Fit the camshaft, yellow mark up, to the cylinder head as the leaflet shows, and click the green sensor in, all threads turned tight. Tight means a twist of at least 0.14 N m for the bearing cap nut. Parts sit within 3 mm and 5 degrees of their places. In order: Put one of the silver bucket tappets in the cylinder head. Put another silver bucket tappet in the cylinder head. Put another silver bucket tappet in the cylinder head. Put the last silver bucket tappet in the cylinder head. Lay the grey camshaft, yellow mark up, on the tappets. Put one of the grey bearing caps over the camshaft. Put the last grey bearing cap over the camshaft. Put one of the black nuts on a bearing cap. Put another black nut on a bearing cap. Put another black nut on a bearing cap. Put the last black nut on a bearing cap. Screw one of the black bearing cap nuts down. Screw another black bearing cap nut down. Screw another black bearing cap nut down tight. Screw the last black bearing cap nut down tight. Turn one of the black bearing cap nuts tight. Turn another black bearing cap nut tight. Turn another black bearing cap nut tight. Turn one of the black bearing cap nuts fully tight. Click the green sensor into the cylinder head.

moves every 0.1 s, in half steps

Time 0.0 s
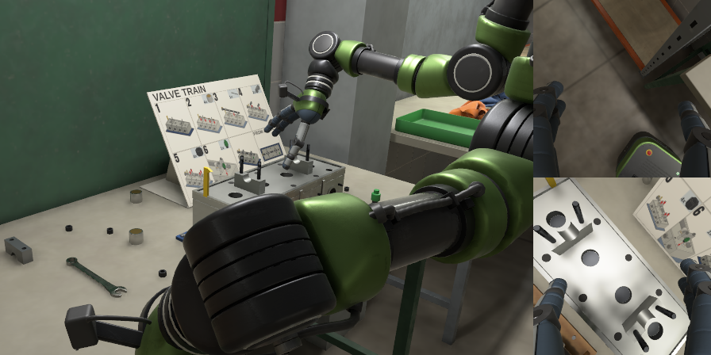C521 R511587546449586509478477595126t500425646i512574647m488574647e600532500 L473587331460591488481505598126t500575645i512426647m488426647e566533374

R502498500t500501500i500499500m500499500 L502498500t500499500i500501500m500501500
R491488507515488512500t500509500i500491500m500491500 L494494515489516505500t500491500i500509500m500509500
R472470517537472529500t500512500i500488500m500488500 L481486538474542513500t500488500i500512500m500512500
R459452521559452544500t500511500i500489500m500489500 L470478565457568521500t500489500i500511500m500511500
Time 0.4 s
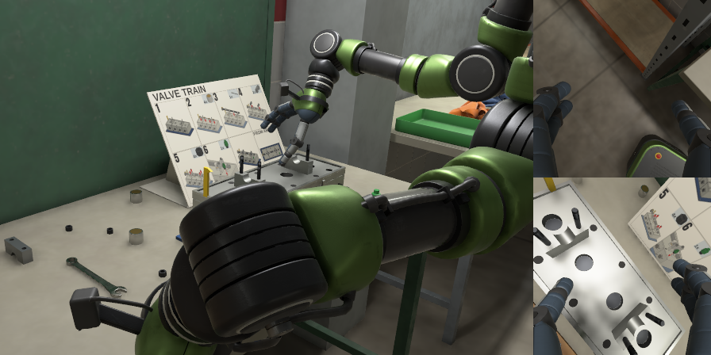C521 R508585547440579514472463589112t500435646i512564647m488564647e601532499 L470586334454588486495513599113t500566646i512436647m488436647e567533375

R458438517573440549500t500510499i500490499m500490499 L465472584448584526500t500489500i500511500m500511500
R467436504579432546500t500511500i500489500m500489500 L468470597446590528500t500489500i500511500m500511500
R479438489584426539500t500511500i500489500m500489500 L473468603446594530500t500489500i500511500m500511500
R493446473587424531500t500512500i500488500m500488500 L481468608448596530500t500489500i500511500m500511500
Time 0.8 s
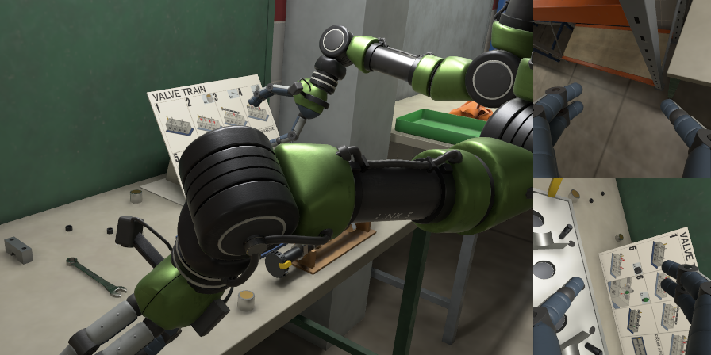C521 R502573548416552515459421546087t500447646i512551647m488551647e607533494 L464581351434574490539546580088t500553646i512448647m488448647e571534380

R507454459588420523500t500511500i500489500m500489500 L490470612450596530500t500489500i500511500m500511500
R522466448587420515500t500511500i500489500m500489500 L500472613452596530500t500489500i500511500m500511500
R536478440586418505500t500511500i500488500m500488500 L512474614452598530500t500489500i500512500m500512500
R550492436585418496500t500512500i500488500m500488500 L522476614450598530500t500489500i500512500m500512500
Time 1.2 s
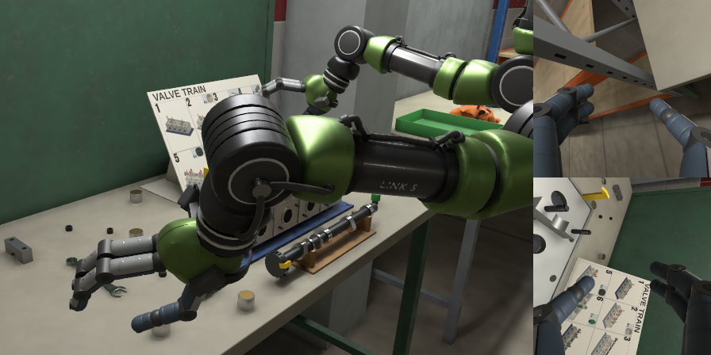C521 R505568539409542496459411480060t500461646i512538647m488538647e616534486 L464576371422561512561573531061t500540646i512461647m488461647e578534383

R563504433586418490500t500512500i500488500m500488500 L531480611450598530500t500488500i500512500m500512500
R577516435585418484500t500501500i500499500m500499500 L544486604450598528500t500495500i500503500m500503500
R588524436584418476500t500514496i500489497m500489497 L553490597450598526500t500485497i500511498m500511498
R602530444580418470500t500505500i500495500m500495500 L562494588450598526500t500495500i500505500m500505500
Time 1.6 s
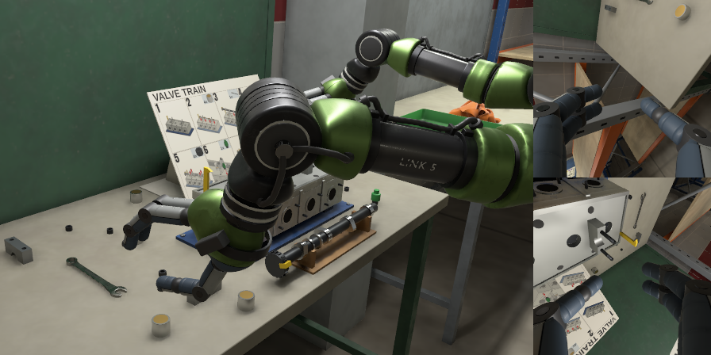C521 R516570529419555480473434430045t500468645i512531647m488531647e627533478 L470574387426556536553583480044t500530646i512469647m488469647e587534385

R613534449579418463500t500515496i500488497m500488497 L567500581448598526500t500485495i500512497m500512497
R624534461576420459500t500528488i500477493m500477493 L574504568446598526500t500471487i500524492m500524492
R629532469574424455500t500497501i500501501m500501501 L578508556445596523500t500503501i500499501m500499501
R622524479566432458500t500489504 L579510542445594523500
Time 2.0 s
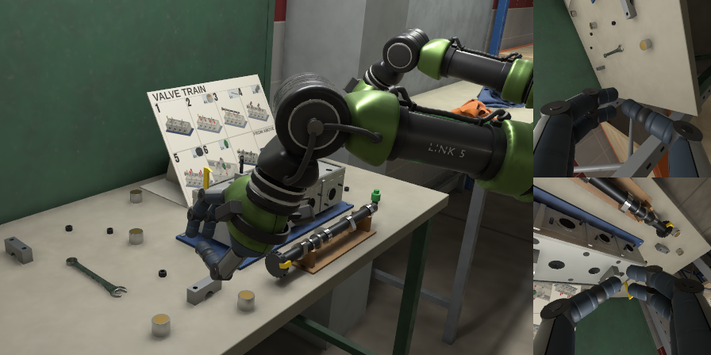C521 R540577521450584480509482402013t500486641i512516644m488516644e641529470 L484574402448563557508571430013t500513641i512484644m488484644e596532383

R606516487553444462500 L579514530443594523500i500487504m500487504
R573508495536462472500 L579514516441594523500
R540504499518480484500 L574514503437592522500
L570514490435590522500
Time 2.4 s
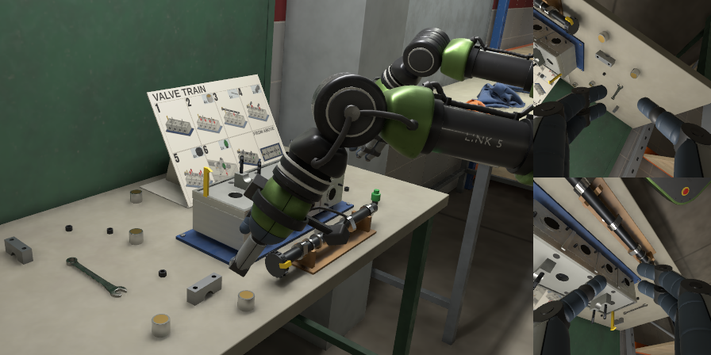C521 R552579520467594490528500404035t500473645i512525647m488525647e650525467 L496577404468576556463544418035t500527645i512475646m488475646e606529381

L563514480433588522500
R498500500500500500500 L552508474437580520500
L542504471443568519500
L527500477460548513500
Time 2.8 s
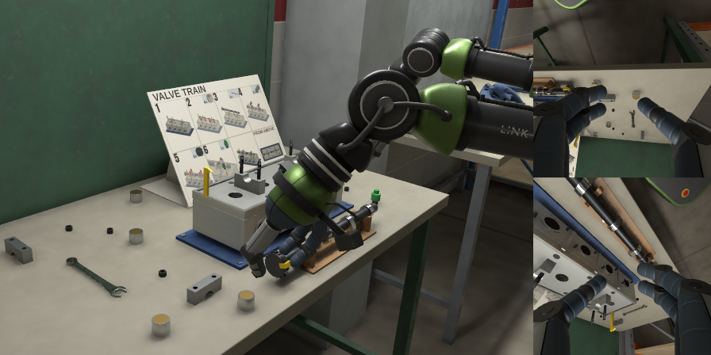C521 R552579520467594490529500404035t500473645i512526647m488526647e651525467 L506579399481592534420505440036t500527646i512474646m488474646e615526376

L516500486477526507500
hold
R500500500
hold
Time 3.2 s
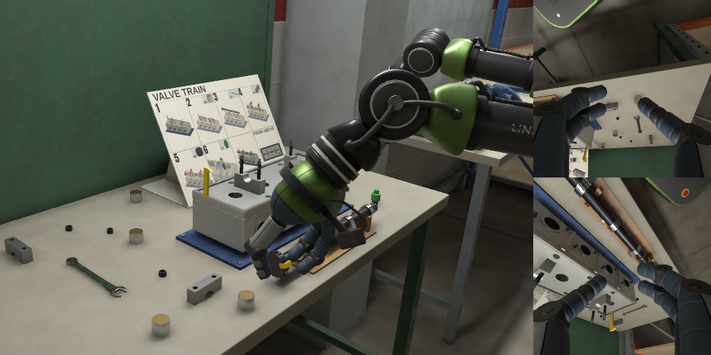C521 R552579520467594490529500404035t500473645i512526647m488526647e651525467 L508579398481594529416500446036t500527646i512474646m488474646e617525375

hold
B503497497
B510491489
B519481479
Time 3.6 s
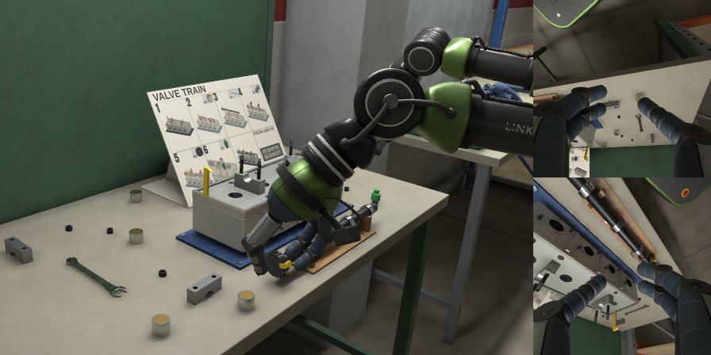C521 R553578523467594491527500404035t500473645i512526647m488526647e650525468 L506579402482594530415500447036t500527646i512474646m488474646e616525377

B529472468
B537463459
B543457452
B546453449
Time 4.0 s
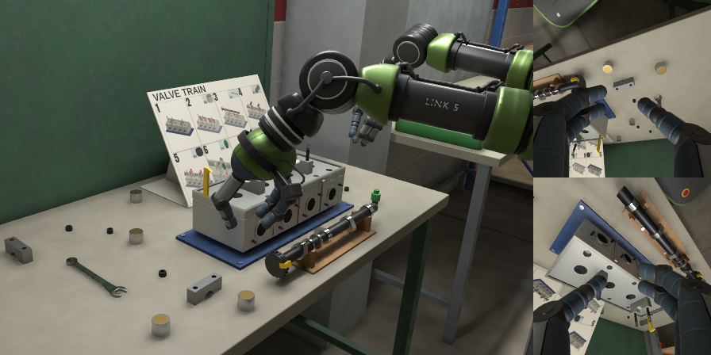C521 R555579551466594494516500401035t500473645i512526647m488526647e646525482 L494579436486594531409500458036t500527646i512474646m488474646e602525394

B547452447
B545453448
B541457452
B536463458
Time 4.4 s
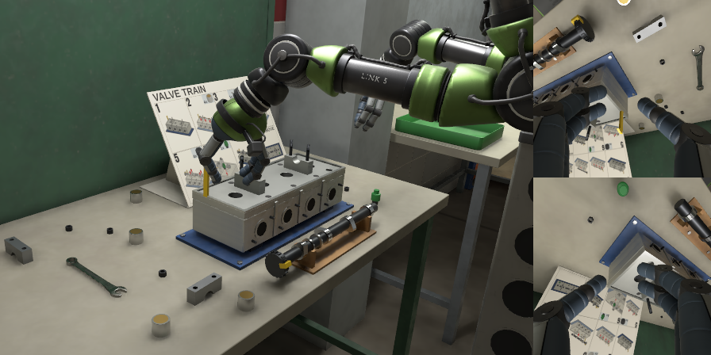C521 R564579582466594499501499400035t500473645i512526647m488526647e644525501 L487579478490594533404500471036t500527646i512474646m488474646e587525422

B530471466
B521479476
B511489487
hold
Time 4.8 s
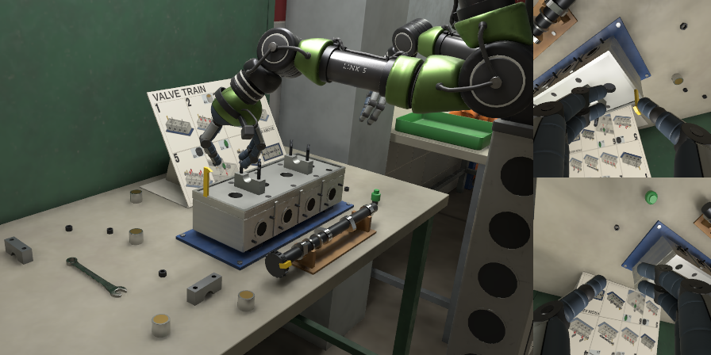C521 R569579595466594501495499400035t500473645i512526647m488526647e644525511 L486579495492594533403500477036t500527646i512474646m488474646e582525436

hold
hold
hold
hold
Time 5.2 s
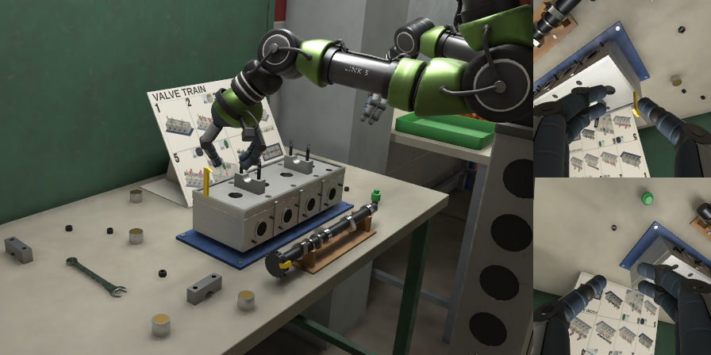C521 R569579593466594502495500400035t500473645i512526647m488526647e644525510 L486579493492594534403500477036t500527646i512474646m488474646e582525435

hold
hold
hold
hold
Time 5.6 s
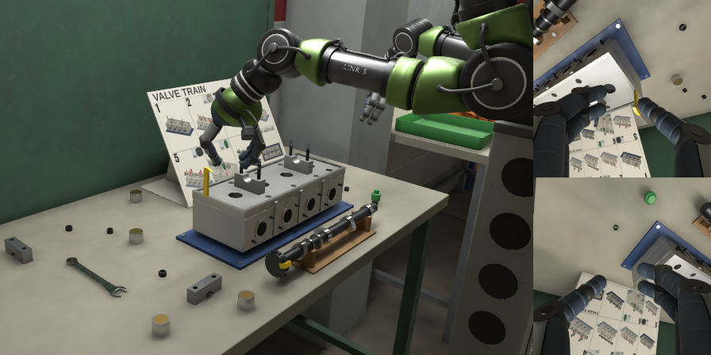C521 R569579594466594501495500400035t500473645i512526647m488526647e644525511 L486579495492594533403500477036t500527646i512474646m488474646e581525436

L498496498
L479482507503500506500
L453466518507500511500
L413456521510494519500
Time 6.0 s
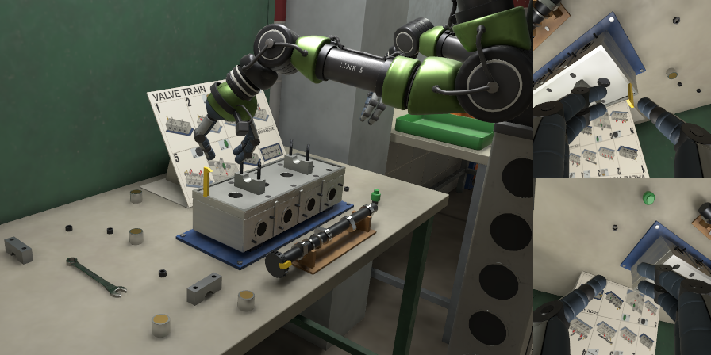C521 R569579594466594501495500400035t500473645i512526647m488526647e644525511 L481576496488593536403497477036t500527646i512474646m488474646e580526437

L382456512511488524500
L363472485509478523500
L360490455508470519500
L375514422502464514500
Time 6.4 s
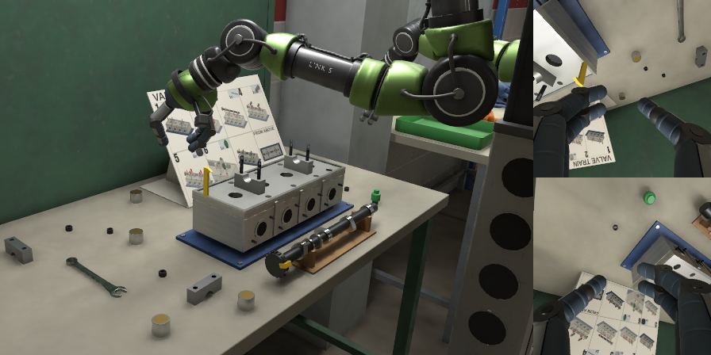C521 R569579594466594501495500400035t500473645i512526647m488526647e644525511 L461571494474589538407487466036t500527646i512474646m488474646e571530446

L389532400501462510500
L414548381498460504500
L433560371498460500500
L458570366497460496500
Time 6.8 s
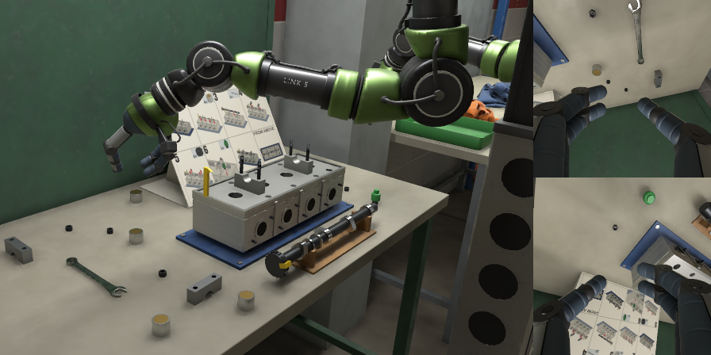C521 R569579594466594501495500400035t500473645i512526647m488526647e644525511 L442579473463588530419485444036t500527646i512474646m488474646e564532454

L476578364497460494500
L502586367495460489500
L522592372496462485500
L547598383498464484500
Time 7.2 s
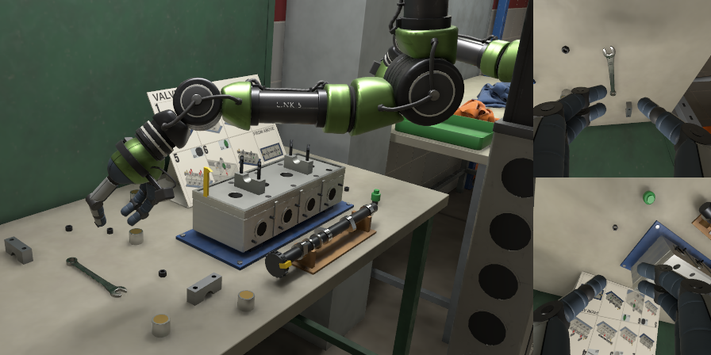C521 R569579594466594501495500400035t500473645i512526647m488526647e644525511 L442594450463591520432489427036t500527646i512474646m488474646e560533457

L565600395498466480500
L581600413501468478500
L589592432501472478500
L585580452500476482500
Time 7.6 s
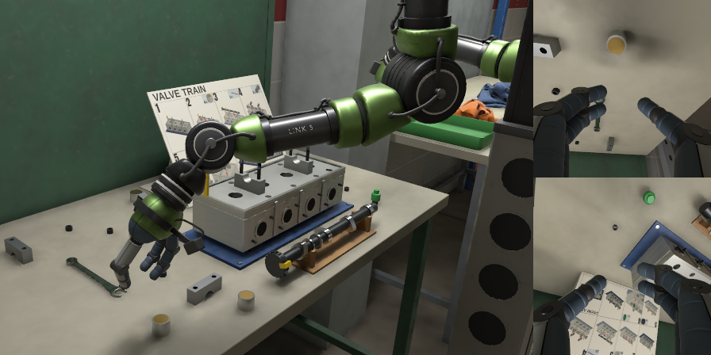C521 R569579594466594501495500400035t500473645i512526647m488526647e644525511 L456611436471594515446497416036t500527646i512474646m488474646e561533460

L572562469500482484500
L546538484
L525516493
L508504499
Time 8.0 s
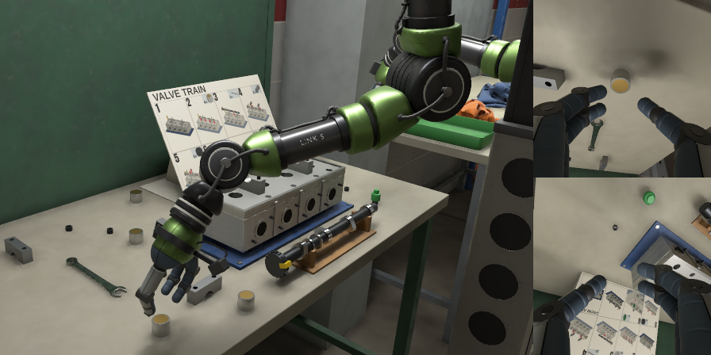C521 R569579594466594501495500400035t500473645i512526647m488526647e644525511 L463617433475596514451500413036t500527646i512474646m488474646e563532461

hold
hold
L498522504
L495544505
L495558505
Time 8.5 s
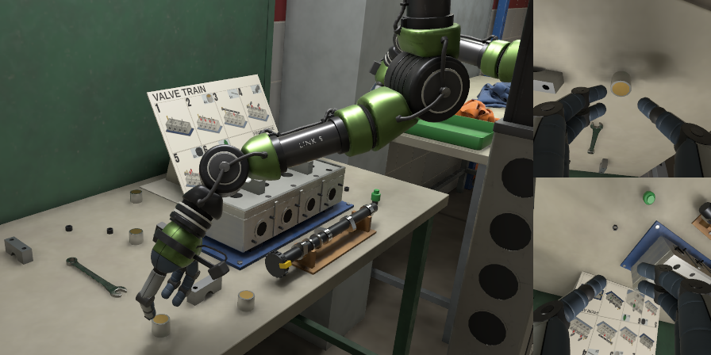C521 R569579594466594501495500400035t500473645i512526647m488526647e644525511 L463619433475596514451500413036t500527646i512474646m488474646e562533460

L496554503
L498536502
hold
hold
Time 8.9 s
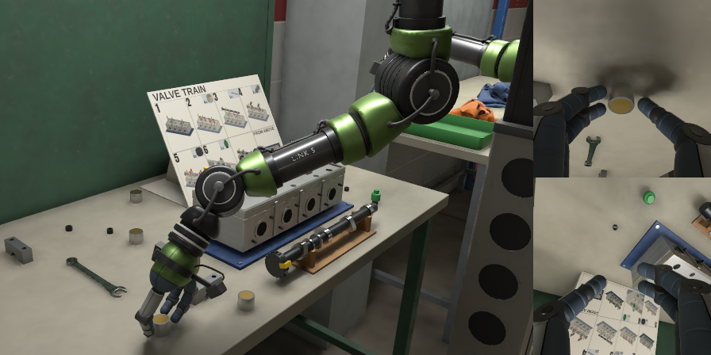C521 R569579594466594501495500400035t500473645i512526647m488526647e644525511 L462628434475596514451500413036t500527646i512474646m488474646e558533459

hold
hold
hold
Lt500495500i500505500m500505500
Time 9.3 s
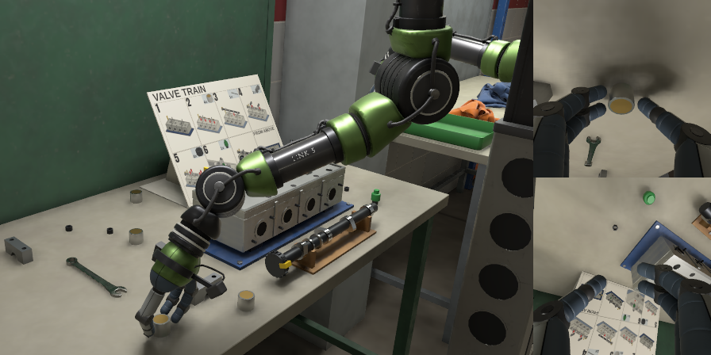C521 R569579594466594501495500400035t500473645i512526647m488526647e644525511 L463628434475596514451500413036t500527646i512474646m488474646e558533459

hold
Lt500495500
Lt500495500i500505500m500505500
Lt500495500i500505500m500505500
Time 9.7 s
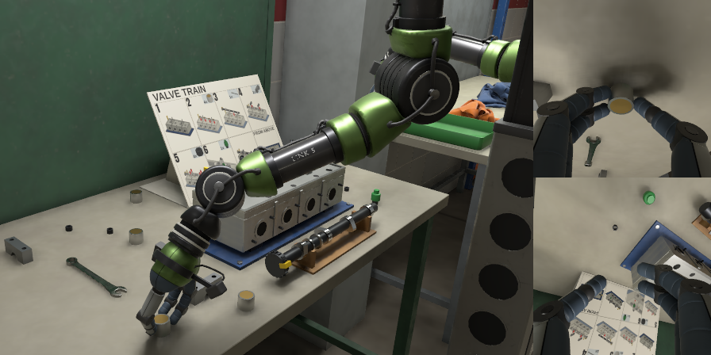C521 R569579594466594501495500400035t500473645i512526647m488526647e644525511 L462628434475596514451500413024t500521646i512480647m488480647e558533459

Lt500499500i500505500m500505500
Lt500499500i500501500m500501500
Lt500494498i500503499m500503499
Lt500489496i500506498m500505498
Lt500487495i500508497m500507497
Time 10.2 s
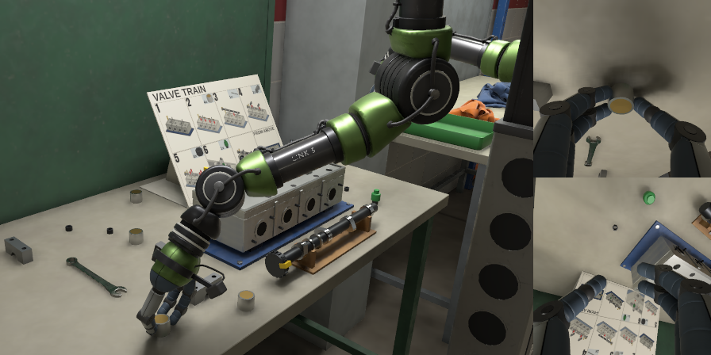C521 R569579594466594501495500400035t500473645i512526647m488526647e644525511 L462628434475596514451500413022t500520646i512481647m488482647e558533459

Lt500489496i500509497m500508497
hold
Li500510497
hold
L496486503500504498500
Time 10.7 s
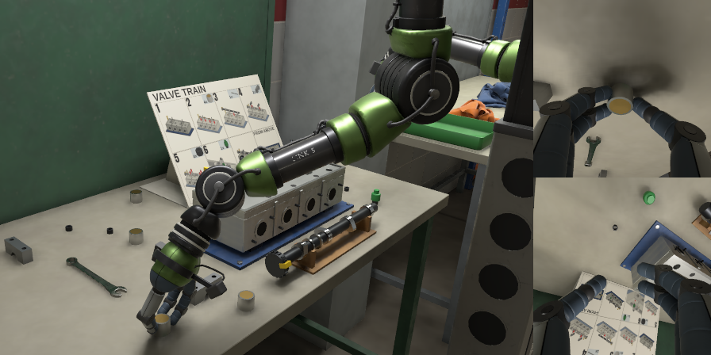C521 R569579594466594501495500400035t500473645i512526647m488526647e644525511 L462628434475596514451500413021t500519645i512481647m488482646e558533459

L488464513500508498500
L479434536500516500500
L478406566500528500500
L480390596500540500500
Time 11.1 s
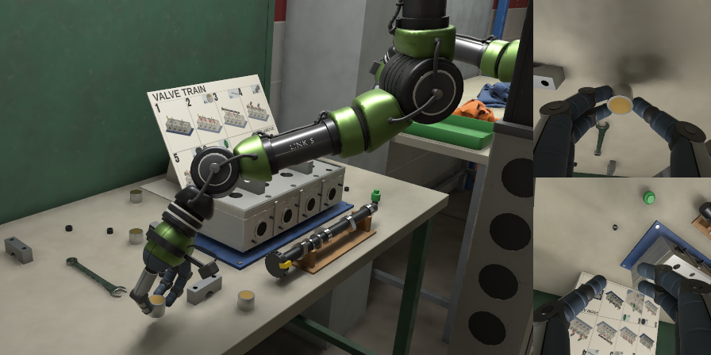C521 R569579594466594501495500400035t500473645i512526647m488526647e644525511 L460619439477596515444500417021t500519645i512481647m488482646e561533459

L492386616500548500500
L504392629500554500500
L515400637502558500500
L525406640502562500500
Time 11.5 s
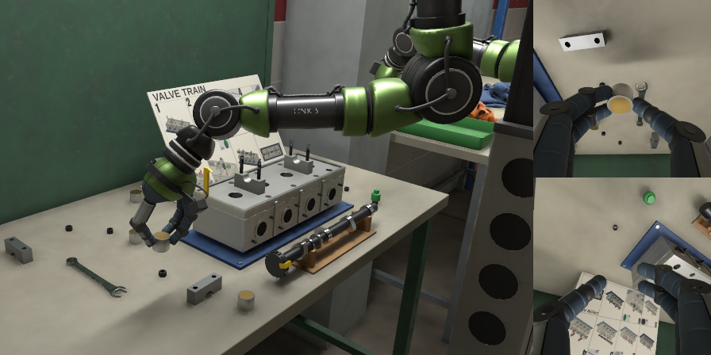C521 R569579594466594501495500400035t500473645i512526647m488526647e644525511 L459600460483596520422499437021t500519645i512481647m488482646e567532456

L533414643502564500500
L540420646502568500500
L546426649502568498500
L552434648504568499500
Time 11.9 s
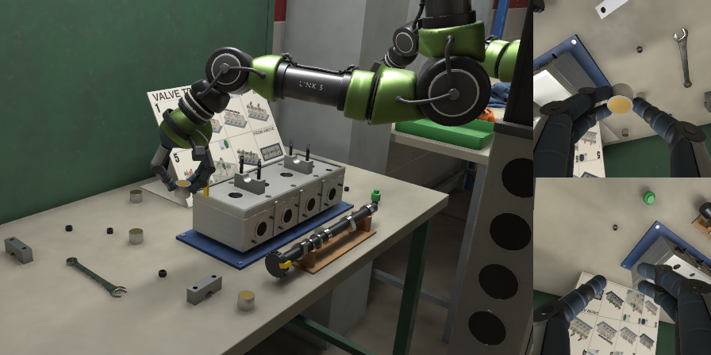C521 R569579594466594501495500400035t500473645i512526647m488526647e644525511 L465586485492596525404499472021t500519645i512481647m488482646e569531449

L558440648504568499500
L566448649502566498500
L572456650502564498500
L583470645502562498500
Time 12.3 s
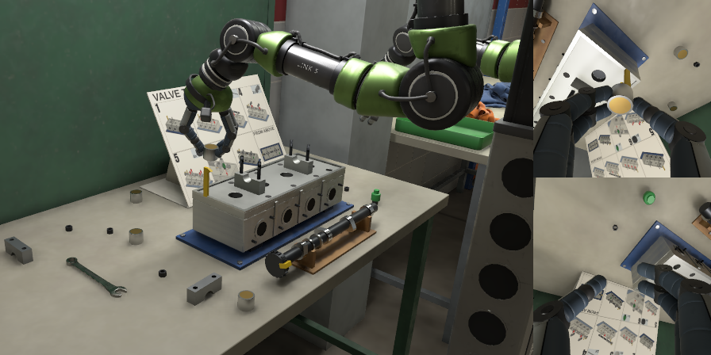C521 R569579594466594501495500400035t500473645i512526647m488526647e644525511 L475577507501596527400500506021t500519645i512481647m488482646e563532445

L594488640502558498500
L602516617502552498500
L604546585502546498500
L591566545502536498500
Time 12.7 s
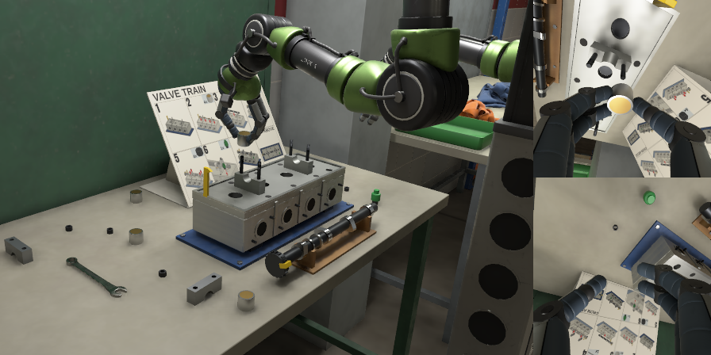C521 R569579594466594501495500400035t500473645i512526647m488526647e644525511 L493577531511596524409500541021t500519645i512481647m488482646e557533444

L567570514502526500500
L539556497502514500500
L517532494
hold
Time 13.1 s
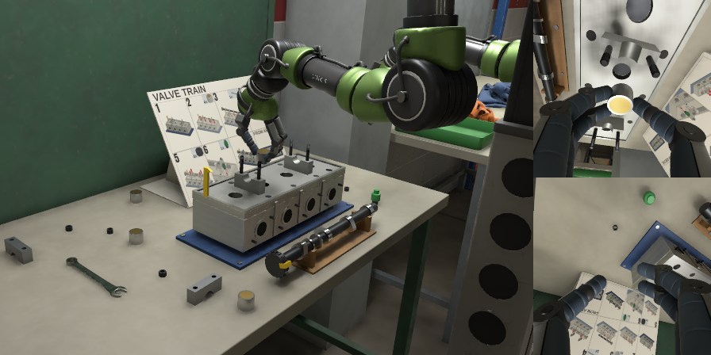C521 R569579594466594501495500400035t500473645i512526647m488526647e644525511 L501587533514596524414500552021t500519645i512481647m488482646e558532440

L502502498
hold
hold
L500518500
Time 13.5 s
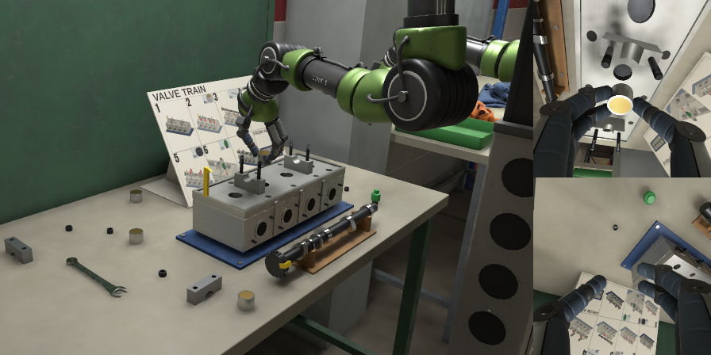C521 R569579594466594501495500400035t500473645i512526647m488526647e644525511 L502588533514596524414500552021t500519645i512481647m488482646e558532440

L500538500
L500556500
L502558500
L502548500
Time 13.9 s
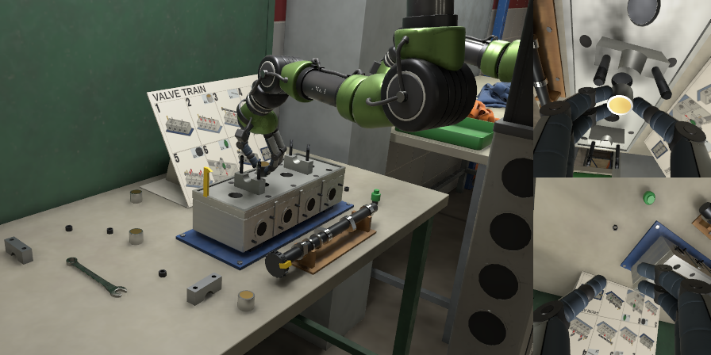C521 R569579594466594501495500400035t500473645i512526647m488526647e644525511 L501596533514596524414500552021t500519645i512481647m488482646e558532440

L502536500
L500524500
L500518500500500500500
L500512498
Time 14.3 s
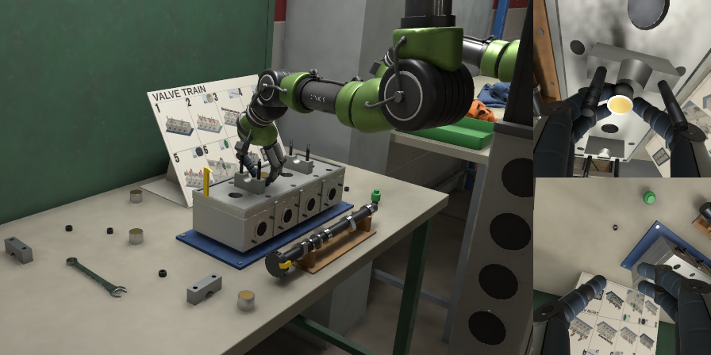C521 R569579594466594501495500400035t500473645i512526647m488526647e644525511 L502601533514596524414500552021t500519645i512481647m488482646e557532441

hold
hold
Lt500493498i500508497m500506498
Lt500498499i500503499m500502499
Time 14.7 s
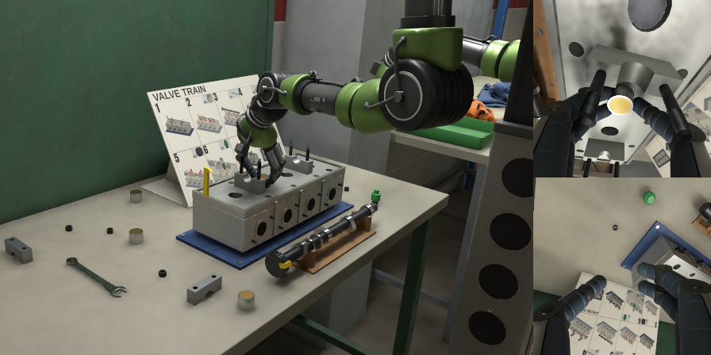C521 R569579594466594501495500400035t500473645i512526647m488526647e644525511 L502602533515596524414500552021t500519645i512481647m488482646e557532441

Lt500501500i500499500m500499500
Lt500502500i500497500m500498500
Lt500503500i500496500m500496500
L502500500t500504500i500495500m500495500
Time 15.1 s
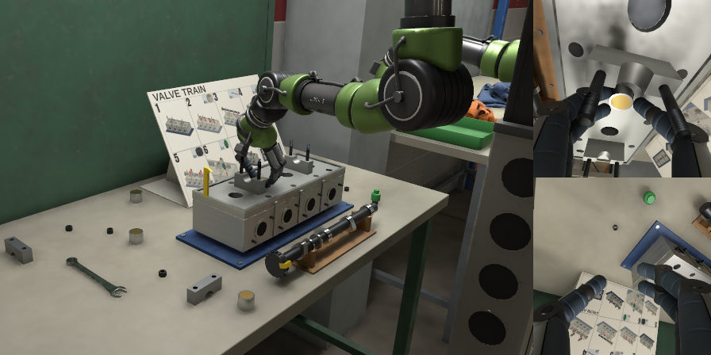C521 R569579594466594501495500400035t500473645i512526647m488526647e644525511 L501602533514596524414500552025t500522645i512479646m488480646e557532441

Lt500505500i500493500m500494500
hold
Li500495500
hold
hold
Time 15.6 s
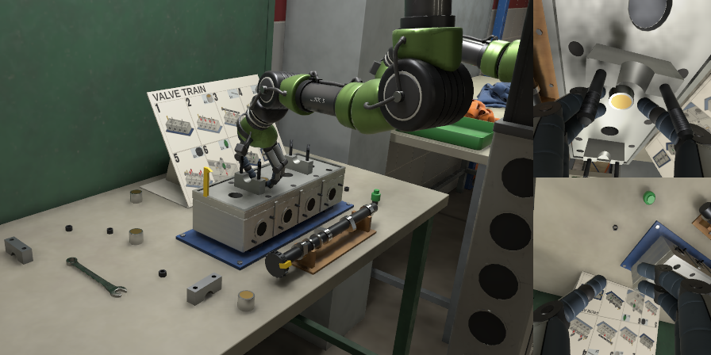C521 R569579594466594501495500400035t500473645i512526647m488526647e644525511 L502602533514596524414500552036t500526645i512473646m488474646e557532441

hold
Li500499501
hold
L500496498i500500501
L500476498
L498452502
L480426514500494500500i500502499
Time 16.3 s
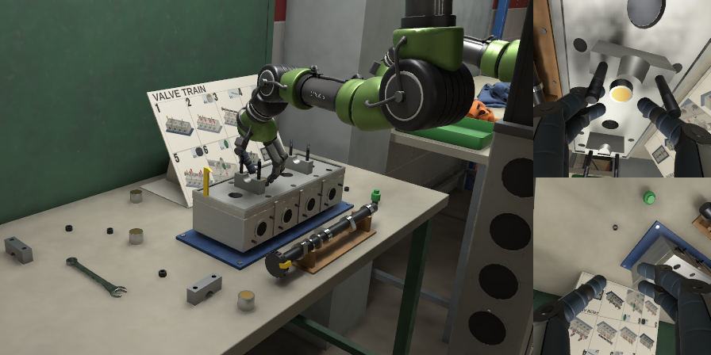C521 R569579594466594501495500400035t500473645i512526647m488526647e644525511 L501597533514596524414500552037t500527645i512472647m488474646e557532441

L457412525500486500500
L422406531500474500500
L392410527500466500500
L366438506502458500500
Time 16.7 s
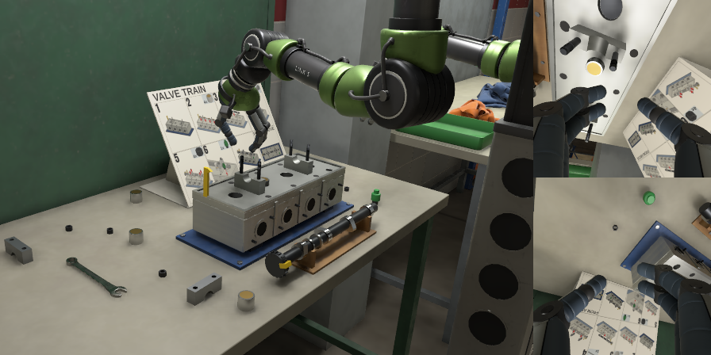C521 R569579594466594501495500400035t500473645i512526647m488526647e644525511 L490584538512596526409500541036t500527645i512474646m488474646e553534448

L353472482502454500500
L355516454502450500500
L361544437502448500500
L374570424502448500500
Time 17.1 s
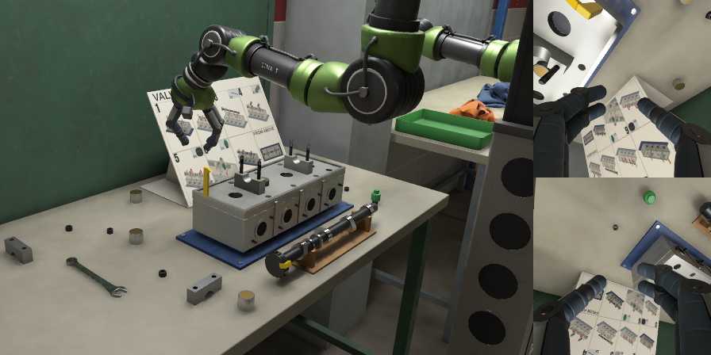C521 R569579594466594501495500400035t500473645i512526647m488526647e644525511 L462584531503595530400501509036t500527645i512474646m488474646e545534457

L387586418502448502500
L400600415500450502500
L410608414500452502500
L421608422500458502500
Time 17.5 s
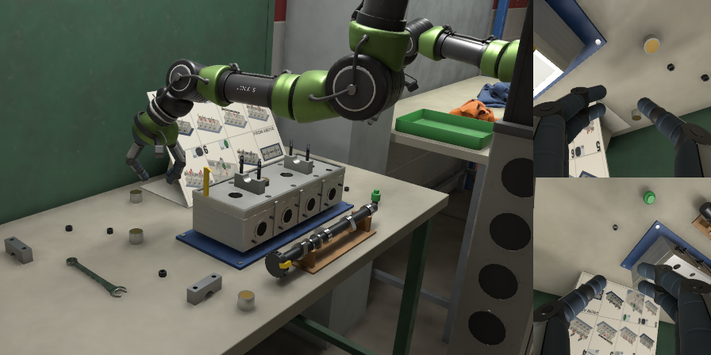C521 R569579594466594501495500400035t500473645i512526647m488526647e644525511 L444601517495595530402501480036t500527645i512474646m488474646e539534461

L436606432500464502500
L456592448500474502500
L474572465500482502500
L490542481
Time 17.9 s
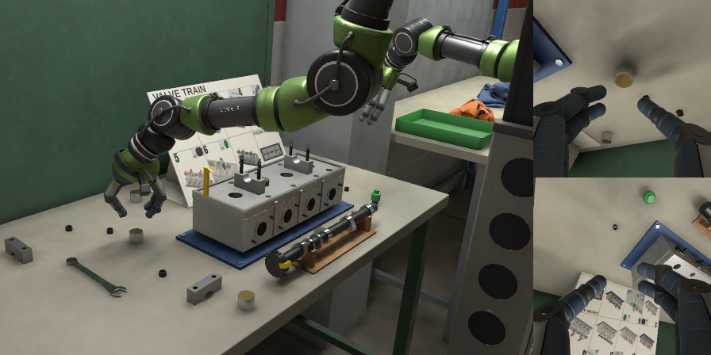C521 R569579594466594501495500400035t500473645i512526647m488526647e644525511 L436615509490595529406501466036t500527645i512474646m488474646e532533463

L499520492
hold
hold
hold
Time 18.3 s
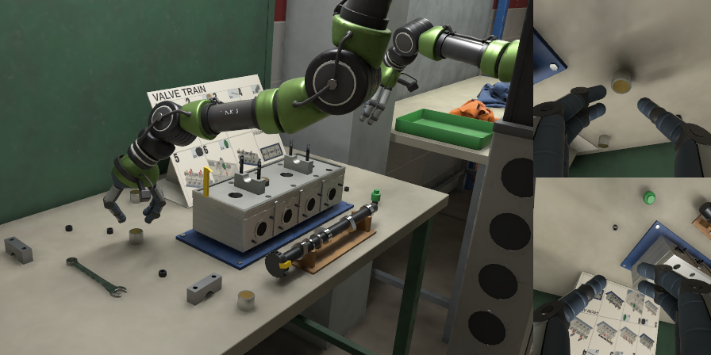C521 R569579594466594501495500400035t500473645i512526647m488526647e644525511 L436618508489595529406500465036t500527645i512474646m488474646e531533464

hold
hold
L500520502
L499542506
L499556506
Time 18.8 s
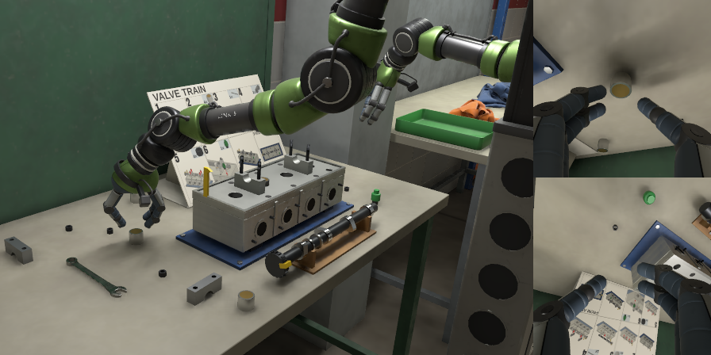C521 R569579594466594501495500400035t500473645i512526647m488526647e644525511 L436622509489595529406500465036t500527645i512474646m488474646e529532465

L501552504
L500534502
hold
hold
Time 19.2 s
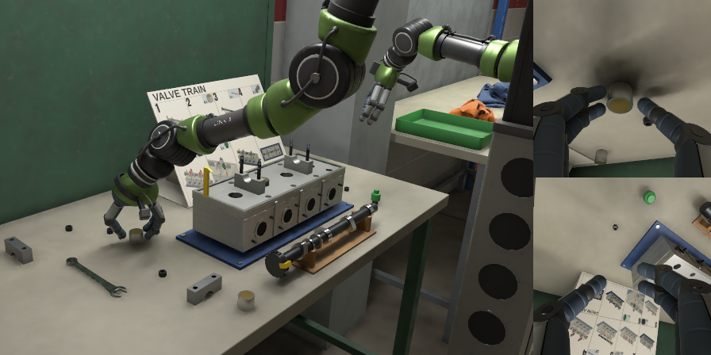C521 R569579594466594501495500400035t500473645i512526647m488526647e644525511 L435628509489595529406500465036t500527645i512474646m488474646e525531467

hold
hold
L502500498
Lt500496500i500504500m500504500
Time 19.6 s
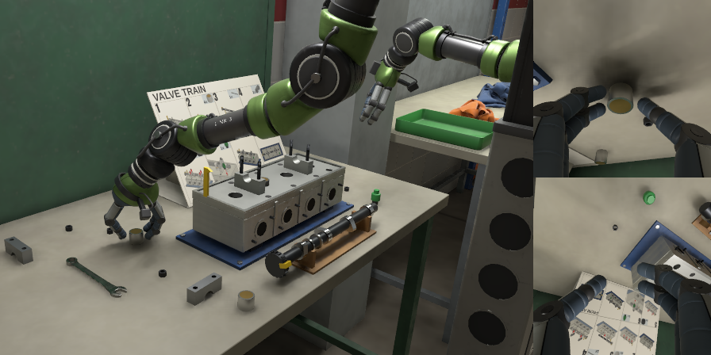C521 R569579594466594501495500400035t500473645i512526647m488526647e644525511 L435628509489595529406500465036t500527645i512474646m488474646e525531467

hold
Lt500496500m500504500
Lt500496500i500504500m500504500
Lt500496500i500504500m500504500
Lt500496500m500504500
Lt500501500i500504500m500504500
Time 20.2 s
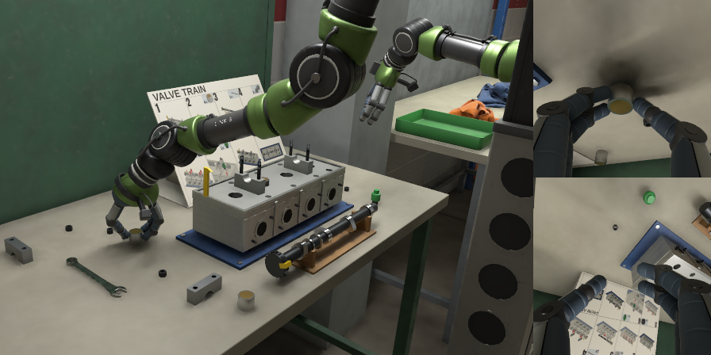C521 R569579594466594501495500400035t500473645i512526647m488526647e644525511 L435628509489595529406500465024t500521646i512480646m488480647e525531467

Lt500498500i500501500m500501500
Lt500494498i500504499m500504499
Lt500489496i500506498m500506498
Lt500489496i500507498m500507498
Lt500489496i500508497m500508497
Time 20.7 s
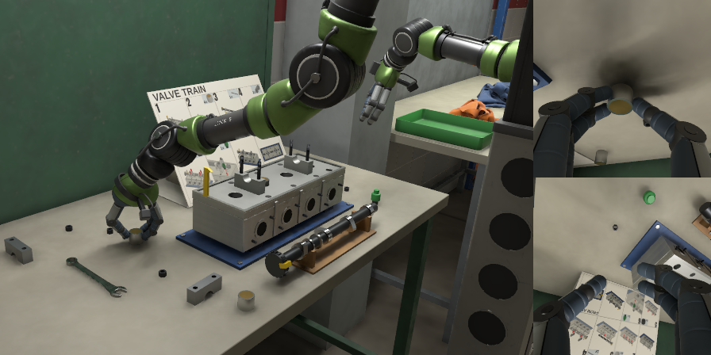C521 R569579594466594501495500400035t500473645i512526647m488526647e644525511 L435628509489595529406500465021t500519645i512481646m488481647e525531467

Lt500490497
hold
L504486500500502500500
L505466505500506500500
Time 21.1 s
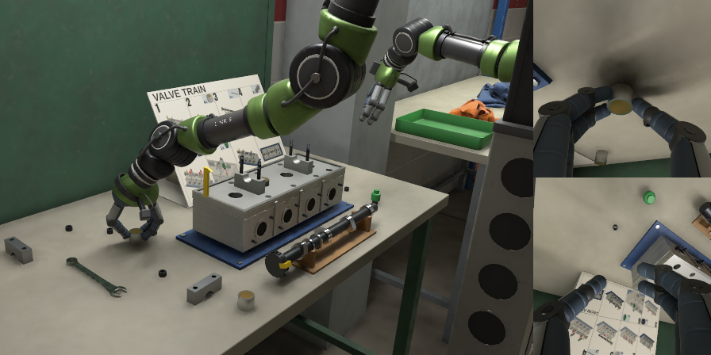C521 R569579594466594501495500400035t500473645i512526647m488526647e644525511 L435628509489595529406500465021t500519645i512481646m488481646e525531467

L518440516500512500500
L538416533500522500500
L564402552500532500500
L582398569500540500500
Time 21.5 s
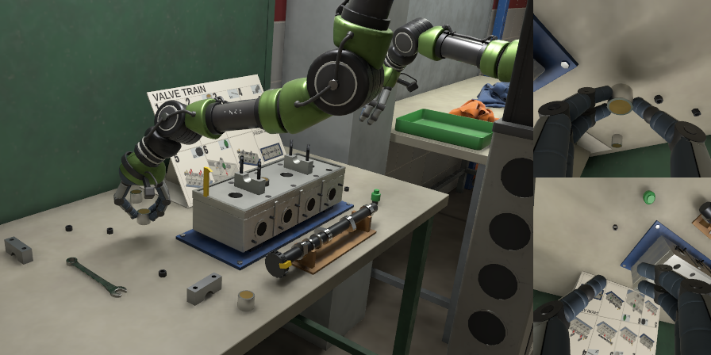C521 R569579594466594501495500400035t500473645i512526647m488526647e644525511 L441615514492595529403500475021t500519645i512481646m488481646e534533463

L595404578502546500500
L601410581502550500500
L607418582502554498500
L611426582500556498500
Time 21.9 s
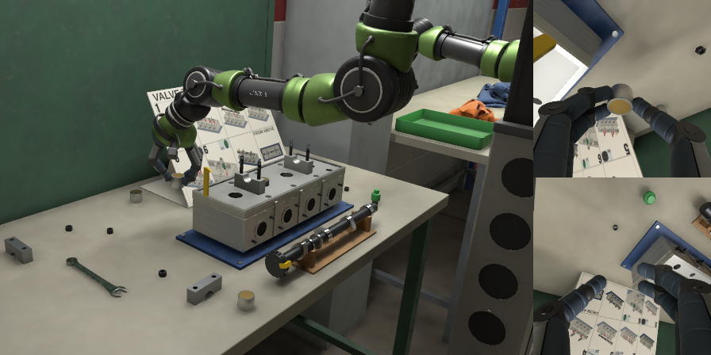C521 R569579594466594501495500400035t500473645i512526647m488526647e644525511 L457600528500595531400499503021t500519645i512481646m488481646e543534459

L617434583500556498500
L621440581500556498500
L625448580502556498500
L632458575502556498500
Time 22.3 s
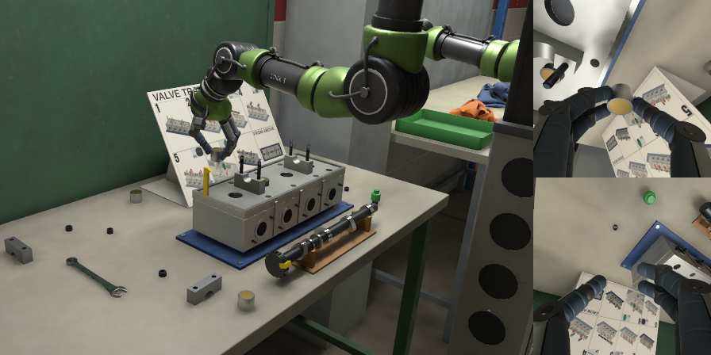C521 R569579594466594501495500400035t500473645i512526647m488526647e644525511 L478589542511595528407500536021t500519645i512481646m488481646e547534456

L637474567502554498500
L644496556500550498500
L638520537500544498500
L623544513500538498500
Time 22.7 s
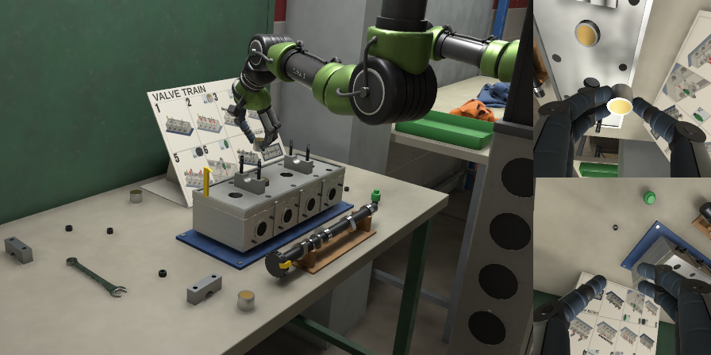C521 R569579594466594501495500400035t500473645i512526647m488526647e644525511 L502587552519595523422500562021t500519645i512481646m488481646e548534453

L595558496502530498500
L564562484502520498500
L536548486502512500500
L515528490
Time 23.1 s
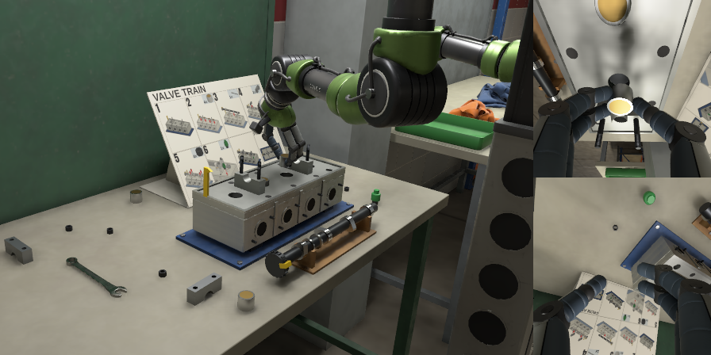C521 R569579594466594501495500400035t500473645i512526647m488526647e644525511 L515596551522595521432500573021t500519645i512481646m488481646e550534448

L504510497500502500500
hold
hold
L500508502496500500500
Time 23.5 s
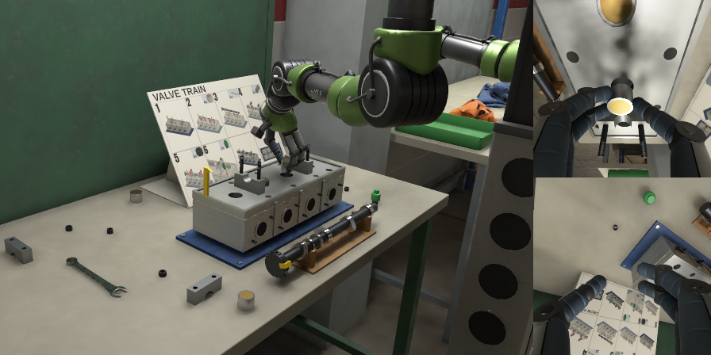C521 R569579594466594501495500400035t500473645i512526647m488526647e644525511 L516598550523595521432500574021t500519645i512481646m488481646e550534448

L500518504494500499500
L500524504
L502522500
L502514498
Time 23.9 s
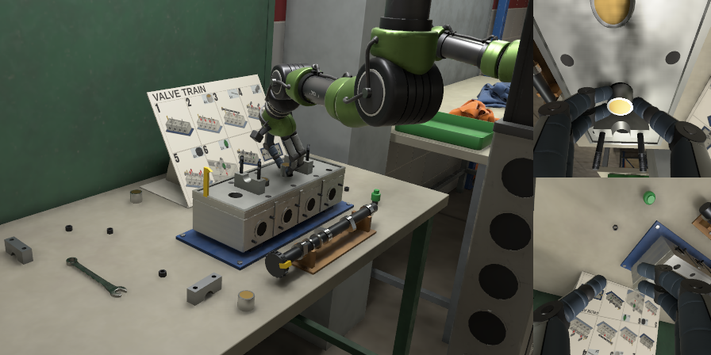C521 R569579594466594501495500400035t500473645i512526647m488526647e644525511 L516601551523596518432502574021t500519645i512481646m488481646e549534450

hold
hold
hold
Lt500493498i500506498m500507498
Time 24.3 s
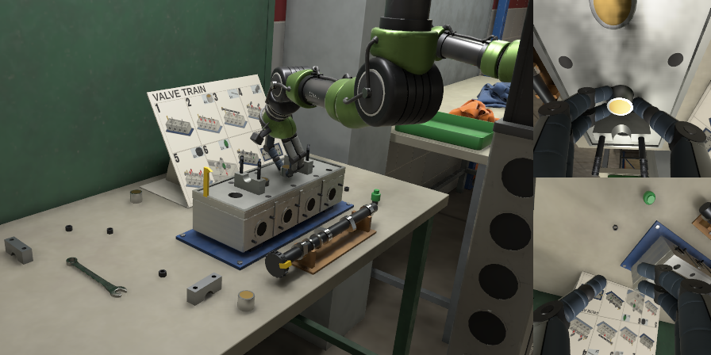C521 R569579594466594501495500400035t500473645i512526647m488526647e644525511 L516602551523596518432502574021t500519645i512481646m488481646e549534450

Lt500498499i500502499m500502499
Lt500501500i500499500m500499500
Lt500502500i500498500m500498500
Lt500503500i500497500m500497500
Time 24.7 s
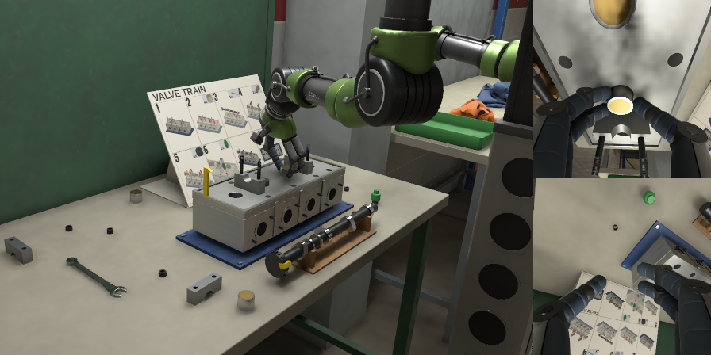C521 R569579594466594501495500400035t500473645i512526647m488526647e644525511 L516602551523596518432502574024t500521645i512479646m488479646e549534450

Lt500504500i500496500m500496500
Lt500505500i500495500m500495500
Li500497500
Lt500503500
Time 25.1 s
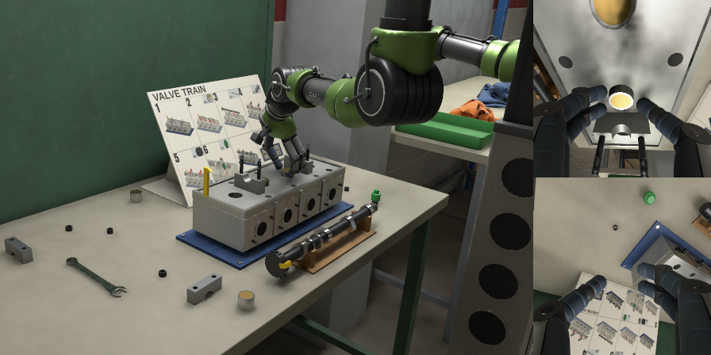C521 R569579594466594501495500400035t500473645i512526647m488526647e644525511 L516602551523596518432502574035t500526645i512475646m488474646e549534450

Li500499500
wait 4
L500496498
L500476498
L496452500500498500500
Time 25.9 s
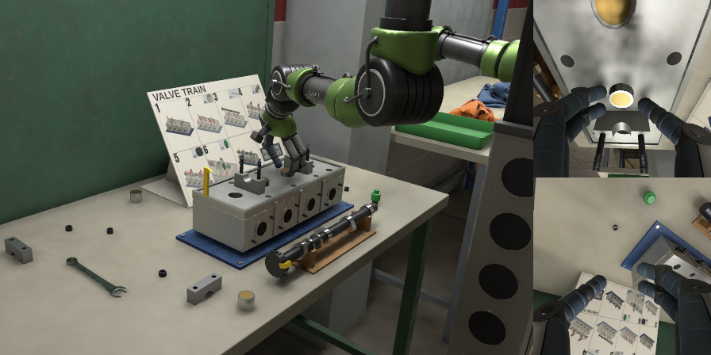C521 R569579594466594501495500400035t500473645i512526647m488526647e644525511 L516600551523596518432502574036t500527645i512474646m488474646e549534450

L475434503500492500500
L449430504500486500500
L406436509500474500500
L374444513502464500500
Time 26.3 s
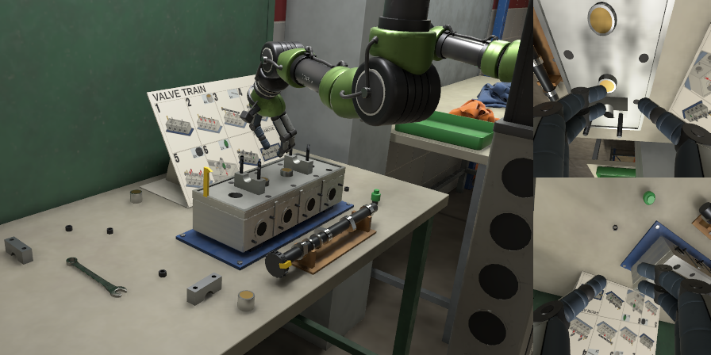C521 R569579594466594501495500400035t500473645i512526647m488526647e644525511 L505589552521596521425502566036t500527645i512474646m488474646e549534452

L349454516502454500500
L343462517502448502500
L341468515502444502500
L341472515502442502500
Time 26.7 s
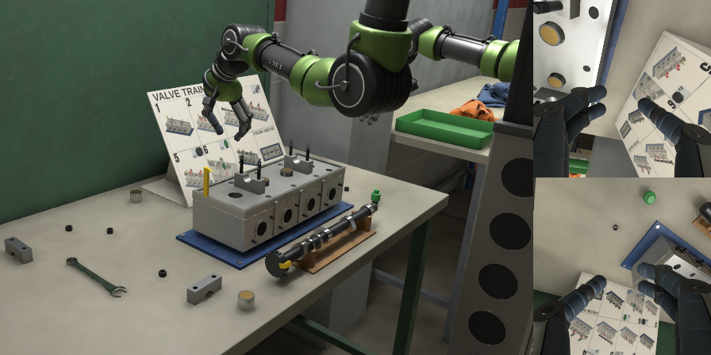C521 R569579594466594501495500400035t500473645i512526647m488526647e644525511 L482583555515595527410501545036t500527645i512474646m488474646e541534463

L341476515502440502500
L339480516502440502500
L339484516502442502500
L341488517502446502500
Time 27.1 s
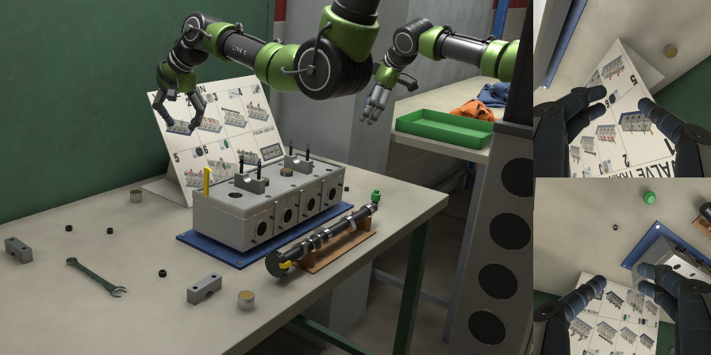C521 R569579594466594501495500400035t500473645i512526647m488526647e644525511 L450579558503595532400501507036t500527645i512474646m488474646e528530476

L351496516502454502500
L365504514502462502500
L398514510500472502500
L431520506500480502500
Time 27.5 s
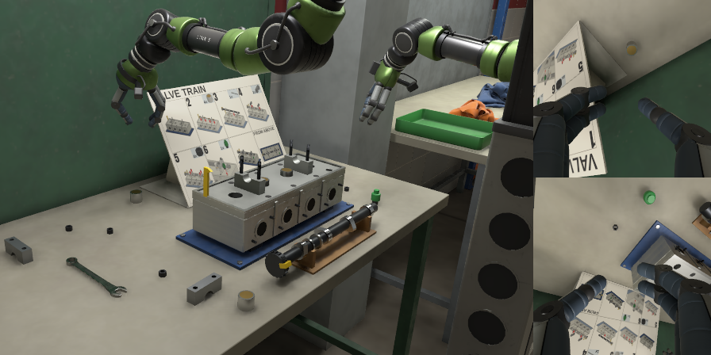C521 R569579594466594501495500400035t500473645i512526647m488526647e644525511 L427581560496595532401501485036t500527645i512474646m488474646e513522487

L466518502
L486508500
hold
hold
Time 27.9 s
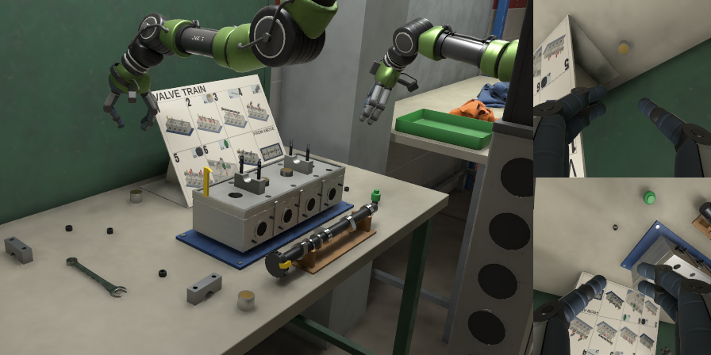C521 R569579594466594501495500400035t500473645i512526647m488526647e644525510 L424582561495595532402500482036t500527645i512474646m488474646e509520489

hold
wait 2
R502502498 L502502498
R502512498e500514502 L502512498e500512500
R502526498e500528502 L502526498e500528500
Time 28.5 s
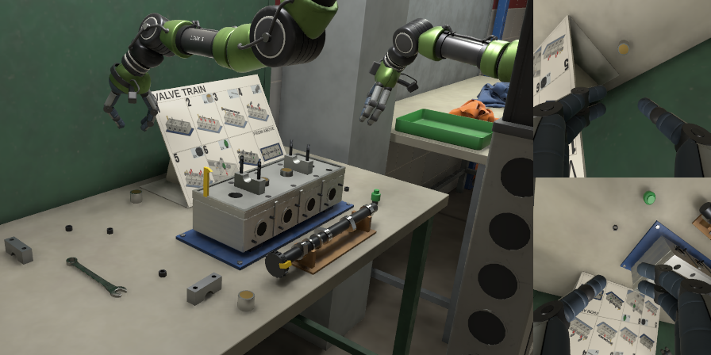C521 R569580594466594501495500400035t500473645i512526647m488526647e644525510 L424583561494595532402500482036t500527645i512474646m488474646e509520489

R500542498e498546502 L502542498e500544500
R500556500e498552502 L500554498e500550502
R500562500e498554502 L500560498e498552502
R502562500e498554502 L500560498e498552502
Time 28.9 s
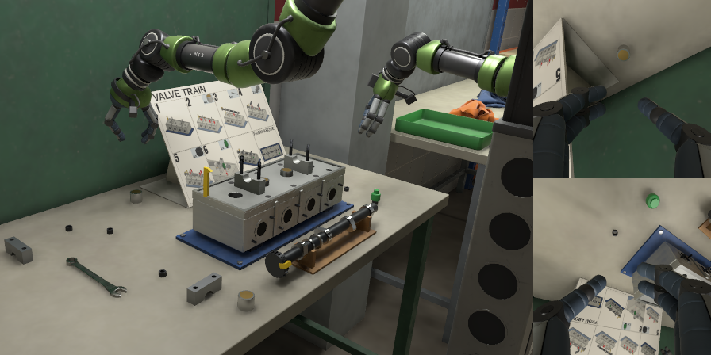C521 R569587594466594501495500400035t500473645i512526647m488526647e644533511 L424591561494595532402500482036t500527645i512474646m488474646e509528489

R502556498e500554502 L502556500e500552502
R502552498e500554500 L502552498e500552502
R502550498e500554502 L502550500e500552502
R502552498e500554502 L502550498e500552500
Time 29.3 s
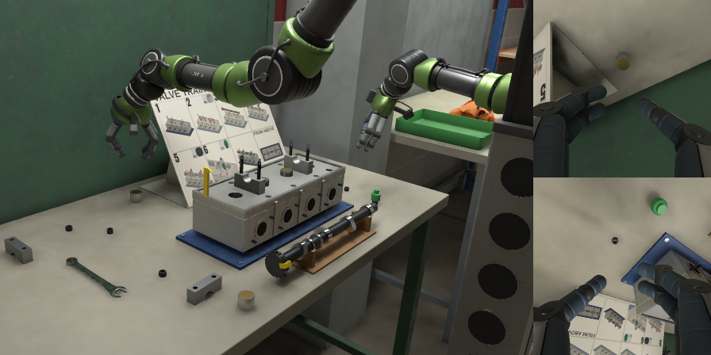C521 R569598594466594501495500400035t500473645i512526647m488526647e644542511 L424602561494595532402500482036t500527645i512474646m488474646e509537489

R502550498e500554502 L502550498e500552500
R500550498e500554502 L502550498e500552500
R500552498e500554502 L500552498e500552502
R500552498e500554502 L500552498e500552502
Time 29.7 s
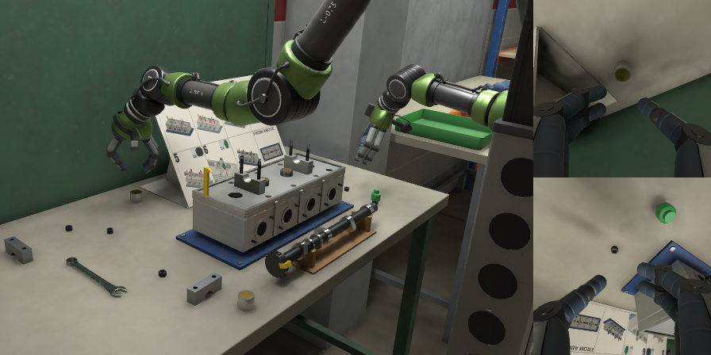C521 R569606594466594501495500400035t500473645i512526647m488526647e644551511 L424610561494595532402500482036t500527645i512474646m488474646e509547489

R502546500e498554502 L500544500e500552500
R502534500e498548500 L502532500e500548500
hold
hold
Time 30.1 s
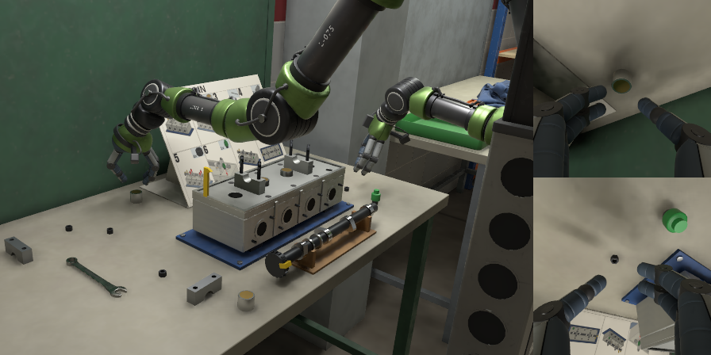C521 R569614594466594501495500400035t500473645i512526647m488526647e644560511 L424617561494595532402500482036t500527645i512474646m488474646e509555489

hold
hold
hold
L500500498
L500504500
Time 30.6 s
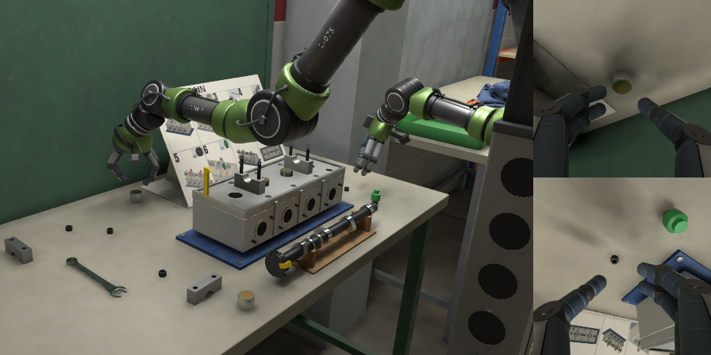C521 R569614594466594501495500400035t500473645i512526647m488526647e644560510 L424618561494595532402500482036t500527645i512474646m488474646e509555489

L500522504
L499544508
L499556508
L499554506502500502500
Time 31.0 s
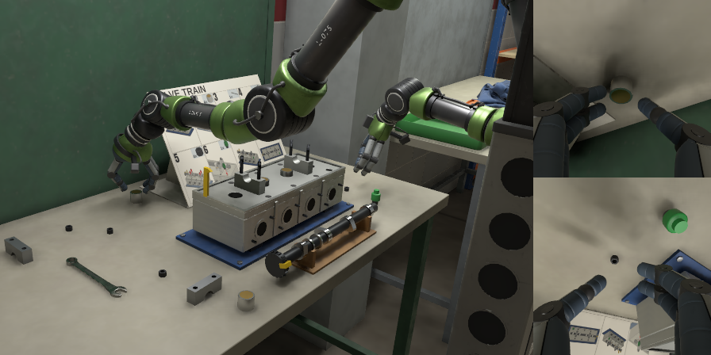C521 R569614594466594501495500400035t500473645i512526647m488526647e644560511 L424625562495595532402500482036t500527645i512474646m488474646e507553491

L500534502
hold
hold
hold
hold
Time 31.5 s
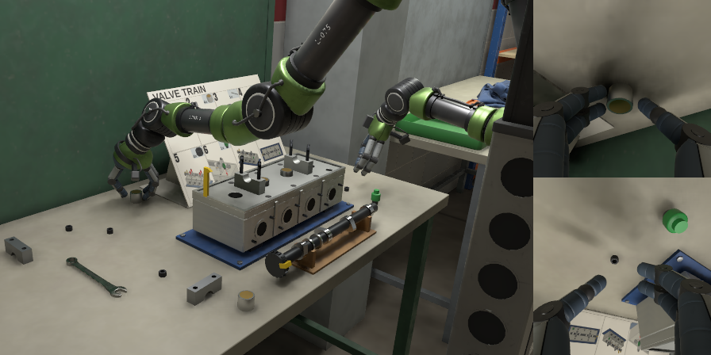C521 R569614594466594501495500400035t500473645i512526647m488526647e644560511 L424628562494594532402500482036t500527645i512474646m488474646e507553492

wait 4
Lt500496500i500504500m500505500
hold
Lt500496500i500504500
Lt500496500i500504500m500505500
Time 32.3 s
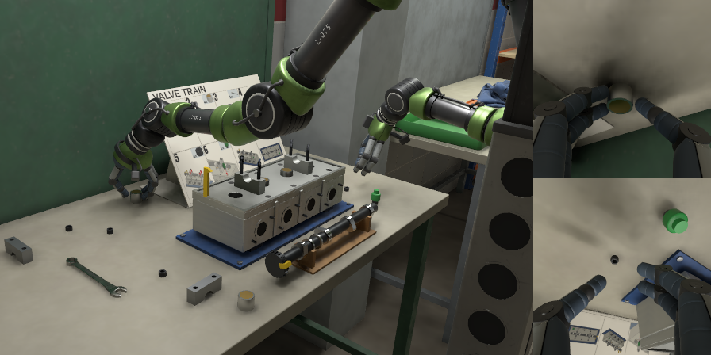C521 R569614594466594501495500400035t500473645i512526647m488526647e644560511 L423628562494594532402500482030t500524645i512477646m488478646e507553492

Lt500496500i500504500m500505500
Lt500496500i500504500m500505500
Lt500501500i500504500m500501500
Lt500498499i500501499m500502499
Lt500493498i500504499m500505498
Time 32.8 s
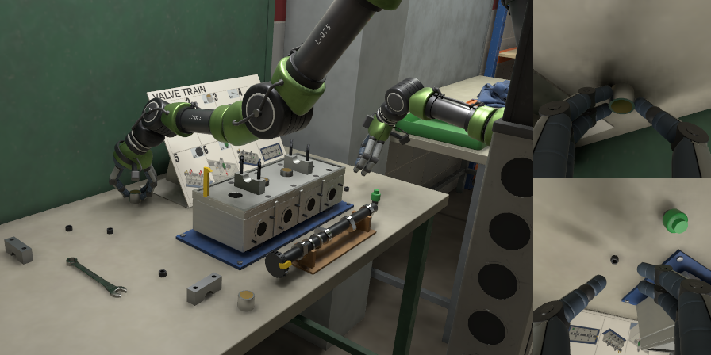C521 R569614594466594501495500400035t500473645i512526647m488526647e644560511 L424628562494594532402500482024t500522645i512481646m488482647e507553492

Lt500488496i500506498m500508497
hold
Li500508498
Lt500491497m500508497
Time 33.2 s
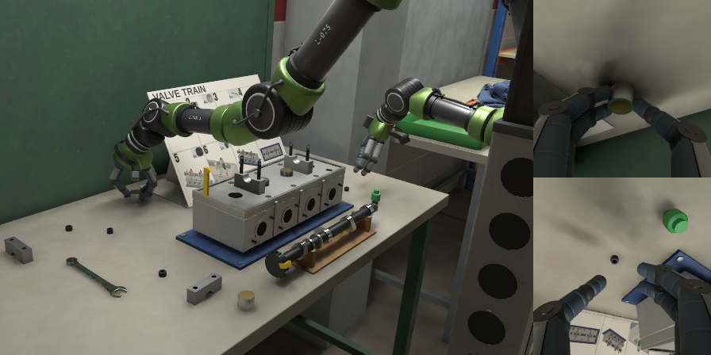C521 R569614594466594501495500400035t500473645i512526647m488526647e644560511 L423628562494594532402500482021t500519644i512481646m488482646e507553492

hold
L505488491
L509470477500502500500
L531442463500506500500
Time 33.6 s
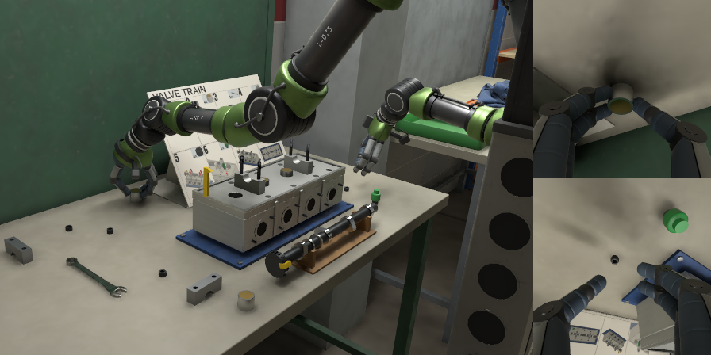C521 R569614594466594501495500400035t500473645i512526647m488526647e644560511 L424626561494594532402500482021t500519645i512481646m488482646e508554490

L560414455500512500500
L594396459500518500500
L617390470500522500500
L633392484500526500500
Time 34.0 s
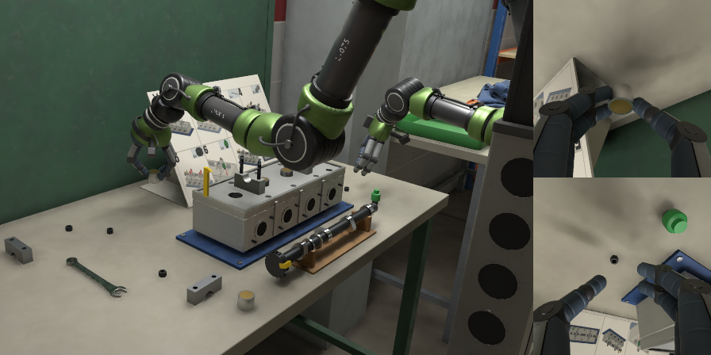C521 R569614594466594501495500400035t500473645i512526647m488526647e644560510 L440608554496594533400499492021t500519645i512481646m488482646e521563480

L639398497500528498500
L642404505498530498500
L646410512498530498500
L649414516500530498500
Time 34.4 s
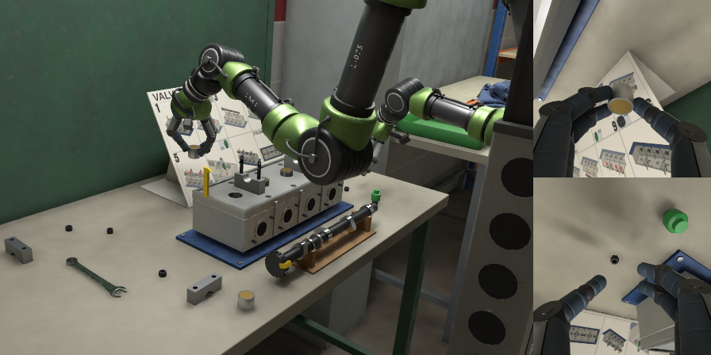C521 R569614594466594501495500400035t500473645i512526647m488526647e644560511 L464592555502595532400499509021t500519644i512481646m488482646e532567473

L653420519500532498500
L654428523500532498500
L658436527500532500500
L659446532500530500500
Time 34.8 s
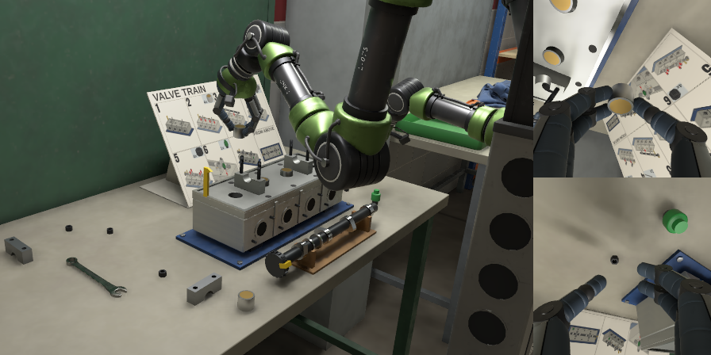C521 R569614594466594501495500400035t500473645i512526647m488526647e644560511 L490580559508595532404499527021t500519644i512481646m488482646e539568470

L663460532500530498500
L665484534498528498500
L661514536498528498500
L641552533500524498500
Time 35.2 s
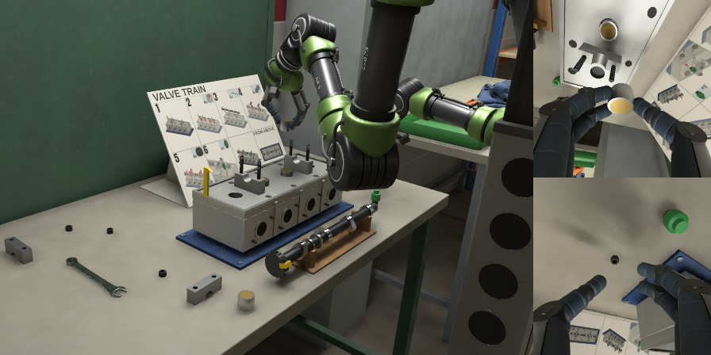C521 R569614594466594501495500400035t500473645i512526647m488526647e644560511 L518578565513595529410499543021t500519644i512481646m488482646e543568469

L608590525500522498500
L570606517500518498500
L537602509500512498500
L516574504502508498500
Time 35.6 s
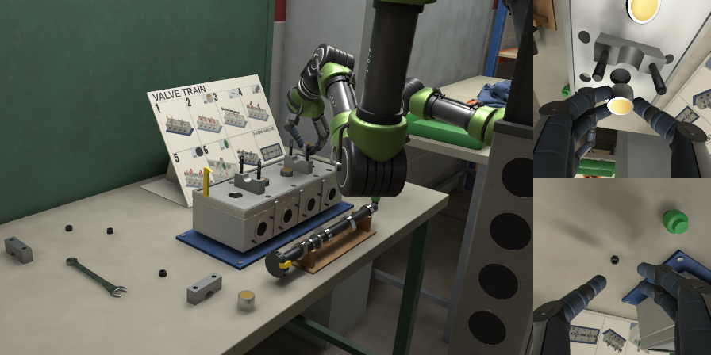C521 R569614594466594501495500400035t500473645i512526647m488526647e644560511 L530595568516595527414500551021t500519644i512481646m488482646e546569463

L504542499
hold
hold
hold
L500506500496500500500
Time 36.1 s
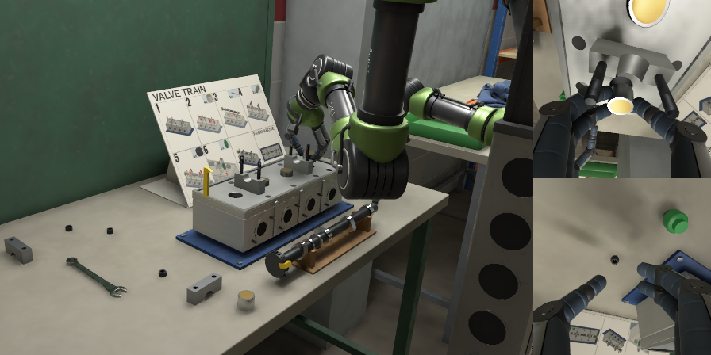C521 R569614594466594501495500400035t500473645i512526647m488526647e644560511 L530598568517595528415500552021t500519644i512481646m488482646e546569461

L502514500492500501500
L502518500
L502518498
L500512498i500509497m500508498
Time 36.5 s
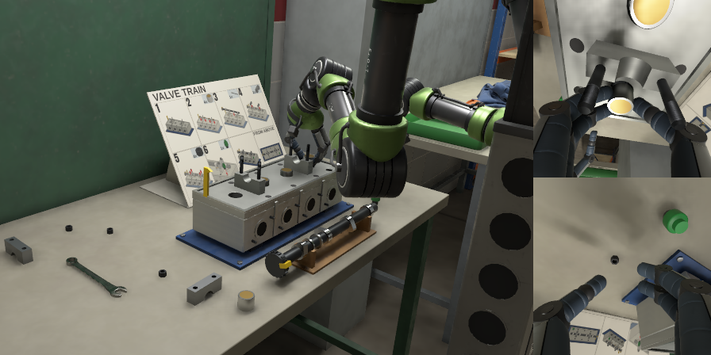C521 R569614594466594501495500400035t500473645i512526647m488526647e644560511 L530601568516596525415501552021t500519644i512481646m488482646e546569462

hold
hold
hold
hold
R497486471504492499500t500496500i500504500m500504500 Lt500496499i500504499m500504499
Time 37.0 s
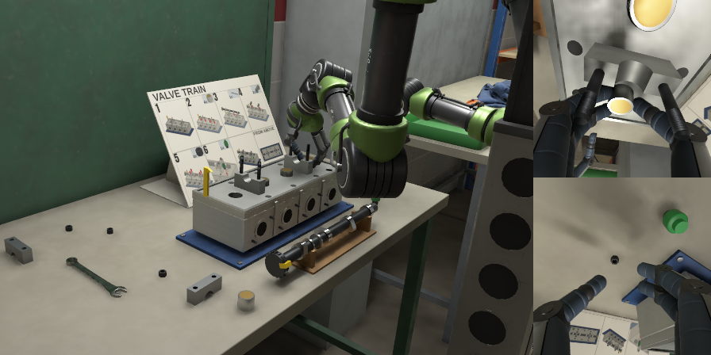C521 R569614594466594501495500400035t500473645i512526647m488526647e644560511 L530602568516596524415501552021t500519644i512481646m488482647e546569462

R495474443510484497500 Lt500501500i500501500m500501500
R493466412517472494500i500504500m500504500 Lt500502500i500498500m500499500
R492466400519464492500 Lt500503500i500497500m500497500
R491470394521460491500 Lt500503500i500496500m500496500
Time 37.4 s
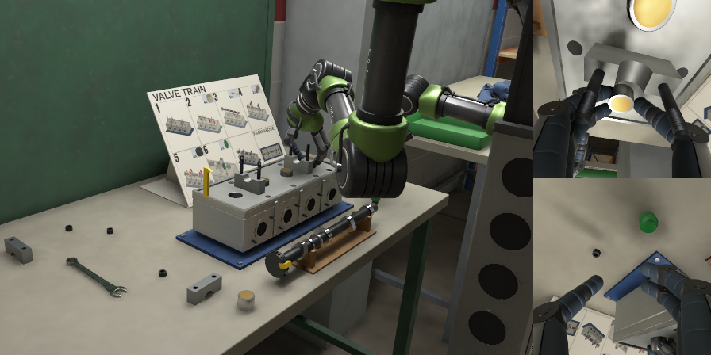C521 R568610585468595504506506400043t500469645i512529647m488529647e658555513 L530602568516596524415501552024t500522645i512479647m488481647e546569462

R490474398521458491500 L500500498t500504500i500495500m500493500
R490480402523458493500 L500498498
R489482406521458493500 L500480498t500503501
R489484408521458493500 L500458500
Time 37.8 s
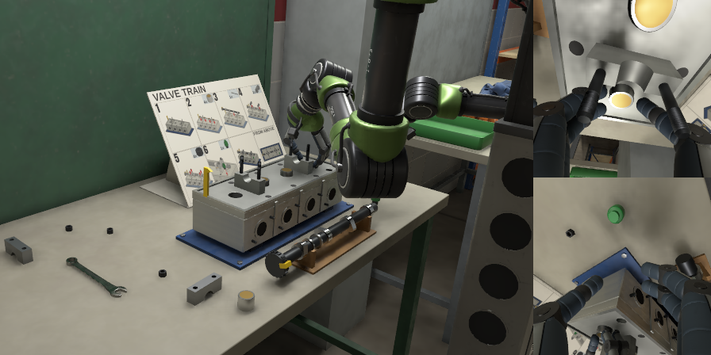C521 R567606568472595509530518407044t500469645i512530647m488530647e674550537 L530602568516596524415501552034t500525645i512475647m488475647e546569462

R489484406521460493500 L489436507506498501500
R490486404521460491500 L472426515514494502500
R488490398521458491500 L451418518522490503500
R488496388523458491500 L426406513532482504500
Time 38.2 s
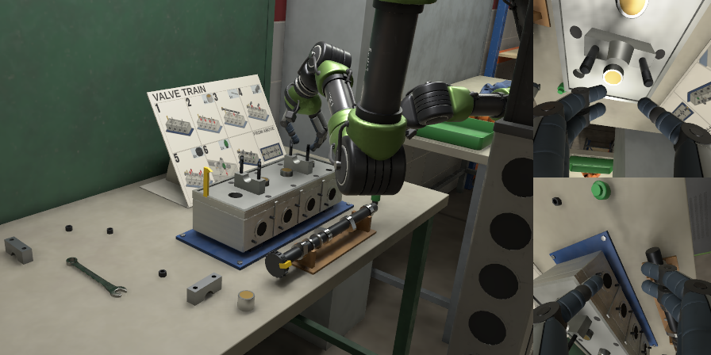C521 R565603552473595516552528419044t500469645i512530647m488530647e665552567 L528591570515594529414498551036t500527646i512474647m488474647e545569465

R488504384521460491500 L402398496538474505500
R492514402517468492500 L386406464540466505500
R494520431511476493500 L382424431536458504500
R498518464 L390452396528454501500
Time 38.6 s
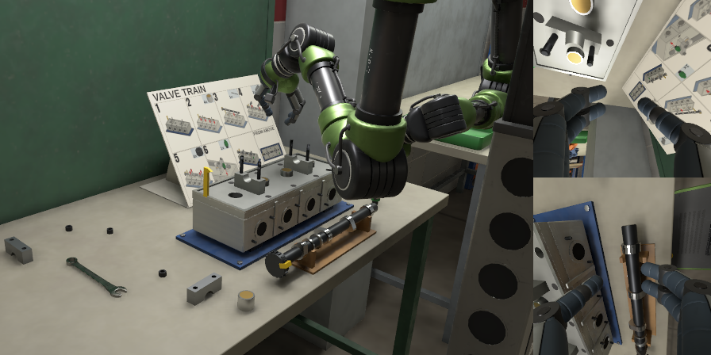C521 R563604535474594521570534437044t500469645i512530647m488530647e646558576 L511575569507586550407487535036t500527646i512474647m488474647e545569460

R500510484502494498500 L405474375522450501500
L423498358514450498500
R502500498 L442516348508450497500
L463532342503452494500
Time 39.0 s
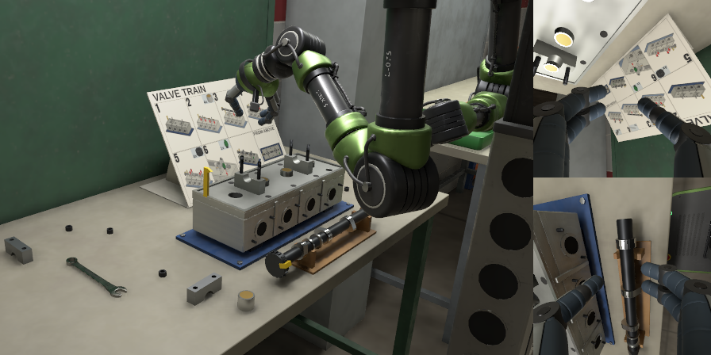C521 R563606532474594522573534440044t500469645i512530647m488530647e645558575 L493571545489579561401485502036t500527646i512474647m488474647e554568443

L481544341497454492500
L501552341493456489500
L517558345490458487500
L535564349486462484500
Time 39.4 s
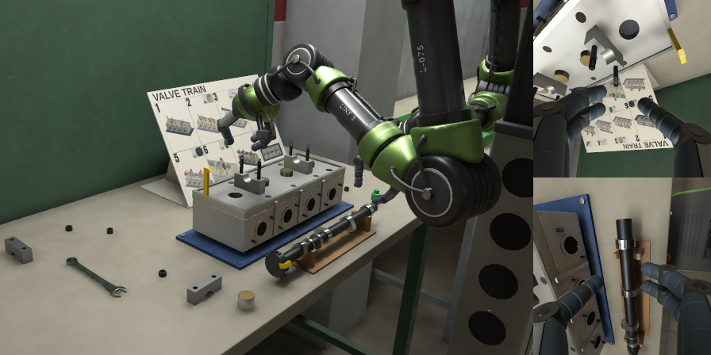C521 R563606532474594522573534440044t500469645i512530647m488530647e645558576 L491579517479581555403491476036t500527646i512474647m488474647e570561425

L546568357482466484500
L557570362478468481500
L565570367476472481500
L572568374474476481500
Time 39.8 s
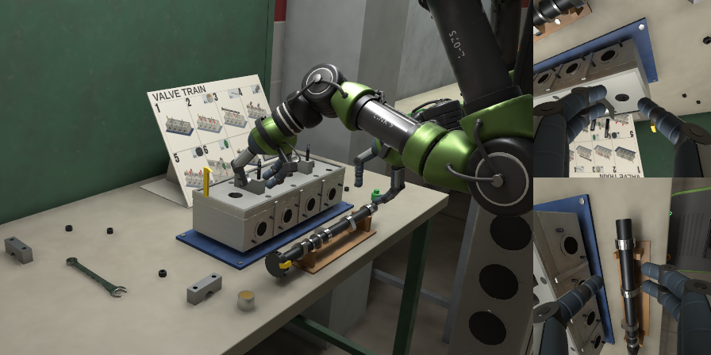C521 R563606532474594522573534440044t500469645i512530647m488530647e645558576 L500591493478589541409497458036t500527646i512474647m488474647e584549412

L573566384474482481500
L564556403476486483500
L551544426481492488500
L529526457487496492500
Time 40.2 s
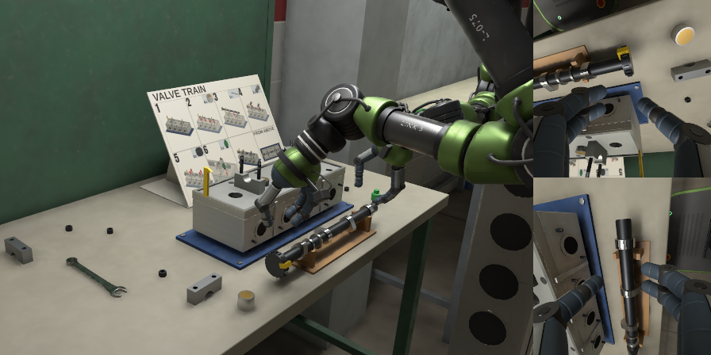C521 R563606532474594522573534440044t500469645i512530647m488530647e645558576 L511600476484595528413500450036t500527646i512474647m488474647e591539404

L512512481
L502502496
hold
hold
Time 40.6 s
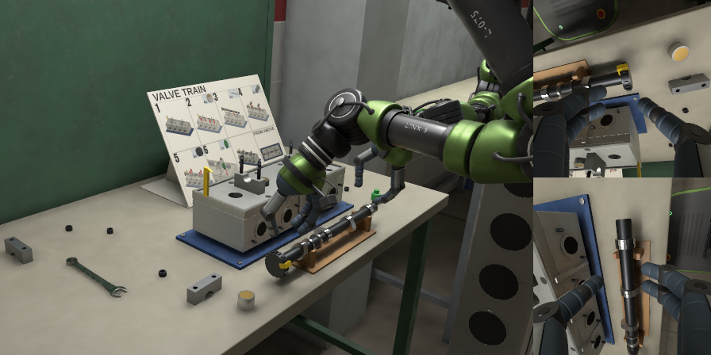C521 R563606532474594522573534440044t500469645i512530647m488530647e645558576 L514603472486596524414500449036t500527646i512474647m488474647e591538402

hold
hold
L500500502
L498502502
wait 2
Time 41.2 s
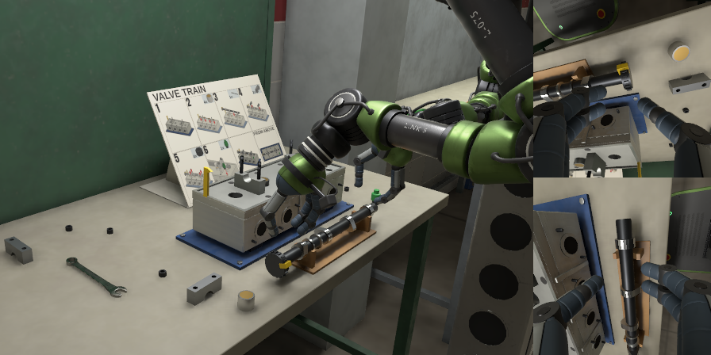C521 R563606532474594522573534440044t500469645i512530647m488530647e645558576 L513603472486596524414500449036t500527646i512474647m488474647e591538403

hold
B500502500
B501512500
L500500500 B501527500
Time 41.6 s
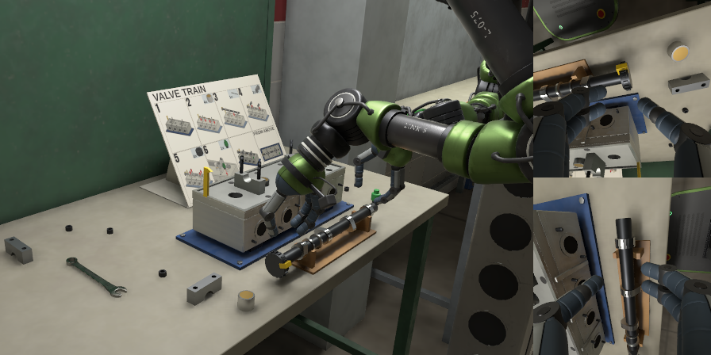C521 R563606531474594522573534440044t500469645i512530647m488530647e644558575 L513603472485596524414499449036t500527646i512474647m488474647e590538402

B501542500
B501550500
B502549499
B502538499
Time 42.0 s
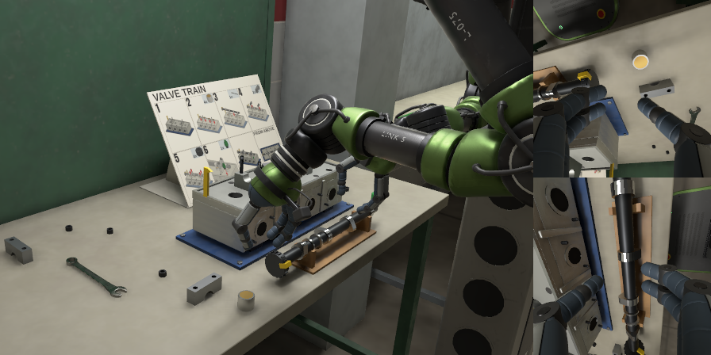C521 R549606516474594522573534440044t500469645i512530647m488530647e631558560 L500603457486596524414500449036t500527646i512474647m488474647e579538388

B501521500
hold
hold
hold
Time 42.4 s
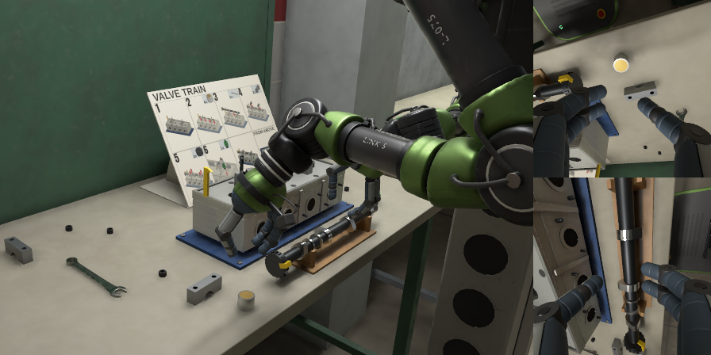C521 R546606513474594522573534440044t500469645i512530647m488530647e628558557 L496603454486596524414500449036t500527646i512474647m488474647e573538383

hold
hold
hold
hold
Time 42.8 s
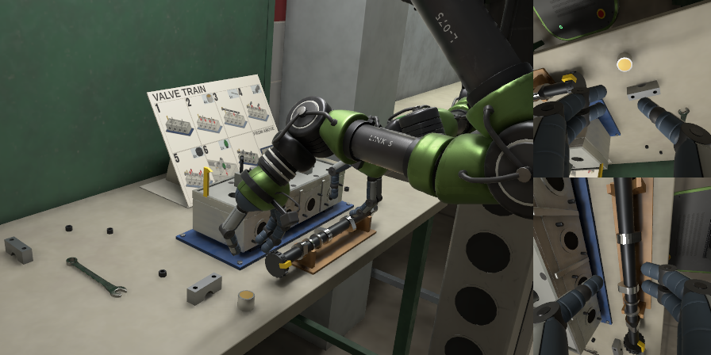C521 R547606513474594522573534440044t500469645i512530647m488530647e628558557 L497603454486596524414500449036t500527646i512474647m488474647e575538384

hold
hold
hold
hold
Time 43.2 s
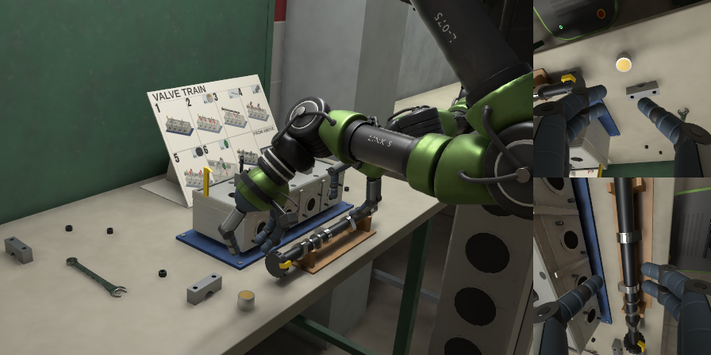C521 R546606513474594522573534440044t500469645i512530647m488530647e628558557 L497603454486596524414500449036t500527646i512474647m488474647e574538384

hold
L498514498
L499530496
L499554496
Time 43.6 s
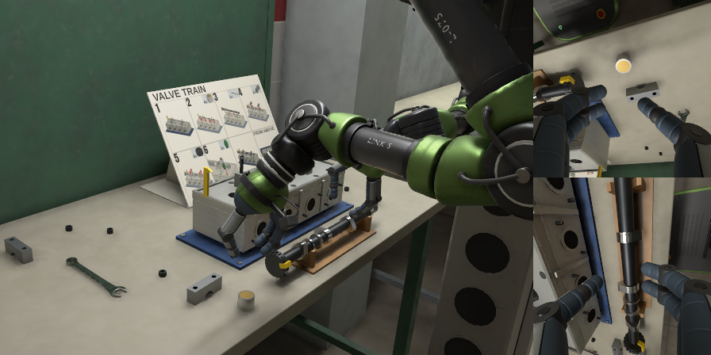C521 R546606513474594522573534440044t500469645i512530647m488530647e628558557 L497605454486596524414500449036t500527646i512474647m488474647e575538384

L499570496
L498570498
L498556498
L498534498
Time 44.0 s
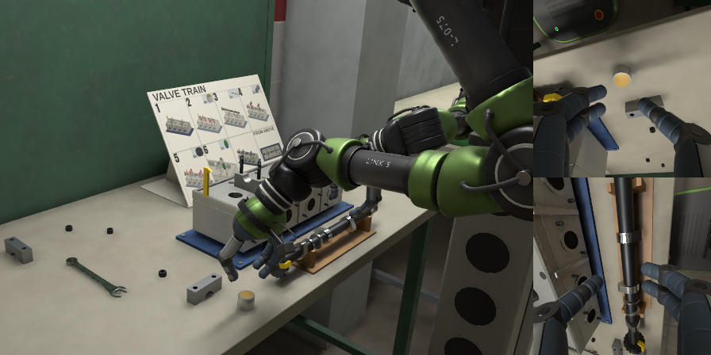C521 R546606513474594522573534440044t500469645i512530647m488530647e628558557 L496616453486596524414500449036t500527646i512474647m488474647e576540388

hold
hold
hold
L500520502
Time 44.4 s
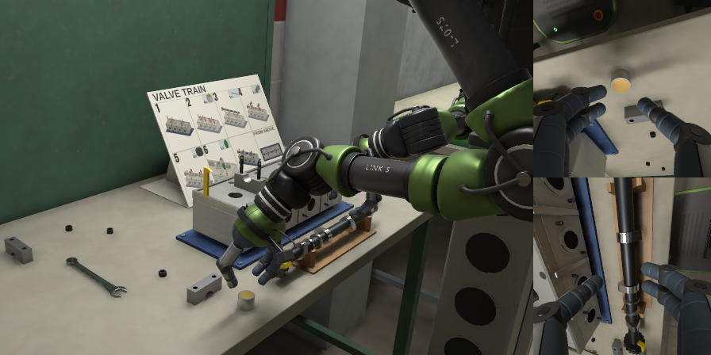C521 R546606513474594522573534440044t500469645i512530647m488530647e628558557 L496618453486596524414500449036t500527646i512474647m488474647e576540388

L500542504
L500556504
L498550502
L500532500
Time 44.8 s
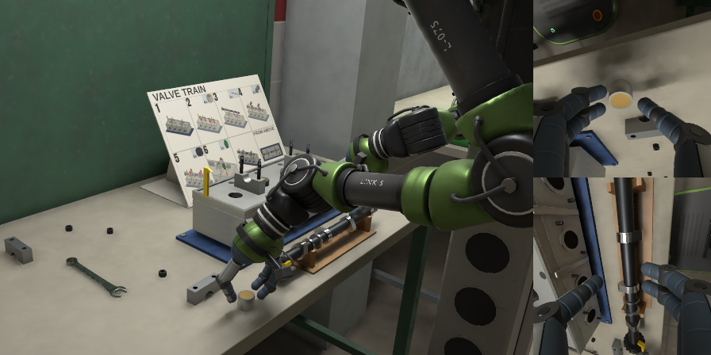C521 R546606513474594522573534440044t500469645i512530647m488530647e628558557 L496627453486596524414500449036t500527646i512474647m488474647e574543389

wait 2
L500500500
hold
Lt500495500i500504500m500505500
Lt500494500i500505500
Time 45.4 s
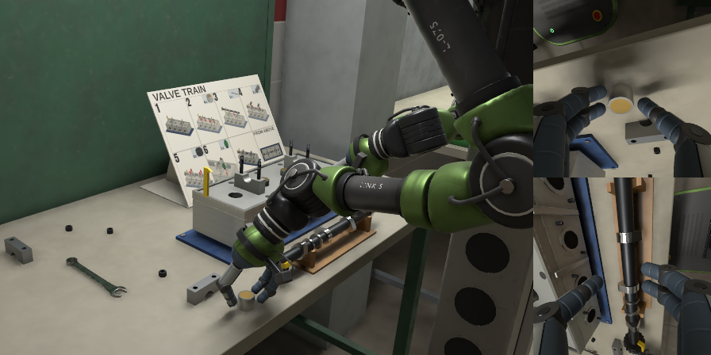C521 R546606513474594522573534440044t500469645i512530647m488530647e628558557 L496628453486596524414500449036t500527646i512474647m488474647e573543389

Lt500494500i500505500m500506500
Lt500494500i500505500m500506500
Lt500494500i500505500m500506500
Lt500499500i500505500m500501500
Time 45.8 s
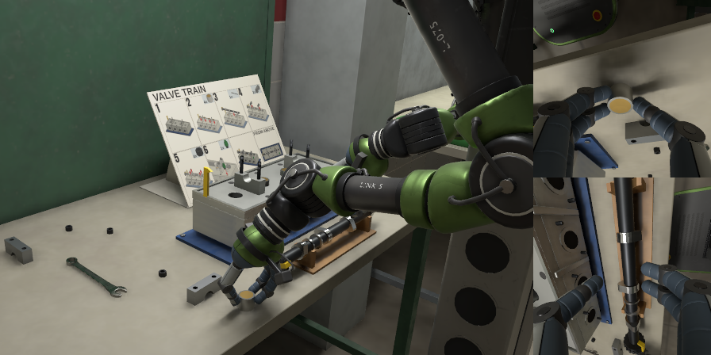C521 R546606513474594522573534440044t500469645i512530647m488530647e628558557 L496628453486596524414500449023t500520646i512480647m488480647e573543389

Lt500496499i500502499m500503499
Lt500492497i500505498m500506498
Lt500488495i500507497m500509497
Lt500488495i500508497m500509497
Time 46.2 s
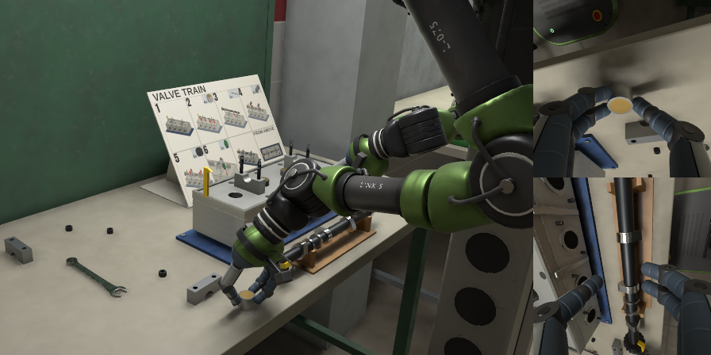C521 R546606513474594522573534440044t500469645i512530647m488530647e628558557 L496628453486596524414500449022t500519646i512481647m488480647e573543389

Li500509497m500510496
hold
hold
Lm500510497
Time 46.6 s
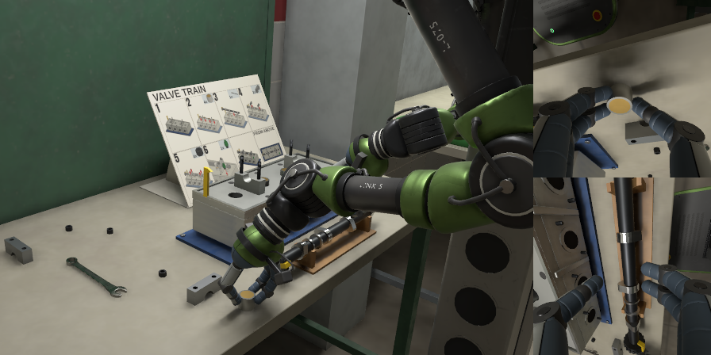C521 R546606513474594522573534440044t500469645i512530647m488530647e628558557 L496628453486596524414500449021t500518645i512481647m488481647e573543389

L500496502500502500500
L499478506500506500500
L496454516500512500500
L493422541500524500500
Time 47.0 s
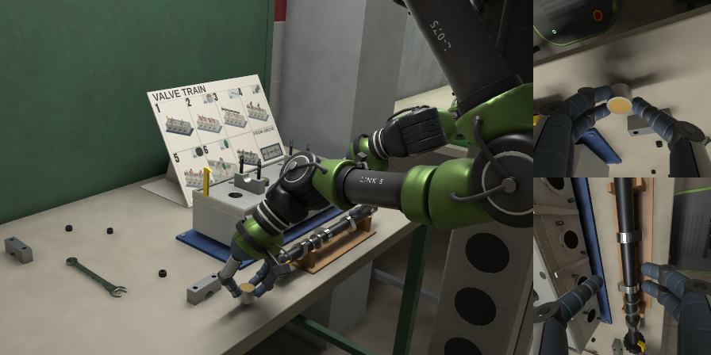C521 R546606513474594522573534440044t500469645i512530647m488530647e628558557 L496623455487596524412500453021t500518645i512480647m488480647e574542389

L489400569500538500500
L486386595500552500500
L483384609500562500500
L481388619500570498500
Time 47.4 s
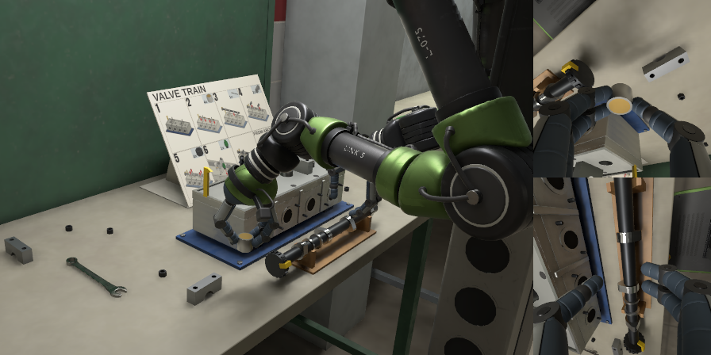C521 R546606513474594522573534440044t500469645i512530647m488530647e628558557 L494604471495596527402500482021t500518645i512480647m488480647e566547389

L481394625500574500500
L480404629500574500500
L480414633500574500500
L477432640500572500500
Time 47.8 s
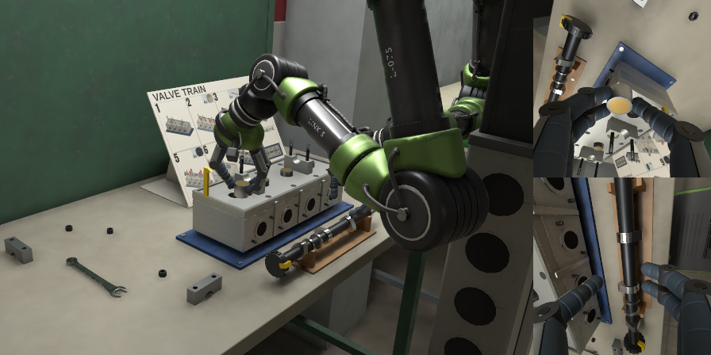C521 R546606513474594522573534440044t500469645i512530647m488530647e628558557 L491590490505596527402500520021t500518645i512480647m488480647e553560405

L476458644500570500500
L478508628502562500500
L484554599502552500500
L491578557502536500500
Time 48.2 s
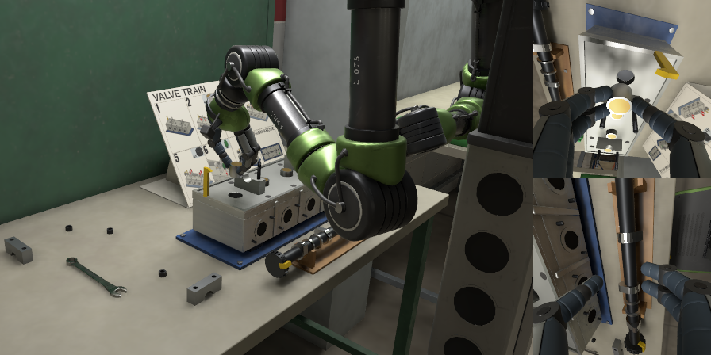C521 R546606513474594522573534440044t500469645i512530647m488530647e628558557 L487590515516596522419500558021t500518645i512480647m488480647e538568425

L497574524502522500500
L502550502
hold
L500508496500500500500
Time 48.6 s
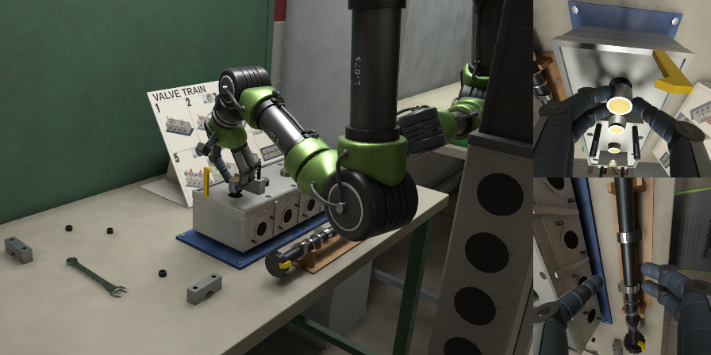C521 R546606513474594522573534440044t500469645i512530647m488530647e628558557 L487598516517596521423499564021t500518645i512480647m488480647e538568425

hold
L500500498
hold
L502506498
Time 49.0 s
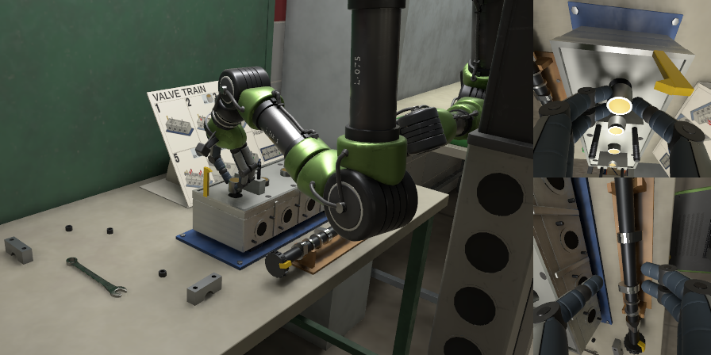C521 R546606513474594522573534440044t500469645i512530647m488530647e628558557 L487598516517596521423500564021t500518645i512480647m488480647e538568425

L502514500498500498500
L502520500
L500518500
L500512498
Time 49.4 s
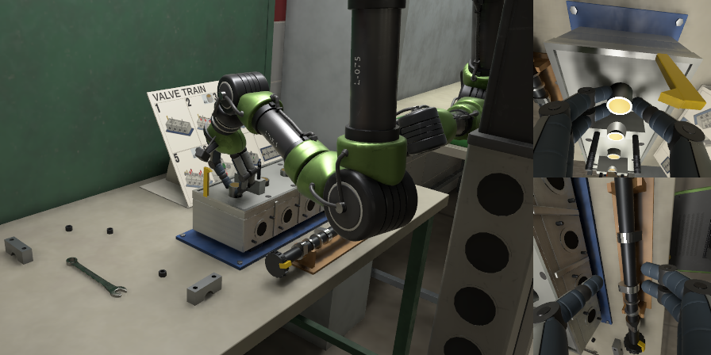C521 R546606513474594522573534440044t500469645i512530647m488530647e628558557 L487601516518596520423501564021t500518645i512480647m488480647e538568425

hold
hold
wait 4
L502498496
hold
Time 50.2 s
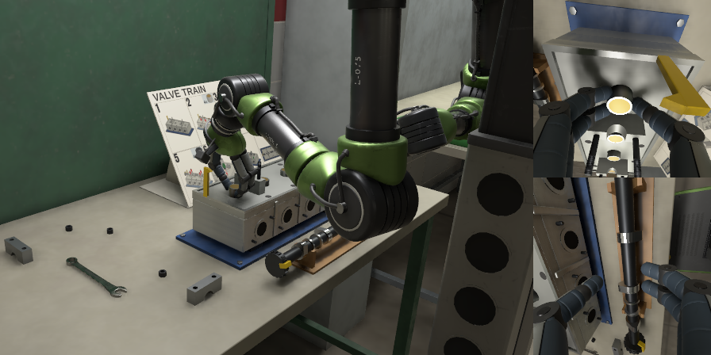C521 R546606513474594522573534440044t500469645i512530647m488530647e628558557 L487602516518596520423501564021t500518645i512480647m488480647e539568425

hold
hold
R500514496 Lt500493498i500507498m500508498
R501528494 Lt500497499i500503499m500503499
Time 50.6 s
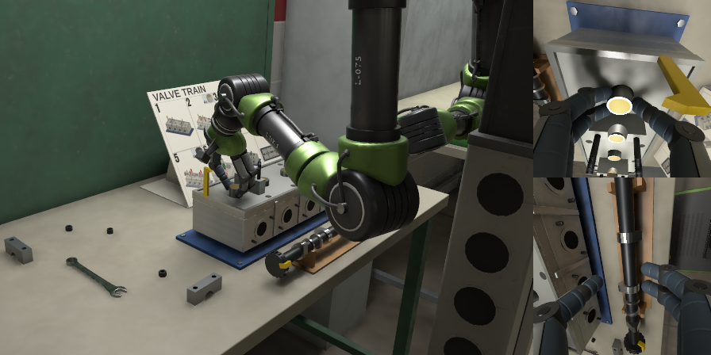C521 R546606513474594522573534440044t500469645i512530647m488530647e628558557 L487602516518596520423501564021t500518645i512481647m488480647e539568425

R501540494 Lt500501500i500499500m500499500
R499540496 Lt500502500i500498500m500498500
R498528498 Lt500503500i500496500m500497500
R500514498 L500496500t500504500i500496500m500496500
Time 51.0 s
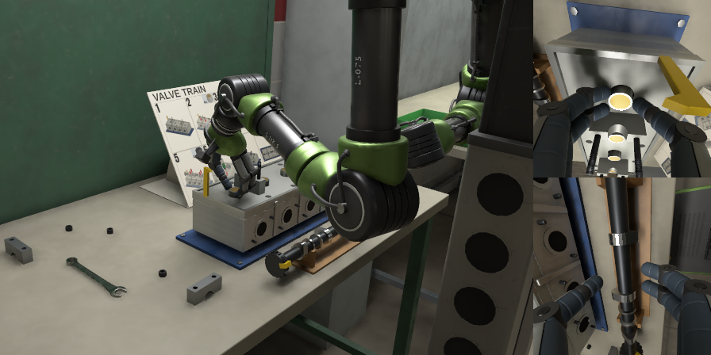C521 R546613513474594522573534440044t500469645i512530647m488530647e627559556 L487602516518596520423501564025t500521645i512479647m488479647e539568425

L500474500t500510500i500491500m500491500
L504452497500500502500i500493500m500493500
L521442476499500506500
L546452451500500514500
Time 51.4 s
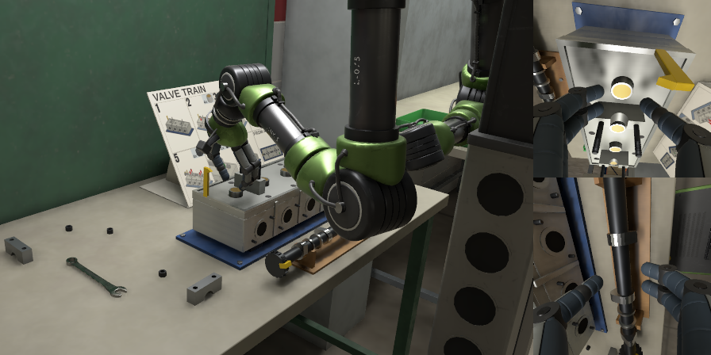C521 R546614512474594522573534440044t500469645i512530647m488530647e627559556 L487597516518596520423501564041t500529645i512471647m488471647e538568425

R500500498 L579486417501498524500
L597516397502496532500
L598536395502496534500
L584542408502498532500
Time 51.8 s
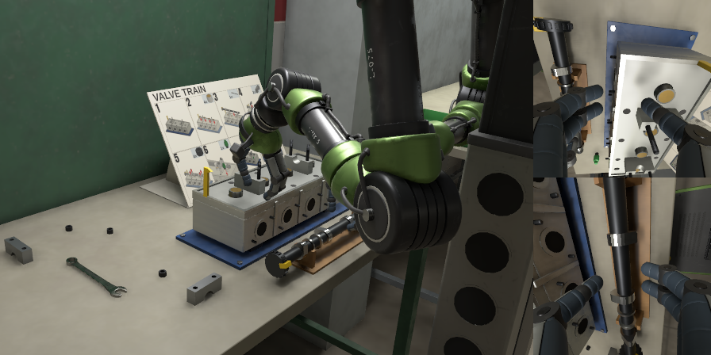C521 R546614512474594522573534440044t500469645i512530647m488530647e627559556 L502596500500598520422487562044t500531645i512470647m488470647e544559398

L568542426503498529500
L556542438501498524500
L549540448502498520500
R500500502 L546544453502498518500
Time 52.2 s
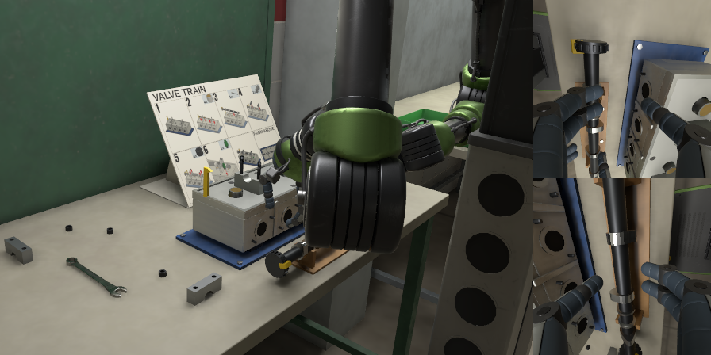C521 R546614512474594522573534440044t500469645i512530647m488530647e627559556 L513603488485597521425475561044t500531645i512470647m488470647e520549381

L544548455502498518500
L537552462502498516500
L528552471501500512500
L518538484499500508500
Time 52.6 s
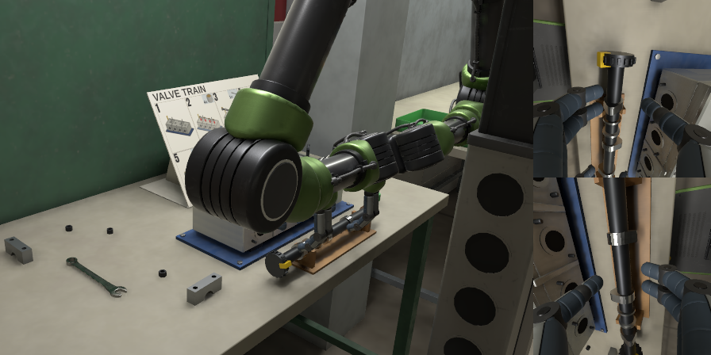C521 R546614512474594522573534440044t500469645i512530647m488530647e627559556 L518612481475594523427466560044t500531645i512470647m488470647e493549392

hold
hold
L502500498
hold
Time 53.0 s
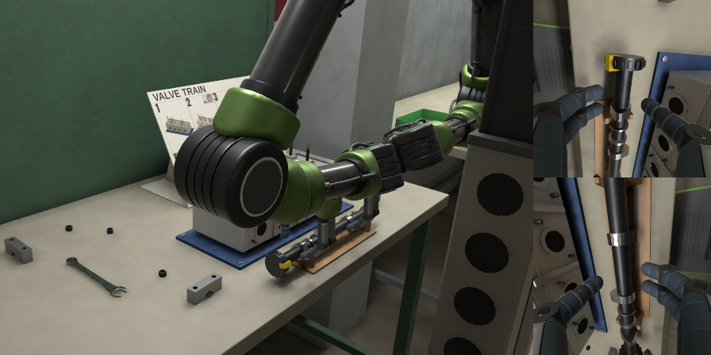C521 R546614512474594522573534440044t500469645i512530647m488530647e627559556 L520614480473594522428465560044t500531645i512470647m488470647e491549395

R500502500 L500502500
R495518505 L496518503
R491536509 L489534509500500498500
R488548513 L486546512
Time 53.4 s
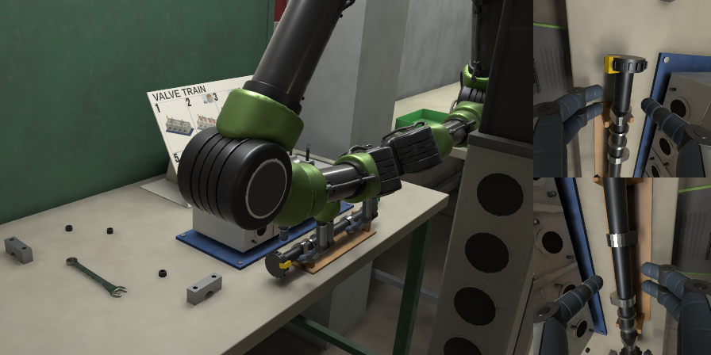C521 R545616513474594522573534440044t500469645i512530647m488530647e628559555 L519617481474594522428466560044t500531645i512470647m488470647e493550394

R491546511 L487544510
R493532507 L493530507
hold
L500504502
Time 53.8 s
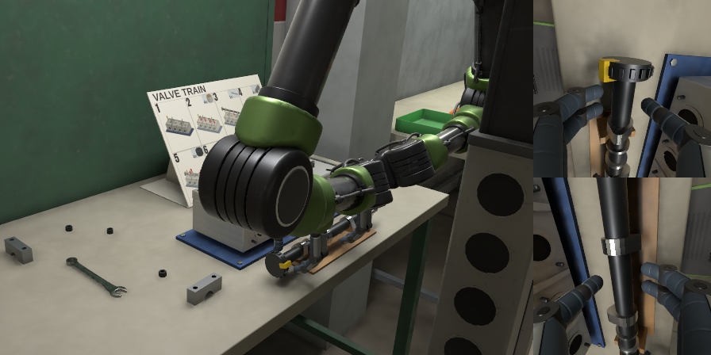C521 R544623514474594522573534440044t500469645i512530647m488530647e629559553 L517623482474594522427466560044t500531645i512470647m488470647e498551392

hold
hold
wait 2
Rt500505500i500495500m500495500 Lt500495500i500505500m500506500
hold
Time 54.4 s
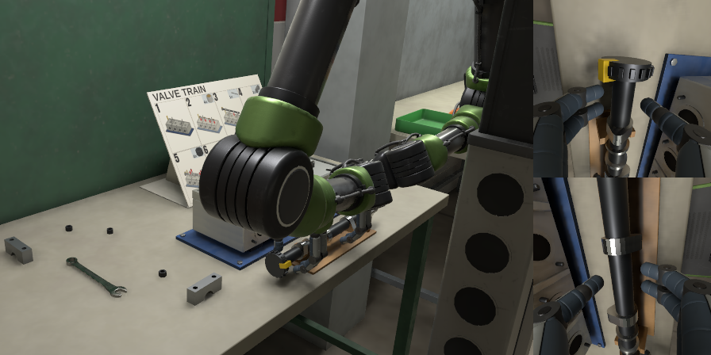C521 R544623514474594522573534440040t500471645i512528647m488528647e629559553 L517623482474594522427466560040t500529645i512472647m488473647e498551391

Rt500505500i500495500m500495500 Lt500495500i500505500m500506500
Rt500505500i500495500m500495500 Lt500495500i500505500m500506500
Rt500505500i500495500m500495500 Lt500495500i500505500m500506500
Rt500505500i500495500m500495500 Lt500495500i500505500m500506500
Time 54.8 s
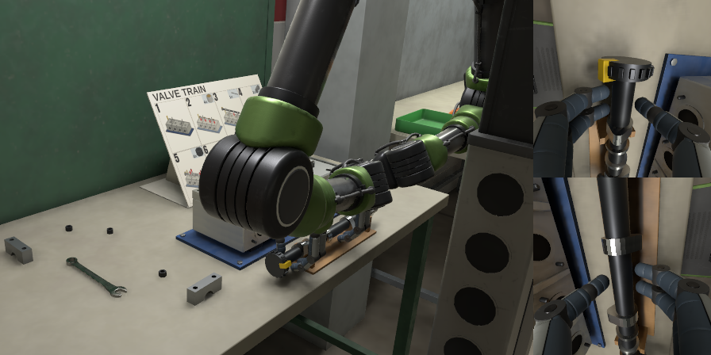C521 R544623514474594522573534440029t500476645i512523647m488523647e629559553 L517623482474594522427466560029t500523645i512477647m488479647e498551391

Rt500505500i500495500m500495500 Lt500495500i500505500m500506500
Rt500505500i500495500m500495500 Lt500495500i500505500m500506500
Rt500505500i500495500m500495500 Lt500495500i500505500m500501499
Rt500501500i500499500m500499500 Lt500499500i500501500m500503499
Rt500509496i500492497m500493497 Lt500491496i500507497m500510496
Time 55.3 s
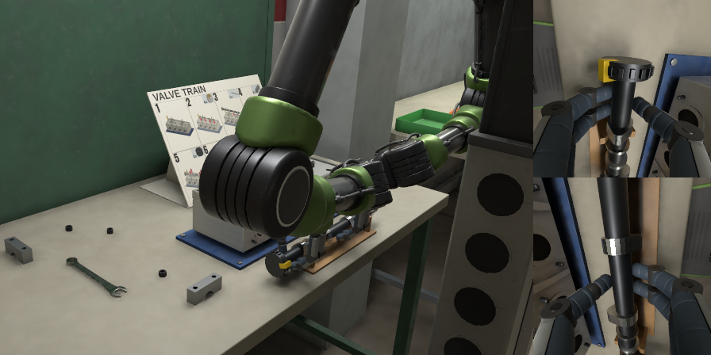C521 R544623514474594522573534440021t500481646i512519647m488519647e629559553 L517623482474594522427466560021t500519646i512481647m488482647e498551391

Rt500519491i500485494m500485494 Lt500481491i500515494m500518493
Rt500527486i500478491m500478491 Lt500473486i500521491m500524490
Ri500479491m500479491 Lt500475487
Ri500478491 Lt500476488i500521491
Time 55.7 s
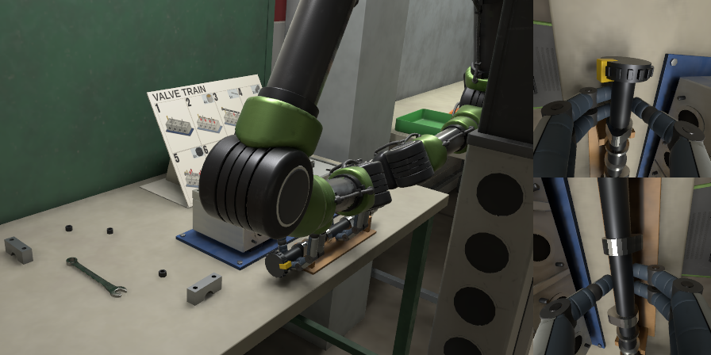C521 R543623515474594522573534440017t500483644i512518647m488518646e629559553 L517623483474594522427466560017t500516644i512483646m488483647e498551391

Rt500524488
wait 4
R502496498498500498500 L502496498498498498500
R502494500491500489500 L500492498491498489500
R500492500484500480500 L500492500484500480500
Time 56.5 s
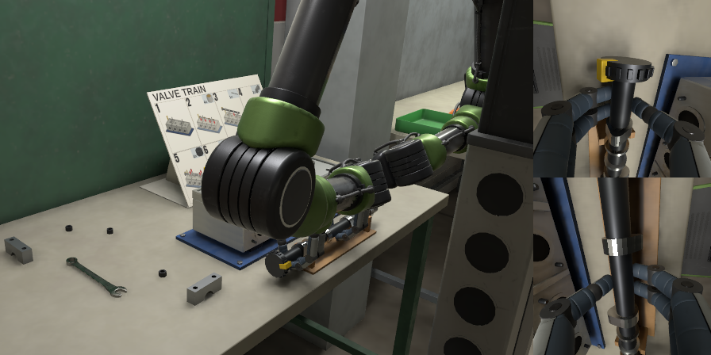C521 R543623515476595520573532440017t500483644i512518647m488518646e630559552 L517623483476595520427469560017t500516644i512483646m488483647e500551390

R500492502479500473500 L500492500477500473500
R500492502475500471500 L498494502473500471500
R500492502474500469500 L498494502474500469500
R498494502472500468500 L496496503474500467500
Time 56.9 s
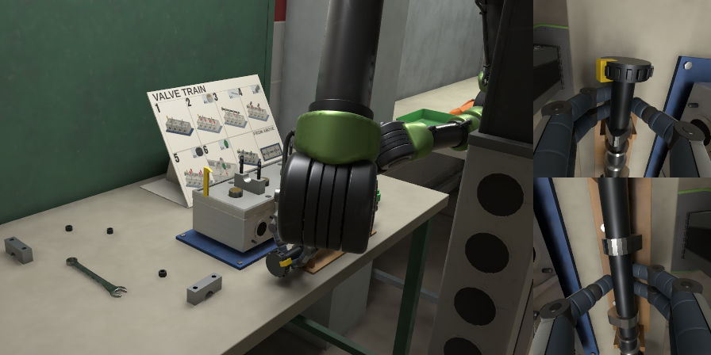C521 R543623515493599507577510437017t500483644i512518647m488518646e635560543 L517623482493600506423491563017t500516644i512483646m488483647e521552385

R498494502472500466500 L496496503474500467500
R498494502472500466500 L496496503474500467500
R498494502474500467500 L496496503474500469500
R498496502474500469500 L496498503474502469500
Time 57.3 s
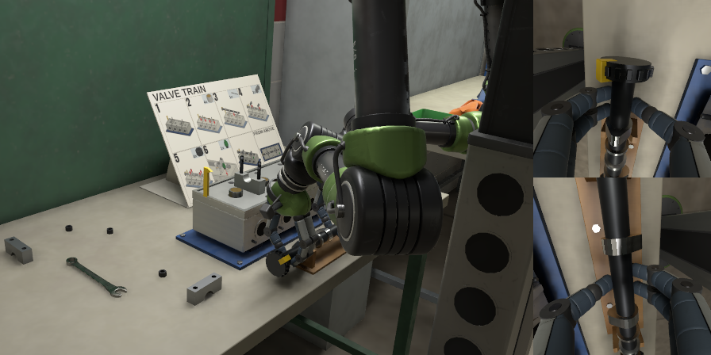C521 R543623515513599491576484437017t500483644i512517647m488517646e633563532 L517623483512599490423516562017t500516644i512483646m488483647e537557392

R498498502477500473500 L496502503475502471500
R500500502480500479500 L498504504483502478500
R500498500490500487500 L500502502490500487500
R502498498
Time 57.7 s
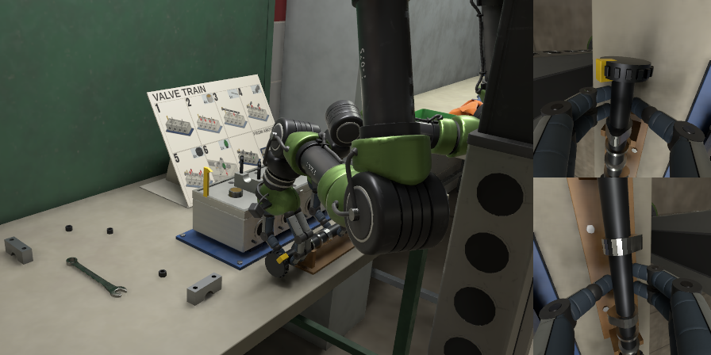C521 R543623515525595480573468440017t500483644i512517647m488517646e627565526 L516623483525595480427533560017t500516644i512483646m488483647e541561402

Lt500478489m500524489
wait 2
Rt500514495i500488496m500488496 Lt500487495i500512495m500514495
Rt500501500i500499500m500499500 Lt500499500i500501500m500501500
Rt500499500i500501500m500501500 Lt500501500i500499500m500499500
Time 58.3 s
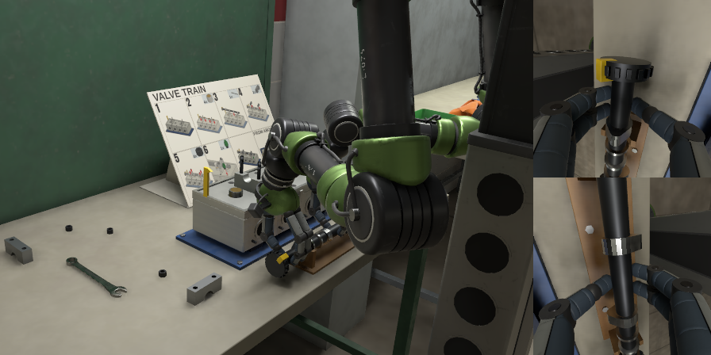C521 R543623515527594479572466440019t500481645i512518647m488518647e627565526 L516623483527594479428534560019t500517644i512481647m488481647e541561402

Rt500498500i500503500m500503500 Lt500502500i500498500m500498500
Rt500497499i500504499m500504499 Lt500503500i500497500m500497500
Rt500494500i500508500m500508500 Lt500507500i500493499m500492499
Rt500490500i500508500m500508500 Lt500510501i500492500m500491499
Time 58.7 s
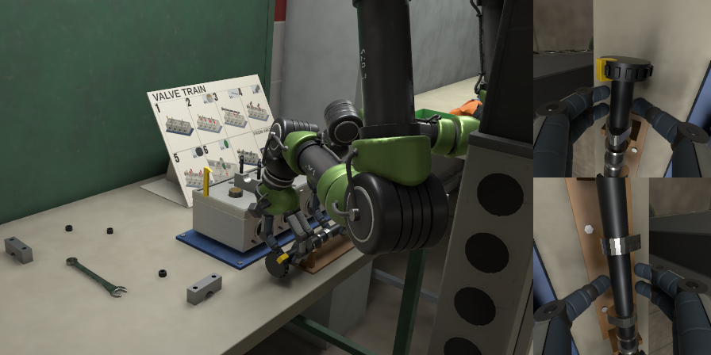C521 R543623515527594479572466440030t500476645i512523647m488523646e627565526 L516623483527594479428534560029t500523644i512477646m488476647e541561403

Rt500493501 Lt500508501i500494500m500493499
Lm500497500
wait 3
L500498498
hold
R500492502 L498492500
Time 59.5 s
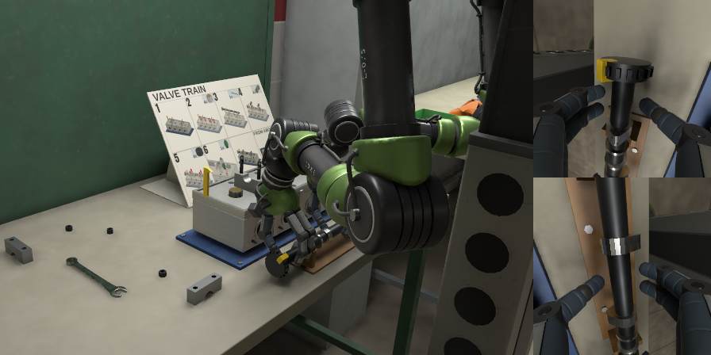C521 R543623515527594479572466440040t500471645i512528647m488528647e627565526 L516623483527594479428534560040t500529645i512472647m488472647e541561402

R496480503 L496480503
R493466505 L493466505
R493460505 L493460507
R493464505 L493464505
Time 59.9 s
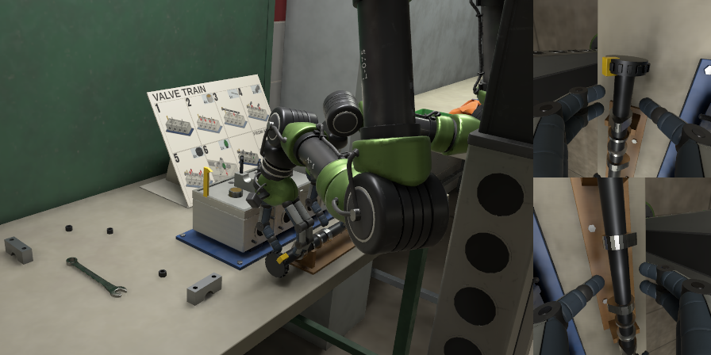C521 R542617516527594479573466440040t500471645i512528647m488528647e626566525 L515618484527594479428534560040t500529645i512472647m488472647e541562403

hold
R498490502
L500498500
hold
hold
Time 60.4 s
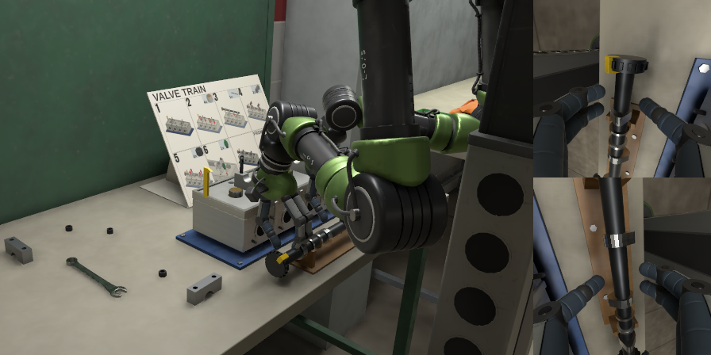C521 R542616516527594479572466440040t500471645i512528647m488528647e625566525 L515616484527594479428534560040t500529645i512472647m488472647e541562404

R507490495512500516500t500498500i500502500m500502500 L507488495514500518500t500502500i500498500m500498500
R511482491525500529500 L513480490528500536500
R518476486535500541500 L520476482539500547500t500502500i500498500
R518480482537500545500 L523480481541500547500
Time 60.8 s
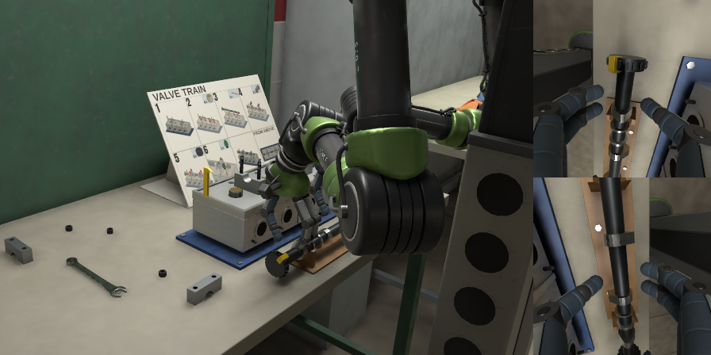C521 R543613515514598490576483437043t500469645i512529647m488529647e631563531 L516614483511599490423515563043t500530645i512471647m488470647e537557392

R518486482537500545500 L521486480537500543500
R518492484535498543500 L518494484534502538500
R516500486533498540500 L513500490530500536500
R514510488530500538500 L513510492530500536500
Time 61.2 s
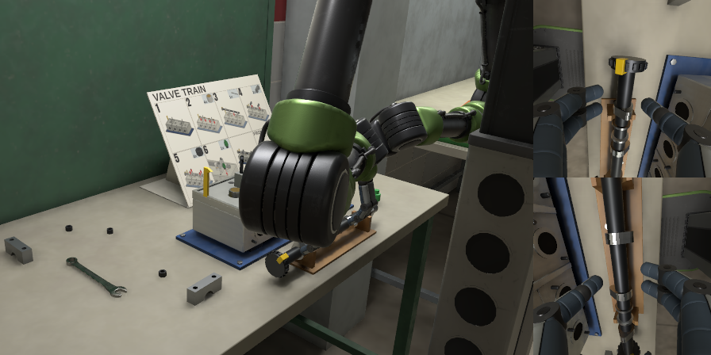C521 R546612513488599512576516438044t500469645i512530647m488530647e633559549 L519612480487599511424483563044t500531645i512470647m488470647e508549384

R509512491524500533500 L511512495527500529500
L508510499518502518500
R502504498
L504500499
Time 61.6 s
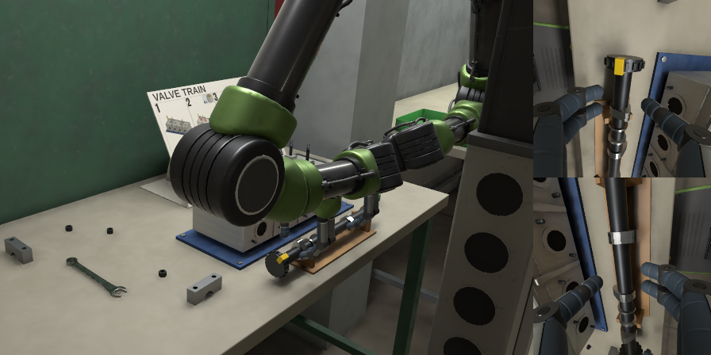C521 R546613512474594522573534440044t500469645i512530647m488530647e627559556 L519614480474594522428466560044t500531645i512470647m488470647e490549395

R502500496500500500500
hold
hold
hold
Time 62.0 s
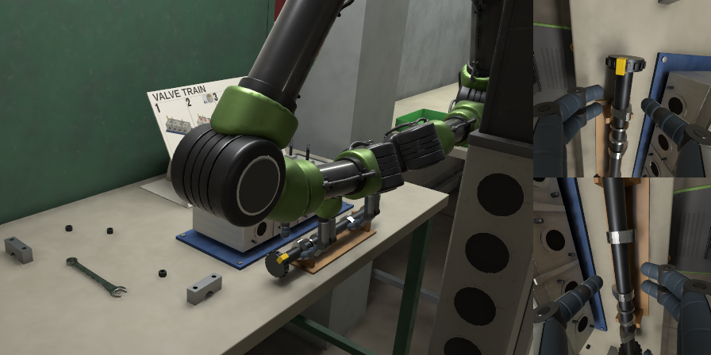C521 R546613512474594522573534440044t500469645i512530647m488530647e627559556 L520614480474594522428466560044t500531645i512470647m488470647e490549395

hold
R497520508 L495518507
R492540515 L490536513500498502500
R488552517 L488548517
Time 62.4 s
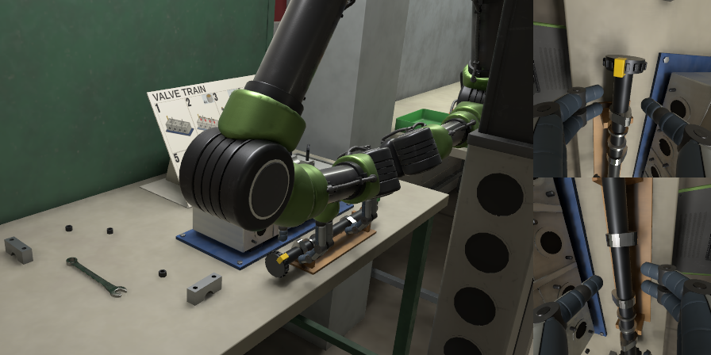C521 R545617513474594522573534440044t500469645i512530647m488530647e628559555 L518617481473594522428466560044t500531645i512470647m488470647e493550394

R488546515500498502500 L490544513
R493530507 L493530507
hold
R500504500500500500500
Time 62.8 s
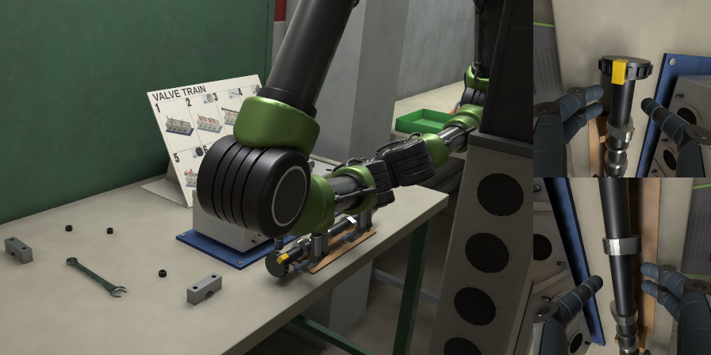C521 R544622515473594522573534441044t500469645i512530647m488530647e629559554 L517622483473594522428465559044t500531645i512470647m488470647e498551393

R500500500
hold
Rt500504500i500495500m500496500 Lt500496500i500504500m500505500
Rt500505500m500495500 Lt500495500i500505500
Rt500505500i500494500m500495500 Li500505500m500505500
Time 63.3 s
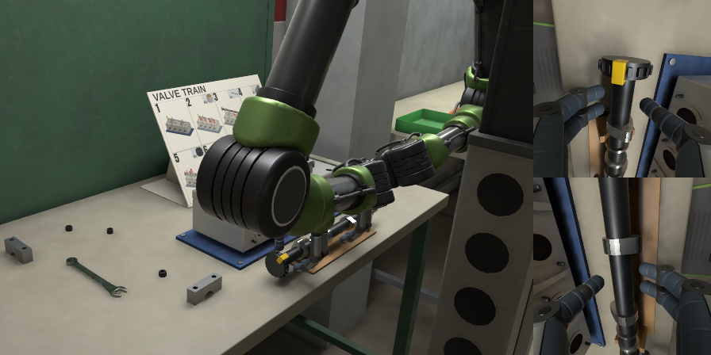C521 R544622515474594522573534441038t500472645i512527647m488527647e629559554 L517622482473594522428465559038t500528645i512473647m488473647e497551393

Rt500505500i500494500m500495500 Lt500495500i500505500m500505500
Rt500505500i500494500m500495500 Lt500495500i500505500m500505500
Rt500505500i500494500m500495500 Lt500495500i500505500m500505500
Rt500505500i500494500m500495500 Lt500495500i500505500m500505500
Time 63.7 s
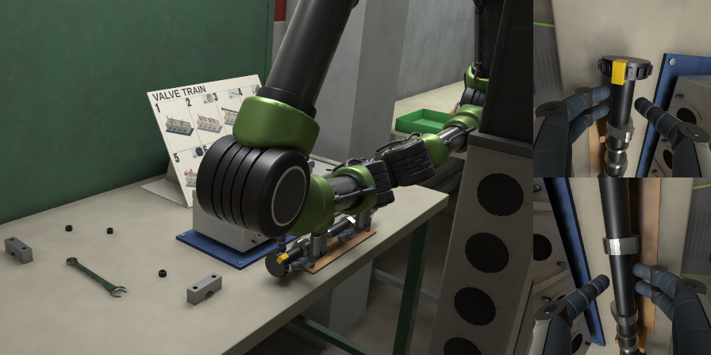C521 R544622515474594522573534441026t500477645i512520647m488521647e629559554 L517622482473594522428465560027t500522645i512479647m488478647e497551393

Rt500505500i500498500m500495500 Lt500495500i500505500m500505500
Rt500505500i500500499m500495500 Lt500495500i500505500m500505500
Rt500502500m500499500 Lt500499500i500501500m500501500
Rt500509496i500490497m500492497 Lt500490496i500508497m500508497
Rt500519491i500481494m500484494 Lt500481491i500516494m500516494
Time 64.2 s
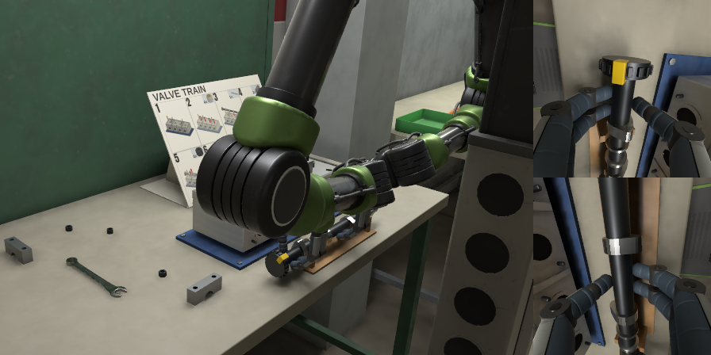C521 R544622515474594522573534441020t500482645i512519646m488519647e629559554 L517622482473594522428465560021t500519645i512481647m488481647e497551393

Rt500526486i500476490m500478490 Lt500474486i500521490m500522490
Ri500477491 Lt500475487i500521491
Rt500524488 Li500522491m500522491
Lt500476488
Rm500478491
hold
R502496500 L502496500
R502480500 L502480500
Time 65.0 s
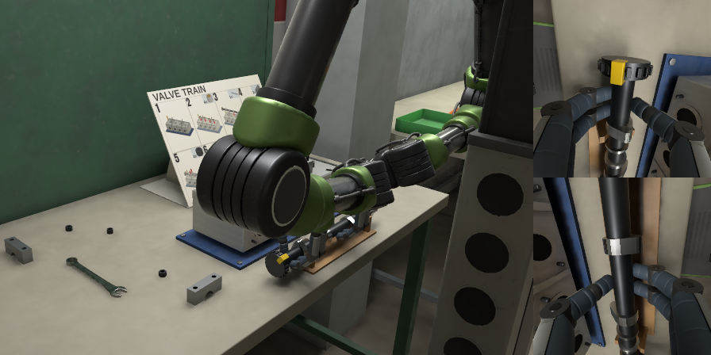C521 R544622515474594522573534441017t500483644i512518646m488518646e629559554 L517623483473594522428465560018t500517644i512482646m488482647e498551393

R500458500 L500458500
R496428503496500498500 L496428503497500496500
R489404509495500493500 L489410509493500493500
R480390516490500487500 L480400518490500487500
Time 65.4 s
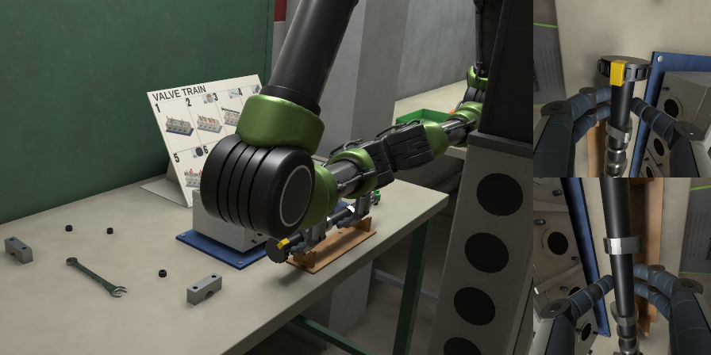C521 R543614516476595520573532440017t500484644i512518647m488518647e632559553 L516613483475595520427468560018t500517644i512482646m488482647e500550389

R469390524486500484500 L471402525486500484500
R462402532484500482500 L462410534484500480500
R455414537482500480500 L455420539484500480500
R446420544481500477500 L446424548483500478500
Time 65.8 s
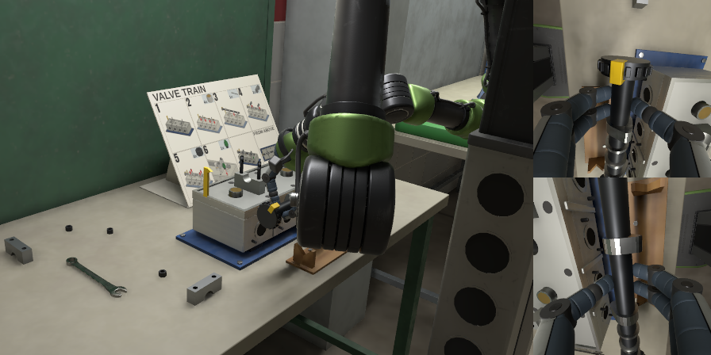C521 R537598520486598511576518438017t500484644i512518647m488518647e635561539 L511598488486598511424482562018t500517644i512482646m488482647e526553386

R435422552479500475500 L437426555479500475500
R422424563477500473500 L423428565477500471500
R411428572475500471500 L412432574476502469500
R402442579475500471500 L403448581476502469500
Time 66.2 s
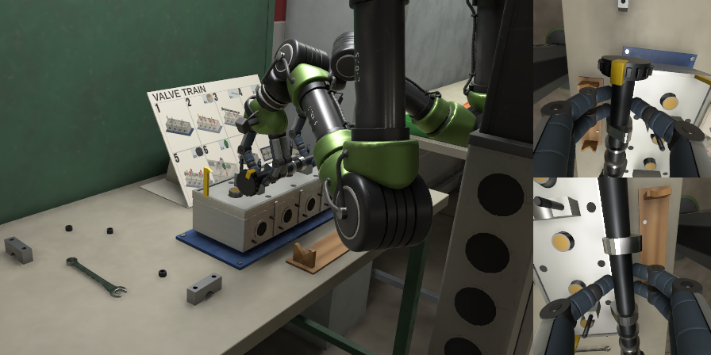C521 R526586530503600498577497436017t500483644i512518647m488518647e615568523 L499586498502600498422503563018t500517644i512482646m488482647e538566414

R399462580475498471500 L401468583475502471500
R415500568481498477500 L417506568481500477500
R440534549488500484500 L441536551486500484500t500477489m500523490
R471552525 L473554525
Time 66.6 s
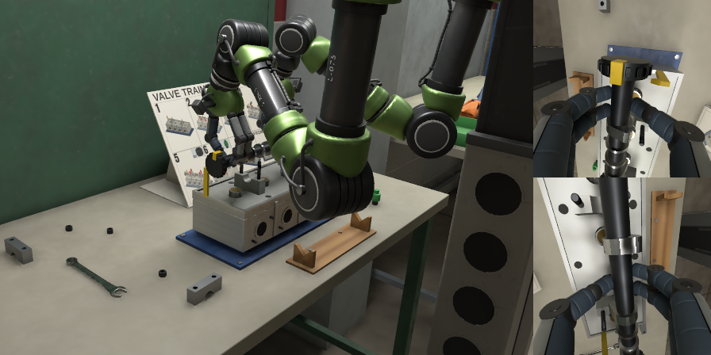C521 R511583542516598486576479438017t500483644i512518647m488518647e588568525 L485584510516598487425521562018t500517644i512482646m488482647e527569443

R493548505498500498500 L493552507
R502530496 L504534499
R502512496500500500500 L504516497
hold
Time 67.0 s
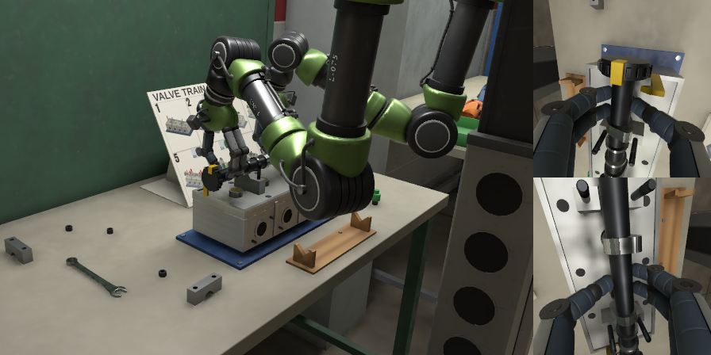C521 R509592543519597485575476439017t500483644i512518647m488517647e589568525 L483592511518597485425524562018t500517644i512482646m488482647e527569442

R498494500
Rt500523489i500477490m500478490
L502498498500500498500
R502496496497500494500 L504504497497500492500
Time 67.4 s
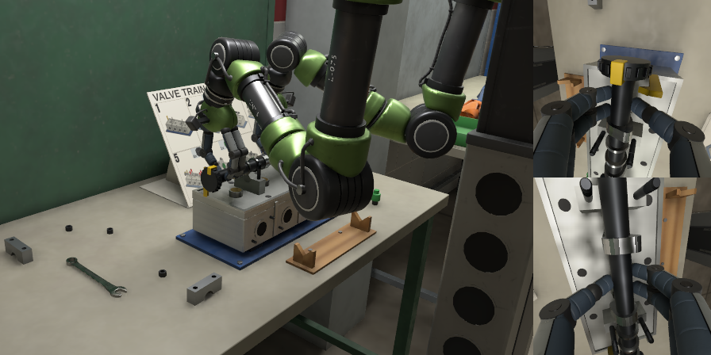C521 R509592544519597485575476438017t500483644i512517647m488517647e589568525 L482592512518597485425524562018t500517644i512482646m488482647e527569442

R502502496494500487500 L504512497494500485500
R500510498492500487500 L502518498494500487500
R500514500495500491500 L500520500
R500514498 L502520500
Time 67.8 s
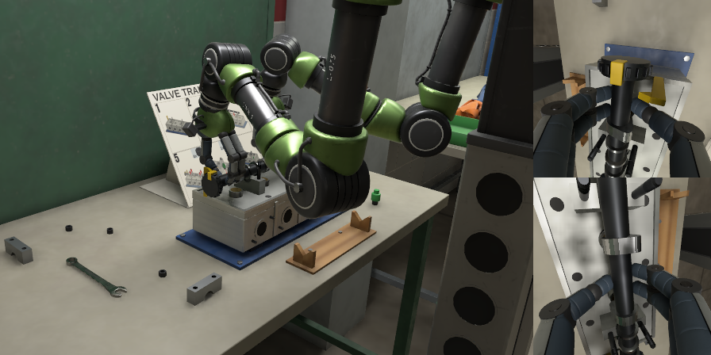C521 R509594543525595481573469439017t500483644i512517647m488517647e586568526 L483595511525595482427531561018t500517644i512482646m488482647e526569444

R502512498 L504518499
hold
R502502498
R500496500 L502500500
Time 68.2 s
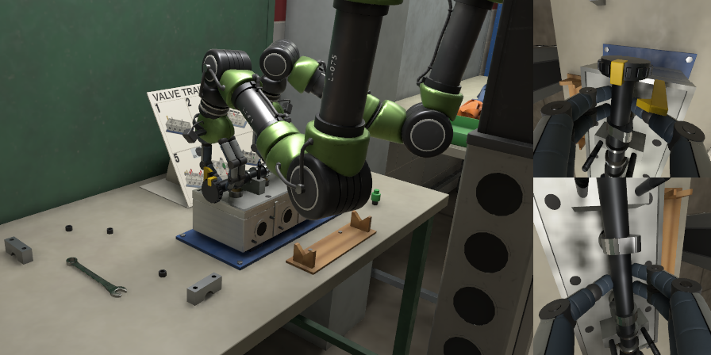C521 R509597543526595481573468440017t500482644i512517647m488517647e587568526 L483598511525595481427531561018t500517644i512482646m488482647e526569443

hold
L502498500
R502500498t500518492i500483493m500483493 L502500500t500483493i500517493m500517493
Rt500506498i500494498m500494498 Lt500494498i500506498m500506498
Rt500499500i500501500m500501500 Lt500501500i500499500m500499500
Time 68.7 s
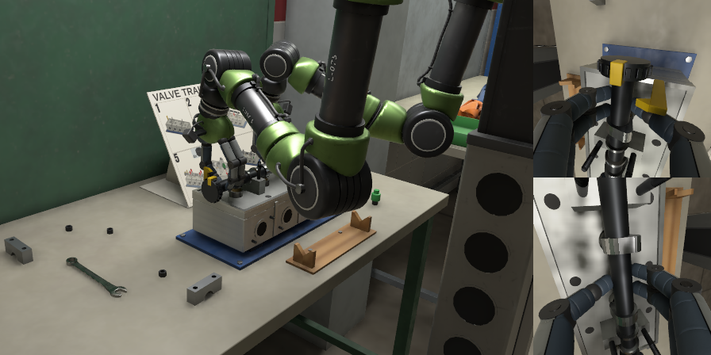C521 R509598543525595481573469439018t500482644i512517647m488517647e588568525 L483598511525595481427531561018t500517644i512482646m488482647e526569443

R500498500t500498500i500502500m500502500 Lt500502500i500498500m500498500
Rt500497500i500503500m500503500 Lt500503500i500497500m500497500
Rt500497500i500504500m500504500 Lt500504500i500496500m500496500
Rt500492500i500510499m500510499 Lt500509501i500492500m500492500
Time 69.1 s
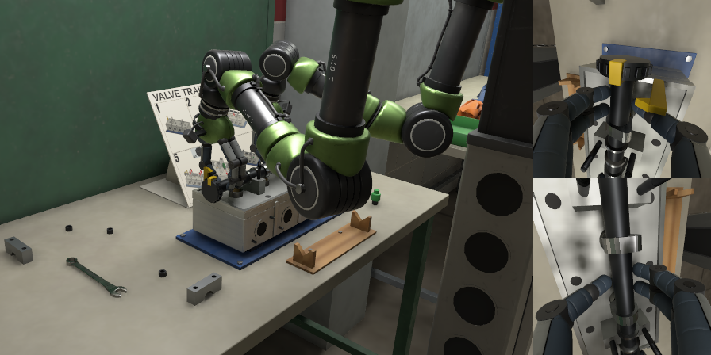C521 R509598543525595481573468440024t500479645i512520647m488520647e587568526 L483598511525595482427531561024t500520644i512479647m488479647e526569443

Rt500493501i500508500m500508500
Ri500505500m500505500 Li500496500
Lm500498500
Rt500499500 Lt500502500
Rt500499500
hold
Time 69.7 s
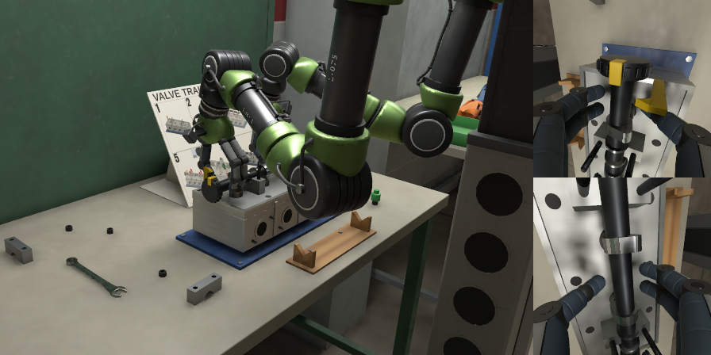C521 R509598543526595481573468439039t500472646i512528647m488528647e587568526 L483598511525595482427531561040t500529645i512472647m488472647e526569443

R502498498
R502496498
L502496498
hold
hold
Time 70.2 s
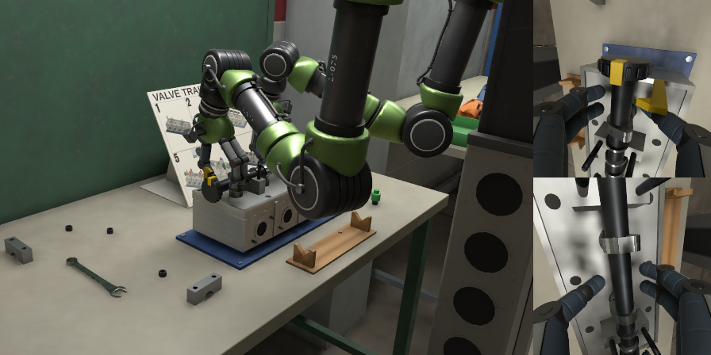C521 R509597543526595481573468439039t500471646i512528647m488528647e587568526 L483598511525595482427531561040t500529645i512472647m488472647e526569443

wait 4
R502498498
hold
hold
R498476502 L496476503
R495452507 L489452509500498500500
R499426524501508504500 L469430520502490502500
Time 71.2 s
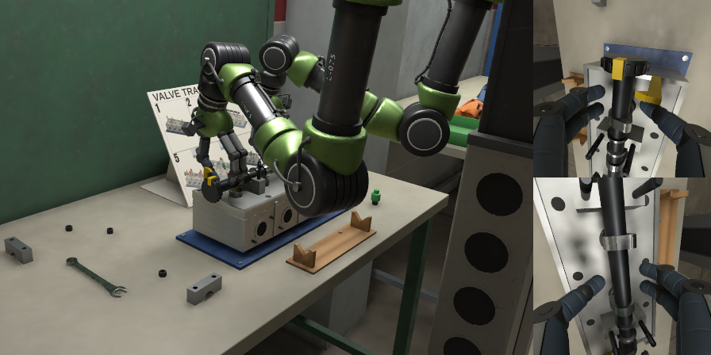C521 R509594543525595481573468440039t500471646i512528647m488528647e586568526 L482595512525595482427531561040t500529645i512472647m488472647e525569445

R511420542503518506500 L448422532501482504500
R542424572506536513500 L415422538505468509500
R571438597508548517500 L387428536507458511500
R595456612511560522500 L362446521510446513500
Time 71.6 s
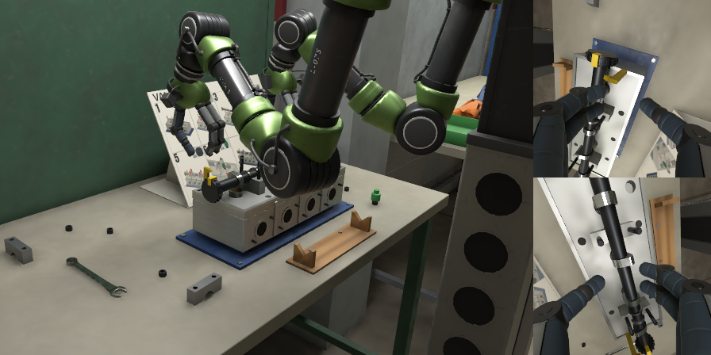C521 R515580557513597480561476424039t500471646i512528647m488528647e586568528 L466581519524597490415526546040t500529645i512472647m488472647e516566456

R601472615511564522500 L350466504510440515500
R601484611513566524500 L345492483512436516500
R599494609513568524500 L347512467512434518500
R598502605515568524500 L352532456512432518500
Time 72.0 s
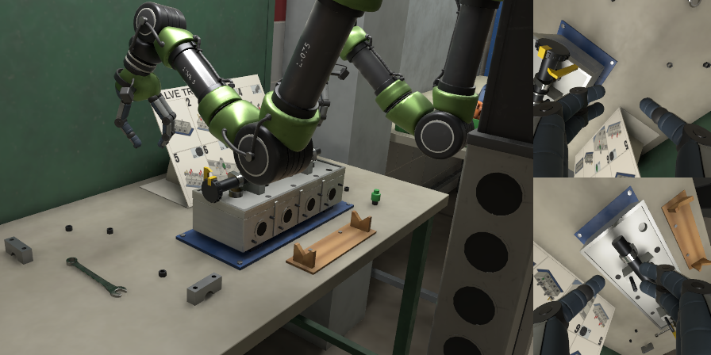C521 R532578576492599486529489405039t500471646i512528647m488528647e597569525 L439580516517599504402516512040t500529645i512472647m488472647e505563461

R600508605513568524500 L359544448512430520500
R602518607513568524500 L368556441512430520500
R603526609513566522500 L373564438512430520500
R598540603514560520500 L377572434512432520500
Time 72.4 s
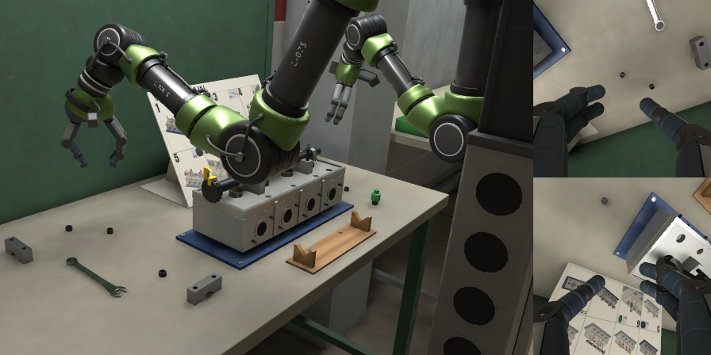C521 R548581595475597499490497401039t500471646i512528647m488528647e604569518 L416589507503599515404507472040t500529645i512472647m488472647e500562459

R589550592512552518500 L379578433512432520500
R566558567508540513500 L384586429512434518500
R543558542507528509500 L388592428512438518500
R520542519 L400594431510446515500
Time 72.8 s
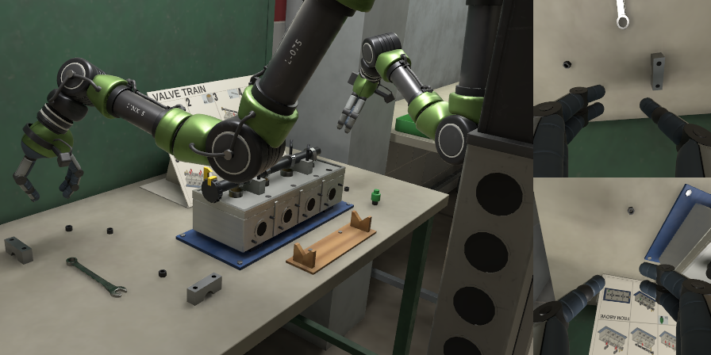C521 R558589606468594509470499405039t500471646i512528647m488528647e605568512 L397601497488597520419502441040t500529645i512472647m488472647e494560457

R509522507 L415590439506456513500
R504506502502502500500 L439578454505466511500
R502500500 L461564469503476508500
L482540484
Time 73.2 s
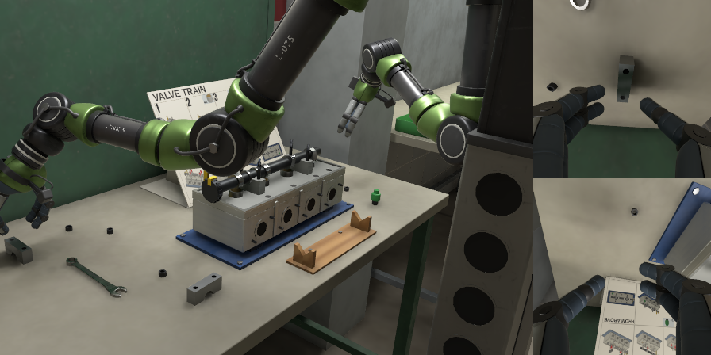C521 R559592607468594511467500406039t500471646i512528647m488528647e606568511 L384616488477595519435500424040t500529645i512472647m488472647e488557456

hold
L502504498
L504500500500500500500
L504500500
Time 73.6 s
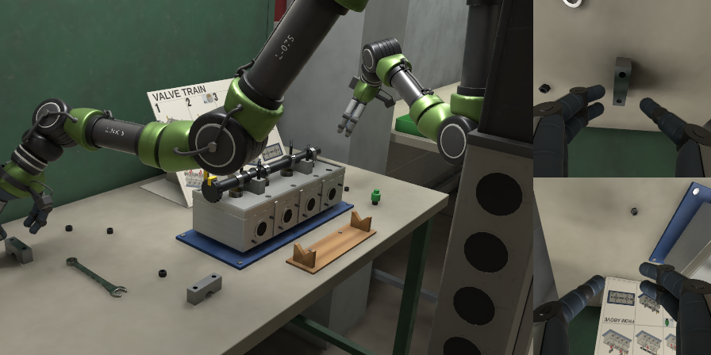C521 R559591607468594512467500406039t500471646i512528647m488528647e606568511 L383618487476595519436500423040t500529645i512472647m488472647e487557456

L502504500t500497500i500503500m500503500
L504522500500502500500t500494499i500505499m500506499
L506544501t500497500i500502500m500503500
L506556501t500491498i500507498m500508498
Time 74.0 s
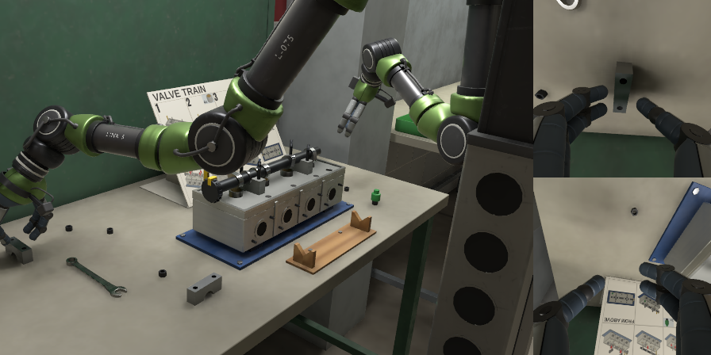C521 R559591607468594511467500406039t500471646i512528647m488528647e606568511 L384623487477595519436500423033t500525645i512475646m488476647e487557456

L504552500500502498500t500501501i500499500m500499500
L502534500
Lt500504501i500497501
hold
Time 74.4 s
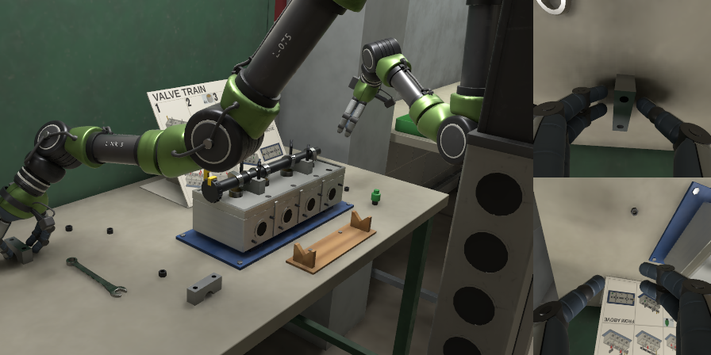C521 R559591607468594511467500406039t500471646i512528647m488528647e606568511 L384629488478596519435500424033t500525646i512475646m488475646e485556457

L502498498
hold
R500496496 Lt500496500i500504500m500504500
R488482484500494500500 Lt500495500i500505500m500505500
R474464467500488500500 Li500505500
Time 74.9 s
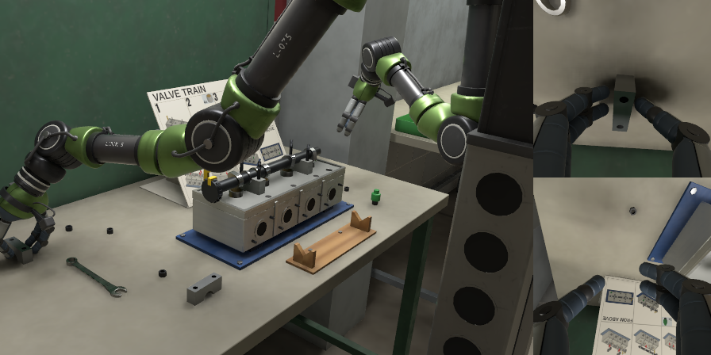C521 R558590606468594511468500405039t500471646i512528647m488528647e606568511 L384629488478596519435500424027t500522645i512478647m488478647e485556457

R449450437500474500500 Lt500495500i500505500m500505500
R432446415500466500500 Lt500495500i500505500m500505500
R423456404500460500500 Lt500495500i500505500m500505500
R427472408498464502500 L502494498t500495500i500505500m500505500
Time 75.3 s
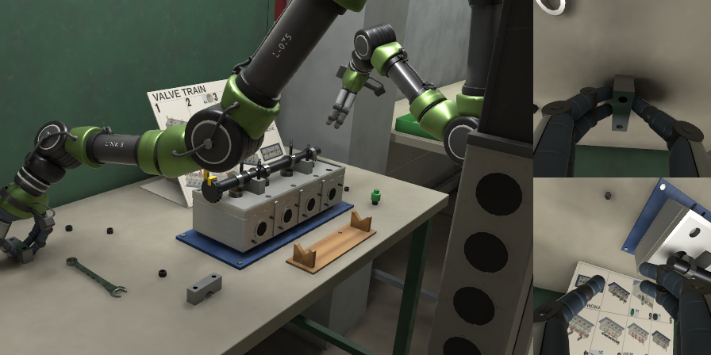C521 R547582592467594505487501401039t500471646i512528647m488528647e609568510 L384628488478596519435500424018t500518646i512483647m488483647e485556457

R444498431498472502500 L504478500t500499500i500501500m500501500
R463518455498482502500 L510456503t500493497i500505498m500505498
R483522478500490502500 L523420513t500486494i500511496m500511496
L540394521t500481491i500515494m500515494
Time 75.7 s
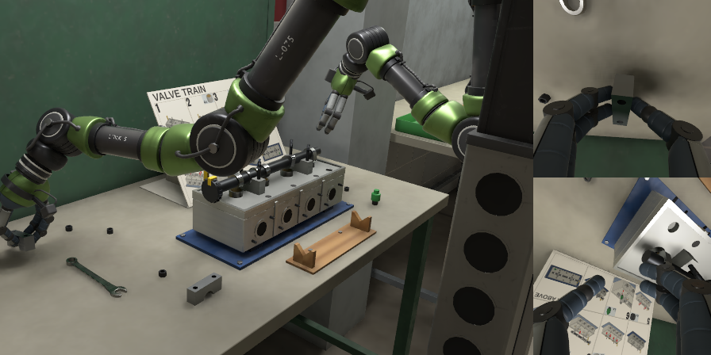C521 R540584585466594501498500400039t500471646i512528647m488528647e613567510 L386620489478596519435500424015t500516645i512484647m488484647e488557456

L555374529
L564366534500498502500t500482492i500515494m500515494
L570364539
L574366541
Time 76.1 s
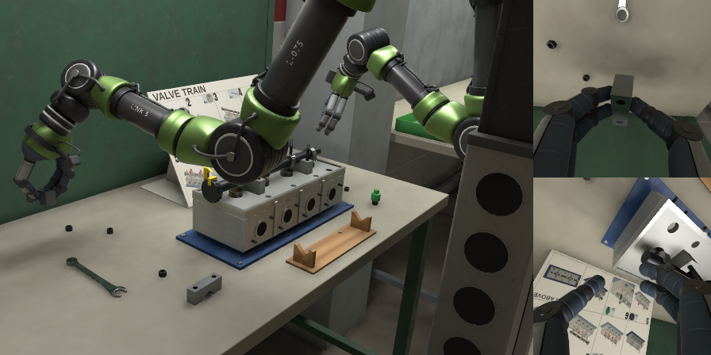C521 R540584584466594501498500400039t500471646i512528647m488528647e613567509 L395601494476595519436499423014t500515644i512484647m488484647e495561456

L575368542
L577372542
R502498498 L575384542
L570400539
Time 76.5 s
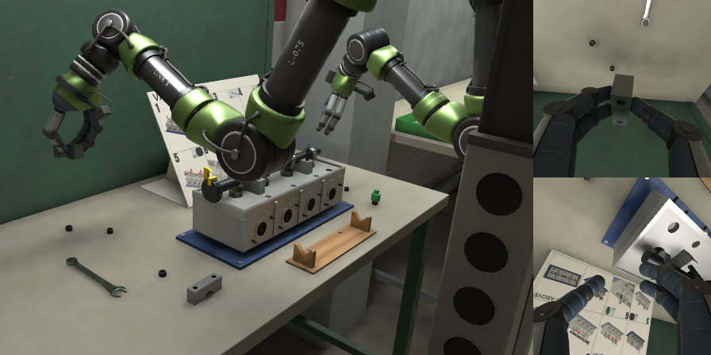C521 R540584584466594501498500400039t500471646i512528647m488528647e613567509 L409577502476595519436499423014t500515644i512484647m488484647e498561459

L557432531
L543462523
L525486513
hold
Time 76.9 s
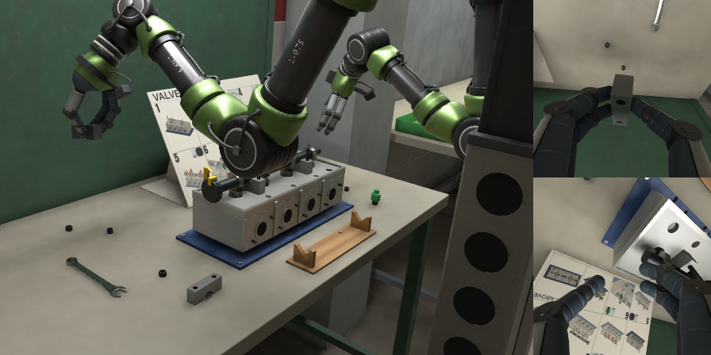C521 R540584584466594501498500400039t500471646i512528647m488528647e613567509 L416570506476595519436499423014t500515644i512484647m488484647e499561462

hold
hold
hold
B496495500
B488487500
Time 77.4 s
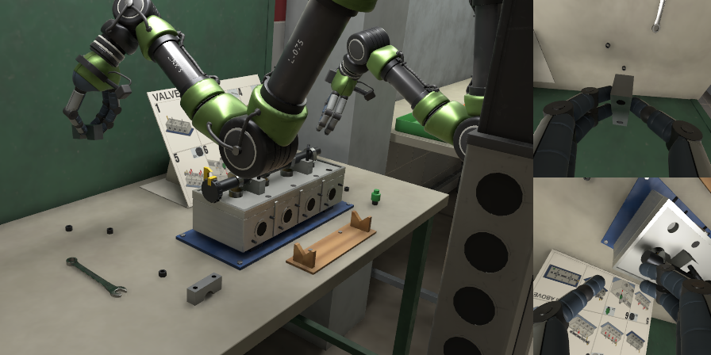C521 R540584584466594501498500400039t500471646i512528647m488528647e614567509 L416570506477595519436500423014t500515644i512484647m488484647e499560463

B478476500
B470467500
L516490502500498502500 B463460499
B458454499
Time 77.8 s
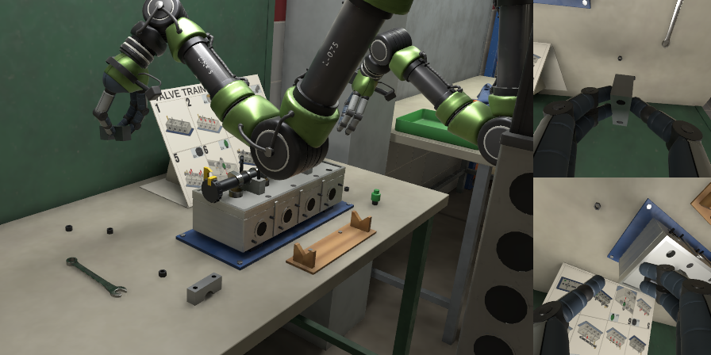C521 R557584587466594501498500400039t500471646i512528647m488528647e630567511 L433570508477595519436500423014t500515644i512484647m488484647e516561465

Lt500484493m500516493 B455451499
B454450500
B455451500
B458454500
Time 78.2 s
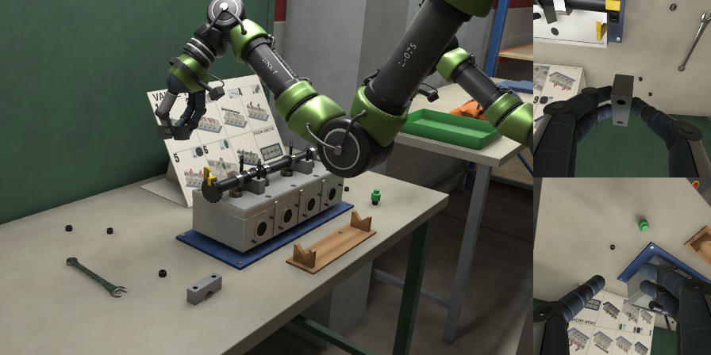C521 R581584590466594501498500400039t500471646i512528647m488528647e657567515 L457570512476595519436499423014t500515644i512484646m488484646e543560469

B463459500
B469466499
B476474499
R494500497500500498500 B485484500
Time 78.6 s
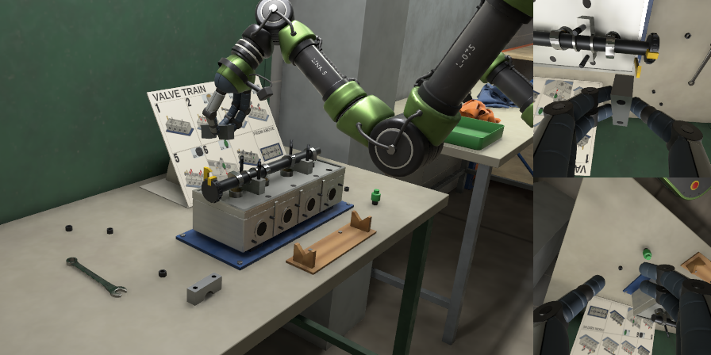C521 R604584593465594501498500400039t500471646i512528647m488528647e677567518 L479570515476595519436499423014t500515644i512484646m488484646e562560472

hold
hold
R494500497
hold
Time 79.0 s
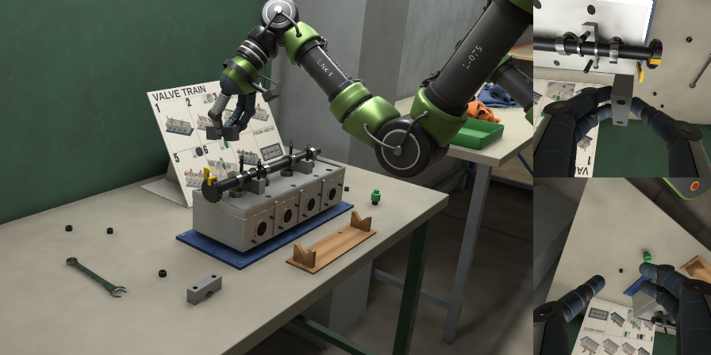C521 R606584593466594501498500400039t500471646i512528647m488528647e679567518 L481571515477595519436500423014t500516644i512484646m488484646e564560472

hold
hold
hold
hold
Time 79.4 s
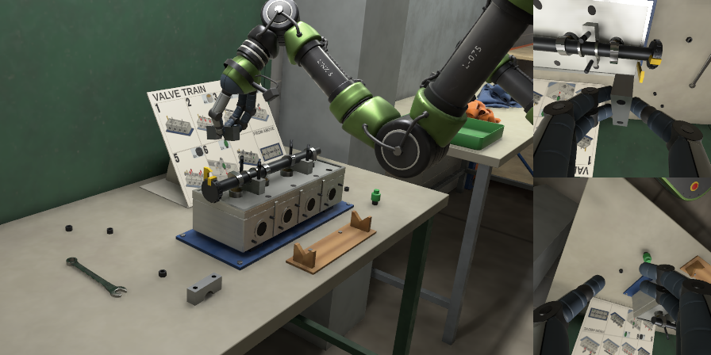C521 R607584593466594501498500400039t500471646i512528647m488528647e679567518 L482570515476595519436499423014t500516644i512484646m488484646e565560472

hold
hold
Li500516494
hold
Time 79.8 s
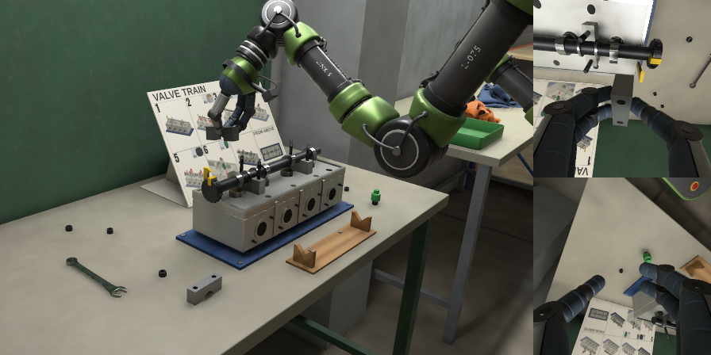C521 R606584593466594501498500400039t500471646i512528647m488528647e679567518 L482570515477595519436500423014t500516644i512484646m488484646e565560472

hold
L512494503
L525488511
L547492524
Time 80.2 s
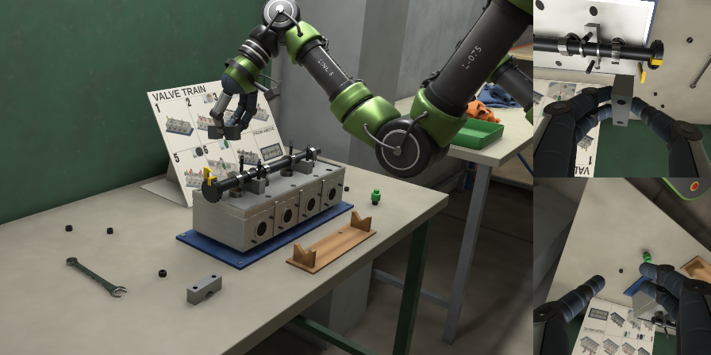C521 R606584593466594501498500400039t500471646i512528647m488528647e679567518 L483570516477595519436500423014t500516645i512484646m488484646e565561472

L570506535
L578528538
L571546533
L548550522
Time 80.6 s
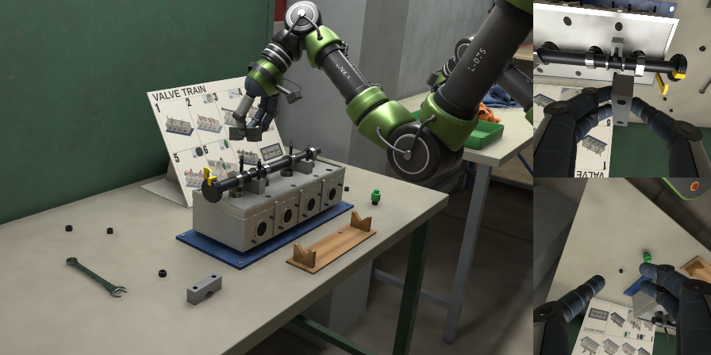C521 R606584593466594501498500400039t500471646i512528647m488528647e679567518 L495573522476595519436499423014t500516645i512484646m488484646e572563471

L525550511
L510536503
hold
hold
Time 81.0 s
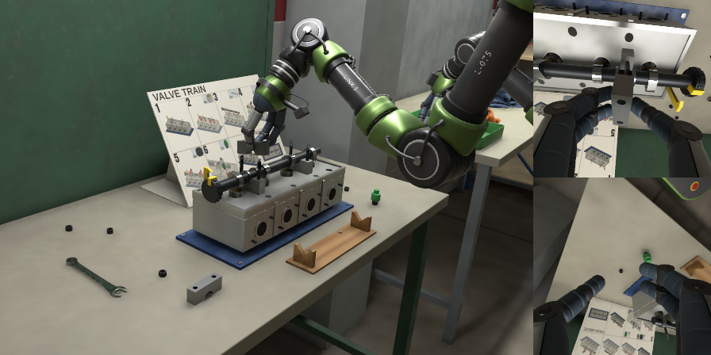C521 R606584593466594501498500400039t500471646i512528647m488528647e679567518 L498580524476595519436499423014t500516645i512484646m488484646e575564469

hold
hold
hold
L499504492504502499500
L496508487508504497500
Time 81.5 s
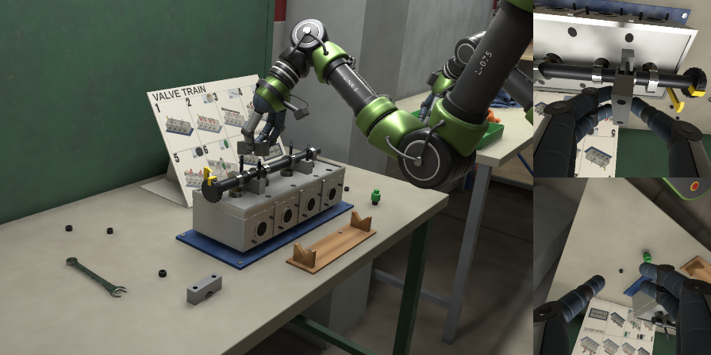C521 R606584593466594501498500400039t500471646i512528647m488528647e679567518 L498580524477595519436500423014t500516645i512484646m488484646e575564469

L496508487508502497500
L497502494506502499500
hold
hold
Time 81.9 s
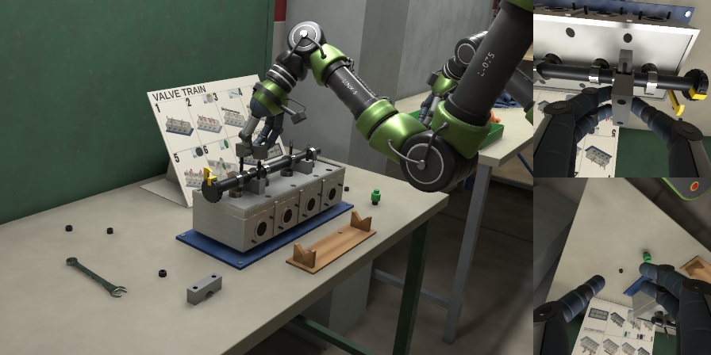C521 R606584593466594501498500400039t500471646i512528647m488528647e679567518 L497581523478595524435504424014t500516645i512484646m488485646e576565467

L502498498
L502500498
L502504498504504499500
L502510500506508497500
L500518500
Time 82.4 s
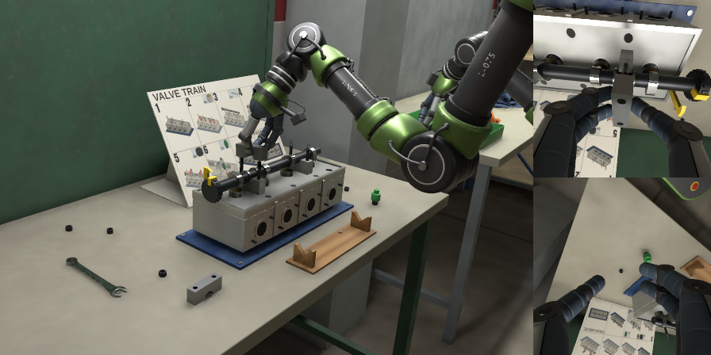C521 R606584593466594501498500400039t500471646i512528647m488528647e679567518 L497582523479594526434506425014t500516645i512484647m488485646e576565466

L500526500504504499500
L502532498
L502530498
L502520498
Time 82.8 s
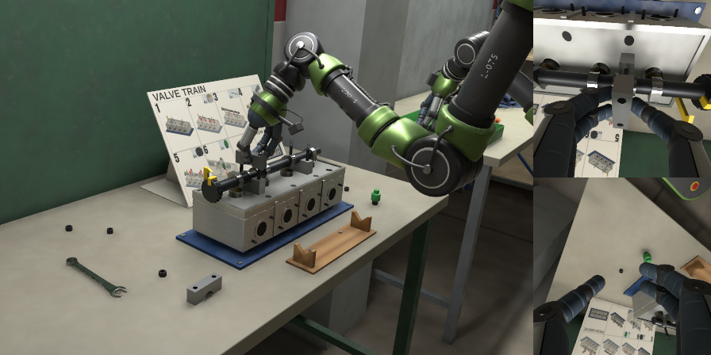C521 R606584594466594501498500400039t500471646i512528647m488528647e679567518 L497587523480594528432507427014t500516645i512484647m488485646e577566464

L502510498t500484494i500516493m500515495
hold
hold
L502502496
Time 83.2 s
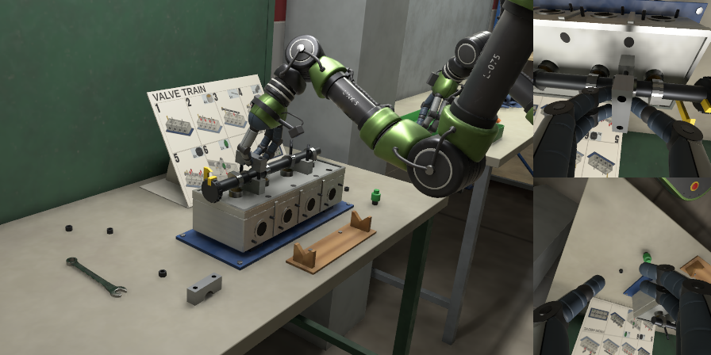C521 R606584593466594501498500400039t500471646i512528647m488528647e679567518 L497588523480594528432507427014t500516645i512484647m488485646e578566464

L503500494
hold
hold
L502502496
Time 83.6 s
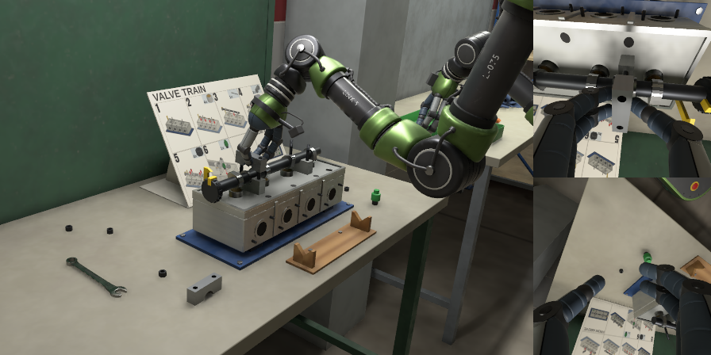C521 R606584594466594501498500400039t500471646i512528647m488528647e679567518 L497588523480594528432507427014t500516645i512484647m488485646e578566464

L502502500
L500502502
L500502504
L500502504
hold
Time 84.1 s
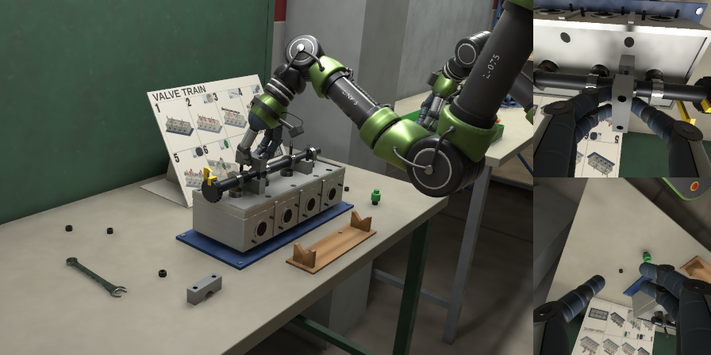C521 R606584593466594501498500400039t500471646i512528647m488528647e679567518 L497588523480594528433507427014t500516645i512484647m488485646e577566464

L498502502
L496502498
L498500498
L502500498
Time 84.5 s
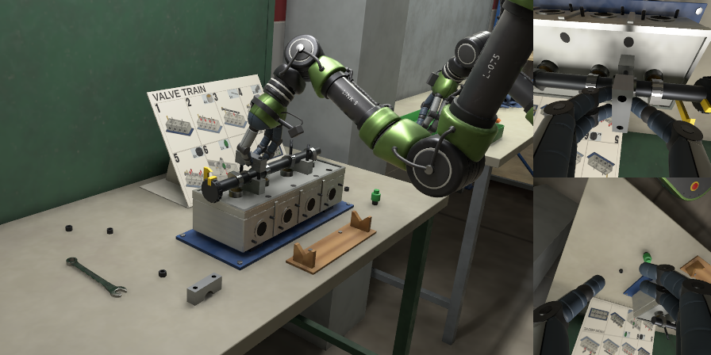C521 R606584593466594501498500400039t500471646i512528647m488528647e679567518 L497588523480594528432507427014t500516645i512484647m488485646e577566464

L504502499i500517492
L506502499
hold
L506502499
L504502499
L500504498
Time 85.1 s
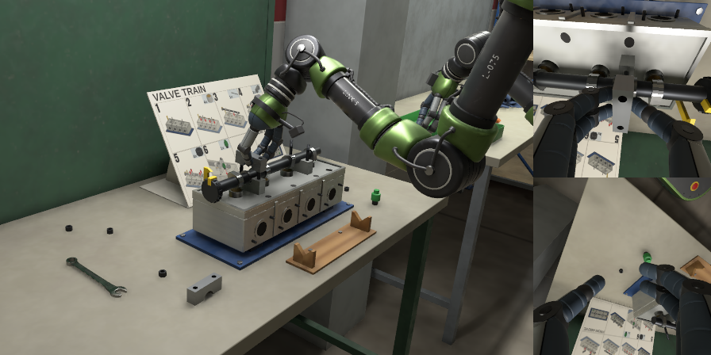C521 R606584593466594501498500400039t500471646i512528647m488528647e679567518 L497588523480594528433507427014t500516645i512485646m488485646e578566464

hold
hold
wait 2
L498502500
L494502499
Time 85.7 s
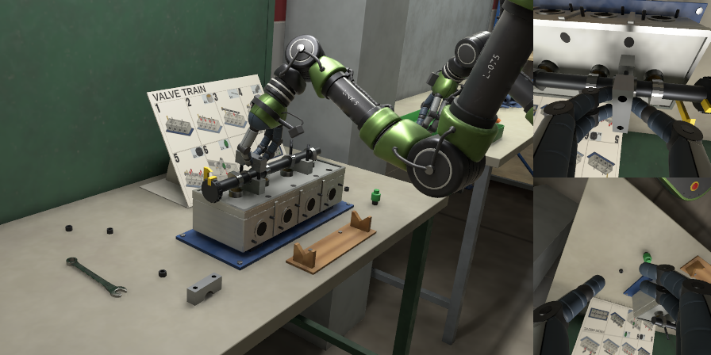C521 R606584593466594501498500400039t500471646i512528647m488528647e679567518 L497588523480594528432507427014t500516645i512485646m488485646e578566464

hold
hold
L500502500
L502502498
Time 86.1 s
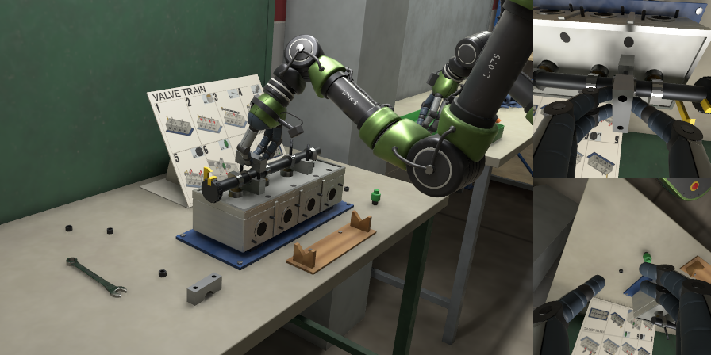C521 R607584593466594501498500400039t500471646i512528647m488528647e679567518 L497588523480594528432507427014t500516645i512485646m488485646e577566464

L506502499
L508502497
hold
hold
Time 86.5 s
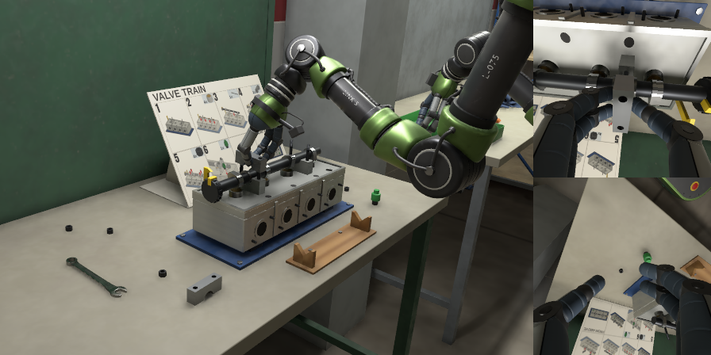C521 R606584594466594501498500400039t500471646i512528647m488528647e679567518 L497588523480594528433507427014t500516645i512485646m488485646e578566464

L505502495
L503502494
L500502496
L500502500
L500502504
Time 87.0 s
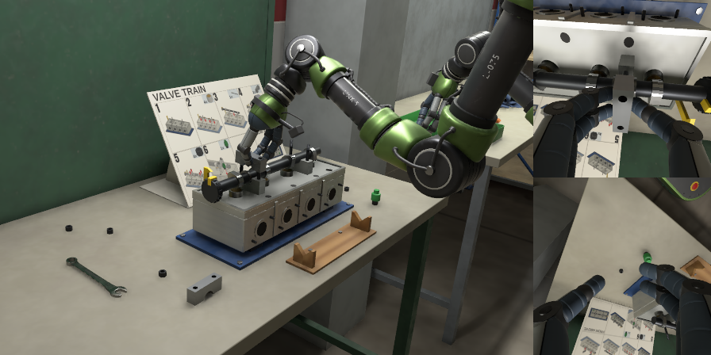C521 R606584594466594501498500400039t500471646i512528647m488528647e679567518 L497588523480594528432507427014t500516645i512485646m488485646e578566464

L499502506
hold
hold
L500502500
L502504498
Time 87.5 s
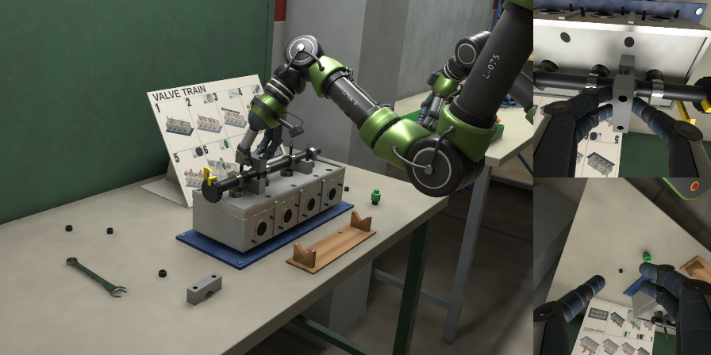C521 R606584593466594501498500400039t500471646i512528647m488528647e679567518 L497588523480594528433507426014t500516645i512485646m488485646e577566465

hold
L502504498
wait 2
L502504496
L503504492
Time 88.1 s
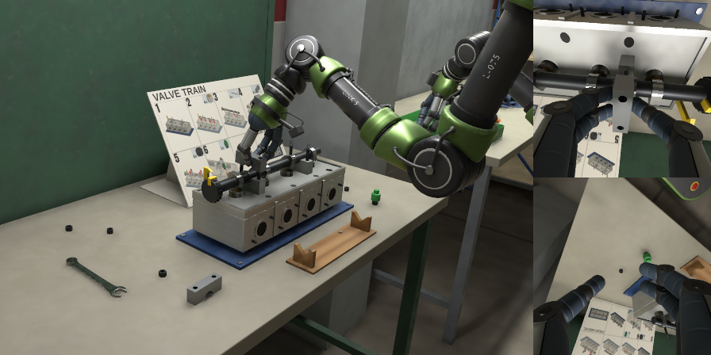C521 R606584593466594501498500400039t500471646i512528647m488528647e679567518 L497588523480594528432507427014t500516645i512485646m488485646e578566464

hold
hold
L502504496
L502504500
L500504504
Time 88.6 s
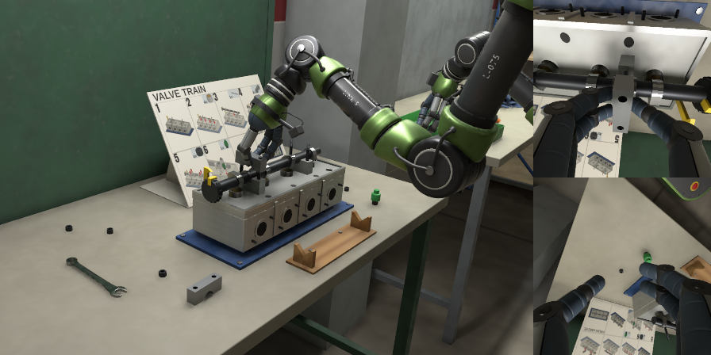C521 R606584594466594501498500400039t500471646i512528647m488528647e679567518 L497588523480594528432507427014t500516645i512485646m488485646e578566464

L499504506
hold
hold
L496504501
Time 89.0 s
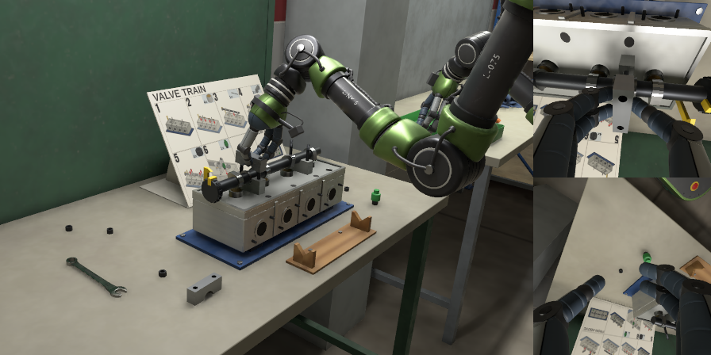C521 R606584593466594501498500400039t500471646i512528647m488528647e679567518 L497588523480594528433507426014t500516645i512485646m488485646e577566465

L496504498
L498504498
L502504498
L506504499
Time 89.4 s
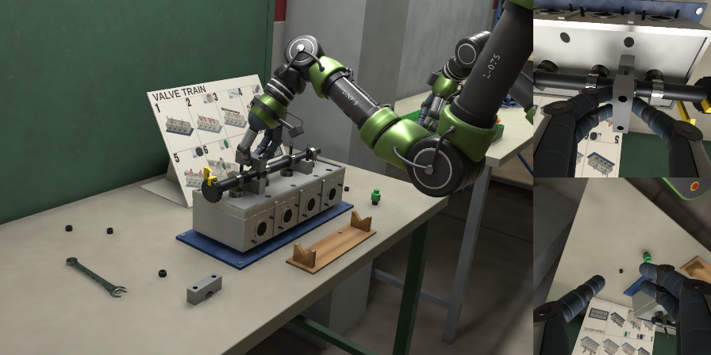C521 R606584594466594501498500400039t500471646i512528647m488528647e679567518 L497588523480594528432507427014t500516645i512485646m488485646e577566464

L508504497
hold
hold
L504504499
L500504498
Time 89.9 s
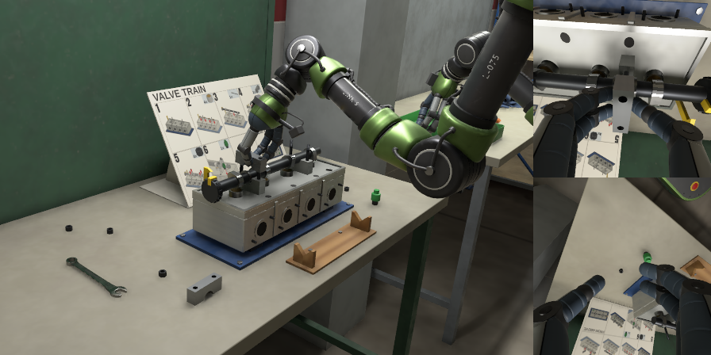C521 R606584594466594501498500400039t500471646i512528647m488528647e679567518 L497588523480594528433507427014t500516645i512485646m488485646e578566464

hold
hold
hold
hold
L498504500
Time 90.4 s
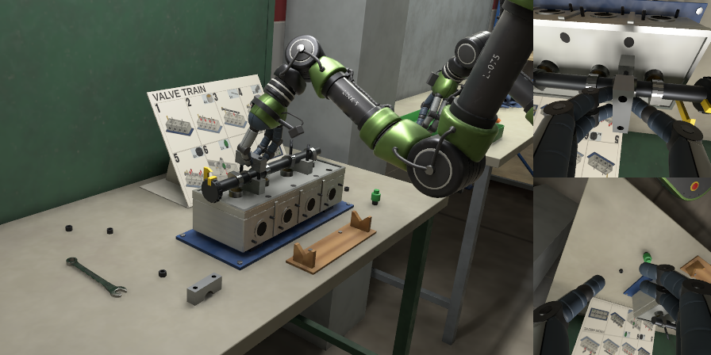C521 R606584593466594501498500400039t500471646i512528647m488528647e679567518 L497588523480594528432507427014t500516645i512485646m488485646e578566464

L494504499
hold
hold
L498504500
L502504498
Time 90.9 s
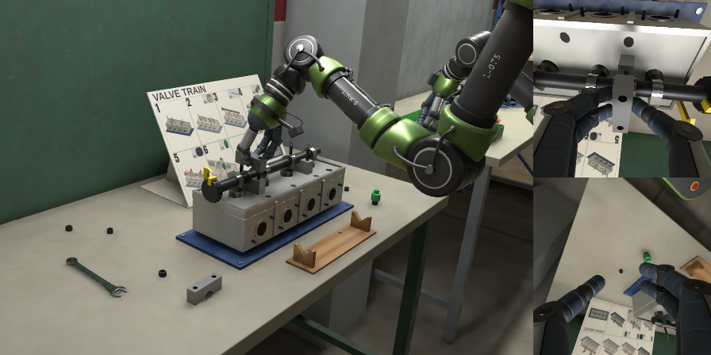C521 R607584593466594501498500400039t500471646i512528647m488528647e679567518 L497588523480594528432507427014t500516645i512485646m488485646e577566464

L506504499
L510504497
hold
hold
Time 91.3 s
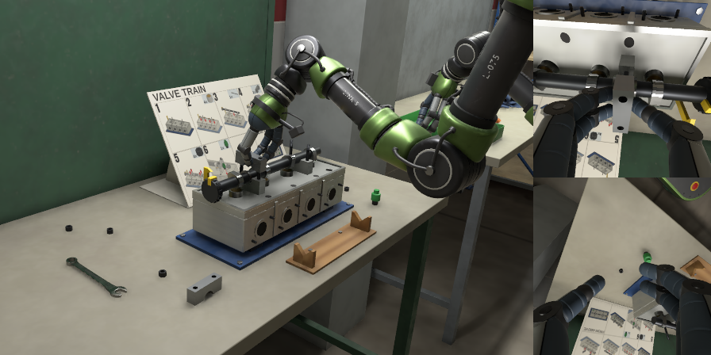C521 R606584594466594501498500400039t500471646i512528647m488528647e679567518 L497588523480594528433507427014t500517645i512485646m488485646e578566464

L505504495
L503504492
L500504496
L500504500
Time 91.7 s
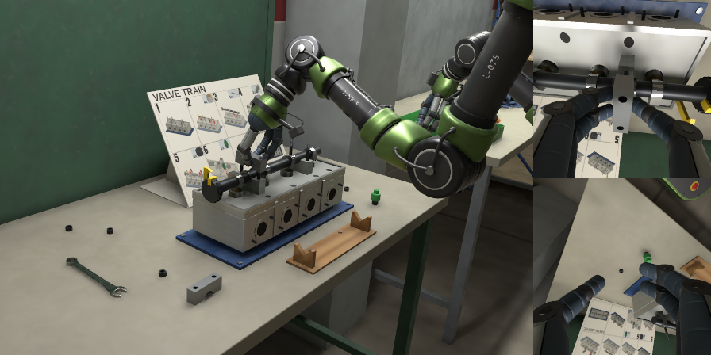C521 R606584594466594501498500400039t500471646i512528647m488528647e679567518 L497588523480594528432507427014t500516645i512485646m488485646e578566464

L500504504
L499504506
L499504506
hold
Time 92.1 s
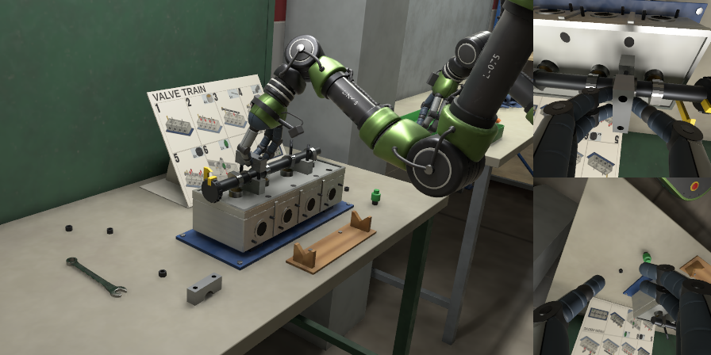C521 R606584593466594501498500400039t500471646i512528647m488528647e679567518 L497588523480594528433507426014t500516645i512485646m488485646e577566465

L500504502
L502504498
hold
hold
hold
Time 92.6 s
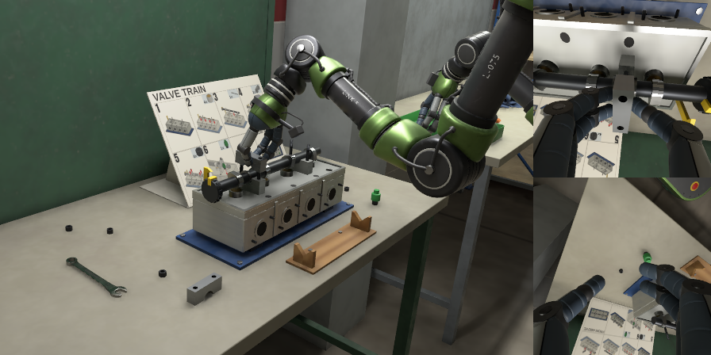C521 R606584593466594501498500400039t500471646i512528647m488528647e679567518 L497588523480594528433507427014t500516645i512485646m488485646e578566464

hold
L502512498
L502520498
L502528498
L500532498
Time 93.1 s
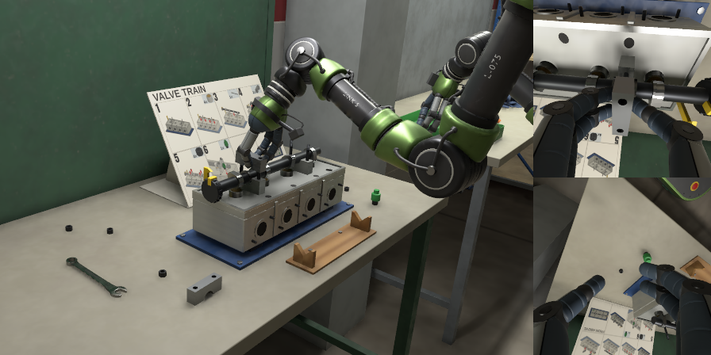C521 R607584593466594501498500400039t500471646i512528647m488528647e679567518 L497589523480594528432507427014t500516645i512485645m488485646e578566464

L500530498
hold
Li500515495m500512495
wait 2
Lt500488496i500512496m500509496
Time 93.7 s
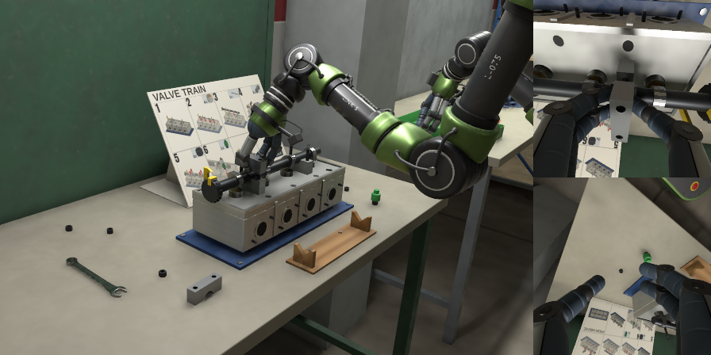C521 R606584593466594501498500400039t500471646i512528647m488528647e679567518 L497592523480594528432507427014t500516645i512485646m488486646e578566463

Lt500496499i500504499m500503499
Lt500501500i500499500m500499500
Lt500502500i500498500m500498500
Lt500504500i500498499m500497499
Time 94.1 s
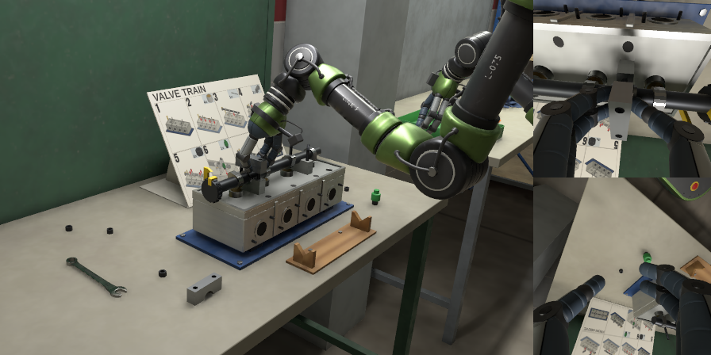C521 R606584593466594501498500400039t500471646i512528647m488528647e679567518 L497592523480594528432507427017t500517644i512482646m488483646e579566463

Lt500506500i500497499m500497499
Lt500508501i500495500m500494500
Lt500509502i500495501
Lt500507502i500497501
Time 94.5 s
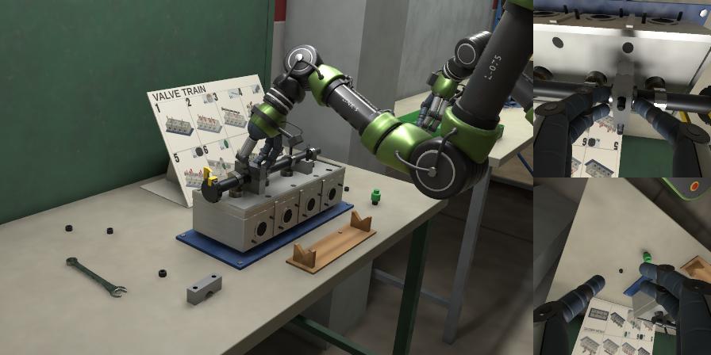C521 R606584593466594501498500400039t500471646i512528647m488528647e679567518 L497592523480594528432507427027t500522644i512478646m488478646e579566463

Lt500507502
hold
Lt500506501
L500500498
L500488498t500505501
L500472498
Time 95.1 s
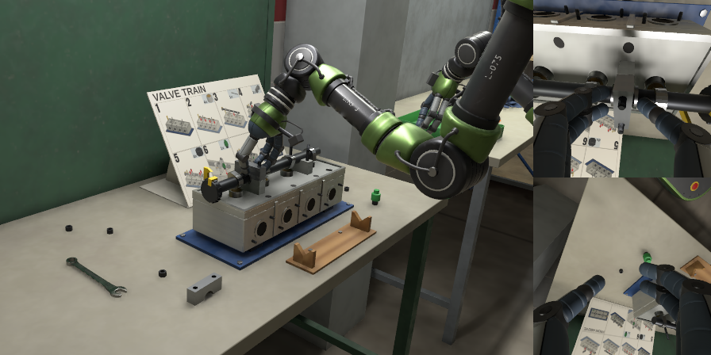C521 R606584593466594501498500400039t500471646i512528647m488528647e679567518 L497592523480594527432507427032t500526645i512477646m488477646e579566463

L500460500t500501501
L500456498t500497500
L502470498t500495499
hold
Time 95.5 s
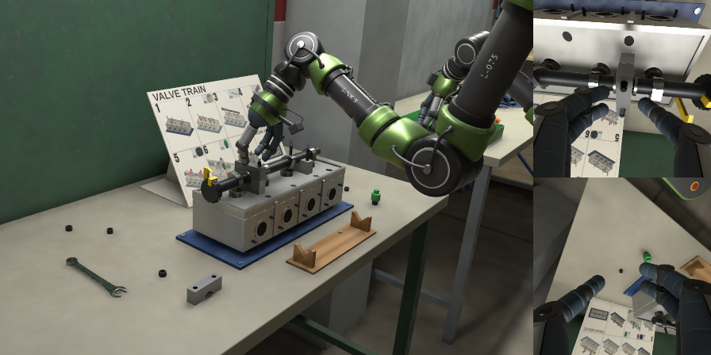C521 R606584593466594501498500400039t500471646i512528647m488528647e679567518 L497586523480594528432507427032t500526646i512477646m488477646e577566465

hold
Lt500499500
hold
L500494496t500505500i500495500m500495500
L496476483t500513500i500486500m500486500
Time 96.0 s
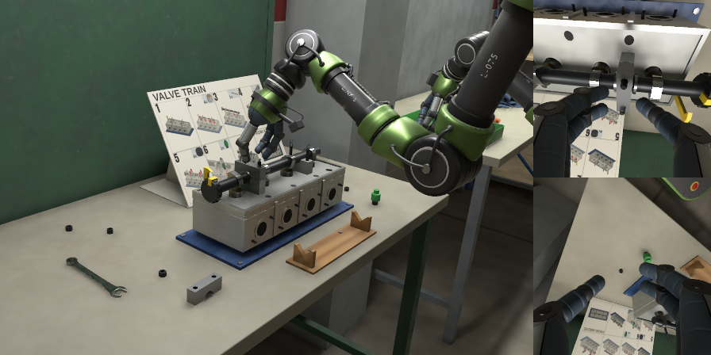C521 R606584593466594501498500400039t500471646i512528647m488528647e679567518 L497585523480594528432507427034t500526645i512475646m488475646e577565465

L491460463500498502500t500521500i500479500m500479500
L477470423498496502500t500524500i500476500m500476500
L466496383498494504500m500482500
L459530358498492504500
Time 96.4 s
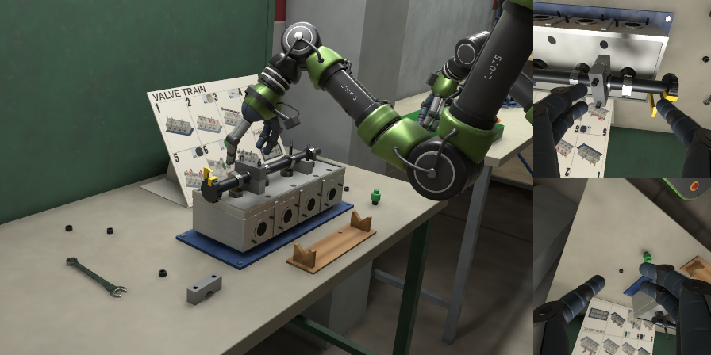C521 R606584594466594501498500400039t500471646i512528647m488528647e679567518 L494581512479594526434506425080t500549646i512453647m488453647e577566462

L456550350498492504500i500496500
L458568354496492503500
L459578360495490505500
L462588366495490505500
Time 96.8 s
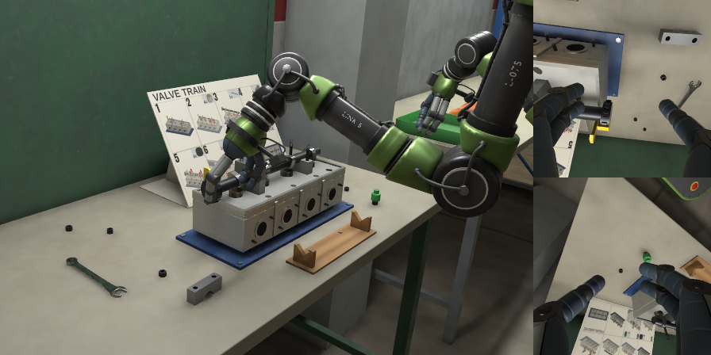C521 R606584593466594501498500400039t500471646i512528647m488528647e679567518 L485593484476594524438503422087t500552645i512449647m488449647e583568453

L463594375495490505500
L468600387497492506500
L474600404497492506500
L482590431498494504500
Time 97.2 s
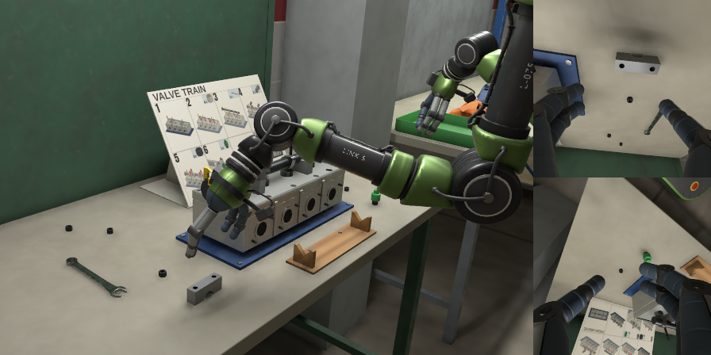C521 R606584593466594501498500400039t500471646i512528647m488528647e679567518 L479610465472594521442501419087t500552645i512449647m488449647e588569449

L489574458
L496546481498498502500
hold
hold
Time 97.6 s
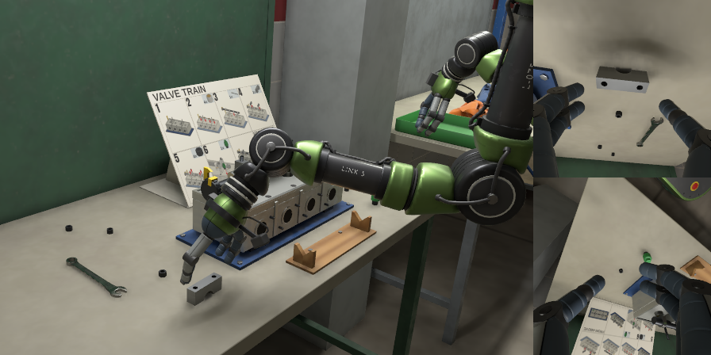C521 R606584593466594501498500400039t500471646i512528647m488528647e679567518 L478618461472594520443500418087t500552645i512449647m488449647e589569448

L502500500
hold
L500504500
L500522500500502500500
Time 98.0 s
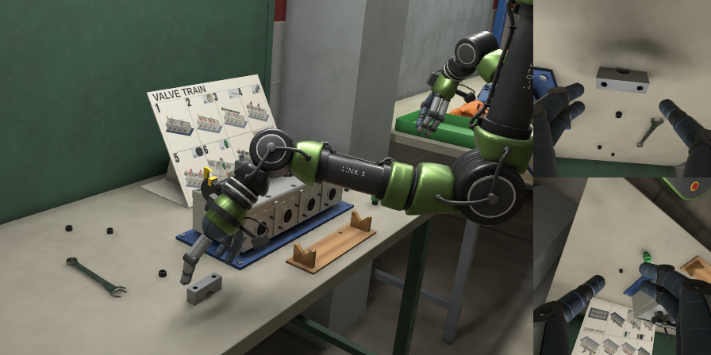C521 R606584593466594501498500400039t500471646i512528647m488528647e679567518 L478618461471594520443500418087t500552645i512449647m488449647e589569448

L500544500500504500500
L500556500502504500500
L500554500
L500534500
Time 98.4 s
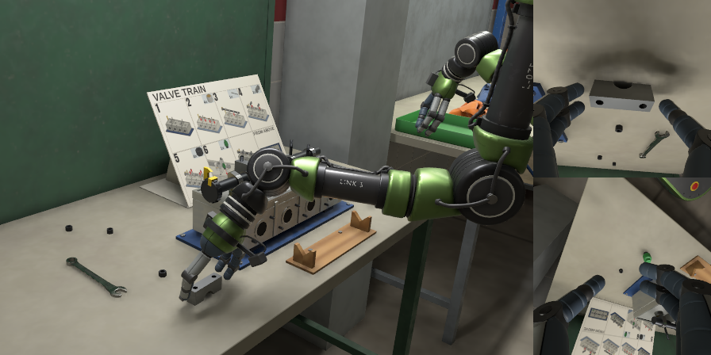C521 R606584593466594501498500400039t500471646i512528647m488528647e679567518 L478627461472594521441500419087t500552645i512449647m488449647e589569448

L502516500500502500500
hold
hold
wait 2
Lt500496500i500504500m500504500
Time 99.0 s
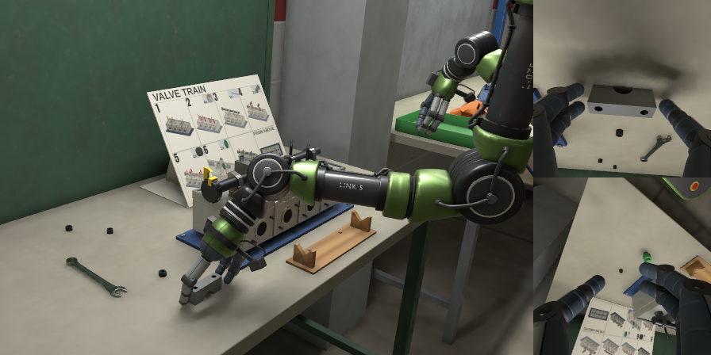C521 R606584593466594501498500400039t500471646i512528647m488528647e679567518 L478628462472594521440500420087t500552645i512449647m488449647e589569448

Lt500495500i500505500m500505500
Lt500495500m500505500
Lt500495500i500505500m500505500
Lt500495500i500505500m500505500
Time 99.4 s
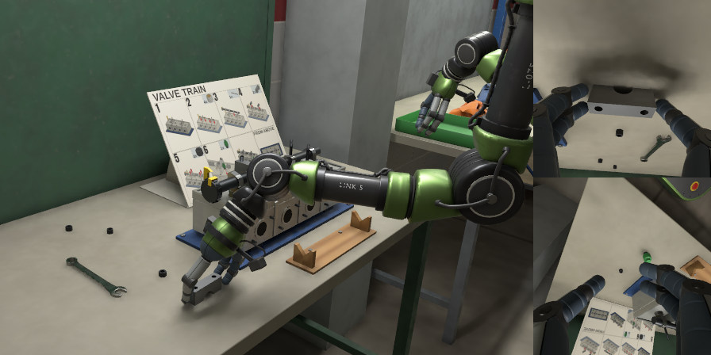C521 R606584593466594501498500400039t500471646i512528647m488528647e679567518 L478628462472594521440500420075t500546645i512454647m488454646e589569448

Lt500495500i500505500m500505500
Lt500495500i500505500m500505500
Lt500499500i500505500m500505500
Lt500496500i500503500m500503500
Lt500487498i500509499m500509499
Lt500479497i500514499m500514499
Lt500479496i500515498m500516498
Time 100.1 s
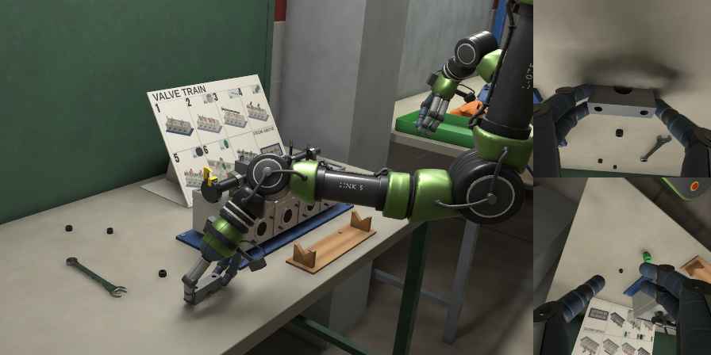C521 R606584593466594501498500400039t500471646i512528647m488528647e679567518 L478629462472594521440500420067t500542645i512458647m488458646e589569448

Lt500478497i500517498m500518498
Li500518498
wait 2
L502494498
L502472500500504500500
L503440504500510500500
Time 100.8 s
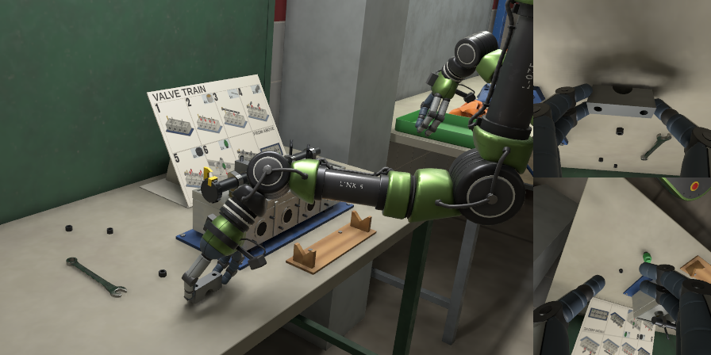C521 R606584593466594501498500400039t500471646i512528647m488528647e679567518 L478626462472594521440500420066t500541645i512458647m488458646e589569448

L508400517500522500500
L516372532500534500500
L527362556500546500500
L539366577500554500500
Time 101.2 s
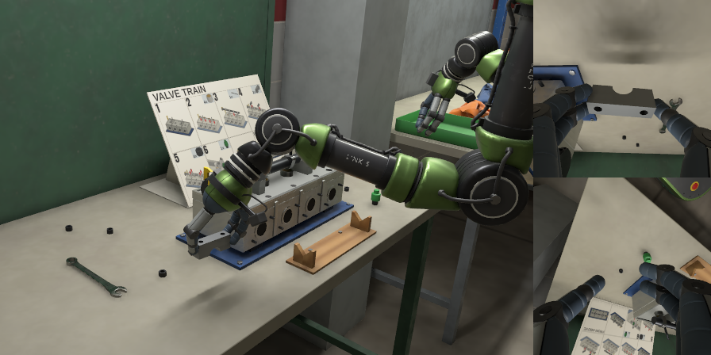C521 R606584593466594501498500400039t500471646i512528647m488528647e679567518 L481606468477594526425500434066t500541645i512458647m488458646e590569448

L547380596500558500500
L553394609500562500500
L558408622500564500500
L561420630502568500500
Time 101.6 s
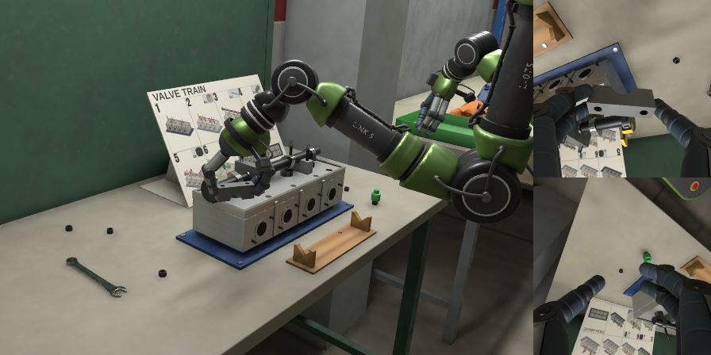C521 R606584593466594501498500400039t500471646i512528647m488528647e679567518 L490588487488594532406499466066t500541645i512458647m488458646e589569449

L564434637502570500500
L566444639502570500500
L567454643500568498500
L569460645500568498500
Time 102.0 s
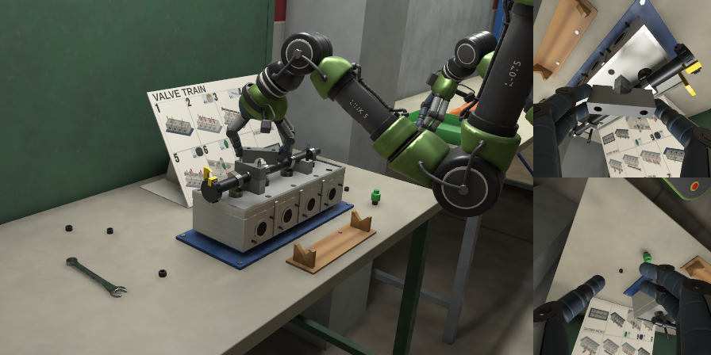C521 R606584593466594501498500400039t500471646i512528647m488528647e679567518 L501578511501594534400499506066t500541645i512458647m488458646e584568453

L568470647500566498500
L570476650502564498500
L570486650502560498500
L570492648502556500500
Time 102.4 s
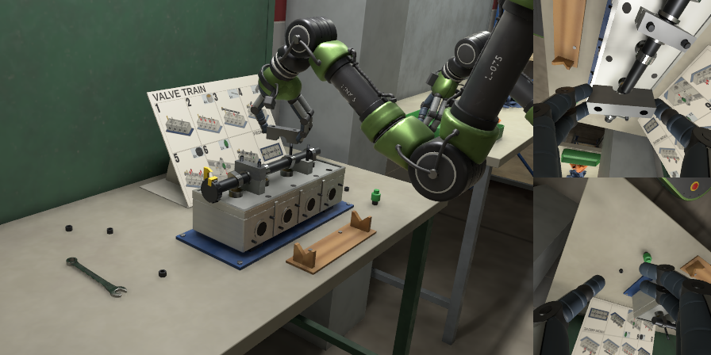C521 R606584593466594501498500400039t500471646i512528647m488528647e679567518 L513575537514594530409500542066t500541645i512458647m488458646e578566462

L566504639502548500500
L559514624502540500500
L543528592502528498500
L529534558502518498500
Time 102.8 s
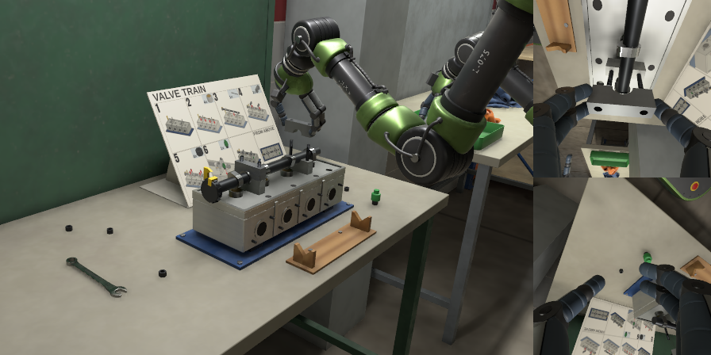C521 R606584594466594501498500400039t500471646i512528647m488528647e679567518 L523578557521594526422500562066t500541645i512458647m488458646e575564471

L513528526
hold
hold
hold
hold
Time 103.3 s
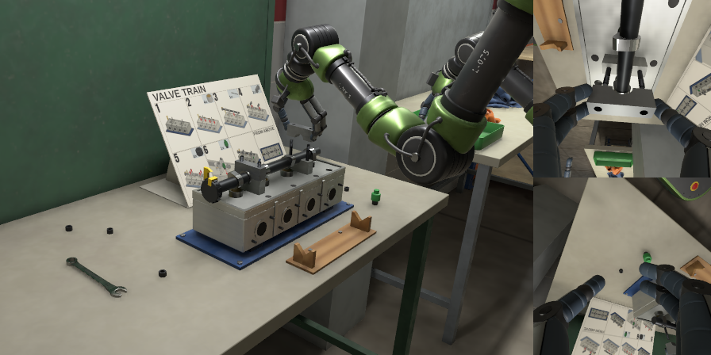C521 R606584593466594501498500400039t500471646i512528647m488528647e679567518 L524580559522594527423500564066t500541645i512458647m488458646e575563472

L498508500498500500500
L496516500496502500500
L496524500
L498526498
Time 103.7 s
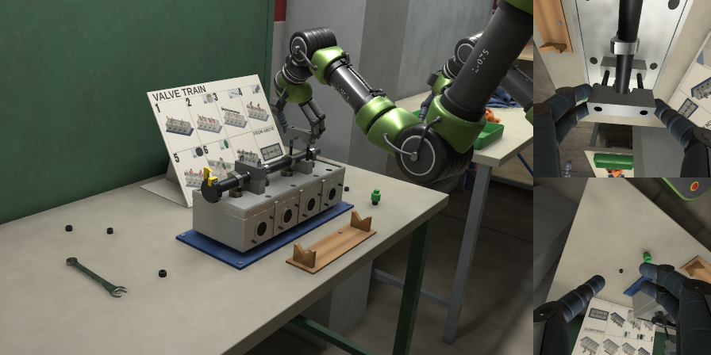C521 R606584594466594501498500400039t500471646i512528647m488528647e679567518 L523582559522594525423501564066t500541645i512458647m488458646e575563472

L500528498
L502528498
L502520498
hold
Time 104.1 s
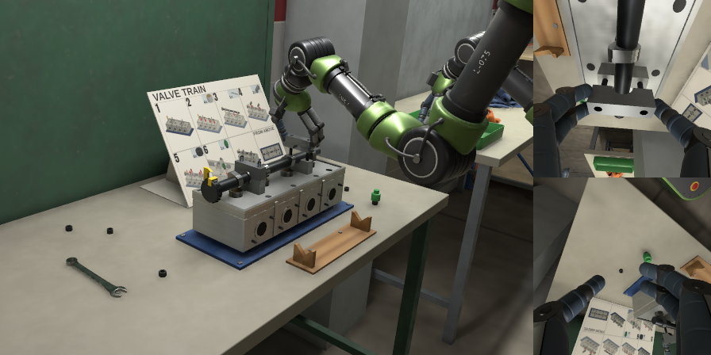C521 R606584593466594501498500400039t500471646i512528647m488528647e679567518 L523587559522594525423501564066t500541645i512458647m488458646e576564471

hold
hold
L500508498
L500518498
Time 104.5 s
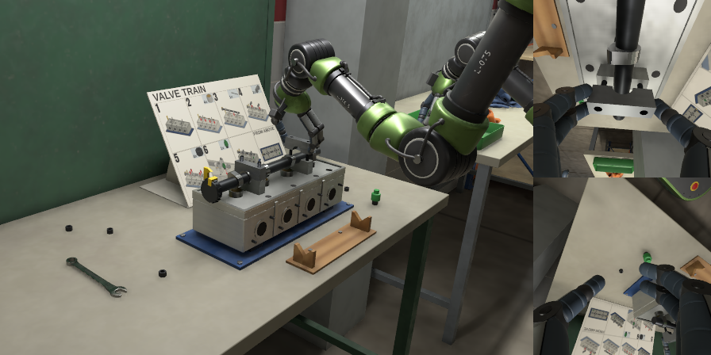C521 R606584594466594501498500400039t500471646i512528647m488528647e679567518 L523589559522594525423501564066t500541645i512458647m488458646e576564471

L500526498
L500526498
L502516498
L502508498
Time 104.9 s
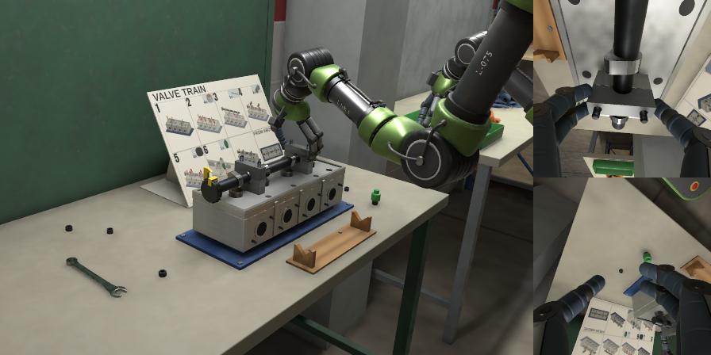C521 R606584593466594501498500400039t500471646i512528647m488528647e679567518 L523593559522594525423501564066t500541645i512458647m488458647e577564470

hold
hold
Rt500497501i500502501m500502501
Rt500486503i500513503m500513503
Rt500470503i500530503m500530503
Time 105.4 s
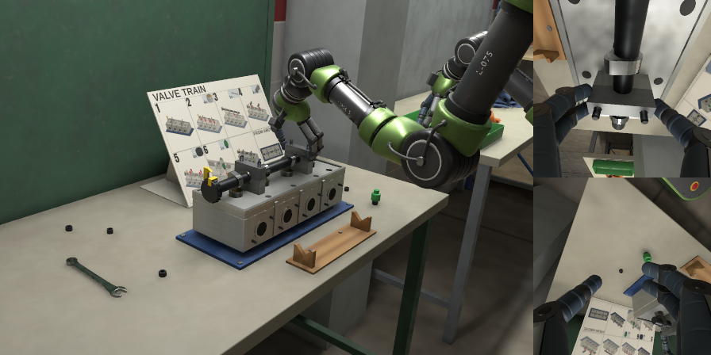C521 R606584593466594501498500400054t500464648i512535649m488535649e679567518 L523593559522594525423501564066t500541645i512458647m488458647e577564470

Rt500464501i500538500m500538500
Rt500467497i500534497m500534497
hold
Rt500490497i500509497
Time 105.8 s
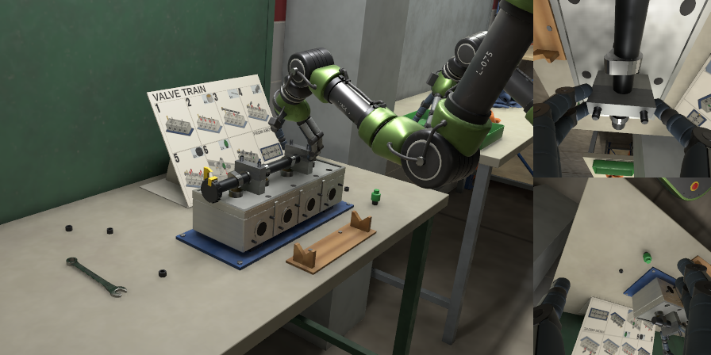C521 R606584593466594501498500400126t500427646i512572648m488572648e679567518 L523593559522594525423501564066t500541645i512458647m488458647e577564470

hold
hold
R488504501500500498500t500508500i500493500m500492500 Lt500490499i500509499m500509499
R476510501500500496500t500512500i500488500m500488500 Lt500500501i500501500m500500501
R464516502t500511500i500489500m500490499 Lt500501500i500498500m500498500
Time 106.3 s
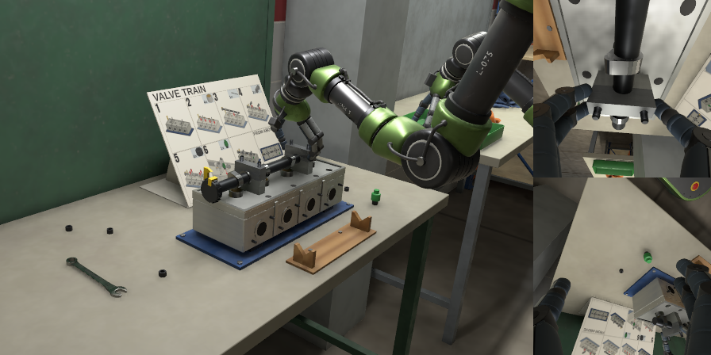C521 R605585594467594501498500400117t500432646i512567647m488566648e678568520 L523593559522594525423501564068t500542645i512458647m488457647e577564470

R459520503501500494500t500510499i500490499m500491499 L500496498t500502500i500497500m500497500
R451528504499498492500t500511499i500490499m500490499 L500476498t500503500i500496500m500497500
R443536505499498488500t500511500i500489500m500489500 L501450494t500509500i500493500m500493500
R437544504499498488500t500512500i500488500m500488500 L502434470500492500500i500494500m500495500
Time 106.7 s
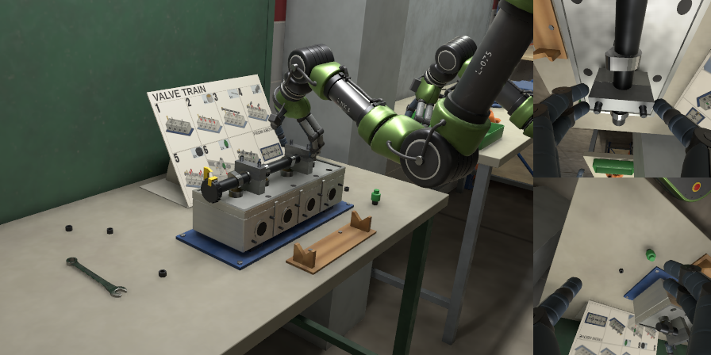C521 R597590595472596500498500400091t500445645i512554646m488554647e674569525 L523590559522594525423501564076t500546646i512453647m488453647e576564470

R433546504500500486500t500513496i500487496m500488497 L502434438500480500500t500506500i500496500
R435548504500500486500t500512493i500488493m500488494 L503454392500462500500t500502500
R435550502500498486500t500513486i500487486m500487487 L505472358500446500500m500499500
R437552502502498484500t500512487i500488487m500488486 L506492336500436500500
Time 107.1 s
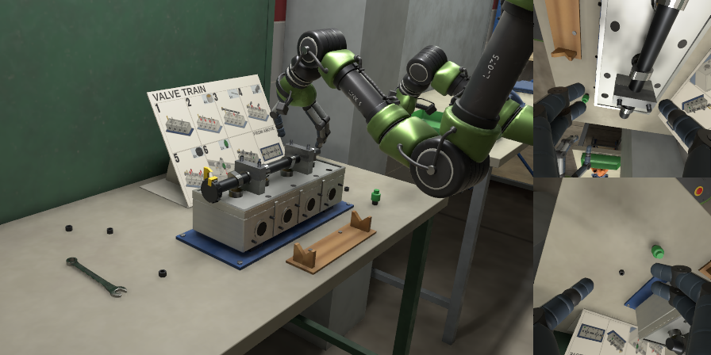C521 R587597596479598500499500400064t500459641i512539642m488540643e665569532 L523581547518594528415501553085t500552646i512450647m488450647e581567462

R437552502502498484500t500511491i500489491m500489490 L507504330500430502500
R437554504500498484500t500511496i500490496m500490495 L507516330500428502500
R439554507500498486500t500509499i500489499m500490499 L505524331500428502500
R445554507499500488500t500502499i500498499m500498499 L505532343500434500500
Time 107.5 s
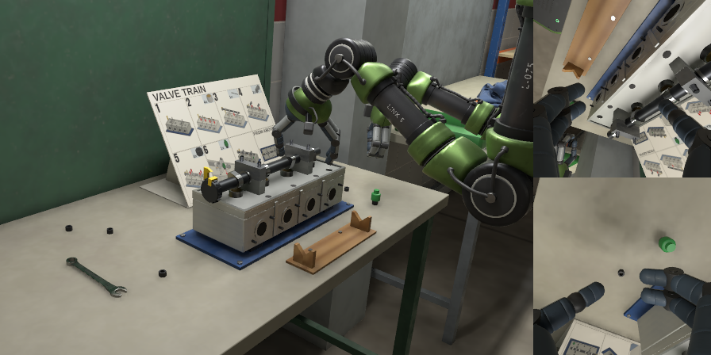C521 R574608597490599500500500400033t500474630i512524631m488525631e654568538 L523583515503594534400500509085t500552646i512450647m488450647e598569444

R449552506501500488500t500506497i500496498m500496498 L505538362500444500500
R455550503501500490500t500503500i500499500m500498500 L505544396500460500500
R459546503501498490500t500506498i500496499m500496499 L503544428498474502500
R469542502t500508496i500493498m500494498 L503532462498486502500
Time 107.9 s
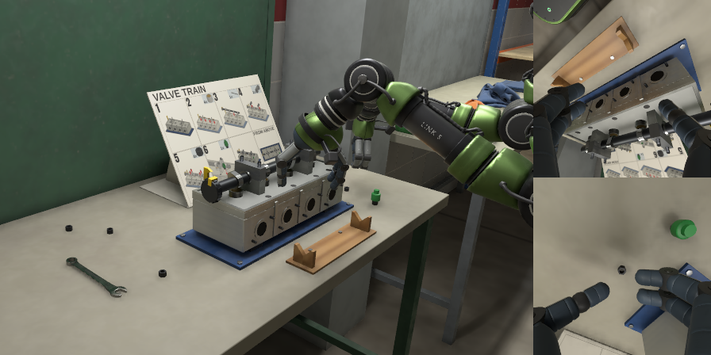C521 R566617597497600500500500400025t500479628i512521630m488522630e645566542 L524590495494594534402500482085t500552646i512450647m488450647e613567436

R477536503499500494500t500500501i500500501m500500501
R486532500t500503500i500498500m500497500
R490526501500500498500t500497503i500501502m500500502
R494518499t500502500i500497500m500498500
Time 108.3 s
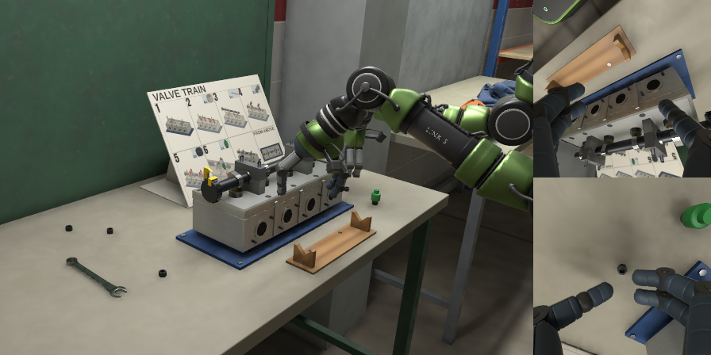C521 R562623598500600500500500400019t500482628i512518630m488519630e641565543 L524592493492594533402499479085t500552646i512450647m488450647e615566435

Rt500498502i500500501m500500501
R500500500500500500500
Rt500498501
hold
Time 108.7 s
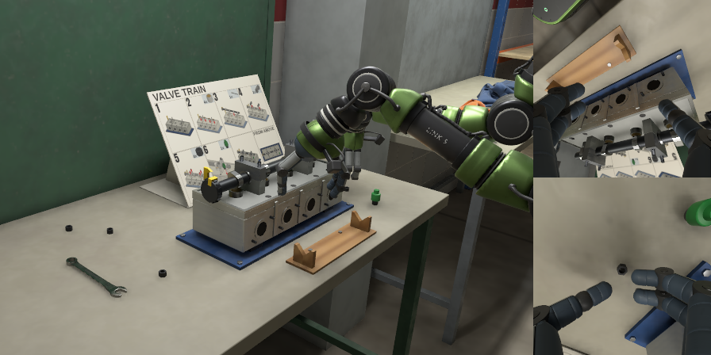C521 R562624598500600500501500400020t500481629i512518630m488519631e640565544 L524592493492594533402499479085t500552646i512450647m488450647e615566434

R502502500500496500500
R502522502500476500500
R500542502500456500500
R500556502500454500500
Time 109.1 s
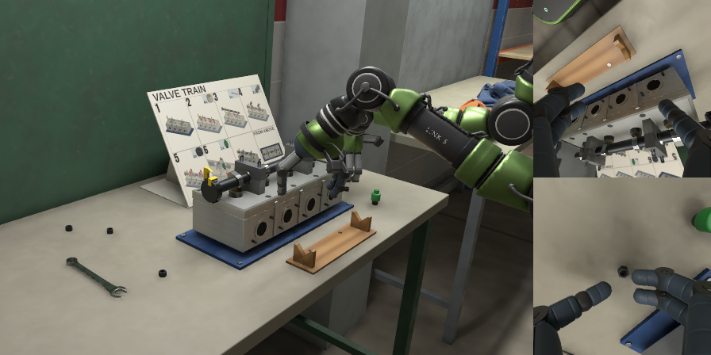C521 R562628598501600500512500401021t500480629i512518630m488519631e641565543 L524592493492594533402499479085t500552646i512450647m488450647e615566435

R500552502500466502500
R502536500
R502518500
hold
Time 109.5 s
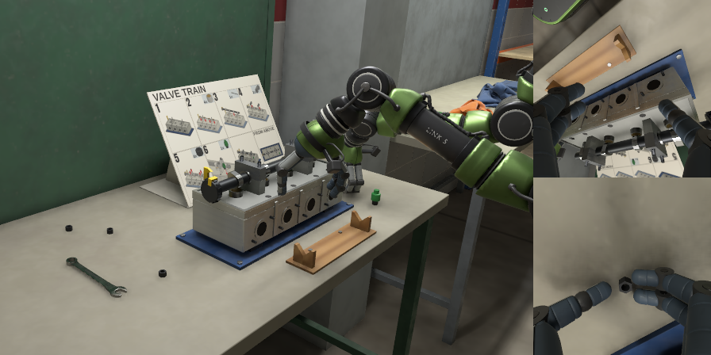C521 R561635599500600500527500404021t500481629i512518630m488519631e642565543 L524592493492594533402499479085t500552646i512450647m488450647e615566435

R502502498500500500500
hold
Rt500504500i500496500m500496500
Ri500495500m500495500
Rt500504501i500495500m500495500
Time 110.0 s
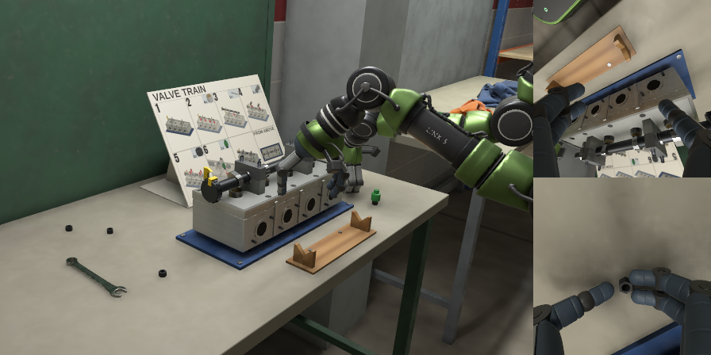C521 R561635599500600500527500404015t500483629i512516631m488516631e642565543 L524592493492594533402499479085t500552646i512450647m488450647e615566435

R502500498t500504501i500495500m500495500
Rt500504501i500495500m500495500
Rt500504500i500495500m500495500
Rt500505500i500495500m500495500
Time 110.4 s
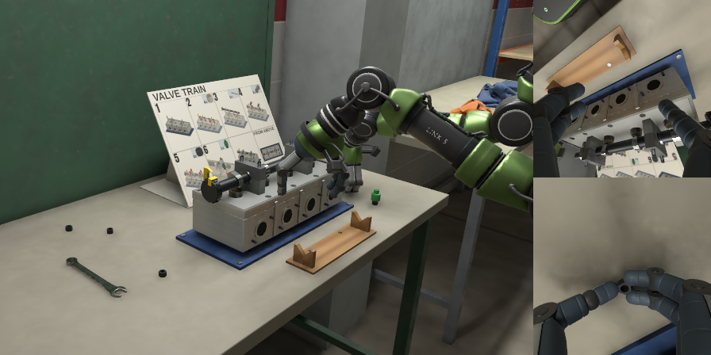C521 R561635599500600500527500404005t500488629i512510631m488510631e642565543 L524592493492594533402499479085t500552646i512450647m488450647e615566435

Rt500499500i500499500m500495500
Ri500501500m500495500
Rt500501499i500498499m500499499
Rt500505498i500497498m500499498
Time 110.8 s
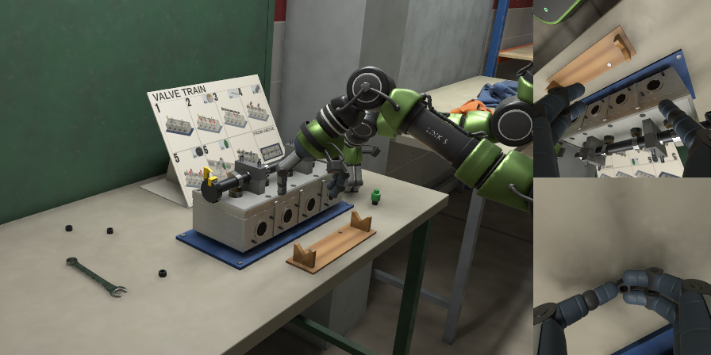C521 R562635598500600500527500404004t500488629i512509631m488508631e643565543 L524592493492594533402499479085t500552646i512450647m488450647e615566435

Ri500496498m500499498
Rm500498498
hold
hold
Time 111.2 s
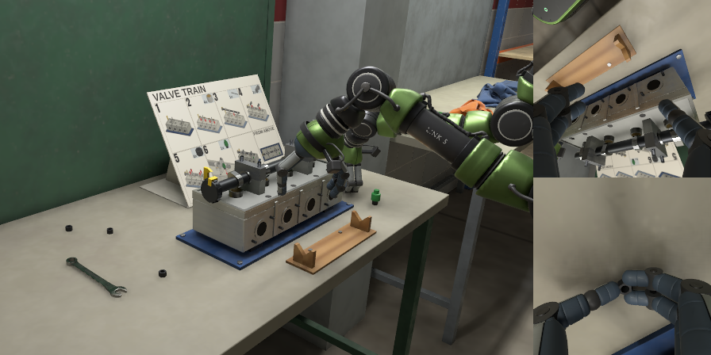C521 R562635599500600500527500404002t500489628i512509631m488509631e642565543 L524592493492594533402499479085t500552646i512450647m488450647e615566435

hold
hold
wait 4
R502492500
R502482498
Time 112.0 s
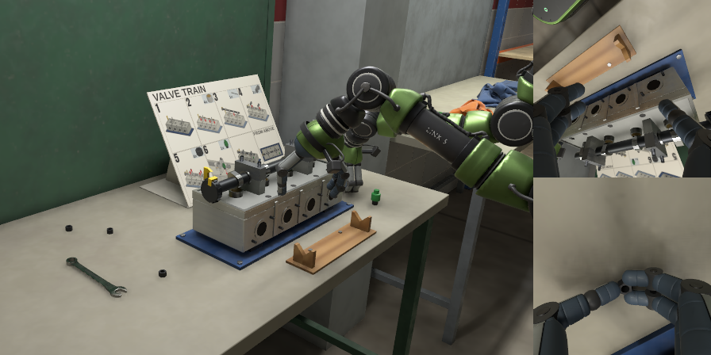C521 R562635598500600500527500404002t500490628i512509631m488509631e643565543 L524592493492594533402499479085t500552646i512450647m488450647e615566435

R500462498500496500500
R495438493500490500500
R483404478500478500500
R469378460500468500500
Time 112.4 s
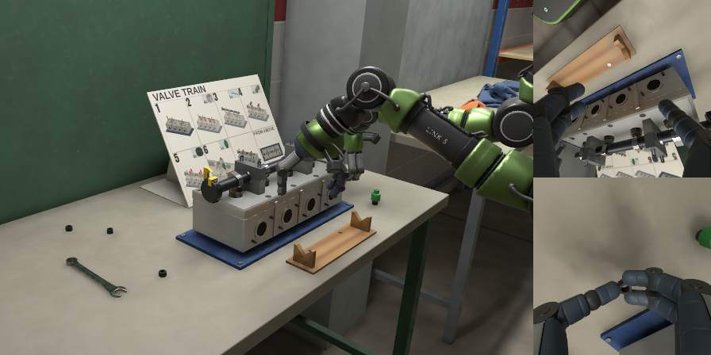C521 R560623597500600500534500406002t500490628i512509631m488509631e644566543 L524592493492594533402499479085t500552646i512450647m488450647e615566435

R453366438500456500500
R439368420500450500500
R429376407500446500500
R422386400500444500500
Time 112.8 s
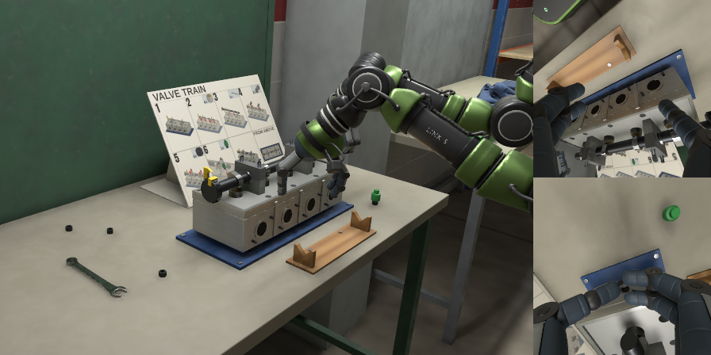C521 R549601583500600500560500420002t500490628i512509631m488509631e640565541 L524592493492594533402499479085t500552646i512450647m488450647e615566435

R417398391500444500500
R415410387498446500500
R415428389498452500500
R422448398498462500500
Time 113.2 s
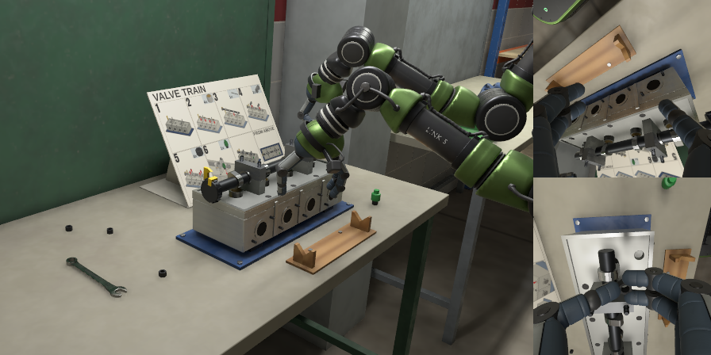C521 R534586564501600501582500442002t500490628i512509631m488509631e629561539 L524592493492594533402499479085t500552646i512450647m488450647e615566435

R441482422500474500500
R464508449500484500500
R485518476
R497512492498496502500
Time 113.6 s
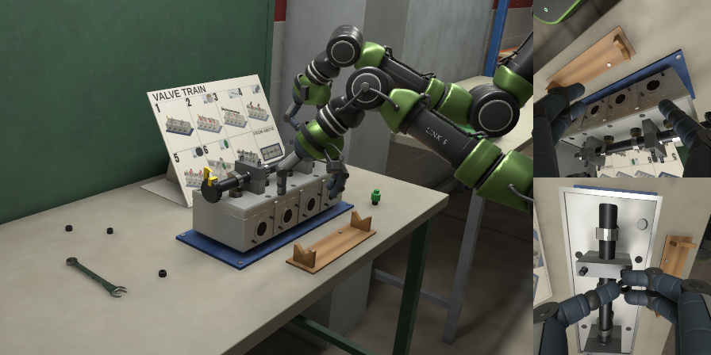C521 R528586555501600501587499450002t500490628i512509631m488509631e624559537 L524592493492594533402499479085t500552646i512450647m488450647e615566434

hold
hold
hold
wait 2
R502506502
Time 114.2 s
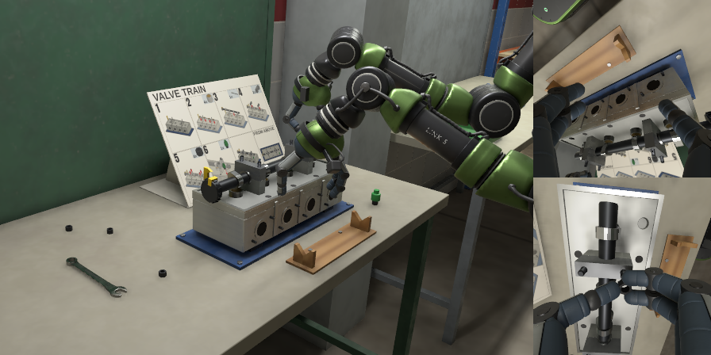C521 R528587555500600500587500451002t500490628i512509631m488509631e624559537 L524592493492594533402499479085t500552646i512450647m488450647e615566435

R500514504
R500520504
R500518502
R502518500
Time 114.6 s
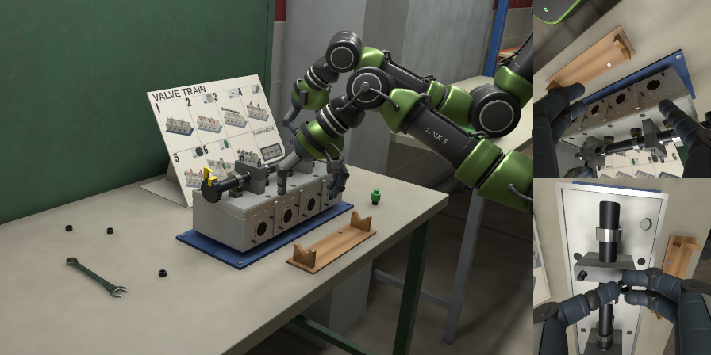C521 R527589556501600500587500451002t500490628i512509631m488509631e624559537 L524592493492594533402499479085t500552646i512450647m488450647e615566435

R504518500500506500500
R504514500500534500500
R504506500500566500500
R502500500502600500500
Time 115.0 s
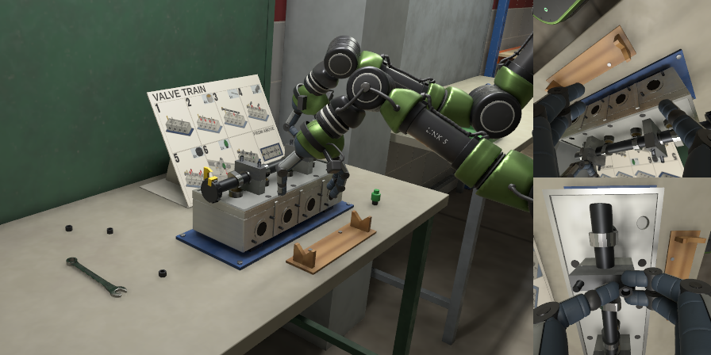C521 R528592556501600500578499437001t500490628i512508630m488509630e624559536 L524592493492594533402499479085t500552646i512450647m488450647e615566435

R504498500502618500500
R504498500502624500500
R504496500502618500500
R502496500502582500500
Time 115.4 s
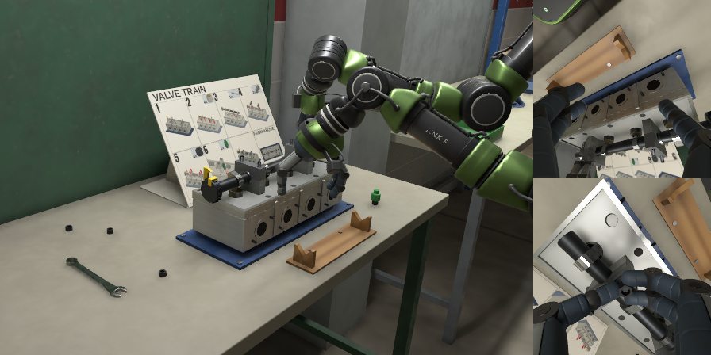C521 R528592556500600500520499402001t500490628i512508630m488509630e616555534 L524592493492594533402499479085t500552646i512450647m488450647e615566435

R502496500
hold
R500496500500502500500
hold
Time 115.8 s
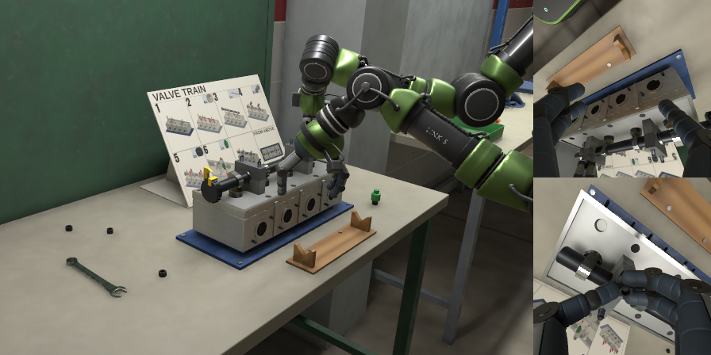C521 R528592556500600500501500400001t500490628i512508630m488509630e613553534 L524592493492594533402499479085t500552646i512450647m488450647e615566435

hold
Ri500498499m500498499 L490482485500494500500
Rt500501500i500499500m500499500 L476468469500488500500
Rt500499500i500501500m500501500 L458468448500480500500
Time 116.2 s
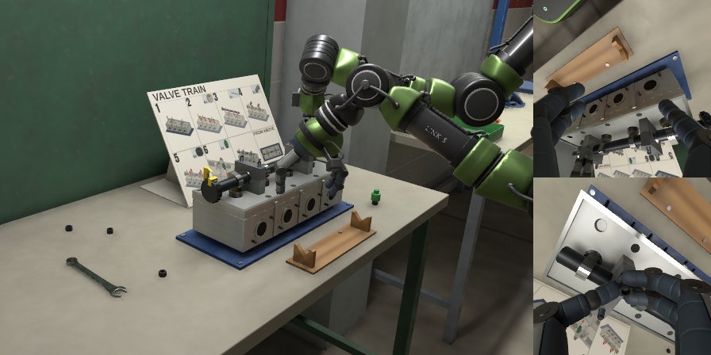C521 R528592556500600500501500400001t500490628i512508630m488509630e613553534 L523591492492594533403499477085t500552646i512450647m488450647e614567436

R502494498t500498500i500502500m500502500 L451484438500476500500
R502482498t500496500i500504500m500504500 L458510445500478500500
R502466498t500495500i500504500m500505500 L474528463500484500500
R502450500t500493500i500508499m500507500 L490528483
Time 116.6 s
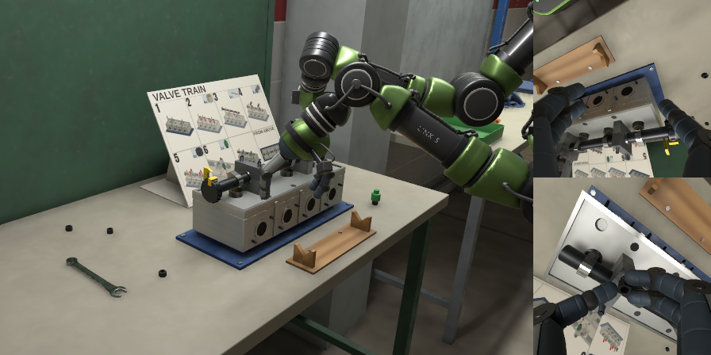C521 R528589556500600500501500400009t500486629i512512631m488512631e613552534 L514590482488594532407500464085t500552646i512450647m488450647e613567440

R504446500t500496501
Ri500504500
R502484500t500499500
R502498500
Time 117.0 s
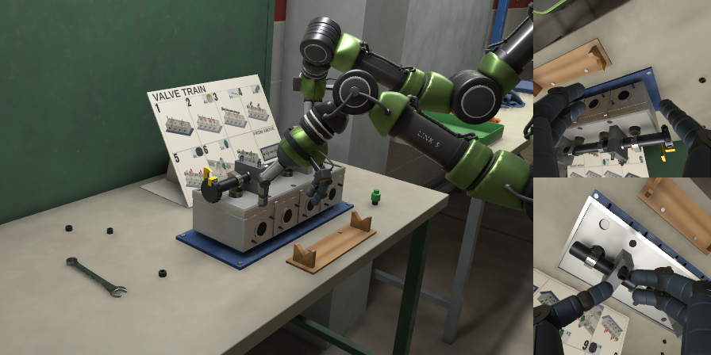C521 R528583556500600500501500400018t500482630i512518630m488517631e611551534 L514592481487594532407500463085t500552646i512450647m488450647e614567439

hold
L502498500
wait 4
R504500500 L504498502500498500500
hold
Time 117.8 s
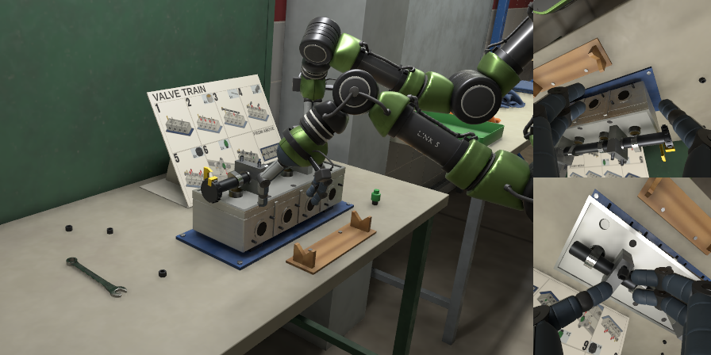C521 R528583556500600500501500400019t500481629i512518631m488518631e611551534 L514592481487594532407500463085t500552646i512450647m488450647e614567439

hold
R504498500
hold
hold
B502502500
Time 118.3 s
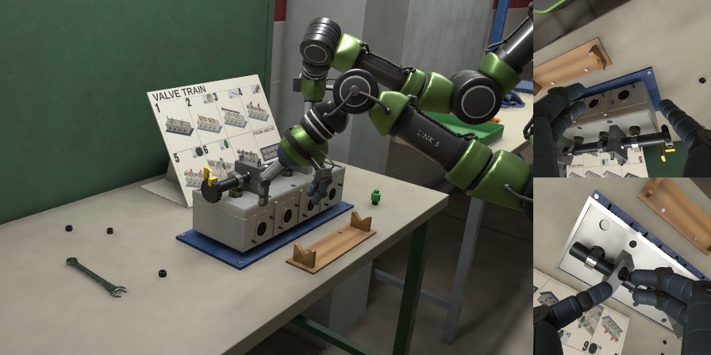C521 R528583556500600500501500400019t500481629i512518631m488518631e611551534 L514592482487594532407500462085t500552646i512450647m488450647e614567439

B508509500
B517518500
B526528500
B533537500
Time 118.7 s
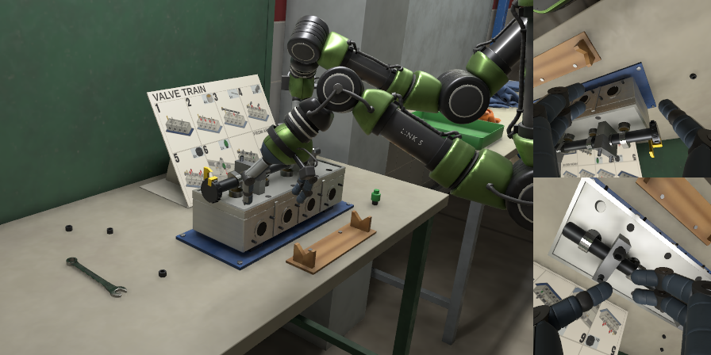C521 R519583555500600500501500400019t500481629i512518631m488518631e603551533 L504591480486594531407499462085t500552646i512450647m488450647e605567438

B539544499
B543548499
B545550500
B545550500
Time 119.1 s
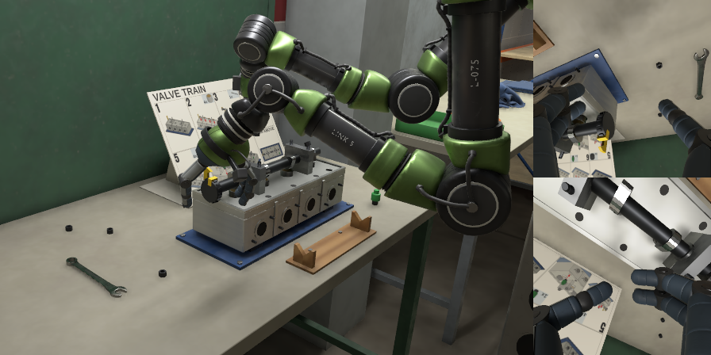C521 R494583552500600500501500400019t500481629i512518631m488518631e578551530 L480592477487594532407500463085t500552646i512450647m488450647e579567435

B543548500
B539544499
B533537500
B527529500
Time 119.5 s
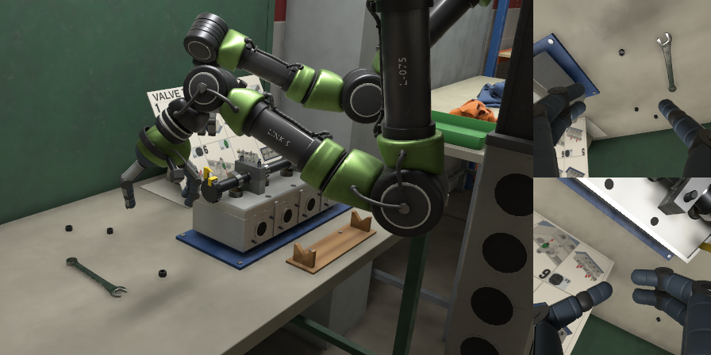C521 R468584548501600500501500400019t500481629i512518631m488518631e554552526 L453592473487594532407500463085t500552646i512450647m488450647e556567431

B518520500
B509511499
hold
hold
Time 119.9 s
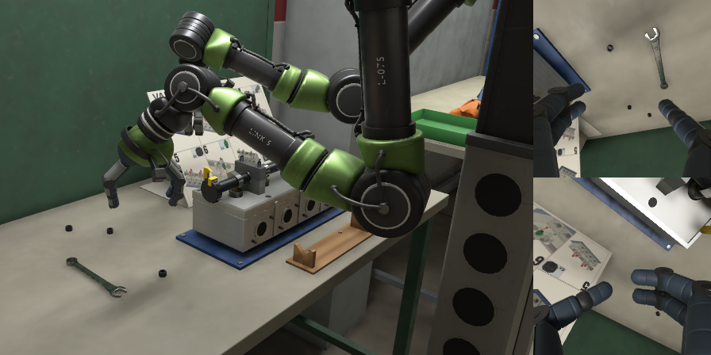C521 R463583547500600500501500400019t500481629i512518631m488518631e547552525 L449592473487594532407500463085t500552646i512450647m488450647e549567430

hold
hold
hold
hold
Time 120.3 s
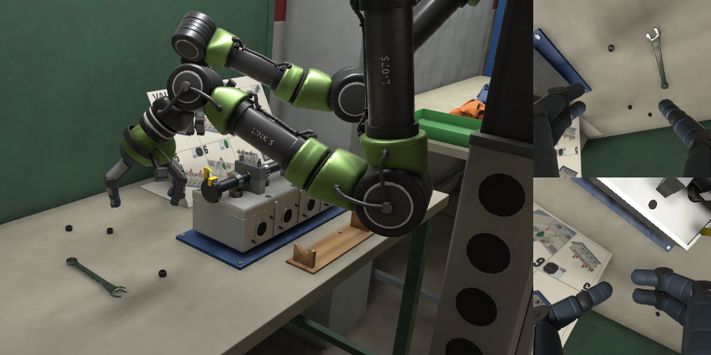C521 R463583548500600500501500400019t500481629i512518631m488518631e546551525 L449592473487594532407500463085t500552646i512450647m488450647e548567430

hold
hold
hold
hold
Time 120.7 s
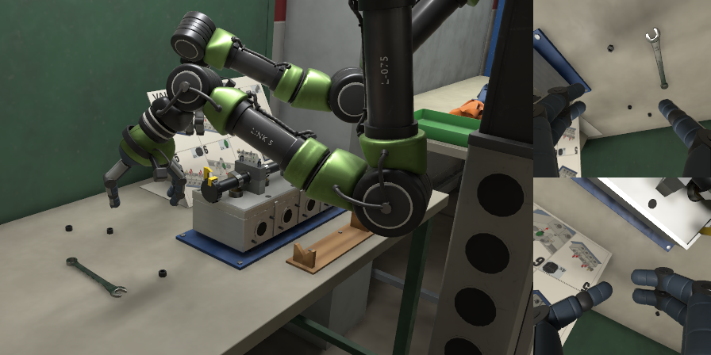C521 R464583547500600500501500400019t500481629i512518631m488518631e546552525 L449592473487594532407500463085t500552646i512450647m488450647e548567430

hold
hold
hold
Lt500505501i500495501m500495501
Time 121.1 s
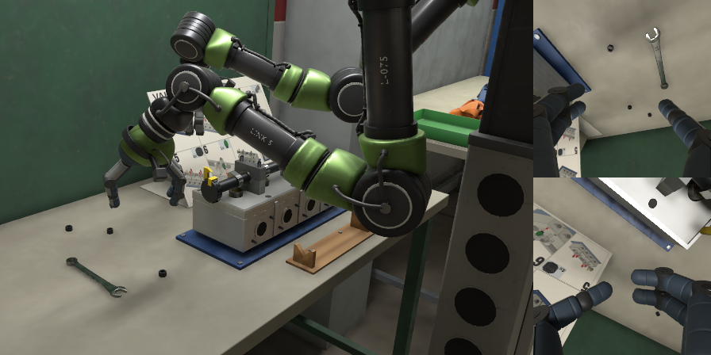C521 R463583547500600500501500400019t500481629i512518631m488518631e546551525 L449592473487594532407500463085t500552646i512450647m488450647e548567430

Lt500513501i500487501m500487501
Lt500519500i500481500m500480500
Lt500518499i500482499m500482499
hold
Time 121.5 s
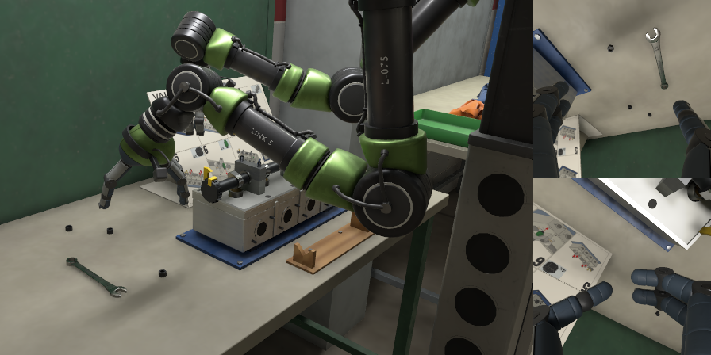C521 R463583547500600500501500400019t500481629i512518631m488518631e546551525 L449592473487594532407500463126t500572646i512429647m488429647e548567430

Lm500495499
hold
hold
L494502513498500500500t500494500i500506500m500506500
L485504524496500500500t500488500i500512500m500512500
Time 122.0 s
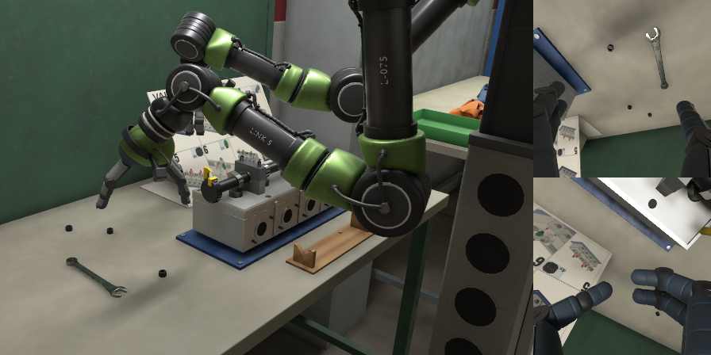C521 R463583547500600500501500400019t500481629i512518631m488518631e546551525 L449592473487594531407500463126t500574646i512428647m488428647e548567430

L477508538t500488500i500511500m500512500
L473510543494500497500t500489500i500511500m500511500
L468518550492500497500t500489500i500511500m500511500
L463524558488500497500t500489500i500511500m500511500
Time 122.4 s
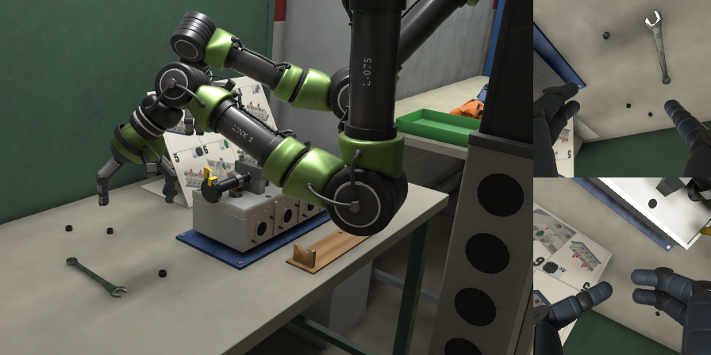C521 R463583547500600500501500400019t500481629i512518631m488518631e546551525 L443595481489595527407500463096t500557646i512444647m488445647e539569433

L460532564488502497500t500489500i500511500m500511500
L457534567487502494500t500489499i500511499m500511498
L457536567487502494500t500489494i500511495m500511494
L455536567487500494500t500488489i500511489m500512488
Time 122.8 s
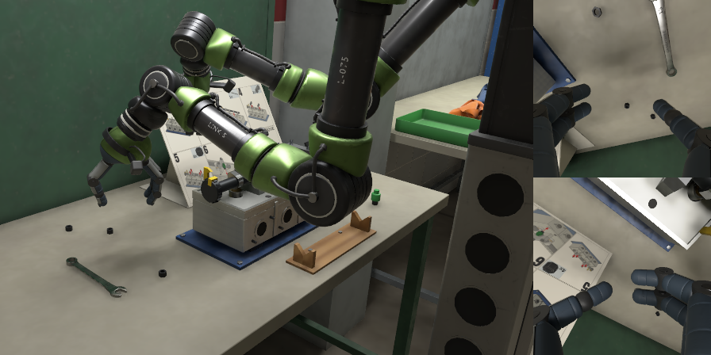C521 R463583547500600500501500400019t500481629i512518631m488518631e546551525 L435601492492598520407500464067t500543643i512458644m488459643e527569440

L458538565486500496500t500487485i500512485m500512486
L458540565486500496500t500488489i500511488m500511489
L458540563486502496500t500489493i500511493m500510494
L458542563487502494500t500490498i500510498m500510498
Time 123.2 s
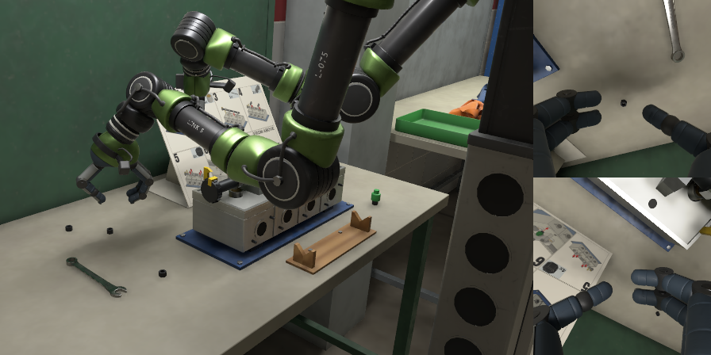C521 R463583547500600500501500400019t500481629i512518631m488518631e546552525 L427608503495599511407500464039t500528630i512472631m488473631e515567449

L460542560487502494500t500494500i500511500
L465542556488500497500t500495500i500505500
L468542550490500497500t500495500i500505500m500505500
L472540547490500499500t500496498i500502499m500502499
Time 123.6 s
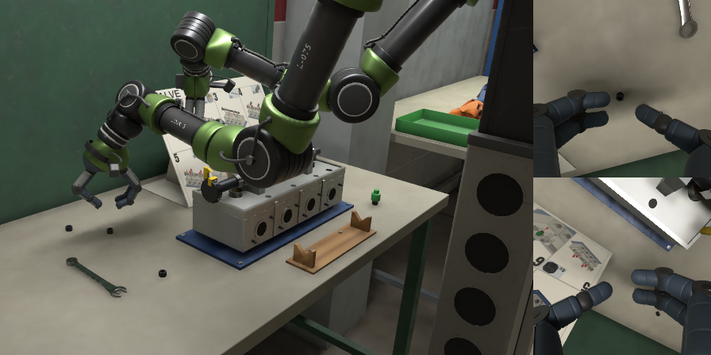C521 R463583548500600500501500400019t500481629i512518631m488518631e547552525 L421616513499600504407500464025t500521630i512480631m488480630e505563459

L477536538492500499500t500497500i500502500m500503500
L484532528494500499500t500496498i500503499m500503499
L490530519t500500501i500500501m500500501
L492526513498500500500m500500501
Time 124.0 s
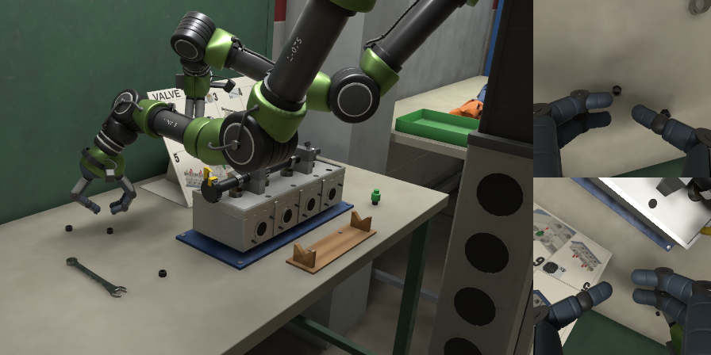C521 R463583548500600500501500400019t500481629i512518631m488518631e547552525 L418622518500600501407500464020t500519629i512482631m488482630e499559466

L497518508t500501501i500499500
hold
L502500500500500500500
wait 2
L506520499500514500500
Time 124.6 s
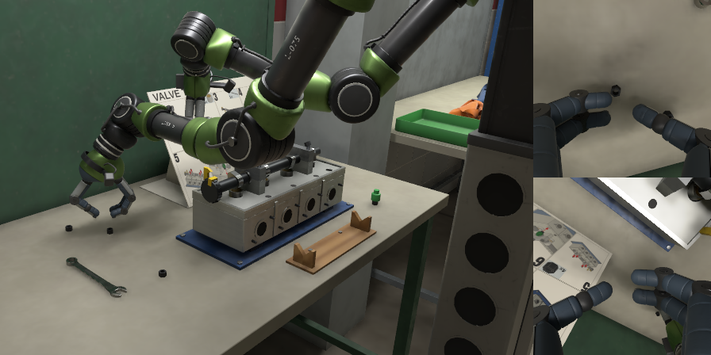C521 R463583547500600500501500400019t500481629i512518631m488518631e547552525 L417624518500600500407500465021t500520629i512481630m488481631e498558467

L510544501500526500500
L512560499500528498500
L508554501500520500500
L506534501
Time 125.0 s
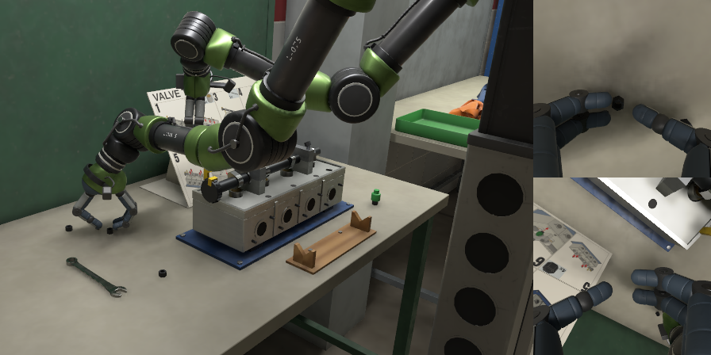C521 R463583547500600500501500400019t500481629i512518631m488518631e547552525 L418633518501600500403501478021t500520629i512481630m488481631e499559466

hold
hold
hold
R526490519500502502500 Lt500496500i500505500m500505499
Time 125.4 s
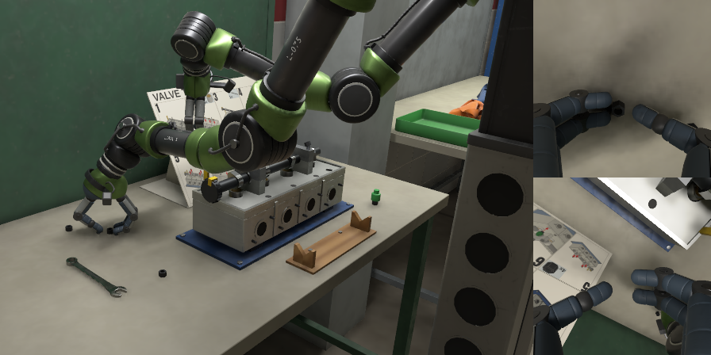C521 R464583547500600500501500400019t500481629i512518631m488518631e547552525 L418635519500600500402500479021t500519629i512481630m488481631e499559466

R551482541501504504500
R588476569501506508500 Lt500496501m500505500
R612476588501508510500 Lt500496501i500505500m500505500
R629478600503510512500 Lt500496500i500505500m500505500
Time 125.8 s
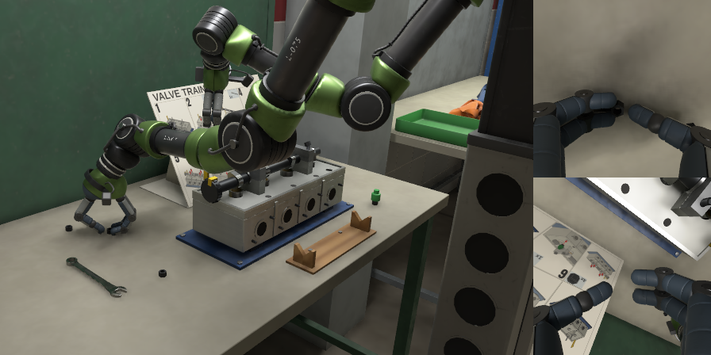C521 R475580557496600501498500400019t500481629i512518631m488518631e556557528 L418635519500600500402500479011t500514629i512486630m488487631e499559466

R632480605502512514500 Lt500495500i500505500m500505500
R632484603502514516500 Lt500495500i500505500m500505500
R632484603502514516500 Lt500501501i500500501m500505500
R632486603504516517500 Li500499500m500505500
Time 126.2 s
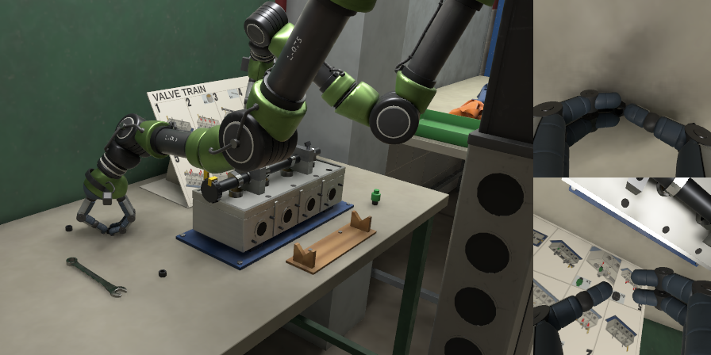C521 R497577575486599502490500400019t500481629i512518631m488518631e574565532 L418634519500600500402500479003t500511629i512490631m488491631e499559466

R632488605504516517500 Lt500499499i500502499m500501499
R630492605504516517500 L500494498t500496498i500504498m500501498
R630494605504514517500 L502484498t500495498m500501498
R630496603504514515500 L510466503m500502498
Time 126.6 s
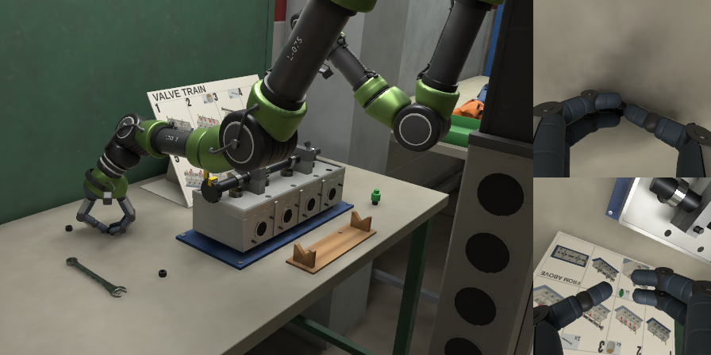C521 R519575594476597505481500402019t500481629i512518631m488518631e588568531 L419634519500600500402500479003t500511629i512491631m488491631e499559466

R631498601504512515500 L525450509500502500500m500503498
R623504596503512512500 L555434525500506500500
R612510586503510510500 L588424539500510500500
R588518567503508506500 L616416553500512500500
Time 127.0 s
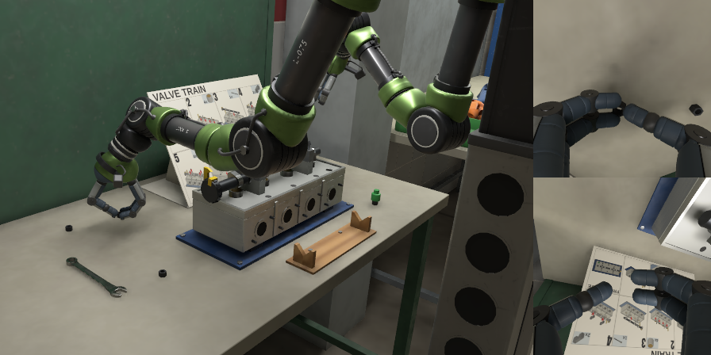C521 R540576611469595508474500403019t500481629i512518631m488518631e596569530 L426624522500600500402500482002t500510629i512491631m488491631e504562464

R563524548501504504500 L630418558500514500500
R533520524502502502500 L636422561500514498500
L638424561500516498500
R502502500 L638426561500516498500
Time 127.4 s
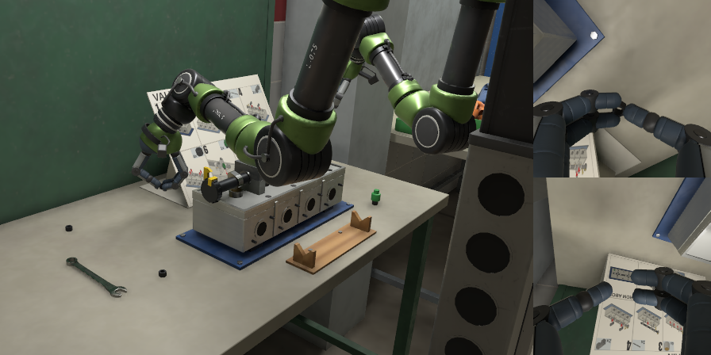C521 R549579617467594509472500404019t500481629i512518631m488518631e598569529 L449610533499600500401499490002t500510629i512491631m488491631e514564463

L640430562500518498500
R500498498 L641432564500518498500
L643434566500518498500
L643434566500518500500
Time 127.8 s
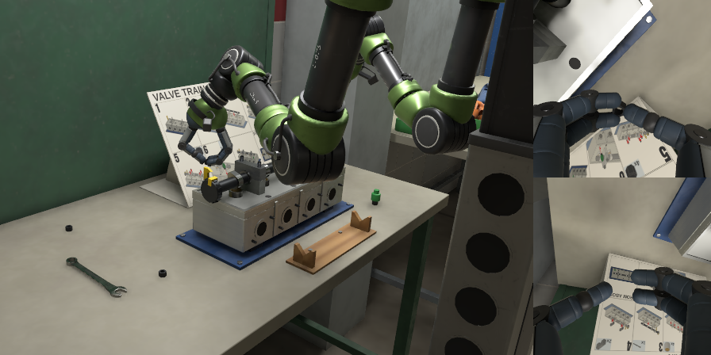C521 R548579617467594509472500404019t500481629i512518631m488518631e598569529 L473598544500600500400500501002t500510629i512491631m488491631e520564465

L643438564500516500500
L643442564500516500500
L643446564500514498500
L638454561498514498500
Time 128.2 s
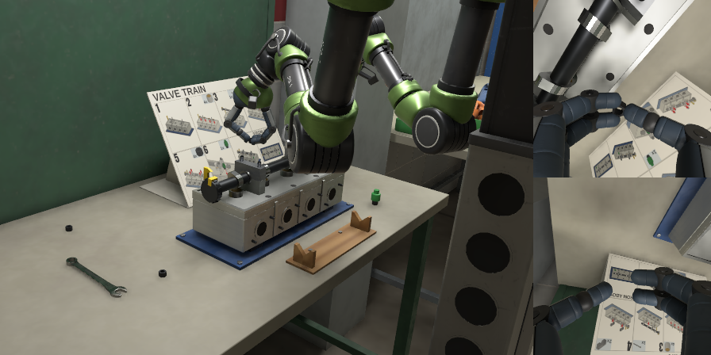C521 R548579618467594509472500404019t500481629i512518631m488518631e598569529 L494589554499600500400499509002t500510629i512491631m488491631e526562473

L624466556500512498500
L594490540
L561510526500504498500
L529516510
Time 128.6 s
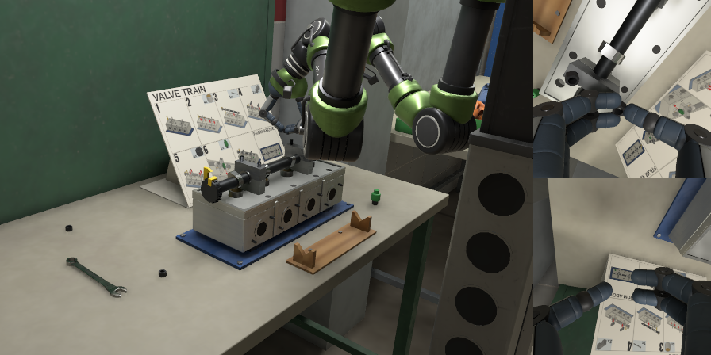C521 R549579618467594509472500404019t500481629i512518631m488518631e598569529 L515585564499600500401499516002t500510629i512491631m488491631e531559480

hold
hold
hold
hold
hold
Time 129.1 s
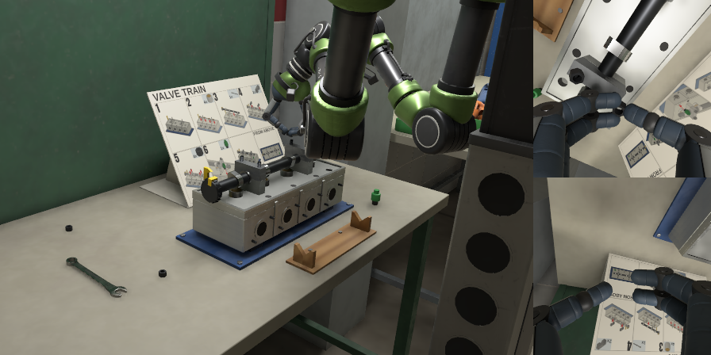C521 R548579618467594509472500404019t500481629i512518631m488518631e598569529 L516587564500600500401500516002t500510629i512491631m488491631e532559480

hold
R499498496 L499498494
R497498494
hold
hold
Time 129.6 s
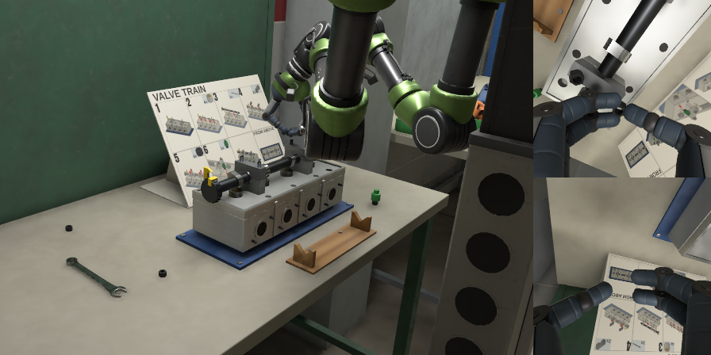C521 R548579617467594509472500404019t500481629i512518631m488518631e598569529 L516587564500600500401500516002t500510629i512491631m488491631e531559480

hold
hold
L505502495
L511504493
hold
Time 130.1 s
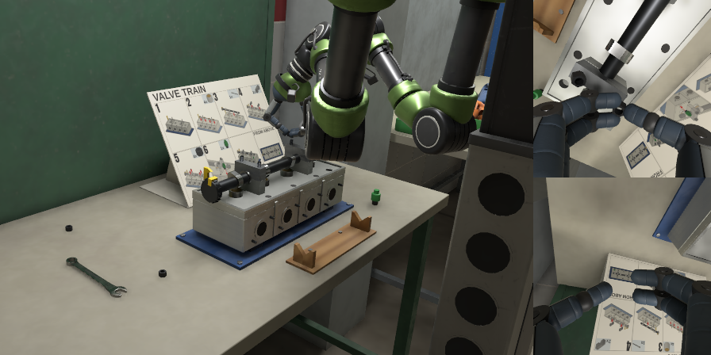C521 R548579617467594509472500404019t500481629i512518631m488518631e598569529 L517587564500600500401500516002t500510629i512491631m488491631e532559479

hold
hold
R500498498 L500500496
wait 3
L500504496
L500510496
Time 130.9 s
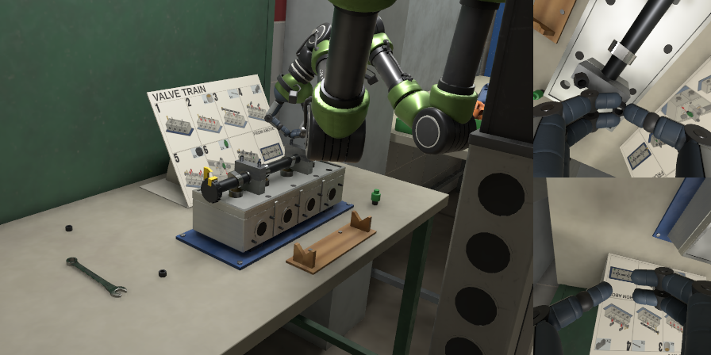C521 R548579617467594509472500404019t500481629i512518631m488518631e598569529 L518588563500600500401500516002t500510629i512491631m488491631e532560479

L500516496
L500516498
L500516498
L500516498500506500500
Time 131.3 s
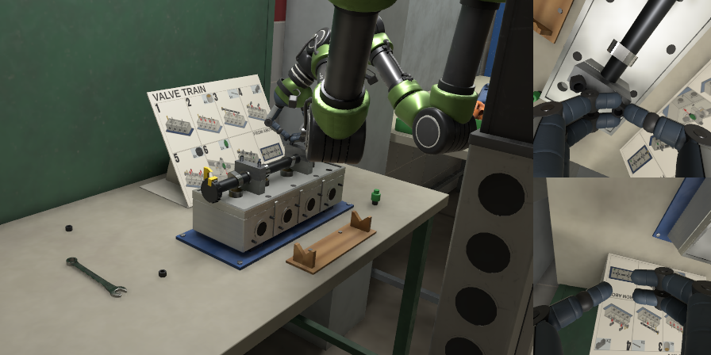C521 R548579617467594509472500404019t500481629i512518631m488518631e598569529 L518590563500600500401500516002t500510629i512491631m488492630e532560478

L500512498500534500500
L500504498500566500500
L502500498502600500500
L502500498502618500500
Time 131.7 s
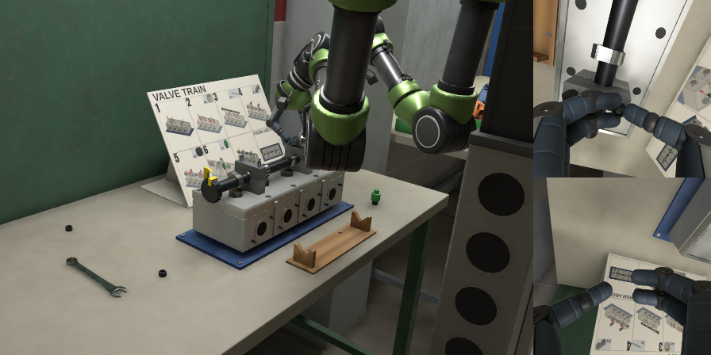C521 R548579617467594509472500404019t500481629i512518631m488518631e598569529 L518592564500600499415500553001t500510629i512491630m488492630e531562474

L502500498502626500500
L502498498502618500500
L502498498502582500500
L500498498502542500500
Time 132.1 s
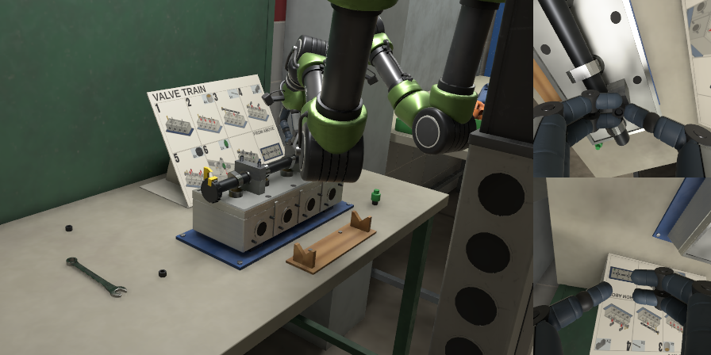C521 R548579617467594509472500404019t500481629i512518631m488518631e598569529 L518592564499600500462500592002t500510629i512491630m488492630e529565467

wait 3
Li500502499m500502499
Lt500499500i500501500m500501500
Lt500501500i500499500m500499500
Lt500502500i500498500m500498500
Lt500504500i500496500m500496500
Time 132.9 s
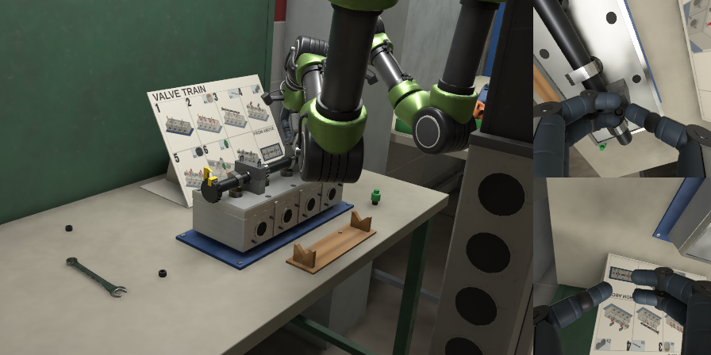C521 R548579617467594509472500404019t500481629i512518631m488518631e598569529 L518592564499600500464500593005t500512629i512490631m488491630e529565466

Lt500505500i500495500m500495500
Lt500508500i500491500m500490500
L500498496t500505500i500493500m500490500
Li500496500m500494500
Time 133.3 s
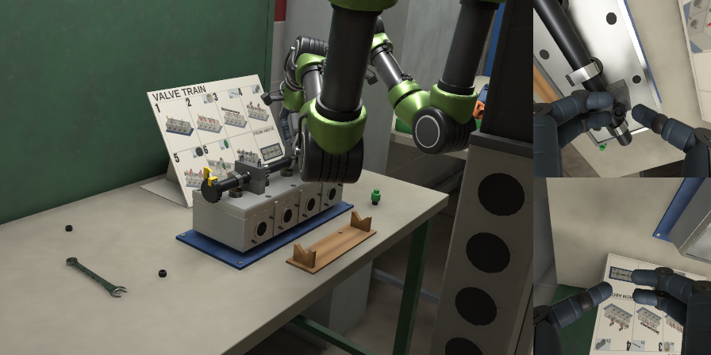C521 R548579617467594509472500404019t500481629i512518631m488518631e598569529 L518592564499600500464500593020t500519629i512482631m488481630e529565466

Lt500501500m500499500
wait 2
L500494498
L498474498
L491452495500496500500
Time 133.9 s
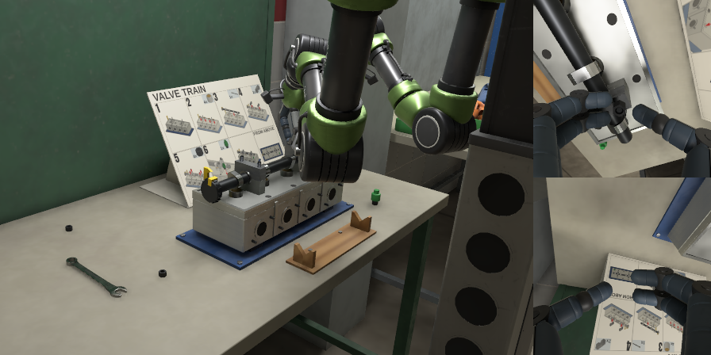C521 R548579617467594509472500404019t500481629i512518631m488518631e598569529 L518590564500600500464500593021t500519629i512482631m488481630e529565466

L454448480500486500500
L410462465500476500500
L369484450500462500500
L350498441500454500500
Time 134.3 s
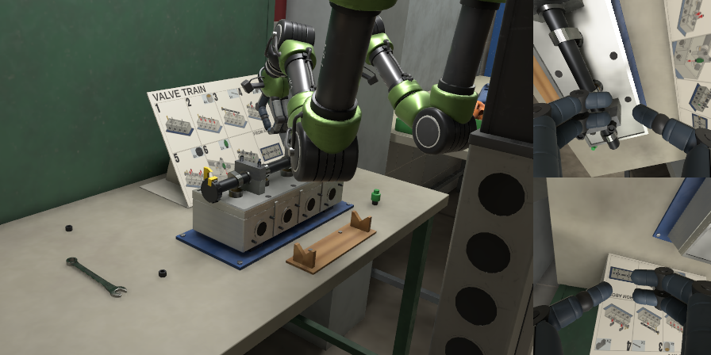C521 R548579617467594509472500404019t500481629i512518631m488518631e598569529 L503584559500600500450500587021t500519629i512482631m488481630e526564467

L342508438500446500500
L340512438500442500500
L342516440500438502500
L342520440500436502500
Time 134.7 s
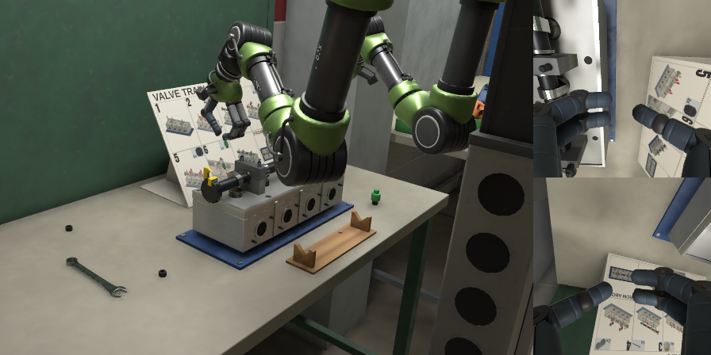C521 R548579617467594509472500404019t500481629i512518631m488518631e598569529 L479586550501600500427500568021t500519629i512482631m488481630e520565464

L342522440500434502500
L342524440500432502500
L342526440500432502500
L342528440500432502500
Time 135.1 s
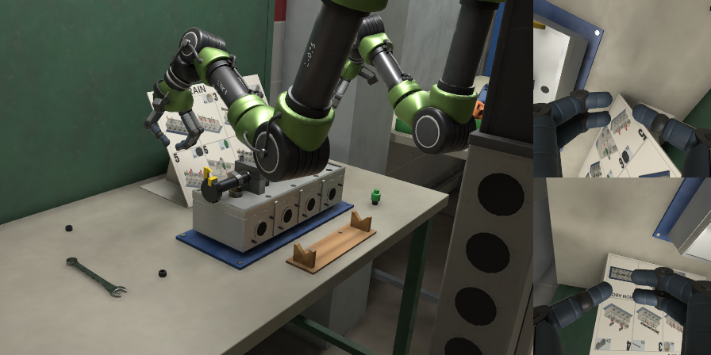C521 R548579617467594509472500404019t500481629i512518631m488518631e598569529 L452590539501600500406501534021t500519629i512482631m488481630e512563465

L342530440500434502500
L342532442500436502500
L344534442500440502500
L346536443500442502500
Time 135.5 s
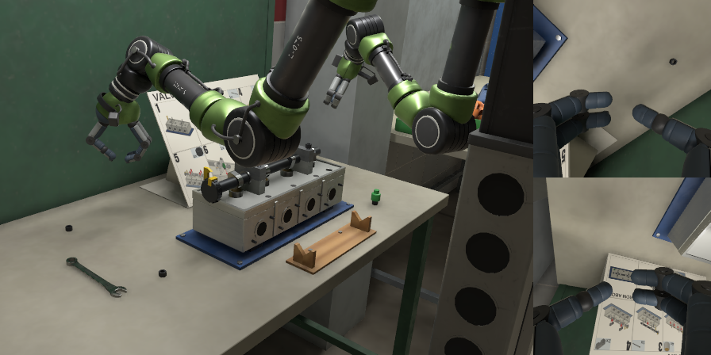C521 R548579617467594509472500404019t500481629i512518631m488518631e598569529 L421596528501600500400501492021t500519629i512482631m488481630e500559469

L356540446500450502500
L369542452500456502500
L398544461500468502500
L429538473500478504500
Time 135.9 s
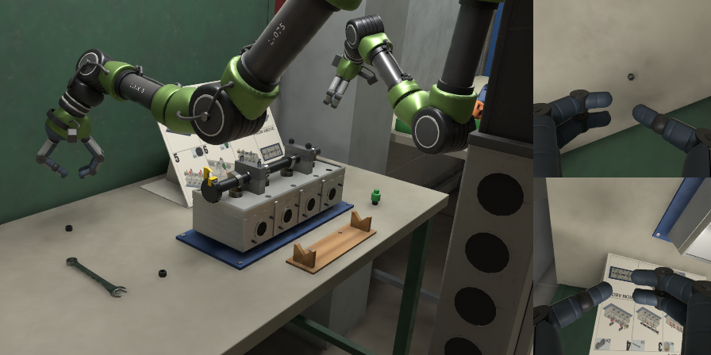C521 R548579617467594509472500404019t500481629i512518631m488518631e598569529 L399604520501600500405501468021t500519629i512482631m488481630e485550473

L464526485500488502500
hold
hold
L502498500500500502500
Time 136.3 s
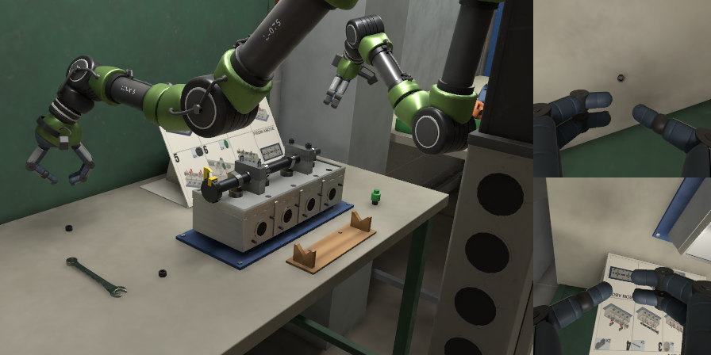C521 R548579617467594509472500404019t500481629i512518631m488518631e598569529 L396606519500600500407500464021t500519629i512482631m488481630e482548473

hold
hold
L502500498
R502508498e498510502 L502510498e498508502
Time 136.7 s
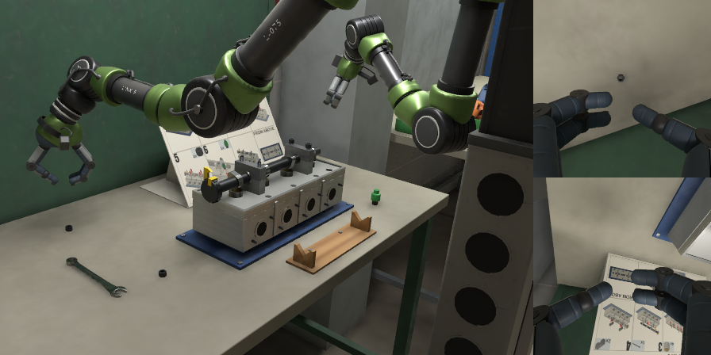C521 R548579617467594509472500404019t500481629i512518631m488518631e598569529 L396607519500600500407500464021t500519629i512482631m488481630e482548474

R502524498e498526502 L502524498e498524502
R502544498e500542500 L502544498e498540502
R500558498e500550498 L500556498e496546501
R500560498e500552498 L500560498e496548501
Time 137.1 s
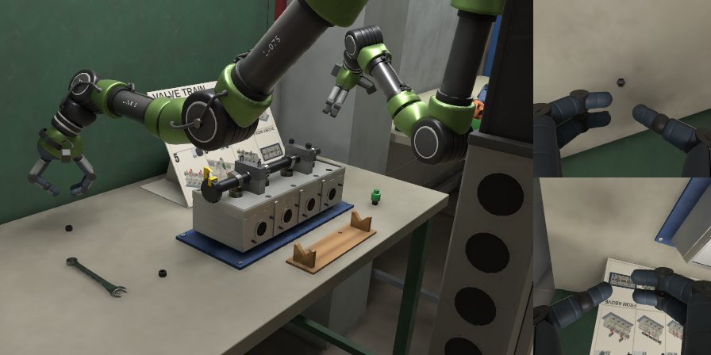C521 R548587617467594509472500404019t500481629i512518631m488518631e598575528 L396615519500600500407500464021t500519629i512482631m488481630e482553474

R500556498e500552500 L500556498e496548501
R502552498e500552502 L502550498e498550502
R502542498e497552506 L502540498e498550502
R502526498e495540507 L502524498e498538502
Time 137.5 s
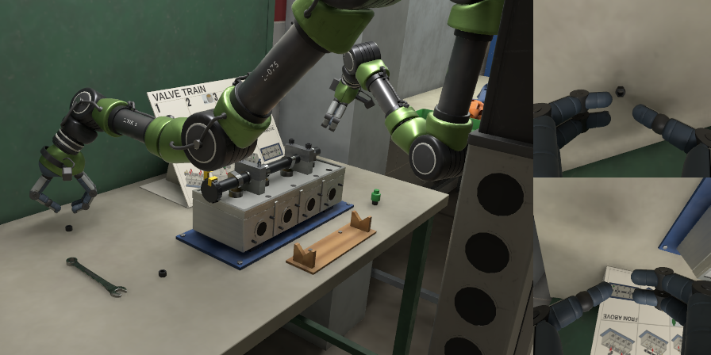C521 R548596617467594509472500404019t500481629i512518631m488518631e598584528 L396623519500600500407500464021t500519629i512482631m488481630e482562474

hold
hold
hold
hold
hold
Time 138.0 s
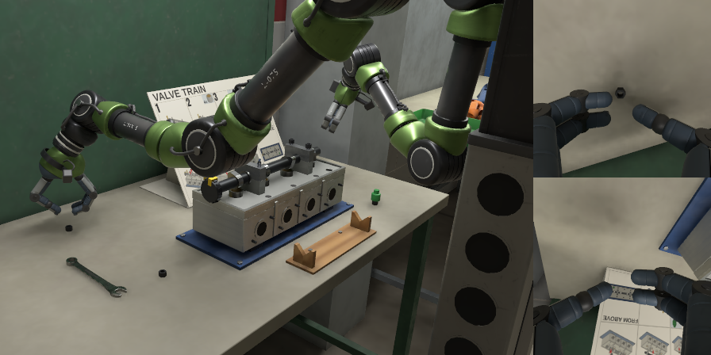C521 R548596617467594510472500404019t500481629i512518631m488518631e598586529 L396624519500600500407500464021t500519629i512482631m488481630e482565473

L500512500500522500500
L500526500500542500500
L500540500500560500500
L500544500500562500500
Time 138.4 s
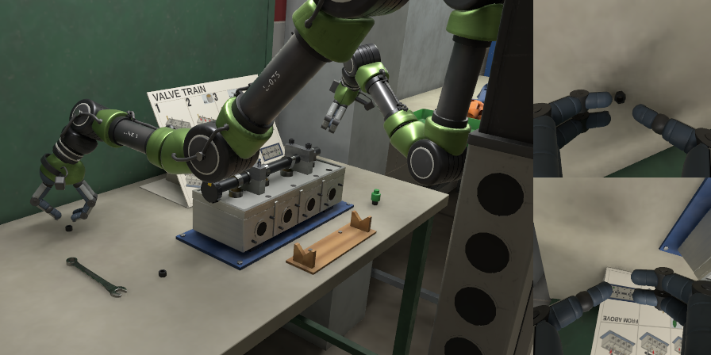C521 R548596617467594509472500404019t500481629i512518631m488518631e598586529 L396628519500600500401500483021t500519629i512482631m488481630e483567472

L500544500500548500500
L500540500500530500500
L502528498
hold
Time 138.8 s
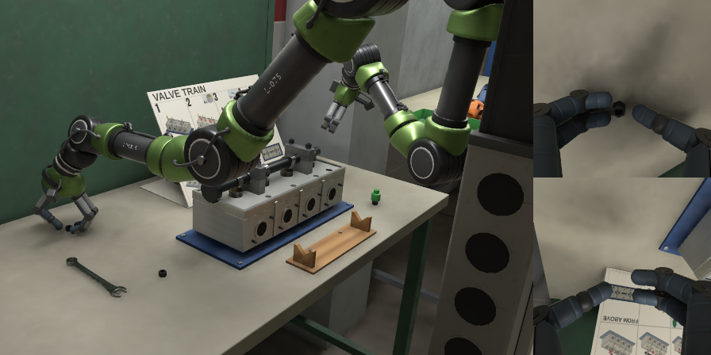C521 R548596617467594509472500404019t500481629i512518631m488518631e598586529 L396635520500600499400500506021t500519629i512482631m488481630e484568470

L502504498t500501501
hold
hold
Lt500497501i500504500m500504500
Lt500496501i500505500m500505500
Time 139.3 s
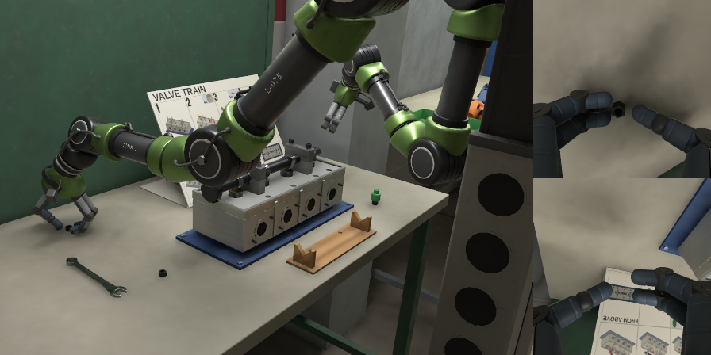C521 R548596617467594509472500404019t500481629i512518631m488518631e598586529 L395635520500600499400500506019t500518629i512482631m488482630e484568470

Li500505500
Lt500496501i500505500m500505500
Lt500496501i500505500m500505500
Lt500496501i500505500m500505500
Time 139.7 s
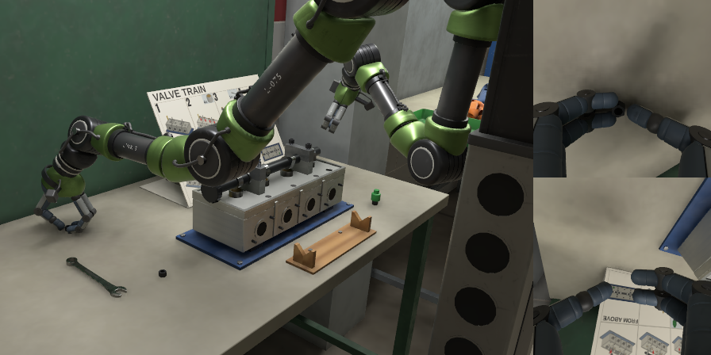C521 R548596617467594509472500404019t500481629i512518631m488518631e598586529 L395635520500600500400500506008t500513629i512488631m488488630e484568470

Lt500496501i500505500m500505500
Lt500501501i500501500m500505500
Lm500505500
Lt500499500i500502499m500501499
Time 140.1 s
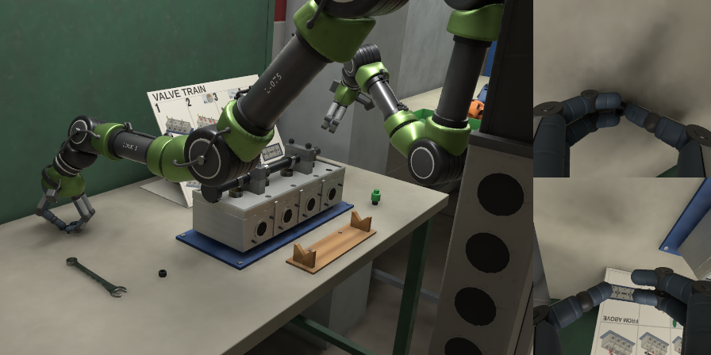C521 R548596617467594509472500404019t500481629i512518631m488518631e598586529 L395635520500600500400500506004t500512629i512490631m488492631e484568470

Lt500497499i500504498m500501498
Lt500495498m500501498
Lm500502498
hold
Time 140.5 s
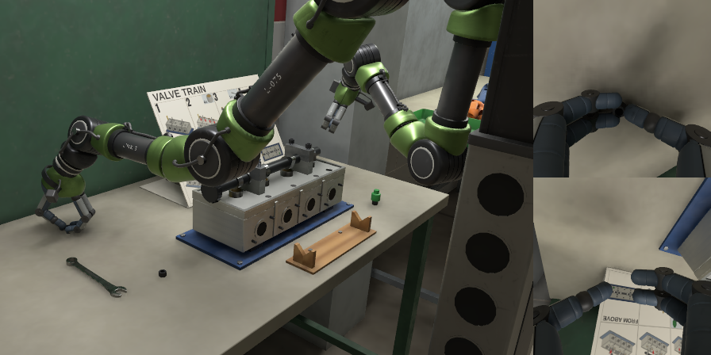C521 R548597617467594509472500404019t500481629i512518631m488518631e598586529 L395635520500600500400500506002t500510628i512491631m488491630e484568470

Lt500497499m500503499
hold
hold
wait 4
L504496499
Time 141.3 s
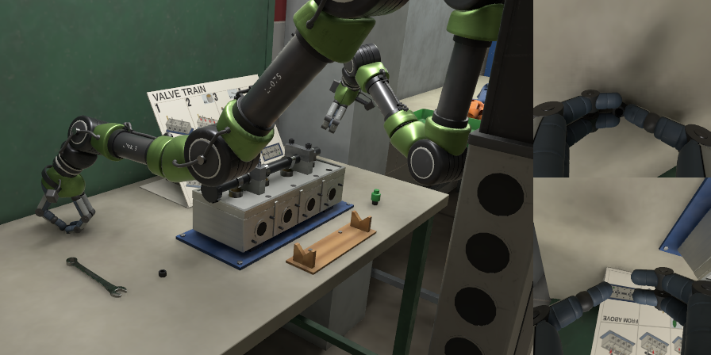C521 R548596617467594509472500404019t500481629i512518631m488518631e598586529 L395635520500600500400500506002t500510628i512491631m488491630e484568470

L504488499
L502472498
L502456498
L502448498
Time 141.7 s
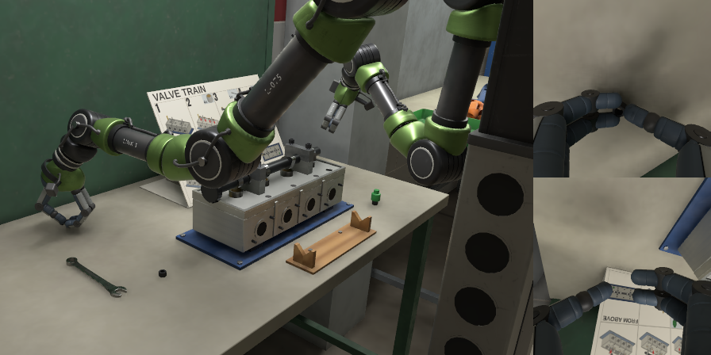C521 R548596617467594509472500404019t500481629i512518631m488518631e598586529 L396630520500600499400500506002t500510628i512491631m488491631e484568470

L502450498
L500466498
L500482498
hold
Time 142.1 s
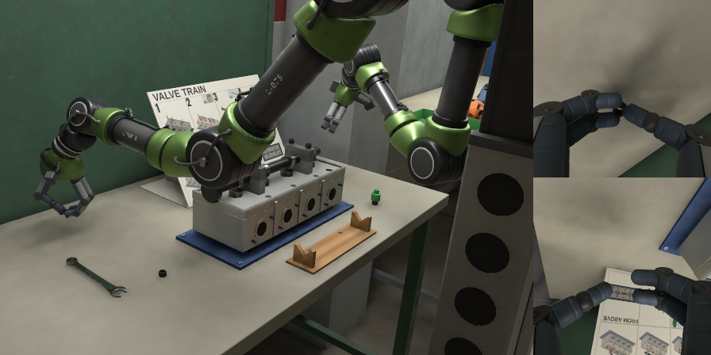C521 R548596617467594509472500404019t500481629i512518631m488518631e598586529 L396625519500600499400500506002t500510628i512491631m488491631e484568469

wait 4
L502498500
hold
hold
R502496498 L502496498
R502488498e498490502 L502488498e498488500
R502474500e498476502 L502474498e498476500
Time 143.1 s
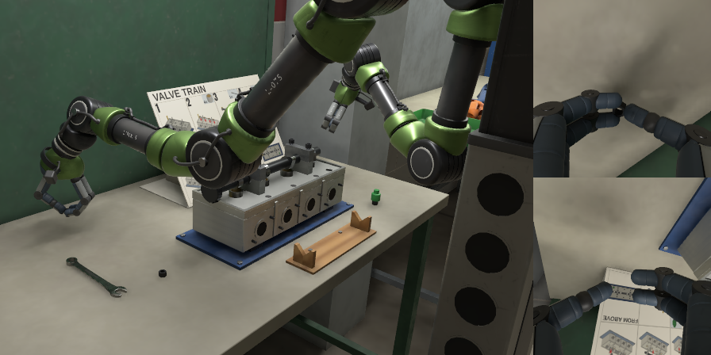C521 R548596617467594509472500404019t500481629i512518631m488518631e598586529 L396624520500600499400500506002t500510628i512491631m488491631e485568469

R502460500e498460502 L502460498e498458502
R502448498e498450504 L502446498e498450502
R500436498e495446507 L502436498e498446502
R500434498e495446507 L500434500e498444502
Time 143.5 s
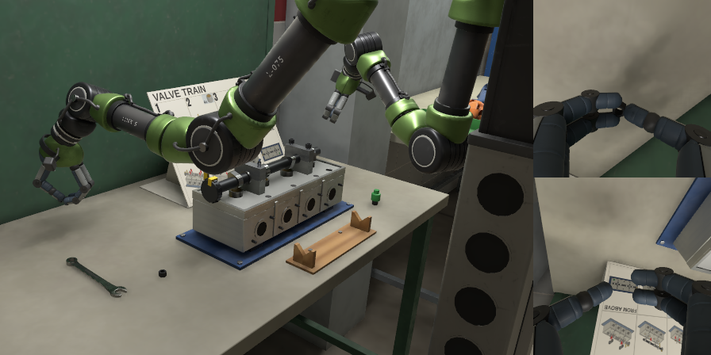C521 R548588617467594509472500404019t500481629i512518631m488518631e597579529 L396616520500600499400500506002t500510628i512491631m488491631e485561469

R500438500e497446506 L500440500e498444502
R502446498e498446502 L500444500e498444502
R502448498e500448502 L502446498e498446500
R502450498e500448500 L502448498e498448500
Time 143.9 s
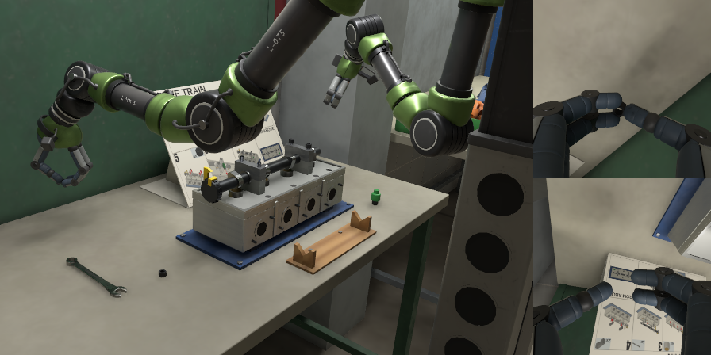C521 R548578617467594509472500404019t500481629i512518631m488518631e597569530 L396606520500600499400500506002t500510628i512491631m488491631e485552469

R502448498e500448502 L502448498e498448500
R502448498e500448502 L502448498e498446502
R502448498e500448502 L500448498e498446502
R500448498e500448502 L500448498e498446502
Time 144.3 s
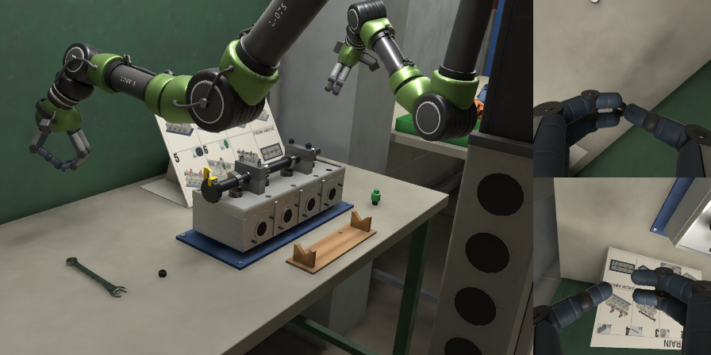C521 R548569617467594509472500404019t500481629i512518631m488518631e597560529 L396597520500600499400500506002t500510628i512491631m488491631e485543469

R500448498e498448502 L500448498m500504497e498446502
R500448498e498448502 L502446498e498446502
R502448498e500448502 L502446498m500503498e498446502
R502448498e500448502 L502446498e498446502
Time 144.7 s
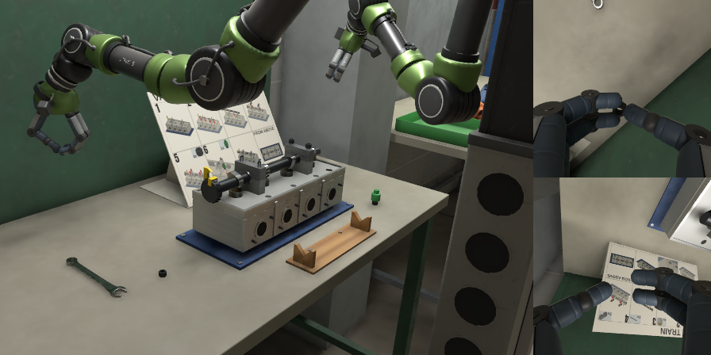C521 R548560617467594509472500404019t500481629i512518631m488518631e597552529 L396588520500600499400500506002t500510628i512491631m488491630e485534469

R502452498e500448500 L502452498e498446502
R502460498e502450496 L502462498e498446502
R502474498e502464496 L502476498e498462502
hold
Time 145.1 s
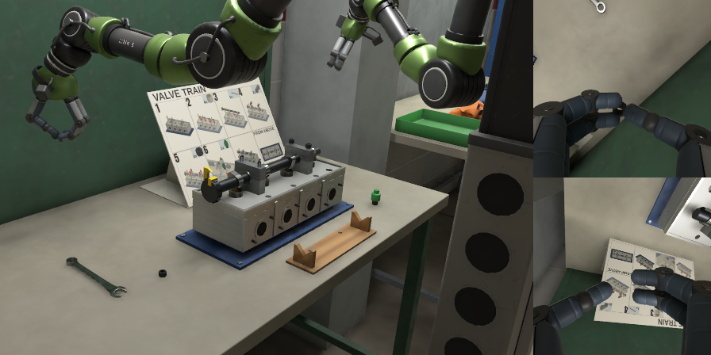C521 R548553617467594509472500404019t500481629i512518631m488518631e598543529 L396581520500600499400500506002t500510628i512491631m488491630e485525469

hold
hold
hold
hold
hold
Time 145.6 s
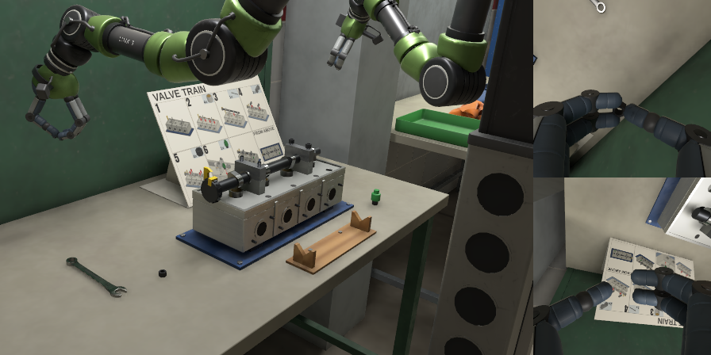C521 R548553617467594509472500404019t500481629i512518631m488518631e598543529 L396581520500600499400500506002t500510628i512491631m488491630e485525469

L532490500
L566484504502496500500
L612482510500494500500
L642484511500490500500
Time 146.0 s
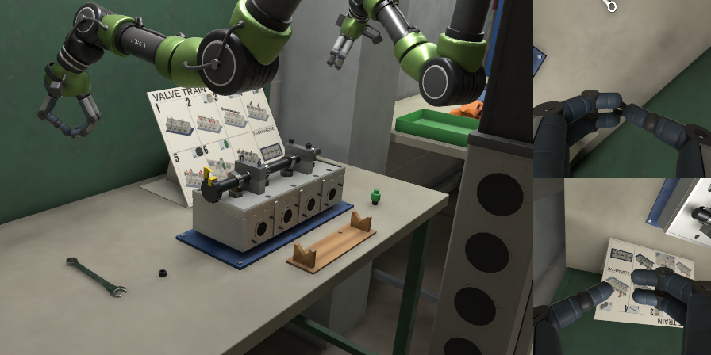C521 R548553617467594509472500404019t500481629i512518631m488518631e598543529 L402580520500600500400500505002t500510628i512491631m488491630e491529467

L662486514500490500500
L668490513500488500500
L669494515500486498500
L669498515500486498500
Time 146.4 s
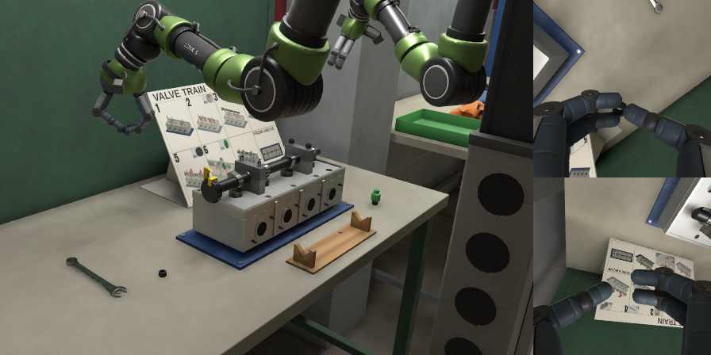C521 R548553617467594509472500404019t500481629i512518631m488518631e598543529 L429578523499600500400499498002t500510628i512491631m488491630e508537461

L669502515500486498500
L670504513498486498500
L670508513498486498500
L668512513498486498500
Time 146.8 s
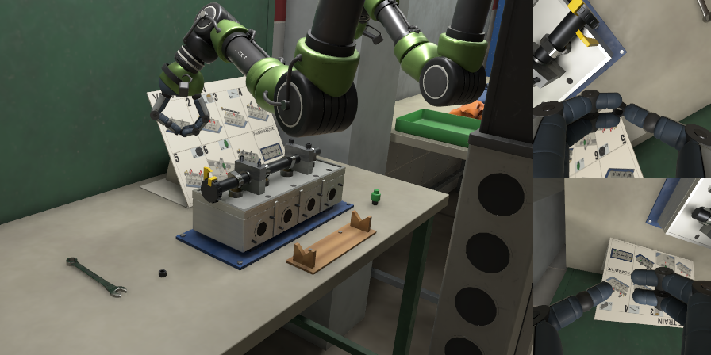C521 R548553617467594509472500404019t500481629i512518631m488518631e598543529 L458578526499600500401499490002t500510628i512491631m488491630e521541454

L658518513500488498500
L640526511500490498500
L602534508
L564540504
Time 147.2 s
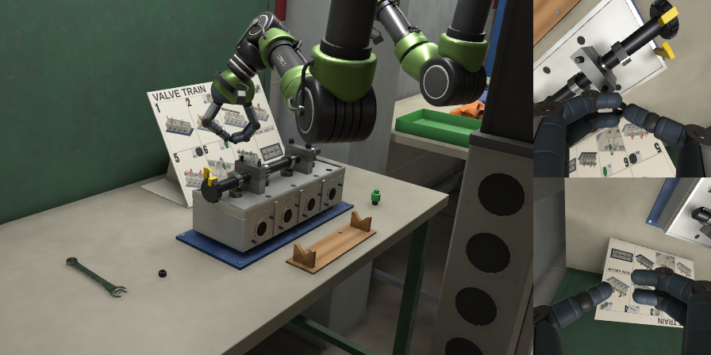C521 R548553617467594509472500404019t500481629i512518631m488518631e598543529 L486582528499600500402499483002t500510628i512491631m488491630e527542449

L530530502
L512516499
hold
hold
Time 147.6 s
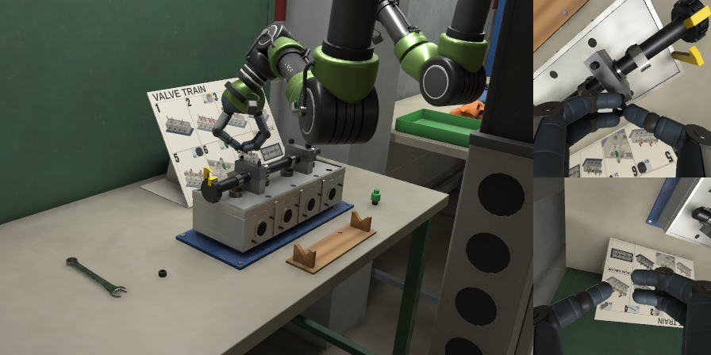C521 R548553617467594509472500404019t500481629i512518631m488518631e598543529 L490586529500600500402500483002t500510628i512491631m488491630e527542449

hold
L499506496
L497516496
L497522496
L498522498500498500500
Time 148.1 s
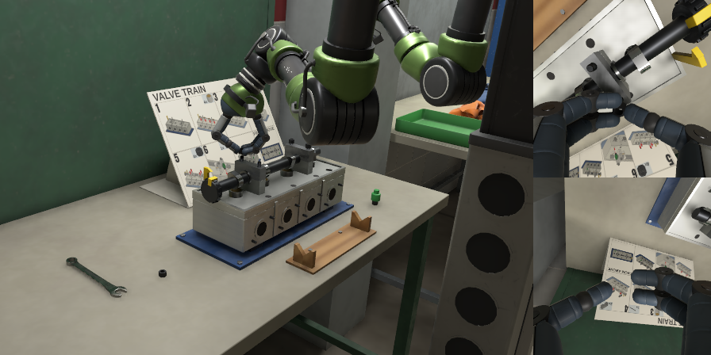C521 R548553617467594509472500404019t500481629i512518631m488518631e598543529 L489588528500600500402500483002t500510628i512491631m488491630e527542448

L500520498
L500518498500504500500
R500500498 L500512498500534500500
L502506500500566500500
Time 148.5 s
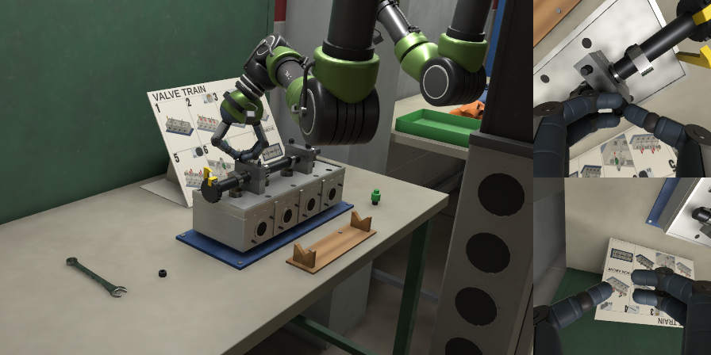C521 R548553617467594509472500404019t500481629i512518631m488518631e598543529 L489591529500600500401500483002t500510629i512491631m488491630e528542448

L502500500502600500500
L502500500502618500500
L502500498502626500500
L502500500502618500500
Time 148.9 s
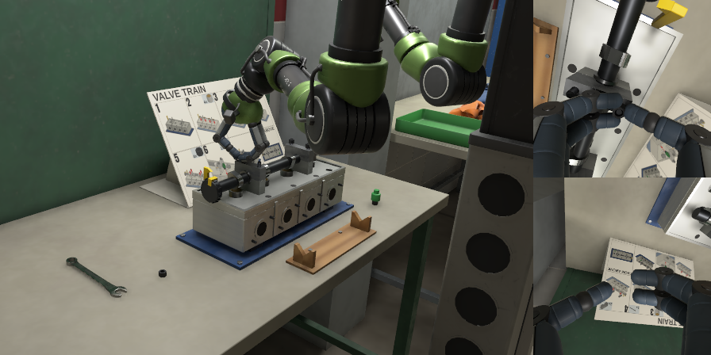C521 R548553617467594509472500404019t500481629i512518631m488518631e598543529 L489592529501600499413501548002t500510629i512492630m488492630e530543439

L500500500502582500500
hold
hold
L500500498502502500500
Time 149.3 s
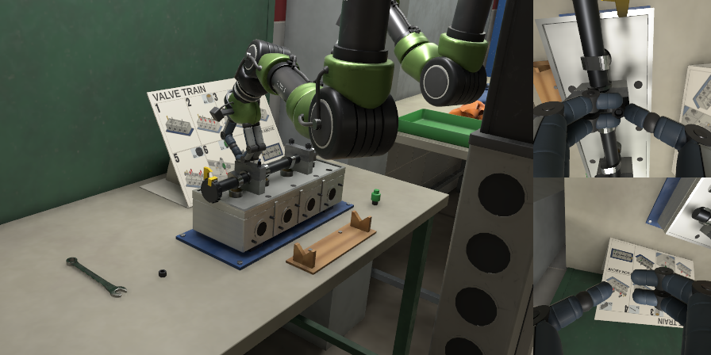C521 R548553617467594509472500404019t500481629i512518631m488518631e598543529 L490592529500600499435500576002t500510629i512492630m488492630e531543436

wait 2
Li500502499m500502499
Lt500499500i500501500m500501500
L500498496t500501500i500499500m500499500
Lt500502500i500498500m500498500
Lt500504500i500496500m500496500
Lt500504500i500495500m500495500
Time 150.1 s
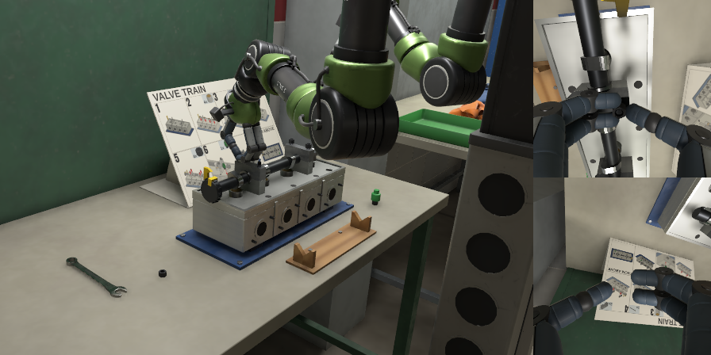C521 R548553617467594509472500404019t500481629i512518631m488518631e598543529 L490592529500600500435500576006t500512629i512490630m488490630e531543435

Lt500508500i500491500m500491500
Lt500506500i500493500m500491500
Lm500495500
hold
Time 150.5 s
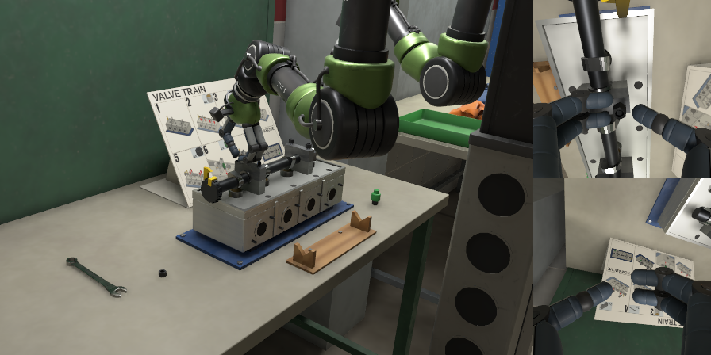C521 R548553617467594509472500404019t500481629i512518631m488518631e598543529 L489592529500600500435500576021t500519629i512482631m488481630e531543435

hold
Lm500501500
L500494498
L500474498
L497450494500496500500
L482432468500484500500
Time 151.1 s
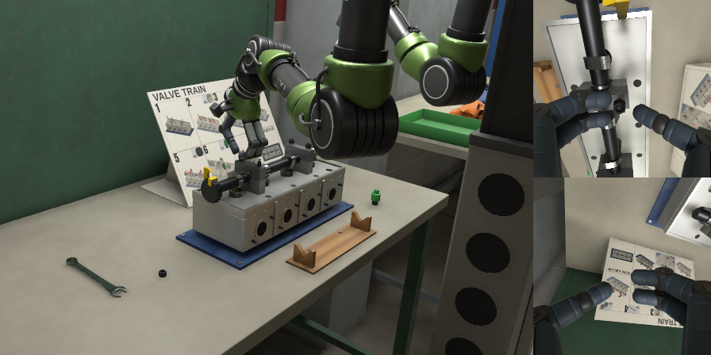C521 R548553617467594509472500404019t500481629i512518631m488518631e598543529 L489588529500600500435500576021t500520629i512481631m488482630e531543435

L459432437500470500500
L436458399498454500500
L421490375498442500500
L416526365498432500500
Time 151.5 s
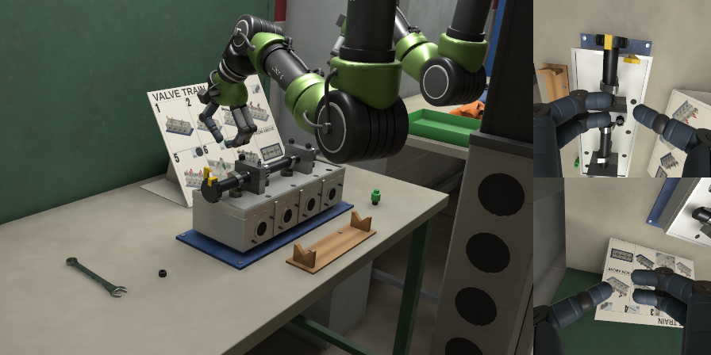C521 R548553617467594509472500404019t500481629i512518631m488518631e598543529 L482580518500600500422500563021t500520629i512481631m488482630e534543430

L416548367500428502500
L421568375500426502500
L426582384498426502500
L433600393498426502500
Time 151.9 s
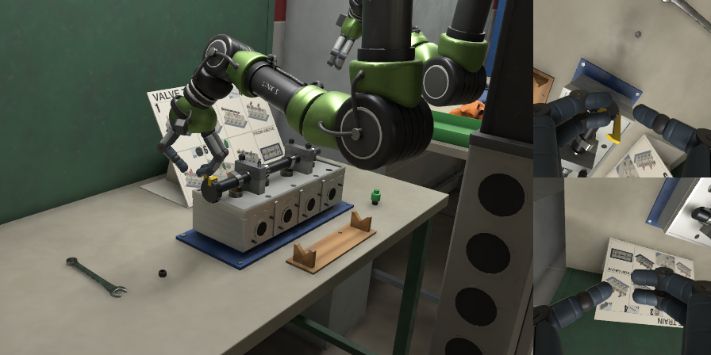C521 R548553617467594509472500404019t500481629i512518631m488518631e598543529 L466590493501600501402501520021t500520629i512481631m488482630e541542426

L439616404498428502500
L451628421498434502500
L463632439498442502500
L477620461500454502500
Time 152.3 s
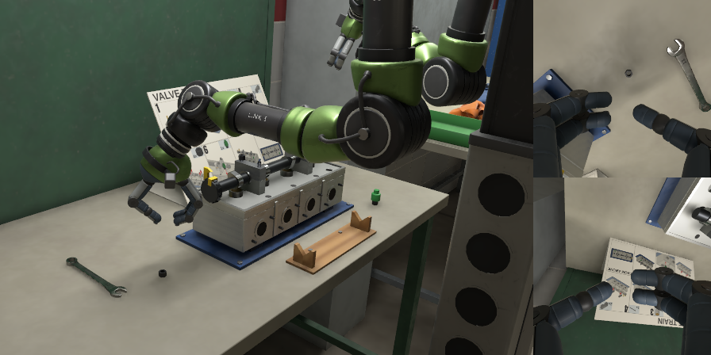C521 R548553617467594509472500404019t500481629i512518631m488518631e598543529 L457611479501600500402501479021t500520629i512481631m488482630e540542430

L489598478500468502500
L495560491500482502500
R502498498
hold
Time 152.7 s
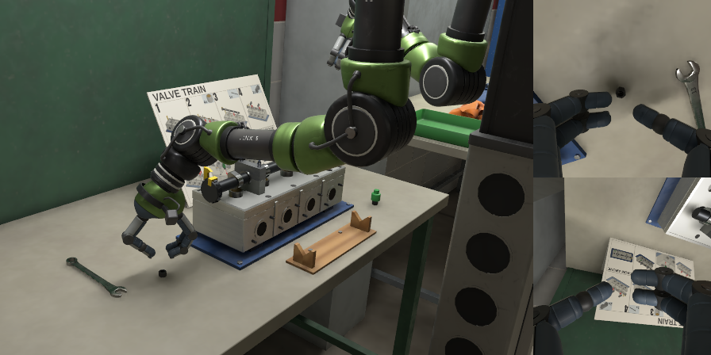C521 R548553617467594509472500404019t500481629i512518631m488518631e598543529 L455624476501600500406500465021t500520629i512481631m488482630e537542432

hold
hold
L500522498500472500500
L500544498500446502500
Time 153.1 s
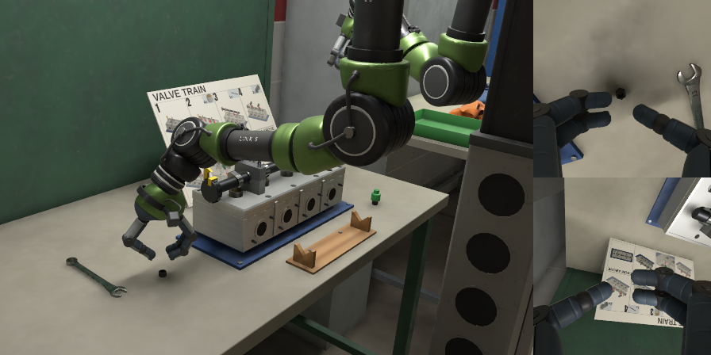C521 R548553617467594509472500404019t500481629i512518631m488518631e598543529 L455625476500600500409500458021t500520629i512481631m488482630e537543433

L500562498500440502500
L498560498500454502500
L500542498500474500500
hold
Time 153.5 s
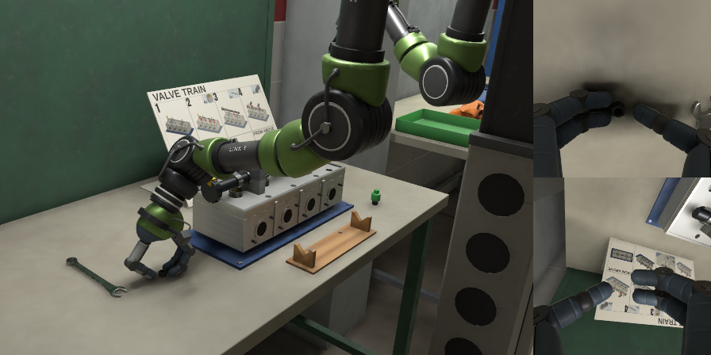C521 R548553617467594509472500404019t500481629i512518631m488518631e598543529 L455635476499600500423499436021t500519628i512481631m488482630e530543438

L502504498
Lt500500501
hold
Lt500497501i500504500m500504500
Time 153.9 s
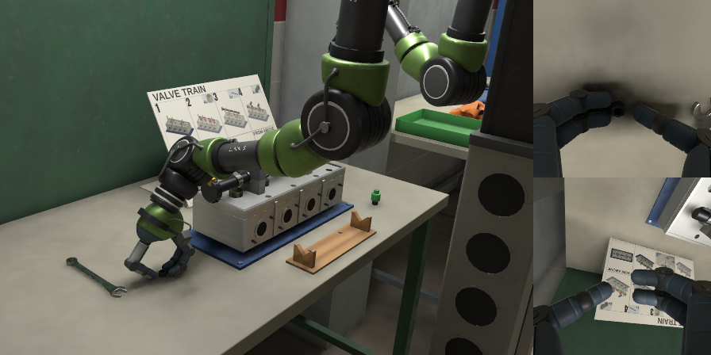C521 R548553617467594509472500404019t500481629i512518631m488518631e598543529 L455635476499600500424499435021t500519628i512481631m488482630e529543438

Lt500496501i500505500
Li500505500m500504500
L504502499t500496501i500505500m500504500
Lt500496501i500505500m500504500
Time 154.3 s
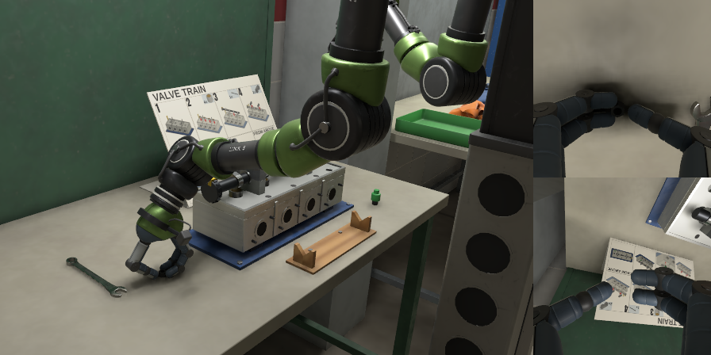C521 R548553617467594509472500404019t500481629i512518631m488518631e598543529 L455635476499600500424499435010t500514629i512487631m488487630e529543438

Lt500496501i500505500m500504500
Lt500496501i500505500m500504500
Lt500498501i500505500m500505500
Lt500502501i500505500m500500501
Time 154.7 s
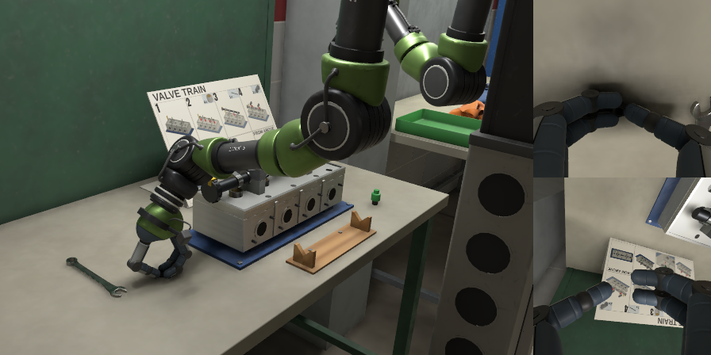C521 R548553617467594509472500404019t500481629i512518631m488518631e598543529 L455635476499600500424499435003t500511629i512491631m488490631e529543438

Lt500499500i500501499m500500499
Lt500497498i500502498m500502498
Lt500496498
Lt500496498
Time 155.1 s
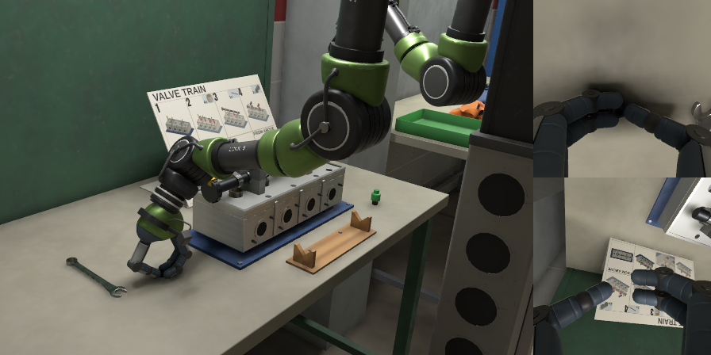C521 R548553617467594509472500404019t500481629i512518631m488518631e598543529 L455635476499600500424499435003t500510628i512492631m488490630e529543438

Lm500503499
hold
hold
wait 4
L502500498
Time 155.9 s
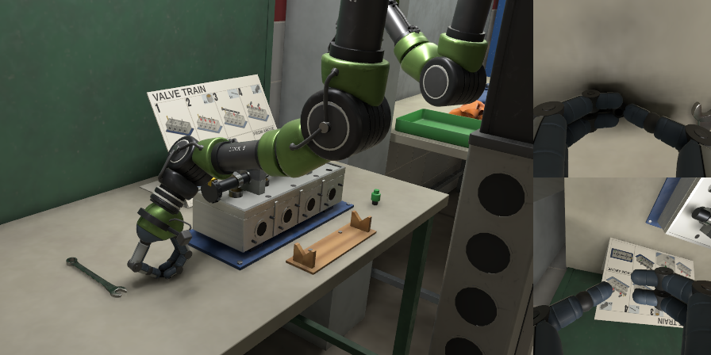C521 R548553617467594509472500404019t500481629i512518631m488518631e598543529 L455635476499600500424500435003t500510628i512492631m488490630e529543438

L502494498
L502484498
L502460498500504500500
L504432500500506500500
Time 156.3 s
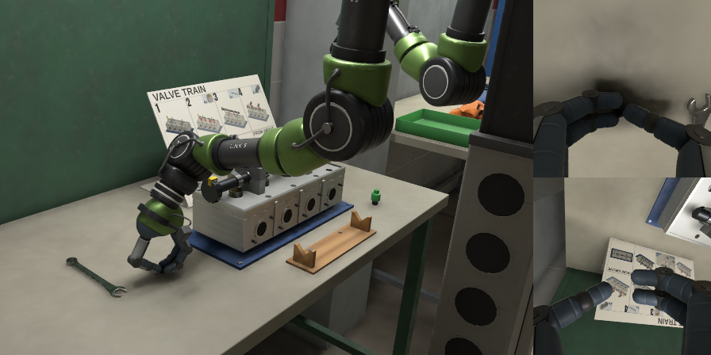C521 R548553617467594509472500404019t500481629i512518631m488518631e598543529 L455631476500600500423500436002t500510628i512492631m488490630e530543438

L511394507500512500500
L520364517500518500500
L536348533500524500500
L551348547500528500500
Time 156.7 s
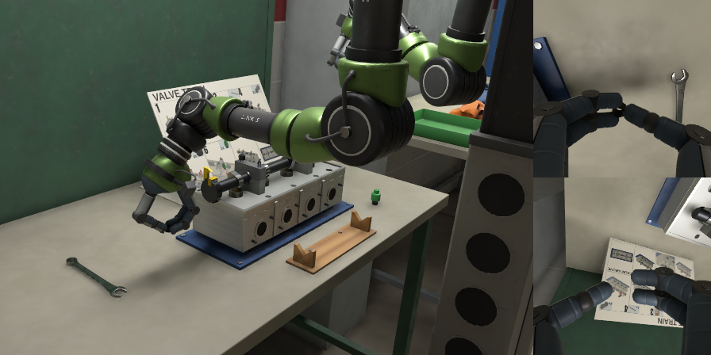C521 R548553617467594509472500404019t500481629i512518631m488518631e598543529 L459608480499600500417499445002t500510628i512491631m488490630e536543432

L567360565500530498500
L581374578500532498500
L593394592500532498500
L604414602500532498500
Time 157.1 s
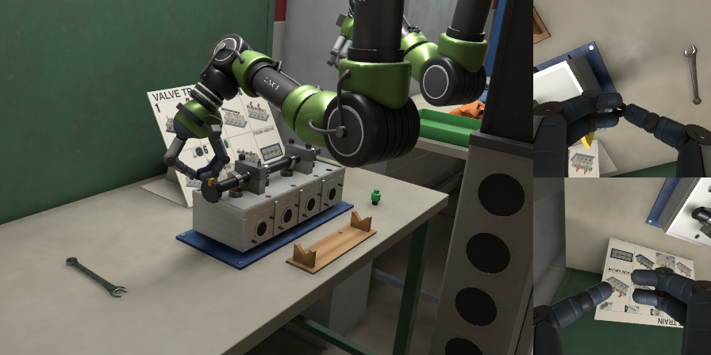C521 R548553617467594509472500404019t500481629i512518631m488518631e598543529 L472587494499600500408499461002t500510628i512491631m488490630e536542429

L614436609500530498500
L617456613500528498500t500498500i500503498m500503498
L614480609500526498500
L603502599500522498500
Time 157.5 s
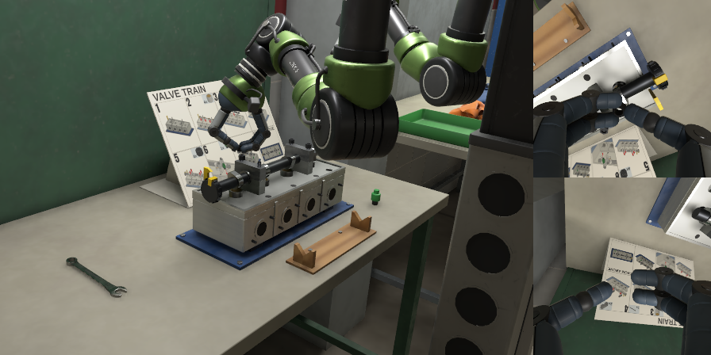C521 R548553617467594509472500404019t500481629i512518631m488518631e598543529 L491581513499600499403499477003t500510629i512492631m488490630e531543434

L576526572500516498500
L547538544
L522532519
hold
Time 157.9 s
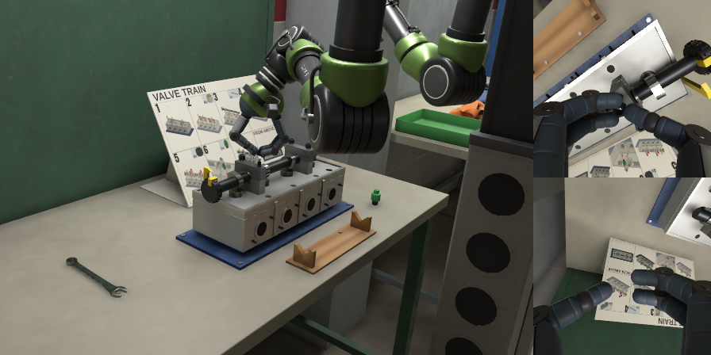C521 R548553617467594509472500404019t500481629i512518631m488518631e598543529 L499586521499600499402499482003t500510629i512492631m488490630e530543440

hold
hold
hold
L498510498
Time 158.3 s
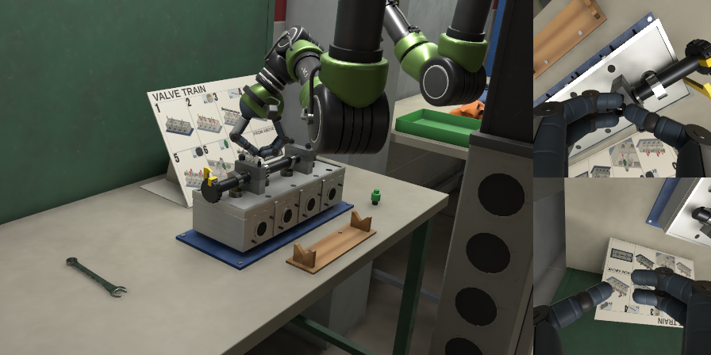C521 R548553617467594509472500404019t500481629i512518631m488518631e598543529 L499586521500600500402500482003t500510629i512492631m488490630e530543440

L498518498
L498524498
L498522498
L500520498
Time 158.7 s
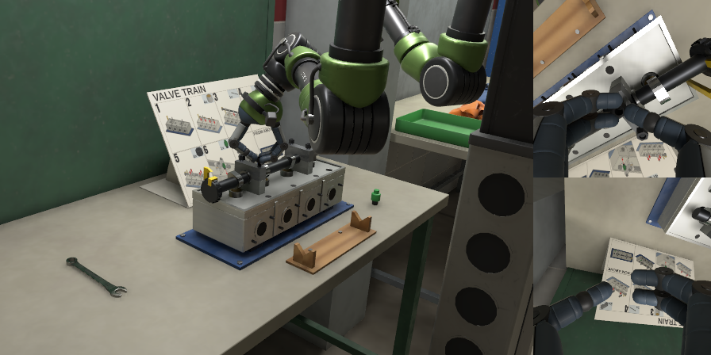C521 R548553617467594509472500404019t500481629i512518631m488518631e598543529 L499590521500600500402500482003t500510629i512491631m488490630e530543439

L500518496500506500500
L500512498500534500500
L500506500500566498500
L500504500500600498500
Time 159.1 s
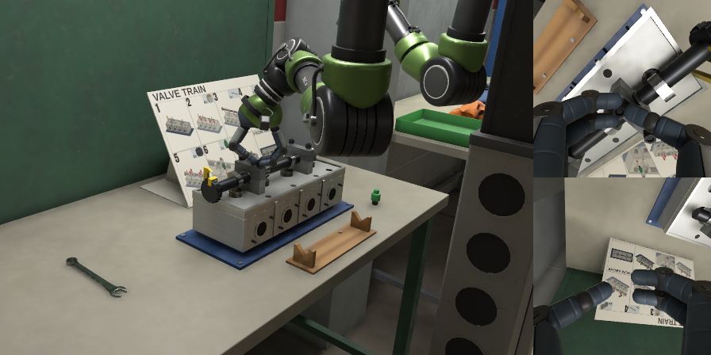C521 R548553617467594509472500404019t500481629i512518631m488518631e598543529 L499592521501600499400501505003t500511629i512491630m488490629e530543437

L500504500502618500500
L500504500502626500500
L502502500502618502500t500496498
L500502500502582502500
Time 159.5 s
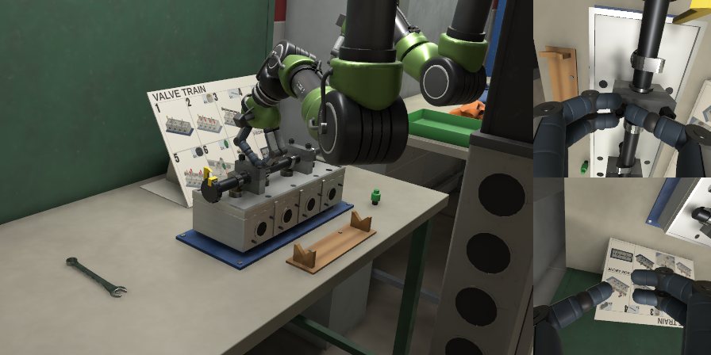C521 R548553617467594509472500404019t500481629i512518631m488518631e598543529 L499592521501600499422501563003t500511629i512491630m488490629e533542427

L500502500502544502500
L500502500502514500500
hold
hold
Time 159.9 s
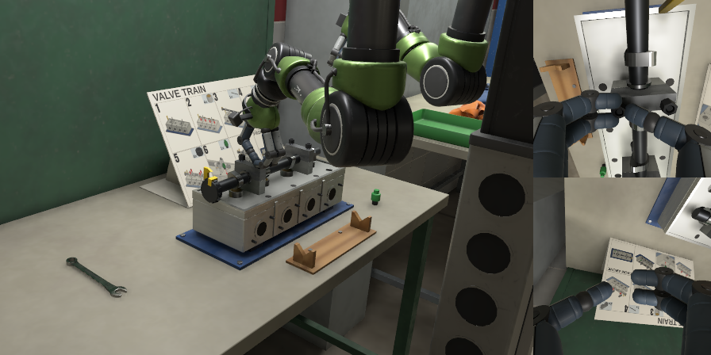C521 R548553617467594509472500404019t500481629i512518631m488518631e597543529 L499592521500600500435500576003t500511629i512491630m488490629e534542425

R491502475500496500500t500496500i500505500m500504500 Lt500497498i500503499
R482508449498490498500t500487500i500513500m500513500 L500502498t500499500i500501500m500501500
R468522413496480498500t500479509i500521509m500521509 Lt500501500i500499500m500499500
R459536390497470496500t500480516i500522516m500522516 L500498498t500503500i500498500m500498500
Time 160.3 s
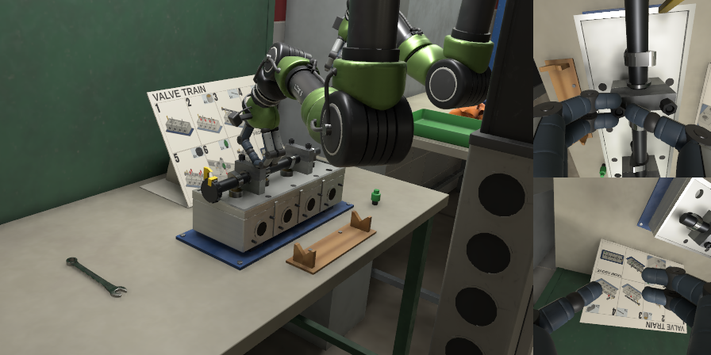C521 R545554610468594507477500403041t500470631i512528633m488528633e599543525 L499592521500600500435500576004t500511629i512491630m488490629e534542425

R453548373495462495500 L500486498t500504500i500496500m500496500
R452554369495458495500t500492508 L500470498502496500500t500505500i500495500m500495500
R452558369493454495500m500502502 L500460504504486497500t500512500i500487500m500486500
R451564371493454495500 L499458510507474493500t500519500i500480500m500480502
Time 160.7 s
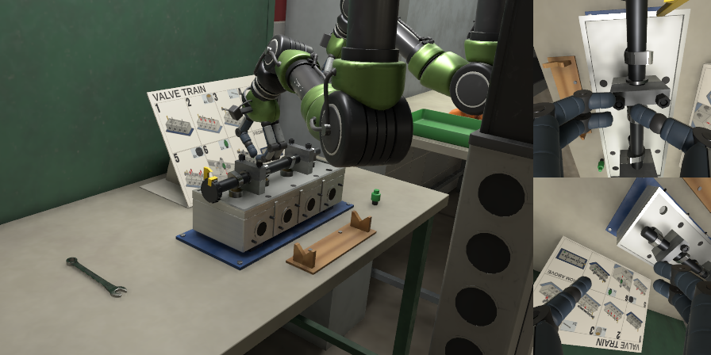C521 R537563588470595497500497400071t500455645i512544646m488544646e608542515 L499588521501600501433500574016t500517629i512485630m488484630e534542425

R453568373493454495500 L498464518510460487500t500524512i500475512m500475514
R453572377495456495500 L495472524512450485500t500519515i500478516m500482515
R459574390495462495500 L495484526514444484500t500512513
R465572407494470497500 L495490528516444484500t500507506i500494506m500495505
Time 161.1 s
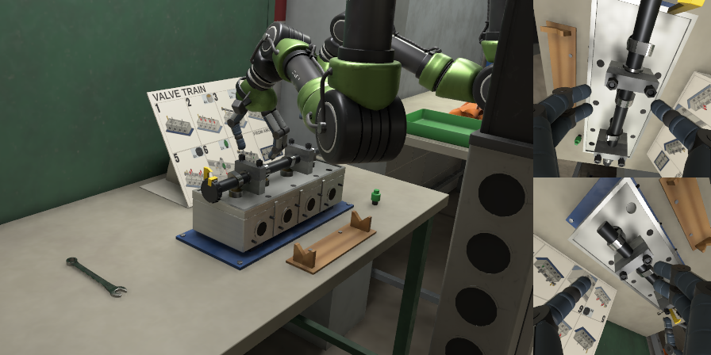C521 R528577565477596486528493404072t500455645i512544647m488544646e617541512 L498583526508599510414502550068t500543644i512457645m488459644e532543429

R477566439496480498500 L497496528516444484500m500497503
R488556464 L497502528514446484500t500502501
R496536485 L499516524512454487500
R499516494500498502500 L498524516509466491500
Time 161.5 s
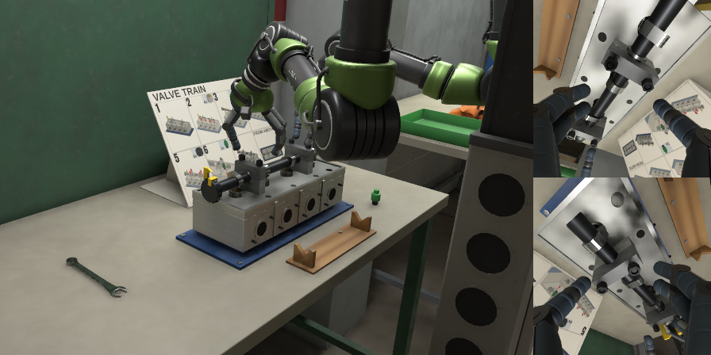C521 R526586559479596484534491407072t500455645i512544647m488544646e620541513 L498583531512597521403507525072t500545645i512456646m488456647e531543433

L501522508505480495500
hold
R502498498
hold
hold
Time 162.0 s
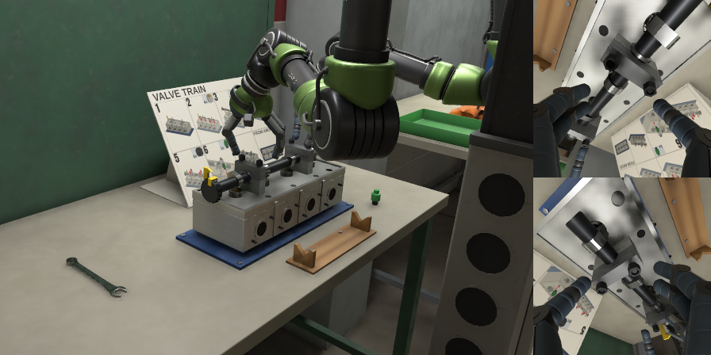C521 R526586559478596483535492407072t500455645i512544647m488544646e620540512 L498586532513596524402509516072t500545645i512456646m488456647e531543434

R491502493 L500502486
R482504486 L501504474
R487502472 L516504472
R503500460 L533502478
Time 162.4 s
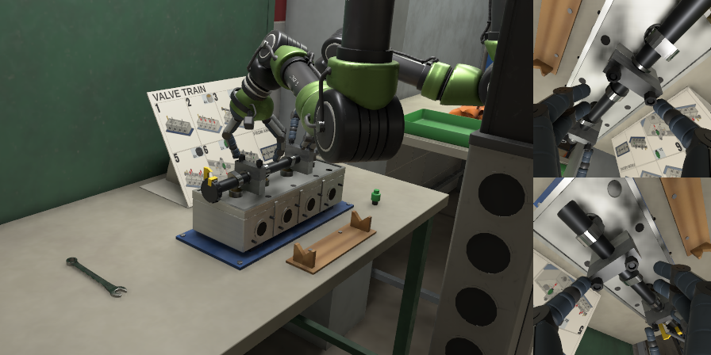C521 R524587557478596483535492407072t500455645i512544647m488544646e620541514 L498587529513596523402509517072t500545645i512456646m488456647e532543431

R518498450 L550498486
R522500448t500505500 L556500489t500497500
R526500469t500511501 L538500503t500490500
R524498501t500517501 L506500513t500485501
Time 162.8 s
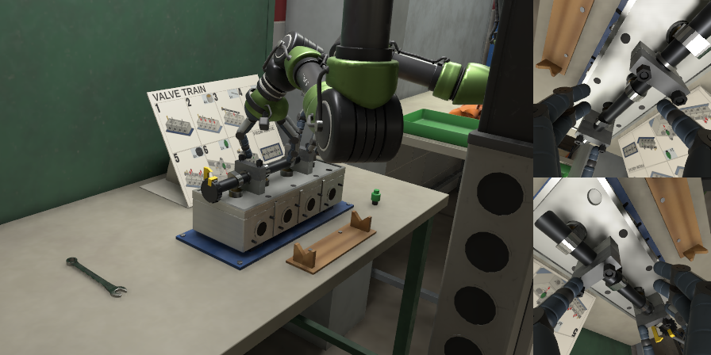C521 R527587552478596484534492406081t500445645i512544647m488544646e626539513 L505587529513596523402509517077t500550645i512456646m488456647e532542428

R506498533t500516501 L465498520
R483498554t500504500 L440500515t500499500
R467500542t500498500 L446502497t500502500
R466500514t500496500 L472502482
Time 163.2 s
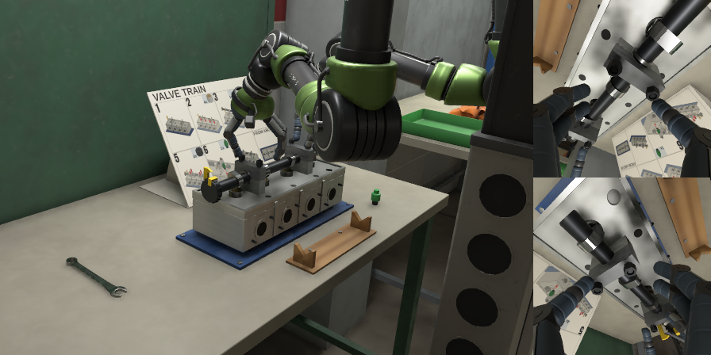C521 R526587558478596483535492407069t500458646i512544647m488544646e621540512 L498587531513596524402509517070t500543645i512456646m488456647e532543433

R486502482 L509500477
R507498461500500500500 L537498480
R521498446 L555496483
R525498445 L556498487
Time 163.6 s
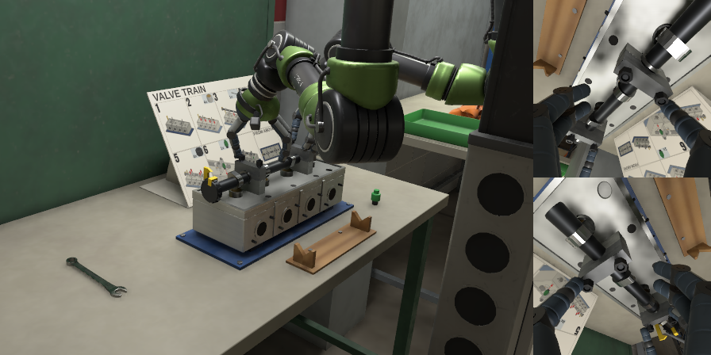C521 R525587554479596484534492406083t500444645i512544647m488544646e622540513 L502587529513596524402508517083t500555645i512456646m488456647e532542429

R526500469t500510500 L536500502t500490500
R522498501t500516501 L506502513t500486501
R504498537t500515500 L465498522t500493500
R483498556t500503500 L440500517t500499500
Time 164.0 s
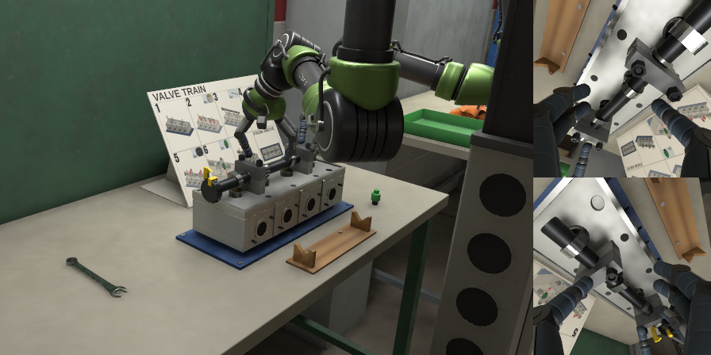C521 R528587554478596483535492407068t500458645i512544647m488544646e625539512 L503587531513596524402509517070t500543645i512456646m488456647e532543431

R469500542t500498500 L446500497
R468500514 L472500480t500502500
R486500480 L511500477
R505498460 L537498480
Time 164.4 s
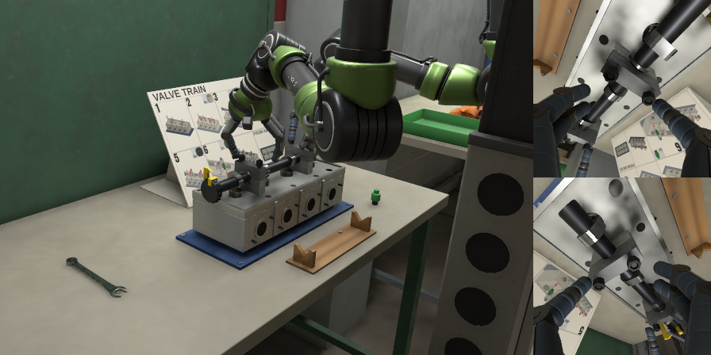C521 R523587557479596483535491407072t500455645i512544647m488544646e619541514 L498587529513596523402509517072t500545645i512456646m488456647e532543431

R519498446 L554496485
R523498446 L556498487
R526500469t500510501 L536500502t500490501
R522498501t500516501 L504502513t500487501
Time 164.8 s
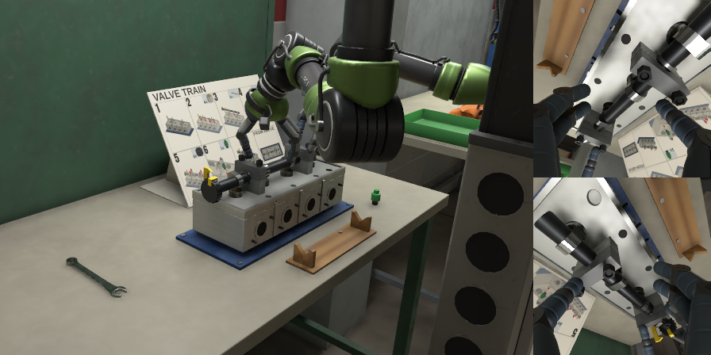C521 R528587551478596483534492406078t500449645i512544647m488544646e626539513 L506587529512596523402509517073t500546646i512456646m488456647e532542428

R504498535t500515501 L463500522t500494500
R483500554t500505500 L440500517t500499500
R469502542t500499500 L448500498t500502500
R468500514t500497500 L474500481
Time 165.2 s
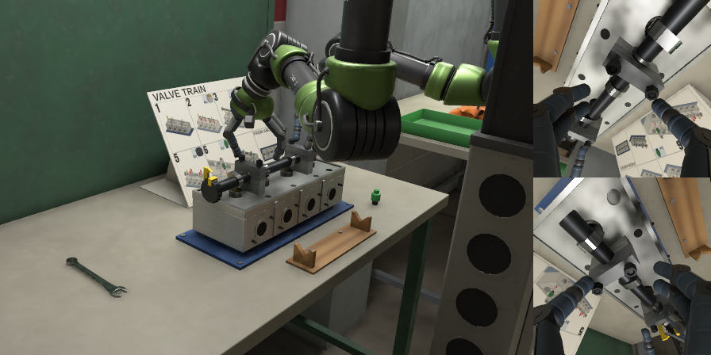C521 R526587558478596483535491407069t500458645i512544647m488544646e621540512 L498587531513596524402509517071t500544646i512456646m488456647e531543433

R486500482t500497500 L511500477
R507496461 L537498480
R521498446 L554496485
R523498446 L556498487
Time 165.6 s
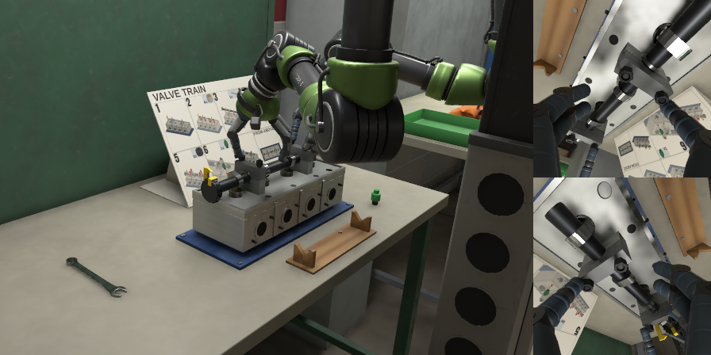C521 R525587554479596484534492406083t500444645i512544647m488544646e622540513 L502586529513596524402508517081t500554645i512456646m488456647e532542429

R526500471t500510500 L536500500t500490500
R522498501t500516501 L504502513t500487500
R504498535t500515501 L463500522t500495500
R483498554t500504500 L440500517t500499500
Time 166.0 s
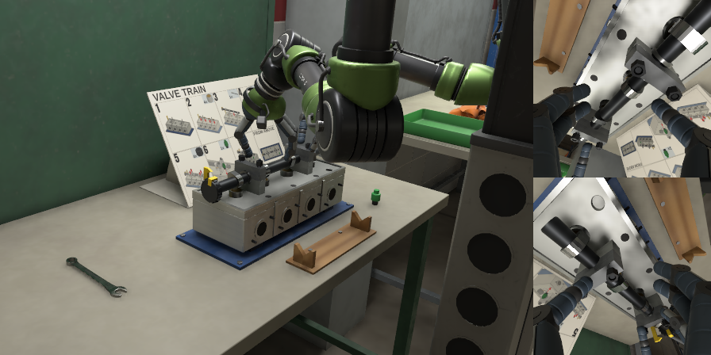C521 R529587553478596483535492407070t500457645i512544647m488544646e625539512 L504587530513596524402509517070t500543645i512456646m488456647e532543431

R469500542t500499500 L446500497t500502500
R468500514t500497500 L472500482
R486500482 L509500477
R507498461 L537498480
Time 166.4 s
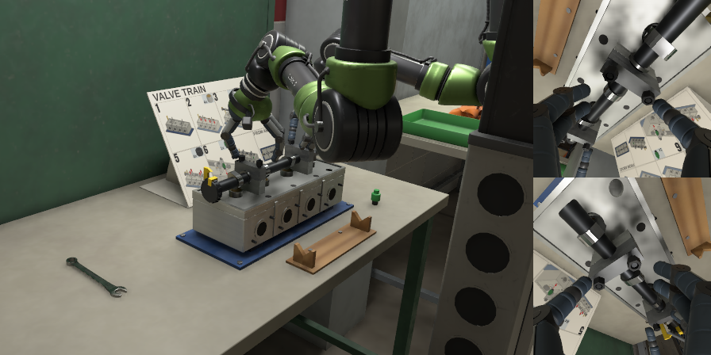C521 R523587557479596483535491407072t500455645i512544647m488544646e619541514 L498587529513596523402509517072t500545645i512456646m488456647e532543431

R521498446t500499500 L554496485
R523498444 L558498487
R524500471t500509500 L536500502t500490501
R522498501t500515501 L504502515t500486501
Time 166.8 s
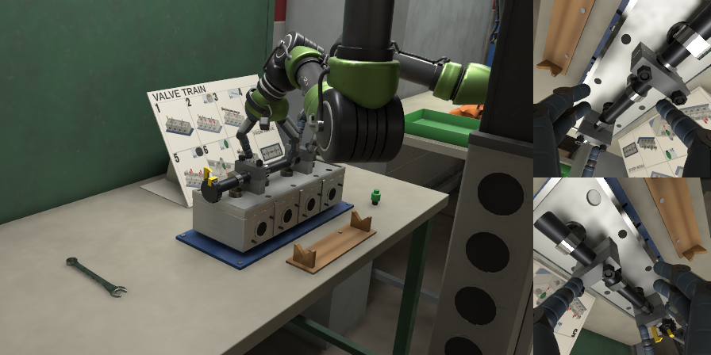C521 R528587551478596483534492406078t500449645i512544647m488544646e626539513 L506587529512596523402509517074t500547645i512456646m488456647e532542428

R504498535t500515501 L463498522t500494500
R483498554t500504500 L440500517t500499500
R469500542t500499500 L448500498t500502500
R468500514t500497500 L474500481
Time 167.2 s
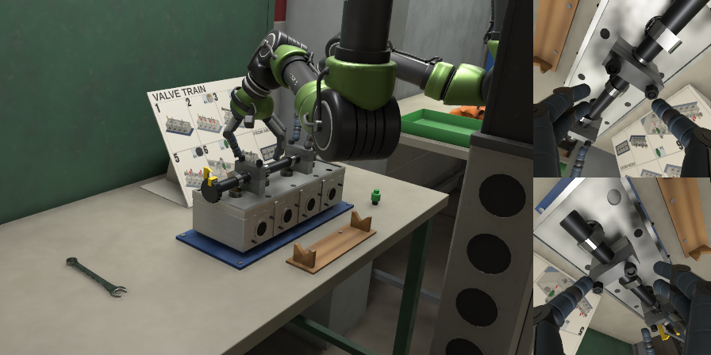C521 R525587558479596483535491407070t500457645i512544647m488544646e621540512 L497587531513596524402509517071t500544646i512456646m488456647e531543433

R486500482 L511500477
R505498460 L537498478
R519498446 L554496485
R523498446 L556498487
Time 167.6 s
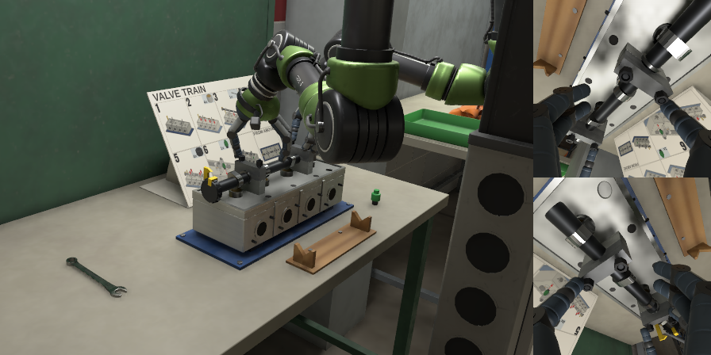C521 R525587554479596484534492406083t500444645i512544647m488544646e622540513 L502586529513596524402508517081t500554645i512456646m488456647e532542429

R526500471t500510500 L536500502t500490500
R524500501t500516501 L504502513t500488500
R504498535t500516501 L463500522t500495500
R483498554t500504500 L440500517t500499500
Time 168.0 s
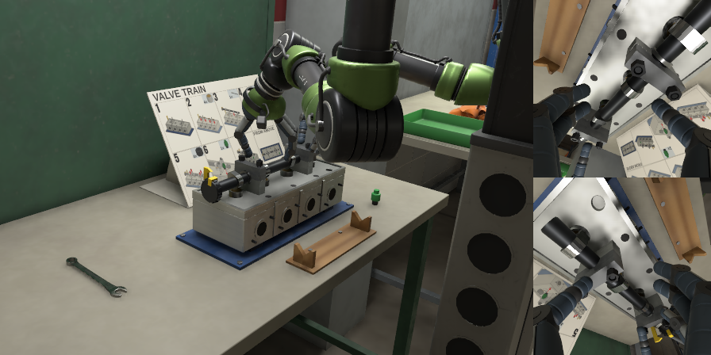C521 R528587554478596483535492407069t500458645i512544647m488544646e625539512 L503587531513596524402509517070t500543645i512456646m488456647e532543431

R469500542t500499500 L446500499t500502500
R468500514 L472500482
R486500482t500497500 L509500477
R505498460 L537498478
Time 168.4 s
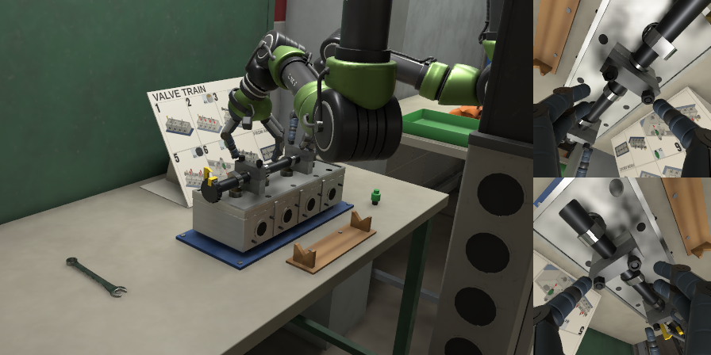C521 R523587557479596483535491407072t500455645i512544647m488544646e619541514 L498587529513596523402509517072t500545645i512456646m488456647e532543431

R521498446t500499500 L555496483
R523498444 L556498487
R526500471t500509501 L536500502t500490501
R522500501t500516501 L506502515t500485501
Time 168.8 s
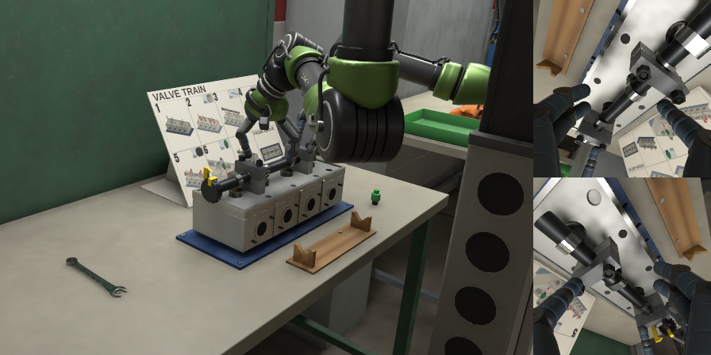C521 R528587552478596484534492406078t500448645i512544647m488544646e626539513 L506587529512596523402508517074t500547645i512456646m488456647e532542428

R504498535t500516501 L465500522t500492500
R483498554t500505500 L440500517t500499500
R469500542t500499500 L446502497t500502500
R468500514 L472500480
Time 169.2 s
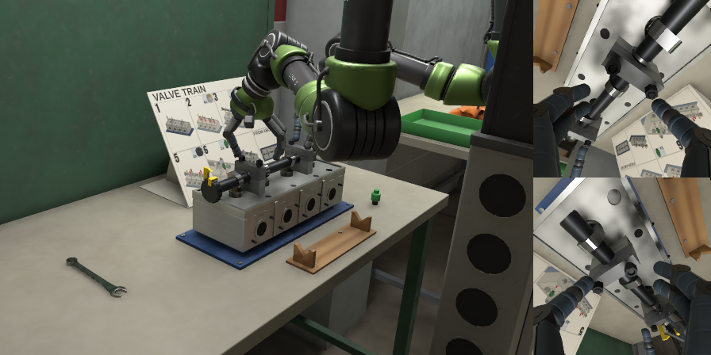C521 R525587558479596483535491407070t500457645i512544647m488544646e621540512 L497587531513596524402509517071t500544645i512456646m488456647e531543433

R486500482t500497500 L511500477
R507498461 L537498480
R521498446 L554496485
R523498446 L556498487
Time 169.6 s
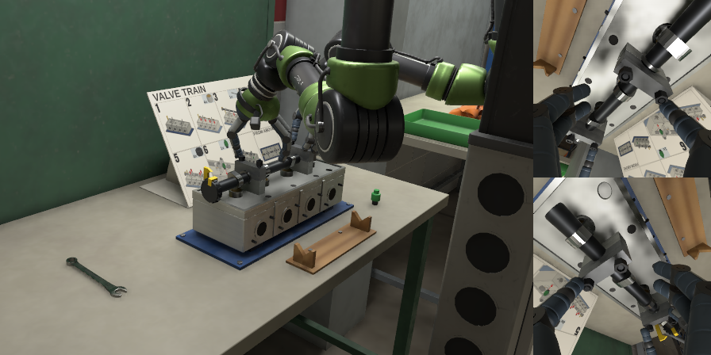C521 R525587554479596484535492407080t500447645i512544647m488544646e622540513 L501587529512596524402509517080t500553645i512456646m488456647e532542429

R524500471t500509500 L536500502t500492500
R522500501t500515501 L504502515t500488500
R504498535t500515501 L463498524t500495500
R485498557t500505500 L439500519t500499500
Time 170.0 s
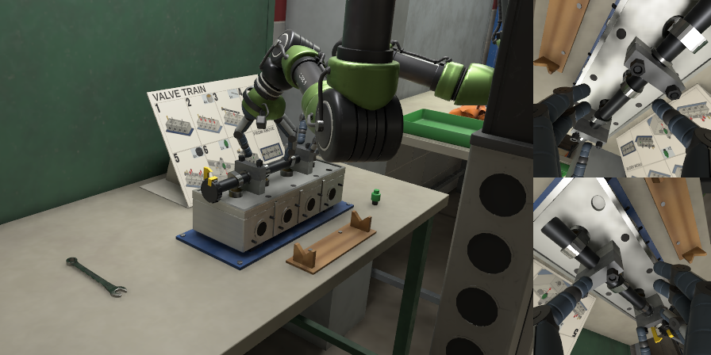C521 R528587554478596483535492407069t500458645i512544647m488544646e625539512 L502587531513596524402509517071t500544645i512456646m488456647e532543431

R480500550t500499500 L446500510
Lt500501500
Lt500501500
hold
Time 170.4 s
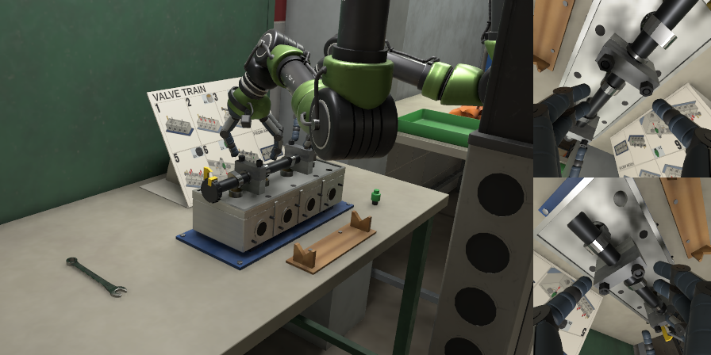C521 R526587560479596483535491407071t500456645i512544647m488544646e620541512 L497587532513596523402509517071t500544645i512456646m488456647e531543434

Rt500499500
hold
hold
hold
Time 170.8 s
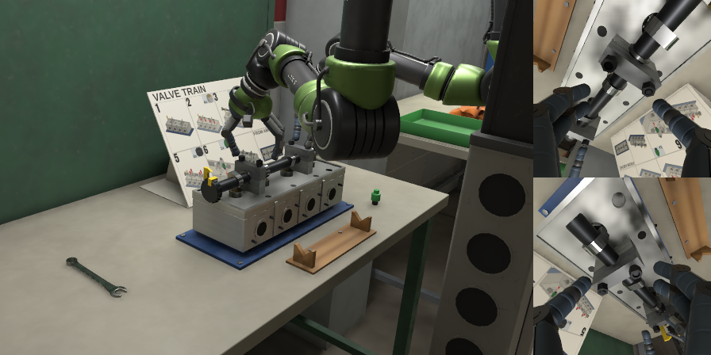C521 R526587559478596483535491407072t500455645i512544647m488544646e620540512 L497587532513596524402509517072t500545645i512456646m488456647e531543434

R498500500
hold
hold
hold
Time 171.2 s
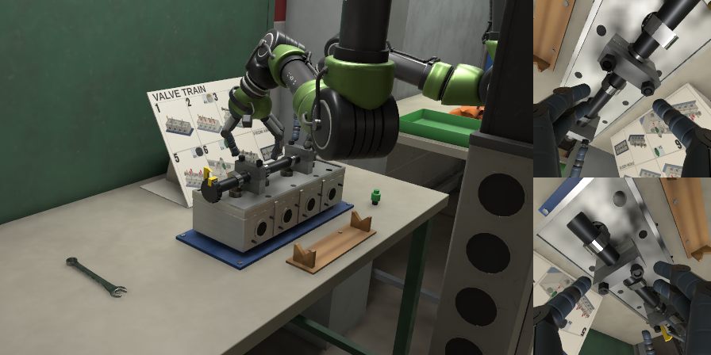C521 R526587560479596483535491407072t500455645i512544647m488544646e620541512 L497587532513596524402509517072t500545645i512456646m488456647e531543434

R491498489 L502498484
R484496482 L505500472
R490496469 L520500470
R505496458 L537500478
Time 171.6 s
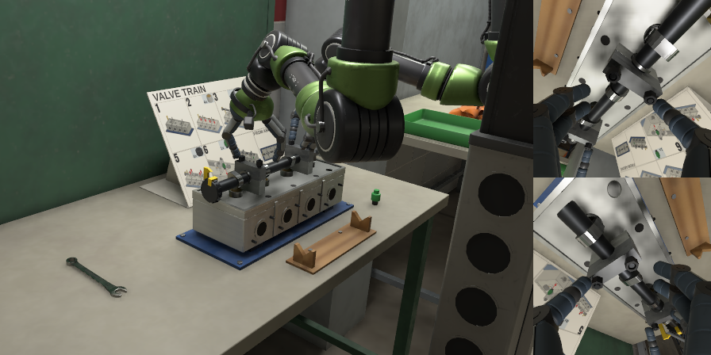C521 R524587557479596483535491407072t500455645i512544647m488544646e620541514 L498587529513596524402509517072t500545645i512456646m488456647e532543431

R517498448 L550498486
R523500446 L556500489
R528502469t500511501 L538500503t500489501
R528504501t500516501 L506504513t500487501
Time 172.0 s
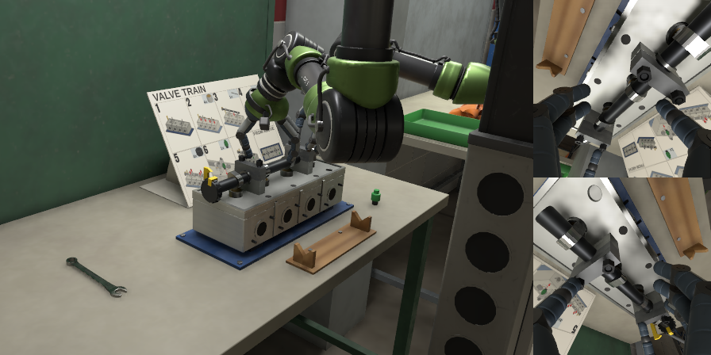C521 R527586551478596485534493406083t500444644i512544647m488544646e626539513 L506587529512596523402508517073t500546645i512456646m488456647e532542428

R510506535t500518501 L465500522
R485500555t500509500 L440500517t500499500
R469500542t500499500 L446500497t500502500
R468500514 L472500480
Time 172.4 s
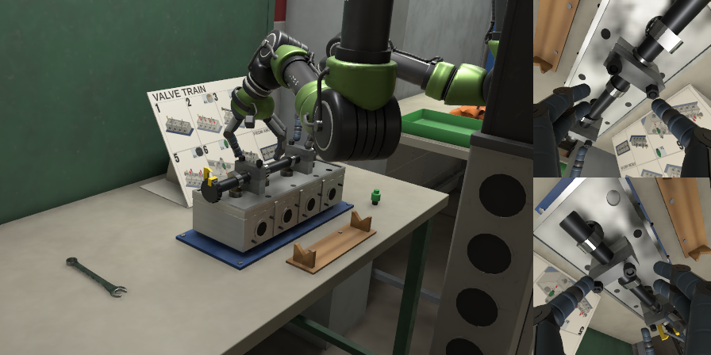C521 R525587558478596483535491407069t500457645i512544647m488544646e621540512 L497587531513596524402509517071t500544645i512456646m488456647e531543433

R484500480 L509500477
R505498460t500498500 L537498480
R521498446 L554496485
R523500446 L556498487
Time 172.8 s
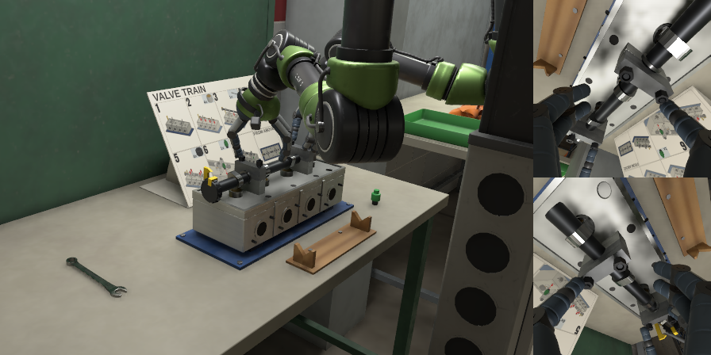C521 R525586554478596484535492406080t500447645i512544647m488544646e622540513 L501587529512596524402509517080t500553645i512456646m488456647e532542429

R526502469t500509501 L536500502t500491500
R524506503t500513501 L504504515t500487501
R512506536t500518501 L463500524t500495500
R485500555t500510500 L441498517t500499500
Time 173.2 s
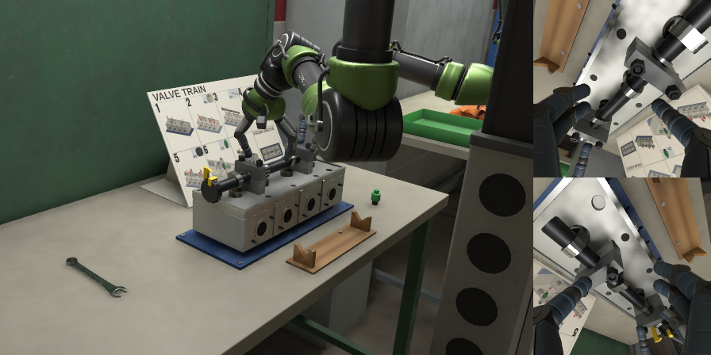C521 R529587553478596484535492407071t500456645i512544647m488544646e625539512 L504587531513596524402509517070t500543646i512456646m488456647e532543431

R471500541t500501500 L448500496t500501500
R468500512t500497500 L474500481t500502500
R486500480 L509500475
R505496460 L537498480
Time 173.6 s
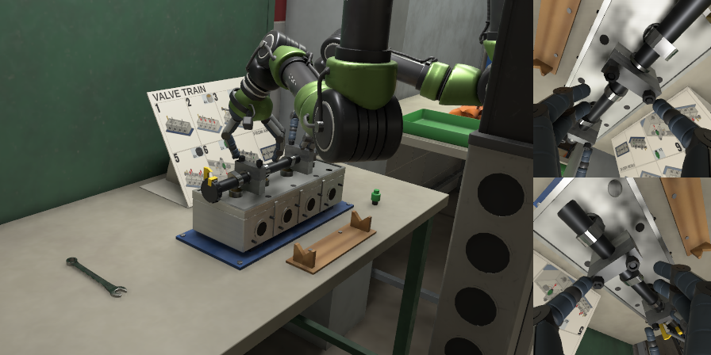C521 R524587557479596483535491407072t500455645i512544647m488544646e619541514 L498587529513596524402509517073t500545645i512456646m488456647e532543431

R519496446t500499500 L554496485
R523498446 L556500487t500497500
R524502469t500508501 L536502502t500490500
R526508503t500512501 L502504514t500488500
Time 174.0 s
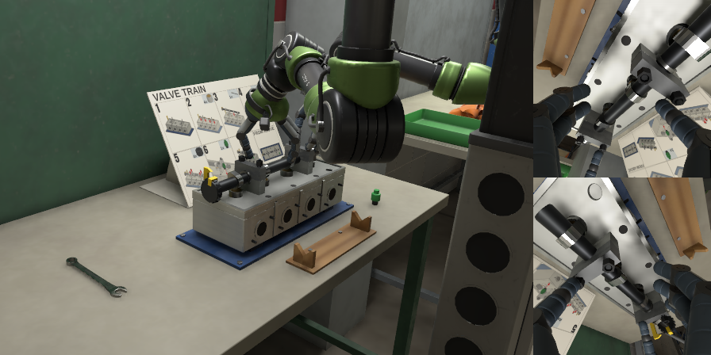C521 R527586551478596485535493407084t500442644i512544647m488544646e626539513 L506587529512596523402508517073t500546645i512456646m488456647e532542428

R512506536t500518501 L463498526t500495500
R489502553t500515501 L441498517t500499500
R471500541t500502500 L450500496t500502500
R468500512t500497500 L474500479
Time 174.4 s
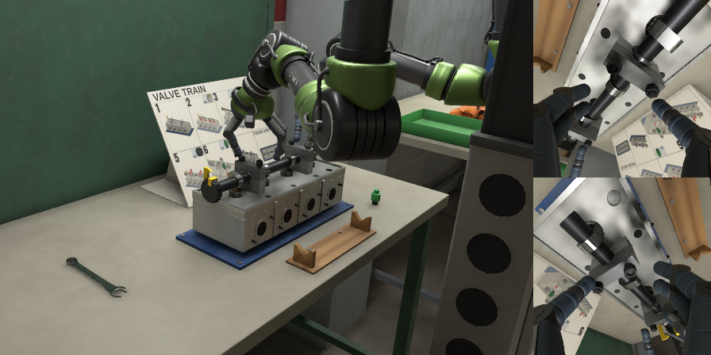C521 R525587558478596483535491407068t500459646i512544647m488544646e621540512 L498587531513596524402509517071t500544645i512456646m488456647e531543433

R484500480 L509500475
R505498460t500497500 L535498480
R519498446 L554496485
R523498446 L558500489
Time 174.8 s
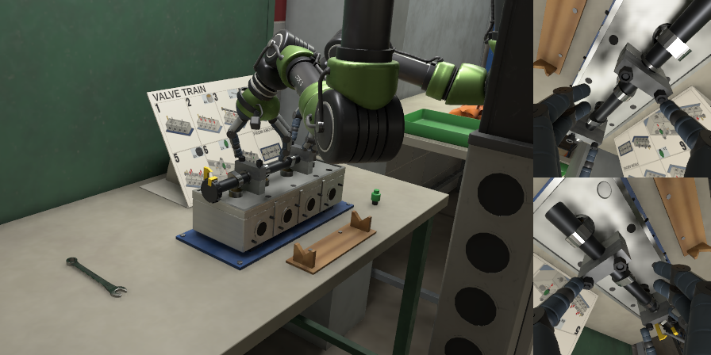C521 R525586553478596484534492406082t500444645i512544647m488544646e622540513 L502586529512596524402508517082t500555644i512456646m488456647e532542429

R526500469t500510501 L536502502t500490501
R524504501t500514501 L504504517t500488501
R510506535t500519501 L463500526t500495501
R487502557t500510500 L441498517t500499500
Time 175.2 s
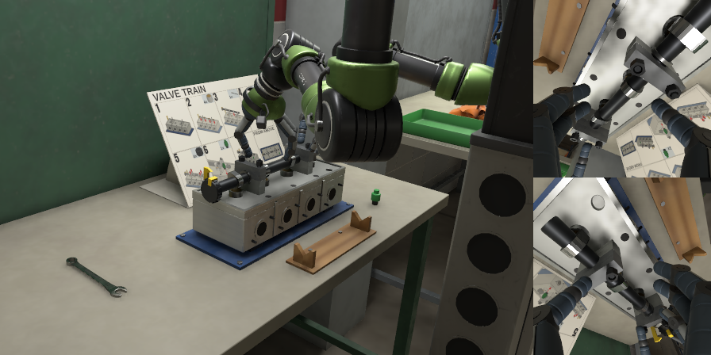C521 R529587553478596484535492407071t500456645i512544647m488544646e625539512 L504587531513596524402509517070t500543646i512456646m488456647e532543431

R482500548t500501500 L448500496t500502500
R489500527t500497500 L474500479
Rt500496500 L509500475
L537498478
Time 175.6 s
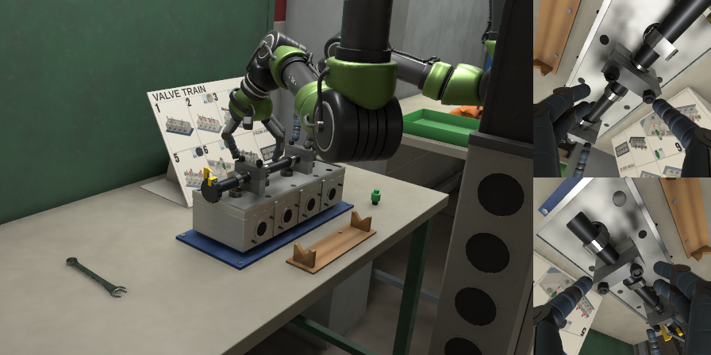C521 R526587559479596483535491407071t500456645i512544647m488544646e620540512 L498587529513596524402509517073t500546646i512456646m488456647e532543431

L552496484
L556500489
L536504504t500490500
L506508519t500489501
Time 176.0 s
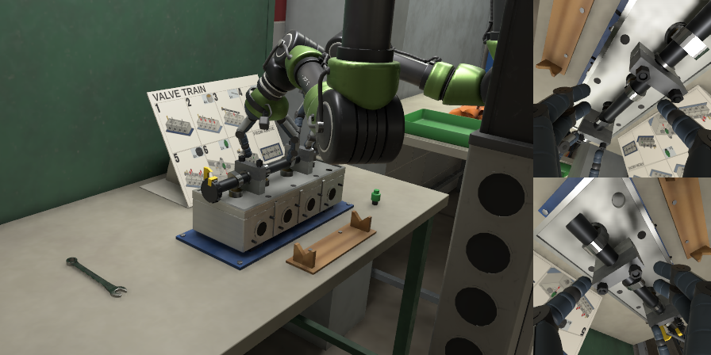C521 R526587559478596483535491407072t500455645i512544647m488544646e620540512 L506587529512596524402508517074t500547645i512456646m488456647e532542428

L465504524t500490500
L443498517t500498500
L450498496t500502500
L474498479
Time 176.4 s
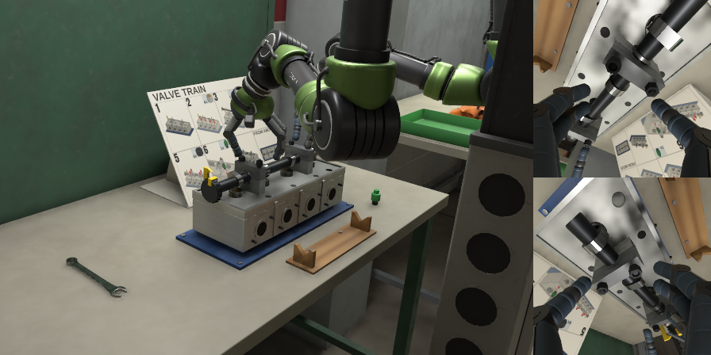C521 R526587559479596483535491407072t500455645i512544647m488544646e620540512 L498587531513596523402509517071t500543645i512456646m488456647e531543433

R502498498 L509500473
L535500478
L552498486
L556500491
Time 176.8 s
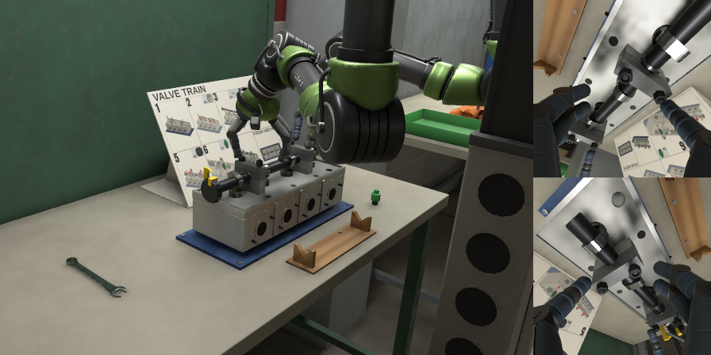C521 R526587559479596483535491407072t500455645i512544647m488544646e620540512 L502586528512596524402508517083t500556645i512456646m488456647e532542429

L538502505t500490500
L510506519t500485501
L467504524t500490500
L443498519t500498500
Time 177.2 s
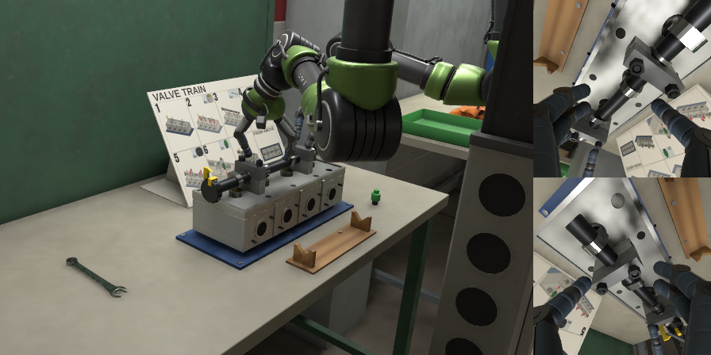C521 R526587559478596483535491407072t500455645i512544647m488544646e620540512 L502587531513596524402509517069t500542645i512456646m488456647e531543431

L450500496t500502500
L475500477
L509500473
L535498478
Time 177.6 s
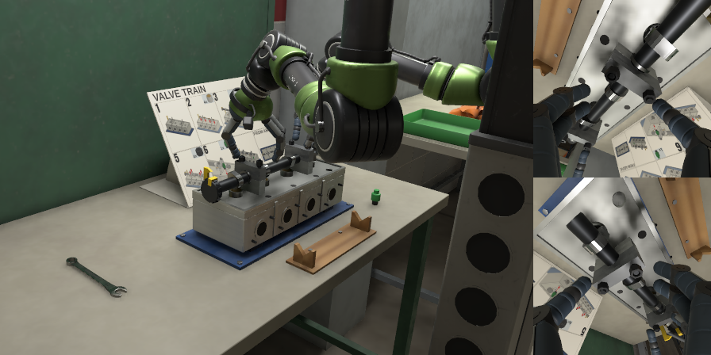C521 R526587559479596483535491407072t500455645i512544647m488544646e620540512 L498587529513596524402509517072t500545645i512456646m488456647e532543431

L552498486
L556500491
L536502504t500490501
L508506519t500486501
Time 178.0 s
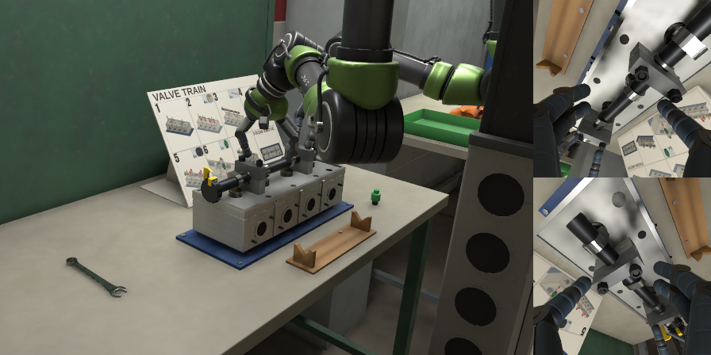C521 R526587559479596483535491407072t500455645i512544647m488544646e620540512 L505587529512596524402508517075t500548645i512456646m488456647e532542428

L467504524t500490501
L443498519t500498500
L450500496t500501500
L474500479t500503500
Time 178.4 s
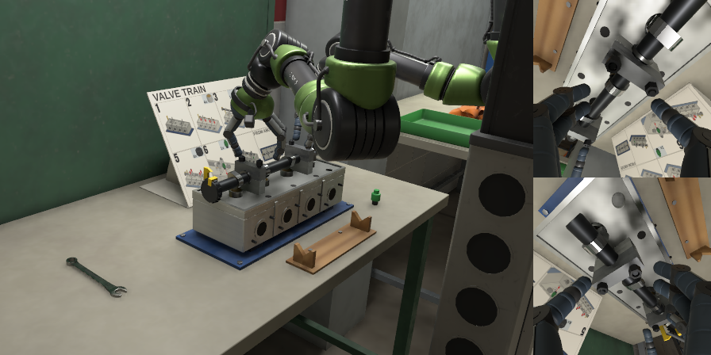C521 R526587559479596483535491407072t500455645i512544647m488544646e620540512 L497587531513596523402509517070t500543646i512456646m488456647e531543433

L509500473
L535498478
L552496484
L556500491
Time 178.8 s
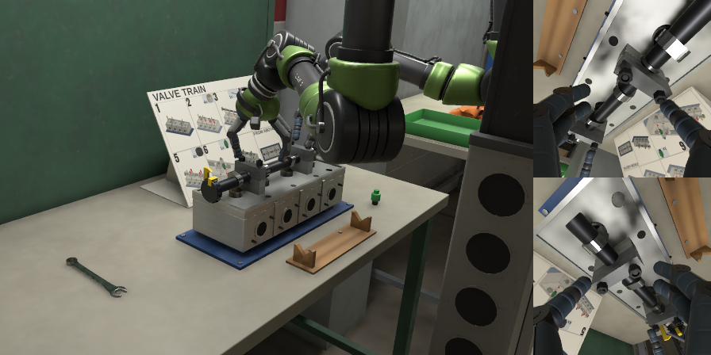C521 R526587559479596483535491407072t500455645i512544647m488544646e620540512 L502586528512596524402508517083t500556645i512456646m488456647e532542429

L538502505t500490500
L510506519t500485501
L467504524t500490500
L443498521t500498500
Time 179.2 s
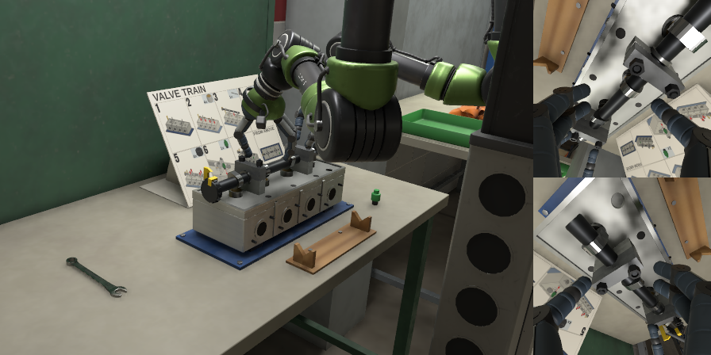C521 R526587559478596483535491407072t500455645i512544647m488544646e620540512 L502587531513596524402509517069t500542645i512456646m488456647e531543431

L448500510t500502500
hold
hold
hold
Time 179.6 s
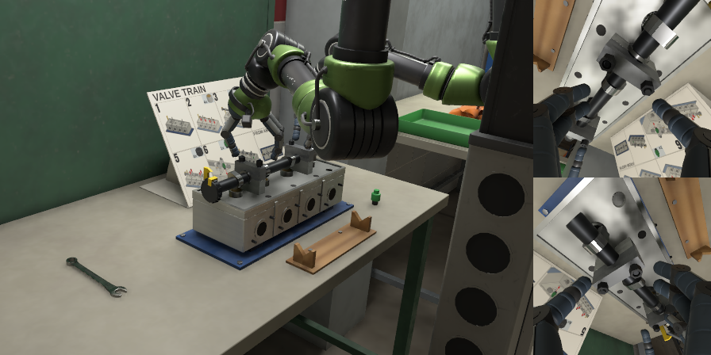C521 R526587559479596483535491407072t500455645i512544647m488544646e620540512 L497587532513596523402509517071t500544645i512456646m488456647e531543434

Lt500501500
L502498498
hold
L499498492
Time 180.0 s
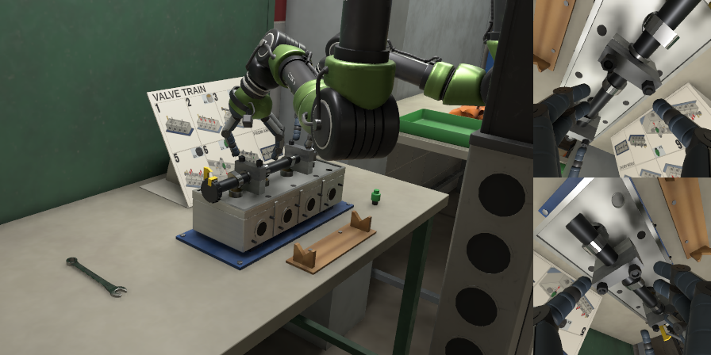C521 R526587559479596483535491407072t500455645i512544647m488544646e620540512 L497587532513596524402509517072t500545645i512456646m488456647e531543434

L499498478
L508498471
L525500473
L545498481
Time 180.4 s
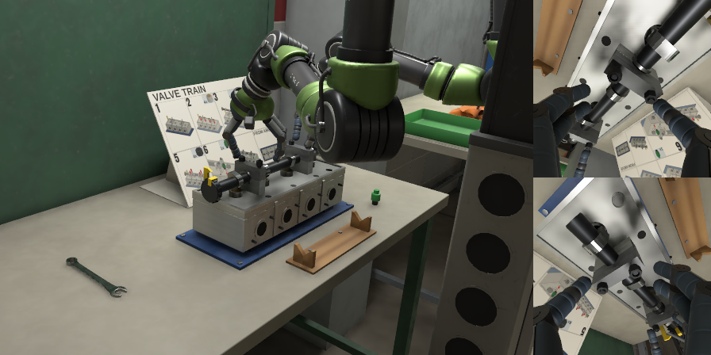C521 R526587559479596483535491407072t500455645i512544647m488544646e620540512 L499587528513596524402509517074t500547645i512456646m488456647e532543430

L556500487
L547502498
L523504513t500489501
L487508523t500488501
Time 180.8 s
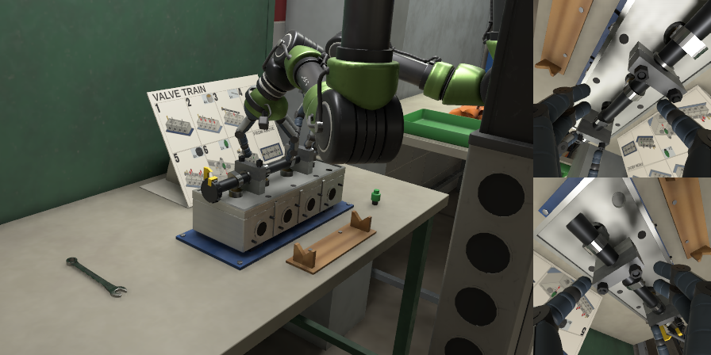C521 R526587559478596483535491407072t500455645i512544647m488544646e620540512 L505587529512596524402508517074t500547645i512456646m488456647e532542428

L453502522t500491500
L445500507t500499500
L460498485t500502500
L493500475t500503500
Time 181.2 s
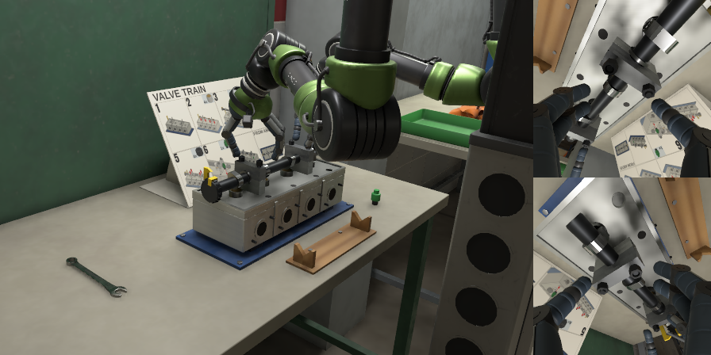C521 R526587559479596483535491407072t500455645i512544647m488544646e620540512 L497587530513596524402509517071t500544646i512456646m488456647e532543433

L523498477
L544498483
L556498487
L547502496
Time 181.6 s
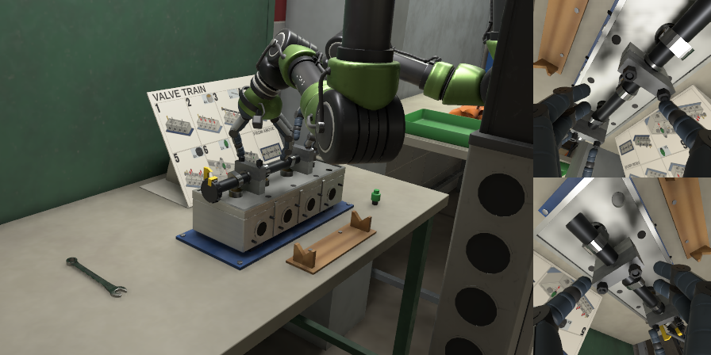C521 R526587559479596483535491407072t500455645i512544647m488544646e620540512 L503586528512596525402508517078t500551645i512456646m488456647e532542429

L521506511t500491500
L485508522t500490500
L451500524
L445498507t500499500
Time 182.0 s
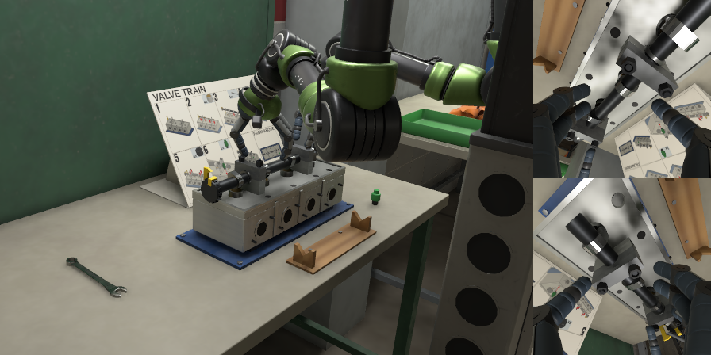C521 R526587559478596483535491407072t500455645i512544647m488544646e620540512 L500587532513596524402509517070t500543645i512456646m488456647e531543432

L462498485t500502500
L495500473
L523500477
L544498483
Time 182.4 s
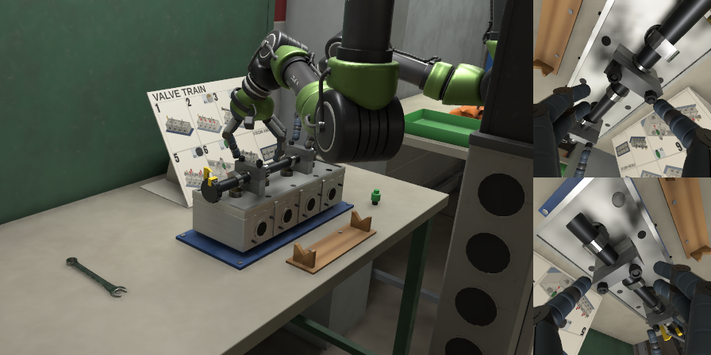C521 R526587559479596483535491407072t500455645i512544647m488544646e620540512 L499587529513596524402509517074t500547645i512456646m488456647e532543430

L556498487
L547502496t500495501
L521506513t500491501
L485508522t500489501
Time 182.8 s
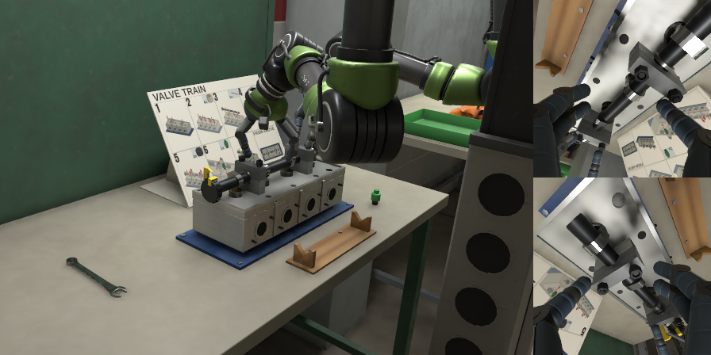C521 R526587559479596483535491407072t500455645i512544647m488544646e620540512 L505587529512596524402508517074t500547645i512456646m488456647e532542428

L451500522
L444498513t500499500
L461498505t500502500
hold
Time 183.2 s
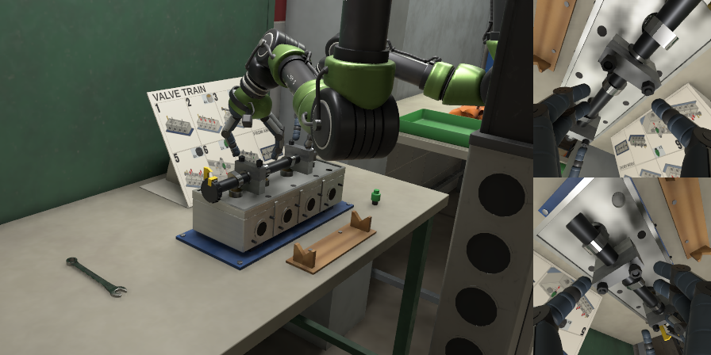C521 R526587559479596483535491407072t500455645i512544647m488544646e620540512 L497587532513596523402509517071t500544646i512456646m488456647e531543434

hold
hold
L504498484
L505498474
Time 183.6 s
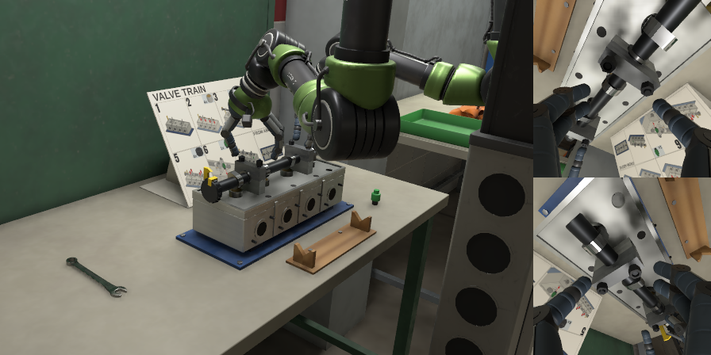C521 R526587559478596483535491407072t500455645i512544647m488544646e620540512 L497587532513596524402509517072t500545646i512456646m488456647e531543434

L520498472
L535500478
L550498486
L554502488
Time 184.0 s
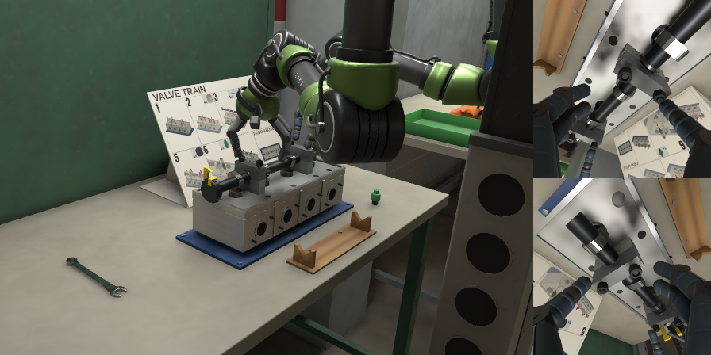C521 R526587559479596483535491407072t500455645i512544647m488544646e620540512 L501586528512596524402508517080t500553645i512456646m488456647e532542429

L538502505t500491500
L506506519t500491500
L467504522t500489500
L443500517t500497500
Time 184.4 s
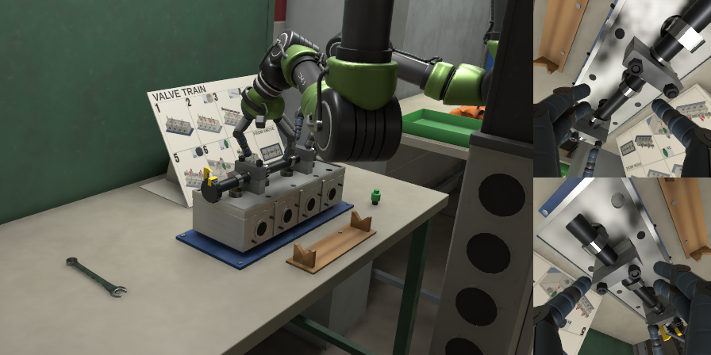C521 R526587559478596483535491407072t500455645i512544647m488544646e620540512 L502587531513596524402509517070t500543645i512456646m488456647e532543431

L450500496t500501500
L474500479
L509500473
L535498478
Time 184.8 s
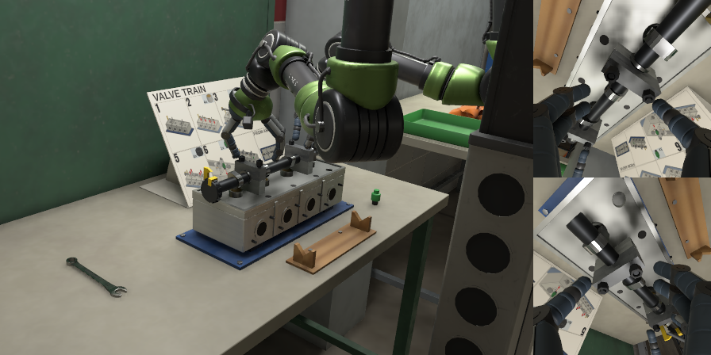C521 R526587559479596483535491407072t500455645i512544647m488544646e620540512 L498587529513596524402509517072t500545645i512456646m488456647e532543431

L552498486
L556500489
L536504504
L506508519t500491501
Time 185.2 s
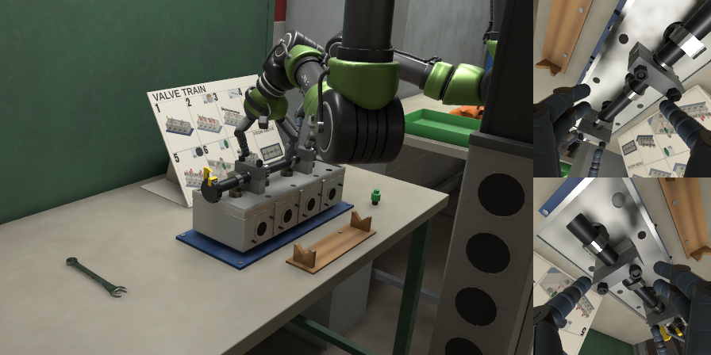C521 R526587559479596483535491407072t500455645i512544647m488544646e620540512 L505586529512596524402508517076t500549645i512456646m488456647e532542428

L467504522t500489501
L445498519t500497501
L451498508t500501500
hold
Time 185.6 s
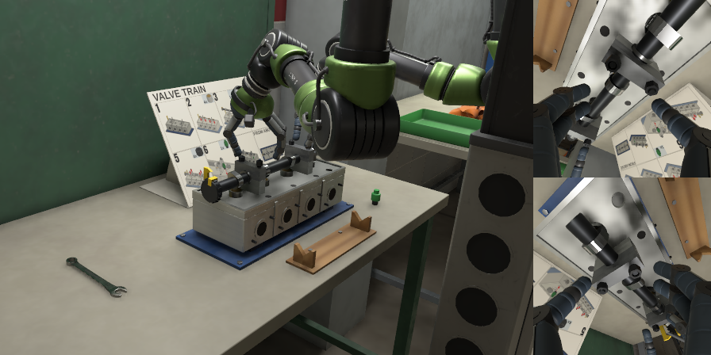C521 R526587559479596483535491407072t500455645i512544647m488544646e620540512 L497587532513596523402509517071t500544646i512456646m488456647e531543433

L492500499
hold
hold
L504498486
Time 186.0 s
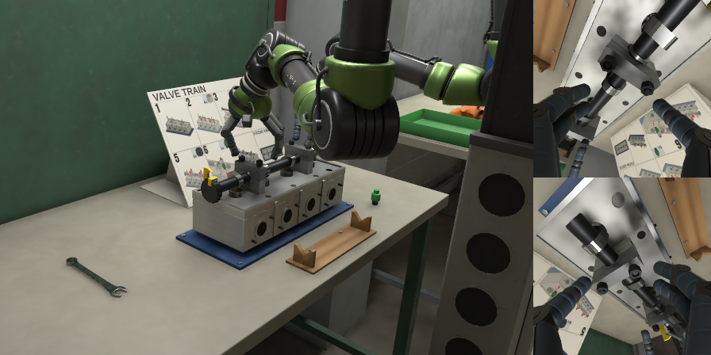C521 R526587559478596483535491407072t500455645i512544647m488544646e620540512 L497587532513596524402509517072t500545645i512456646m488456647e531543434

L507500475
L522500472
L537500478
L552498486
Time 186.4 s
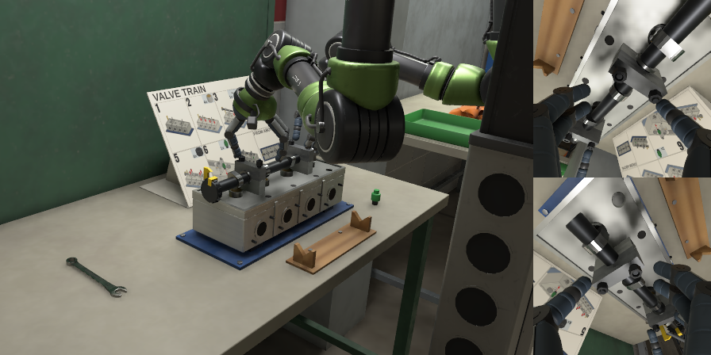C521 R526587559479596483535491407072t500455645i512544647m488544646e620540512 L500586529512596524402508517078t500551645i512456646m488456647e532543430

L556500487
L536504502t500491500
L504508519t500491501
L467504524
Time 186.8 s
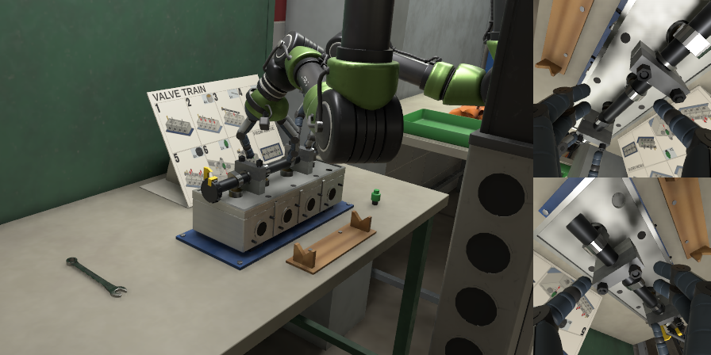C521 R526587559478596483535491407072t500455645i512544647m488544646e620540512 L505587530512596524402508517071t500544645i512456646m488456647e532542429

L443498517t500498500
L450498496t500502500
L474498479
L509500473
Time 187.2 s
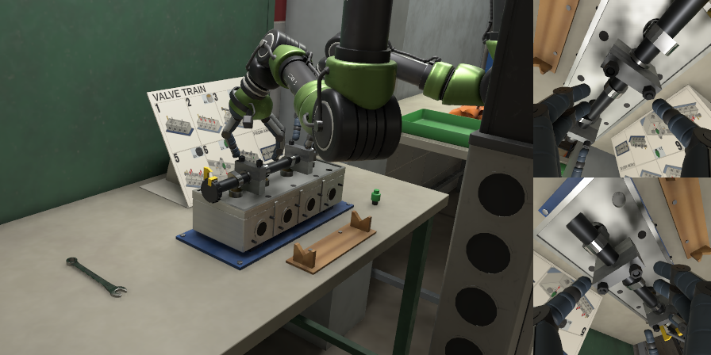C521 R526587559479596483535491407072t500455645i512544647m488544646e620540512 L497587530513596523402509517072t500545646i512456646m488456647e532543432

L535498478
L552498484
L556500489t500496500
L538504505t500489500
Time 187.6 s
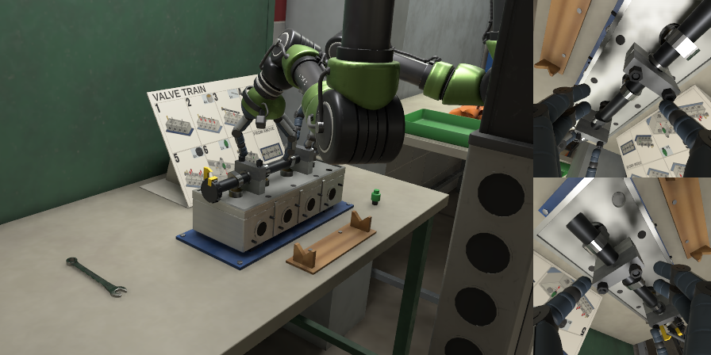C521 R526587559479596483535491407072t500455645i512544647m488544646e620540512 L505586528512596525402508517080t500553645i512456646m488456647e532542428

L506508519t500489500
L467504522
L443498519t500499500
L450498510
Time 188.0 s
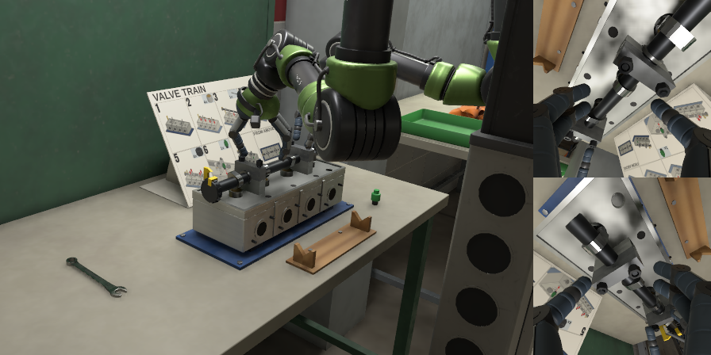C521 R526587559478596483535491407072t500455645i512544647m488544646e620540512 L500587532513596524402509517070t500543645i512456646m488456647e531543432

L471498503t500503500
hold
hold
hold
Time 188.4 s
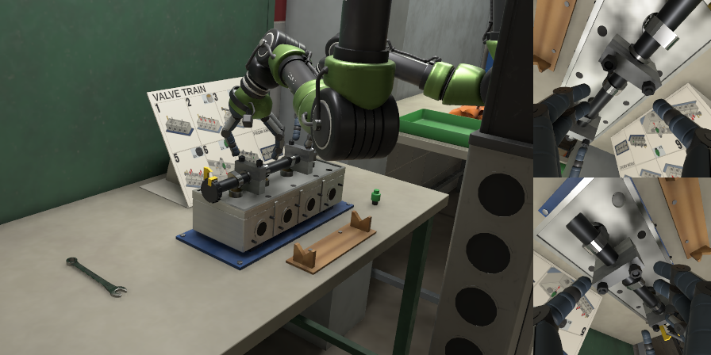C521 R526587559479596483535491407072t500455645i512544647m488544646e620540512 L497587532513596524402509517072t500545645i512456646m488456647e531543434

hold
R511484489 L509476495
R523472481 L518456486
R543472463 L540460467
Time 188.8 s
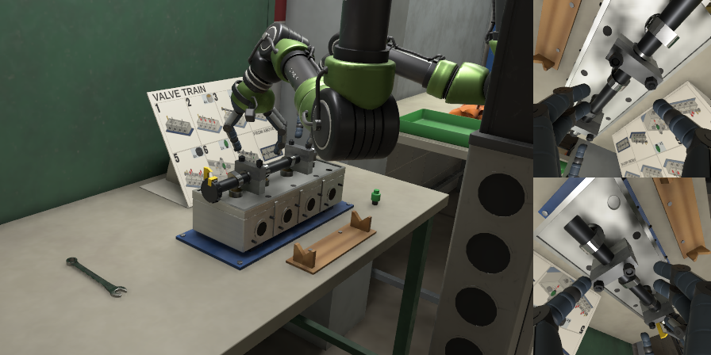C521 R528584557478596483535491407072t500455645i512544647m488544646e622540512 L499582531513596524402509517072t500545645i512456646m488456647e531543433

R556486453 L556486451
R550506458 L554518454
R534522472 L534534468
R513522490 L514530486
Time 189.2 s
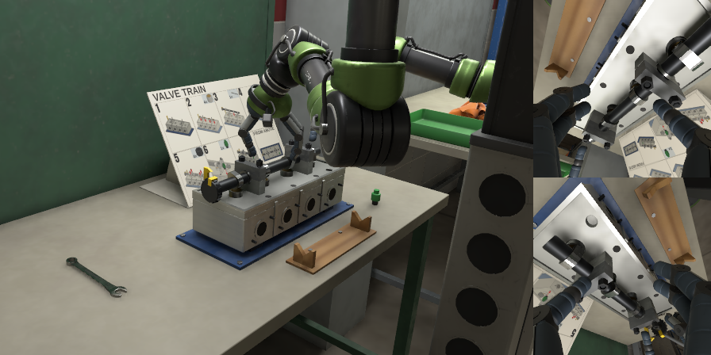C521 R536585551478596483535492407072t500455645i512544647m488544646e631537508 L507585524512596524402509517072t500545645i512456646m488456647e533542425

hold
hold
R500502500
hold
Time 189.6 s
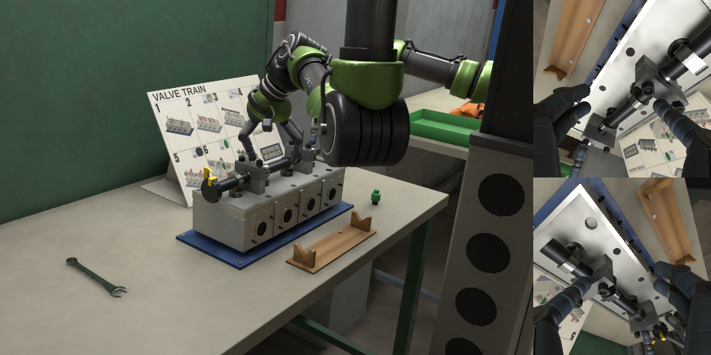C521 R536586551479596483535491407072t500455645i512544647m488544646e632537508 L507586524513596524402509517072t500545645i512456646m488456647e533542424

hold
hold
hold
R502498498
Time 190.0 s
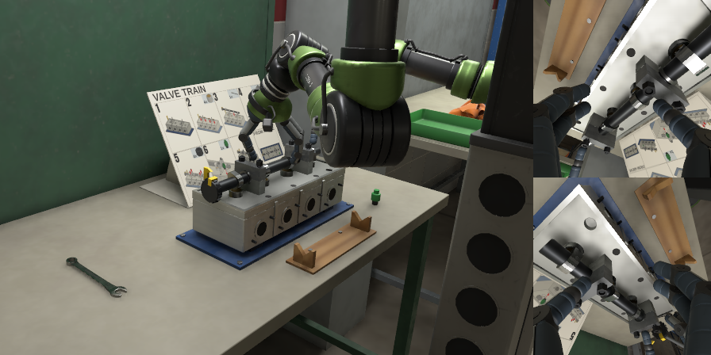C521 R536586551478596483535491407072t500455645i512544647m488544646e632537508 L507586524513596524402509517072t500545645i512456646m488456647e533542424

hold
hold
hold
R489502493 L502502486
R478504485 L505506474
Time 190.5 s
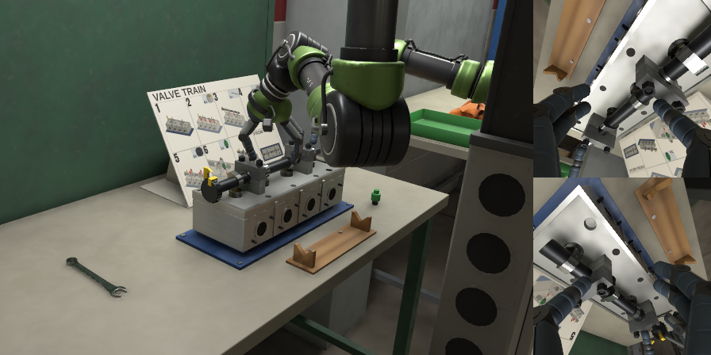C521 R536586551478596483535491407072t500455645i512544647m488544646e632537508 L507586524513596524402509517072t500545645i512456646m488456647e533542423

R483504472 L520506472
R499500462 L535502480
R514498449 L550500486
R520498448 L554500488t500496501
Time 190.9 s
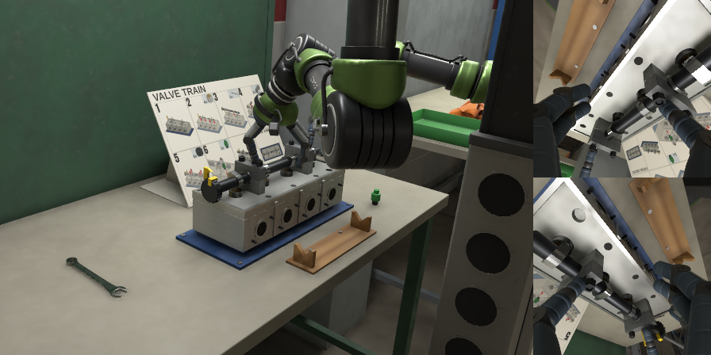C521 R534587546479596484534492406081t500446645i512544647m488544646e634536511 L511587521512596524402508517081t500554645i512456646m488456647e532541419

R526500469t500510501 L536500502t500490501
R524500501t500517501 L506500513t500486501
R504498533t500516501 L463498520
R483498554t500504500 L440500515t500499500
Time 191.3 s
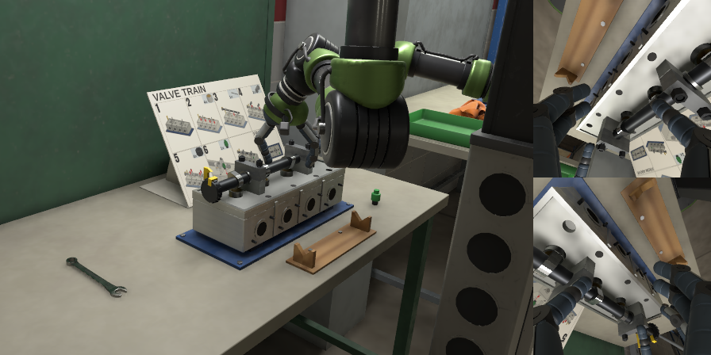C521 R538587544478596483534492407071t500456645i512544647m488544646e637535510 L515587522512596524402509517071t500544645i512456646m488456647e532541421

R469500542t500498500 L446502497t500502500
R468502514 L472502482
R486502482t500497500 L509500479
R505498462 L537500480t500502500
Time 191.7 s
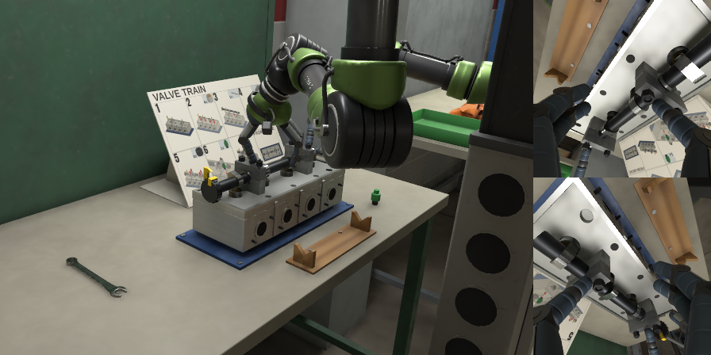C521 R533587550479596483535491407071t500456645i512544647m488544646e631537510 L507587522513596524402509517071t500544645i512456646m488456647e533541421

R519496448 L555500483
R523498446 L556500487
R526500471t500510500 L536500500t500491501
R522498501t500517501 L506502513t500488501
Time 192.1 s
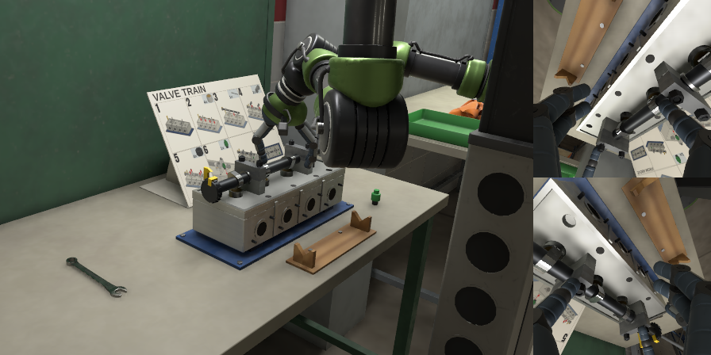C521 R537587544479596484534491406081t500446645i512544647m488544646e638535512 L515587521513596523402509517076t500549645i512456646m488456647e531541418

R504498535t500515501 L465498520t500494500
R485498555t500503500 L440500517t500499500
R469500542t500498500 L448500498
R468500514 L474502483
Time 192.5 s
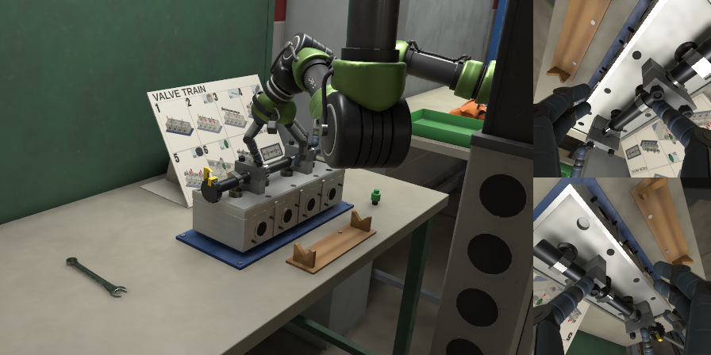C521 R536587550478596483535491407069t500457645i512544647m488544646e633536508 L508587523513596524402509517071t500544646i512456646m488456647e533542423

R484500482 L511500477
R505498460 L537500480
R519498448 L555500483t500501500
R523500446 L556500487
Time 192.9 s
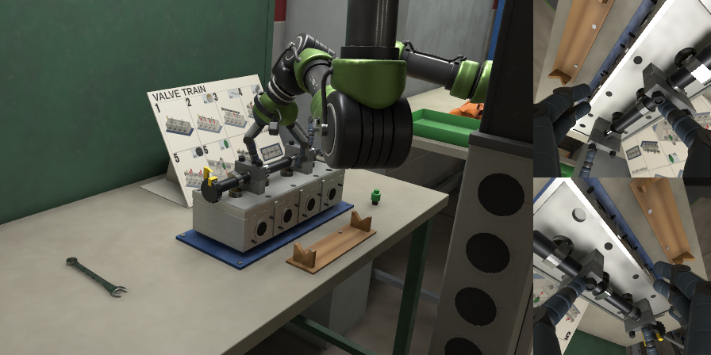C521 R534587546479596484535492407080t500446645i512544647m488544646e634536511 L511587521512596524402508517080t500553645i512456646m488456647e532541419

R526500471t500510501 L536502500t500491500
R522500501t500516501 L504502513t500489500
R504498535t500514501 L463498522t500495500
R485498555t500503500 L440500517t500499500
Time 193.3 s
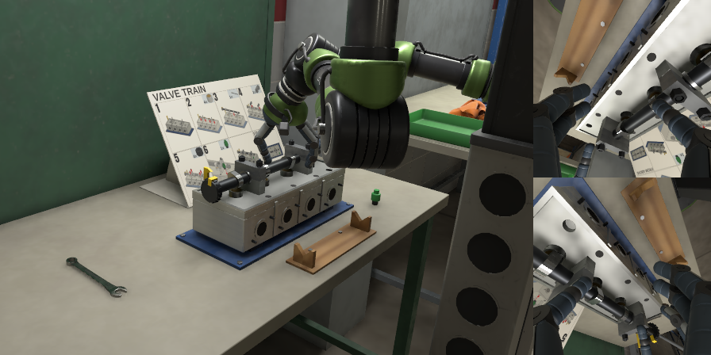C521 R538587544478596483535492407071t500456645i512544647m488544646e637535510 L515587522513596524402509517071t500544645i512456646m488456647e532541421

R471500543t500498500 L448500498t500501500
R468500514 L474500483
R484500482 L511500477t500502500
R505498460 L537500480
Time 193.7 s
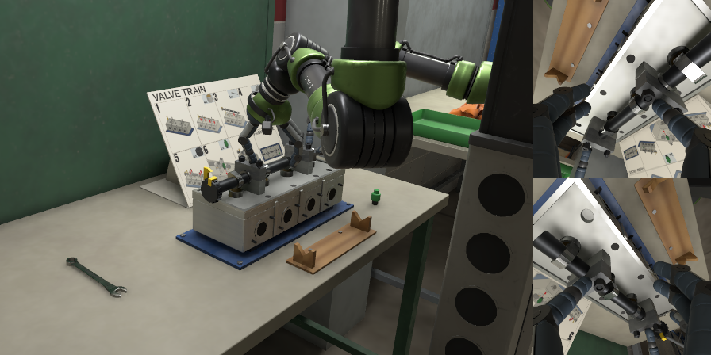C521 R533587550479596483535491407071t500456645i512544647m488544646e631537510 L507587521513596524402509517072t500545645i512456646m488456647e533541421

R519498446 L554500485
R523500446 L556500487
R524500471t500510500 L536500502t500490501
R522500501t500517501 L503502512t500488501
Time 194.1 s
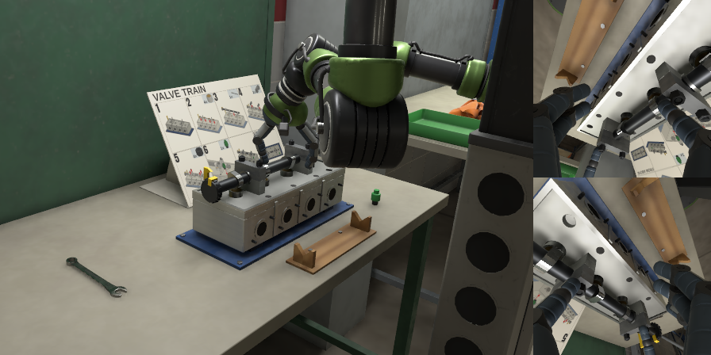C521 R537587544479596484534492406081t500446645i512544647m488544646e638535512 L516587521513596523402509517075t500548645i512456646m488456647e531541418

R504498535t500515501 L461498521t500495500
R485498555t500504500 L440500517t500499500
R471500543t500498500 L448500498t500501500
R470500514 L474500483t500502500
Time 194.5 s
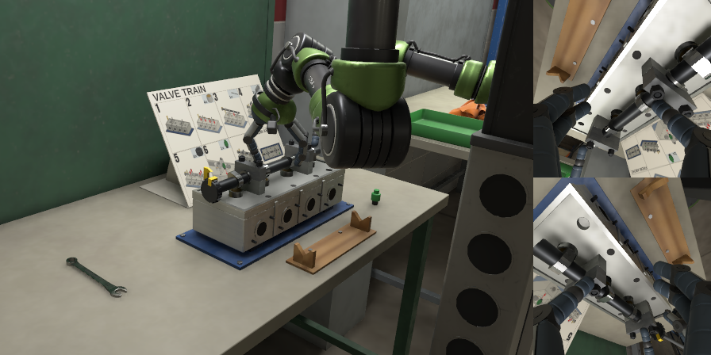C521 R536587549478596483535492407068t500459645i512544647m488544646e632536508 L509587523513596524402509517071t500543646i512456646m488456647e533542423

R486500482t500497500 L509500477
R503498460 L537500480
R517498448 L554500485t500501500
R521498446 L556500487
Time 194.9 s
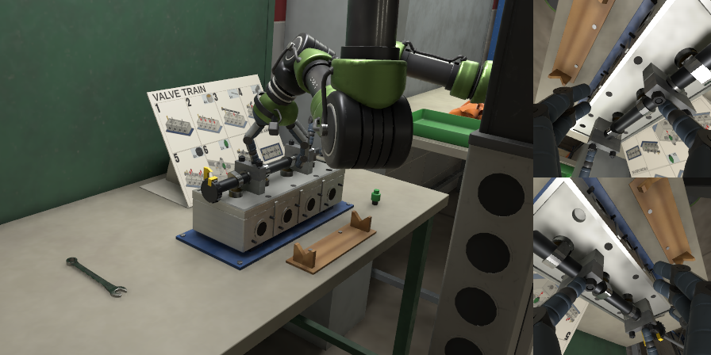C521 R534587546479596484535492407080t500446645i512544647m488544646e634536511 L511587521512596524402508517081t500554645i512456646m488456647e532541419

R526500471t500510501 L536500502t500490500
R524500501t500517501 L504502515t500487500
R504498533t500516501 L463498522t500494500
R485498555t500505500 L440500515t500499500
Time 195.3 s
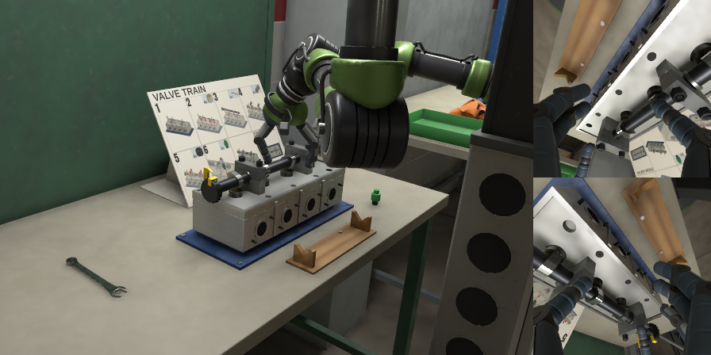C521 R538587545478596483535491407070t500457645i512544647m488544646e637535510 L514587523513596524402509517070t500543645i512456646m488456647e532541421

R469500542t500499500 L446500497
R468502514t500496500 L472500482t500502500
R484502482 L509500479
R505498460 L537500480
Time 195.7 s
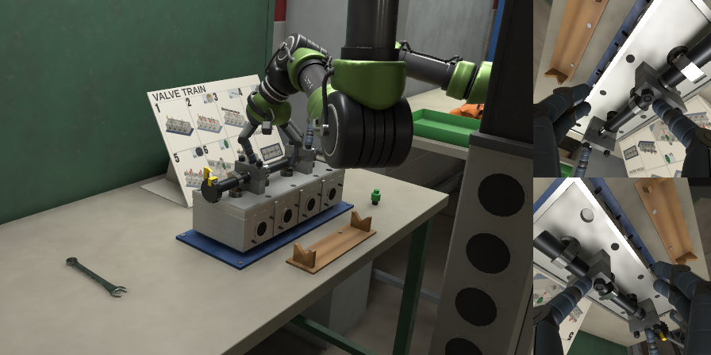C521 R533587550479596483535491407071t500456645i512544647m488544646e631537510 L507587521513596524402509517072t500545645i512456646m488456647e533541421

R519498448 L554500485
R523498446t500503500 L556500487
R526500471t500510501 L534500500t500493501
R524498501t500517501 L502500514t500491501
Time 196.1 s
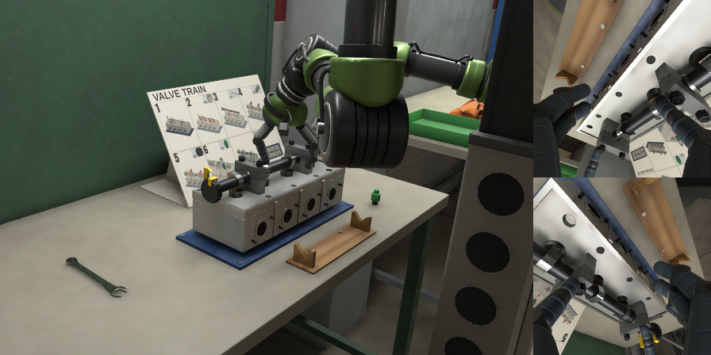C521 R537587544479596484534492406082t500445645i512544647m488544646e638535512 L515587521513596523402509517074t500547645i512456646m488456647e531541418

R504498535t500516501 L463498524t500497500
R483498554t500504500 L440500517
R469500542t500498500 L448500498t500501500
R470500514 L474500483
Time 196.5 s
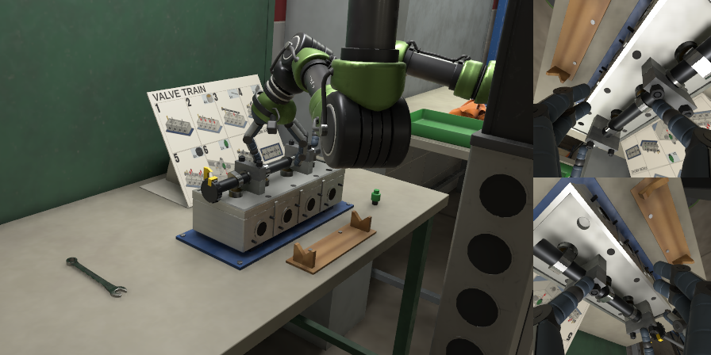C521 R535587550478596483535491407069t500458646i512544647m488544646e632537508 L508587523513596524402509517071t500544645i512456646m488456647e533542423

R486500482 L511500477
R505498460 L537500480t500501500
R519498448 L553500482
R523500446 L556500487
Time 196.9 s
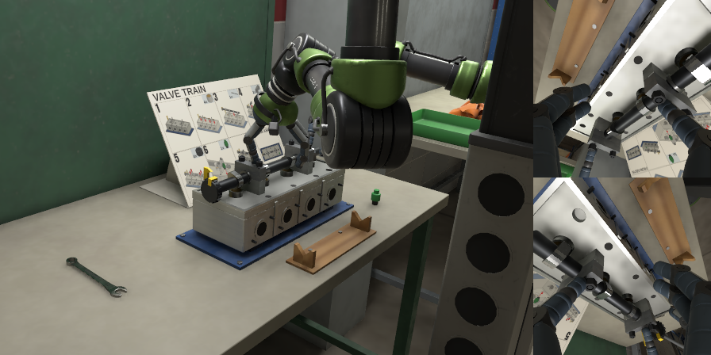C521 R534587546479596484535492407080t500447645i512544647m488544646e634536511 L511587521512596524402508517080t500553645i512456646m488456647e532541419

R524500471t500510500 L534502500t500491500
R522500501t500516501 L502502514t500490500
R504498535t500515501 L461498523t500496500
R485498555t500503500 L440498517t500500501
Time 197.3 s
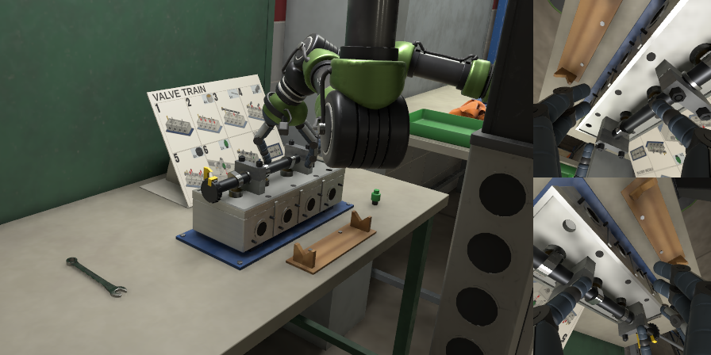C521 R538587545478596483535491407070t500457645i512544647m488544646e637535510 L513587523513596524402509517071t500544645i512456646m488456647e532541422

R469500542t500498500 L450500498t500501500
R468500514 L474500483
R486500482 L511500477t500501500
R505498460 L537500480
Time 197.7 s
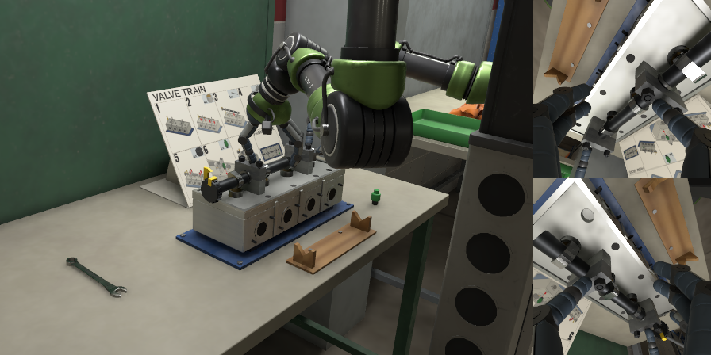C521 R533587550479596483535491407071t500456645i512544647m488544646e631537510 L507587522513596524402509517071t500544645i512456646m488456647e533541421

R519498446 L555500483
R523500446 L556500487
R526500471t500511501 L534502500t500493500
R522500501t500516501 L502502514t500491500
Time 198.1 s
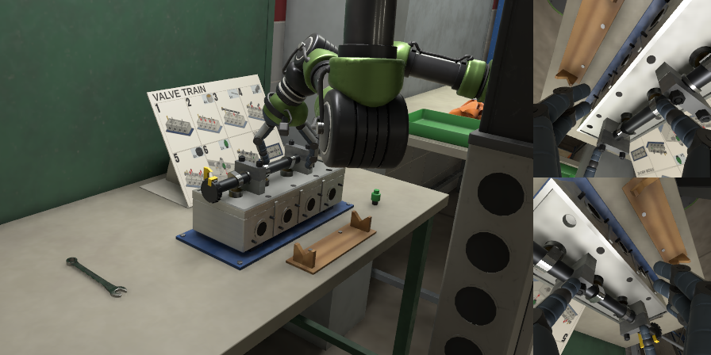C521 R537587544479596484534492406082t500445645i512544647m488544646e638535512 L516587521513596523402509517074t500547646i512456646m488456647e531541418

R504498535t500516501 L461498523t500497500
R487498557t500504500 L439498519
R482500550t500499500 L448500512t500501500
Rt500496500 L471500507
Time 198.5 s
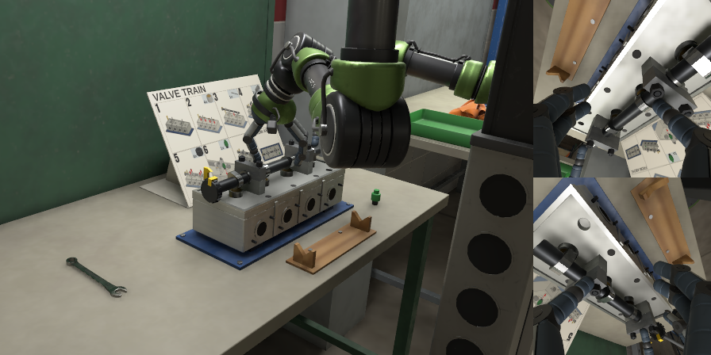C521 R536587550478596483535491407069t500458646i512544647m488544646e633536508 L508587524513596524402509517071t500544645i512456646m488456647e533542424

hold
hold
hold
hold
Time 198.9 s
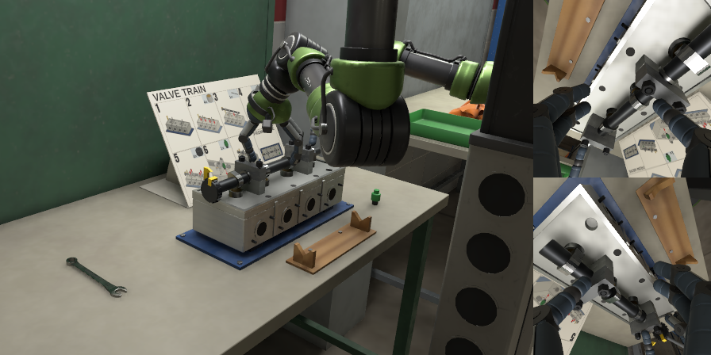C521 R536587552478596483535491407072t500455646i512544647m488544646e632537508 L507587524513596524402509517072t500545645i512456646m488456647e533542424

L500500498
R498498500
R498500500 L500502500
hold
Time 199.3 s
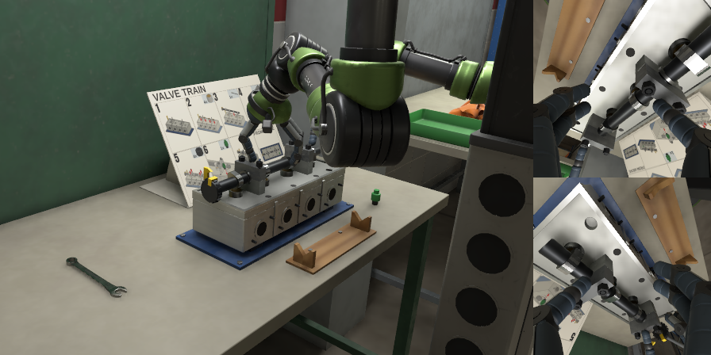C521 R535587551478596483535491407072t500455646i512544647m488544646e632537508 L507587524513596524402509517072t500545645i512456646m488456647e533542424

R500500498
hold
hold
R489496493 L500500484
R480496483 L504502470
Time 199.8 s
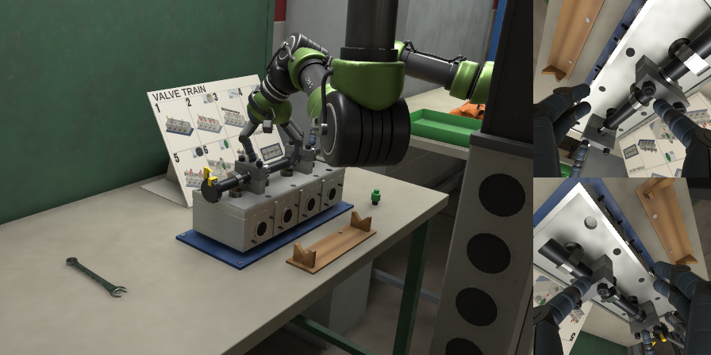C521 R535587551478596483535491407072t500455646i512544647m488544646e632537508 L507587524512596524402509517072t500545645i512456646m488456647e533542424

R486496470 L518502468
R503498458 L535502478
R516498450 L550500484
R522500448 L556500489
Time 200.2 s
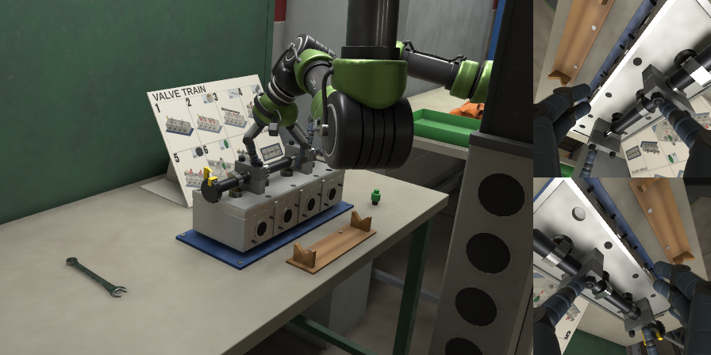C521 R534586546478596484535492406082t500445645i512544647m488544646e634536511 L511587520512596524402508517081t500554645i512456646m488456647e532541419

R528502471t500512501 L538500503t500489501
R528502499t500519501 L508502513t500484501
R510502530t500523501 L465500520t500490500
R486500551t500511500 L440500515t500499500
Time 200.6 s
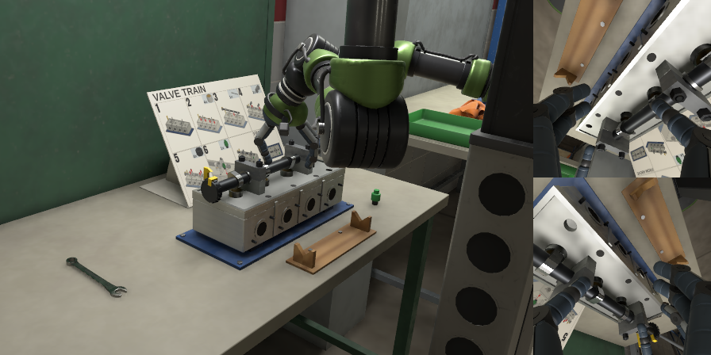C521 R538587545478596484535492407070t500457645i512544647m488544646e638535510 L514587522513596524402509517069t500542646i512456646m488456647e532541421

R467500542t500499500 L446500497t500502500
R466502514t500495500 L472500482t500503500
R484502484 L509502477t500504500
R505498462t500497500 L535502480t500504500
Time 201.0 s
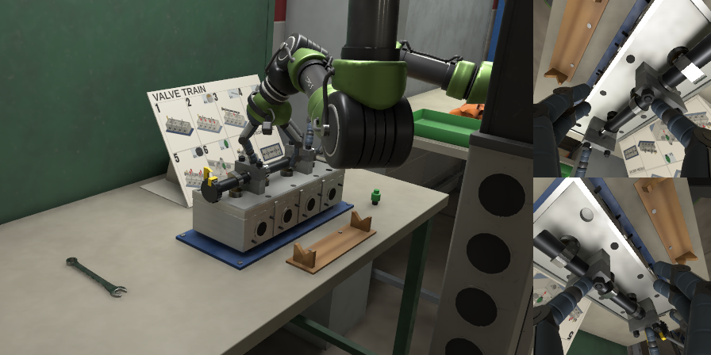C521 R533587550479596483535491407070t500457645i512544647m488544646e631537510 L507587522513596524402509517070t500543645i512456646m488456647e533541421

R519498448 L555502483t500503500
R523498444 L558502487
R526500469t500510501 L538502501t500491501
R524502501t500517502 L506502515t500485501
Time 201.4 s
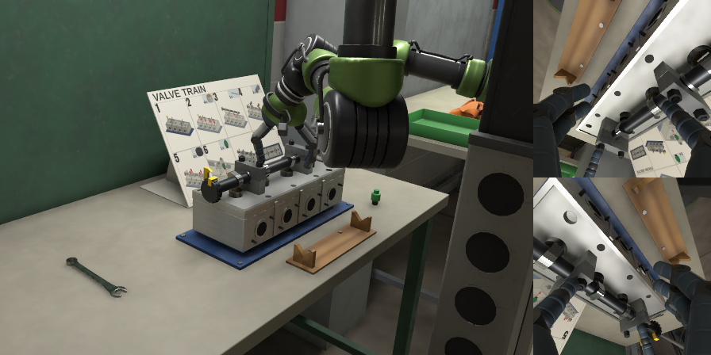C521 R535586544478596484534493406086t500441644i512544647m488544646e638535513 L514587521512596524402508518083t500556645i512456646m488456647e531541418

R508506533t500518502 L465500520t500490500
R485502553t500510500 L442498515t500497500
R469500540t500501500 L448500496t500501500
R468500514t500496500 L474500481
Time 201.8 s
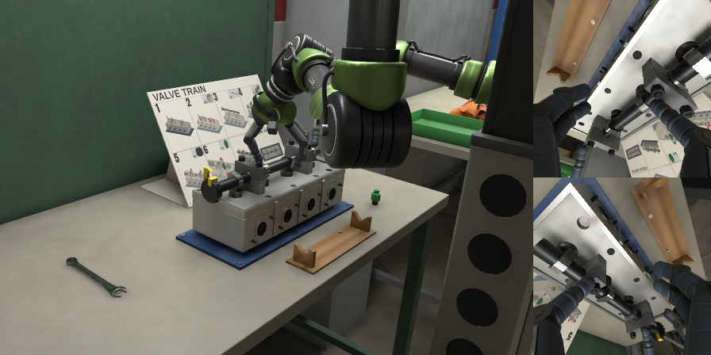C521 R535586550478596483535492407068t500459646i512544647m488544646e632537509 L508587523513596524402509517069t500542645i512456646m488456647e533542423

R484500482t500496500 L509502477t500504500
R503498462 L537502480
R519498448 L555502483t500502500
R523498446 L556500487
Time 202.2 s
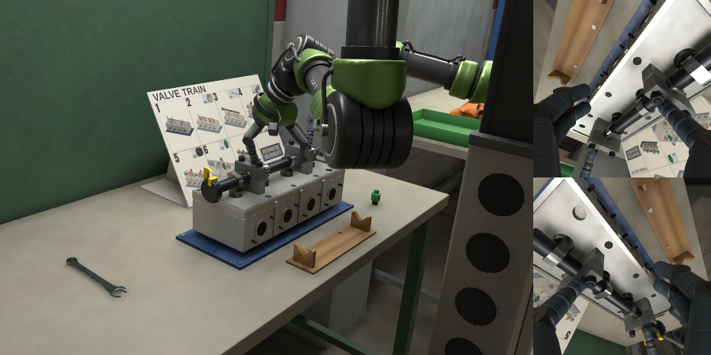C521 R534586546478596484535492407081t500446645i512544647m488544646e634536511 L511587521512596524402508517081t500554645i512456646m488456647e532541419

R528500469t500511500 L536502500t500491501
R526500499t500518501 L506502513t500486501
R508502531t500521501 L467500520t500491501
R485500553t500509500 L442498515t500498500
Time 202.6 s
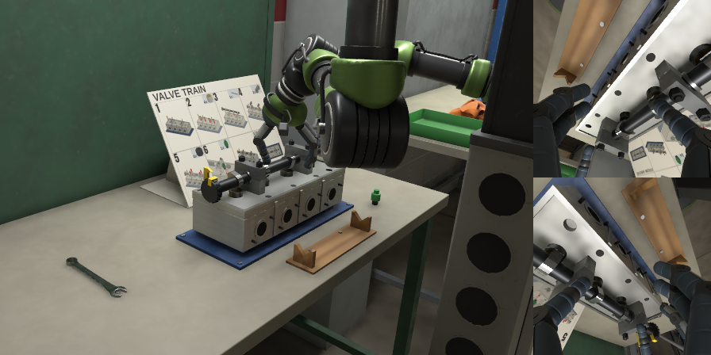C521 R538586544478596484534492406072t500454645i512544647m488544646e637535510 L515587522512596523402509517072t500545645i512456646m488456647e532541421

R469500542t500499500 L448500498
R468502514 L472500480t500502500
R484502482t500496500 L509502477t500503500
R503498462 L537502480t500503500
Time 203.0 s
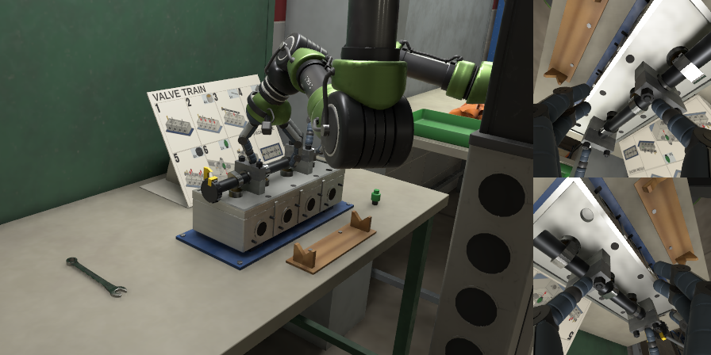C521 R533587549479596483535491407070t500456645i512544647m488544646e631537510 L507587521513596524402509517071t500544645i512456646m488456647e533541421

R519498448t500499500 L555502483t500502500
R523498446 L558502487
R526500469t500509501 L536502500t500492500
R526504501t500516502 L506504513t500488501
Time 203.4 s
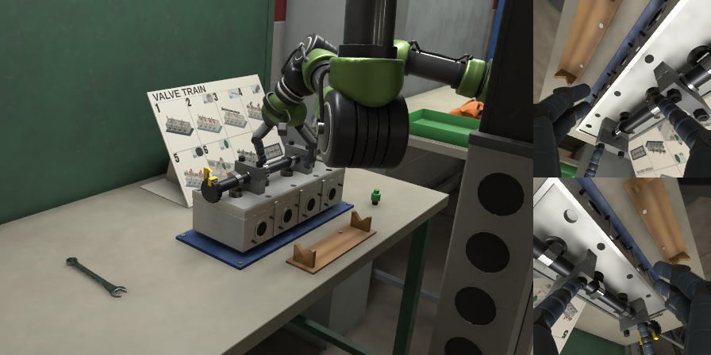C521 R536586544478596485534493406083t500444644i512544647m488544646e637535513 L515587521512596523402508517077t500550645i512456646m488456647e531541418

R510506533t500517502 L465500520
R487504553t500515501 L442498515t500498500
R469500540t500502500 L450498496t500501500
R468500512t500496500 L474500481
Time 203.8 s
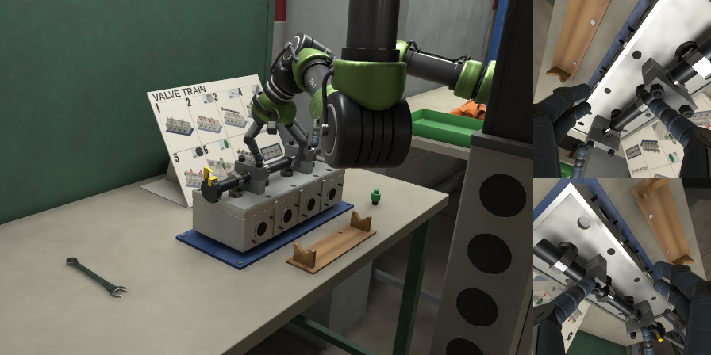C521 R535587550478596483535492407067t500460646i512544647m488544646e632537508 L508587523513596524402509517069t500542645i512456646m488456647e533542423

R484500482 L509502477t500504500
R503498462 L535502480t500503500
R519498448 L554502485t500502500
R523498446 L556502487
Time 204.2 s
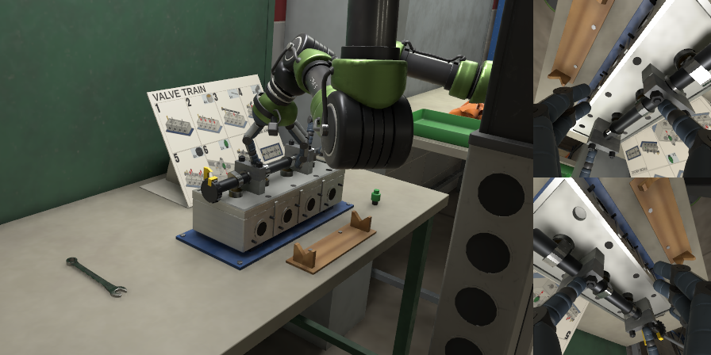C521 R534586546478596484535492407081t500446645i512544647m488544646e634536511 L510587521512596524402508517081t500554645i512456646m488456647e532541419

R528502469t500510500 L538502503t500491501
R528504501t500518501 L506502513t500487501
R512508534t500517500 L467500520t500491500
R487502553t500514500 L442498515t500498500
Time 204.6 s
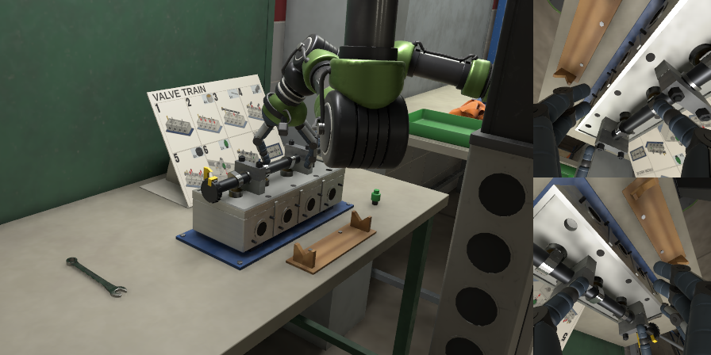C521 R538587544478596484535492407075t500452645i512544647m488544646e637535510 L514587522512596523402509517072t500545646i512456646m488456647e532541421

R469498540t500501500 L450500496
R468500512t500496501 L474500481
R484502482 L509502477t500502500
R503500462 L535502480t500502500
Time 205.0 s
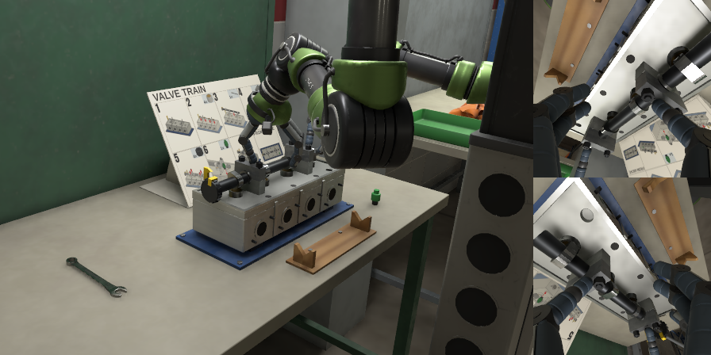C521 R533587549479596483535491407071t500456646i512544647m488544646e631537510 L507587521513596524402509517071t500544645i512456646m488456647e533541421

R519498448t500499500 L554502485t500502500
R523498446 L558502487
R526500469t500510500 L538502503t500491501
R524504501t500516501 L506504515t500487501
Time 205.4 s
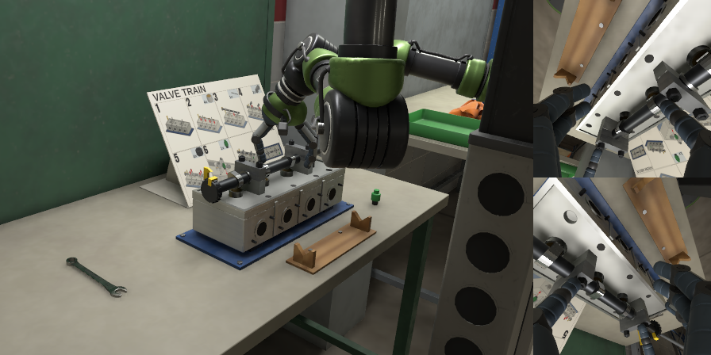C521 R536586544478596485534493406083t500444644i512544647m488544646e637535513 L515587521512596524402508517077t500550645i512456646m488456647e531541418

R508506533t500517501 L465500522t500493500
R485502553 L442498515t500498500
R469498540t500501500 L448500496t500501500
R468500512t500496500 L474500481
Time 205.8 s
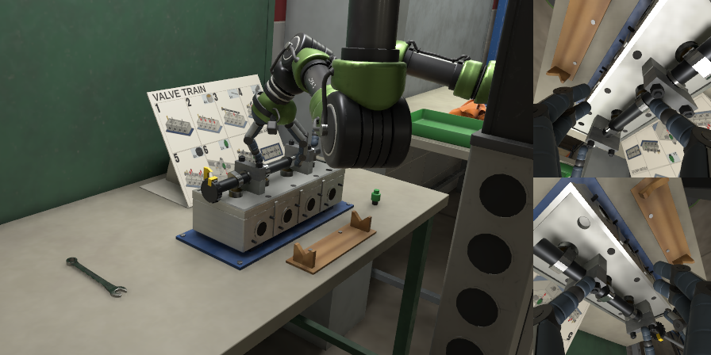C521 R535587550478596483535492407067t500460645i512544647m488544646e632537509 L508587523513596524402509517068t500541645i512456646m488456647e533542423

R486500482 L509502477t500504500
R505500462 L535502480t500503500
R519500448 L555502483t500502500
R523500446 L556502487
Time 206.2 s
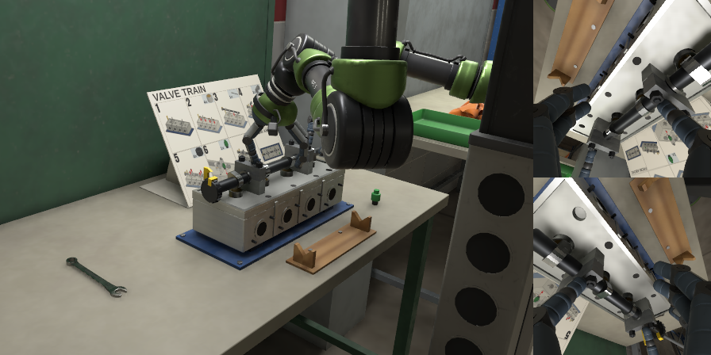C521 R534587546478596484535492407081t500446645i512544647m488544646e634536511 L510587521512596524402508517080t500553645i512456646m488456647e532541419

R526502469t500510501 L538502503t500492501
R528504501t500517501 L506504515t500487501
R512508536t500517501 L467502522
R489504553t500518501 L444498515t500498500
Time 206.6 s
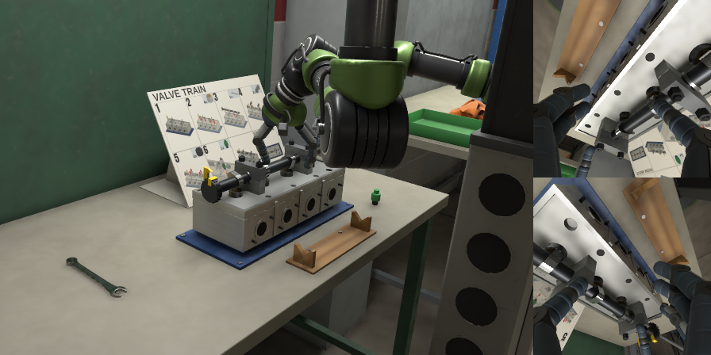C521 R538587544478596484535492407076t500451645i512544647m488544646e637535510 L514587522512596523402508517073t500546646i512456646m488456647e532542421

R469500540t500502500 L450500496
R468500512t500496500 L474500481
R484500480 L507502475t500503500
R503498462 L535502478t500503500
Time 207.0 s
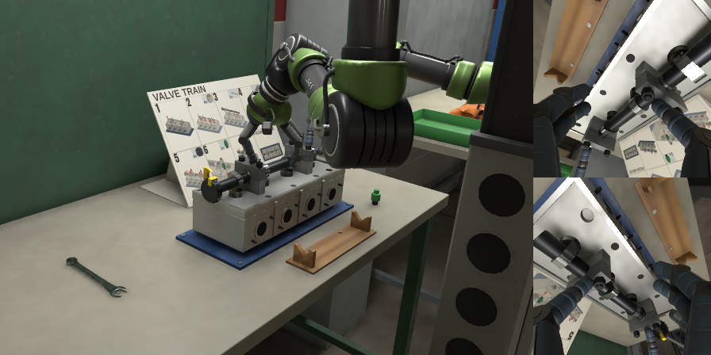C521 R533587550479596483535491407070t500457645i512544647m488544646e631537510 L507587522513596524402509517070t500543645i512456646m488456647e533541421

R517498448 L555502483
R521498446 L558502487
R526500469t500510501 L538502503t500492501
R526504501t500515501 L506504515t500488501
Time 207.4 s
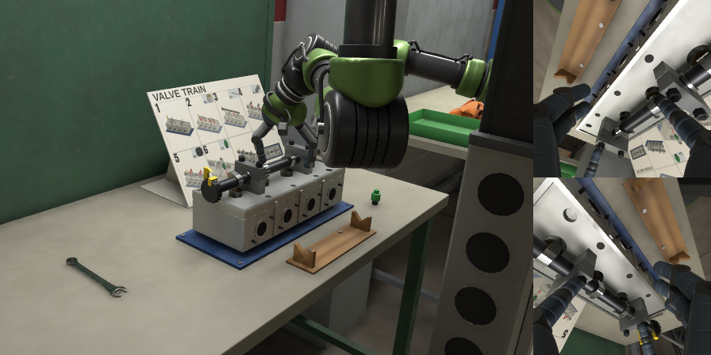C521 R535586544478596485534493406084t500443644i512544647m488544646e637535513 L515587521512596524402508517077t500550645i512456646m488456647e531541418

R512508536t500517501 L465500522t500494500
R491504553t500517501 L441498517t500498500
R482500548t500503500 L449500508
Rt500497500 Lt500501500
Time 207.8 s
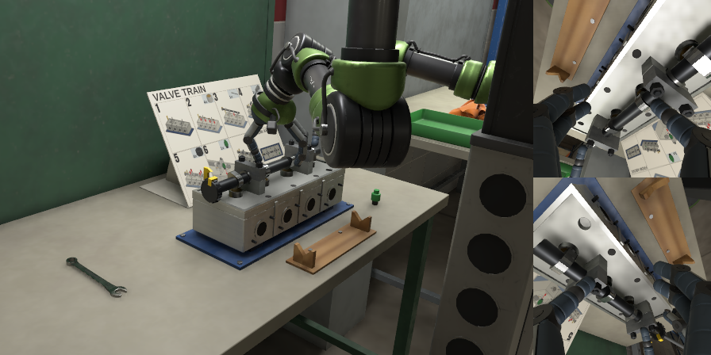C521 R536587550478596483535492407067t500460645i512544647m488544646e632536508 L508587524513596524402509517069t500542645i512456646m488456647e533542423

Rt500495500 Lt500504500
Lt500504500
Lt500504500
Lt500504500
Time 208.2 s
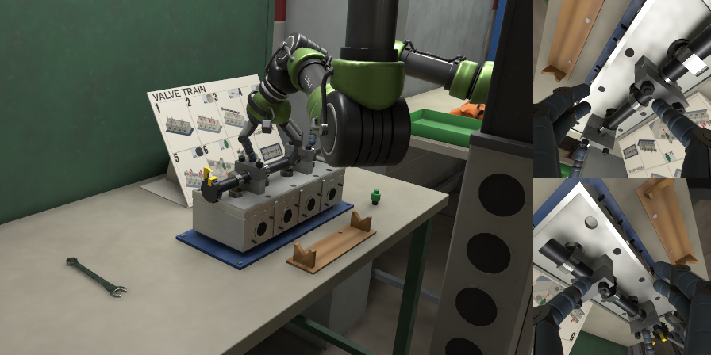C521 R535587551478596483535491407071t500455645i512544647m488544646e632537508 L507587524513596524402509517071t500544645i512456646m488456647e533542424

hold
R495498495 L501502492
R483498488 L500502480
R483498478 L511502473
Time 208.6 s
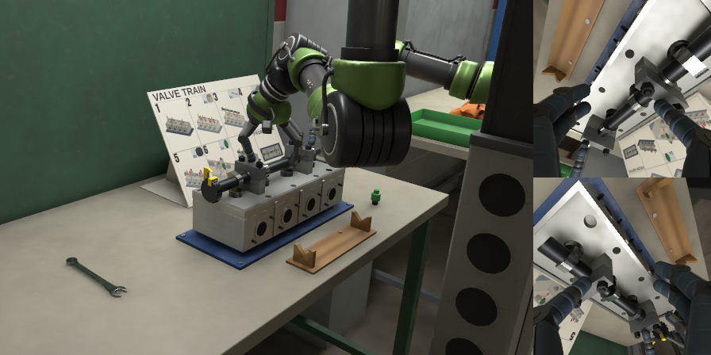C521 R535587551478596483535491407071t500455645i512544647m488544646e631537509 L507587524512596524402509517073t500546645i512456646m488456647e533542423

R494498465 L529502475
R510498455 L547502482
R519498446 L556502485t500499500
R523500459t500506500 L547502496t500494501
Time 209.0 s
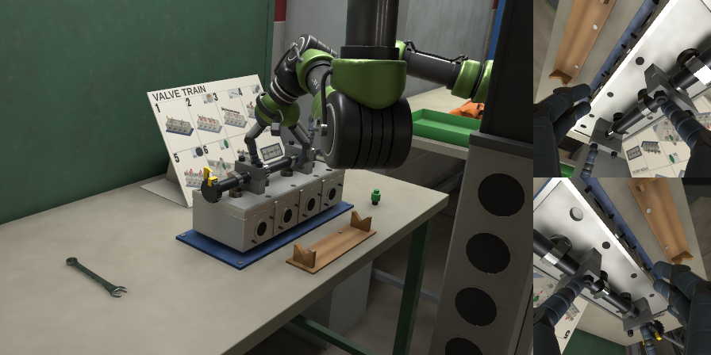C521 R534586545478596484535493406080t500446645i512544647m488544646e635536512 L512587521512596524402508517084t500557644i512456646m488456647e532541419

R530504486t500511501 L525502511t500487501
R522508521t500515501 L488504517t500485501
R502508547t500515501 L451500520t500495500
R478504550t500506500 L443500507t500499500
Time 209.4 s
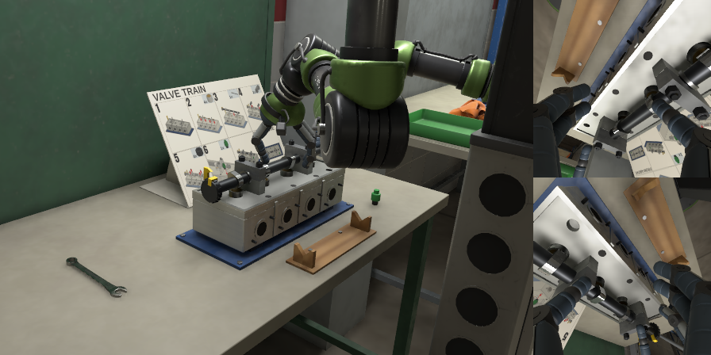C521 R538587546478596484535492407070t500457645i512544647m488544646e636535509 L512587523513596524402509517070t500543645i512456646m488456647e532542422

R466500528t500499500 L459500487t500502500
R474500497t500496500 L491500477
R492500471 L521502474t500507500
R510498453 L545502481t500505500
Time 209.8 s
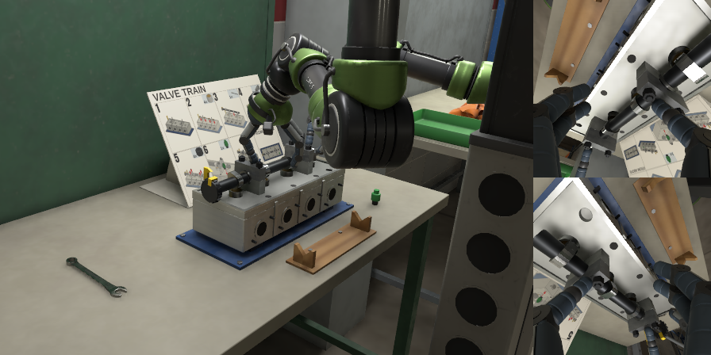C521 R533587549479596483535491407071t500456645i512544647m488544646e632537510 L507587522513596524402509517070t500543645i512456646m488456647e533541420

R521498444 L559502483
R525500457 L549502494
R528504485t500512501 L523504509t500490501
R520508521t500515501 L484504516t500489501
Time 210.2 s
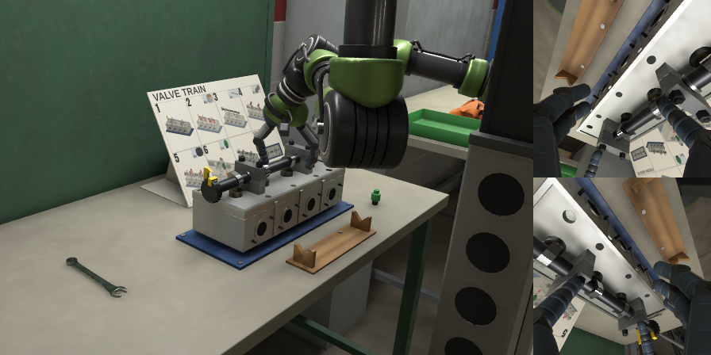C521 R536585544477596485535493406082t500445644i512544647m488544646e638535512 L515587521512596524402508517076t500549645i512456646m488456647e531541419

R500508548t500517501 L449500522t500495500
R478504550t500508500 L443498507t500498500
R466500528t500499500 L461500487
R474500495t500496500 L491500475t500504500
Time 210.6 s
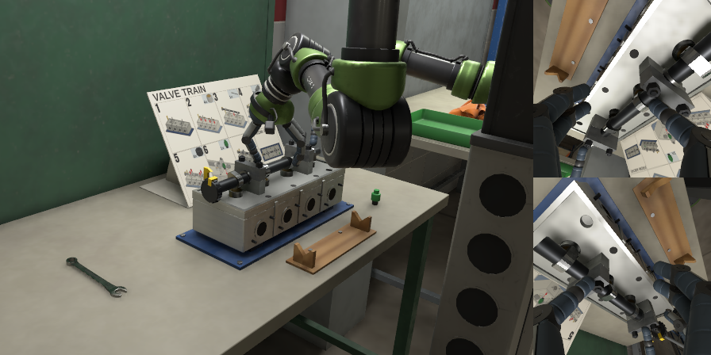C521 R535586550478596483535492407067t500459645i512544647m488544646e632537509 L508587524513596524402509517067t500540645i512456646m488456647e533542423

R494500469t500496500 L523502475t500505500
R512498453 L545502481t500504500
R521498444 L559502483
R523500457 L549502494
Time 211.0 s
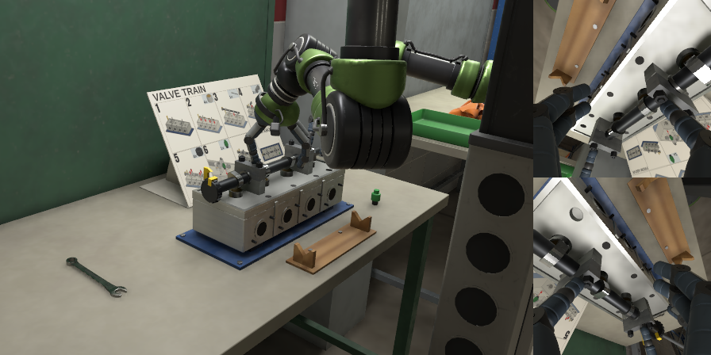C521 R534586546478596484535492407080t500447645i512544647m488544646e635536512 L510587521512596524402508517080t500553645i512456646m488456647e532541419

R528504485t500512501 L525504511t500489501
R520508521t500515501 L486506518t500488501
R502508549t500517501 L451500522t500495500
R485504553t500509501 L442498513t500499500
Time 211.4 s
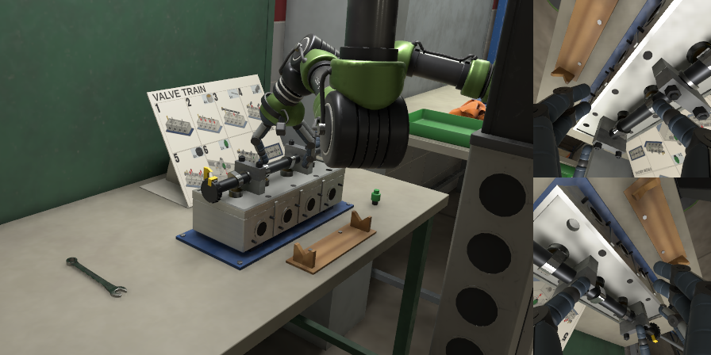C521 R538587546478596484535492407070t500456645i512544647m488544646e636535509 L512587523513596524402509517071t500544645i512456646m488456647e532542422

R485498538t500500501
Rt500496500 L482500502t500503500
Lt500505500
Lt500505500
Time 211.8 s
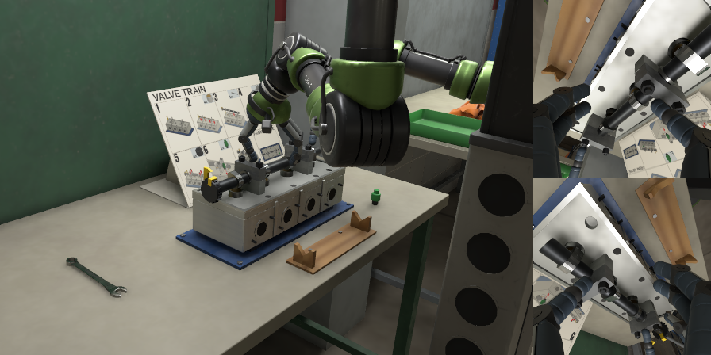C521 R535587551479596483535491407071t500456646i512544647m488544646e632537508 L507587524513596524402509517070t500543645i512456646m488456647e533542424

hold
R498492500502494498500t500507490i500492489m500491489 L500496496498502502500t500494490i500509489m500508489
R492478503507484495500t500512484i500488484m500488484 L495484495494504503500t500488484i500512484m500512484
R483472508513470492500t500511486i500489486m500489486 L487476494489506507500t500488486i500511486m500511485
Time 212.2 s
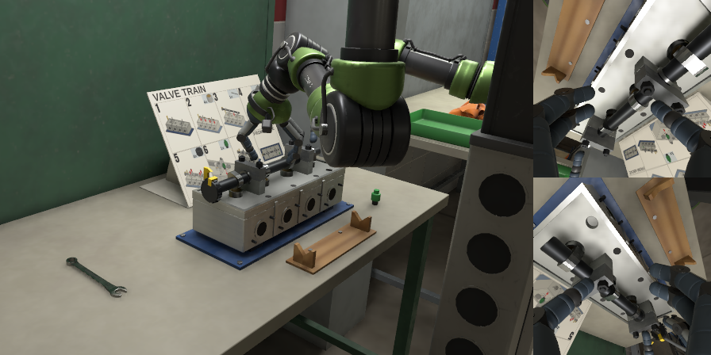C521 R536586551479596483537492407062t500459641i512538642m488538642e631537508 L507587524512597523402508517063t500541641i512462641m488462642e533542424

R474478511518456488500t500511491i500490492m500490492 L479480491482510512500t500489492i500510493m500510492
R470492512522448485500t500511497i500490498m500490498 L475492489476512515500t500489497i500510498m500510497
R468504514522444483500t500510499i500489499m500488499 L473502489474514515500t500490499i500512499m500512499
R472514513522446485500t500502499i500499499m500499499 L475510489476514513500t500498499i500501499m500501499
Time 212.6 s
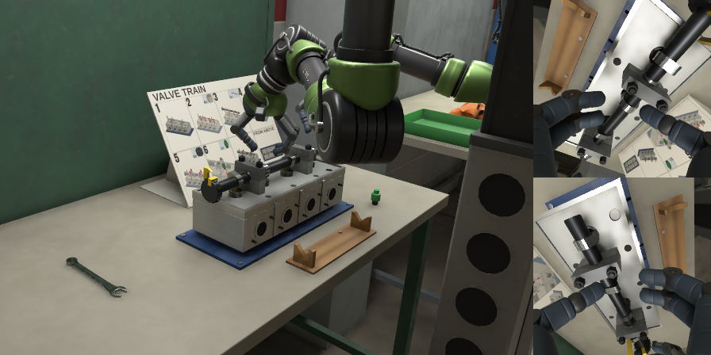C521 R531583554490599490558497419034t500474630i512525631m488525631e625539512 L503584522507599512403504522035t500527630i512475631m488475631e532542429

R476520511520452486500t500504499i500497499m500497499 L481516492480512512500t500496498i500503499m500503499
R485528506515464490500t500501500i500499500m500499500 L487526492487508510500t500499500i500501500m500500501
R494540501509480495500t500503500i500497500m500497500 L495538495t500497500i500503500m500503500
R498538498t500504498i500497499m500496499 L500538498t500496499i500504499m500504499
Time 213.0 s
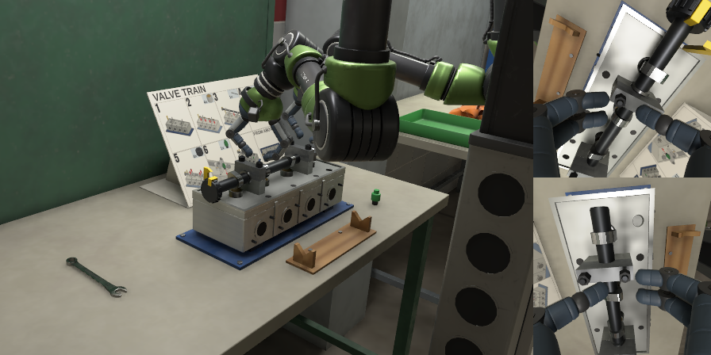C521 R528588556500600500579500438026t500478629i512521630m488521630e622540514 L499588521500600500404500528027t500522629i512479630m488478630e531543431

R502526498t500500501i500500501m500500501 L502526496t500498501i500502500m500503500
Rt500502500i500499500m500499500 L502508498500500500500t500499500m500501500
Rt500501502i500498501m500499501 Lt500498500i500502500m500502500
Rt500502500i500498500m500499500 Lt500499500i500501500m500501500
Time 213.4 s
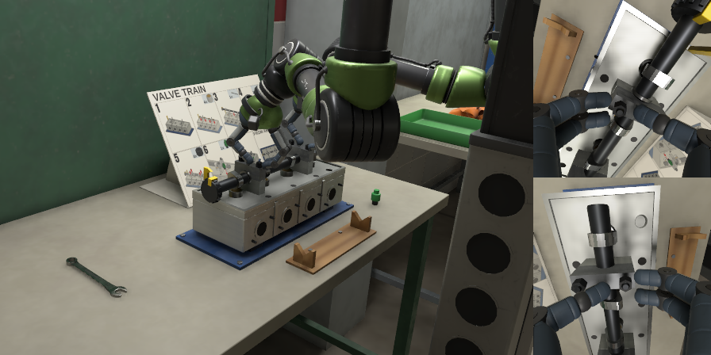C521 R528591556500600500579500439022t500480629i512519631m488519630e622540514 L499592521500600500404500528021t500520629i512482630m488481630e531543431

Lt500497499i500502500m500502500
Lt500500501i500499501m500500501
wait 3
Rt500505500i500495500m500495500 L502498500500502500500t500495500i500505500m500505500
L500498502
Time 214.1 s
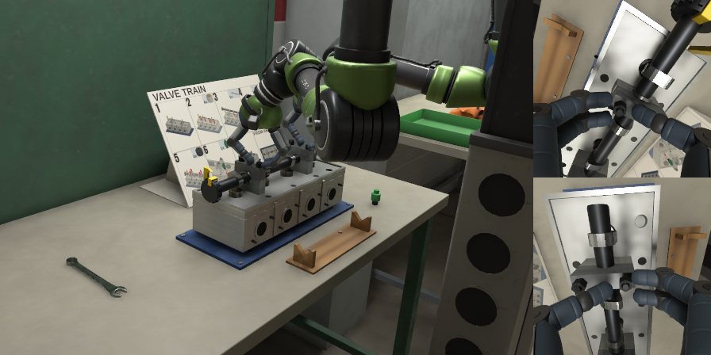C521 R528591556500600500579500439019t500482629i512518631m488518630e622540514 L499592521500600500404500528019t500518630i512482631m488482631e531543431

Ri500495500m500495500 Lt500495500i500505500m500505500
R500500498t500505500i500495500m500495500 Lt500495500i500505500m500505500
Ri500495500m500495500 Lt500495500i500505500m500505500
Rt500505500i500495500m500495500 Lt500495500i500505500m500505500
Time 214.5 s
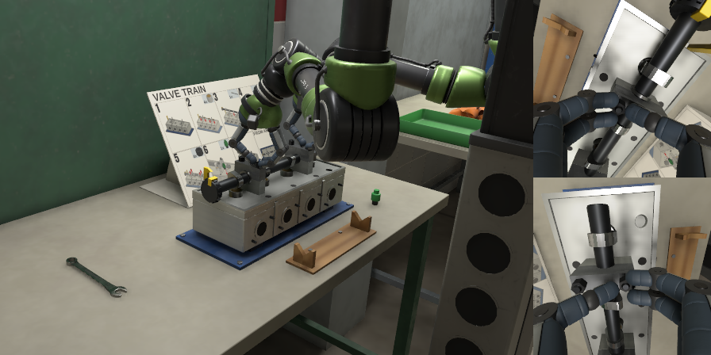C521 R528591556500600500579500439006t500488629i512512631m488511631e622540514 L499591521500600500404500529005t500511630i512489631m488489631e531543432

Rt500505500i500500499m500495500 Lt500495500i500506500m500505500
Rt500505500i500501499m500495500 Lt500500499i500506500m500501500
Rt500499500m500495500 Lt500499499i500504499m500501499
Rt500501499i500497499m500500499 Lt500497498i500503497m500503498
Rt500503497i500495498m500499498 Lt500494497i500504496m500504497
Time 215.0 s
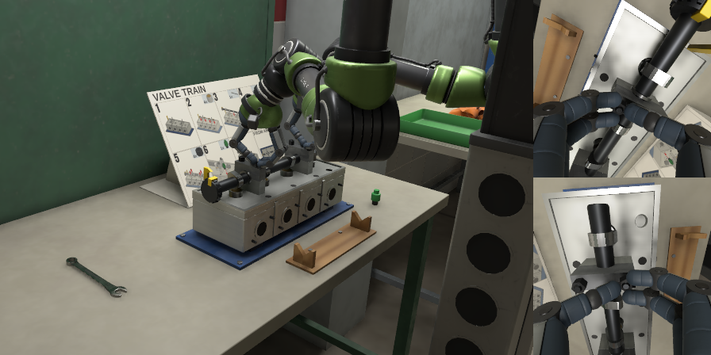C521 R528591556500600500579500439003t500490630i512512630m488507631e622540514 L499591521500600500404500529003t500510630i512491632m488491631e531543432

Rt500503498i500496499m500500499 Lt500493496m500505497
R502500500t500501500i500499500m500500501 Li500505497
Rt500498501i500502500
Rt500497501i500503500m500502501
Rt500496501i500505500m500504501 Lt500496498i500505497
Rt500495500i500505500m500505500 Li500504498m500504498
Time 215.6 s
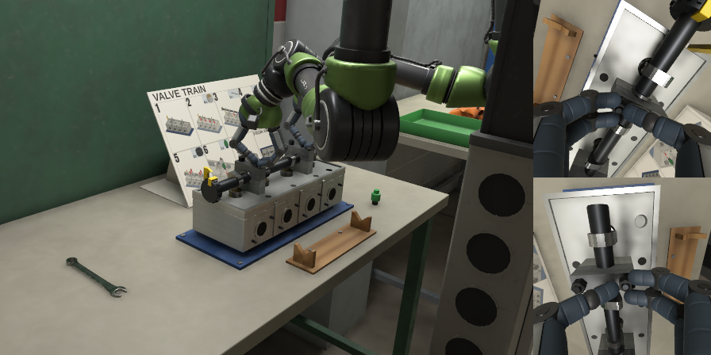C521 R528591556500600500579500439008t500487630i512516631m488509631e622540514 L499591521500600500404500529002t500509629i512490631m488490631e531543432

Rt500494500i500504500m500510500
Ri500501500m500509500
Ri500499500m500505500 Li500504497
Rm500501500
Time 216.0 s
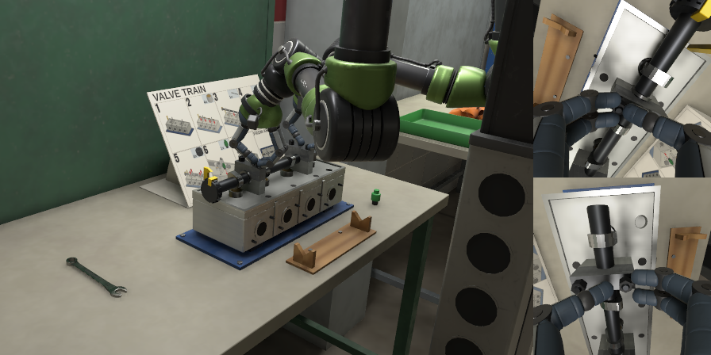C521 R528591556500600500579500439018t500482630i512517631m488518631e622540514 L499591521500600500404500529002t500509629i512490631m488490631e531543432

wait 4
Rt500506500i500495500m500495500
hold
Ri500495500m500495500
Rt500506500i500495500m500495500
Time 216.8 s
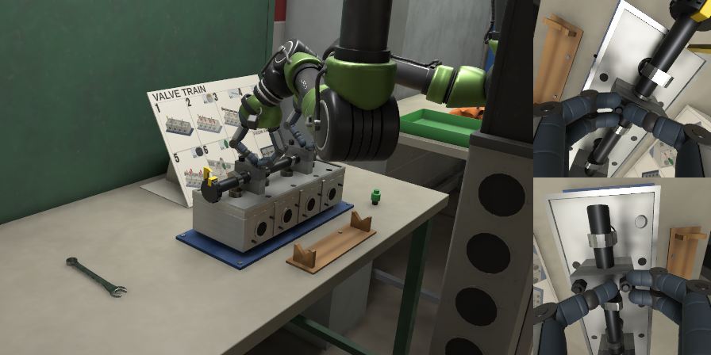C521 R528591556500600500579500439008t500487630i512512631m488513631e622540514 L499591521500600500404500529002t500509629i512490631m488490631e531543432

Rt500506500i500495500m500495500 Lt500497499m500505497
Rt500506500i500499500m500495500
Rt500500499i500500499m500494499
Rt500503498i500498499m500499499
Rt500505497i500496498m500497498
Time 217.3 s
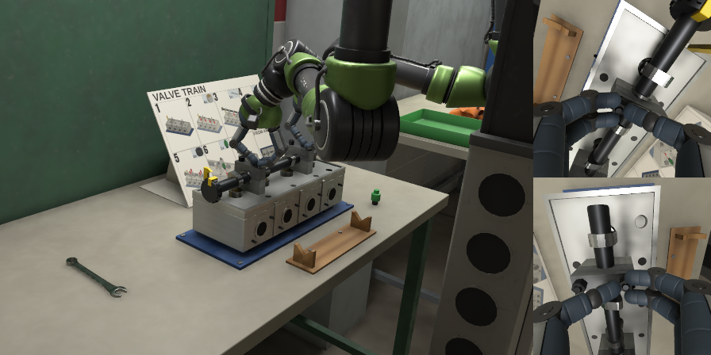C521 R528591556500600500579500439003t500490631i512511631m488509632e622540514 L499591521500600500404500529003t500510630i512490631m488490631e531543432

Rt500506497i500495498
Rm500497498
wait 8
R502500500
hold
hold
Rt500507496i500493497m500495497 Lt500495498i500505497m500506497
Rt500513491i500489494m500490493 Lt500490494i500509494m500509494
Rt500519485i500484490m500485489 L500500498t500486490i500513492m500513492
R502502500t500520484i500482489m500483488 Lt500486490
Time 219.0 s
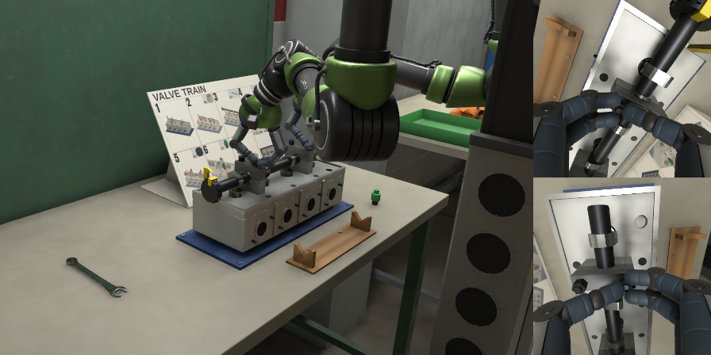C521 R528591556500600500579500438000t500494628i512511631m488509631e622540514 L499591521500600500404500529002t500509629i512490631m488490631e531543432

Rt500516488i500481487 L502502498t500488492i500513491m500514491
R502504498500502500500m500482487 L502504498500502500500t500491495i500514490
R502504500500512500500 L502504498500512500500m500515490
R502504500500526500500t500516489 L502504498500520500500
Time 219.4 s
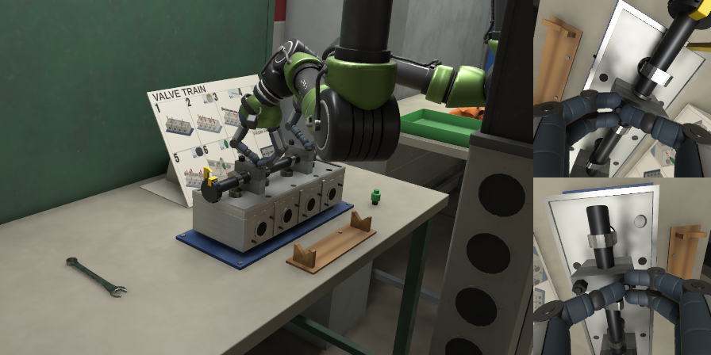C521 R528591556500600500578500437000t500494627i512511632m488509631e622540514 L499591521500600500405500531000t500506626i512490631m488491631e531543431

R502504500500536500500 L502504500500528500500t500490495i500515490
R502504500500540500500 L502504500500530500500m500515489
R502504500500542500500 L502504500500532500500t500487491i500514491m500514491
R502504500500542500500 L502504500500532500500
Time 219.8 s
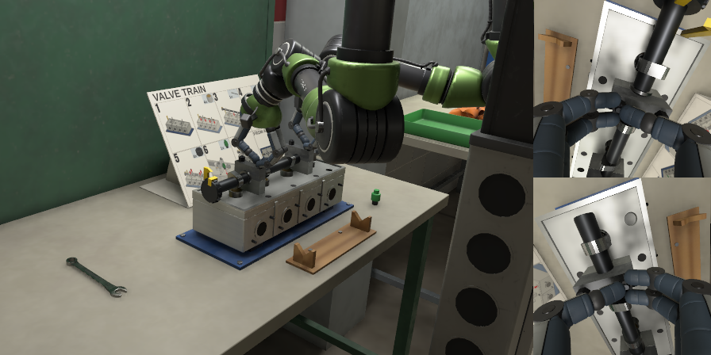C521 R528591556500600500560500420000t500494627i512511632m488510631e621541516 L499591521500600500412500548000t500506626i512490632m488491631e532542429

R502504500500542500500 L502504500500532500500
R502504500500542500500t500515490i500481486m500481486 L502504500500532500500t500486490i500516490m500515490
R502504500500542500500 L502504498500532500500
R502504500500542500500 L502504498500534500500
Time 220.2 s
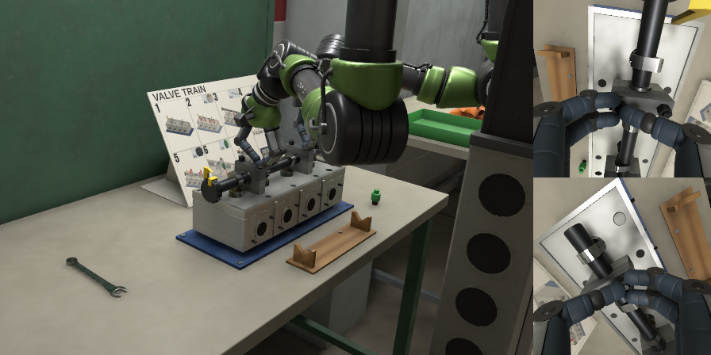C521 R528591556500600500539500408000t500494627i512511632m488510631e618541517 L499591521500600500423500564000t500506626i512490632m488491631e533542427

R502504498500542500500 L502504498500534500500t500485489i500517489m500516489
R502504498500540500500 L502504498500532500500
R502504498500530500500t500515491m500481485 L502504498500522500500
Lt500484488i500519488
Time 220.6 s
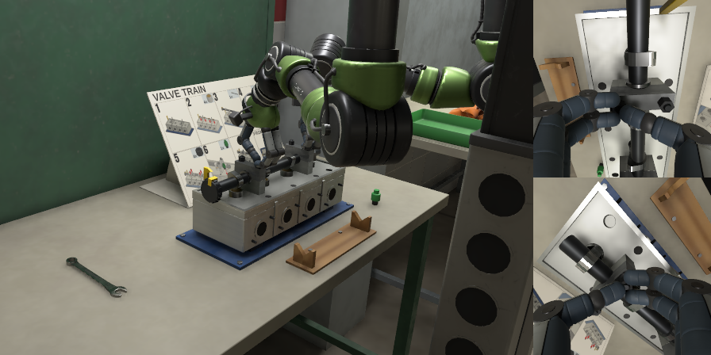C521 R528591556500600500519500402000t500494627i512510632m488510631e616542519 L499591522500600500434500575000t500506626i512489632m488492631e533542426

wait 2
Rt500511494i500486490m500485489 Lt500487491i500515491m500512492
Rt500504498i500495497m500494497 L502502498t500495497i500506497m500504497
Rt500499500i500501500m500501500 Lt500501500i500499500m500499500
Rt500498500i500502500m500502500 Lt500502500i500498500m500498500
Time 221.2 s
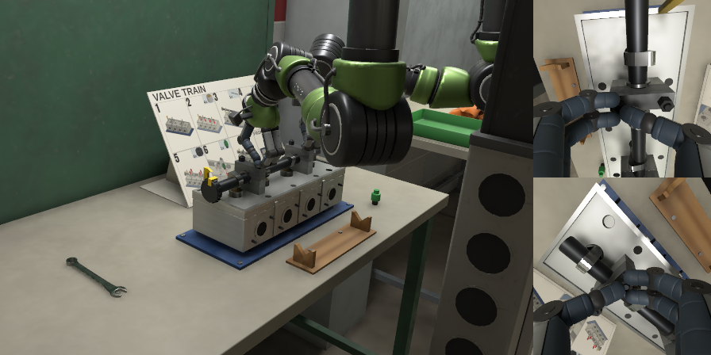C521 R528591556500600500518500402000t500494627i512510632m488510632e615542519 L499591522500600500434500575000t500506627i512489632m488492632e533542426

Rt500496500i500504500m500504500 Lt500504500i500496500m500496500
R502502498t500495501i500505500m500505500 Lt500505501i500495500m500495500
Rt500487502i500510499m500509499 Lt500512502i500492499m500489499
Rt500486502i500507499m500506499 Lt500513503i500495499m500489499
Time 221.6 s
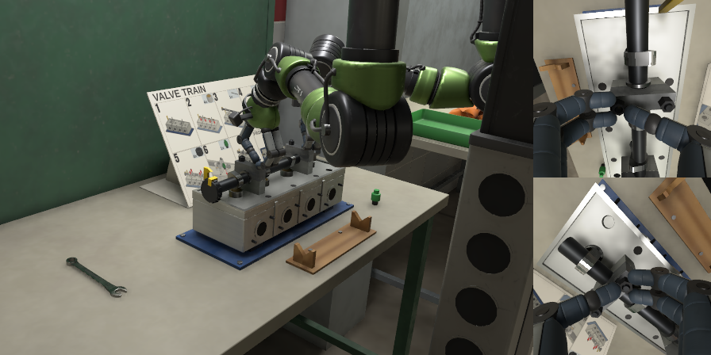C521 R528592557500600500518500402007t500490627i512514631m488514631e615542519 L499592522500600500435500576007t500511627i512485632m488488631e533542425

Rt500490502i500503500 Lt500509502m500494499
Rt500497501m500501500 Lt500503501m500499500
Ri500499500 Lt500499501
R500498500t500502500 L500498498i500501500
R498494500500498500500t500501500 L500494500500498500500
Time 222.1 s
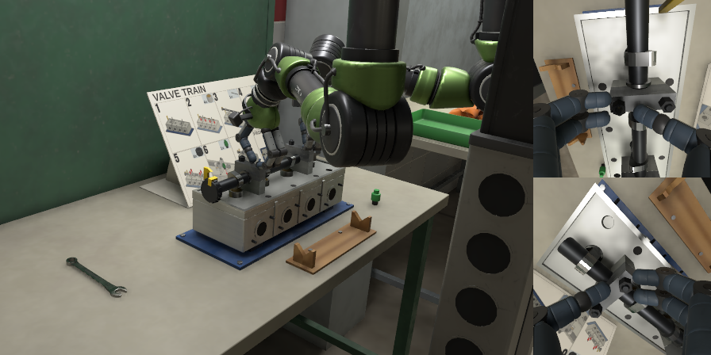C521 R528592556500600500518500402022t500480629i512519631m488519631e615542519 L499592521500600500435500576022t500520629i512481631m488481630e533542425

R491478507500490500500 L496478503500488500500
R480464516500478500500 L489466509500474500500
R458468533500456500500 L475468519500452500500
R444484546500440500500 L465482526500432500500
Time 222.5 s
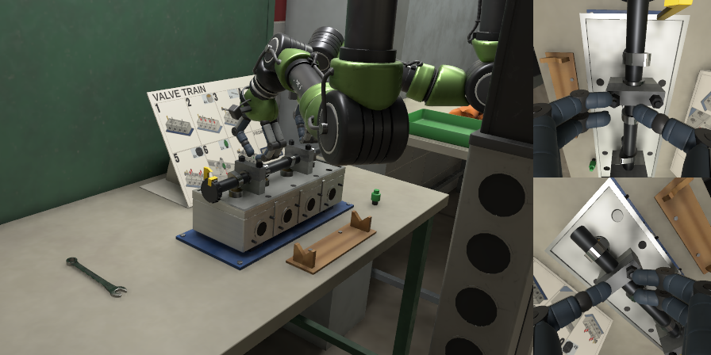C521 R526588558500600500525500403021t500480629i512519631m488519631e613542519 L498588522500600500428500569021t500519630i512482631m488481630e533542429

R451512540500446500500 L458494533500418500500
R471530525500466500500 L458502531500416502500
R491530507 L469518524500436502500
L484530512500462502500
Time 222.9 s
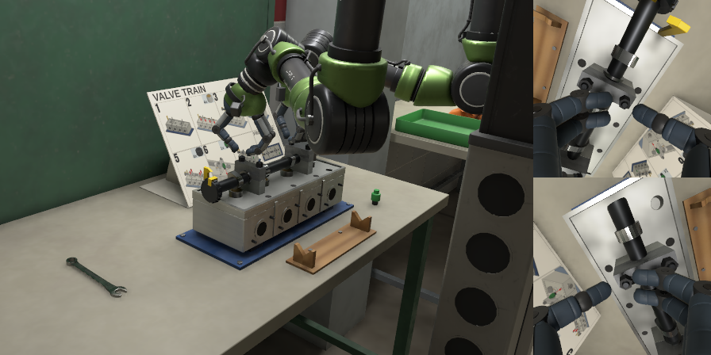C521 R518591565501600500552499414021t500480629i512519631m488519631e608543520 L490588528500600500403500526021t500519630i512482631m488481630e529543441

R502502496 L496528503
hold
hold
L500500498500500500500
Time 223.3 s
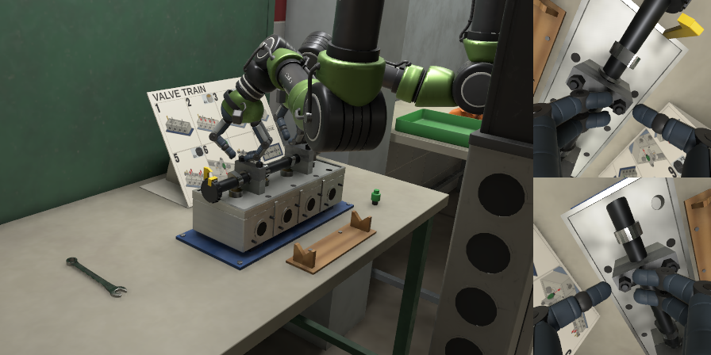C521 R519591564500600500552500414021t500480629i512519631m488519631e608543520 L489591529500600500402500519021t500519630i512482631m488481630e529543442

R500500500
hold
hold
R502500498500502502500t500505500i500495500m500495500 L502500498500496500500t500495500i500505500m500505500
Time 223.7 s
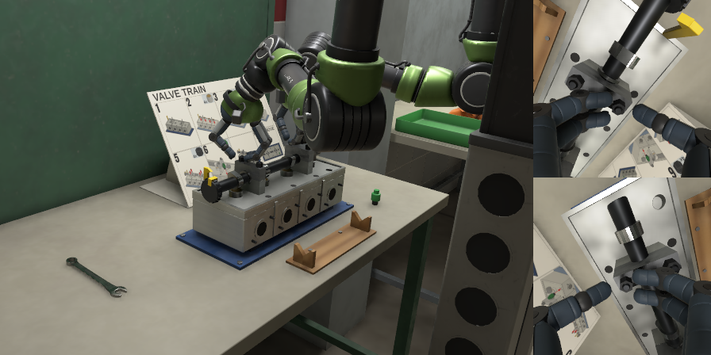C521 R518591564500600500552500414021t500480629i512519631m488519631e608543520 L489591529500600500402500519021t500519630i512482631m488481631e529543443

L502500498500494500500
R502500500500504500500i500495500m500495500 L500500500500494500500t500495500i500505500m500505500
R500500500t500505500i500495500m500495500 Lt500495500i500505500m500505500
Rt500505500i500495500m500495500 L500500498t500495500i500505500m500505500
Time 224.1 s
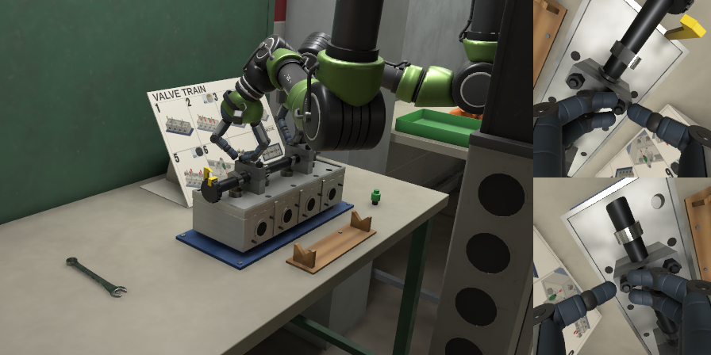C521 R518591564500600500550500413011t500486629i512513631m488514631e608543520 L489592529500600500401500516010t500514630i512487631m488487631e529543443

R500500498i500495500m500495500 Lt500495500i500505500m500505500
Rt500505500i500499500m500495500 Lt500495500i500506500m500505500
Rt500505500m500495499 Lt500499500i500506500m500499500
Rt500499500m500494499 Lt500498499i500501499m500501499
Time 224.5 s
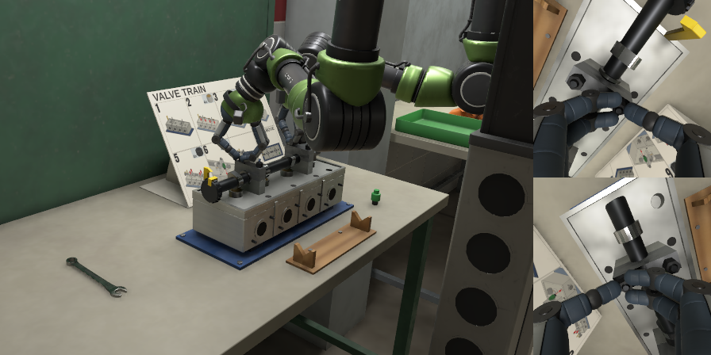C521 R518591564500600500550500413003t500490630i512511631m488510632e608543520 L489591529500600500401500516003t500510631i512491632m488490631e529543443

Rt500501499i500498499m500498499 Lt500496497i500502497m500503498
Rt500503498i500496498m500497498 Lt500495497i500503497m500504498
Rt500506496i500494497m500496497
Lt500497498i500503498
Rt500505497m500495497 Lt500499499i500501499m500501499
Ri500494497 L502498500t500501500i500499500m500499500
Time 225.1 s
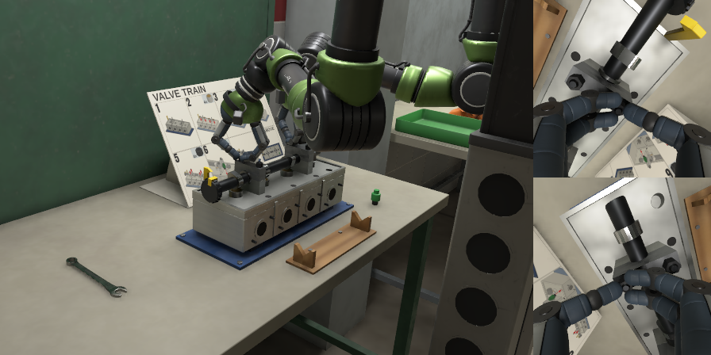C521 R518591564500600500550500413001t500492628i512511631m488509631e608543520 L489592529500600500401500516004t500510630i512490631m488489631e529543443

Lt500502500i500498500m500498500
Lt500504500i500496500m500496500
Lt500505500i500495500m500495500
Rt500503499m500496497 Lt500506500i500493500m500495500
Rt500502499i500495497 Lm500498500
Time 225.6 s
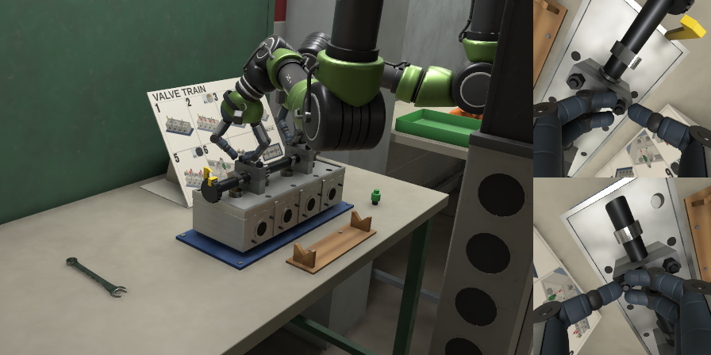C521 R518591564500600500550500413001t500492628i512511631m488509631e608543520 L489591529500600500401500516014t500515630i512485631m488484631e529543443

Ri500494497 Li500498500m500499500
Rt500503499m500495497
hold
hold
hold
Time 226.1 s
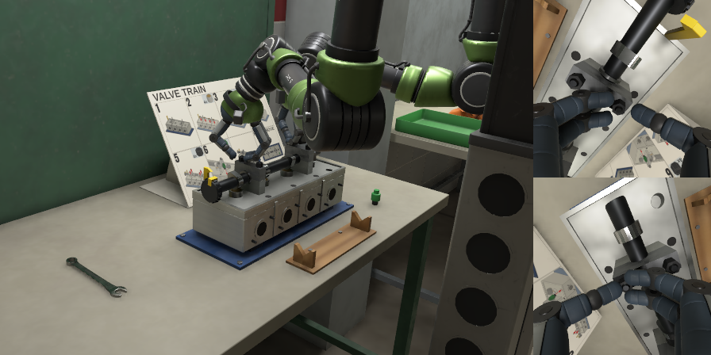C521 R518591564500600500550500413002t500491629i512511631m488509631e608543520 L489592529500600500401500516018t500518630i512483631m488483631e529543443

hold
Lt500495500i500506500m500505500
hold
Lt500495500i500506500m500505500
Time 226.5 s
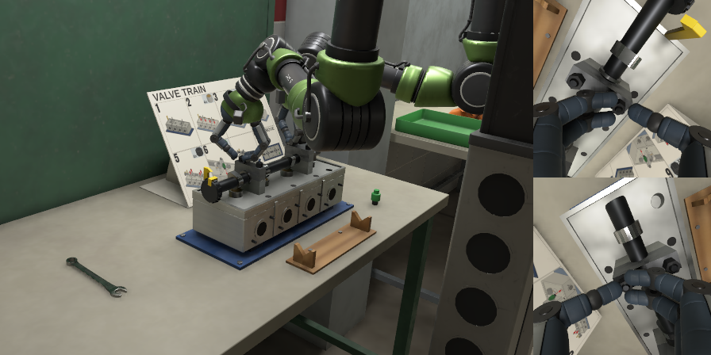C521 R518591564500600500550500413002t500491629i512511631m488509631e608543520 L489592529500600500401500516010t500514630i512488631m488487631e529543443

Lt500495499i500506499m500505499
Lt500495500i500506499m500505500
Lt500495500i500506499m500505500
Lt500499500i500501499m500501500
Lt500498497i500503497m500502498
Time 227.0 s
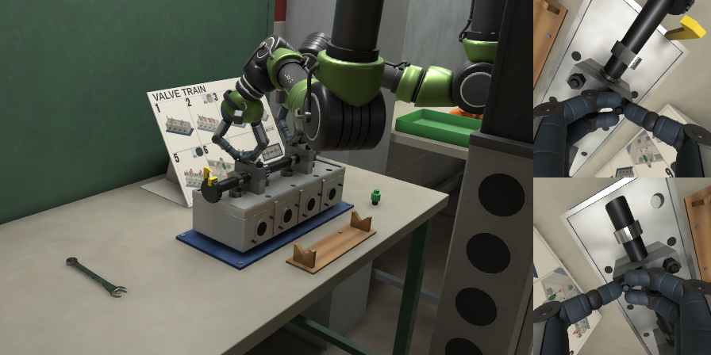C521 R518591564500600500550500413002t500491629i512511631m488509631e608543520 L489591529500600500401500516003t500511630i512490632m488490632e529543443

Lt500496496i500504497m500503497
Lt500497497
Lt500497498
hold
Ri500493496
hold
Lt500497499
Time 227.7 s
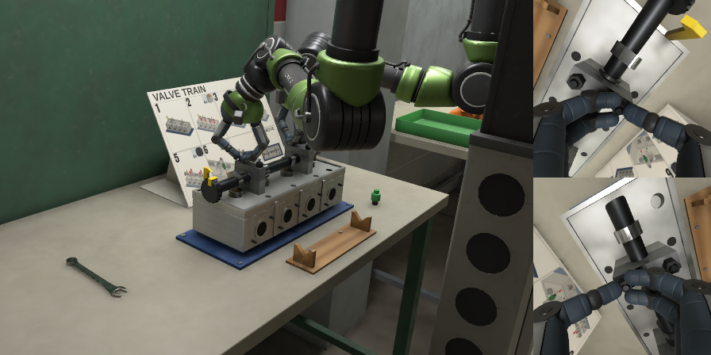C521 R518591564500600500550500413001t500491629i512511631m488509631e608543520 L489592529500600500401500516003t500510629i512490631m488490631e529543443

Lm500504498
Lt500496498i500505497m500504497
hold
Li500506497m500505497
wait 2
Rt500505498i500492495m500493495 Lt500494497i500507496m500506496
Rt500511493i500487492m500488492 L500500500t500488492i500512493m500511493
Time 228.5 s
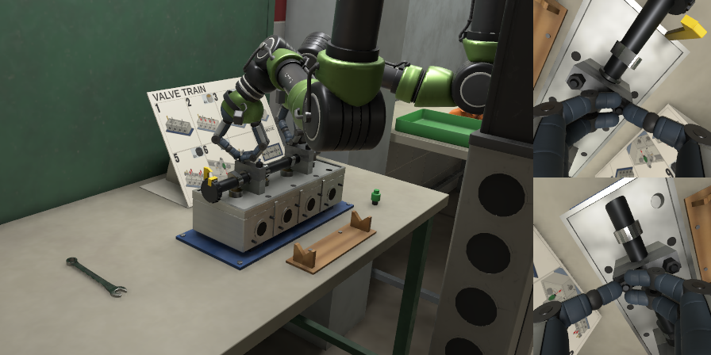C521 R518591564500600500550500413001t500491629i512511631m488509631e608543520 L489592529500600500401500516002t500510629i512491631m488490631e529543443

Rt500517487i500482488m500483488 Lt500482486i500517489m500516489
Ri500481487 Li500518488
R502502500t500513492i500482487 Lt500488492i500517488
R502502500500502500500i500481487 L500502498500502500500t500487492i500518488m500517489
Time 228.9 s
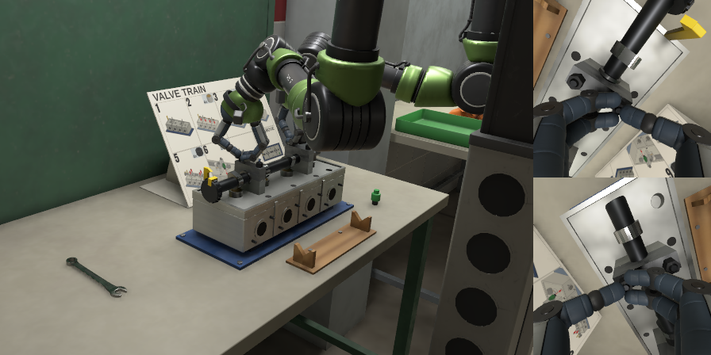C521 R518591564500600500550500413000t500494626i512511631m488509631e608543520 L489591529500600500401500516000t500506626i512490631m488490631e529543443

R502502500502512500500t500514491i500481486m500482487 L500502500500512500500t500486491i500519487m500518488
R502502500502526500500 L500502500500524500500
R502502500500536500500 L500502500500534500500
R502502500500540500500 L500502500500538500500
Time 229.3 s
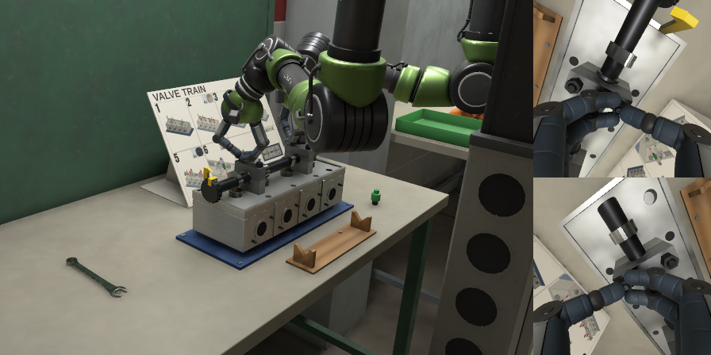C521 R518591564500600500540500408000t500494626i512511631m488509631e607543520 L489591529500600500404500527000t500506626i512490632m488491631e529543442

R502502500500542500500 L500502500500538500500
R502502500500542500500 L500502500500538500500
R502502500500542500500 L500502500500538500500
R502502500500542500500t500513492i500480485m500482486 L500502500500540500500t500487492i500520486m500518487
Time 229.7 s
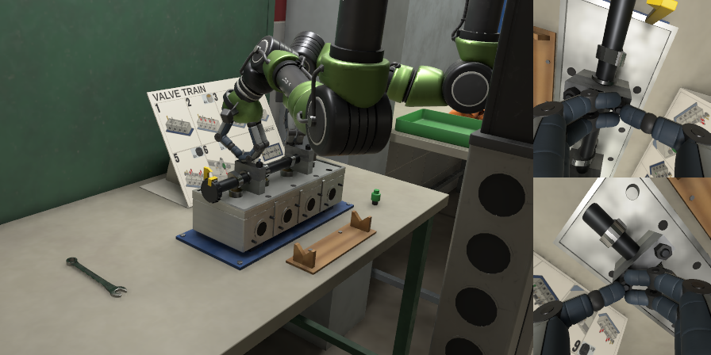C521 R519591564500600500513500401000t500494626i512511631m488509631e603543521 L489591529501600500413501550000t500506626i512490632m488491631e530543439

R502502500500542500500 L500502500500540502500
R502502500500542500500 L500502500500540502500
R502502500500542500500 L500504500500540500500
R502502500500540500500 L500504500500538500500
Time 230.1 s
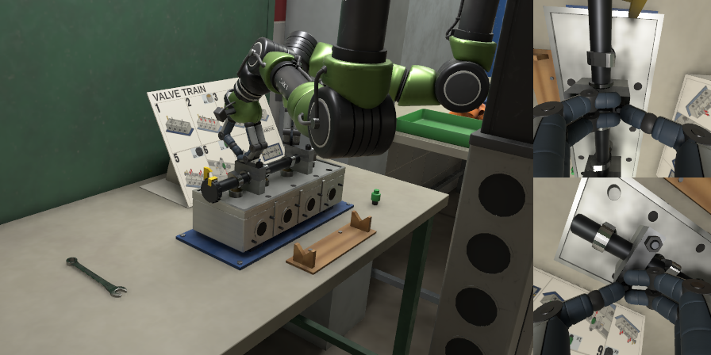C521 R519591564500600500492500400000t500494626i512510631m488509631e600543523 L490591529500600500425500566000t500507626i512490632m488492631e530543437

R502502500500528500500 L500504500500526500500
Lt500487493i500521485m500517486
Rt500513494m500481486 L500504500500506500500
hold
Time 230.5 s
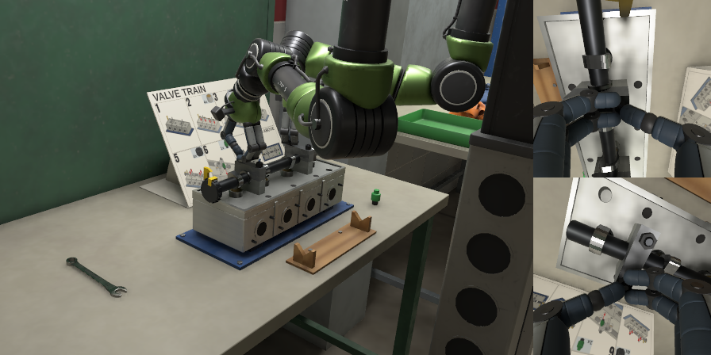C521 R519591564500600500480500402000t500494626i512510631m488509631e598543523 L490591529500600500433500574000t500507627i512490632m488492631e531543436

hold
Rt500509495i500485488m500485489 Lt500490495i500517488m500513489
Rt500503499i500494497m500494497 Lt500497499i500506497m500505497
Rt500499500i500501500m500501500 L500502500t500501500i500499500m500499500
Rt500497500i500502500m500502500 Lt500502500i500498500m500498500
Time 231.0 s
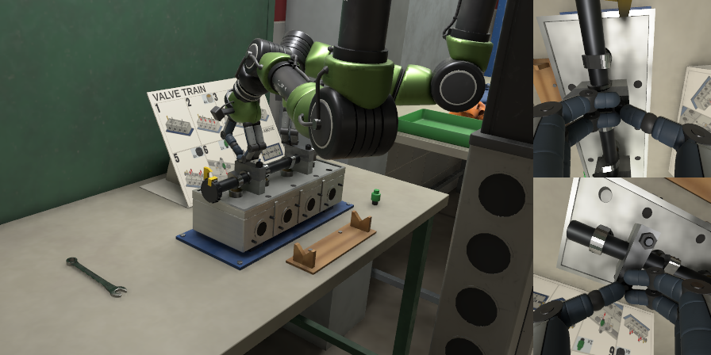C521 R519591564500600500480500402000t500494627i512511632m488510631e598543523 L490591530500600500433500575000t500507626i512489632m488492631e531543436

Rt500496500i500504500m500504500 Lt500504500i500497500m500496500
Rt500495501i500505500m500505500 Lt500505501i500496500m500495500
Rt500489502i500509499m500509499 Lt500512502i500492499m500489500
Rt500490502i500508499m500507499 Lt500509502i500492498m500489499
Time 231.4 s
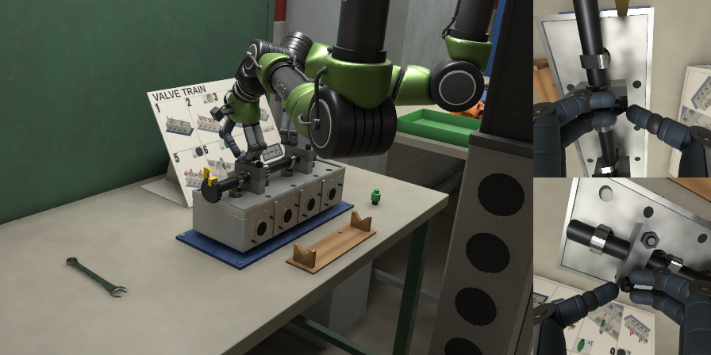C521 R519592565500600500480500402010t500488627i512516631m488515631e598543523 L489592530500600500434500575010t500513627i512485632m488486631e531543436

Ri500505499 Li500495499
Rt500497501i500501500m500501500 Li500499500m500498500
Ri500498500 Lt500501501i500501500m500501500
R500496498 Lm500502500
R502492498 L502494498500498500500i500501500m500502500
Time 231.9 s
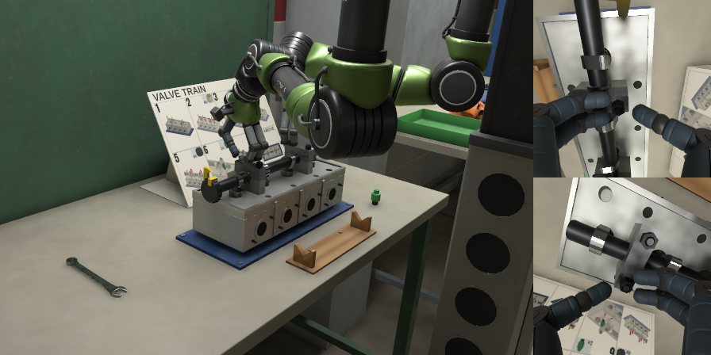C521 R519592565500600500480500402021t500481629i512520631m488519631e598543523 L489592530500600500434500575022t500519629i512480631m488480630e531543436

R505478495500494500500 L500478498500482500500
R513464490500482500500 L500464498500470500500
R525468477500462500500 L500466500502470500500
R538482468500442500500 L502480498
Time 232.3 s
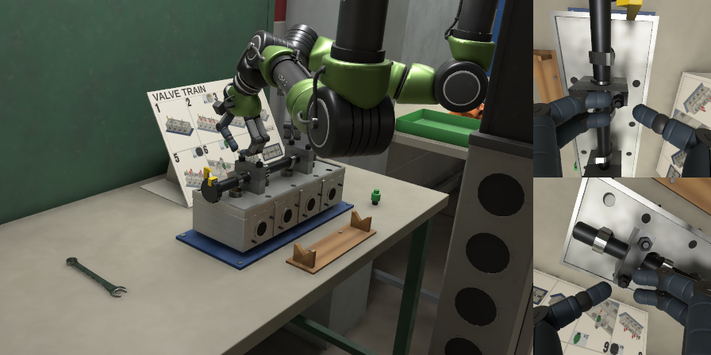C521 R520587563500600500489500401021t500481629i512518631m488519631e601543522 L489587530500600500425500566021t500519629i512481631m488481630e530543437

R545498461500430500500
R545506461500430500500
R532518472500450502500
R518530484500474502500
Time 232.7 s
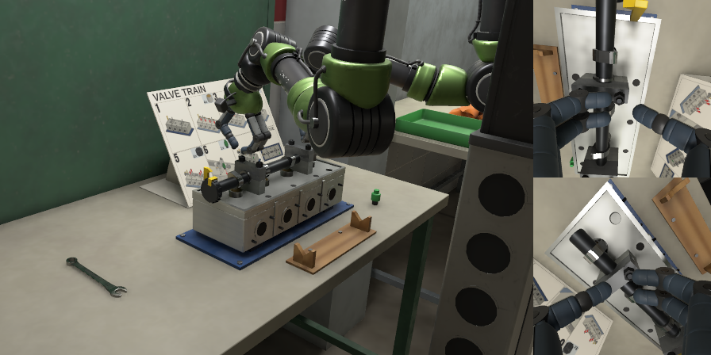C521 R528588557500600500528500404021t500481629i512518631m488519631e615542519 L490586529500600500423500564021t500519629i512481631m488482630e530543437

R505526495 L500500500
R500516498500498500500
hold
hold
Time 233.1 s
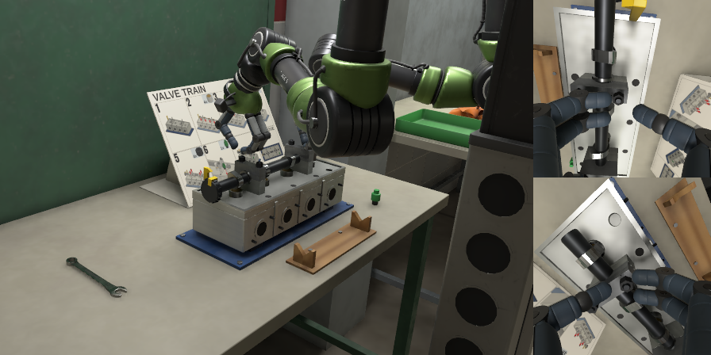C521 R528591557500600500532500405021t500481629i512518631m488519631e617541518 L489587530500600500423500564021t500519629i512481631m488482630e530543437

R502498498
hold
hold
R502500498500488500500t500505500i500495500m500495500
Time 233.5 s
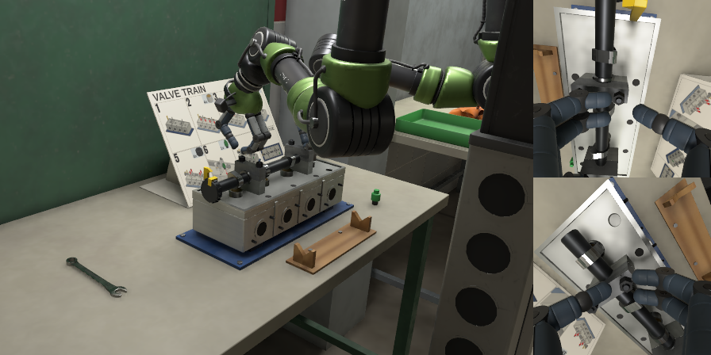C521 R528591557500600500532500405021t500481629i512518631m488519631e617541518 L489587529500600500423500564021t500519629i512481631m488482630e530543437

R500500498500476500500
R502500498500476500500i500495500m500495500
Rt500505500i500495500m500495500
Rt500505500i500495500m500495500
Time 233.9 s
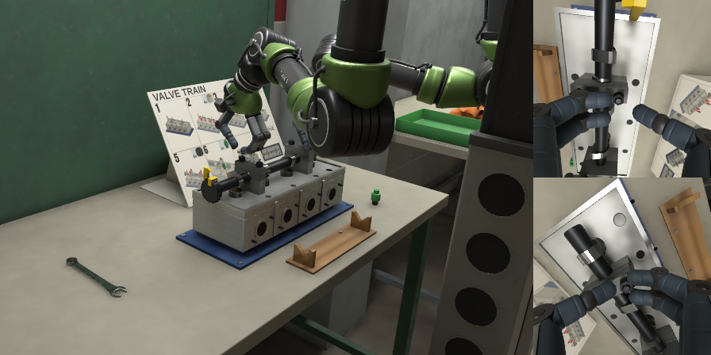C521 R528591557500600500542500409010t500486629i512513631m488513631e618541517 L489587530500600500423500564021t500519629i512481631m488482630e530543437

Ri500495500m500499500
Rt500505500i500495500m500501500
Ri500495500
Rt500501499i500499499m500498499
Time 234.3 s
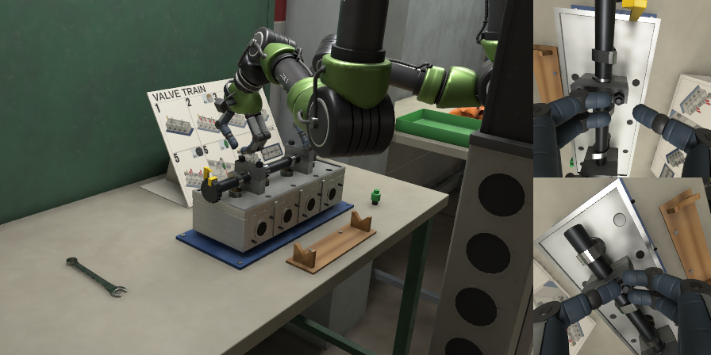C521 R528591557500600500542500409003t500491630i512508631m488513631e619541517 L489587530500600500423500564021t500519629i512481631m488482630e530543437

Rt500502498i500498498m500495498
hold
Rt500502498
Rt500500499i500501499m500499499
R500498498t500495501i500505500m500502500
Rt500492501i500508500m500505500
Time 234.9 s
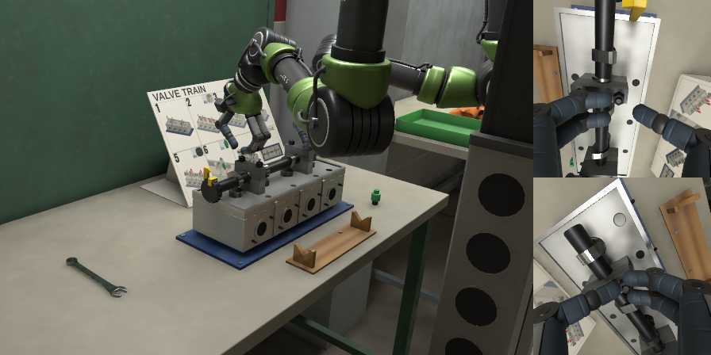C521 R528591556500600500542500409006t500489629i512511630m488512631e619541517 L489587530500600500423500564021t500519629i512481631m488482630e530543437

Rt500492501i500508501m500505500
hold
Rt500498500i500502500
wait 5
Rt500505500i500495500m500495500
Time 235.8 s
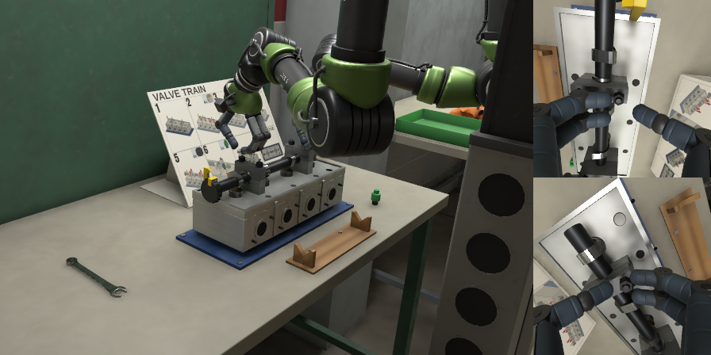C521 R528591556500600500542500409017t500482629i512517630m488517631e618541517 L489587530500600500423500564021t500519629i512481631m488482630e530543437

hold
Rt500505500m500495500
Rt500505500i500495500m500495500
Rt500505500i500495500m500495500
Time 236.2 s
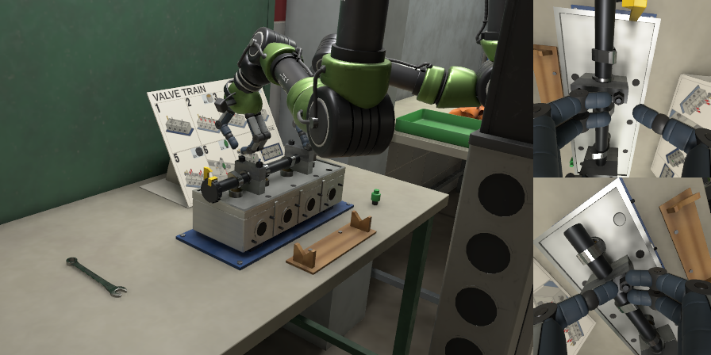C521 R528591556500600500542500409006t500488629i512512630m488512631e618541517 L489587530500600500423500564021t500519629i512481631m488482630e530543437

Rt500505500i500495500m500495500
Rt500501500i500501500m500495500
Ri500499499m500499499
Rt500503498i500497498m500498498
Rt500505497i500495498m500496497
Ri500496498m500497498
Rm500496498
R502500500i500495498
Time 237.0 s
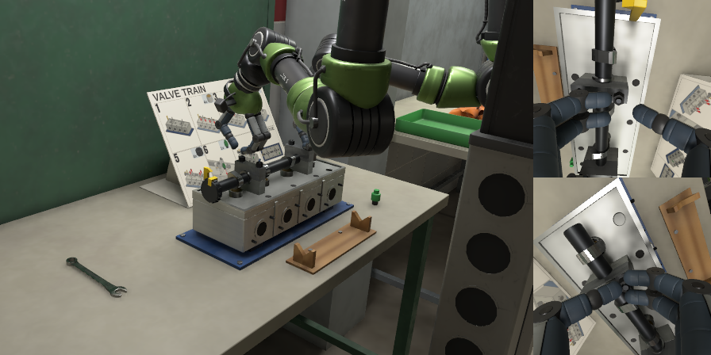C521 R528591556500600500542500409001t500492629i512510631m488510631e618541517 L489587529500600500423500564021t500519629i512481631m488482630e530543437

Rm500496497
hold
Rt500504498i500494497m500495497
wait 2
Rt500509495i500490495m500491495
Rt500515489i500485491m500486491
Rt500517486i500482488m500483488
R502502500t500515489
Rt500516488i500481487m500482487
R502504500500502500500
R502504500500512500500t500515489
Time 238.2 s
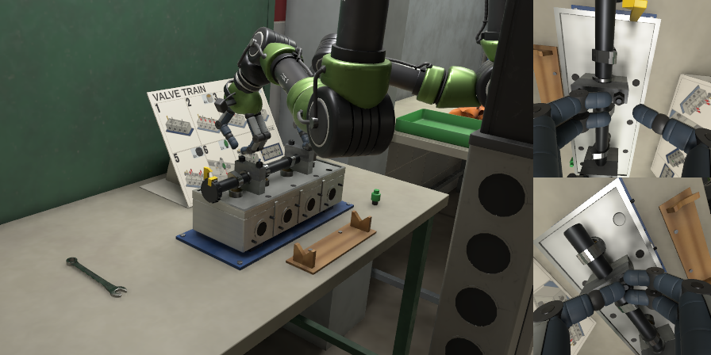C521 R528591556500600500542500409000t500494627i512510631m488510631e618541517 L489587529500600500423500564021t500519629i512481631m488482630e530543437

R502504500502524500500
R502504500500534500500
R502504500500538500500
R502504500500538500500
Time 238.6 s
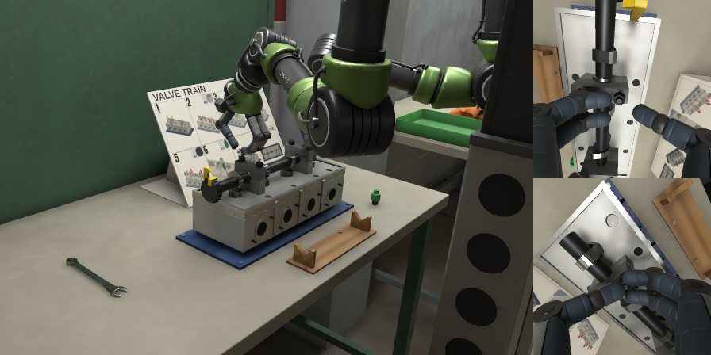C521 R528591556500600500527500404000t500494627i512509631m488510631e616542518 L489587529500600500423500564021t500519629i512481631m488482630e530543437

R502504500500536500500
R502504500500526500500
R502504500500516500500
Rt500515490m500480486
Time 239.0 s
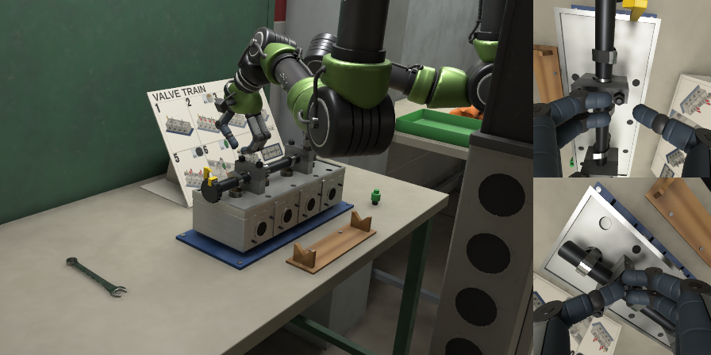C521 R528591556500600500511500401000t500494627i512509631m488511631e614542519 L489587529500600500423500564021t500519629i512481631m488482630e530543437

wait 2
Rt500508496i500491494m500489494
Rt500500499i500499500m500499500
R502502500t500498500i500502500m500501500
Rt500497500i500503500m500503500
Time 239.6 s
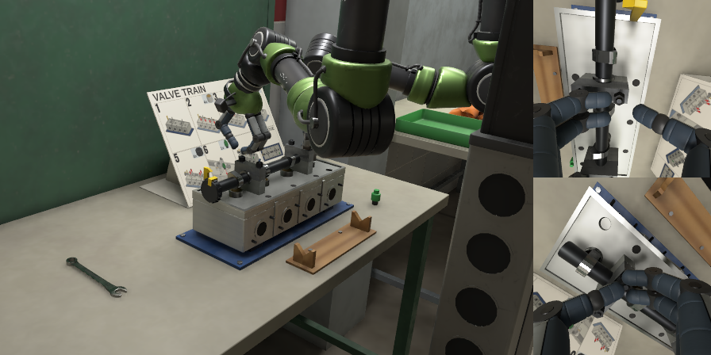C521 R528591556500600500510500401000t500493627i512509631m488511632e614542519 L489587529500600500423500564021t500519629i512481631m488482630e530543437

Rt500495501i500505500m500504500
Rt500490501i500509500m500508499
Rt500488502i500510500m500509499
Rt500492501m500505499
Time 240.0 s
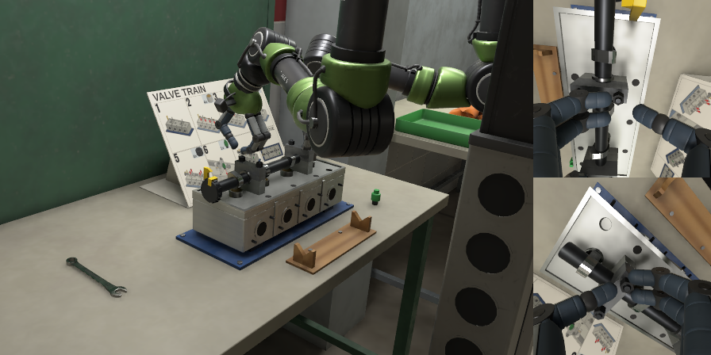C521 R529592557500600500510500400016t500484628i512517631m488518631e614542519 L489587530500600500423500564021t500519629i512481631m488482630e530543437

Rt500496501i500503500m500501500
Ri500500499
hold
R500498498i500499500m500499500
R496486501500492500500i500499500
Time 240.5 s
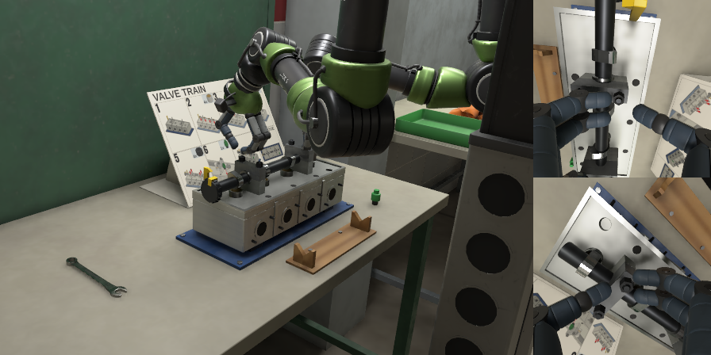C521 R529591557500600500510500400022t500480629i512519630m488519631e614542519 L489587530500600500423500564021t500519629i512481631m488482630e530543437

R487470510500482500500
R469464524500460500500
R449474540500438500500
R446498542500434500500
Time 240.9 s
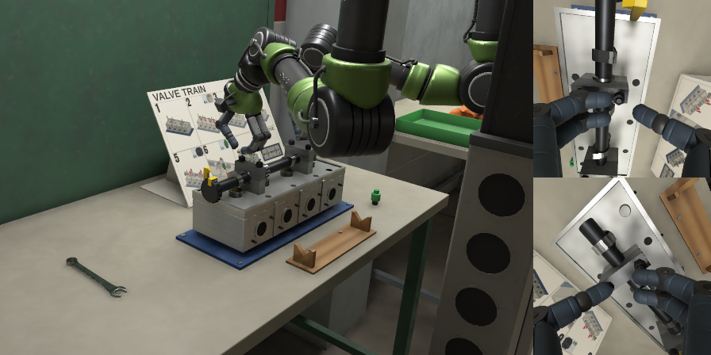C521 R524587560500600499529499404021t500480629i512519631m488519631e611542519 L489587529500600500423500564021t500519629i512481631m488482630e530543437

R460524531502450502500
R482532516502472502500
R496522503
hold
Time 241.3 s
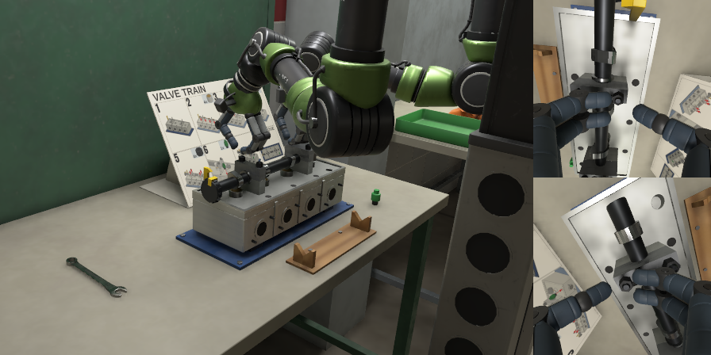C521 R519591564500600500551500414021t500480629i512519631m488519631e608543520 L489587530500600500423500564021t500519629i512481631m488482630e530543437

R502500498
hold
hold
R498500498500478500500
R498500498500454500500
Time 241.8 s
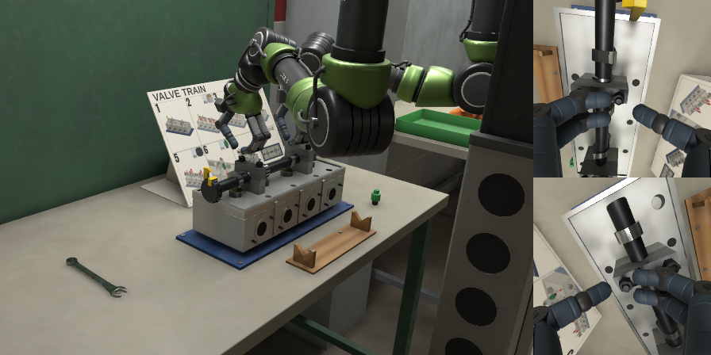C521 R518591564500600500553500415021t500480629i512519631m488519631e608543519 L489587530500600500423500564021t500519629i512481631m488482630e530543437

R498500498500438500500
R500500498500440500500
R500498498500460502500
R500498498500480502500
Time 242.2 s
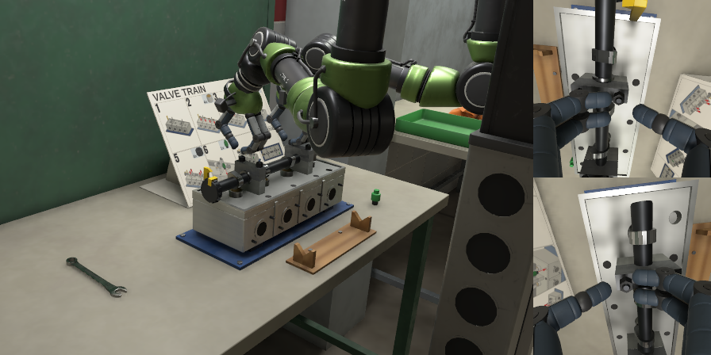C521 R518591564500600500578500437021t500480629i512519631m488519631e610542518 L489587529500600500423500564021t500519629i512481631m488482630e530543437

hold
hold
hold
Rt500504501i500495500m500495500
R502500498
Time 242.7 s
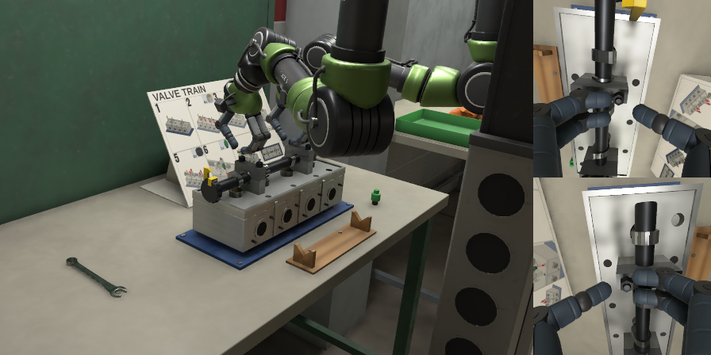C521 R518591564500600500579500439021t500480629i512519631m488519631e611542518 L489587530500600500423500564021t500519629i512481631m488482630e530543437

Rt500505500i500495500m500495500
Rt500505500i500495500m500495500
R500500498t500505500i500495500m500495500
Rt500505500i500495500m500495500
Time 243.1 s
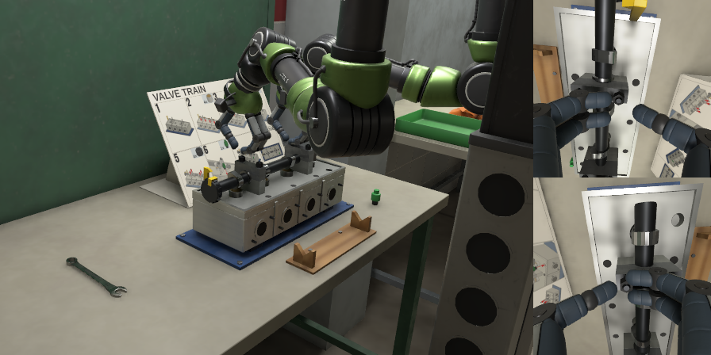C521 R518591564500600500579500439009t500486630i512512631m488513631e611542518 L489587530500600500423500564021t500519629i512481631m488482630e530543437

Rt500505500i500495500m500495500
Rt500505500i500500499m500494500
Rt500500499i500501499m500494499
Rt500502498i500497498m500498498
Rt500504497i500495498m500497497
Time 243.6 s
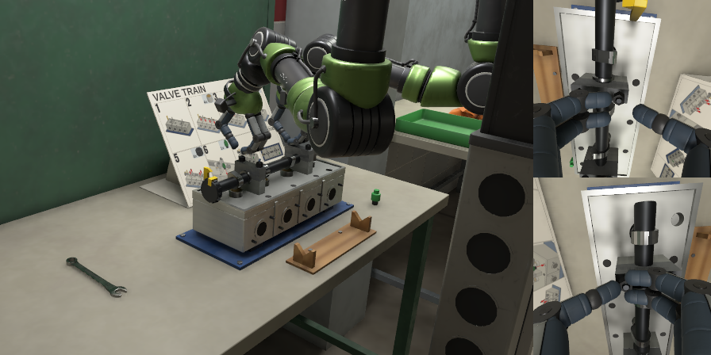C521 R518591564500600500579500439003t500490629i512511631m488509632e611542518 L489587529500600500423500564021t500519629i512481631m488482630e530543437

Rt500506497i500493498m500496496
Rt500505497
hold
Ri500494498m500495497
R500500500
Ri500494497
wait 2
Rt500507496i500490494m500491494
Rt500513490i500484490m500486490
Rt500516488i500481488m500483487
R500502500t500514491m500483488
Rt500514490m500482487
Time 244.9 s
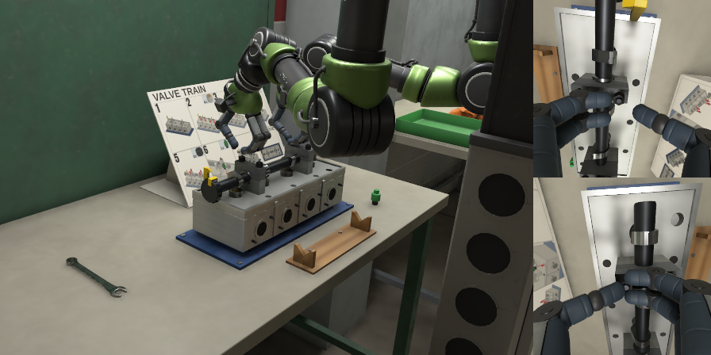C521 R518591564500600500579500439000t500494626i512511631m488509631e611542518 L489587529500600500423500564021t500519629i512481631m488482630e530543437

R500502500500502500500i500481487
R500504500500512500500
R500502500500526500500
R502502500500536500500
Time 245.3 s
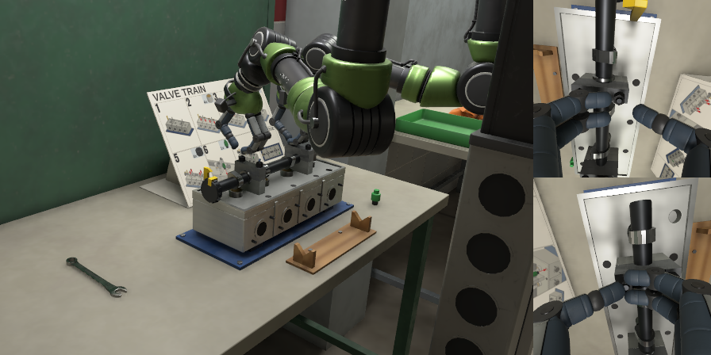C521 R518591564500600500576500434000t500494626i512511631m488509631e610542518 L489587529500600500423500564021t500519629i512481631m488482630e530543437

R502502500500540500500
R502502500500542500500t500514492
R502502500500542500500
R502504500500542500500
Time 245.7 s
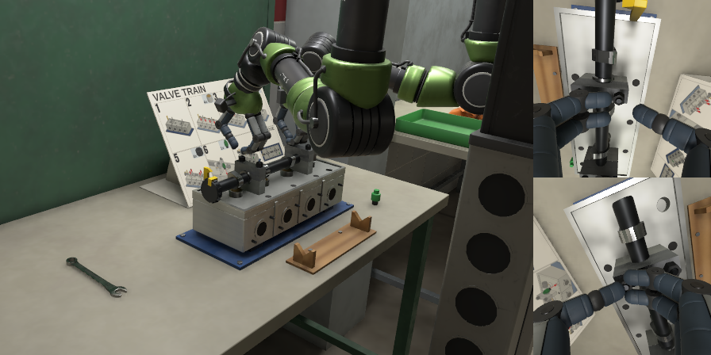C521 R518591564500600500558500419000t500494626i512510631m488509631e609543519 L489587529500600500423500564021t500519629i512481631m488482630e530543437

R502504500500540500500t500516487i500482488m500483488
R500504500500528500500
R500504500500516500500
hold
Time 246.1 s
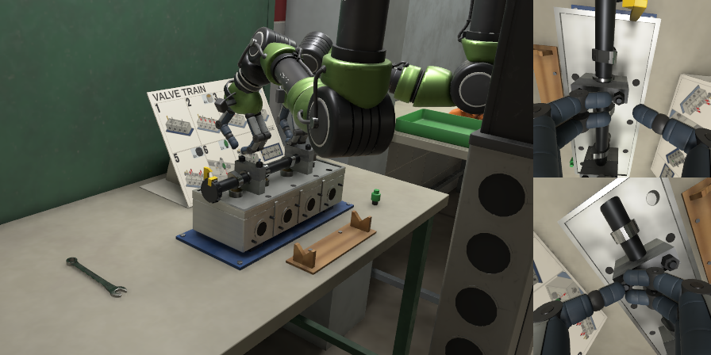C521 R518591564500600500543500410000t500494626i512510631m488510631e607543520 L489587529500600500423500564021t500519629i512481631m488482630e530543437

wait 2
Rt500509495i500491495m500490495
R500502500t500501500i500499500m500499500
Rt500498500i500501500m500501500
Rt500497500i500503500m500503500
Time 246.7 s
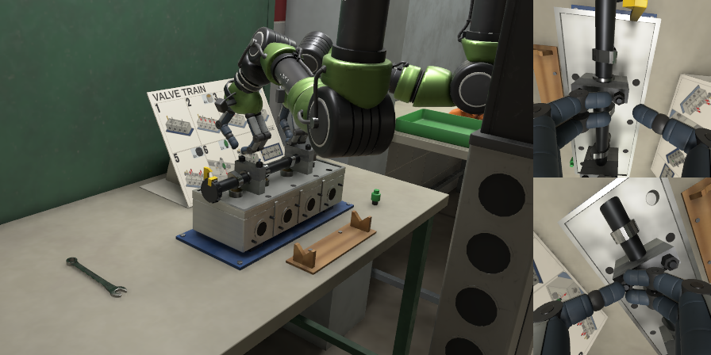C521 R518591564500600500543500410000t500494626i512510632m488510632e607543520 L490587529500600500423500564021t500519629i512481631m488482630e530543437

Rt500495500i500505500m500504500
Rt500490502i500509500m500509500
Rt500489502i500509499m500508499
Rt500492502i500507499m500505499
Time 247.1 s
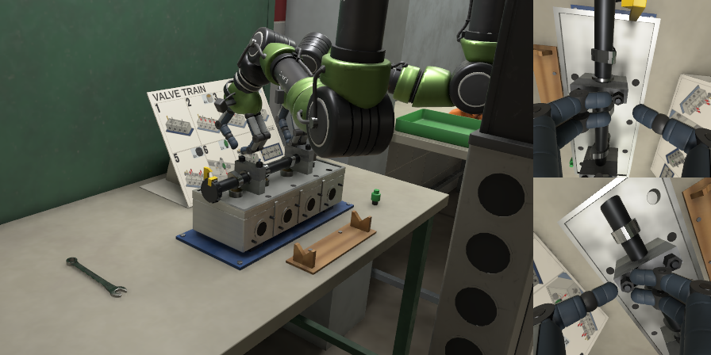C521 R518592565500600500542500409012t500487627i512516631m488516632e607543520 L489587530500600500423500564021t500519629i512481631m488482630e530543437

Ri500502499m500501499
Rt500498501i500499500
Ri500498500
R502496498
hold
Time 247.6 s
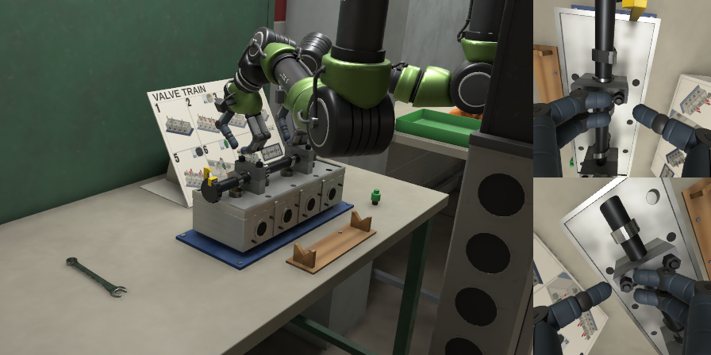C521 R518592565500600500542500409021t500481629i512519630m488519631e607543520 L489587529500600500423500564021t500519629i512481631m488482630e530543437

hold
hold
R500498498500484500500
R500498498500472500500
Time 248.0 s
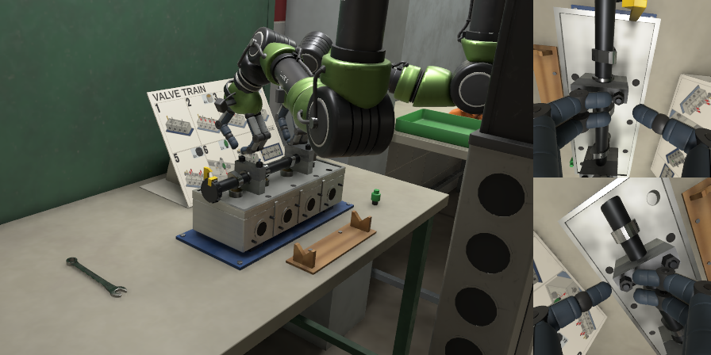C521 R518591564500600500546500411021t500480629i512519630m488519631e607543520 L489587530500600500423500564021t500519629i512481631m488482630e530543437

R500498498500472500500
hold
hold
hold
R502500498t500504500i500496500m500496500
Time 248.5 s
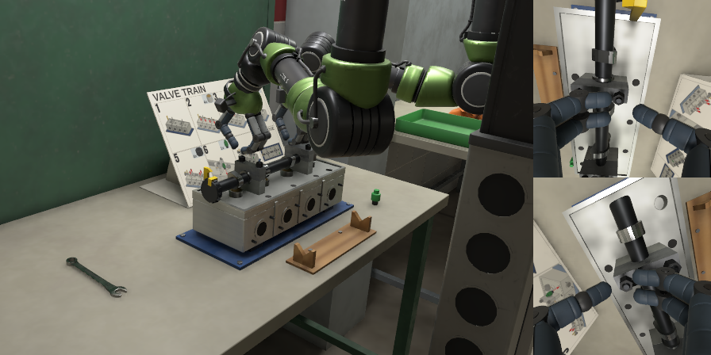C521 R518591564500600500554500416021t500480629i512519630m488519631e608543520 L489587530500600500423500564021t500519629i512481631m488482630e530543437

R502502498i500495500m500495500
R502502498500498500500t500504500i500495500m500495500
Rt500504500i500495500m500495500
Rt500504500i500495500m500495500
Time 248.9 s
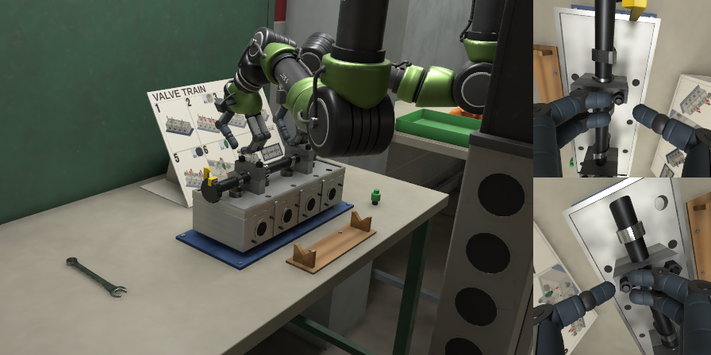C521 R518592564500600500555500416012t500485629i512514630m488514631e609543519 L489587530500600500423500564021t500519629i512481631m488482630e530543437

Rt500504500i500495500m500495500
Rt500504500i500495500m500495500
Rt500504501i500501500m500495500
Rt500504501i500501500m500494500
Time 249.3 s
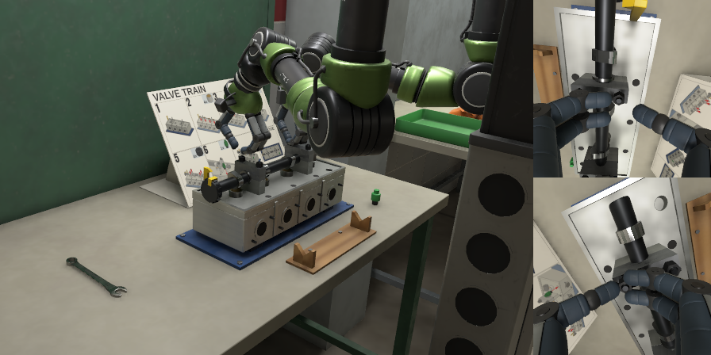C521 R518592564500600500555500417004t500489629i512510631m488510631e609543519 L489587529500600500423500564021t500519629i512481631m488482630e530543437

Rt500501499i500498499m500499499
Rt500502497i500495498m500498497
Ri500495498m500498497
Rt500501500i500499499m500499500
R502498500t500499502i500502500m500500501
Rt500498502i500503500m500502501
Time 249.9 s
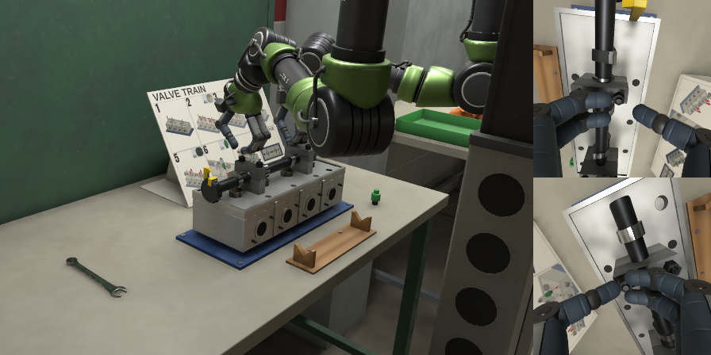C521 R518591564500600500555500417004t500489630i512512631m488509632e609543519 L489587529500600500423500564021t500519629i512481631m488482630e530543437

Rt500496501i500504500m500504501
Rt500495500i500505500m500505500
Rt500494499i500506500m500509499
Ri500502500
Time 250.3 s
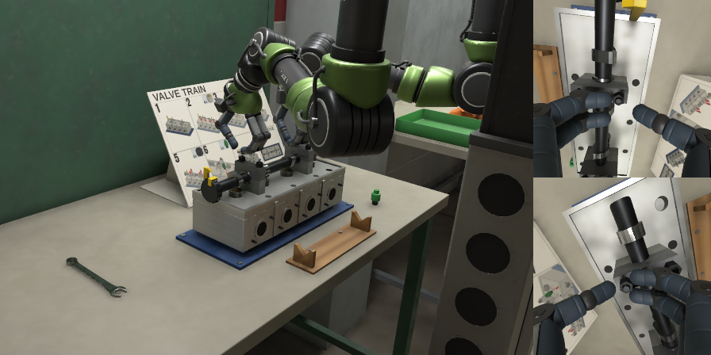C521 R518592564500600500555500417015t500484630i512517631m488516631e609543519 L489587530500600500423500564021t500519629i512481631m488482630e530543437

Rm500504499
Rm500500499
hold
Rm500498500
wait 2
Rt500505500i500495500m500495500
Rm500495500
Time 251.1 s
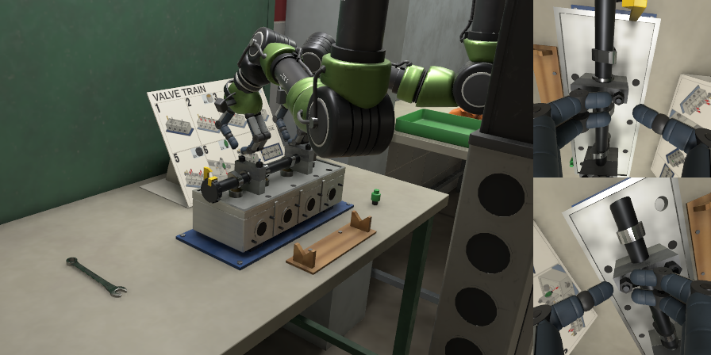C521 R518592564500600500555500417016t500483629i512516631m488516631e609543519 L489587530500600500423500564021t500519629i512481631m488482630e530543437

Rt500505500i500495500m500495500
Rt500505500i500495500m500495500
Rt500505500i500495500m500495500
Rt500505500i500495500m500494500
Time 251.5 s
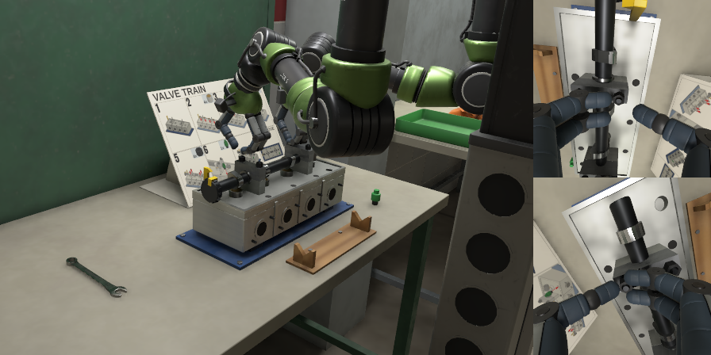C521 R518591564500600500555500417004t500489630i512510631m488511631e609543519 L489587529500600500423500564021t500519629i512481631m488482630e530543437

Rt500501500i500500499m500494499
Rt500501499i500498499m500498499
Rt500503497i500497497m500497497
Rt500506496i500495497m500496496
Ri500494497m500495496
Rm500495497
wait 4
Rt500509494i500490495m500491494
Rt500516488i500485491m500486490
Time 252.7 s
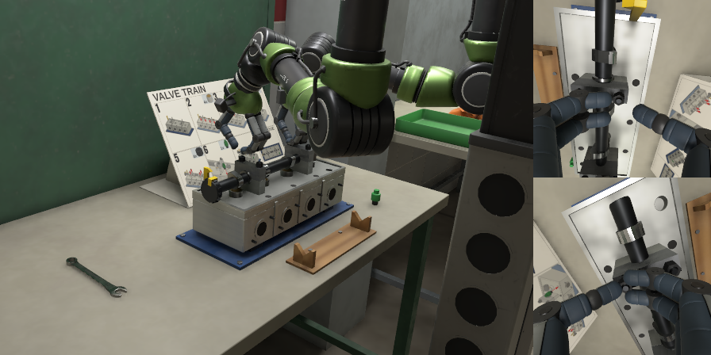C521 R518592564500600500555500417002t500491629i512510631m488510631e609543519 L489587529500600500423500564021t500519629i512481631m488482630e530543437

Rt500518485i500482488m500483488
R500502500t500515489m500482488
hold
R502502500502502500500t500515490i500481487
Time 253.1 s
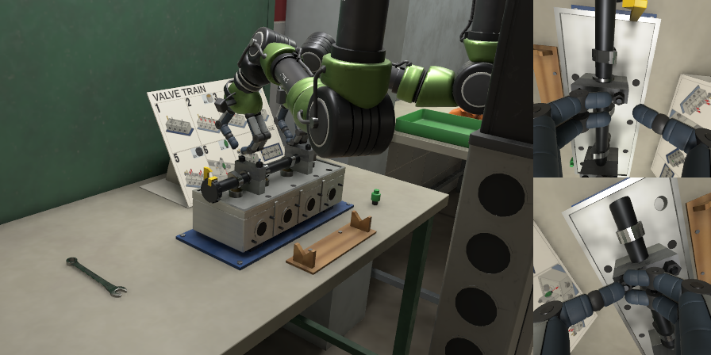C521 R518591564500600500555500416000t500494626i512510631m488510631e608543519 L489587529500600500423500564021t500519629i512481631m488482630e530543437

R502502500502512500500
R502502500502522500500
R502502500500532500500
R502502500500534500500
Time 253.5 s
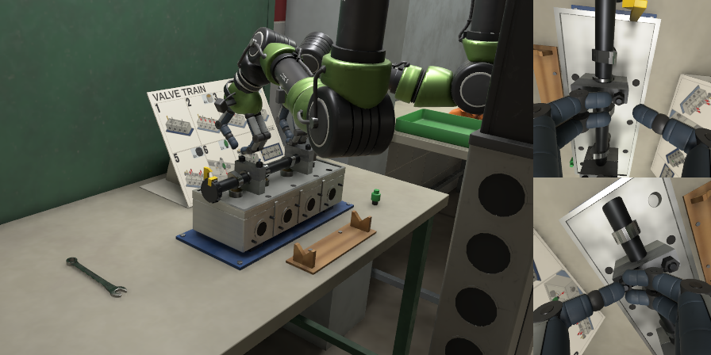C521 R519591564500600500544500410000t500494626i512509632m488510631e608543520 L489587529500600500423500564021t500519629i512481631m488482630e530543437

R502504500500536500500
R502504500500534500500
R502504500500526500500t500515490m500480486
hold
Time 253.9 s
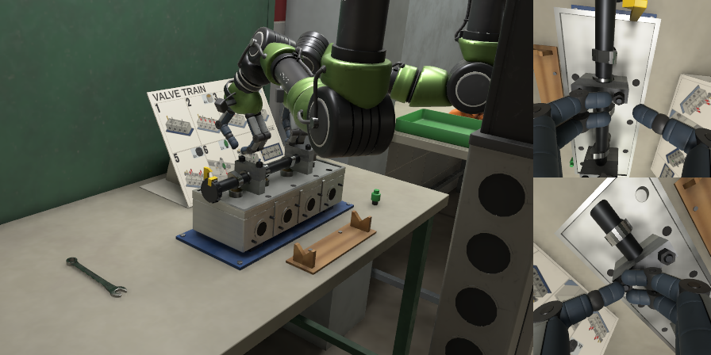C521 R519591564500600500528500404000t500494627i512508632m488511632e605543521 L489587529500600500423500564021t500519629i512481631m488482630e530543437

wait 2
Rt500511494i500487490m500484490
Rt500504498i500495497m500494497
R502502500t500499500i500501500m500501500
Rt500498500i500502500m500502500
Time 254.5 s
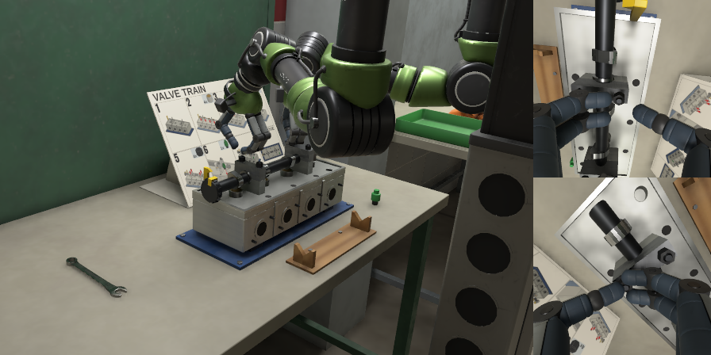C521 R519591564500600500527500404000t500493627i512508632m488511632e605543521 L489587529500600500423500564021t500519629i512481631m488482630e530543437

Rt500496500i500504500m500503500
Rt500495501i500505500m500504500
Rt500488502i500512499m500509499
Rt500489502i500511499m500507499
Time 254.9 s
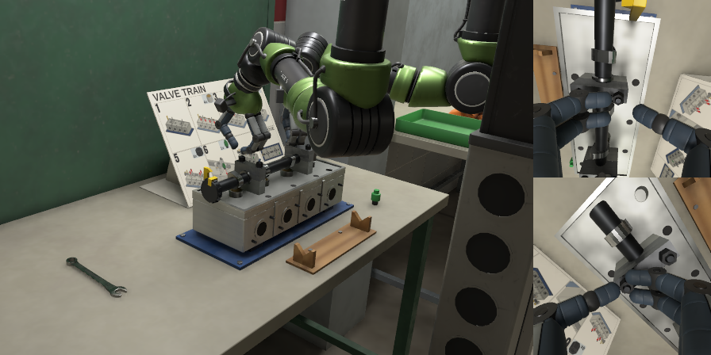C521 R519592565500600500527500404007t500489627i512512631m488515632e605543521 L489587530500600500423500564021t500519629i512481631m488482630e530543437

Rt500493502i500508499m500503499
Ri500501500
hold
R500498498i500498500
R500496498
Ri500499500
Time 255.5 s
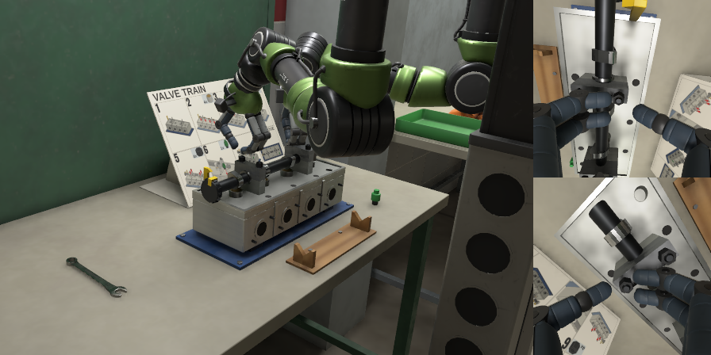C521 R519592565500600500526500404021t500481629i512519631m488519631e605543521 L489587530500600500423500564021t500519629i512481631m488482630e530543437

hold
hold
R502494498 L499480490502500502500t500505500i500496500m500496500
R504488499 L497464473503500504500t500508500i500493500m500492500
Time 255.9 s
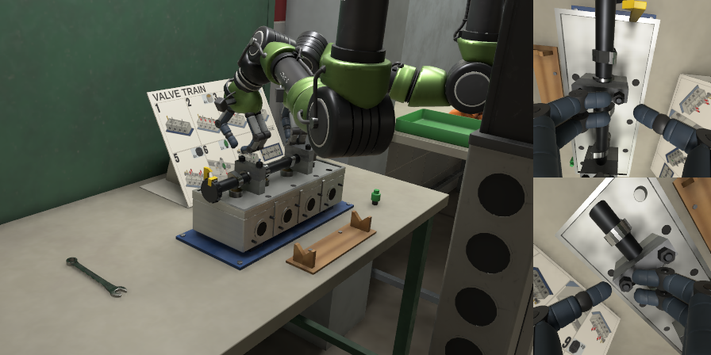C521 R519591565500600500526500404021t500481629i512519631m488519631e605543521 L489585529500600501423499564025t500522629i512480631m488480630e530543437

R512468501500504500500 L489470440507500511500t500507500m500493500
R528450503500510500500 L485496409510500515500
R571446513500524500500 L482528401514500516500
R614456520500540500500 L482548413514500516500
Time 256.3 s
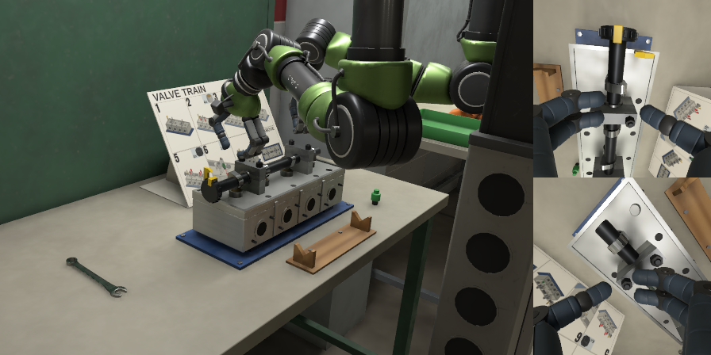C521 R525584566500600500518500402021t500481629i512519631m488519631e607543520 L486585515492599507423489563036t500527629i512474631m488474631e536542423

R650476528500554500500 L485556444511500511500
R663490532500562500500 L492552471505500509500
R667504535500566500500 L495534489
R665514534500568498500
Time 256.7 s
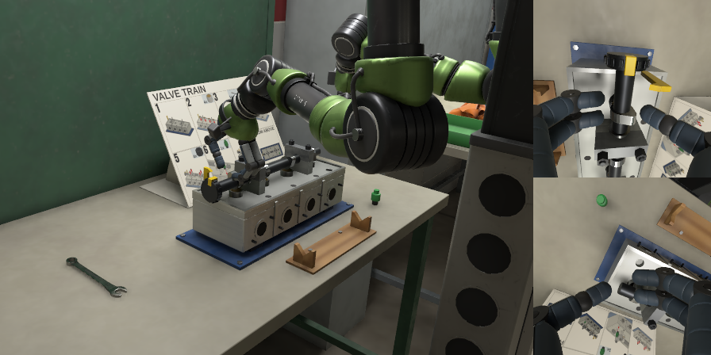C521 R553582572499600500482499402021t500481629i512519631m488519631e621540511 L484593510487599510424483563036t500527629i512474631m488474631e541539415

R651526531500562498500
R636534527500552498500
R602540519502538498500
R571542513502524498500 L500500498502500500500
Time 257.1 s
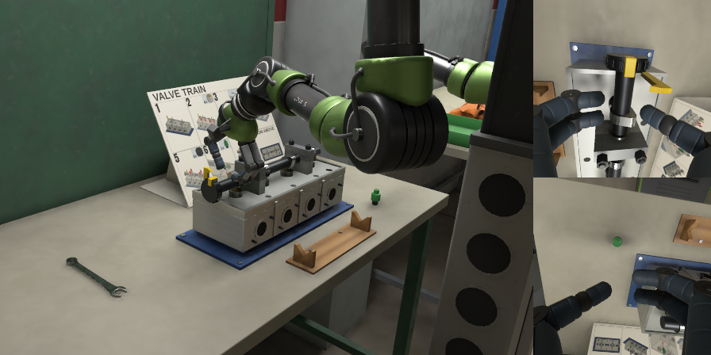C521 R573586576499600499456499410021t500481629i512519631m488519631e624537497 L484593510487599510424483563036t500527629i512474631m488474631e541539415

R535532506502512498500
R516516502500506498500
R504504500
hold
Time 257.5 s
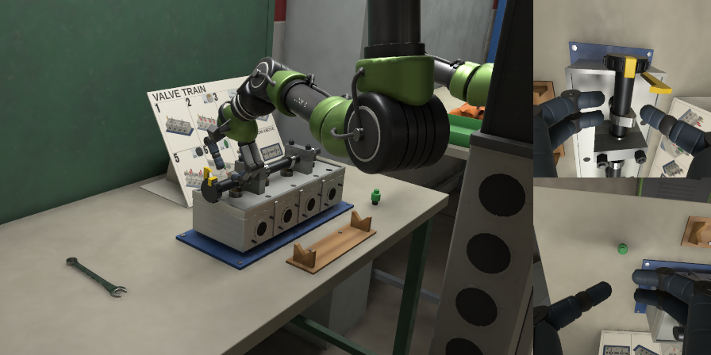C521 R578590577500600500451500413021t500481629i512519631m488519631e624536495 L484593510487599511424483563036t500527629i512474631m488474631e541539414

hold
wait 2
Rt500493507i500506506m500506506
Rt500476516i500523515m500523515
Rt500457517i500543517m500542517
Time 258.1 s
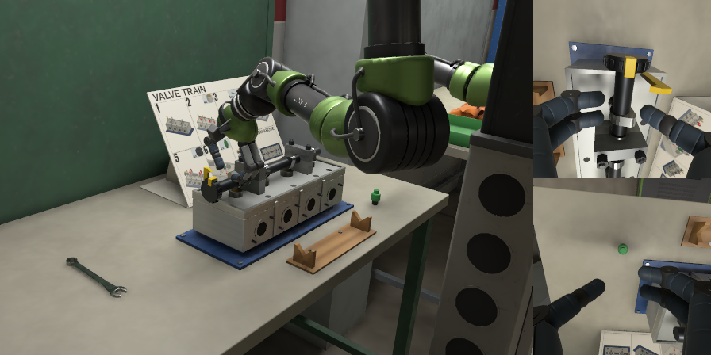C521 R578590577500600500451500413048t500467641i512531641m488532642e624536495 L484593510487599511424483563036t500527629i512474631m488474631e541539414

Rt500456510i500548510m500547510
hold
Rt500483498i500517498m500517498
hold
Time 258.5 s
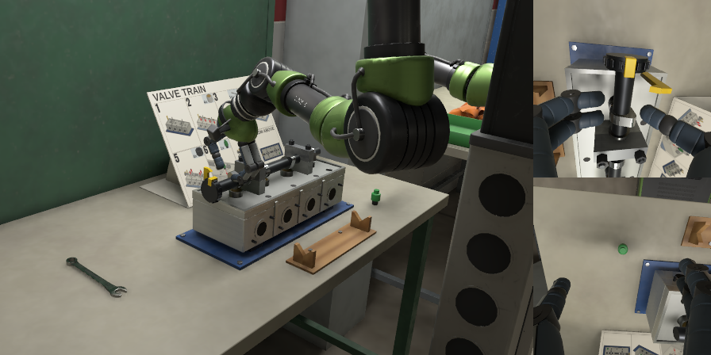C521 R578590577500600500451500413126t500427646i512573647m488573647e624536495 L484593510487599511424483563036t500527629i512474631m488474631e541539414

Rt500496499m500502499
Rt500504499i500496499m500497499 L500496498500498500500
R500506500t500512500i500488500m500488500 L489478495502492498500
R500512500 L473460489507482495500
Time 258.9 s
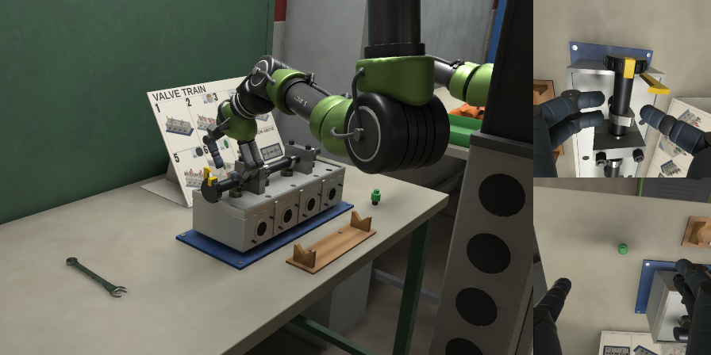C521 R578591577500600500451500413115t500433646i512566647m488566647e624536495 L483592509487599511422483561036t500527629i512474631m488474631e541539414

R500518500t500511500i500490500m500489500 L447452475511466489500
R500518500t500511499i500490499m500490499 L424458464518452486500
R500520500t500511499i500490499m500490499 L411472457520442482500
R500520498t500511500i500490500m500489500 L407484456520440482500
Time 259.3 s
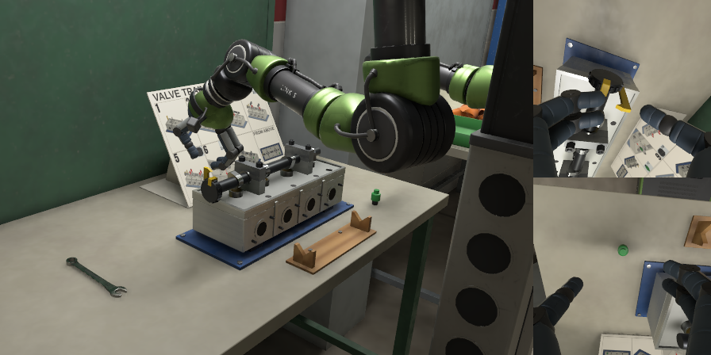C521 R578594577500600500451500413090t500447645i512553647m488553646e624536495 L471585504492598519407486535036t500527629i512474631m488474631e544540418

R502520498t500513500i500488500m500488500 L409494457520438482500
R502522498t500513500i500488500m500488500 L409504457520440482500
R502526500t500512500i500488500m500488500 L411514457520442482500
R500530500t500512500i500488500m500488500 L415524457518446484500
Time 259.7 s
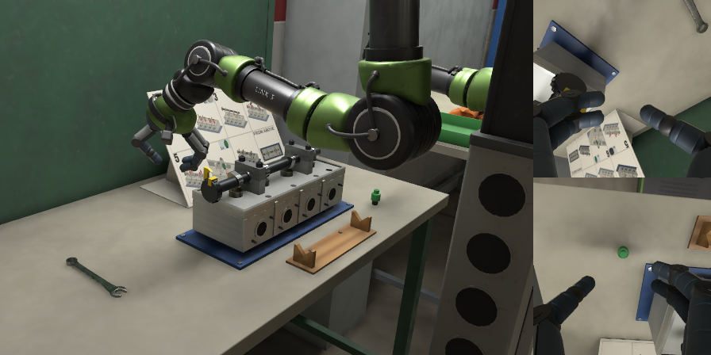C521 R578598577500600500451500413065t500460645i512542647m488541647e623536495 L457585498494596528400493503036t500527629i512474631m488474631e543541427

R500534498t500512500i500488500m500488500 L433534468514456488500
R500534498t500512500i500488500m500488500 L456536479509468493500
R500534498t500512500i500488500m500488500 L479528489504484497500
R502532500t500505500i500488500m500489500
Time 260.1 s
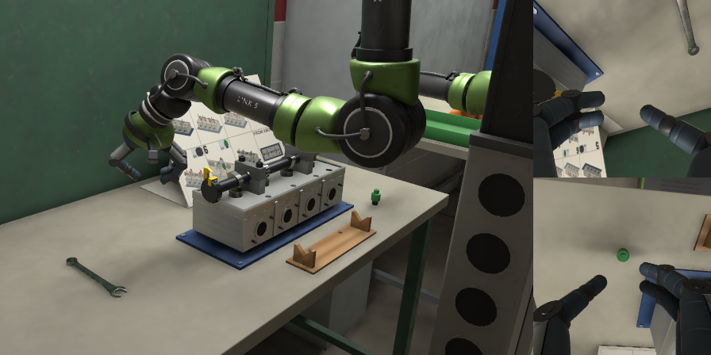C521 R577604577500600500451500413037t500474645i512528647m488527647e623536496 L447591493494594533402500482036t500527629i512474631m488474631e540542431

R502530498t500505500i500495500m500495500
R502526498t500501500
R502520498t500510497i500494498m500494498
R500518500t500502500i500497500m500497500
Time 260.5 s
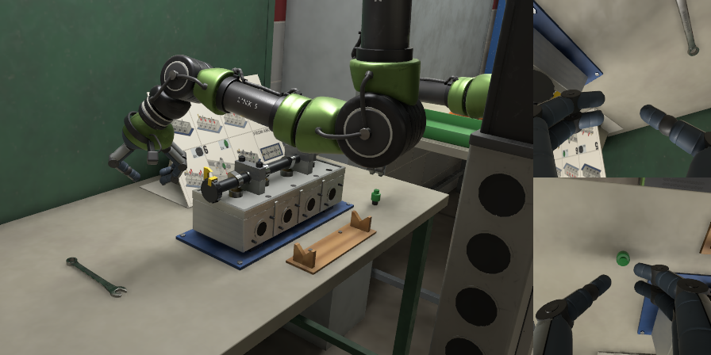C521 R578609577500600500451500413022t500481644i512520646m488520646e623537496 L447592493494594533402500481036t500527629i512474631m488474631e540542431

R502516500t500511496i500490497m500491497
R500516500t500498501i500501500m500501500
R502516500i500501501m500502501
R500514498
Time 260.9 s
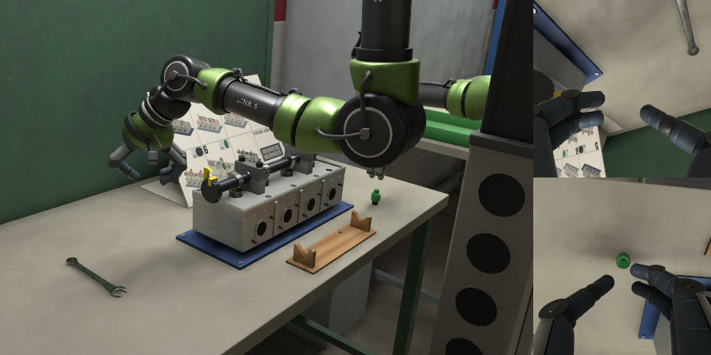C521 R578612577500600500451500413020t500481645i512518646m488519646e622537497 L447592493494594533402500481036t500527629i512474631m488474631e540542431

R500510498t500497501i500502501
hold
hold
R502500500
hold
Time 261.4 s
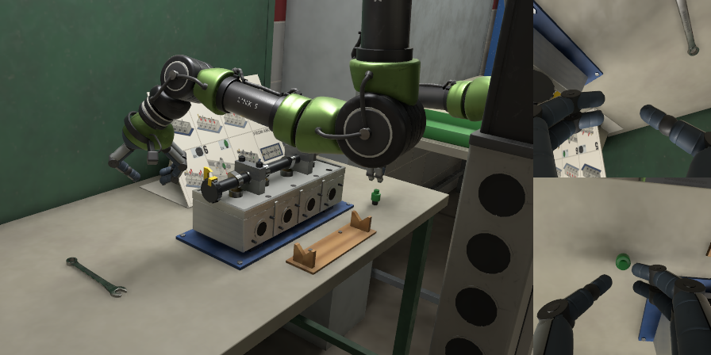C521 R578613577500600500451500413023t500480645i512520647m488520647e622537497 L447592493494594533402500481036t500527629i512474631m488474631e540542431

R502502500
R502522498
R504544499
R504556500
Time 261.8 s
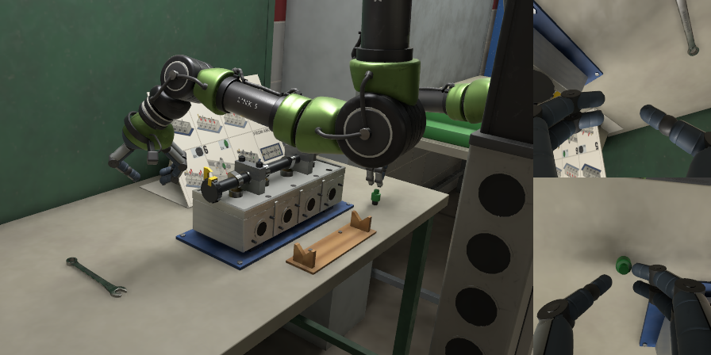C521 R578618577500600500451500413023t500480645i512520647m488520647e622537497 L447592493494594533402500481036t500527629i512474631m488474631e540542431

R502552500
R502534500
hold
hold
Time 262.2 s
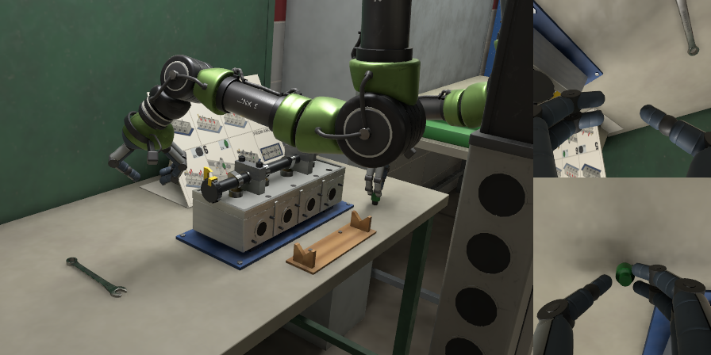C521 R578623577500600500451500413023t500480645i512520647m488520647e620538499 L447592493494594533402500481036t500527629i512474631m488474631e540542431

hold
Rt500503500i500496500m500495500
Rt500504500i500495500
Rt500504500i500495500m500495500
Rt500504500i500495500m500494500
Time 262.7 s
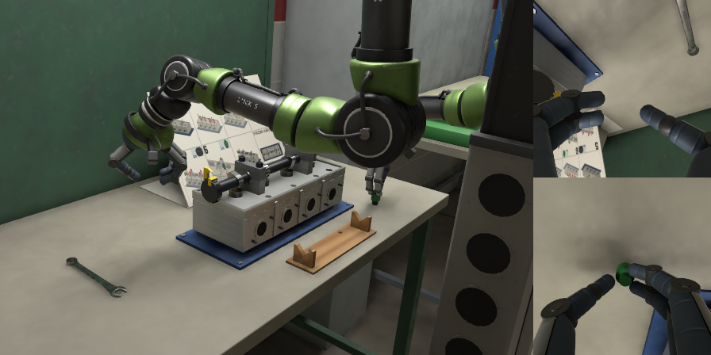C521 R578623577500600500451500413015t500483645i512516647m488515647e620538499 L447592493494594533402500481036t500527629i512474631m488474631e540542431

Rt500504500i500495500m500495500
R500500498t500504500i500495500m500494500
Rt500504501i500494500m500494500
Rt500501500i500499499m500499499
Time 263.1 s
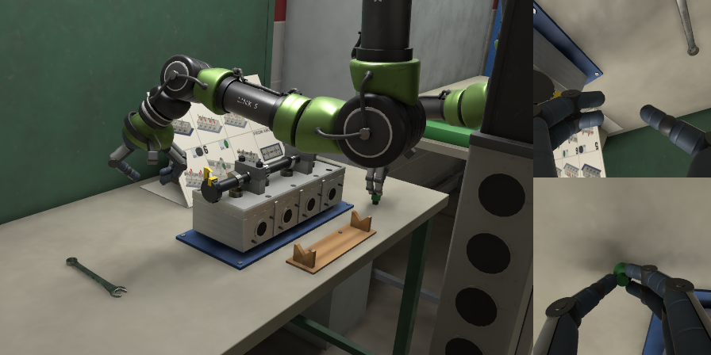C521 R578623577500600500451500413008t500486646i512511647m488511648e620538499 L447592493494594533402500481036t500527629i512474631m488474631e540542431

Rt500505497i500495497m500495497
Rt500511494i500491495m500491495
Rt500514493i500488495m500488495
Rm500488495
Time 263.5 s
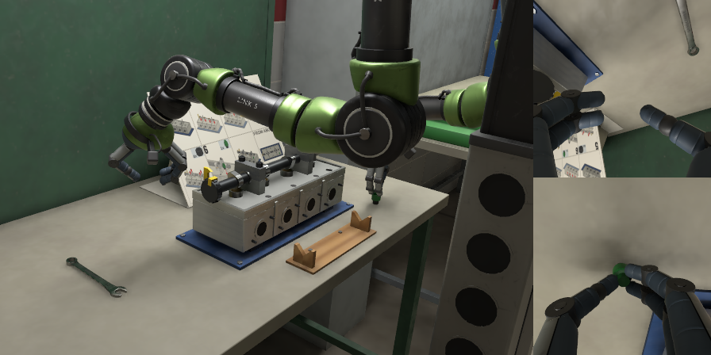C521 R578623577500600500451500413006t500489644i512512647m488511647e620538499 L447592493494594533402500481036t500527629i512474631m488474631e540542431

hold
hold
R502496500
R500478500500496500500
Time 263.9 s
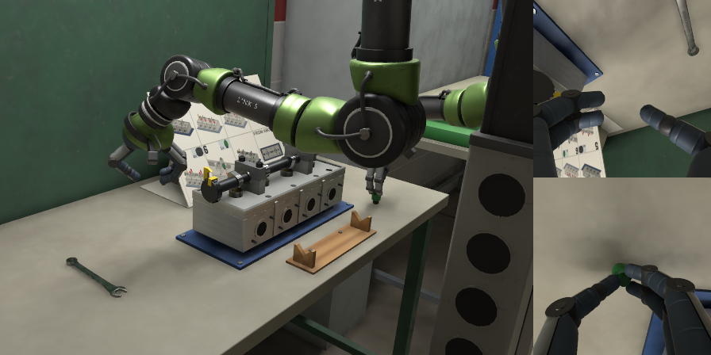C521 R578623577500600500451500413005t500489643i512511647m488511647e620538499 L447592493494594533402500481036t500527629i512474631m488474631e540542431

R496452498500492500500
R483416492500482500500
R465388486500472500500
R440376477500462502500
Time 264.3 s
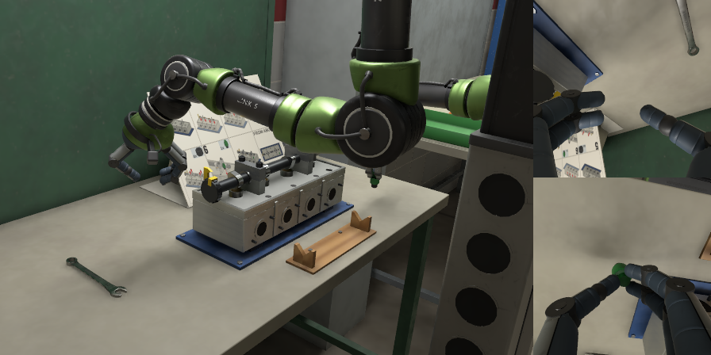C521 R574608576500600500461500408005t500489643i512511647m488511647e624537497 L447592493494594533402500481036t500527629i512474631m488474631e540542431

R419380468500456500500
R396396459500454500500
R383416455500454500500
R381446453498460500500
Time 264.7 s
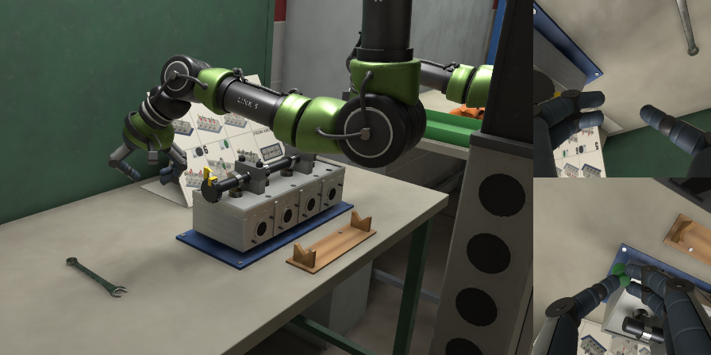C521 R557591569500600501487501401005t500489643i512511647m488511647e628537504 L447592493494594533402500481036t500527629i512474631m488474631e540542431

R390474458498466502500
R419506468498478502500
R452526480500486502500
R481528490
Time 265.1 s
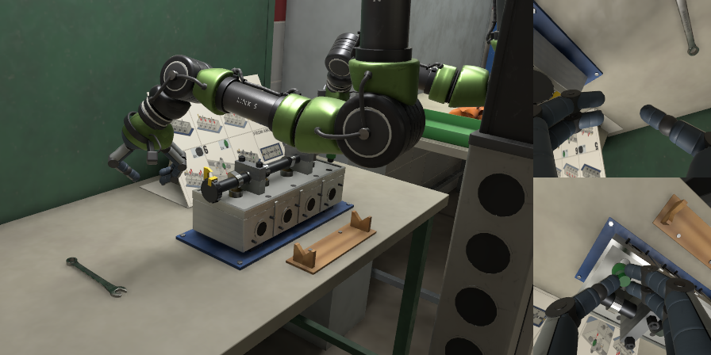C521 R544591564500600500500500400005t500489643i512511647m488511647e623540513 L447592493494594533402500481036t500527629i512474631m488474631e540542431

hold
L502498498
hold
hold
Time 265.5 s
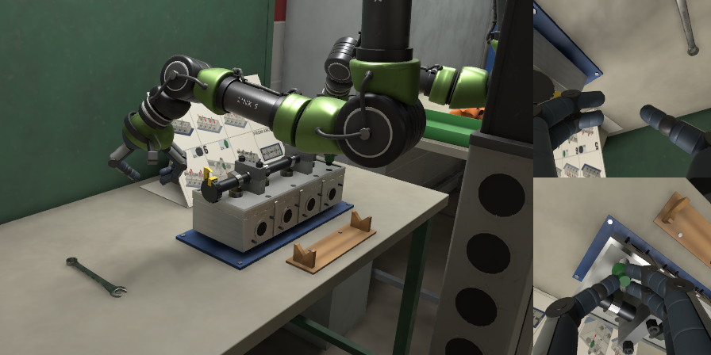C521 R543593564500600500501500400005t500489643i512511647m488511647e623540513 L447592493494594533402500481036t500527629i512474631m488474631e540542431

R502502500490500499500
R502504502480500496500
R500506502470500494500
R500506502470500494500
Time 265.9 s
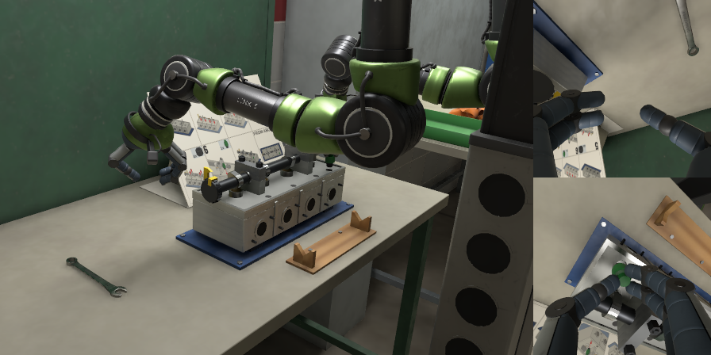C521 R543594564502600491501491400005t500489643i512511647m488511647e620541513 L447592493494594533402500481036t500527629i512474631m488474631e540542431

R500502500480500496500
hold
hold
hold
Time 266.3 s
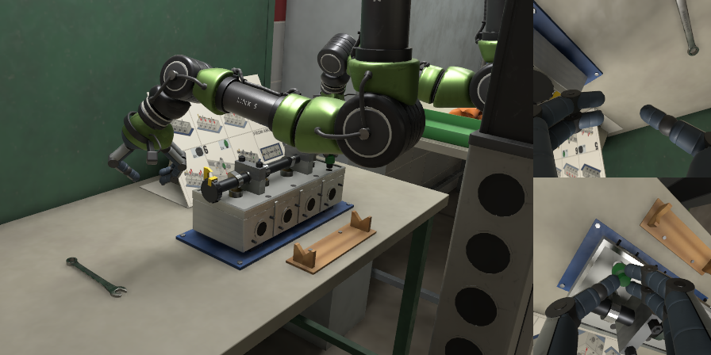C521 R543594564504598482501482402005t500489643i512511647m488511647e616541514 L447592493494594533402500481036t500527629i512474631m488474631e540542431

hold
R500506498
R500514498502500498500
R500520498
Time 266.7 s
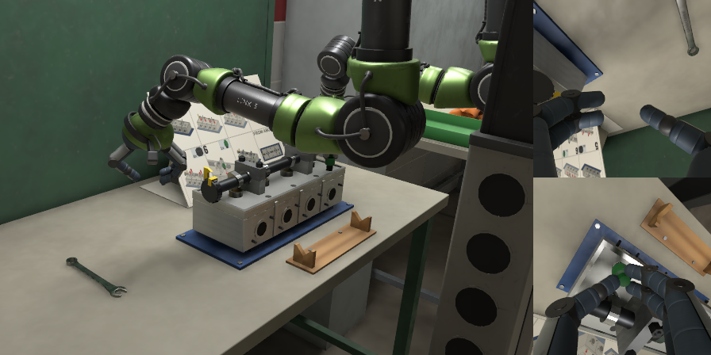C521 R543596563504598483501483401005t500489643i512511647m488511647e616541514 L447592493494594533402500481036t500527629i512474631m488474631e540542431

R500518498
R502512498
R502506498
hold
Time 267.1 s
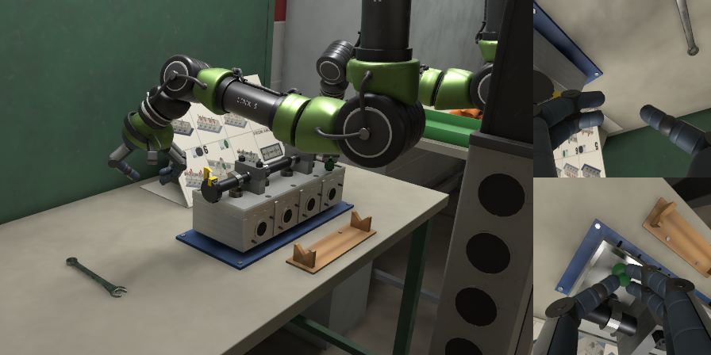C521 R543598563505598483500483401005t500489643i512511647m488511647e616541514 L447592493494594533402500481036t500527629i512474631m488474631e540542431

hold
hold
R502506500t500517492i500483492m500483492
R502514500t500520490i500481491m500480491
R502518500t500520489m500480490
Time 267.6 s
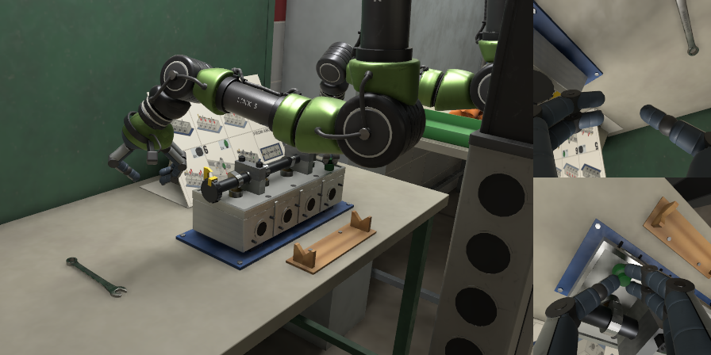C521 R543599564505598483500483401005t500489643i512511647m488511647e616541514 L447592493494594533402500481036t500527629i512474631m488474631e540542431

R500516498i500480490
R500520496
R502524496
R502528496
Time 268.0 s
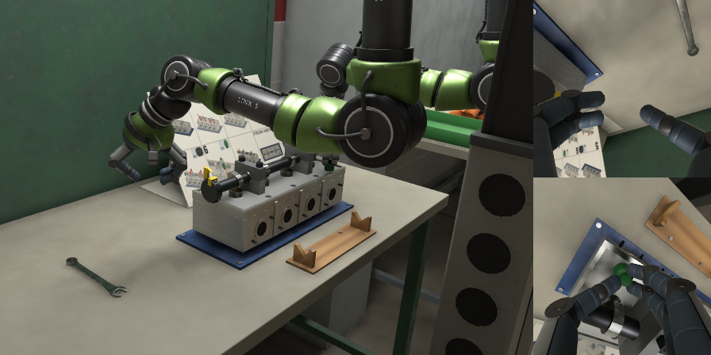C521 R543600564504599484501484401005t500491642i512513647m488512647e616541514 L447592493494594533402500481036t500527629i512474631m488474631e540542431

R502530496
R503530494
hold
hold
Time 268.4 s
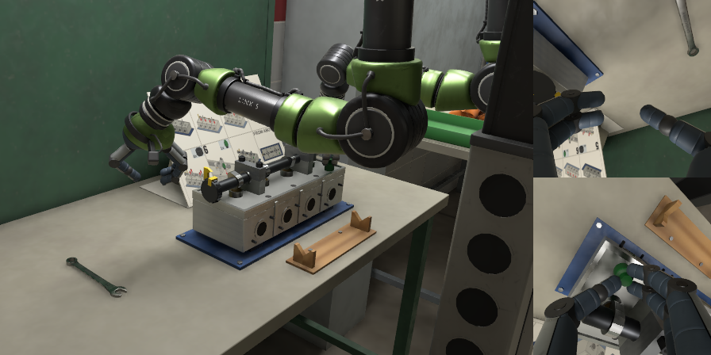C521 R543600564504599484501484401005t500491641i512514647m488512647e616541514 L448592493494594533402500481036t500527629i512474631m488474631e540542431

R503520494
R503512494
R503504494
R503500494
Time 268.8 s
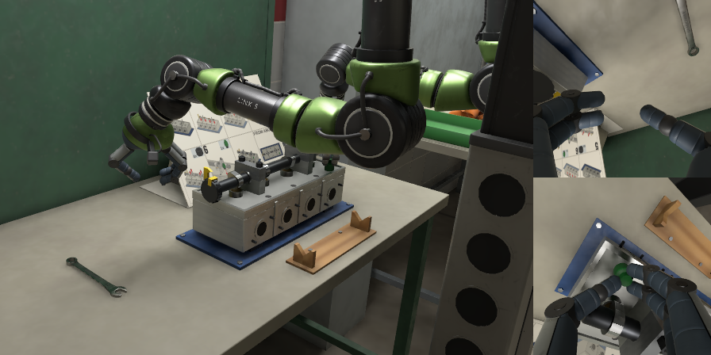C521 R543600564504599483501483401005t500491642i512514647m488512647e616542514 L447592493494594533402500481036t500527629i512474631m488474631e540542431

R503496494
hold
R501494494
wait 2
Rt500519491i500479490
R502496496t500512495i500485493m500487493
R502498496t500499500i500498497m500499497
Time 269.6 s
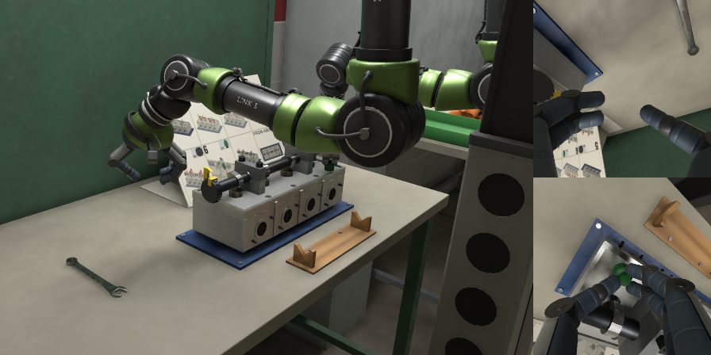C521 R543599564505599484500484401005t500490642i512513648m488511647e616541514 L447592493494594533402500481036t500527629i512474631m488474631e540542431

Rt500490503i500506499m500508499
Rt500488503i500508499m500510500
Rt500488503i500509500
Rt500494502i500505501m500504501
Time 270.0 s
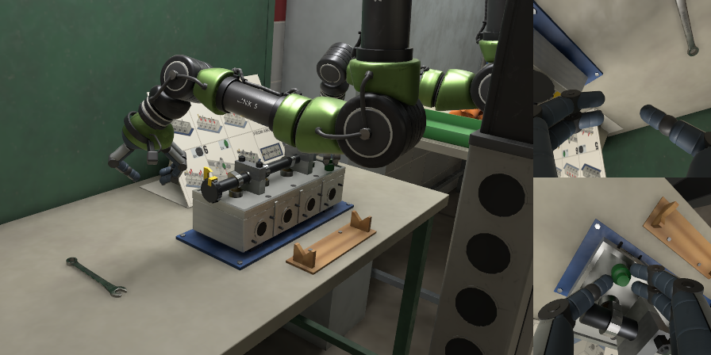C521 R543599563505599483500483401022t500479645i512519646m488519646e616541514 L447592493494594533402500481036t500527629i512474631m488474631e540542431

R500500500t500499500i500501500
hold
hold
R502498498t500501500
R502486498
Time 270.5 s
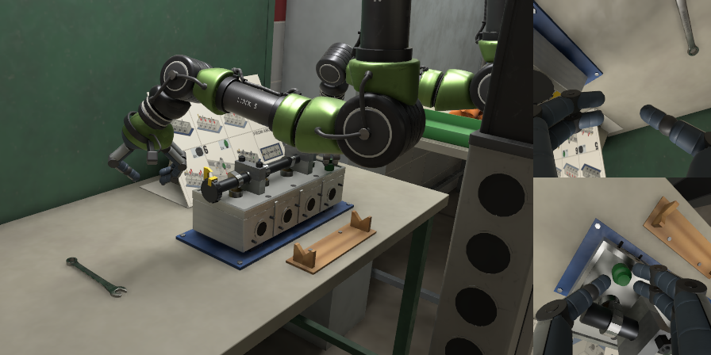C521 R543599563505598483500483401025t500478645i512520646m488520647e616541514 L447592493494594533402500481036t500527629i512474631m488474631e540542431

R502472498
R502462498
R502462498
R502474498
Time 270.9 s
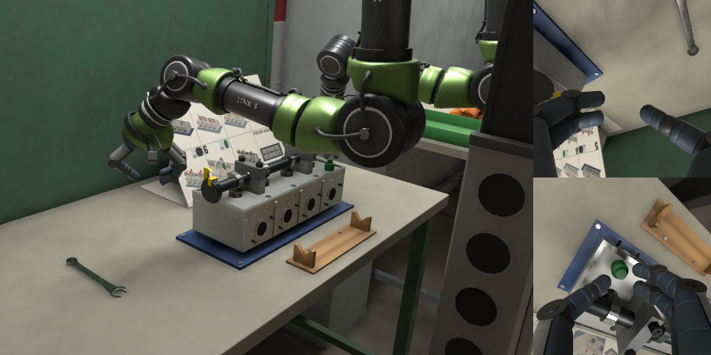C521 R543594563505599483500483401024t500479646i512520646m488520647e616541514 L447592493494594533402500481036t500527629i512474631m488474631e540542431

hold
hold
hold
R506472515503504504500t500496500i500504500m500504500
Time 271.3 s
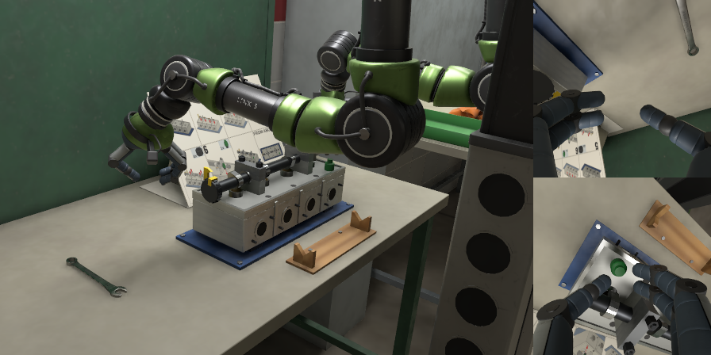C521 R543593563505598483500483401024t500479646i512520646m488520647e616541514 L447592493494594533402500481036t500527629i512474631m488474631e540542431

R516448534507510511500t500487500i500513500m500513500
R533428573512520520500
R550428605517528526500
R560436632522534533500i500504500
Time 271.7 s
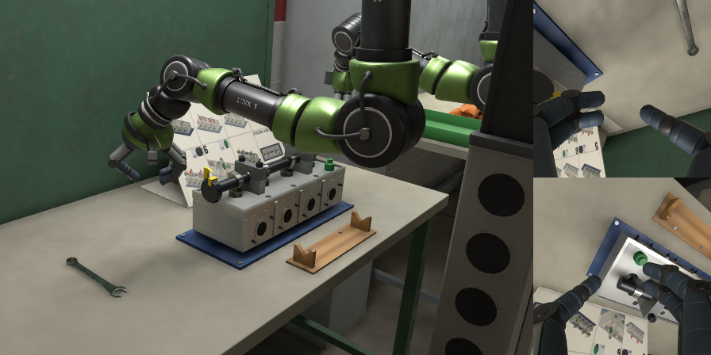C521 R547583574494599489492488401048t500467646i512532646m488532647e616541511 L447592493494594533402500481036t500527629i512474631m488474631e540542431

R563450643524538535500
R563468641524536533500
R557484630521532529500
R544506600516522520500
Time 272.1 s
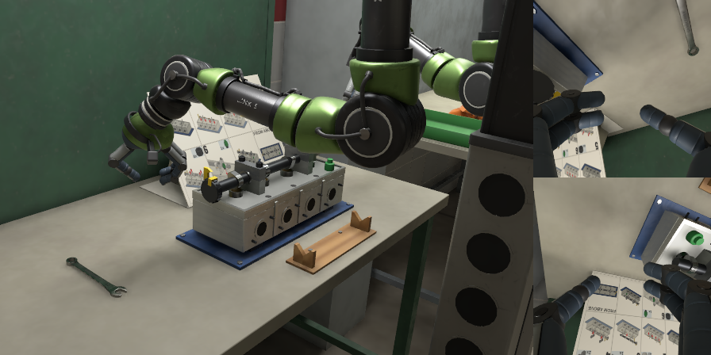C521 R558576601472596506471498404050t500466646i512533646m488533647e611541507 L447592493494594533402500481036t500527629i512474631m488474631e540542431

R530522568512514514500
R516524534507508507500
hold
hold
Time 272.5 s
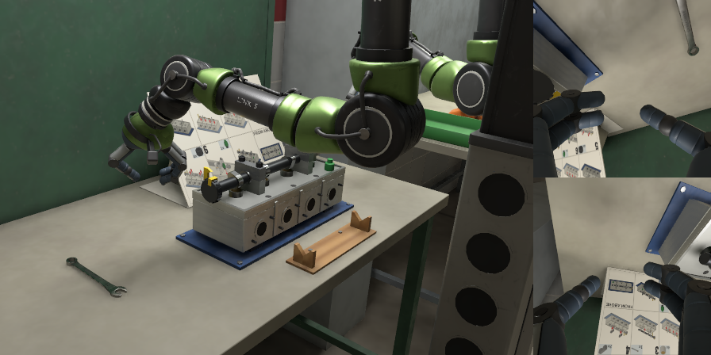C521 R560579607468594511467500406050t500466646i512533646m488533647e608541507 L447592493494594533402500481036t500527629i512474631m488474631e540542431

hold
hold
hold
hold
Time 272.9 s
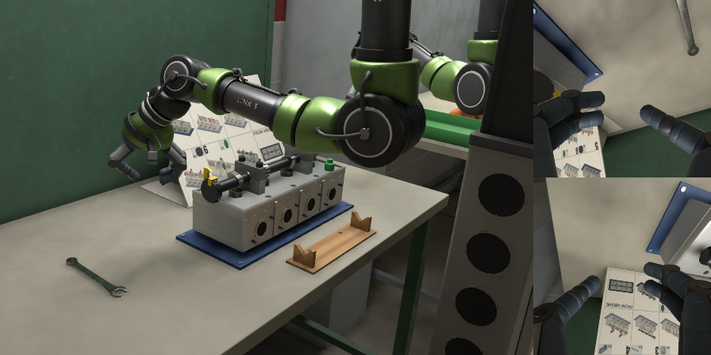C521 R560579607468594511467500406050t500466646i512533646m488533647e608541507 L447592493494594533402500481036t500527629i512474631m488474631e540542431

hold
R502498498
hold
hold
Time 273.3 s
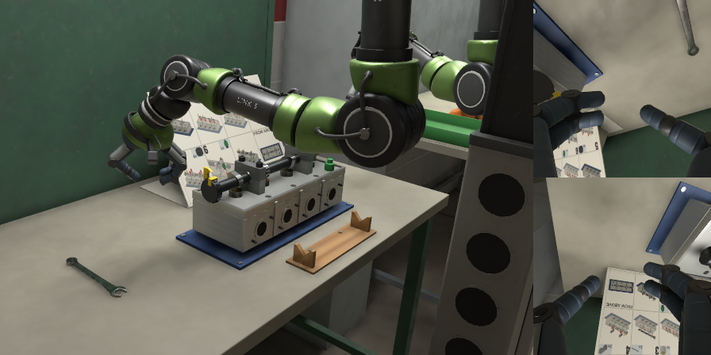C521 R560579607468594511467500406050t500466646i512533646m488533647e608541507 L447592493494594533402500481036t500527629i512474631m488474631e540542431

done
